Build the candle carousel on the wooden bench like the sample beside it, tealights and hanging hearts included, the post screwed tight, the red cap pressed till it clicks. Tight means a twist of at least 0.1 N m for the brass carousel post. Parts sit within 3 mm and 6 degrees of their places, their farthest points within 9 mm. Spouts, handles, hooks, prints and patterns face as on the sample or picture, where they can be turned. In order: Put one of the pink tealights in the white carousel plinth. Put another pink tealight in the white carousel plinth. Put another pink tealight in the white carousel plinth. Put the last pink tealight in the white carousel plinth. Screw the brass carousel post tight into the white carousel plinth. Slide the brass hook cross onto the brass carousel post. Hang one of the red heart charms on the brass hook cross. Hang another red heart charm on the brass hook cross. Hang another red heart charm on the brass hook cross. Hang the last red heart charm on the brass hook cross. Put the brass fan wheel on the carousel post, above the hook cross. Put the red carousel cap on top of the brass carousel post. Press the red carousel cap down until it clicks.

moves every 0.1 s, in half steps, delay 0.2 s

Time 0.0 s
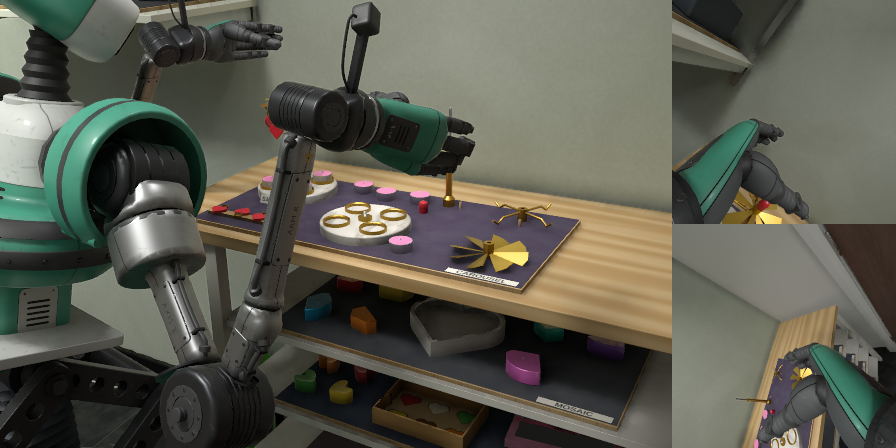C522 R520557474516513598591538480096t515488623i521606624m504606625r487607622l472604602e459621418 L468548604599515505504504400096t515512623i521394624m504394625r487393622l472396602e379614596

hold
Lm500502500
Li498500500m500519499r500511501l500502501
Li496500500m500544485r500542494l502524507
Li495500500m502554462r502563467l506554496
Lm502539457r503549448l507560468
Li498500500m502516471r502521458l505536455
Ll501510466
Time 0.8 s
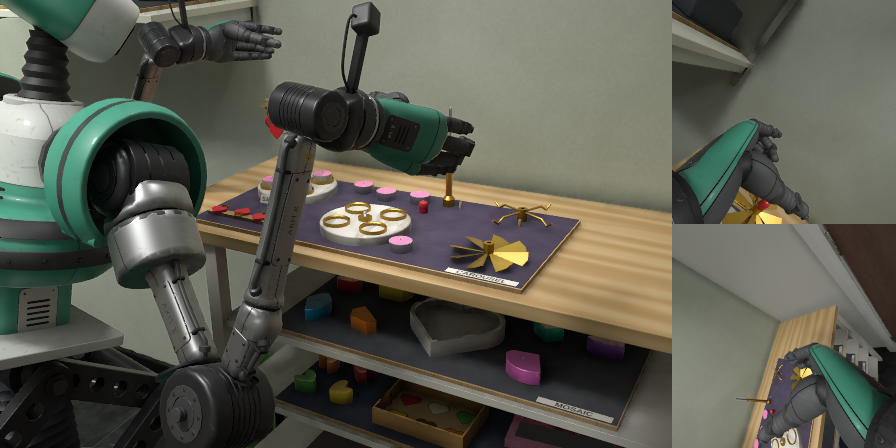C522 R520557474516513598591538480096t515488623i521606624m504606625r487607622l472604602e459621418 L468548604599515505504504400072t515512623i516396624m506455584r490460579l478460585e379614596

Lm500501494l500499485
Lm500500495r500500498l501500496
Rm500498500 Lr500500498l501500498
Ri498500500m500481499r500489501l500498501 Lr500500498
Ri496500500m500456485r500458494l502476507 Lr500500498
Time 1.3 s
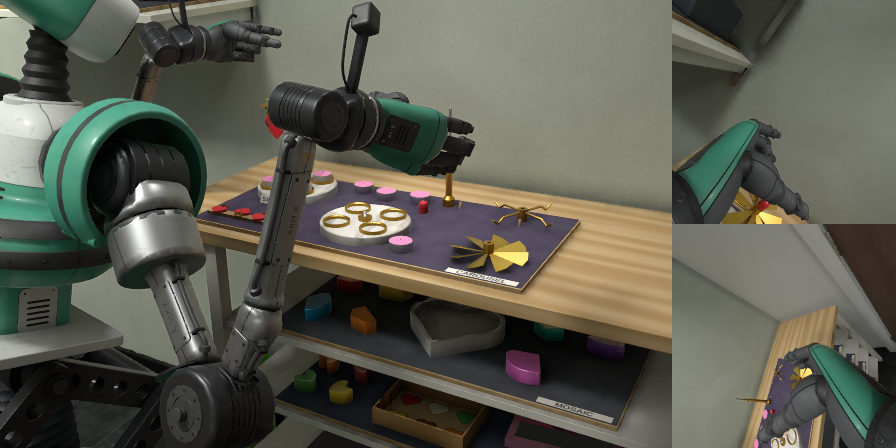C522 R520557474516513598591538480096t515488623i521606624m504604625r487606622l472604602e459621418 L468548604599515505504504400072t515512623i515394624m506457574r490461569l479462561e379614596

Ri495500500m502446462r502437467l506446496 Ll500499499
Rm502461457r503451448l507440468 Lr500499499
Ri498500500m502484471l505464455 Lr500499499
Rl501490466
Rm500499494l500501485
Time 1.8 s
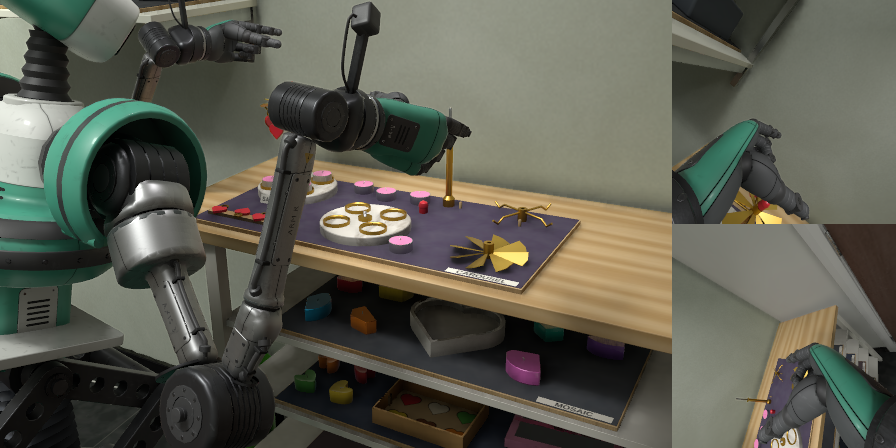C522 R520557474516513598591538480071t515488623i516604624m506544581r490539574l479538576e459621418 L468548604599515505504504400072t515512623i515394624m506457574r490460567l479461560e379614596

Rm500500495r500500498l501500496
Rr500501496l500501497
Rr500500498l500500499 L500502500
R500502500r500500498l500501499e490498502 Le489496494
Rr500501499e483496504 Le481492491
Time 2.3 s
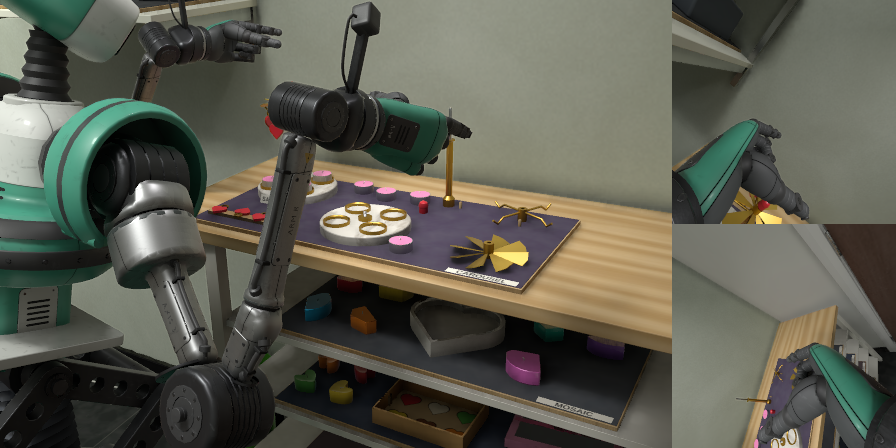C522 R520558474516513598591538480072t515488623i515606624m506544574r490539568l479539560e459621418 L468549604599516505504504400072t515512623i515394624m506457574r490460567l479461560e379615596

Rr500501499e477492505 Le477488488
Re475492504 L498504500e474490488
Re473490506 Le470486485
Re469486507 Le468482483
Re464484509 L500502500e464480482
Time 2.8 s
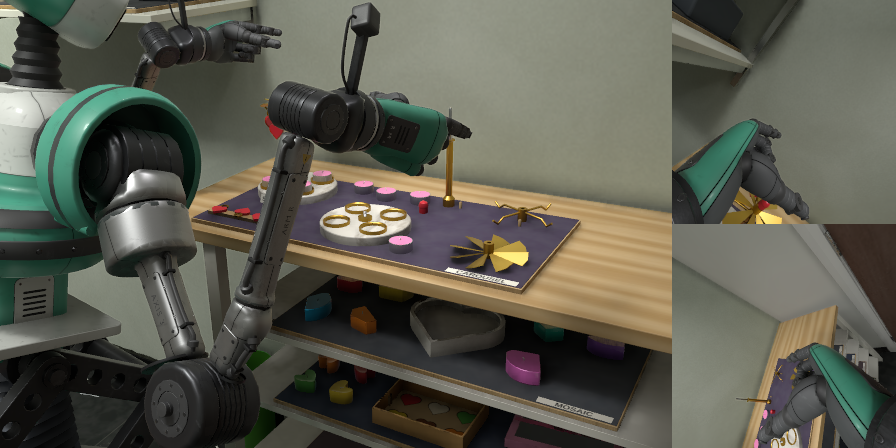C522 R520558474515513598591538481072t515488623i515606624m506544574r490540567l479539560e454619420 L468549604599515505504505400072t515512623i515394624m506457574r490460567l479461560e374612594

R500502500e462482508 Le463476480
Re460480510 Le461474480
Re458478512 Le463472478
Re458476512 Le463470478
Re460474512 Le465470478
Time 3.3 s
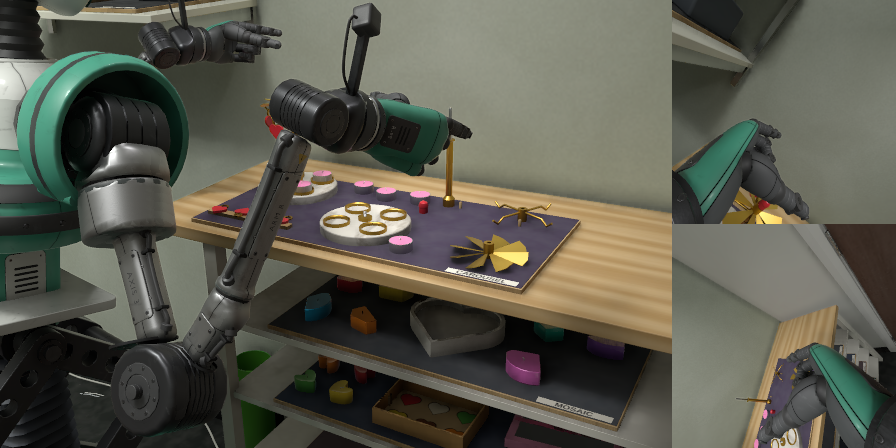C522 R520558474515513598591538481072t515488623i515606624m506544574r490540567l479539560e444614422 L468549604599515505504505400072t515512623i515394624m506457574r490460567l479461560e364606589

Re460474512 Le467470479
R500500498e462472512 Le469468479
Re462470512 Le469466479
Re461468514 Le471466479
Re463468515 L498500500e471466479
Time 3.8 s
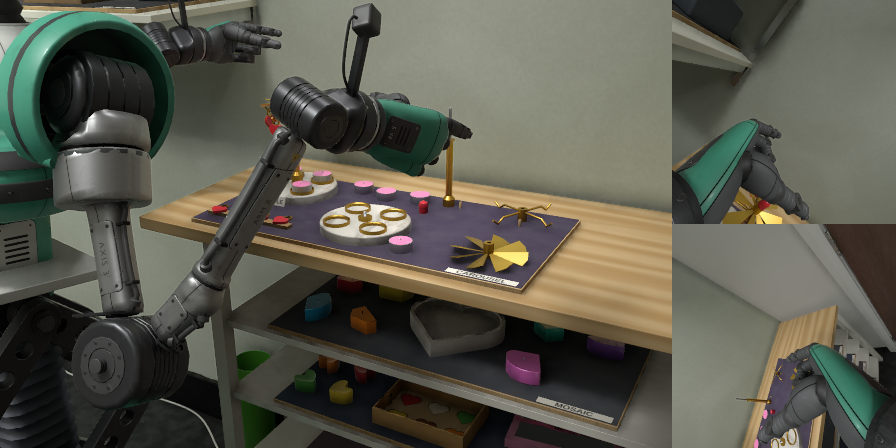C522 R520558474515513598591538481072t515488623i515606624m506544574r490540567l479539560e434607425 L468549604599515505504505400072t515512623i515394624m506457574r490460567l479461560e356598584

Re466466513 Le473466480
Re466466513 Le474464482
Re468464513 Le476464482
Re468464513 Le478464483
Re470462512 L500500500e481464481
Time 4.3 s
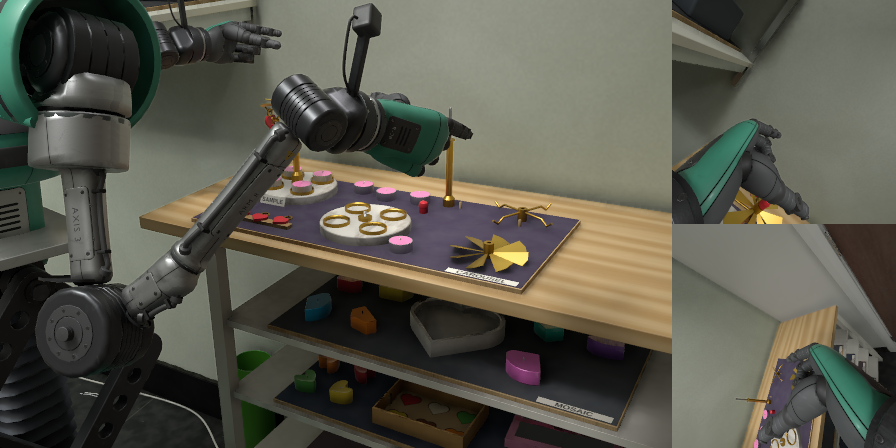C522 R520558474515513598591538481072t515488623i515606624m506544574r490540567l479539560e425599429 L468549604599515505504505400072t515512623i515394624m506457574r490460567l479461560e349589579

Re474464510 Le482466483
R500498500e480470509 L500498498e486474486
Re487478506 Le491480491
hold
Re493488503 Le495490495
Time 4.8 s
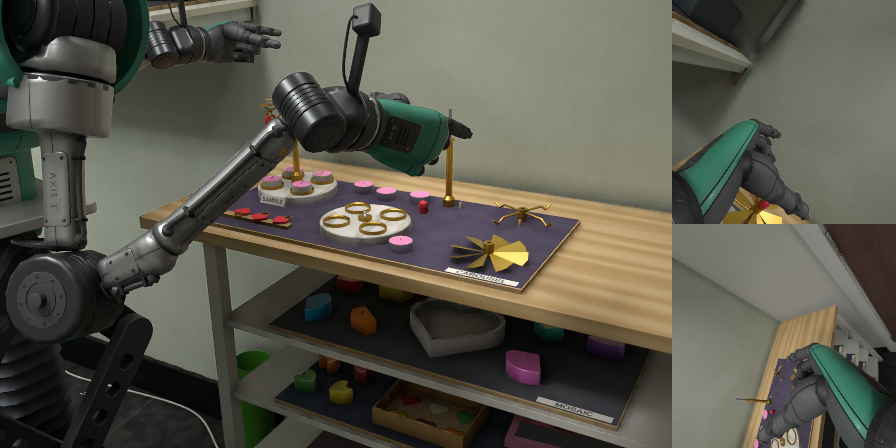C522 R520558474515513598591538481072t515488623i515606624m506544574r490540567l479539560e419591432 L468549604599515505504505400072t515512623i515394624m506457574r490460567l479461560e346581575

hold
hold
L498500500
hold
hold
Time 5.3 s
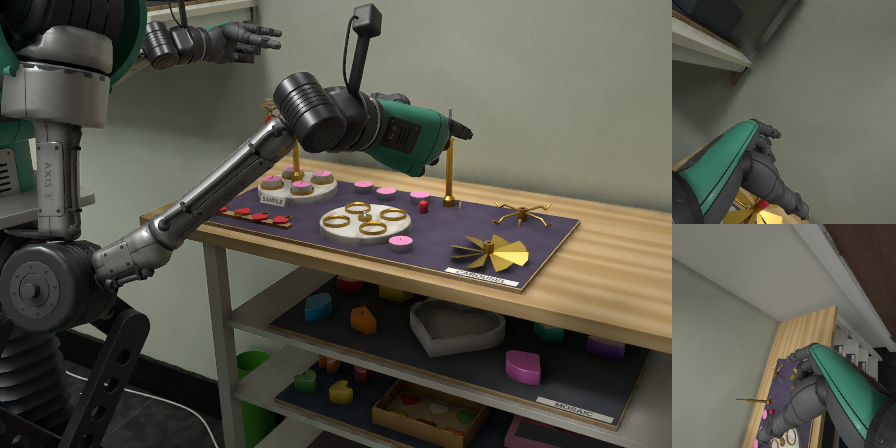C522 R520558474515513598591538481072t515488623i515606624m506544574r490540567l479539560e418589432 L468549604599515505504504400072t515512623i515394624m506457574r490460567l479461560e345580574

hold
R501504506495496495500t500503501i500498501 L501494494501498504500t500497501i500502501
R504514513487492490500t500508502i500492502e499490478 L504488488502496510500t500492502i500508502
R506520517484488487500t500511501i500488501e498482457 L507482483505498521500t500489501i500512501
R505524521482486485500t500512500i500489500e500474445 L507480481506500529500t500488500i500511500
R504528525478484483500t500510500i500493499e504476448 L505482481507506533500t500490500i500507499
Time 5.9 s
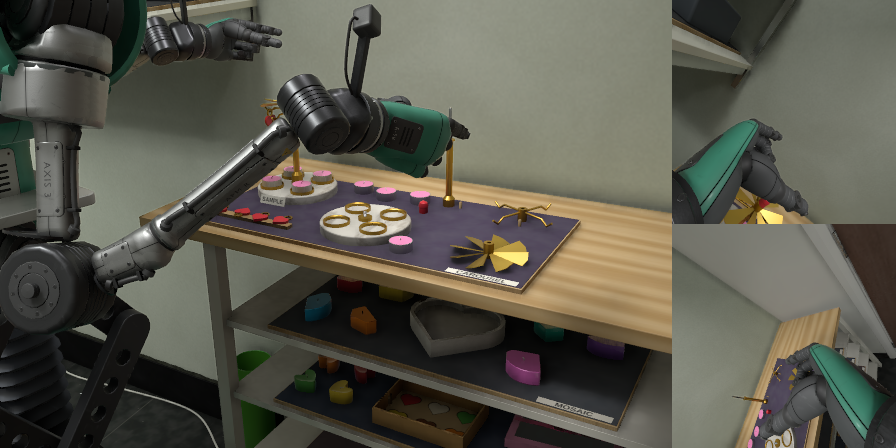C522 R520560476511519597593531483059t515496625i515596627m506544574r490540567l479539560e418588428 L468547602597522507505506400059t515504625i515404627m506457574r490460567l479461560e348579576

R506532529475482480500t500510500i500492500e512482463 L504482484507510535500t500490500i500508500
R505534531473480478500t500512500i500488500 L503484490507514535500t500488500i500512500
R505534531471480477500t500503500i500497500r500500499 L505486493507518535500t500489500i500511500
R505534531471482477500t501517498i501484498m500500498r500500497l500500498 L505488495505520533500t500490500i500510500
R505534531471482479500t500502500i500497500m501500500r500500499l500499500 L503486496505520533500t500491500i500511500
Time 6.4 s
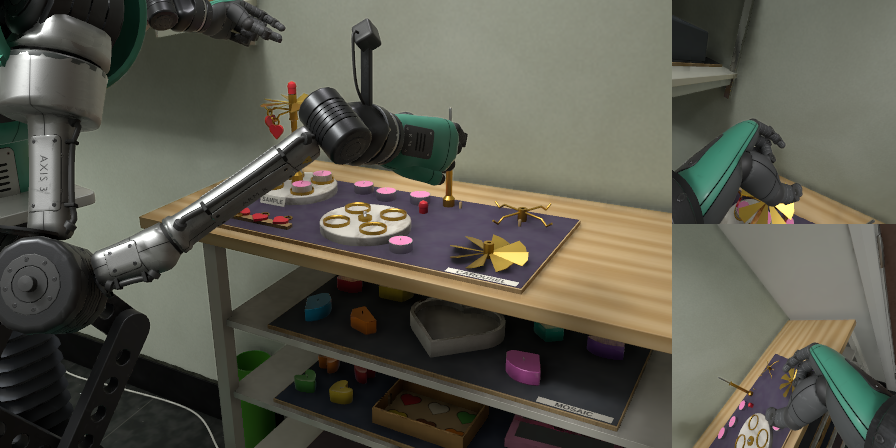C522 R521570484500541591599510495036t515511625i515582626m506544574r490540566l479539560e421583420 L469544598585553499491513401031t515485625i515422626m506457574r490460567l479461560e354570584

R503534531473480480500t499502500i499499500m500500501r500500501 L502488498503522533500t500491500i500505500
R503534533473480480500m500500501l500500501 L502490498503522533500t500497500i500505500
R503534533471480477500 L502490498503522533500t500496500
R503532533471480477500 L504490499503524531500t500494498i500509498m500500499r500500499l500500499
R503532533471482479500 L504492501501524531500t500498500i500501500m500500501l500501500
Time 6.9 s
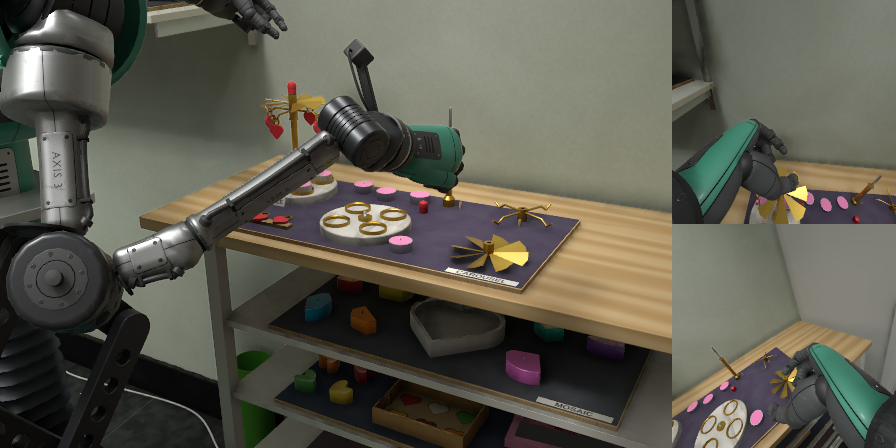C522 R522580491495563577599492513029t515516625i515578625m506544574r490540566l479539560e428582417 L469543597565575487469511405017t515476625i516431626m506457574r490460567l479461560e360560591

R503532533473482480500 L504492501501524531500m500500501l500500501
R501532533473482480500 L502492500502522529500l500500501
R501532533471480479500 L502494500502520525500i499499500
R499532532471480479500 L502496500501516518500
R499532532471482479500 L502496500500510514500
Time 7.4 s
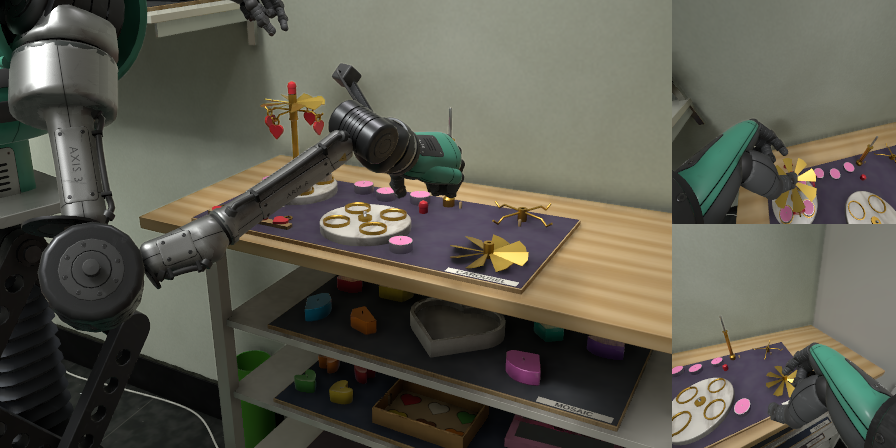C522 R522589498496580560593481531029t515516625i515578625m506544574r490540566l479539560e435579415 L469542596544587479451503413016t515475625i515431626m506457575r490460566l479461560e366551594

R499532534471482479500 L500498502501506508500
R499530534471482479500 L500498502
R497530534471482479500
R497530534470482481500 L500500500500500500500
R497530534470482481500
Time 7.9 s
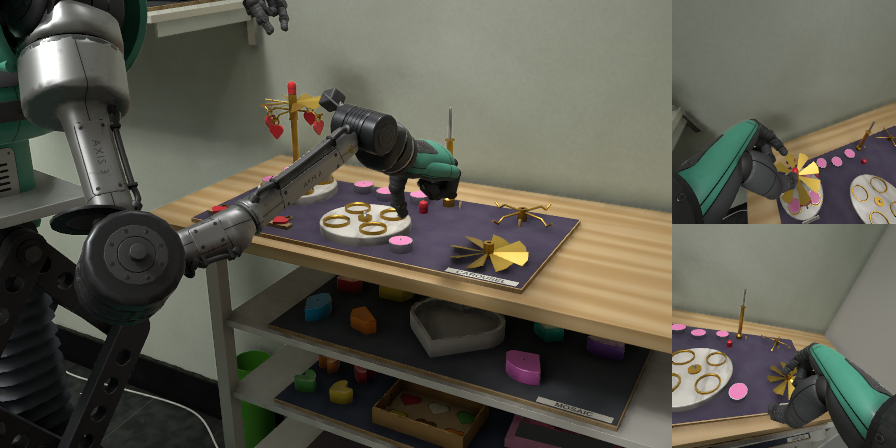C522 R523598506504593538582476552029t515516625i515578625m506544574r490540566l479539560e444577415 L469542596536590477446500416016t515475625i515431626m506457575r490460566l478461560e368548594

R495528534468482481500
R493528533468482481500
R493526533468482481500
R493526533468484481500
R491526535468484481500
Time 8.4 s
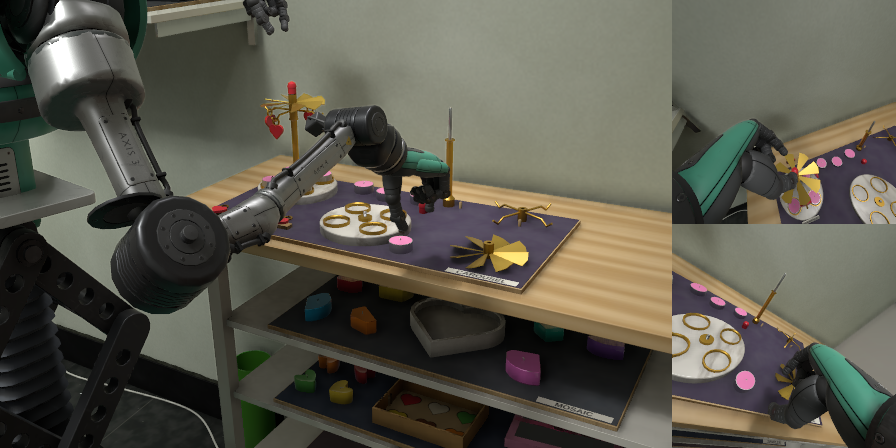C522 R522606514517598510567481572029t515516625i515578625m506544574r490540566l479539560e454575419 L469542596536590477446500416016t515475625i515431626m506457575r490460566l478461560e368548594

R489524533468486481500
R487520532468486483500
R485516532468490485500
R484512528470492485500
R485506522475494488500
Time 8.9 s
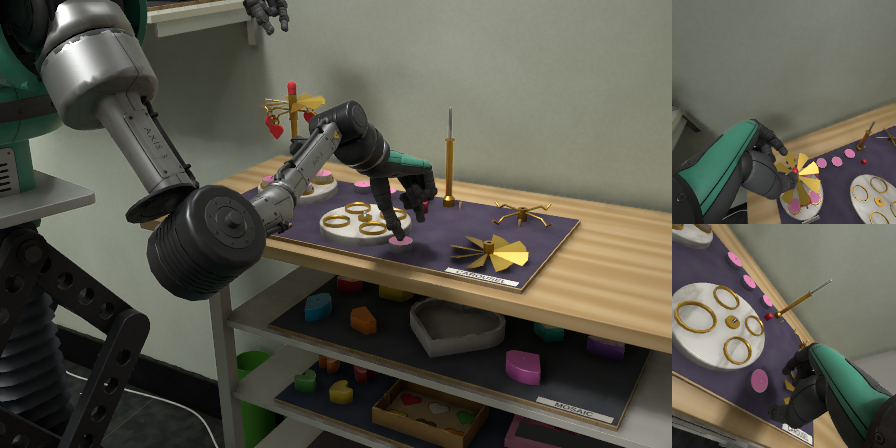C522 R519612522532594485556494582029t515516625i515578625m506544574r490540566l479539560e461577428 L469542596536590477446500416016t515475625i515431626m506457575r490460566l478461560e368548594

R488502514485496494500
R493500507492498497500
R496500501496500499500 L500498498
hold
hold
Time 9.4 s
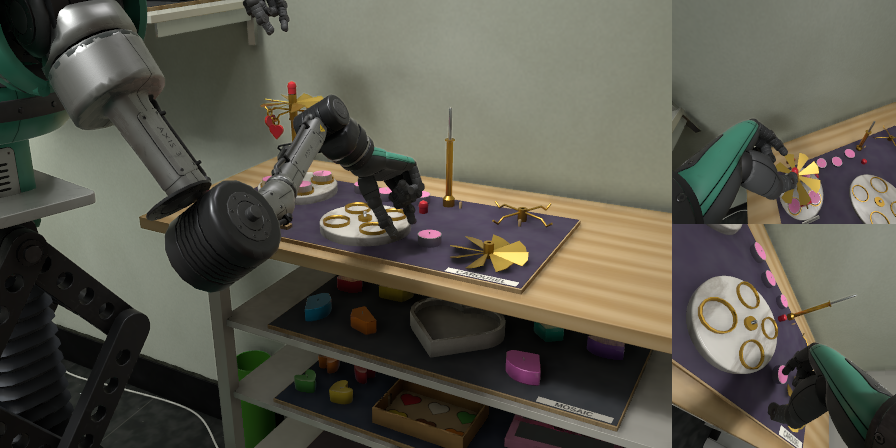C522 R517612524536590476554500584029t515516625i515578625m506544574r490540566l479539560e463578434 L469542596536590477446500416016t515475625i515431626m506457575r490460566l478461560e368548594

hold
R504496503500494500500
R508492503500486500500
R517492507500476500500
R525496510500468500500
R531500511500462498500
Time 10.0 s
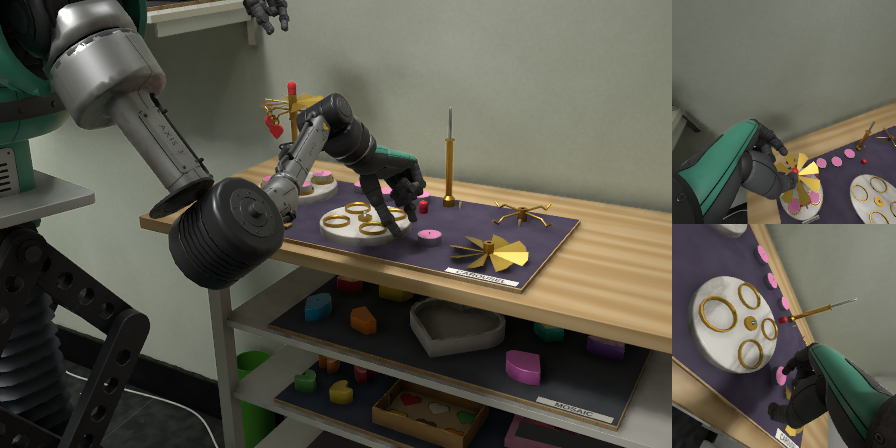C522 R520611525539590480544501590029t515516625i515578625m506544574r490540566l479539560e465576433 L469542596536590477446500416016t515475625i515431626m506457575r490460566l478461560e368548594

R531502511500458498500
R530506513500458500500
R527508510500462500500
R521510507500472500500
R512508504500482500500
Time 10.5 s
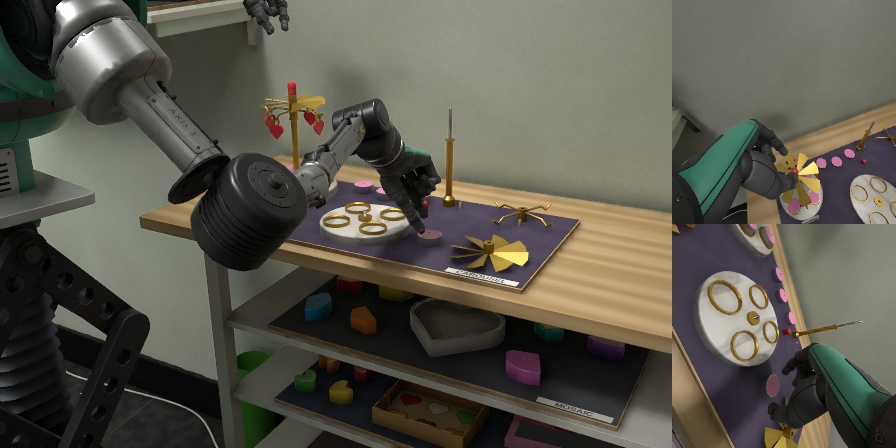C522 R527612528544590493514501599029t515516625i515578625m506544574r490540566l479539560e472568430 L469542596536590477446500416016t515475625i515431626m506457575r490460566l478461560e368548594

R506504503500490500500
hold
hold
hold
hold
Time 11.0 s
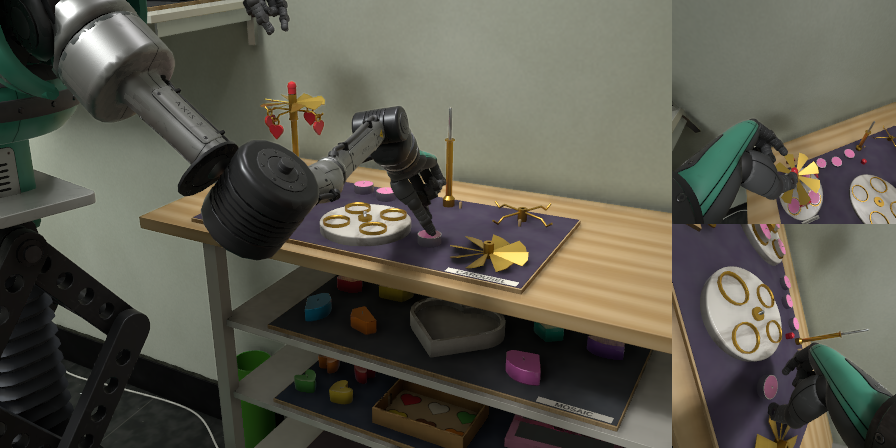C522 R528614529544590497505501600029t515516625i515578625m506544574r490540566l479539560e474566430 L469542596536590477446500416016t515475625i515431626m506457575r490460566l478461560e368548594

R500512500502500500500
R500524502502498500500
R500528502502498500500
R500522502
R500514500
hold
R500502500
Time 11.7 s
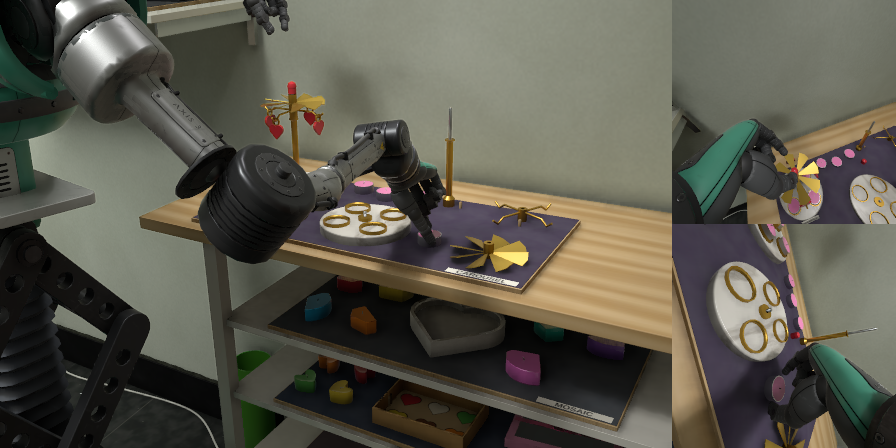C522 R528619529544590498504500600029t515516625i515578625m506544574r490540566l479539560e472568431 L469542596536590477446500416016t515475625i515431626m506457575r490460566l478461560e368548594

hold
hold
hold
Rt500506500i500495500
hold
Rt500506500i500495500
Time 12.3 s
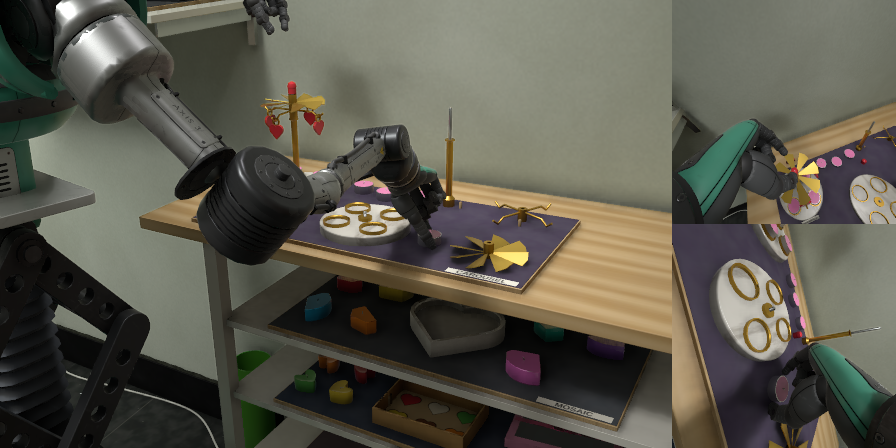C522 R529619529544590498504500600028t515517625i515577625m506544574r490540566l479539560e472568431 L469542596536590477446500416016t515475625i515431626m506457575r490460566l478461560e368548594

Rt500505500i500494500
Rt500504500
Ri501496499r500500499
Rt501507498i501493498m500500497r500500497l500500498
Rt501508498i501492498l501500497
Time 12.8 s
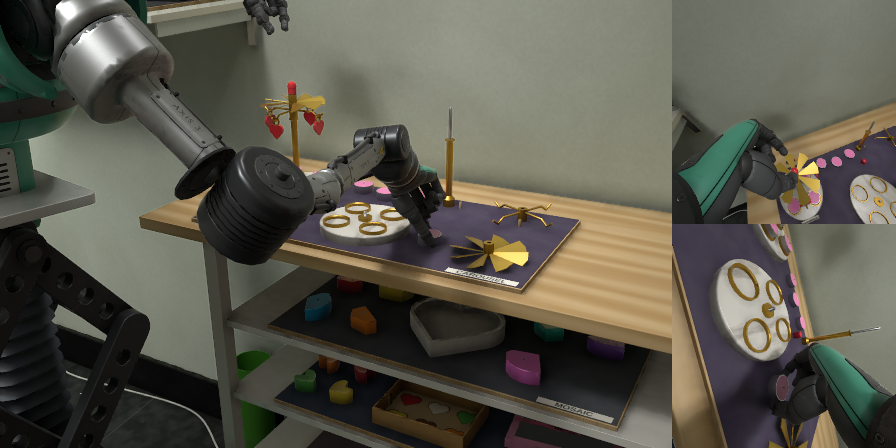C522 R528619529544590498504500600020t515522625i515572626m506543574r490540566l479539560e472568431 L469542596536590477446500416016t515475625i515431626m506457575r490460566l478461560e368548594

Rt501510498i501491499m500500497r500500497
Rm500500497r500500497l501501497
Rm500500497r500500497
Rt500509498m500500497r500500497l500500498
Ri501490498m500500497r500500497l500500498
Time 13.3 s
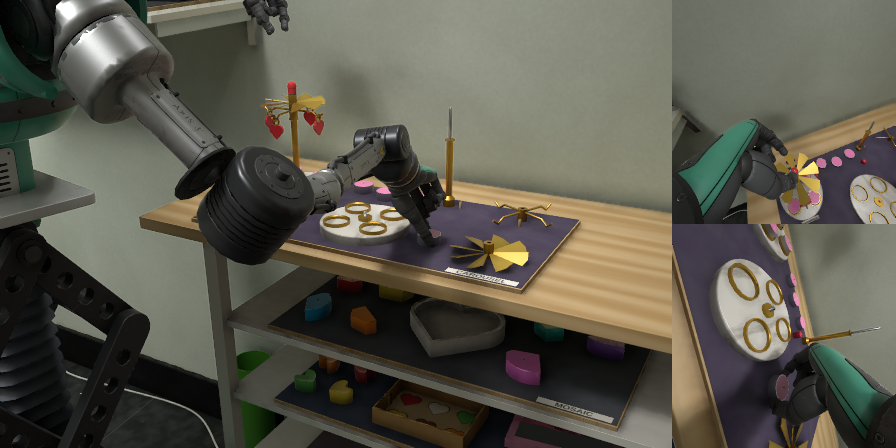C522 R529619529544590498504500600019t515523624i515572626m506544570r490540562l479540556e472568431 L469542596536590477446500416016t515475625i515431626m506457575r490460566l478461560e368548594

R498490500
R498476500m500500497r500501498l500501498
R498460502500494500500
R495448507500484500500
R487446522500474500500i501491498m500501498r499501499l500501499
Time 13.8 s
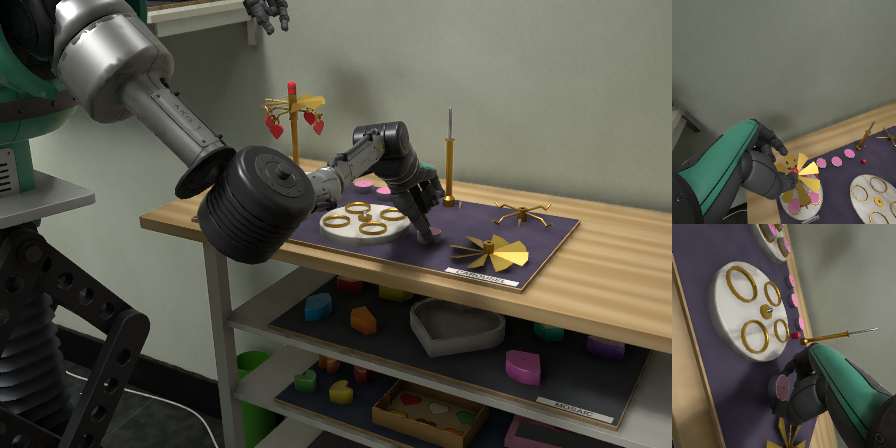C522 R528615529544590499503500600019t515523624i515571626m506544565r491541558l479541552e473567430 L469542596536590477446500416016t515475625i515431626m506457575r490460566l478461560e368548594

R476454539500466500500
R468472554500462500500
R462492561502462500500r500501499
R463508559502464500500
R463518555502464500500
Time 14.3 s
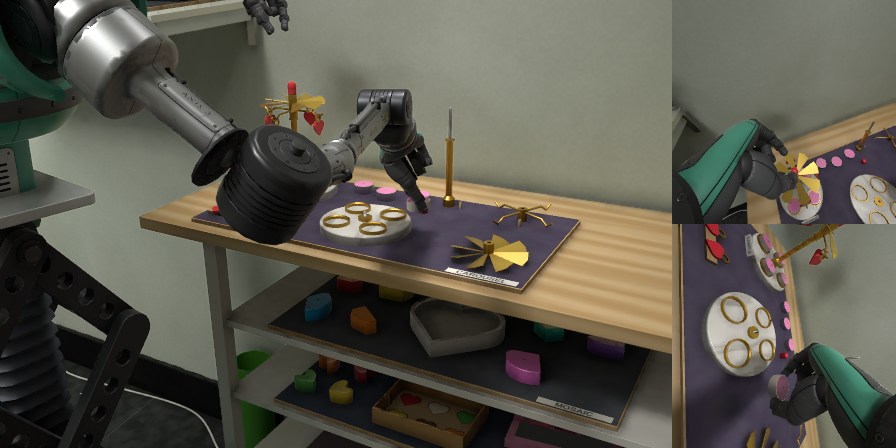C522 R523606538544589510478500598020t515523624i515571625m506545563r490542557l478542552e478563434 L469542596536590477446500416016t515475625i515431626m506457575r490460566l478461560e368548594

R473522544500470500500
R481520530500480500500
R492512515500490500500
R495508505500494500500
hold
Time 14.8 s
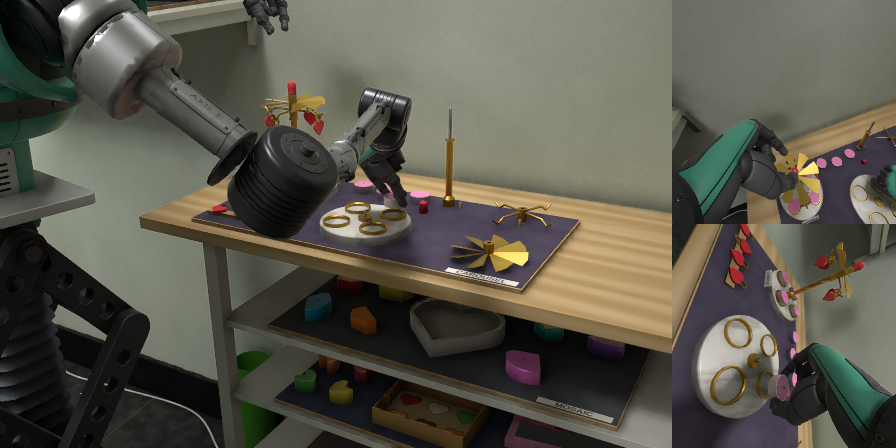C522 R516611550540589521454500589019t515523624i515571625m506545563r490542556l478542551e479566443 L469542596536590477446500416016t515475625i515431626m506457575r490460566l478461560e369548594

hold
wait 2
R498504498500502502500
R499510496500504502500
R501512496500504502500
R501512496
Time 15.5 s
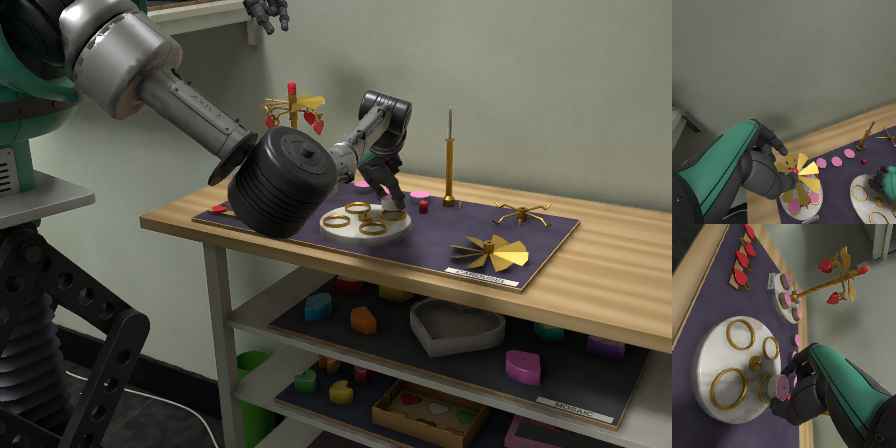C522 R515612550539590521454499589019t515523624i515571625m506545563r490542556l478542551e478567443 L469542596536590477446500416016t515475625i515431626m506457575r490460566l478461560e368548594

R498512498
R498512500
hold
R500504500t502509498r500501499l500500499
hold
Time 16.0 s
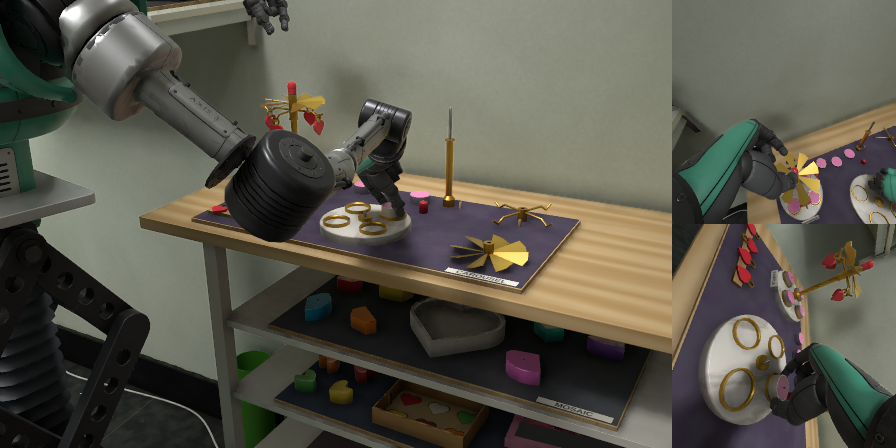C522 R516615550539590521455499589019t514523624i515571625m506545563r490542556l478542551e478567443 L469542596536590477446500416016t515475625i515431626m506457575r490460566l478461560e368548594

hold
hold
R498494500
R500488500
R500482500
R502482500
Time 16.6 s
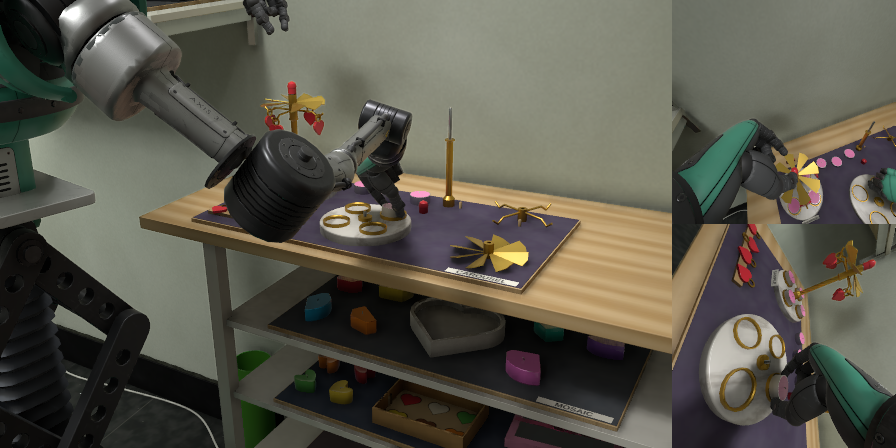C522 R515615550539590520455499589019t515523624i515571625m506545563r490543556l478542551e478567443 L469542596536590477446500416016t515475625i515431626m506457575r490460566l478461560e368548594

R502488500
R502494500
R500496498
hold
hold
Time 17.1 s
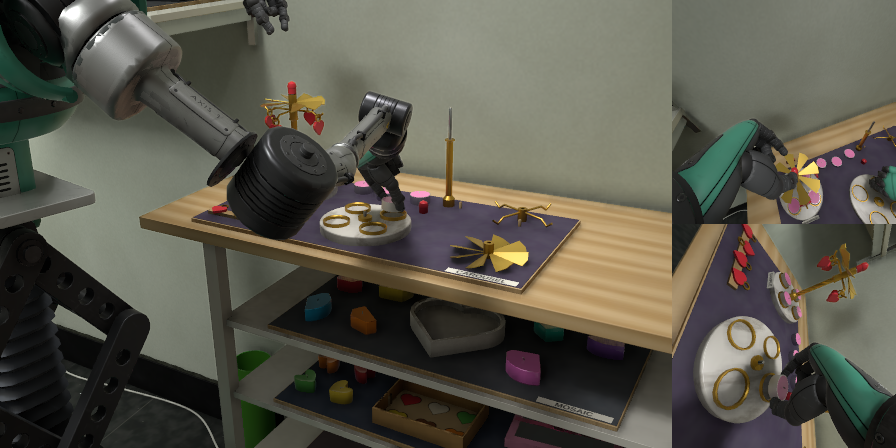C522 R516612550539590520455499589019t515523624i515571625m506545563r490543556l478542551e478566443 L469542596536590477446500416016t515475625i515431626m506457575r490460566l478461560e368548594

hold
hold
R500504502503502496500
R498506502503502490500
R496508501505502491500
R498504500505502491500
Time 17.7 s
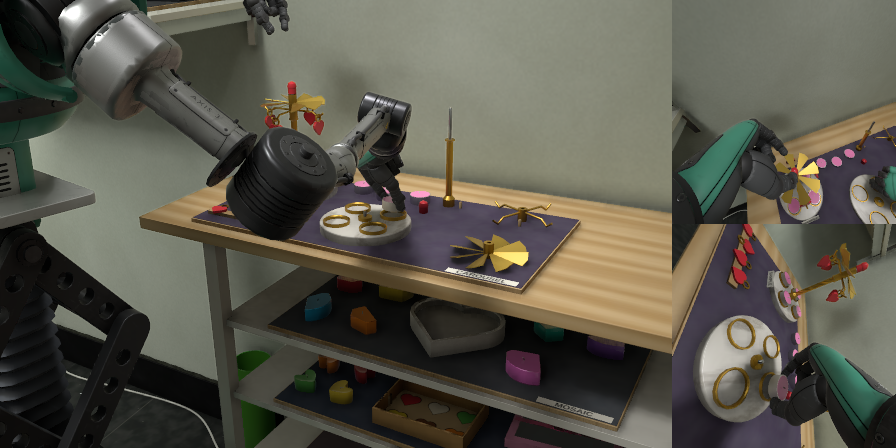C522 R516612550541589521456499590019t515523624i515571625m506545563r490543556l478542551e478567442 L469542596536590477446500416016t515475625i515431626m506457575r490460566l478461560e368548594

R500504500503502494500
R500502500501502496500
hold
hold
hold
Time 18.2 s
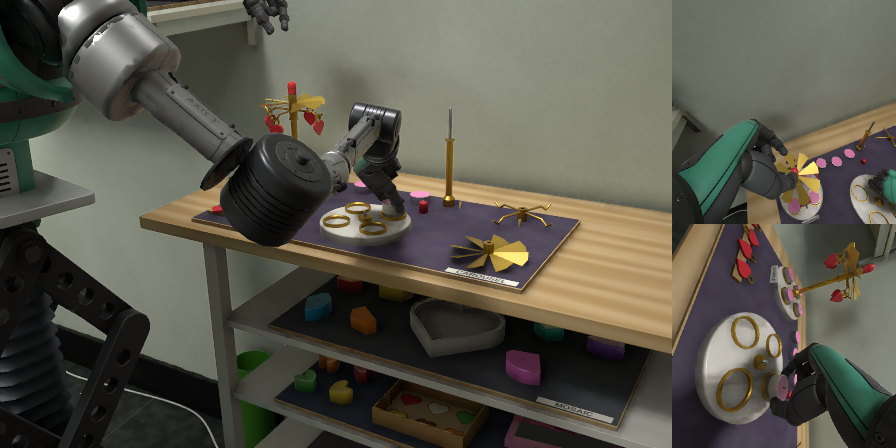C522 R516613550546586522457499590019t515523624i515571625m506545563r490543556l478542551e477567440 L469542596536590477446500416016t515475625i515431626m506457575r490460566l478461560e368548594

R498502500500502500500
R498504500500504498500
R498506502500504498500
R500508502
R500510500500502500500
R500508498
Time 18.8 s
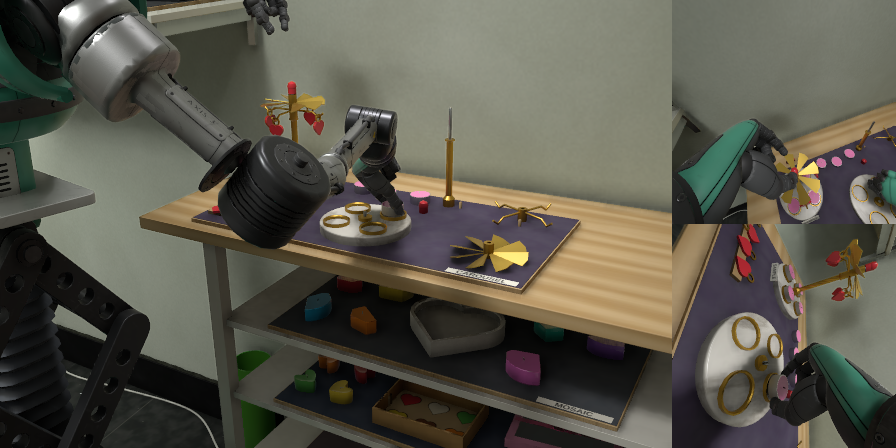C522 R516615550547586521459500591019t515523624i515571625m506545563r490543556l478542551e476568441 L469542596536590477446500416016t515475625i515431626m506457575r490460566l478461560e368548594

R500506500
hold
hold
hold
hold
Rt500504499i500495499
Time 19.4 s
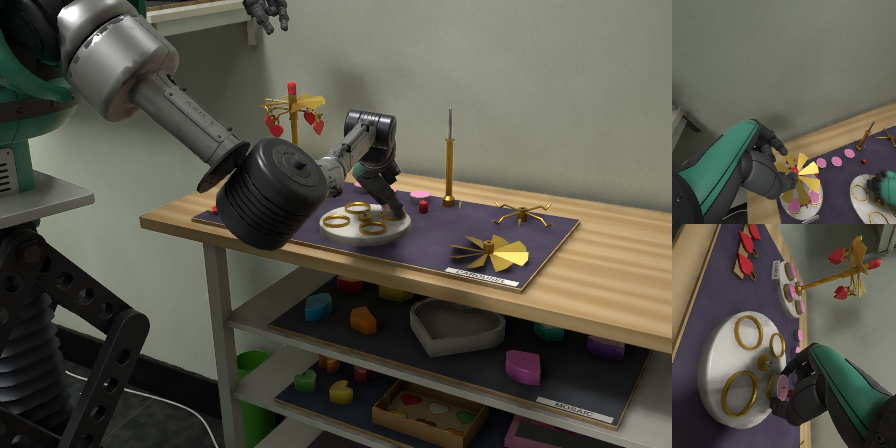C522 R516615550547585521460500591020t515523624i515572625m506545563r490543556l478542551e476569441 L469542596536590477446500416016t515475625i515431626m506457575r490460566l478461560e368548594

Rt500499500i500499500
Ri500501500
Rt500499500i500502500
Rt500498500i500503500
Rt501497500i501503500
Rt501494500i501505500m500499504r500498504l500499503
Rt501494500m500498507r500499503
Rm500498507r500498506l501498506
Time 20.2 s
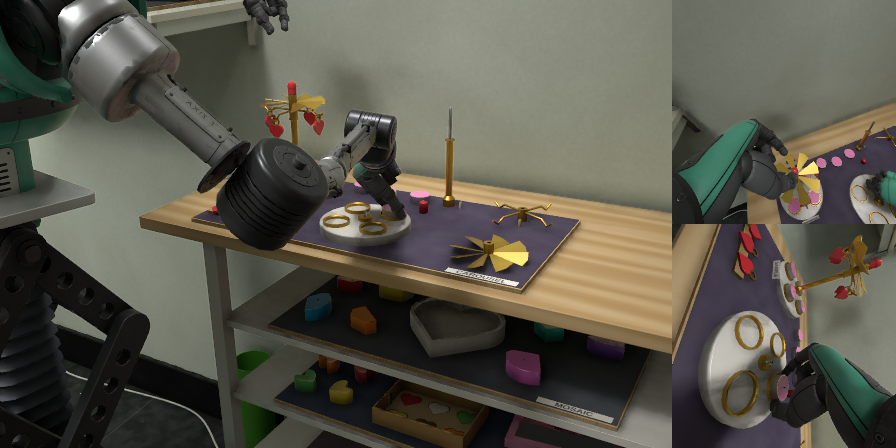C522 R516616550547586521460500591027t515518624i515577625m506544564r490542556l478541551e476569441 L469542596536590477446500416016t515475625i515431626m506457575r490460566l478461560e368548594

Rt500499500i499500500m500500506r500500504l501499503
R500492500i500499500m500501504r500499503
R500480500i500499500m500501503r500500502l500500502
R500466510500504500500r500500502
R499458530500514500500r500500502
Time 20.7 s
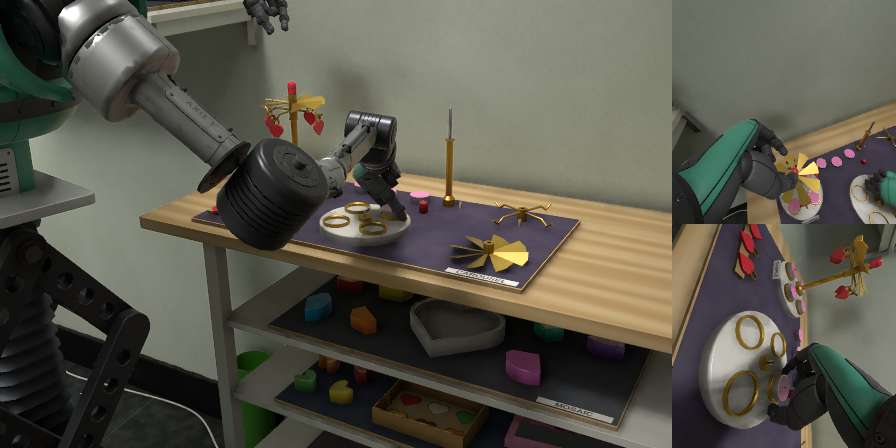C522 R516615550547586521460500591031t515515624i515578625m506543573r490541562l479540556e476568441 L469542596536590477446500416016t515475625i515431626m506457575r490460566l478461560e368548594

R498464556500522502500r500500502l500500502
R496480580499530504500
R496496594499534504500r500500501l501500501
R495508598499534504500
R496514592499534504500
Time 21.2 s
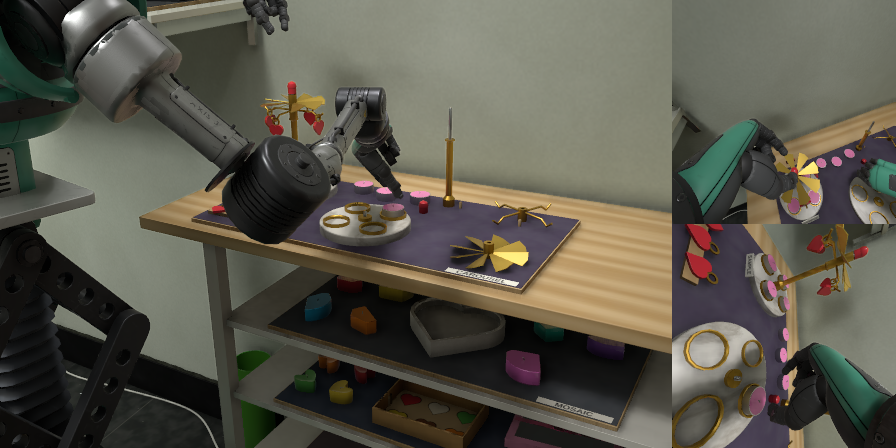C522 R515608565548587511478499598030t515515624i515578625m506543574r490541565l478539559e475572457 L469542596536590477446500416016t515475625i515431626m506457575r490460566l478461560e369548594

R497520585500530502500
R498520566500526502500
R497520544500518500500
R499514522500510500500
R499510508500504500500
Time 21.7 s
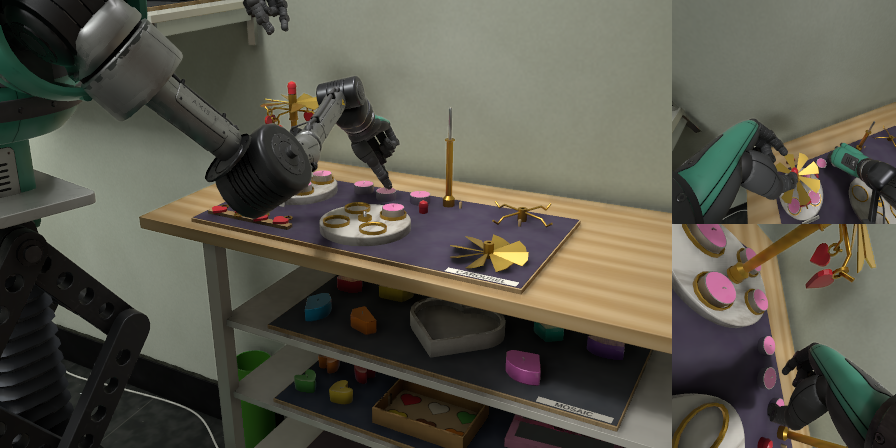C522 R515612583547588499501500600030t515515624i515578625m506543574r490541566l479539559e469573480 L469542596536590477446500416016t515475625i515431626m506457575r490460566l478461560e369548594

R500504502
hold
hold
hold
R502512500
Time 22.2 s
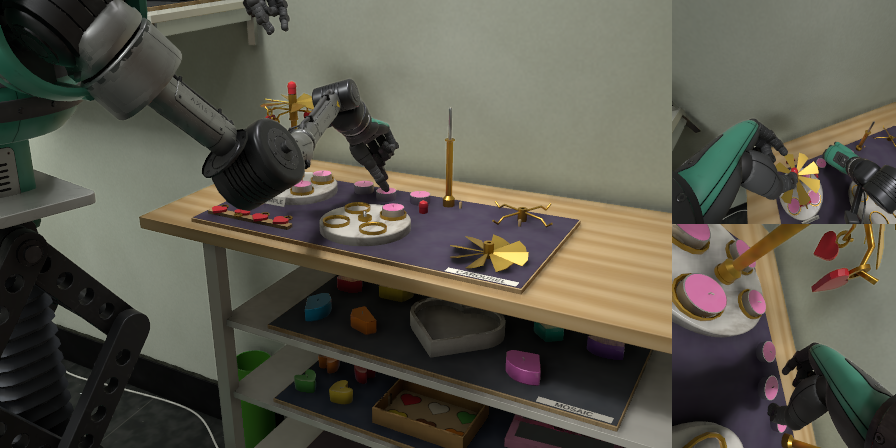C522 R515614585547588498504500600030t515515624i515578625m506543574r490541566l479539559e468573481 L469542596536590477446500416016t515475625i515431626m506457575r490460566l478461560e369548594

R502522500
R500526500
R500522500
R500514500
R500508500
hold
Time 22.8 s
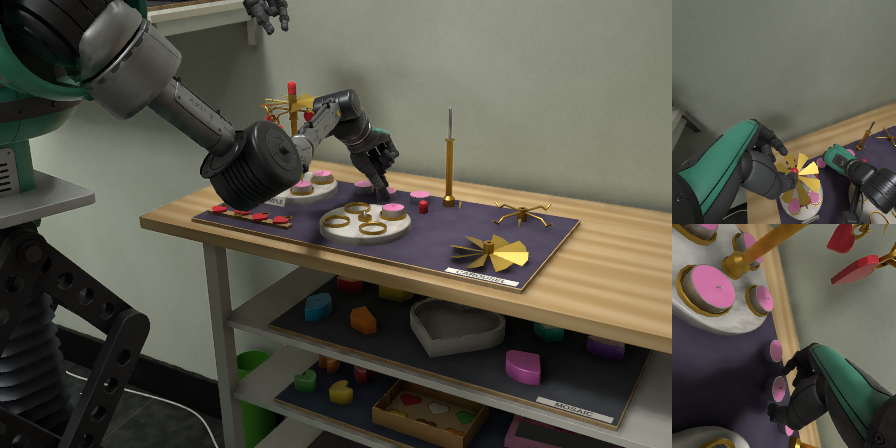C522 R515619585547588498504500600030t515515624i515578625m506543574r490541566l479539559e467573482 L469542596536590477446500416016t515475625i515431626m506457575r490460566l478461560e368548594

hold
hold
Rt500505500i500495500
hold
Ri500495500
Rt500504500i500495500
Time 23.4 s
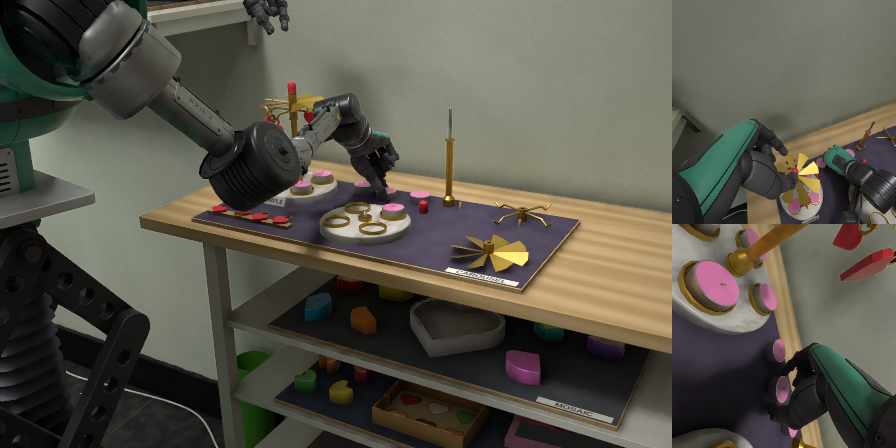C522 R515619585547588498504500600025t515518624i515574625m506543574r490541566l479539559e467573482 L469542596536590477446500416016t515475625i515431626m506457575r490460566l478461560e368548594

Ri500495500
Rt500503500i500495500
Rt500502500i500497499
Rt500507499i501493498m500500498r500500498l500500498
Rt500508499i501492498m500500497r500500497
Rt501509499m500500497l501500497
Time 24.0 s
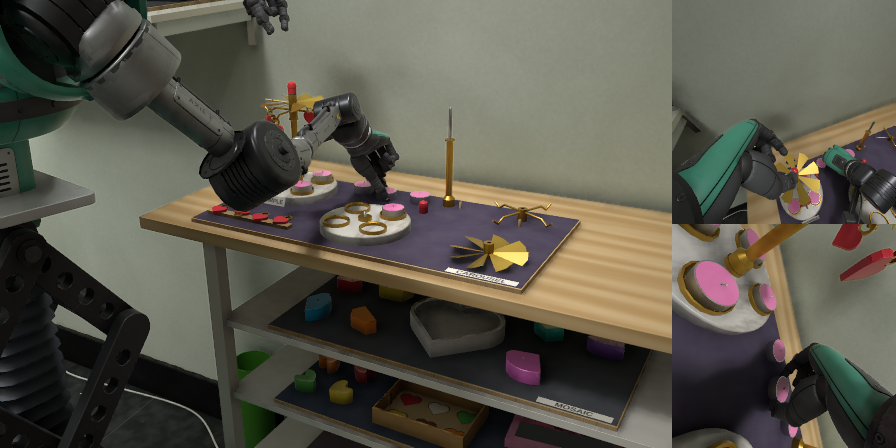C522 R515619585547588498504500600021t515520624i515570625m506543574r490541566l479539559e467573482 L469542596536590477446500416016t515475625i515431626m506457575r490460566l478461560e368548594

Rm500500497r500500497
Ri501492499m500500497r500500497l501500498
Rm500500497l500500498
R500492500m500500497r500500497l500500498
R500478498
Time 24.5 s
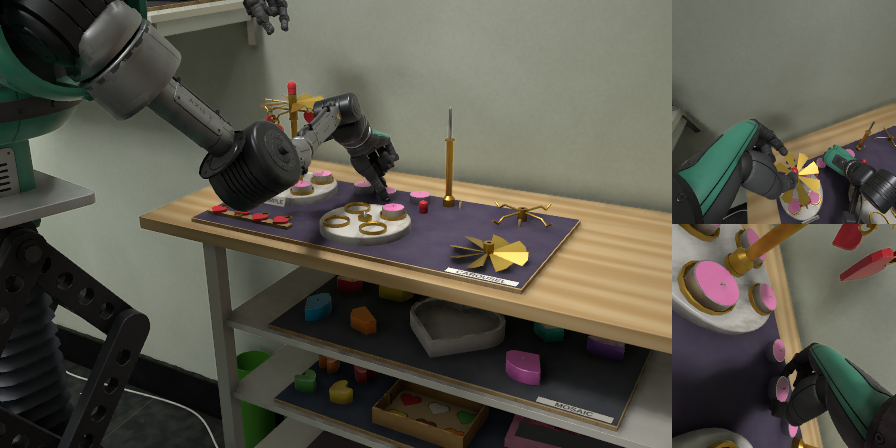C522 R515619585547588498504500600020t515521624i515570625m507544569r490541561l479539555e467573482 L469542596536590477446500416016t515475625i515431626m506457575r490460566l478461560e368548594

R497464491500496500500m500500497r499501497l500501498
R487458476500484500500
R478464458500474500500
R470472443500466500500m500501498r500501499l500501499
R464482434500462500500
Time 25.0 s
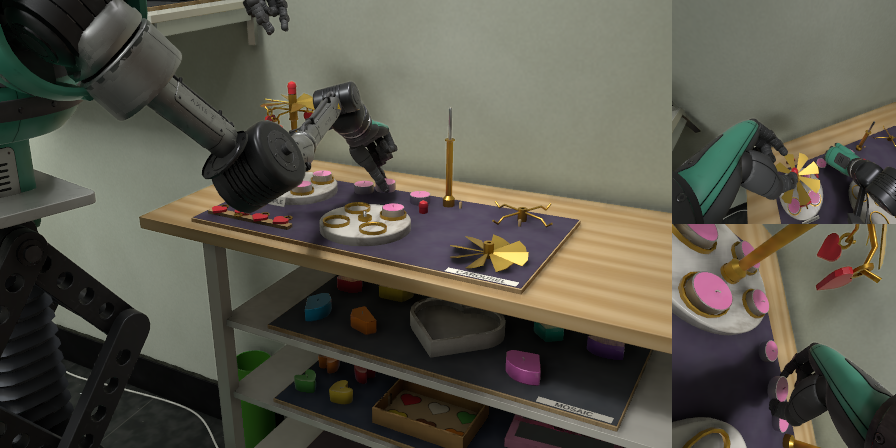C522 R513612582547588501497500600020t515521624i515569626m507544564r490541557l479540552e470574475 L469542596536590477446500416016t515475625i515431626m506457575r490460566l478461560e368548594

R462488431500462500500
R462496433500462502500r500501499l500501499
R465504436500464502500
R472508447500470502500
R481510465500480500500
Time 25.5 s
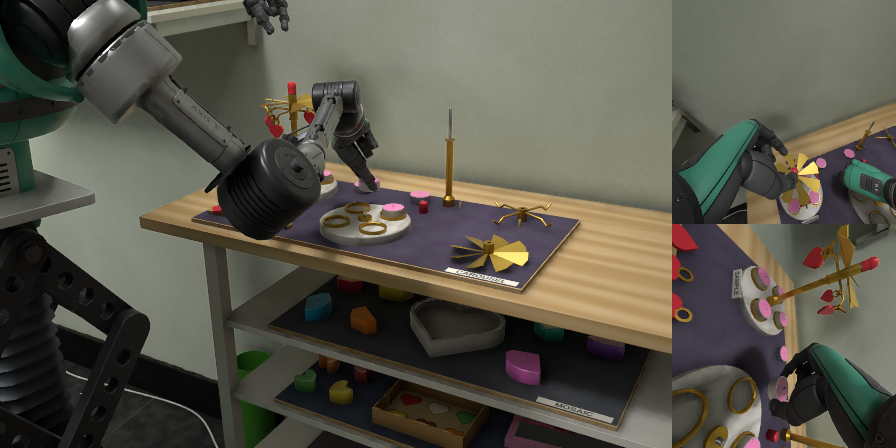C522 R504609566545588516466500594020t515521624i515569626m507545563r490542556l478542551e474573454 L469542596536590477446500416016t515475625i515431626m506457575r490460566l478461560e368548594

R491510482500488500500
R495508493
R499504496498498502500
hold
hold
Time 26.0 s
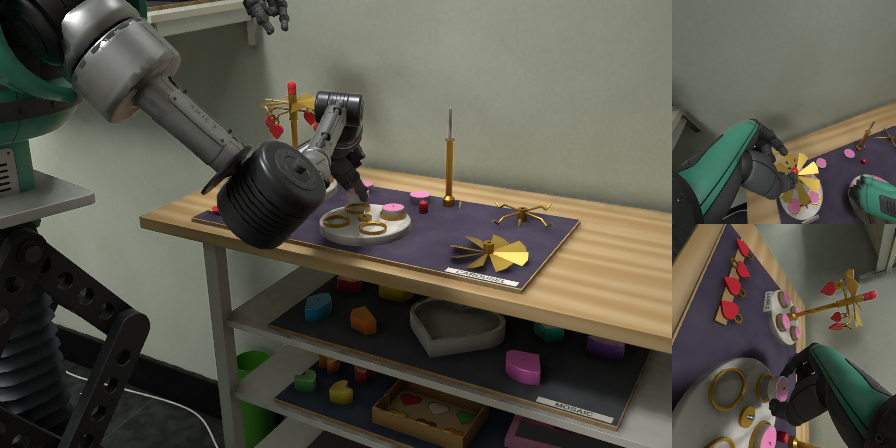C522 R500611560542588522454499589020t515521624i515569626m507545563r490543556l478542551e475571448 L469542596536590477446500416016t515475625i515431626m506457575r490460566l478461560e368548594

R500500500
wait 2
R498506502500502500500
R498510502500504498500
R498514502500504498500
R498512500
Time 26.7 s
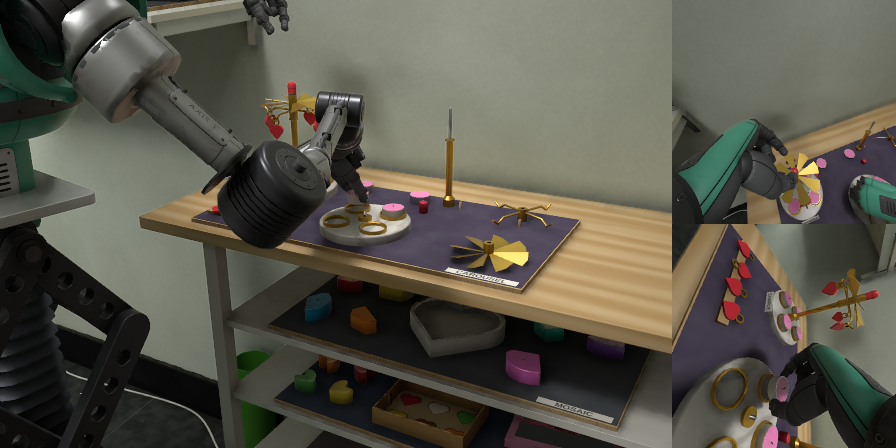C522 R500612560542588521455500589020t515521624i515569626m507545563r490543556l478542551e475572448 L469542596536590477446500416016t515475625i515431626m506457575r490460566l478461560e368548594

R498512500
R500512500
R500508500
hold
hold
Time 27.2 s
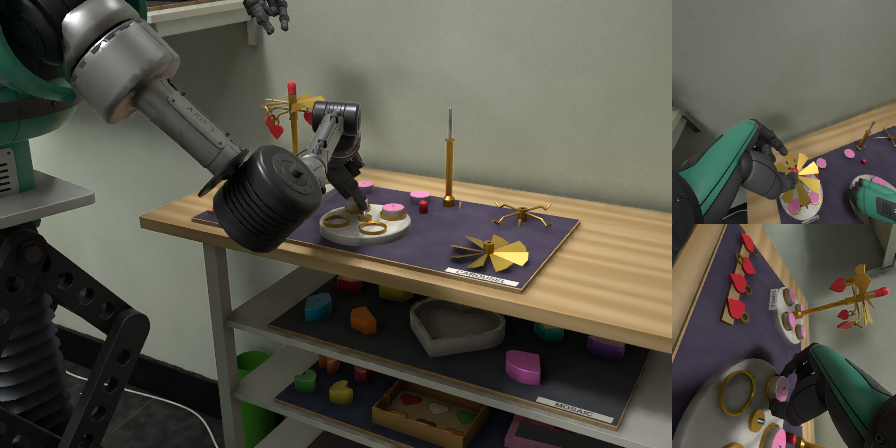C522 R500615560543588521456500590020t515521624i515569626m507545563r490543556l478542551e474573448 L469542596536590477446500416016t515475625i515431626m506457575r490460566l478461560e368548594

hold
R500502500
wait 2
Rt501504499i500496499
Rt501500500i500500501
Rt500499500i500501500
Rt500499500i500502500
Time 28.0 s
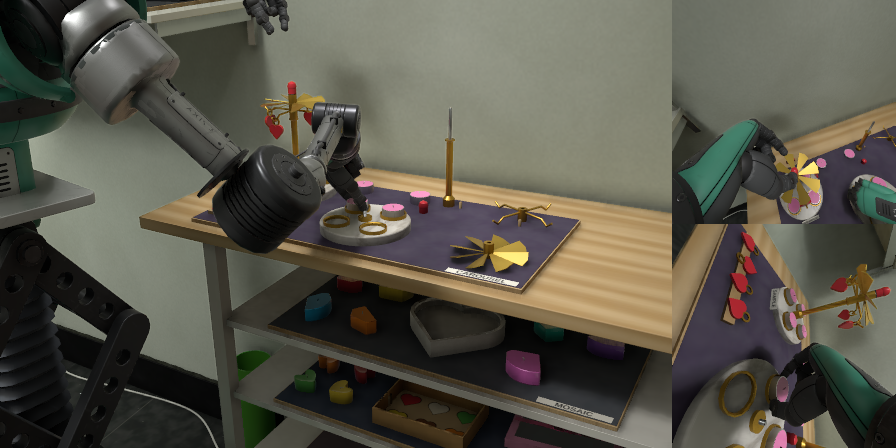C522 R500615560543588521456500590022t515521624i515570626m507545563r490543556l478542551e474573448 L469542596536590477446500416016t515475625i515431626m506457575r490460566l478461560e368548594

Rt500498500i500502499
Rt500497500i500503500
Rt501494500i501506500m500499504r500500503l501498502
Rt501494500i500505500m500498507r500499504l500499503
Rm500498507r500498507l501498505
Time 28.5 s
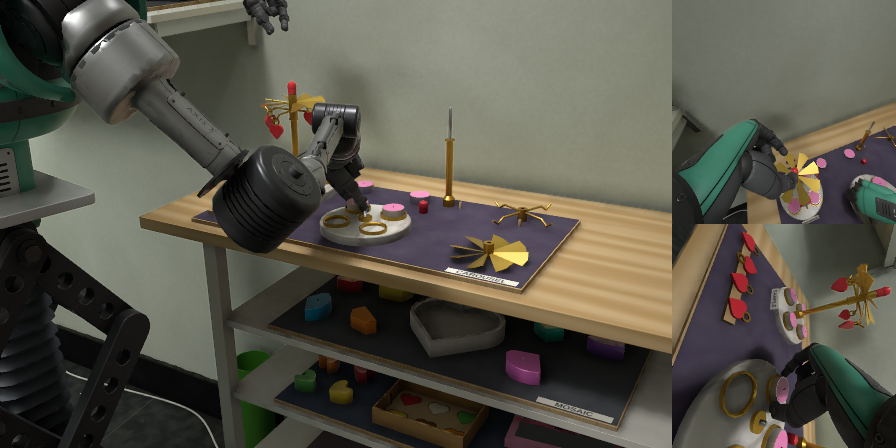C522 R500615560543588521456500590029t515515624i516576626m507544565r490542558l478541552e474573448 L469542596536590477446500416016t515475625i515431626m506457575r490460566l478461560e368548594

Rt500501500m500500506l500499504
R500490500m500501504r500500503
R500474500m500501503r500500502l500500502
R517462509500498500500t500501500r500500502
R545458525500492502500l500500502
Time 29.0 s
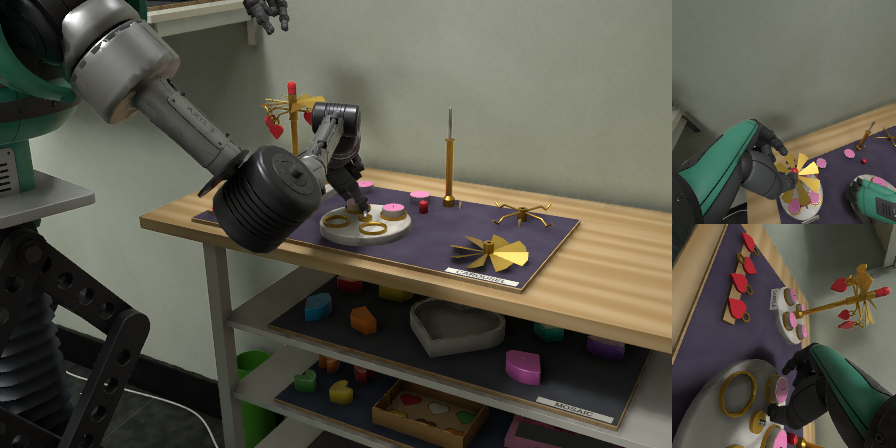C522 R500612560543588521456500590030t515515624i515578625m507543573r490541564l478540557e474572448 L469542596536590477446500416016t515475625i515431626m506457575r490460566l478461560e368548594

R575472542500486502500r500500502
R593490553500482502500l501500501
R597510553500482502500
R593520551500484502500l501499501
R575524542500486500500
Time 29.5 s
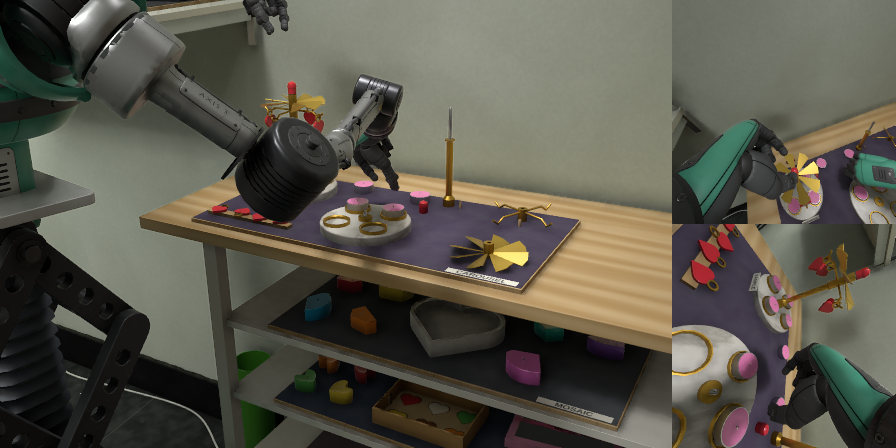C522 R521609572538589526445500583030t515515624i515578625m507543574r490541566l479540559e480566464 L469542596536590477446500416016t515475625i515431626m506457575r490460566l478461560e368548594

R548522528500490500500
R526516514500494500500
R513510506
hold
R502502500
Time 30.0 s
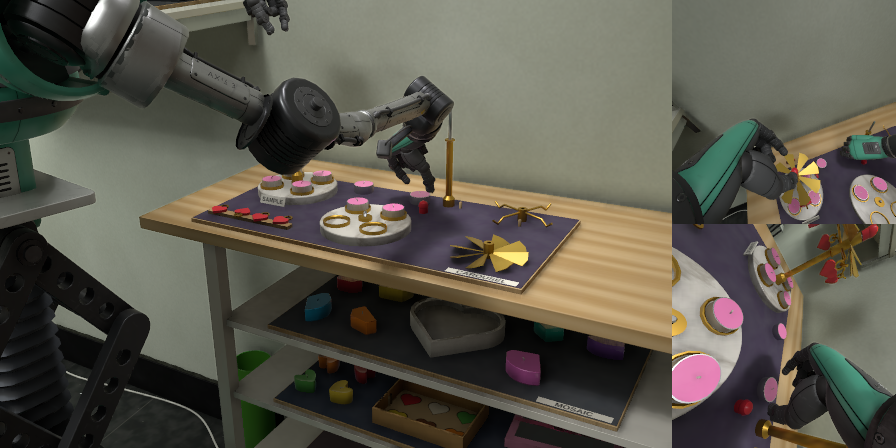C522 R530614577536589528439499579030t515515624i515578625m507543574r490541567l479539560e480560481 L469542596536590477446500416016t515475625i515431626m506457575r490460566l478461560e369548594

hold
hold
hold
R500510500
R502522500
R500526500
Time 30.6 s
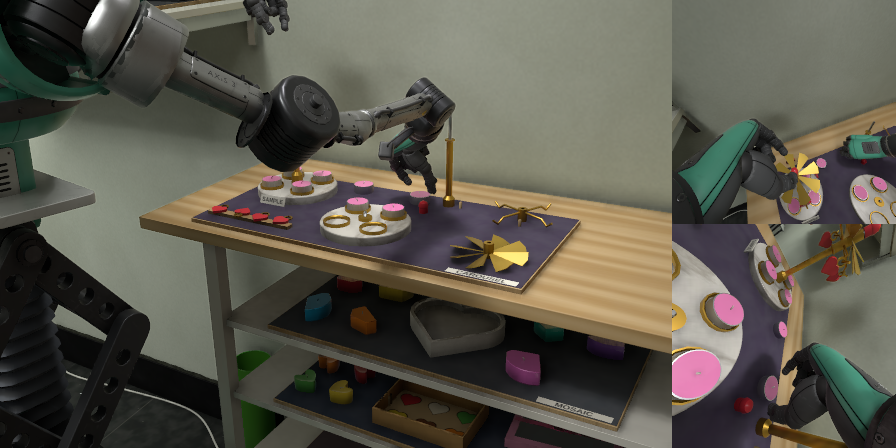C522 R530614577536589528439500579030t515515624i515578625m507543574r490541567l479539560e480560481 L469542596536590477446500416016t515475625i515431626m506457575r490460566l478461560e368548594

R500520500
R500514500
R500506500
hold
hold
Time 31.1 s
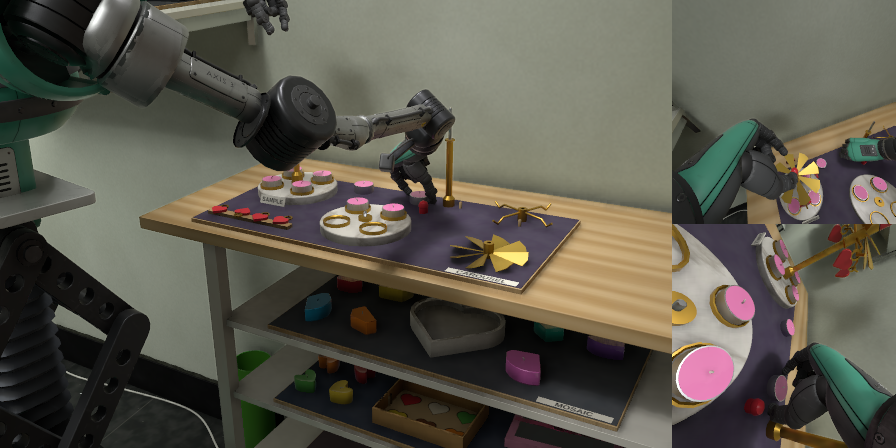C522 R530619577536589528439500579030t515515624i515578625m507543574r490541567l479539560e479560483 L469542596536590477446500416016t515475625i515431626m506457575r490460566l478461560e368548594

Rt500505500i500495500
hold
R500500500t500505500i500495500
Rt500504500i500495500
Rt500504500i500495500
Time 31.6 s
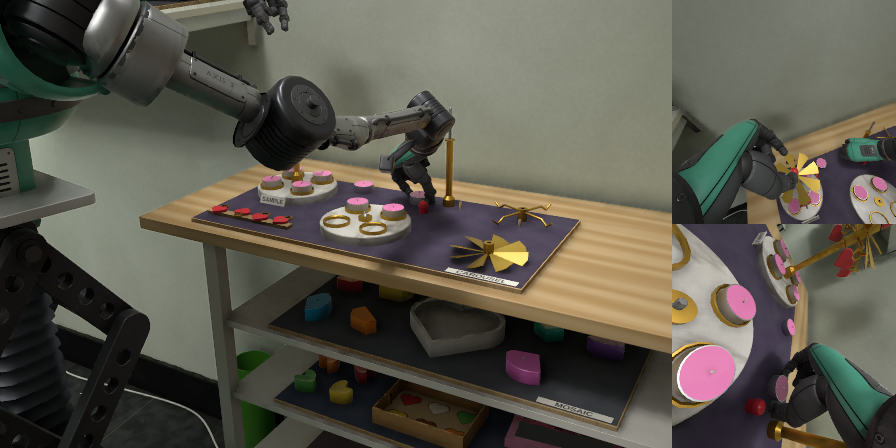C522 R531619577536589528439500579022t515520624i515572625m507543574r490541567l479539560e479560483 L469542596536590477446500416016t515475625i515431626m506457575r490460566l478461560e368548594

Rt500499500i500499500
Rt500504499i500496499r500500499l500500499
Rt500509498i501491498m500500497r500500497l500500497
Ri501492498l501500497
Rt500509498i501491498m500500497r500500497
Rt501509499m500500497r500500497l501501497
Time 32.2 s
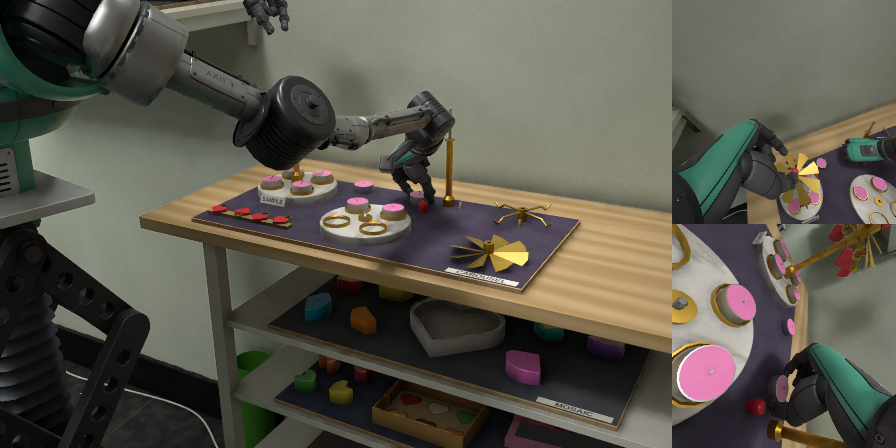C522 R531619577536589528439500579020t515522624i515570625m507544571r490541564l479539557e479560483 L469542596536590477446500416016t515475625i515431626m506457575r490460566l478461560e368548594

Rm500500497
Rm500500497r500500497l500500498
R500490500m500500497r500500497l500500498
R500476500
R495456491m500500497r500501497l500501498
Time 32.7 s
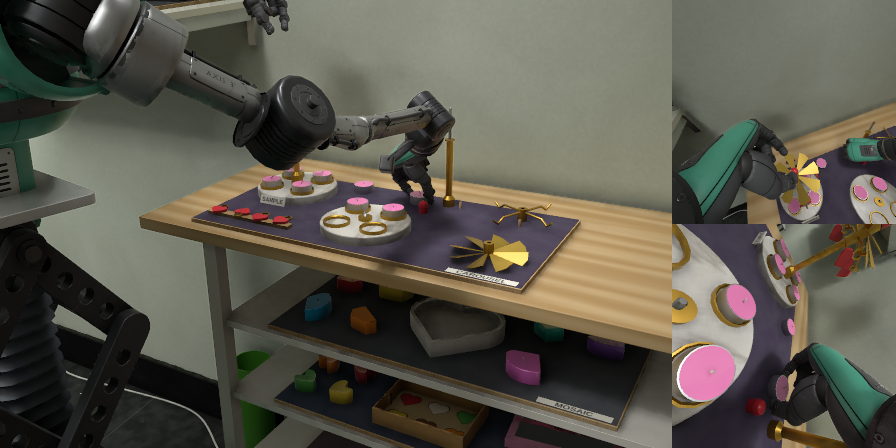C522 R530619577536589528439500579020t515522624i515570625m507544567r491540560l479539554e479560483 L469542596536590477446500416016t515475625i515431626m506457575r490460566l478461560e368548594

R486438476
R475432450
R460440427m500501499r499501499l500501499
R451456412
R443472406
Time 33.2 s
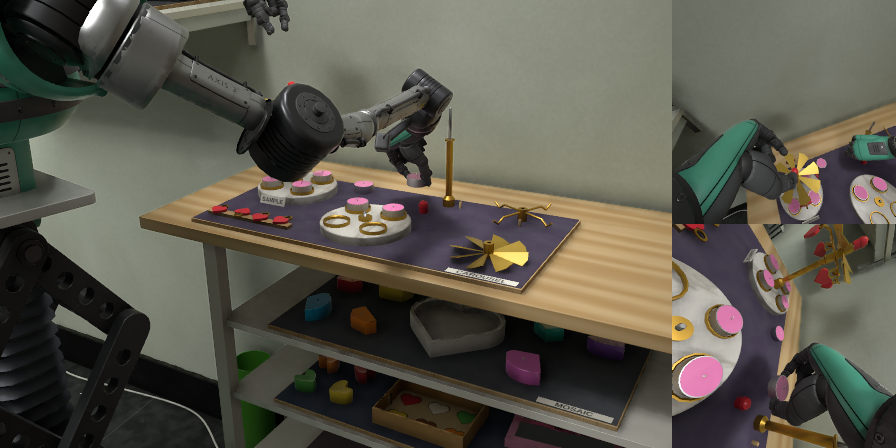C522 R527606571536589528439500580020t515522624i515570625m507544564r491541557l479540552e482563467 L469542596536590477446500416016t515475625i515431626m506457575r490460566l478461560e368548594

R444488404m500501499r500501499
R442504402
R445520407
R450534416
R463540436
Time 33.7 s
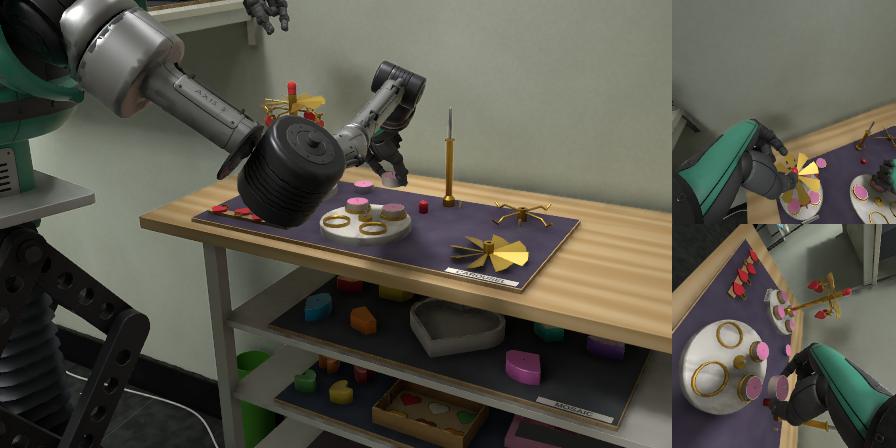C522 R513602547536589528440500580020t515522624i515570625m507545562r490543556l478541551e479563437 L469542596536590477446500416016t515475625i515431626m506457575r490460566l478461560e368548594

R480538460
R491528482
R497516493
R498506498
hold
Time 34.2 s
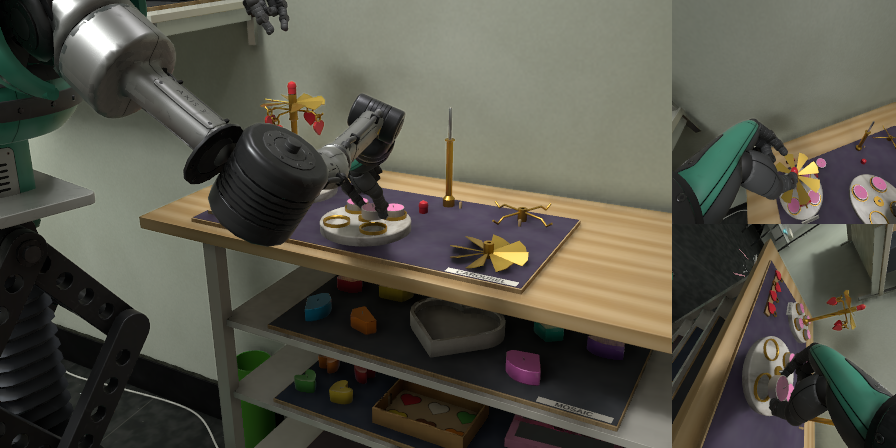C522 R506611535536589528440499580020t515522624i515570625m507545562r490543556l478541551e476561427 L469542596536590477446500416016t515475625i515431626m506457575r490460566l478461560e368548594

hold
R500500500
hold
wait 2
R500504502500504500500
R499510504498508500500
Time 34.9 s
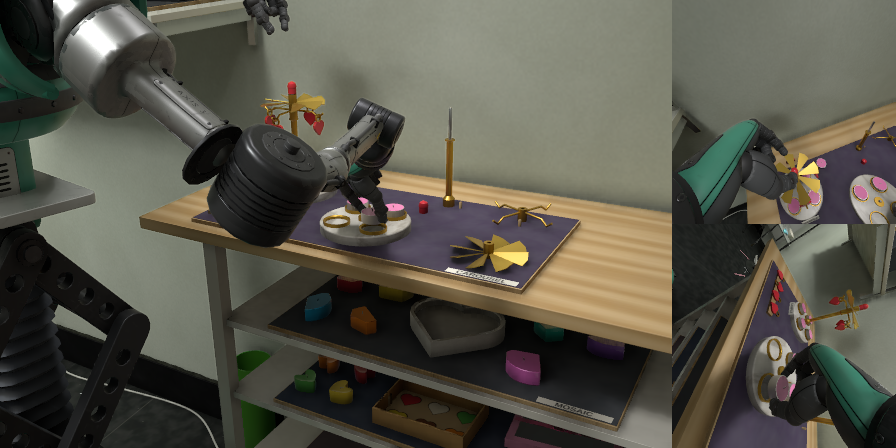C522 R506611535536589528440499580020t515522624i515570625m507545562r490543556l478541551e476561427 L469542596536590477446500416016t515475625i515431626m506457575r490460566l478461560e368548594

R497516504498508500500
R500514502498506500500
R500514500
R500512500
R500508500
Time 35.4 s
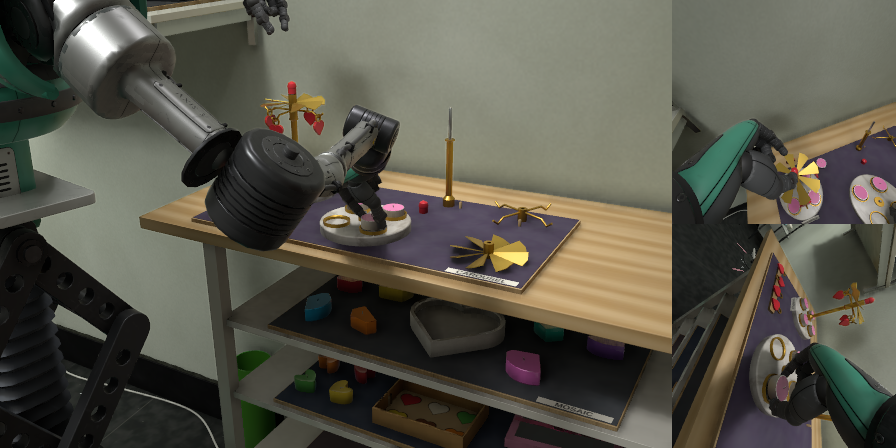C522 R506615536537590525444500583020t515522624i515570625m507545562r490543556l478541551e475563427 L469542596536590477446500416016t515475625i515431626m506457575r490460566l478461560e368548594

R500504500
hold
R500504498
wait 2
Rt501504499i501496499
Rt501500500i500499500
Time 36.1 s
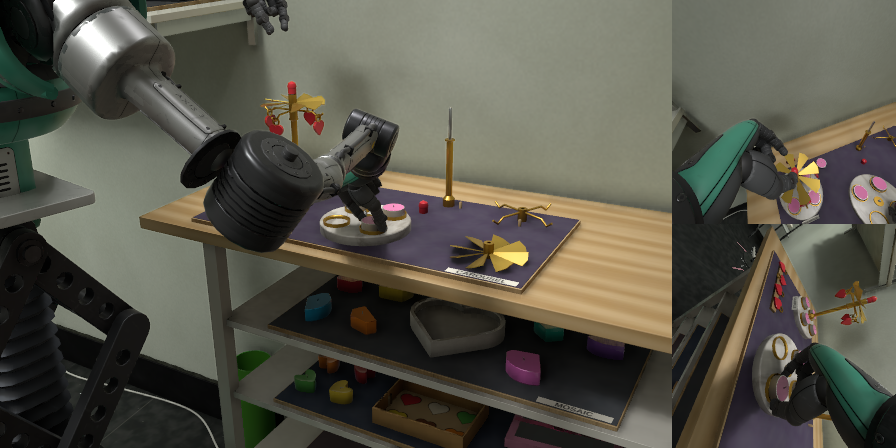C522 R506615536537589525444500583022t514521624i515571625m507545562r490543556l478541551e475563428 L469542596536590477446500416016t515475625i515431626m506457575r490460566l478461560e368548594

Rt500499500i500501500
Rt500498500i500501500
Rt500498500i500502500
Rt500497500i500503500
Rt501495500i501506500m500499504r500500503l500500502
R500502500i501506500m500498507r500499504l500499503
Rt501498500m500498507r500497504l500498506
Ri500501500m500500506r500498505
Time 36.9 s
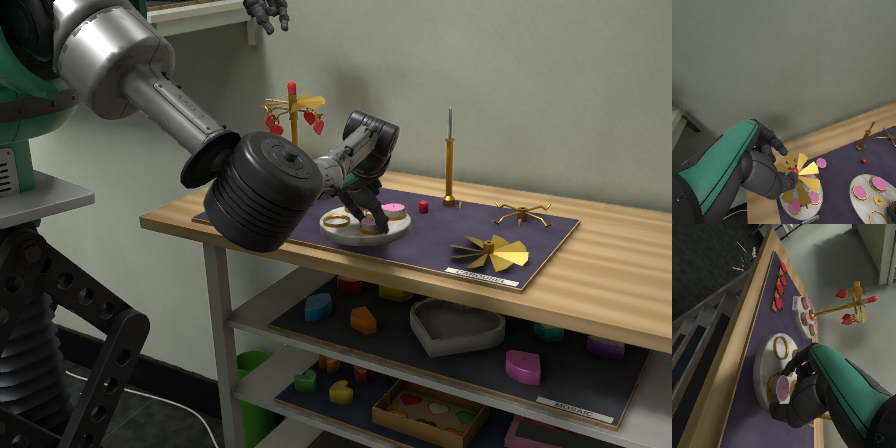C522 R506616535537590525444500583029t515517624i515577625m507545565r490542558l478541552e475563428 L469542596536590477446500416016t515475625i515431626m506457575r490460566l478461560e368548594

R500490500m500500505r500499505l500500503
R500474500r500501503l501500502
R500462510501506504500r500500502
R500460524502516512500r500500502
R502466541501524518500l500500501
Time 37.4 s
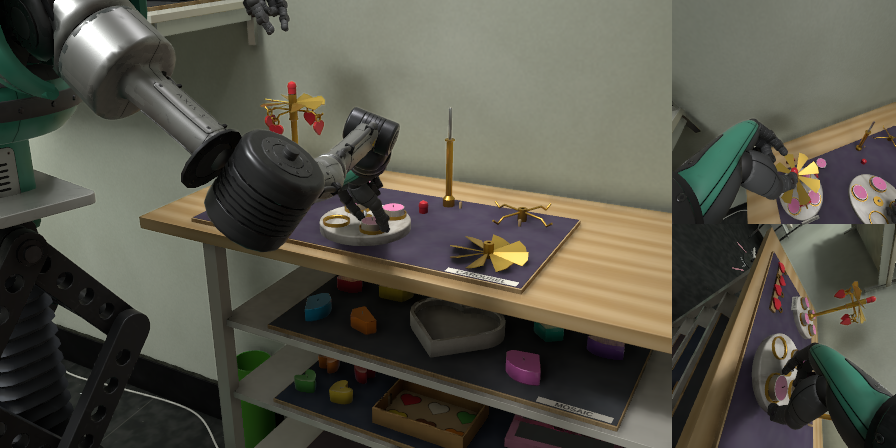C522 R506612536537590524445500583030t515515624i515578625m507543574r490540565l479539558e476562428 L469542596536590477446500416016t515475625i515431626m506457575r490460566l478461560e368548594

R503476549501530522500
R502482555502532525500
R501486557502532527500
R501488557502530527500
R501490557502532525500
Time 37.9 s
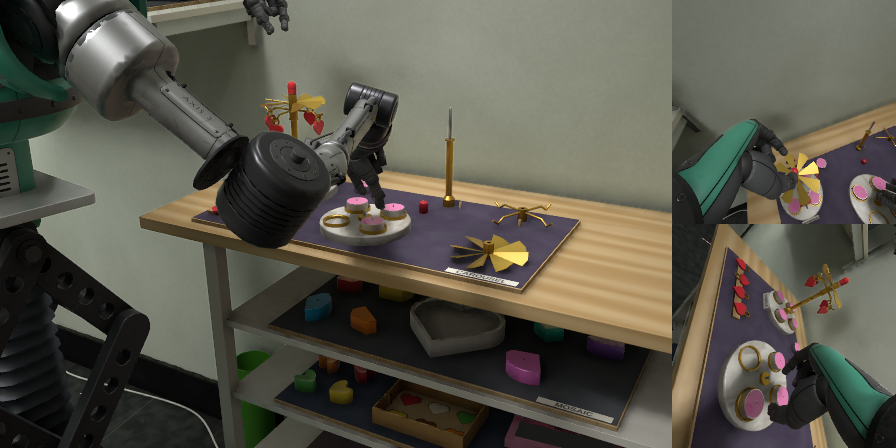C522 R506606547525595519465491593030t515515624i515578625m507543574r490540566l479539559e477567439 L469542596536590477446500416016t515475625i515431626m506457575r490460566l478461560e369548594

R501492557502532525500
R501494557502532525500
R502494555502532525500
R502496555502532525500
R503498557502532525500
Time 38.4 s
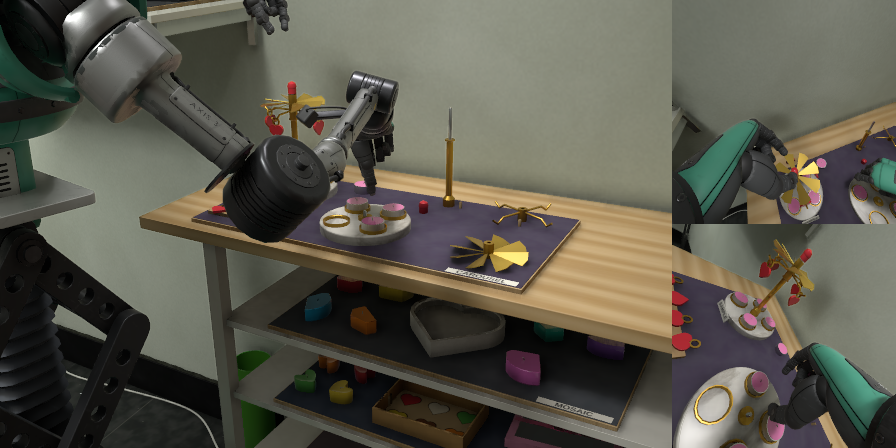C522 R506604562506599515498485599030t515515624i515578625m507543574r490540566l479539559e476571454 L469542596536590477446500416016t515475625i515431626m506457575r490460566l478461560e369548594

R503500557502532525500
R502500555502532525500
R502504555502532525500
R502506555502532525500
R502508555502532525500
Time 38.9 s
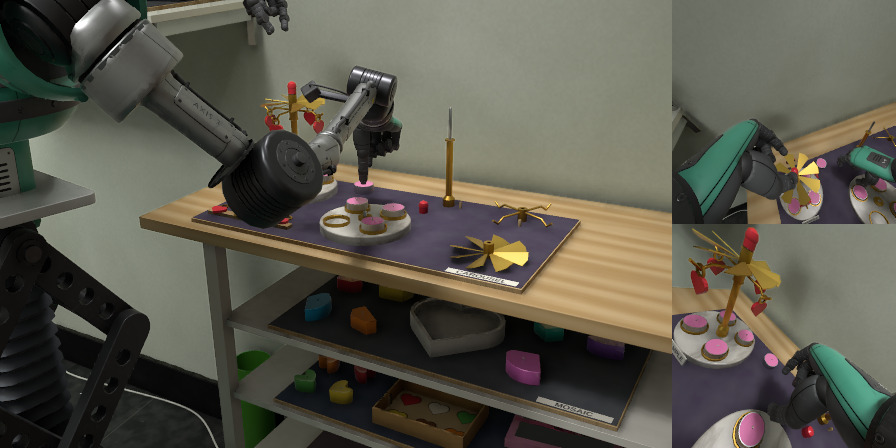C522 R506604575490598517526486596030t515515624i515578625m507543574r490540566l479539559e473572469 L469542596536590477446500416016t515475625i515431626m506457575r490460566l478461560e369548594

R502512553504532525500
R502518551504532525500
R503522547502530525500
R502528541501530522500
R501528531501526518500
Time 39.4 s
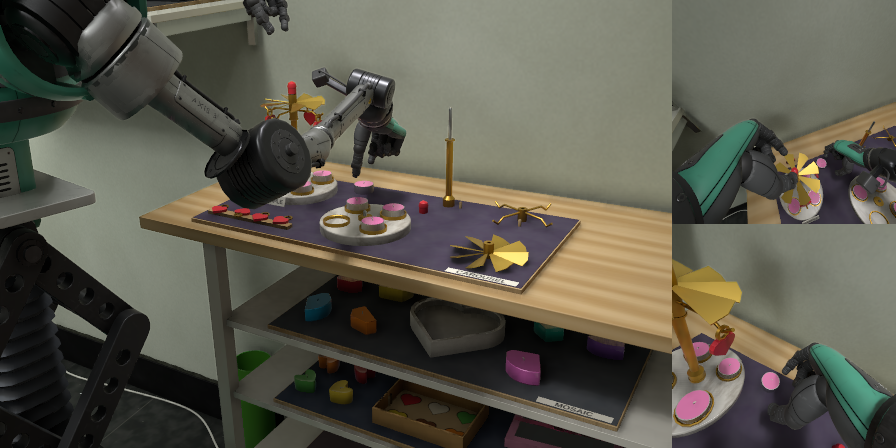C522 R506608589473593524554494584030t515515624i515578625m507543574r490540566l479539559e469571483 L469542596536590477446500416016t515475625i515431626m506457575r490460566l478461560e369548594

R499524518502518512500
R499514508501510508500
R500508502
R500502500500502500500
R500500500
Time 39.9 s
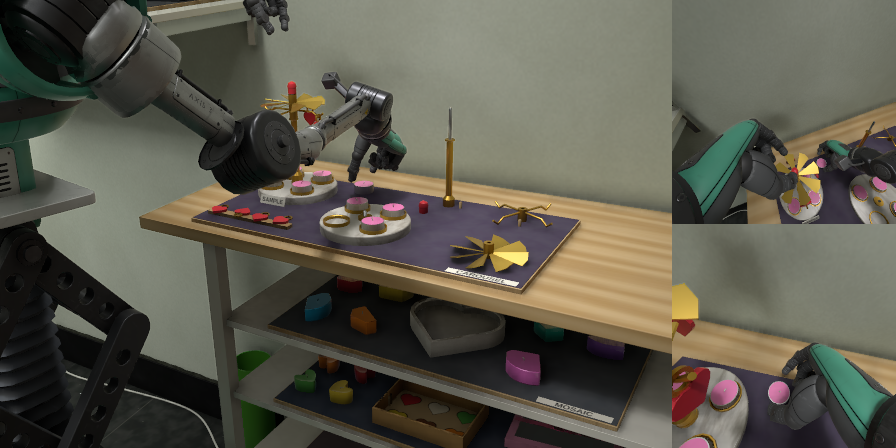C522 R506613595465589530567502574030t515515624i515578625m507543574r490540566l479539559e467570488 L469542596536590477446500416016t515475625i515431626m506457575r490460566l478461560e368548594

R500500500
hold
hold
R500510500
R502520500
R502526500
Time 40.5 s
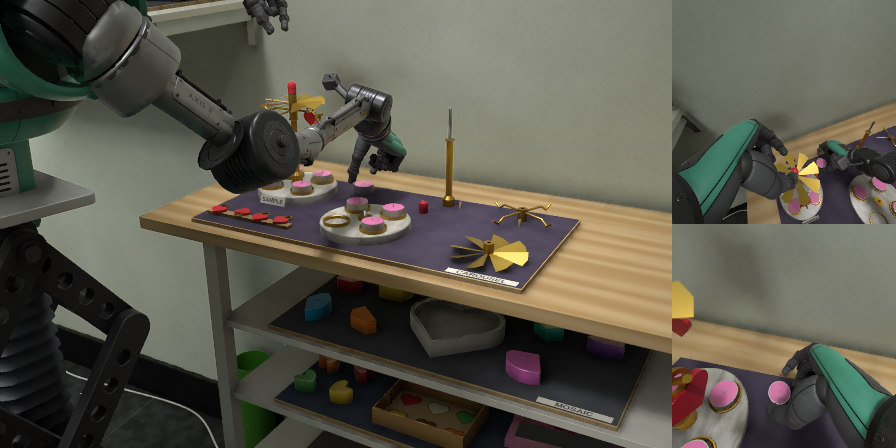C522 R506615595466589530568501574030t515515624i515578625m507543574r490540566l479539559e466570488 L469542596536590477446500416016t515475625i515431626m506457575r490460566l478461560e368548594

R502520500
R500514500
hold
hold
hold
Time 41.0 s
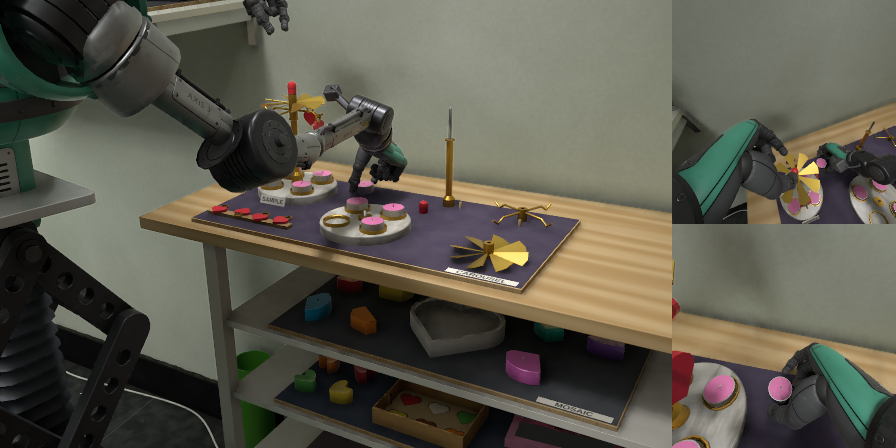C522 R506619596466589530568501574030t515515624i515578625m507543574r490540566l479539559e466570489 L469542596536590477446500416016t515475625i515431626m506457575r490460566l478461560e368548594

R500500500t500505500i500495500
hold
Rt500505500i500496500
Rt500504500i500496500
Rt500504500i500496500
Rt500504500i500496500
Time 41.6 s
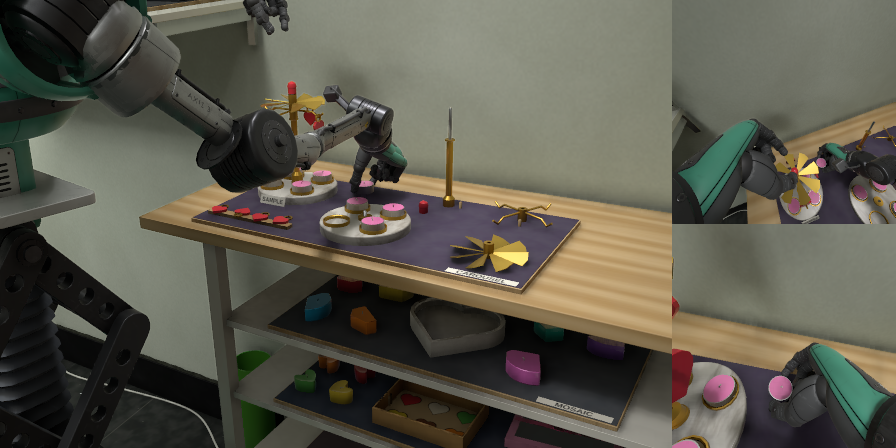C522 R506619596466589530568501574020t515522625i515572625m507543574r490540566l479539559e466570489 L469542596536590477446500416016t515475625i515431626m506457575r490460566l478461560e368548594

Rt500502500i500498500
Rt500506499i501494499m500500498r500500498l500500498
Rt500508498i501492498m500500497r500500497l501500497
Rt501510498i501491498m500500497r500500497
Rm500500497r500500497l501501498
Rm500500497r500500497l500500498
Rm500500497r500500497l500500498
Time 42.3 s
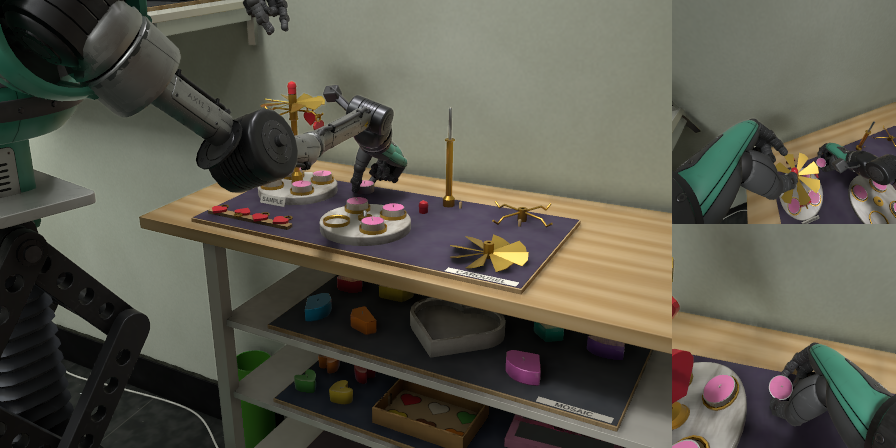C522 R506619596466589530568501574019t515523624i515571625m507543570r490540563l479540556e466570489 L469542596536590477446500416016t515475625i515431626m506457575r490460566l478461560e368548594

hold
Rm500500497r500500497l500501498
R500490500
R500476500m500500497r500501498l500501498
R496460485502506500500
R488454458500514500500
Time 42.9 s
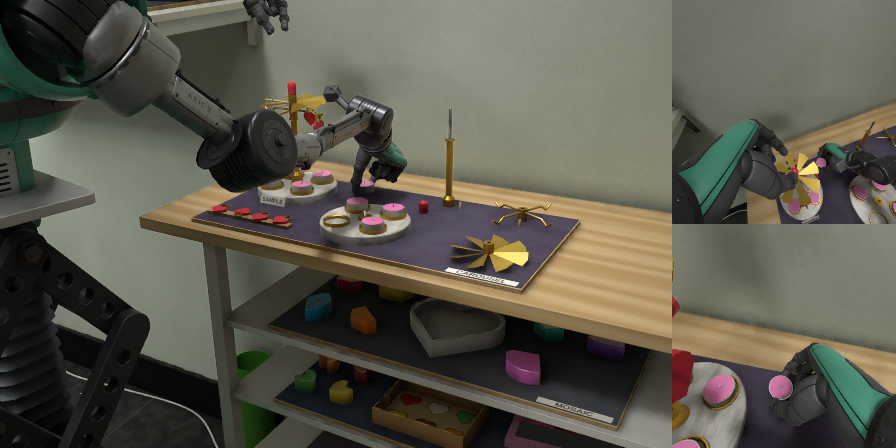C522 R506618596466589530568501574019t515523624i515571625m507543565r490540558l479541553e466570489 L469542596536590477446500416016t515475625i515431626m506457575r490460566l478461560e368548594

R479454426500522500500m500501499r499501499l500501499
R474458407500526500500
R469466396500528502500
R468474392498528502500m500501499r500501499
R468482390498530502500
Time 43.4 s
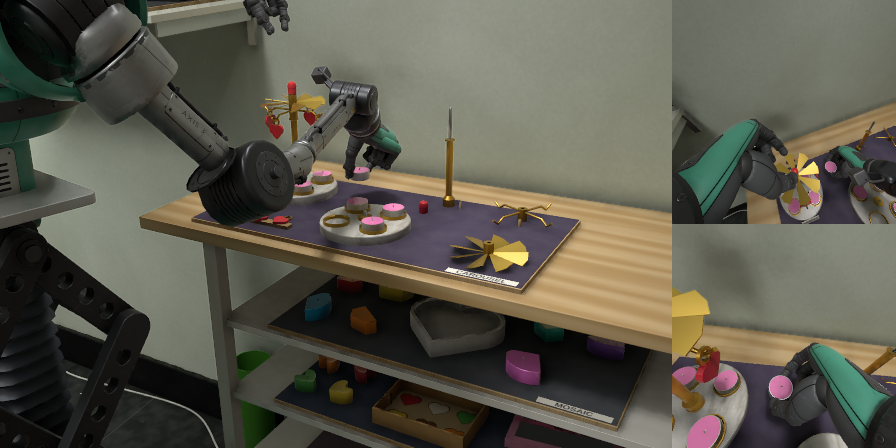C522 R502606578473589536580500560019t515523624i515571625m507544563r490541557l478542551e463581469 L469542596536590477446500416016t515475625i515431626m506457575r490460566l478461560e368548594

R468492392498530500500
R470504394498528500500
R471518400500526502500
R478528422500522502500
R485532453498516502500
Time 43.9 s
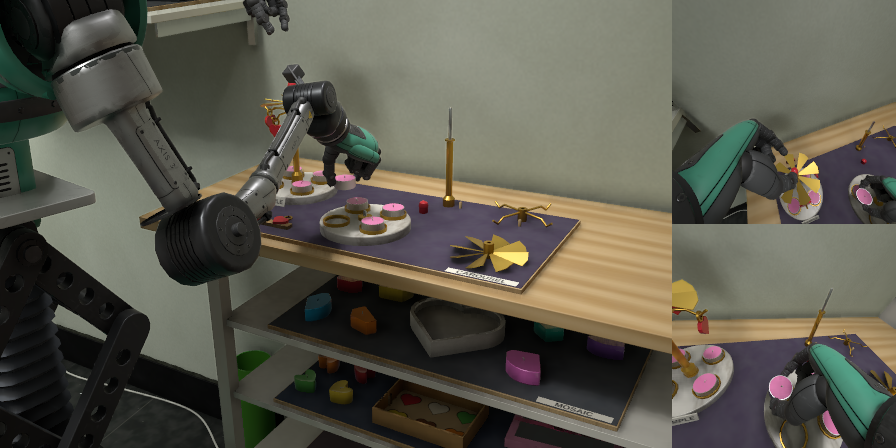C522 R495604554482589541592500540020t515523624i515571625m507545562r490542556l478542551e451587445 L469542596536590477446500416016t515475625i515431626m506457575r490460566l478461560e368548594

R493526479498510500500
R497518493
hold
hold
R500500498
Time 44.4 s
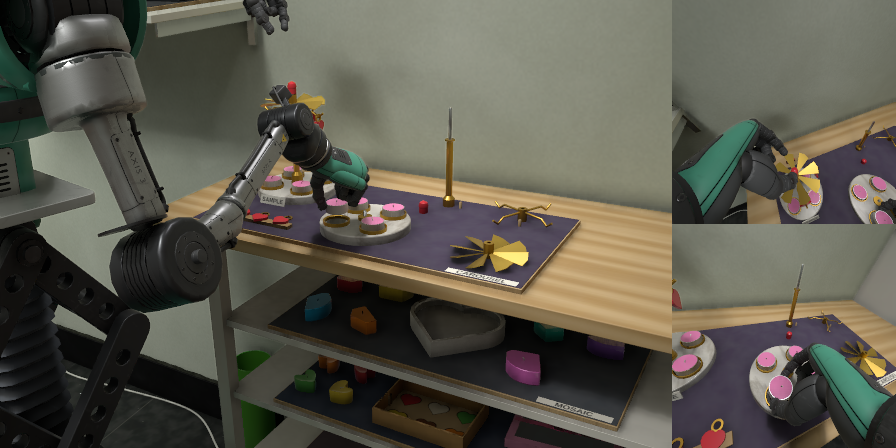C522 R493610545486589543595501530020t515523624i515571625m507545562r490542556l478542551e445588440 L469542596536590477446500416016t515475625i515431626m506457575r490460566l478461560e368548594

hold
hold
hold
R498506500500504502500
R496512499500506502500
R496514499500506502500
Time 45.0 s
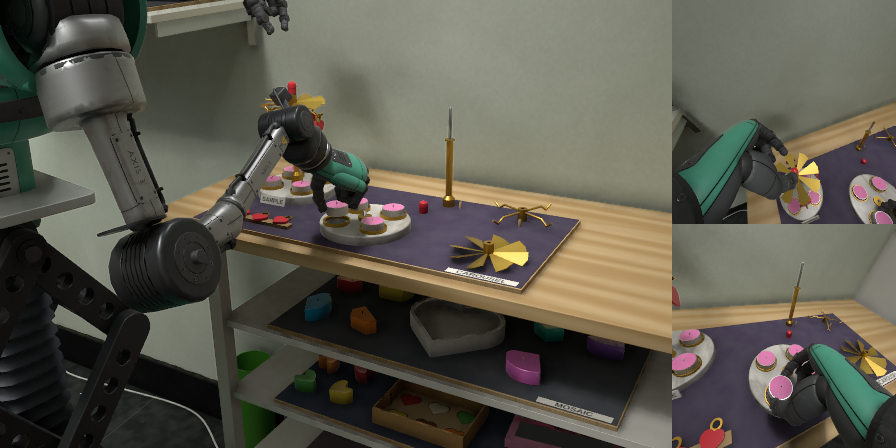C522 R492611545486589543596502528020t515523624i515571625m507545562r490542556l478542551e445588440 L469542596536590477446500416016t515475625i515431626m506457575r490460566l478461560e368548594

R498512500
R500512500
R500512500
R500508500
R500504500
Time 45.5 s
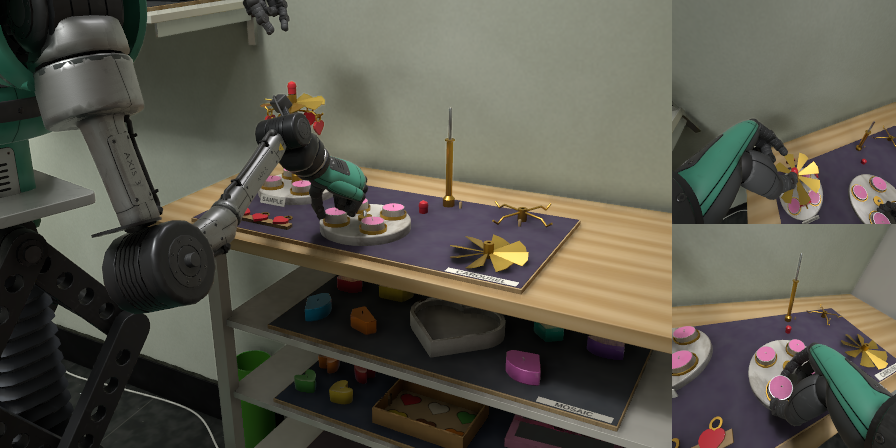C522 R492615545486589543596502526020t515523624i515571625m507545562r490542556l478542551e443589440 L469542596536590477446500416016t515475625i515431626m506457575r490460566l478461560e368548594

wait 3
Rt500505499i500496499
Rt500501500i500500501
Rt500499500i500501500
Rt500498500i500502500
Rt500498500i500502500
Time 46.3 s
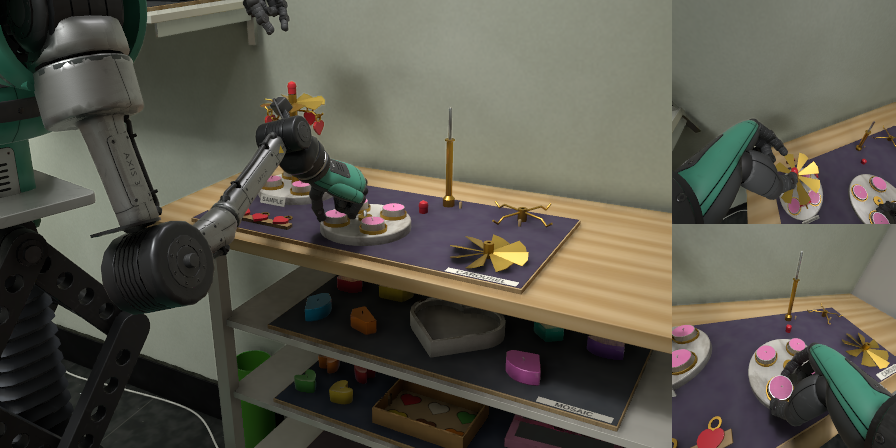C522 R492615545486589543596502526021t515522624i515572625m507545562r490542556l478542551e443589440 L469542596536590477446500416016t515475625i515431626m506457575r490460566l478461560e368548594

Rt500497500i500503500
Rt500495500i500506500m500499504r500500503l501498502
Ri500506500m500498507r500499504l500499503
Ri500503500m500499508r500497504l500498505
Ri499500500m499500506r500499505l500499504
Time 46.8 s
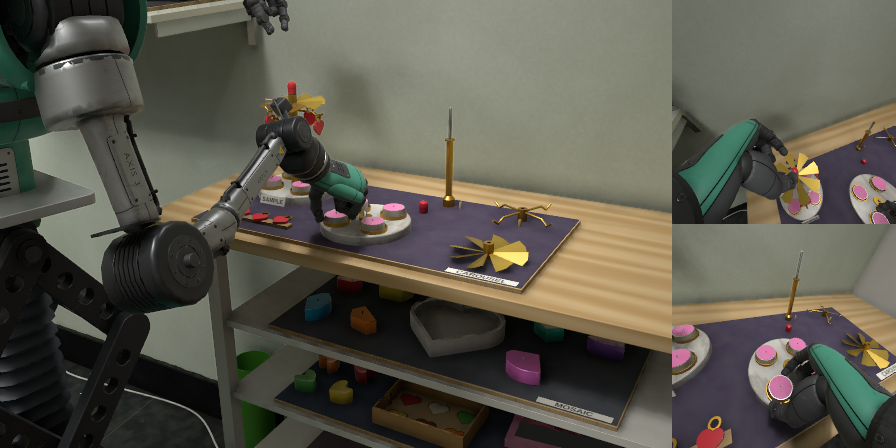C522 R492615545486589543596502526029t515517624i515578625m507544566r490542559l478541553e443589440 L469542596536590477446500416016t515475625i515431626m506457575r490460566l478461560e368548594

R500492500i500499500m499500505r500500504
R500478500m500500503r500501503l501500502e510496498
R506456503498496498500r500500502
R517432511495490495500r500500502l500500502
R532418519489482492500
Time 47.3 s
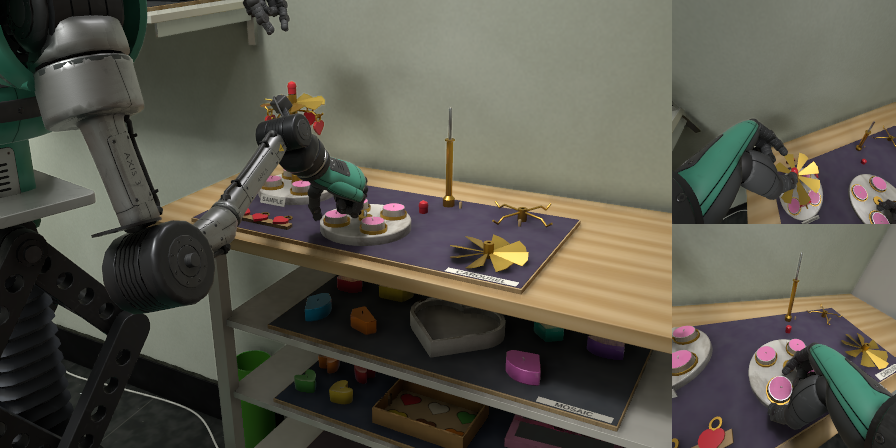C522 R492611545486590542596502527030t515516624i515578625m506544574r490541564l479540558e445588440 L469542596536590477446500416016t515475625i515431626m506457575r490460566l478461560e368548594

R548414528485476490500l500500501
R559420535483474489500
R567424540483472489500
R569428541483472489500
R573430541486474488500
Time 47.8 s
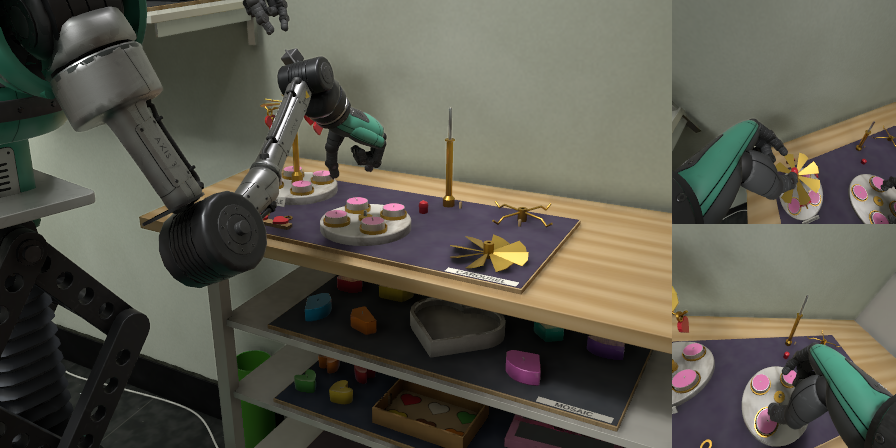C522 R505591552487595528589499546030t515516624i515578625m506544574r490541566l478539559e464581453 L469542596536590477446500416016t515475625i515431626m506457575r490460566l478461560e368548594

R577436542486474488500
R578440544486474488500
R580444547486474488500
R582452549486472488500
R582462549486474488500
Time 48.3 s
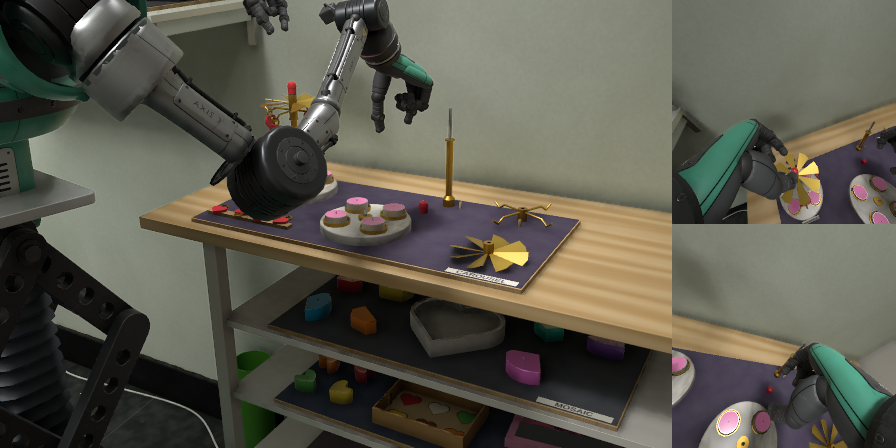C522 R524575562492599512575498566030t515516624i515578625m506544574r490541566l478539559e479565470 L469542596536590477446500416016t515475625i515431626m506457575r490460566l478461560e368548594

R580476547486476488500
R567492539489480490500
R543508525493486493500
R520516513497492493500
R509514505
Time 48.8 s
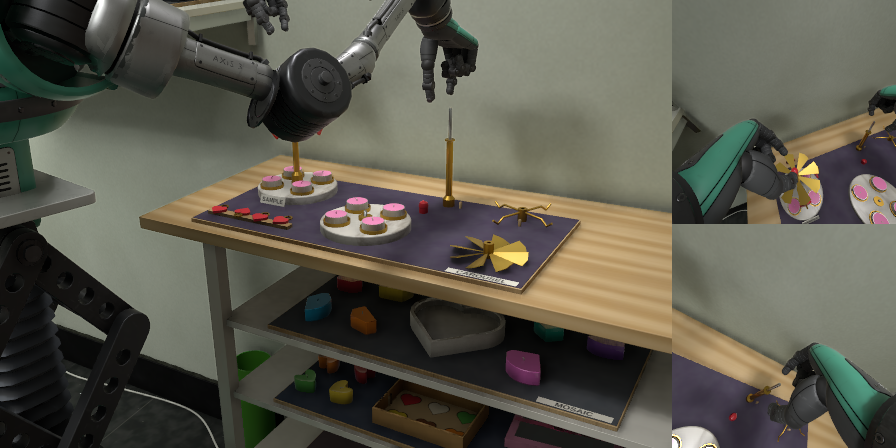C522 R542570572498600500561501579030t515516624i515578625m506544574r490541566l478539559e484548486 L469542596536590477446500416016t515475625i515431626m506457575r490460566l478461560e368548594

hold
R500502500500500500500
hold
hold
R500518498t500503500i500497500
R501536496500498500500t500505500i500492500
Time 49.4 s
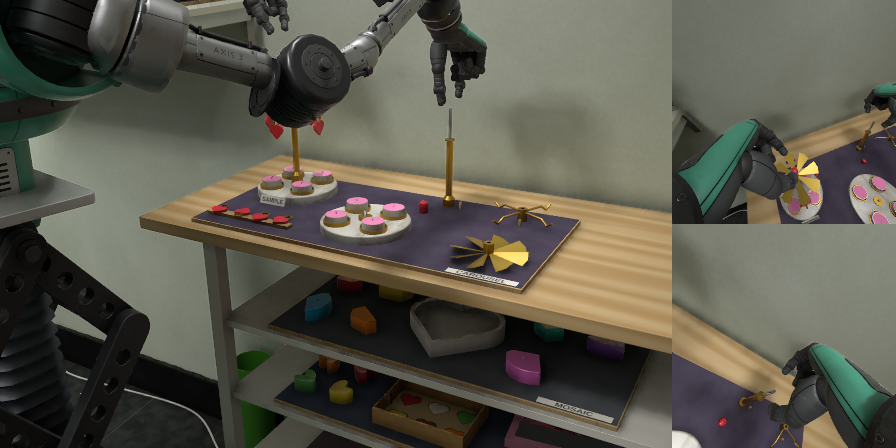C522 R544572573500600499559501580030t515516624i515578625m506544574r490541566l478539559e484548487 L469542596536590477446500416016t515475625i515431626m506457575r490460566l478461560e368548594

R501558496t500505500i500495500
R500568498t500504500i500495500
R498574500t500504500i500496500
R498568500t500504500
R498550500t500502500
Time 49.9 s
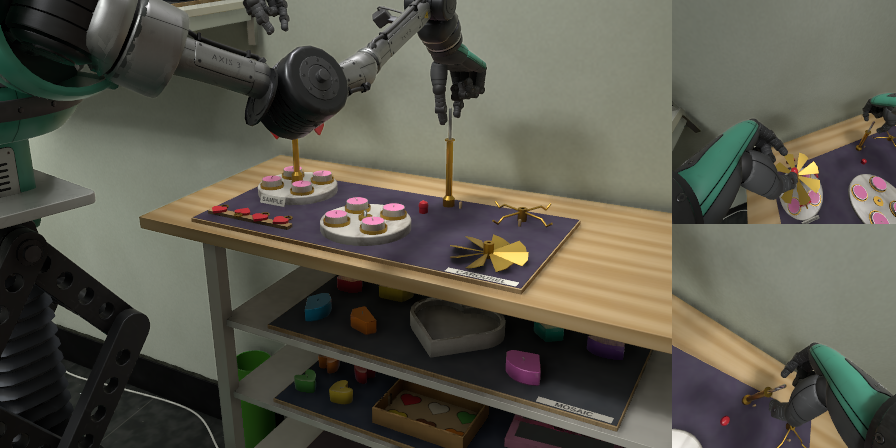C522 R544586572500600499559501581020t515522624i515570625m506544574r490541566l478539559e482553485 L469542596536590477446500416016t515475625i515431626m506457575r490460566l478461560e368548594

R500532500t500506499i500493499m500500498r500500498l501500499
R500514500t501508498i501491498m500500497r500500497l501500497
R500508500t500501500i500501500m500500501r500500501l500500501
Rt499497501
Rt499496501l500500502
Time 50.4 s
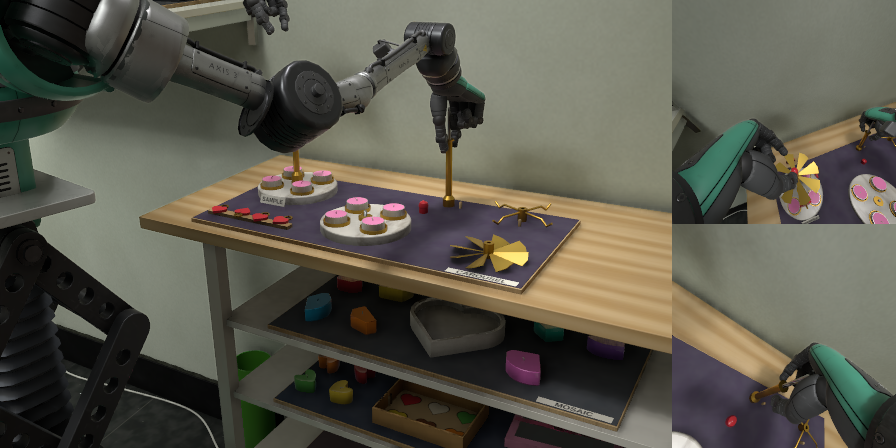C522 R543594572500600499559501581009t516529623i516563624m507543572r490540564l479539558e481555485 L469542596536590477446500416016t515475625i515431626m506457575r490460566l478461560e368548594

hold
hold
Rt500506500i499496500
Rt500505500
Rt500505500i500496500
Rt500504500i500496500
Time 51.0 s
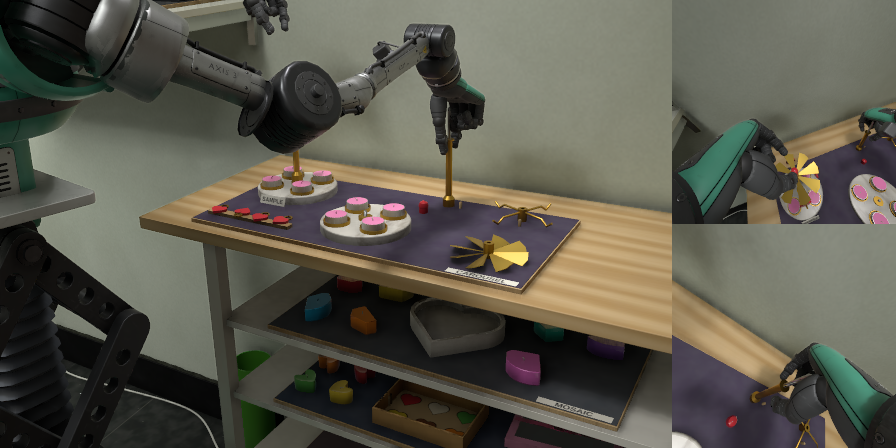C522 R544594572500600499559501581010t515529624i515565625m507544574r490541566l479539560e481555485 L469542596536590477446500416016t515475625i515431626m506457575r490460566l478461560e368548594

Rt500504500i501496500
Rt500504500i501495500
Rt500504500i501495500
Rt500504500i500496500
Rt500503499i500498499
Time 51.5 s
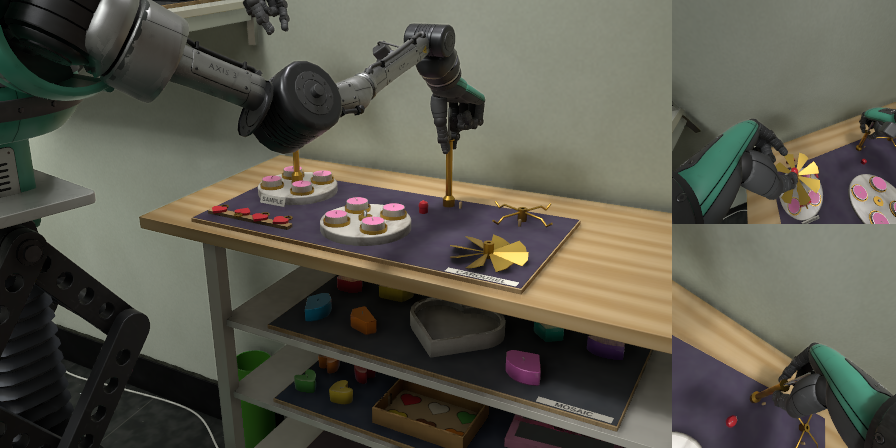C522 R544594572500600499559501581002t515534624i516560625m507544574r490541566l479539560e481555485 L469542596536590477446500416016t515475625i515431626m506457575r490460566l478461560e368548594

Rt501507497i501494497m500500498r500500498l500500498
Rt501511496i502490496m500500497r500500497
Ri502489496m500500497r500500497l501500497
Rm500500497r500500497
Ri501490497m500500497r500500497l501501498
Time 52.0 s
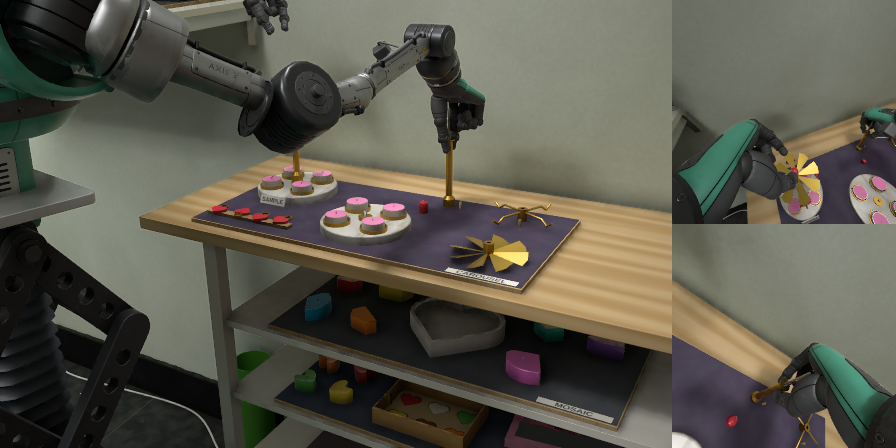C522 R544594572500600499559501581000t515536624i516558625m507544572r490541564l479539557e481555485 L469542596536590477446500416016t515475625i515431626m506457575r490460566l478461560e368548594

Rm500500497r500500497l501501498
Rm500500497r500500497l500500498
Rm500500497l500500498
R498490498m500500497r500501497l500500498
R498476498
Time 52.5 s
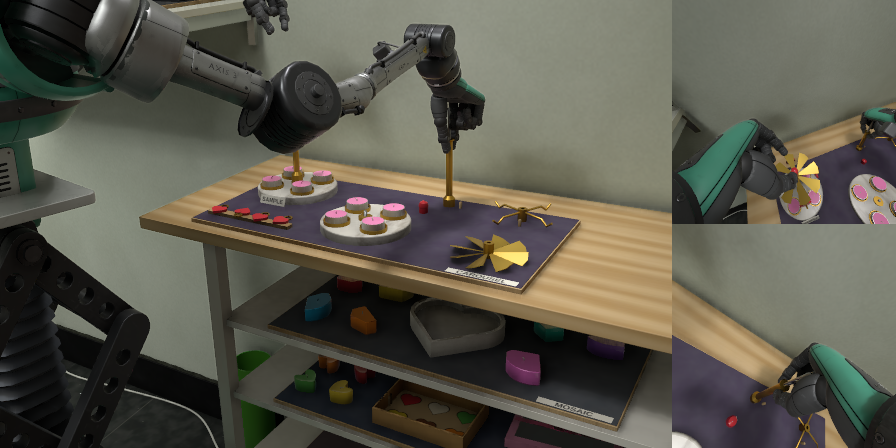C522 R544594572500600499559501581000t515536624i516558625m507544567r490540559l479540554e481555485 L469542596536590477446500416016t515475625i515431626m506457575r490460566l478461560e368548594

R496460497502496500500m500500497l500501498
R489446492502486500500r499501498
R472442484500476500500
R452448472500468500500
R437462462500464500500
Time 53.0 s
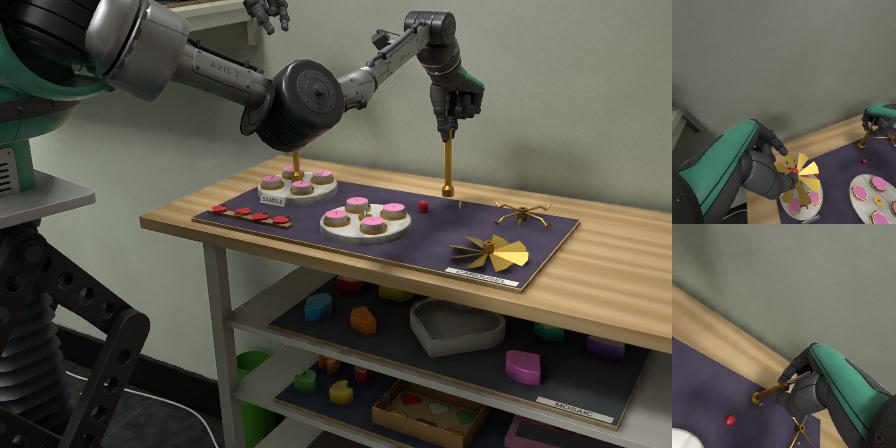C522 R542586571500600500554500584000t515536624i516558625m507544563r490542556l478541551e482555482 L469542596536590477446500416016t515475625i515431626m506457575r490460566l478461560e368548594

R430474457500462500500
R428486455498460500500
R426494454498460502500
R426502454498462502500e499520443
R424508456500462502500
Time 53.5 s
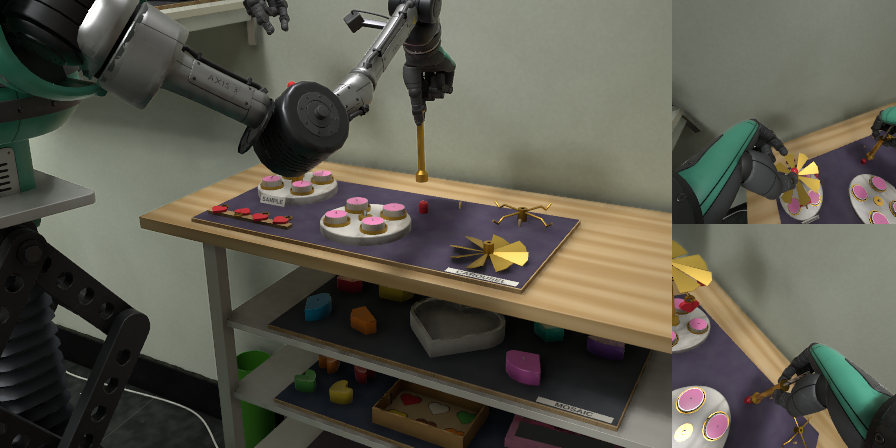C522 R526579562501600500524500597000t515536624i516558625m507544563r490542556l478541551e482561469 L469542596536590477446500416016t515475625i515431626m506457575r490460566l478461560e368548594

R428514457500462502500
R433516460500464502500
R446518468498472502500
R463516478498480502500
R480512487500488502500
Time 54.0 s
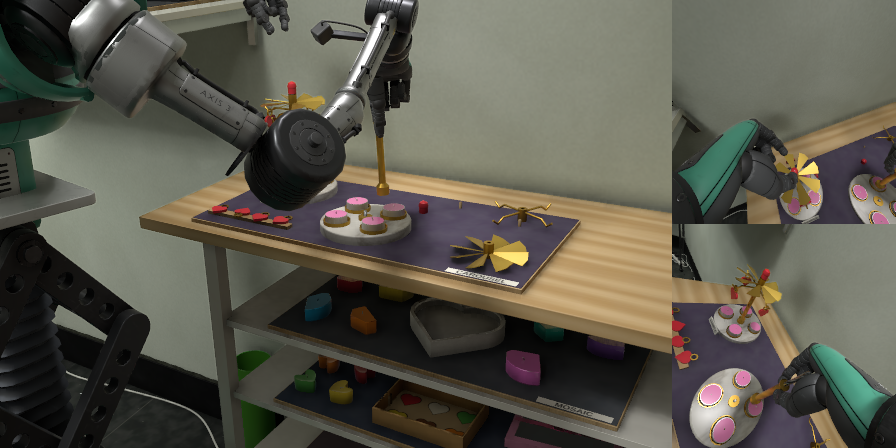C522 R507582550501600500491500600000t515536624i516558625m507544563r490542556l478541551e480566457 L469542596536590477446500416016t515475625i515431626m506457575r490460566l478461560e369548594

R491506495500494502500
hold
R498500500
hold
hold
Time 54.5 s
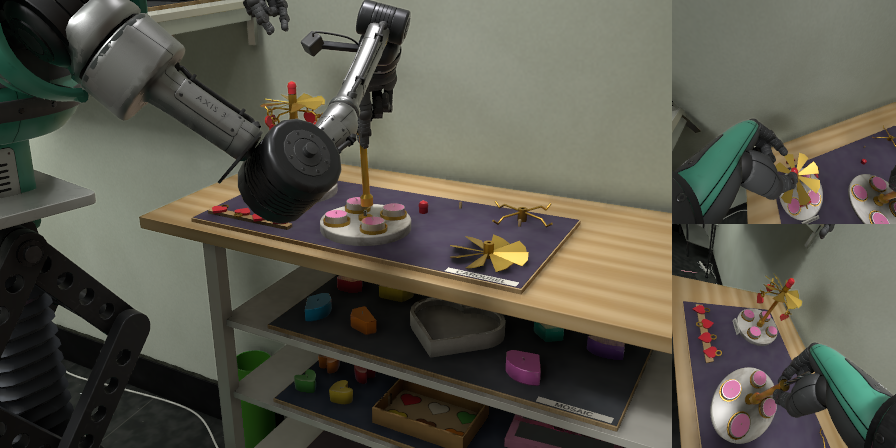C522 R504584549500600499485501599000t515536624i516558625m507544563r490542556l478541551e480567455 L469542596536590477446500416016t515475625i515431626m506457575r490460566l478461560e369548594

hold
hold
R500500500502500502500
R502504498501498504500
R502506498501498504500
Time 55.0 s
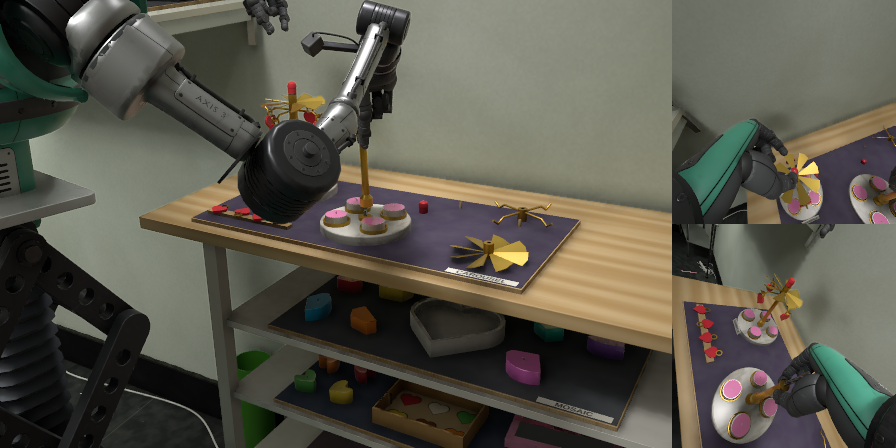C522 R504584549500600499485501599000t515536624i516558625m507544563r490542556l478541551e480567455 L469542596536590477446500416016t515475625i515431626m506457575r490460566l478461560e369548594

R502506498501500504500
R500504500
R500502500502500502500
hold
hold
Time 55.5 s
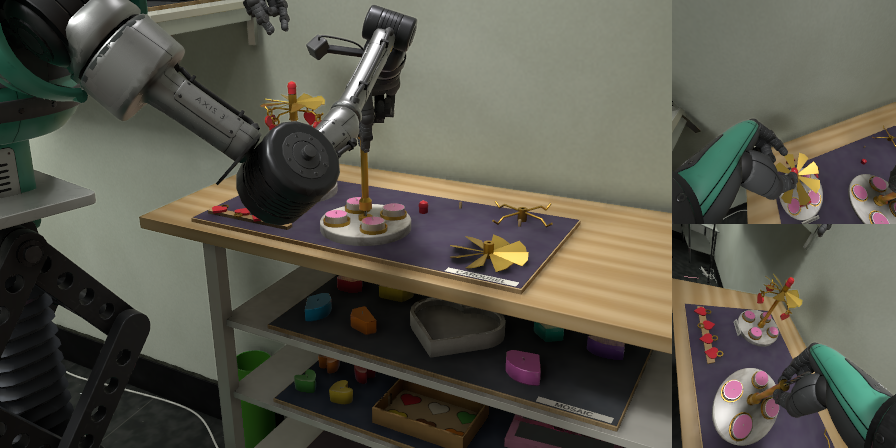C522 R505585548497600501485499599000t515536624i516558625m507544563r490542556l478541551e479568455 L469542596536590477446500416016t515475625i515431626m506457575r490460566l478461560e369548594

hold
R498504500
R498508500502500500500
R500510500
R500508500
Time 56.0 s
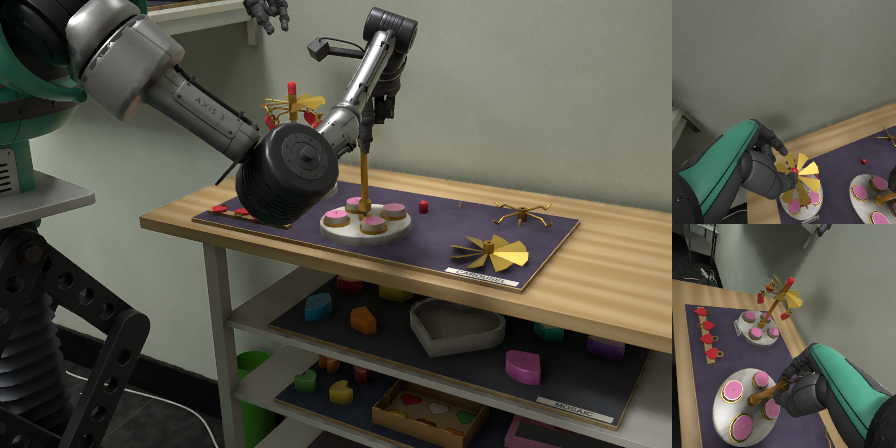C522 R504587549496600502485498599000t515536624i516558625m507544563r490542556l478541551e479568454 L469542596536590477446500416016t515475625i515431626m506457575r490460566l478461560e369548594

R500506500
hold
hold
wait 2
R498500500497512495500
R496500501495528493500
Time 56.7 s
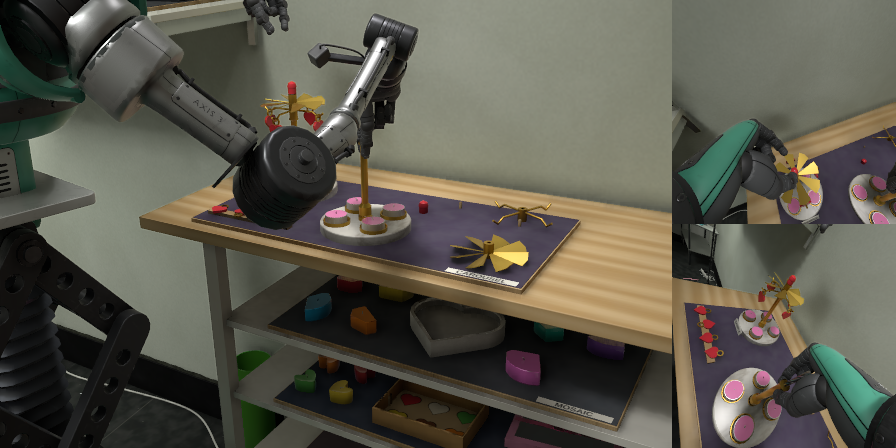C522 R505588548496600502485497599000t515536624i516558625m507544563r490542556l478541551e478569454 L469542596536590477446500416016t515475625i515431626m506457575r490460566l478461560e369548594

R496502501495558495500
R498502502496584497500
R498502502498598498500e471528504
R498502502500602498500
R500502502500604500500
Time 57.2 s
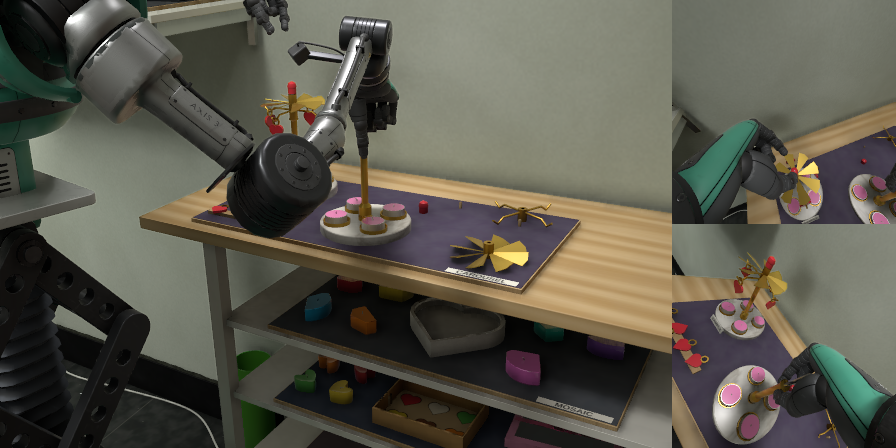C522 R505588548499600499529501596000t515536624i516558625m507544563r490542556l478541551e475572452 L469542596536590477446500416016t515475625i515431626m506457575r490460566l478461560e369548594

R500502502500604500500
R500502502498602500500
R500502502498600500500
R500502502498588500500
R500502502496568497500
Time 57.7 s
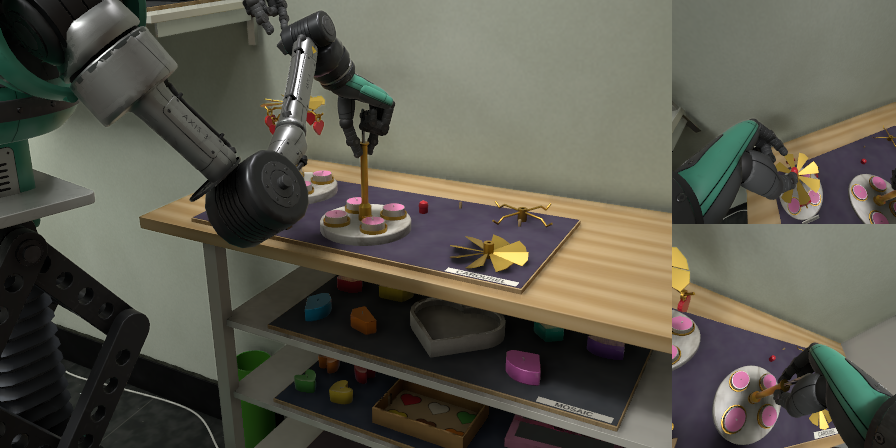C522 R505588548499600500593501538000t515536624i516558625m507544563r490542556l478541551e468578466 L469542596536590477446500416016t515475625i515431626m506457575r490460566l478461560e368548594

R502502502496540499500
R502502502498516500500
hold
hold
R502502502498490502500t501508498i501493498m500501500r500501500
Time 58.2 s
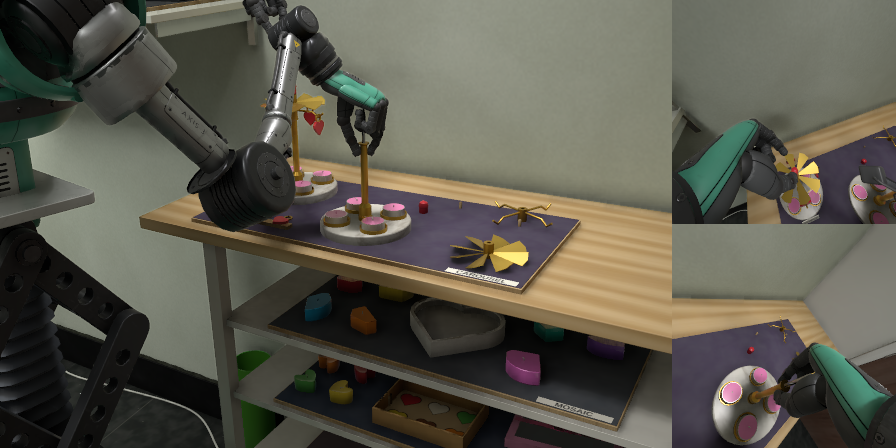C522 R505588549500600500600500497000t514535624i516557625m507544563r490542556l478541551e465578474 L469542596536590477446500416016t515475625i515431626m506457575r490460566l478461560e368548594

R500502502498476502500t500503499i500498499
R500502502500440502500t500499500i500501500m500499500r500499500
R500502502500406500500i500501500m500499500r500499500
R500500502500386500500t500498500i500501500e534486410
R498498502500382500500t500498500i500502500m500501500
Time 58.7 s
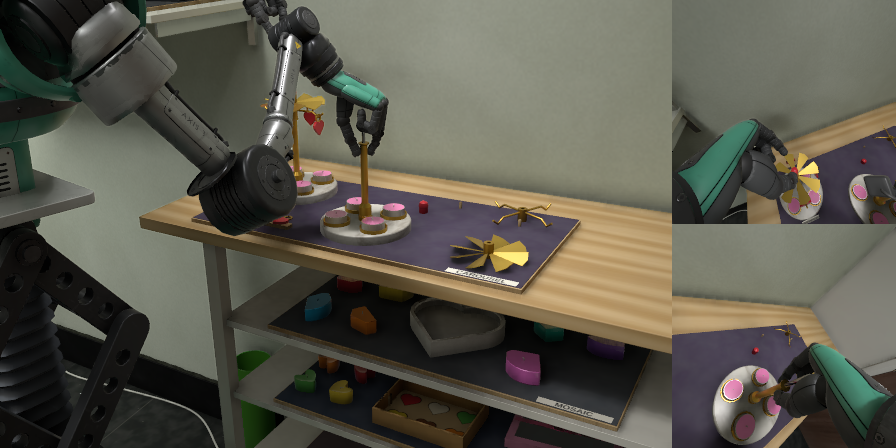C522 R505588549500600500597500525002t514534624i516559625m507544563r490542556l478541551e467578465 L469542596536590477446500416016t515475625i515431626m506457575r490460566l478461560e368548594

R498498502500382502500t500496500i499503500 L500500502
R498498502500384502500t500497500
R498496502500384500500
R498496500502384500500e531468511
R496496499502384502500m500500501
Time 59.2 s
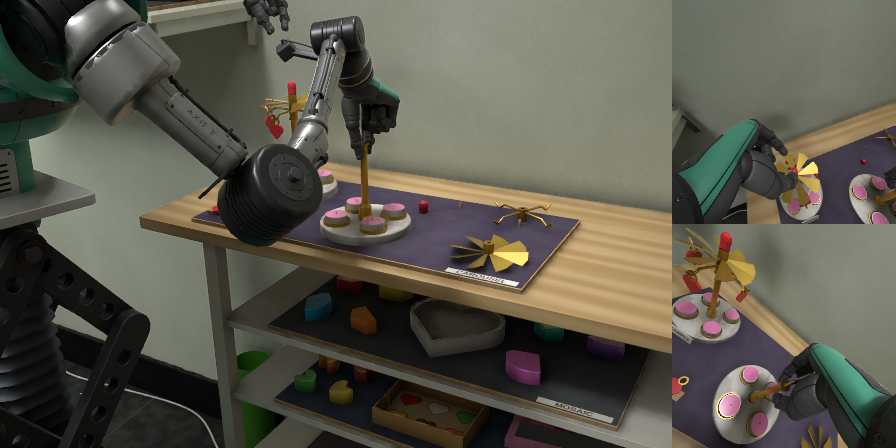C522 R505588548500600499530501595008t514530624i515562625m506544563r490541556l478541551e477570451 L469542596536590477446500416016t515475625i515431626m506457575r490460566l478461560e368548594

R496496499502384502500
R496496499500382500500
R496498499502384500500
R496498499502396500500
R496496499500414500500m501501500e514450567
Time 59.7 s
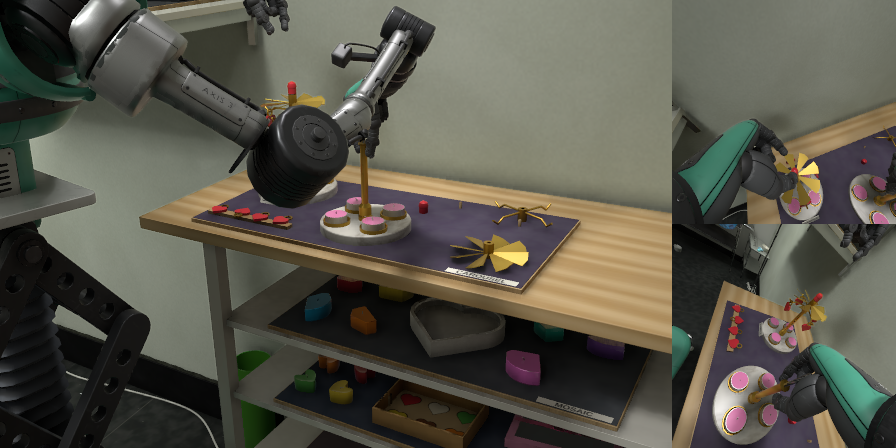C522 R504588548499600499435500576008t514530624i515563625m506544563r490541556l478541551e484560466 L469542596536590477446500416016t515475625i515431626m506457575r490460566l478461560e368548594

R498496498500448498500
hold
hold
hold
Rt501503500i500497500m499500511r500499510l501498508
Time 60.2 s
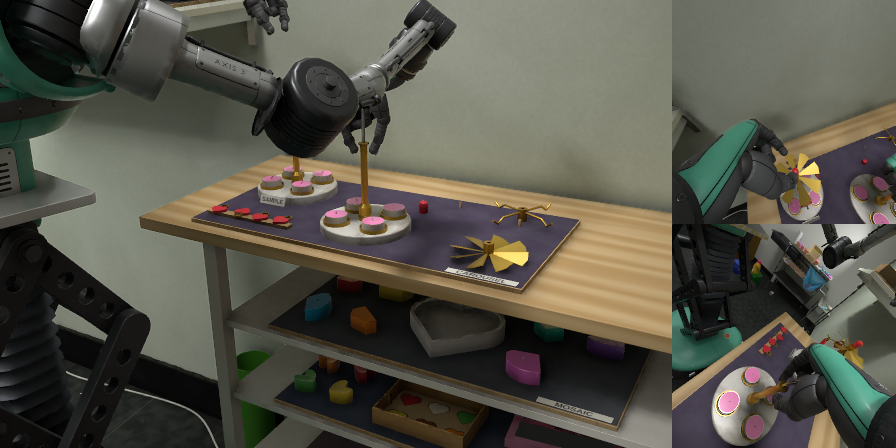C522 R504587549499600500406499534008t514530624i515563625m507544564r490541556l478541551e486553475 L469542597536590477446500416016t515475625i515431626m506457575r490460566l478461560e368548594

Rt501505500i501495500
Rm499500508
Rt500504500i500495500l500500502
Rt500499500i500495500
Rt500502499i500498499
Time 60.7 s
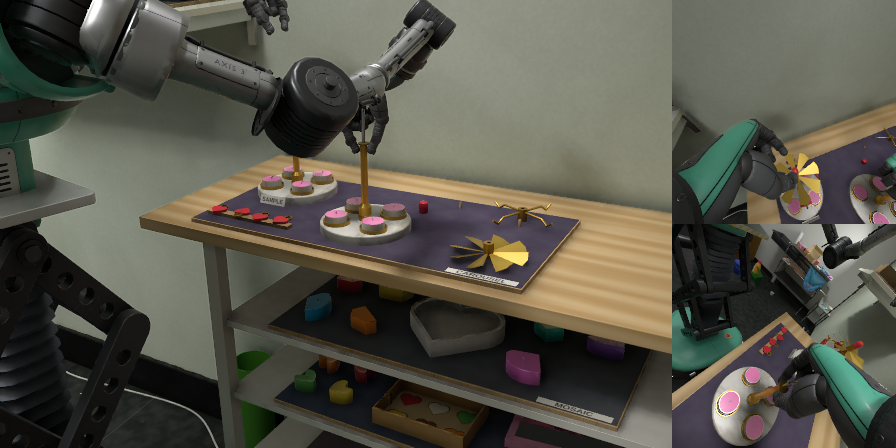C522 R504587548499600500406499535003t515533624i516558626m506544574r490540566l479539559e486554475 L469542596536590477446500416016t515475625i515431626m506457575r490460566l478461560e368548594

Rt501507498i501494497m500500499r500500498l500500499
Rt502512497i502490496m500500497r500500497l501500497
R500500498500502500500i502490496r500500497
R500500498500512500500t501509497i501491497m500500497r500500497l501500497
R500500498500530500500t501510497i501490497m500500497r500500497
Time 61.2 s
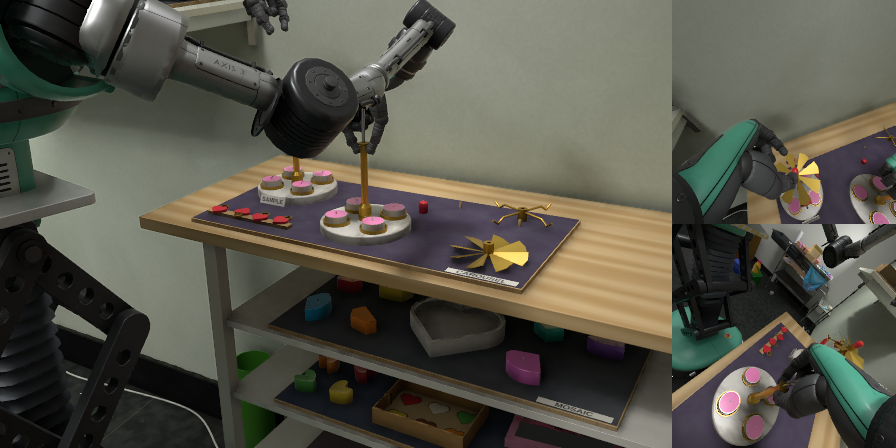C522 R504587548499600500406499535001t515535624i516557625m506544572r490540564l479539558e486554475 L469542596536590477446500416016t515475625i515431626m506457575r490460566l478461560e368548594

R500500498500564498500t501511497m500500497r500500497l500500498
R500500498500594498500m500500497r500500497l500500498
R500502498500612498500i502490496m500500497l500501498e489538401
R500502500502616500500r500501497l500501498
R500502500502614500500
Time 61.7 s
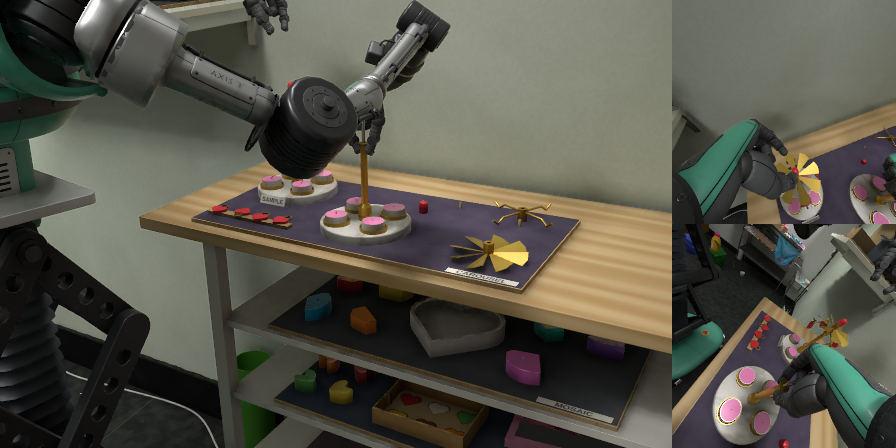C522 R504587548500600499434501575001t515535624i516557625m506545569r490540559l479539554e484561460 L469542596536590477446500416016t515475625i515431626m506457575r490460566l478461560e368548594

R498500500502614498500t502510497m500500497l500501498
R498500500500614498500
R498502502502614498500m500500497r500501499l500501499e475528492
R500502502502616498500
R500500502500616498500m501500497r500501499
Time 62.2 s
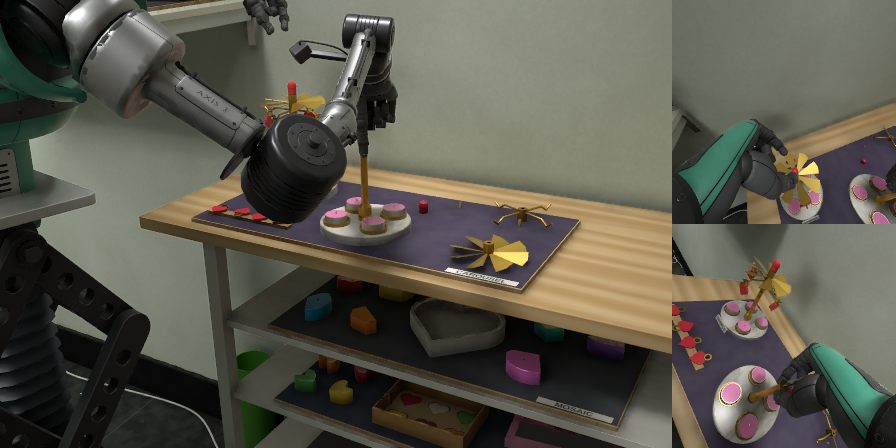C522 R504587548499600499527501596001t515535624i517557625m506545566r490541557l478541551e480566448 L469542596536590477446500416016t515475625i515431626m506457575r490460566l478461560e369548594

R500502502500616498500
R500500502500612498500
R500500502498598498500
R500500502498578500500
R500500502498546500500
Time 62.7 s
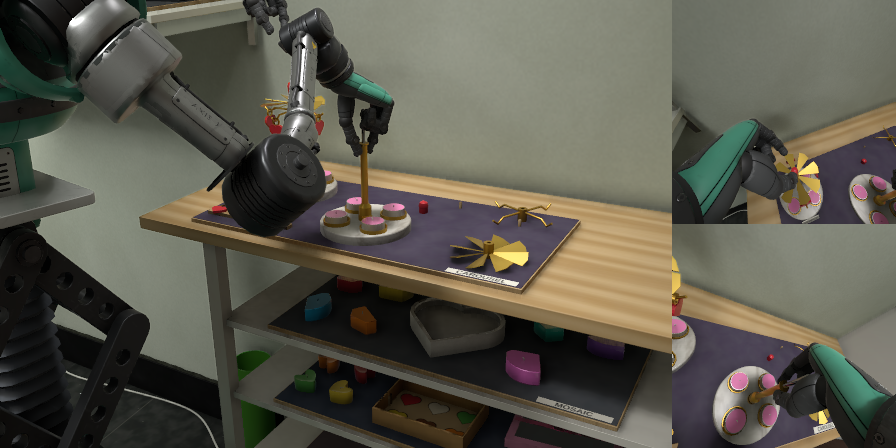C522 R505587548499600500595501532001t515535624i517557625m507545564r490542556l478542551e473573464 L469542596536590477446500416016t515475625i515431626m506457575r490460566l478461560e368548594

hold
hold
R500500502498492498500t502508498i501492498r500501500
R500500502498476498500t500503499i500497499
R500500502500442500500t500499500i500501500r500499500
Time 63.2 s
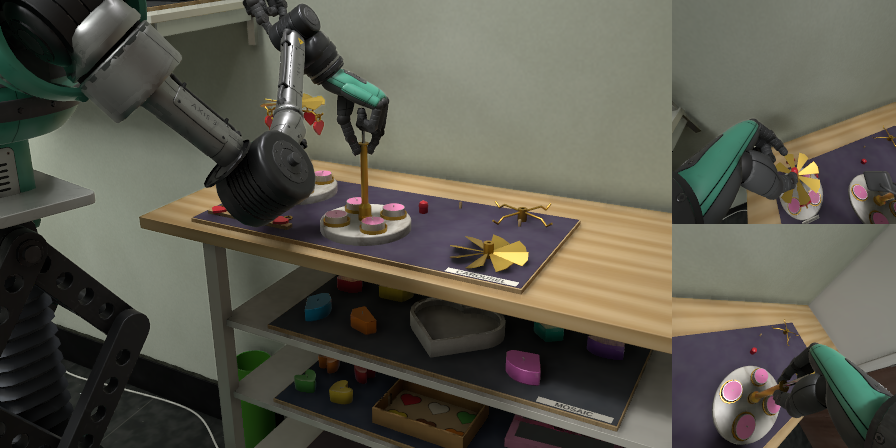C522 R505587548499600500600501505001t515535624i517557625m507545564r490542556l478542551e472574469 L469542596536590477446500416016t515475625i515431626m506457575r490460566l478461560e368548594

R500502502500408502500i500501500r500499500
R498500502500390500500t500498500i500502500e529476413
R498498502500388500500t500498500i500502500
R498498502500388500500t500497500i500503500m500500501
R498498502500386500500
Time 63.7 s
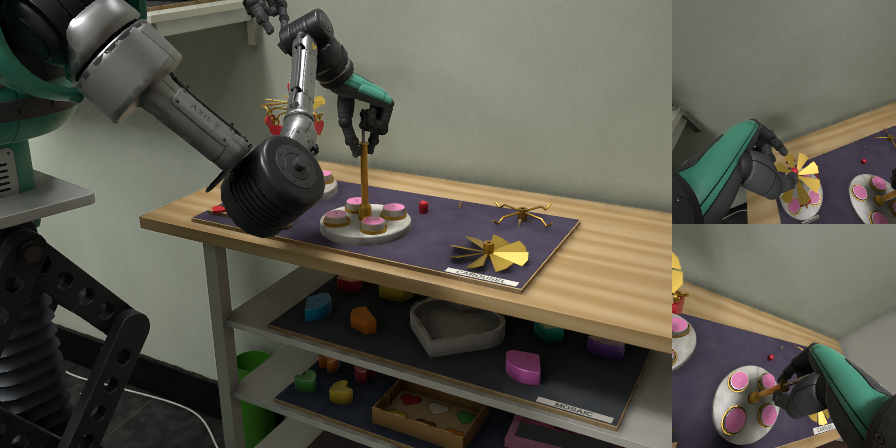C522 R505588548500600500576500566004t515533624i516560625m507545563r490542556l478542551e477570452 L469542596536590477446500416016t515475625i515431626m506457575r490460566l478461560e368548594

R498498502500386500500
R496498501500386500500
R496498499500386502500m500501500
R496498499500386502500
R496498499502386500500
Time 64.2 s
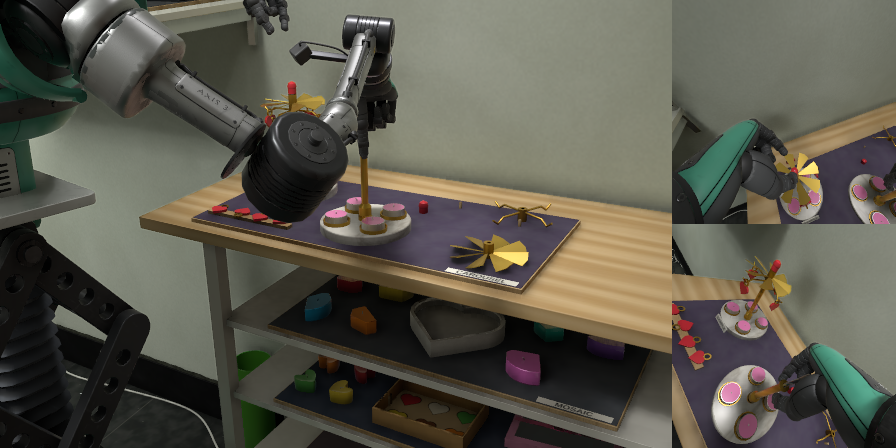C522 R505588548500600499477501597008t515530624i516562625m507544564r490542556l478542551e483562451 L469542596536590477446500416016t515475625i515431626m506457575r490460566l478461560e368548594

R496498499502388500500
R496498499500398500500
R496496499500416500500
R496498497500450500500
R498498498500480498500
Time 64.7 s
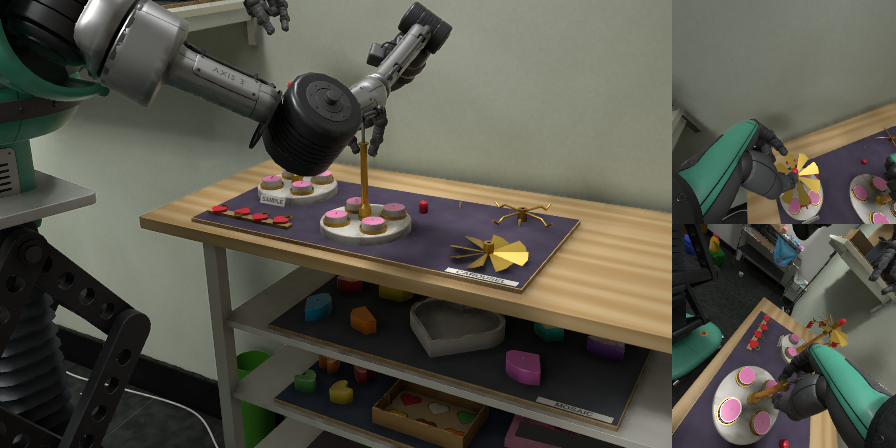C522 R505587548499600500412499548008t515530624i516562625m507545563r490542556l478542551e487554472 L470542596536590477446500416016t515475625i515431626m506457575r490460566l478461560e368548594

hold
R499500496498500498500
hold
R498500498t500503500i499497500m500499511r500498510l501498509
Rt500505500i499495500
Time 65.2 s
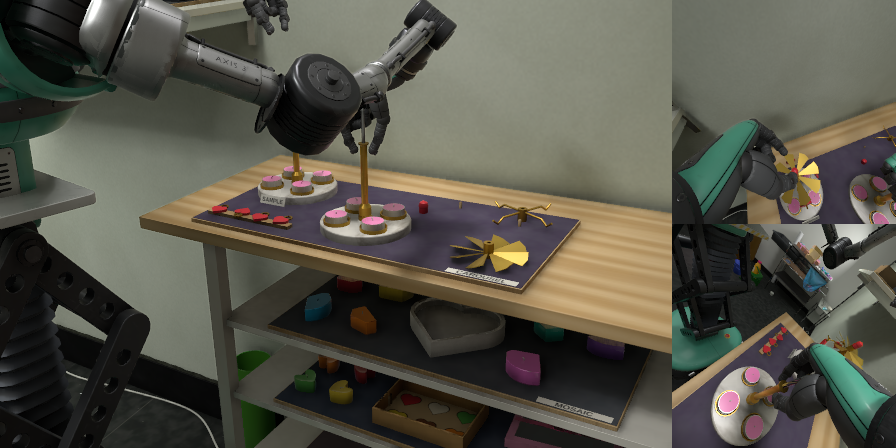C522 R504587548499600500406499534008t515530624i516562626m507545564r490542556l478542551e487552475 L469542596536590477446500416016t515475625i515431626m506457575r490460566l478461560e368548594

Ri500495500
Rt500499500i501494500
Rt500499500
Rt501505498i501495498l500500499
Rt501510497i501492496m500500497r500500498l500500497
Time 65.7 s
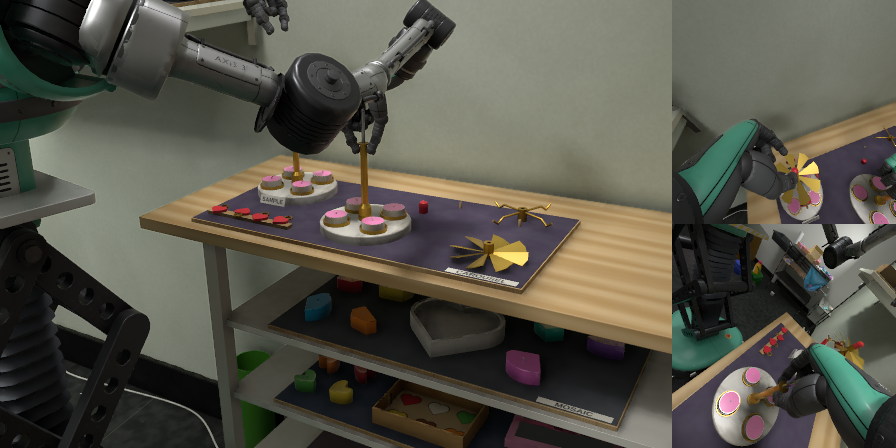C522 R504587548499600500406499534003t515532625i516557626m507544574r491540566l479539560e487552475 L469542596536590477446500416016t515475625i515431626m506457575r490460566l478461560e368548594

Rt502513496i502489495r500500497
R500500498500502498500t501512497m500500497l501500497
R500498498500514498500t501511497m500500497r500500497
R500498498500532500500m500500497r500500497l500500498
R500500498500564500500m500500497l500500498
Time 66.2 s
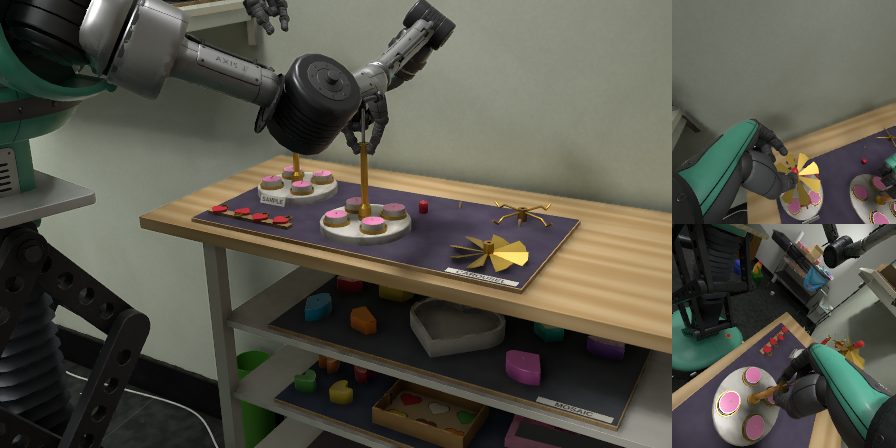C522 R504587548499600499406500535001t515534624i517556625m506544571r491540563l479540556e487553474 L469542596536590477446500416016t515475625i515431626m506457575r490460566l478461560e368548594

R500500498500594498500m500500497r499500497l500500498
R500500498502610498500
R498500498502614498500m500500497r500501497l500501498
R498500500502614498500
R498500500502614498500e478524442
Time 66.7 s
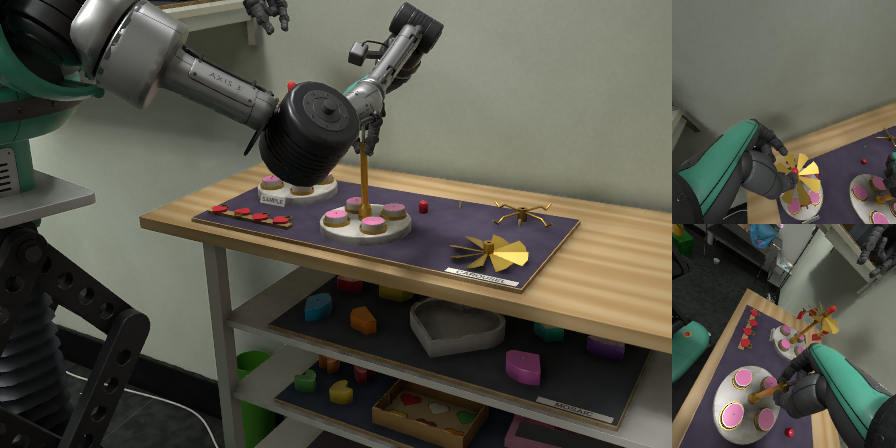C522 R504587548500600499450501587001t514535624i517557625m506545568r490540559l479540553e484560455 L469542596536590477446500416016t515475625i515431626m506457575r490460566l478461560e368548594

R498500500502614498500t502510497m500500497r500501499l500501499
R498500500500616498500
R500500502500616498500
R500500502500616498500m500500497r499501499
R500500502500614498500
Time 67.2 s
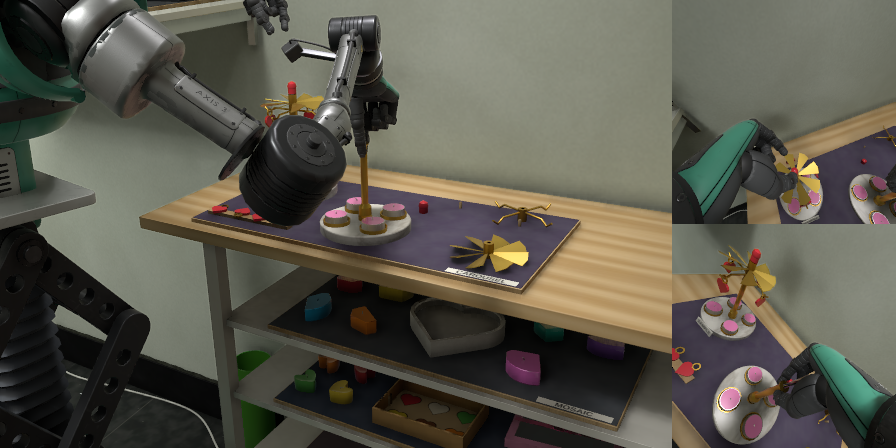C522 R505588549499600499545501589001t515535624i517557625m506545566r491541557l478541552e480566449 L469542596536590477446500416016t515475625i515431626m506457575r490460566l478461560e368548594

R500500502500612498500
R500500502498598498500
R500500502498578498500
R498500502498546498500
hold
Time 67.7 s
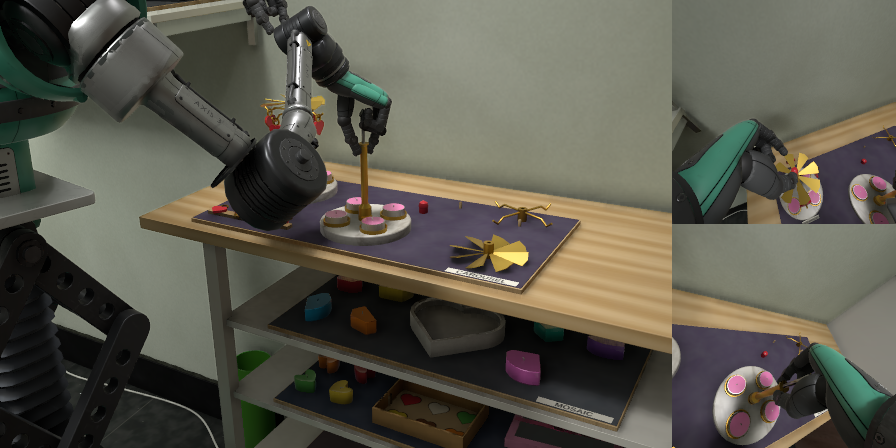C522 R505587549499600500598501518001t515535624i517556625m506545563r490542556l478542551e474572466 L469542596536590477446500416016t515475625i515431626m506457575r490460566l478461560e368548594

hold
hold
R500500502498492500500t502508498i501492498r500501499
R500500502498478500500t500503499i500497499r500501500
R500500500500444500500t500499500i500501500r500499500
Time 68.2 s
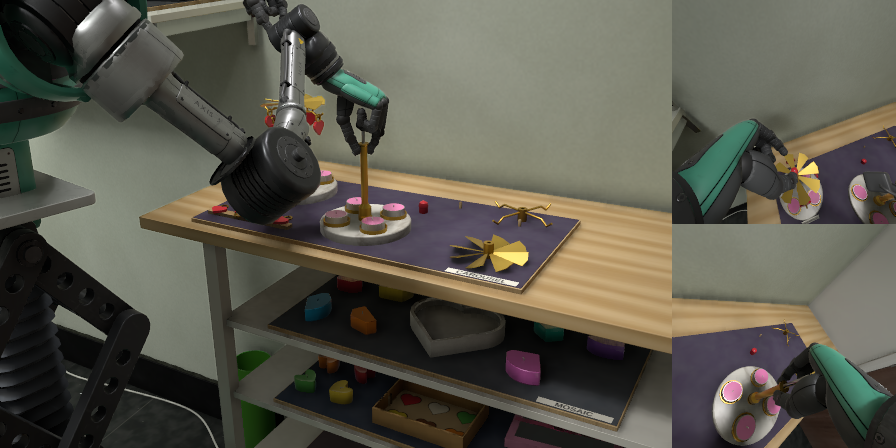C522 R505587549500600500600500506001t515535624i517557625m506545563r490542556l478542551e473572468 L469542596536590477446500416016t515475625i515431626m506457575r490460566l478461560e368548594

R498500502500412500500t500499500r500499500
R498500502500392500500t500498500i500502500
R498500502500388500500t500498500i500502500
R498498500500388500500t500497500i500503500
R498498502500388500500t500499500m500500501
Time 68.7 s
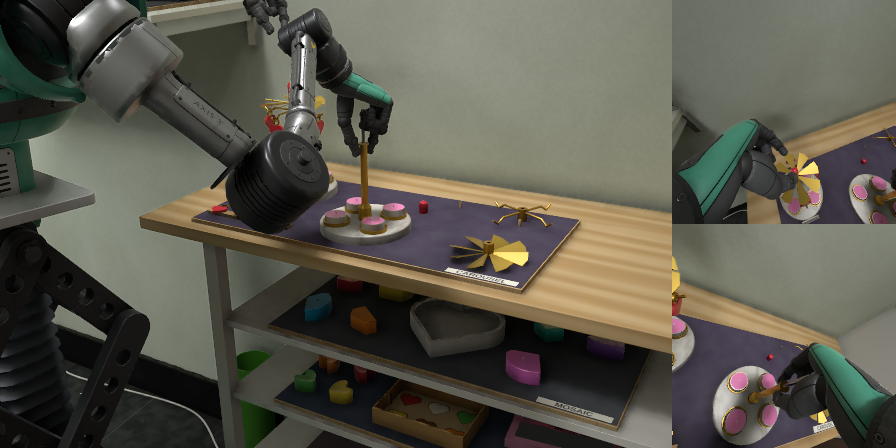C522 R505588549500600499570501571005t515532624i517560625m506545563r490541556l478542551e478569452 L469542596536590477446500416016t515475625i515431626m506457575r490460566l478461560e368548594

R498498502500386500500
R498498500500386500500m500501501
R496498499500388500500
R496498499502388502500
R496500499502386502500
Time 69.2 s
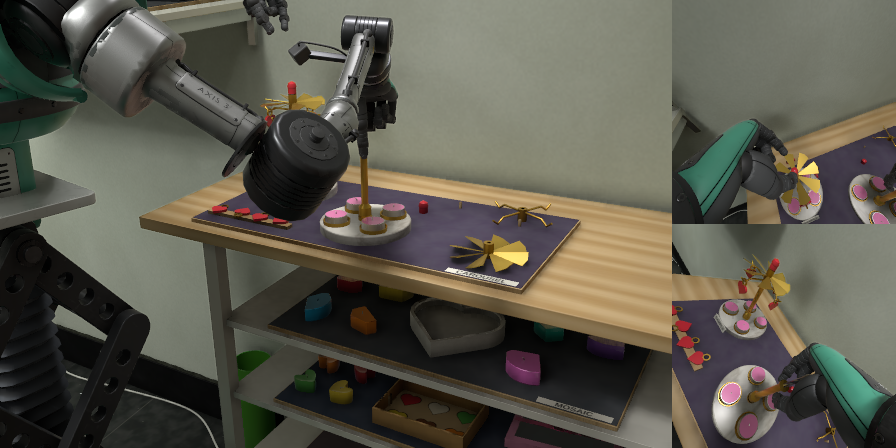C522 R505588548500600499489501599007t515531624i517562626m506545564r490541556l478542551e484561450 L469542596536590477446500416016t515475625i515431626m506457575r490460566l478461560e368548594

R496498499500388500500
R496498499500400498500
R496498499500416500500
R496498497500450500500
R498498498500480498500
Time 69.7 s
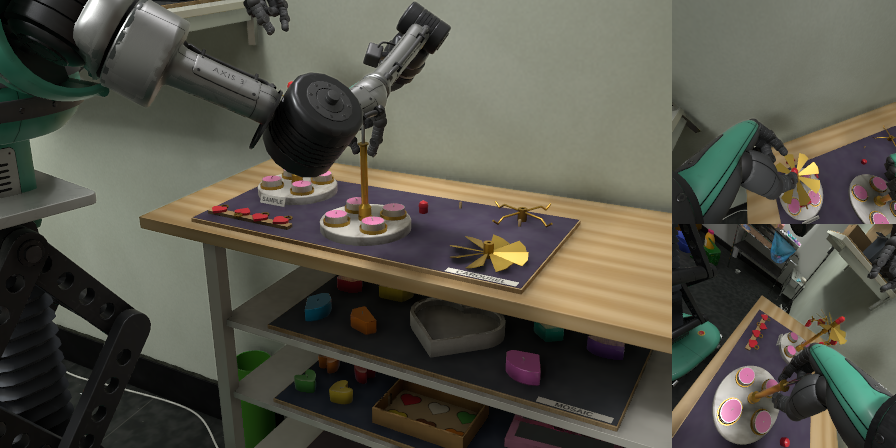C522 R504588548499600500411499546007t515531624i517562626m506545564r490541556l478542551e487554471 L469542597536590477446500416016t515475625i515431626m506457575r490460566l478461560e368548594

hold
Rm500500499
Rt500502500i499497500m500498510r500499510l501498508
Rt500504500i499495500
Ri500495500
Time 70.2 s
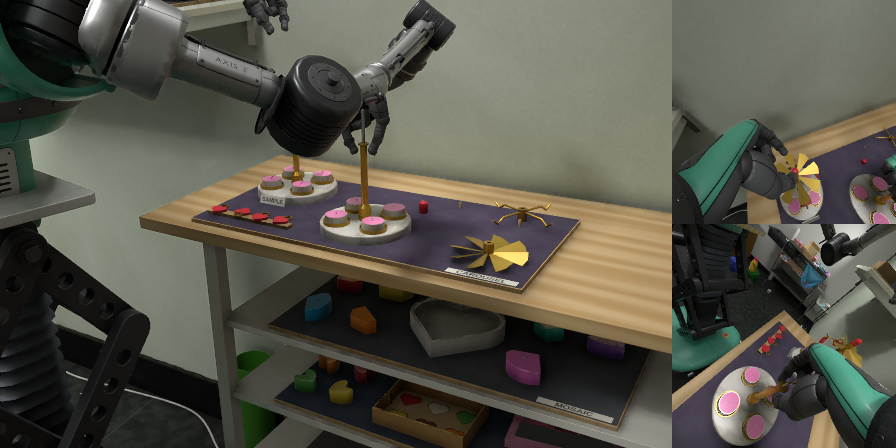C522 R504587548499600500407499537007t515531624i517562626m506545564r490541557l478541552e487552473 L469542596536590477446500416016t515475625i515431626m506457575r490460566l478461560e368548594

Rt500504500i500494500m500501503
Rt500501500i500497499
Rt501505498i501494497m500500499r500500499l500500499
Rt502510497i502490496m500500497r500500497l500500497
Rt502511497i502488496
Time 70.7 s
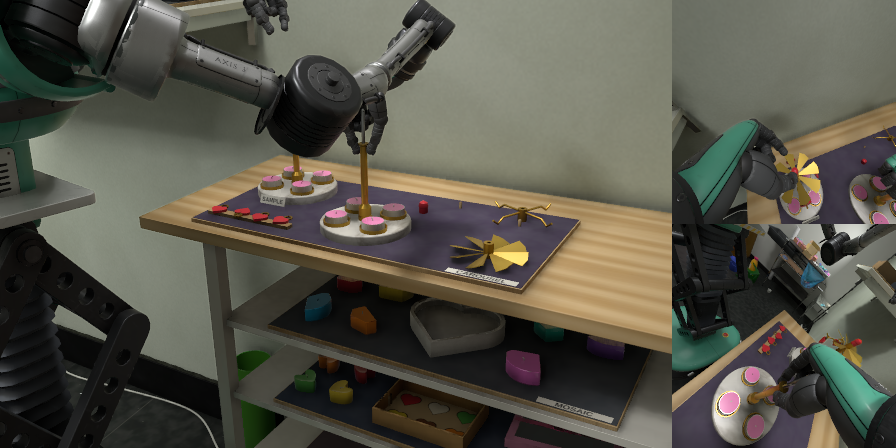C522 R504587548499600500407499537002t515533624i516558626m506543574r490540566l479539559e487553473 L469542596536590477446500416016t515475625i515431626m506457575r490460566l478461560e368548594

R500500498500502500500t501510497m500500497r500500497l501500497
R500500498500514500500m500500497r500500497
R500500498500530500500l501501498
R500500498500562498500t501511497m500500497r500500497l500500498
R500500498500592498500
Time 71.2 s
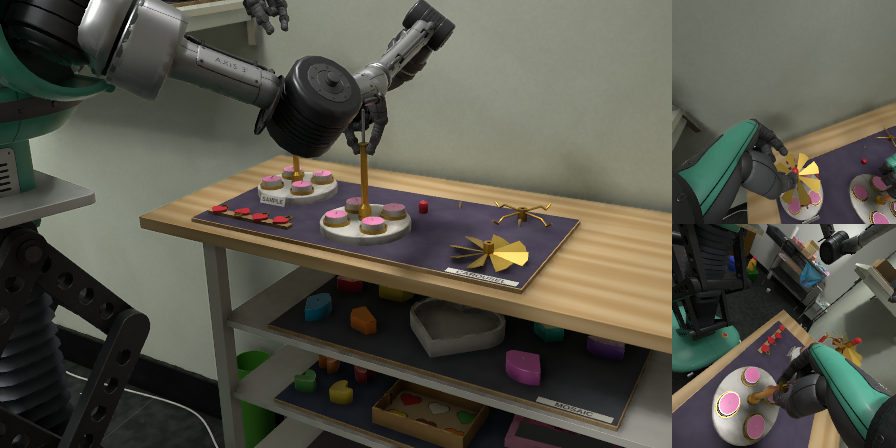C522 R504587548499600500411499546001t515534624i516556625m506544570r490540561l479540555e487554471 L469542596536590477446500416016t515475625i515431626m506457575r490460566l478461560e368548594

R500500498500610500500m500500497r500501497l500500498
R500500498502614500500
R500500500502614498500
R498500500500612498500t502510497m500500497r500501498l500501499
R498500500500612498500
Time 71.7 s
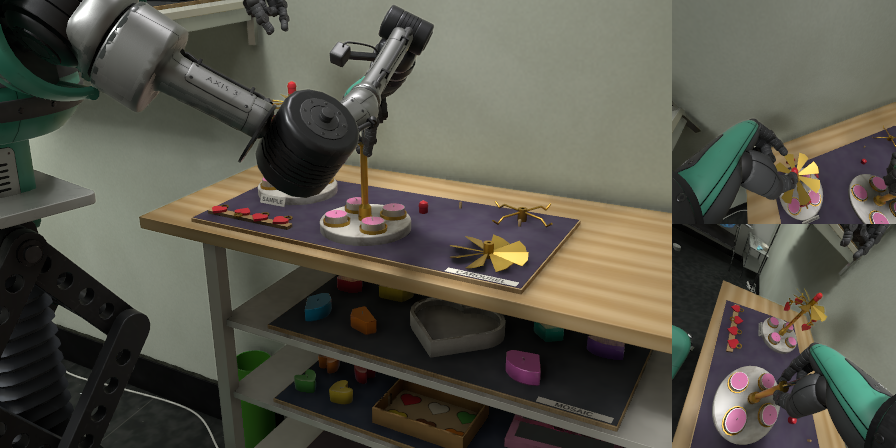C522 R504588549500600499480501598001t515535624i516557626m506544567r490541558l479540552e484561450 L469542596536590477446500416016t515475625i515431626m506457575r490460566l478461560e368548594

R500500500502612498500
R500500500502614498500m501500497r499501499l500501499
R500500500500614498500
R500500502500614498500
R500500502500610498500
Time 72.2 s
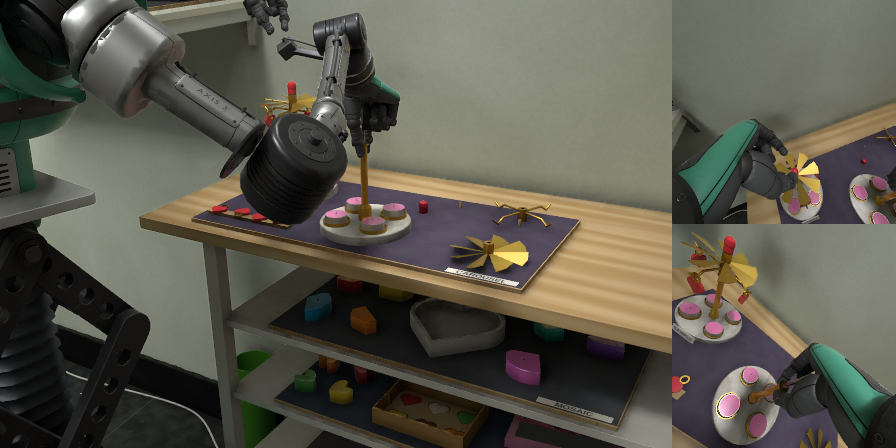C522 R505588549499600500562501578001t515535624i516557626m506545564r490542556l478542551e480566450 L469542596536590477446500416016t515475625i515431626m506457575r490460566l478461560e368548594

R500500502498596498500
R498500502498576498500
R498500502498544498500
R498500502498518500500
hold
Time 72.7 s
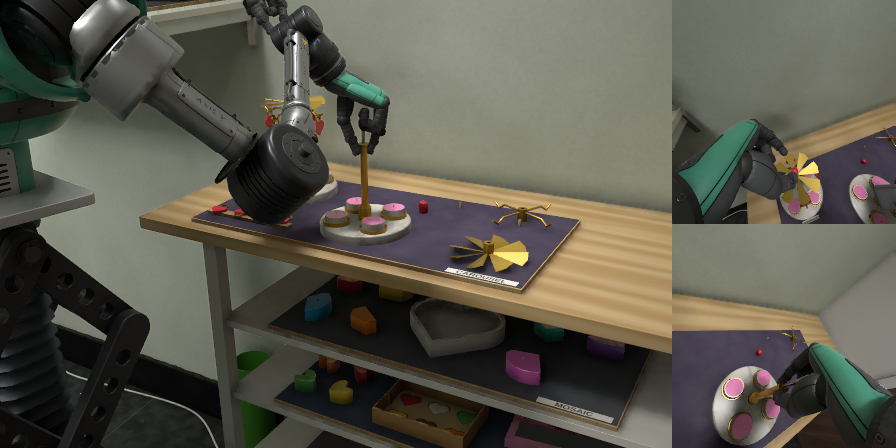C522 R505587548500600500600500509001t515534624i516556626m507545563r490542556l478542551e475571467 L469542596536590477446500416016t515475625i515431626m506457575r490460566l478461560e369548594

hold
R500500502500492500500t500508497i501492497
R500500502500476500500t500503499i500497499
R500500502498442500500t500499500i500501500
R498500502498410500500t500499500i500501500
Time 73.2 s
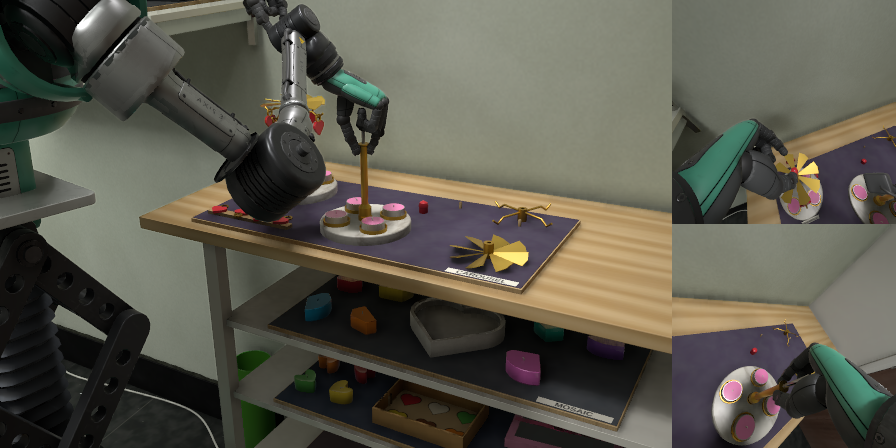C522 R505588548500600500600500509001t515534624i516557625m507545563r490542556l478542551e475571466 L469542596536590477446500416016t515475625i515431626m506457575r490460566l478461560e368548594

R498500502500392500500t500498500i500502500
R498498502500388500500t500498500i500502500
R498498502500388500500t500496500i499506499m500500502r500499502l500499501
R498498502500390500500t500498500m500499505r501497503
R498498502500390500500m500499506r500499505l501498505
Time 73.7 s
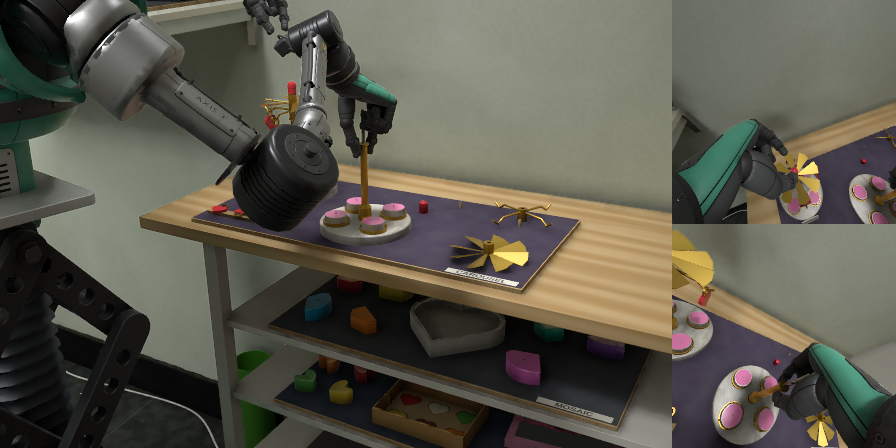C522 R505588548500600499561501579005t515531624i516560626m507544563r490542556l478542551e480565448 L469542596536590477446500416016t515475625i515431626m506457575r490460566l478461560e368548594

R496500501500388500500i500501500m499500510r500499504l501499503
R496500499500388502500m499501509l501499506
R496500499500388502500m499502508r500501504
R498498498502388500500m500502506
R498500498502388500500r500501503l500500502
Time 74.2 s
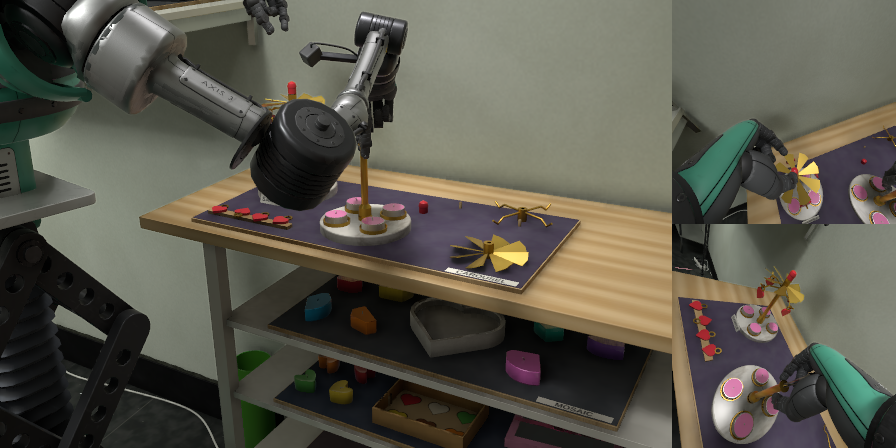C522 R504588548500600499470501595009t515530624i515565625m506543575r490540562l479539557e485559453 L469542596536590477446500416016t515475625i515431626m506457575r490460566l478461560e368548594

R498498498500400500500r500500502
R498498500500418500500m500499501
R498498500500450500500m500499500r500499501
hold
hold
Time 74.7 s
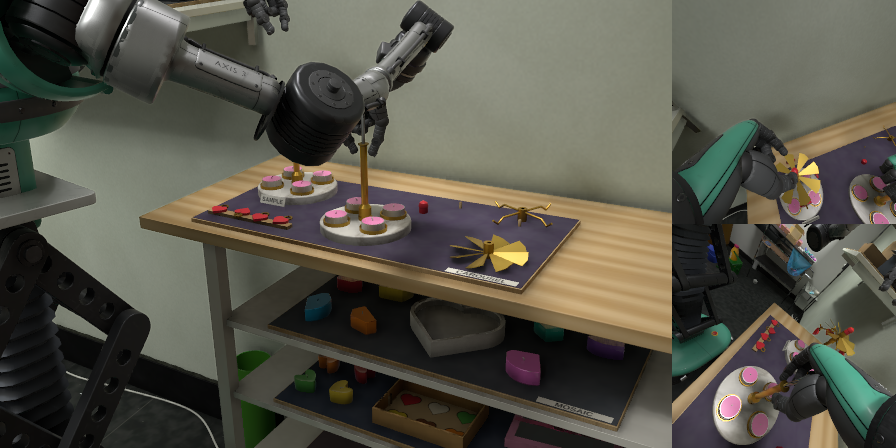C522 R504588548499600500409499541009t515530624i515565625m506544579r490541566l478539560e487552472 L469542596536590477446500416016t515475625i515431626m506457575r490460566l478461560e368548594

Rm500500499
Rt500502500i500499500m500500496
Rt500504500i500497500m500500495
hold
Rt500503500i500497500
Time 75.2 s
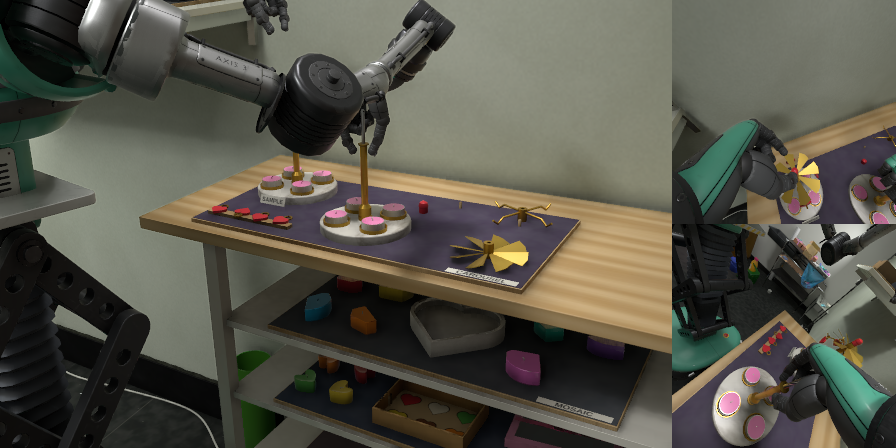C522 R504588548499600500407499537008t515531624i516563625m506544577r490540566l479539560e487552473 L469542596536590477446500416016t515475625i515431626m506457575r490460566l478461560e368548594

Rt500503500i500497500
Rt500499500
Ri500497500
Ri501497501
Ri501497500
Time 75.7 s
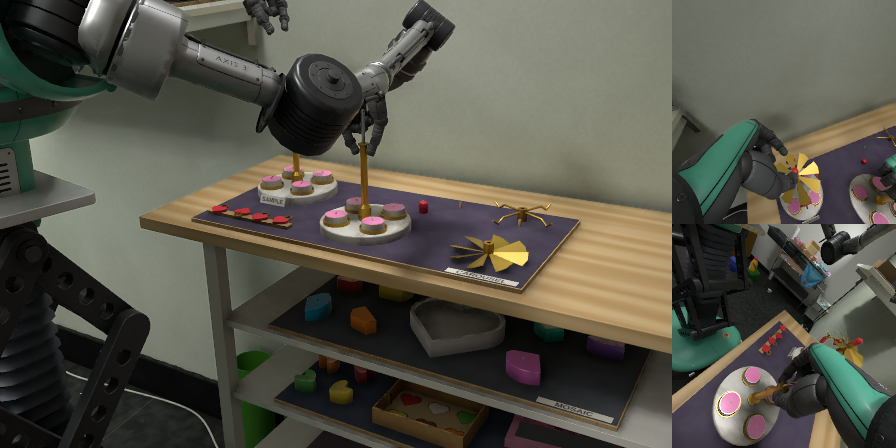C522 R504588548499600499407500538004t515532624i516559625m506544575r490540566l479539560e487552473 L469542596536590477446500416016t515475625i515431626m506457575r490460566l478461560e368548594

Rt500501500i500499500
Rt500505499i500496498m500500499r500500499l500500499
Rt501509498i501491497m500500497r500500497l500500497
R500498498500502498500t501511497i502489496l501500497
R500498498500512498500m500500497r500500497
R500498498502530500500t500509497i501491497m500500497r500500497l501501498
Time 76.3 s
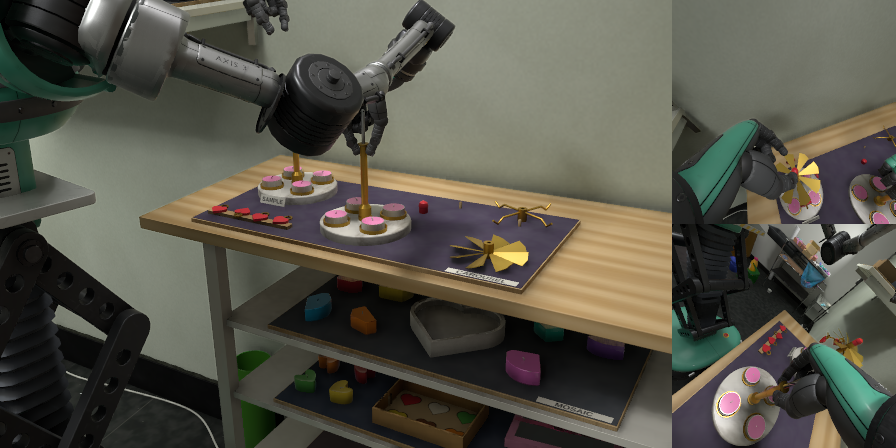C522 R504588548500600499408500539001t515534624i516556625m506544573r490540563l479539557e487552473 L469542596536590477446500416016t515475625i515431626m506457575r490460566l478461560e368548594

R500500498502564500500t501510497i501490496m500500497r500500497l501501498
R500500500500592500500m500500497r500500497l500500498
R500500500500608498500m500500497r500500497l500500498
R500498500502612498500m500500497l500500498
R500498500502614498500
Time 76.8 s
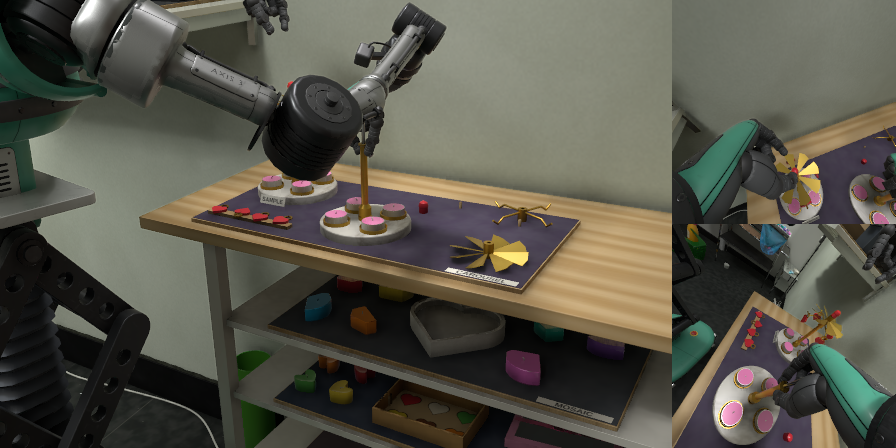C522 R504588548500600499444501583001t515535624i516557625m506545570r490540560l479540554e486558458 L469542596536590477446500416016t515475625i515431626m506457575r490460566l478461560e368548594

R500500500502614500500m500500497r500501498l500501498
R500498500502612498500
R500498500502612498500
R500498500502612498500m500500497r500501499l500501499
R500498500500614498500
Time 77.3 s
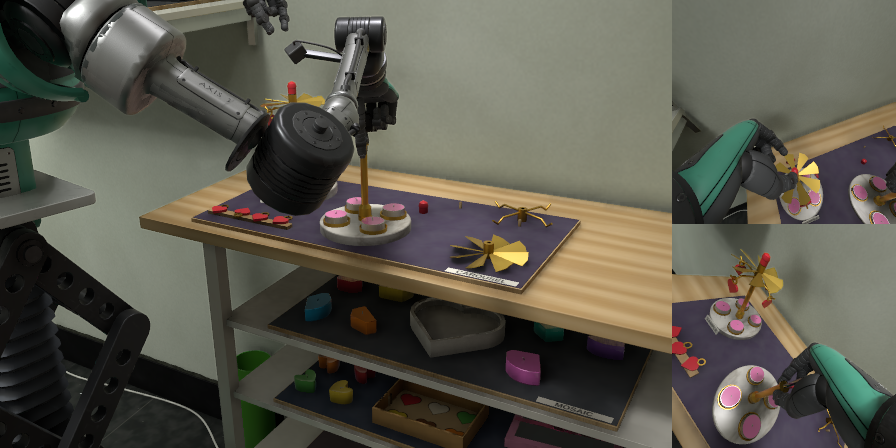C522 R505588549499600499537501593001t516535624i516557625m506545567r490541557l478541552e483562446 L469542596536590477446500416016t515475625i515431626m506457575r490460566l478461560e368548594

R500498500500614498500
R500498502500612498500t500510497m500500497r499502499
R500498502498596498500
R498498500498576498500
R498498500498544498500
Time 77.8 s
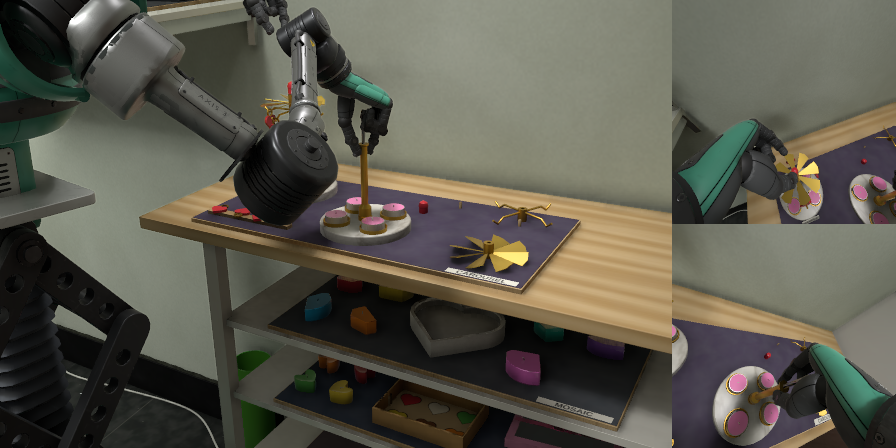C522 R505588549499600500597501525001t515534624i516556625m506546564r490543556l478542551e477569462 L469542596536590477446500416016t515475625i515431626m506457575r490460566l478461560e369548594

hold
R500498500498504500500
Rt500507498i501493498
hold
hold
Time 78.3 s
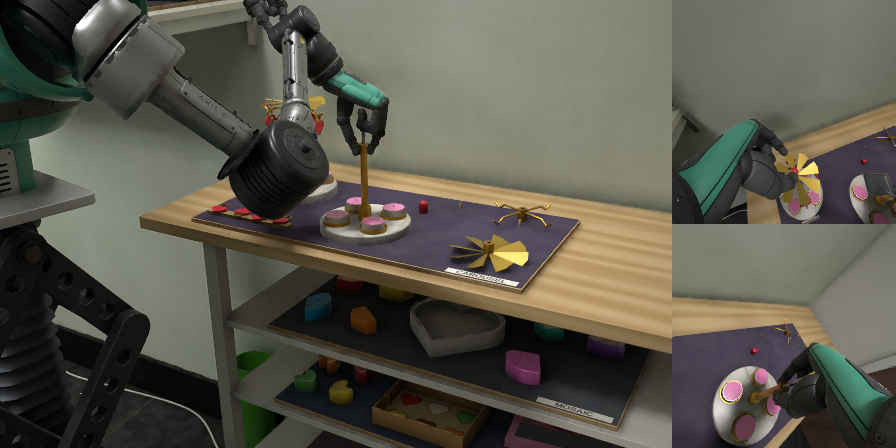C522 R505588549500600500600500505002t515534624i516557625m506546564r490543556l478542551e476570467 L469542596536590477446500416016t515475625i515431626m506457575r490460566l478461560e368548594

Rr500500501
R498498502500494500500t500504499i501496499r500500501
R498498502500486500500t500501500i500501500r500500499
R500498500498462500500t500499500r500500499
R500500502498426500500t500498500i500501500
R498500502500400500500t500498500i500502500
R498500500500390500500t500497500i499503500
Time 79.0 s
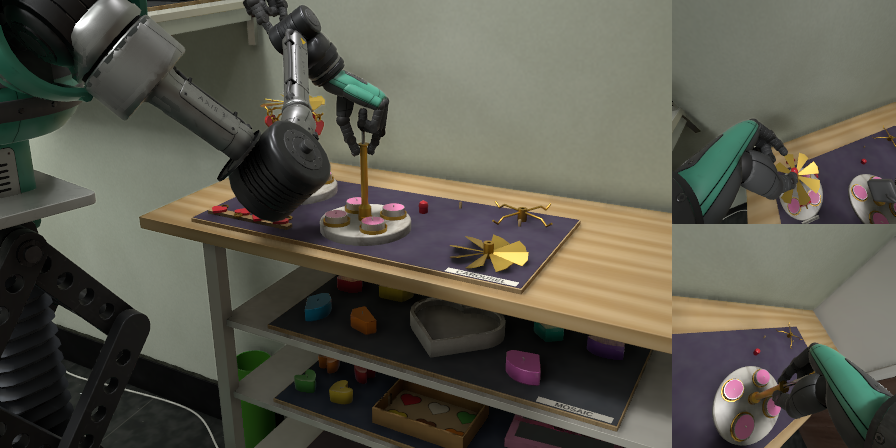C522 R505588549500600500597500524004t516533624i516558625m506545563r490543556l478542551e478569460 L469542596536590477446500416016t515475625i515431626m506457575r490460566l478461560e368548594

R498498500500388500500i499503500m500500501
R498498502500388500500t500499500
R498498502500388500500
R498500500500388500500m500501500
R498500500502388500500
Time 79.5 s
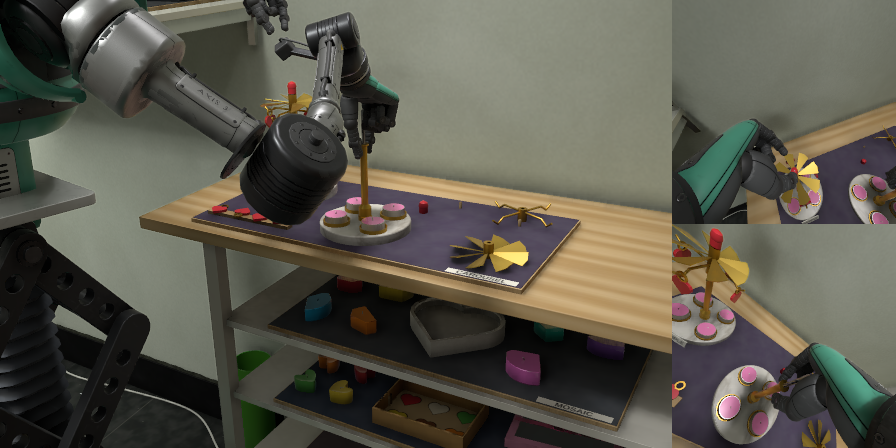C522 R504588548500600499536501593008t515530624i515562625m506545564r490543556l478542551e483561446 L469542596536590477446500416016t515475625i515431626m506457575r490460566l478461560e368548594

R496500499502388502500
R496498499500388502500
R496498499500388500500
R496498499500394500500
R496498499500406500500
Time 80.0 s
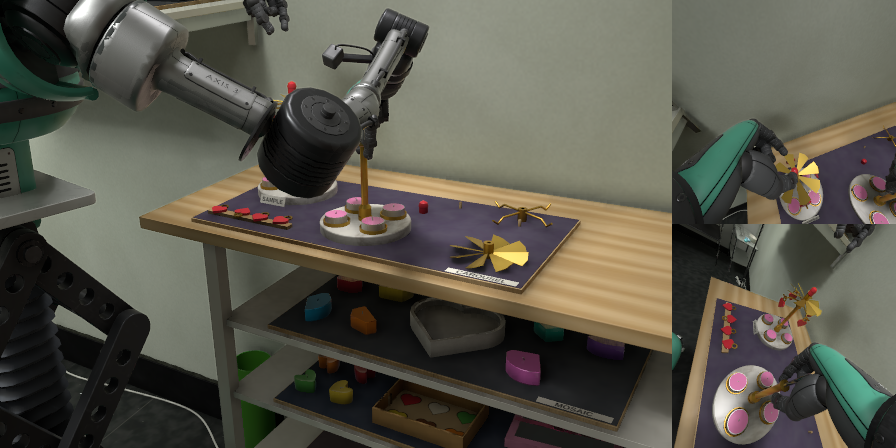C522 R504588548499600500443500582008t515530624i515562625m506546564r490543556l478542551e487556459 L469542596536590477446500416016t515475625i515431626m506457575r490460566l478461560e368548594

R496498499500432498500
R498498498500466498500
hold
hold
hold
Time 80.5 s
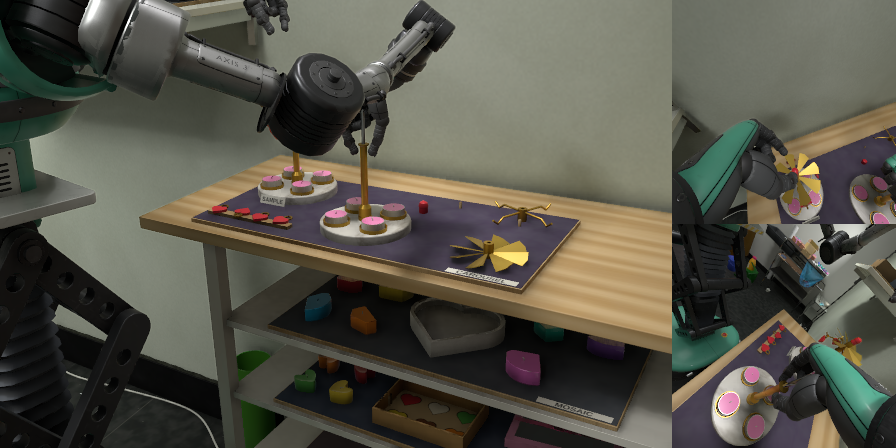C522 R504588548499600500407499537008t515530624i515562625m506546564r490543556l478542551e488552473 L469542597536590477446500416016t515475625i515431626m506457575r490460566l478461560e368548594

Rt500505500i501495500m500498511r500497510l501497509
hold
Rt500505500i501494500r500499508
Rt499500500i500494500
Rt500504499i500496499
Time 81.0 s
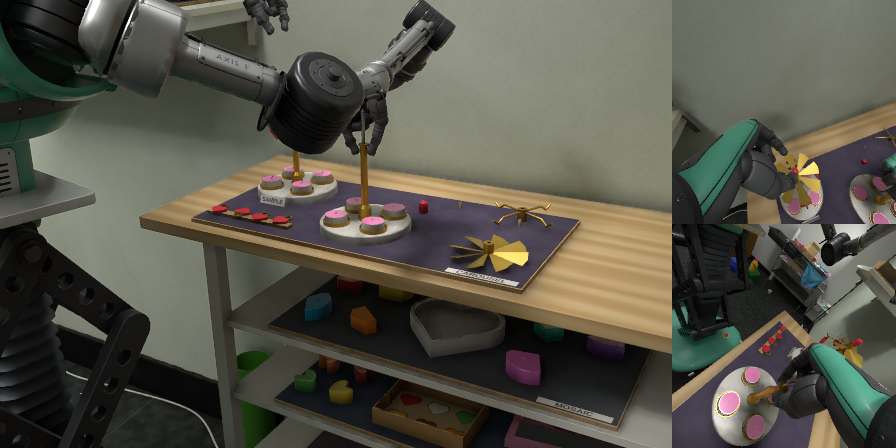C522 R504587548499600500407499537003t515533625i516558626m506544573r490540565l479539559e488552473 L469542596536590477446500416016t515475625i515431626m506457575r490460566l478461560e368548594

Rt501508497i501492496m500500498r500500498l500500498
Rt502513496i502489495m501500497r500500497l501500497
Rm501500497r500500497
R500498498500506500500t501509498i502491497m500500497r500500497l501501497
R500498498500518500500t501510497i502489496m500500497r500500497
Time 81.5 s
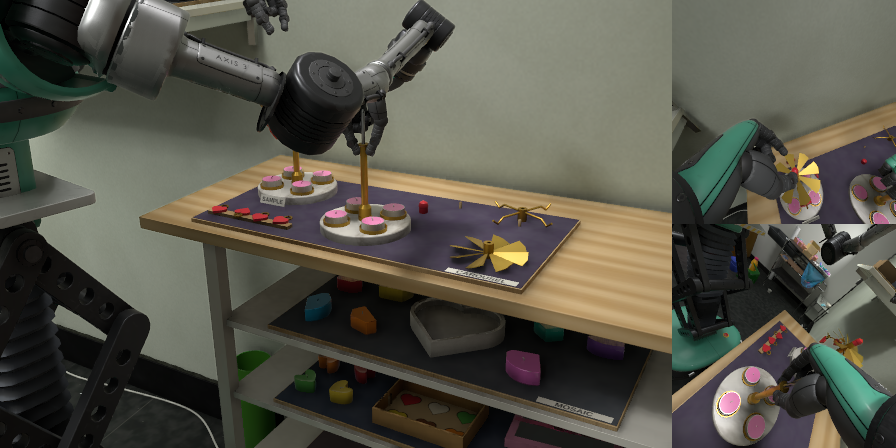C522 R504588548499600500407500537001t515535624i516557625m506544572r490540563l479539557e488552472 L469542596536590477446500416016t515475625i515431626m506457575r490460566l478461560e368548594

R500500498500544498500t501511497m500500497r500500497l500500498
R498500498500578498500m500500497r500500497l500500498
R498500498502602498500m500500497l500500498
R500500498502612500500m500500497r500501497l500501498
R500500500502614500500
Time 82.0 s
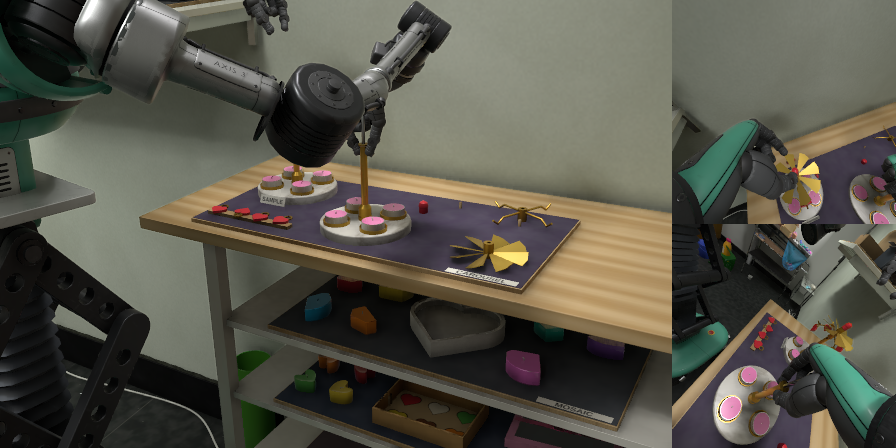C522 R504588548500600499435501576001t515535624i516557625m506545569r490540559l479540553e487557460 L469542596536590477446500416016t515475625i515431626m506457575r490460566l478461560e368548594

R500500500502614498500
R498500500502612498500m500500497r500501499l500501499
R500500502502612498500
R500500502502612498500
R500498502500614498500m500500497r499501499
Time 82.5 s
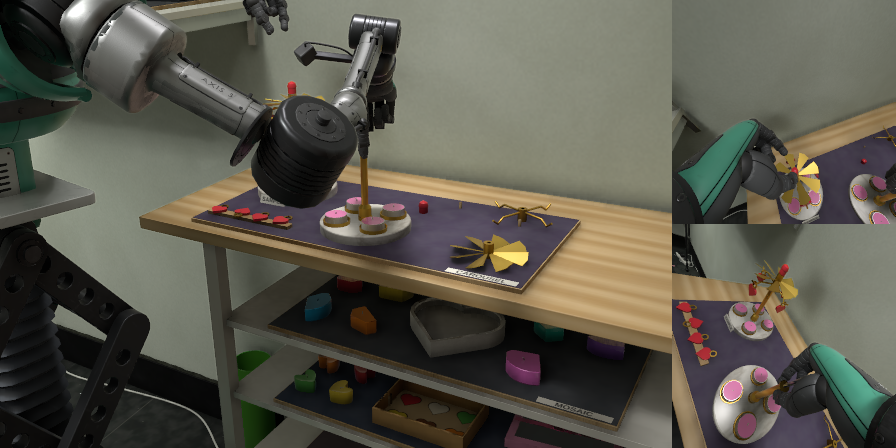C522 R504588548499600499517501598001t515535624i516557625m506545567r490541557l478541552e484560445 L469542596536590477446500416016t515475625i515431626m506457575r490460566l478461560e368548594

R500498502500614498500
R500498502500614498500
R500498502500604498500
R500498502498588498500
R500498502498560498500
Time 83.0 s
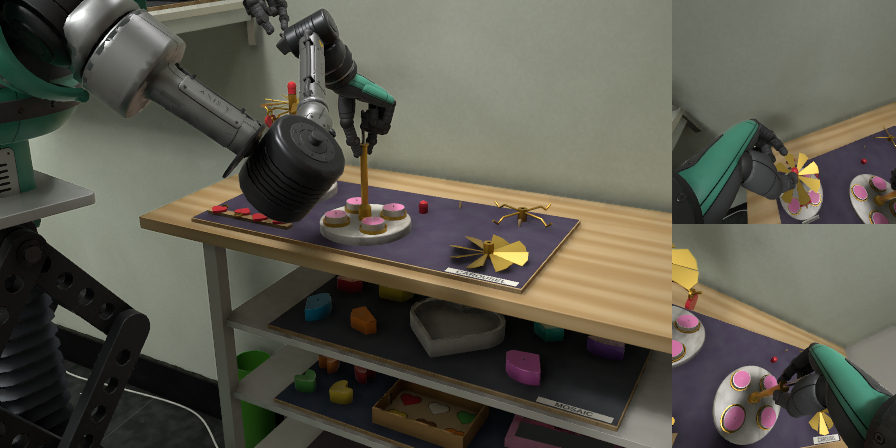C522 R505588549499600500591501541001t515535624i516557625m506545564r490542556l478541551e479568459 L469542596536590477446500416016t515475625i515431626m506457575r490460566l478461560e369548594

R500498502498530498500
hold
hold
R500498502498492500500t502508497i501492497
R500498502498478500500t500503499i500497499
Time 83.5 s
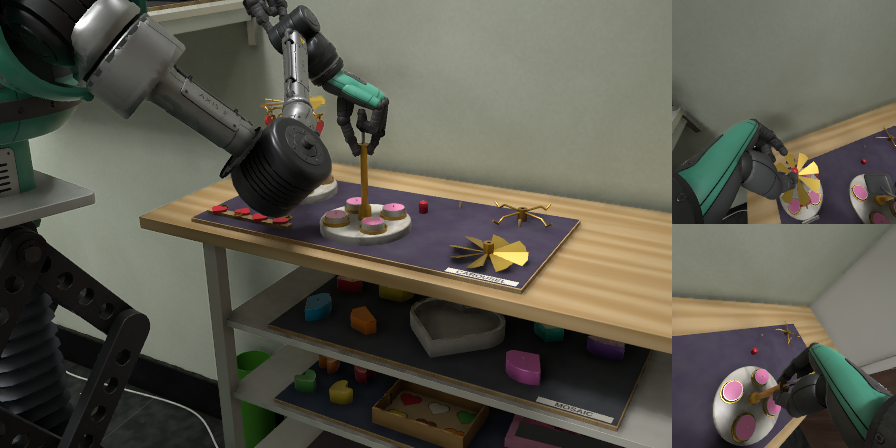C522 R505588549500600500600500507001t515535624i516556625m506545564r490542556l478541551e477569466 L469542596536590477446500416016t515475625i515431626m506457575r490460566l478461560e368548594

R500498502500444500500t500499500i500501500
R498498502500412500500i500501500
R498500500500394500500t500499500i500502500e525470413
R498500500500390500500t500498500i500502500
R498498502500390500500t500496500i500505500m500500502r500499501l500499501
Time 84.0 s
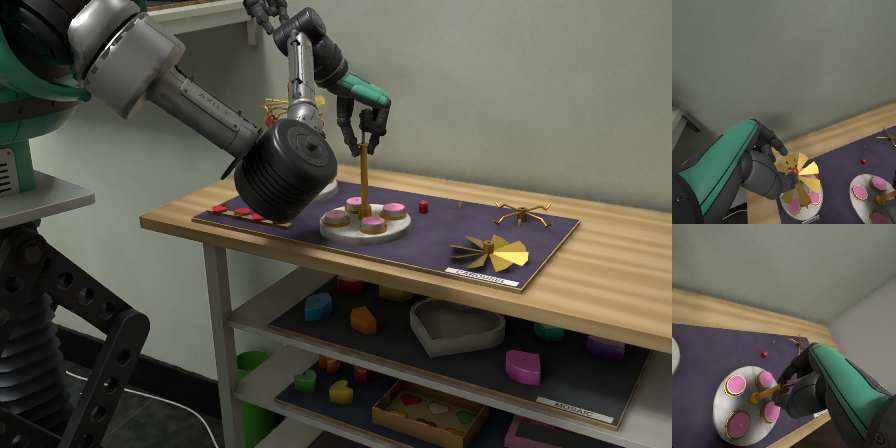C522 R505588549500600500587500549003t515533624i516558626m506545564r490542556l478541551e480566453 L469542596536590477446500416016t515475625i515431626m506457575r490460566l478461560e368548594

R498498502500390500500i499505500m500498505r501497503l500499504
R498498502500390500500m500499509r500499506l500499503
R496500499500390500500m500500509r500499505l501499506
R496500499500390500500m500501508l501499504
R496500497500390502500m500501506r500500502l501499504
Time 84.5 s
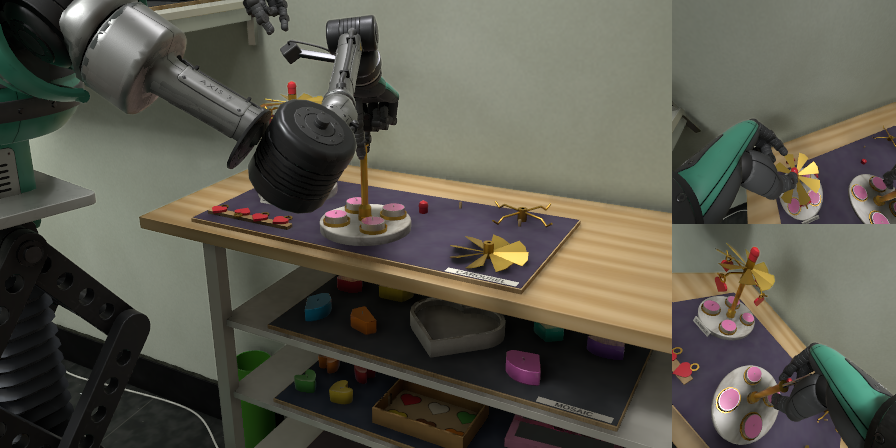C522 R504588548500600499500501600009t515529624i515565626m506543572r490540561l478540556e485558446 L469542596536590477446500416016t515475625i515431626m506457575r490460566l478461560e368548594

R498498500500390502500m500501504r500500502
R498498500502392500500r500500502
R498498500502402500500r500500502
R498500498500418500500m500500501
R498498498500452500500r500500501
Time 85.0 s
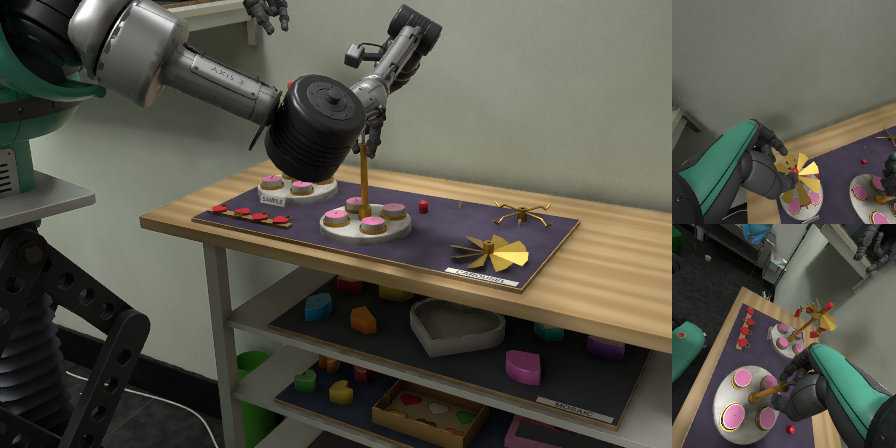C522 R504588548499600500420499560010t515529624i515565626m506544578r490540565l479539559e488554465 L469542596536590477446500416016t515475625i515431626m506457575r490460566l478461560e368548594

R498498498500482498500
Rm500501498
Rm500501497
R500500500500500500500t500503500i500497500m500500496
Rt500505500i500495500
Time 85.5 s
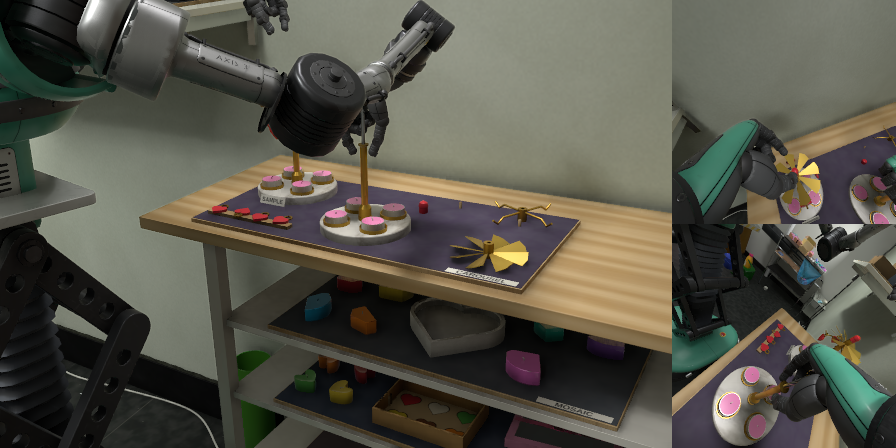C522 R504588548499600500409500541010t515529624i515565626m506544577r490540566l479539560e488552471 L469542596536590477446500416016t515475625i515431626m506457575r490460566l478461560e368548594

Rt500505500i501494500m500499498
R498498498t500505500i501494500
Rt499500500i501494500
Rt500499500
Rt500505498i500495498m500500499
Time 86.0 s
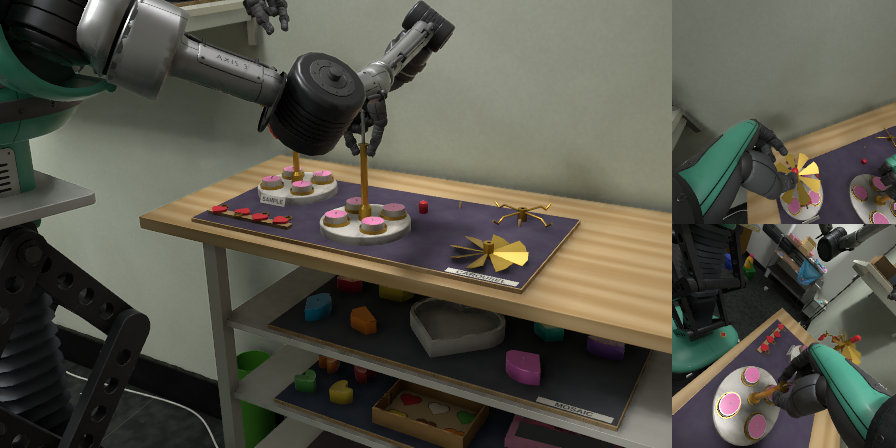C522 R504588548499600500409499541002t515533625i516558626m506544575r490540566l479539560e488552471 L469542596536590477446500416016t515475625i515431626m506457575r490460566l478461560e368548594

Rt501511497i501492496m500500497r500501498l500501498
R500498498500502498500t502514496i502489495r500500497l501500497
R500498498500514498500m500500497r500500497l501500497
R500498498500530500500t501511496m500500497r500500497l501500497
R500498498500560500500t501508498i501493498m500500497r500500497
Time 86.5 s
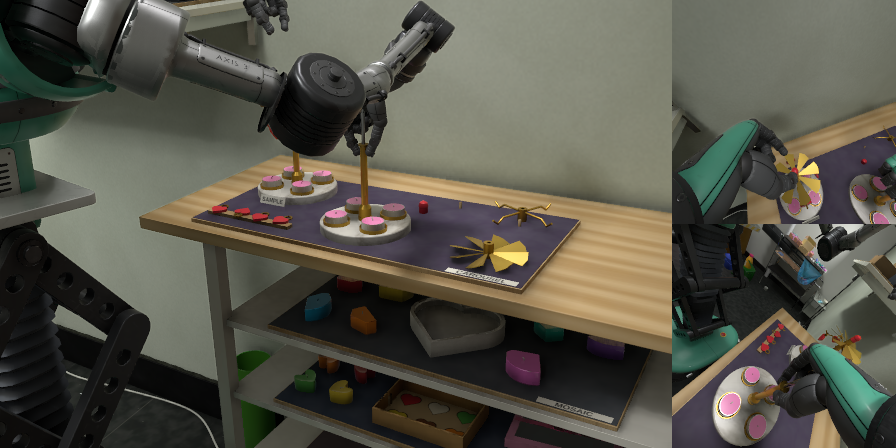C522 R504588548500600499410500544000t515535624i516557625m506544573r490540563l479539557e488552470 L469542596536590477446500416016t515475625i515431626m506457575r490460566l478461560e368548594

R498498500500588500500t501509497i501491497m500500497r500500497l500500498
R500498500502606498500t502510497i501490497m500500497r500501497l500500498
R500498500502610498500t502511497i501489496m500500497l500500498
R500498500502608498500m500500497r500501498l500501498
R498498500502608498500m500500497
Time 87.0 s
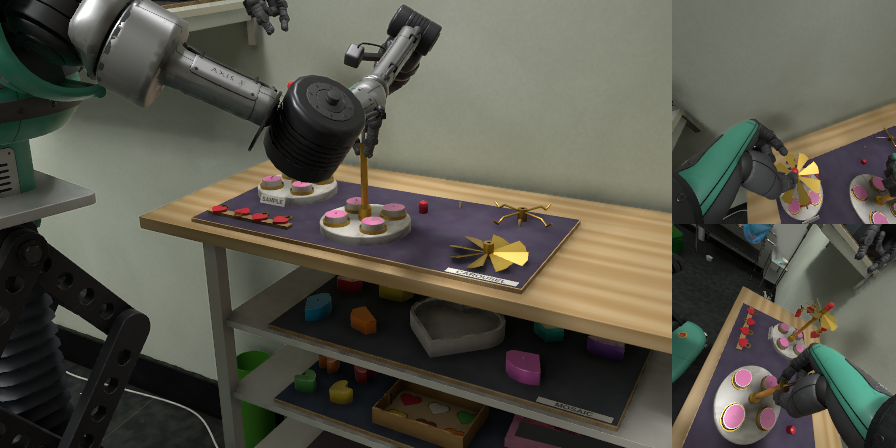C522 R504588548500600499463501593001t515535624i516557626m506545569r490541558l479539553e486557452 L469542596536590477446500416016t515475625i515431626m506457575r490460566l478461560e368548594

R500498500502608498500r500501498l500501499
R500498502502608498500
R500498502502610498500m501500497r499501499l500501499
R500498502500610498500
R500498502500610498500
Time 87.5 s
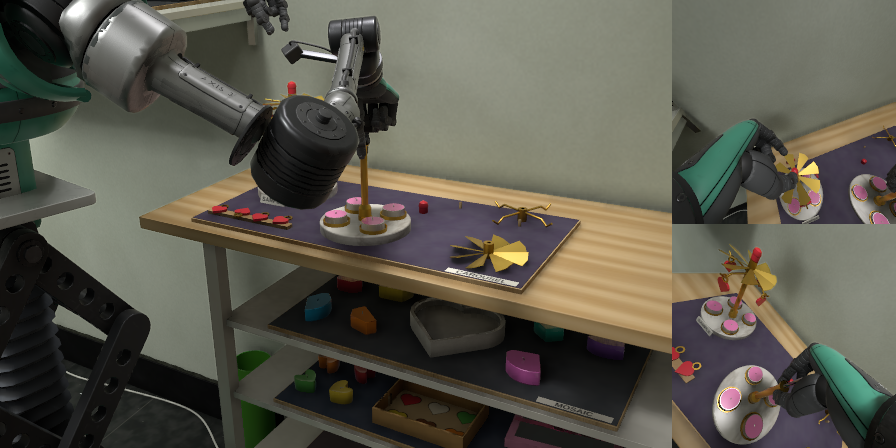C522 R504588549499600499553501585001t515535624i516557625m506545567r490542556l478541551e484560446 L469542596536590477446500416016t515475625i515431626m506457575r490460566l478461560e368548594

R500498502500606498500m500500497r500501500
R500498502498592498500
R500498502498574498500
R500498502498544498500
hold
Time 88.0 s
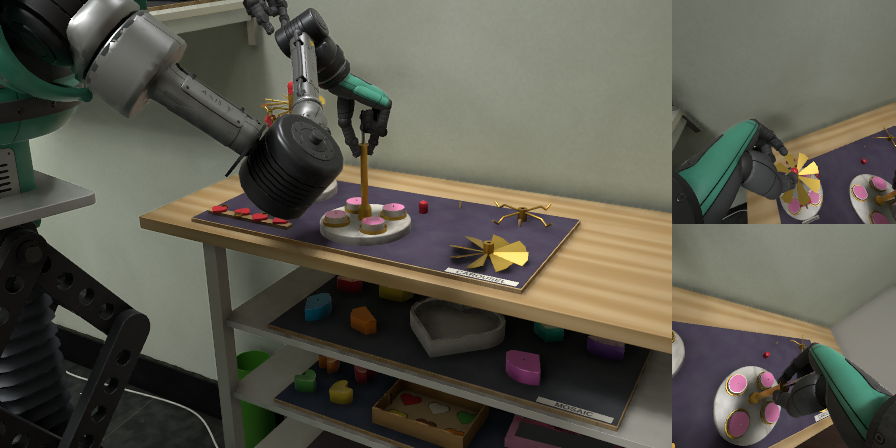C522 R505588549499600500597501524001t516535624i516556625m506545565r490543556l478541551e479568462 L469542596536590477446500416016t515475625i515431626m506457575r490460566l478461560e369548594

hold
R500498502498492500500t500509497i501492497
R500498502498478500500t500503499i500497499
R500498502498444500500t500499500i500501500m500500499
R498498502498412500500t500499500i500501500m501500500
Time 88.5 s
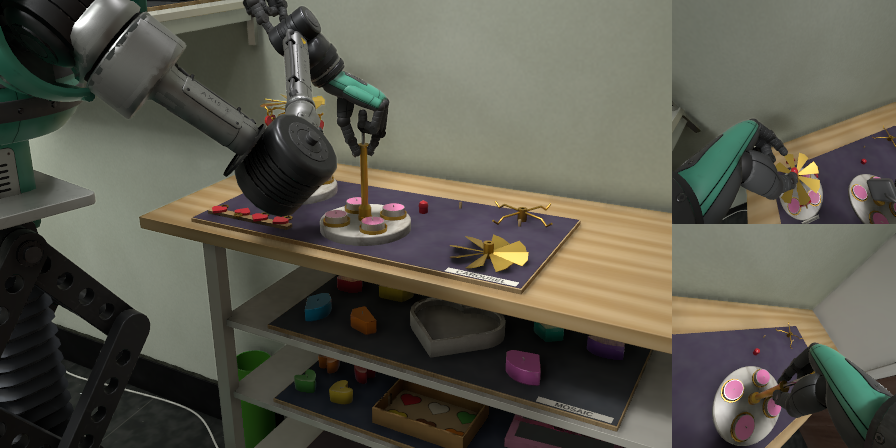C522 R505588549500600500599500517002t515534624i516557625m506545564r490543556l478541551e479568463 L469542596536590477446500416016t515475625i515431626m506457575r490460566l478461560e369548594

R498498500498396500500t500498500i500502500m500500501
R498498500500392500500t500498500i500502500m499500500e521462426
R498498502500392500500t499496500i499505500m500500501r500499501l500499501
R498498502500394500500t500497500i499505500m500499505r500498504l501498503
R498500502500394500500m500500506l501498505
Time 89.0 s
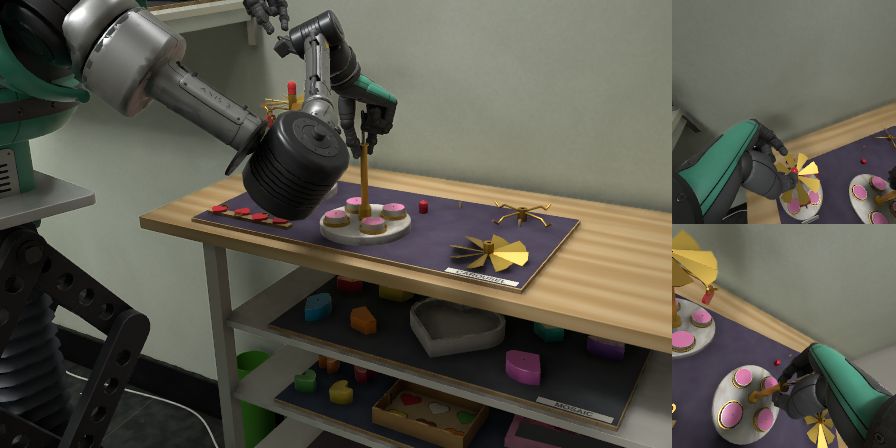C522 R505588548500600499559501580006t516531624i516560625m506545565r490543556l478541551e484560446 L469542596536590477446500416016t515475625i515431626m506457575r490460566l478461560e368548594

R496500499500392500500m500501507r500499507l500500504
R496500499500392502500m500501506l500500502
R496500499502392502500m500500506r500500504l500500502
R498500500502390500500m500500505r500500502
R498498498500392500500m500499504l500500502
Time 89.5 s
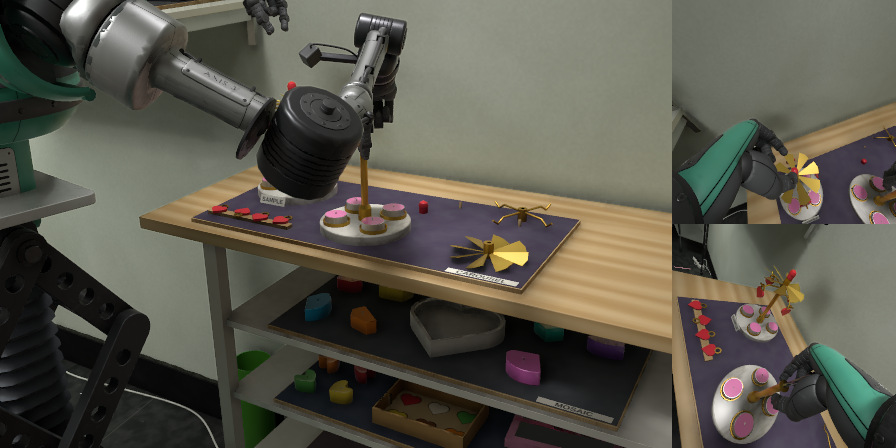C522 R504588548500600499462501593010t515529624i515565626m506544575r490540565l478539557e487556451 L469542596536590477446500416016t515475625i515431626m506457575r490460566l478461560e368548594

R498498498500404500500r500500501
R498498498500420500500l501500501
R498500498500452500500m499500500l501500501
Rm499500499
R498500498500498498500m500500498
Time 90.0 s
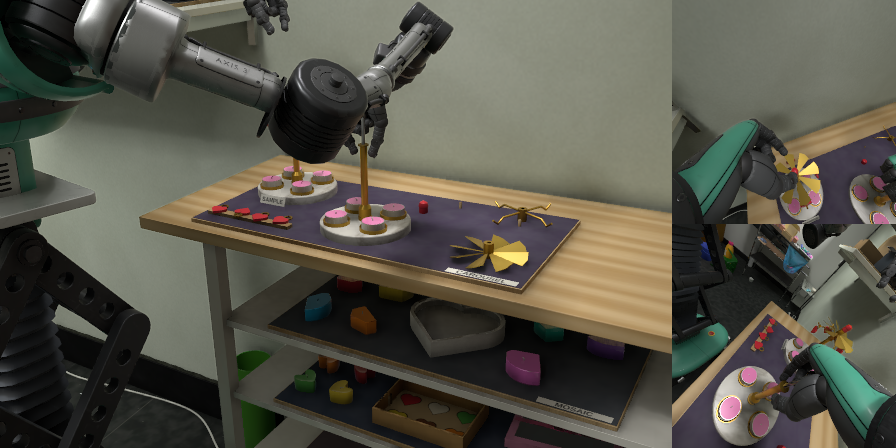C522 R504588548499600500410499544010t515529624i515565626m506543578r490540566l479539559e488551470 L469542596536590477446500416016t515475625i515431626m506457575r490460566l478461560e368548594

R500498498m500500498
Rt499503500i500497500m500500497
Rt500505500i501495500
Rt500505500i501495500
Rt500505500i501494500
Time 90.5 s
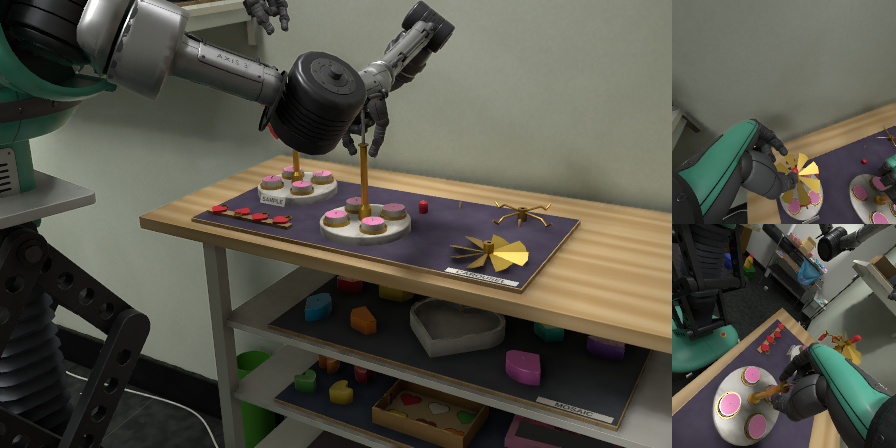C522 R504588548499600500409500541006t515531624i516562626m506544576r490540566l479539559e488551471 L469542596536590477446500416016t515475625i515431626m506457575r490460566l478461560e368548594

Rt499500500i500495500
Rt500499500i500494500
Rt500505499i500496499
Rt501510497i502492496m501500497r500500498l500500499
Rt501514496i502488495r500500497l500500497
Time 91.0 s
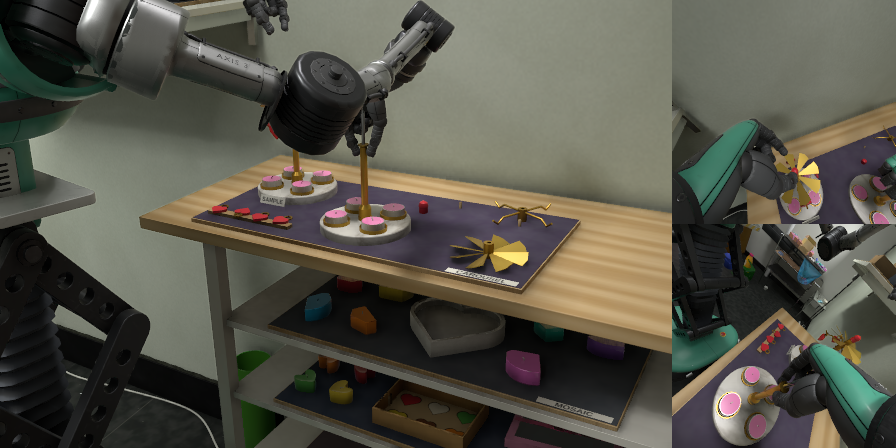C522 R504588548500600500409500541003t515533625i516557627m506544575r490540566l479539559e488551470 L469542596536590477446500416016t515475625i515431626m506457575r490460566l478461560e368548594

Rm500500497r500500497l501500497
R500498498500502500500m500500497r500500497
R500498498500512500500m500500497r500500497l501501498
R500498500500530500500t501508498i502492497m500500497r500500497l500500498
R500498500500560498500t501509497i502491497m500500497r500500497l500500498
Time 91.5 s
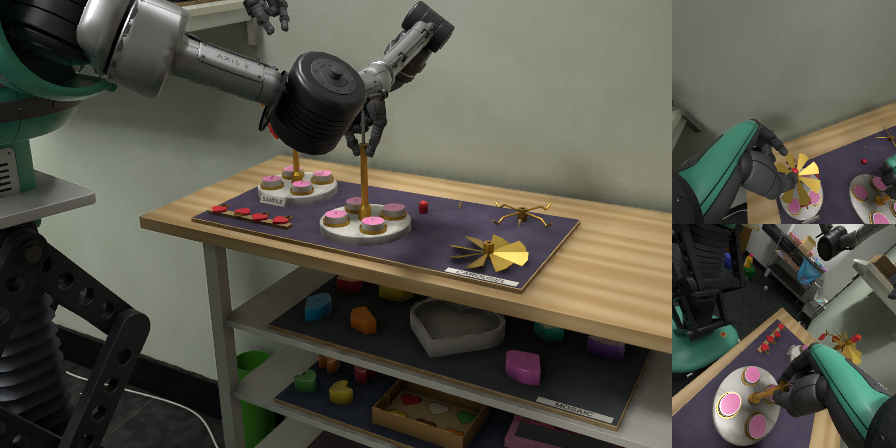C522 R504588548499600499409500542001t515535624i516557626m506544572r490540562l479540556e488551470 L469542596536590477446500416016t515475625i515431626m506457575r490460566l478461560e368548594

R498500498502588498500t501510497i502489496m500500497r500500497l500500498
R498500498502604498500t501512497i501488496m500500497l500501498
R500498500502608500500i501489496m500500497r500501498l500501498
R500498500502610500500
R500500500502610498500t502511496m500500497l500501499
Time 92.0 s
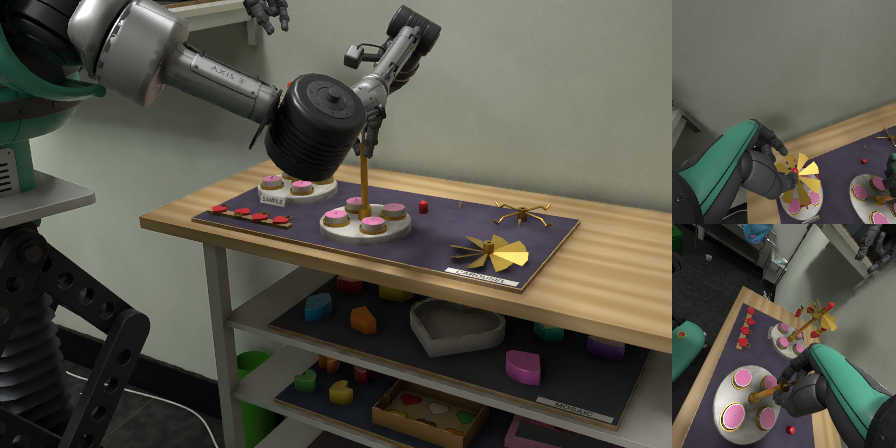C522 R504588548500600499462501593001t515535625i516557626m506545569r490540558l479541552e487556452 L469542596536590477446500416016t515475625i515431626m506457575r490460566l478461560e368548594

R500500502502608498500m500500497r499501499
R500498502502608498500
R500498502500608498500
R500498502500608498500m500500497r500502499
R500498502500608498500
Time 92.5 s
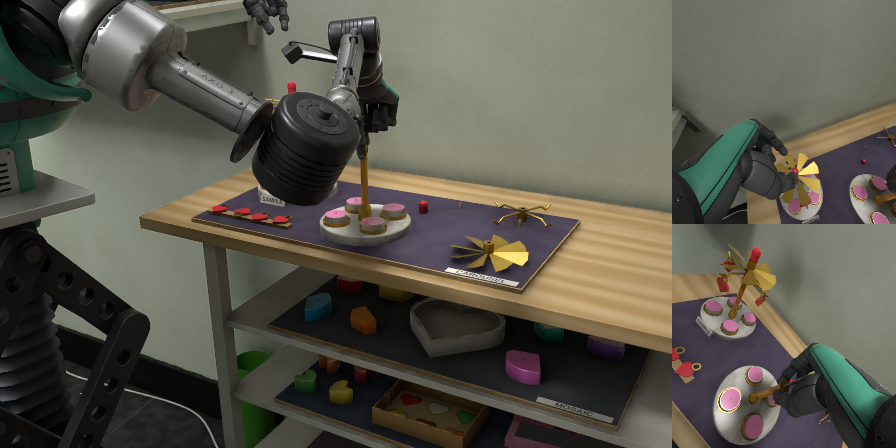C522 R504588548499600500545501589001t515535624i516557626m506545566r490542557l478542551e484559445 L469542596536590477446500416016t515475625i515431626m506457575r490460566l478461560e368548594

R500498502498606498500
R500498502498594498500
R500498502498574498500
R500498502498542498500
hold
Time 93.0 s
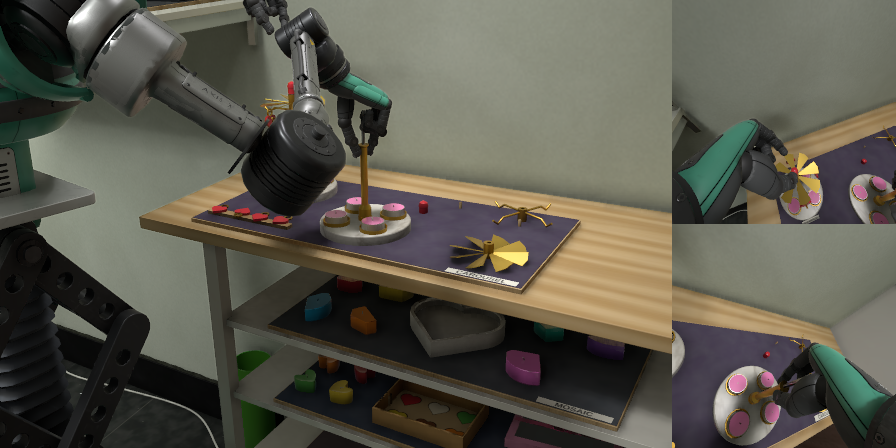C522 R505588549499600501597500523001t515535624i516556625m506545564r490543556l478542551e480567462 L469542596536590477446500416016t515475625i515431626m506457575r490460566l478461560e368548594

R500498500498504500500
hold
Rt501511497i501491497m501500498
Rt501509498i501493498
Rt501510497i501492497
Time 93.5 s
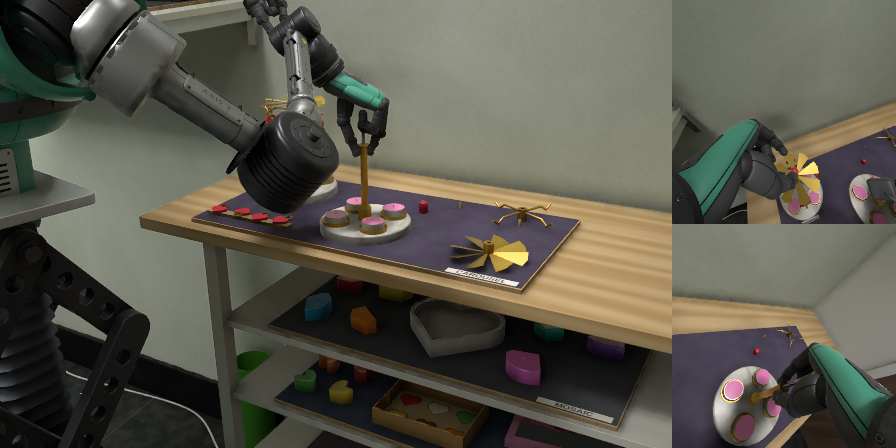C522 R505588549500600500599500511001t515534624i516556625m506545564r490543556l478542551e479567464 L469542596536590477446500416016t515475625i515431626m506457575r490460566l478461560e368548594

R500498502498494500500t501505499i501496499m500500499
R500498502498486500500t500500499i500499500m499500500
R500498502498462500500t500499500i500501500
R498500502498428500500t500499500i500501500
R498498502498404500500t500498500i500502500e524470419
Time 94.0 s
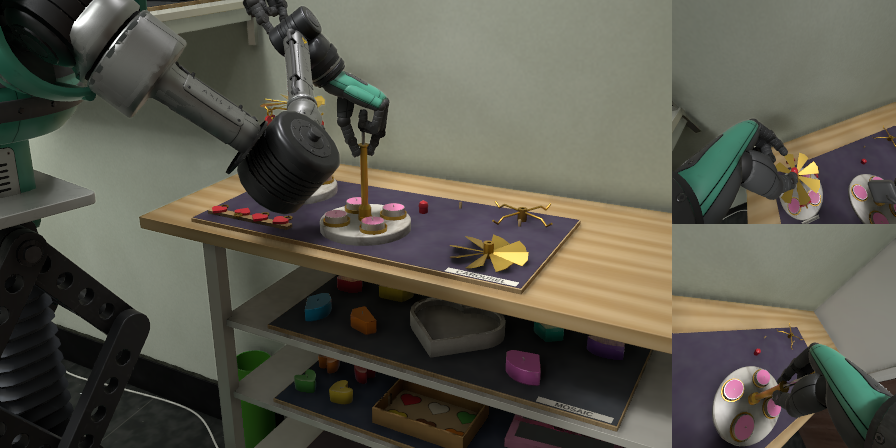C522 R505588549500600500599500517003t515533624i516557626m506545564r490543556l478542551e480567461 L469542596536590477446500416016t515475625i515431626m506457575r490460566l478461560e368548594

R498498500500394500500t500498500i500503500m501500500
R498498500500392500500t500497500i499506499m501498503r500498503l501498502
R496500501500392500500m501500505r500497504l501497503
R496500501500392500500m500500507r500498507l500498505
R498500500500392502500m500500507
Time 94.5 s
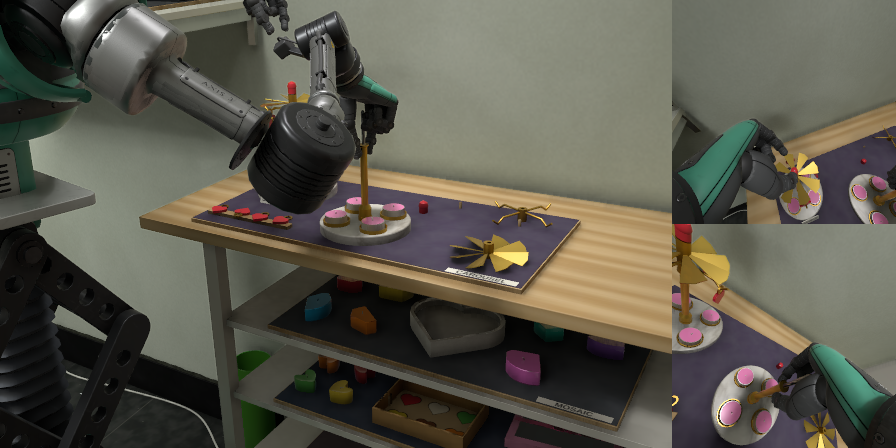C522 R505588548500600499544501590009t515530625i516563625m507544566r490541559l479540553e485558444 L469542596536590477446500416016t515475625i515431626m506457575r490460566l478461560e368548594

R498500500500392502500m500500506r500499503l501500503
R496500499500392500500m500501507r500500502l501500502
R496498499502392500500m500501507r500500502
R498498498502392500500r500500502l500500502
R498498498500398500500m499500503
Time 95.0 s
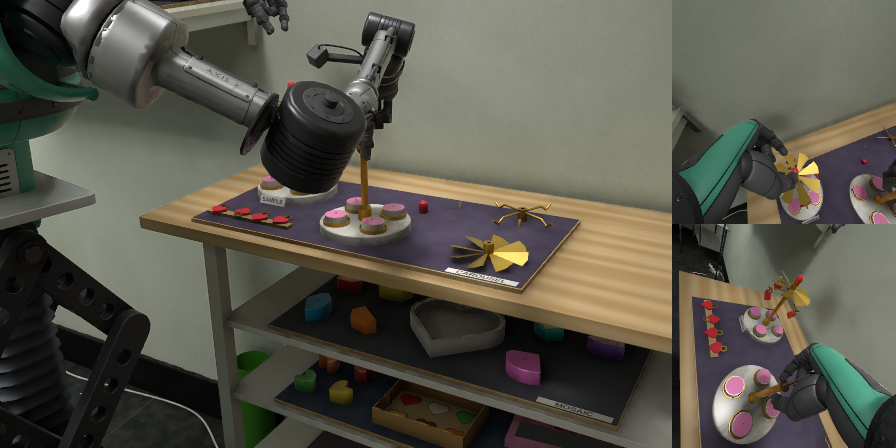C522 R504588548500600499462501592010t515529625i515565625m507544576r490540564l479539558e488555453 L469542596536590477446500416016t515475625i515431626m506457575r490460566l478461560e368548594

R498500500500410500500m499501501r500500501
R498500500500436500500
R498498500500468500500m500501500
Rm500500499
Rm500500498
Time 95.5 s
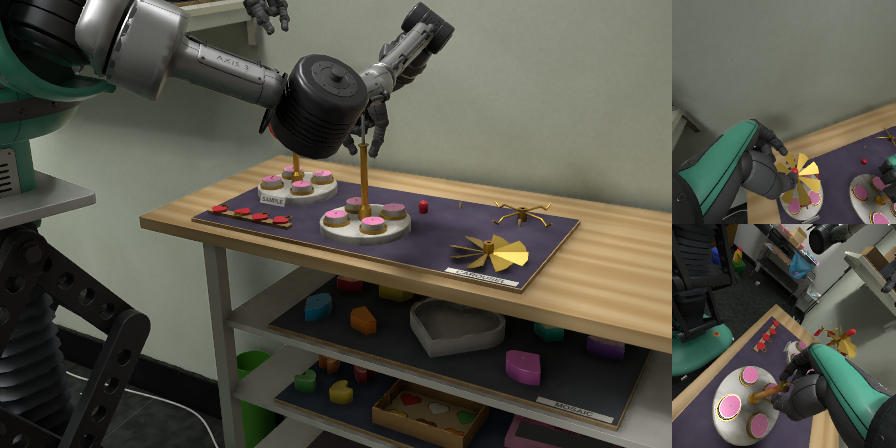C522 R504588548499600500409499542010t515529625i515565625m506545580r490540566l479539559e489551470 L469542597536590477446500416016t515475625i515431626m506457575r490460566l478461560e369548594

R500500498500500498500
Rm500499498
Rm500499498
Rt500505500i500497501m500498496
hold
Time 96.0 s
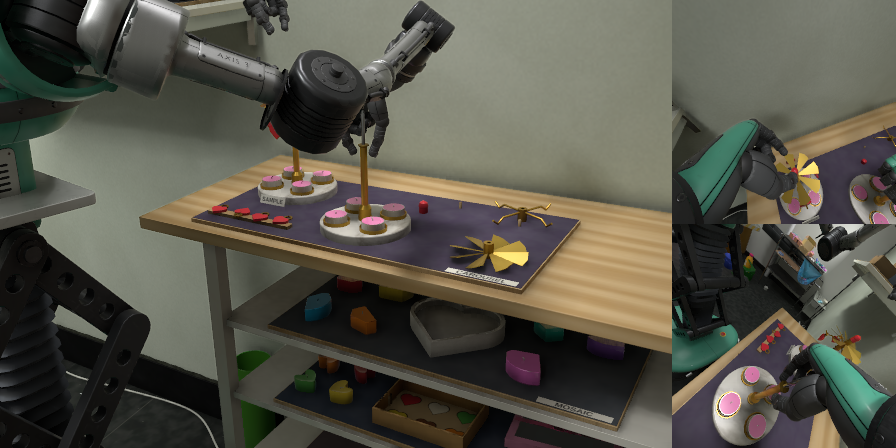C522 R504588548500600500409500541010t515529625i516564625m506545577r490540566l479539559e489551470 L469542596536590477446500416016t515475625i515431626m506457575r490460566l478461560e368548594

Rt500505500i500496500
Rt500505500i501493500
Rt500500499
Rt500499500i501494500
Rt500506498i500496498
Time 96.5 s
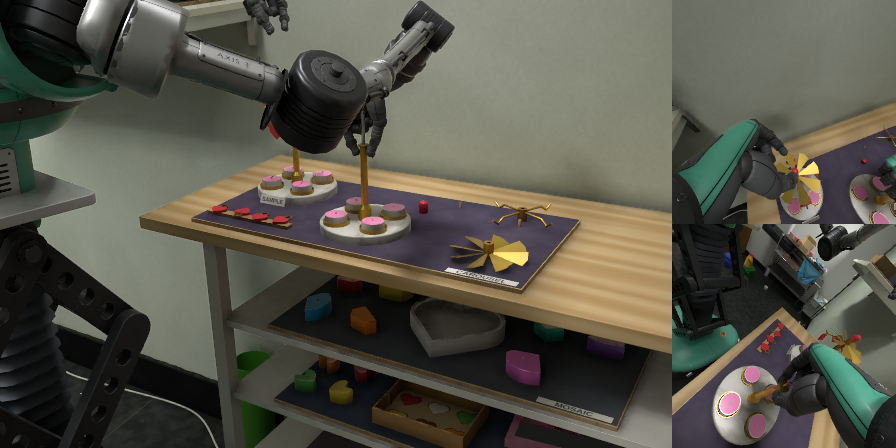C522 R504588548500600500409500541002t515533625i516558626m506543575r490540566l479539559e489551470 L469542596536590477446500416016t515475625i515431626m506457575r490460566l478461560e369548594

Rt501511497i501492496m501500497r500500498l500501498
Rt501515496i502489495r500500497l501500497
Rm500500497r500500497l501501497
R498498498500506500500m500500497r500500497l501501497
R498498498500518500500t501511497m500500497r500500497
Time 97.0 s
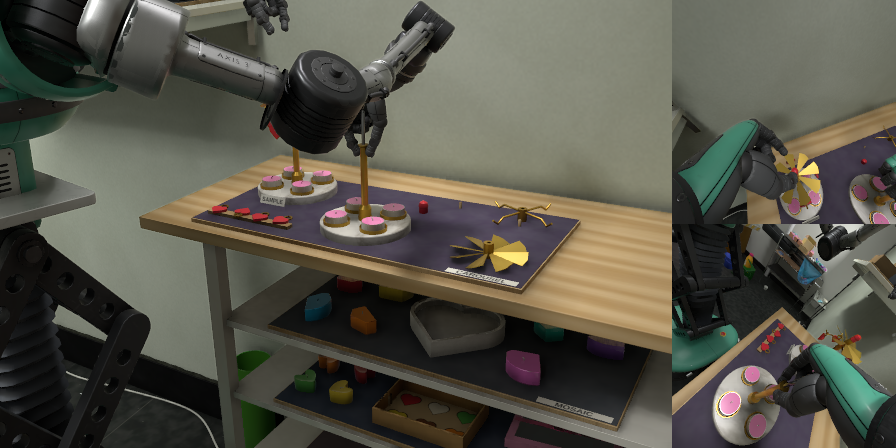C522 R504588548500600500409500541000t515535624i517557625m506544572r490540563l479539557e489551470 L469542596536590477446500416016t515475625i515431626m506457575r490460566l478461560e369548594

R498498500500544500500t501512496i501488496m500500497r500500497l500500498
R498498500500576498500m500500497r500500497l500500498
R498500498502600498500m500500497l500500498
R498498500502608498500m500500497r500501497l500501498
R498498500502608500500
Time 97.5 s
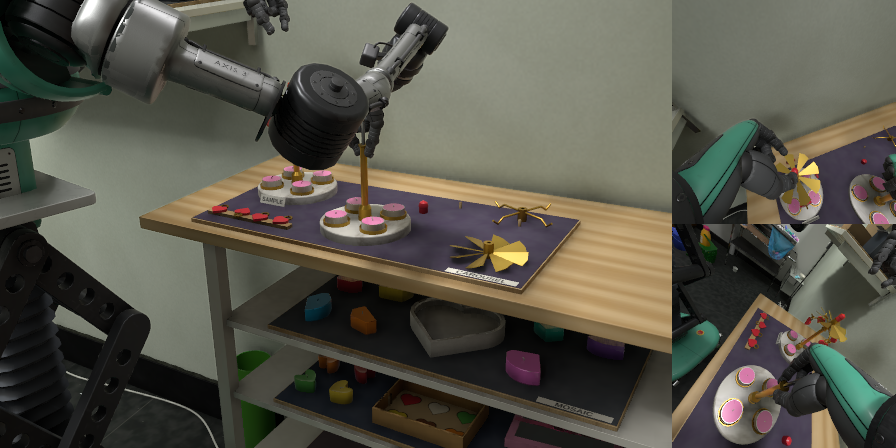C522 R504588548500600499438501578000t515536624i516557626m506544569r490540559l479540553e488555458 L469542596536590477446500416016t515475625i515431626m506457575r490460566l478461560e369548594

R500498502502608500500
R500500502502608498500m500500497r499501499l500501499
R500498502502608498500
R500498502502608498500
R500500502500608498500m500500497r500502499
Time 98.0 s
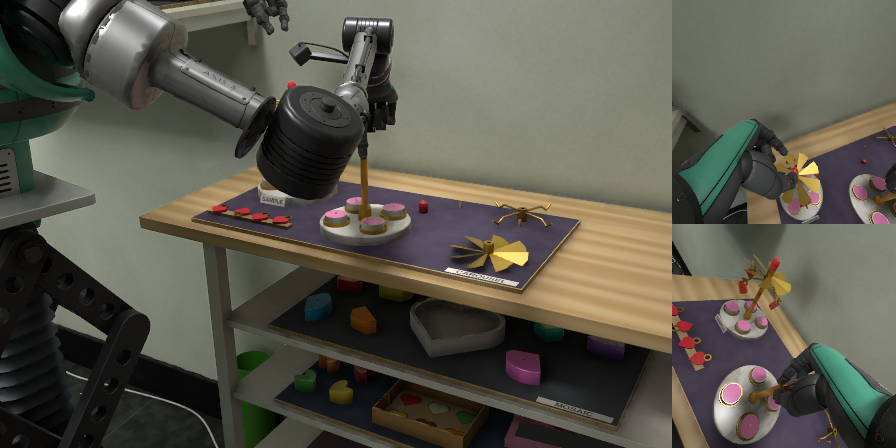C522 R504588548499600499527501596000t515535624i516557626m506545567r490541557l478542551e486556444 L469542596536590477446500416016t515475625i515431626m506457575r490460566l478461560e369548594

R500498502500610498500
R502498502498610498500
R502498502498600498500m500500498
R500498502498584498500
R500498502498558498500
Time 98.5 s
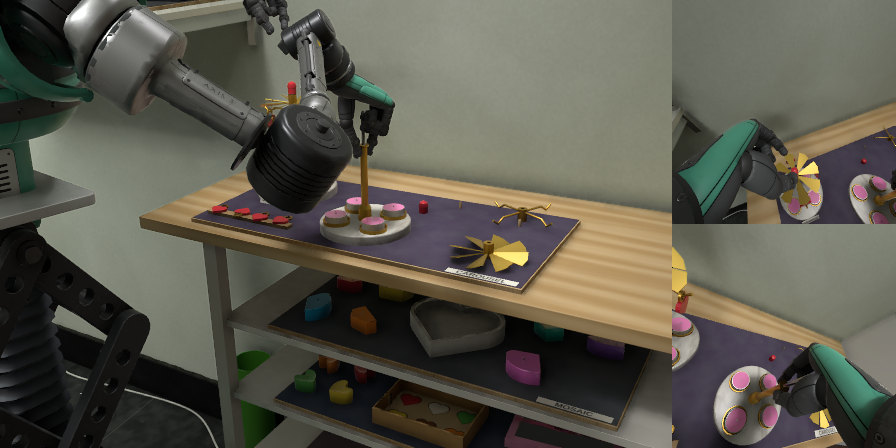C522 R505588549499600501596501530001t515535624i516557625m506545564r490543556l478542551e482564457 L469542596536590477446500416016t515475625i515431626m506457575r490460566l478461560e369548594

R500498502496528497500
hold
R500498502498500500500
hold
R500498502498496500500t501506498i501494498
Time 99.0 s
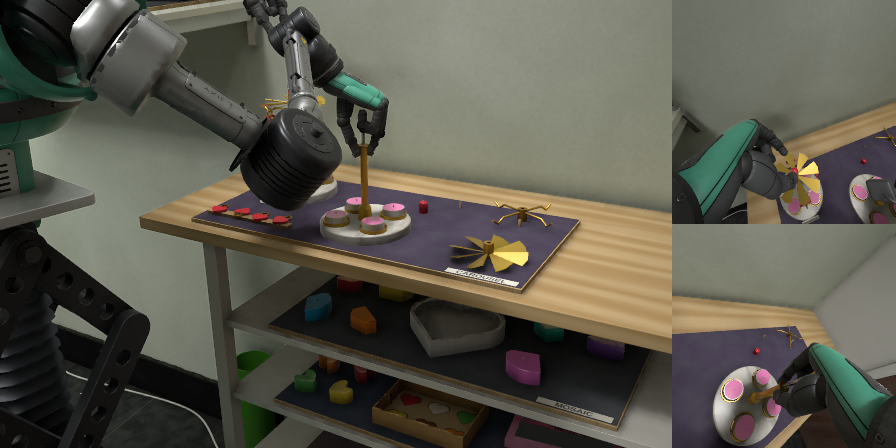C522 R505588549500600500599500511001t515535624i516557625m506545564r490543556l478542551e480566464 L469542596536590477446500416016t515475625i515431626m506457575r490460566l478461560e369548594

R500498500498488500500t500499500i500499500m500500499
R500498500498464500500i500501500m500500499
R500498500498428500500t500499500i500502500m501500500e520478436
R498500500498402500500t500498500i500502500m500500501
R498498500500394500500t500498500i500503500m500500501
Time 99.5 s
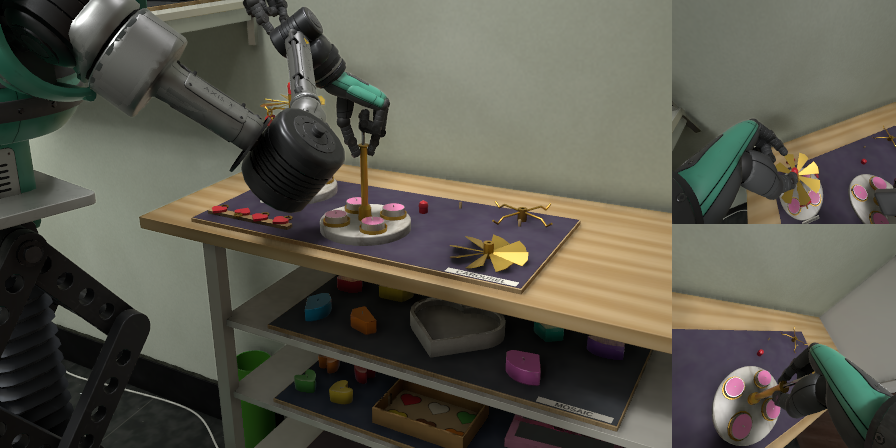C522 R505588548500600499590500544004t515533625i516559626m506545564r490543556l478542551e482564457 L469542596536590477446500416016t515475625i515431626m506457575r490460566l478461560e369548594

R498498502500394500500t500496500i499505500m500499503r500498504l500499503
R498500502500392500500t500498500m500498505
R498500502500392502500m500498507r500498507l501498505
R498500502500392502500m500501510l500499503
R498498500500392500500r500500504l500500503
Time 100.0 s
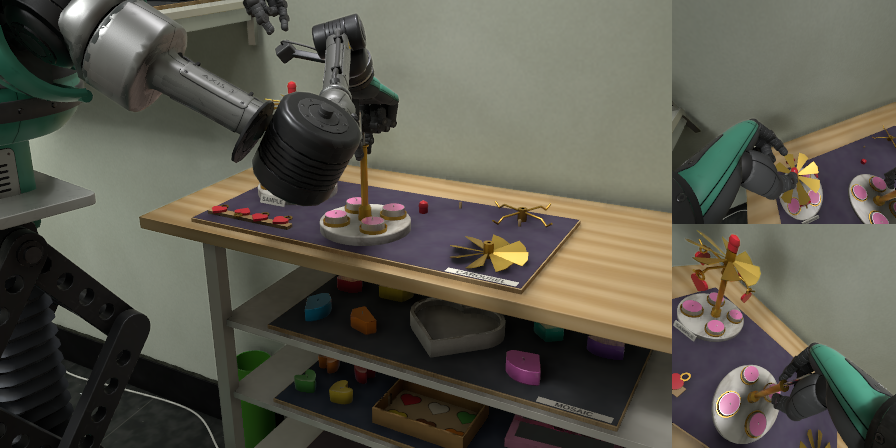C522 R504588548500600499518501598008t515530625i515564626m506542570r490541562l478540555e486556443 L469542596536590477446500416016t515475625i515431626m506457575r490460566l478461560e368548594

R496500499502392500500m500502506r500500502l500500502
R496498499502392500500m500501504r500500502
R498500500500390500500m500501502l501500501
R498498500500398500500l501500501
R498498500500410500500m499500501r500500501
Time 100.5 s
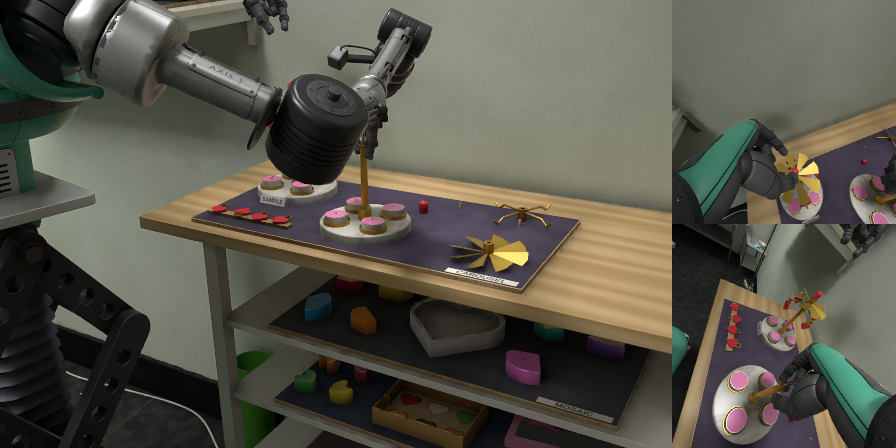C522 R504588548500600500431500572009t515530625i515564626m506544578r490540565l479540558e489554457 L469542596536590477446500416016t515475625i515431626m506457575r490460566l478461560e369548594

R498498498500436500500l500499501
R498498498500468500500
Rm500501498
Rm500501497
hold
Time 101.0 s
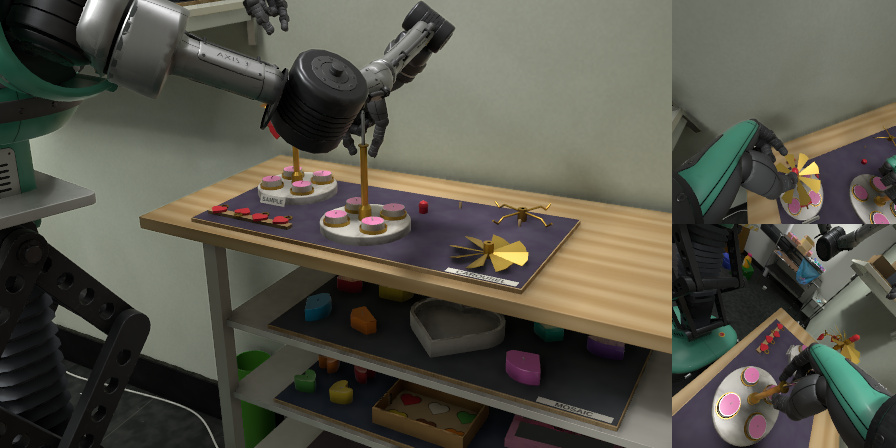C522 R504588548499600500409499542010t515530625i515564626m506545578r490540566l478539559e489550470 L469542596536590477446500416016t515475625i515431626m506457575r490460566l478461560e369548594

R500498500500500498500t500506500i501494500m501499497
R498498500
Rt500506500i501493500
Rt500501500i500493500
R500500498500500500500t500502499i500496499
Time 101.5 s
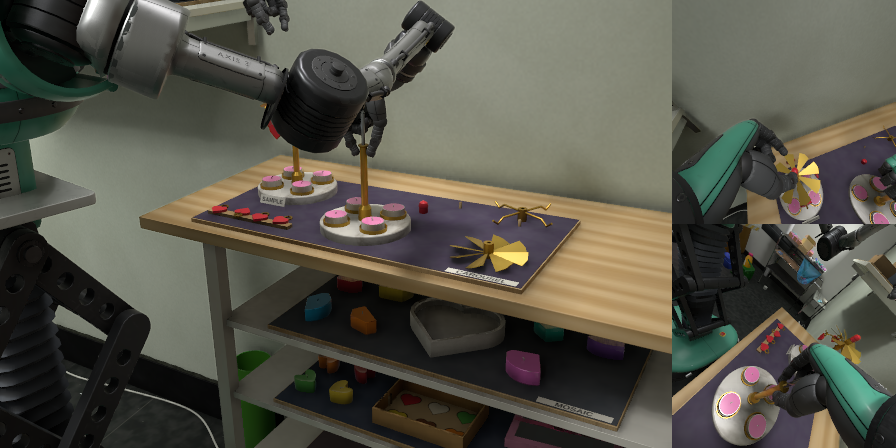C522 R504588548500600500409500542002t515534625i516558626m506544575r490540566l478539559e489550470 L469542596536590477446500416016t515475625i515431626m506457575r490460566l478461560e369548594

Rt501507498i501494497m500499498r500500499
Rt501512497i502490496m500499497r500500497l501501498
Rt501514496i502488495m500500497
R498498498500508500500t501513496m500500497r500500497l501500497
R498498498500520500500m500500497r500500497l500500498
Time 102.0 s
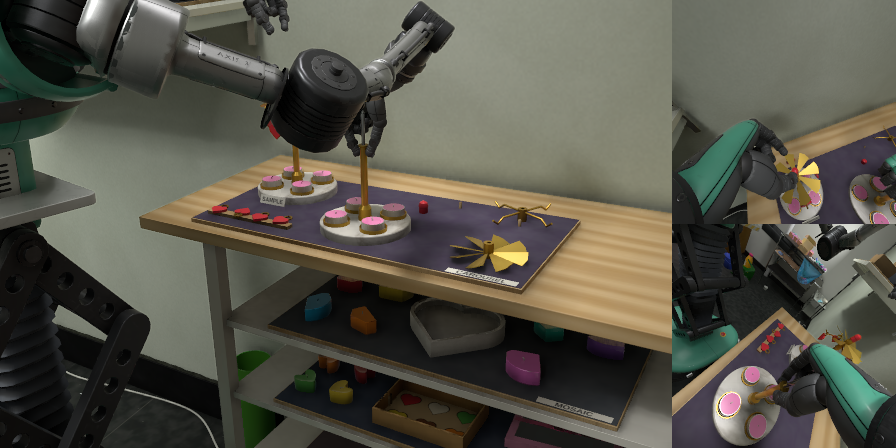C522 R504588548499600499409500542000t515535625i516557626m506544573r490540564l479540558e489550470 L469542596536590477446500416016t515475625i515431626m506457575r490460566l478461560e369548594

R500498498500544498500m500500497r500500497l500500498
R500498498500576498500m500500497r500500497l500500498
R498498498502598498500
R498498498502608500500m500500497r500501497l500501498
R498498500502610500500
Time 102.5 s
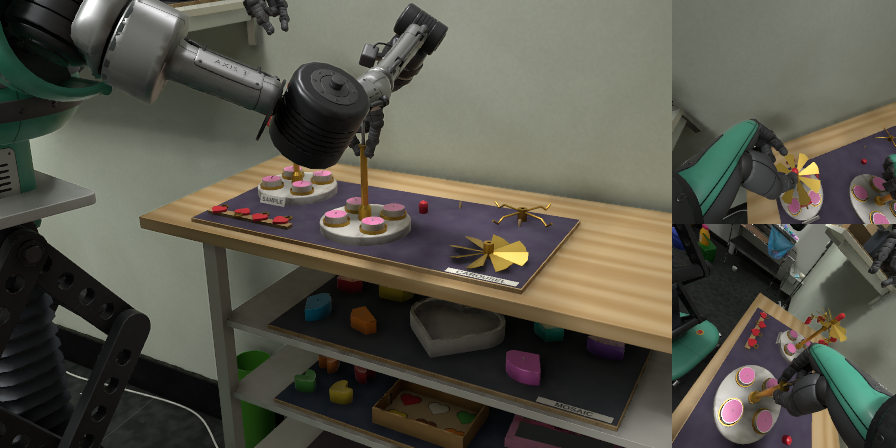C522 R504588548500600499446501584000t515536624i516557626m506545570r490540560l479540554e488554457 L469542596536590477446500416016t515475625i515431626m506457575r490460566l478461560e369548594

R500498500502610498500t501511497m500500497r500501498l500501498
R500498502502608498500
R500498502502608498500m500500497r500501498l500501498
R500498502502608498500
R500498502500610498500
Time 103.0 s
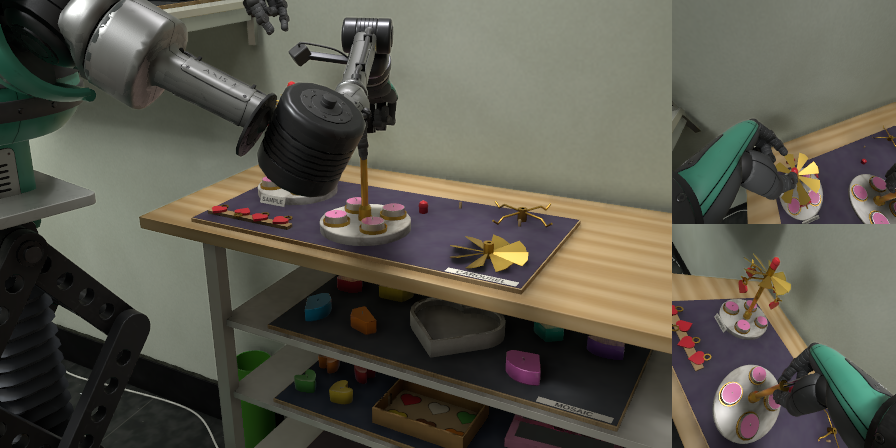C522 R504588548499600499536501593001t515535625i516557625m506545567r490542556l478542551e486555443 L469542596536590477446500416016t515475625i515431626m506457575r490460566l478461560e369548594

R500498500500610498500m500500497r499501500
R500498500500610498500
R500498500501600496500
R500498500498584498500t501512496m500500497e486516577
R500498500498558498500
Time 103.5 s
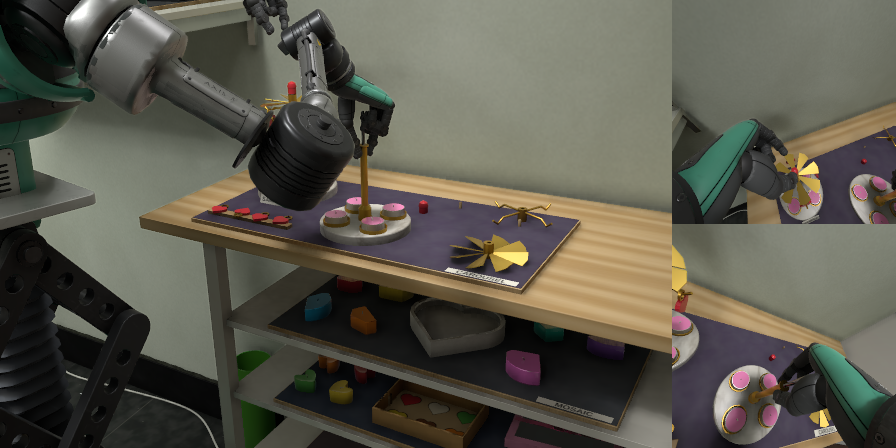C522 R505588548499600500593501536001t515535625i516557625m506545565r490543556l478542551e483563456 L469542596536590477446500416016t515475625i515431626m506457575r490460566l478461560e369548594

R500498500498530498500
R500498500
Rt502509497i501492497
hold
hold
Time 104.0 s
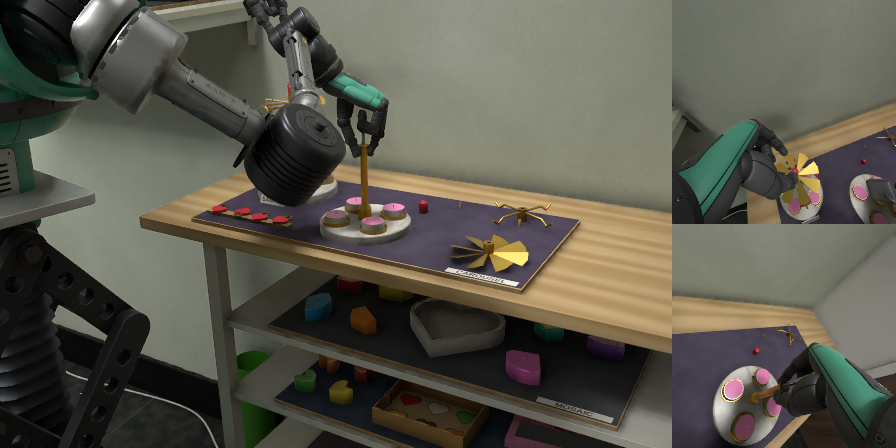C522 R505588548500600500599500511001t514535624i516557626m506545563r490543556l478542551e481565463 L469542596536590477446500416016t515475625i515431626m506457575r490460566l478461560e369548594

Ri501492498m500499500
R500496500
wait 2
Rt502507498i501494498
Rt500502499i500498499
Rt500499500i500501500
Rt500499500i500501500
Rt500499500i500502500
Rt500498500i499503500
Rt500495500i499507500m500500502r500499501l500499501
Rt500491500i499511500m500499505r500499504
Rt501493500m500499505l501498505
Rm500500510r500499507l501499504
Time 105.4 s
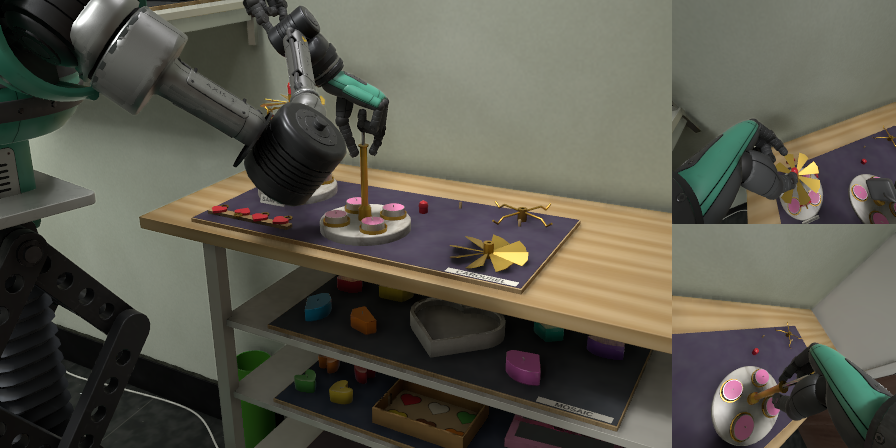C522 R505588548500600500599500511012t514527625i515565626m506544565r490542558l478541551e481564464 L469542596536590477446500416016t515475625i515431626m506457575r490460566l478461560e368548594

Ri500501500m500501509
Rm500502508r500499504l500499504
Rm500501505r500500502
R500500500504500501500l501499502
R500502498510502502500r500500501l501500501
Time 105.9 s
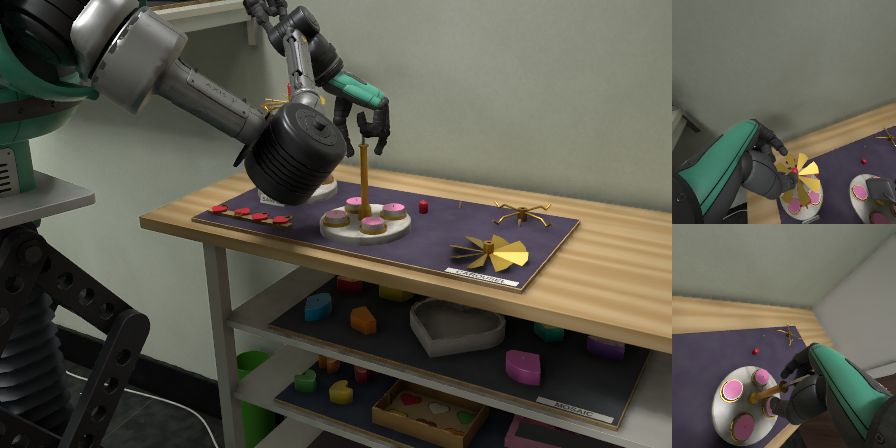C522 R505588548500600500599500511019t515523624i515570626m506544577r490540565l478539558e481564464 L469542596536590477446500416016t515475625i515431626m506457575r490460566l478461560e368548594

R501506496520504501500m500500502
R499508494528504502500m500501500
R501510494534504503500m500500497l500500501
R501514492534504503500m500500496
R499526492532506503500
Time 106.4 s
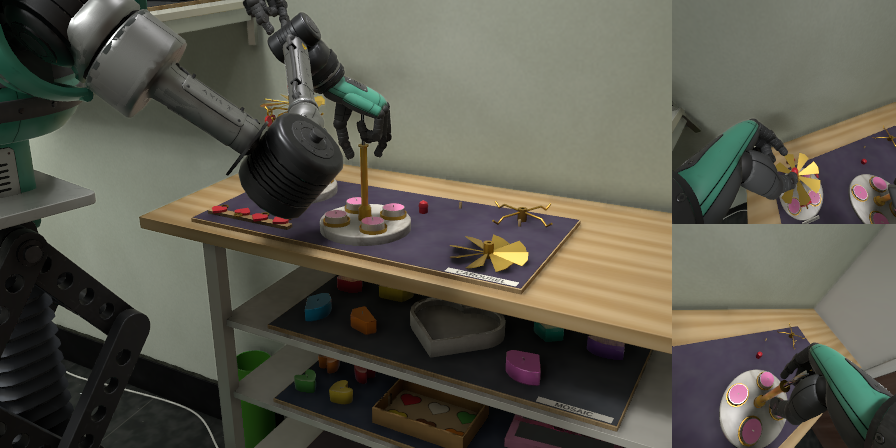C522 R505589549499598518600500508019t515523625i515570626m506545578r490540566l479539559e480567455 L469542596536590477446500416016t515475625i515431626m506457575r490460566l478461560e368548594

R499538494528508500500m500499498
R498560498520510501500
R500576500512510500500
R500578500506510499500e479516489
R498566500504508499500
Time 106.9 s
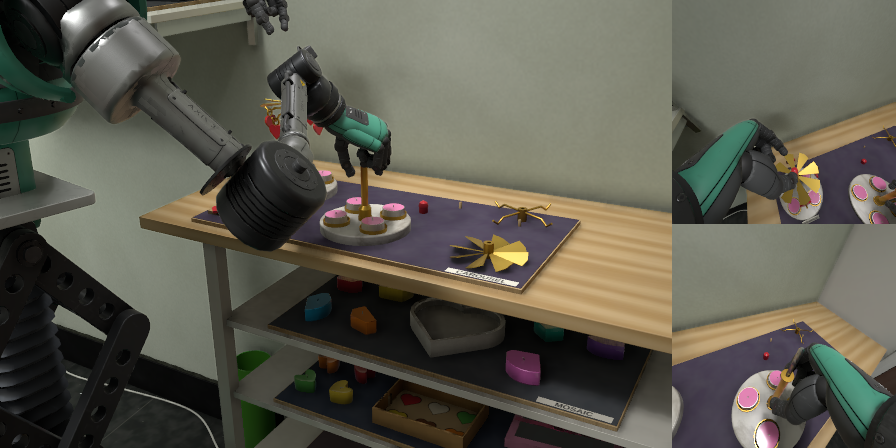C522 R505601548500592538600500501018t515523625i515570626m506544575r490540566l479539560e474572445 L469542596536590477446500416016t515475625i515431626m506457575r490460566l478461560e368548594

R498546500
R498530500500502500500
R500514498
R500506500
R500502500
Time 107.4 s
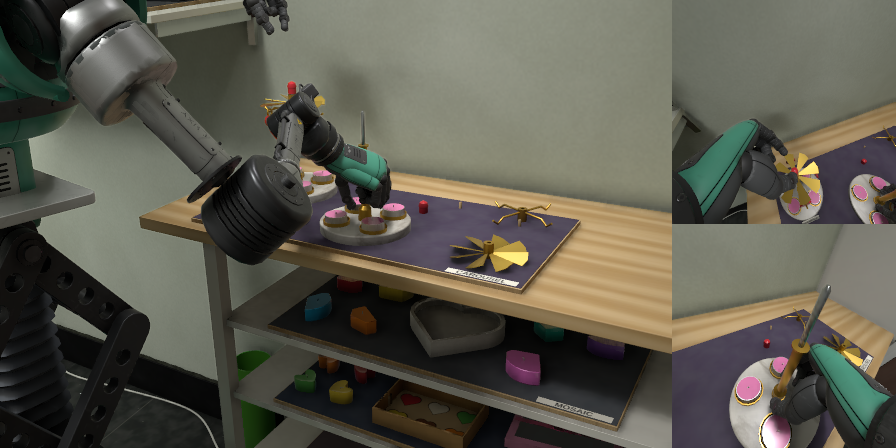C522 R505612548502592540600499497018t515523625i515570626m506543575r490540566l479539560e471574444 L469542596536590477446500416016t515475625i515431626m506457575r490460566l478461560e368548594

hold
hold
hold
R500504500t500503500i500496500
R498508500502500502500t500506500i500494500
R498508500i500494500
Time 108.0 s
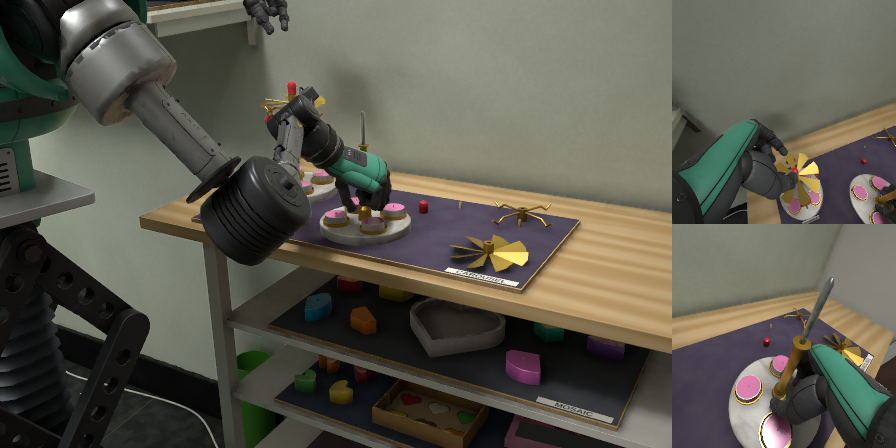C522 R505613548502592540600499497015t515525625i515568626m506543574r490540566l479539560e471575444 L469542596536590477446500416016t515475625i515431626m506457575r490460566l478461560e368548594

Rt500505500i500493500
Rt500504500i501493500
Rt500500499i500497500
Rt501508498i502491497m500500499r500500499l500501499
R498500500500502500500t502516495i503483494m500500497r500500497l501500497
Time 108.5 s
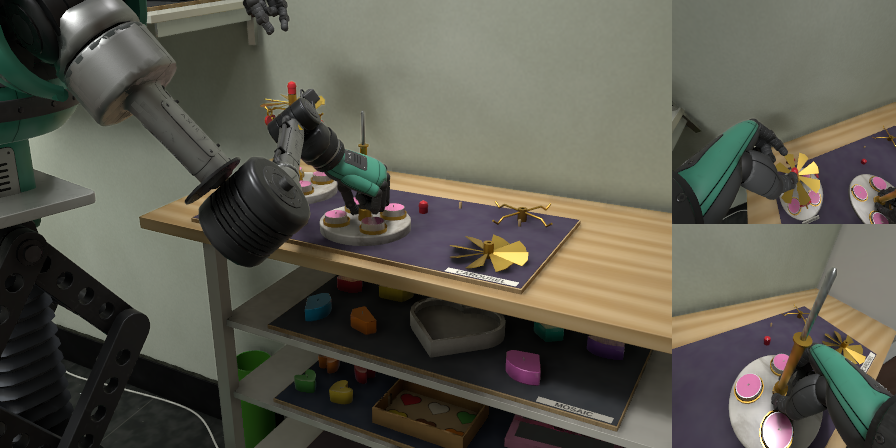C522 R505614548501591540600500496007t515530624i516561626m506543574r490540566l478539559e470575444 L469542596536590477446500416016t515475625i515431626m506457575r490460566l478461560e368548594

R498500500500508500500t502522493i504478491l501500497
R498498500500516500500i503479491m500500497r500500497l501501497
R498498502500526500500t502521493i503478491m500500497r500500497l501501497
R496498501500534500500m500500497r500500497
R496498499500538500500m500500497r500500497l500500498
R498498502500538500500
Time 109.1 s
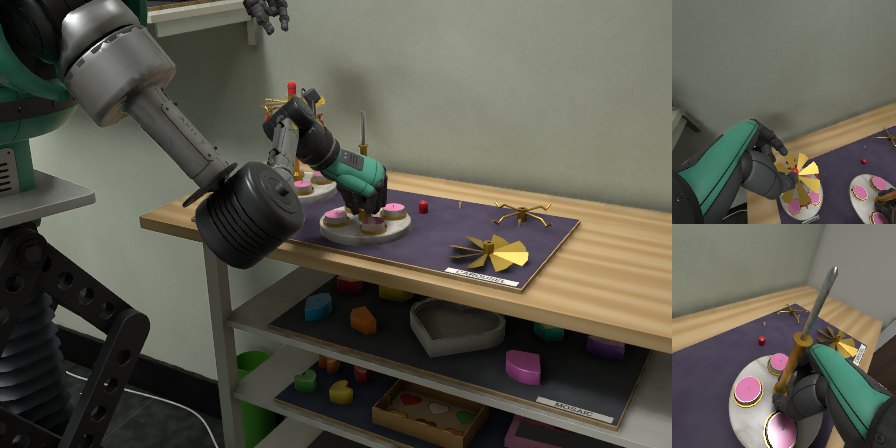C522 R504614548508592540598501480005t514531624i519560626m506544569r490540561l479540555e468578449 L469542596536590477446500416016t515475625i515431626m506457575r490460566l478461560e368548594

R498498502500538500500t505521493m500500497r500501497l500500498e487512547
R498498502498538500500
R500498502498538500500t508520493m500500497r500501498l500501498
R500498502500538500500
R500498502500538498500
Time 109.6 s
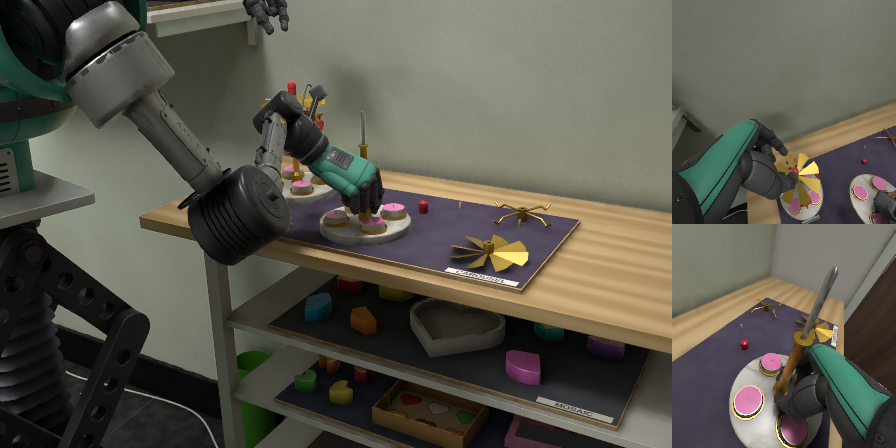C522 R504614548520592534586501449004t512532624i520560626m506544565r490541557l479540552e463581460 L469542596536590477446500416016t515475625i515431626m506457575r490460566l478461560e368548594

R500498502500538498500t509520493i499477490m500501499r500501499l500501499
R502498502498532500500
R500498502498524500500
Rt512521493i503479492m500501499r499501499
hold
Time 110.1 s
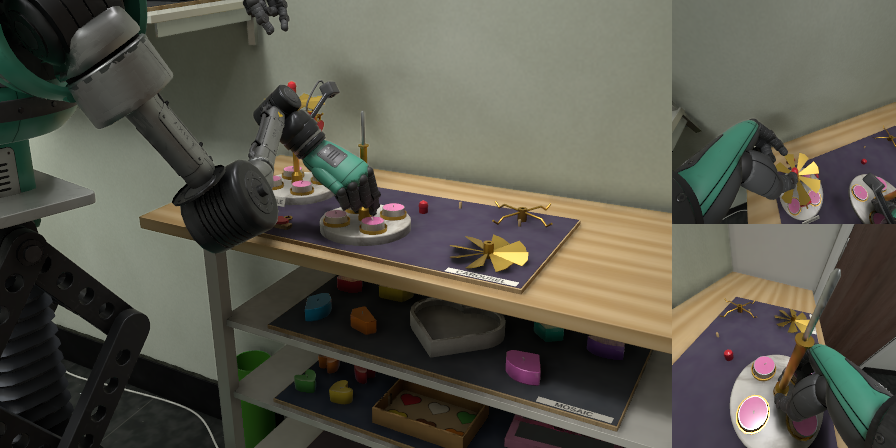C522 R504614549529592527568500427005t511532623i516560626m506545563r490542556l478542550e459582471 L469542596536590477446500416016t515475625i515431626m506457575r490460566l478461560e368548594

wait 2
R500500498500502500500t511516495i502483494
Rt503505499i500494498
Rt500499500i500501500
Rt500499500
Rt501499500i500502500
Rt501498500i500502500
Rt501495500i499507500m500499502r500499501l500499501
Rt503492500i499507499m500499505r500499502l500499503
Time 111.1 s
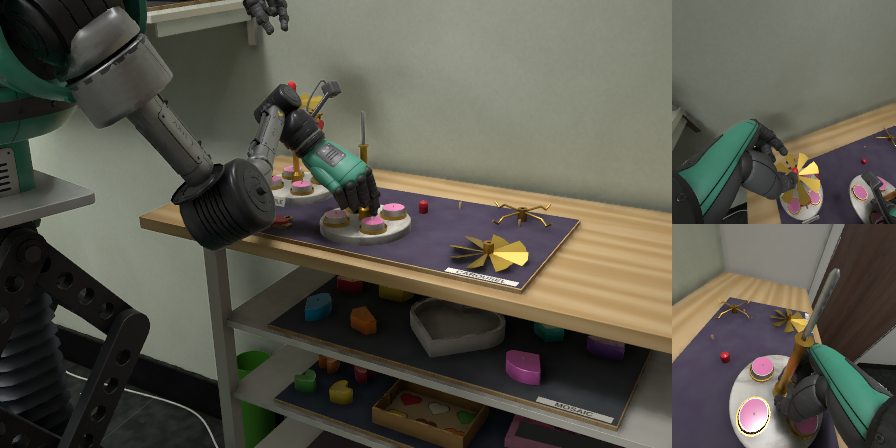C522 R504614548530592526567500426010t511529624i517563626m506545562r490543556l478542550e459582472 L469542596536590477446500416016t515475625i515431626m506457575r490460566l478461560e368548594

Rt503495500i499505499m500500506r500498506l501497504
Rt502499501m500500506r500499504l501499505
Rt501501501i499500500m500500506
Rt501501500m500499505r500500502l500500502
Rt501501500l500500502
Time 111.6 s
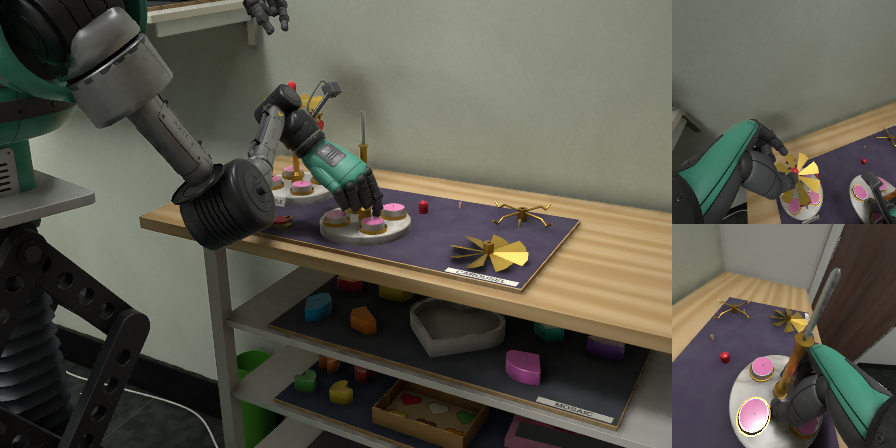C522 R504614548530592526567500425019t514523625i515570625m506544571r490541561l478540556e459582472 L469542596536590477446500416016t515475625i515431626m506457575r490460566l478461560e368548594

Rr500500502
Rr500500502l501500502
Rr500500502
Rr500500502
R500498500r500500502l500500501
R500498500500494500500
R500496500500488500500
R500496498500480500500
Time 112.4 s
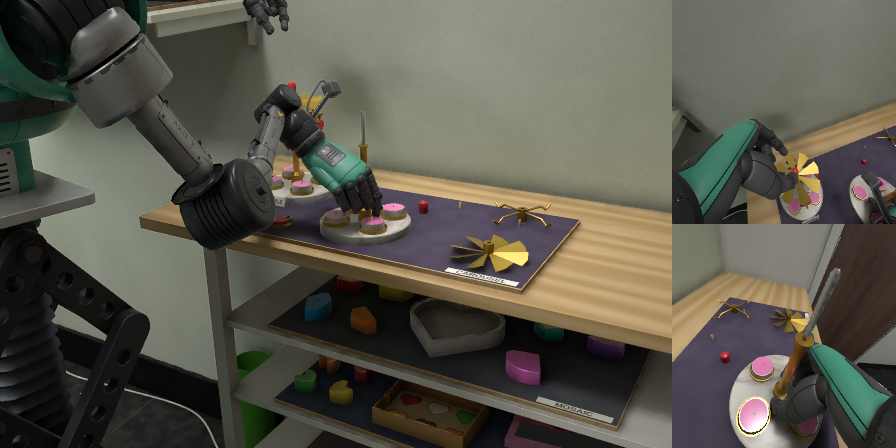C522 R504614548530592526567500426018t515524624i515570625m507543574r490541566l478539559e459582471 L469542596536590477446500416016t515475625i515431626m506457575r490460566l478461560e368548594

R500494498500474500500e518496464
R503492496500468498500
R503492496500464498500
R503494496500462500500
R502496498500462500500
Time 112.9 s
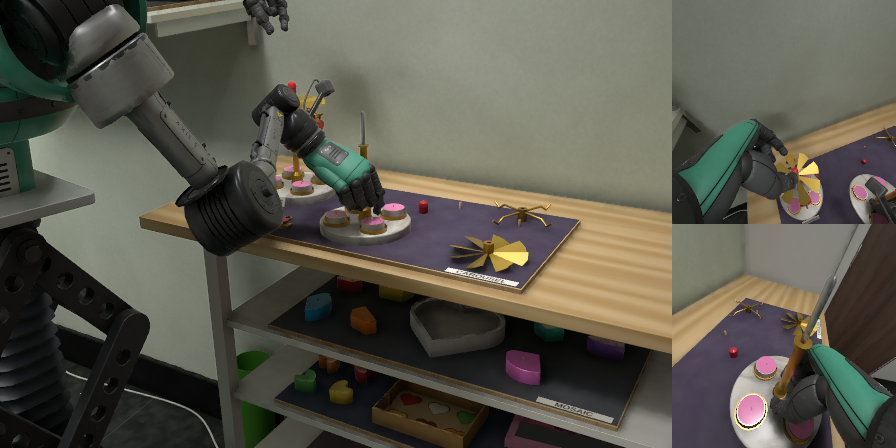C522 R504612548523592533583499444018t515524624i515570625m507543574r490541566l478539560e463581462 L469542596536590477446500416016t515475625i515431626m506457575r490460566l478461560e368548594

R502498498500462500500
R502500500500464500500
R502502498500466500500
R502502500502468500500e520482463
R502502498502476500500
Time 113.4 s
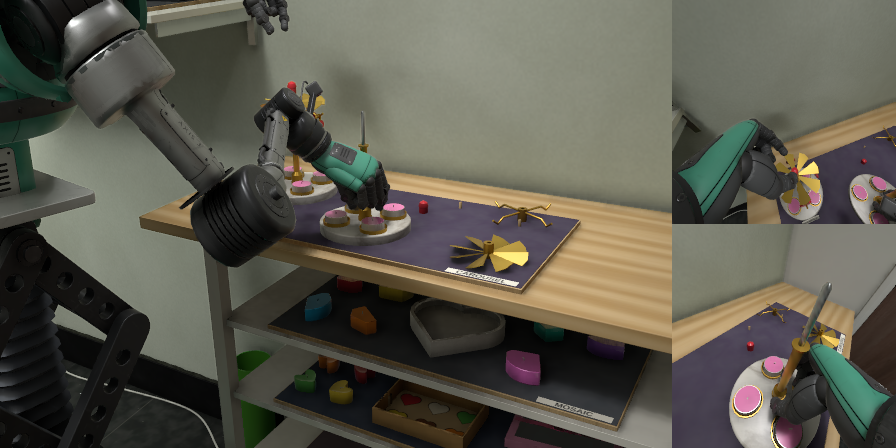C522 R504612548512592538596499471018t515524624i515570625m507543574r490541566l478539560e467579451 L469542596536590477446500416016t515475625i515431626m506457575r490460566l478461560e368548594

R500500500500486500500
R500500500500492500500
hold
hold
hold
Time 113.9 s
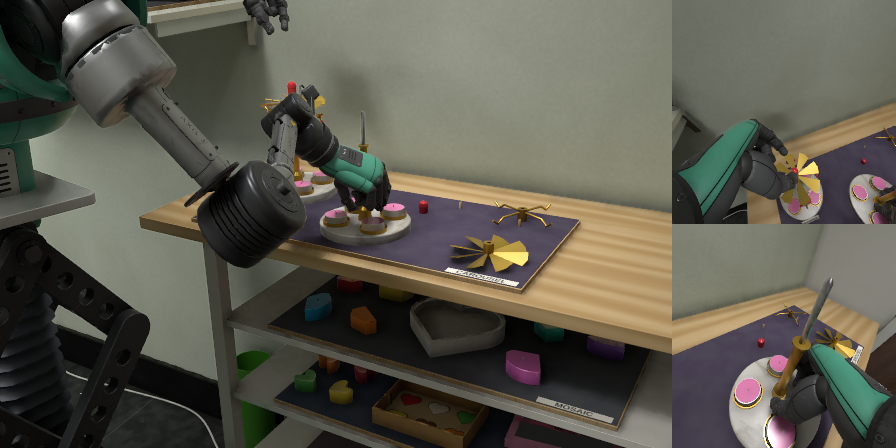C522 R505613548506592540599500486018t515524624i515570625m507543574r490541566l478539560e469576447 L469542596536590477446500416016t515475625i515431626m506457575r490460566l478461560e368548594

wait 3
R500502498
hold
hold
R500498500
hold
Rt500503500i500497500
R498504500t500505500i500495500
R498508500500498502500t500505500i500495500
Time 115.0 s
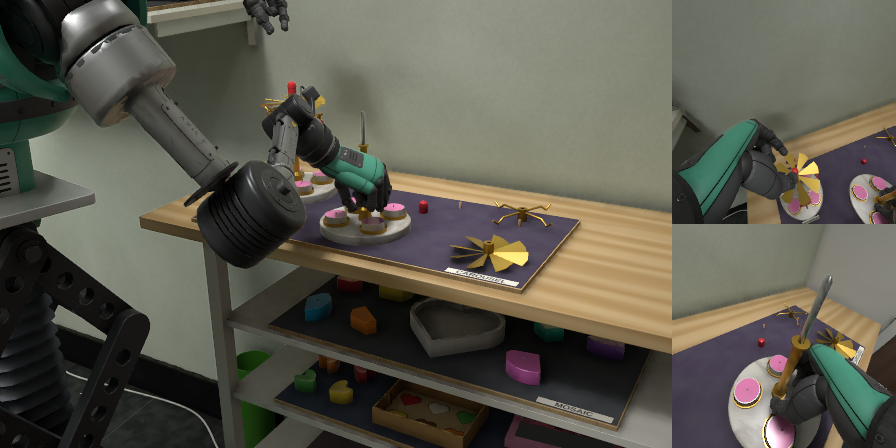C522 R505613548506592540599500486017t515524624i515570625m507543574r490541566l478539560e469576447 L469542596536590477446500416016t515475625i515431626m506457575r490460566l478461560e368548594

Rt500505500i500495500
R500502500500500500500t500504500i500495500
Rt500499500i500494500
Rt501506498i501495498
Rt501516495i502486495m500500498r500500498l501500498
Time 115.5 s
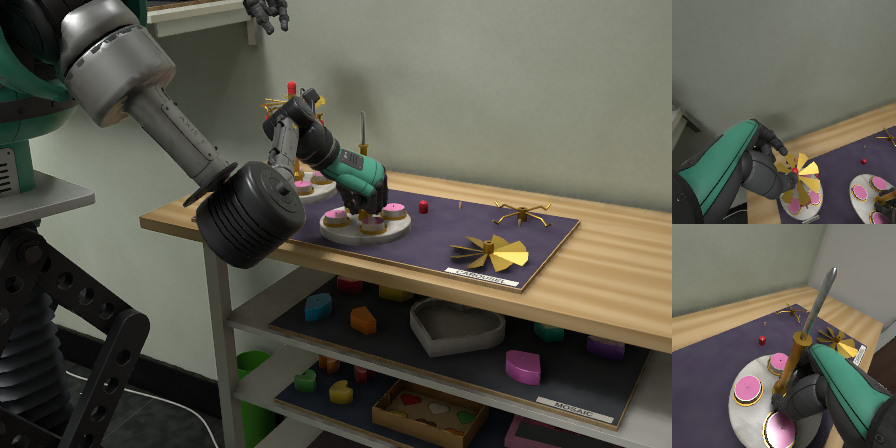C522 R504614548505592540599500487009t515529625i515564626m507543574r490541566l478539560e469577447 L469542596536590477446500416016t515475625i515431626m506457575r490460566l478461560e368548594

Rt502526491i504477491m500500497r500500497
R500498500500506500500t503527490i505475490m500500497r500500497l501500497
R498498500500514500500t502526490m500500497r500500497
R498498500500524500500t502523491i504478491m500500497r500500497l501500498
R498498500500530500500t502519494i503483494m500500497r500500497l501500498
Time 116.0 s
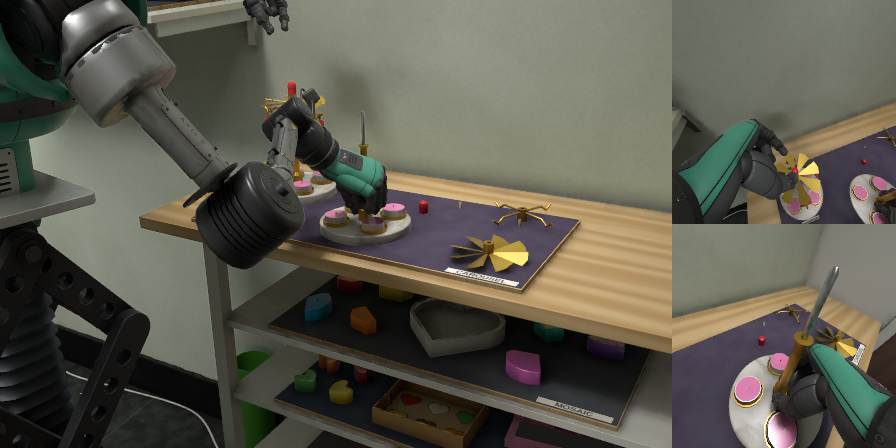C522 R504614548508592539598500481006t515532624i515562625m507544570r490541562l479539556e468577448 L469542596536590477446500416016t515475625i515431626m506457575r490460566l478461560e368548594

R498498500500534500500m500500497r500500497l500500498
R498498502500534500500i503482493m500500497l500500498
R498498502500534500500t503516495i502485495m500500497r500501497l500501498
R498498502500534500500t505512497i502489497m500500497l500501498
R498500502498534500500r500501498l500501498e489504543
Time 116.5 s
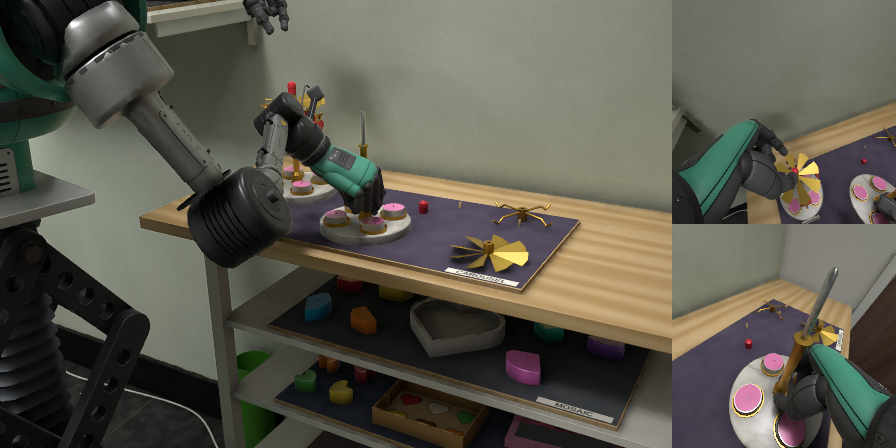C522 R504614548517592536590500456006t512532624i515562625m507544565r490541558l479540553e464581458 L469542596536590477446500416016t515475625i515431626m506457575r490460566l478461560e368548594

R498500502498534500500t506514496i502486495m500501498r500501499
R498498502500528500500t506517495i502483494l500501499
R500498500500520500500t507520494i502481493r499501499
R500500500500510500500t508522492i503479491r499501499
Rt510525491i504477490
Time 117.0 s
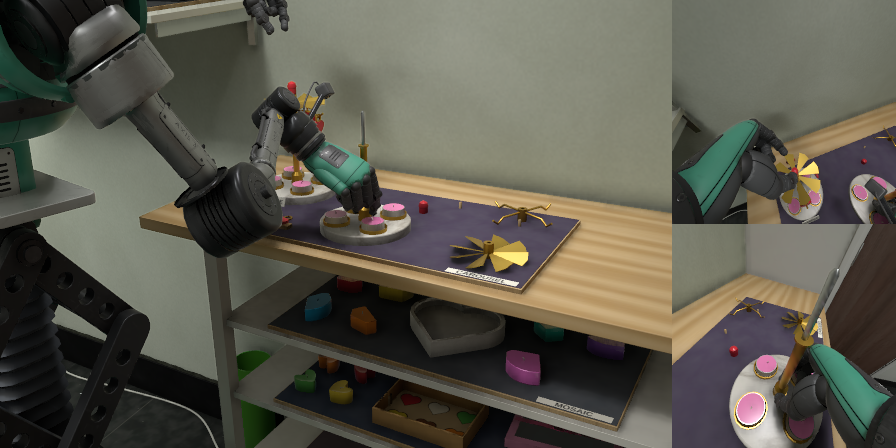C522 R504614548526592530575500434006t511532624i515561625m507545563r490542556l478541551e461582467 L469542596536590477446500416016t515475625i515431626m506457575r490460566l478461560e368548594

Rt511526490i505476490
Rr500501500
Rt508520493i503482493
Rt503507498i501494498r500500499
Rt500499500i500501500r500499500
Rt500499500i500501500
Rt501498500i500501500
Rt501498500i500502500
Rt501495500i499505500m500500502r500500501l500499501
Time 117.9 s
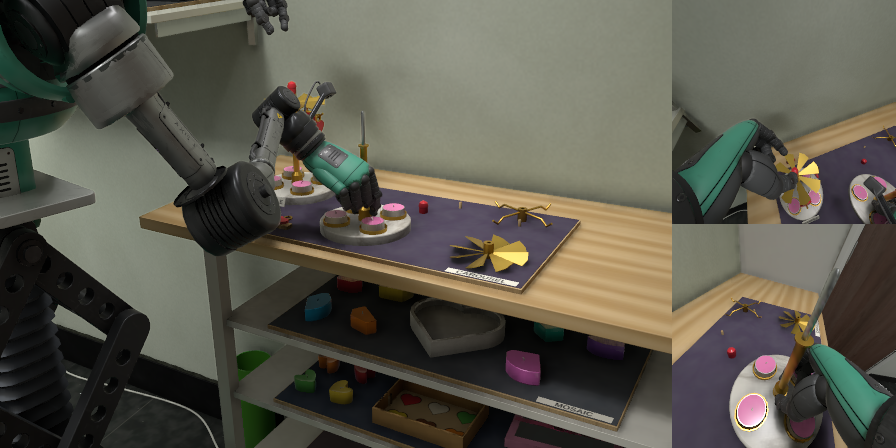C522 R504614548526592530575500434009t510530624i515564625m507545563r490542556l478541551e461582467 L469542596536590477446500416016t515475625i515431626m506457575r490460566l478461560e368548594

Rt503494501i500506500r500499502
Ri500504500m500498507r500499506l501498505
Rt503498500m499498508r500499505l501499504
Rm499499507
Rm500500502r500500502l500500502
Rm500500502r500500502
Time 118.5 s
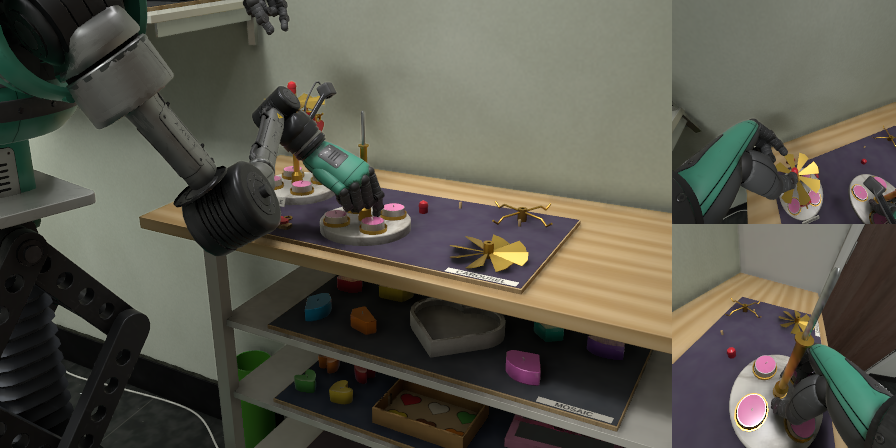C522 R504614548526592530575500434017t514524624i515570626m506543571r490541562l478540556e461582467 L469542596536590477446500416016t515475625i515431626m506457575r490460566l478461560e368548594

Rr500500502l500500502
Rr500500502
R498496500m500501501r500500502l501500502
R498486498m500501501
R497472495
R486456484
R476448472
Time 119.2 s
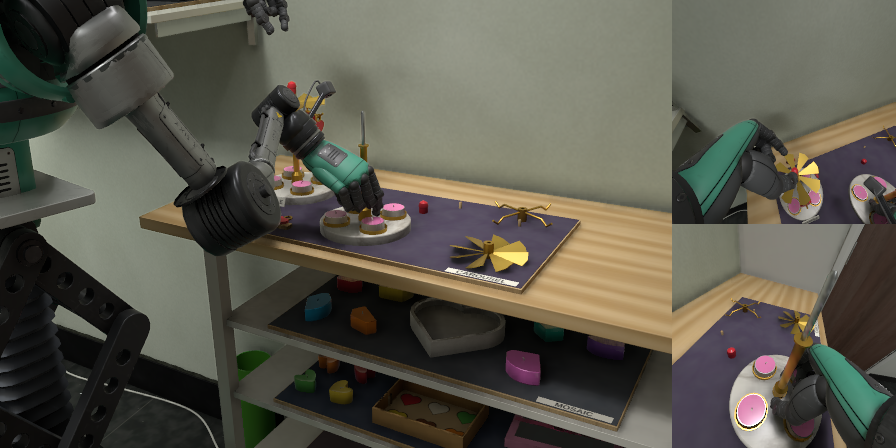C522 R504611548526592530575500434018t514524624i515570626m506543574r490541566l479539559e461582467 L469542596536590477446500416016t515475625i515431626m506457575r490460566l478461560e368548594

R476456472
R485470479
R492484489
R497492495
hold
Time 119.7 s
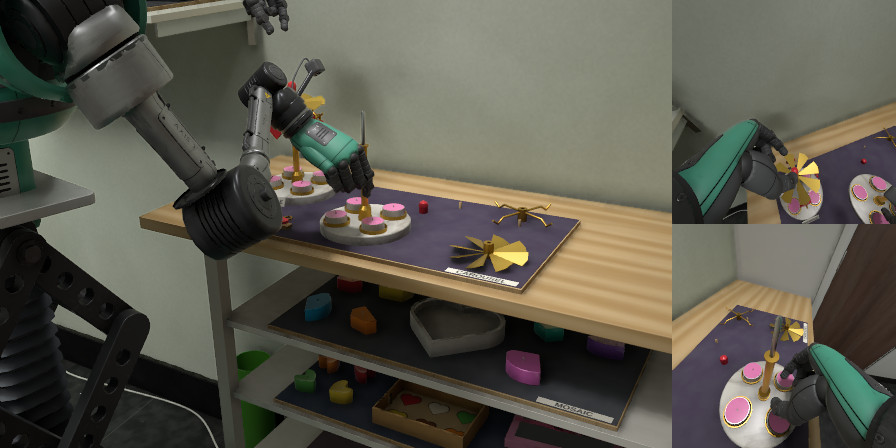C522 R499602543526592530575500434018t514524624i515570626m506543574r490541566l479539559e461582464 L469542596536590477446500416016t515475625i515431626m506457575r490460566l478461560e368548594

hold
hold
R498498500
Re483520507 L500496500e503498507
Re463542519 Le507504509
R500500500e449560527 Le513514508
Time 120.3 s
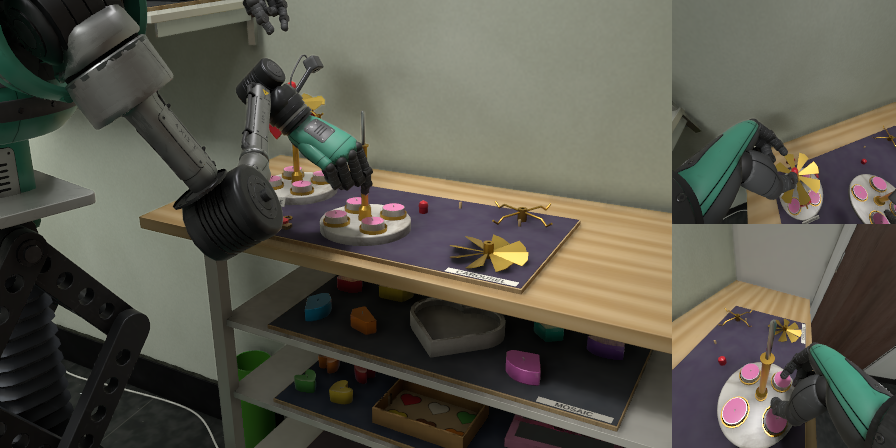C522 R499601542526592530575500434018t514524624i515570626m506543574r490541566l479539559e460583464 L469542596536590477446500416016t515475625i515431626m506457575r490460566l478461560e369548594

Re450558533 Le517518507
R500498500e455554532 L500498500e517518507
R500500500e466542527 Le515516506
R500502498e477530519 L500500498e511512506
Re488514510
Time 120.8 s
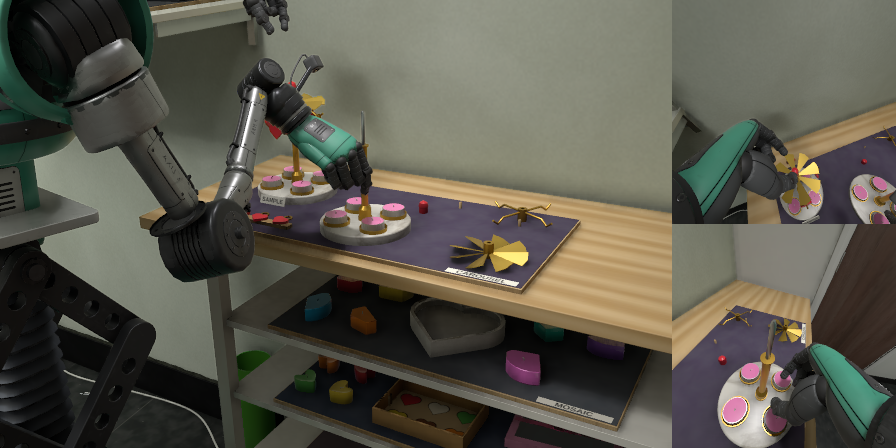C522 R499602543526592530575500434018t514524624i515570626m506543574r490541566l479539559e449597472 L469542596536590477446500416016t515475625i515431626m506457575r490460566l478461560e372552596

hold
L498498500
R498500500
hold
R500498500i500498500
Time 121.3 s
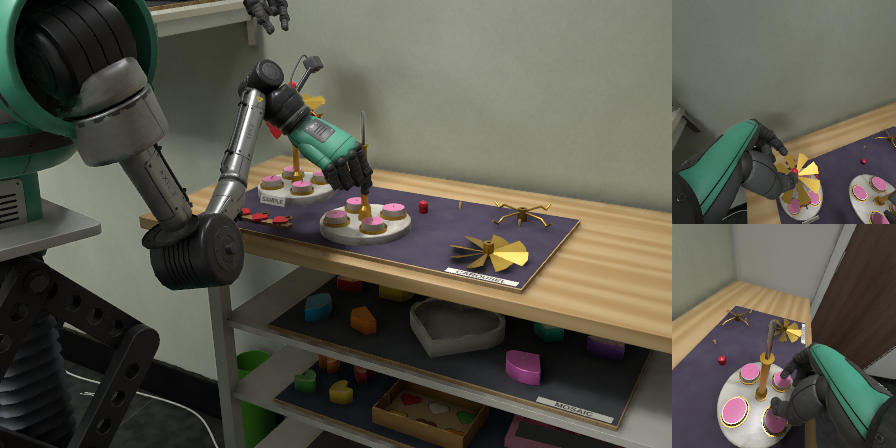C522 R499602542526592530575500434018t514524624i515570626m506543574r490541566l479539559e448599473 L469542596536590477446500416016t515475625i515431626m506457575r490460566l478461560e372553597

R502488498500498500500t501502500i500497499
R507472497500494500500t501509499i501490498m500500499r500500499l500500499e497500510
R516450488500490500500t500502500i499499500m500500501r500499501l500500501e494500511
R526434474502486500500t501507499i501493499m500500499r500500499l500500499e500498510
R541430454502484498500t500497501i499504501m500500501r500500501l500500501e518496491
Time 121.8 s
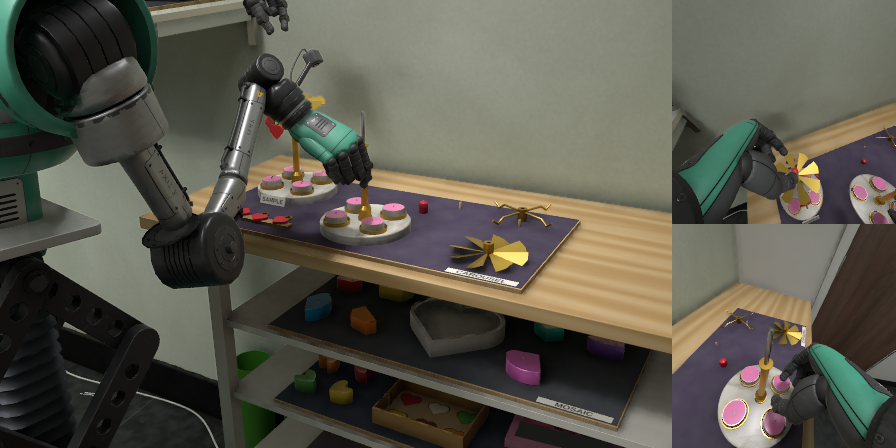C522 R501596542525592531577500437009t515529624i516564624m506543574r490540565l479539559e447598474 L469542596536590477446500416016t515475625i515431626m506457575r490460566l478461560e372553597

R556442438500482498500
R568460427500482498500
R575476422500484500500
R580490425500486500500
R583500432500486498500
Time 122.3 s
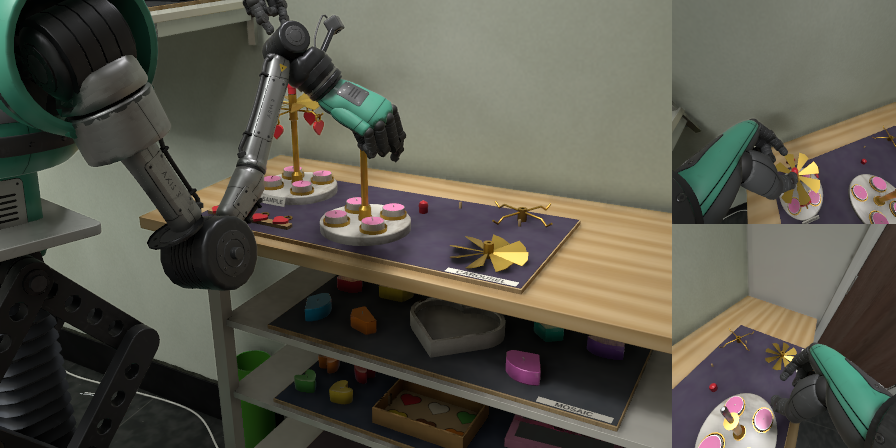C522 R517584524520591535587501450014t515526624i515567625m506543575r490540566l478539560e453598467 L469542596536590477446500416016t515475625i515431626m506457575r490460566l478461560e373553597

R589514445502488498500e519494456
R595524460502488498500e524490465
R599534485500488500500
R598542509500490498500
R590548536500490498500
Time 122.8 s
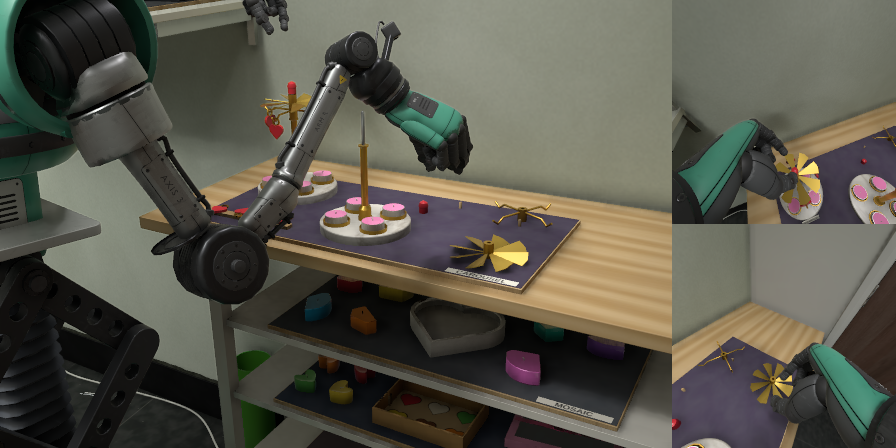C522 R538588514516591538591501460014t515526625i515567625m506543575r490540566l478539560e459596459 L469542596536590477446500416016t515475625i515431626m506457575r490460566l478461560e372553597

R581550555500490498500
R570548569500492498500
R563546578502492498500
R558546586502492498500
R553546589500492498500
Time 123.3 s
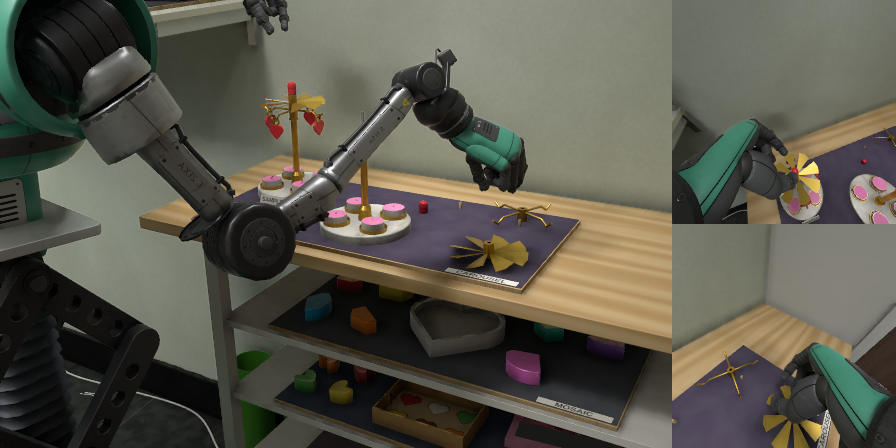C522 R558600528513591540595501467014t515526625i515567625m506543575r490540566l478539560e467590467 L469542596536590477446500416016t515475625i515431626m506457575r490460566l478461560e373553597

R548544586500494498500
R542540581500494498500
R533534562
R522524540500496498500
R511514522
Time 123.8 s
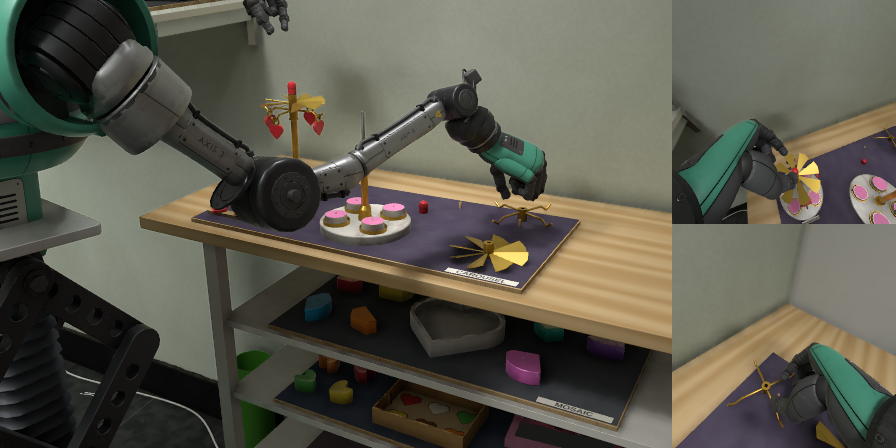C522 R571611548511591541596501473014t515526625i515567625m506543575r490540566l478539560e474579481 L469542596536590477446500416016t515475625i515431626m506457575r490460566l478461560e373553597

R504506513
R501502506
hold
R500500500
hold
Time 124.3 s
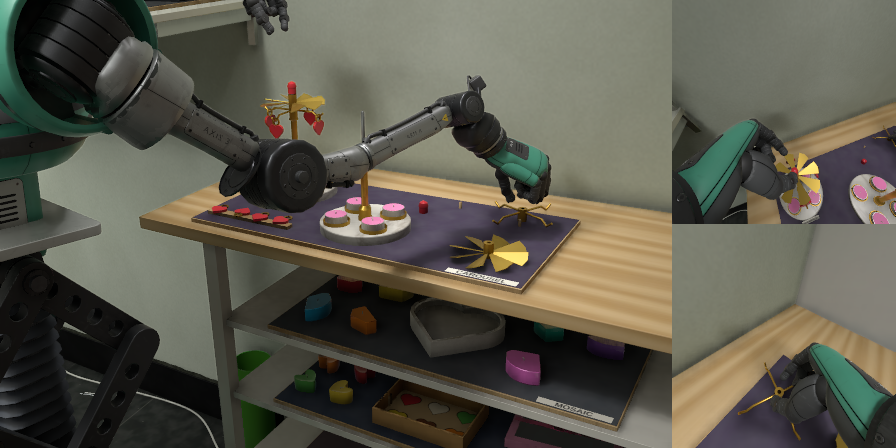C522 R572612550511591541597500474014t515526625i515567625m506543575r490540566l478539560e475577484 L469542596536590477446500416016t515475625i515431626m506457575r490460566l478461560e373553597

hold
R500514500
R502528500
R500532502
R500524500
R500516500
R500508500
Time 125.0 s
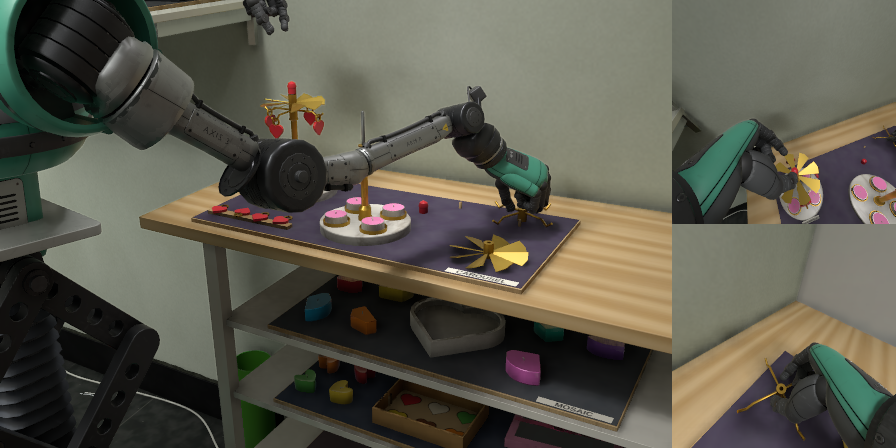C522 R572618550511591541597500474014t515526625i515567625m506543575r490540566l478539560e475577484 L469542596536590477446500416016t515475625i515431626m506457575r490460566l478461560e373553597

hold
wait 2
Rt500506500i500495500
hold
Rt500506500i501494500
Rt500505500i501494500
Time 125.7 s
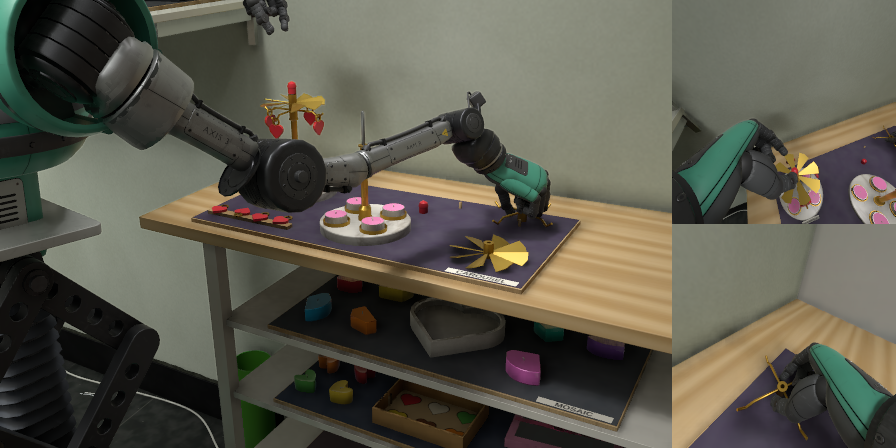C522 R572619550511591541597500474008t515530625i515564626m506543575r490540566l478539560e475577484 L469542596536590477446500416016t515475625i515431626m506457575r490460566l478461560e373553597

Rt500505500i501495500
Rt500502499i500498499
Rt501506498i501494498m500500498r500500498l500500499
Ri501493498m500500497r500500497l501500497
Rt500505498i500495498m500500497r500500497
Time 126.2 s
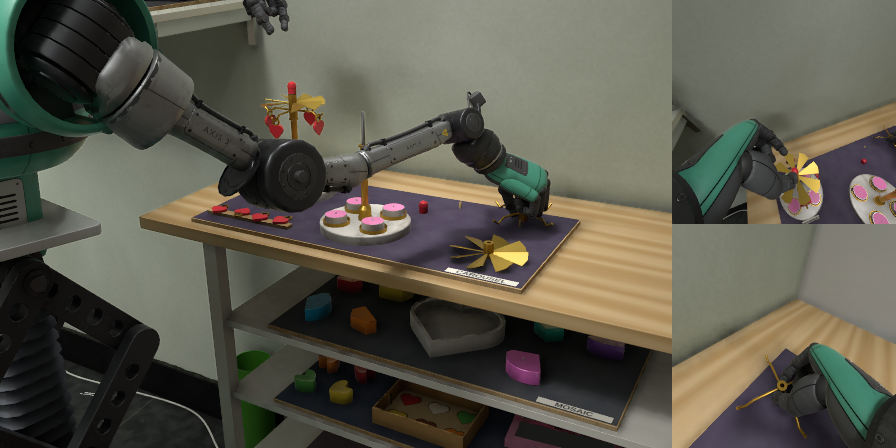C522 R572619550511591541597500474003t515533625i516560626m506543574r490540566l478539560e475577484 L469542596536590477446500416016t515475625i515431626m506457575r490460566l478461560e373553597

Rm500500497r500500497l501500497
Rm500500497r500500497
Rm500500497l500501498
hold
R500492498t501505499m500500498r500501498l500501499
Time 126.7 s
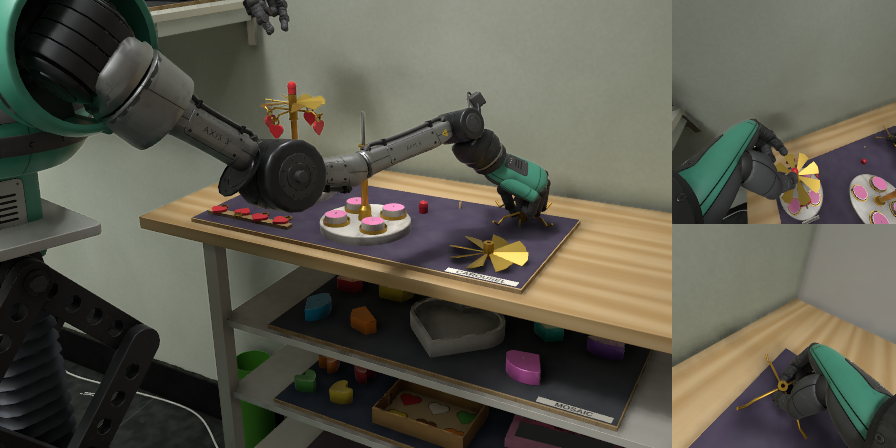C522 R572619550511591541597500474003t515533624i516560625m506544569r490540561l479540555e475577484 L469542596536590477446500416016t515475625i515431626m506457575r490460566l478461560e373553597

R500478498
R490458498500496500500
R472442500500492500500
R450432498500488500500e486526472
R434426498500486500500t501506499i501495499m500500499l500500499
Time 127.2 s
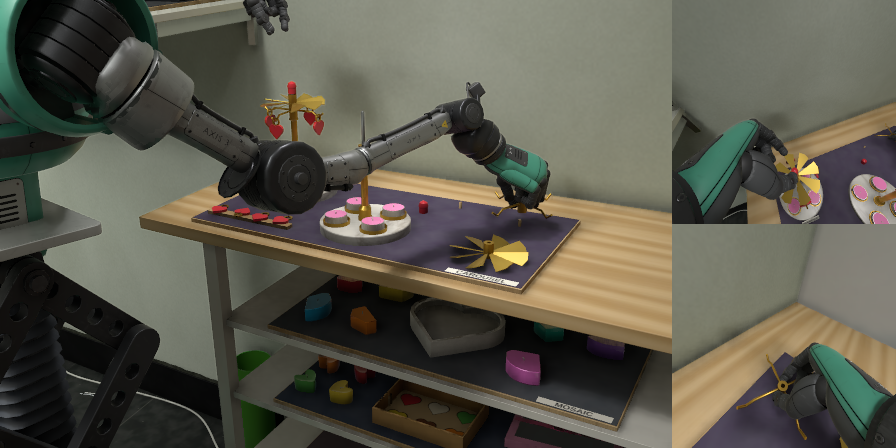C522 R570612550510590541597500477003t515533624i516560625m507544567r490541560l479541554e474579483 L469542596536590477446500416016t515475625i515431626m506457575r490460566l478461560e373553597

R426424497500484500500t501507498i501493498m500500498r500501499
R421426498500482502500t501508498i501492498m500501498r500501498l500501498
R419428498500482502500t501509497i501491497m500501498
R417430498500482502500t501510497i502490497m500501498r499501498l500501498
R417430498500482502500t501511497m500500498
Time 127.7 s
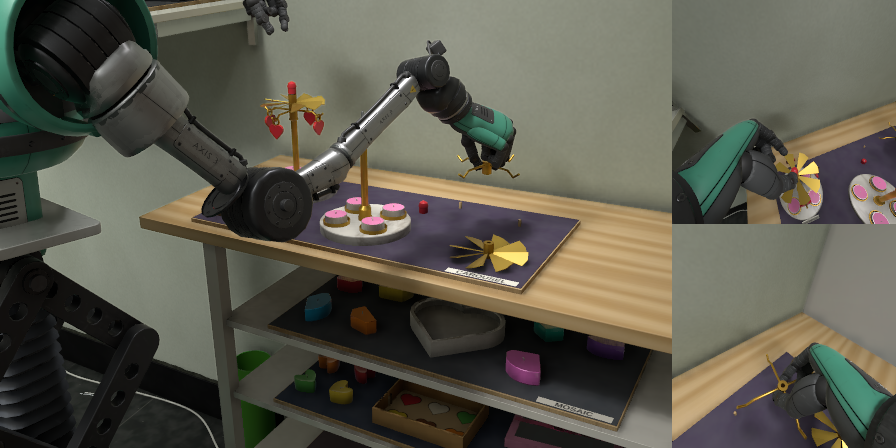C522 R552593550505590542599500490003t515534624i516559625m507545565r490542558l478541552e469585476 L469542596536590477446500416016t515475625i515431626m506457575r490460566l478461560e372553597

R415430499500482500500t501510497i502490497
R413434499500482500500m500500499r500501499
R413436499500482502500
R413438499500482502500
R411440499500482502500
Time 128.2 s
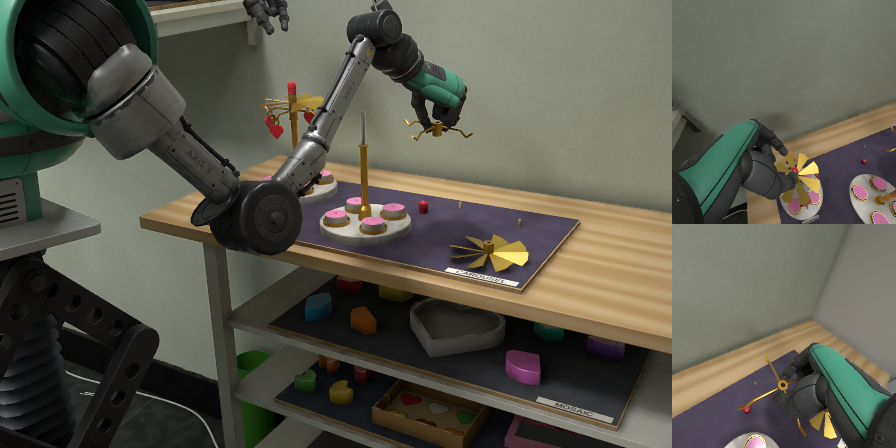C522 R528575549498590543600500506003t515534624i516559625m507545563r490543556l478542551e466588475 L469542596536590477446500416016t515475625i515431626m506457575r490460566l478461560e372553597

R409448498500484502500
R411456499500484502500e497502508
R425474499500486502500
R449494500500490500500
R472506500500494502500
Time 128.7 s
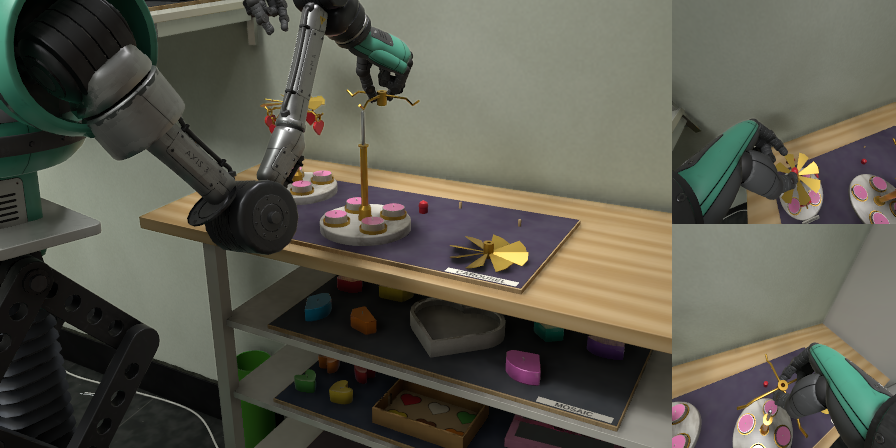C522 R509565548493590542598500517003t515534624i516559625m507545563r490543556l478542551e465589477 L469542596536590477446500416016t515475625i515431626m506457575r490460566l478461560e372553597

R486508500
hold
hold
hold
hold
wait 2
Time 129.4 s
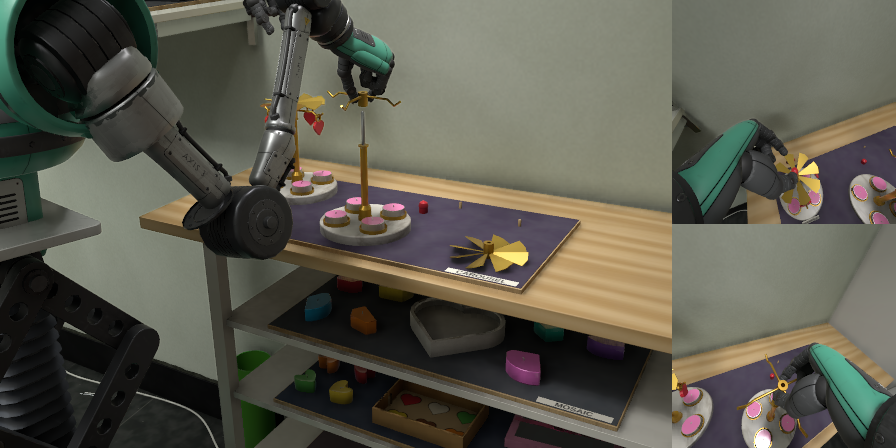C522 R505566548491590542598501520003t515534624i516559625m507545563r490543556l478542551e463590476 L469542596536590477446500416016t515475625i515431626m506457575r490460566l478461560e372553597

R498502500496500497500
R498506502491500495500
R498510502
R498512502494500497500
R498520500
R500526500
R500534500
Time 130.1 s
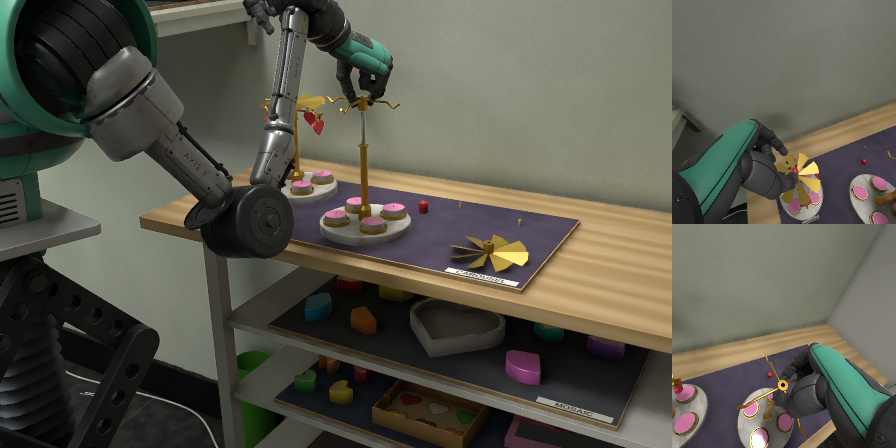C522 R504568549493593537598499520003t515534624i516559625m507545563r490543556l478542551e464590475 L469542596536590477446500416016t515475625i515431626m506457575r490460566l478461560e372553597

R500538500
R498544500
R500542498t502506498i500493497
R500532500t502503499i500496498m500500501r500499501
R500522500i500496499m500499502r500499502l501499502
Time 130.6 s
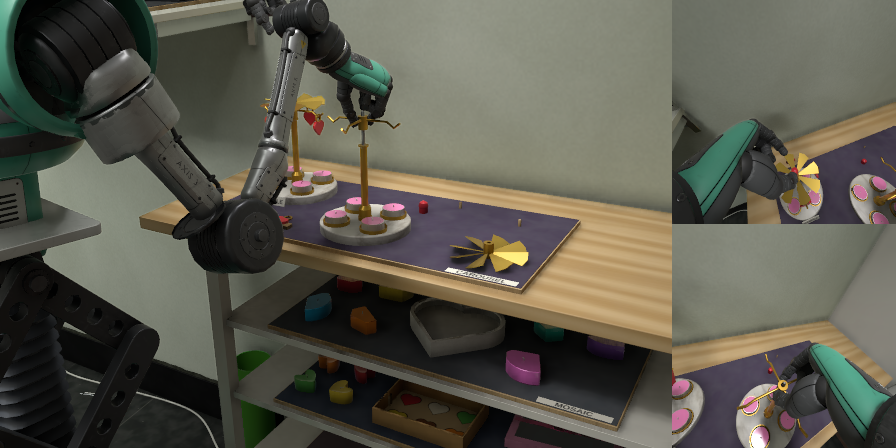C522 R504578549493593537598499520003t515534624i516559625m507545563r490543556l478542551e459594469 L469542596536590477446500416016t515475625i515431626m506457575r490460566l478461560e372553597

R498512500t500504499m500499503
Rr500499502
R500500500
hold
hold
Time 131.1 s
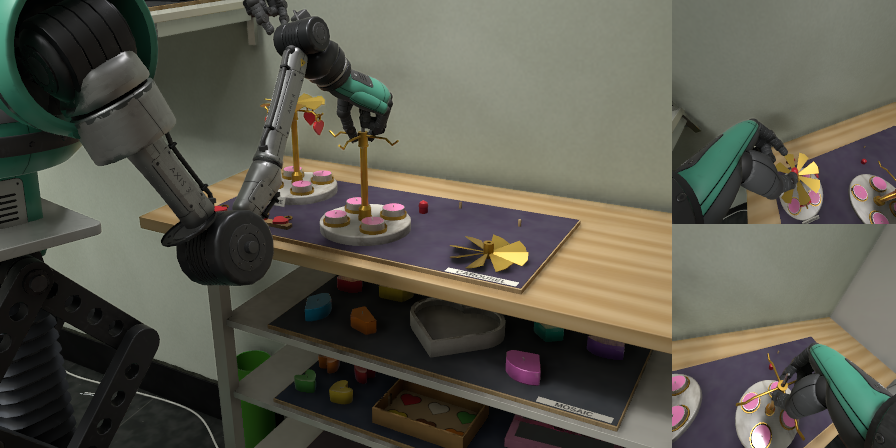C522 R504582549493593537598499520003t516533624i516560625m507544566r490542559l479541553e457595468 L469542596536590477446500416016t515475625i515431626m506457575r490460566l478461560e372553597

R500500500500498500500
R500500500500494500500
R500500500500492500500
R500500500500492500500
hold
R500500500500498500500
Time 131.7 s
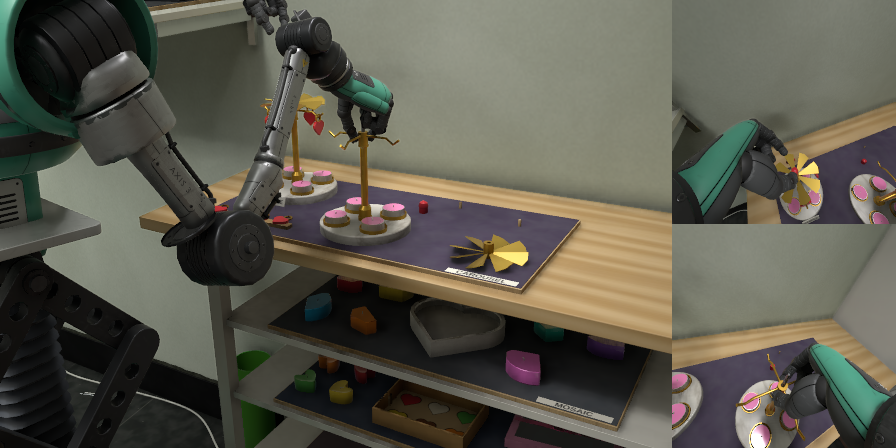C522 R504582549492593537597499524003t516533624i516560625m507544566r490542559l479541553e458595467 L469542596536590477446500416016t515475625i515431626m506457575r490460566l478461560e372553597

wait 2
Rt500502499i500498499
Rt499500500i500500501
Rt500499500i500501500
Rt500498500i500501500
Rt501497500i500502499
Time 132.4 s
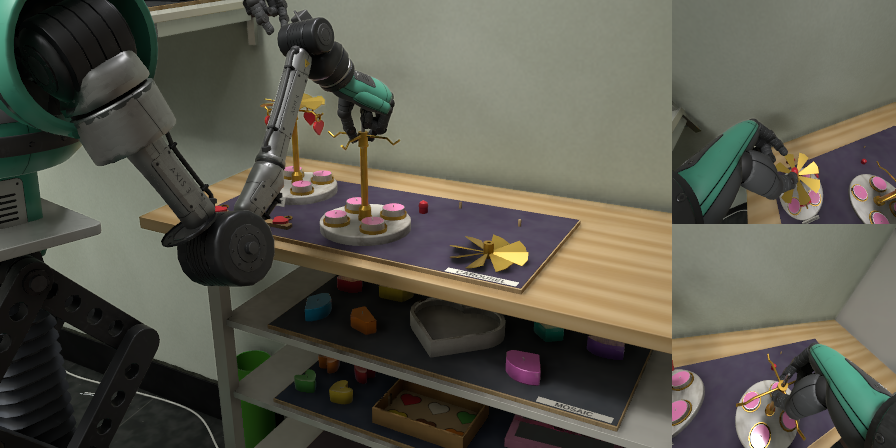C522 R504582549491593537597499525005t516533624i515561626m507544566r490542559l479541553e458595467 L469542596536590477446500416016t515475625i515431626m506457575r490460566l478461560e372553597

Rt500497500i499503500
Rt500492500i500509500m500500502r500500502l500500502
Rt499489500i499512500m500498504r500500503
Rm500499504r500500504
Ri500505500m499500505l500500502
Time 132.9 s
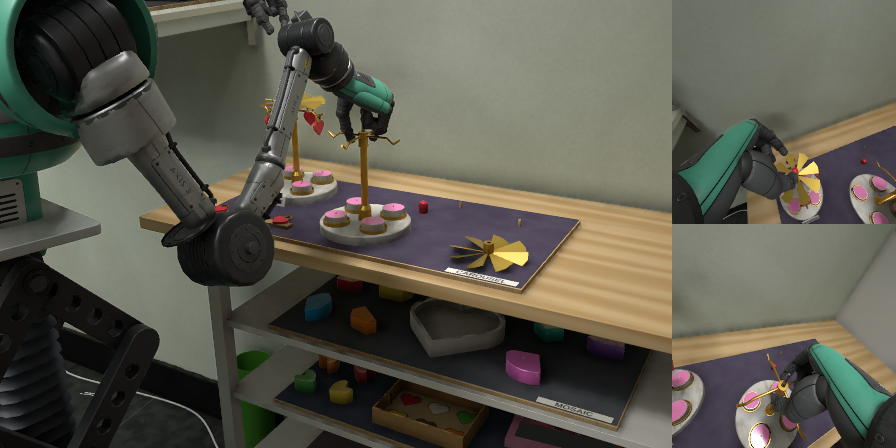C522 R504582549491593537597499525017t516524624i515570625m507543568r490541561l478541555e458595467 L469542596536590477446500416016t515475625i515431626m506457575r490460566l478461560e372553597

Rr500500502
Rm500501503r500500502l500500502
R500490498
R500474498500498500500m500500501r500499501l500500501
R498450500r500499501
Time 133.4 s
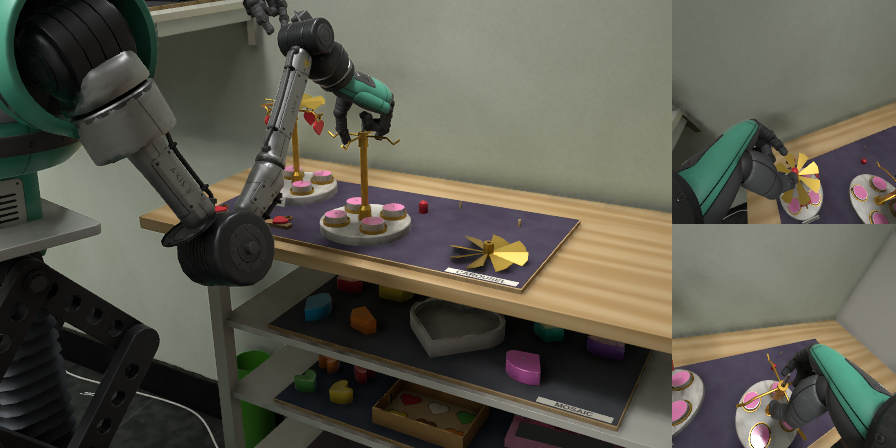C522 R504582549491593537597499525025t515519624i515575625m506544574r490541565l478541557e458595467 L469542596536590477446500416016t515475625i515431626m506457575r490460566l478461560e372553597

R498428500l500499501
R487424490498494500500
R467436475496480497500r500500501
R446466457494468497500l501500501
R429504449495464495500
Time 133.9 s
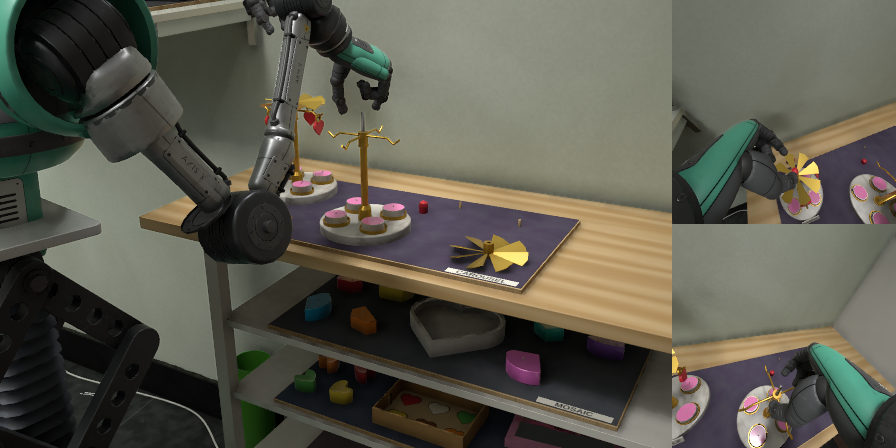C522 R500566545489593535594498534025t515519624i515575625m506543574r490540566l478540558e464590474 L469542596536590477446500416016t515475625i515431626m506457575r490460566l478461560e372553597

R422538454495462495500l501499501
R419560472494460497500
R426572497494458497500
R434578520492460497500
R446582538493460495500
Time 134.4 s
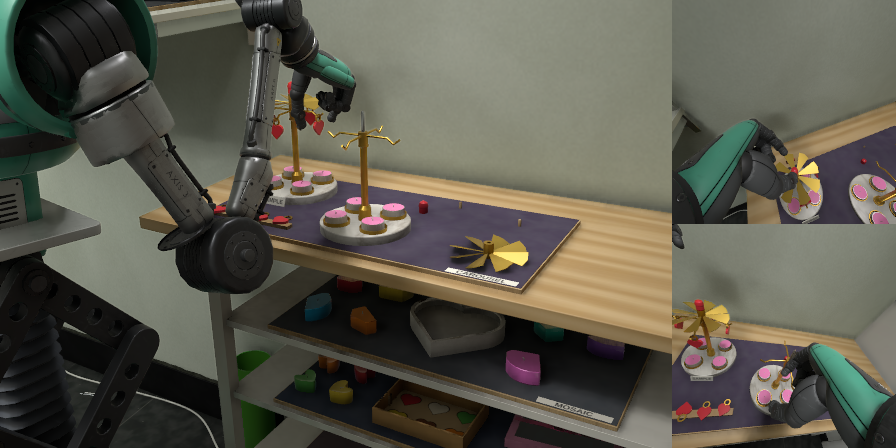C522 R481578538483595525577497564025t515519624i515575625m506543574r490540566l479539560e455597460 L469542596536590477446500416016t515475625i515431626m506457575r490460566l478461560e372553597

R454584550495460495500
R459586555494460497500
R465586555494460497500
R472588550497462495500
R478588541497464495500
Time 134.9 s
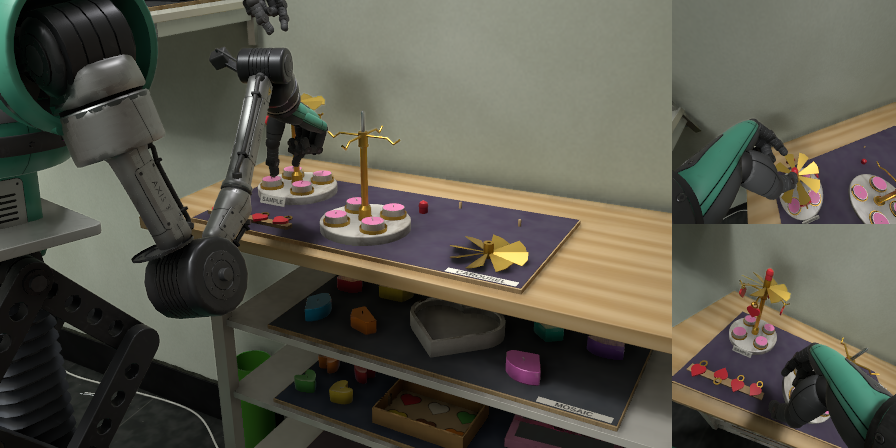C522 R470599550479597513550499587025t515519624i515575625m506543574r490540566l479539560e450599455 L469542596536590477446500416016t515475625i515431626m506457575r490460566l478461560e372553597

R484576528497470495500
R492554515498478498500
R497534506500488498500
R500518502500494500500
hold
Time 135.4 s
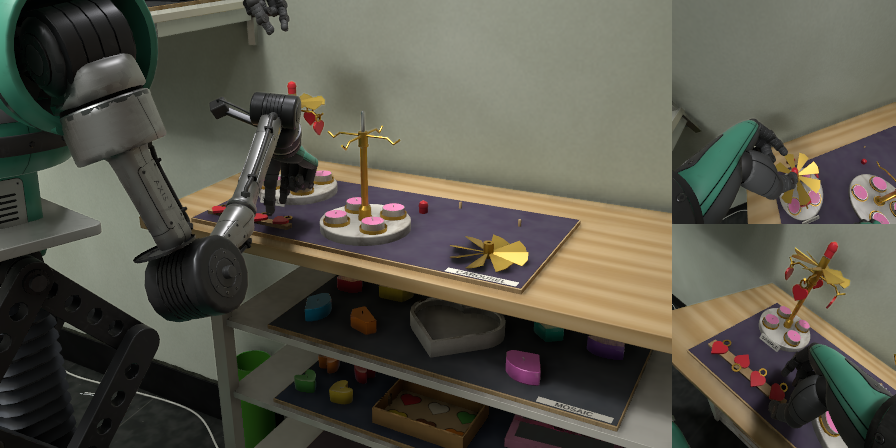C522 R467614555480598507531500595025t515519624i515575625m506543574r490540566l479539560e450599453 L469542596536590477446500416016t515475625i515431626m506457575r490460566l478461560e372553597

R500500500
hold
hold
R500500500
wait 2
R500510500
R500518498
R500522498500502500500
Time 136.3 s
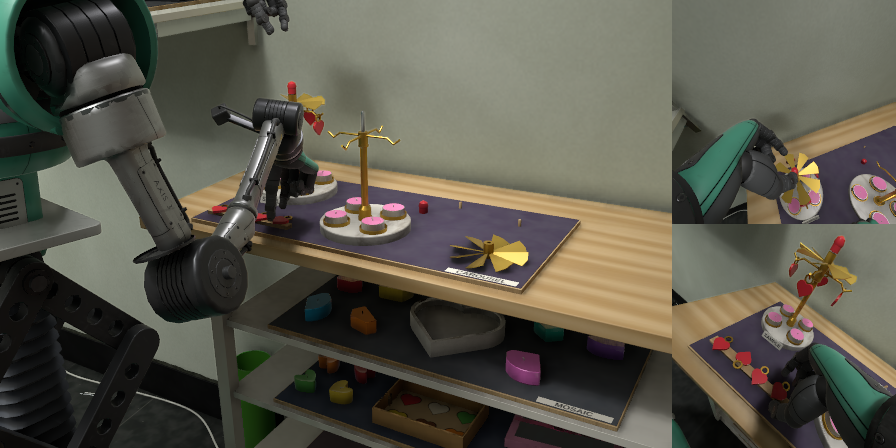C522 R467615555480598506531500595025t515519624i515575625m506543574r490540566l479539560e450599453 L469542596536590477446500416016t515475625i515431626m506457575r490460566l478461560e372553597

R500518500
R500512502
R500508500
hold
hold
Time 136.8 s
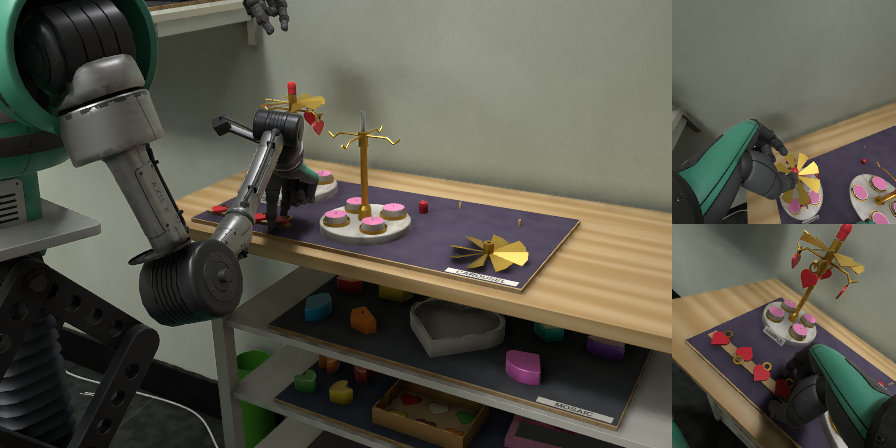C522 R467619555480598507532500595025t515519624i515575625m506543574r490540566l479539560e449599452 L469542596536590477446500416016t515475625i515431626m506457575r490460566l478461560e372553597

Rt500502500i500497500
Rt500504500i500495500
Ri500495500
Rt500504500i500495500
Rt500504500i500495500
Ri500494500
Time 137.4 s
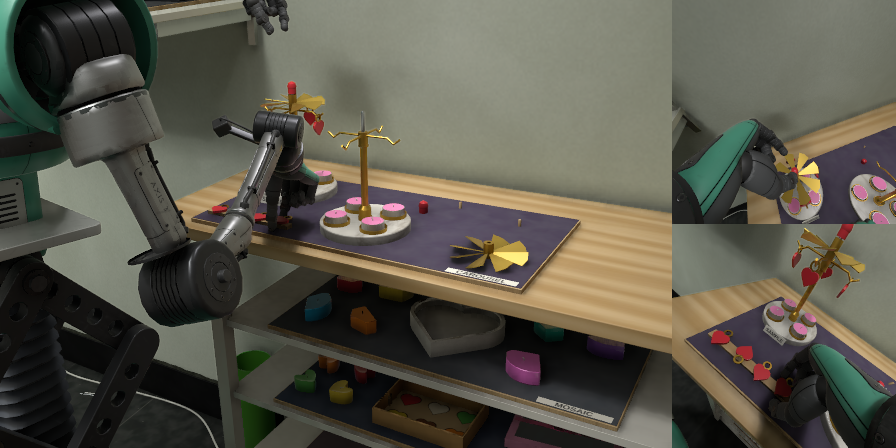C522 R467619555480598507532500595020t515522624i515571626m506543574r490540566l479539560e449599452 L469542596536590477446500416016t515475625i515431626m506457575r490460566l478461560e372553597

Rt500504500i500494500
Rt499504500i500493499
Rt499504500i500492499
Rt500501500i500495499
Rt500506499i501492498m500500499r500500498l500500499
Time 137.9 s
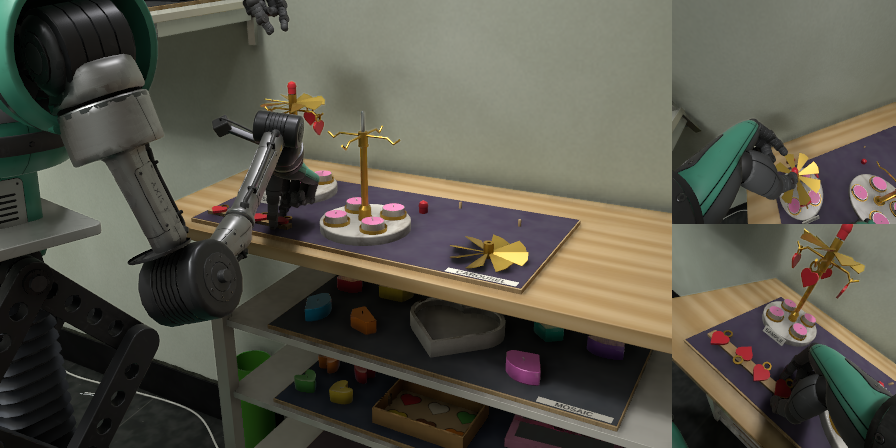C522 R467619555480598507532500595013t515526625i515565626m506543574r490540566l479539560e449599452 L469542596536590477446500416016t515475625i515431626m506457575r490460566l478461560e372553597

Rt501510497i502488496m500500497r500500497l500500497
Rt501511497i502487496r500500497l501500497
Rt501511497i502488497m500500497r500500497
Rt500507498i501492498m500500497r500500497l501501497
Rt500508498m500500497r500500497
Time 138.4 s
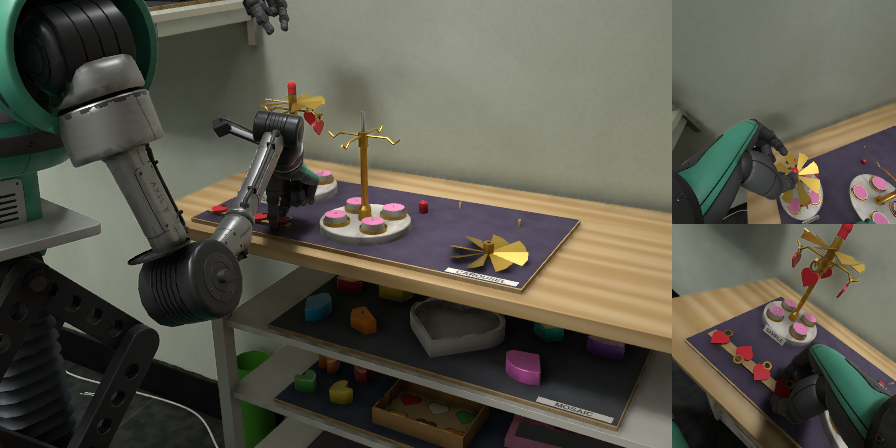C522 R467619555480598507532500595012t515526624i515564625m506544571r490540563l479539557e449599452 L469542596536590477446500416016t515475625i515431626m506457575r490460566l478461560e372553597

Rm500500497r500500497l500500498
R498498500t500505499i500496499m500500497r500500497l500500498
R498486500r500501498l500501499
R500474500i501495499l500501500
R502468500501506494500r499502500
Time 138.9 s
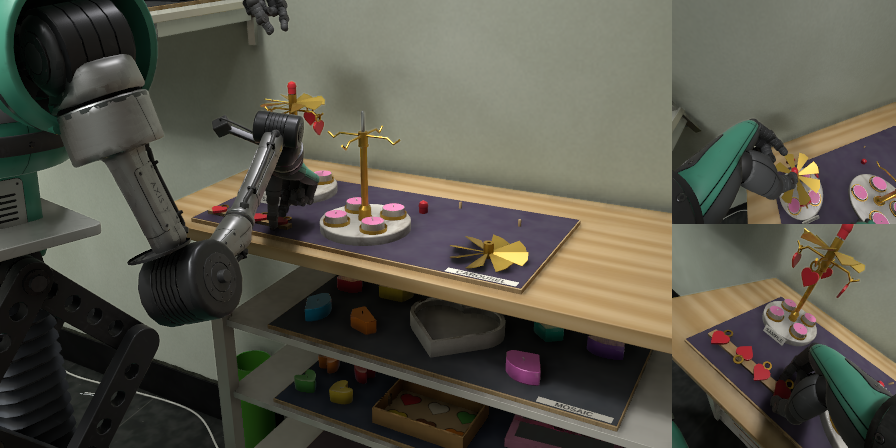C522 R467619555480598507532500595013t515526624i515564626m506544567r490540559l479540553e449599452 L469542596536590477446500416016t515475625i515431626m506457575r490460566l478461560e372553597

R502470502500512486500
R502472502499518478500
R503472505500522474500
R505472505502526472500
R505470505503526470500t501506499m500500501
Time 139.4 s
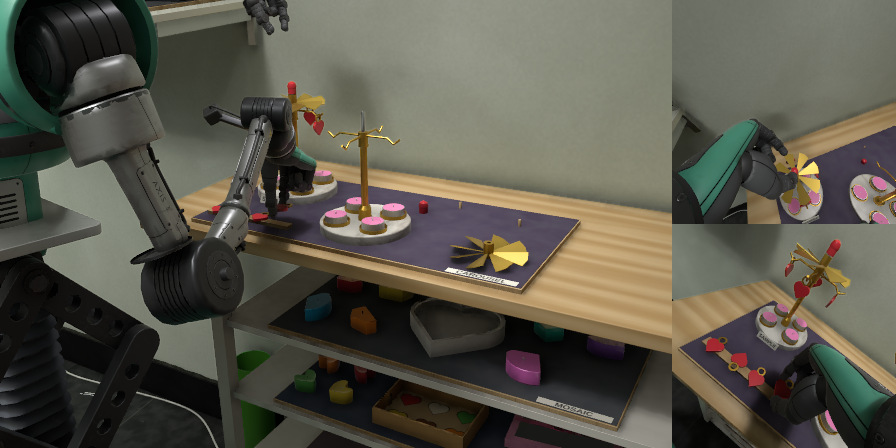C522 R468612556494599508542495591013t515526624i515564626m506544566r490542559l479541553e449600453 L469542596536590477446500416016t515475625i515431626m506457575r490460566l478461560e372553597

R507470505501526470500t501505499
R507470507501526470500t501506499i501493498
R509474507501526470500t500506499i500494498
R509474507501526470500t500505499i500495499
R509472507500526472500
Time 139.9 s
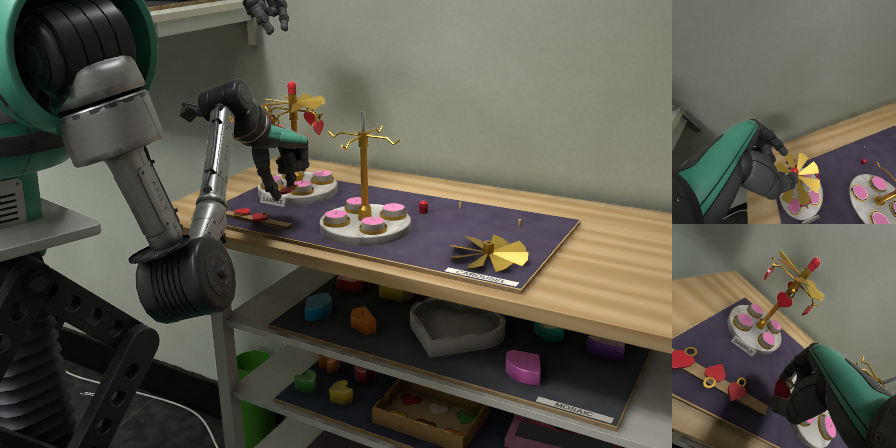C522 R471604557522597508559481579013t516526624i515564625m506544567r490542559l479541553e446601458 L469542596536590477446500416016t515475625i515431626m506457575r490460566l478461560e372553597

R509474507500526472500t500506499i501494499
R511474510503526470500
R511474508501526470500e513492532
R511474508501524470500e519490535
R513474508500526472500
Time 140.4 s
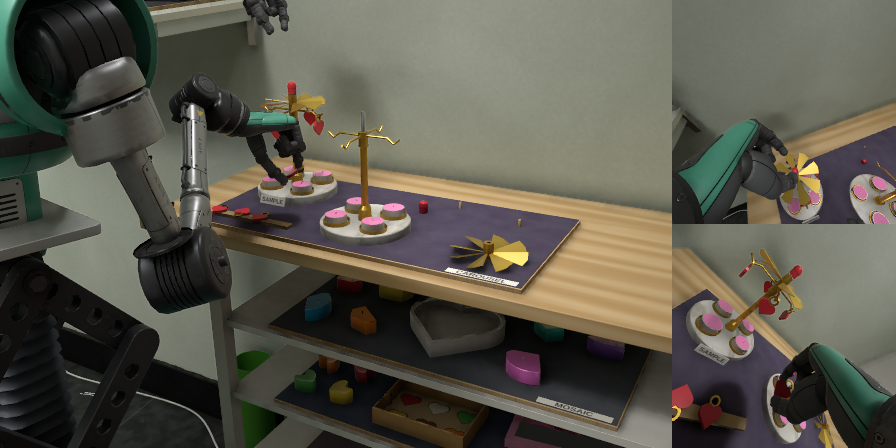C522 R474598559544590502567465565013t515526624i515564626m506544567r490542559l479541553e446600466 L469542596536590477446500416016t515475625i515431626m506457575r490460566l478461560e372553597

R515476508502526472500t500505499i501495498
R515474510503526470500 L500498500
R513478508501524470500
R513478508500526472500i500495499r500500501
R517478507500526472500
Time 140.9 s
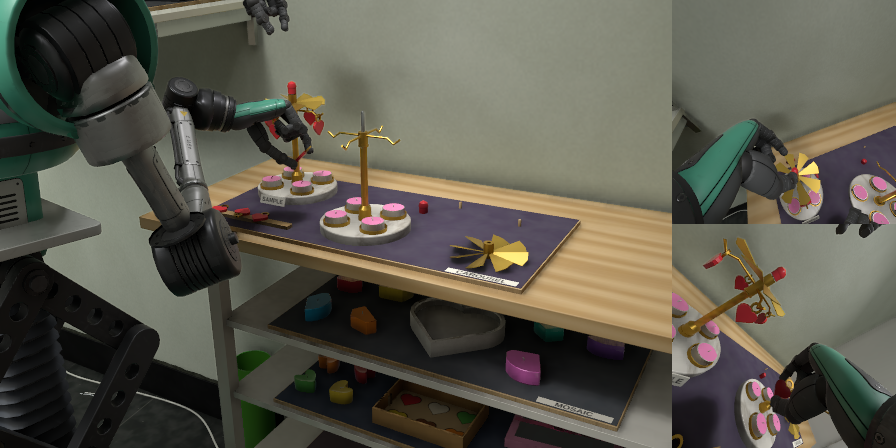C522 R478591561565575490569447549013t515526624i516564625m506544567r490542559l479541553e447598476 L469542596536590477446500416016t515475625i515431626m506457575r490460566l478461560e373553597

R517478509500526472500
R519480507502524472500
R517484505502522474500
R516490500501516480500
R510496500500510488500
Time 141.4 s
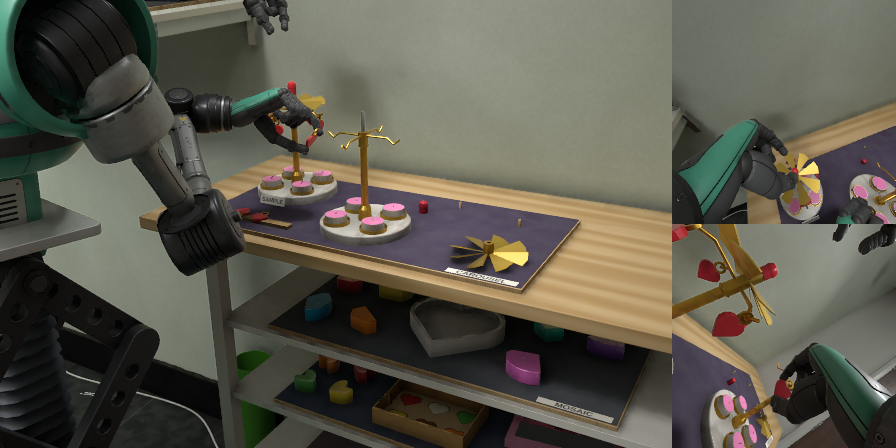C522 R483585562578558475563430534013t515526624i515565625m506544567r490542560l479541554e448595485 L469542596536590477446500416016t515475625i515431626m506457575r490460566l478461560e373553597

R506498499
R504500499500502498500
hold
R500500500
hold
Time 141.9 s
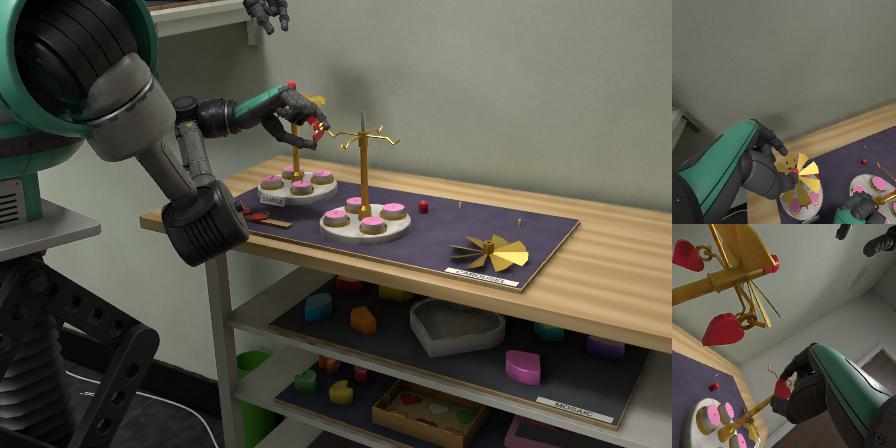C522 R485584561580551470559425529013t515526624i515565625m506544567r490542560l479541554e449594486 L469542596536590477446500416016t515475625i515431626m506457575r490460566l478461560e373553597

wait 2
R505502497496500499500
R509506491494500499500
R514508490
R514508490498500500500
R511508492
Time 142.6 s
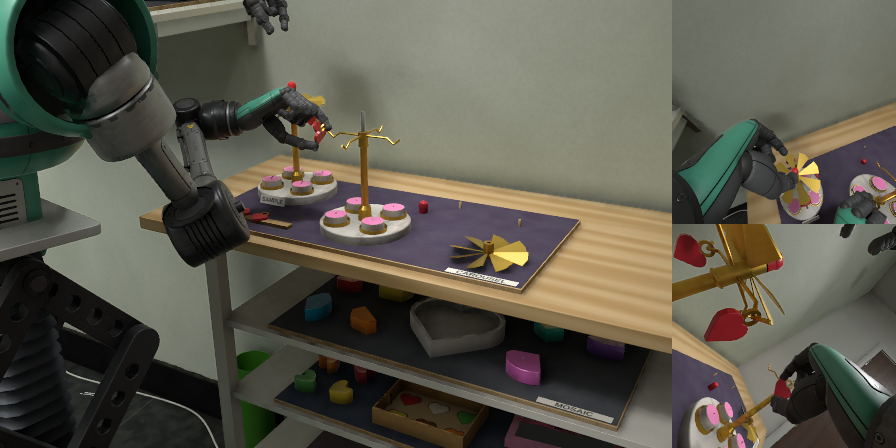C522 R487585561580550469559425531013t515526624i515565625m506544567r490542560l479541554e449594485 L469542596536590477446500416016t515475625i515431626m506457575r490460566l478461560e373553597

R509510493
R507508495
R507508495
hold
R502502498
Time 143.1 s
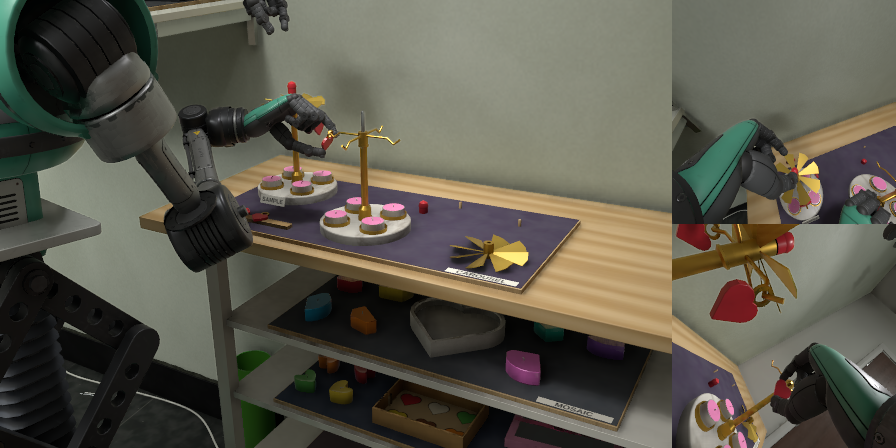C522 R489587559581550468559425531013t515526624i515565625m506544567r490542560l479541554e450595483 L469542596536590477446500416016t515475625i515431626m506457575r490460566l478461560e373553597

hold
hold
R500500500t500503500i501497500
Rt501500500i500499500
Rt500499500i500501500
Rt500498500i500502500
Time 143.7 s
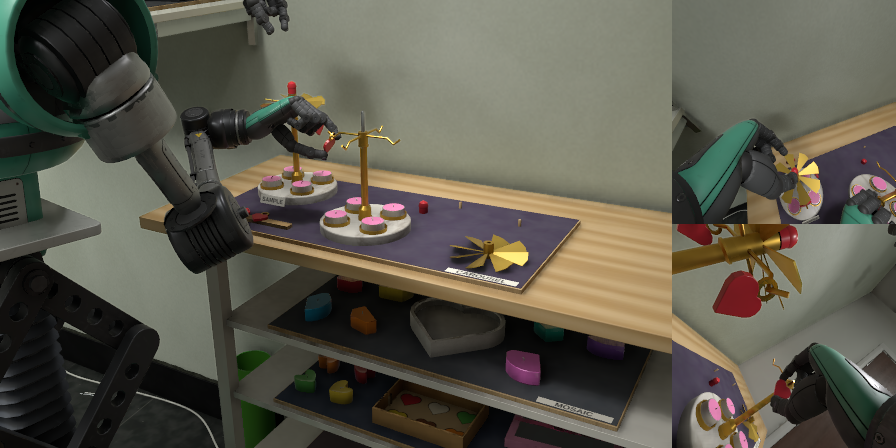C522 R490588559581550468559425531013t515526624i515565626m506544567r490542560l479541554e450595483 L469542596536590477446500416016t515475625i515431626m506457575r490460566l478461560e373553597

Rt500498500i500502500
Rt500497500i500503500
Rt500495500i500507500m500500502r500500502l500499502
Rt500497500m500500505r500500503l500498503
Rm500500505r500500503l501498503
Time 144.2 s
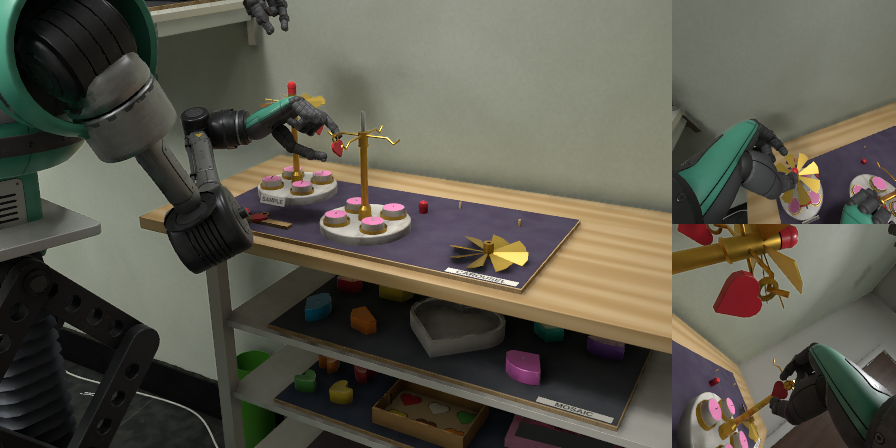C522 R490588559581550468559425531018t516522624i515568626m506544567r490542560l479541554e450595483 L469542596536590477446500416016t515475625i515431626m506457575r490460566l478461560e373553597

Rm500500504l501499503
Rm500500503r500500502
hold
R493496503l500501501
R480492511r500499501
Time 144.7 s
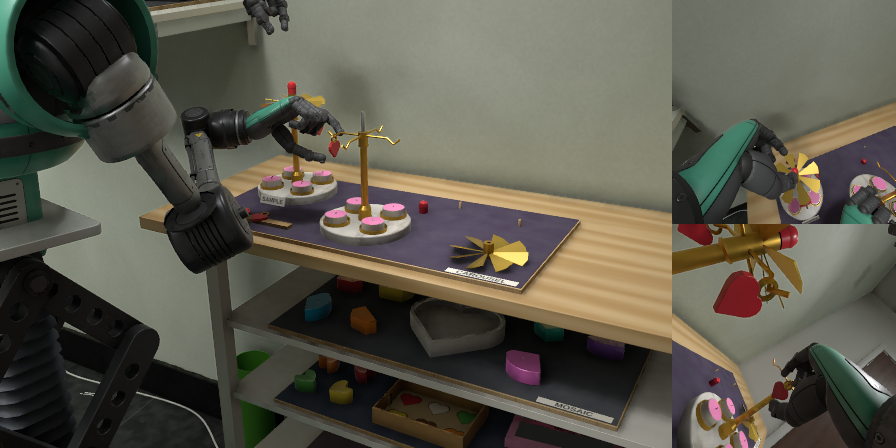C522 R490588559581550468559425531023t516520624i515574626m506543574r490542564l479538558e450595483 L469542596536590477446500416016t515475625i515431626m506457575r490460566l478461560e373553597

R465490517499500504500
R455490519500500510500r500499501l500500501e482494528
R453498515501498520500r500499501
R454512509503496531500
R457528502502494539500
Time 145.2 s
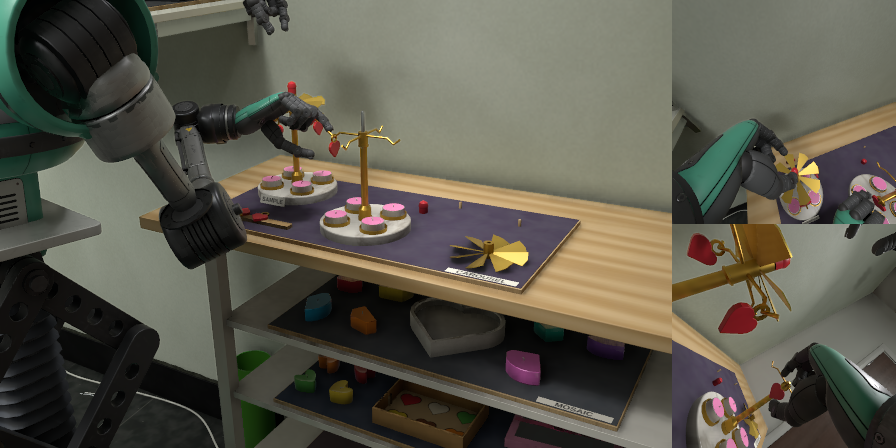C522 R482586562578554468562428531024t516520624i515574626m506543574r490541565l478539559e446594488 L469542596536590477446500416016t515475625i515431626m506457575r490460566l478461560e373553597

R460534498504494541500e480506499
R462538496504494539500e492504497
R466538495504494539500e499502496
R469542493502496541500e497504491
R469542493504496541500e490506488
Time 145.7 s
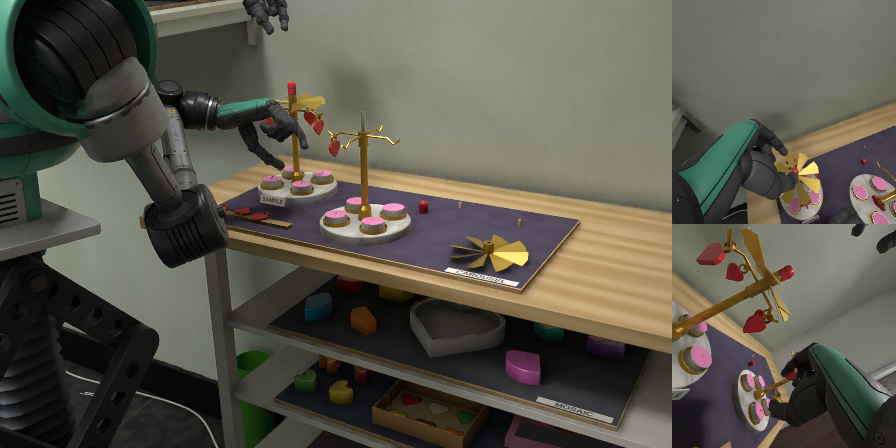C522 R470596562555579474582454534024t516520624i515574626m506543574r490540566l478539560e442596487 L469542596536590477446500416016t515475625i515431626m506457575r490460566l478461560e373553597

R469544493504494541500e482512485
R471544494504494539500e484512483
R475544494504494539500e487510482
R479542495502496537500e489508482
R483538493503496531500e494506483
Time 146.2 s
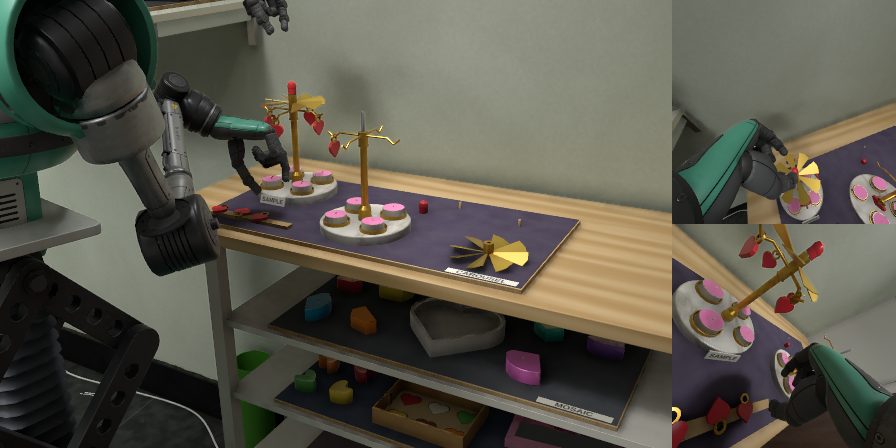C522 R462607561529593478591480536024t516520624i515574626m506543574r490540566l478539560e439598483 L469542596536590477446500416016t515475625i515431626m506457575r490460566l478461560e373553597

R488528496503498523500
R494516499502498512500
R498508500501498506500
R500504498500500502500
R500500500
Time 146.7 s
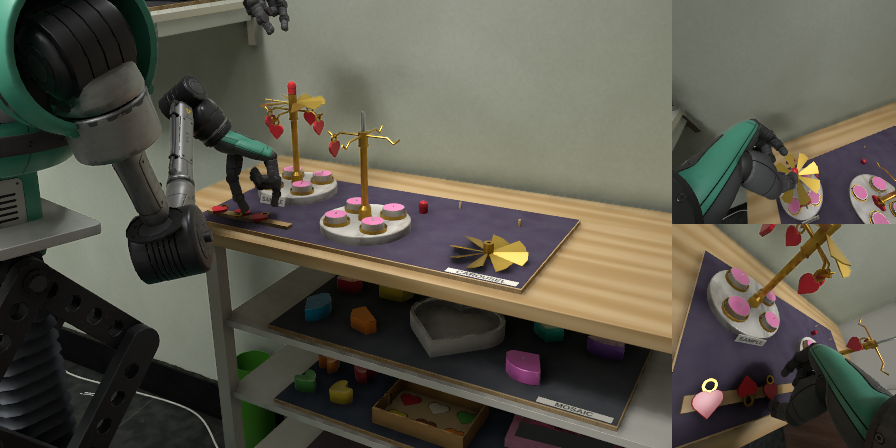C522 R458614560509598481592499539024t516520624i515574626m506543574r490540566l478539560e437599481 L469542596536590477446500416016t515475625i515431626m506457575r490460566l478461560e372553597

hold
R500498500
hold
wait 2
R500510498
R500518498
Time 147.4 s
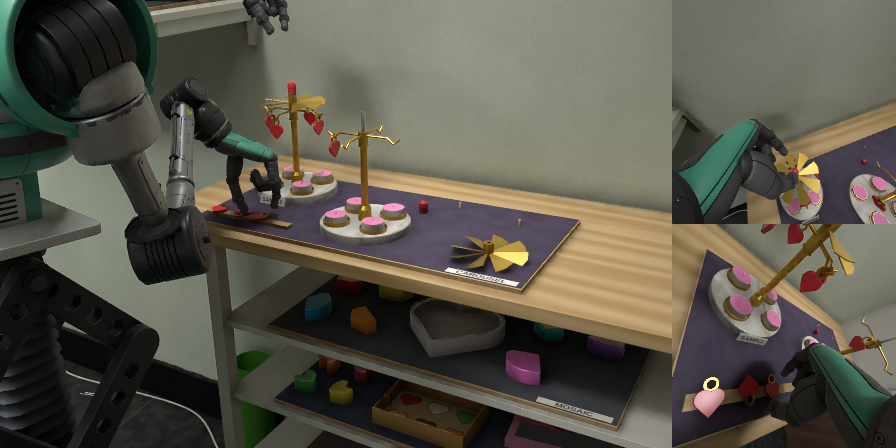C522 R458614560509598481592499538024t516520624i515574626m506543574r490540566l478539560e437599481 L469542596536590477446500416016t515475625i515431626m506457575r490460566l478461560e372553597

R500522498
R500518498
R498514498
hold
R500502502
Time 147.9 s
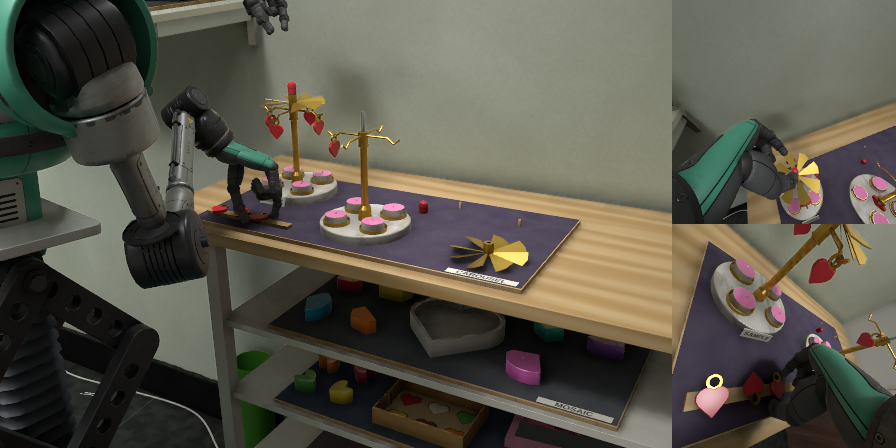C522 R458619560509598481592499538024t516520624i515574626m506543574r490540566l478539560e436600479 L469542596536590477446500416016t515475625i515431626m506457575r490460566l478461560e372553597

hold
R500500500t499500500
Ri500500499
Rt500503500i500495499
Rt500505500
hold
Rt500505500i499497500
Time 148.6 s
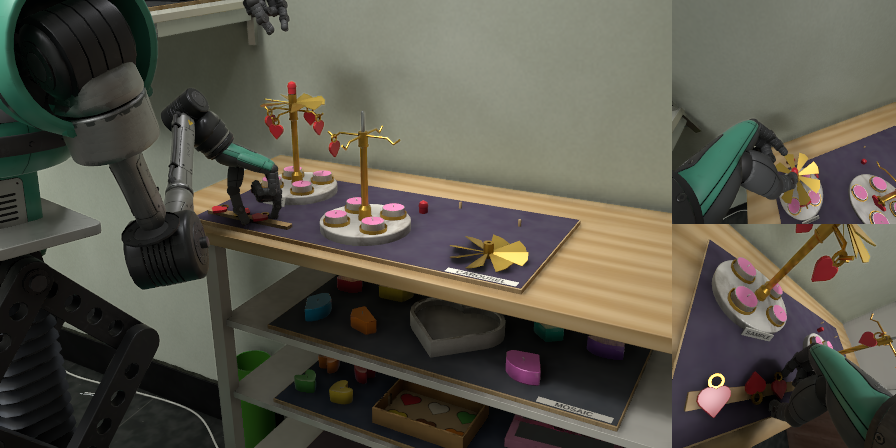C522 R458619560509598481592499538022t515520624i515571625m506543574r490540566l478539560e436600479 L469542596536590477446500416016t515475625i515431626m506457575r490460566l478461560e372553597

Rt500505500i499497501
Rt500505500i500497501
Rt500506500i500495500
Rt501506500i501493500
Rt501502499i501496499
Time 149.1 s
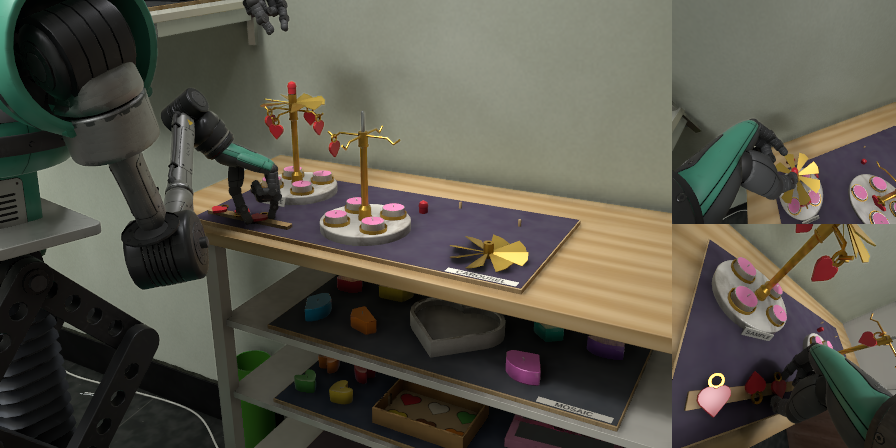C522 R458619560509598481592499538014t514526625i515567626m506543574r490540566l478539560e436600479 L469542596536590477446500416016t515475625i515431626m506457575r490460566l478461560e372553597

Rt501507498i501493498m500500499r500500499l501500499
Rt501511497i501489497m500500497r500500497l501500497
Rt501514496i501488496
Rt501512497i501491497m500500497r500500497l501500497
Rt501507498i501494498m500500497r500500497
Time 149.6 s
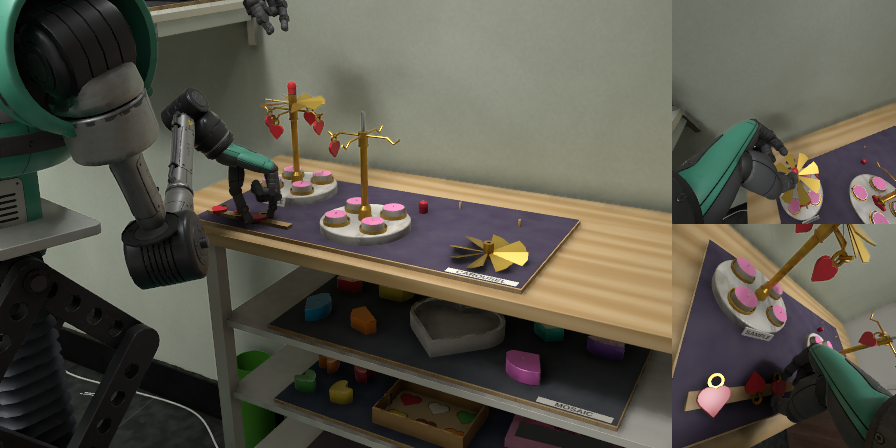C522 R458619560509598481592500538012t515527625i515564626m507544572r490540564l479539558e436600479 L469542596536590477446500416016t515475625i515431626m506457575r490460566l478461560e372553597

Rt501506499i501495499m500500497r500500497l500500498
Rm500500497r500501498l500501498
Rm500500497
Rl500501499
hold
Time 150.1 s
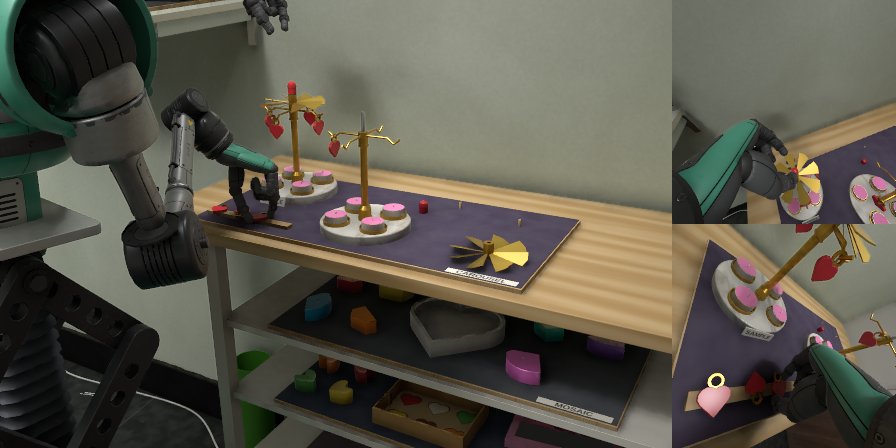C522 R458619560509598481592499538012t515527624i515565626m507544567r490541560l479540554e436600479 L469542596536590477446500416016t515475625i515431626m506457575r490460566l478461560e372553597

hold
R500486500
R500470500502498500500
R502456498508492503500
R505448493514486504500
R510438485519480505500
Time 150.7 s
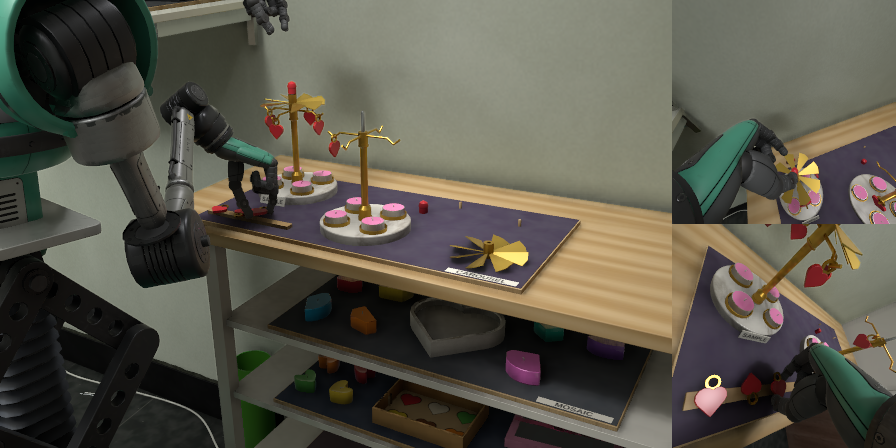C522 R459613560508598484591499542012t515527624i515565626m507544566r490541560l479540554e437600479 L469542596536590477446500416016t515475625i515431626m506457575r490460566l478461560e372553597

R515430478523474506500
R522430473525472508500
R527432466525472508500t501507498i501493498r500501499e543500446
R532436460525472508500t501508498i501491498e554494435
R535438457527470508500t501510498i501490498m500501498r500501498l500501498e543494430
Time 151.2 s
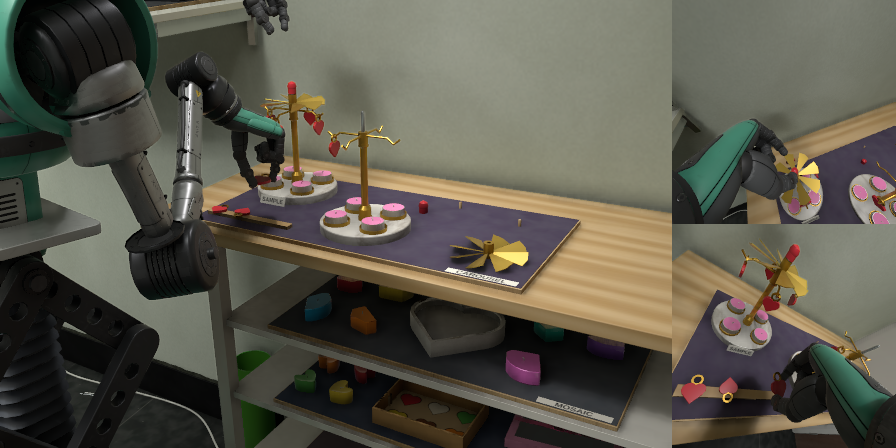C522 R463596554503600507579493560012t515528624i515565626m507544566r490541559l479540554e443601469 L469542596536590477446500416016t515475625i515431626m506457575r490460566l478461560e372553597

R537446453527470508500t501511497i501490497e519498428
R540450449527472508500t501512497i501488497m500501498r499501498
R546454450525472508500m500500498
R550458451525470506500i502488497r500501498l500500499
R554464452527470506500r500501499
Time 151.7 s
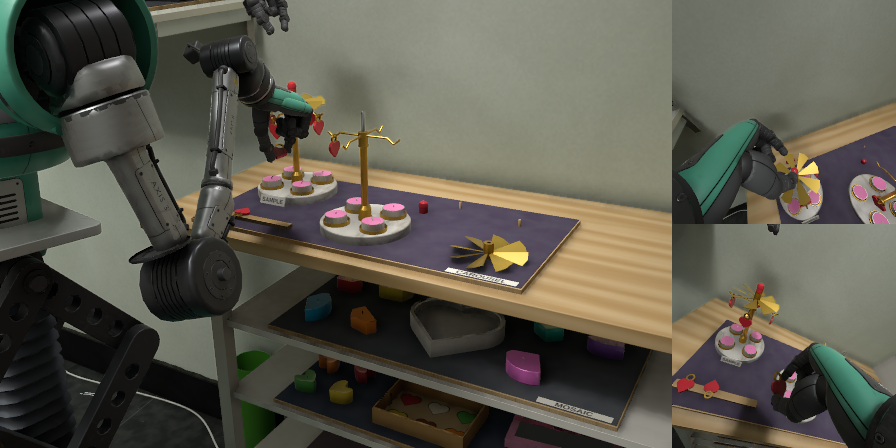C522 R474583543492595529563482576011t515528624i515565626m507545563r490542557l478541552e448600452 L469542596536590477446500416016t515475625i515431626m506457575r490460566l478461560e372553597

R558468452527472508500
R563472457527472510500
R567476462527470508500
R572480466527470508500
R577484473527472508500e530492519
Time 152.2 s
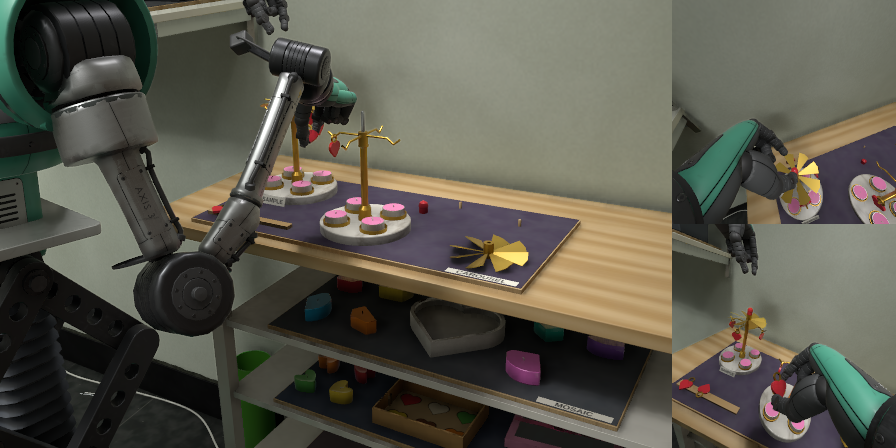C522 R487576533478587545545469583011t515528624i515565626m507545563r490543556l478541551e449598442 L469542596536590477446500416016t515475625i515431626m506457575r490460566l478461560e372553597

R579490484527472508500
R580496492527470508500
R579502500527470506500
R580508508527472506500
R578516516527472508500
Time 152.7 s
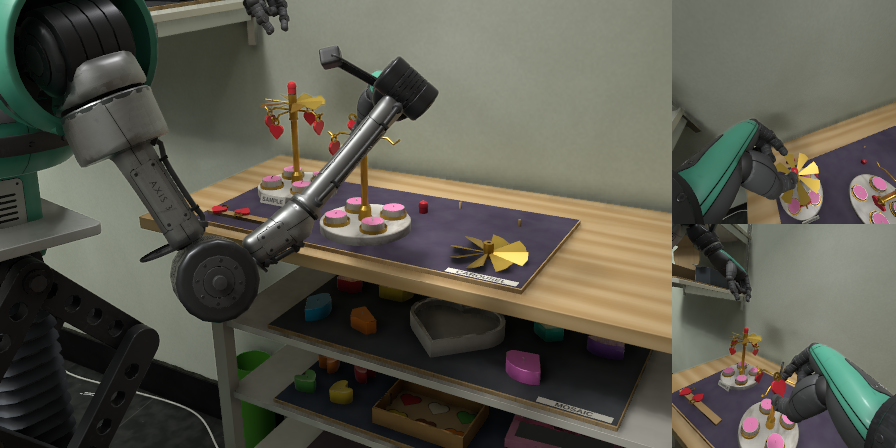C522 R506573530459572556526451583011t515528624i515565626m507545563r490543556l478541551e460594449 L469542596536590477446500416016t515475625i515431626m506457575r490460566l478461560e372553597

R574524521525472508500
R561538525523474506500
R546546527523476506500
R525542522517482505500
R506530513512488504500
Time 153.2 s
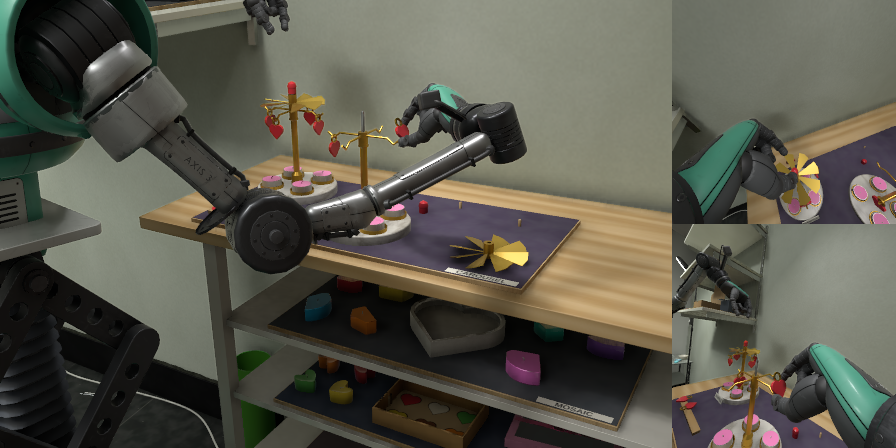C522 R522580535441556558511434574011t515528624i515565626m507545563r490543556l478541551e474584463 L469542596536590477446500416016t515475625i515431626m506457575r490460566l478461560e373553597

R497518506
R498508502502498500500t501508498i501491497
Rt501505499i501494498m500500501r500500501l501500501
Rm500500502r500499502
Rm500500503l501499502
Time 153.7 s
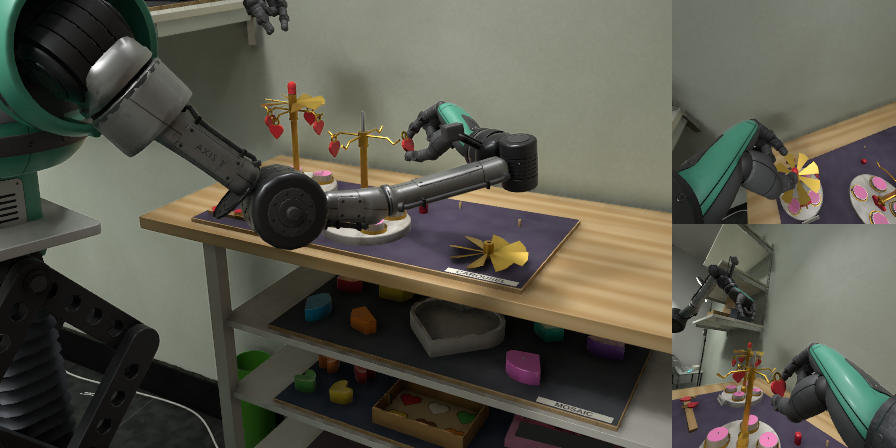C522 R523584537437551558507429570012t515527624i515565625m507545563r490543557l478541552e477581467 L469542596536590477446500416016t515475625i515431626m506457575r490460566l478461560e372553597

Rr500499502
hold
hold
R495504503500498500500
R493508507498496500500
R488510510
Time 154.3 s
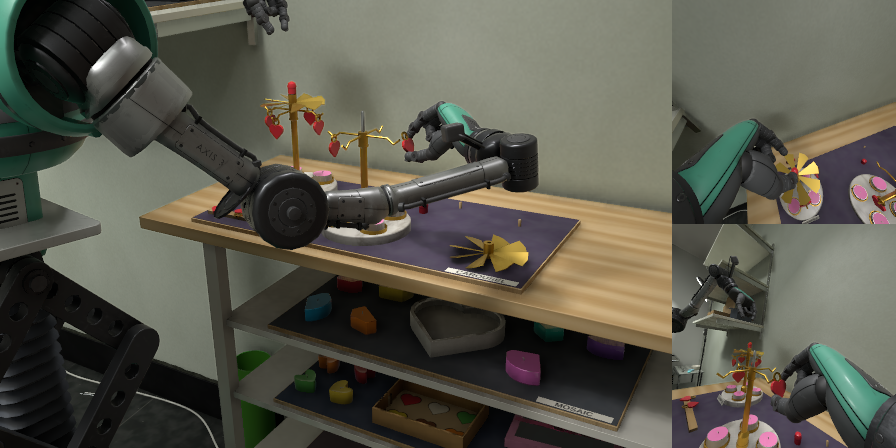C522 R523585538436551557507430571012t515527624i515565625m507545566r490542559l479540553e477581467 L469542596536590477446500416016t515475625i515431626m506457575r490460566l478461560e373553597

R489510508
R489510506
R491508505
R491508505
R493508505
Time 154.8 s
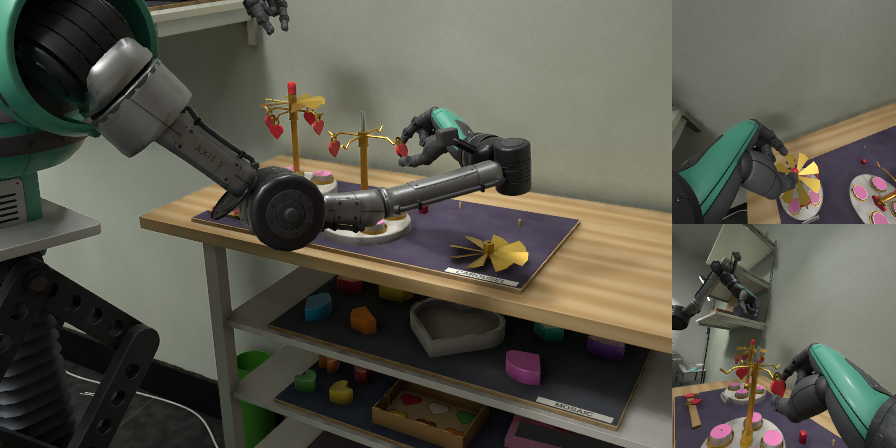C522 R520587539436552556506430571012t515527624i515565625m507545566r490542559l479540553e475583467 L469542596536590477446500416016t515475625i515431626m506457575r490460566l478461560e373553597

R495504503
hold
hold
hold
Rt500503499i500497499
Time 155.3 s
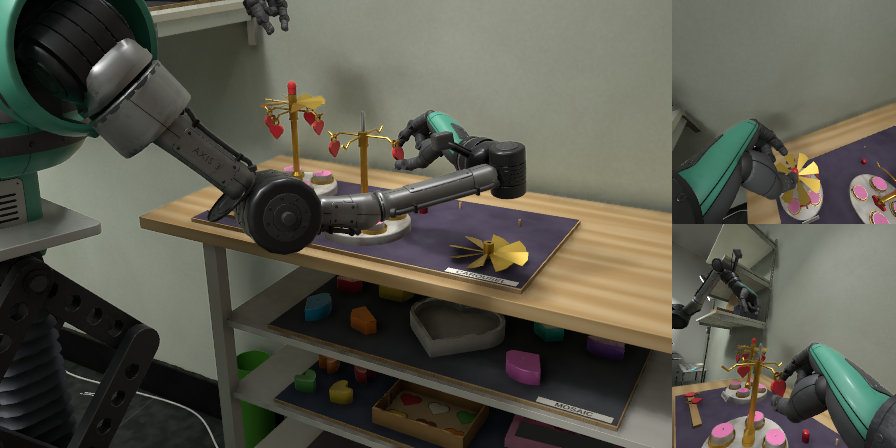C522 R519588540436552556506430571012t515527624i515565625m507545566r490542559l479540553e475583467 L469542596536590477446500416016t515475625i515431626m506457575r490460566l478461560e373553597

Rt501500500i500499500
Rt500499500i500501500
Rt500498500i500502500
Rt500498500i500502500
Rt500497500i500503500
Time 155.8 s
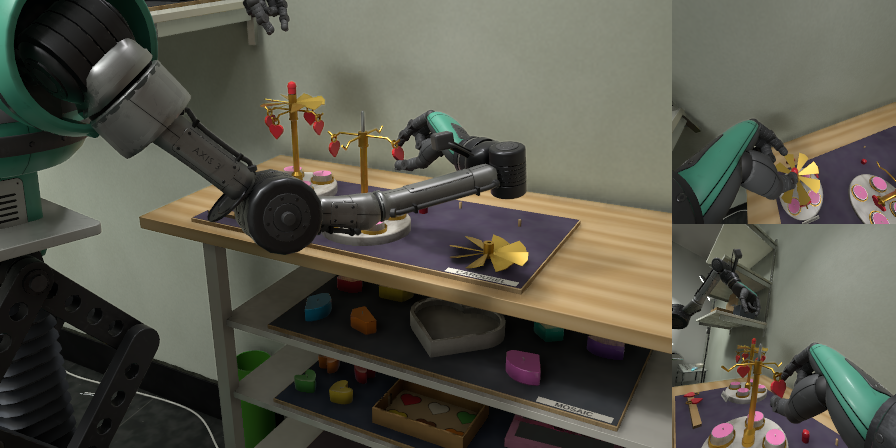C522 R519588540436552556506430571015t515525625i515566625m507545566r490542559l479540553e475583467 L469542596536590477446500416016t515475625i515431626m506457575r490460566l478461560e373553597

R498500500t500495500i500506500m500500502r500500502l500500502
Rt500496500m500499505r500498503
Rm499500506r500498504
Rm499499505r500498503l500500502
R507496495m500500503r500500502
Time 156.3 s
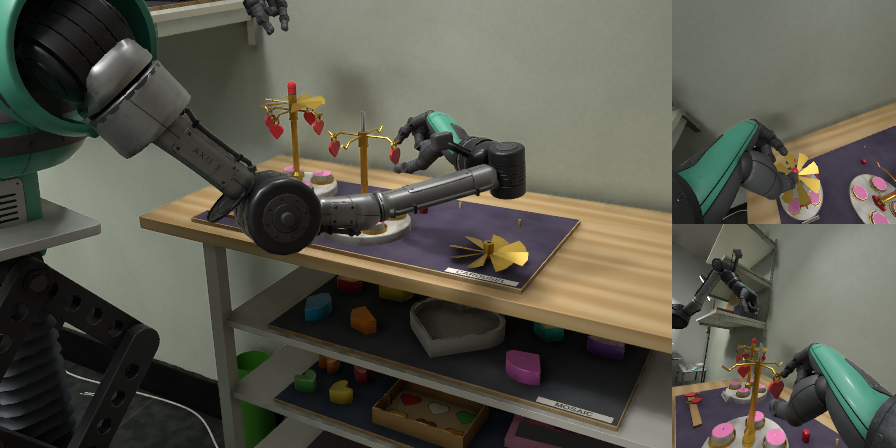C522 R519588540436552556506430571023t515520624i515573625m506544571r490540563l478540555e474584467 L469542596536590477446500416016t515475625i515431626m506457575r490460566l478461560e373553597

R518492487m500500502r500500502l500500502
R526480476498500498500l500500502
R523464469497500493500r500500502
R497454467492502487500r500501501
R452454472487504482500l501499501
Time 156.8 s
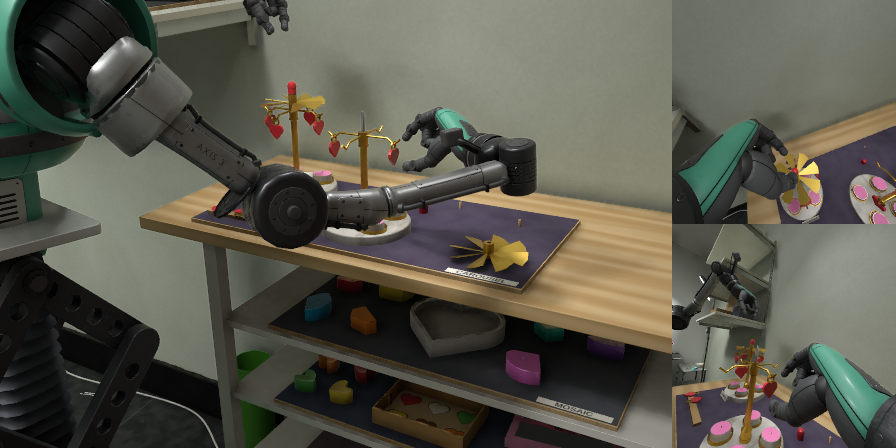C522 R523584536437554556505431572023t515520624i515573625m506544574r490539565l478540558e478581466 L469542596536590477446500416016t515475625i515431626m506457575r490460566l478461560e373553597

R412462479485504479500l501499501
R392470490483504477500
R385480501483504477500
R383490511483502477500
R384498519483502477500
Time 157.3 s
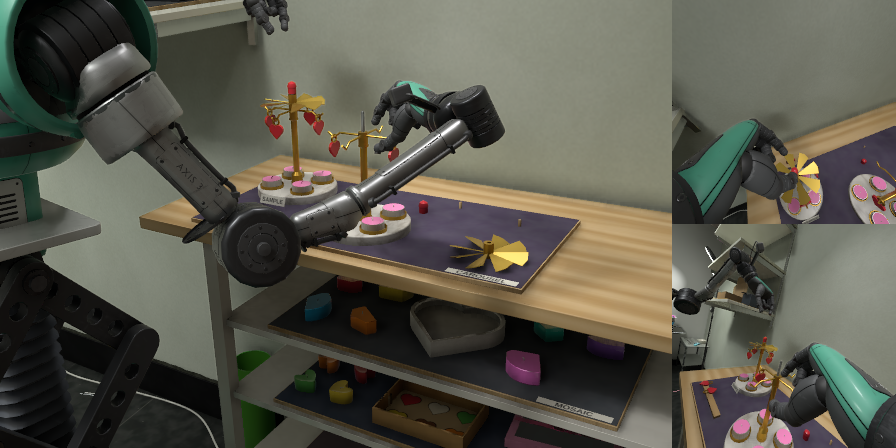C522 R504576532451572550496441581023t515520624i515573625m506544574r490540566l479539559e465592454 L469542596536590477446500416016t515475625i515431626m506457575r490460566l478461560e372553597

R386504529481504477500e452524481
R389508540481504477500
R393512549484504475500
R399518555484504475500
R404524560483504477500
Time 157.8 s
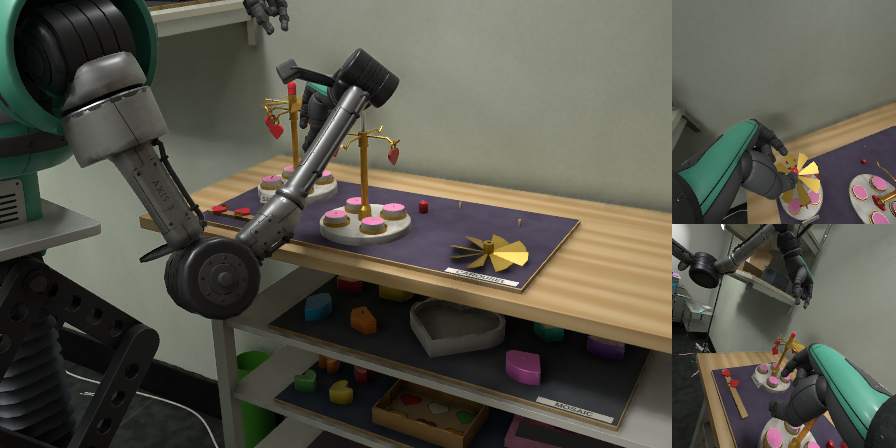C522 R474579540472589537487458590023t515520624i515573625m506544574r490540566l479539559e454597449 L469542596536590477446500416016t515475625i515431626m506457575r490460566l478461560e373553597

R409530565483504477500e496504528
R415536570484504475500e496506542
R420542573482504475500e496504552
R424550571482506475500e493502558
R431560570482506475500e489502557
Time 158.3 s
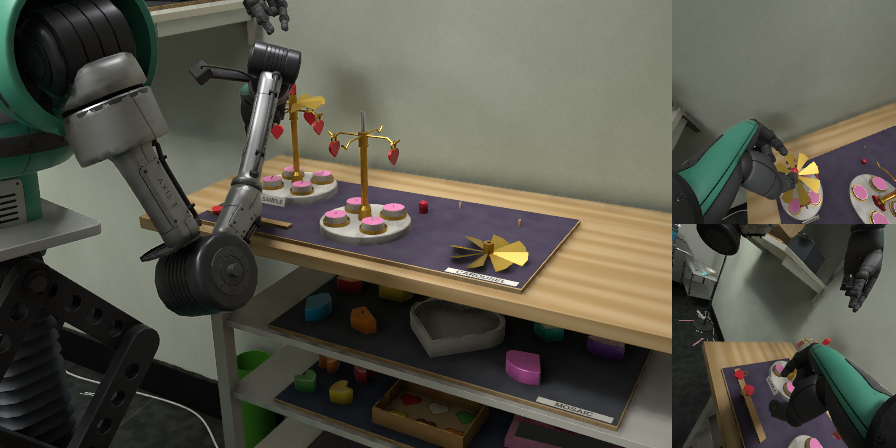C522 R453588557493597523484476596023t515520624i515573625m506544574r490540566l479539559e453598456 L469542596536590477446500416016t515475625i515431626m506457575r490460566l478461560e373553597

R437572567484504475500e484504554
R447580559484504475500
R455586546483504477500e489500535
R467582533485504479500e509492524
R481564519490502484500e512494514
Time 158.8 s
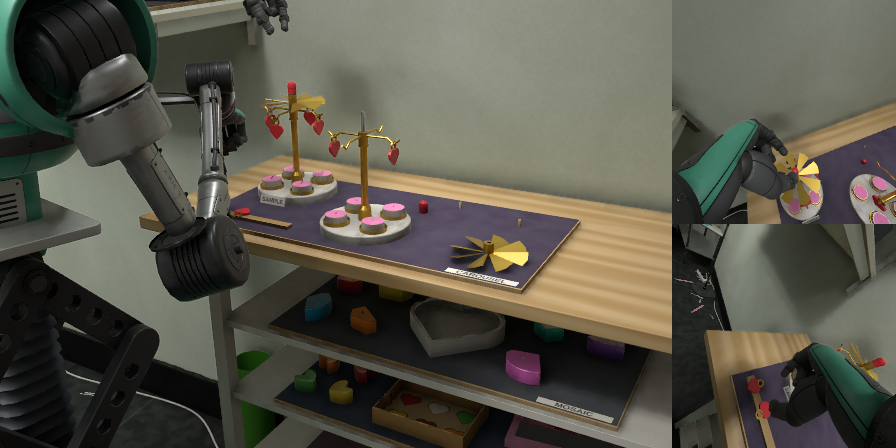C522 R440604570512599509485493599023t515520624i515573625m506544574r490540566l479539559e450598469 L469542596536590477446500416016t515475625i515431626m506457575r490460566l478461560e373553597

R493542507493502491500
R498522502497502495500
R498508502
hold
hold
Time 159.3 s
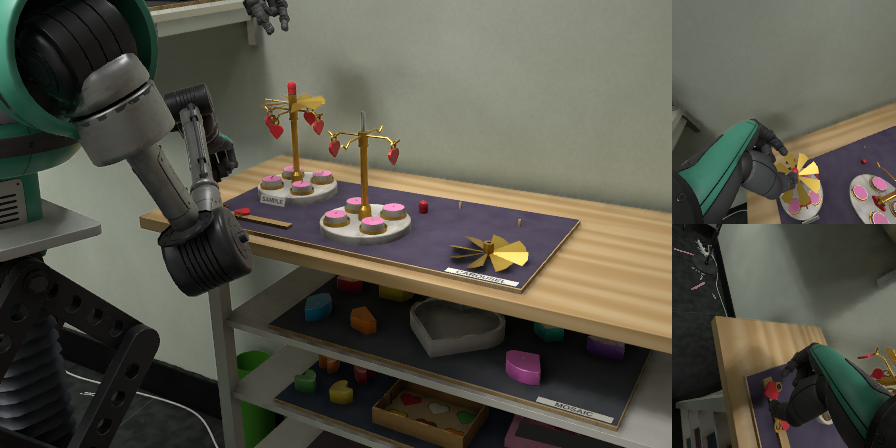C522 R438614573520598503486500599023t515520624i515573625m506544574r490540566l479539559e451598471 L469542596536590477446500416016t515475625i515431626m506457575r490460566l478461560e373553597

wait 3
R500510498
R501522496
R501526496
R502520500500498500500
R502512500
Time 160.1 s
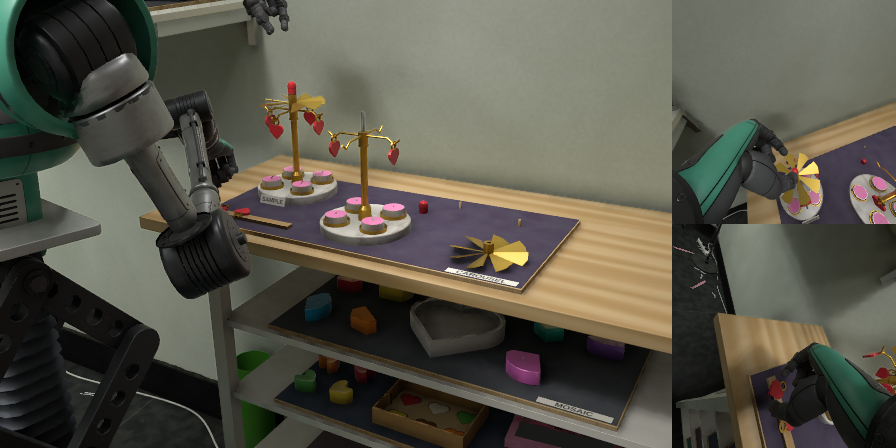C522 R438618572520598503486500599023t515520624i515573625m506544574r490540566l479539559e451598469 L469542596536590477446500416016t515475625i515431626m506457575r490460566l478461560e373553597

R500506500
hold
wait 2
Rt500505500i499495500
Ri500495500
Ri500494500
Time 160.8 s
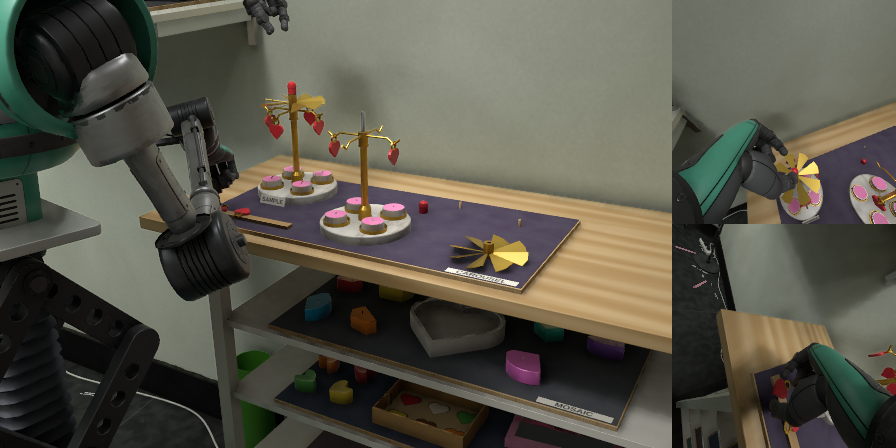C522 R438619572520598503485500599023t515520625i515573626m506544574r490540566l479539559e451598469 L469542596536590477446500416016t515475625i515431626m506457575r490460566l478461560e373553597

Rt500506500i500494500
Rt501506500i500494500
Rt501506500i501493500
Rt501506500i501492500
Rt500502499i500496499
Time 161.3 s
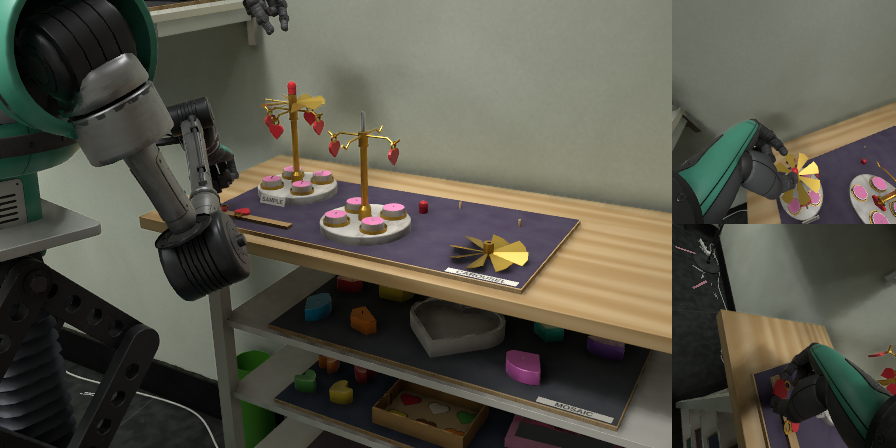C522 R438619572520598504485499599013t514526625i515566626m506544574r490540566l479539559e451598469 L469542596536590477446500416016t515475625i515431626m506457575r490460566l478461560e373553597

Rt501505498i501492497
Rt501510497i502488496m500500497r500500497l500500498
Rt501513497i502486496
Rt501513497m500500497r500500497l501500497
Rm500500497r500500497
Rm500500497r500500497l501501498
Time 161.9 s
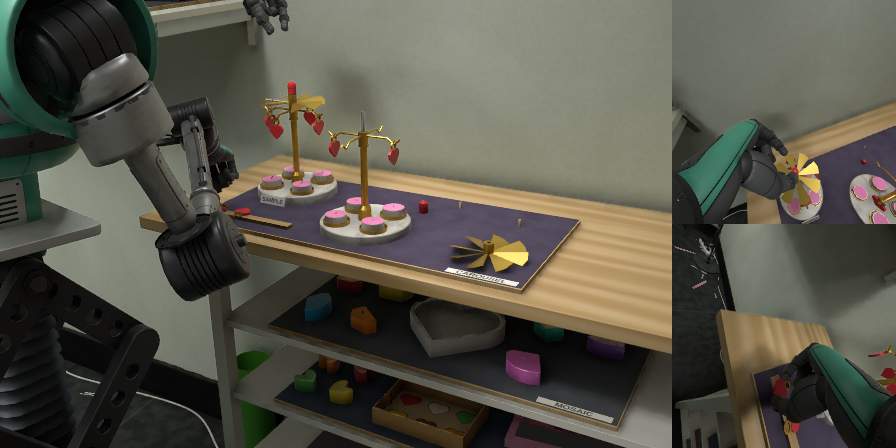C522 R438619572520598504485499599011t515528624i515564626m506544571r490540563l479539557e451598469 L469542596536590477446500416016t515475625i515431626m506457575r490460566l478461560e373553597

Rm500500497r500500497l500500498
hold
Rm500500497r500500497l500500498
hold
R500494498m500500497r500501498l500501498
R500480498
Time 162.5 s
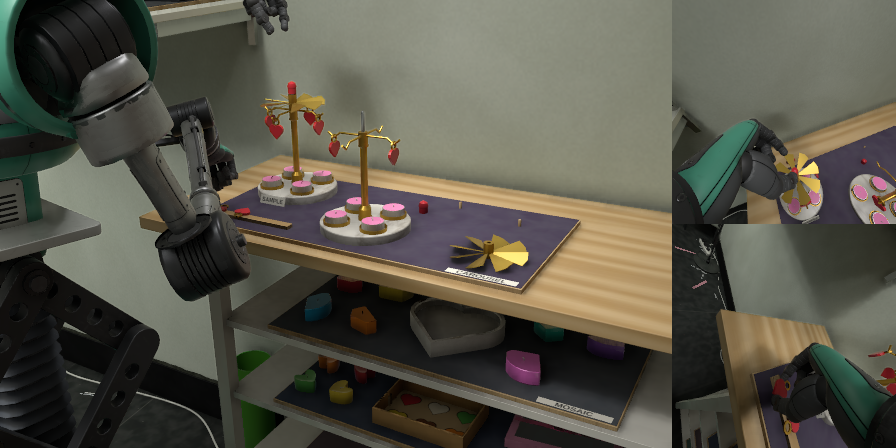C522 R438619572520598504485499599011t515528624i515564626m506544566r491540558l479540553e451598469 L469542596536590477446500416016t515475625i515431626m506457575r490460566l478461560e373553597

R507466493505500497500m500501498r499501499l500501499
R521458481513500492500
R536456465522500485500
R548454451529500480500t501508498i502490497r500501499l500501499
R557456444534500479500t500507499i501492498r500502500
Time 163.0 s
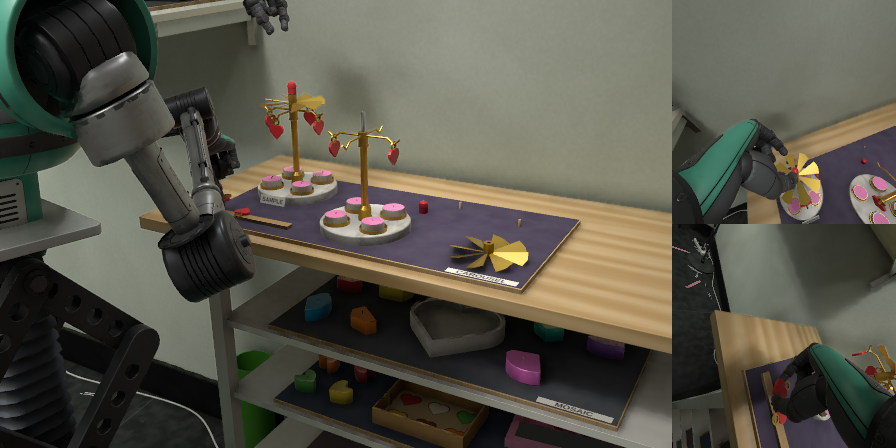C522 R442611569525596512485492599012t515528624i515564626m506545563r490541557l478541552e453598464 L469542596536590477446500416016t515475625i515431626m506457575r490460566l478461560e373553597

R562458441534500479500t501509498i502490497
R564460441534500477500t501511497r500501500
R564462441534500477500t501512497i502489497
R564464441536500477500t501513497i501488497r500500499
R564466441536500477500
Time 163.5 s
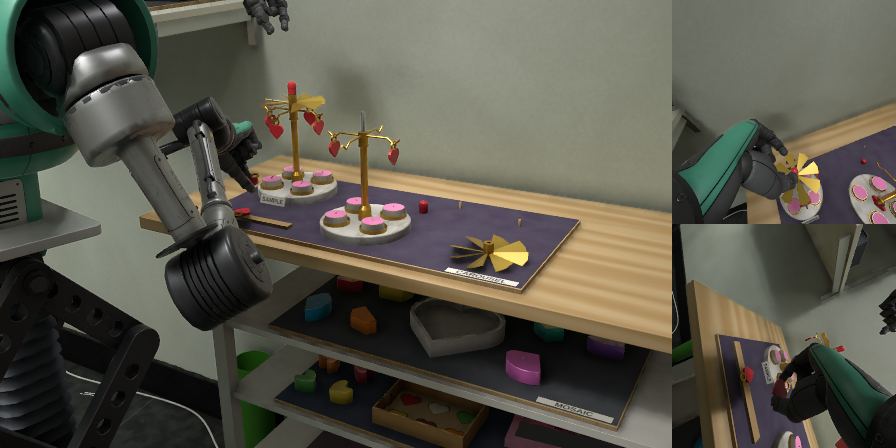C522 R459599554544580541481464591012t515527624i516564626m506545563r490543556l478542551e460591435 L469542596536590477446500416016t515475625i515431626m506457575r490460566l478461560e373553597

R564466441536500477500
R565468443534500477500i502487496
R567470443534500477500
R569472444534502477500
R571476444534502477500
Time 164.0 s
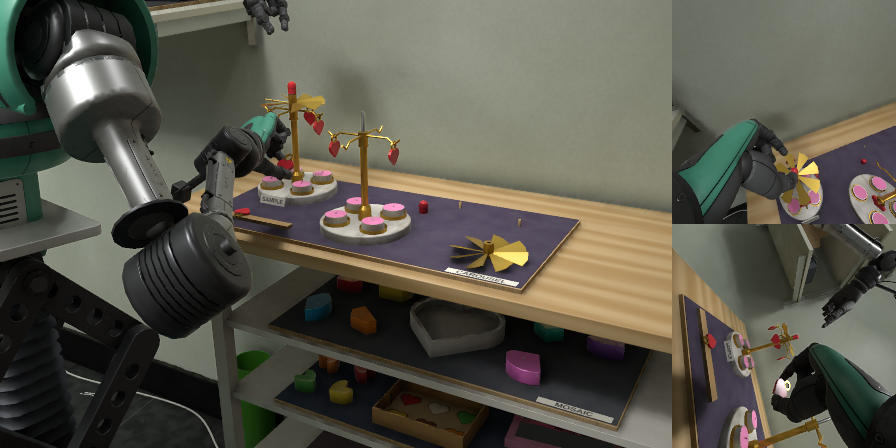C522 R474590542555557560472444578012t515528624i515564626m506545563r490543556l478542551e453577409 L469542596536590477446500416016t515475625i515431626m506457575r490460566l478461560e373553597

R571480446534502477500
R563486457527502482500
R547492473520502487500
R530496486511502492500t501511497i502489497
R515500492t500507498i501493498
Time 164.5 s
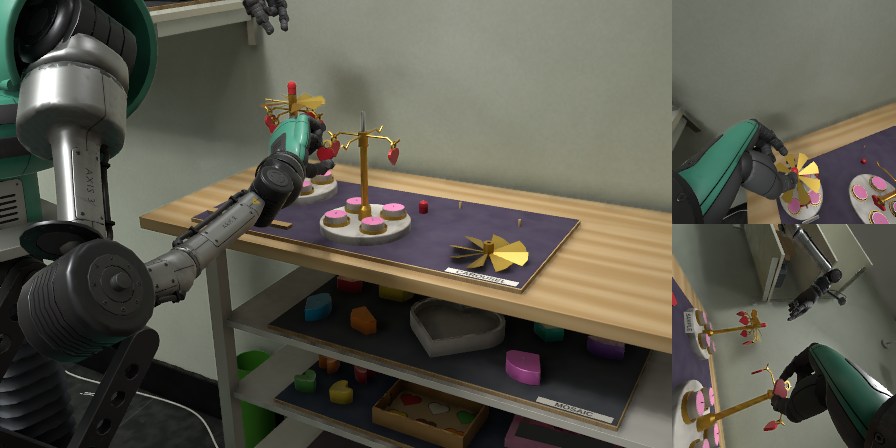C522 R490584531563530572462432563012t515527624i515564626m506545563r490543556l478542551e433582406 L469542596536590477446500416016t515475625i515431626m506457575r490460566l478461560e373553597

R507498497502502498500t501506499i501494499m500499501r500500501l501499502
R502500498m500499502r500499502
Rm500499503r500499502
Ri501493498r500499502l500499502
hold
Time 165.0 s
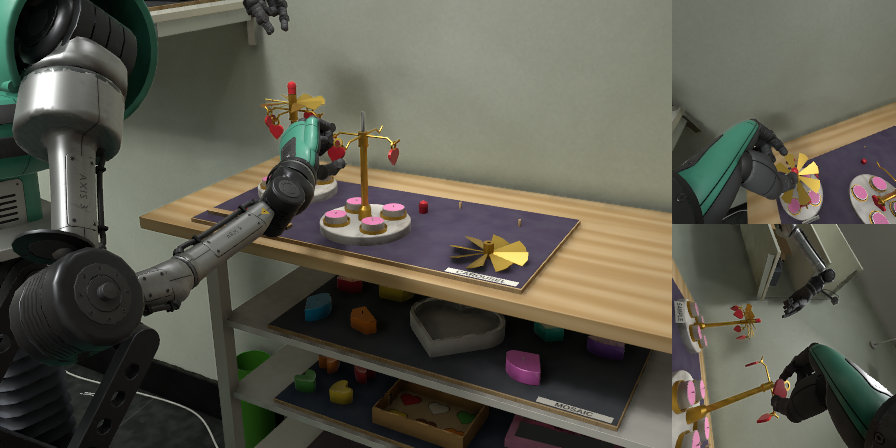C522 R492584530564527572461431561012t515527625i515564626m506544565r490542558l479541553e431583407 L469542596536590477446500416016t515475625i515431626m506457575r490460566l478461560e373553597

hold
R503504505
R507508509502498500500
R508510511
R506510511
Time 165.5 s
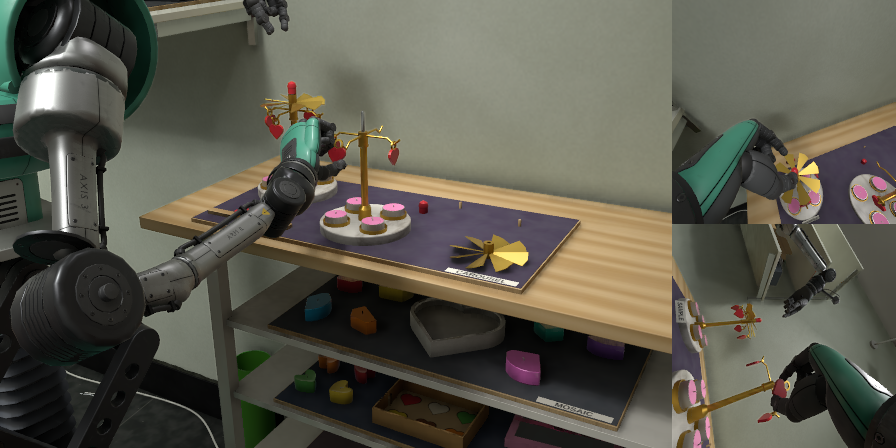C522 R493585531564527572461431561012t515527625i515564626m506544566r490541559l478540554e432584408 L469542596536590477446500416016t515475625i515431626m506457575r490460566l478461560e373553597

R504508511
R505508509
R505508507
R503506507
R501504504
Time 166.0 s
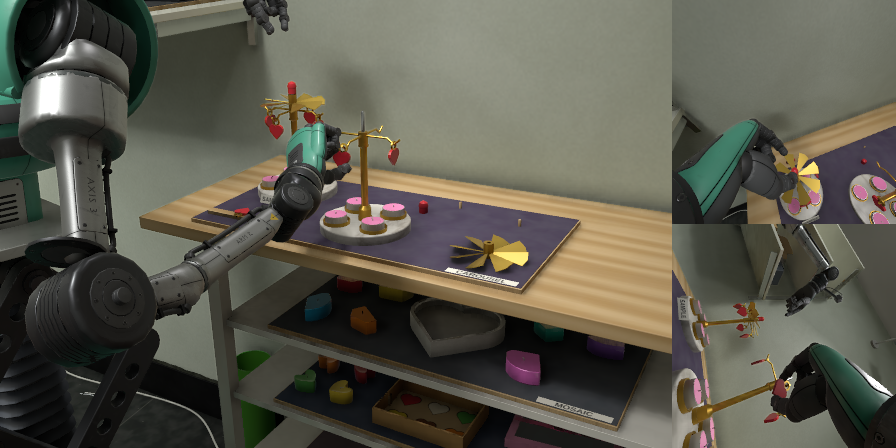C522 R494588533564527572460431560012t515527625i515564626m506544566r490541559l478540554e433586411 L469542596536590477446500416016t515475625i515431626m506457575r490460566l478461560e373553597

hold
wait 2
Rt500503499i500497499
Rt501500500i500499500
Rt500499500i500501500
Rt500499500i500502500
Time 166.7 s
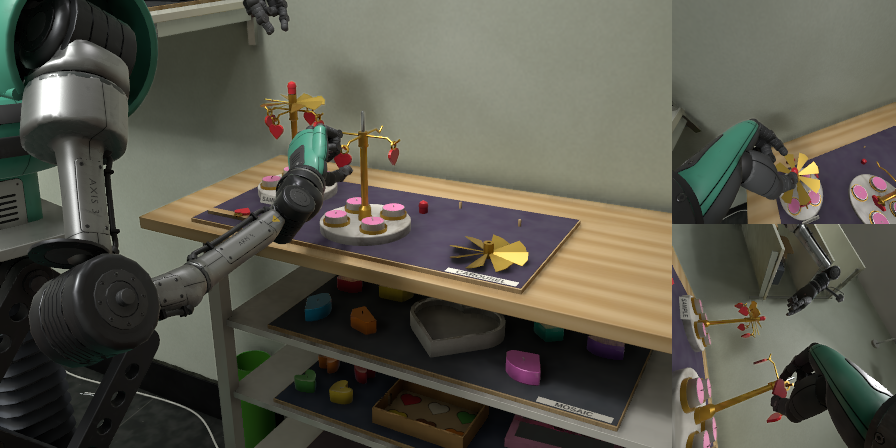C522 R495588534564527572460431560013t515526625i515565626m506544566r490541559l478540554e434587411 L469542596536590477446500416016t515475625i515431626m506457575r490460566l478461560e373553597

Rt500498500i500502500
Rt500497500i500503500
Rt500495500i500506500m500500502r500500502l500500502
Rt500497500m500500505r500498503l501499503
Rt500499500m500500506r500498503l501498503
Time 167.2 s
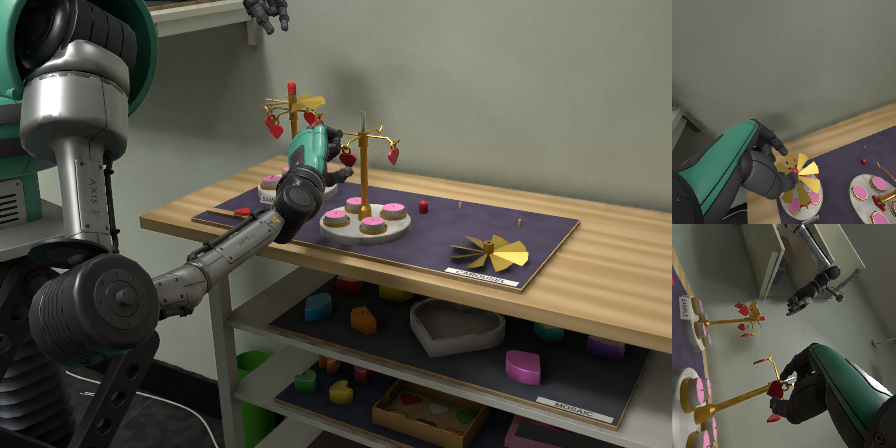C522 R494588534564527572460431560020t515521625i515570626m506544567r490541561l478540555e434587411 L469542596536590477446500416016t515475625i515431626m506457575r490460566l478461560e373553597

Rm500500505r500499503l501499503
Rm500500502l500500502
Rm500500502r500500502
R497498493r500500502l500500501
R489494482
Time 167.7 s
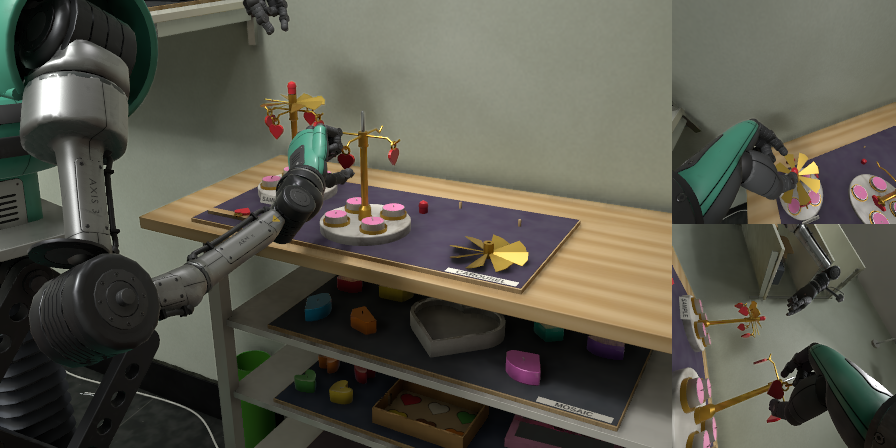C522 R495588534564527572460431560022t515521625i515573626m507544573r490540564l479539559e434587411 L469542596536590477446500416016t515475625i515431626m506457575r490460566l478461560e373553597

R482492475r500501501
R480492473
R485494479
R490496488
R497498495
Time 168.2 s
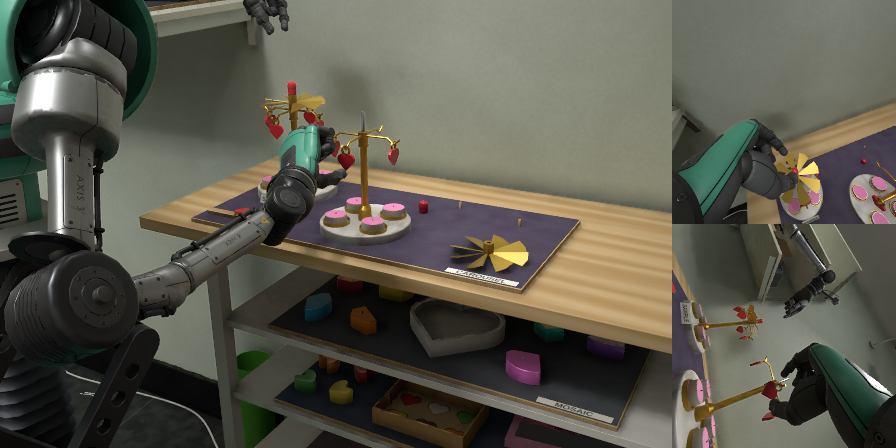C522 R491586528564527572460431560022t515521625i515573626m507544574r490540566l479539559e429583407 L469542596536590477446500416016t515475625i515431626m506457575r490460566l478461560e373553597

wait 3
Rt500499500i500501500
Rt500492501i499509501
Rt499481501i499521501
Rt500472499i500527498
Rt500475497i501522496
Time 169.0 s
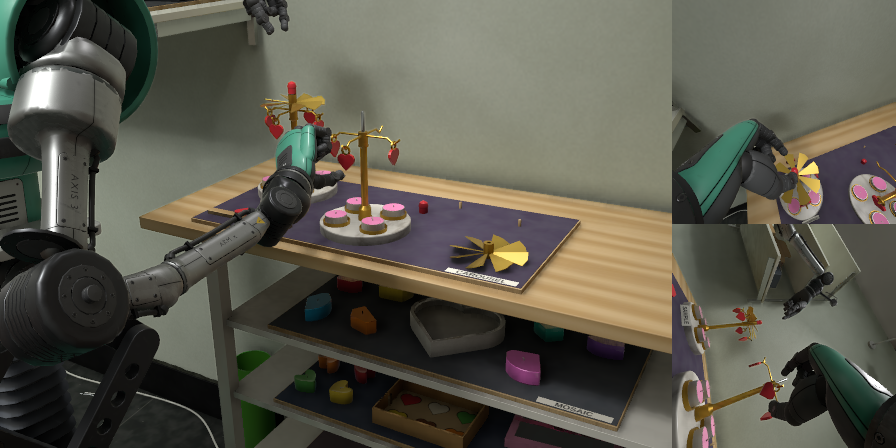C522 R491586528564527572460431560036t515512626i514584627m506544574r490540566l479539559e428583407 L469542596536590477446500416016t515475625i515431626m506457575r490460566l478461560e373553597

hold
hold
hold
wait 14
R491498509496500501500t500504501i499489502
R483498518489500504500t500510501i499483500
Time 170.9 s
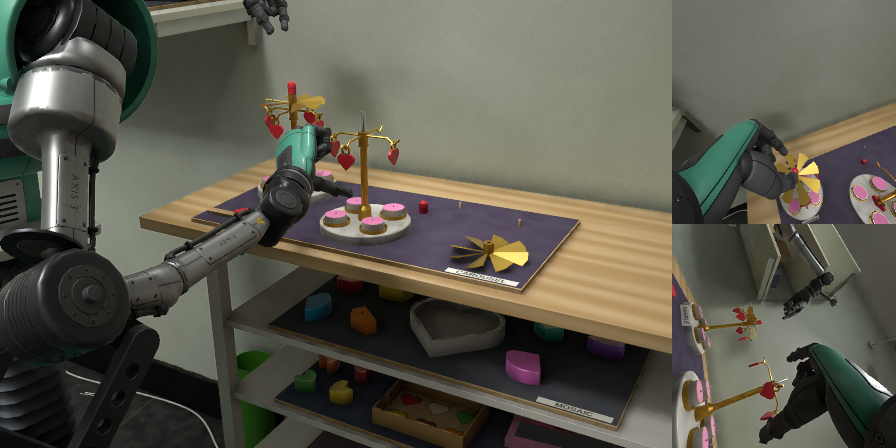C522 R490586528564527572461431560071t515488623i515605624m506544574r490540566l479539559e428583407 L469542596536590477446500416016t515475625i515431626m506457575r490460566l478461560e373553597

R469504532481500505500t500514501i500484495
R459514544474500508500t500512498i500487487
R451522553468502509500t500511493i501489485
R449530557466502511500t501512485i502490490
R447534557464502511500t501510485i501497495
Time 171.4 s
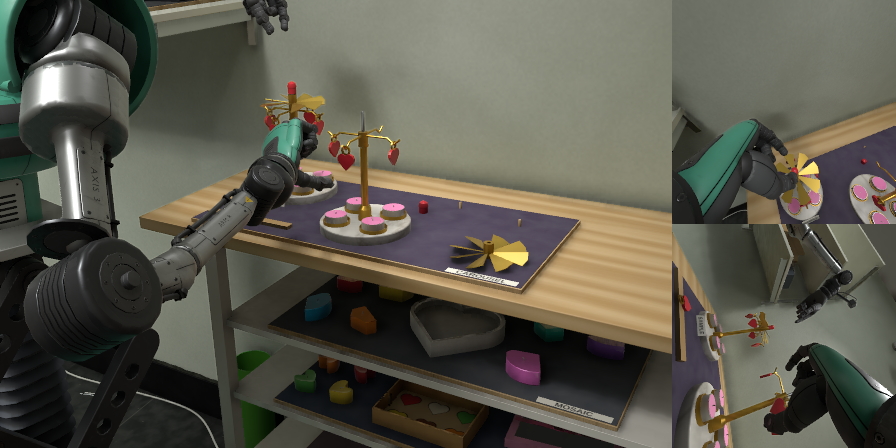C522 R482589537562542566464440572041t515506622i515580612m506544574r490540566l479539559e441580406 L469542596536590477446500416016t515475625i515431626m506457575r490460566l478461560e373553597

R449536557464502511500t501510490i501498499
R449540555464502513500t500504496i500497500
R451542555464502513500t500503499i500497500
R449542555464500513500t500501499i500499499
R449542557464500513500t500504499i500497499m500500499r500500499l500501499
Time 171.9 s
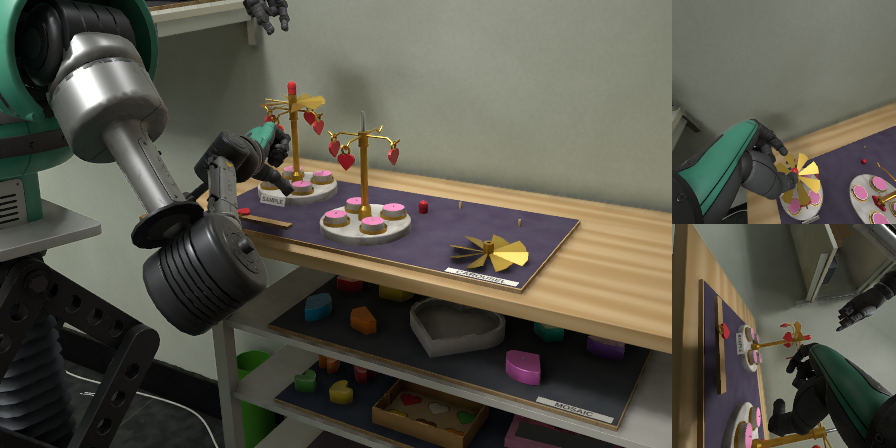C522 R469600550558566547471462588025t516518607i516573608m506544574r490540566l479539559e462583423 L469542596536590477446500416016t515475625i515431626m506457575r490460566l478461560e373553597

R449544555464500513500t500500499i500499500m499500500r499500500l500501500
R451544555466500511500t500501500i500497500m500500499r500500499
R454542552468500511500i500501500m500500501r500500501l500500501
R459540544470502510500i500499500m500500501
R471532532476502509500i500502500
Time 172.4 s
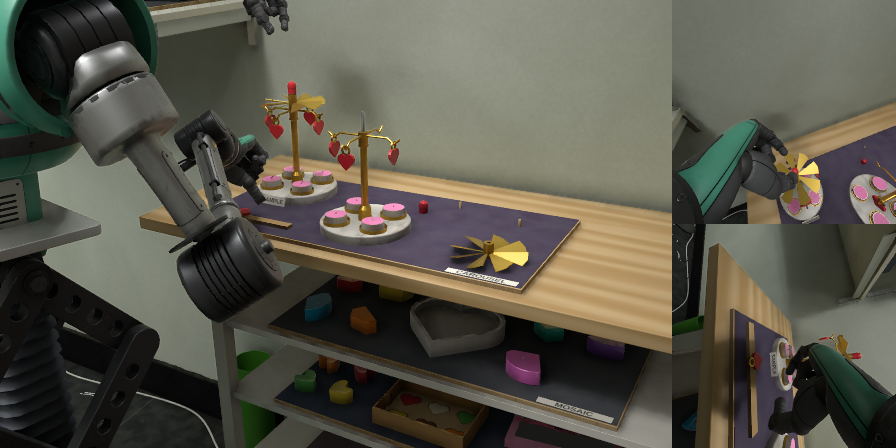C522 R457612563551582524474488596021t516521606i517571607m506544574r490540566l478539559e461594450 L469542596536590477446500416016t515475625i515431626m506457575r490460566l478461560e373553597

R483522520485500506500
R493512509493500503500
hold
R500502500500500500500
R500500500
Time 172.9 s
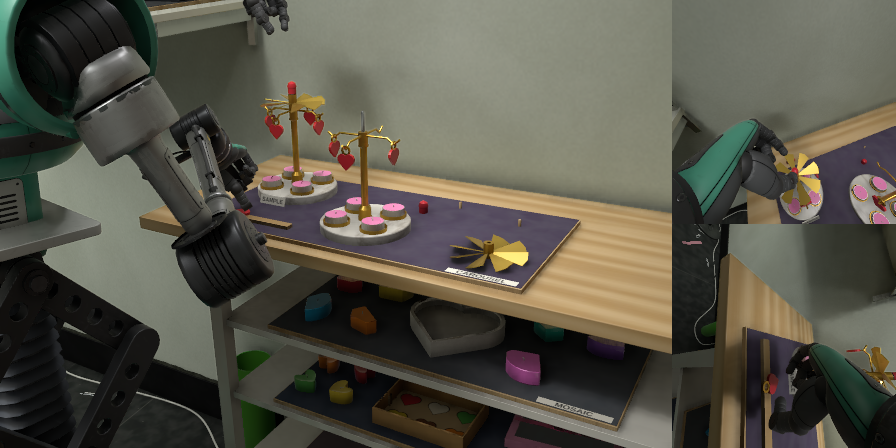C522 R452617568548587513475499597022t516521606i517573607m506544575r490540566l478539560e458596460 L469542596536590477446500416016t515475625i515431626m506457575r490460566l478461560e373553597

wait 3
R498510500
R498520500500498500500
R498524498
R500520498
R500512500
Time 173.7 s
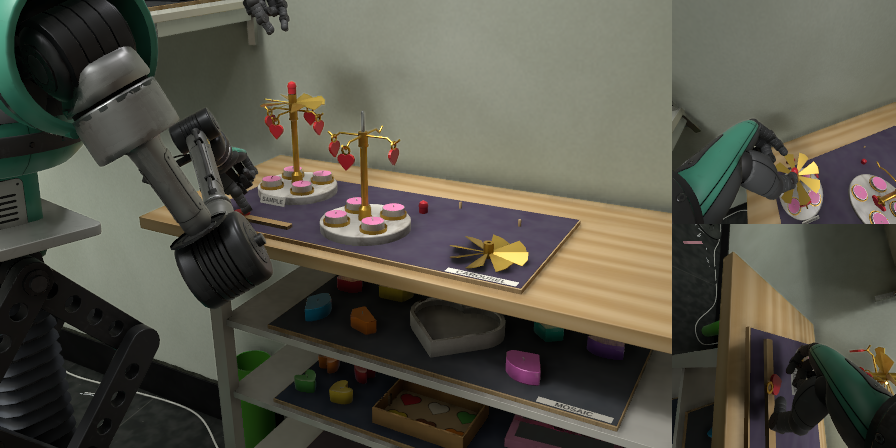C522 R452620568548587514474499597022t516521606i517573607m506544575r490540566l478539560e458596459 L469542596536590477446500416016t515475625i515431626m506457575r490460566l478461560e373553597

R500506502
hold
Rt501500501
hold
Rt502500501
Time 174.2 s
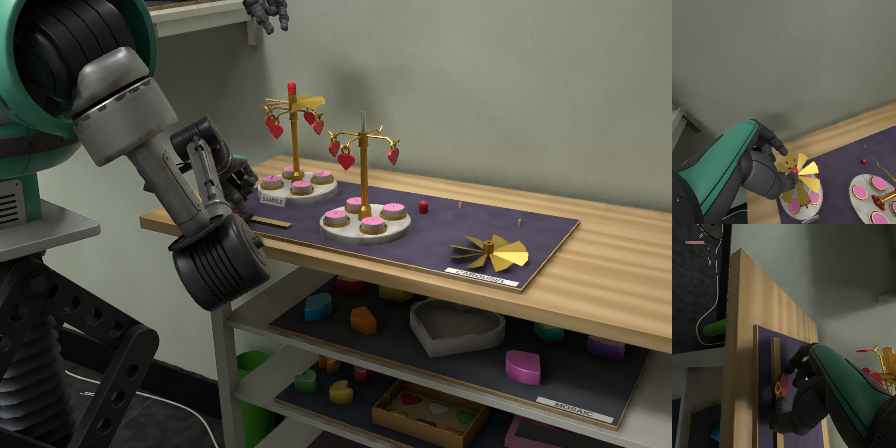C522 R452622568548587514474499596022t516521606i517573607m506544575r490540566l478539560e458596459 L469542596536590477446500416016t515475625i515431626m506457575r490460566l478461560e373553597

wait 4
Rt502505501i500495501
hold
Ri500495500
Ri501494499
hold
Ri501495500
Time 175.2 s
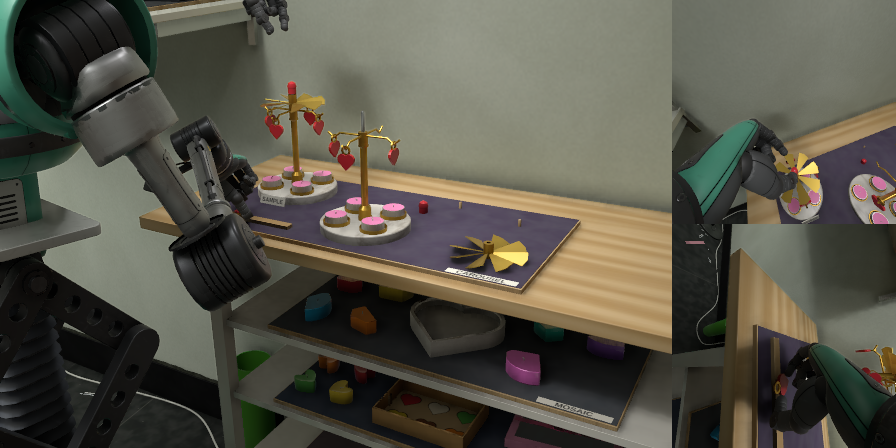C522 R452622568548587514474499596016t516524606i517567608m506544575r490540566l478539560e458596459 L469542596536590477446500416016t515475625i515431626m506457575r490460566l478461560e373553597

Rt502504500i501495500
Ri500495500
Rt501501500i500499499
Rt501502499i500496498m500500498r500500498l501500498
Rt501503499i501495497m500500497r500500497
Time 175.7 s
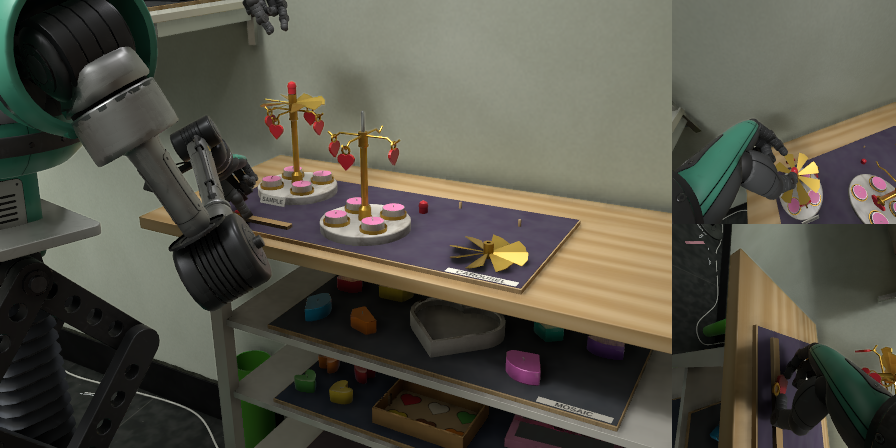C522 R452622568548587514474499596013t516526607i518563609m506544575r490540566l478539560e458596459 L469542596536590477446500416016t515475625i515431626m506457575r490460566l478461560e373553597

Rm500500497r500500497l501500497
Rm500500497r500500497
Rm500500497r500500497l500500498
Rm500500497r500500497l500500498
hold
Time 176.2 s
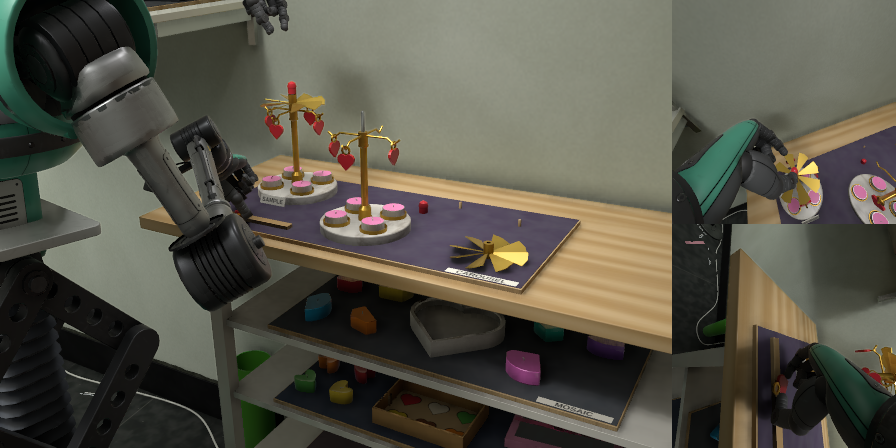C522 R452622568548587514474499596012t516526607i518564608m506544569r490540561l479539555e458596459 L469542596536590477446500416016t515475625i515431626m506457575r490460566l478461560e373553597

Rt501502499m500500497r500501497l500501498
hold
hold
Rm500501498r499501499l500501499
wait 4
R500498502
R500492502
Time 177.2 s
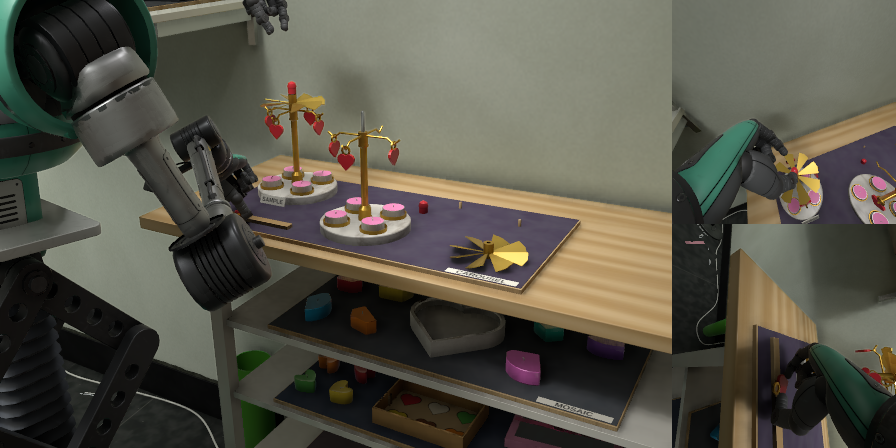C522 R452622568548587514474499596013t516526607i518564608m506545564r490542558l478541553e458596459 L469542596536590477446500416016t515475625i515431626m506457575r490460566l478461560e373553597

R500484502
R500478500500500500500t499501499i500496498m500500501
R502468498496500501500t499500499m500499502r500500501l501499501
R506456499493502505500i501497499r500500502
R514434498487502508500m500500502l501499501
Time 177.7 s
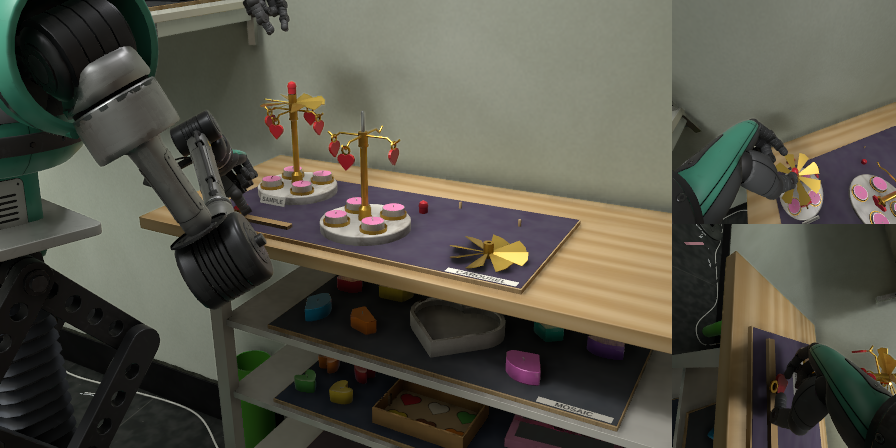C522 R452619568548587513474500596012t517526607i518563608m506545565r490542558l478541553e459596460 L469542596536590477446500416016t515475625i515431626m506457575r490460566l478461560e373553597

R523416493482502511500l500500501
R537404485478502513500
R548402477476504513500
R561408471476504513500t499502499
R572416468476504513500t499503499i500496499
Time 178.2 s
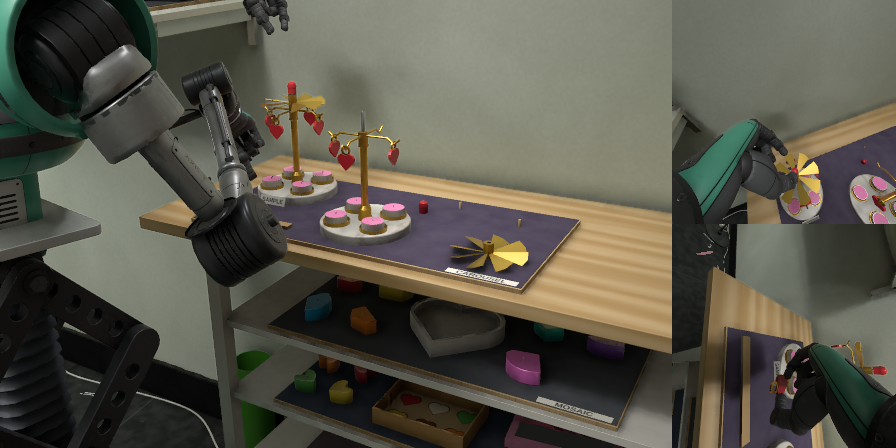C522 R459597564540592498475513596013t517525607i518562608m506544567r490542560l478540554e465590472 L469542596536590477446500416016t515475625i515431626m506457575r490460566l478461560e373553597

R583426470474502514500m500500499r500500499l501500499e552444532
R591434473474502514500t500504498i501495498m500500498e570424519
R600444483476504514500t500503498i501495498r500501498e580408506
R606456494476504513500t500502498e576400504
R608466510476504513500t499501498i500496498m500500501r500500501e561396513
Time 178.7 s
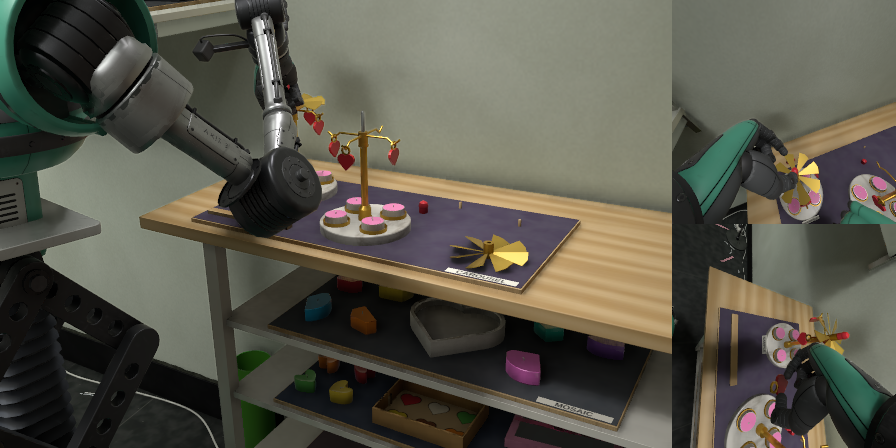C522 R477581557530593479474529592012t517527607i518563608m506544566r490542559l479540554e480574479 L469542596536590477446500416016t515475625i515431626m506457575r490460566l478461560e372553597

R608478524478502513500t499502498e544396527
R603492538478504513500i501495498e521408546
R598506545480504513500t499503498i501494498m500500499r500500499e498422568
R581520543482502511500l500501499
R565532536485500508500r500501498
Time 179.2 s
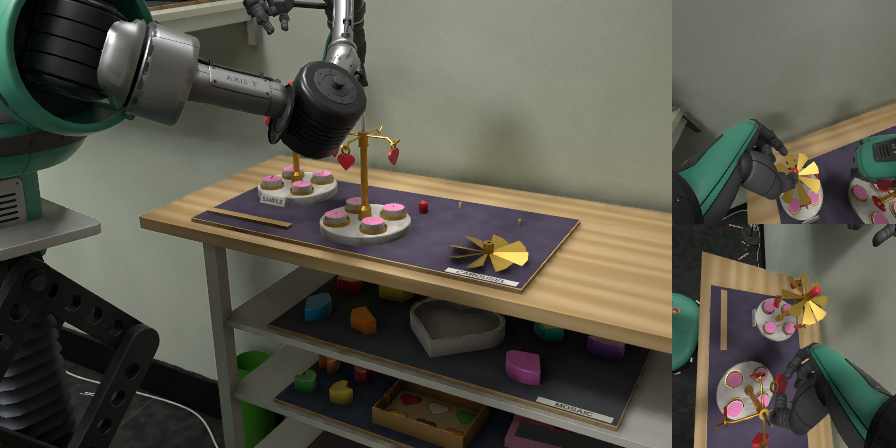C522 R503575561518589459473544585012t517526607i518563608m506544567r490542560l479540553e488550488 L469542596536590477446500416016t515475625i515431626m506457575r490460566l478461560e372553597

R550540528485500506500m500500499
R530538513489500504500
R514536500492500501500
R505526495496500499500
R500514498498500500500t499501498i501495498
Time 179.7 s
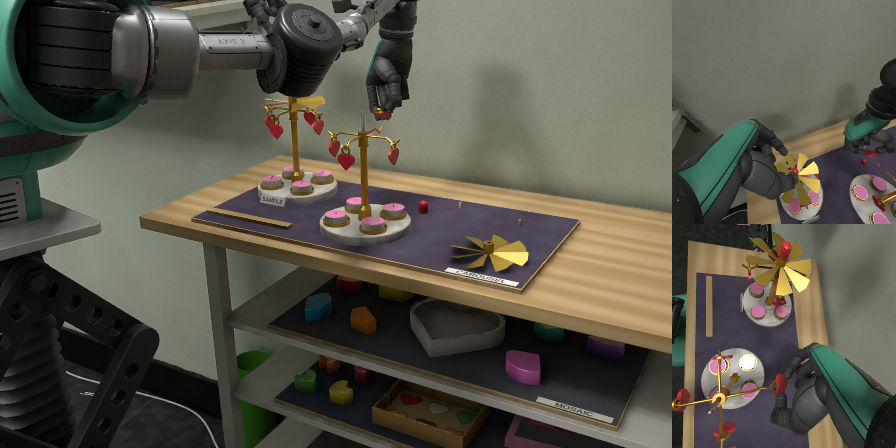C522 R517583567510584447470553579012t517527607i518563609m506544565r490543558l478541552e481540503 L469542596536590477446500416016t515475625i515431626m506457575r490460566l478461560e372553597

R500506500i501496498m500500501r500499501l501499501
Rm500500502r500499502
Rt500501499l500499502
Rm500500502
hold
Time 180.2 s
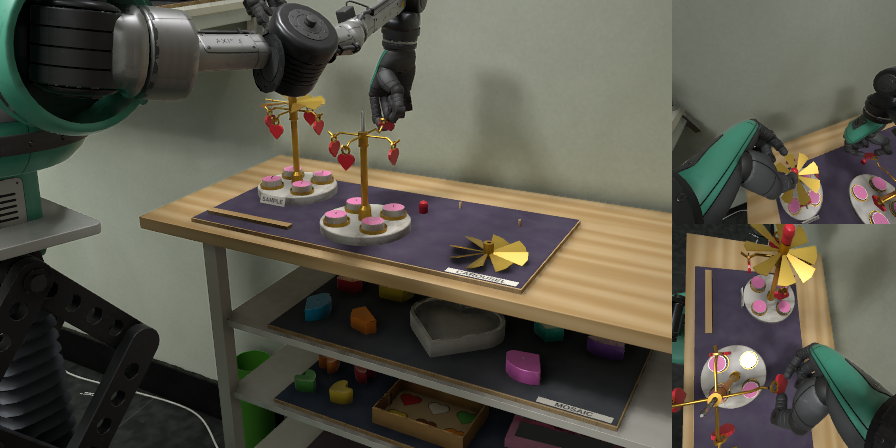C522 R517585567510584446470554579012t516526607i518563609m506544566r490542559l479540553e481540504 L469542596536590477446500416016t515475625i515431626m506457575r490460566l478461560e372553597

hold
R498502498501496504500
R497506495503492509500
R495508493500492510500
R496510489497496508500
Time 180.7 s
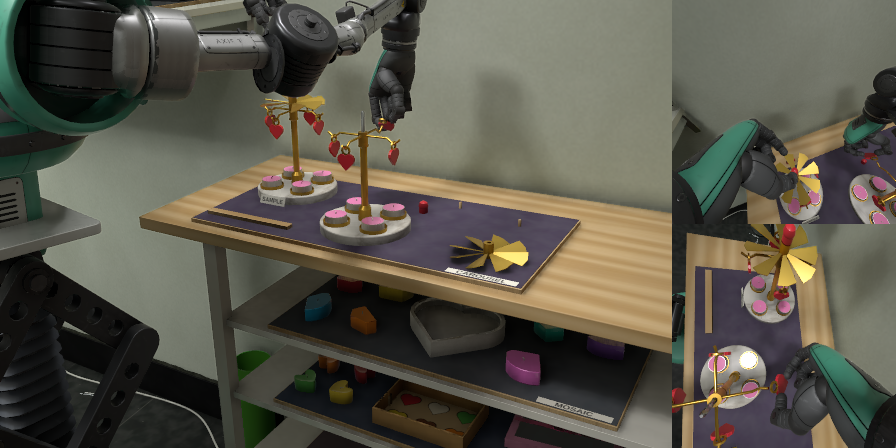C522 R517585567510584447468553578012t516526607i518563608m506544568r490542560l478540554e481540504 L469542596536590477446500416016t515475625i515431626m506457575r490460566l478461560e372553597

R494510489495498505500
R494512489495500505500
R493510491495500505500
R495508491495500503500
R497506493
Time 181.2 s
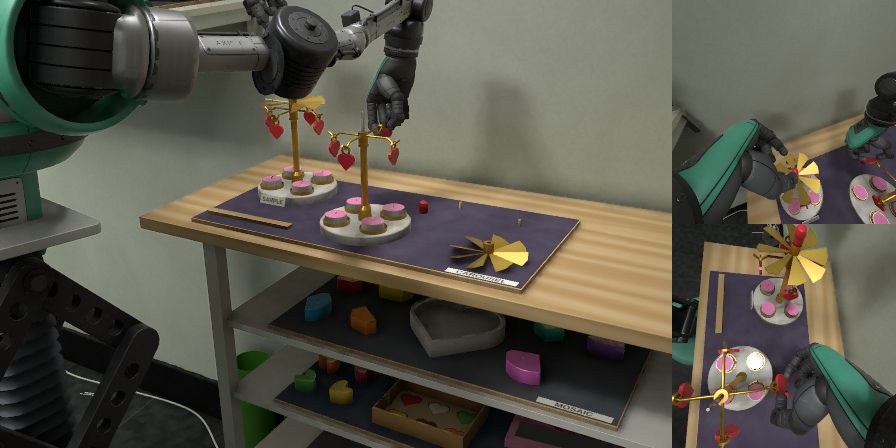C522 R516588564506583445463553576012t516526607i518563608m506544568r490542560l478540554e481541504 L469542596536590477446500416016t515475625i515431626m506457575r490460566l478461560e372553597

hold
hold
hold
hold
Rr500500501
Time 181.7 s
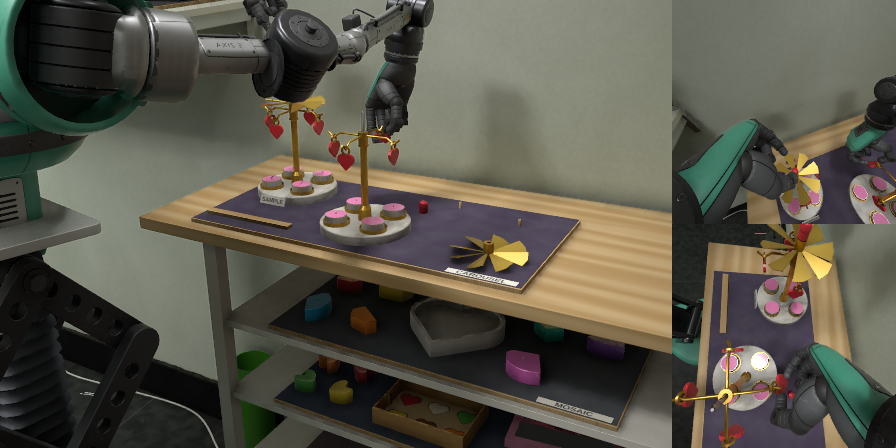C522 R515589563505582444462554575012t516526607i518563608m506544568r490542560l478540554e481542504 L469542596536590477446500416016t515475625i515431626m506457575r490460566l478461560e372553597

Rt500501500i500499500r500500501
Rt500499500i500501500r500500499
Rt500498500i500502500r500500499
Rt500497500i500502500
Rt499495500i499507500m500500502r500500502l500500501
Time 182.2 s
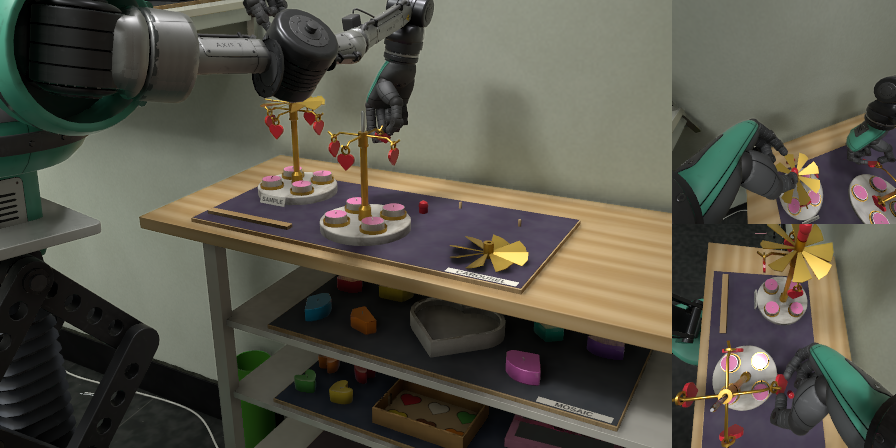C522 R515589563505582444462554575014t516525607i518564608m506544568r490542560l478540555e481542504 L469542596536590477446500416016t515475625i515431626m506457575r490460566l478461560e372553597

Rt500495499i499508499m500499504r500498503l501499502
Rt500498499m500499505r500499505l501499504
Rr500499503
Rt500501500m500500502r500500502
Rr500500502l500500501
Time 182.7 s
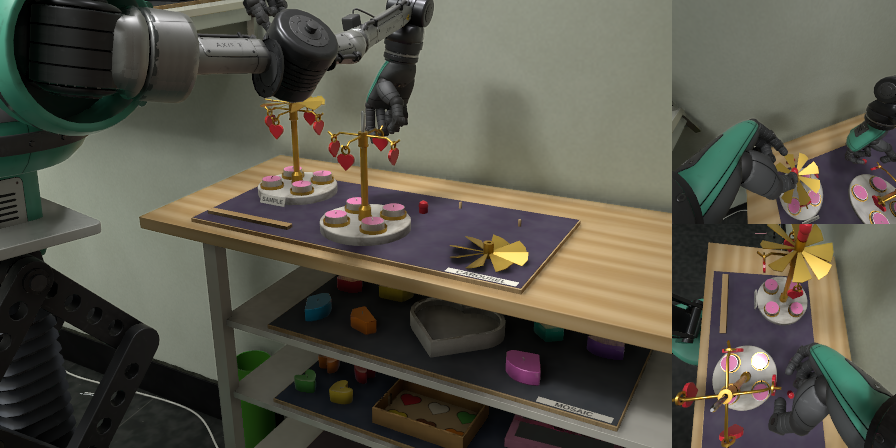C522 R515589563505582444462554575023t516520606i517572608m506543572r490540564l479539558e481542504 L469542596536590477446500416016t515475625i515431626m506457575r490460566l478461560e372553597

R501496504502500498500m500500501
R503490509507500495500
R506484515513500492500
R509482518516500490500
R509484518515500492500
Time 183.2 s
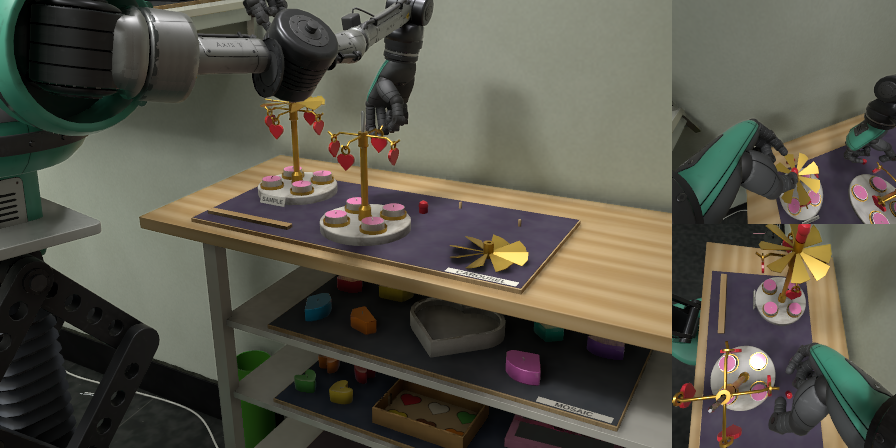C522 R516588565508585447464551578022t516521606i517573607m506543574r490540566l479539559e482543502 L469542596536590477446500416016t515475625i515431626m506457575r490460566l478461560e372553597

R504488513511500494500
R501494506
R502496502502500498500
hold
hold
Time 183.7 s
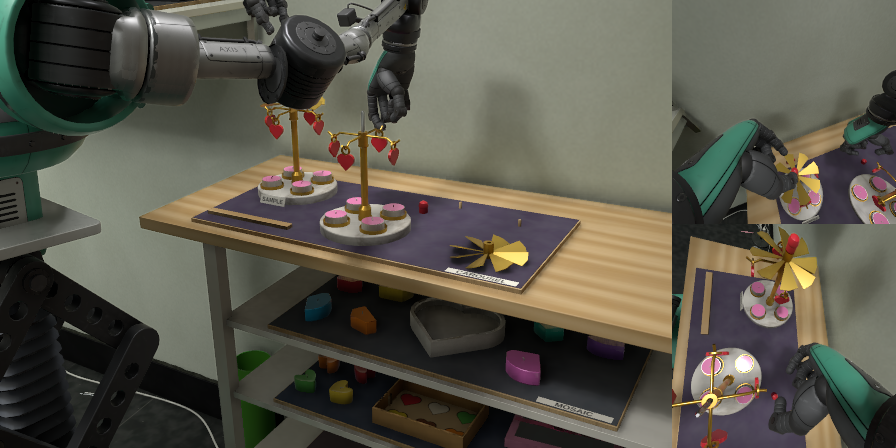C522 R517585568512588454466547582022t516521606i517573607m506543574r490540566l479539559e483544500 L469542596536590477446500416016t515475625i515431626m506457575r490460566l478461560e372553597

hold
Rt500500501i499501502
Rt501495509i498508511
Rt503484516i498520516
Rt500474515i499525512
Rt499475507i501519505
hold
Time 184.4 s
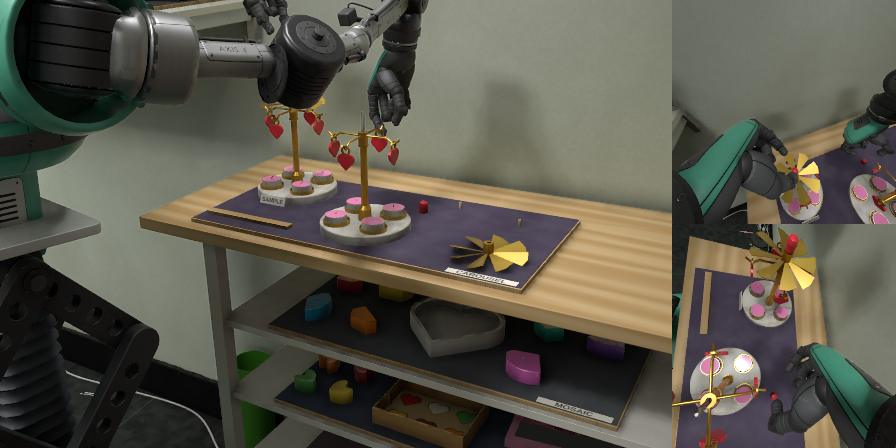C522 R517585568512588455466546582041t518510620i514589623m506543574r490540566l479539559e483544500 L469542596536590477446500416016t515475625i515431626m506457575r490460566l478461560e372553597

Rt498493499i500505499
Ri500503499
hold
Rt500499500
R503492494502498498500t500510502i500495502
R506480485507496497500t500516502i500489502
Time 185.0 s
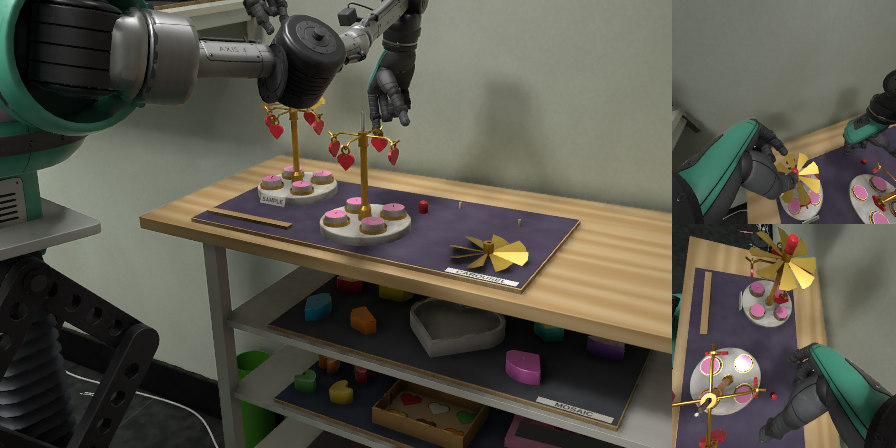C522 R517585568512588455466546582071t515488623i515606624m506543574r490540566l479539559e483544500 L469542596536590477446500416016t515475625i515431626m506457575r490460566l478461560e372553597

R520476465513494496500t500513501i500489501
R534480436519490495500t500508500i500489500
R546496412525486494500i500489500
R554512401528486492500t500500498i500488500
R554526399528484492500t500501498i500489500e522540368
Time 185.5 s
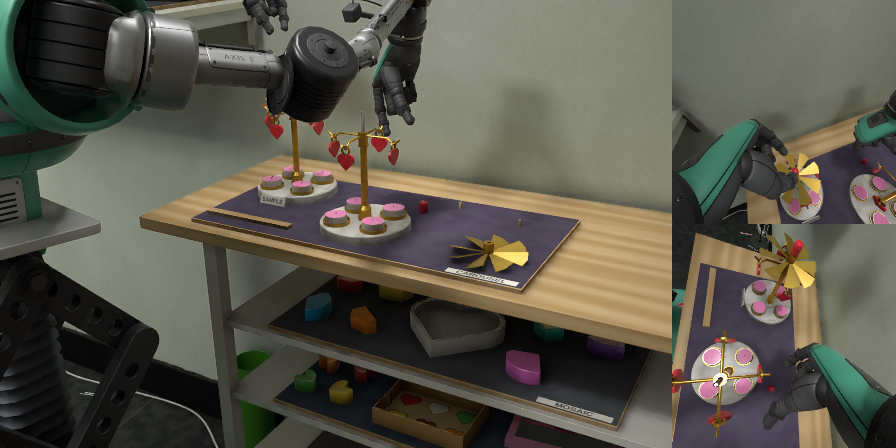C522 R524582558519593468461537584045t515505626i515588626m506543574r490540566l479539559e490550483 L469542596536590477446500416016t515475625i515431626m506457575r490460566l478461560e372553597

R553536403528484492500t500508499i500489500
R551544405529484492500t500510500i500488500
R551548407529484492500t500511500i500493500
R548556408529484492500t500510500i500494500
R548562410528484492500t500510500
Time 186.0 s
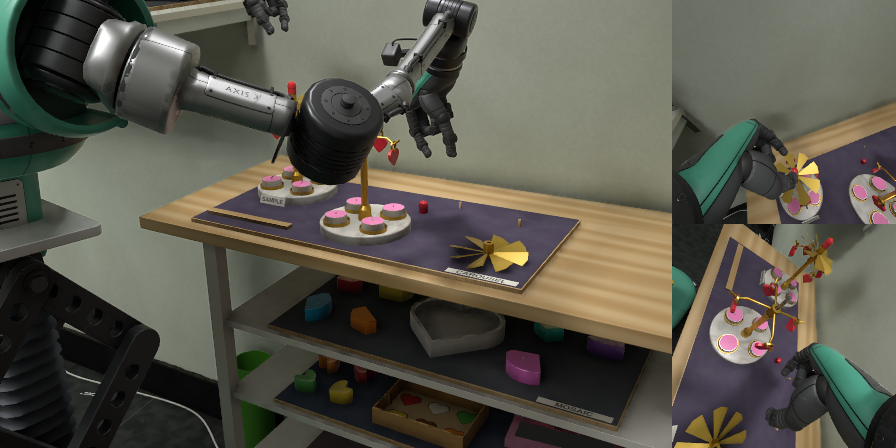C522 R537591534528596496451518586028t515514625i515571626m506543574r490540566l479539559e492559451 L469542596536590477446500416016t515475625i515431626m506457575r490460566l478461560e373553597

R545568418528484492500t500499500
R539570427528486492500t500503499i500493498m500500499r500500498l500500499
R529566444524488491500t500502500i500499500m500501500r499500500l500500501
R520550465515490494500t500505500m500500501r500500501l500500501
R509532483509494497500t500504500m500500501r500500501
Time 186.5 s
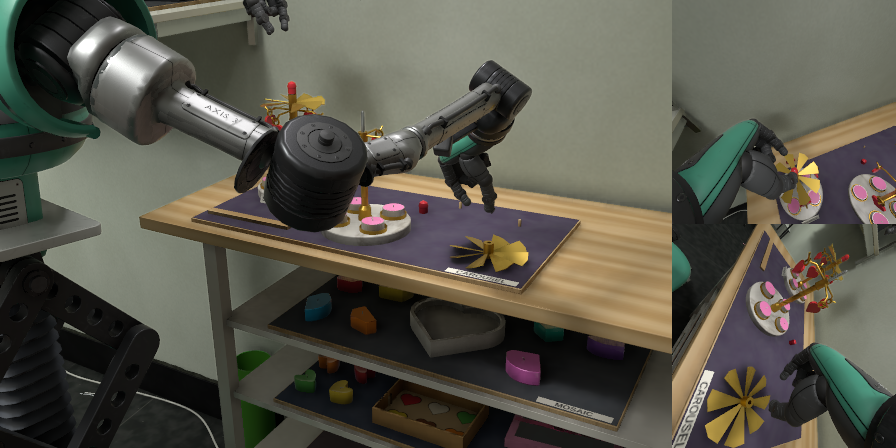C522 R548608515533592522442501581017t515522624i515565625m506543573r490540565l478539559e486563434 L469542596536590477446500416016t515475625i515431626m506457575r490460566l478461560e373553597

R503516494i500497499l501500500
R500508498t500502500i499500500
R500502500500500498500
hold
Ri500501500
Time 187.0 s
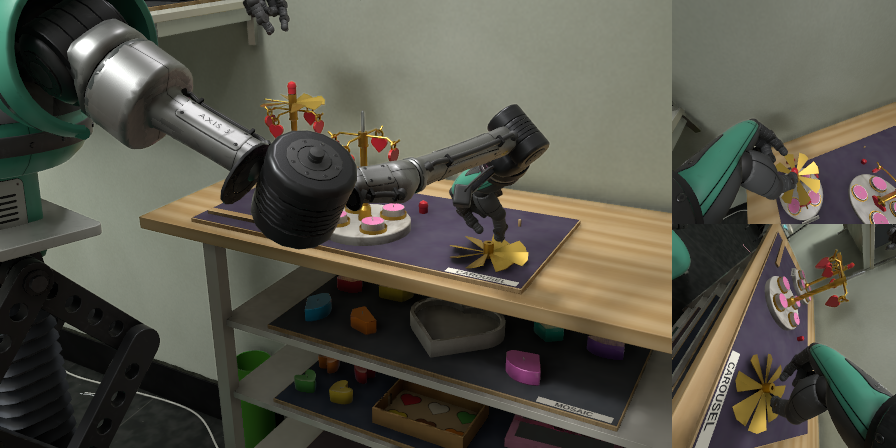C522 R549612513534590527439499580014t515526624i515566625m506543574r490540566l479539560e484565433 L469542596536590477446500416016t515475625i515431626m506457575r490460566l478461560e373553597

hold
hold
R500510500
R498520500
R498524502
R500520502
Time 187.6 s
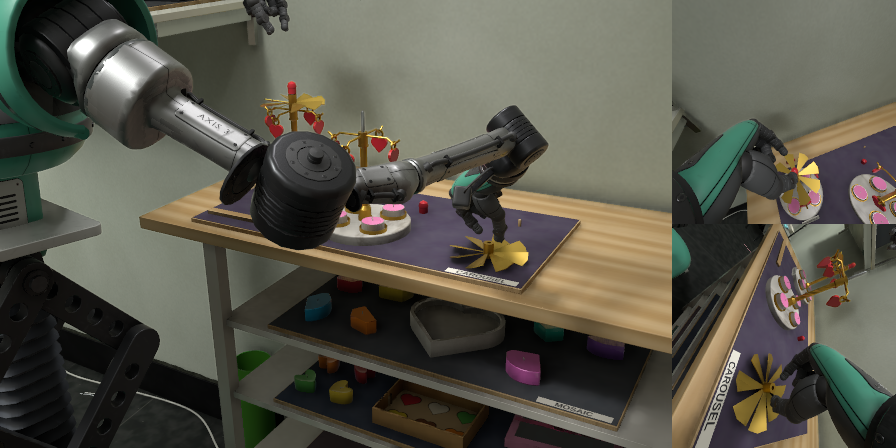C522 R549614513534590527439499580014t515526624i515567626m506543574r490540566l479539560e484566433 L469542596536590477446500416016t515475625i515431626m506457575r490460566l478461560e373553597

R500512500
R500506498
hold
hold
hold
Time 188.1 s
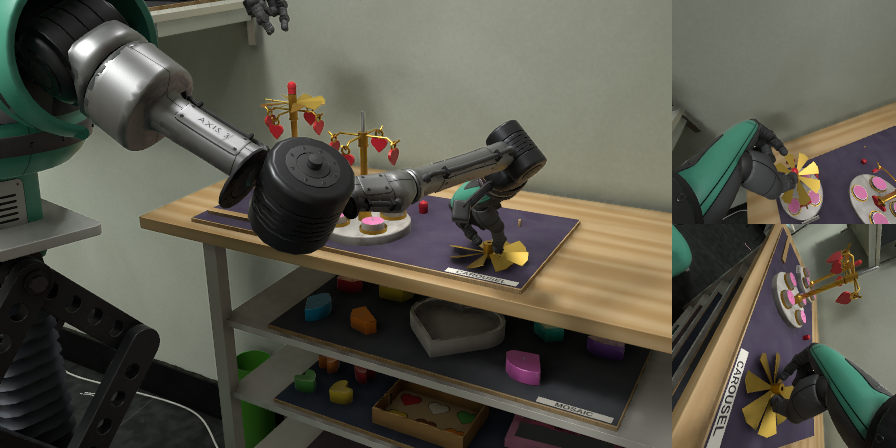C522 R549617513534590527439499580014t515526624i515567626m506543574r490540566l479539560e484567434 L469542596536590477446500416016t515475625i515431626m506457575r490460566l478461560e373553597

Rt500505500i500494500
hold
Rt500505500i501494500
Rt500504500i501494500
Rt500504500i501494500
Rt499502500
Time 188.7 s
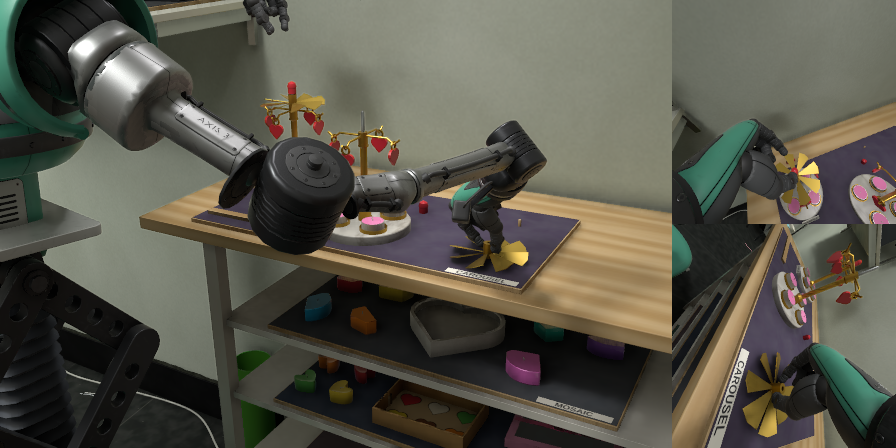C522 R549617513534590527439499580004t515532625i516560626m506543574r490540566l479539560e484567434 L469542596536590477446500416016t515475625i515431626m506457575r490460566l478461560e373553597

Rt500504499i500495498m500500499r500500499
Rt501509497i501492496m500500497r500500497l500500498
Rt502512496i502489496
Rt501512496m500500497r500500497l501500497
Rm500500497r500500497
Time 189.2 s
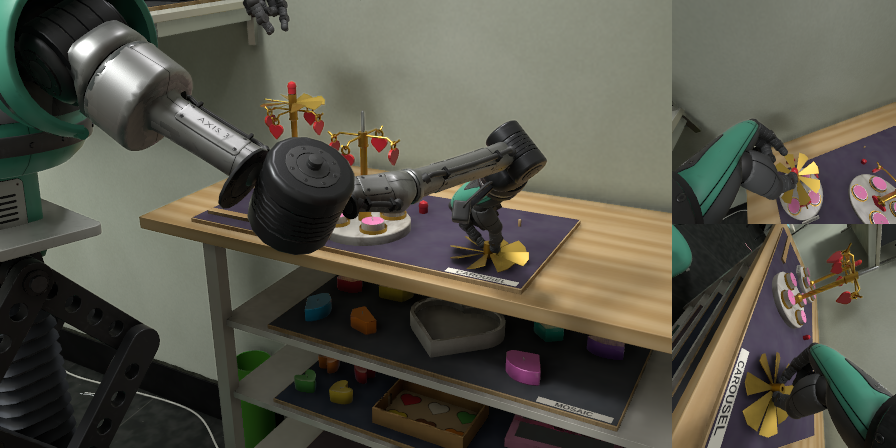C522 R549618513534590527439499580002t515533624i516558625m506543572r490540564l479539558e484567434 L469542596536590477446500416016t515475625i515431626m506457575r490460566l478461560e373553597

Ri502488496m500500497r500500497l501501497
Ri501488496m500500497r500500497
hold
Rm500500497r500501497l500500498
R500492500
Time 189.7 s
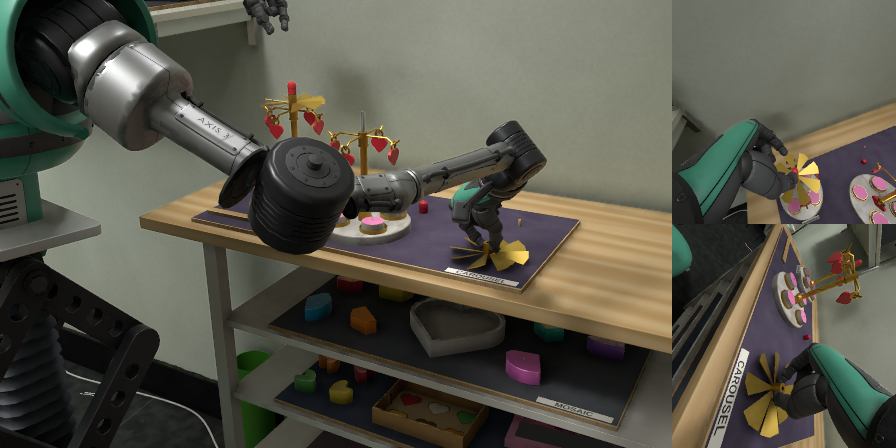C522 R549618513534590527439499580002t515533624i516558626m506544567r490540560l479540554e484567434 L469542596536590477446500416016t515475625i515431626m506457575r490460566l478461560e373553597

R498476500m500500497r500501498l500500498
R498454502
R495432503m500501498r499501498l500501499
R489412508e511466483
R482400513
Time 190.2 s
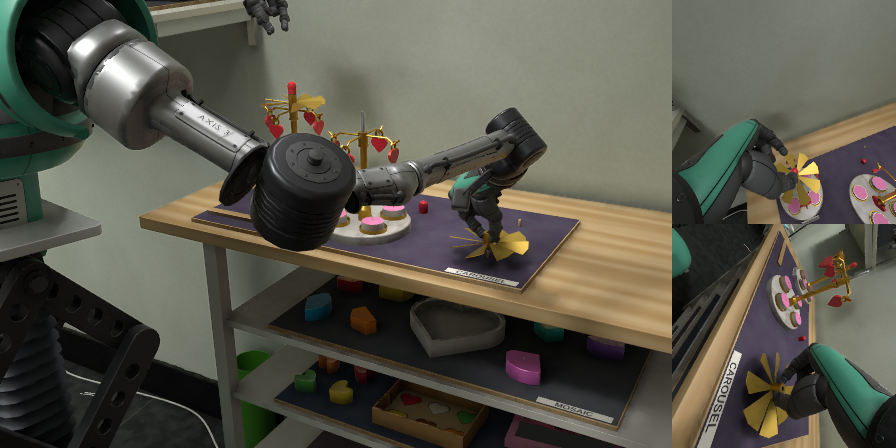C522 R549607514535590527440499580003t515533624i516558626m506544564r490541557l479541552e484565432 L469542596536590477446500416016t515475625i515431626m506457575r490460566l478461560e373553597

R473396520m500500499r500502499l500501499
R466400525
R459404530
R452410535
R445414542
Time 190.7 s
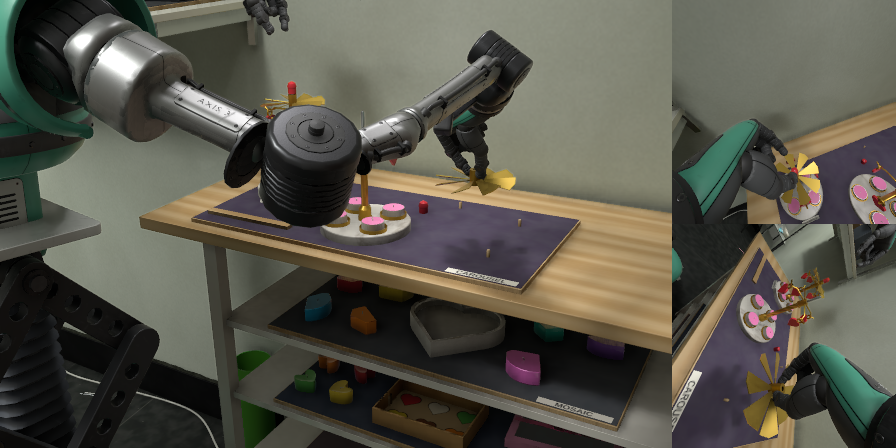C522 R542585519535590527440500580003t515533624i516558626m507545563r490543556l478542551e487557430 L469542596536590477446500416016t515475625i515431626m506457575r490460566l478461560e373553597

R438422547
R431432552
R427440556
R422452559
R418462560
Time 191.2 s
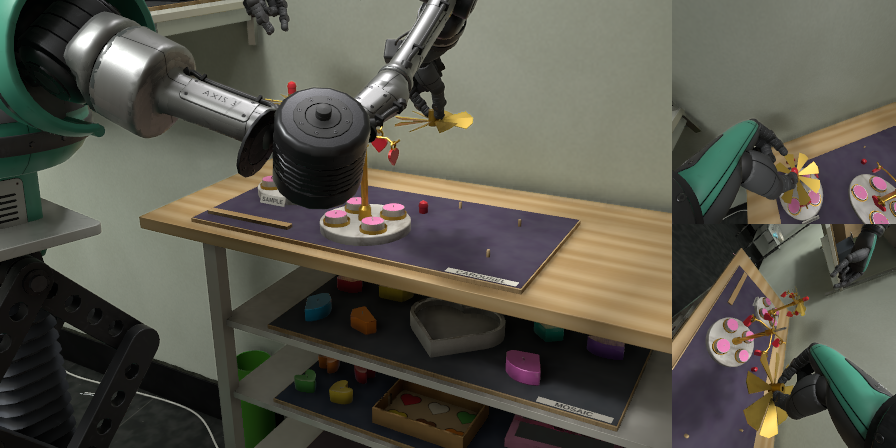C522 R524564533535590527440500580003t515533624i516558626m507545563r490543556l478542551e490554434 L469542596536590477446500416016t515475625i515431626m506457575r490460566l478461560e373553597

R418478560
R422494559
R436510549
R459518530
R480518513
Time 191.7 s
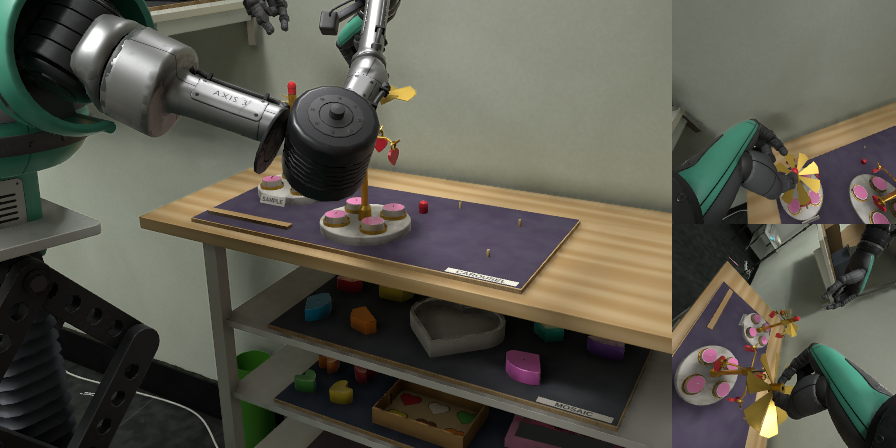C522 R506562547535590527440500580003t515533624i516558626m507545563r490543556l478542551e492557444 L469542596536590477446500416016t515475625i515431626m506457575r490460566l478461560e373553597

R491512505
hold
R500502500
R500500500
hold
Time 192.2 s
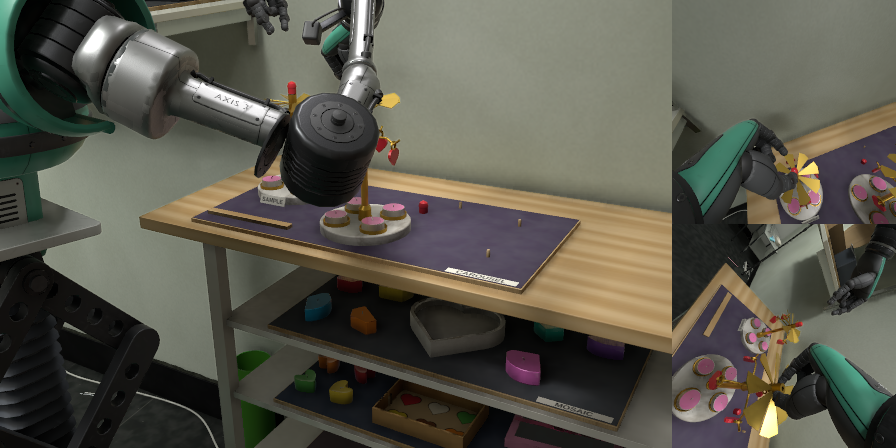C522 R504564548535590527439499580003t515533624i516558626m507545563r490543556l478542551e491558445 L469542596536590477446500416016t515475625i515431626m506457575r490460566l478461560e373553597

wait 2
R500504500504502503500
R500508502506504503500
R498510500504504503500e498500488
R498512500e500498490
R498518500
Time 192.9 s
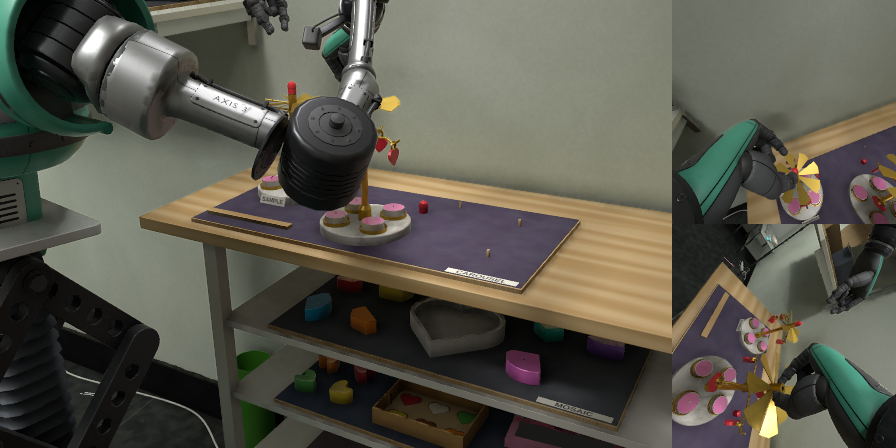C522 R504566548534590528441497581003t515533624i516558626m507545563r490543556l478542551e491559443 L469542596536590477446500416016t515475625i515431626m506457575r490460566l478461560e373553597

R500524500
R500530500
R500534500
R498528500
R500518500
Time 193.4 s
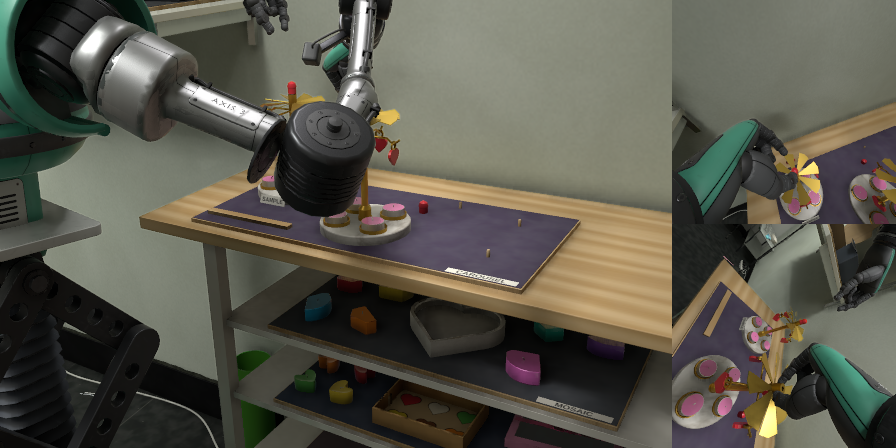C522 R504573548534590528441496581003t515533624i516558626m507545563r490543556l478542551e490560441 L469542596536590477446500416016t515475625i515431626m506457575r490460566l478461560e373553597

R500510500
hold
hold
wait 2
Rt501506498i501494498
Rt501500500i500499500
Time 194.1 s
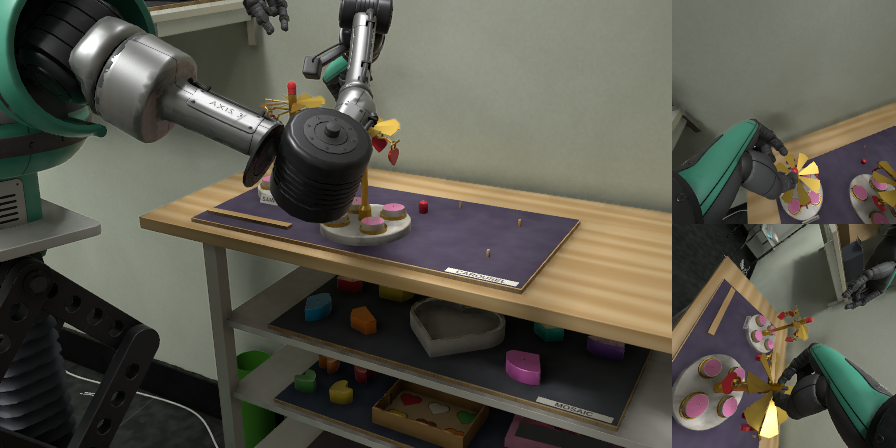C522 R504575548534590528441496581005t515531624i516559626m507545563r490543556l478542551e489561440 L469542596536590477446500416016t515475625i515431626m506457575r490460566l478461560e373553597

Rt500499500i500501500
Rt500499500i500502500
Rt500498500i500502500
Rt500497500i500503500
Rt500493500i499508500m500499504r500498504l500499503
Rt500495500
Rt500498500m500498505r500498507l501498506
Rm500500506r500500504l500500503
Rr500500504l500500503
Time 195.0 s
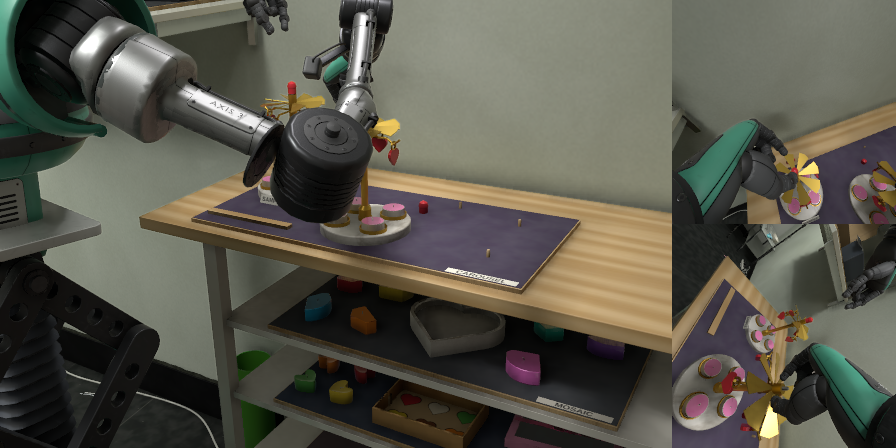C522 R504575548534590528441496581015t515525624i515568626m507543568r490541562l478540556e489561440 L469542596536590477446500416016t515475625i515431626m506457575r490460566l478461560e373553597

Rm500501504
R498490500r500500502l500500502
R498474500m500500502r500500502l501500501
R514462498502502502500
R539460494505508507500r500499501l501499501
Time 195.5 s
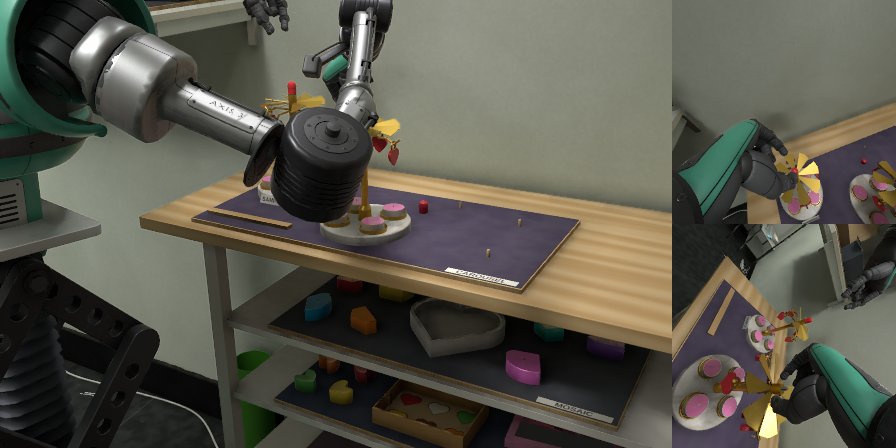C522 R504573548534590528441496581015t515526624i515568626m507543573r490541565l478540558e489560441 L469542596536590477446500416016t515475625i515431626m506457575r490460566l478461560e373553597

R570472490510514514500
R597492488513518518500
R611512489515518519500
R614526493513516518500
R603544503510510514500
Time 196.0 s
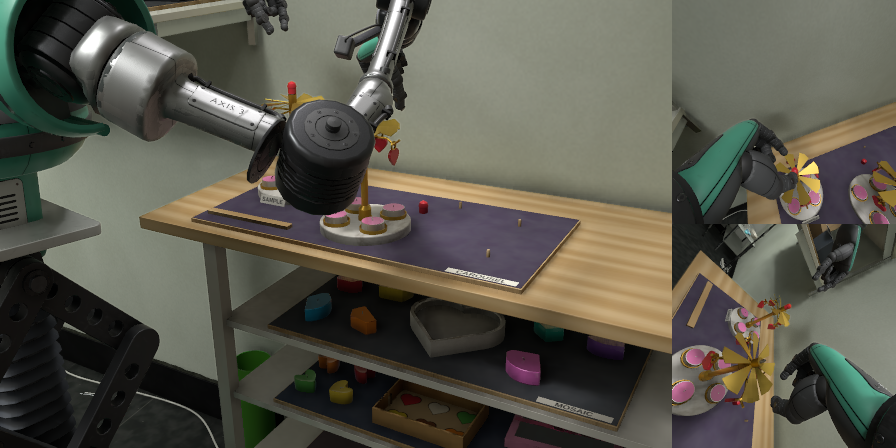C522 R522569546526591533452483586015t515526624i515568626m507543574r490540566l479539559e490560442 L469542596536590477446500416016t515475625i515431626m506457575r490460566l478461560e373553597

R589562516507502507500
R560584529502492498500
R530598539498484490500
R499604546493476483500
R477602547489472478500
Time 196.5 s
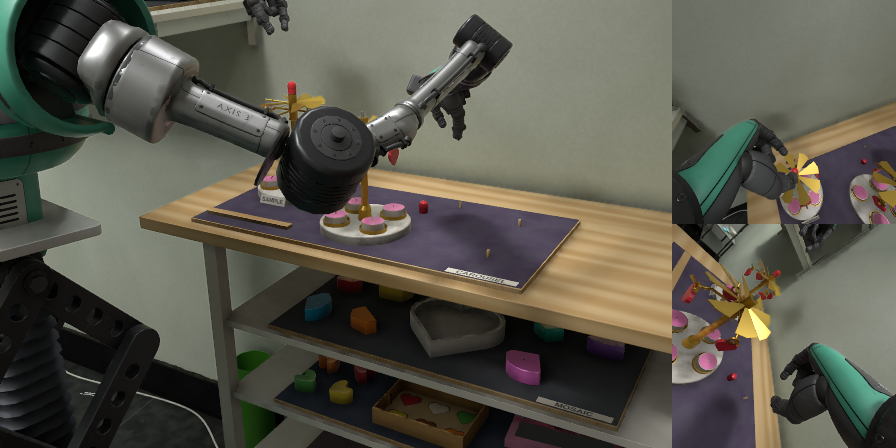C522 R541586551521590537452476584015t515526624i515568626m507543574r490540566l479539559e490564455 L469542596536590477446500416016t515475625i515431626m506457575r490460566l478461560e373553597

R463594547487470478500
R457586544487470478500
R460568536489476482500
R470546524492484487500
R482526513495490491500
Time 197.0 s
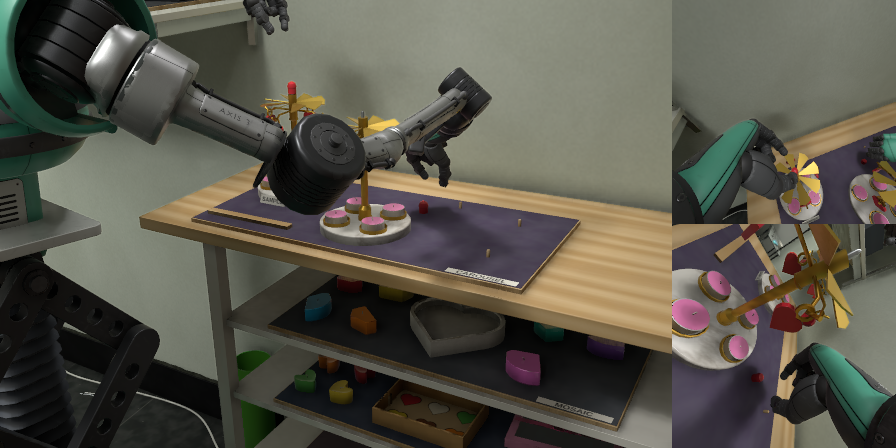C522 R533609562528590534430495571015t515526624i515568626m507543574r490540566l479539559e487569466 L469542596536590477446500416016t515475625i515431626m506457575r490460566l478461560e373553597

R491512507
R495504503
hold
hold
hold
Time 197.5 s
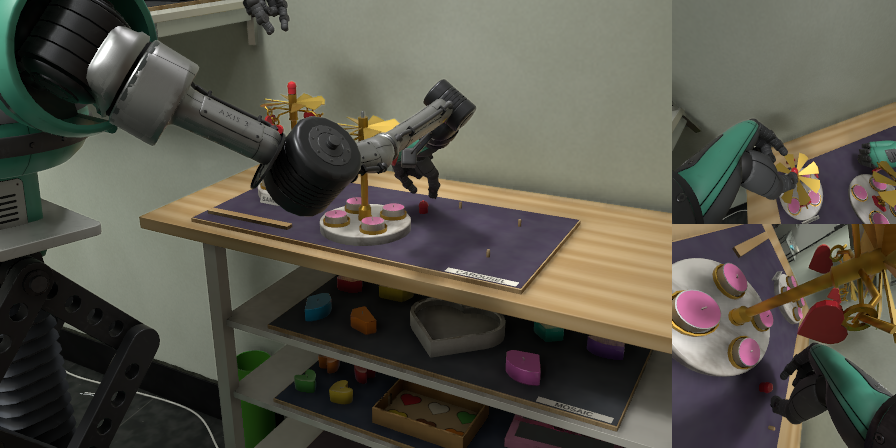C522 R530613564530589534427499568015t515526624i515568626m507543574r490540566l479539559e486570468 L469542596536590477446500416016t515475625i515431626m506457575r490460566l478461560e373553597

R498514500500498500500
R498528500
R498534500
R500526500
R500516500
hold
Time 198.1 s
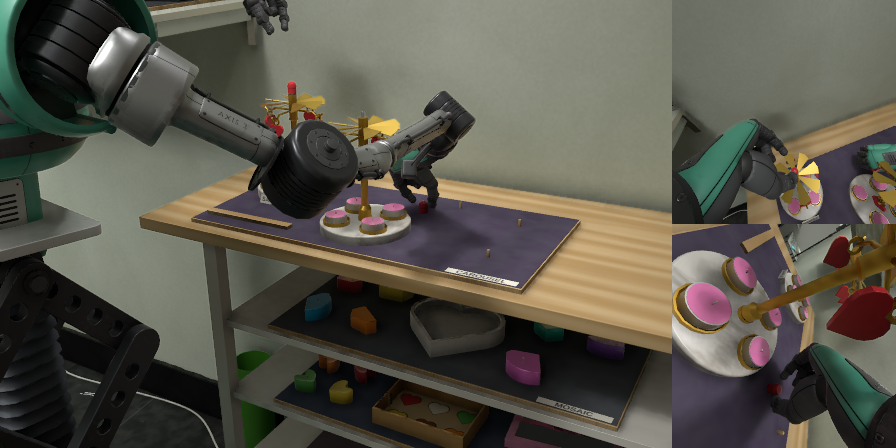C522 R530618564530589534426499567015t515526624i515568626m507543574r490540566l479539559e485571469 L469542596536590477446500416016t515475625i515431626m506457575r490460566l478461560e373553597

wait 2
R500500500
Rt500502500i500495499
Rt500505500i500493499
hold
Rt500504500i501496500
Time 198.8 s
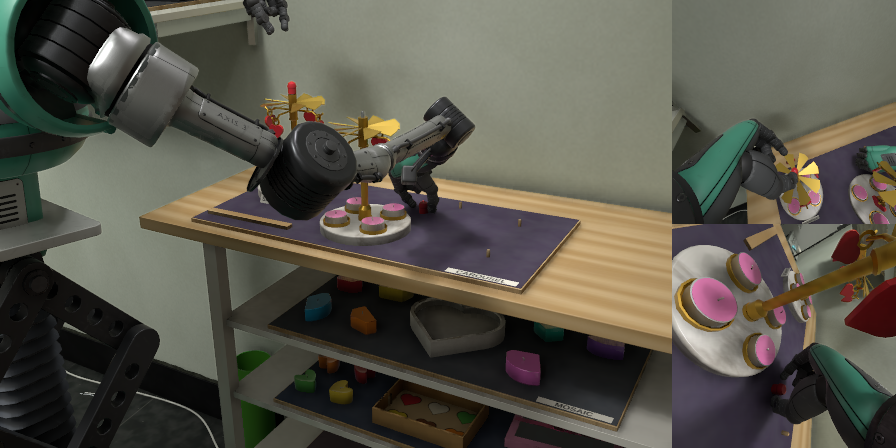C522 R530619564530589534426499567011t515528624i515564625m507543574r490540566l479539559e484572469 L469542596536590477446500416016t515475625i515431626m506457575r490460566l478461560e373553597

Rt500504500i500497500
Ri500496500
Rt500501500i500499500
Rt500505498i501495498m500500499r500500498l500500499
Rt501509497i502491497m500500497r500500497l500500497
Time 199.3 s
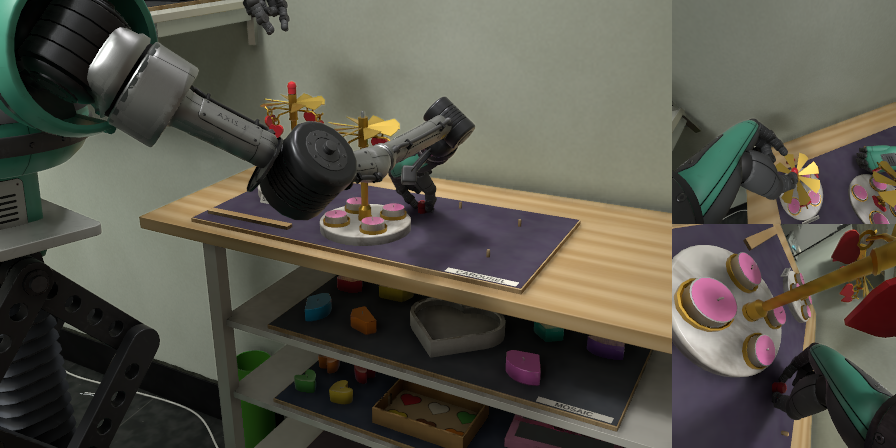C522 R530619564530589534426499567006t515531625i515561626m507543574r490540566l479539559e484572469 L469542596536590477446500416016t515475625i515431626m506457575r490460566l478461560e373553597

Rt501509497r500500497
Rt501510497i501491497m500500497r500500497l501501497
Rm500500497r500500497
Rm500500497r500500497l501501498
Ri502490497m500500497r500500497l500500498
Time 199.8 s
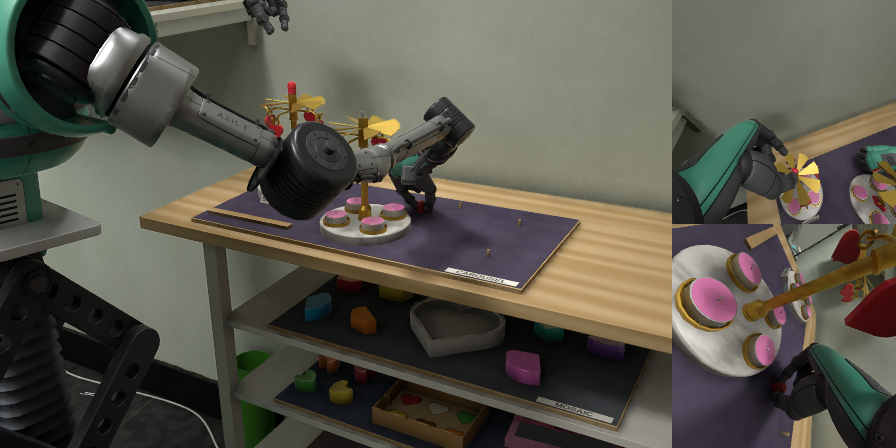C522 R530619564530589534426499567004t515533624i516560625m507544570r490540562l479540555e484572469 L469542596536590477446500416016t515475625i515431626m506457575r490460566l478461560e373553597

Rm500500497l500500498
R500496500m500500497r500501497l500500498
R500484500i501490497m500500497l500501498
R502468498502502500500
R514446498505506505500m500501498r499501499l500501499
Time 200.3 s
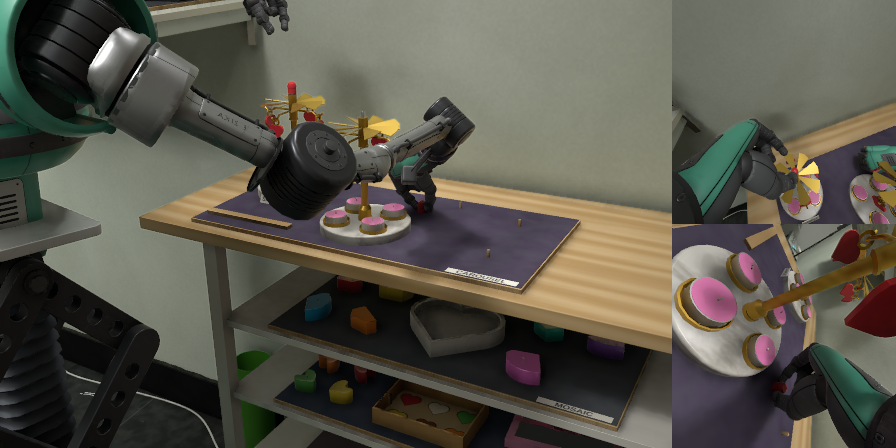C522 R530619564530589534426499567004t515533624i516560625m507544565r490541558l479540552e485571469 L469542596536590477446500416016t515475625i515431626m506457575r490460566l478461560e373553597

R529430498513512510500e514478490
R537414498516518513500
R535406495518520513500r500502499
R526398492518518513500
R512396486517514511500
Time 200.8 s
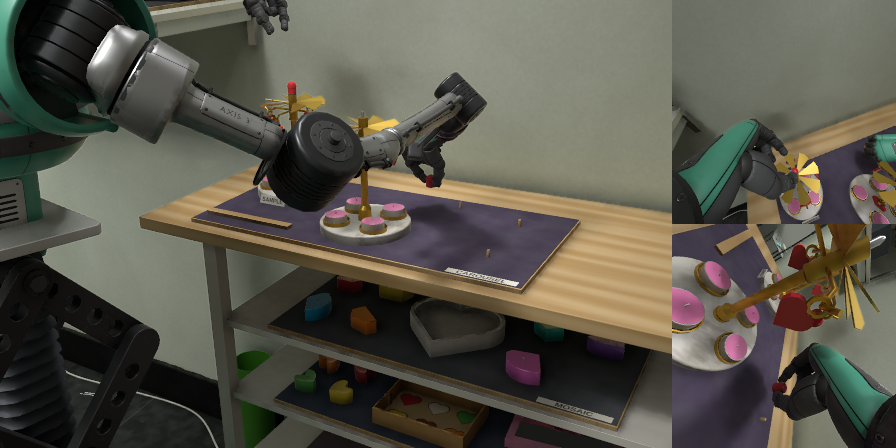C522 R536603564528588539433488573004t515533624i516560625m507545563r490542556l478542551e488567466 L469542596536590477446500416016t515475625i515431626m506457575r490460566l478461560e373553597

R489398478509510507500
R466406473
R442420469498498498500
R424436466493492495500
R412452466487486492500
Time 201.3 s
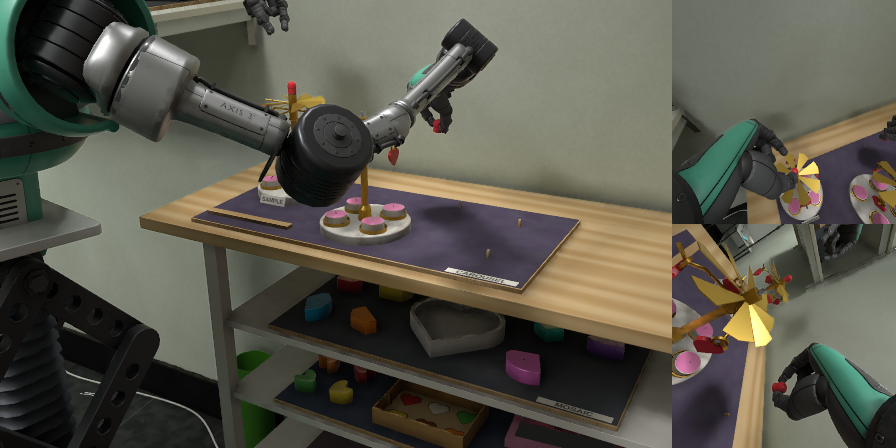C522 R534578559526586544441478578004t515533624i516560625m507545563r490543556l478542551e490564457 L469542596536590477446500416016t515475625i515431626m506457575r490460566l478461560e373553597

R406464467483482489500e504480458
R408476468483482489500
R413484471483482489500
R435492478485486492500
R457496487491490495500
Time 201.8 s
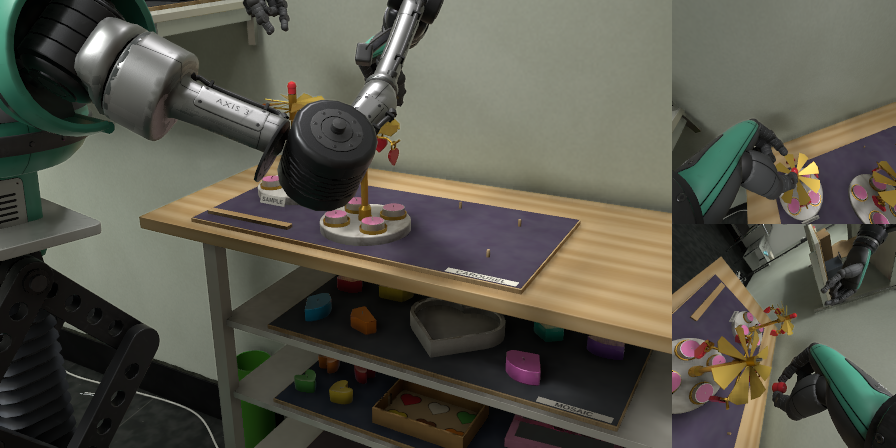C522 R512567551529588538431492572004t515533624i516560625m507545563r490543556l478542551e491560446 L469542596536590477446500416016t515475625i515431626m506457575r490460566l478461560e372553597

R479498495494494497500
R488500498
hold
hold
hold
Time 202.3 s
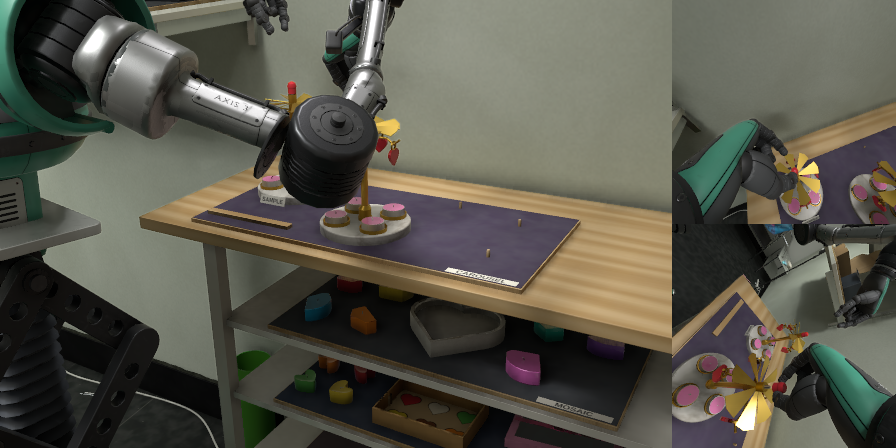C522 R504566548530589534426499568004t515533624i516560625m507545563r490543556l478542551e491559446 L469542596536590477446500416016t515475625i515431626m506457575r490460566l478461560e372553597

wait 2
R502504498499500504500
R502510498
R502514498497500504500
R502512500
R500510500
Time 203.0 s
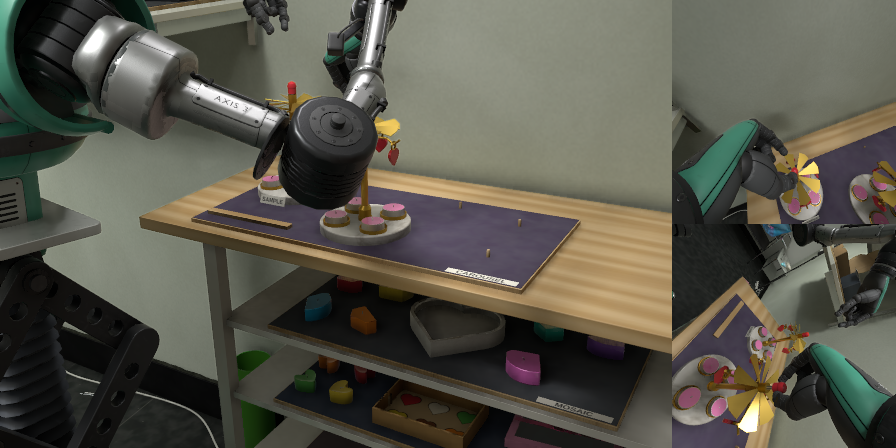C522 R504568548528590533426498568004t515533624i516560625m507545563r490543556l478542551e491560446 L469542596536590477446500416016t515475625i515431626m506457575r490460566l478461560e372553597

R500510500
R500508500
hold
hold
hold
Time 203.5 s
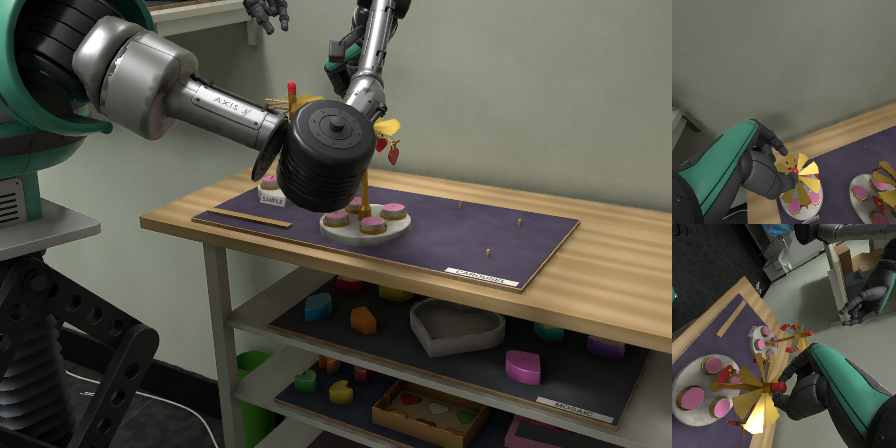C522 R504570548528590533426498568004t515533624i516560625m507545563r490543556l478542551e490560445 L469542596536590477446500416016t515475625i515431626m506457575r490460566l478461560e372553597

hold
Rt501505499i501495499
Rt500501500i500499500
Rt500499500i500501500
Rt500498500i500501500
Rt500498500i500502500
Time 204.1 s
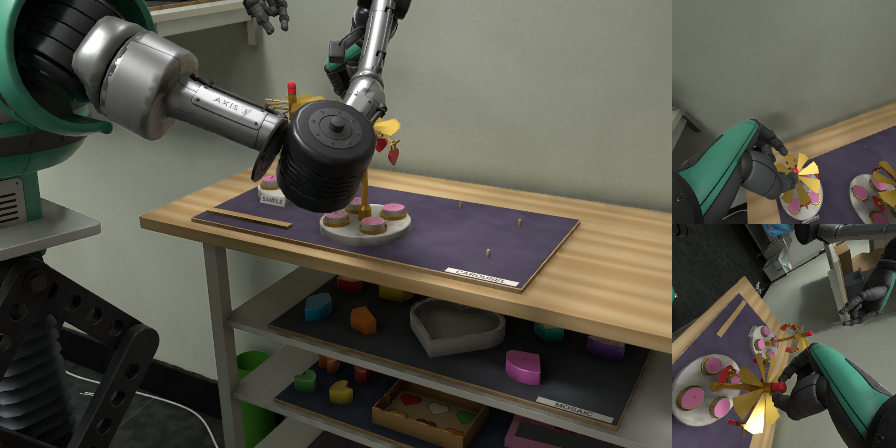C522 R504570548528590533426498568007t515531624i516561626m507545563r490543556l478542551e490560445 L469542596536590477446500416016t515475625i515431626m506457575r490460566l478461560e372553597

hold
Ri499502500m500500501r500499501l500500501
Ri499502500m500499505r500498504l500499504
Rt500499500m500499504r500499503l500499503
Ri500501500m499499507r500499506l501498505
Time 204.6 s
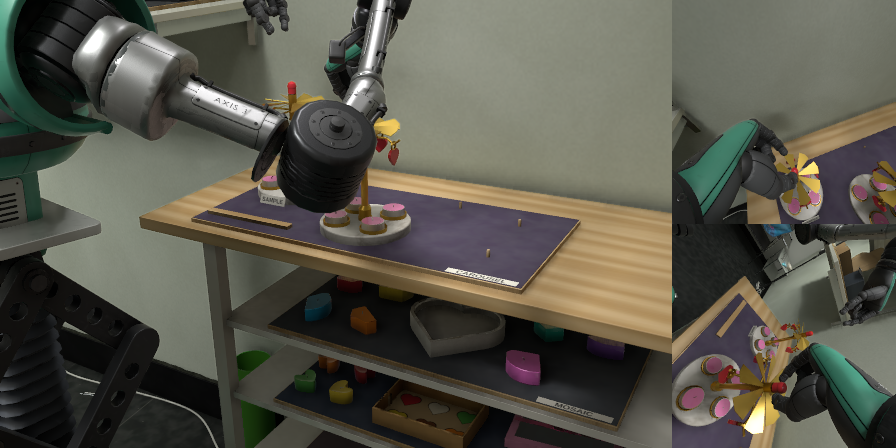C522 R504571548528590533426498568009t515530624i515564626m507544565r490542558l478541552e490560445 L469542596536590477446500416016t515475625i515431626m506457575r490460566l478461560e372553597

R500492500l500500503
R500480500498500502500m500501504r500500504l500500503
R500474500493500507500m500500502r500500502l500500502
R502478502483500516500m500500502r500500502
R503486505474500522500m500500502
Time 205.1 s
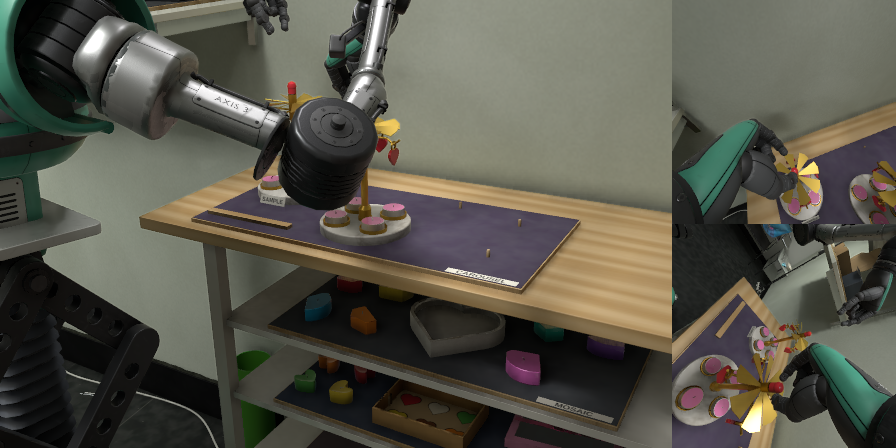C522 R504567548525592530426498568010t515529624i515565626m506543572r490541564l478540558e491559447 L469542596536590477446500416016t515475625i515431626m506457575r490460566l478461560e372553597

R503490507470500524500r500499501l501500501
R503490507470500524500m500500501r500499501
R503490507472500524500l501499501
R503492505477500521500
R502494502484498514500
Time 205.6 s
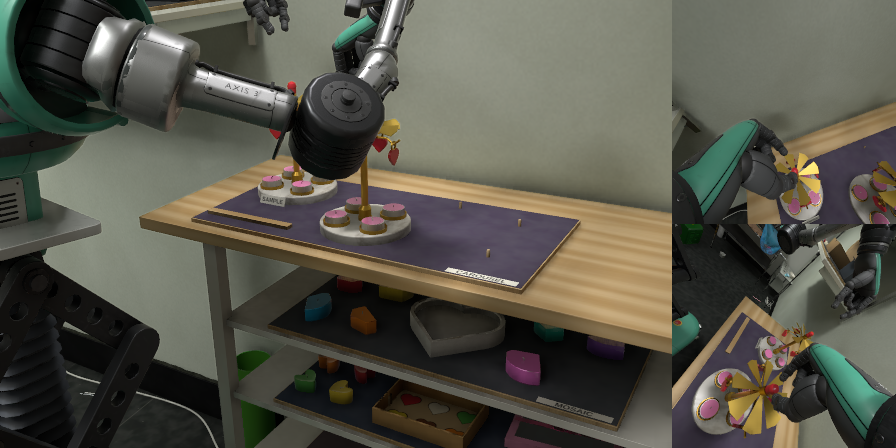C522 R504565548506599508427499568010t515529624i515565626m507543574r490540566l479539559e494554462 L469542596536590477446500416016t515475625i515431626m506457575r490460566l478461560e372553597

R500498500491500507500
R500498500495500503500
hold
hold
hold
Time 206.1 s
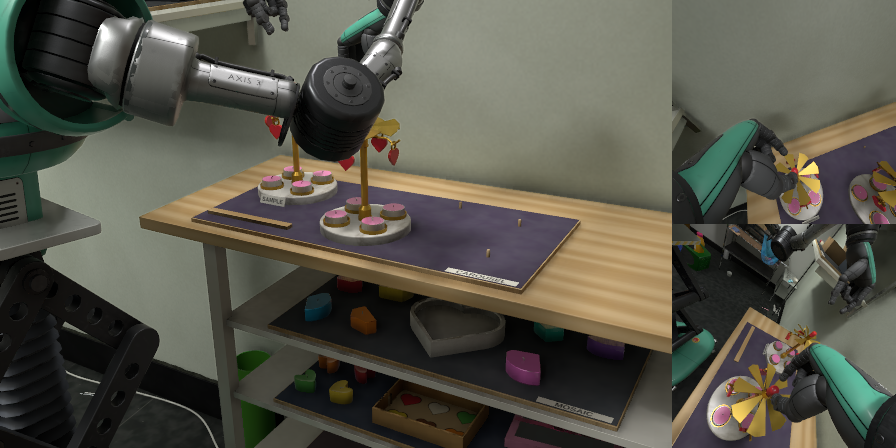C522 R504564549499600500426500568010t515529624i515565626m507543574r490540566l479539560e494552468 L469542596536590477446500416016t515475625i515431626m506457575r490460566l478461560e372553597

hold
Rt500504500i500494500
hold
Ri501494500
Rt500503501i501494500
Rt500503500i501494500
Rt500504500i501494500
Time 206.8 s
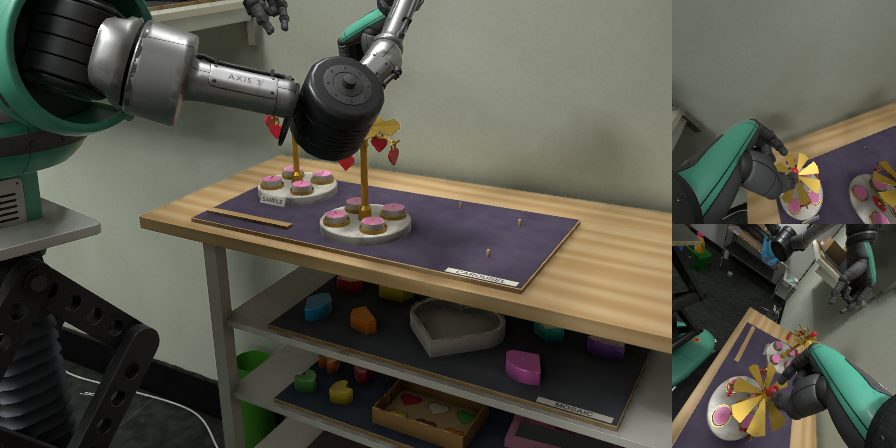C522 R504564549499600500426500568002t515533624i516558626m506543574r490540566l479539560e494552468 L469542596536590477446500416016t515475625i515431626m506457575r490460566l478461560e372553597

Rt500506500i501495500
Ri500496499
R500502500t500505500
R500510500t500503499i500498499
R498514500t500507498i501493498m500500499r500500499l500500499
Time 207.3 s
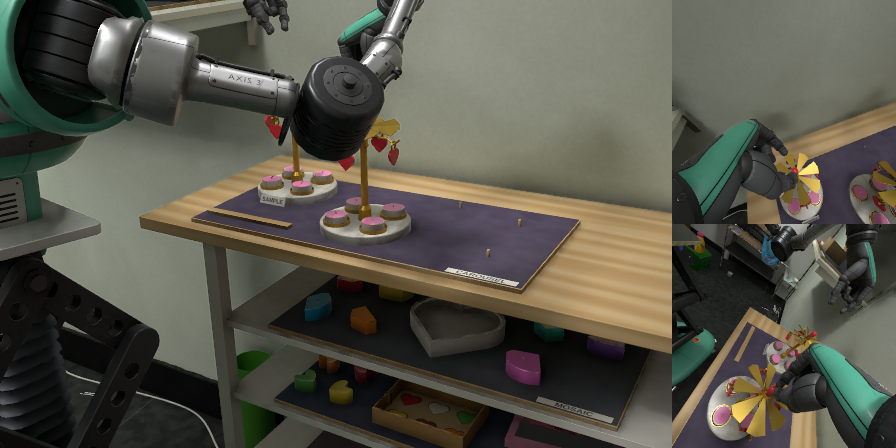C522 R504564549499600500426500568000t515539625i517552626m506543574r490540566l479539560e494552468 L469542596536590477446500416016t515475625i515431626m506457575r490460566l478461560e372553597

R498516500t500505498i501494498m500500497r500500497l500500498
R500514500t500506498i501493498l500500497
R500518500t501508497i501492497m500500497r500500497
R502524500m500500497l500501498
R502528500r500501498
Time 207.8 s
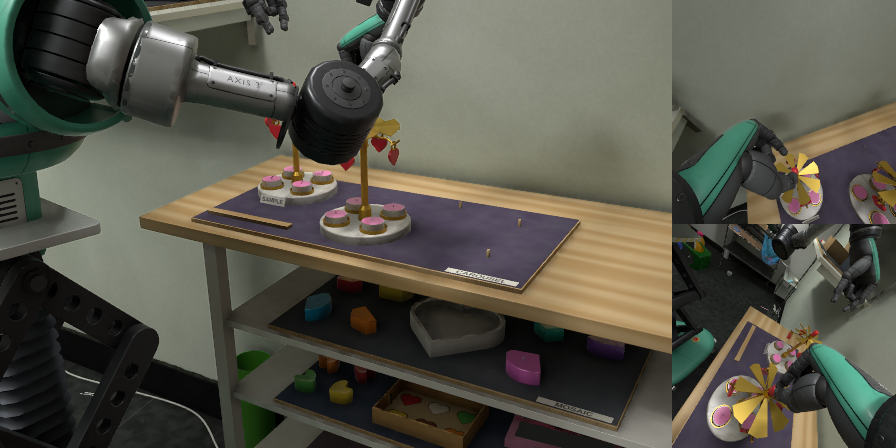C522 R504567549499600500426499568000t514539624i517550625m506543571r490540563l479539557e494553467 L469542596536590477446500416016t515475625i515431626m506457575r490460566l478461560e372553597

R502532500t501509497m500501498r500501498l500501498
R504538501t502510497i502490497m500501498r500501498l500501498
R504538501t501508498i501492497m500500497r500501498l500501498
R506538501
Ri501495498m500499500
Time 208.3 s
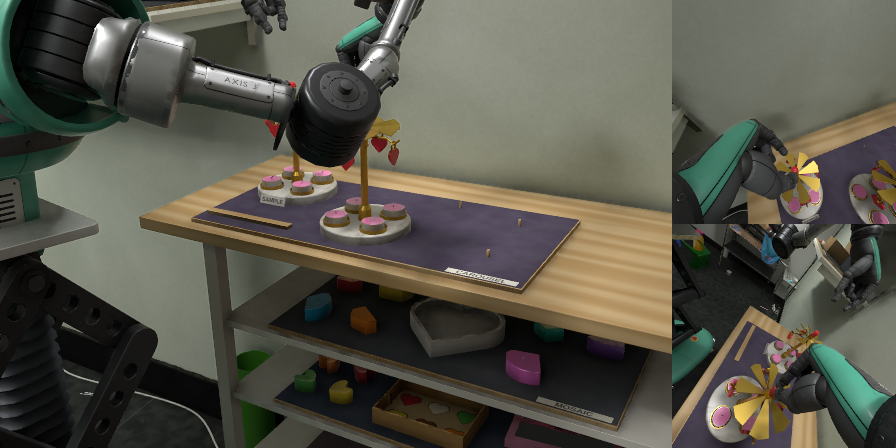C522 R503567548500600501426499568000t514539624i517549625m506544566r490541560l478541554e493554466 L468541596537590477446500416016t515475625i515431626m506457575r490460566l478461560e372553597

Ri501494498m500500502r500500501l501499501
hold
Rt502510498i501493498m500501500
Rt502513496i502490496m500501498r499501498l500501499
Rt502510497i501492497
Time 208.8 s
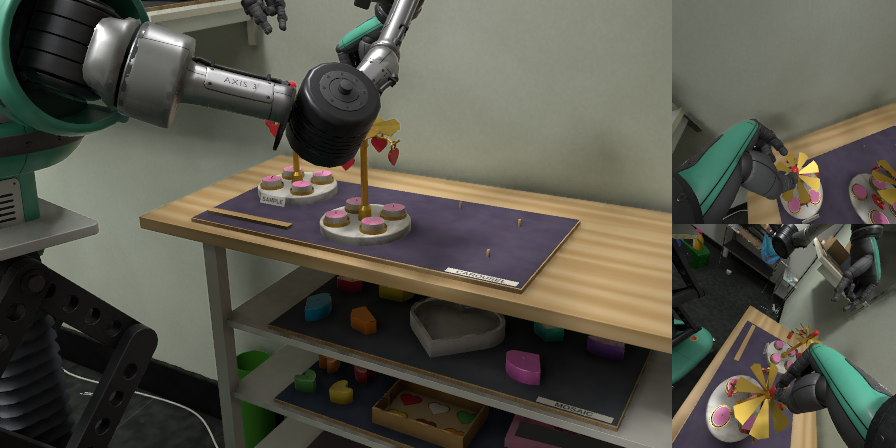C522 R504567548500600501426499568000t514539624i517550625m506544567r490541560l479540554e493554466 L468541596537590477446500416016t515475625i515431626m506457575r490460566l478461560e372553597

hold
Rt502511497i502489496
Rt502513496i502488495m500500499r500500499l500500499
hold
Rt502514496i502487495m500500498r500501498l500500498
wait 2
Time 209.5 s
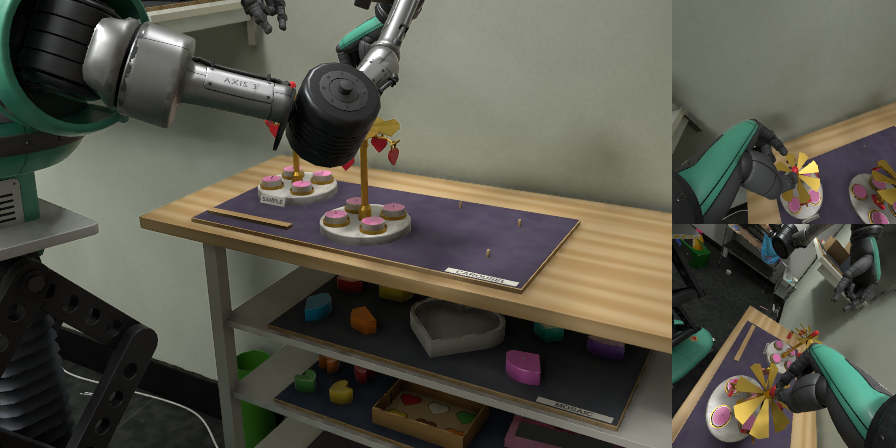C522 R504567548500600501426499568000t514540624i517551625m507545564r490542557l478541552e493554466 L468541596537590477446500416016t515475625i515431626m506457575r490460566l478461560e372553597

hold
hold
R504540503
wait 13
R504538503
R504526503
R504514503t502512496i502489496
R504502503t502509497i501492497m500500501r500500501l501500501
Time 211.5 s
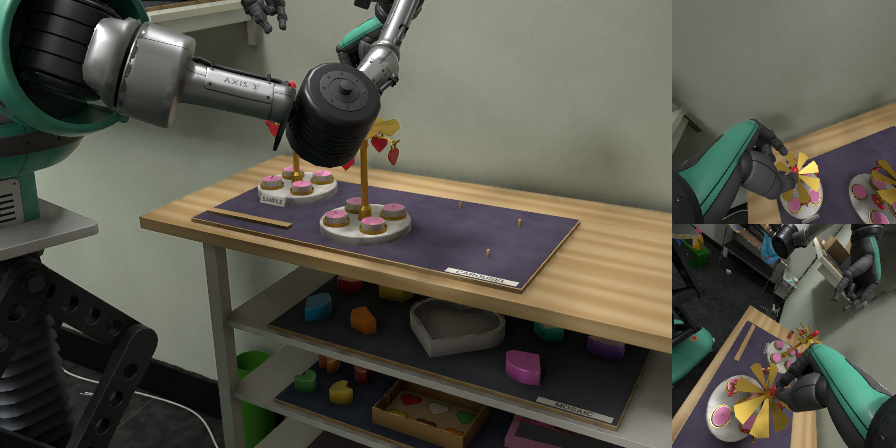C522 R504567548500600501426499568000t514540625i517550625m507545563r490543556l478541551e494554466 L469541596536590477446500416016t515475625i515431626m506457575r490460566l478461560e372553597

R502494502
R502490502m500500502r500499502l501499502
Rt502511497i502492497m500499502
R500496500t501505499i500500501m500499504r500499503l500499503
Rm500499505r500499504l500499504
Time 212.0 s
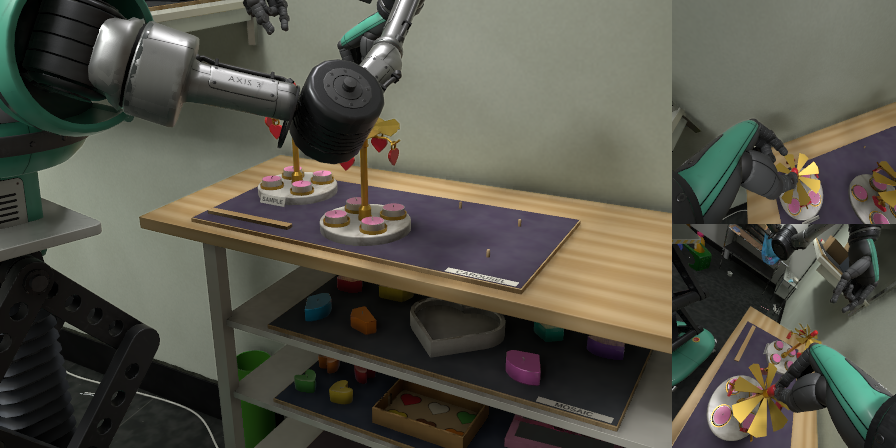C522 R504565549499600500426500568000t514539625i518548625m507544566r490542559l479540553e494553468 L469542596536590477446500416016t515475625i515431626m506457575r490460566l478461560e373553597

Rt501504499i499502500m500500505r500499505l500499504
Rt501507498i500497499m500500504l501500503
hold
Rt501505499i500498500r500500501
hold
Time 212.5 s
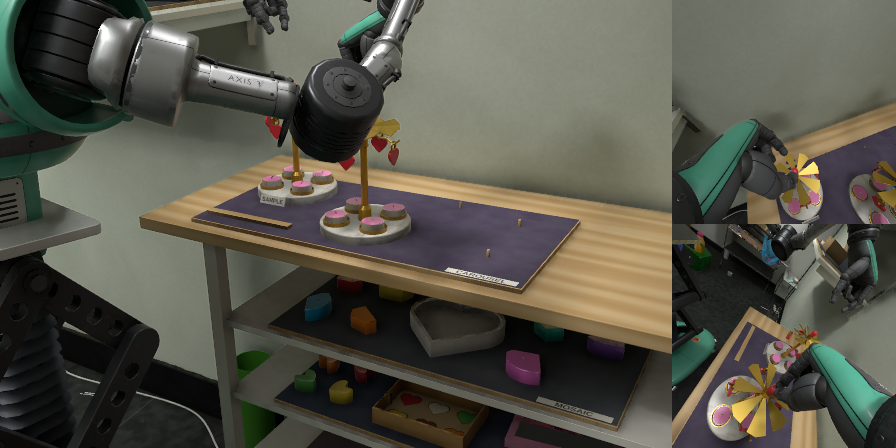C522 R504565549499600500426500568000t514539625i517550625m506543572r490541564l479540558e494553468 L469542596536590477446500416016t515475625i515431626m506457575r490460566l478461560e373553597

Rt502507498i501495498
Ri501495498m500500499r500500499l500500499
Rt501500499i500501500m499500500l500499500
Rt501491500i499510501m500500501r500500501l500500501
Rt501486500i499514500m500500502r500500502l500500502
Rm500500502
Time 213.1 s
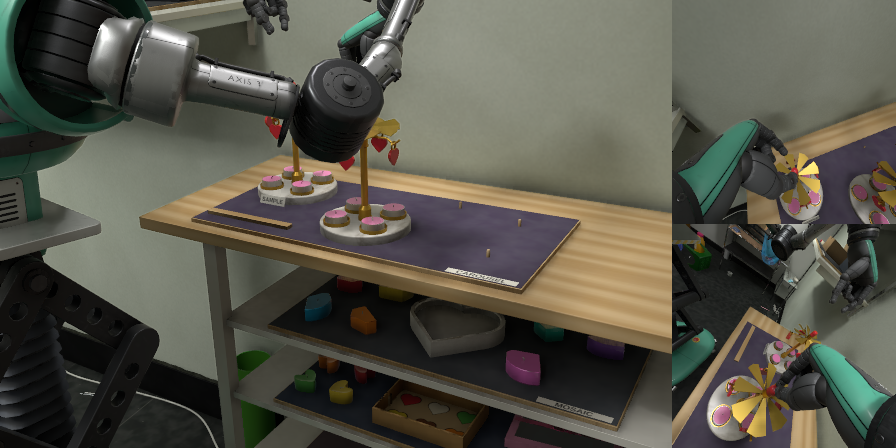C522 R504565549499600500426500568000t514540624i517553626m506543572r490541564l479539558e494553468 L469542596536590477446500416016t515475625i515431626m506457575r490460566l478461560e372553597

Ri499507500
Ri499503500
hold
hold
R498510498
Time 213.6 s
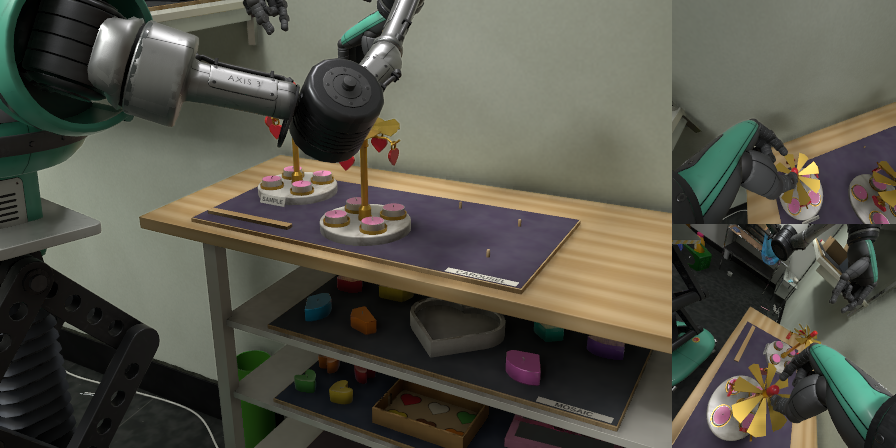C522 R504565549499600500426500568013t515527624i515566626m506543574r490541566l478539560e494553468 L469542596536590477446500416016t515475625i515431626m506457575r490460566l478461560e372553597

R498518498
R498522498
R500518500
R500514500
hold
R498502500
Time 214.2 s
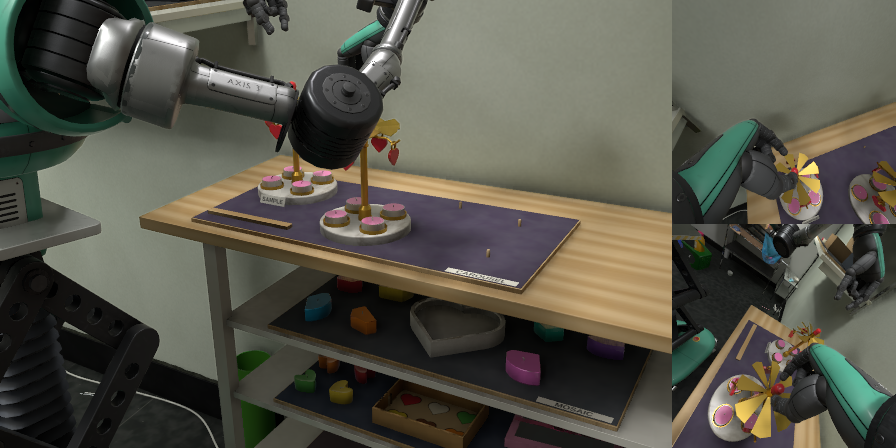C522 R504570548499600500426500568013t515527624i515566626m506543574r490541566l478539560e493555466 L469542596536590477446500416016t515475625i515431626m506457575r490460566l478461560e372553597

hold
hold
Rt500502500i500499500
Rt500506500i500495500
hold
Rt500505500i501494500
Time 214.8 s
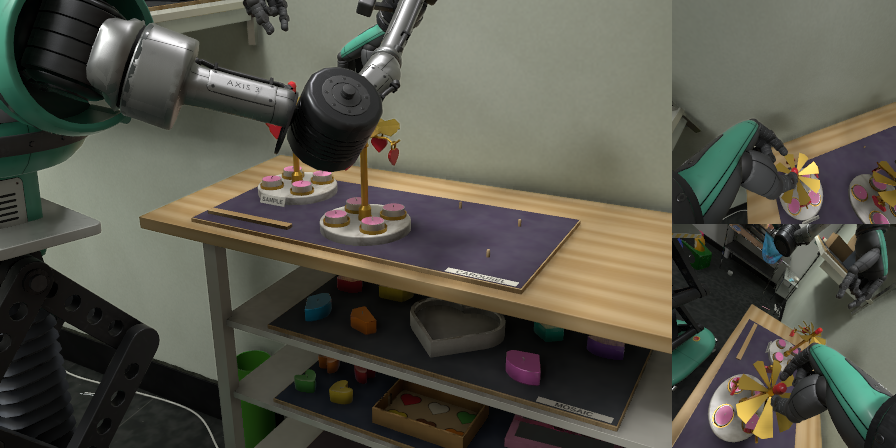C522 R504570548499600500426500568011t515528624i515566626m506543574r490541566l478539560e493555466 L469542596536590477446500416016t515475625i515431626m506457575r490460566l478461560e372553597

Rt500499500i501495500
Rt500499500i501494500
Rt500506498i500496498m500500499l500500499
Rt500508498m500500497r500500498l501500498
Rt500509498i500496498r500500497l501500497
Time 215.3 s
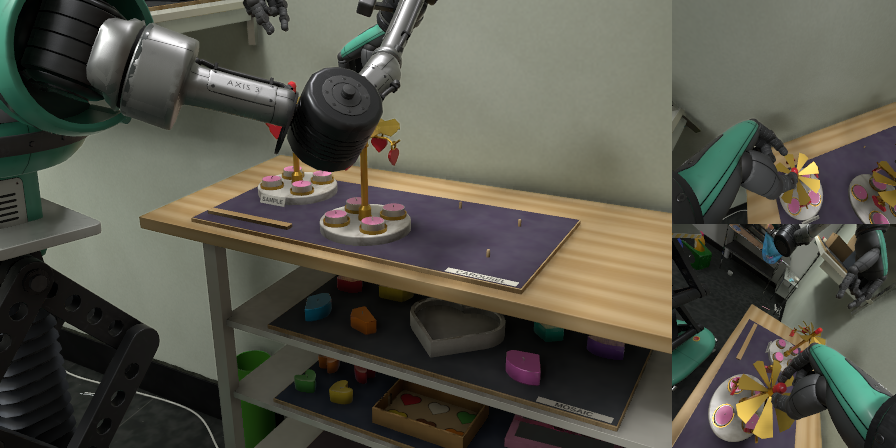C522 R504570548499600500426500568006t515530625i516559626m506543574r490541566l478539560e493555466 L469542596536590477446500416016t515475625i515431626m506457575r490460566l478461560e372553597

R500496500t501507499i501495499m500500497r500500497
R500494500i501494499m500500497r500500497l500500498
Rm500500497r500501498l500501498
R500494500
hold
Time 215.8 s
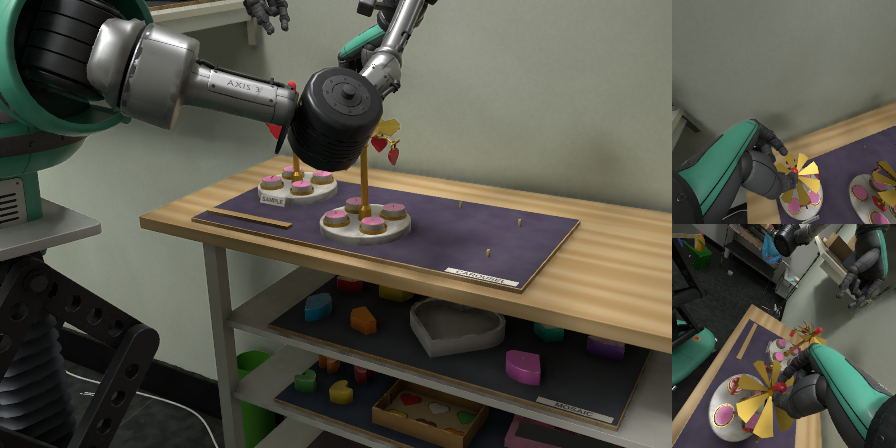C522 R504570548499600500426500568005t515532625i516560626m506544569r490541562l479540556e493555466 L469542596536590477446500416016t515475625i515431626m506457575r490460566l478461560e372553597

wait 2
Rt500504499i501496499
Rt500501500i500499500
R498496500t500499500i500501500
Rt500499500i500501500
Rt500498500i500502500
Rt500498500i499503500
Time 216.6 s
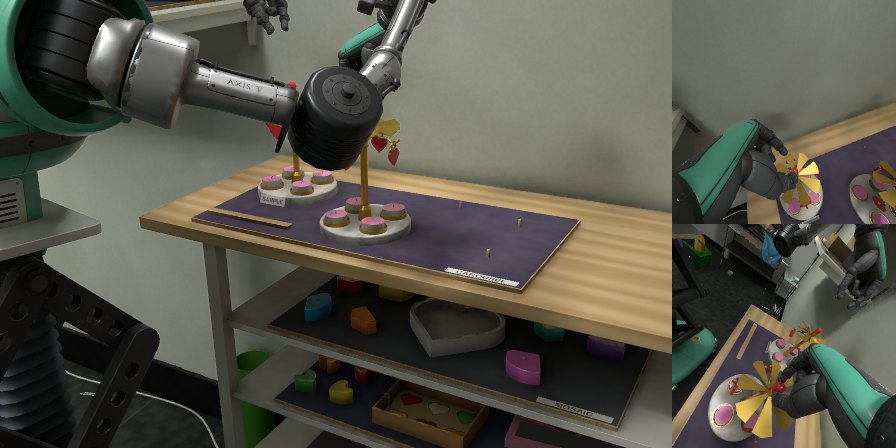C522 R504569548499600500426500568007t515530625i516561626m506544569r490541561l479540555e493555466 L469542596536590477446500416016t515475625i515431626m506457575r490460566l478461560e372553597

Rt500495499i499506499m500500501r500500501l500500501
Rt500494499i499507499m500500502r500500502l500499502
Rt500496500m500500502l500499503
Rt500498500m500500502r500500502
R500496500m500500502r500500502l500500502
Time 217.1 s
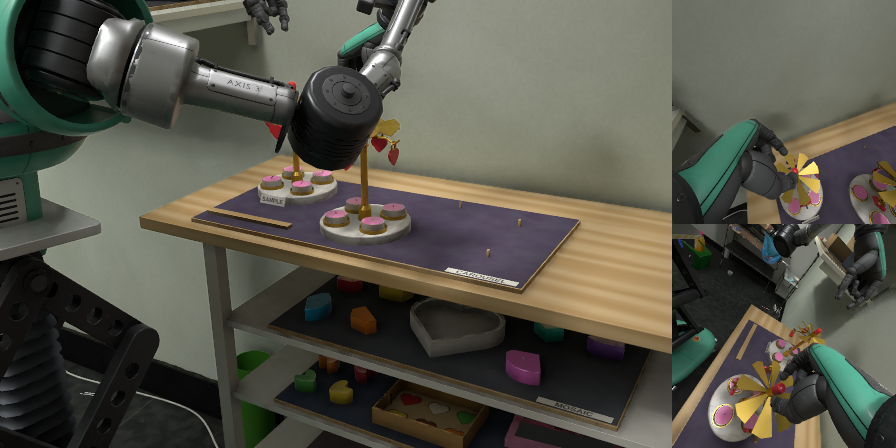C522 R504569548499600500426500568017t515524624i515569625m506544570r490541563l479539557e493555466 L469542596536590477446500416016t515475625i515431626m506457575r490460566l478461560e372553597

R500482500m500500502
R505466497i500499500m500500502r500499502
R521456485505500497500i500499500m500500502
R543458470509500491500l501500501
R568482454514500486500
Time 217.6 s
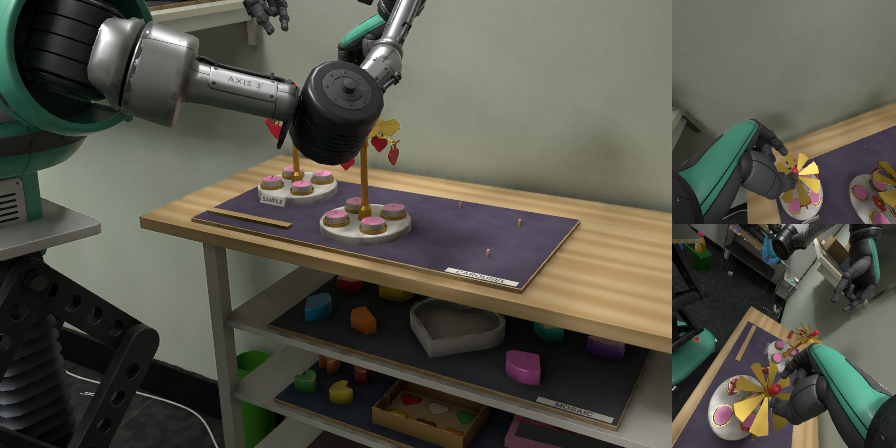C522 R506564548500600501426499567017t515524624i515570625m506543573r490540566l478539559e494552467 L469542596536590477446500416016t515475625i515431626m506457575r490460566l478461560e372553597

R584510442517500484500e505494440
R591530437519500483500
R589538437519500483500
R584546440519500483500
R579552443519502483500
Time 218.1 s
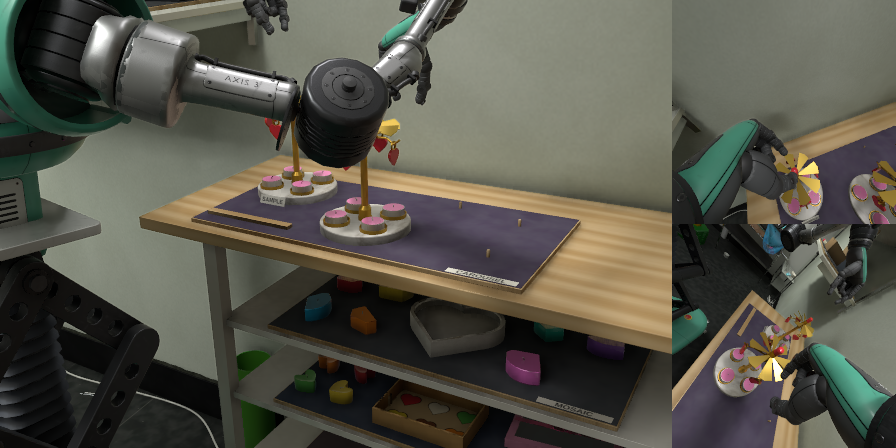C522 R528567533514598517426499567017t515524624i515570625m506543574r490540566l479539560e495552453 L469542596536590477446500416016t515475625i515431626m506457575r490460566l478461560e372553597

R570560450517502482500
R557564458515500484500
R536556473512500488500
R518540487507500493500
R505522497505500497500
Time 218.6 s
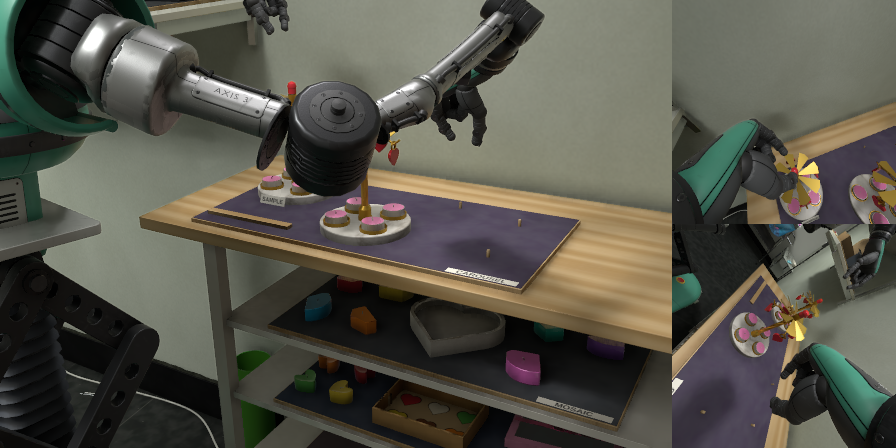C522 R543581523526592529426499568017t515524624i515570625m506543574r490540566l479539560e492556442 L469542596536590477446500416016t515475625i515431626m506457575r490460566l478461560e372553597

R500508500
R500502500
hold
hold
hold
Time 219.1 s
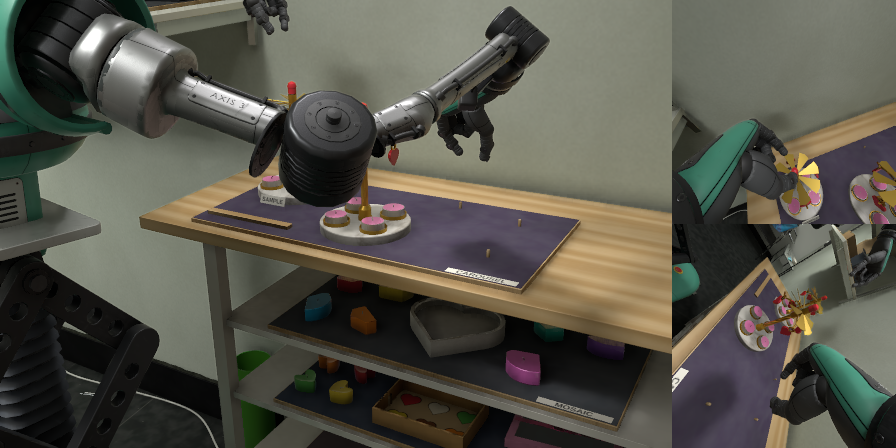C522 R544584523527591531426499568017t515524624i515570625m506543574r490540566l479539560e491557441 L469542596536590477446500416016t515475625i515431626m506457575r490460566l478461560e372553597

hold
hold
hold
hold
hold
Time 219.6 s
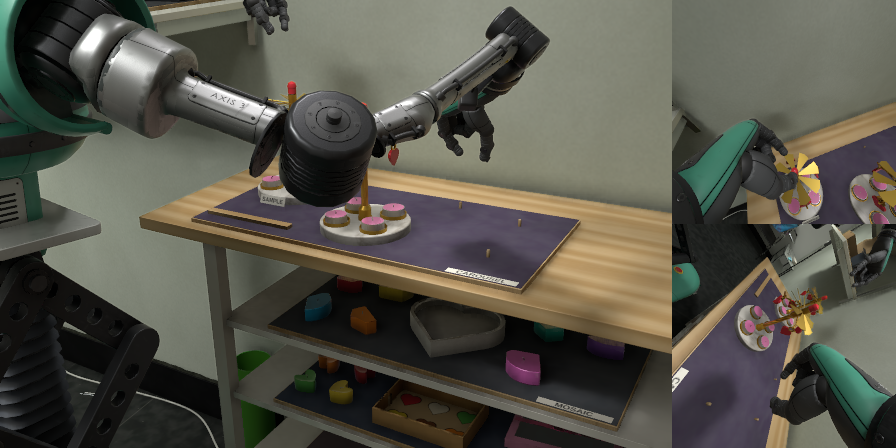C522 R544584523527591531426499568017t515524624i515570625m506543574r490540566l479539560e491557441 L469542596536590477446500416016t515475625i515431626m506457575r490460566l478461560e372553597

done
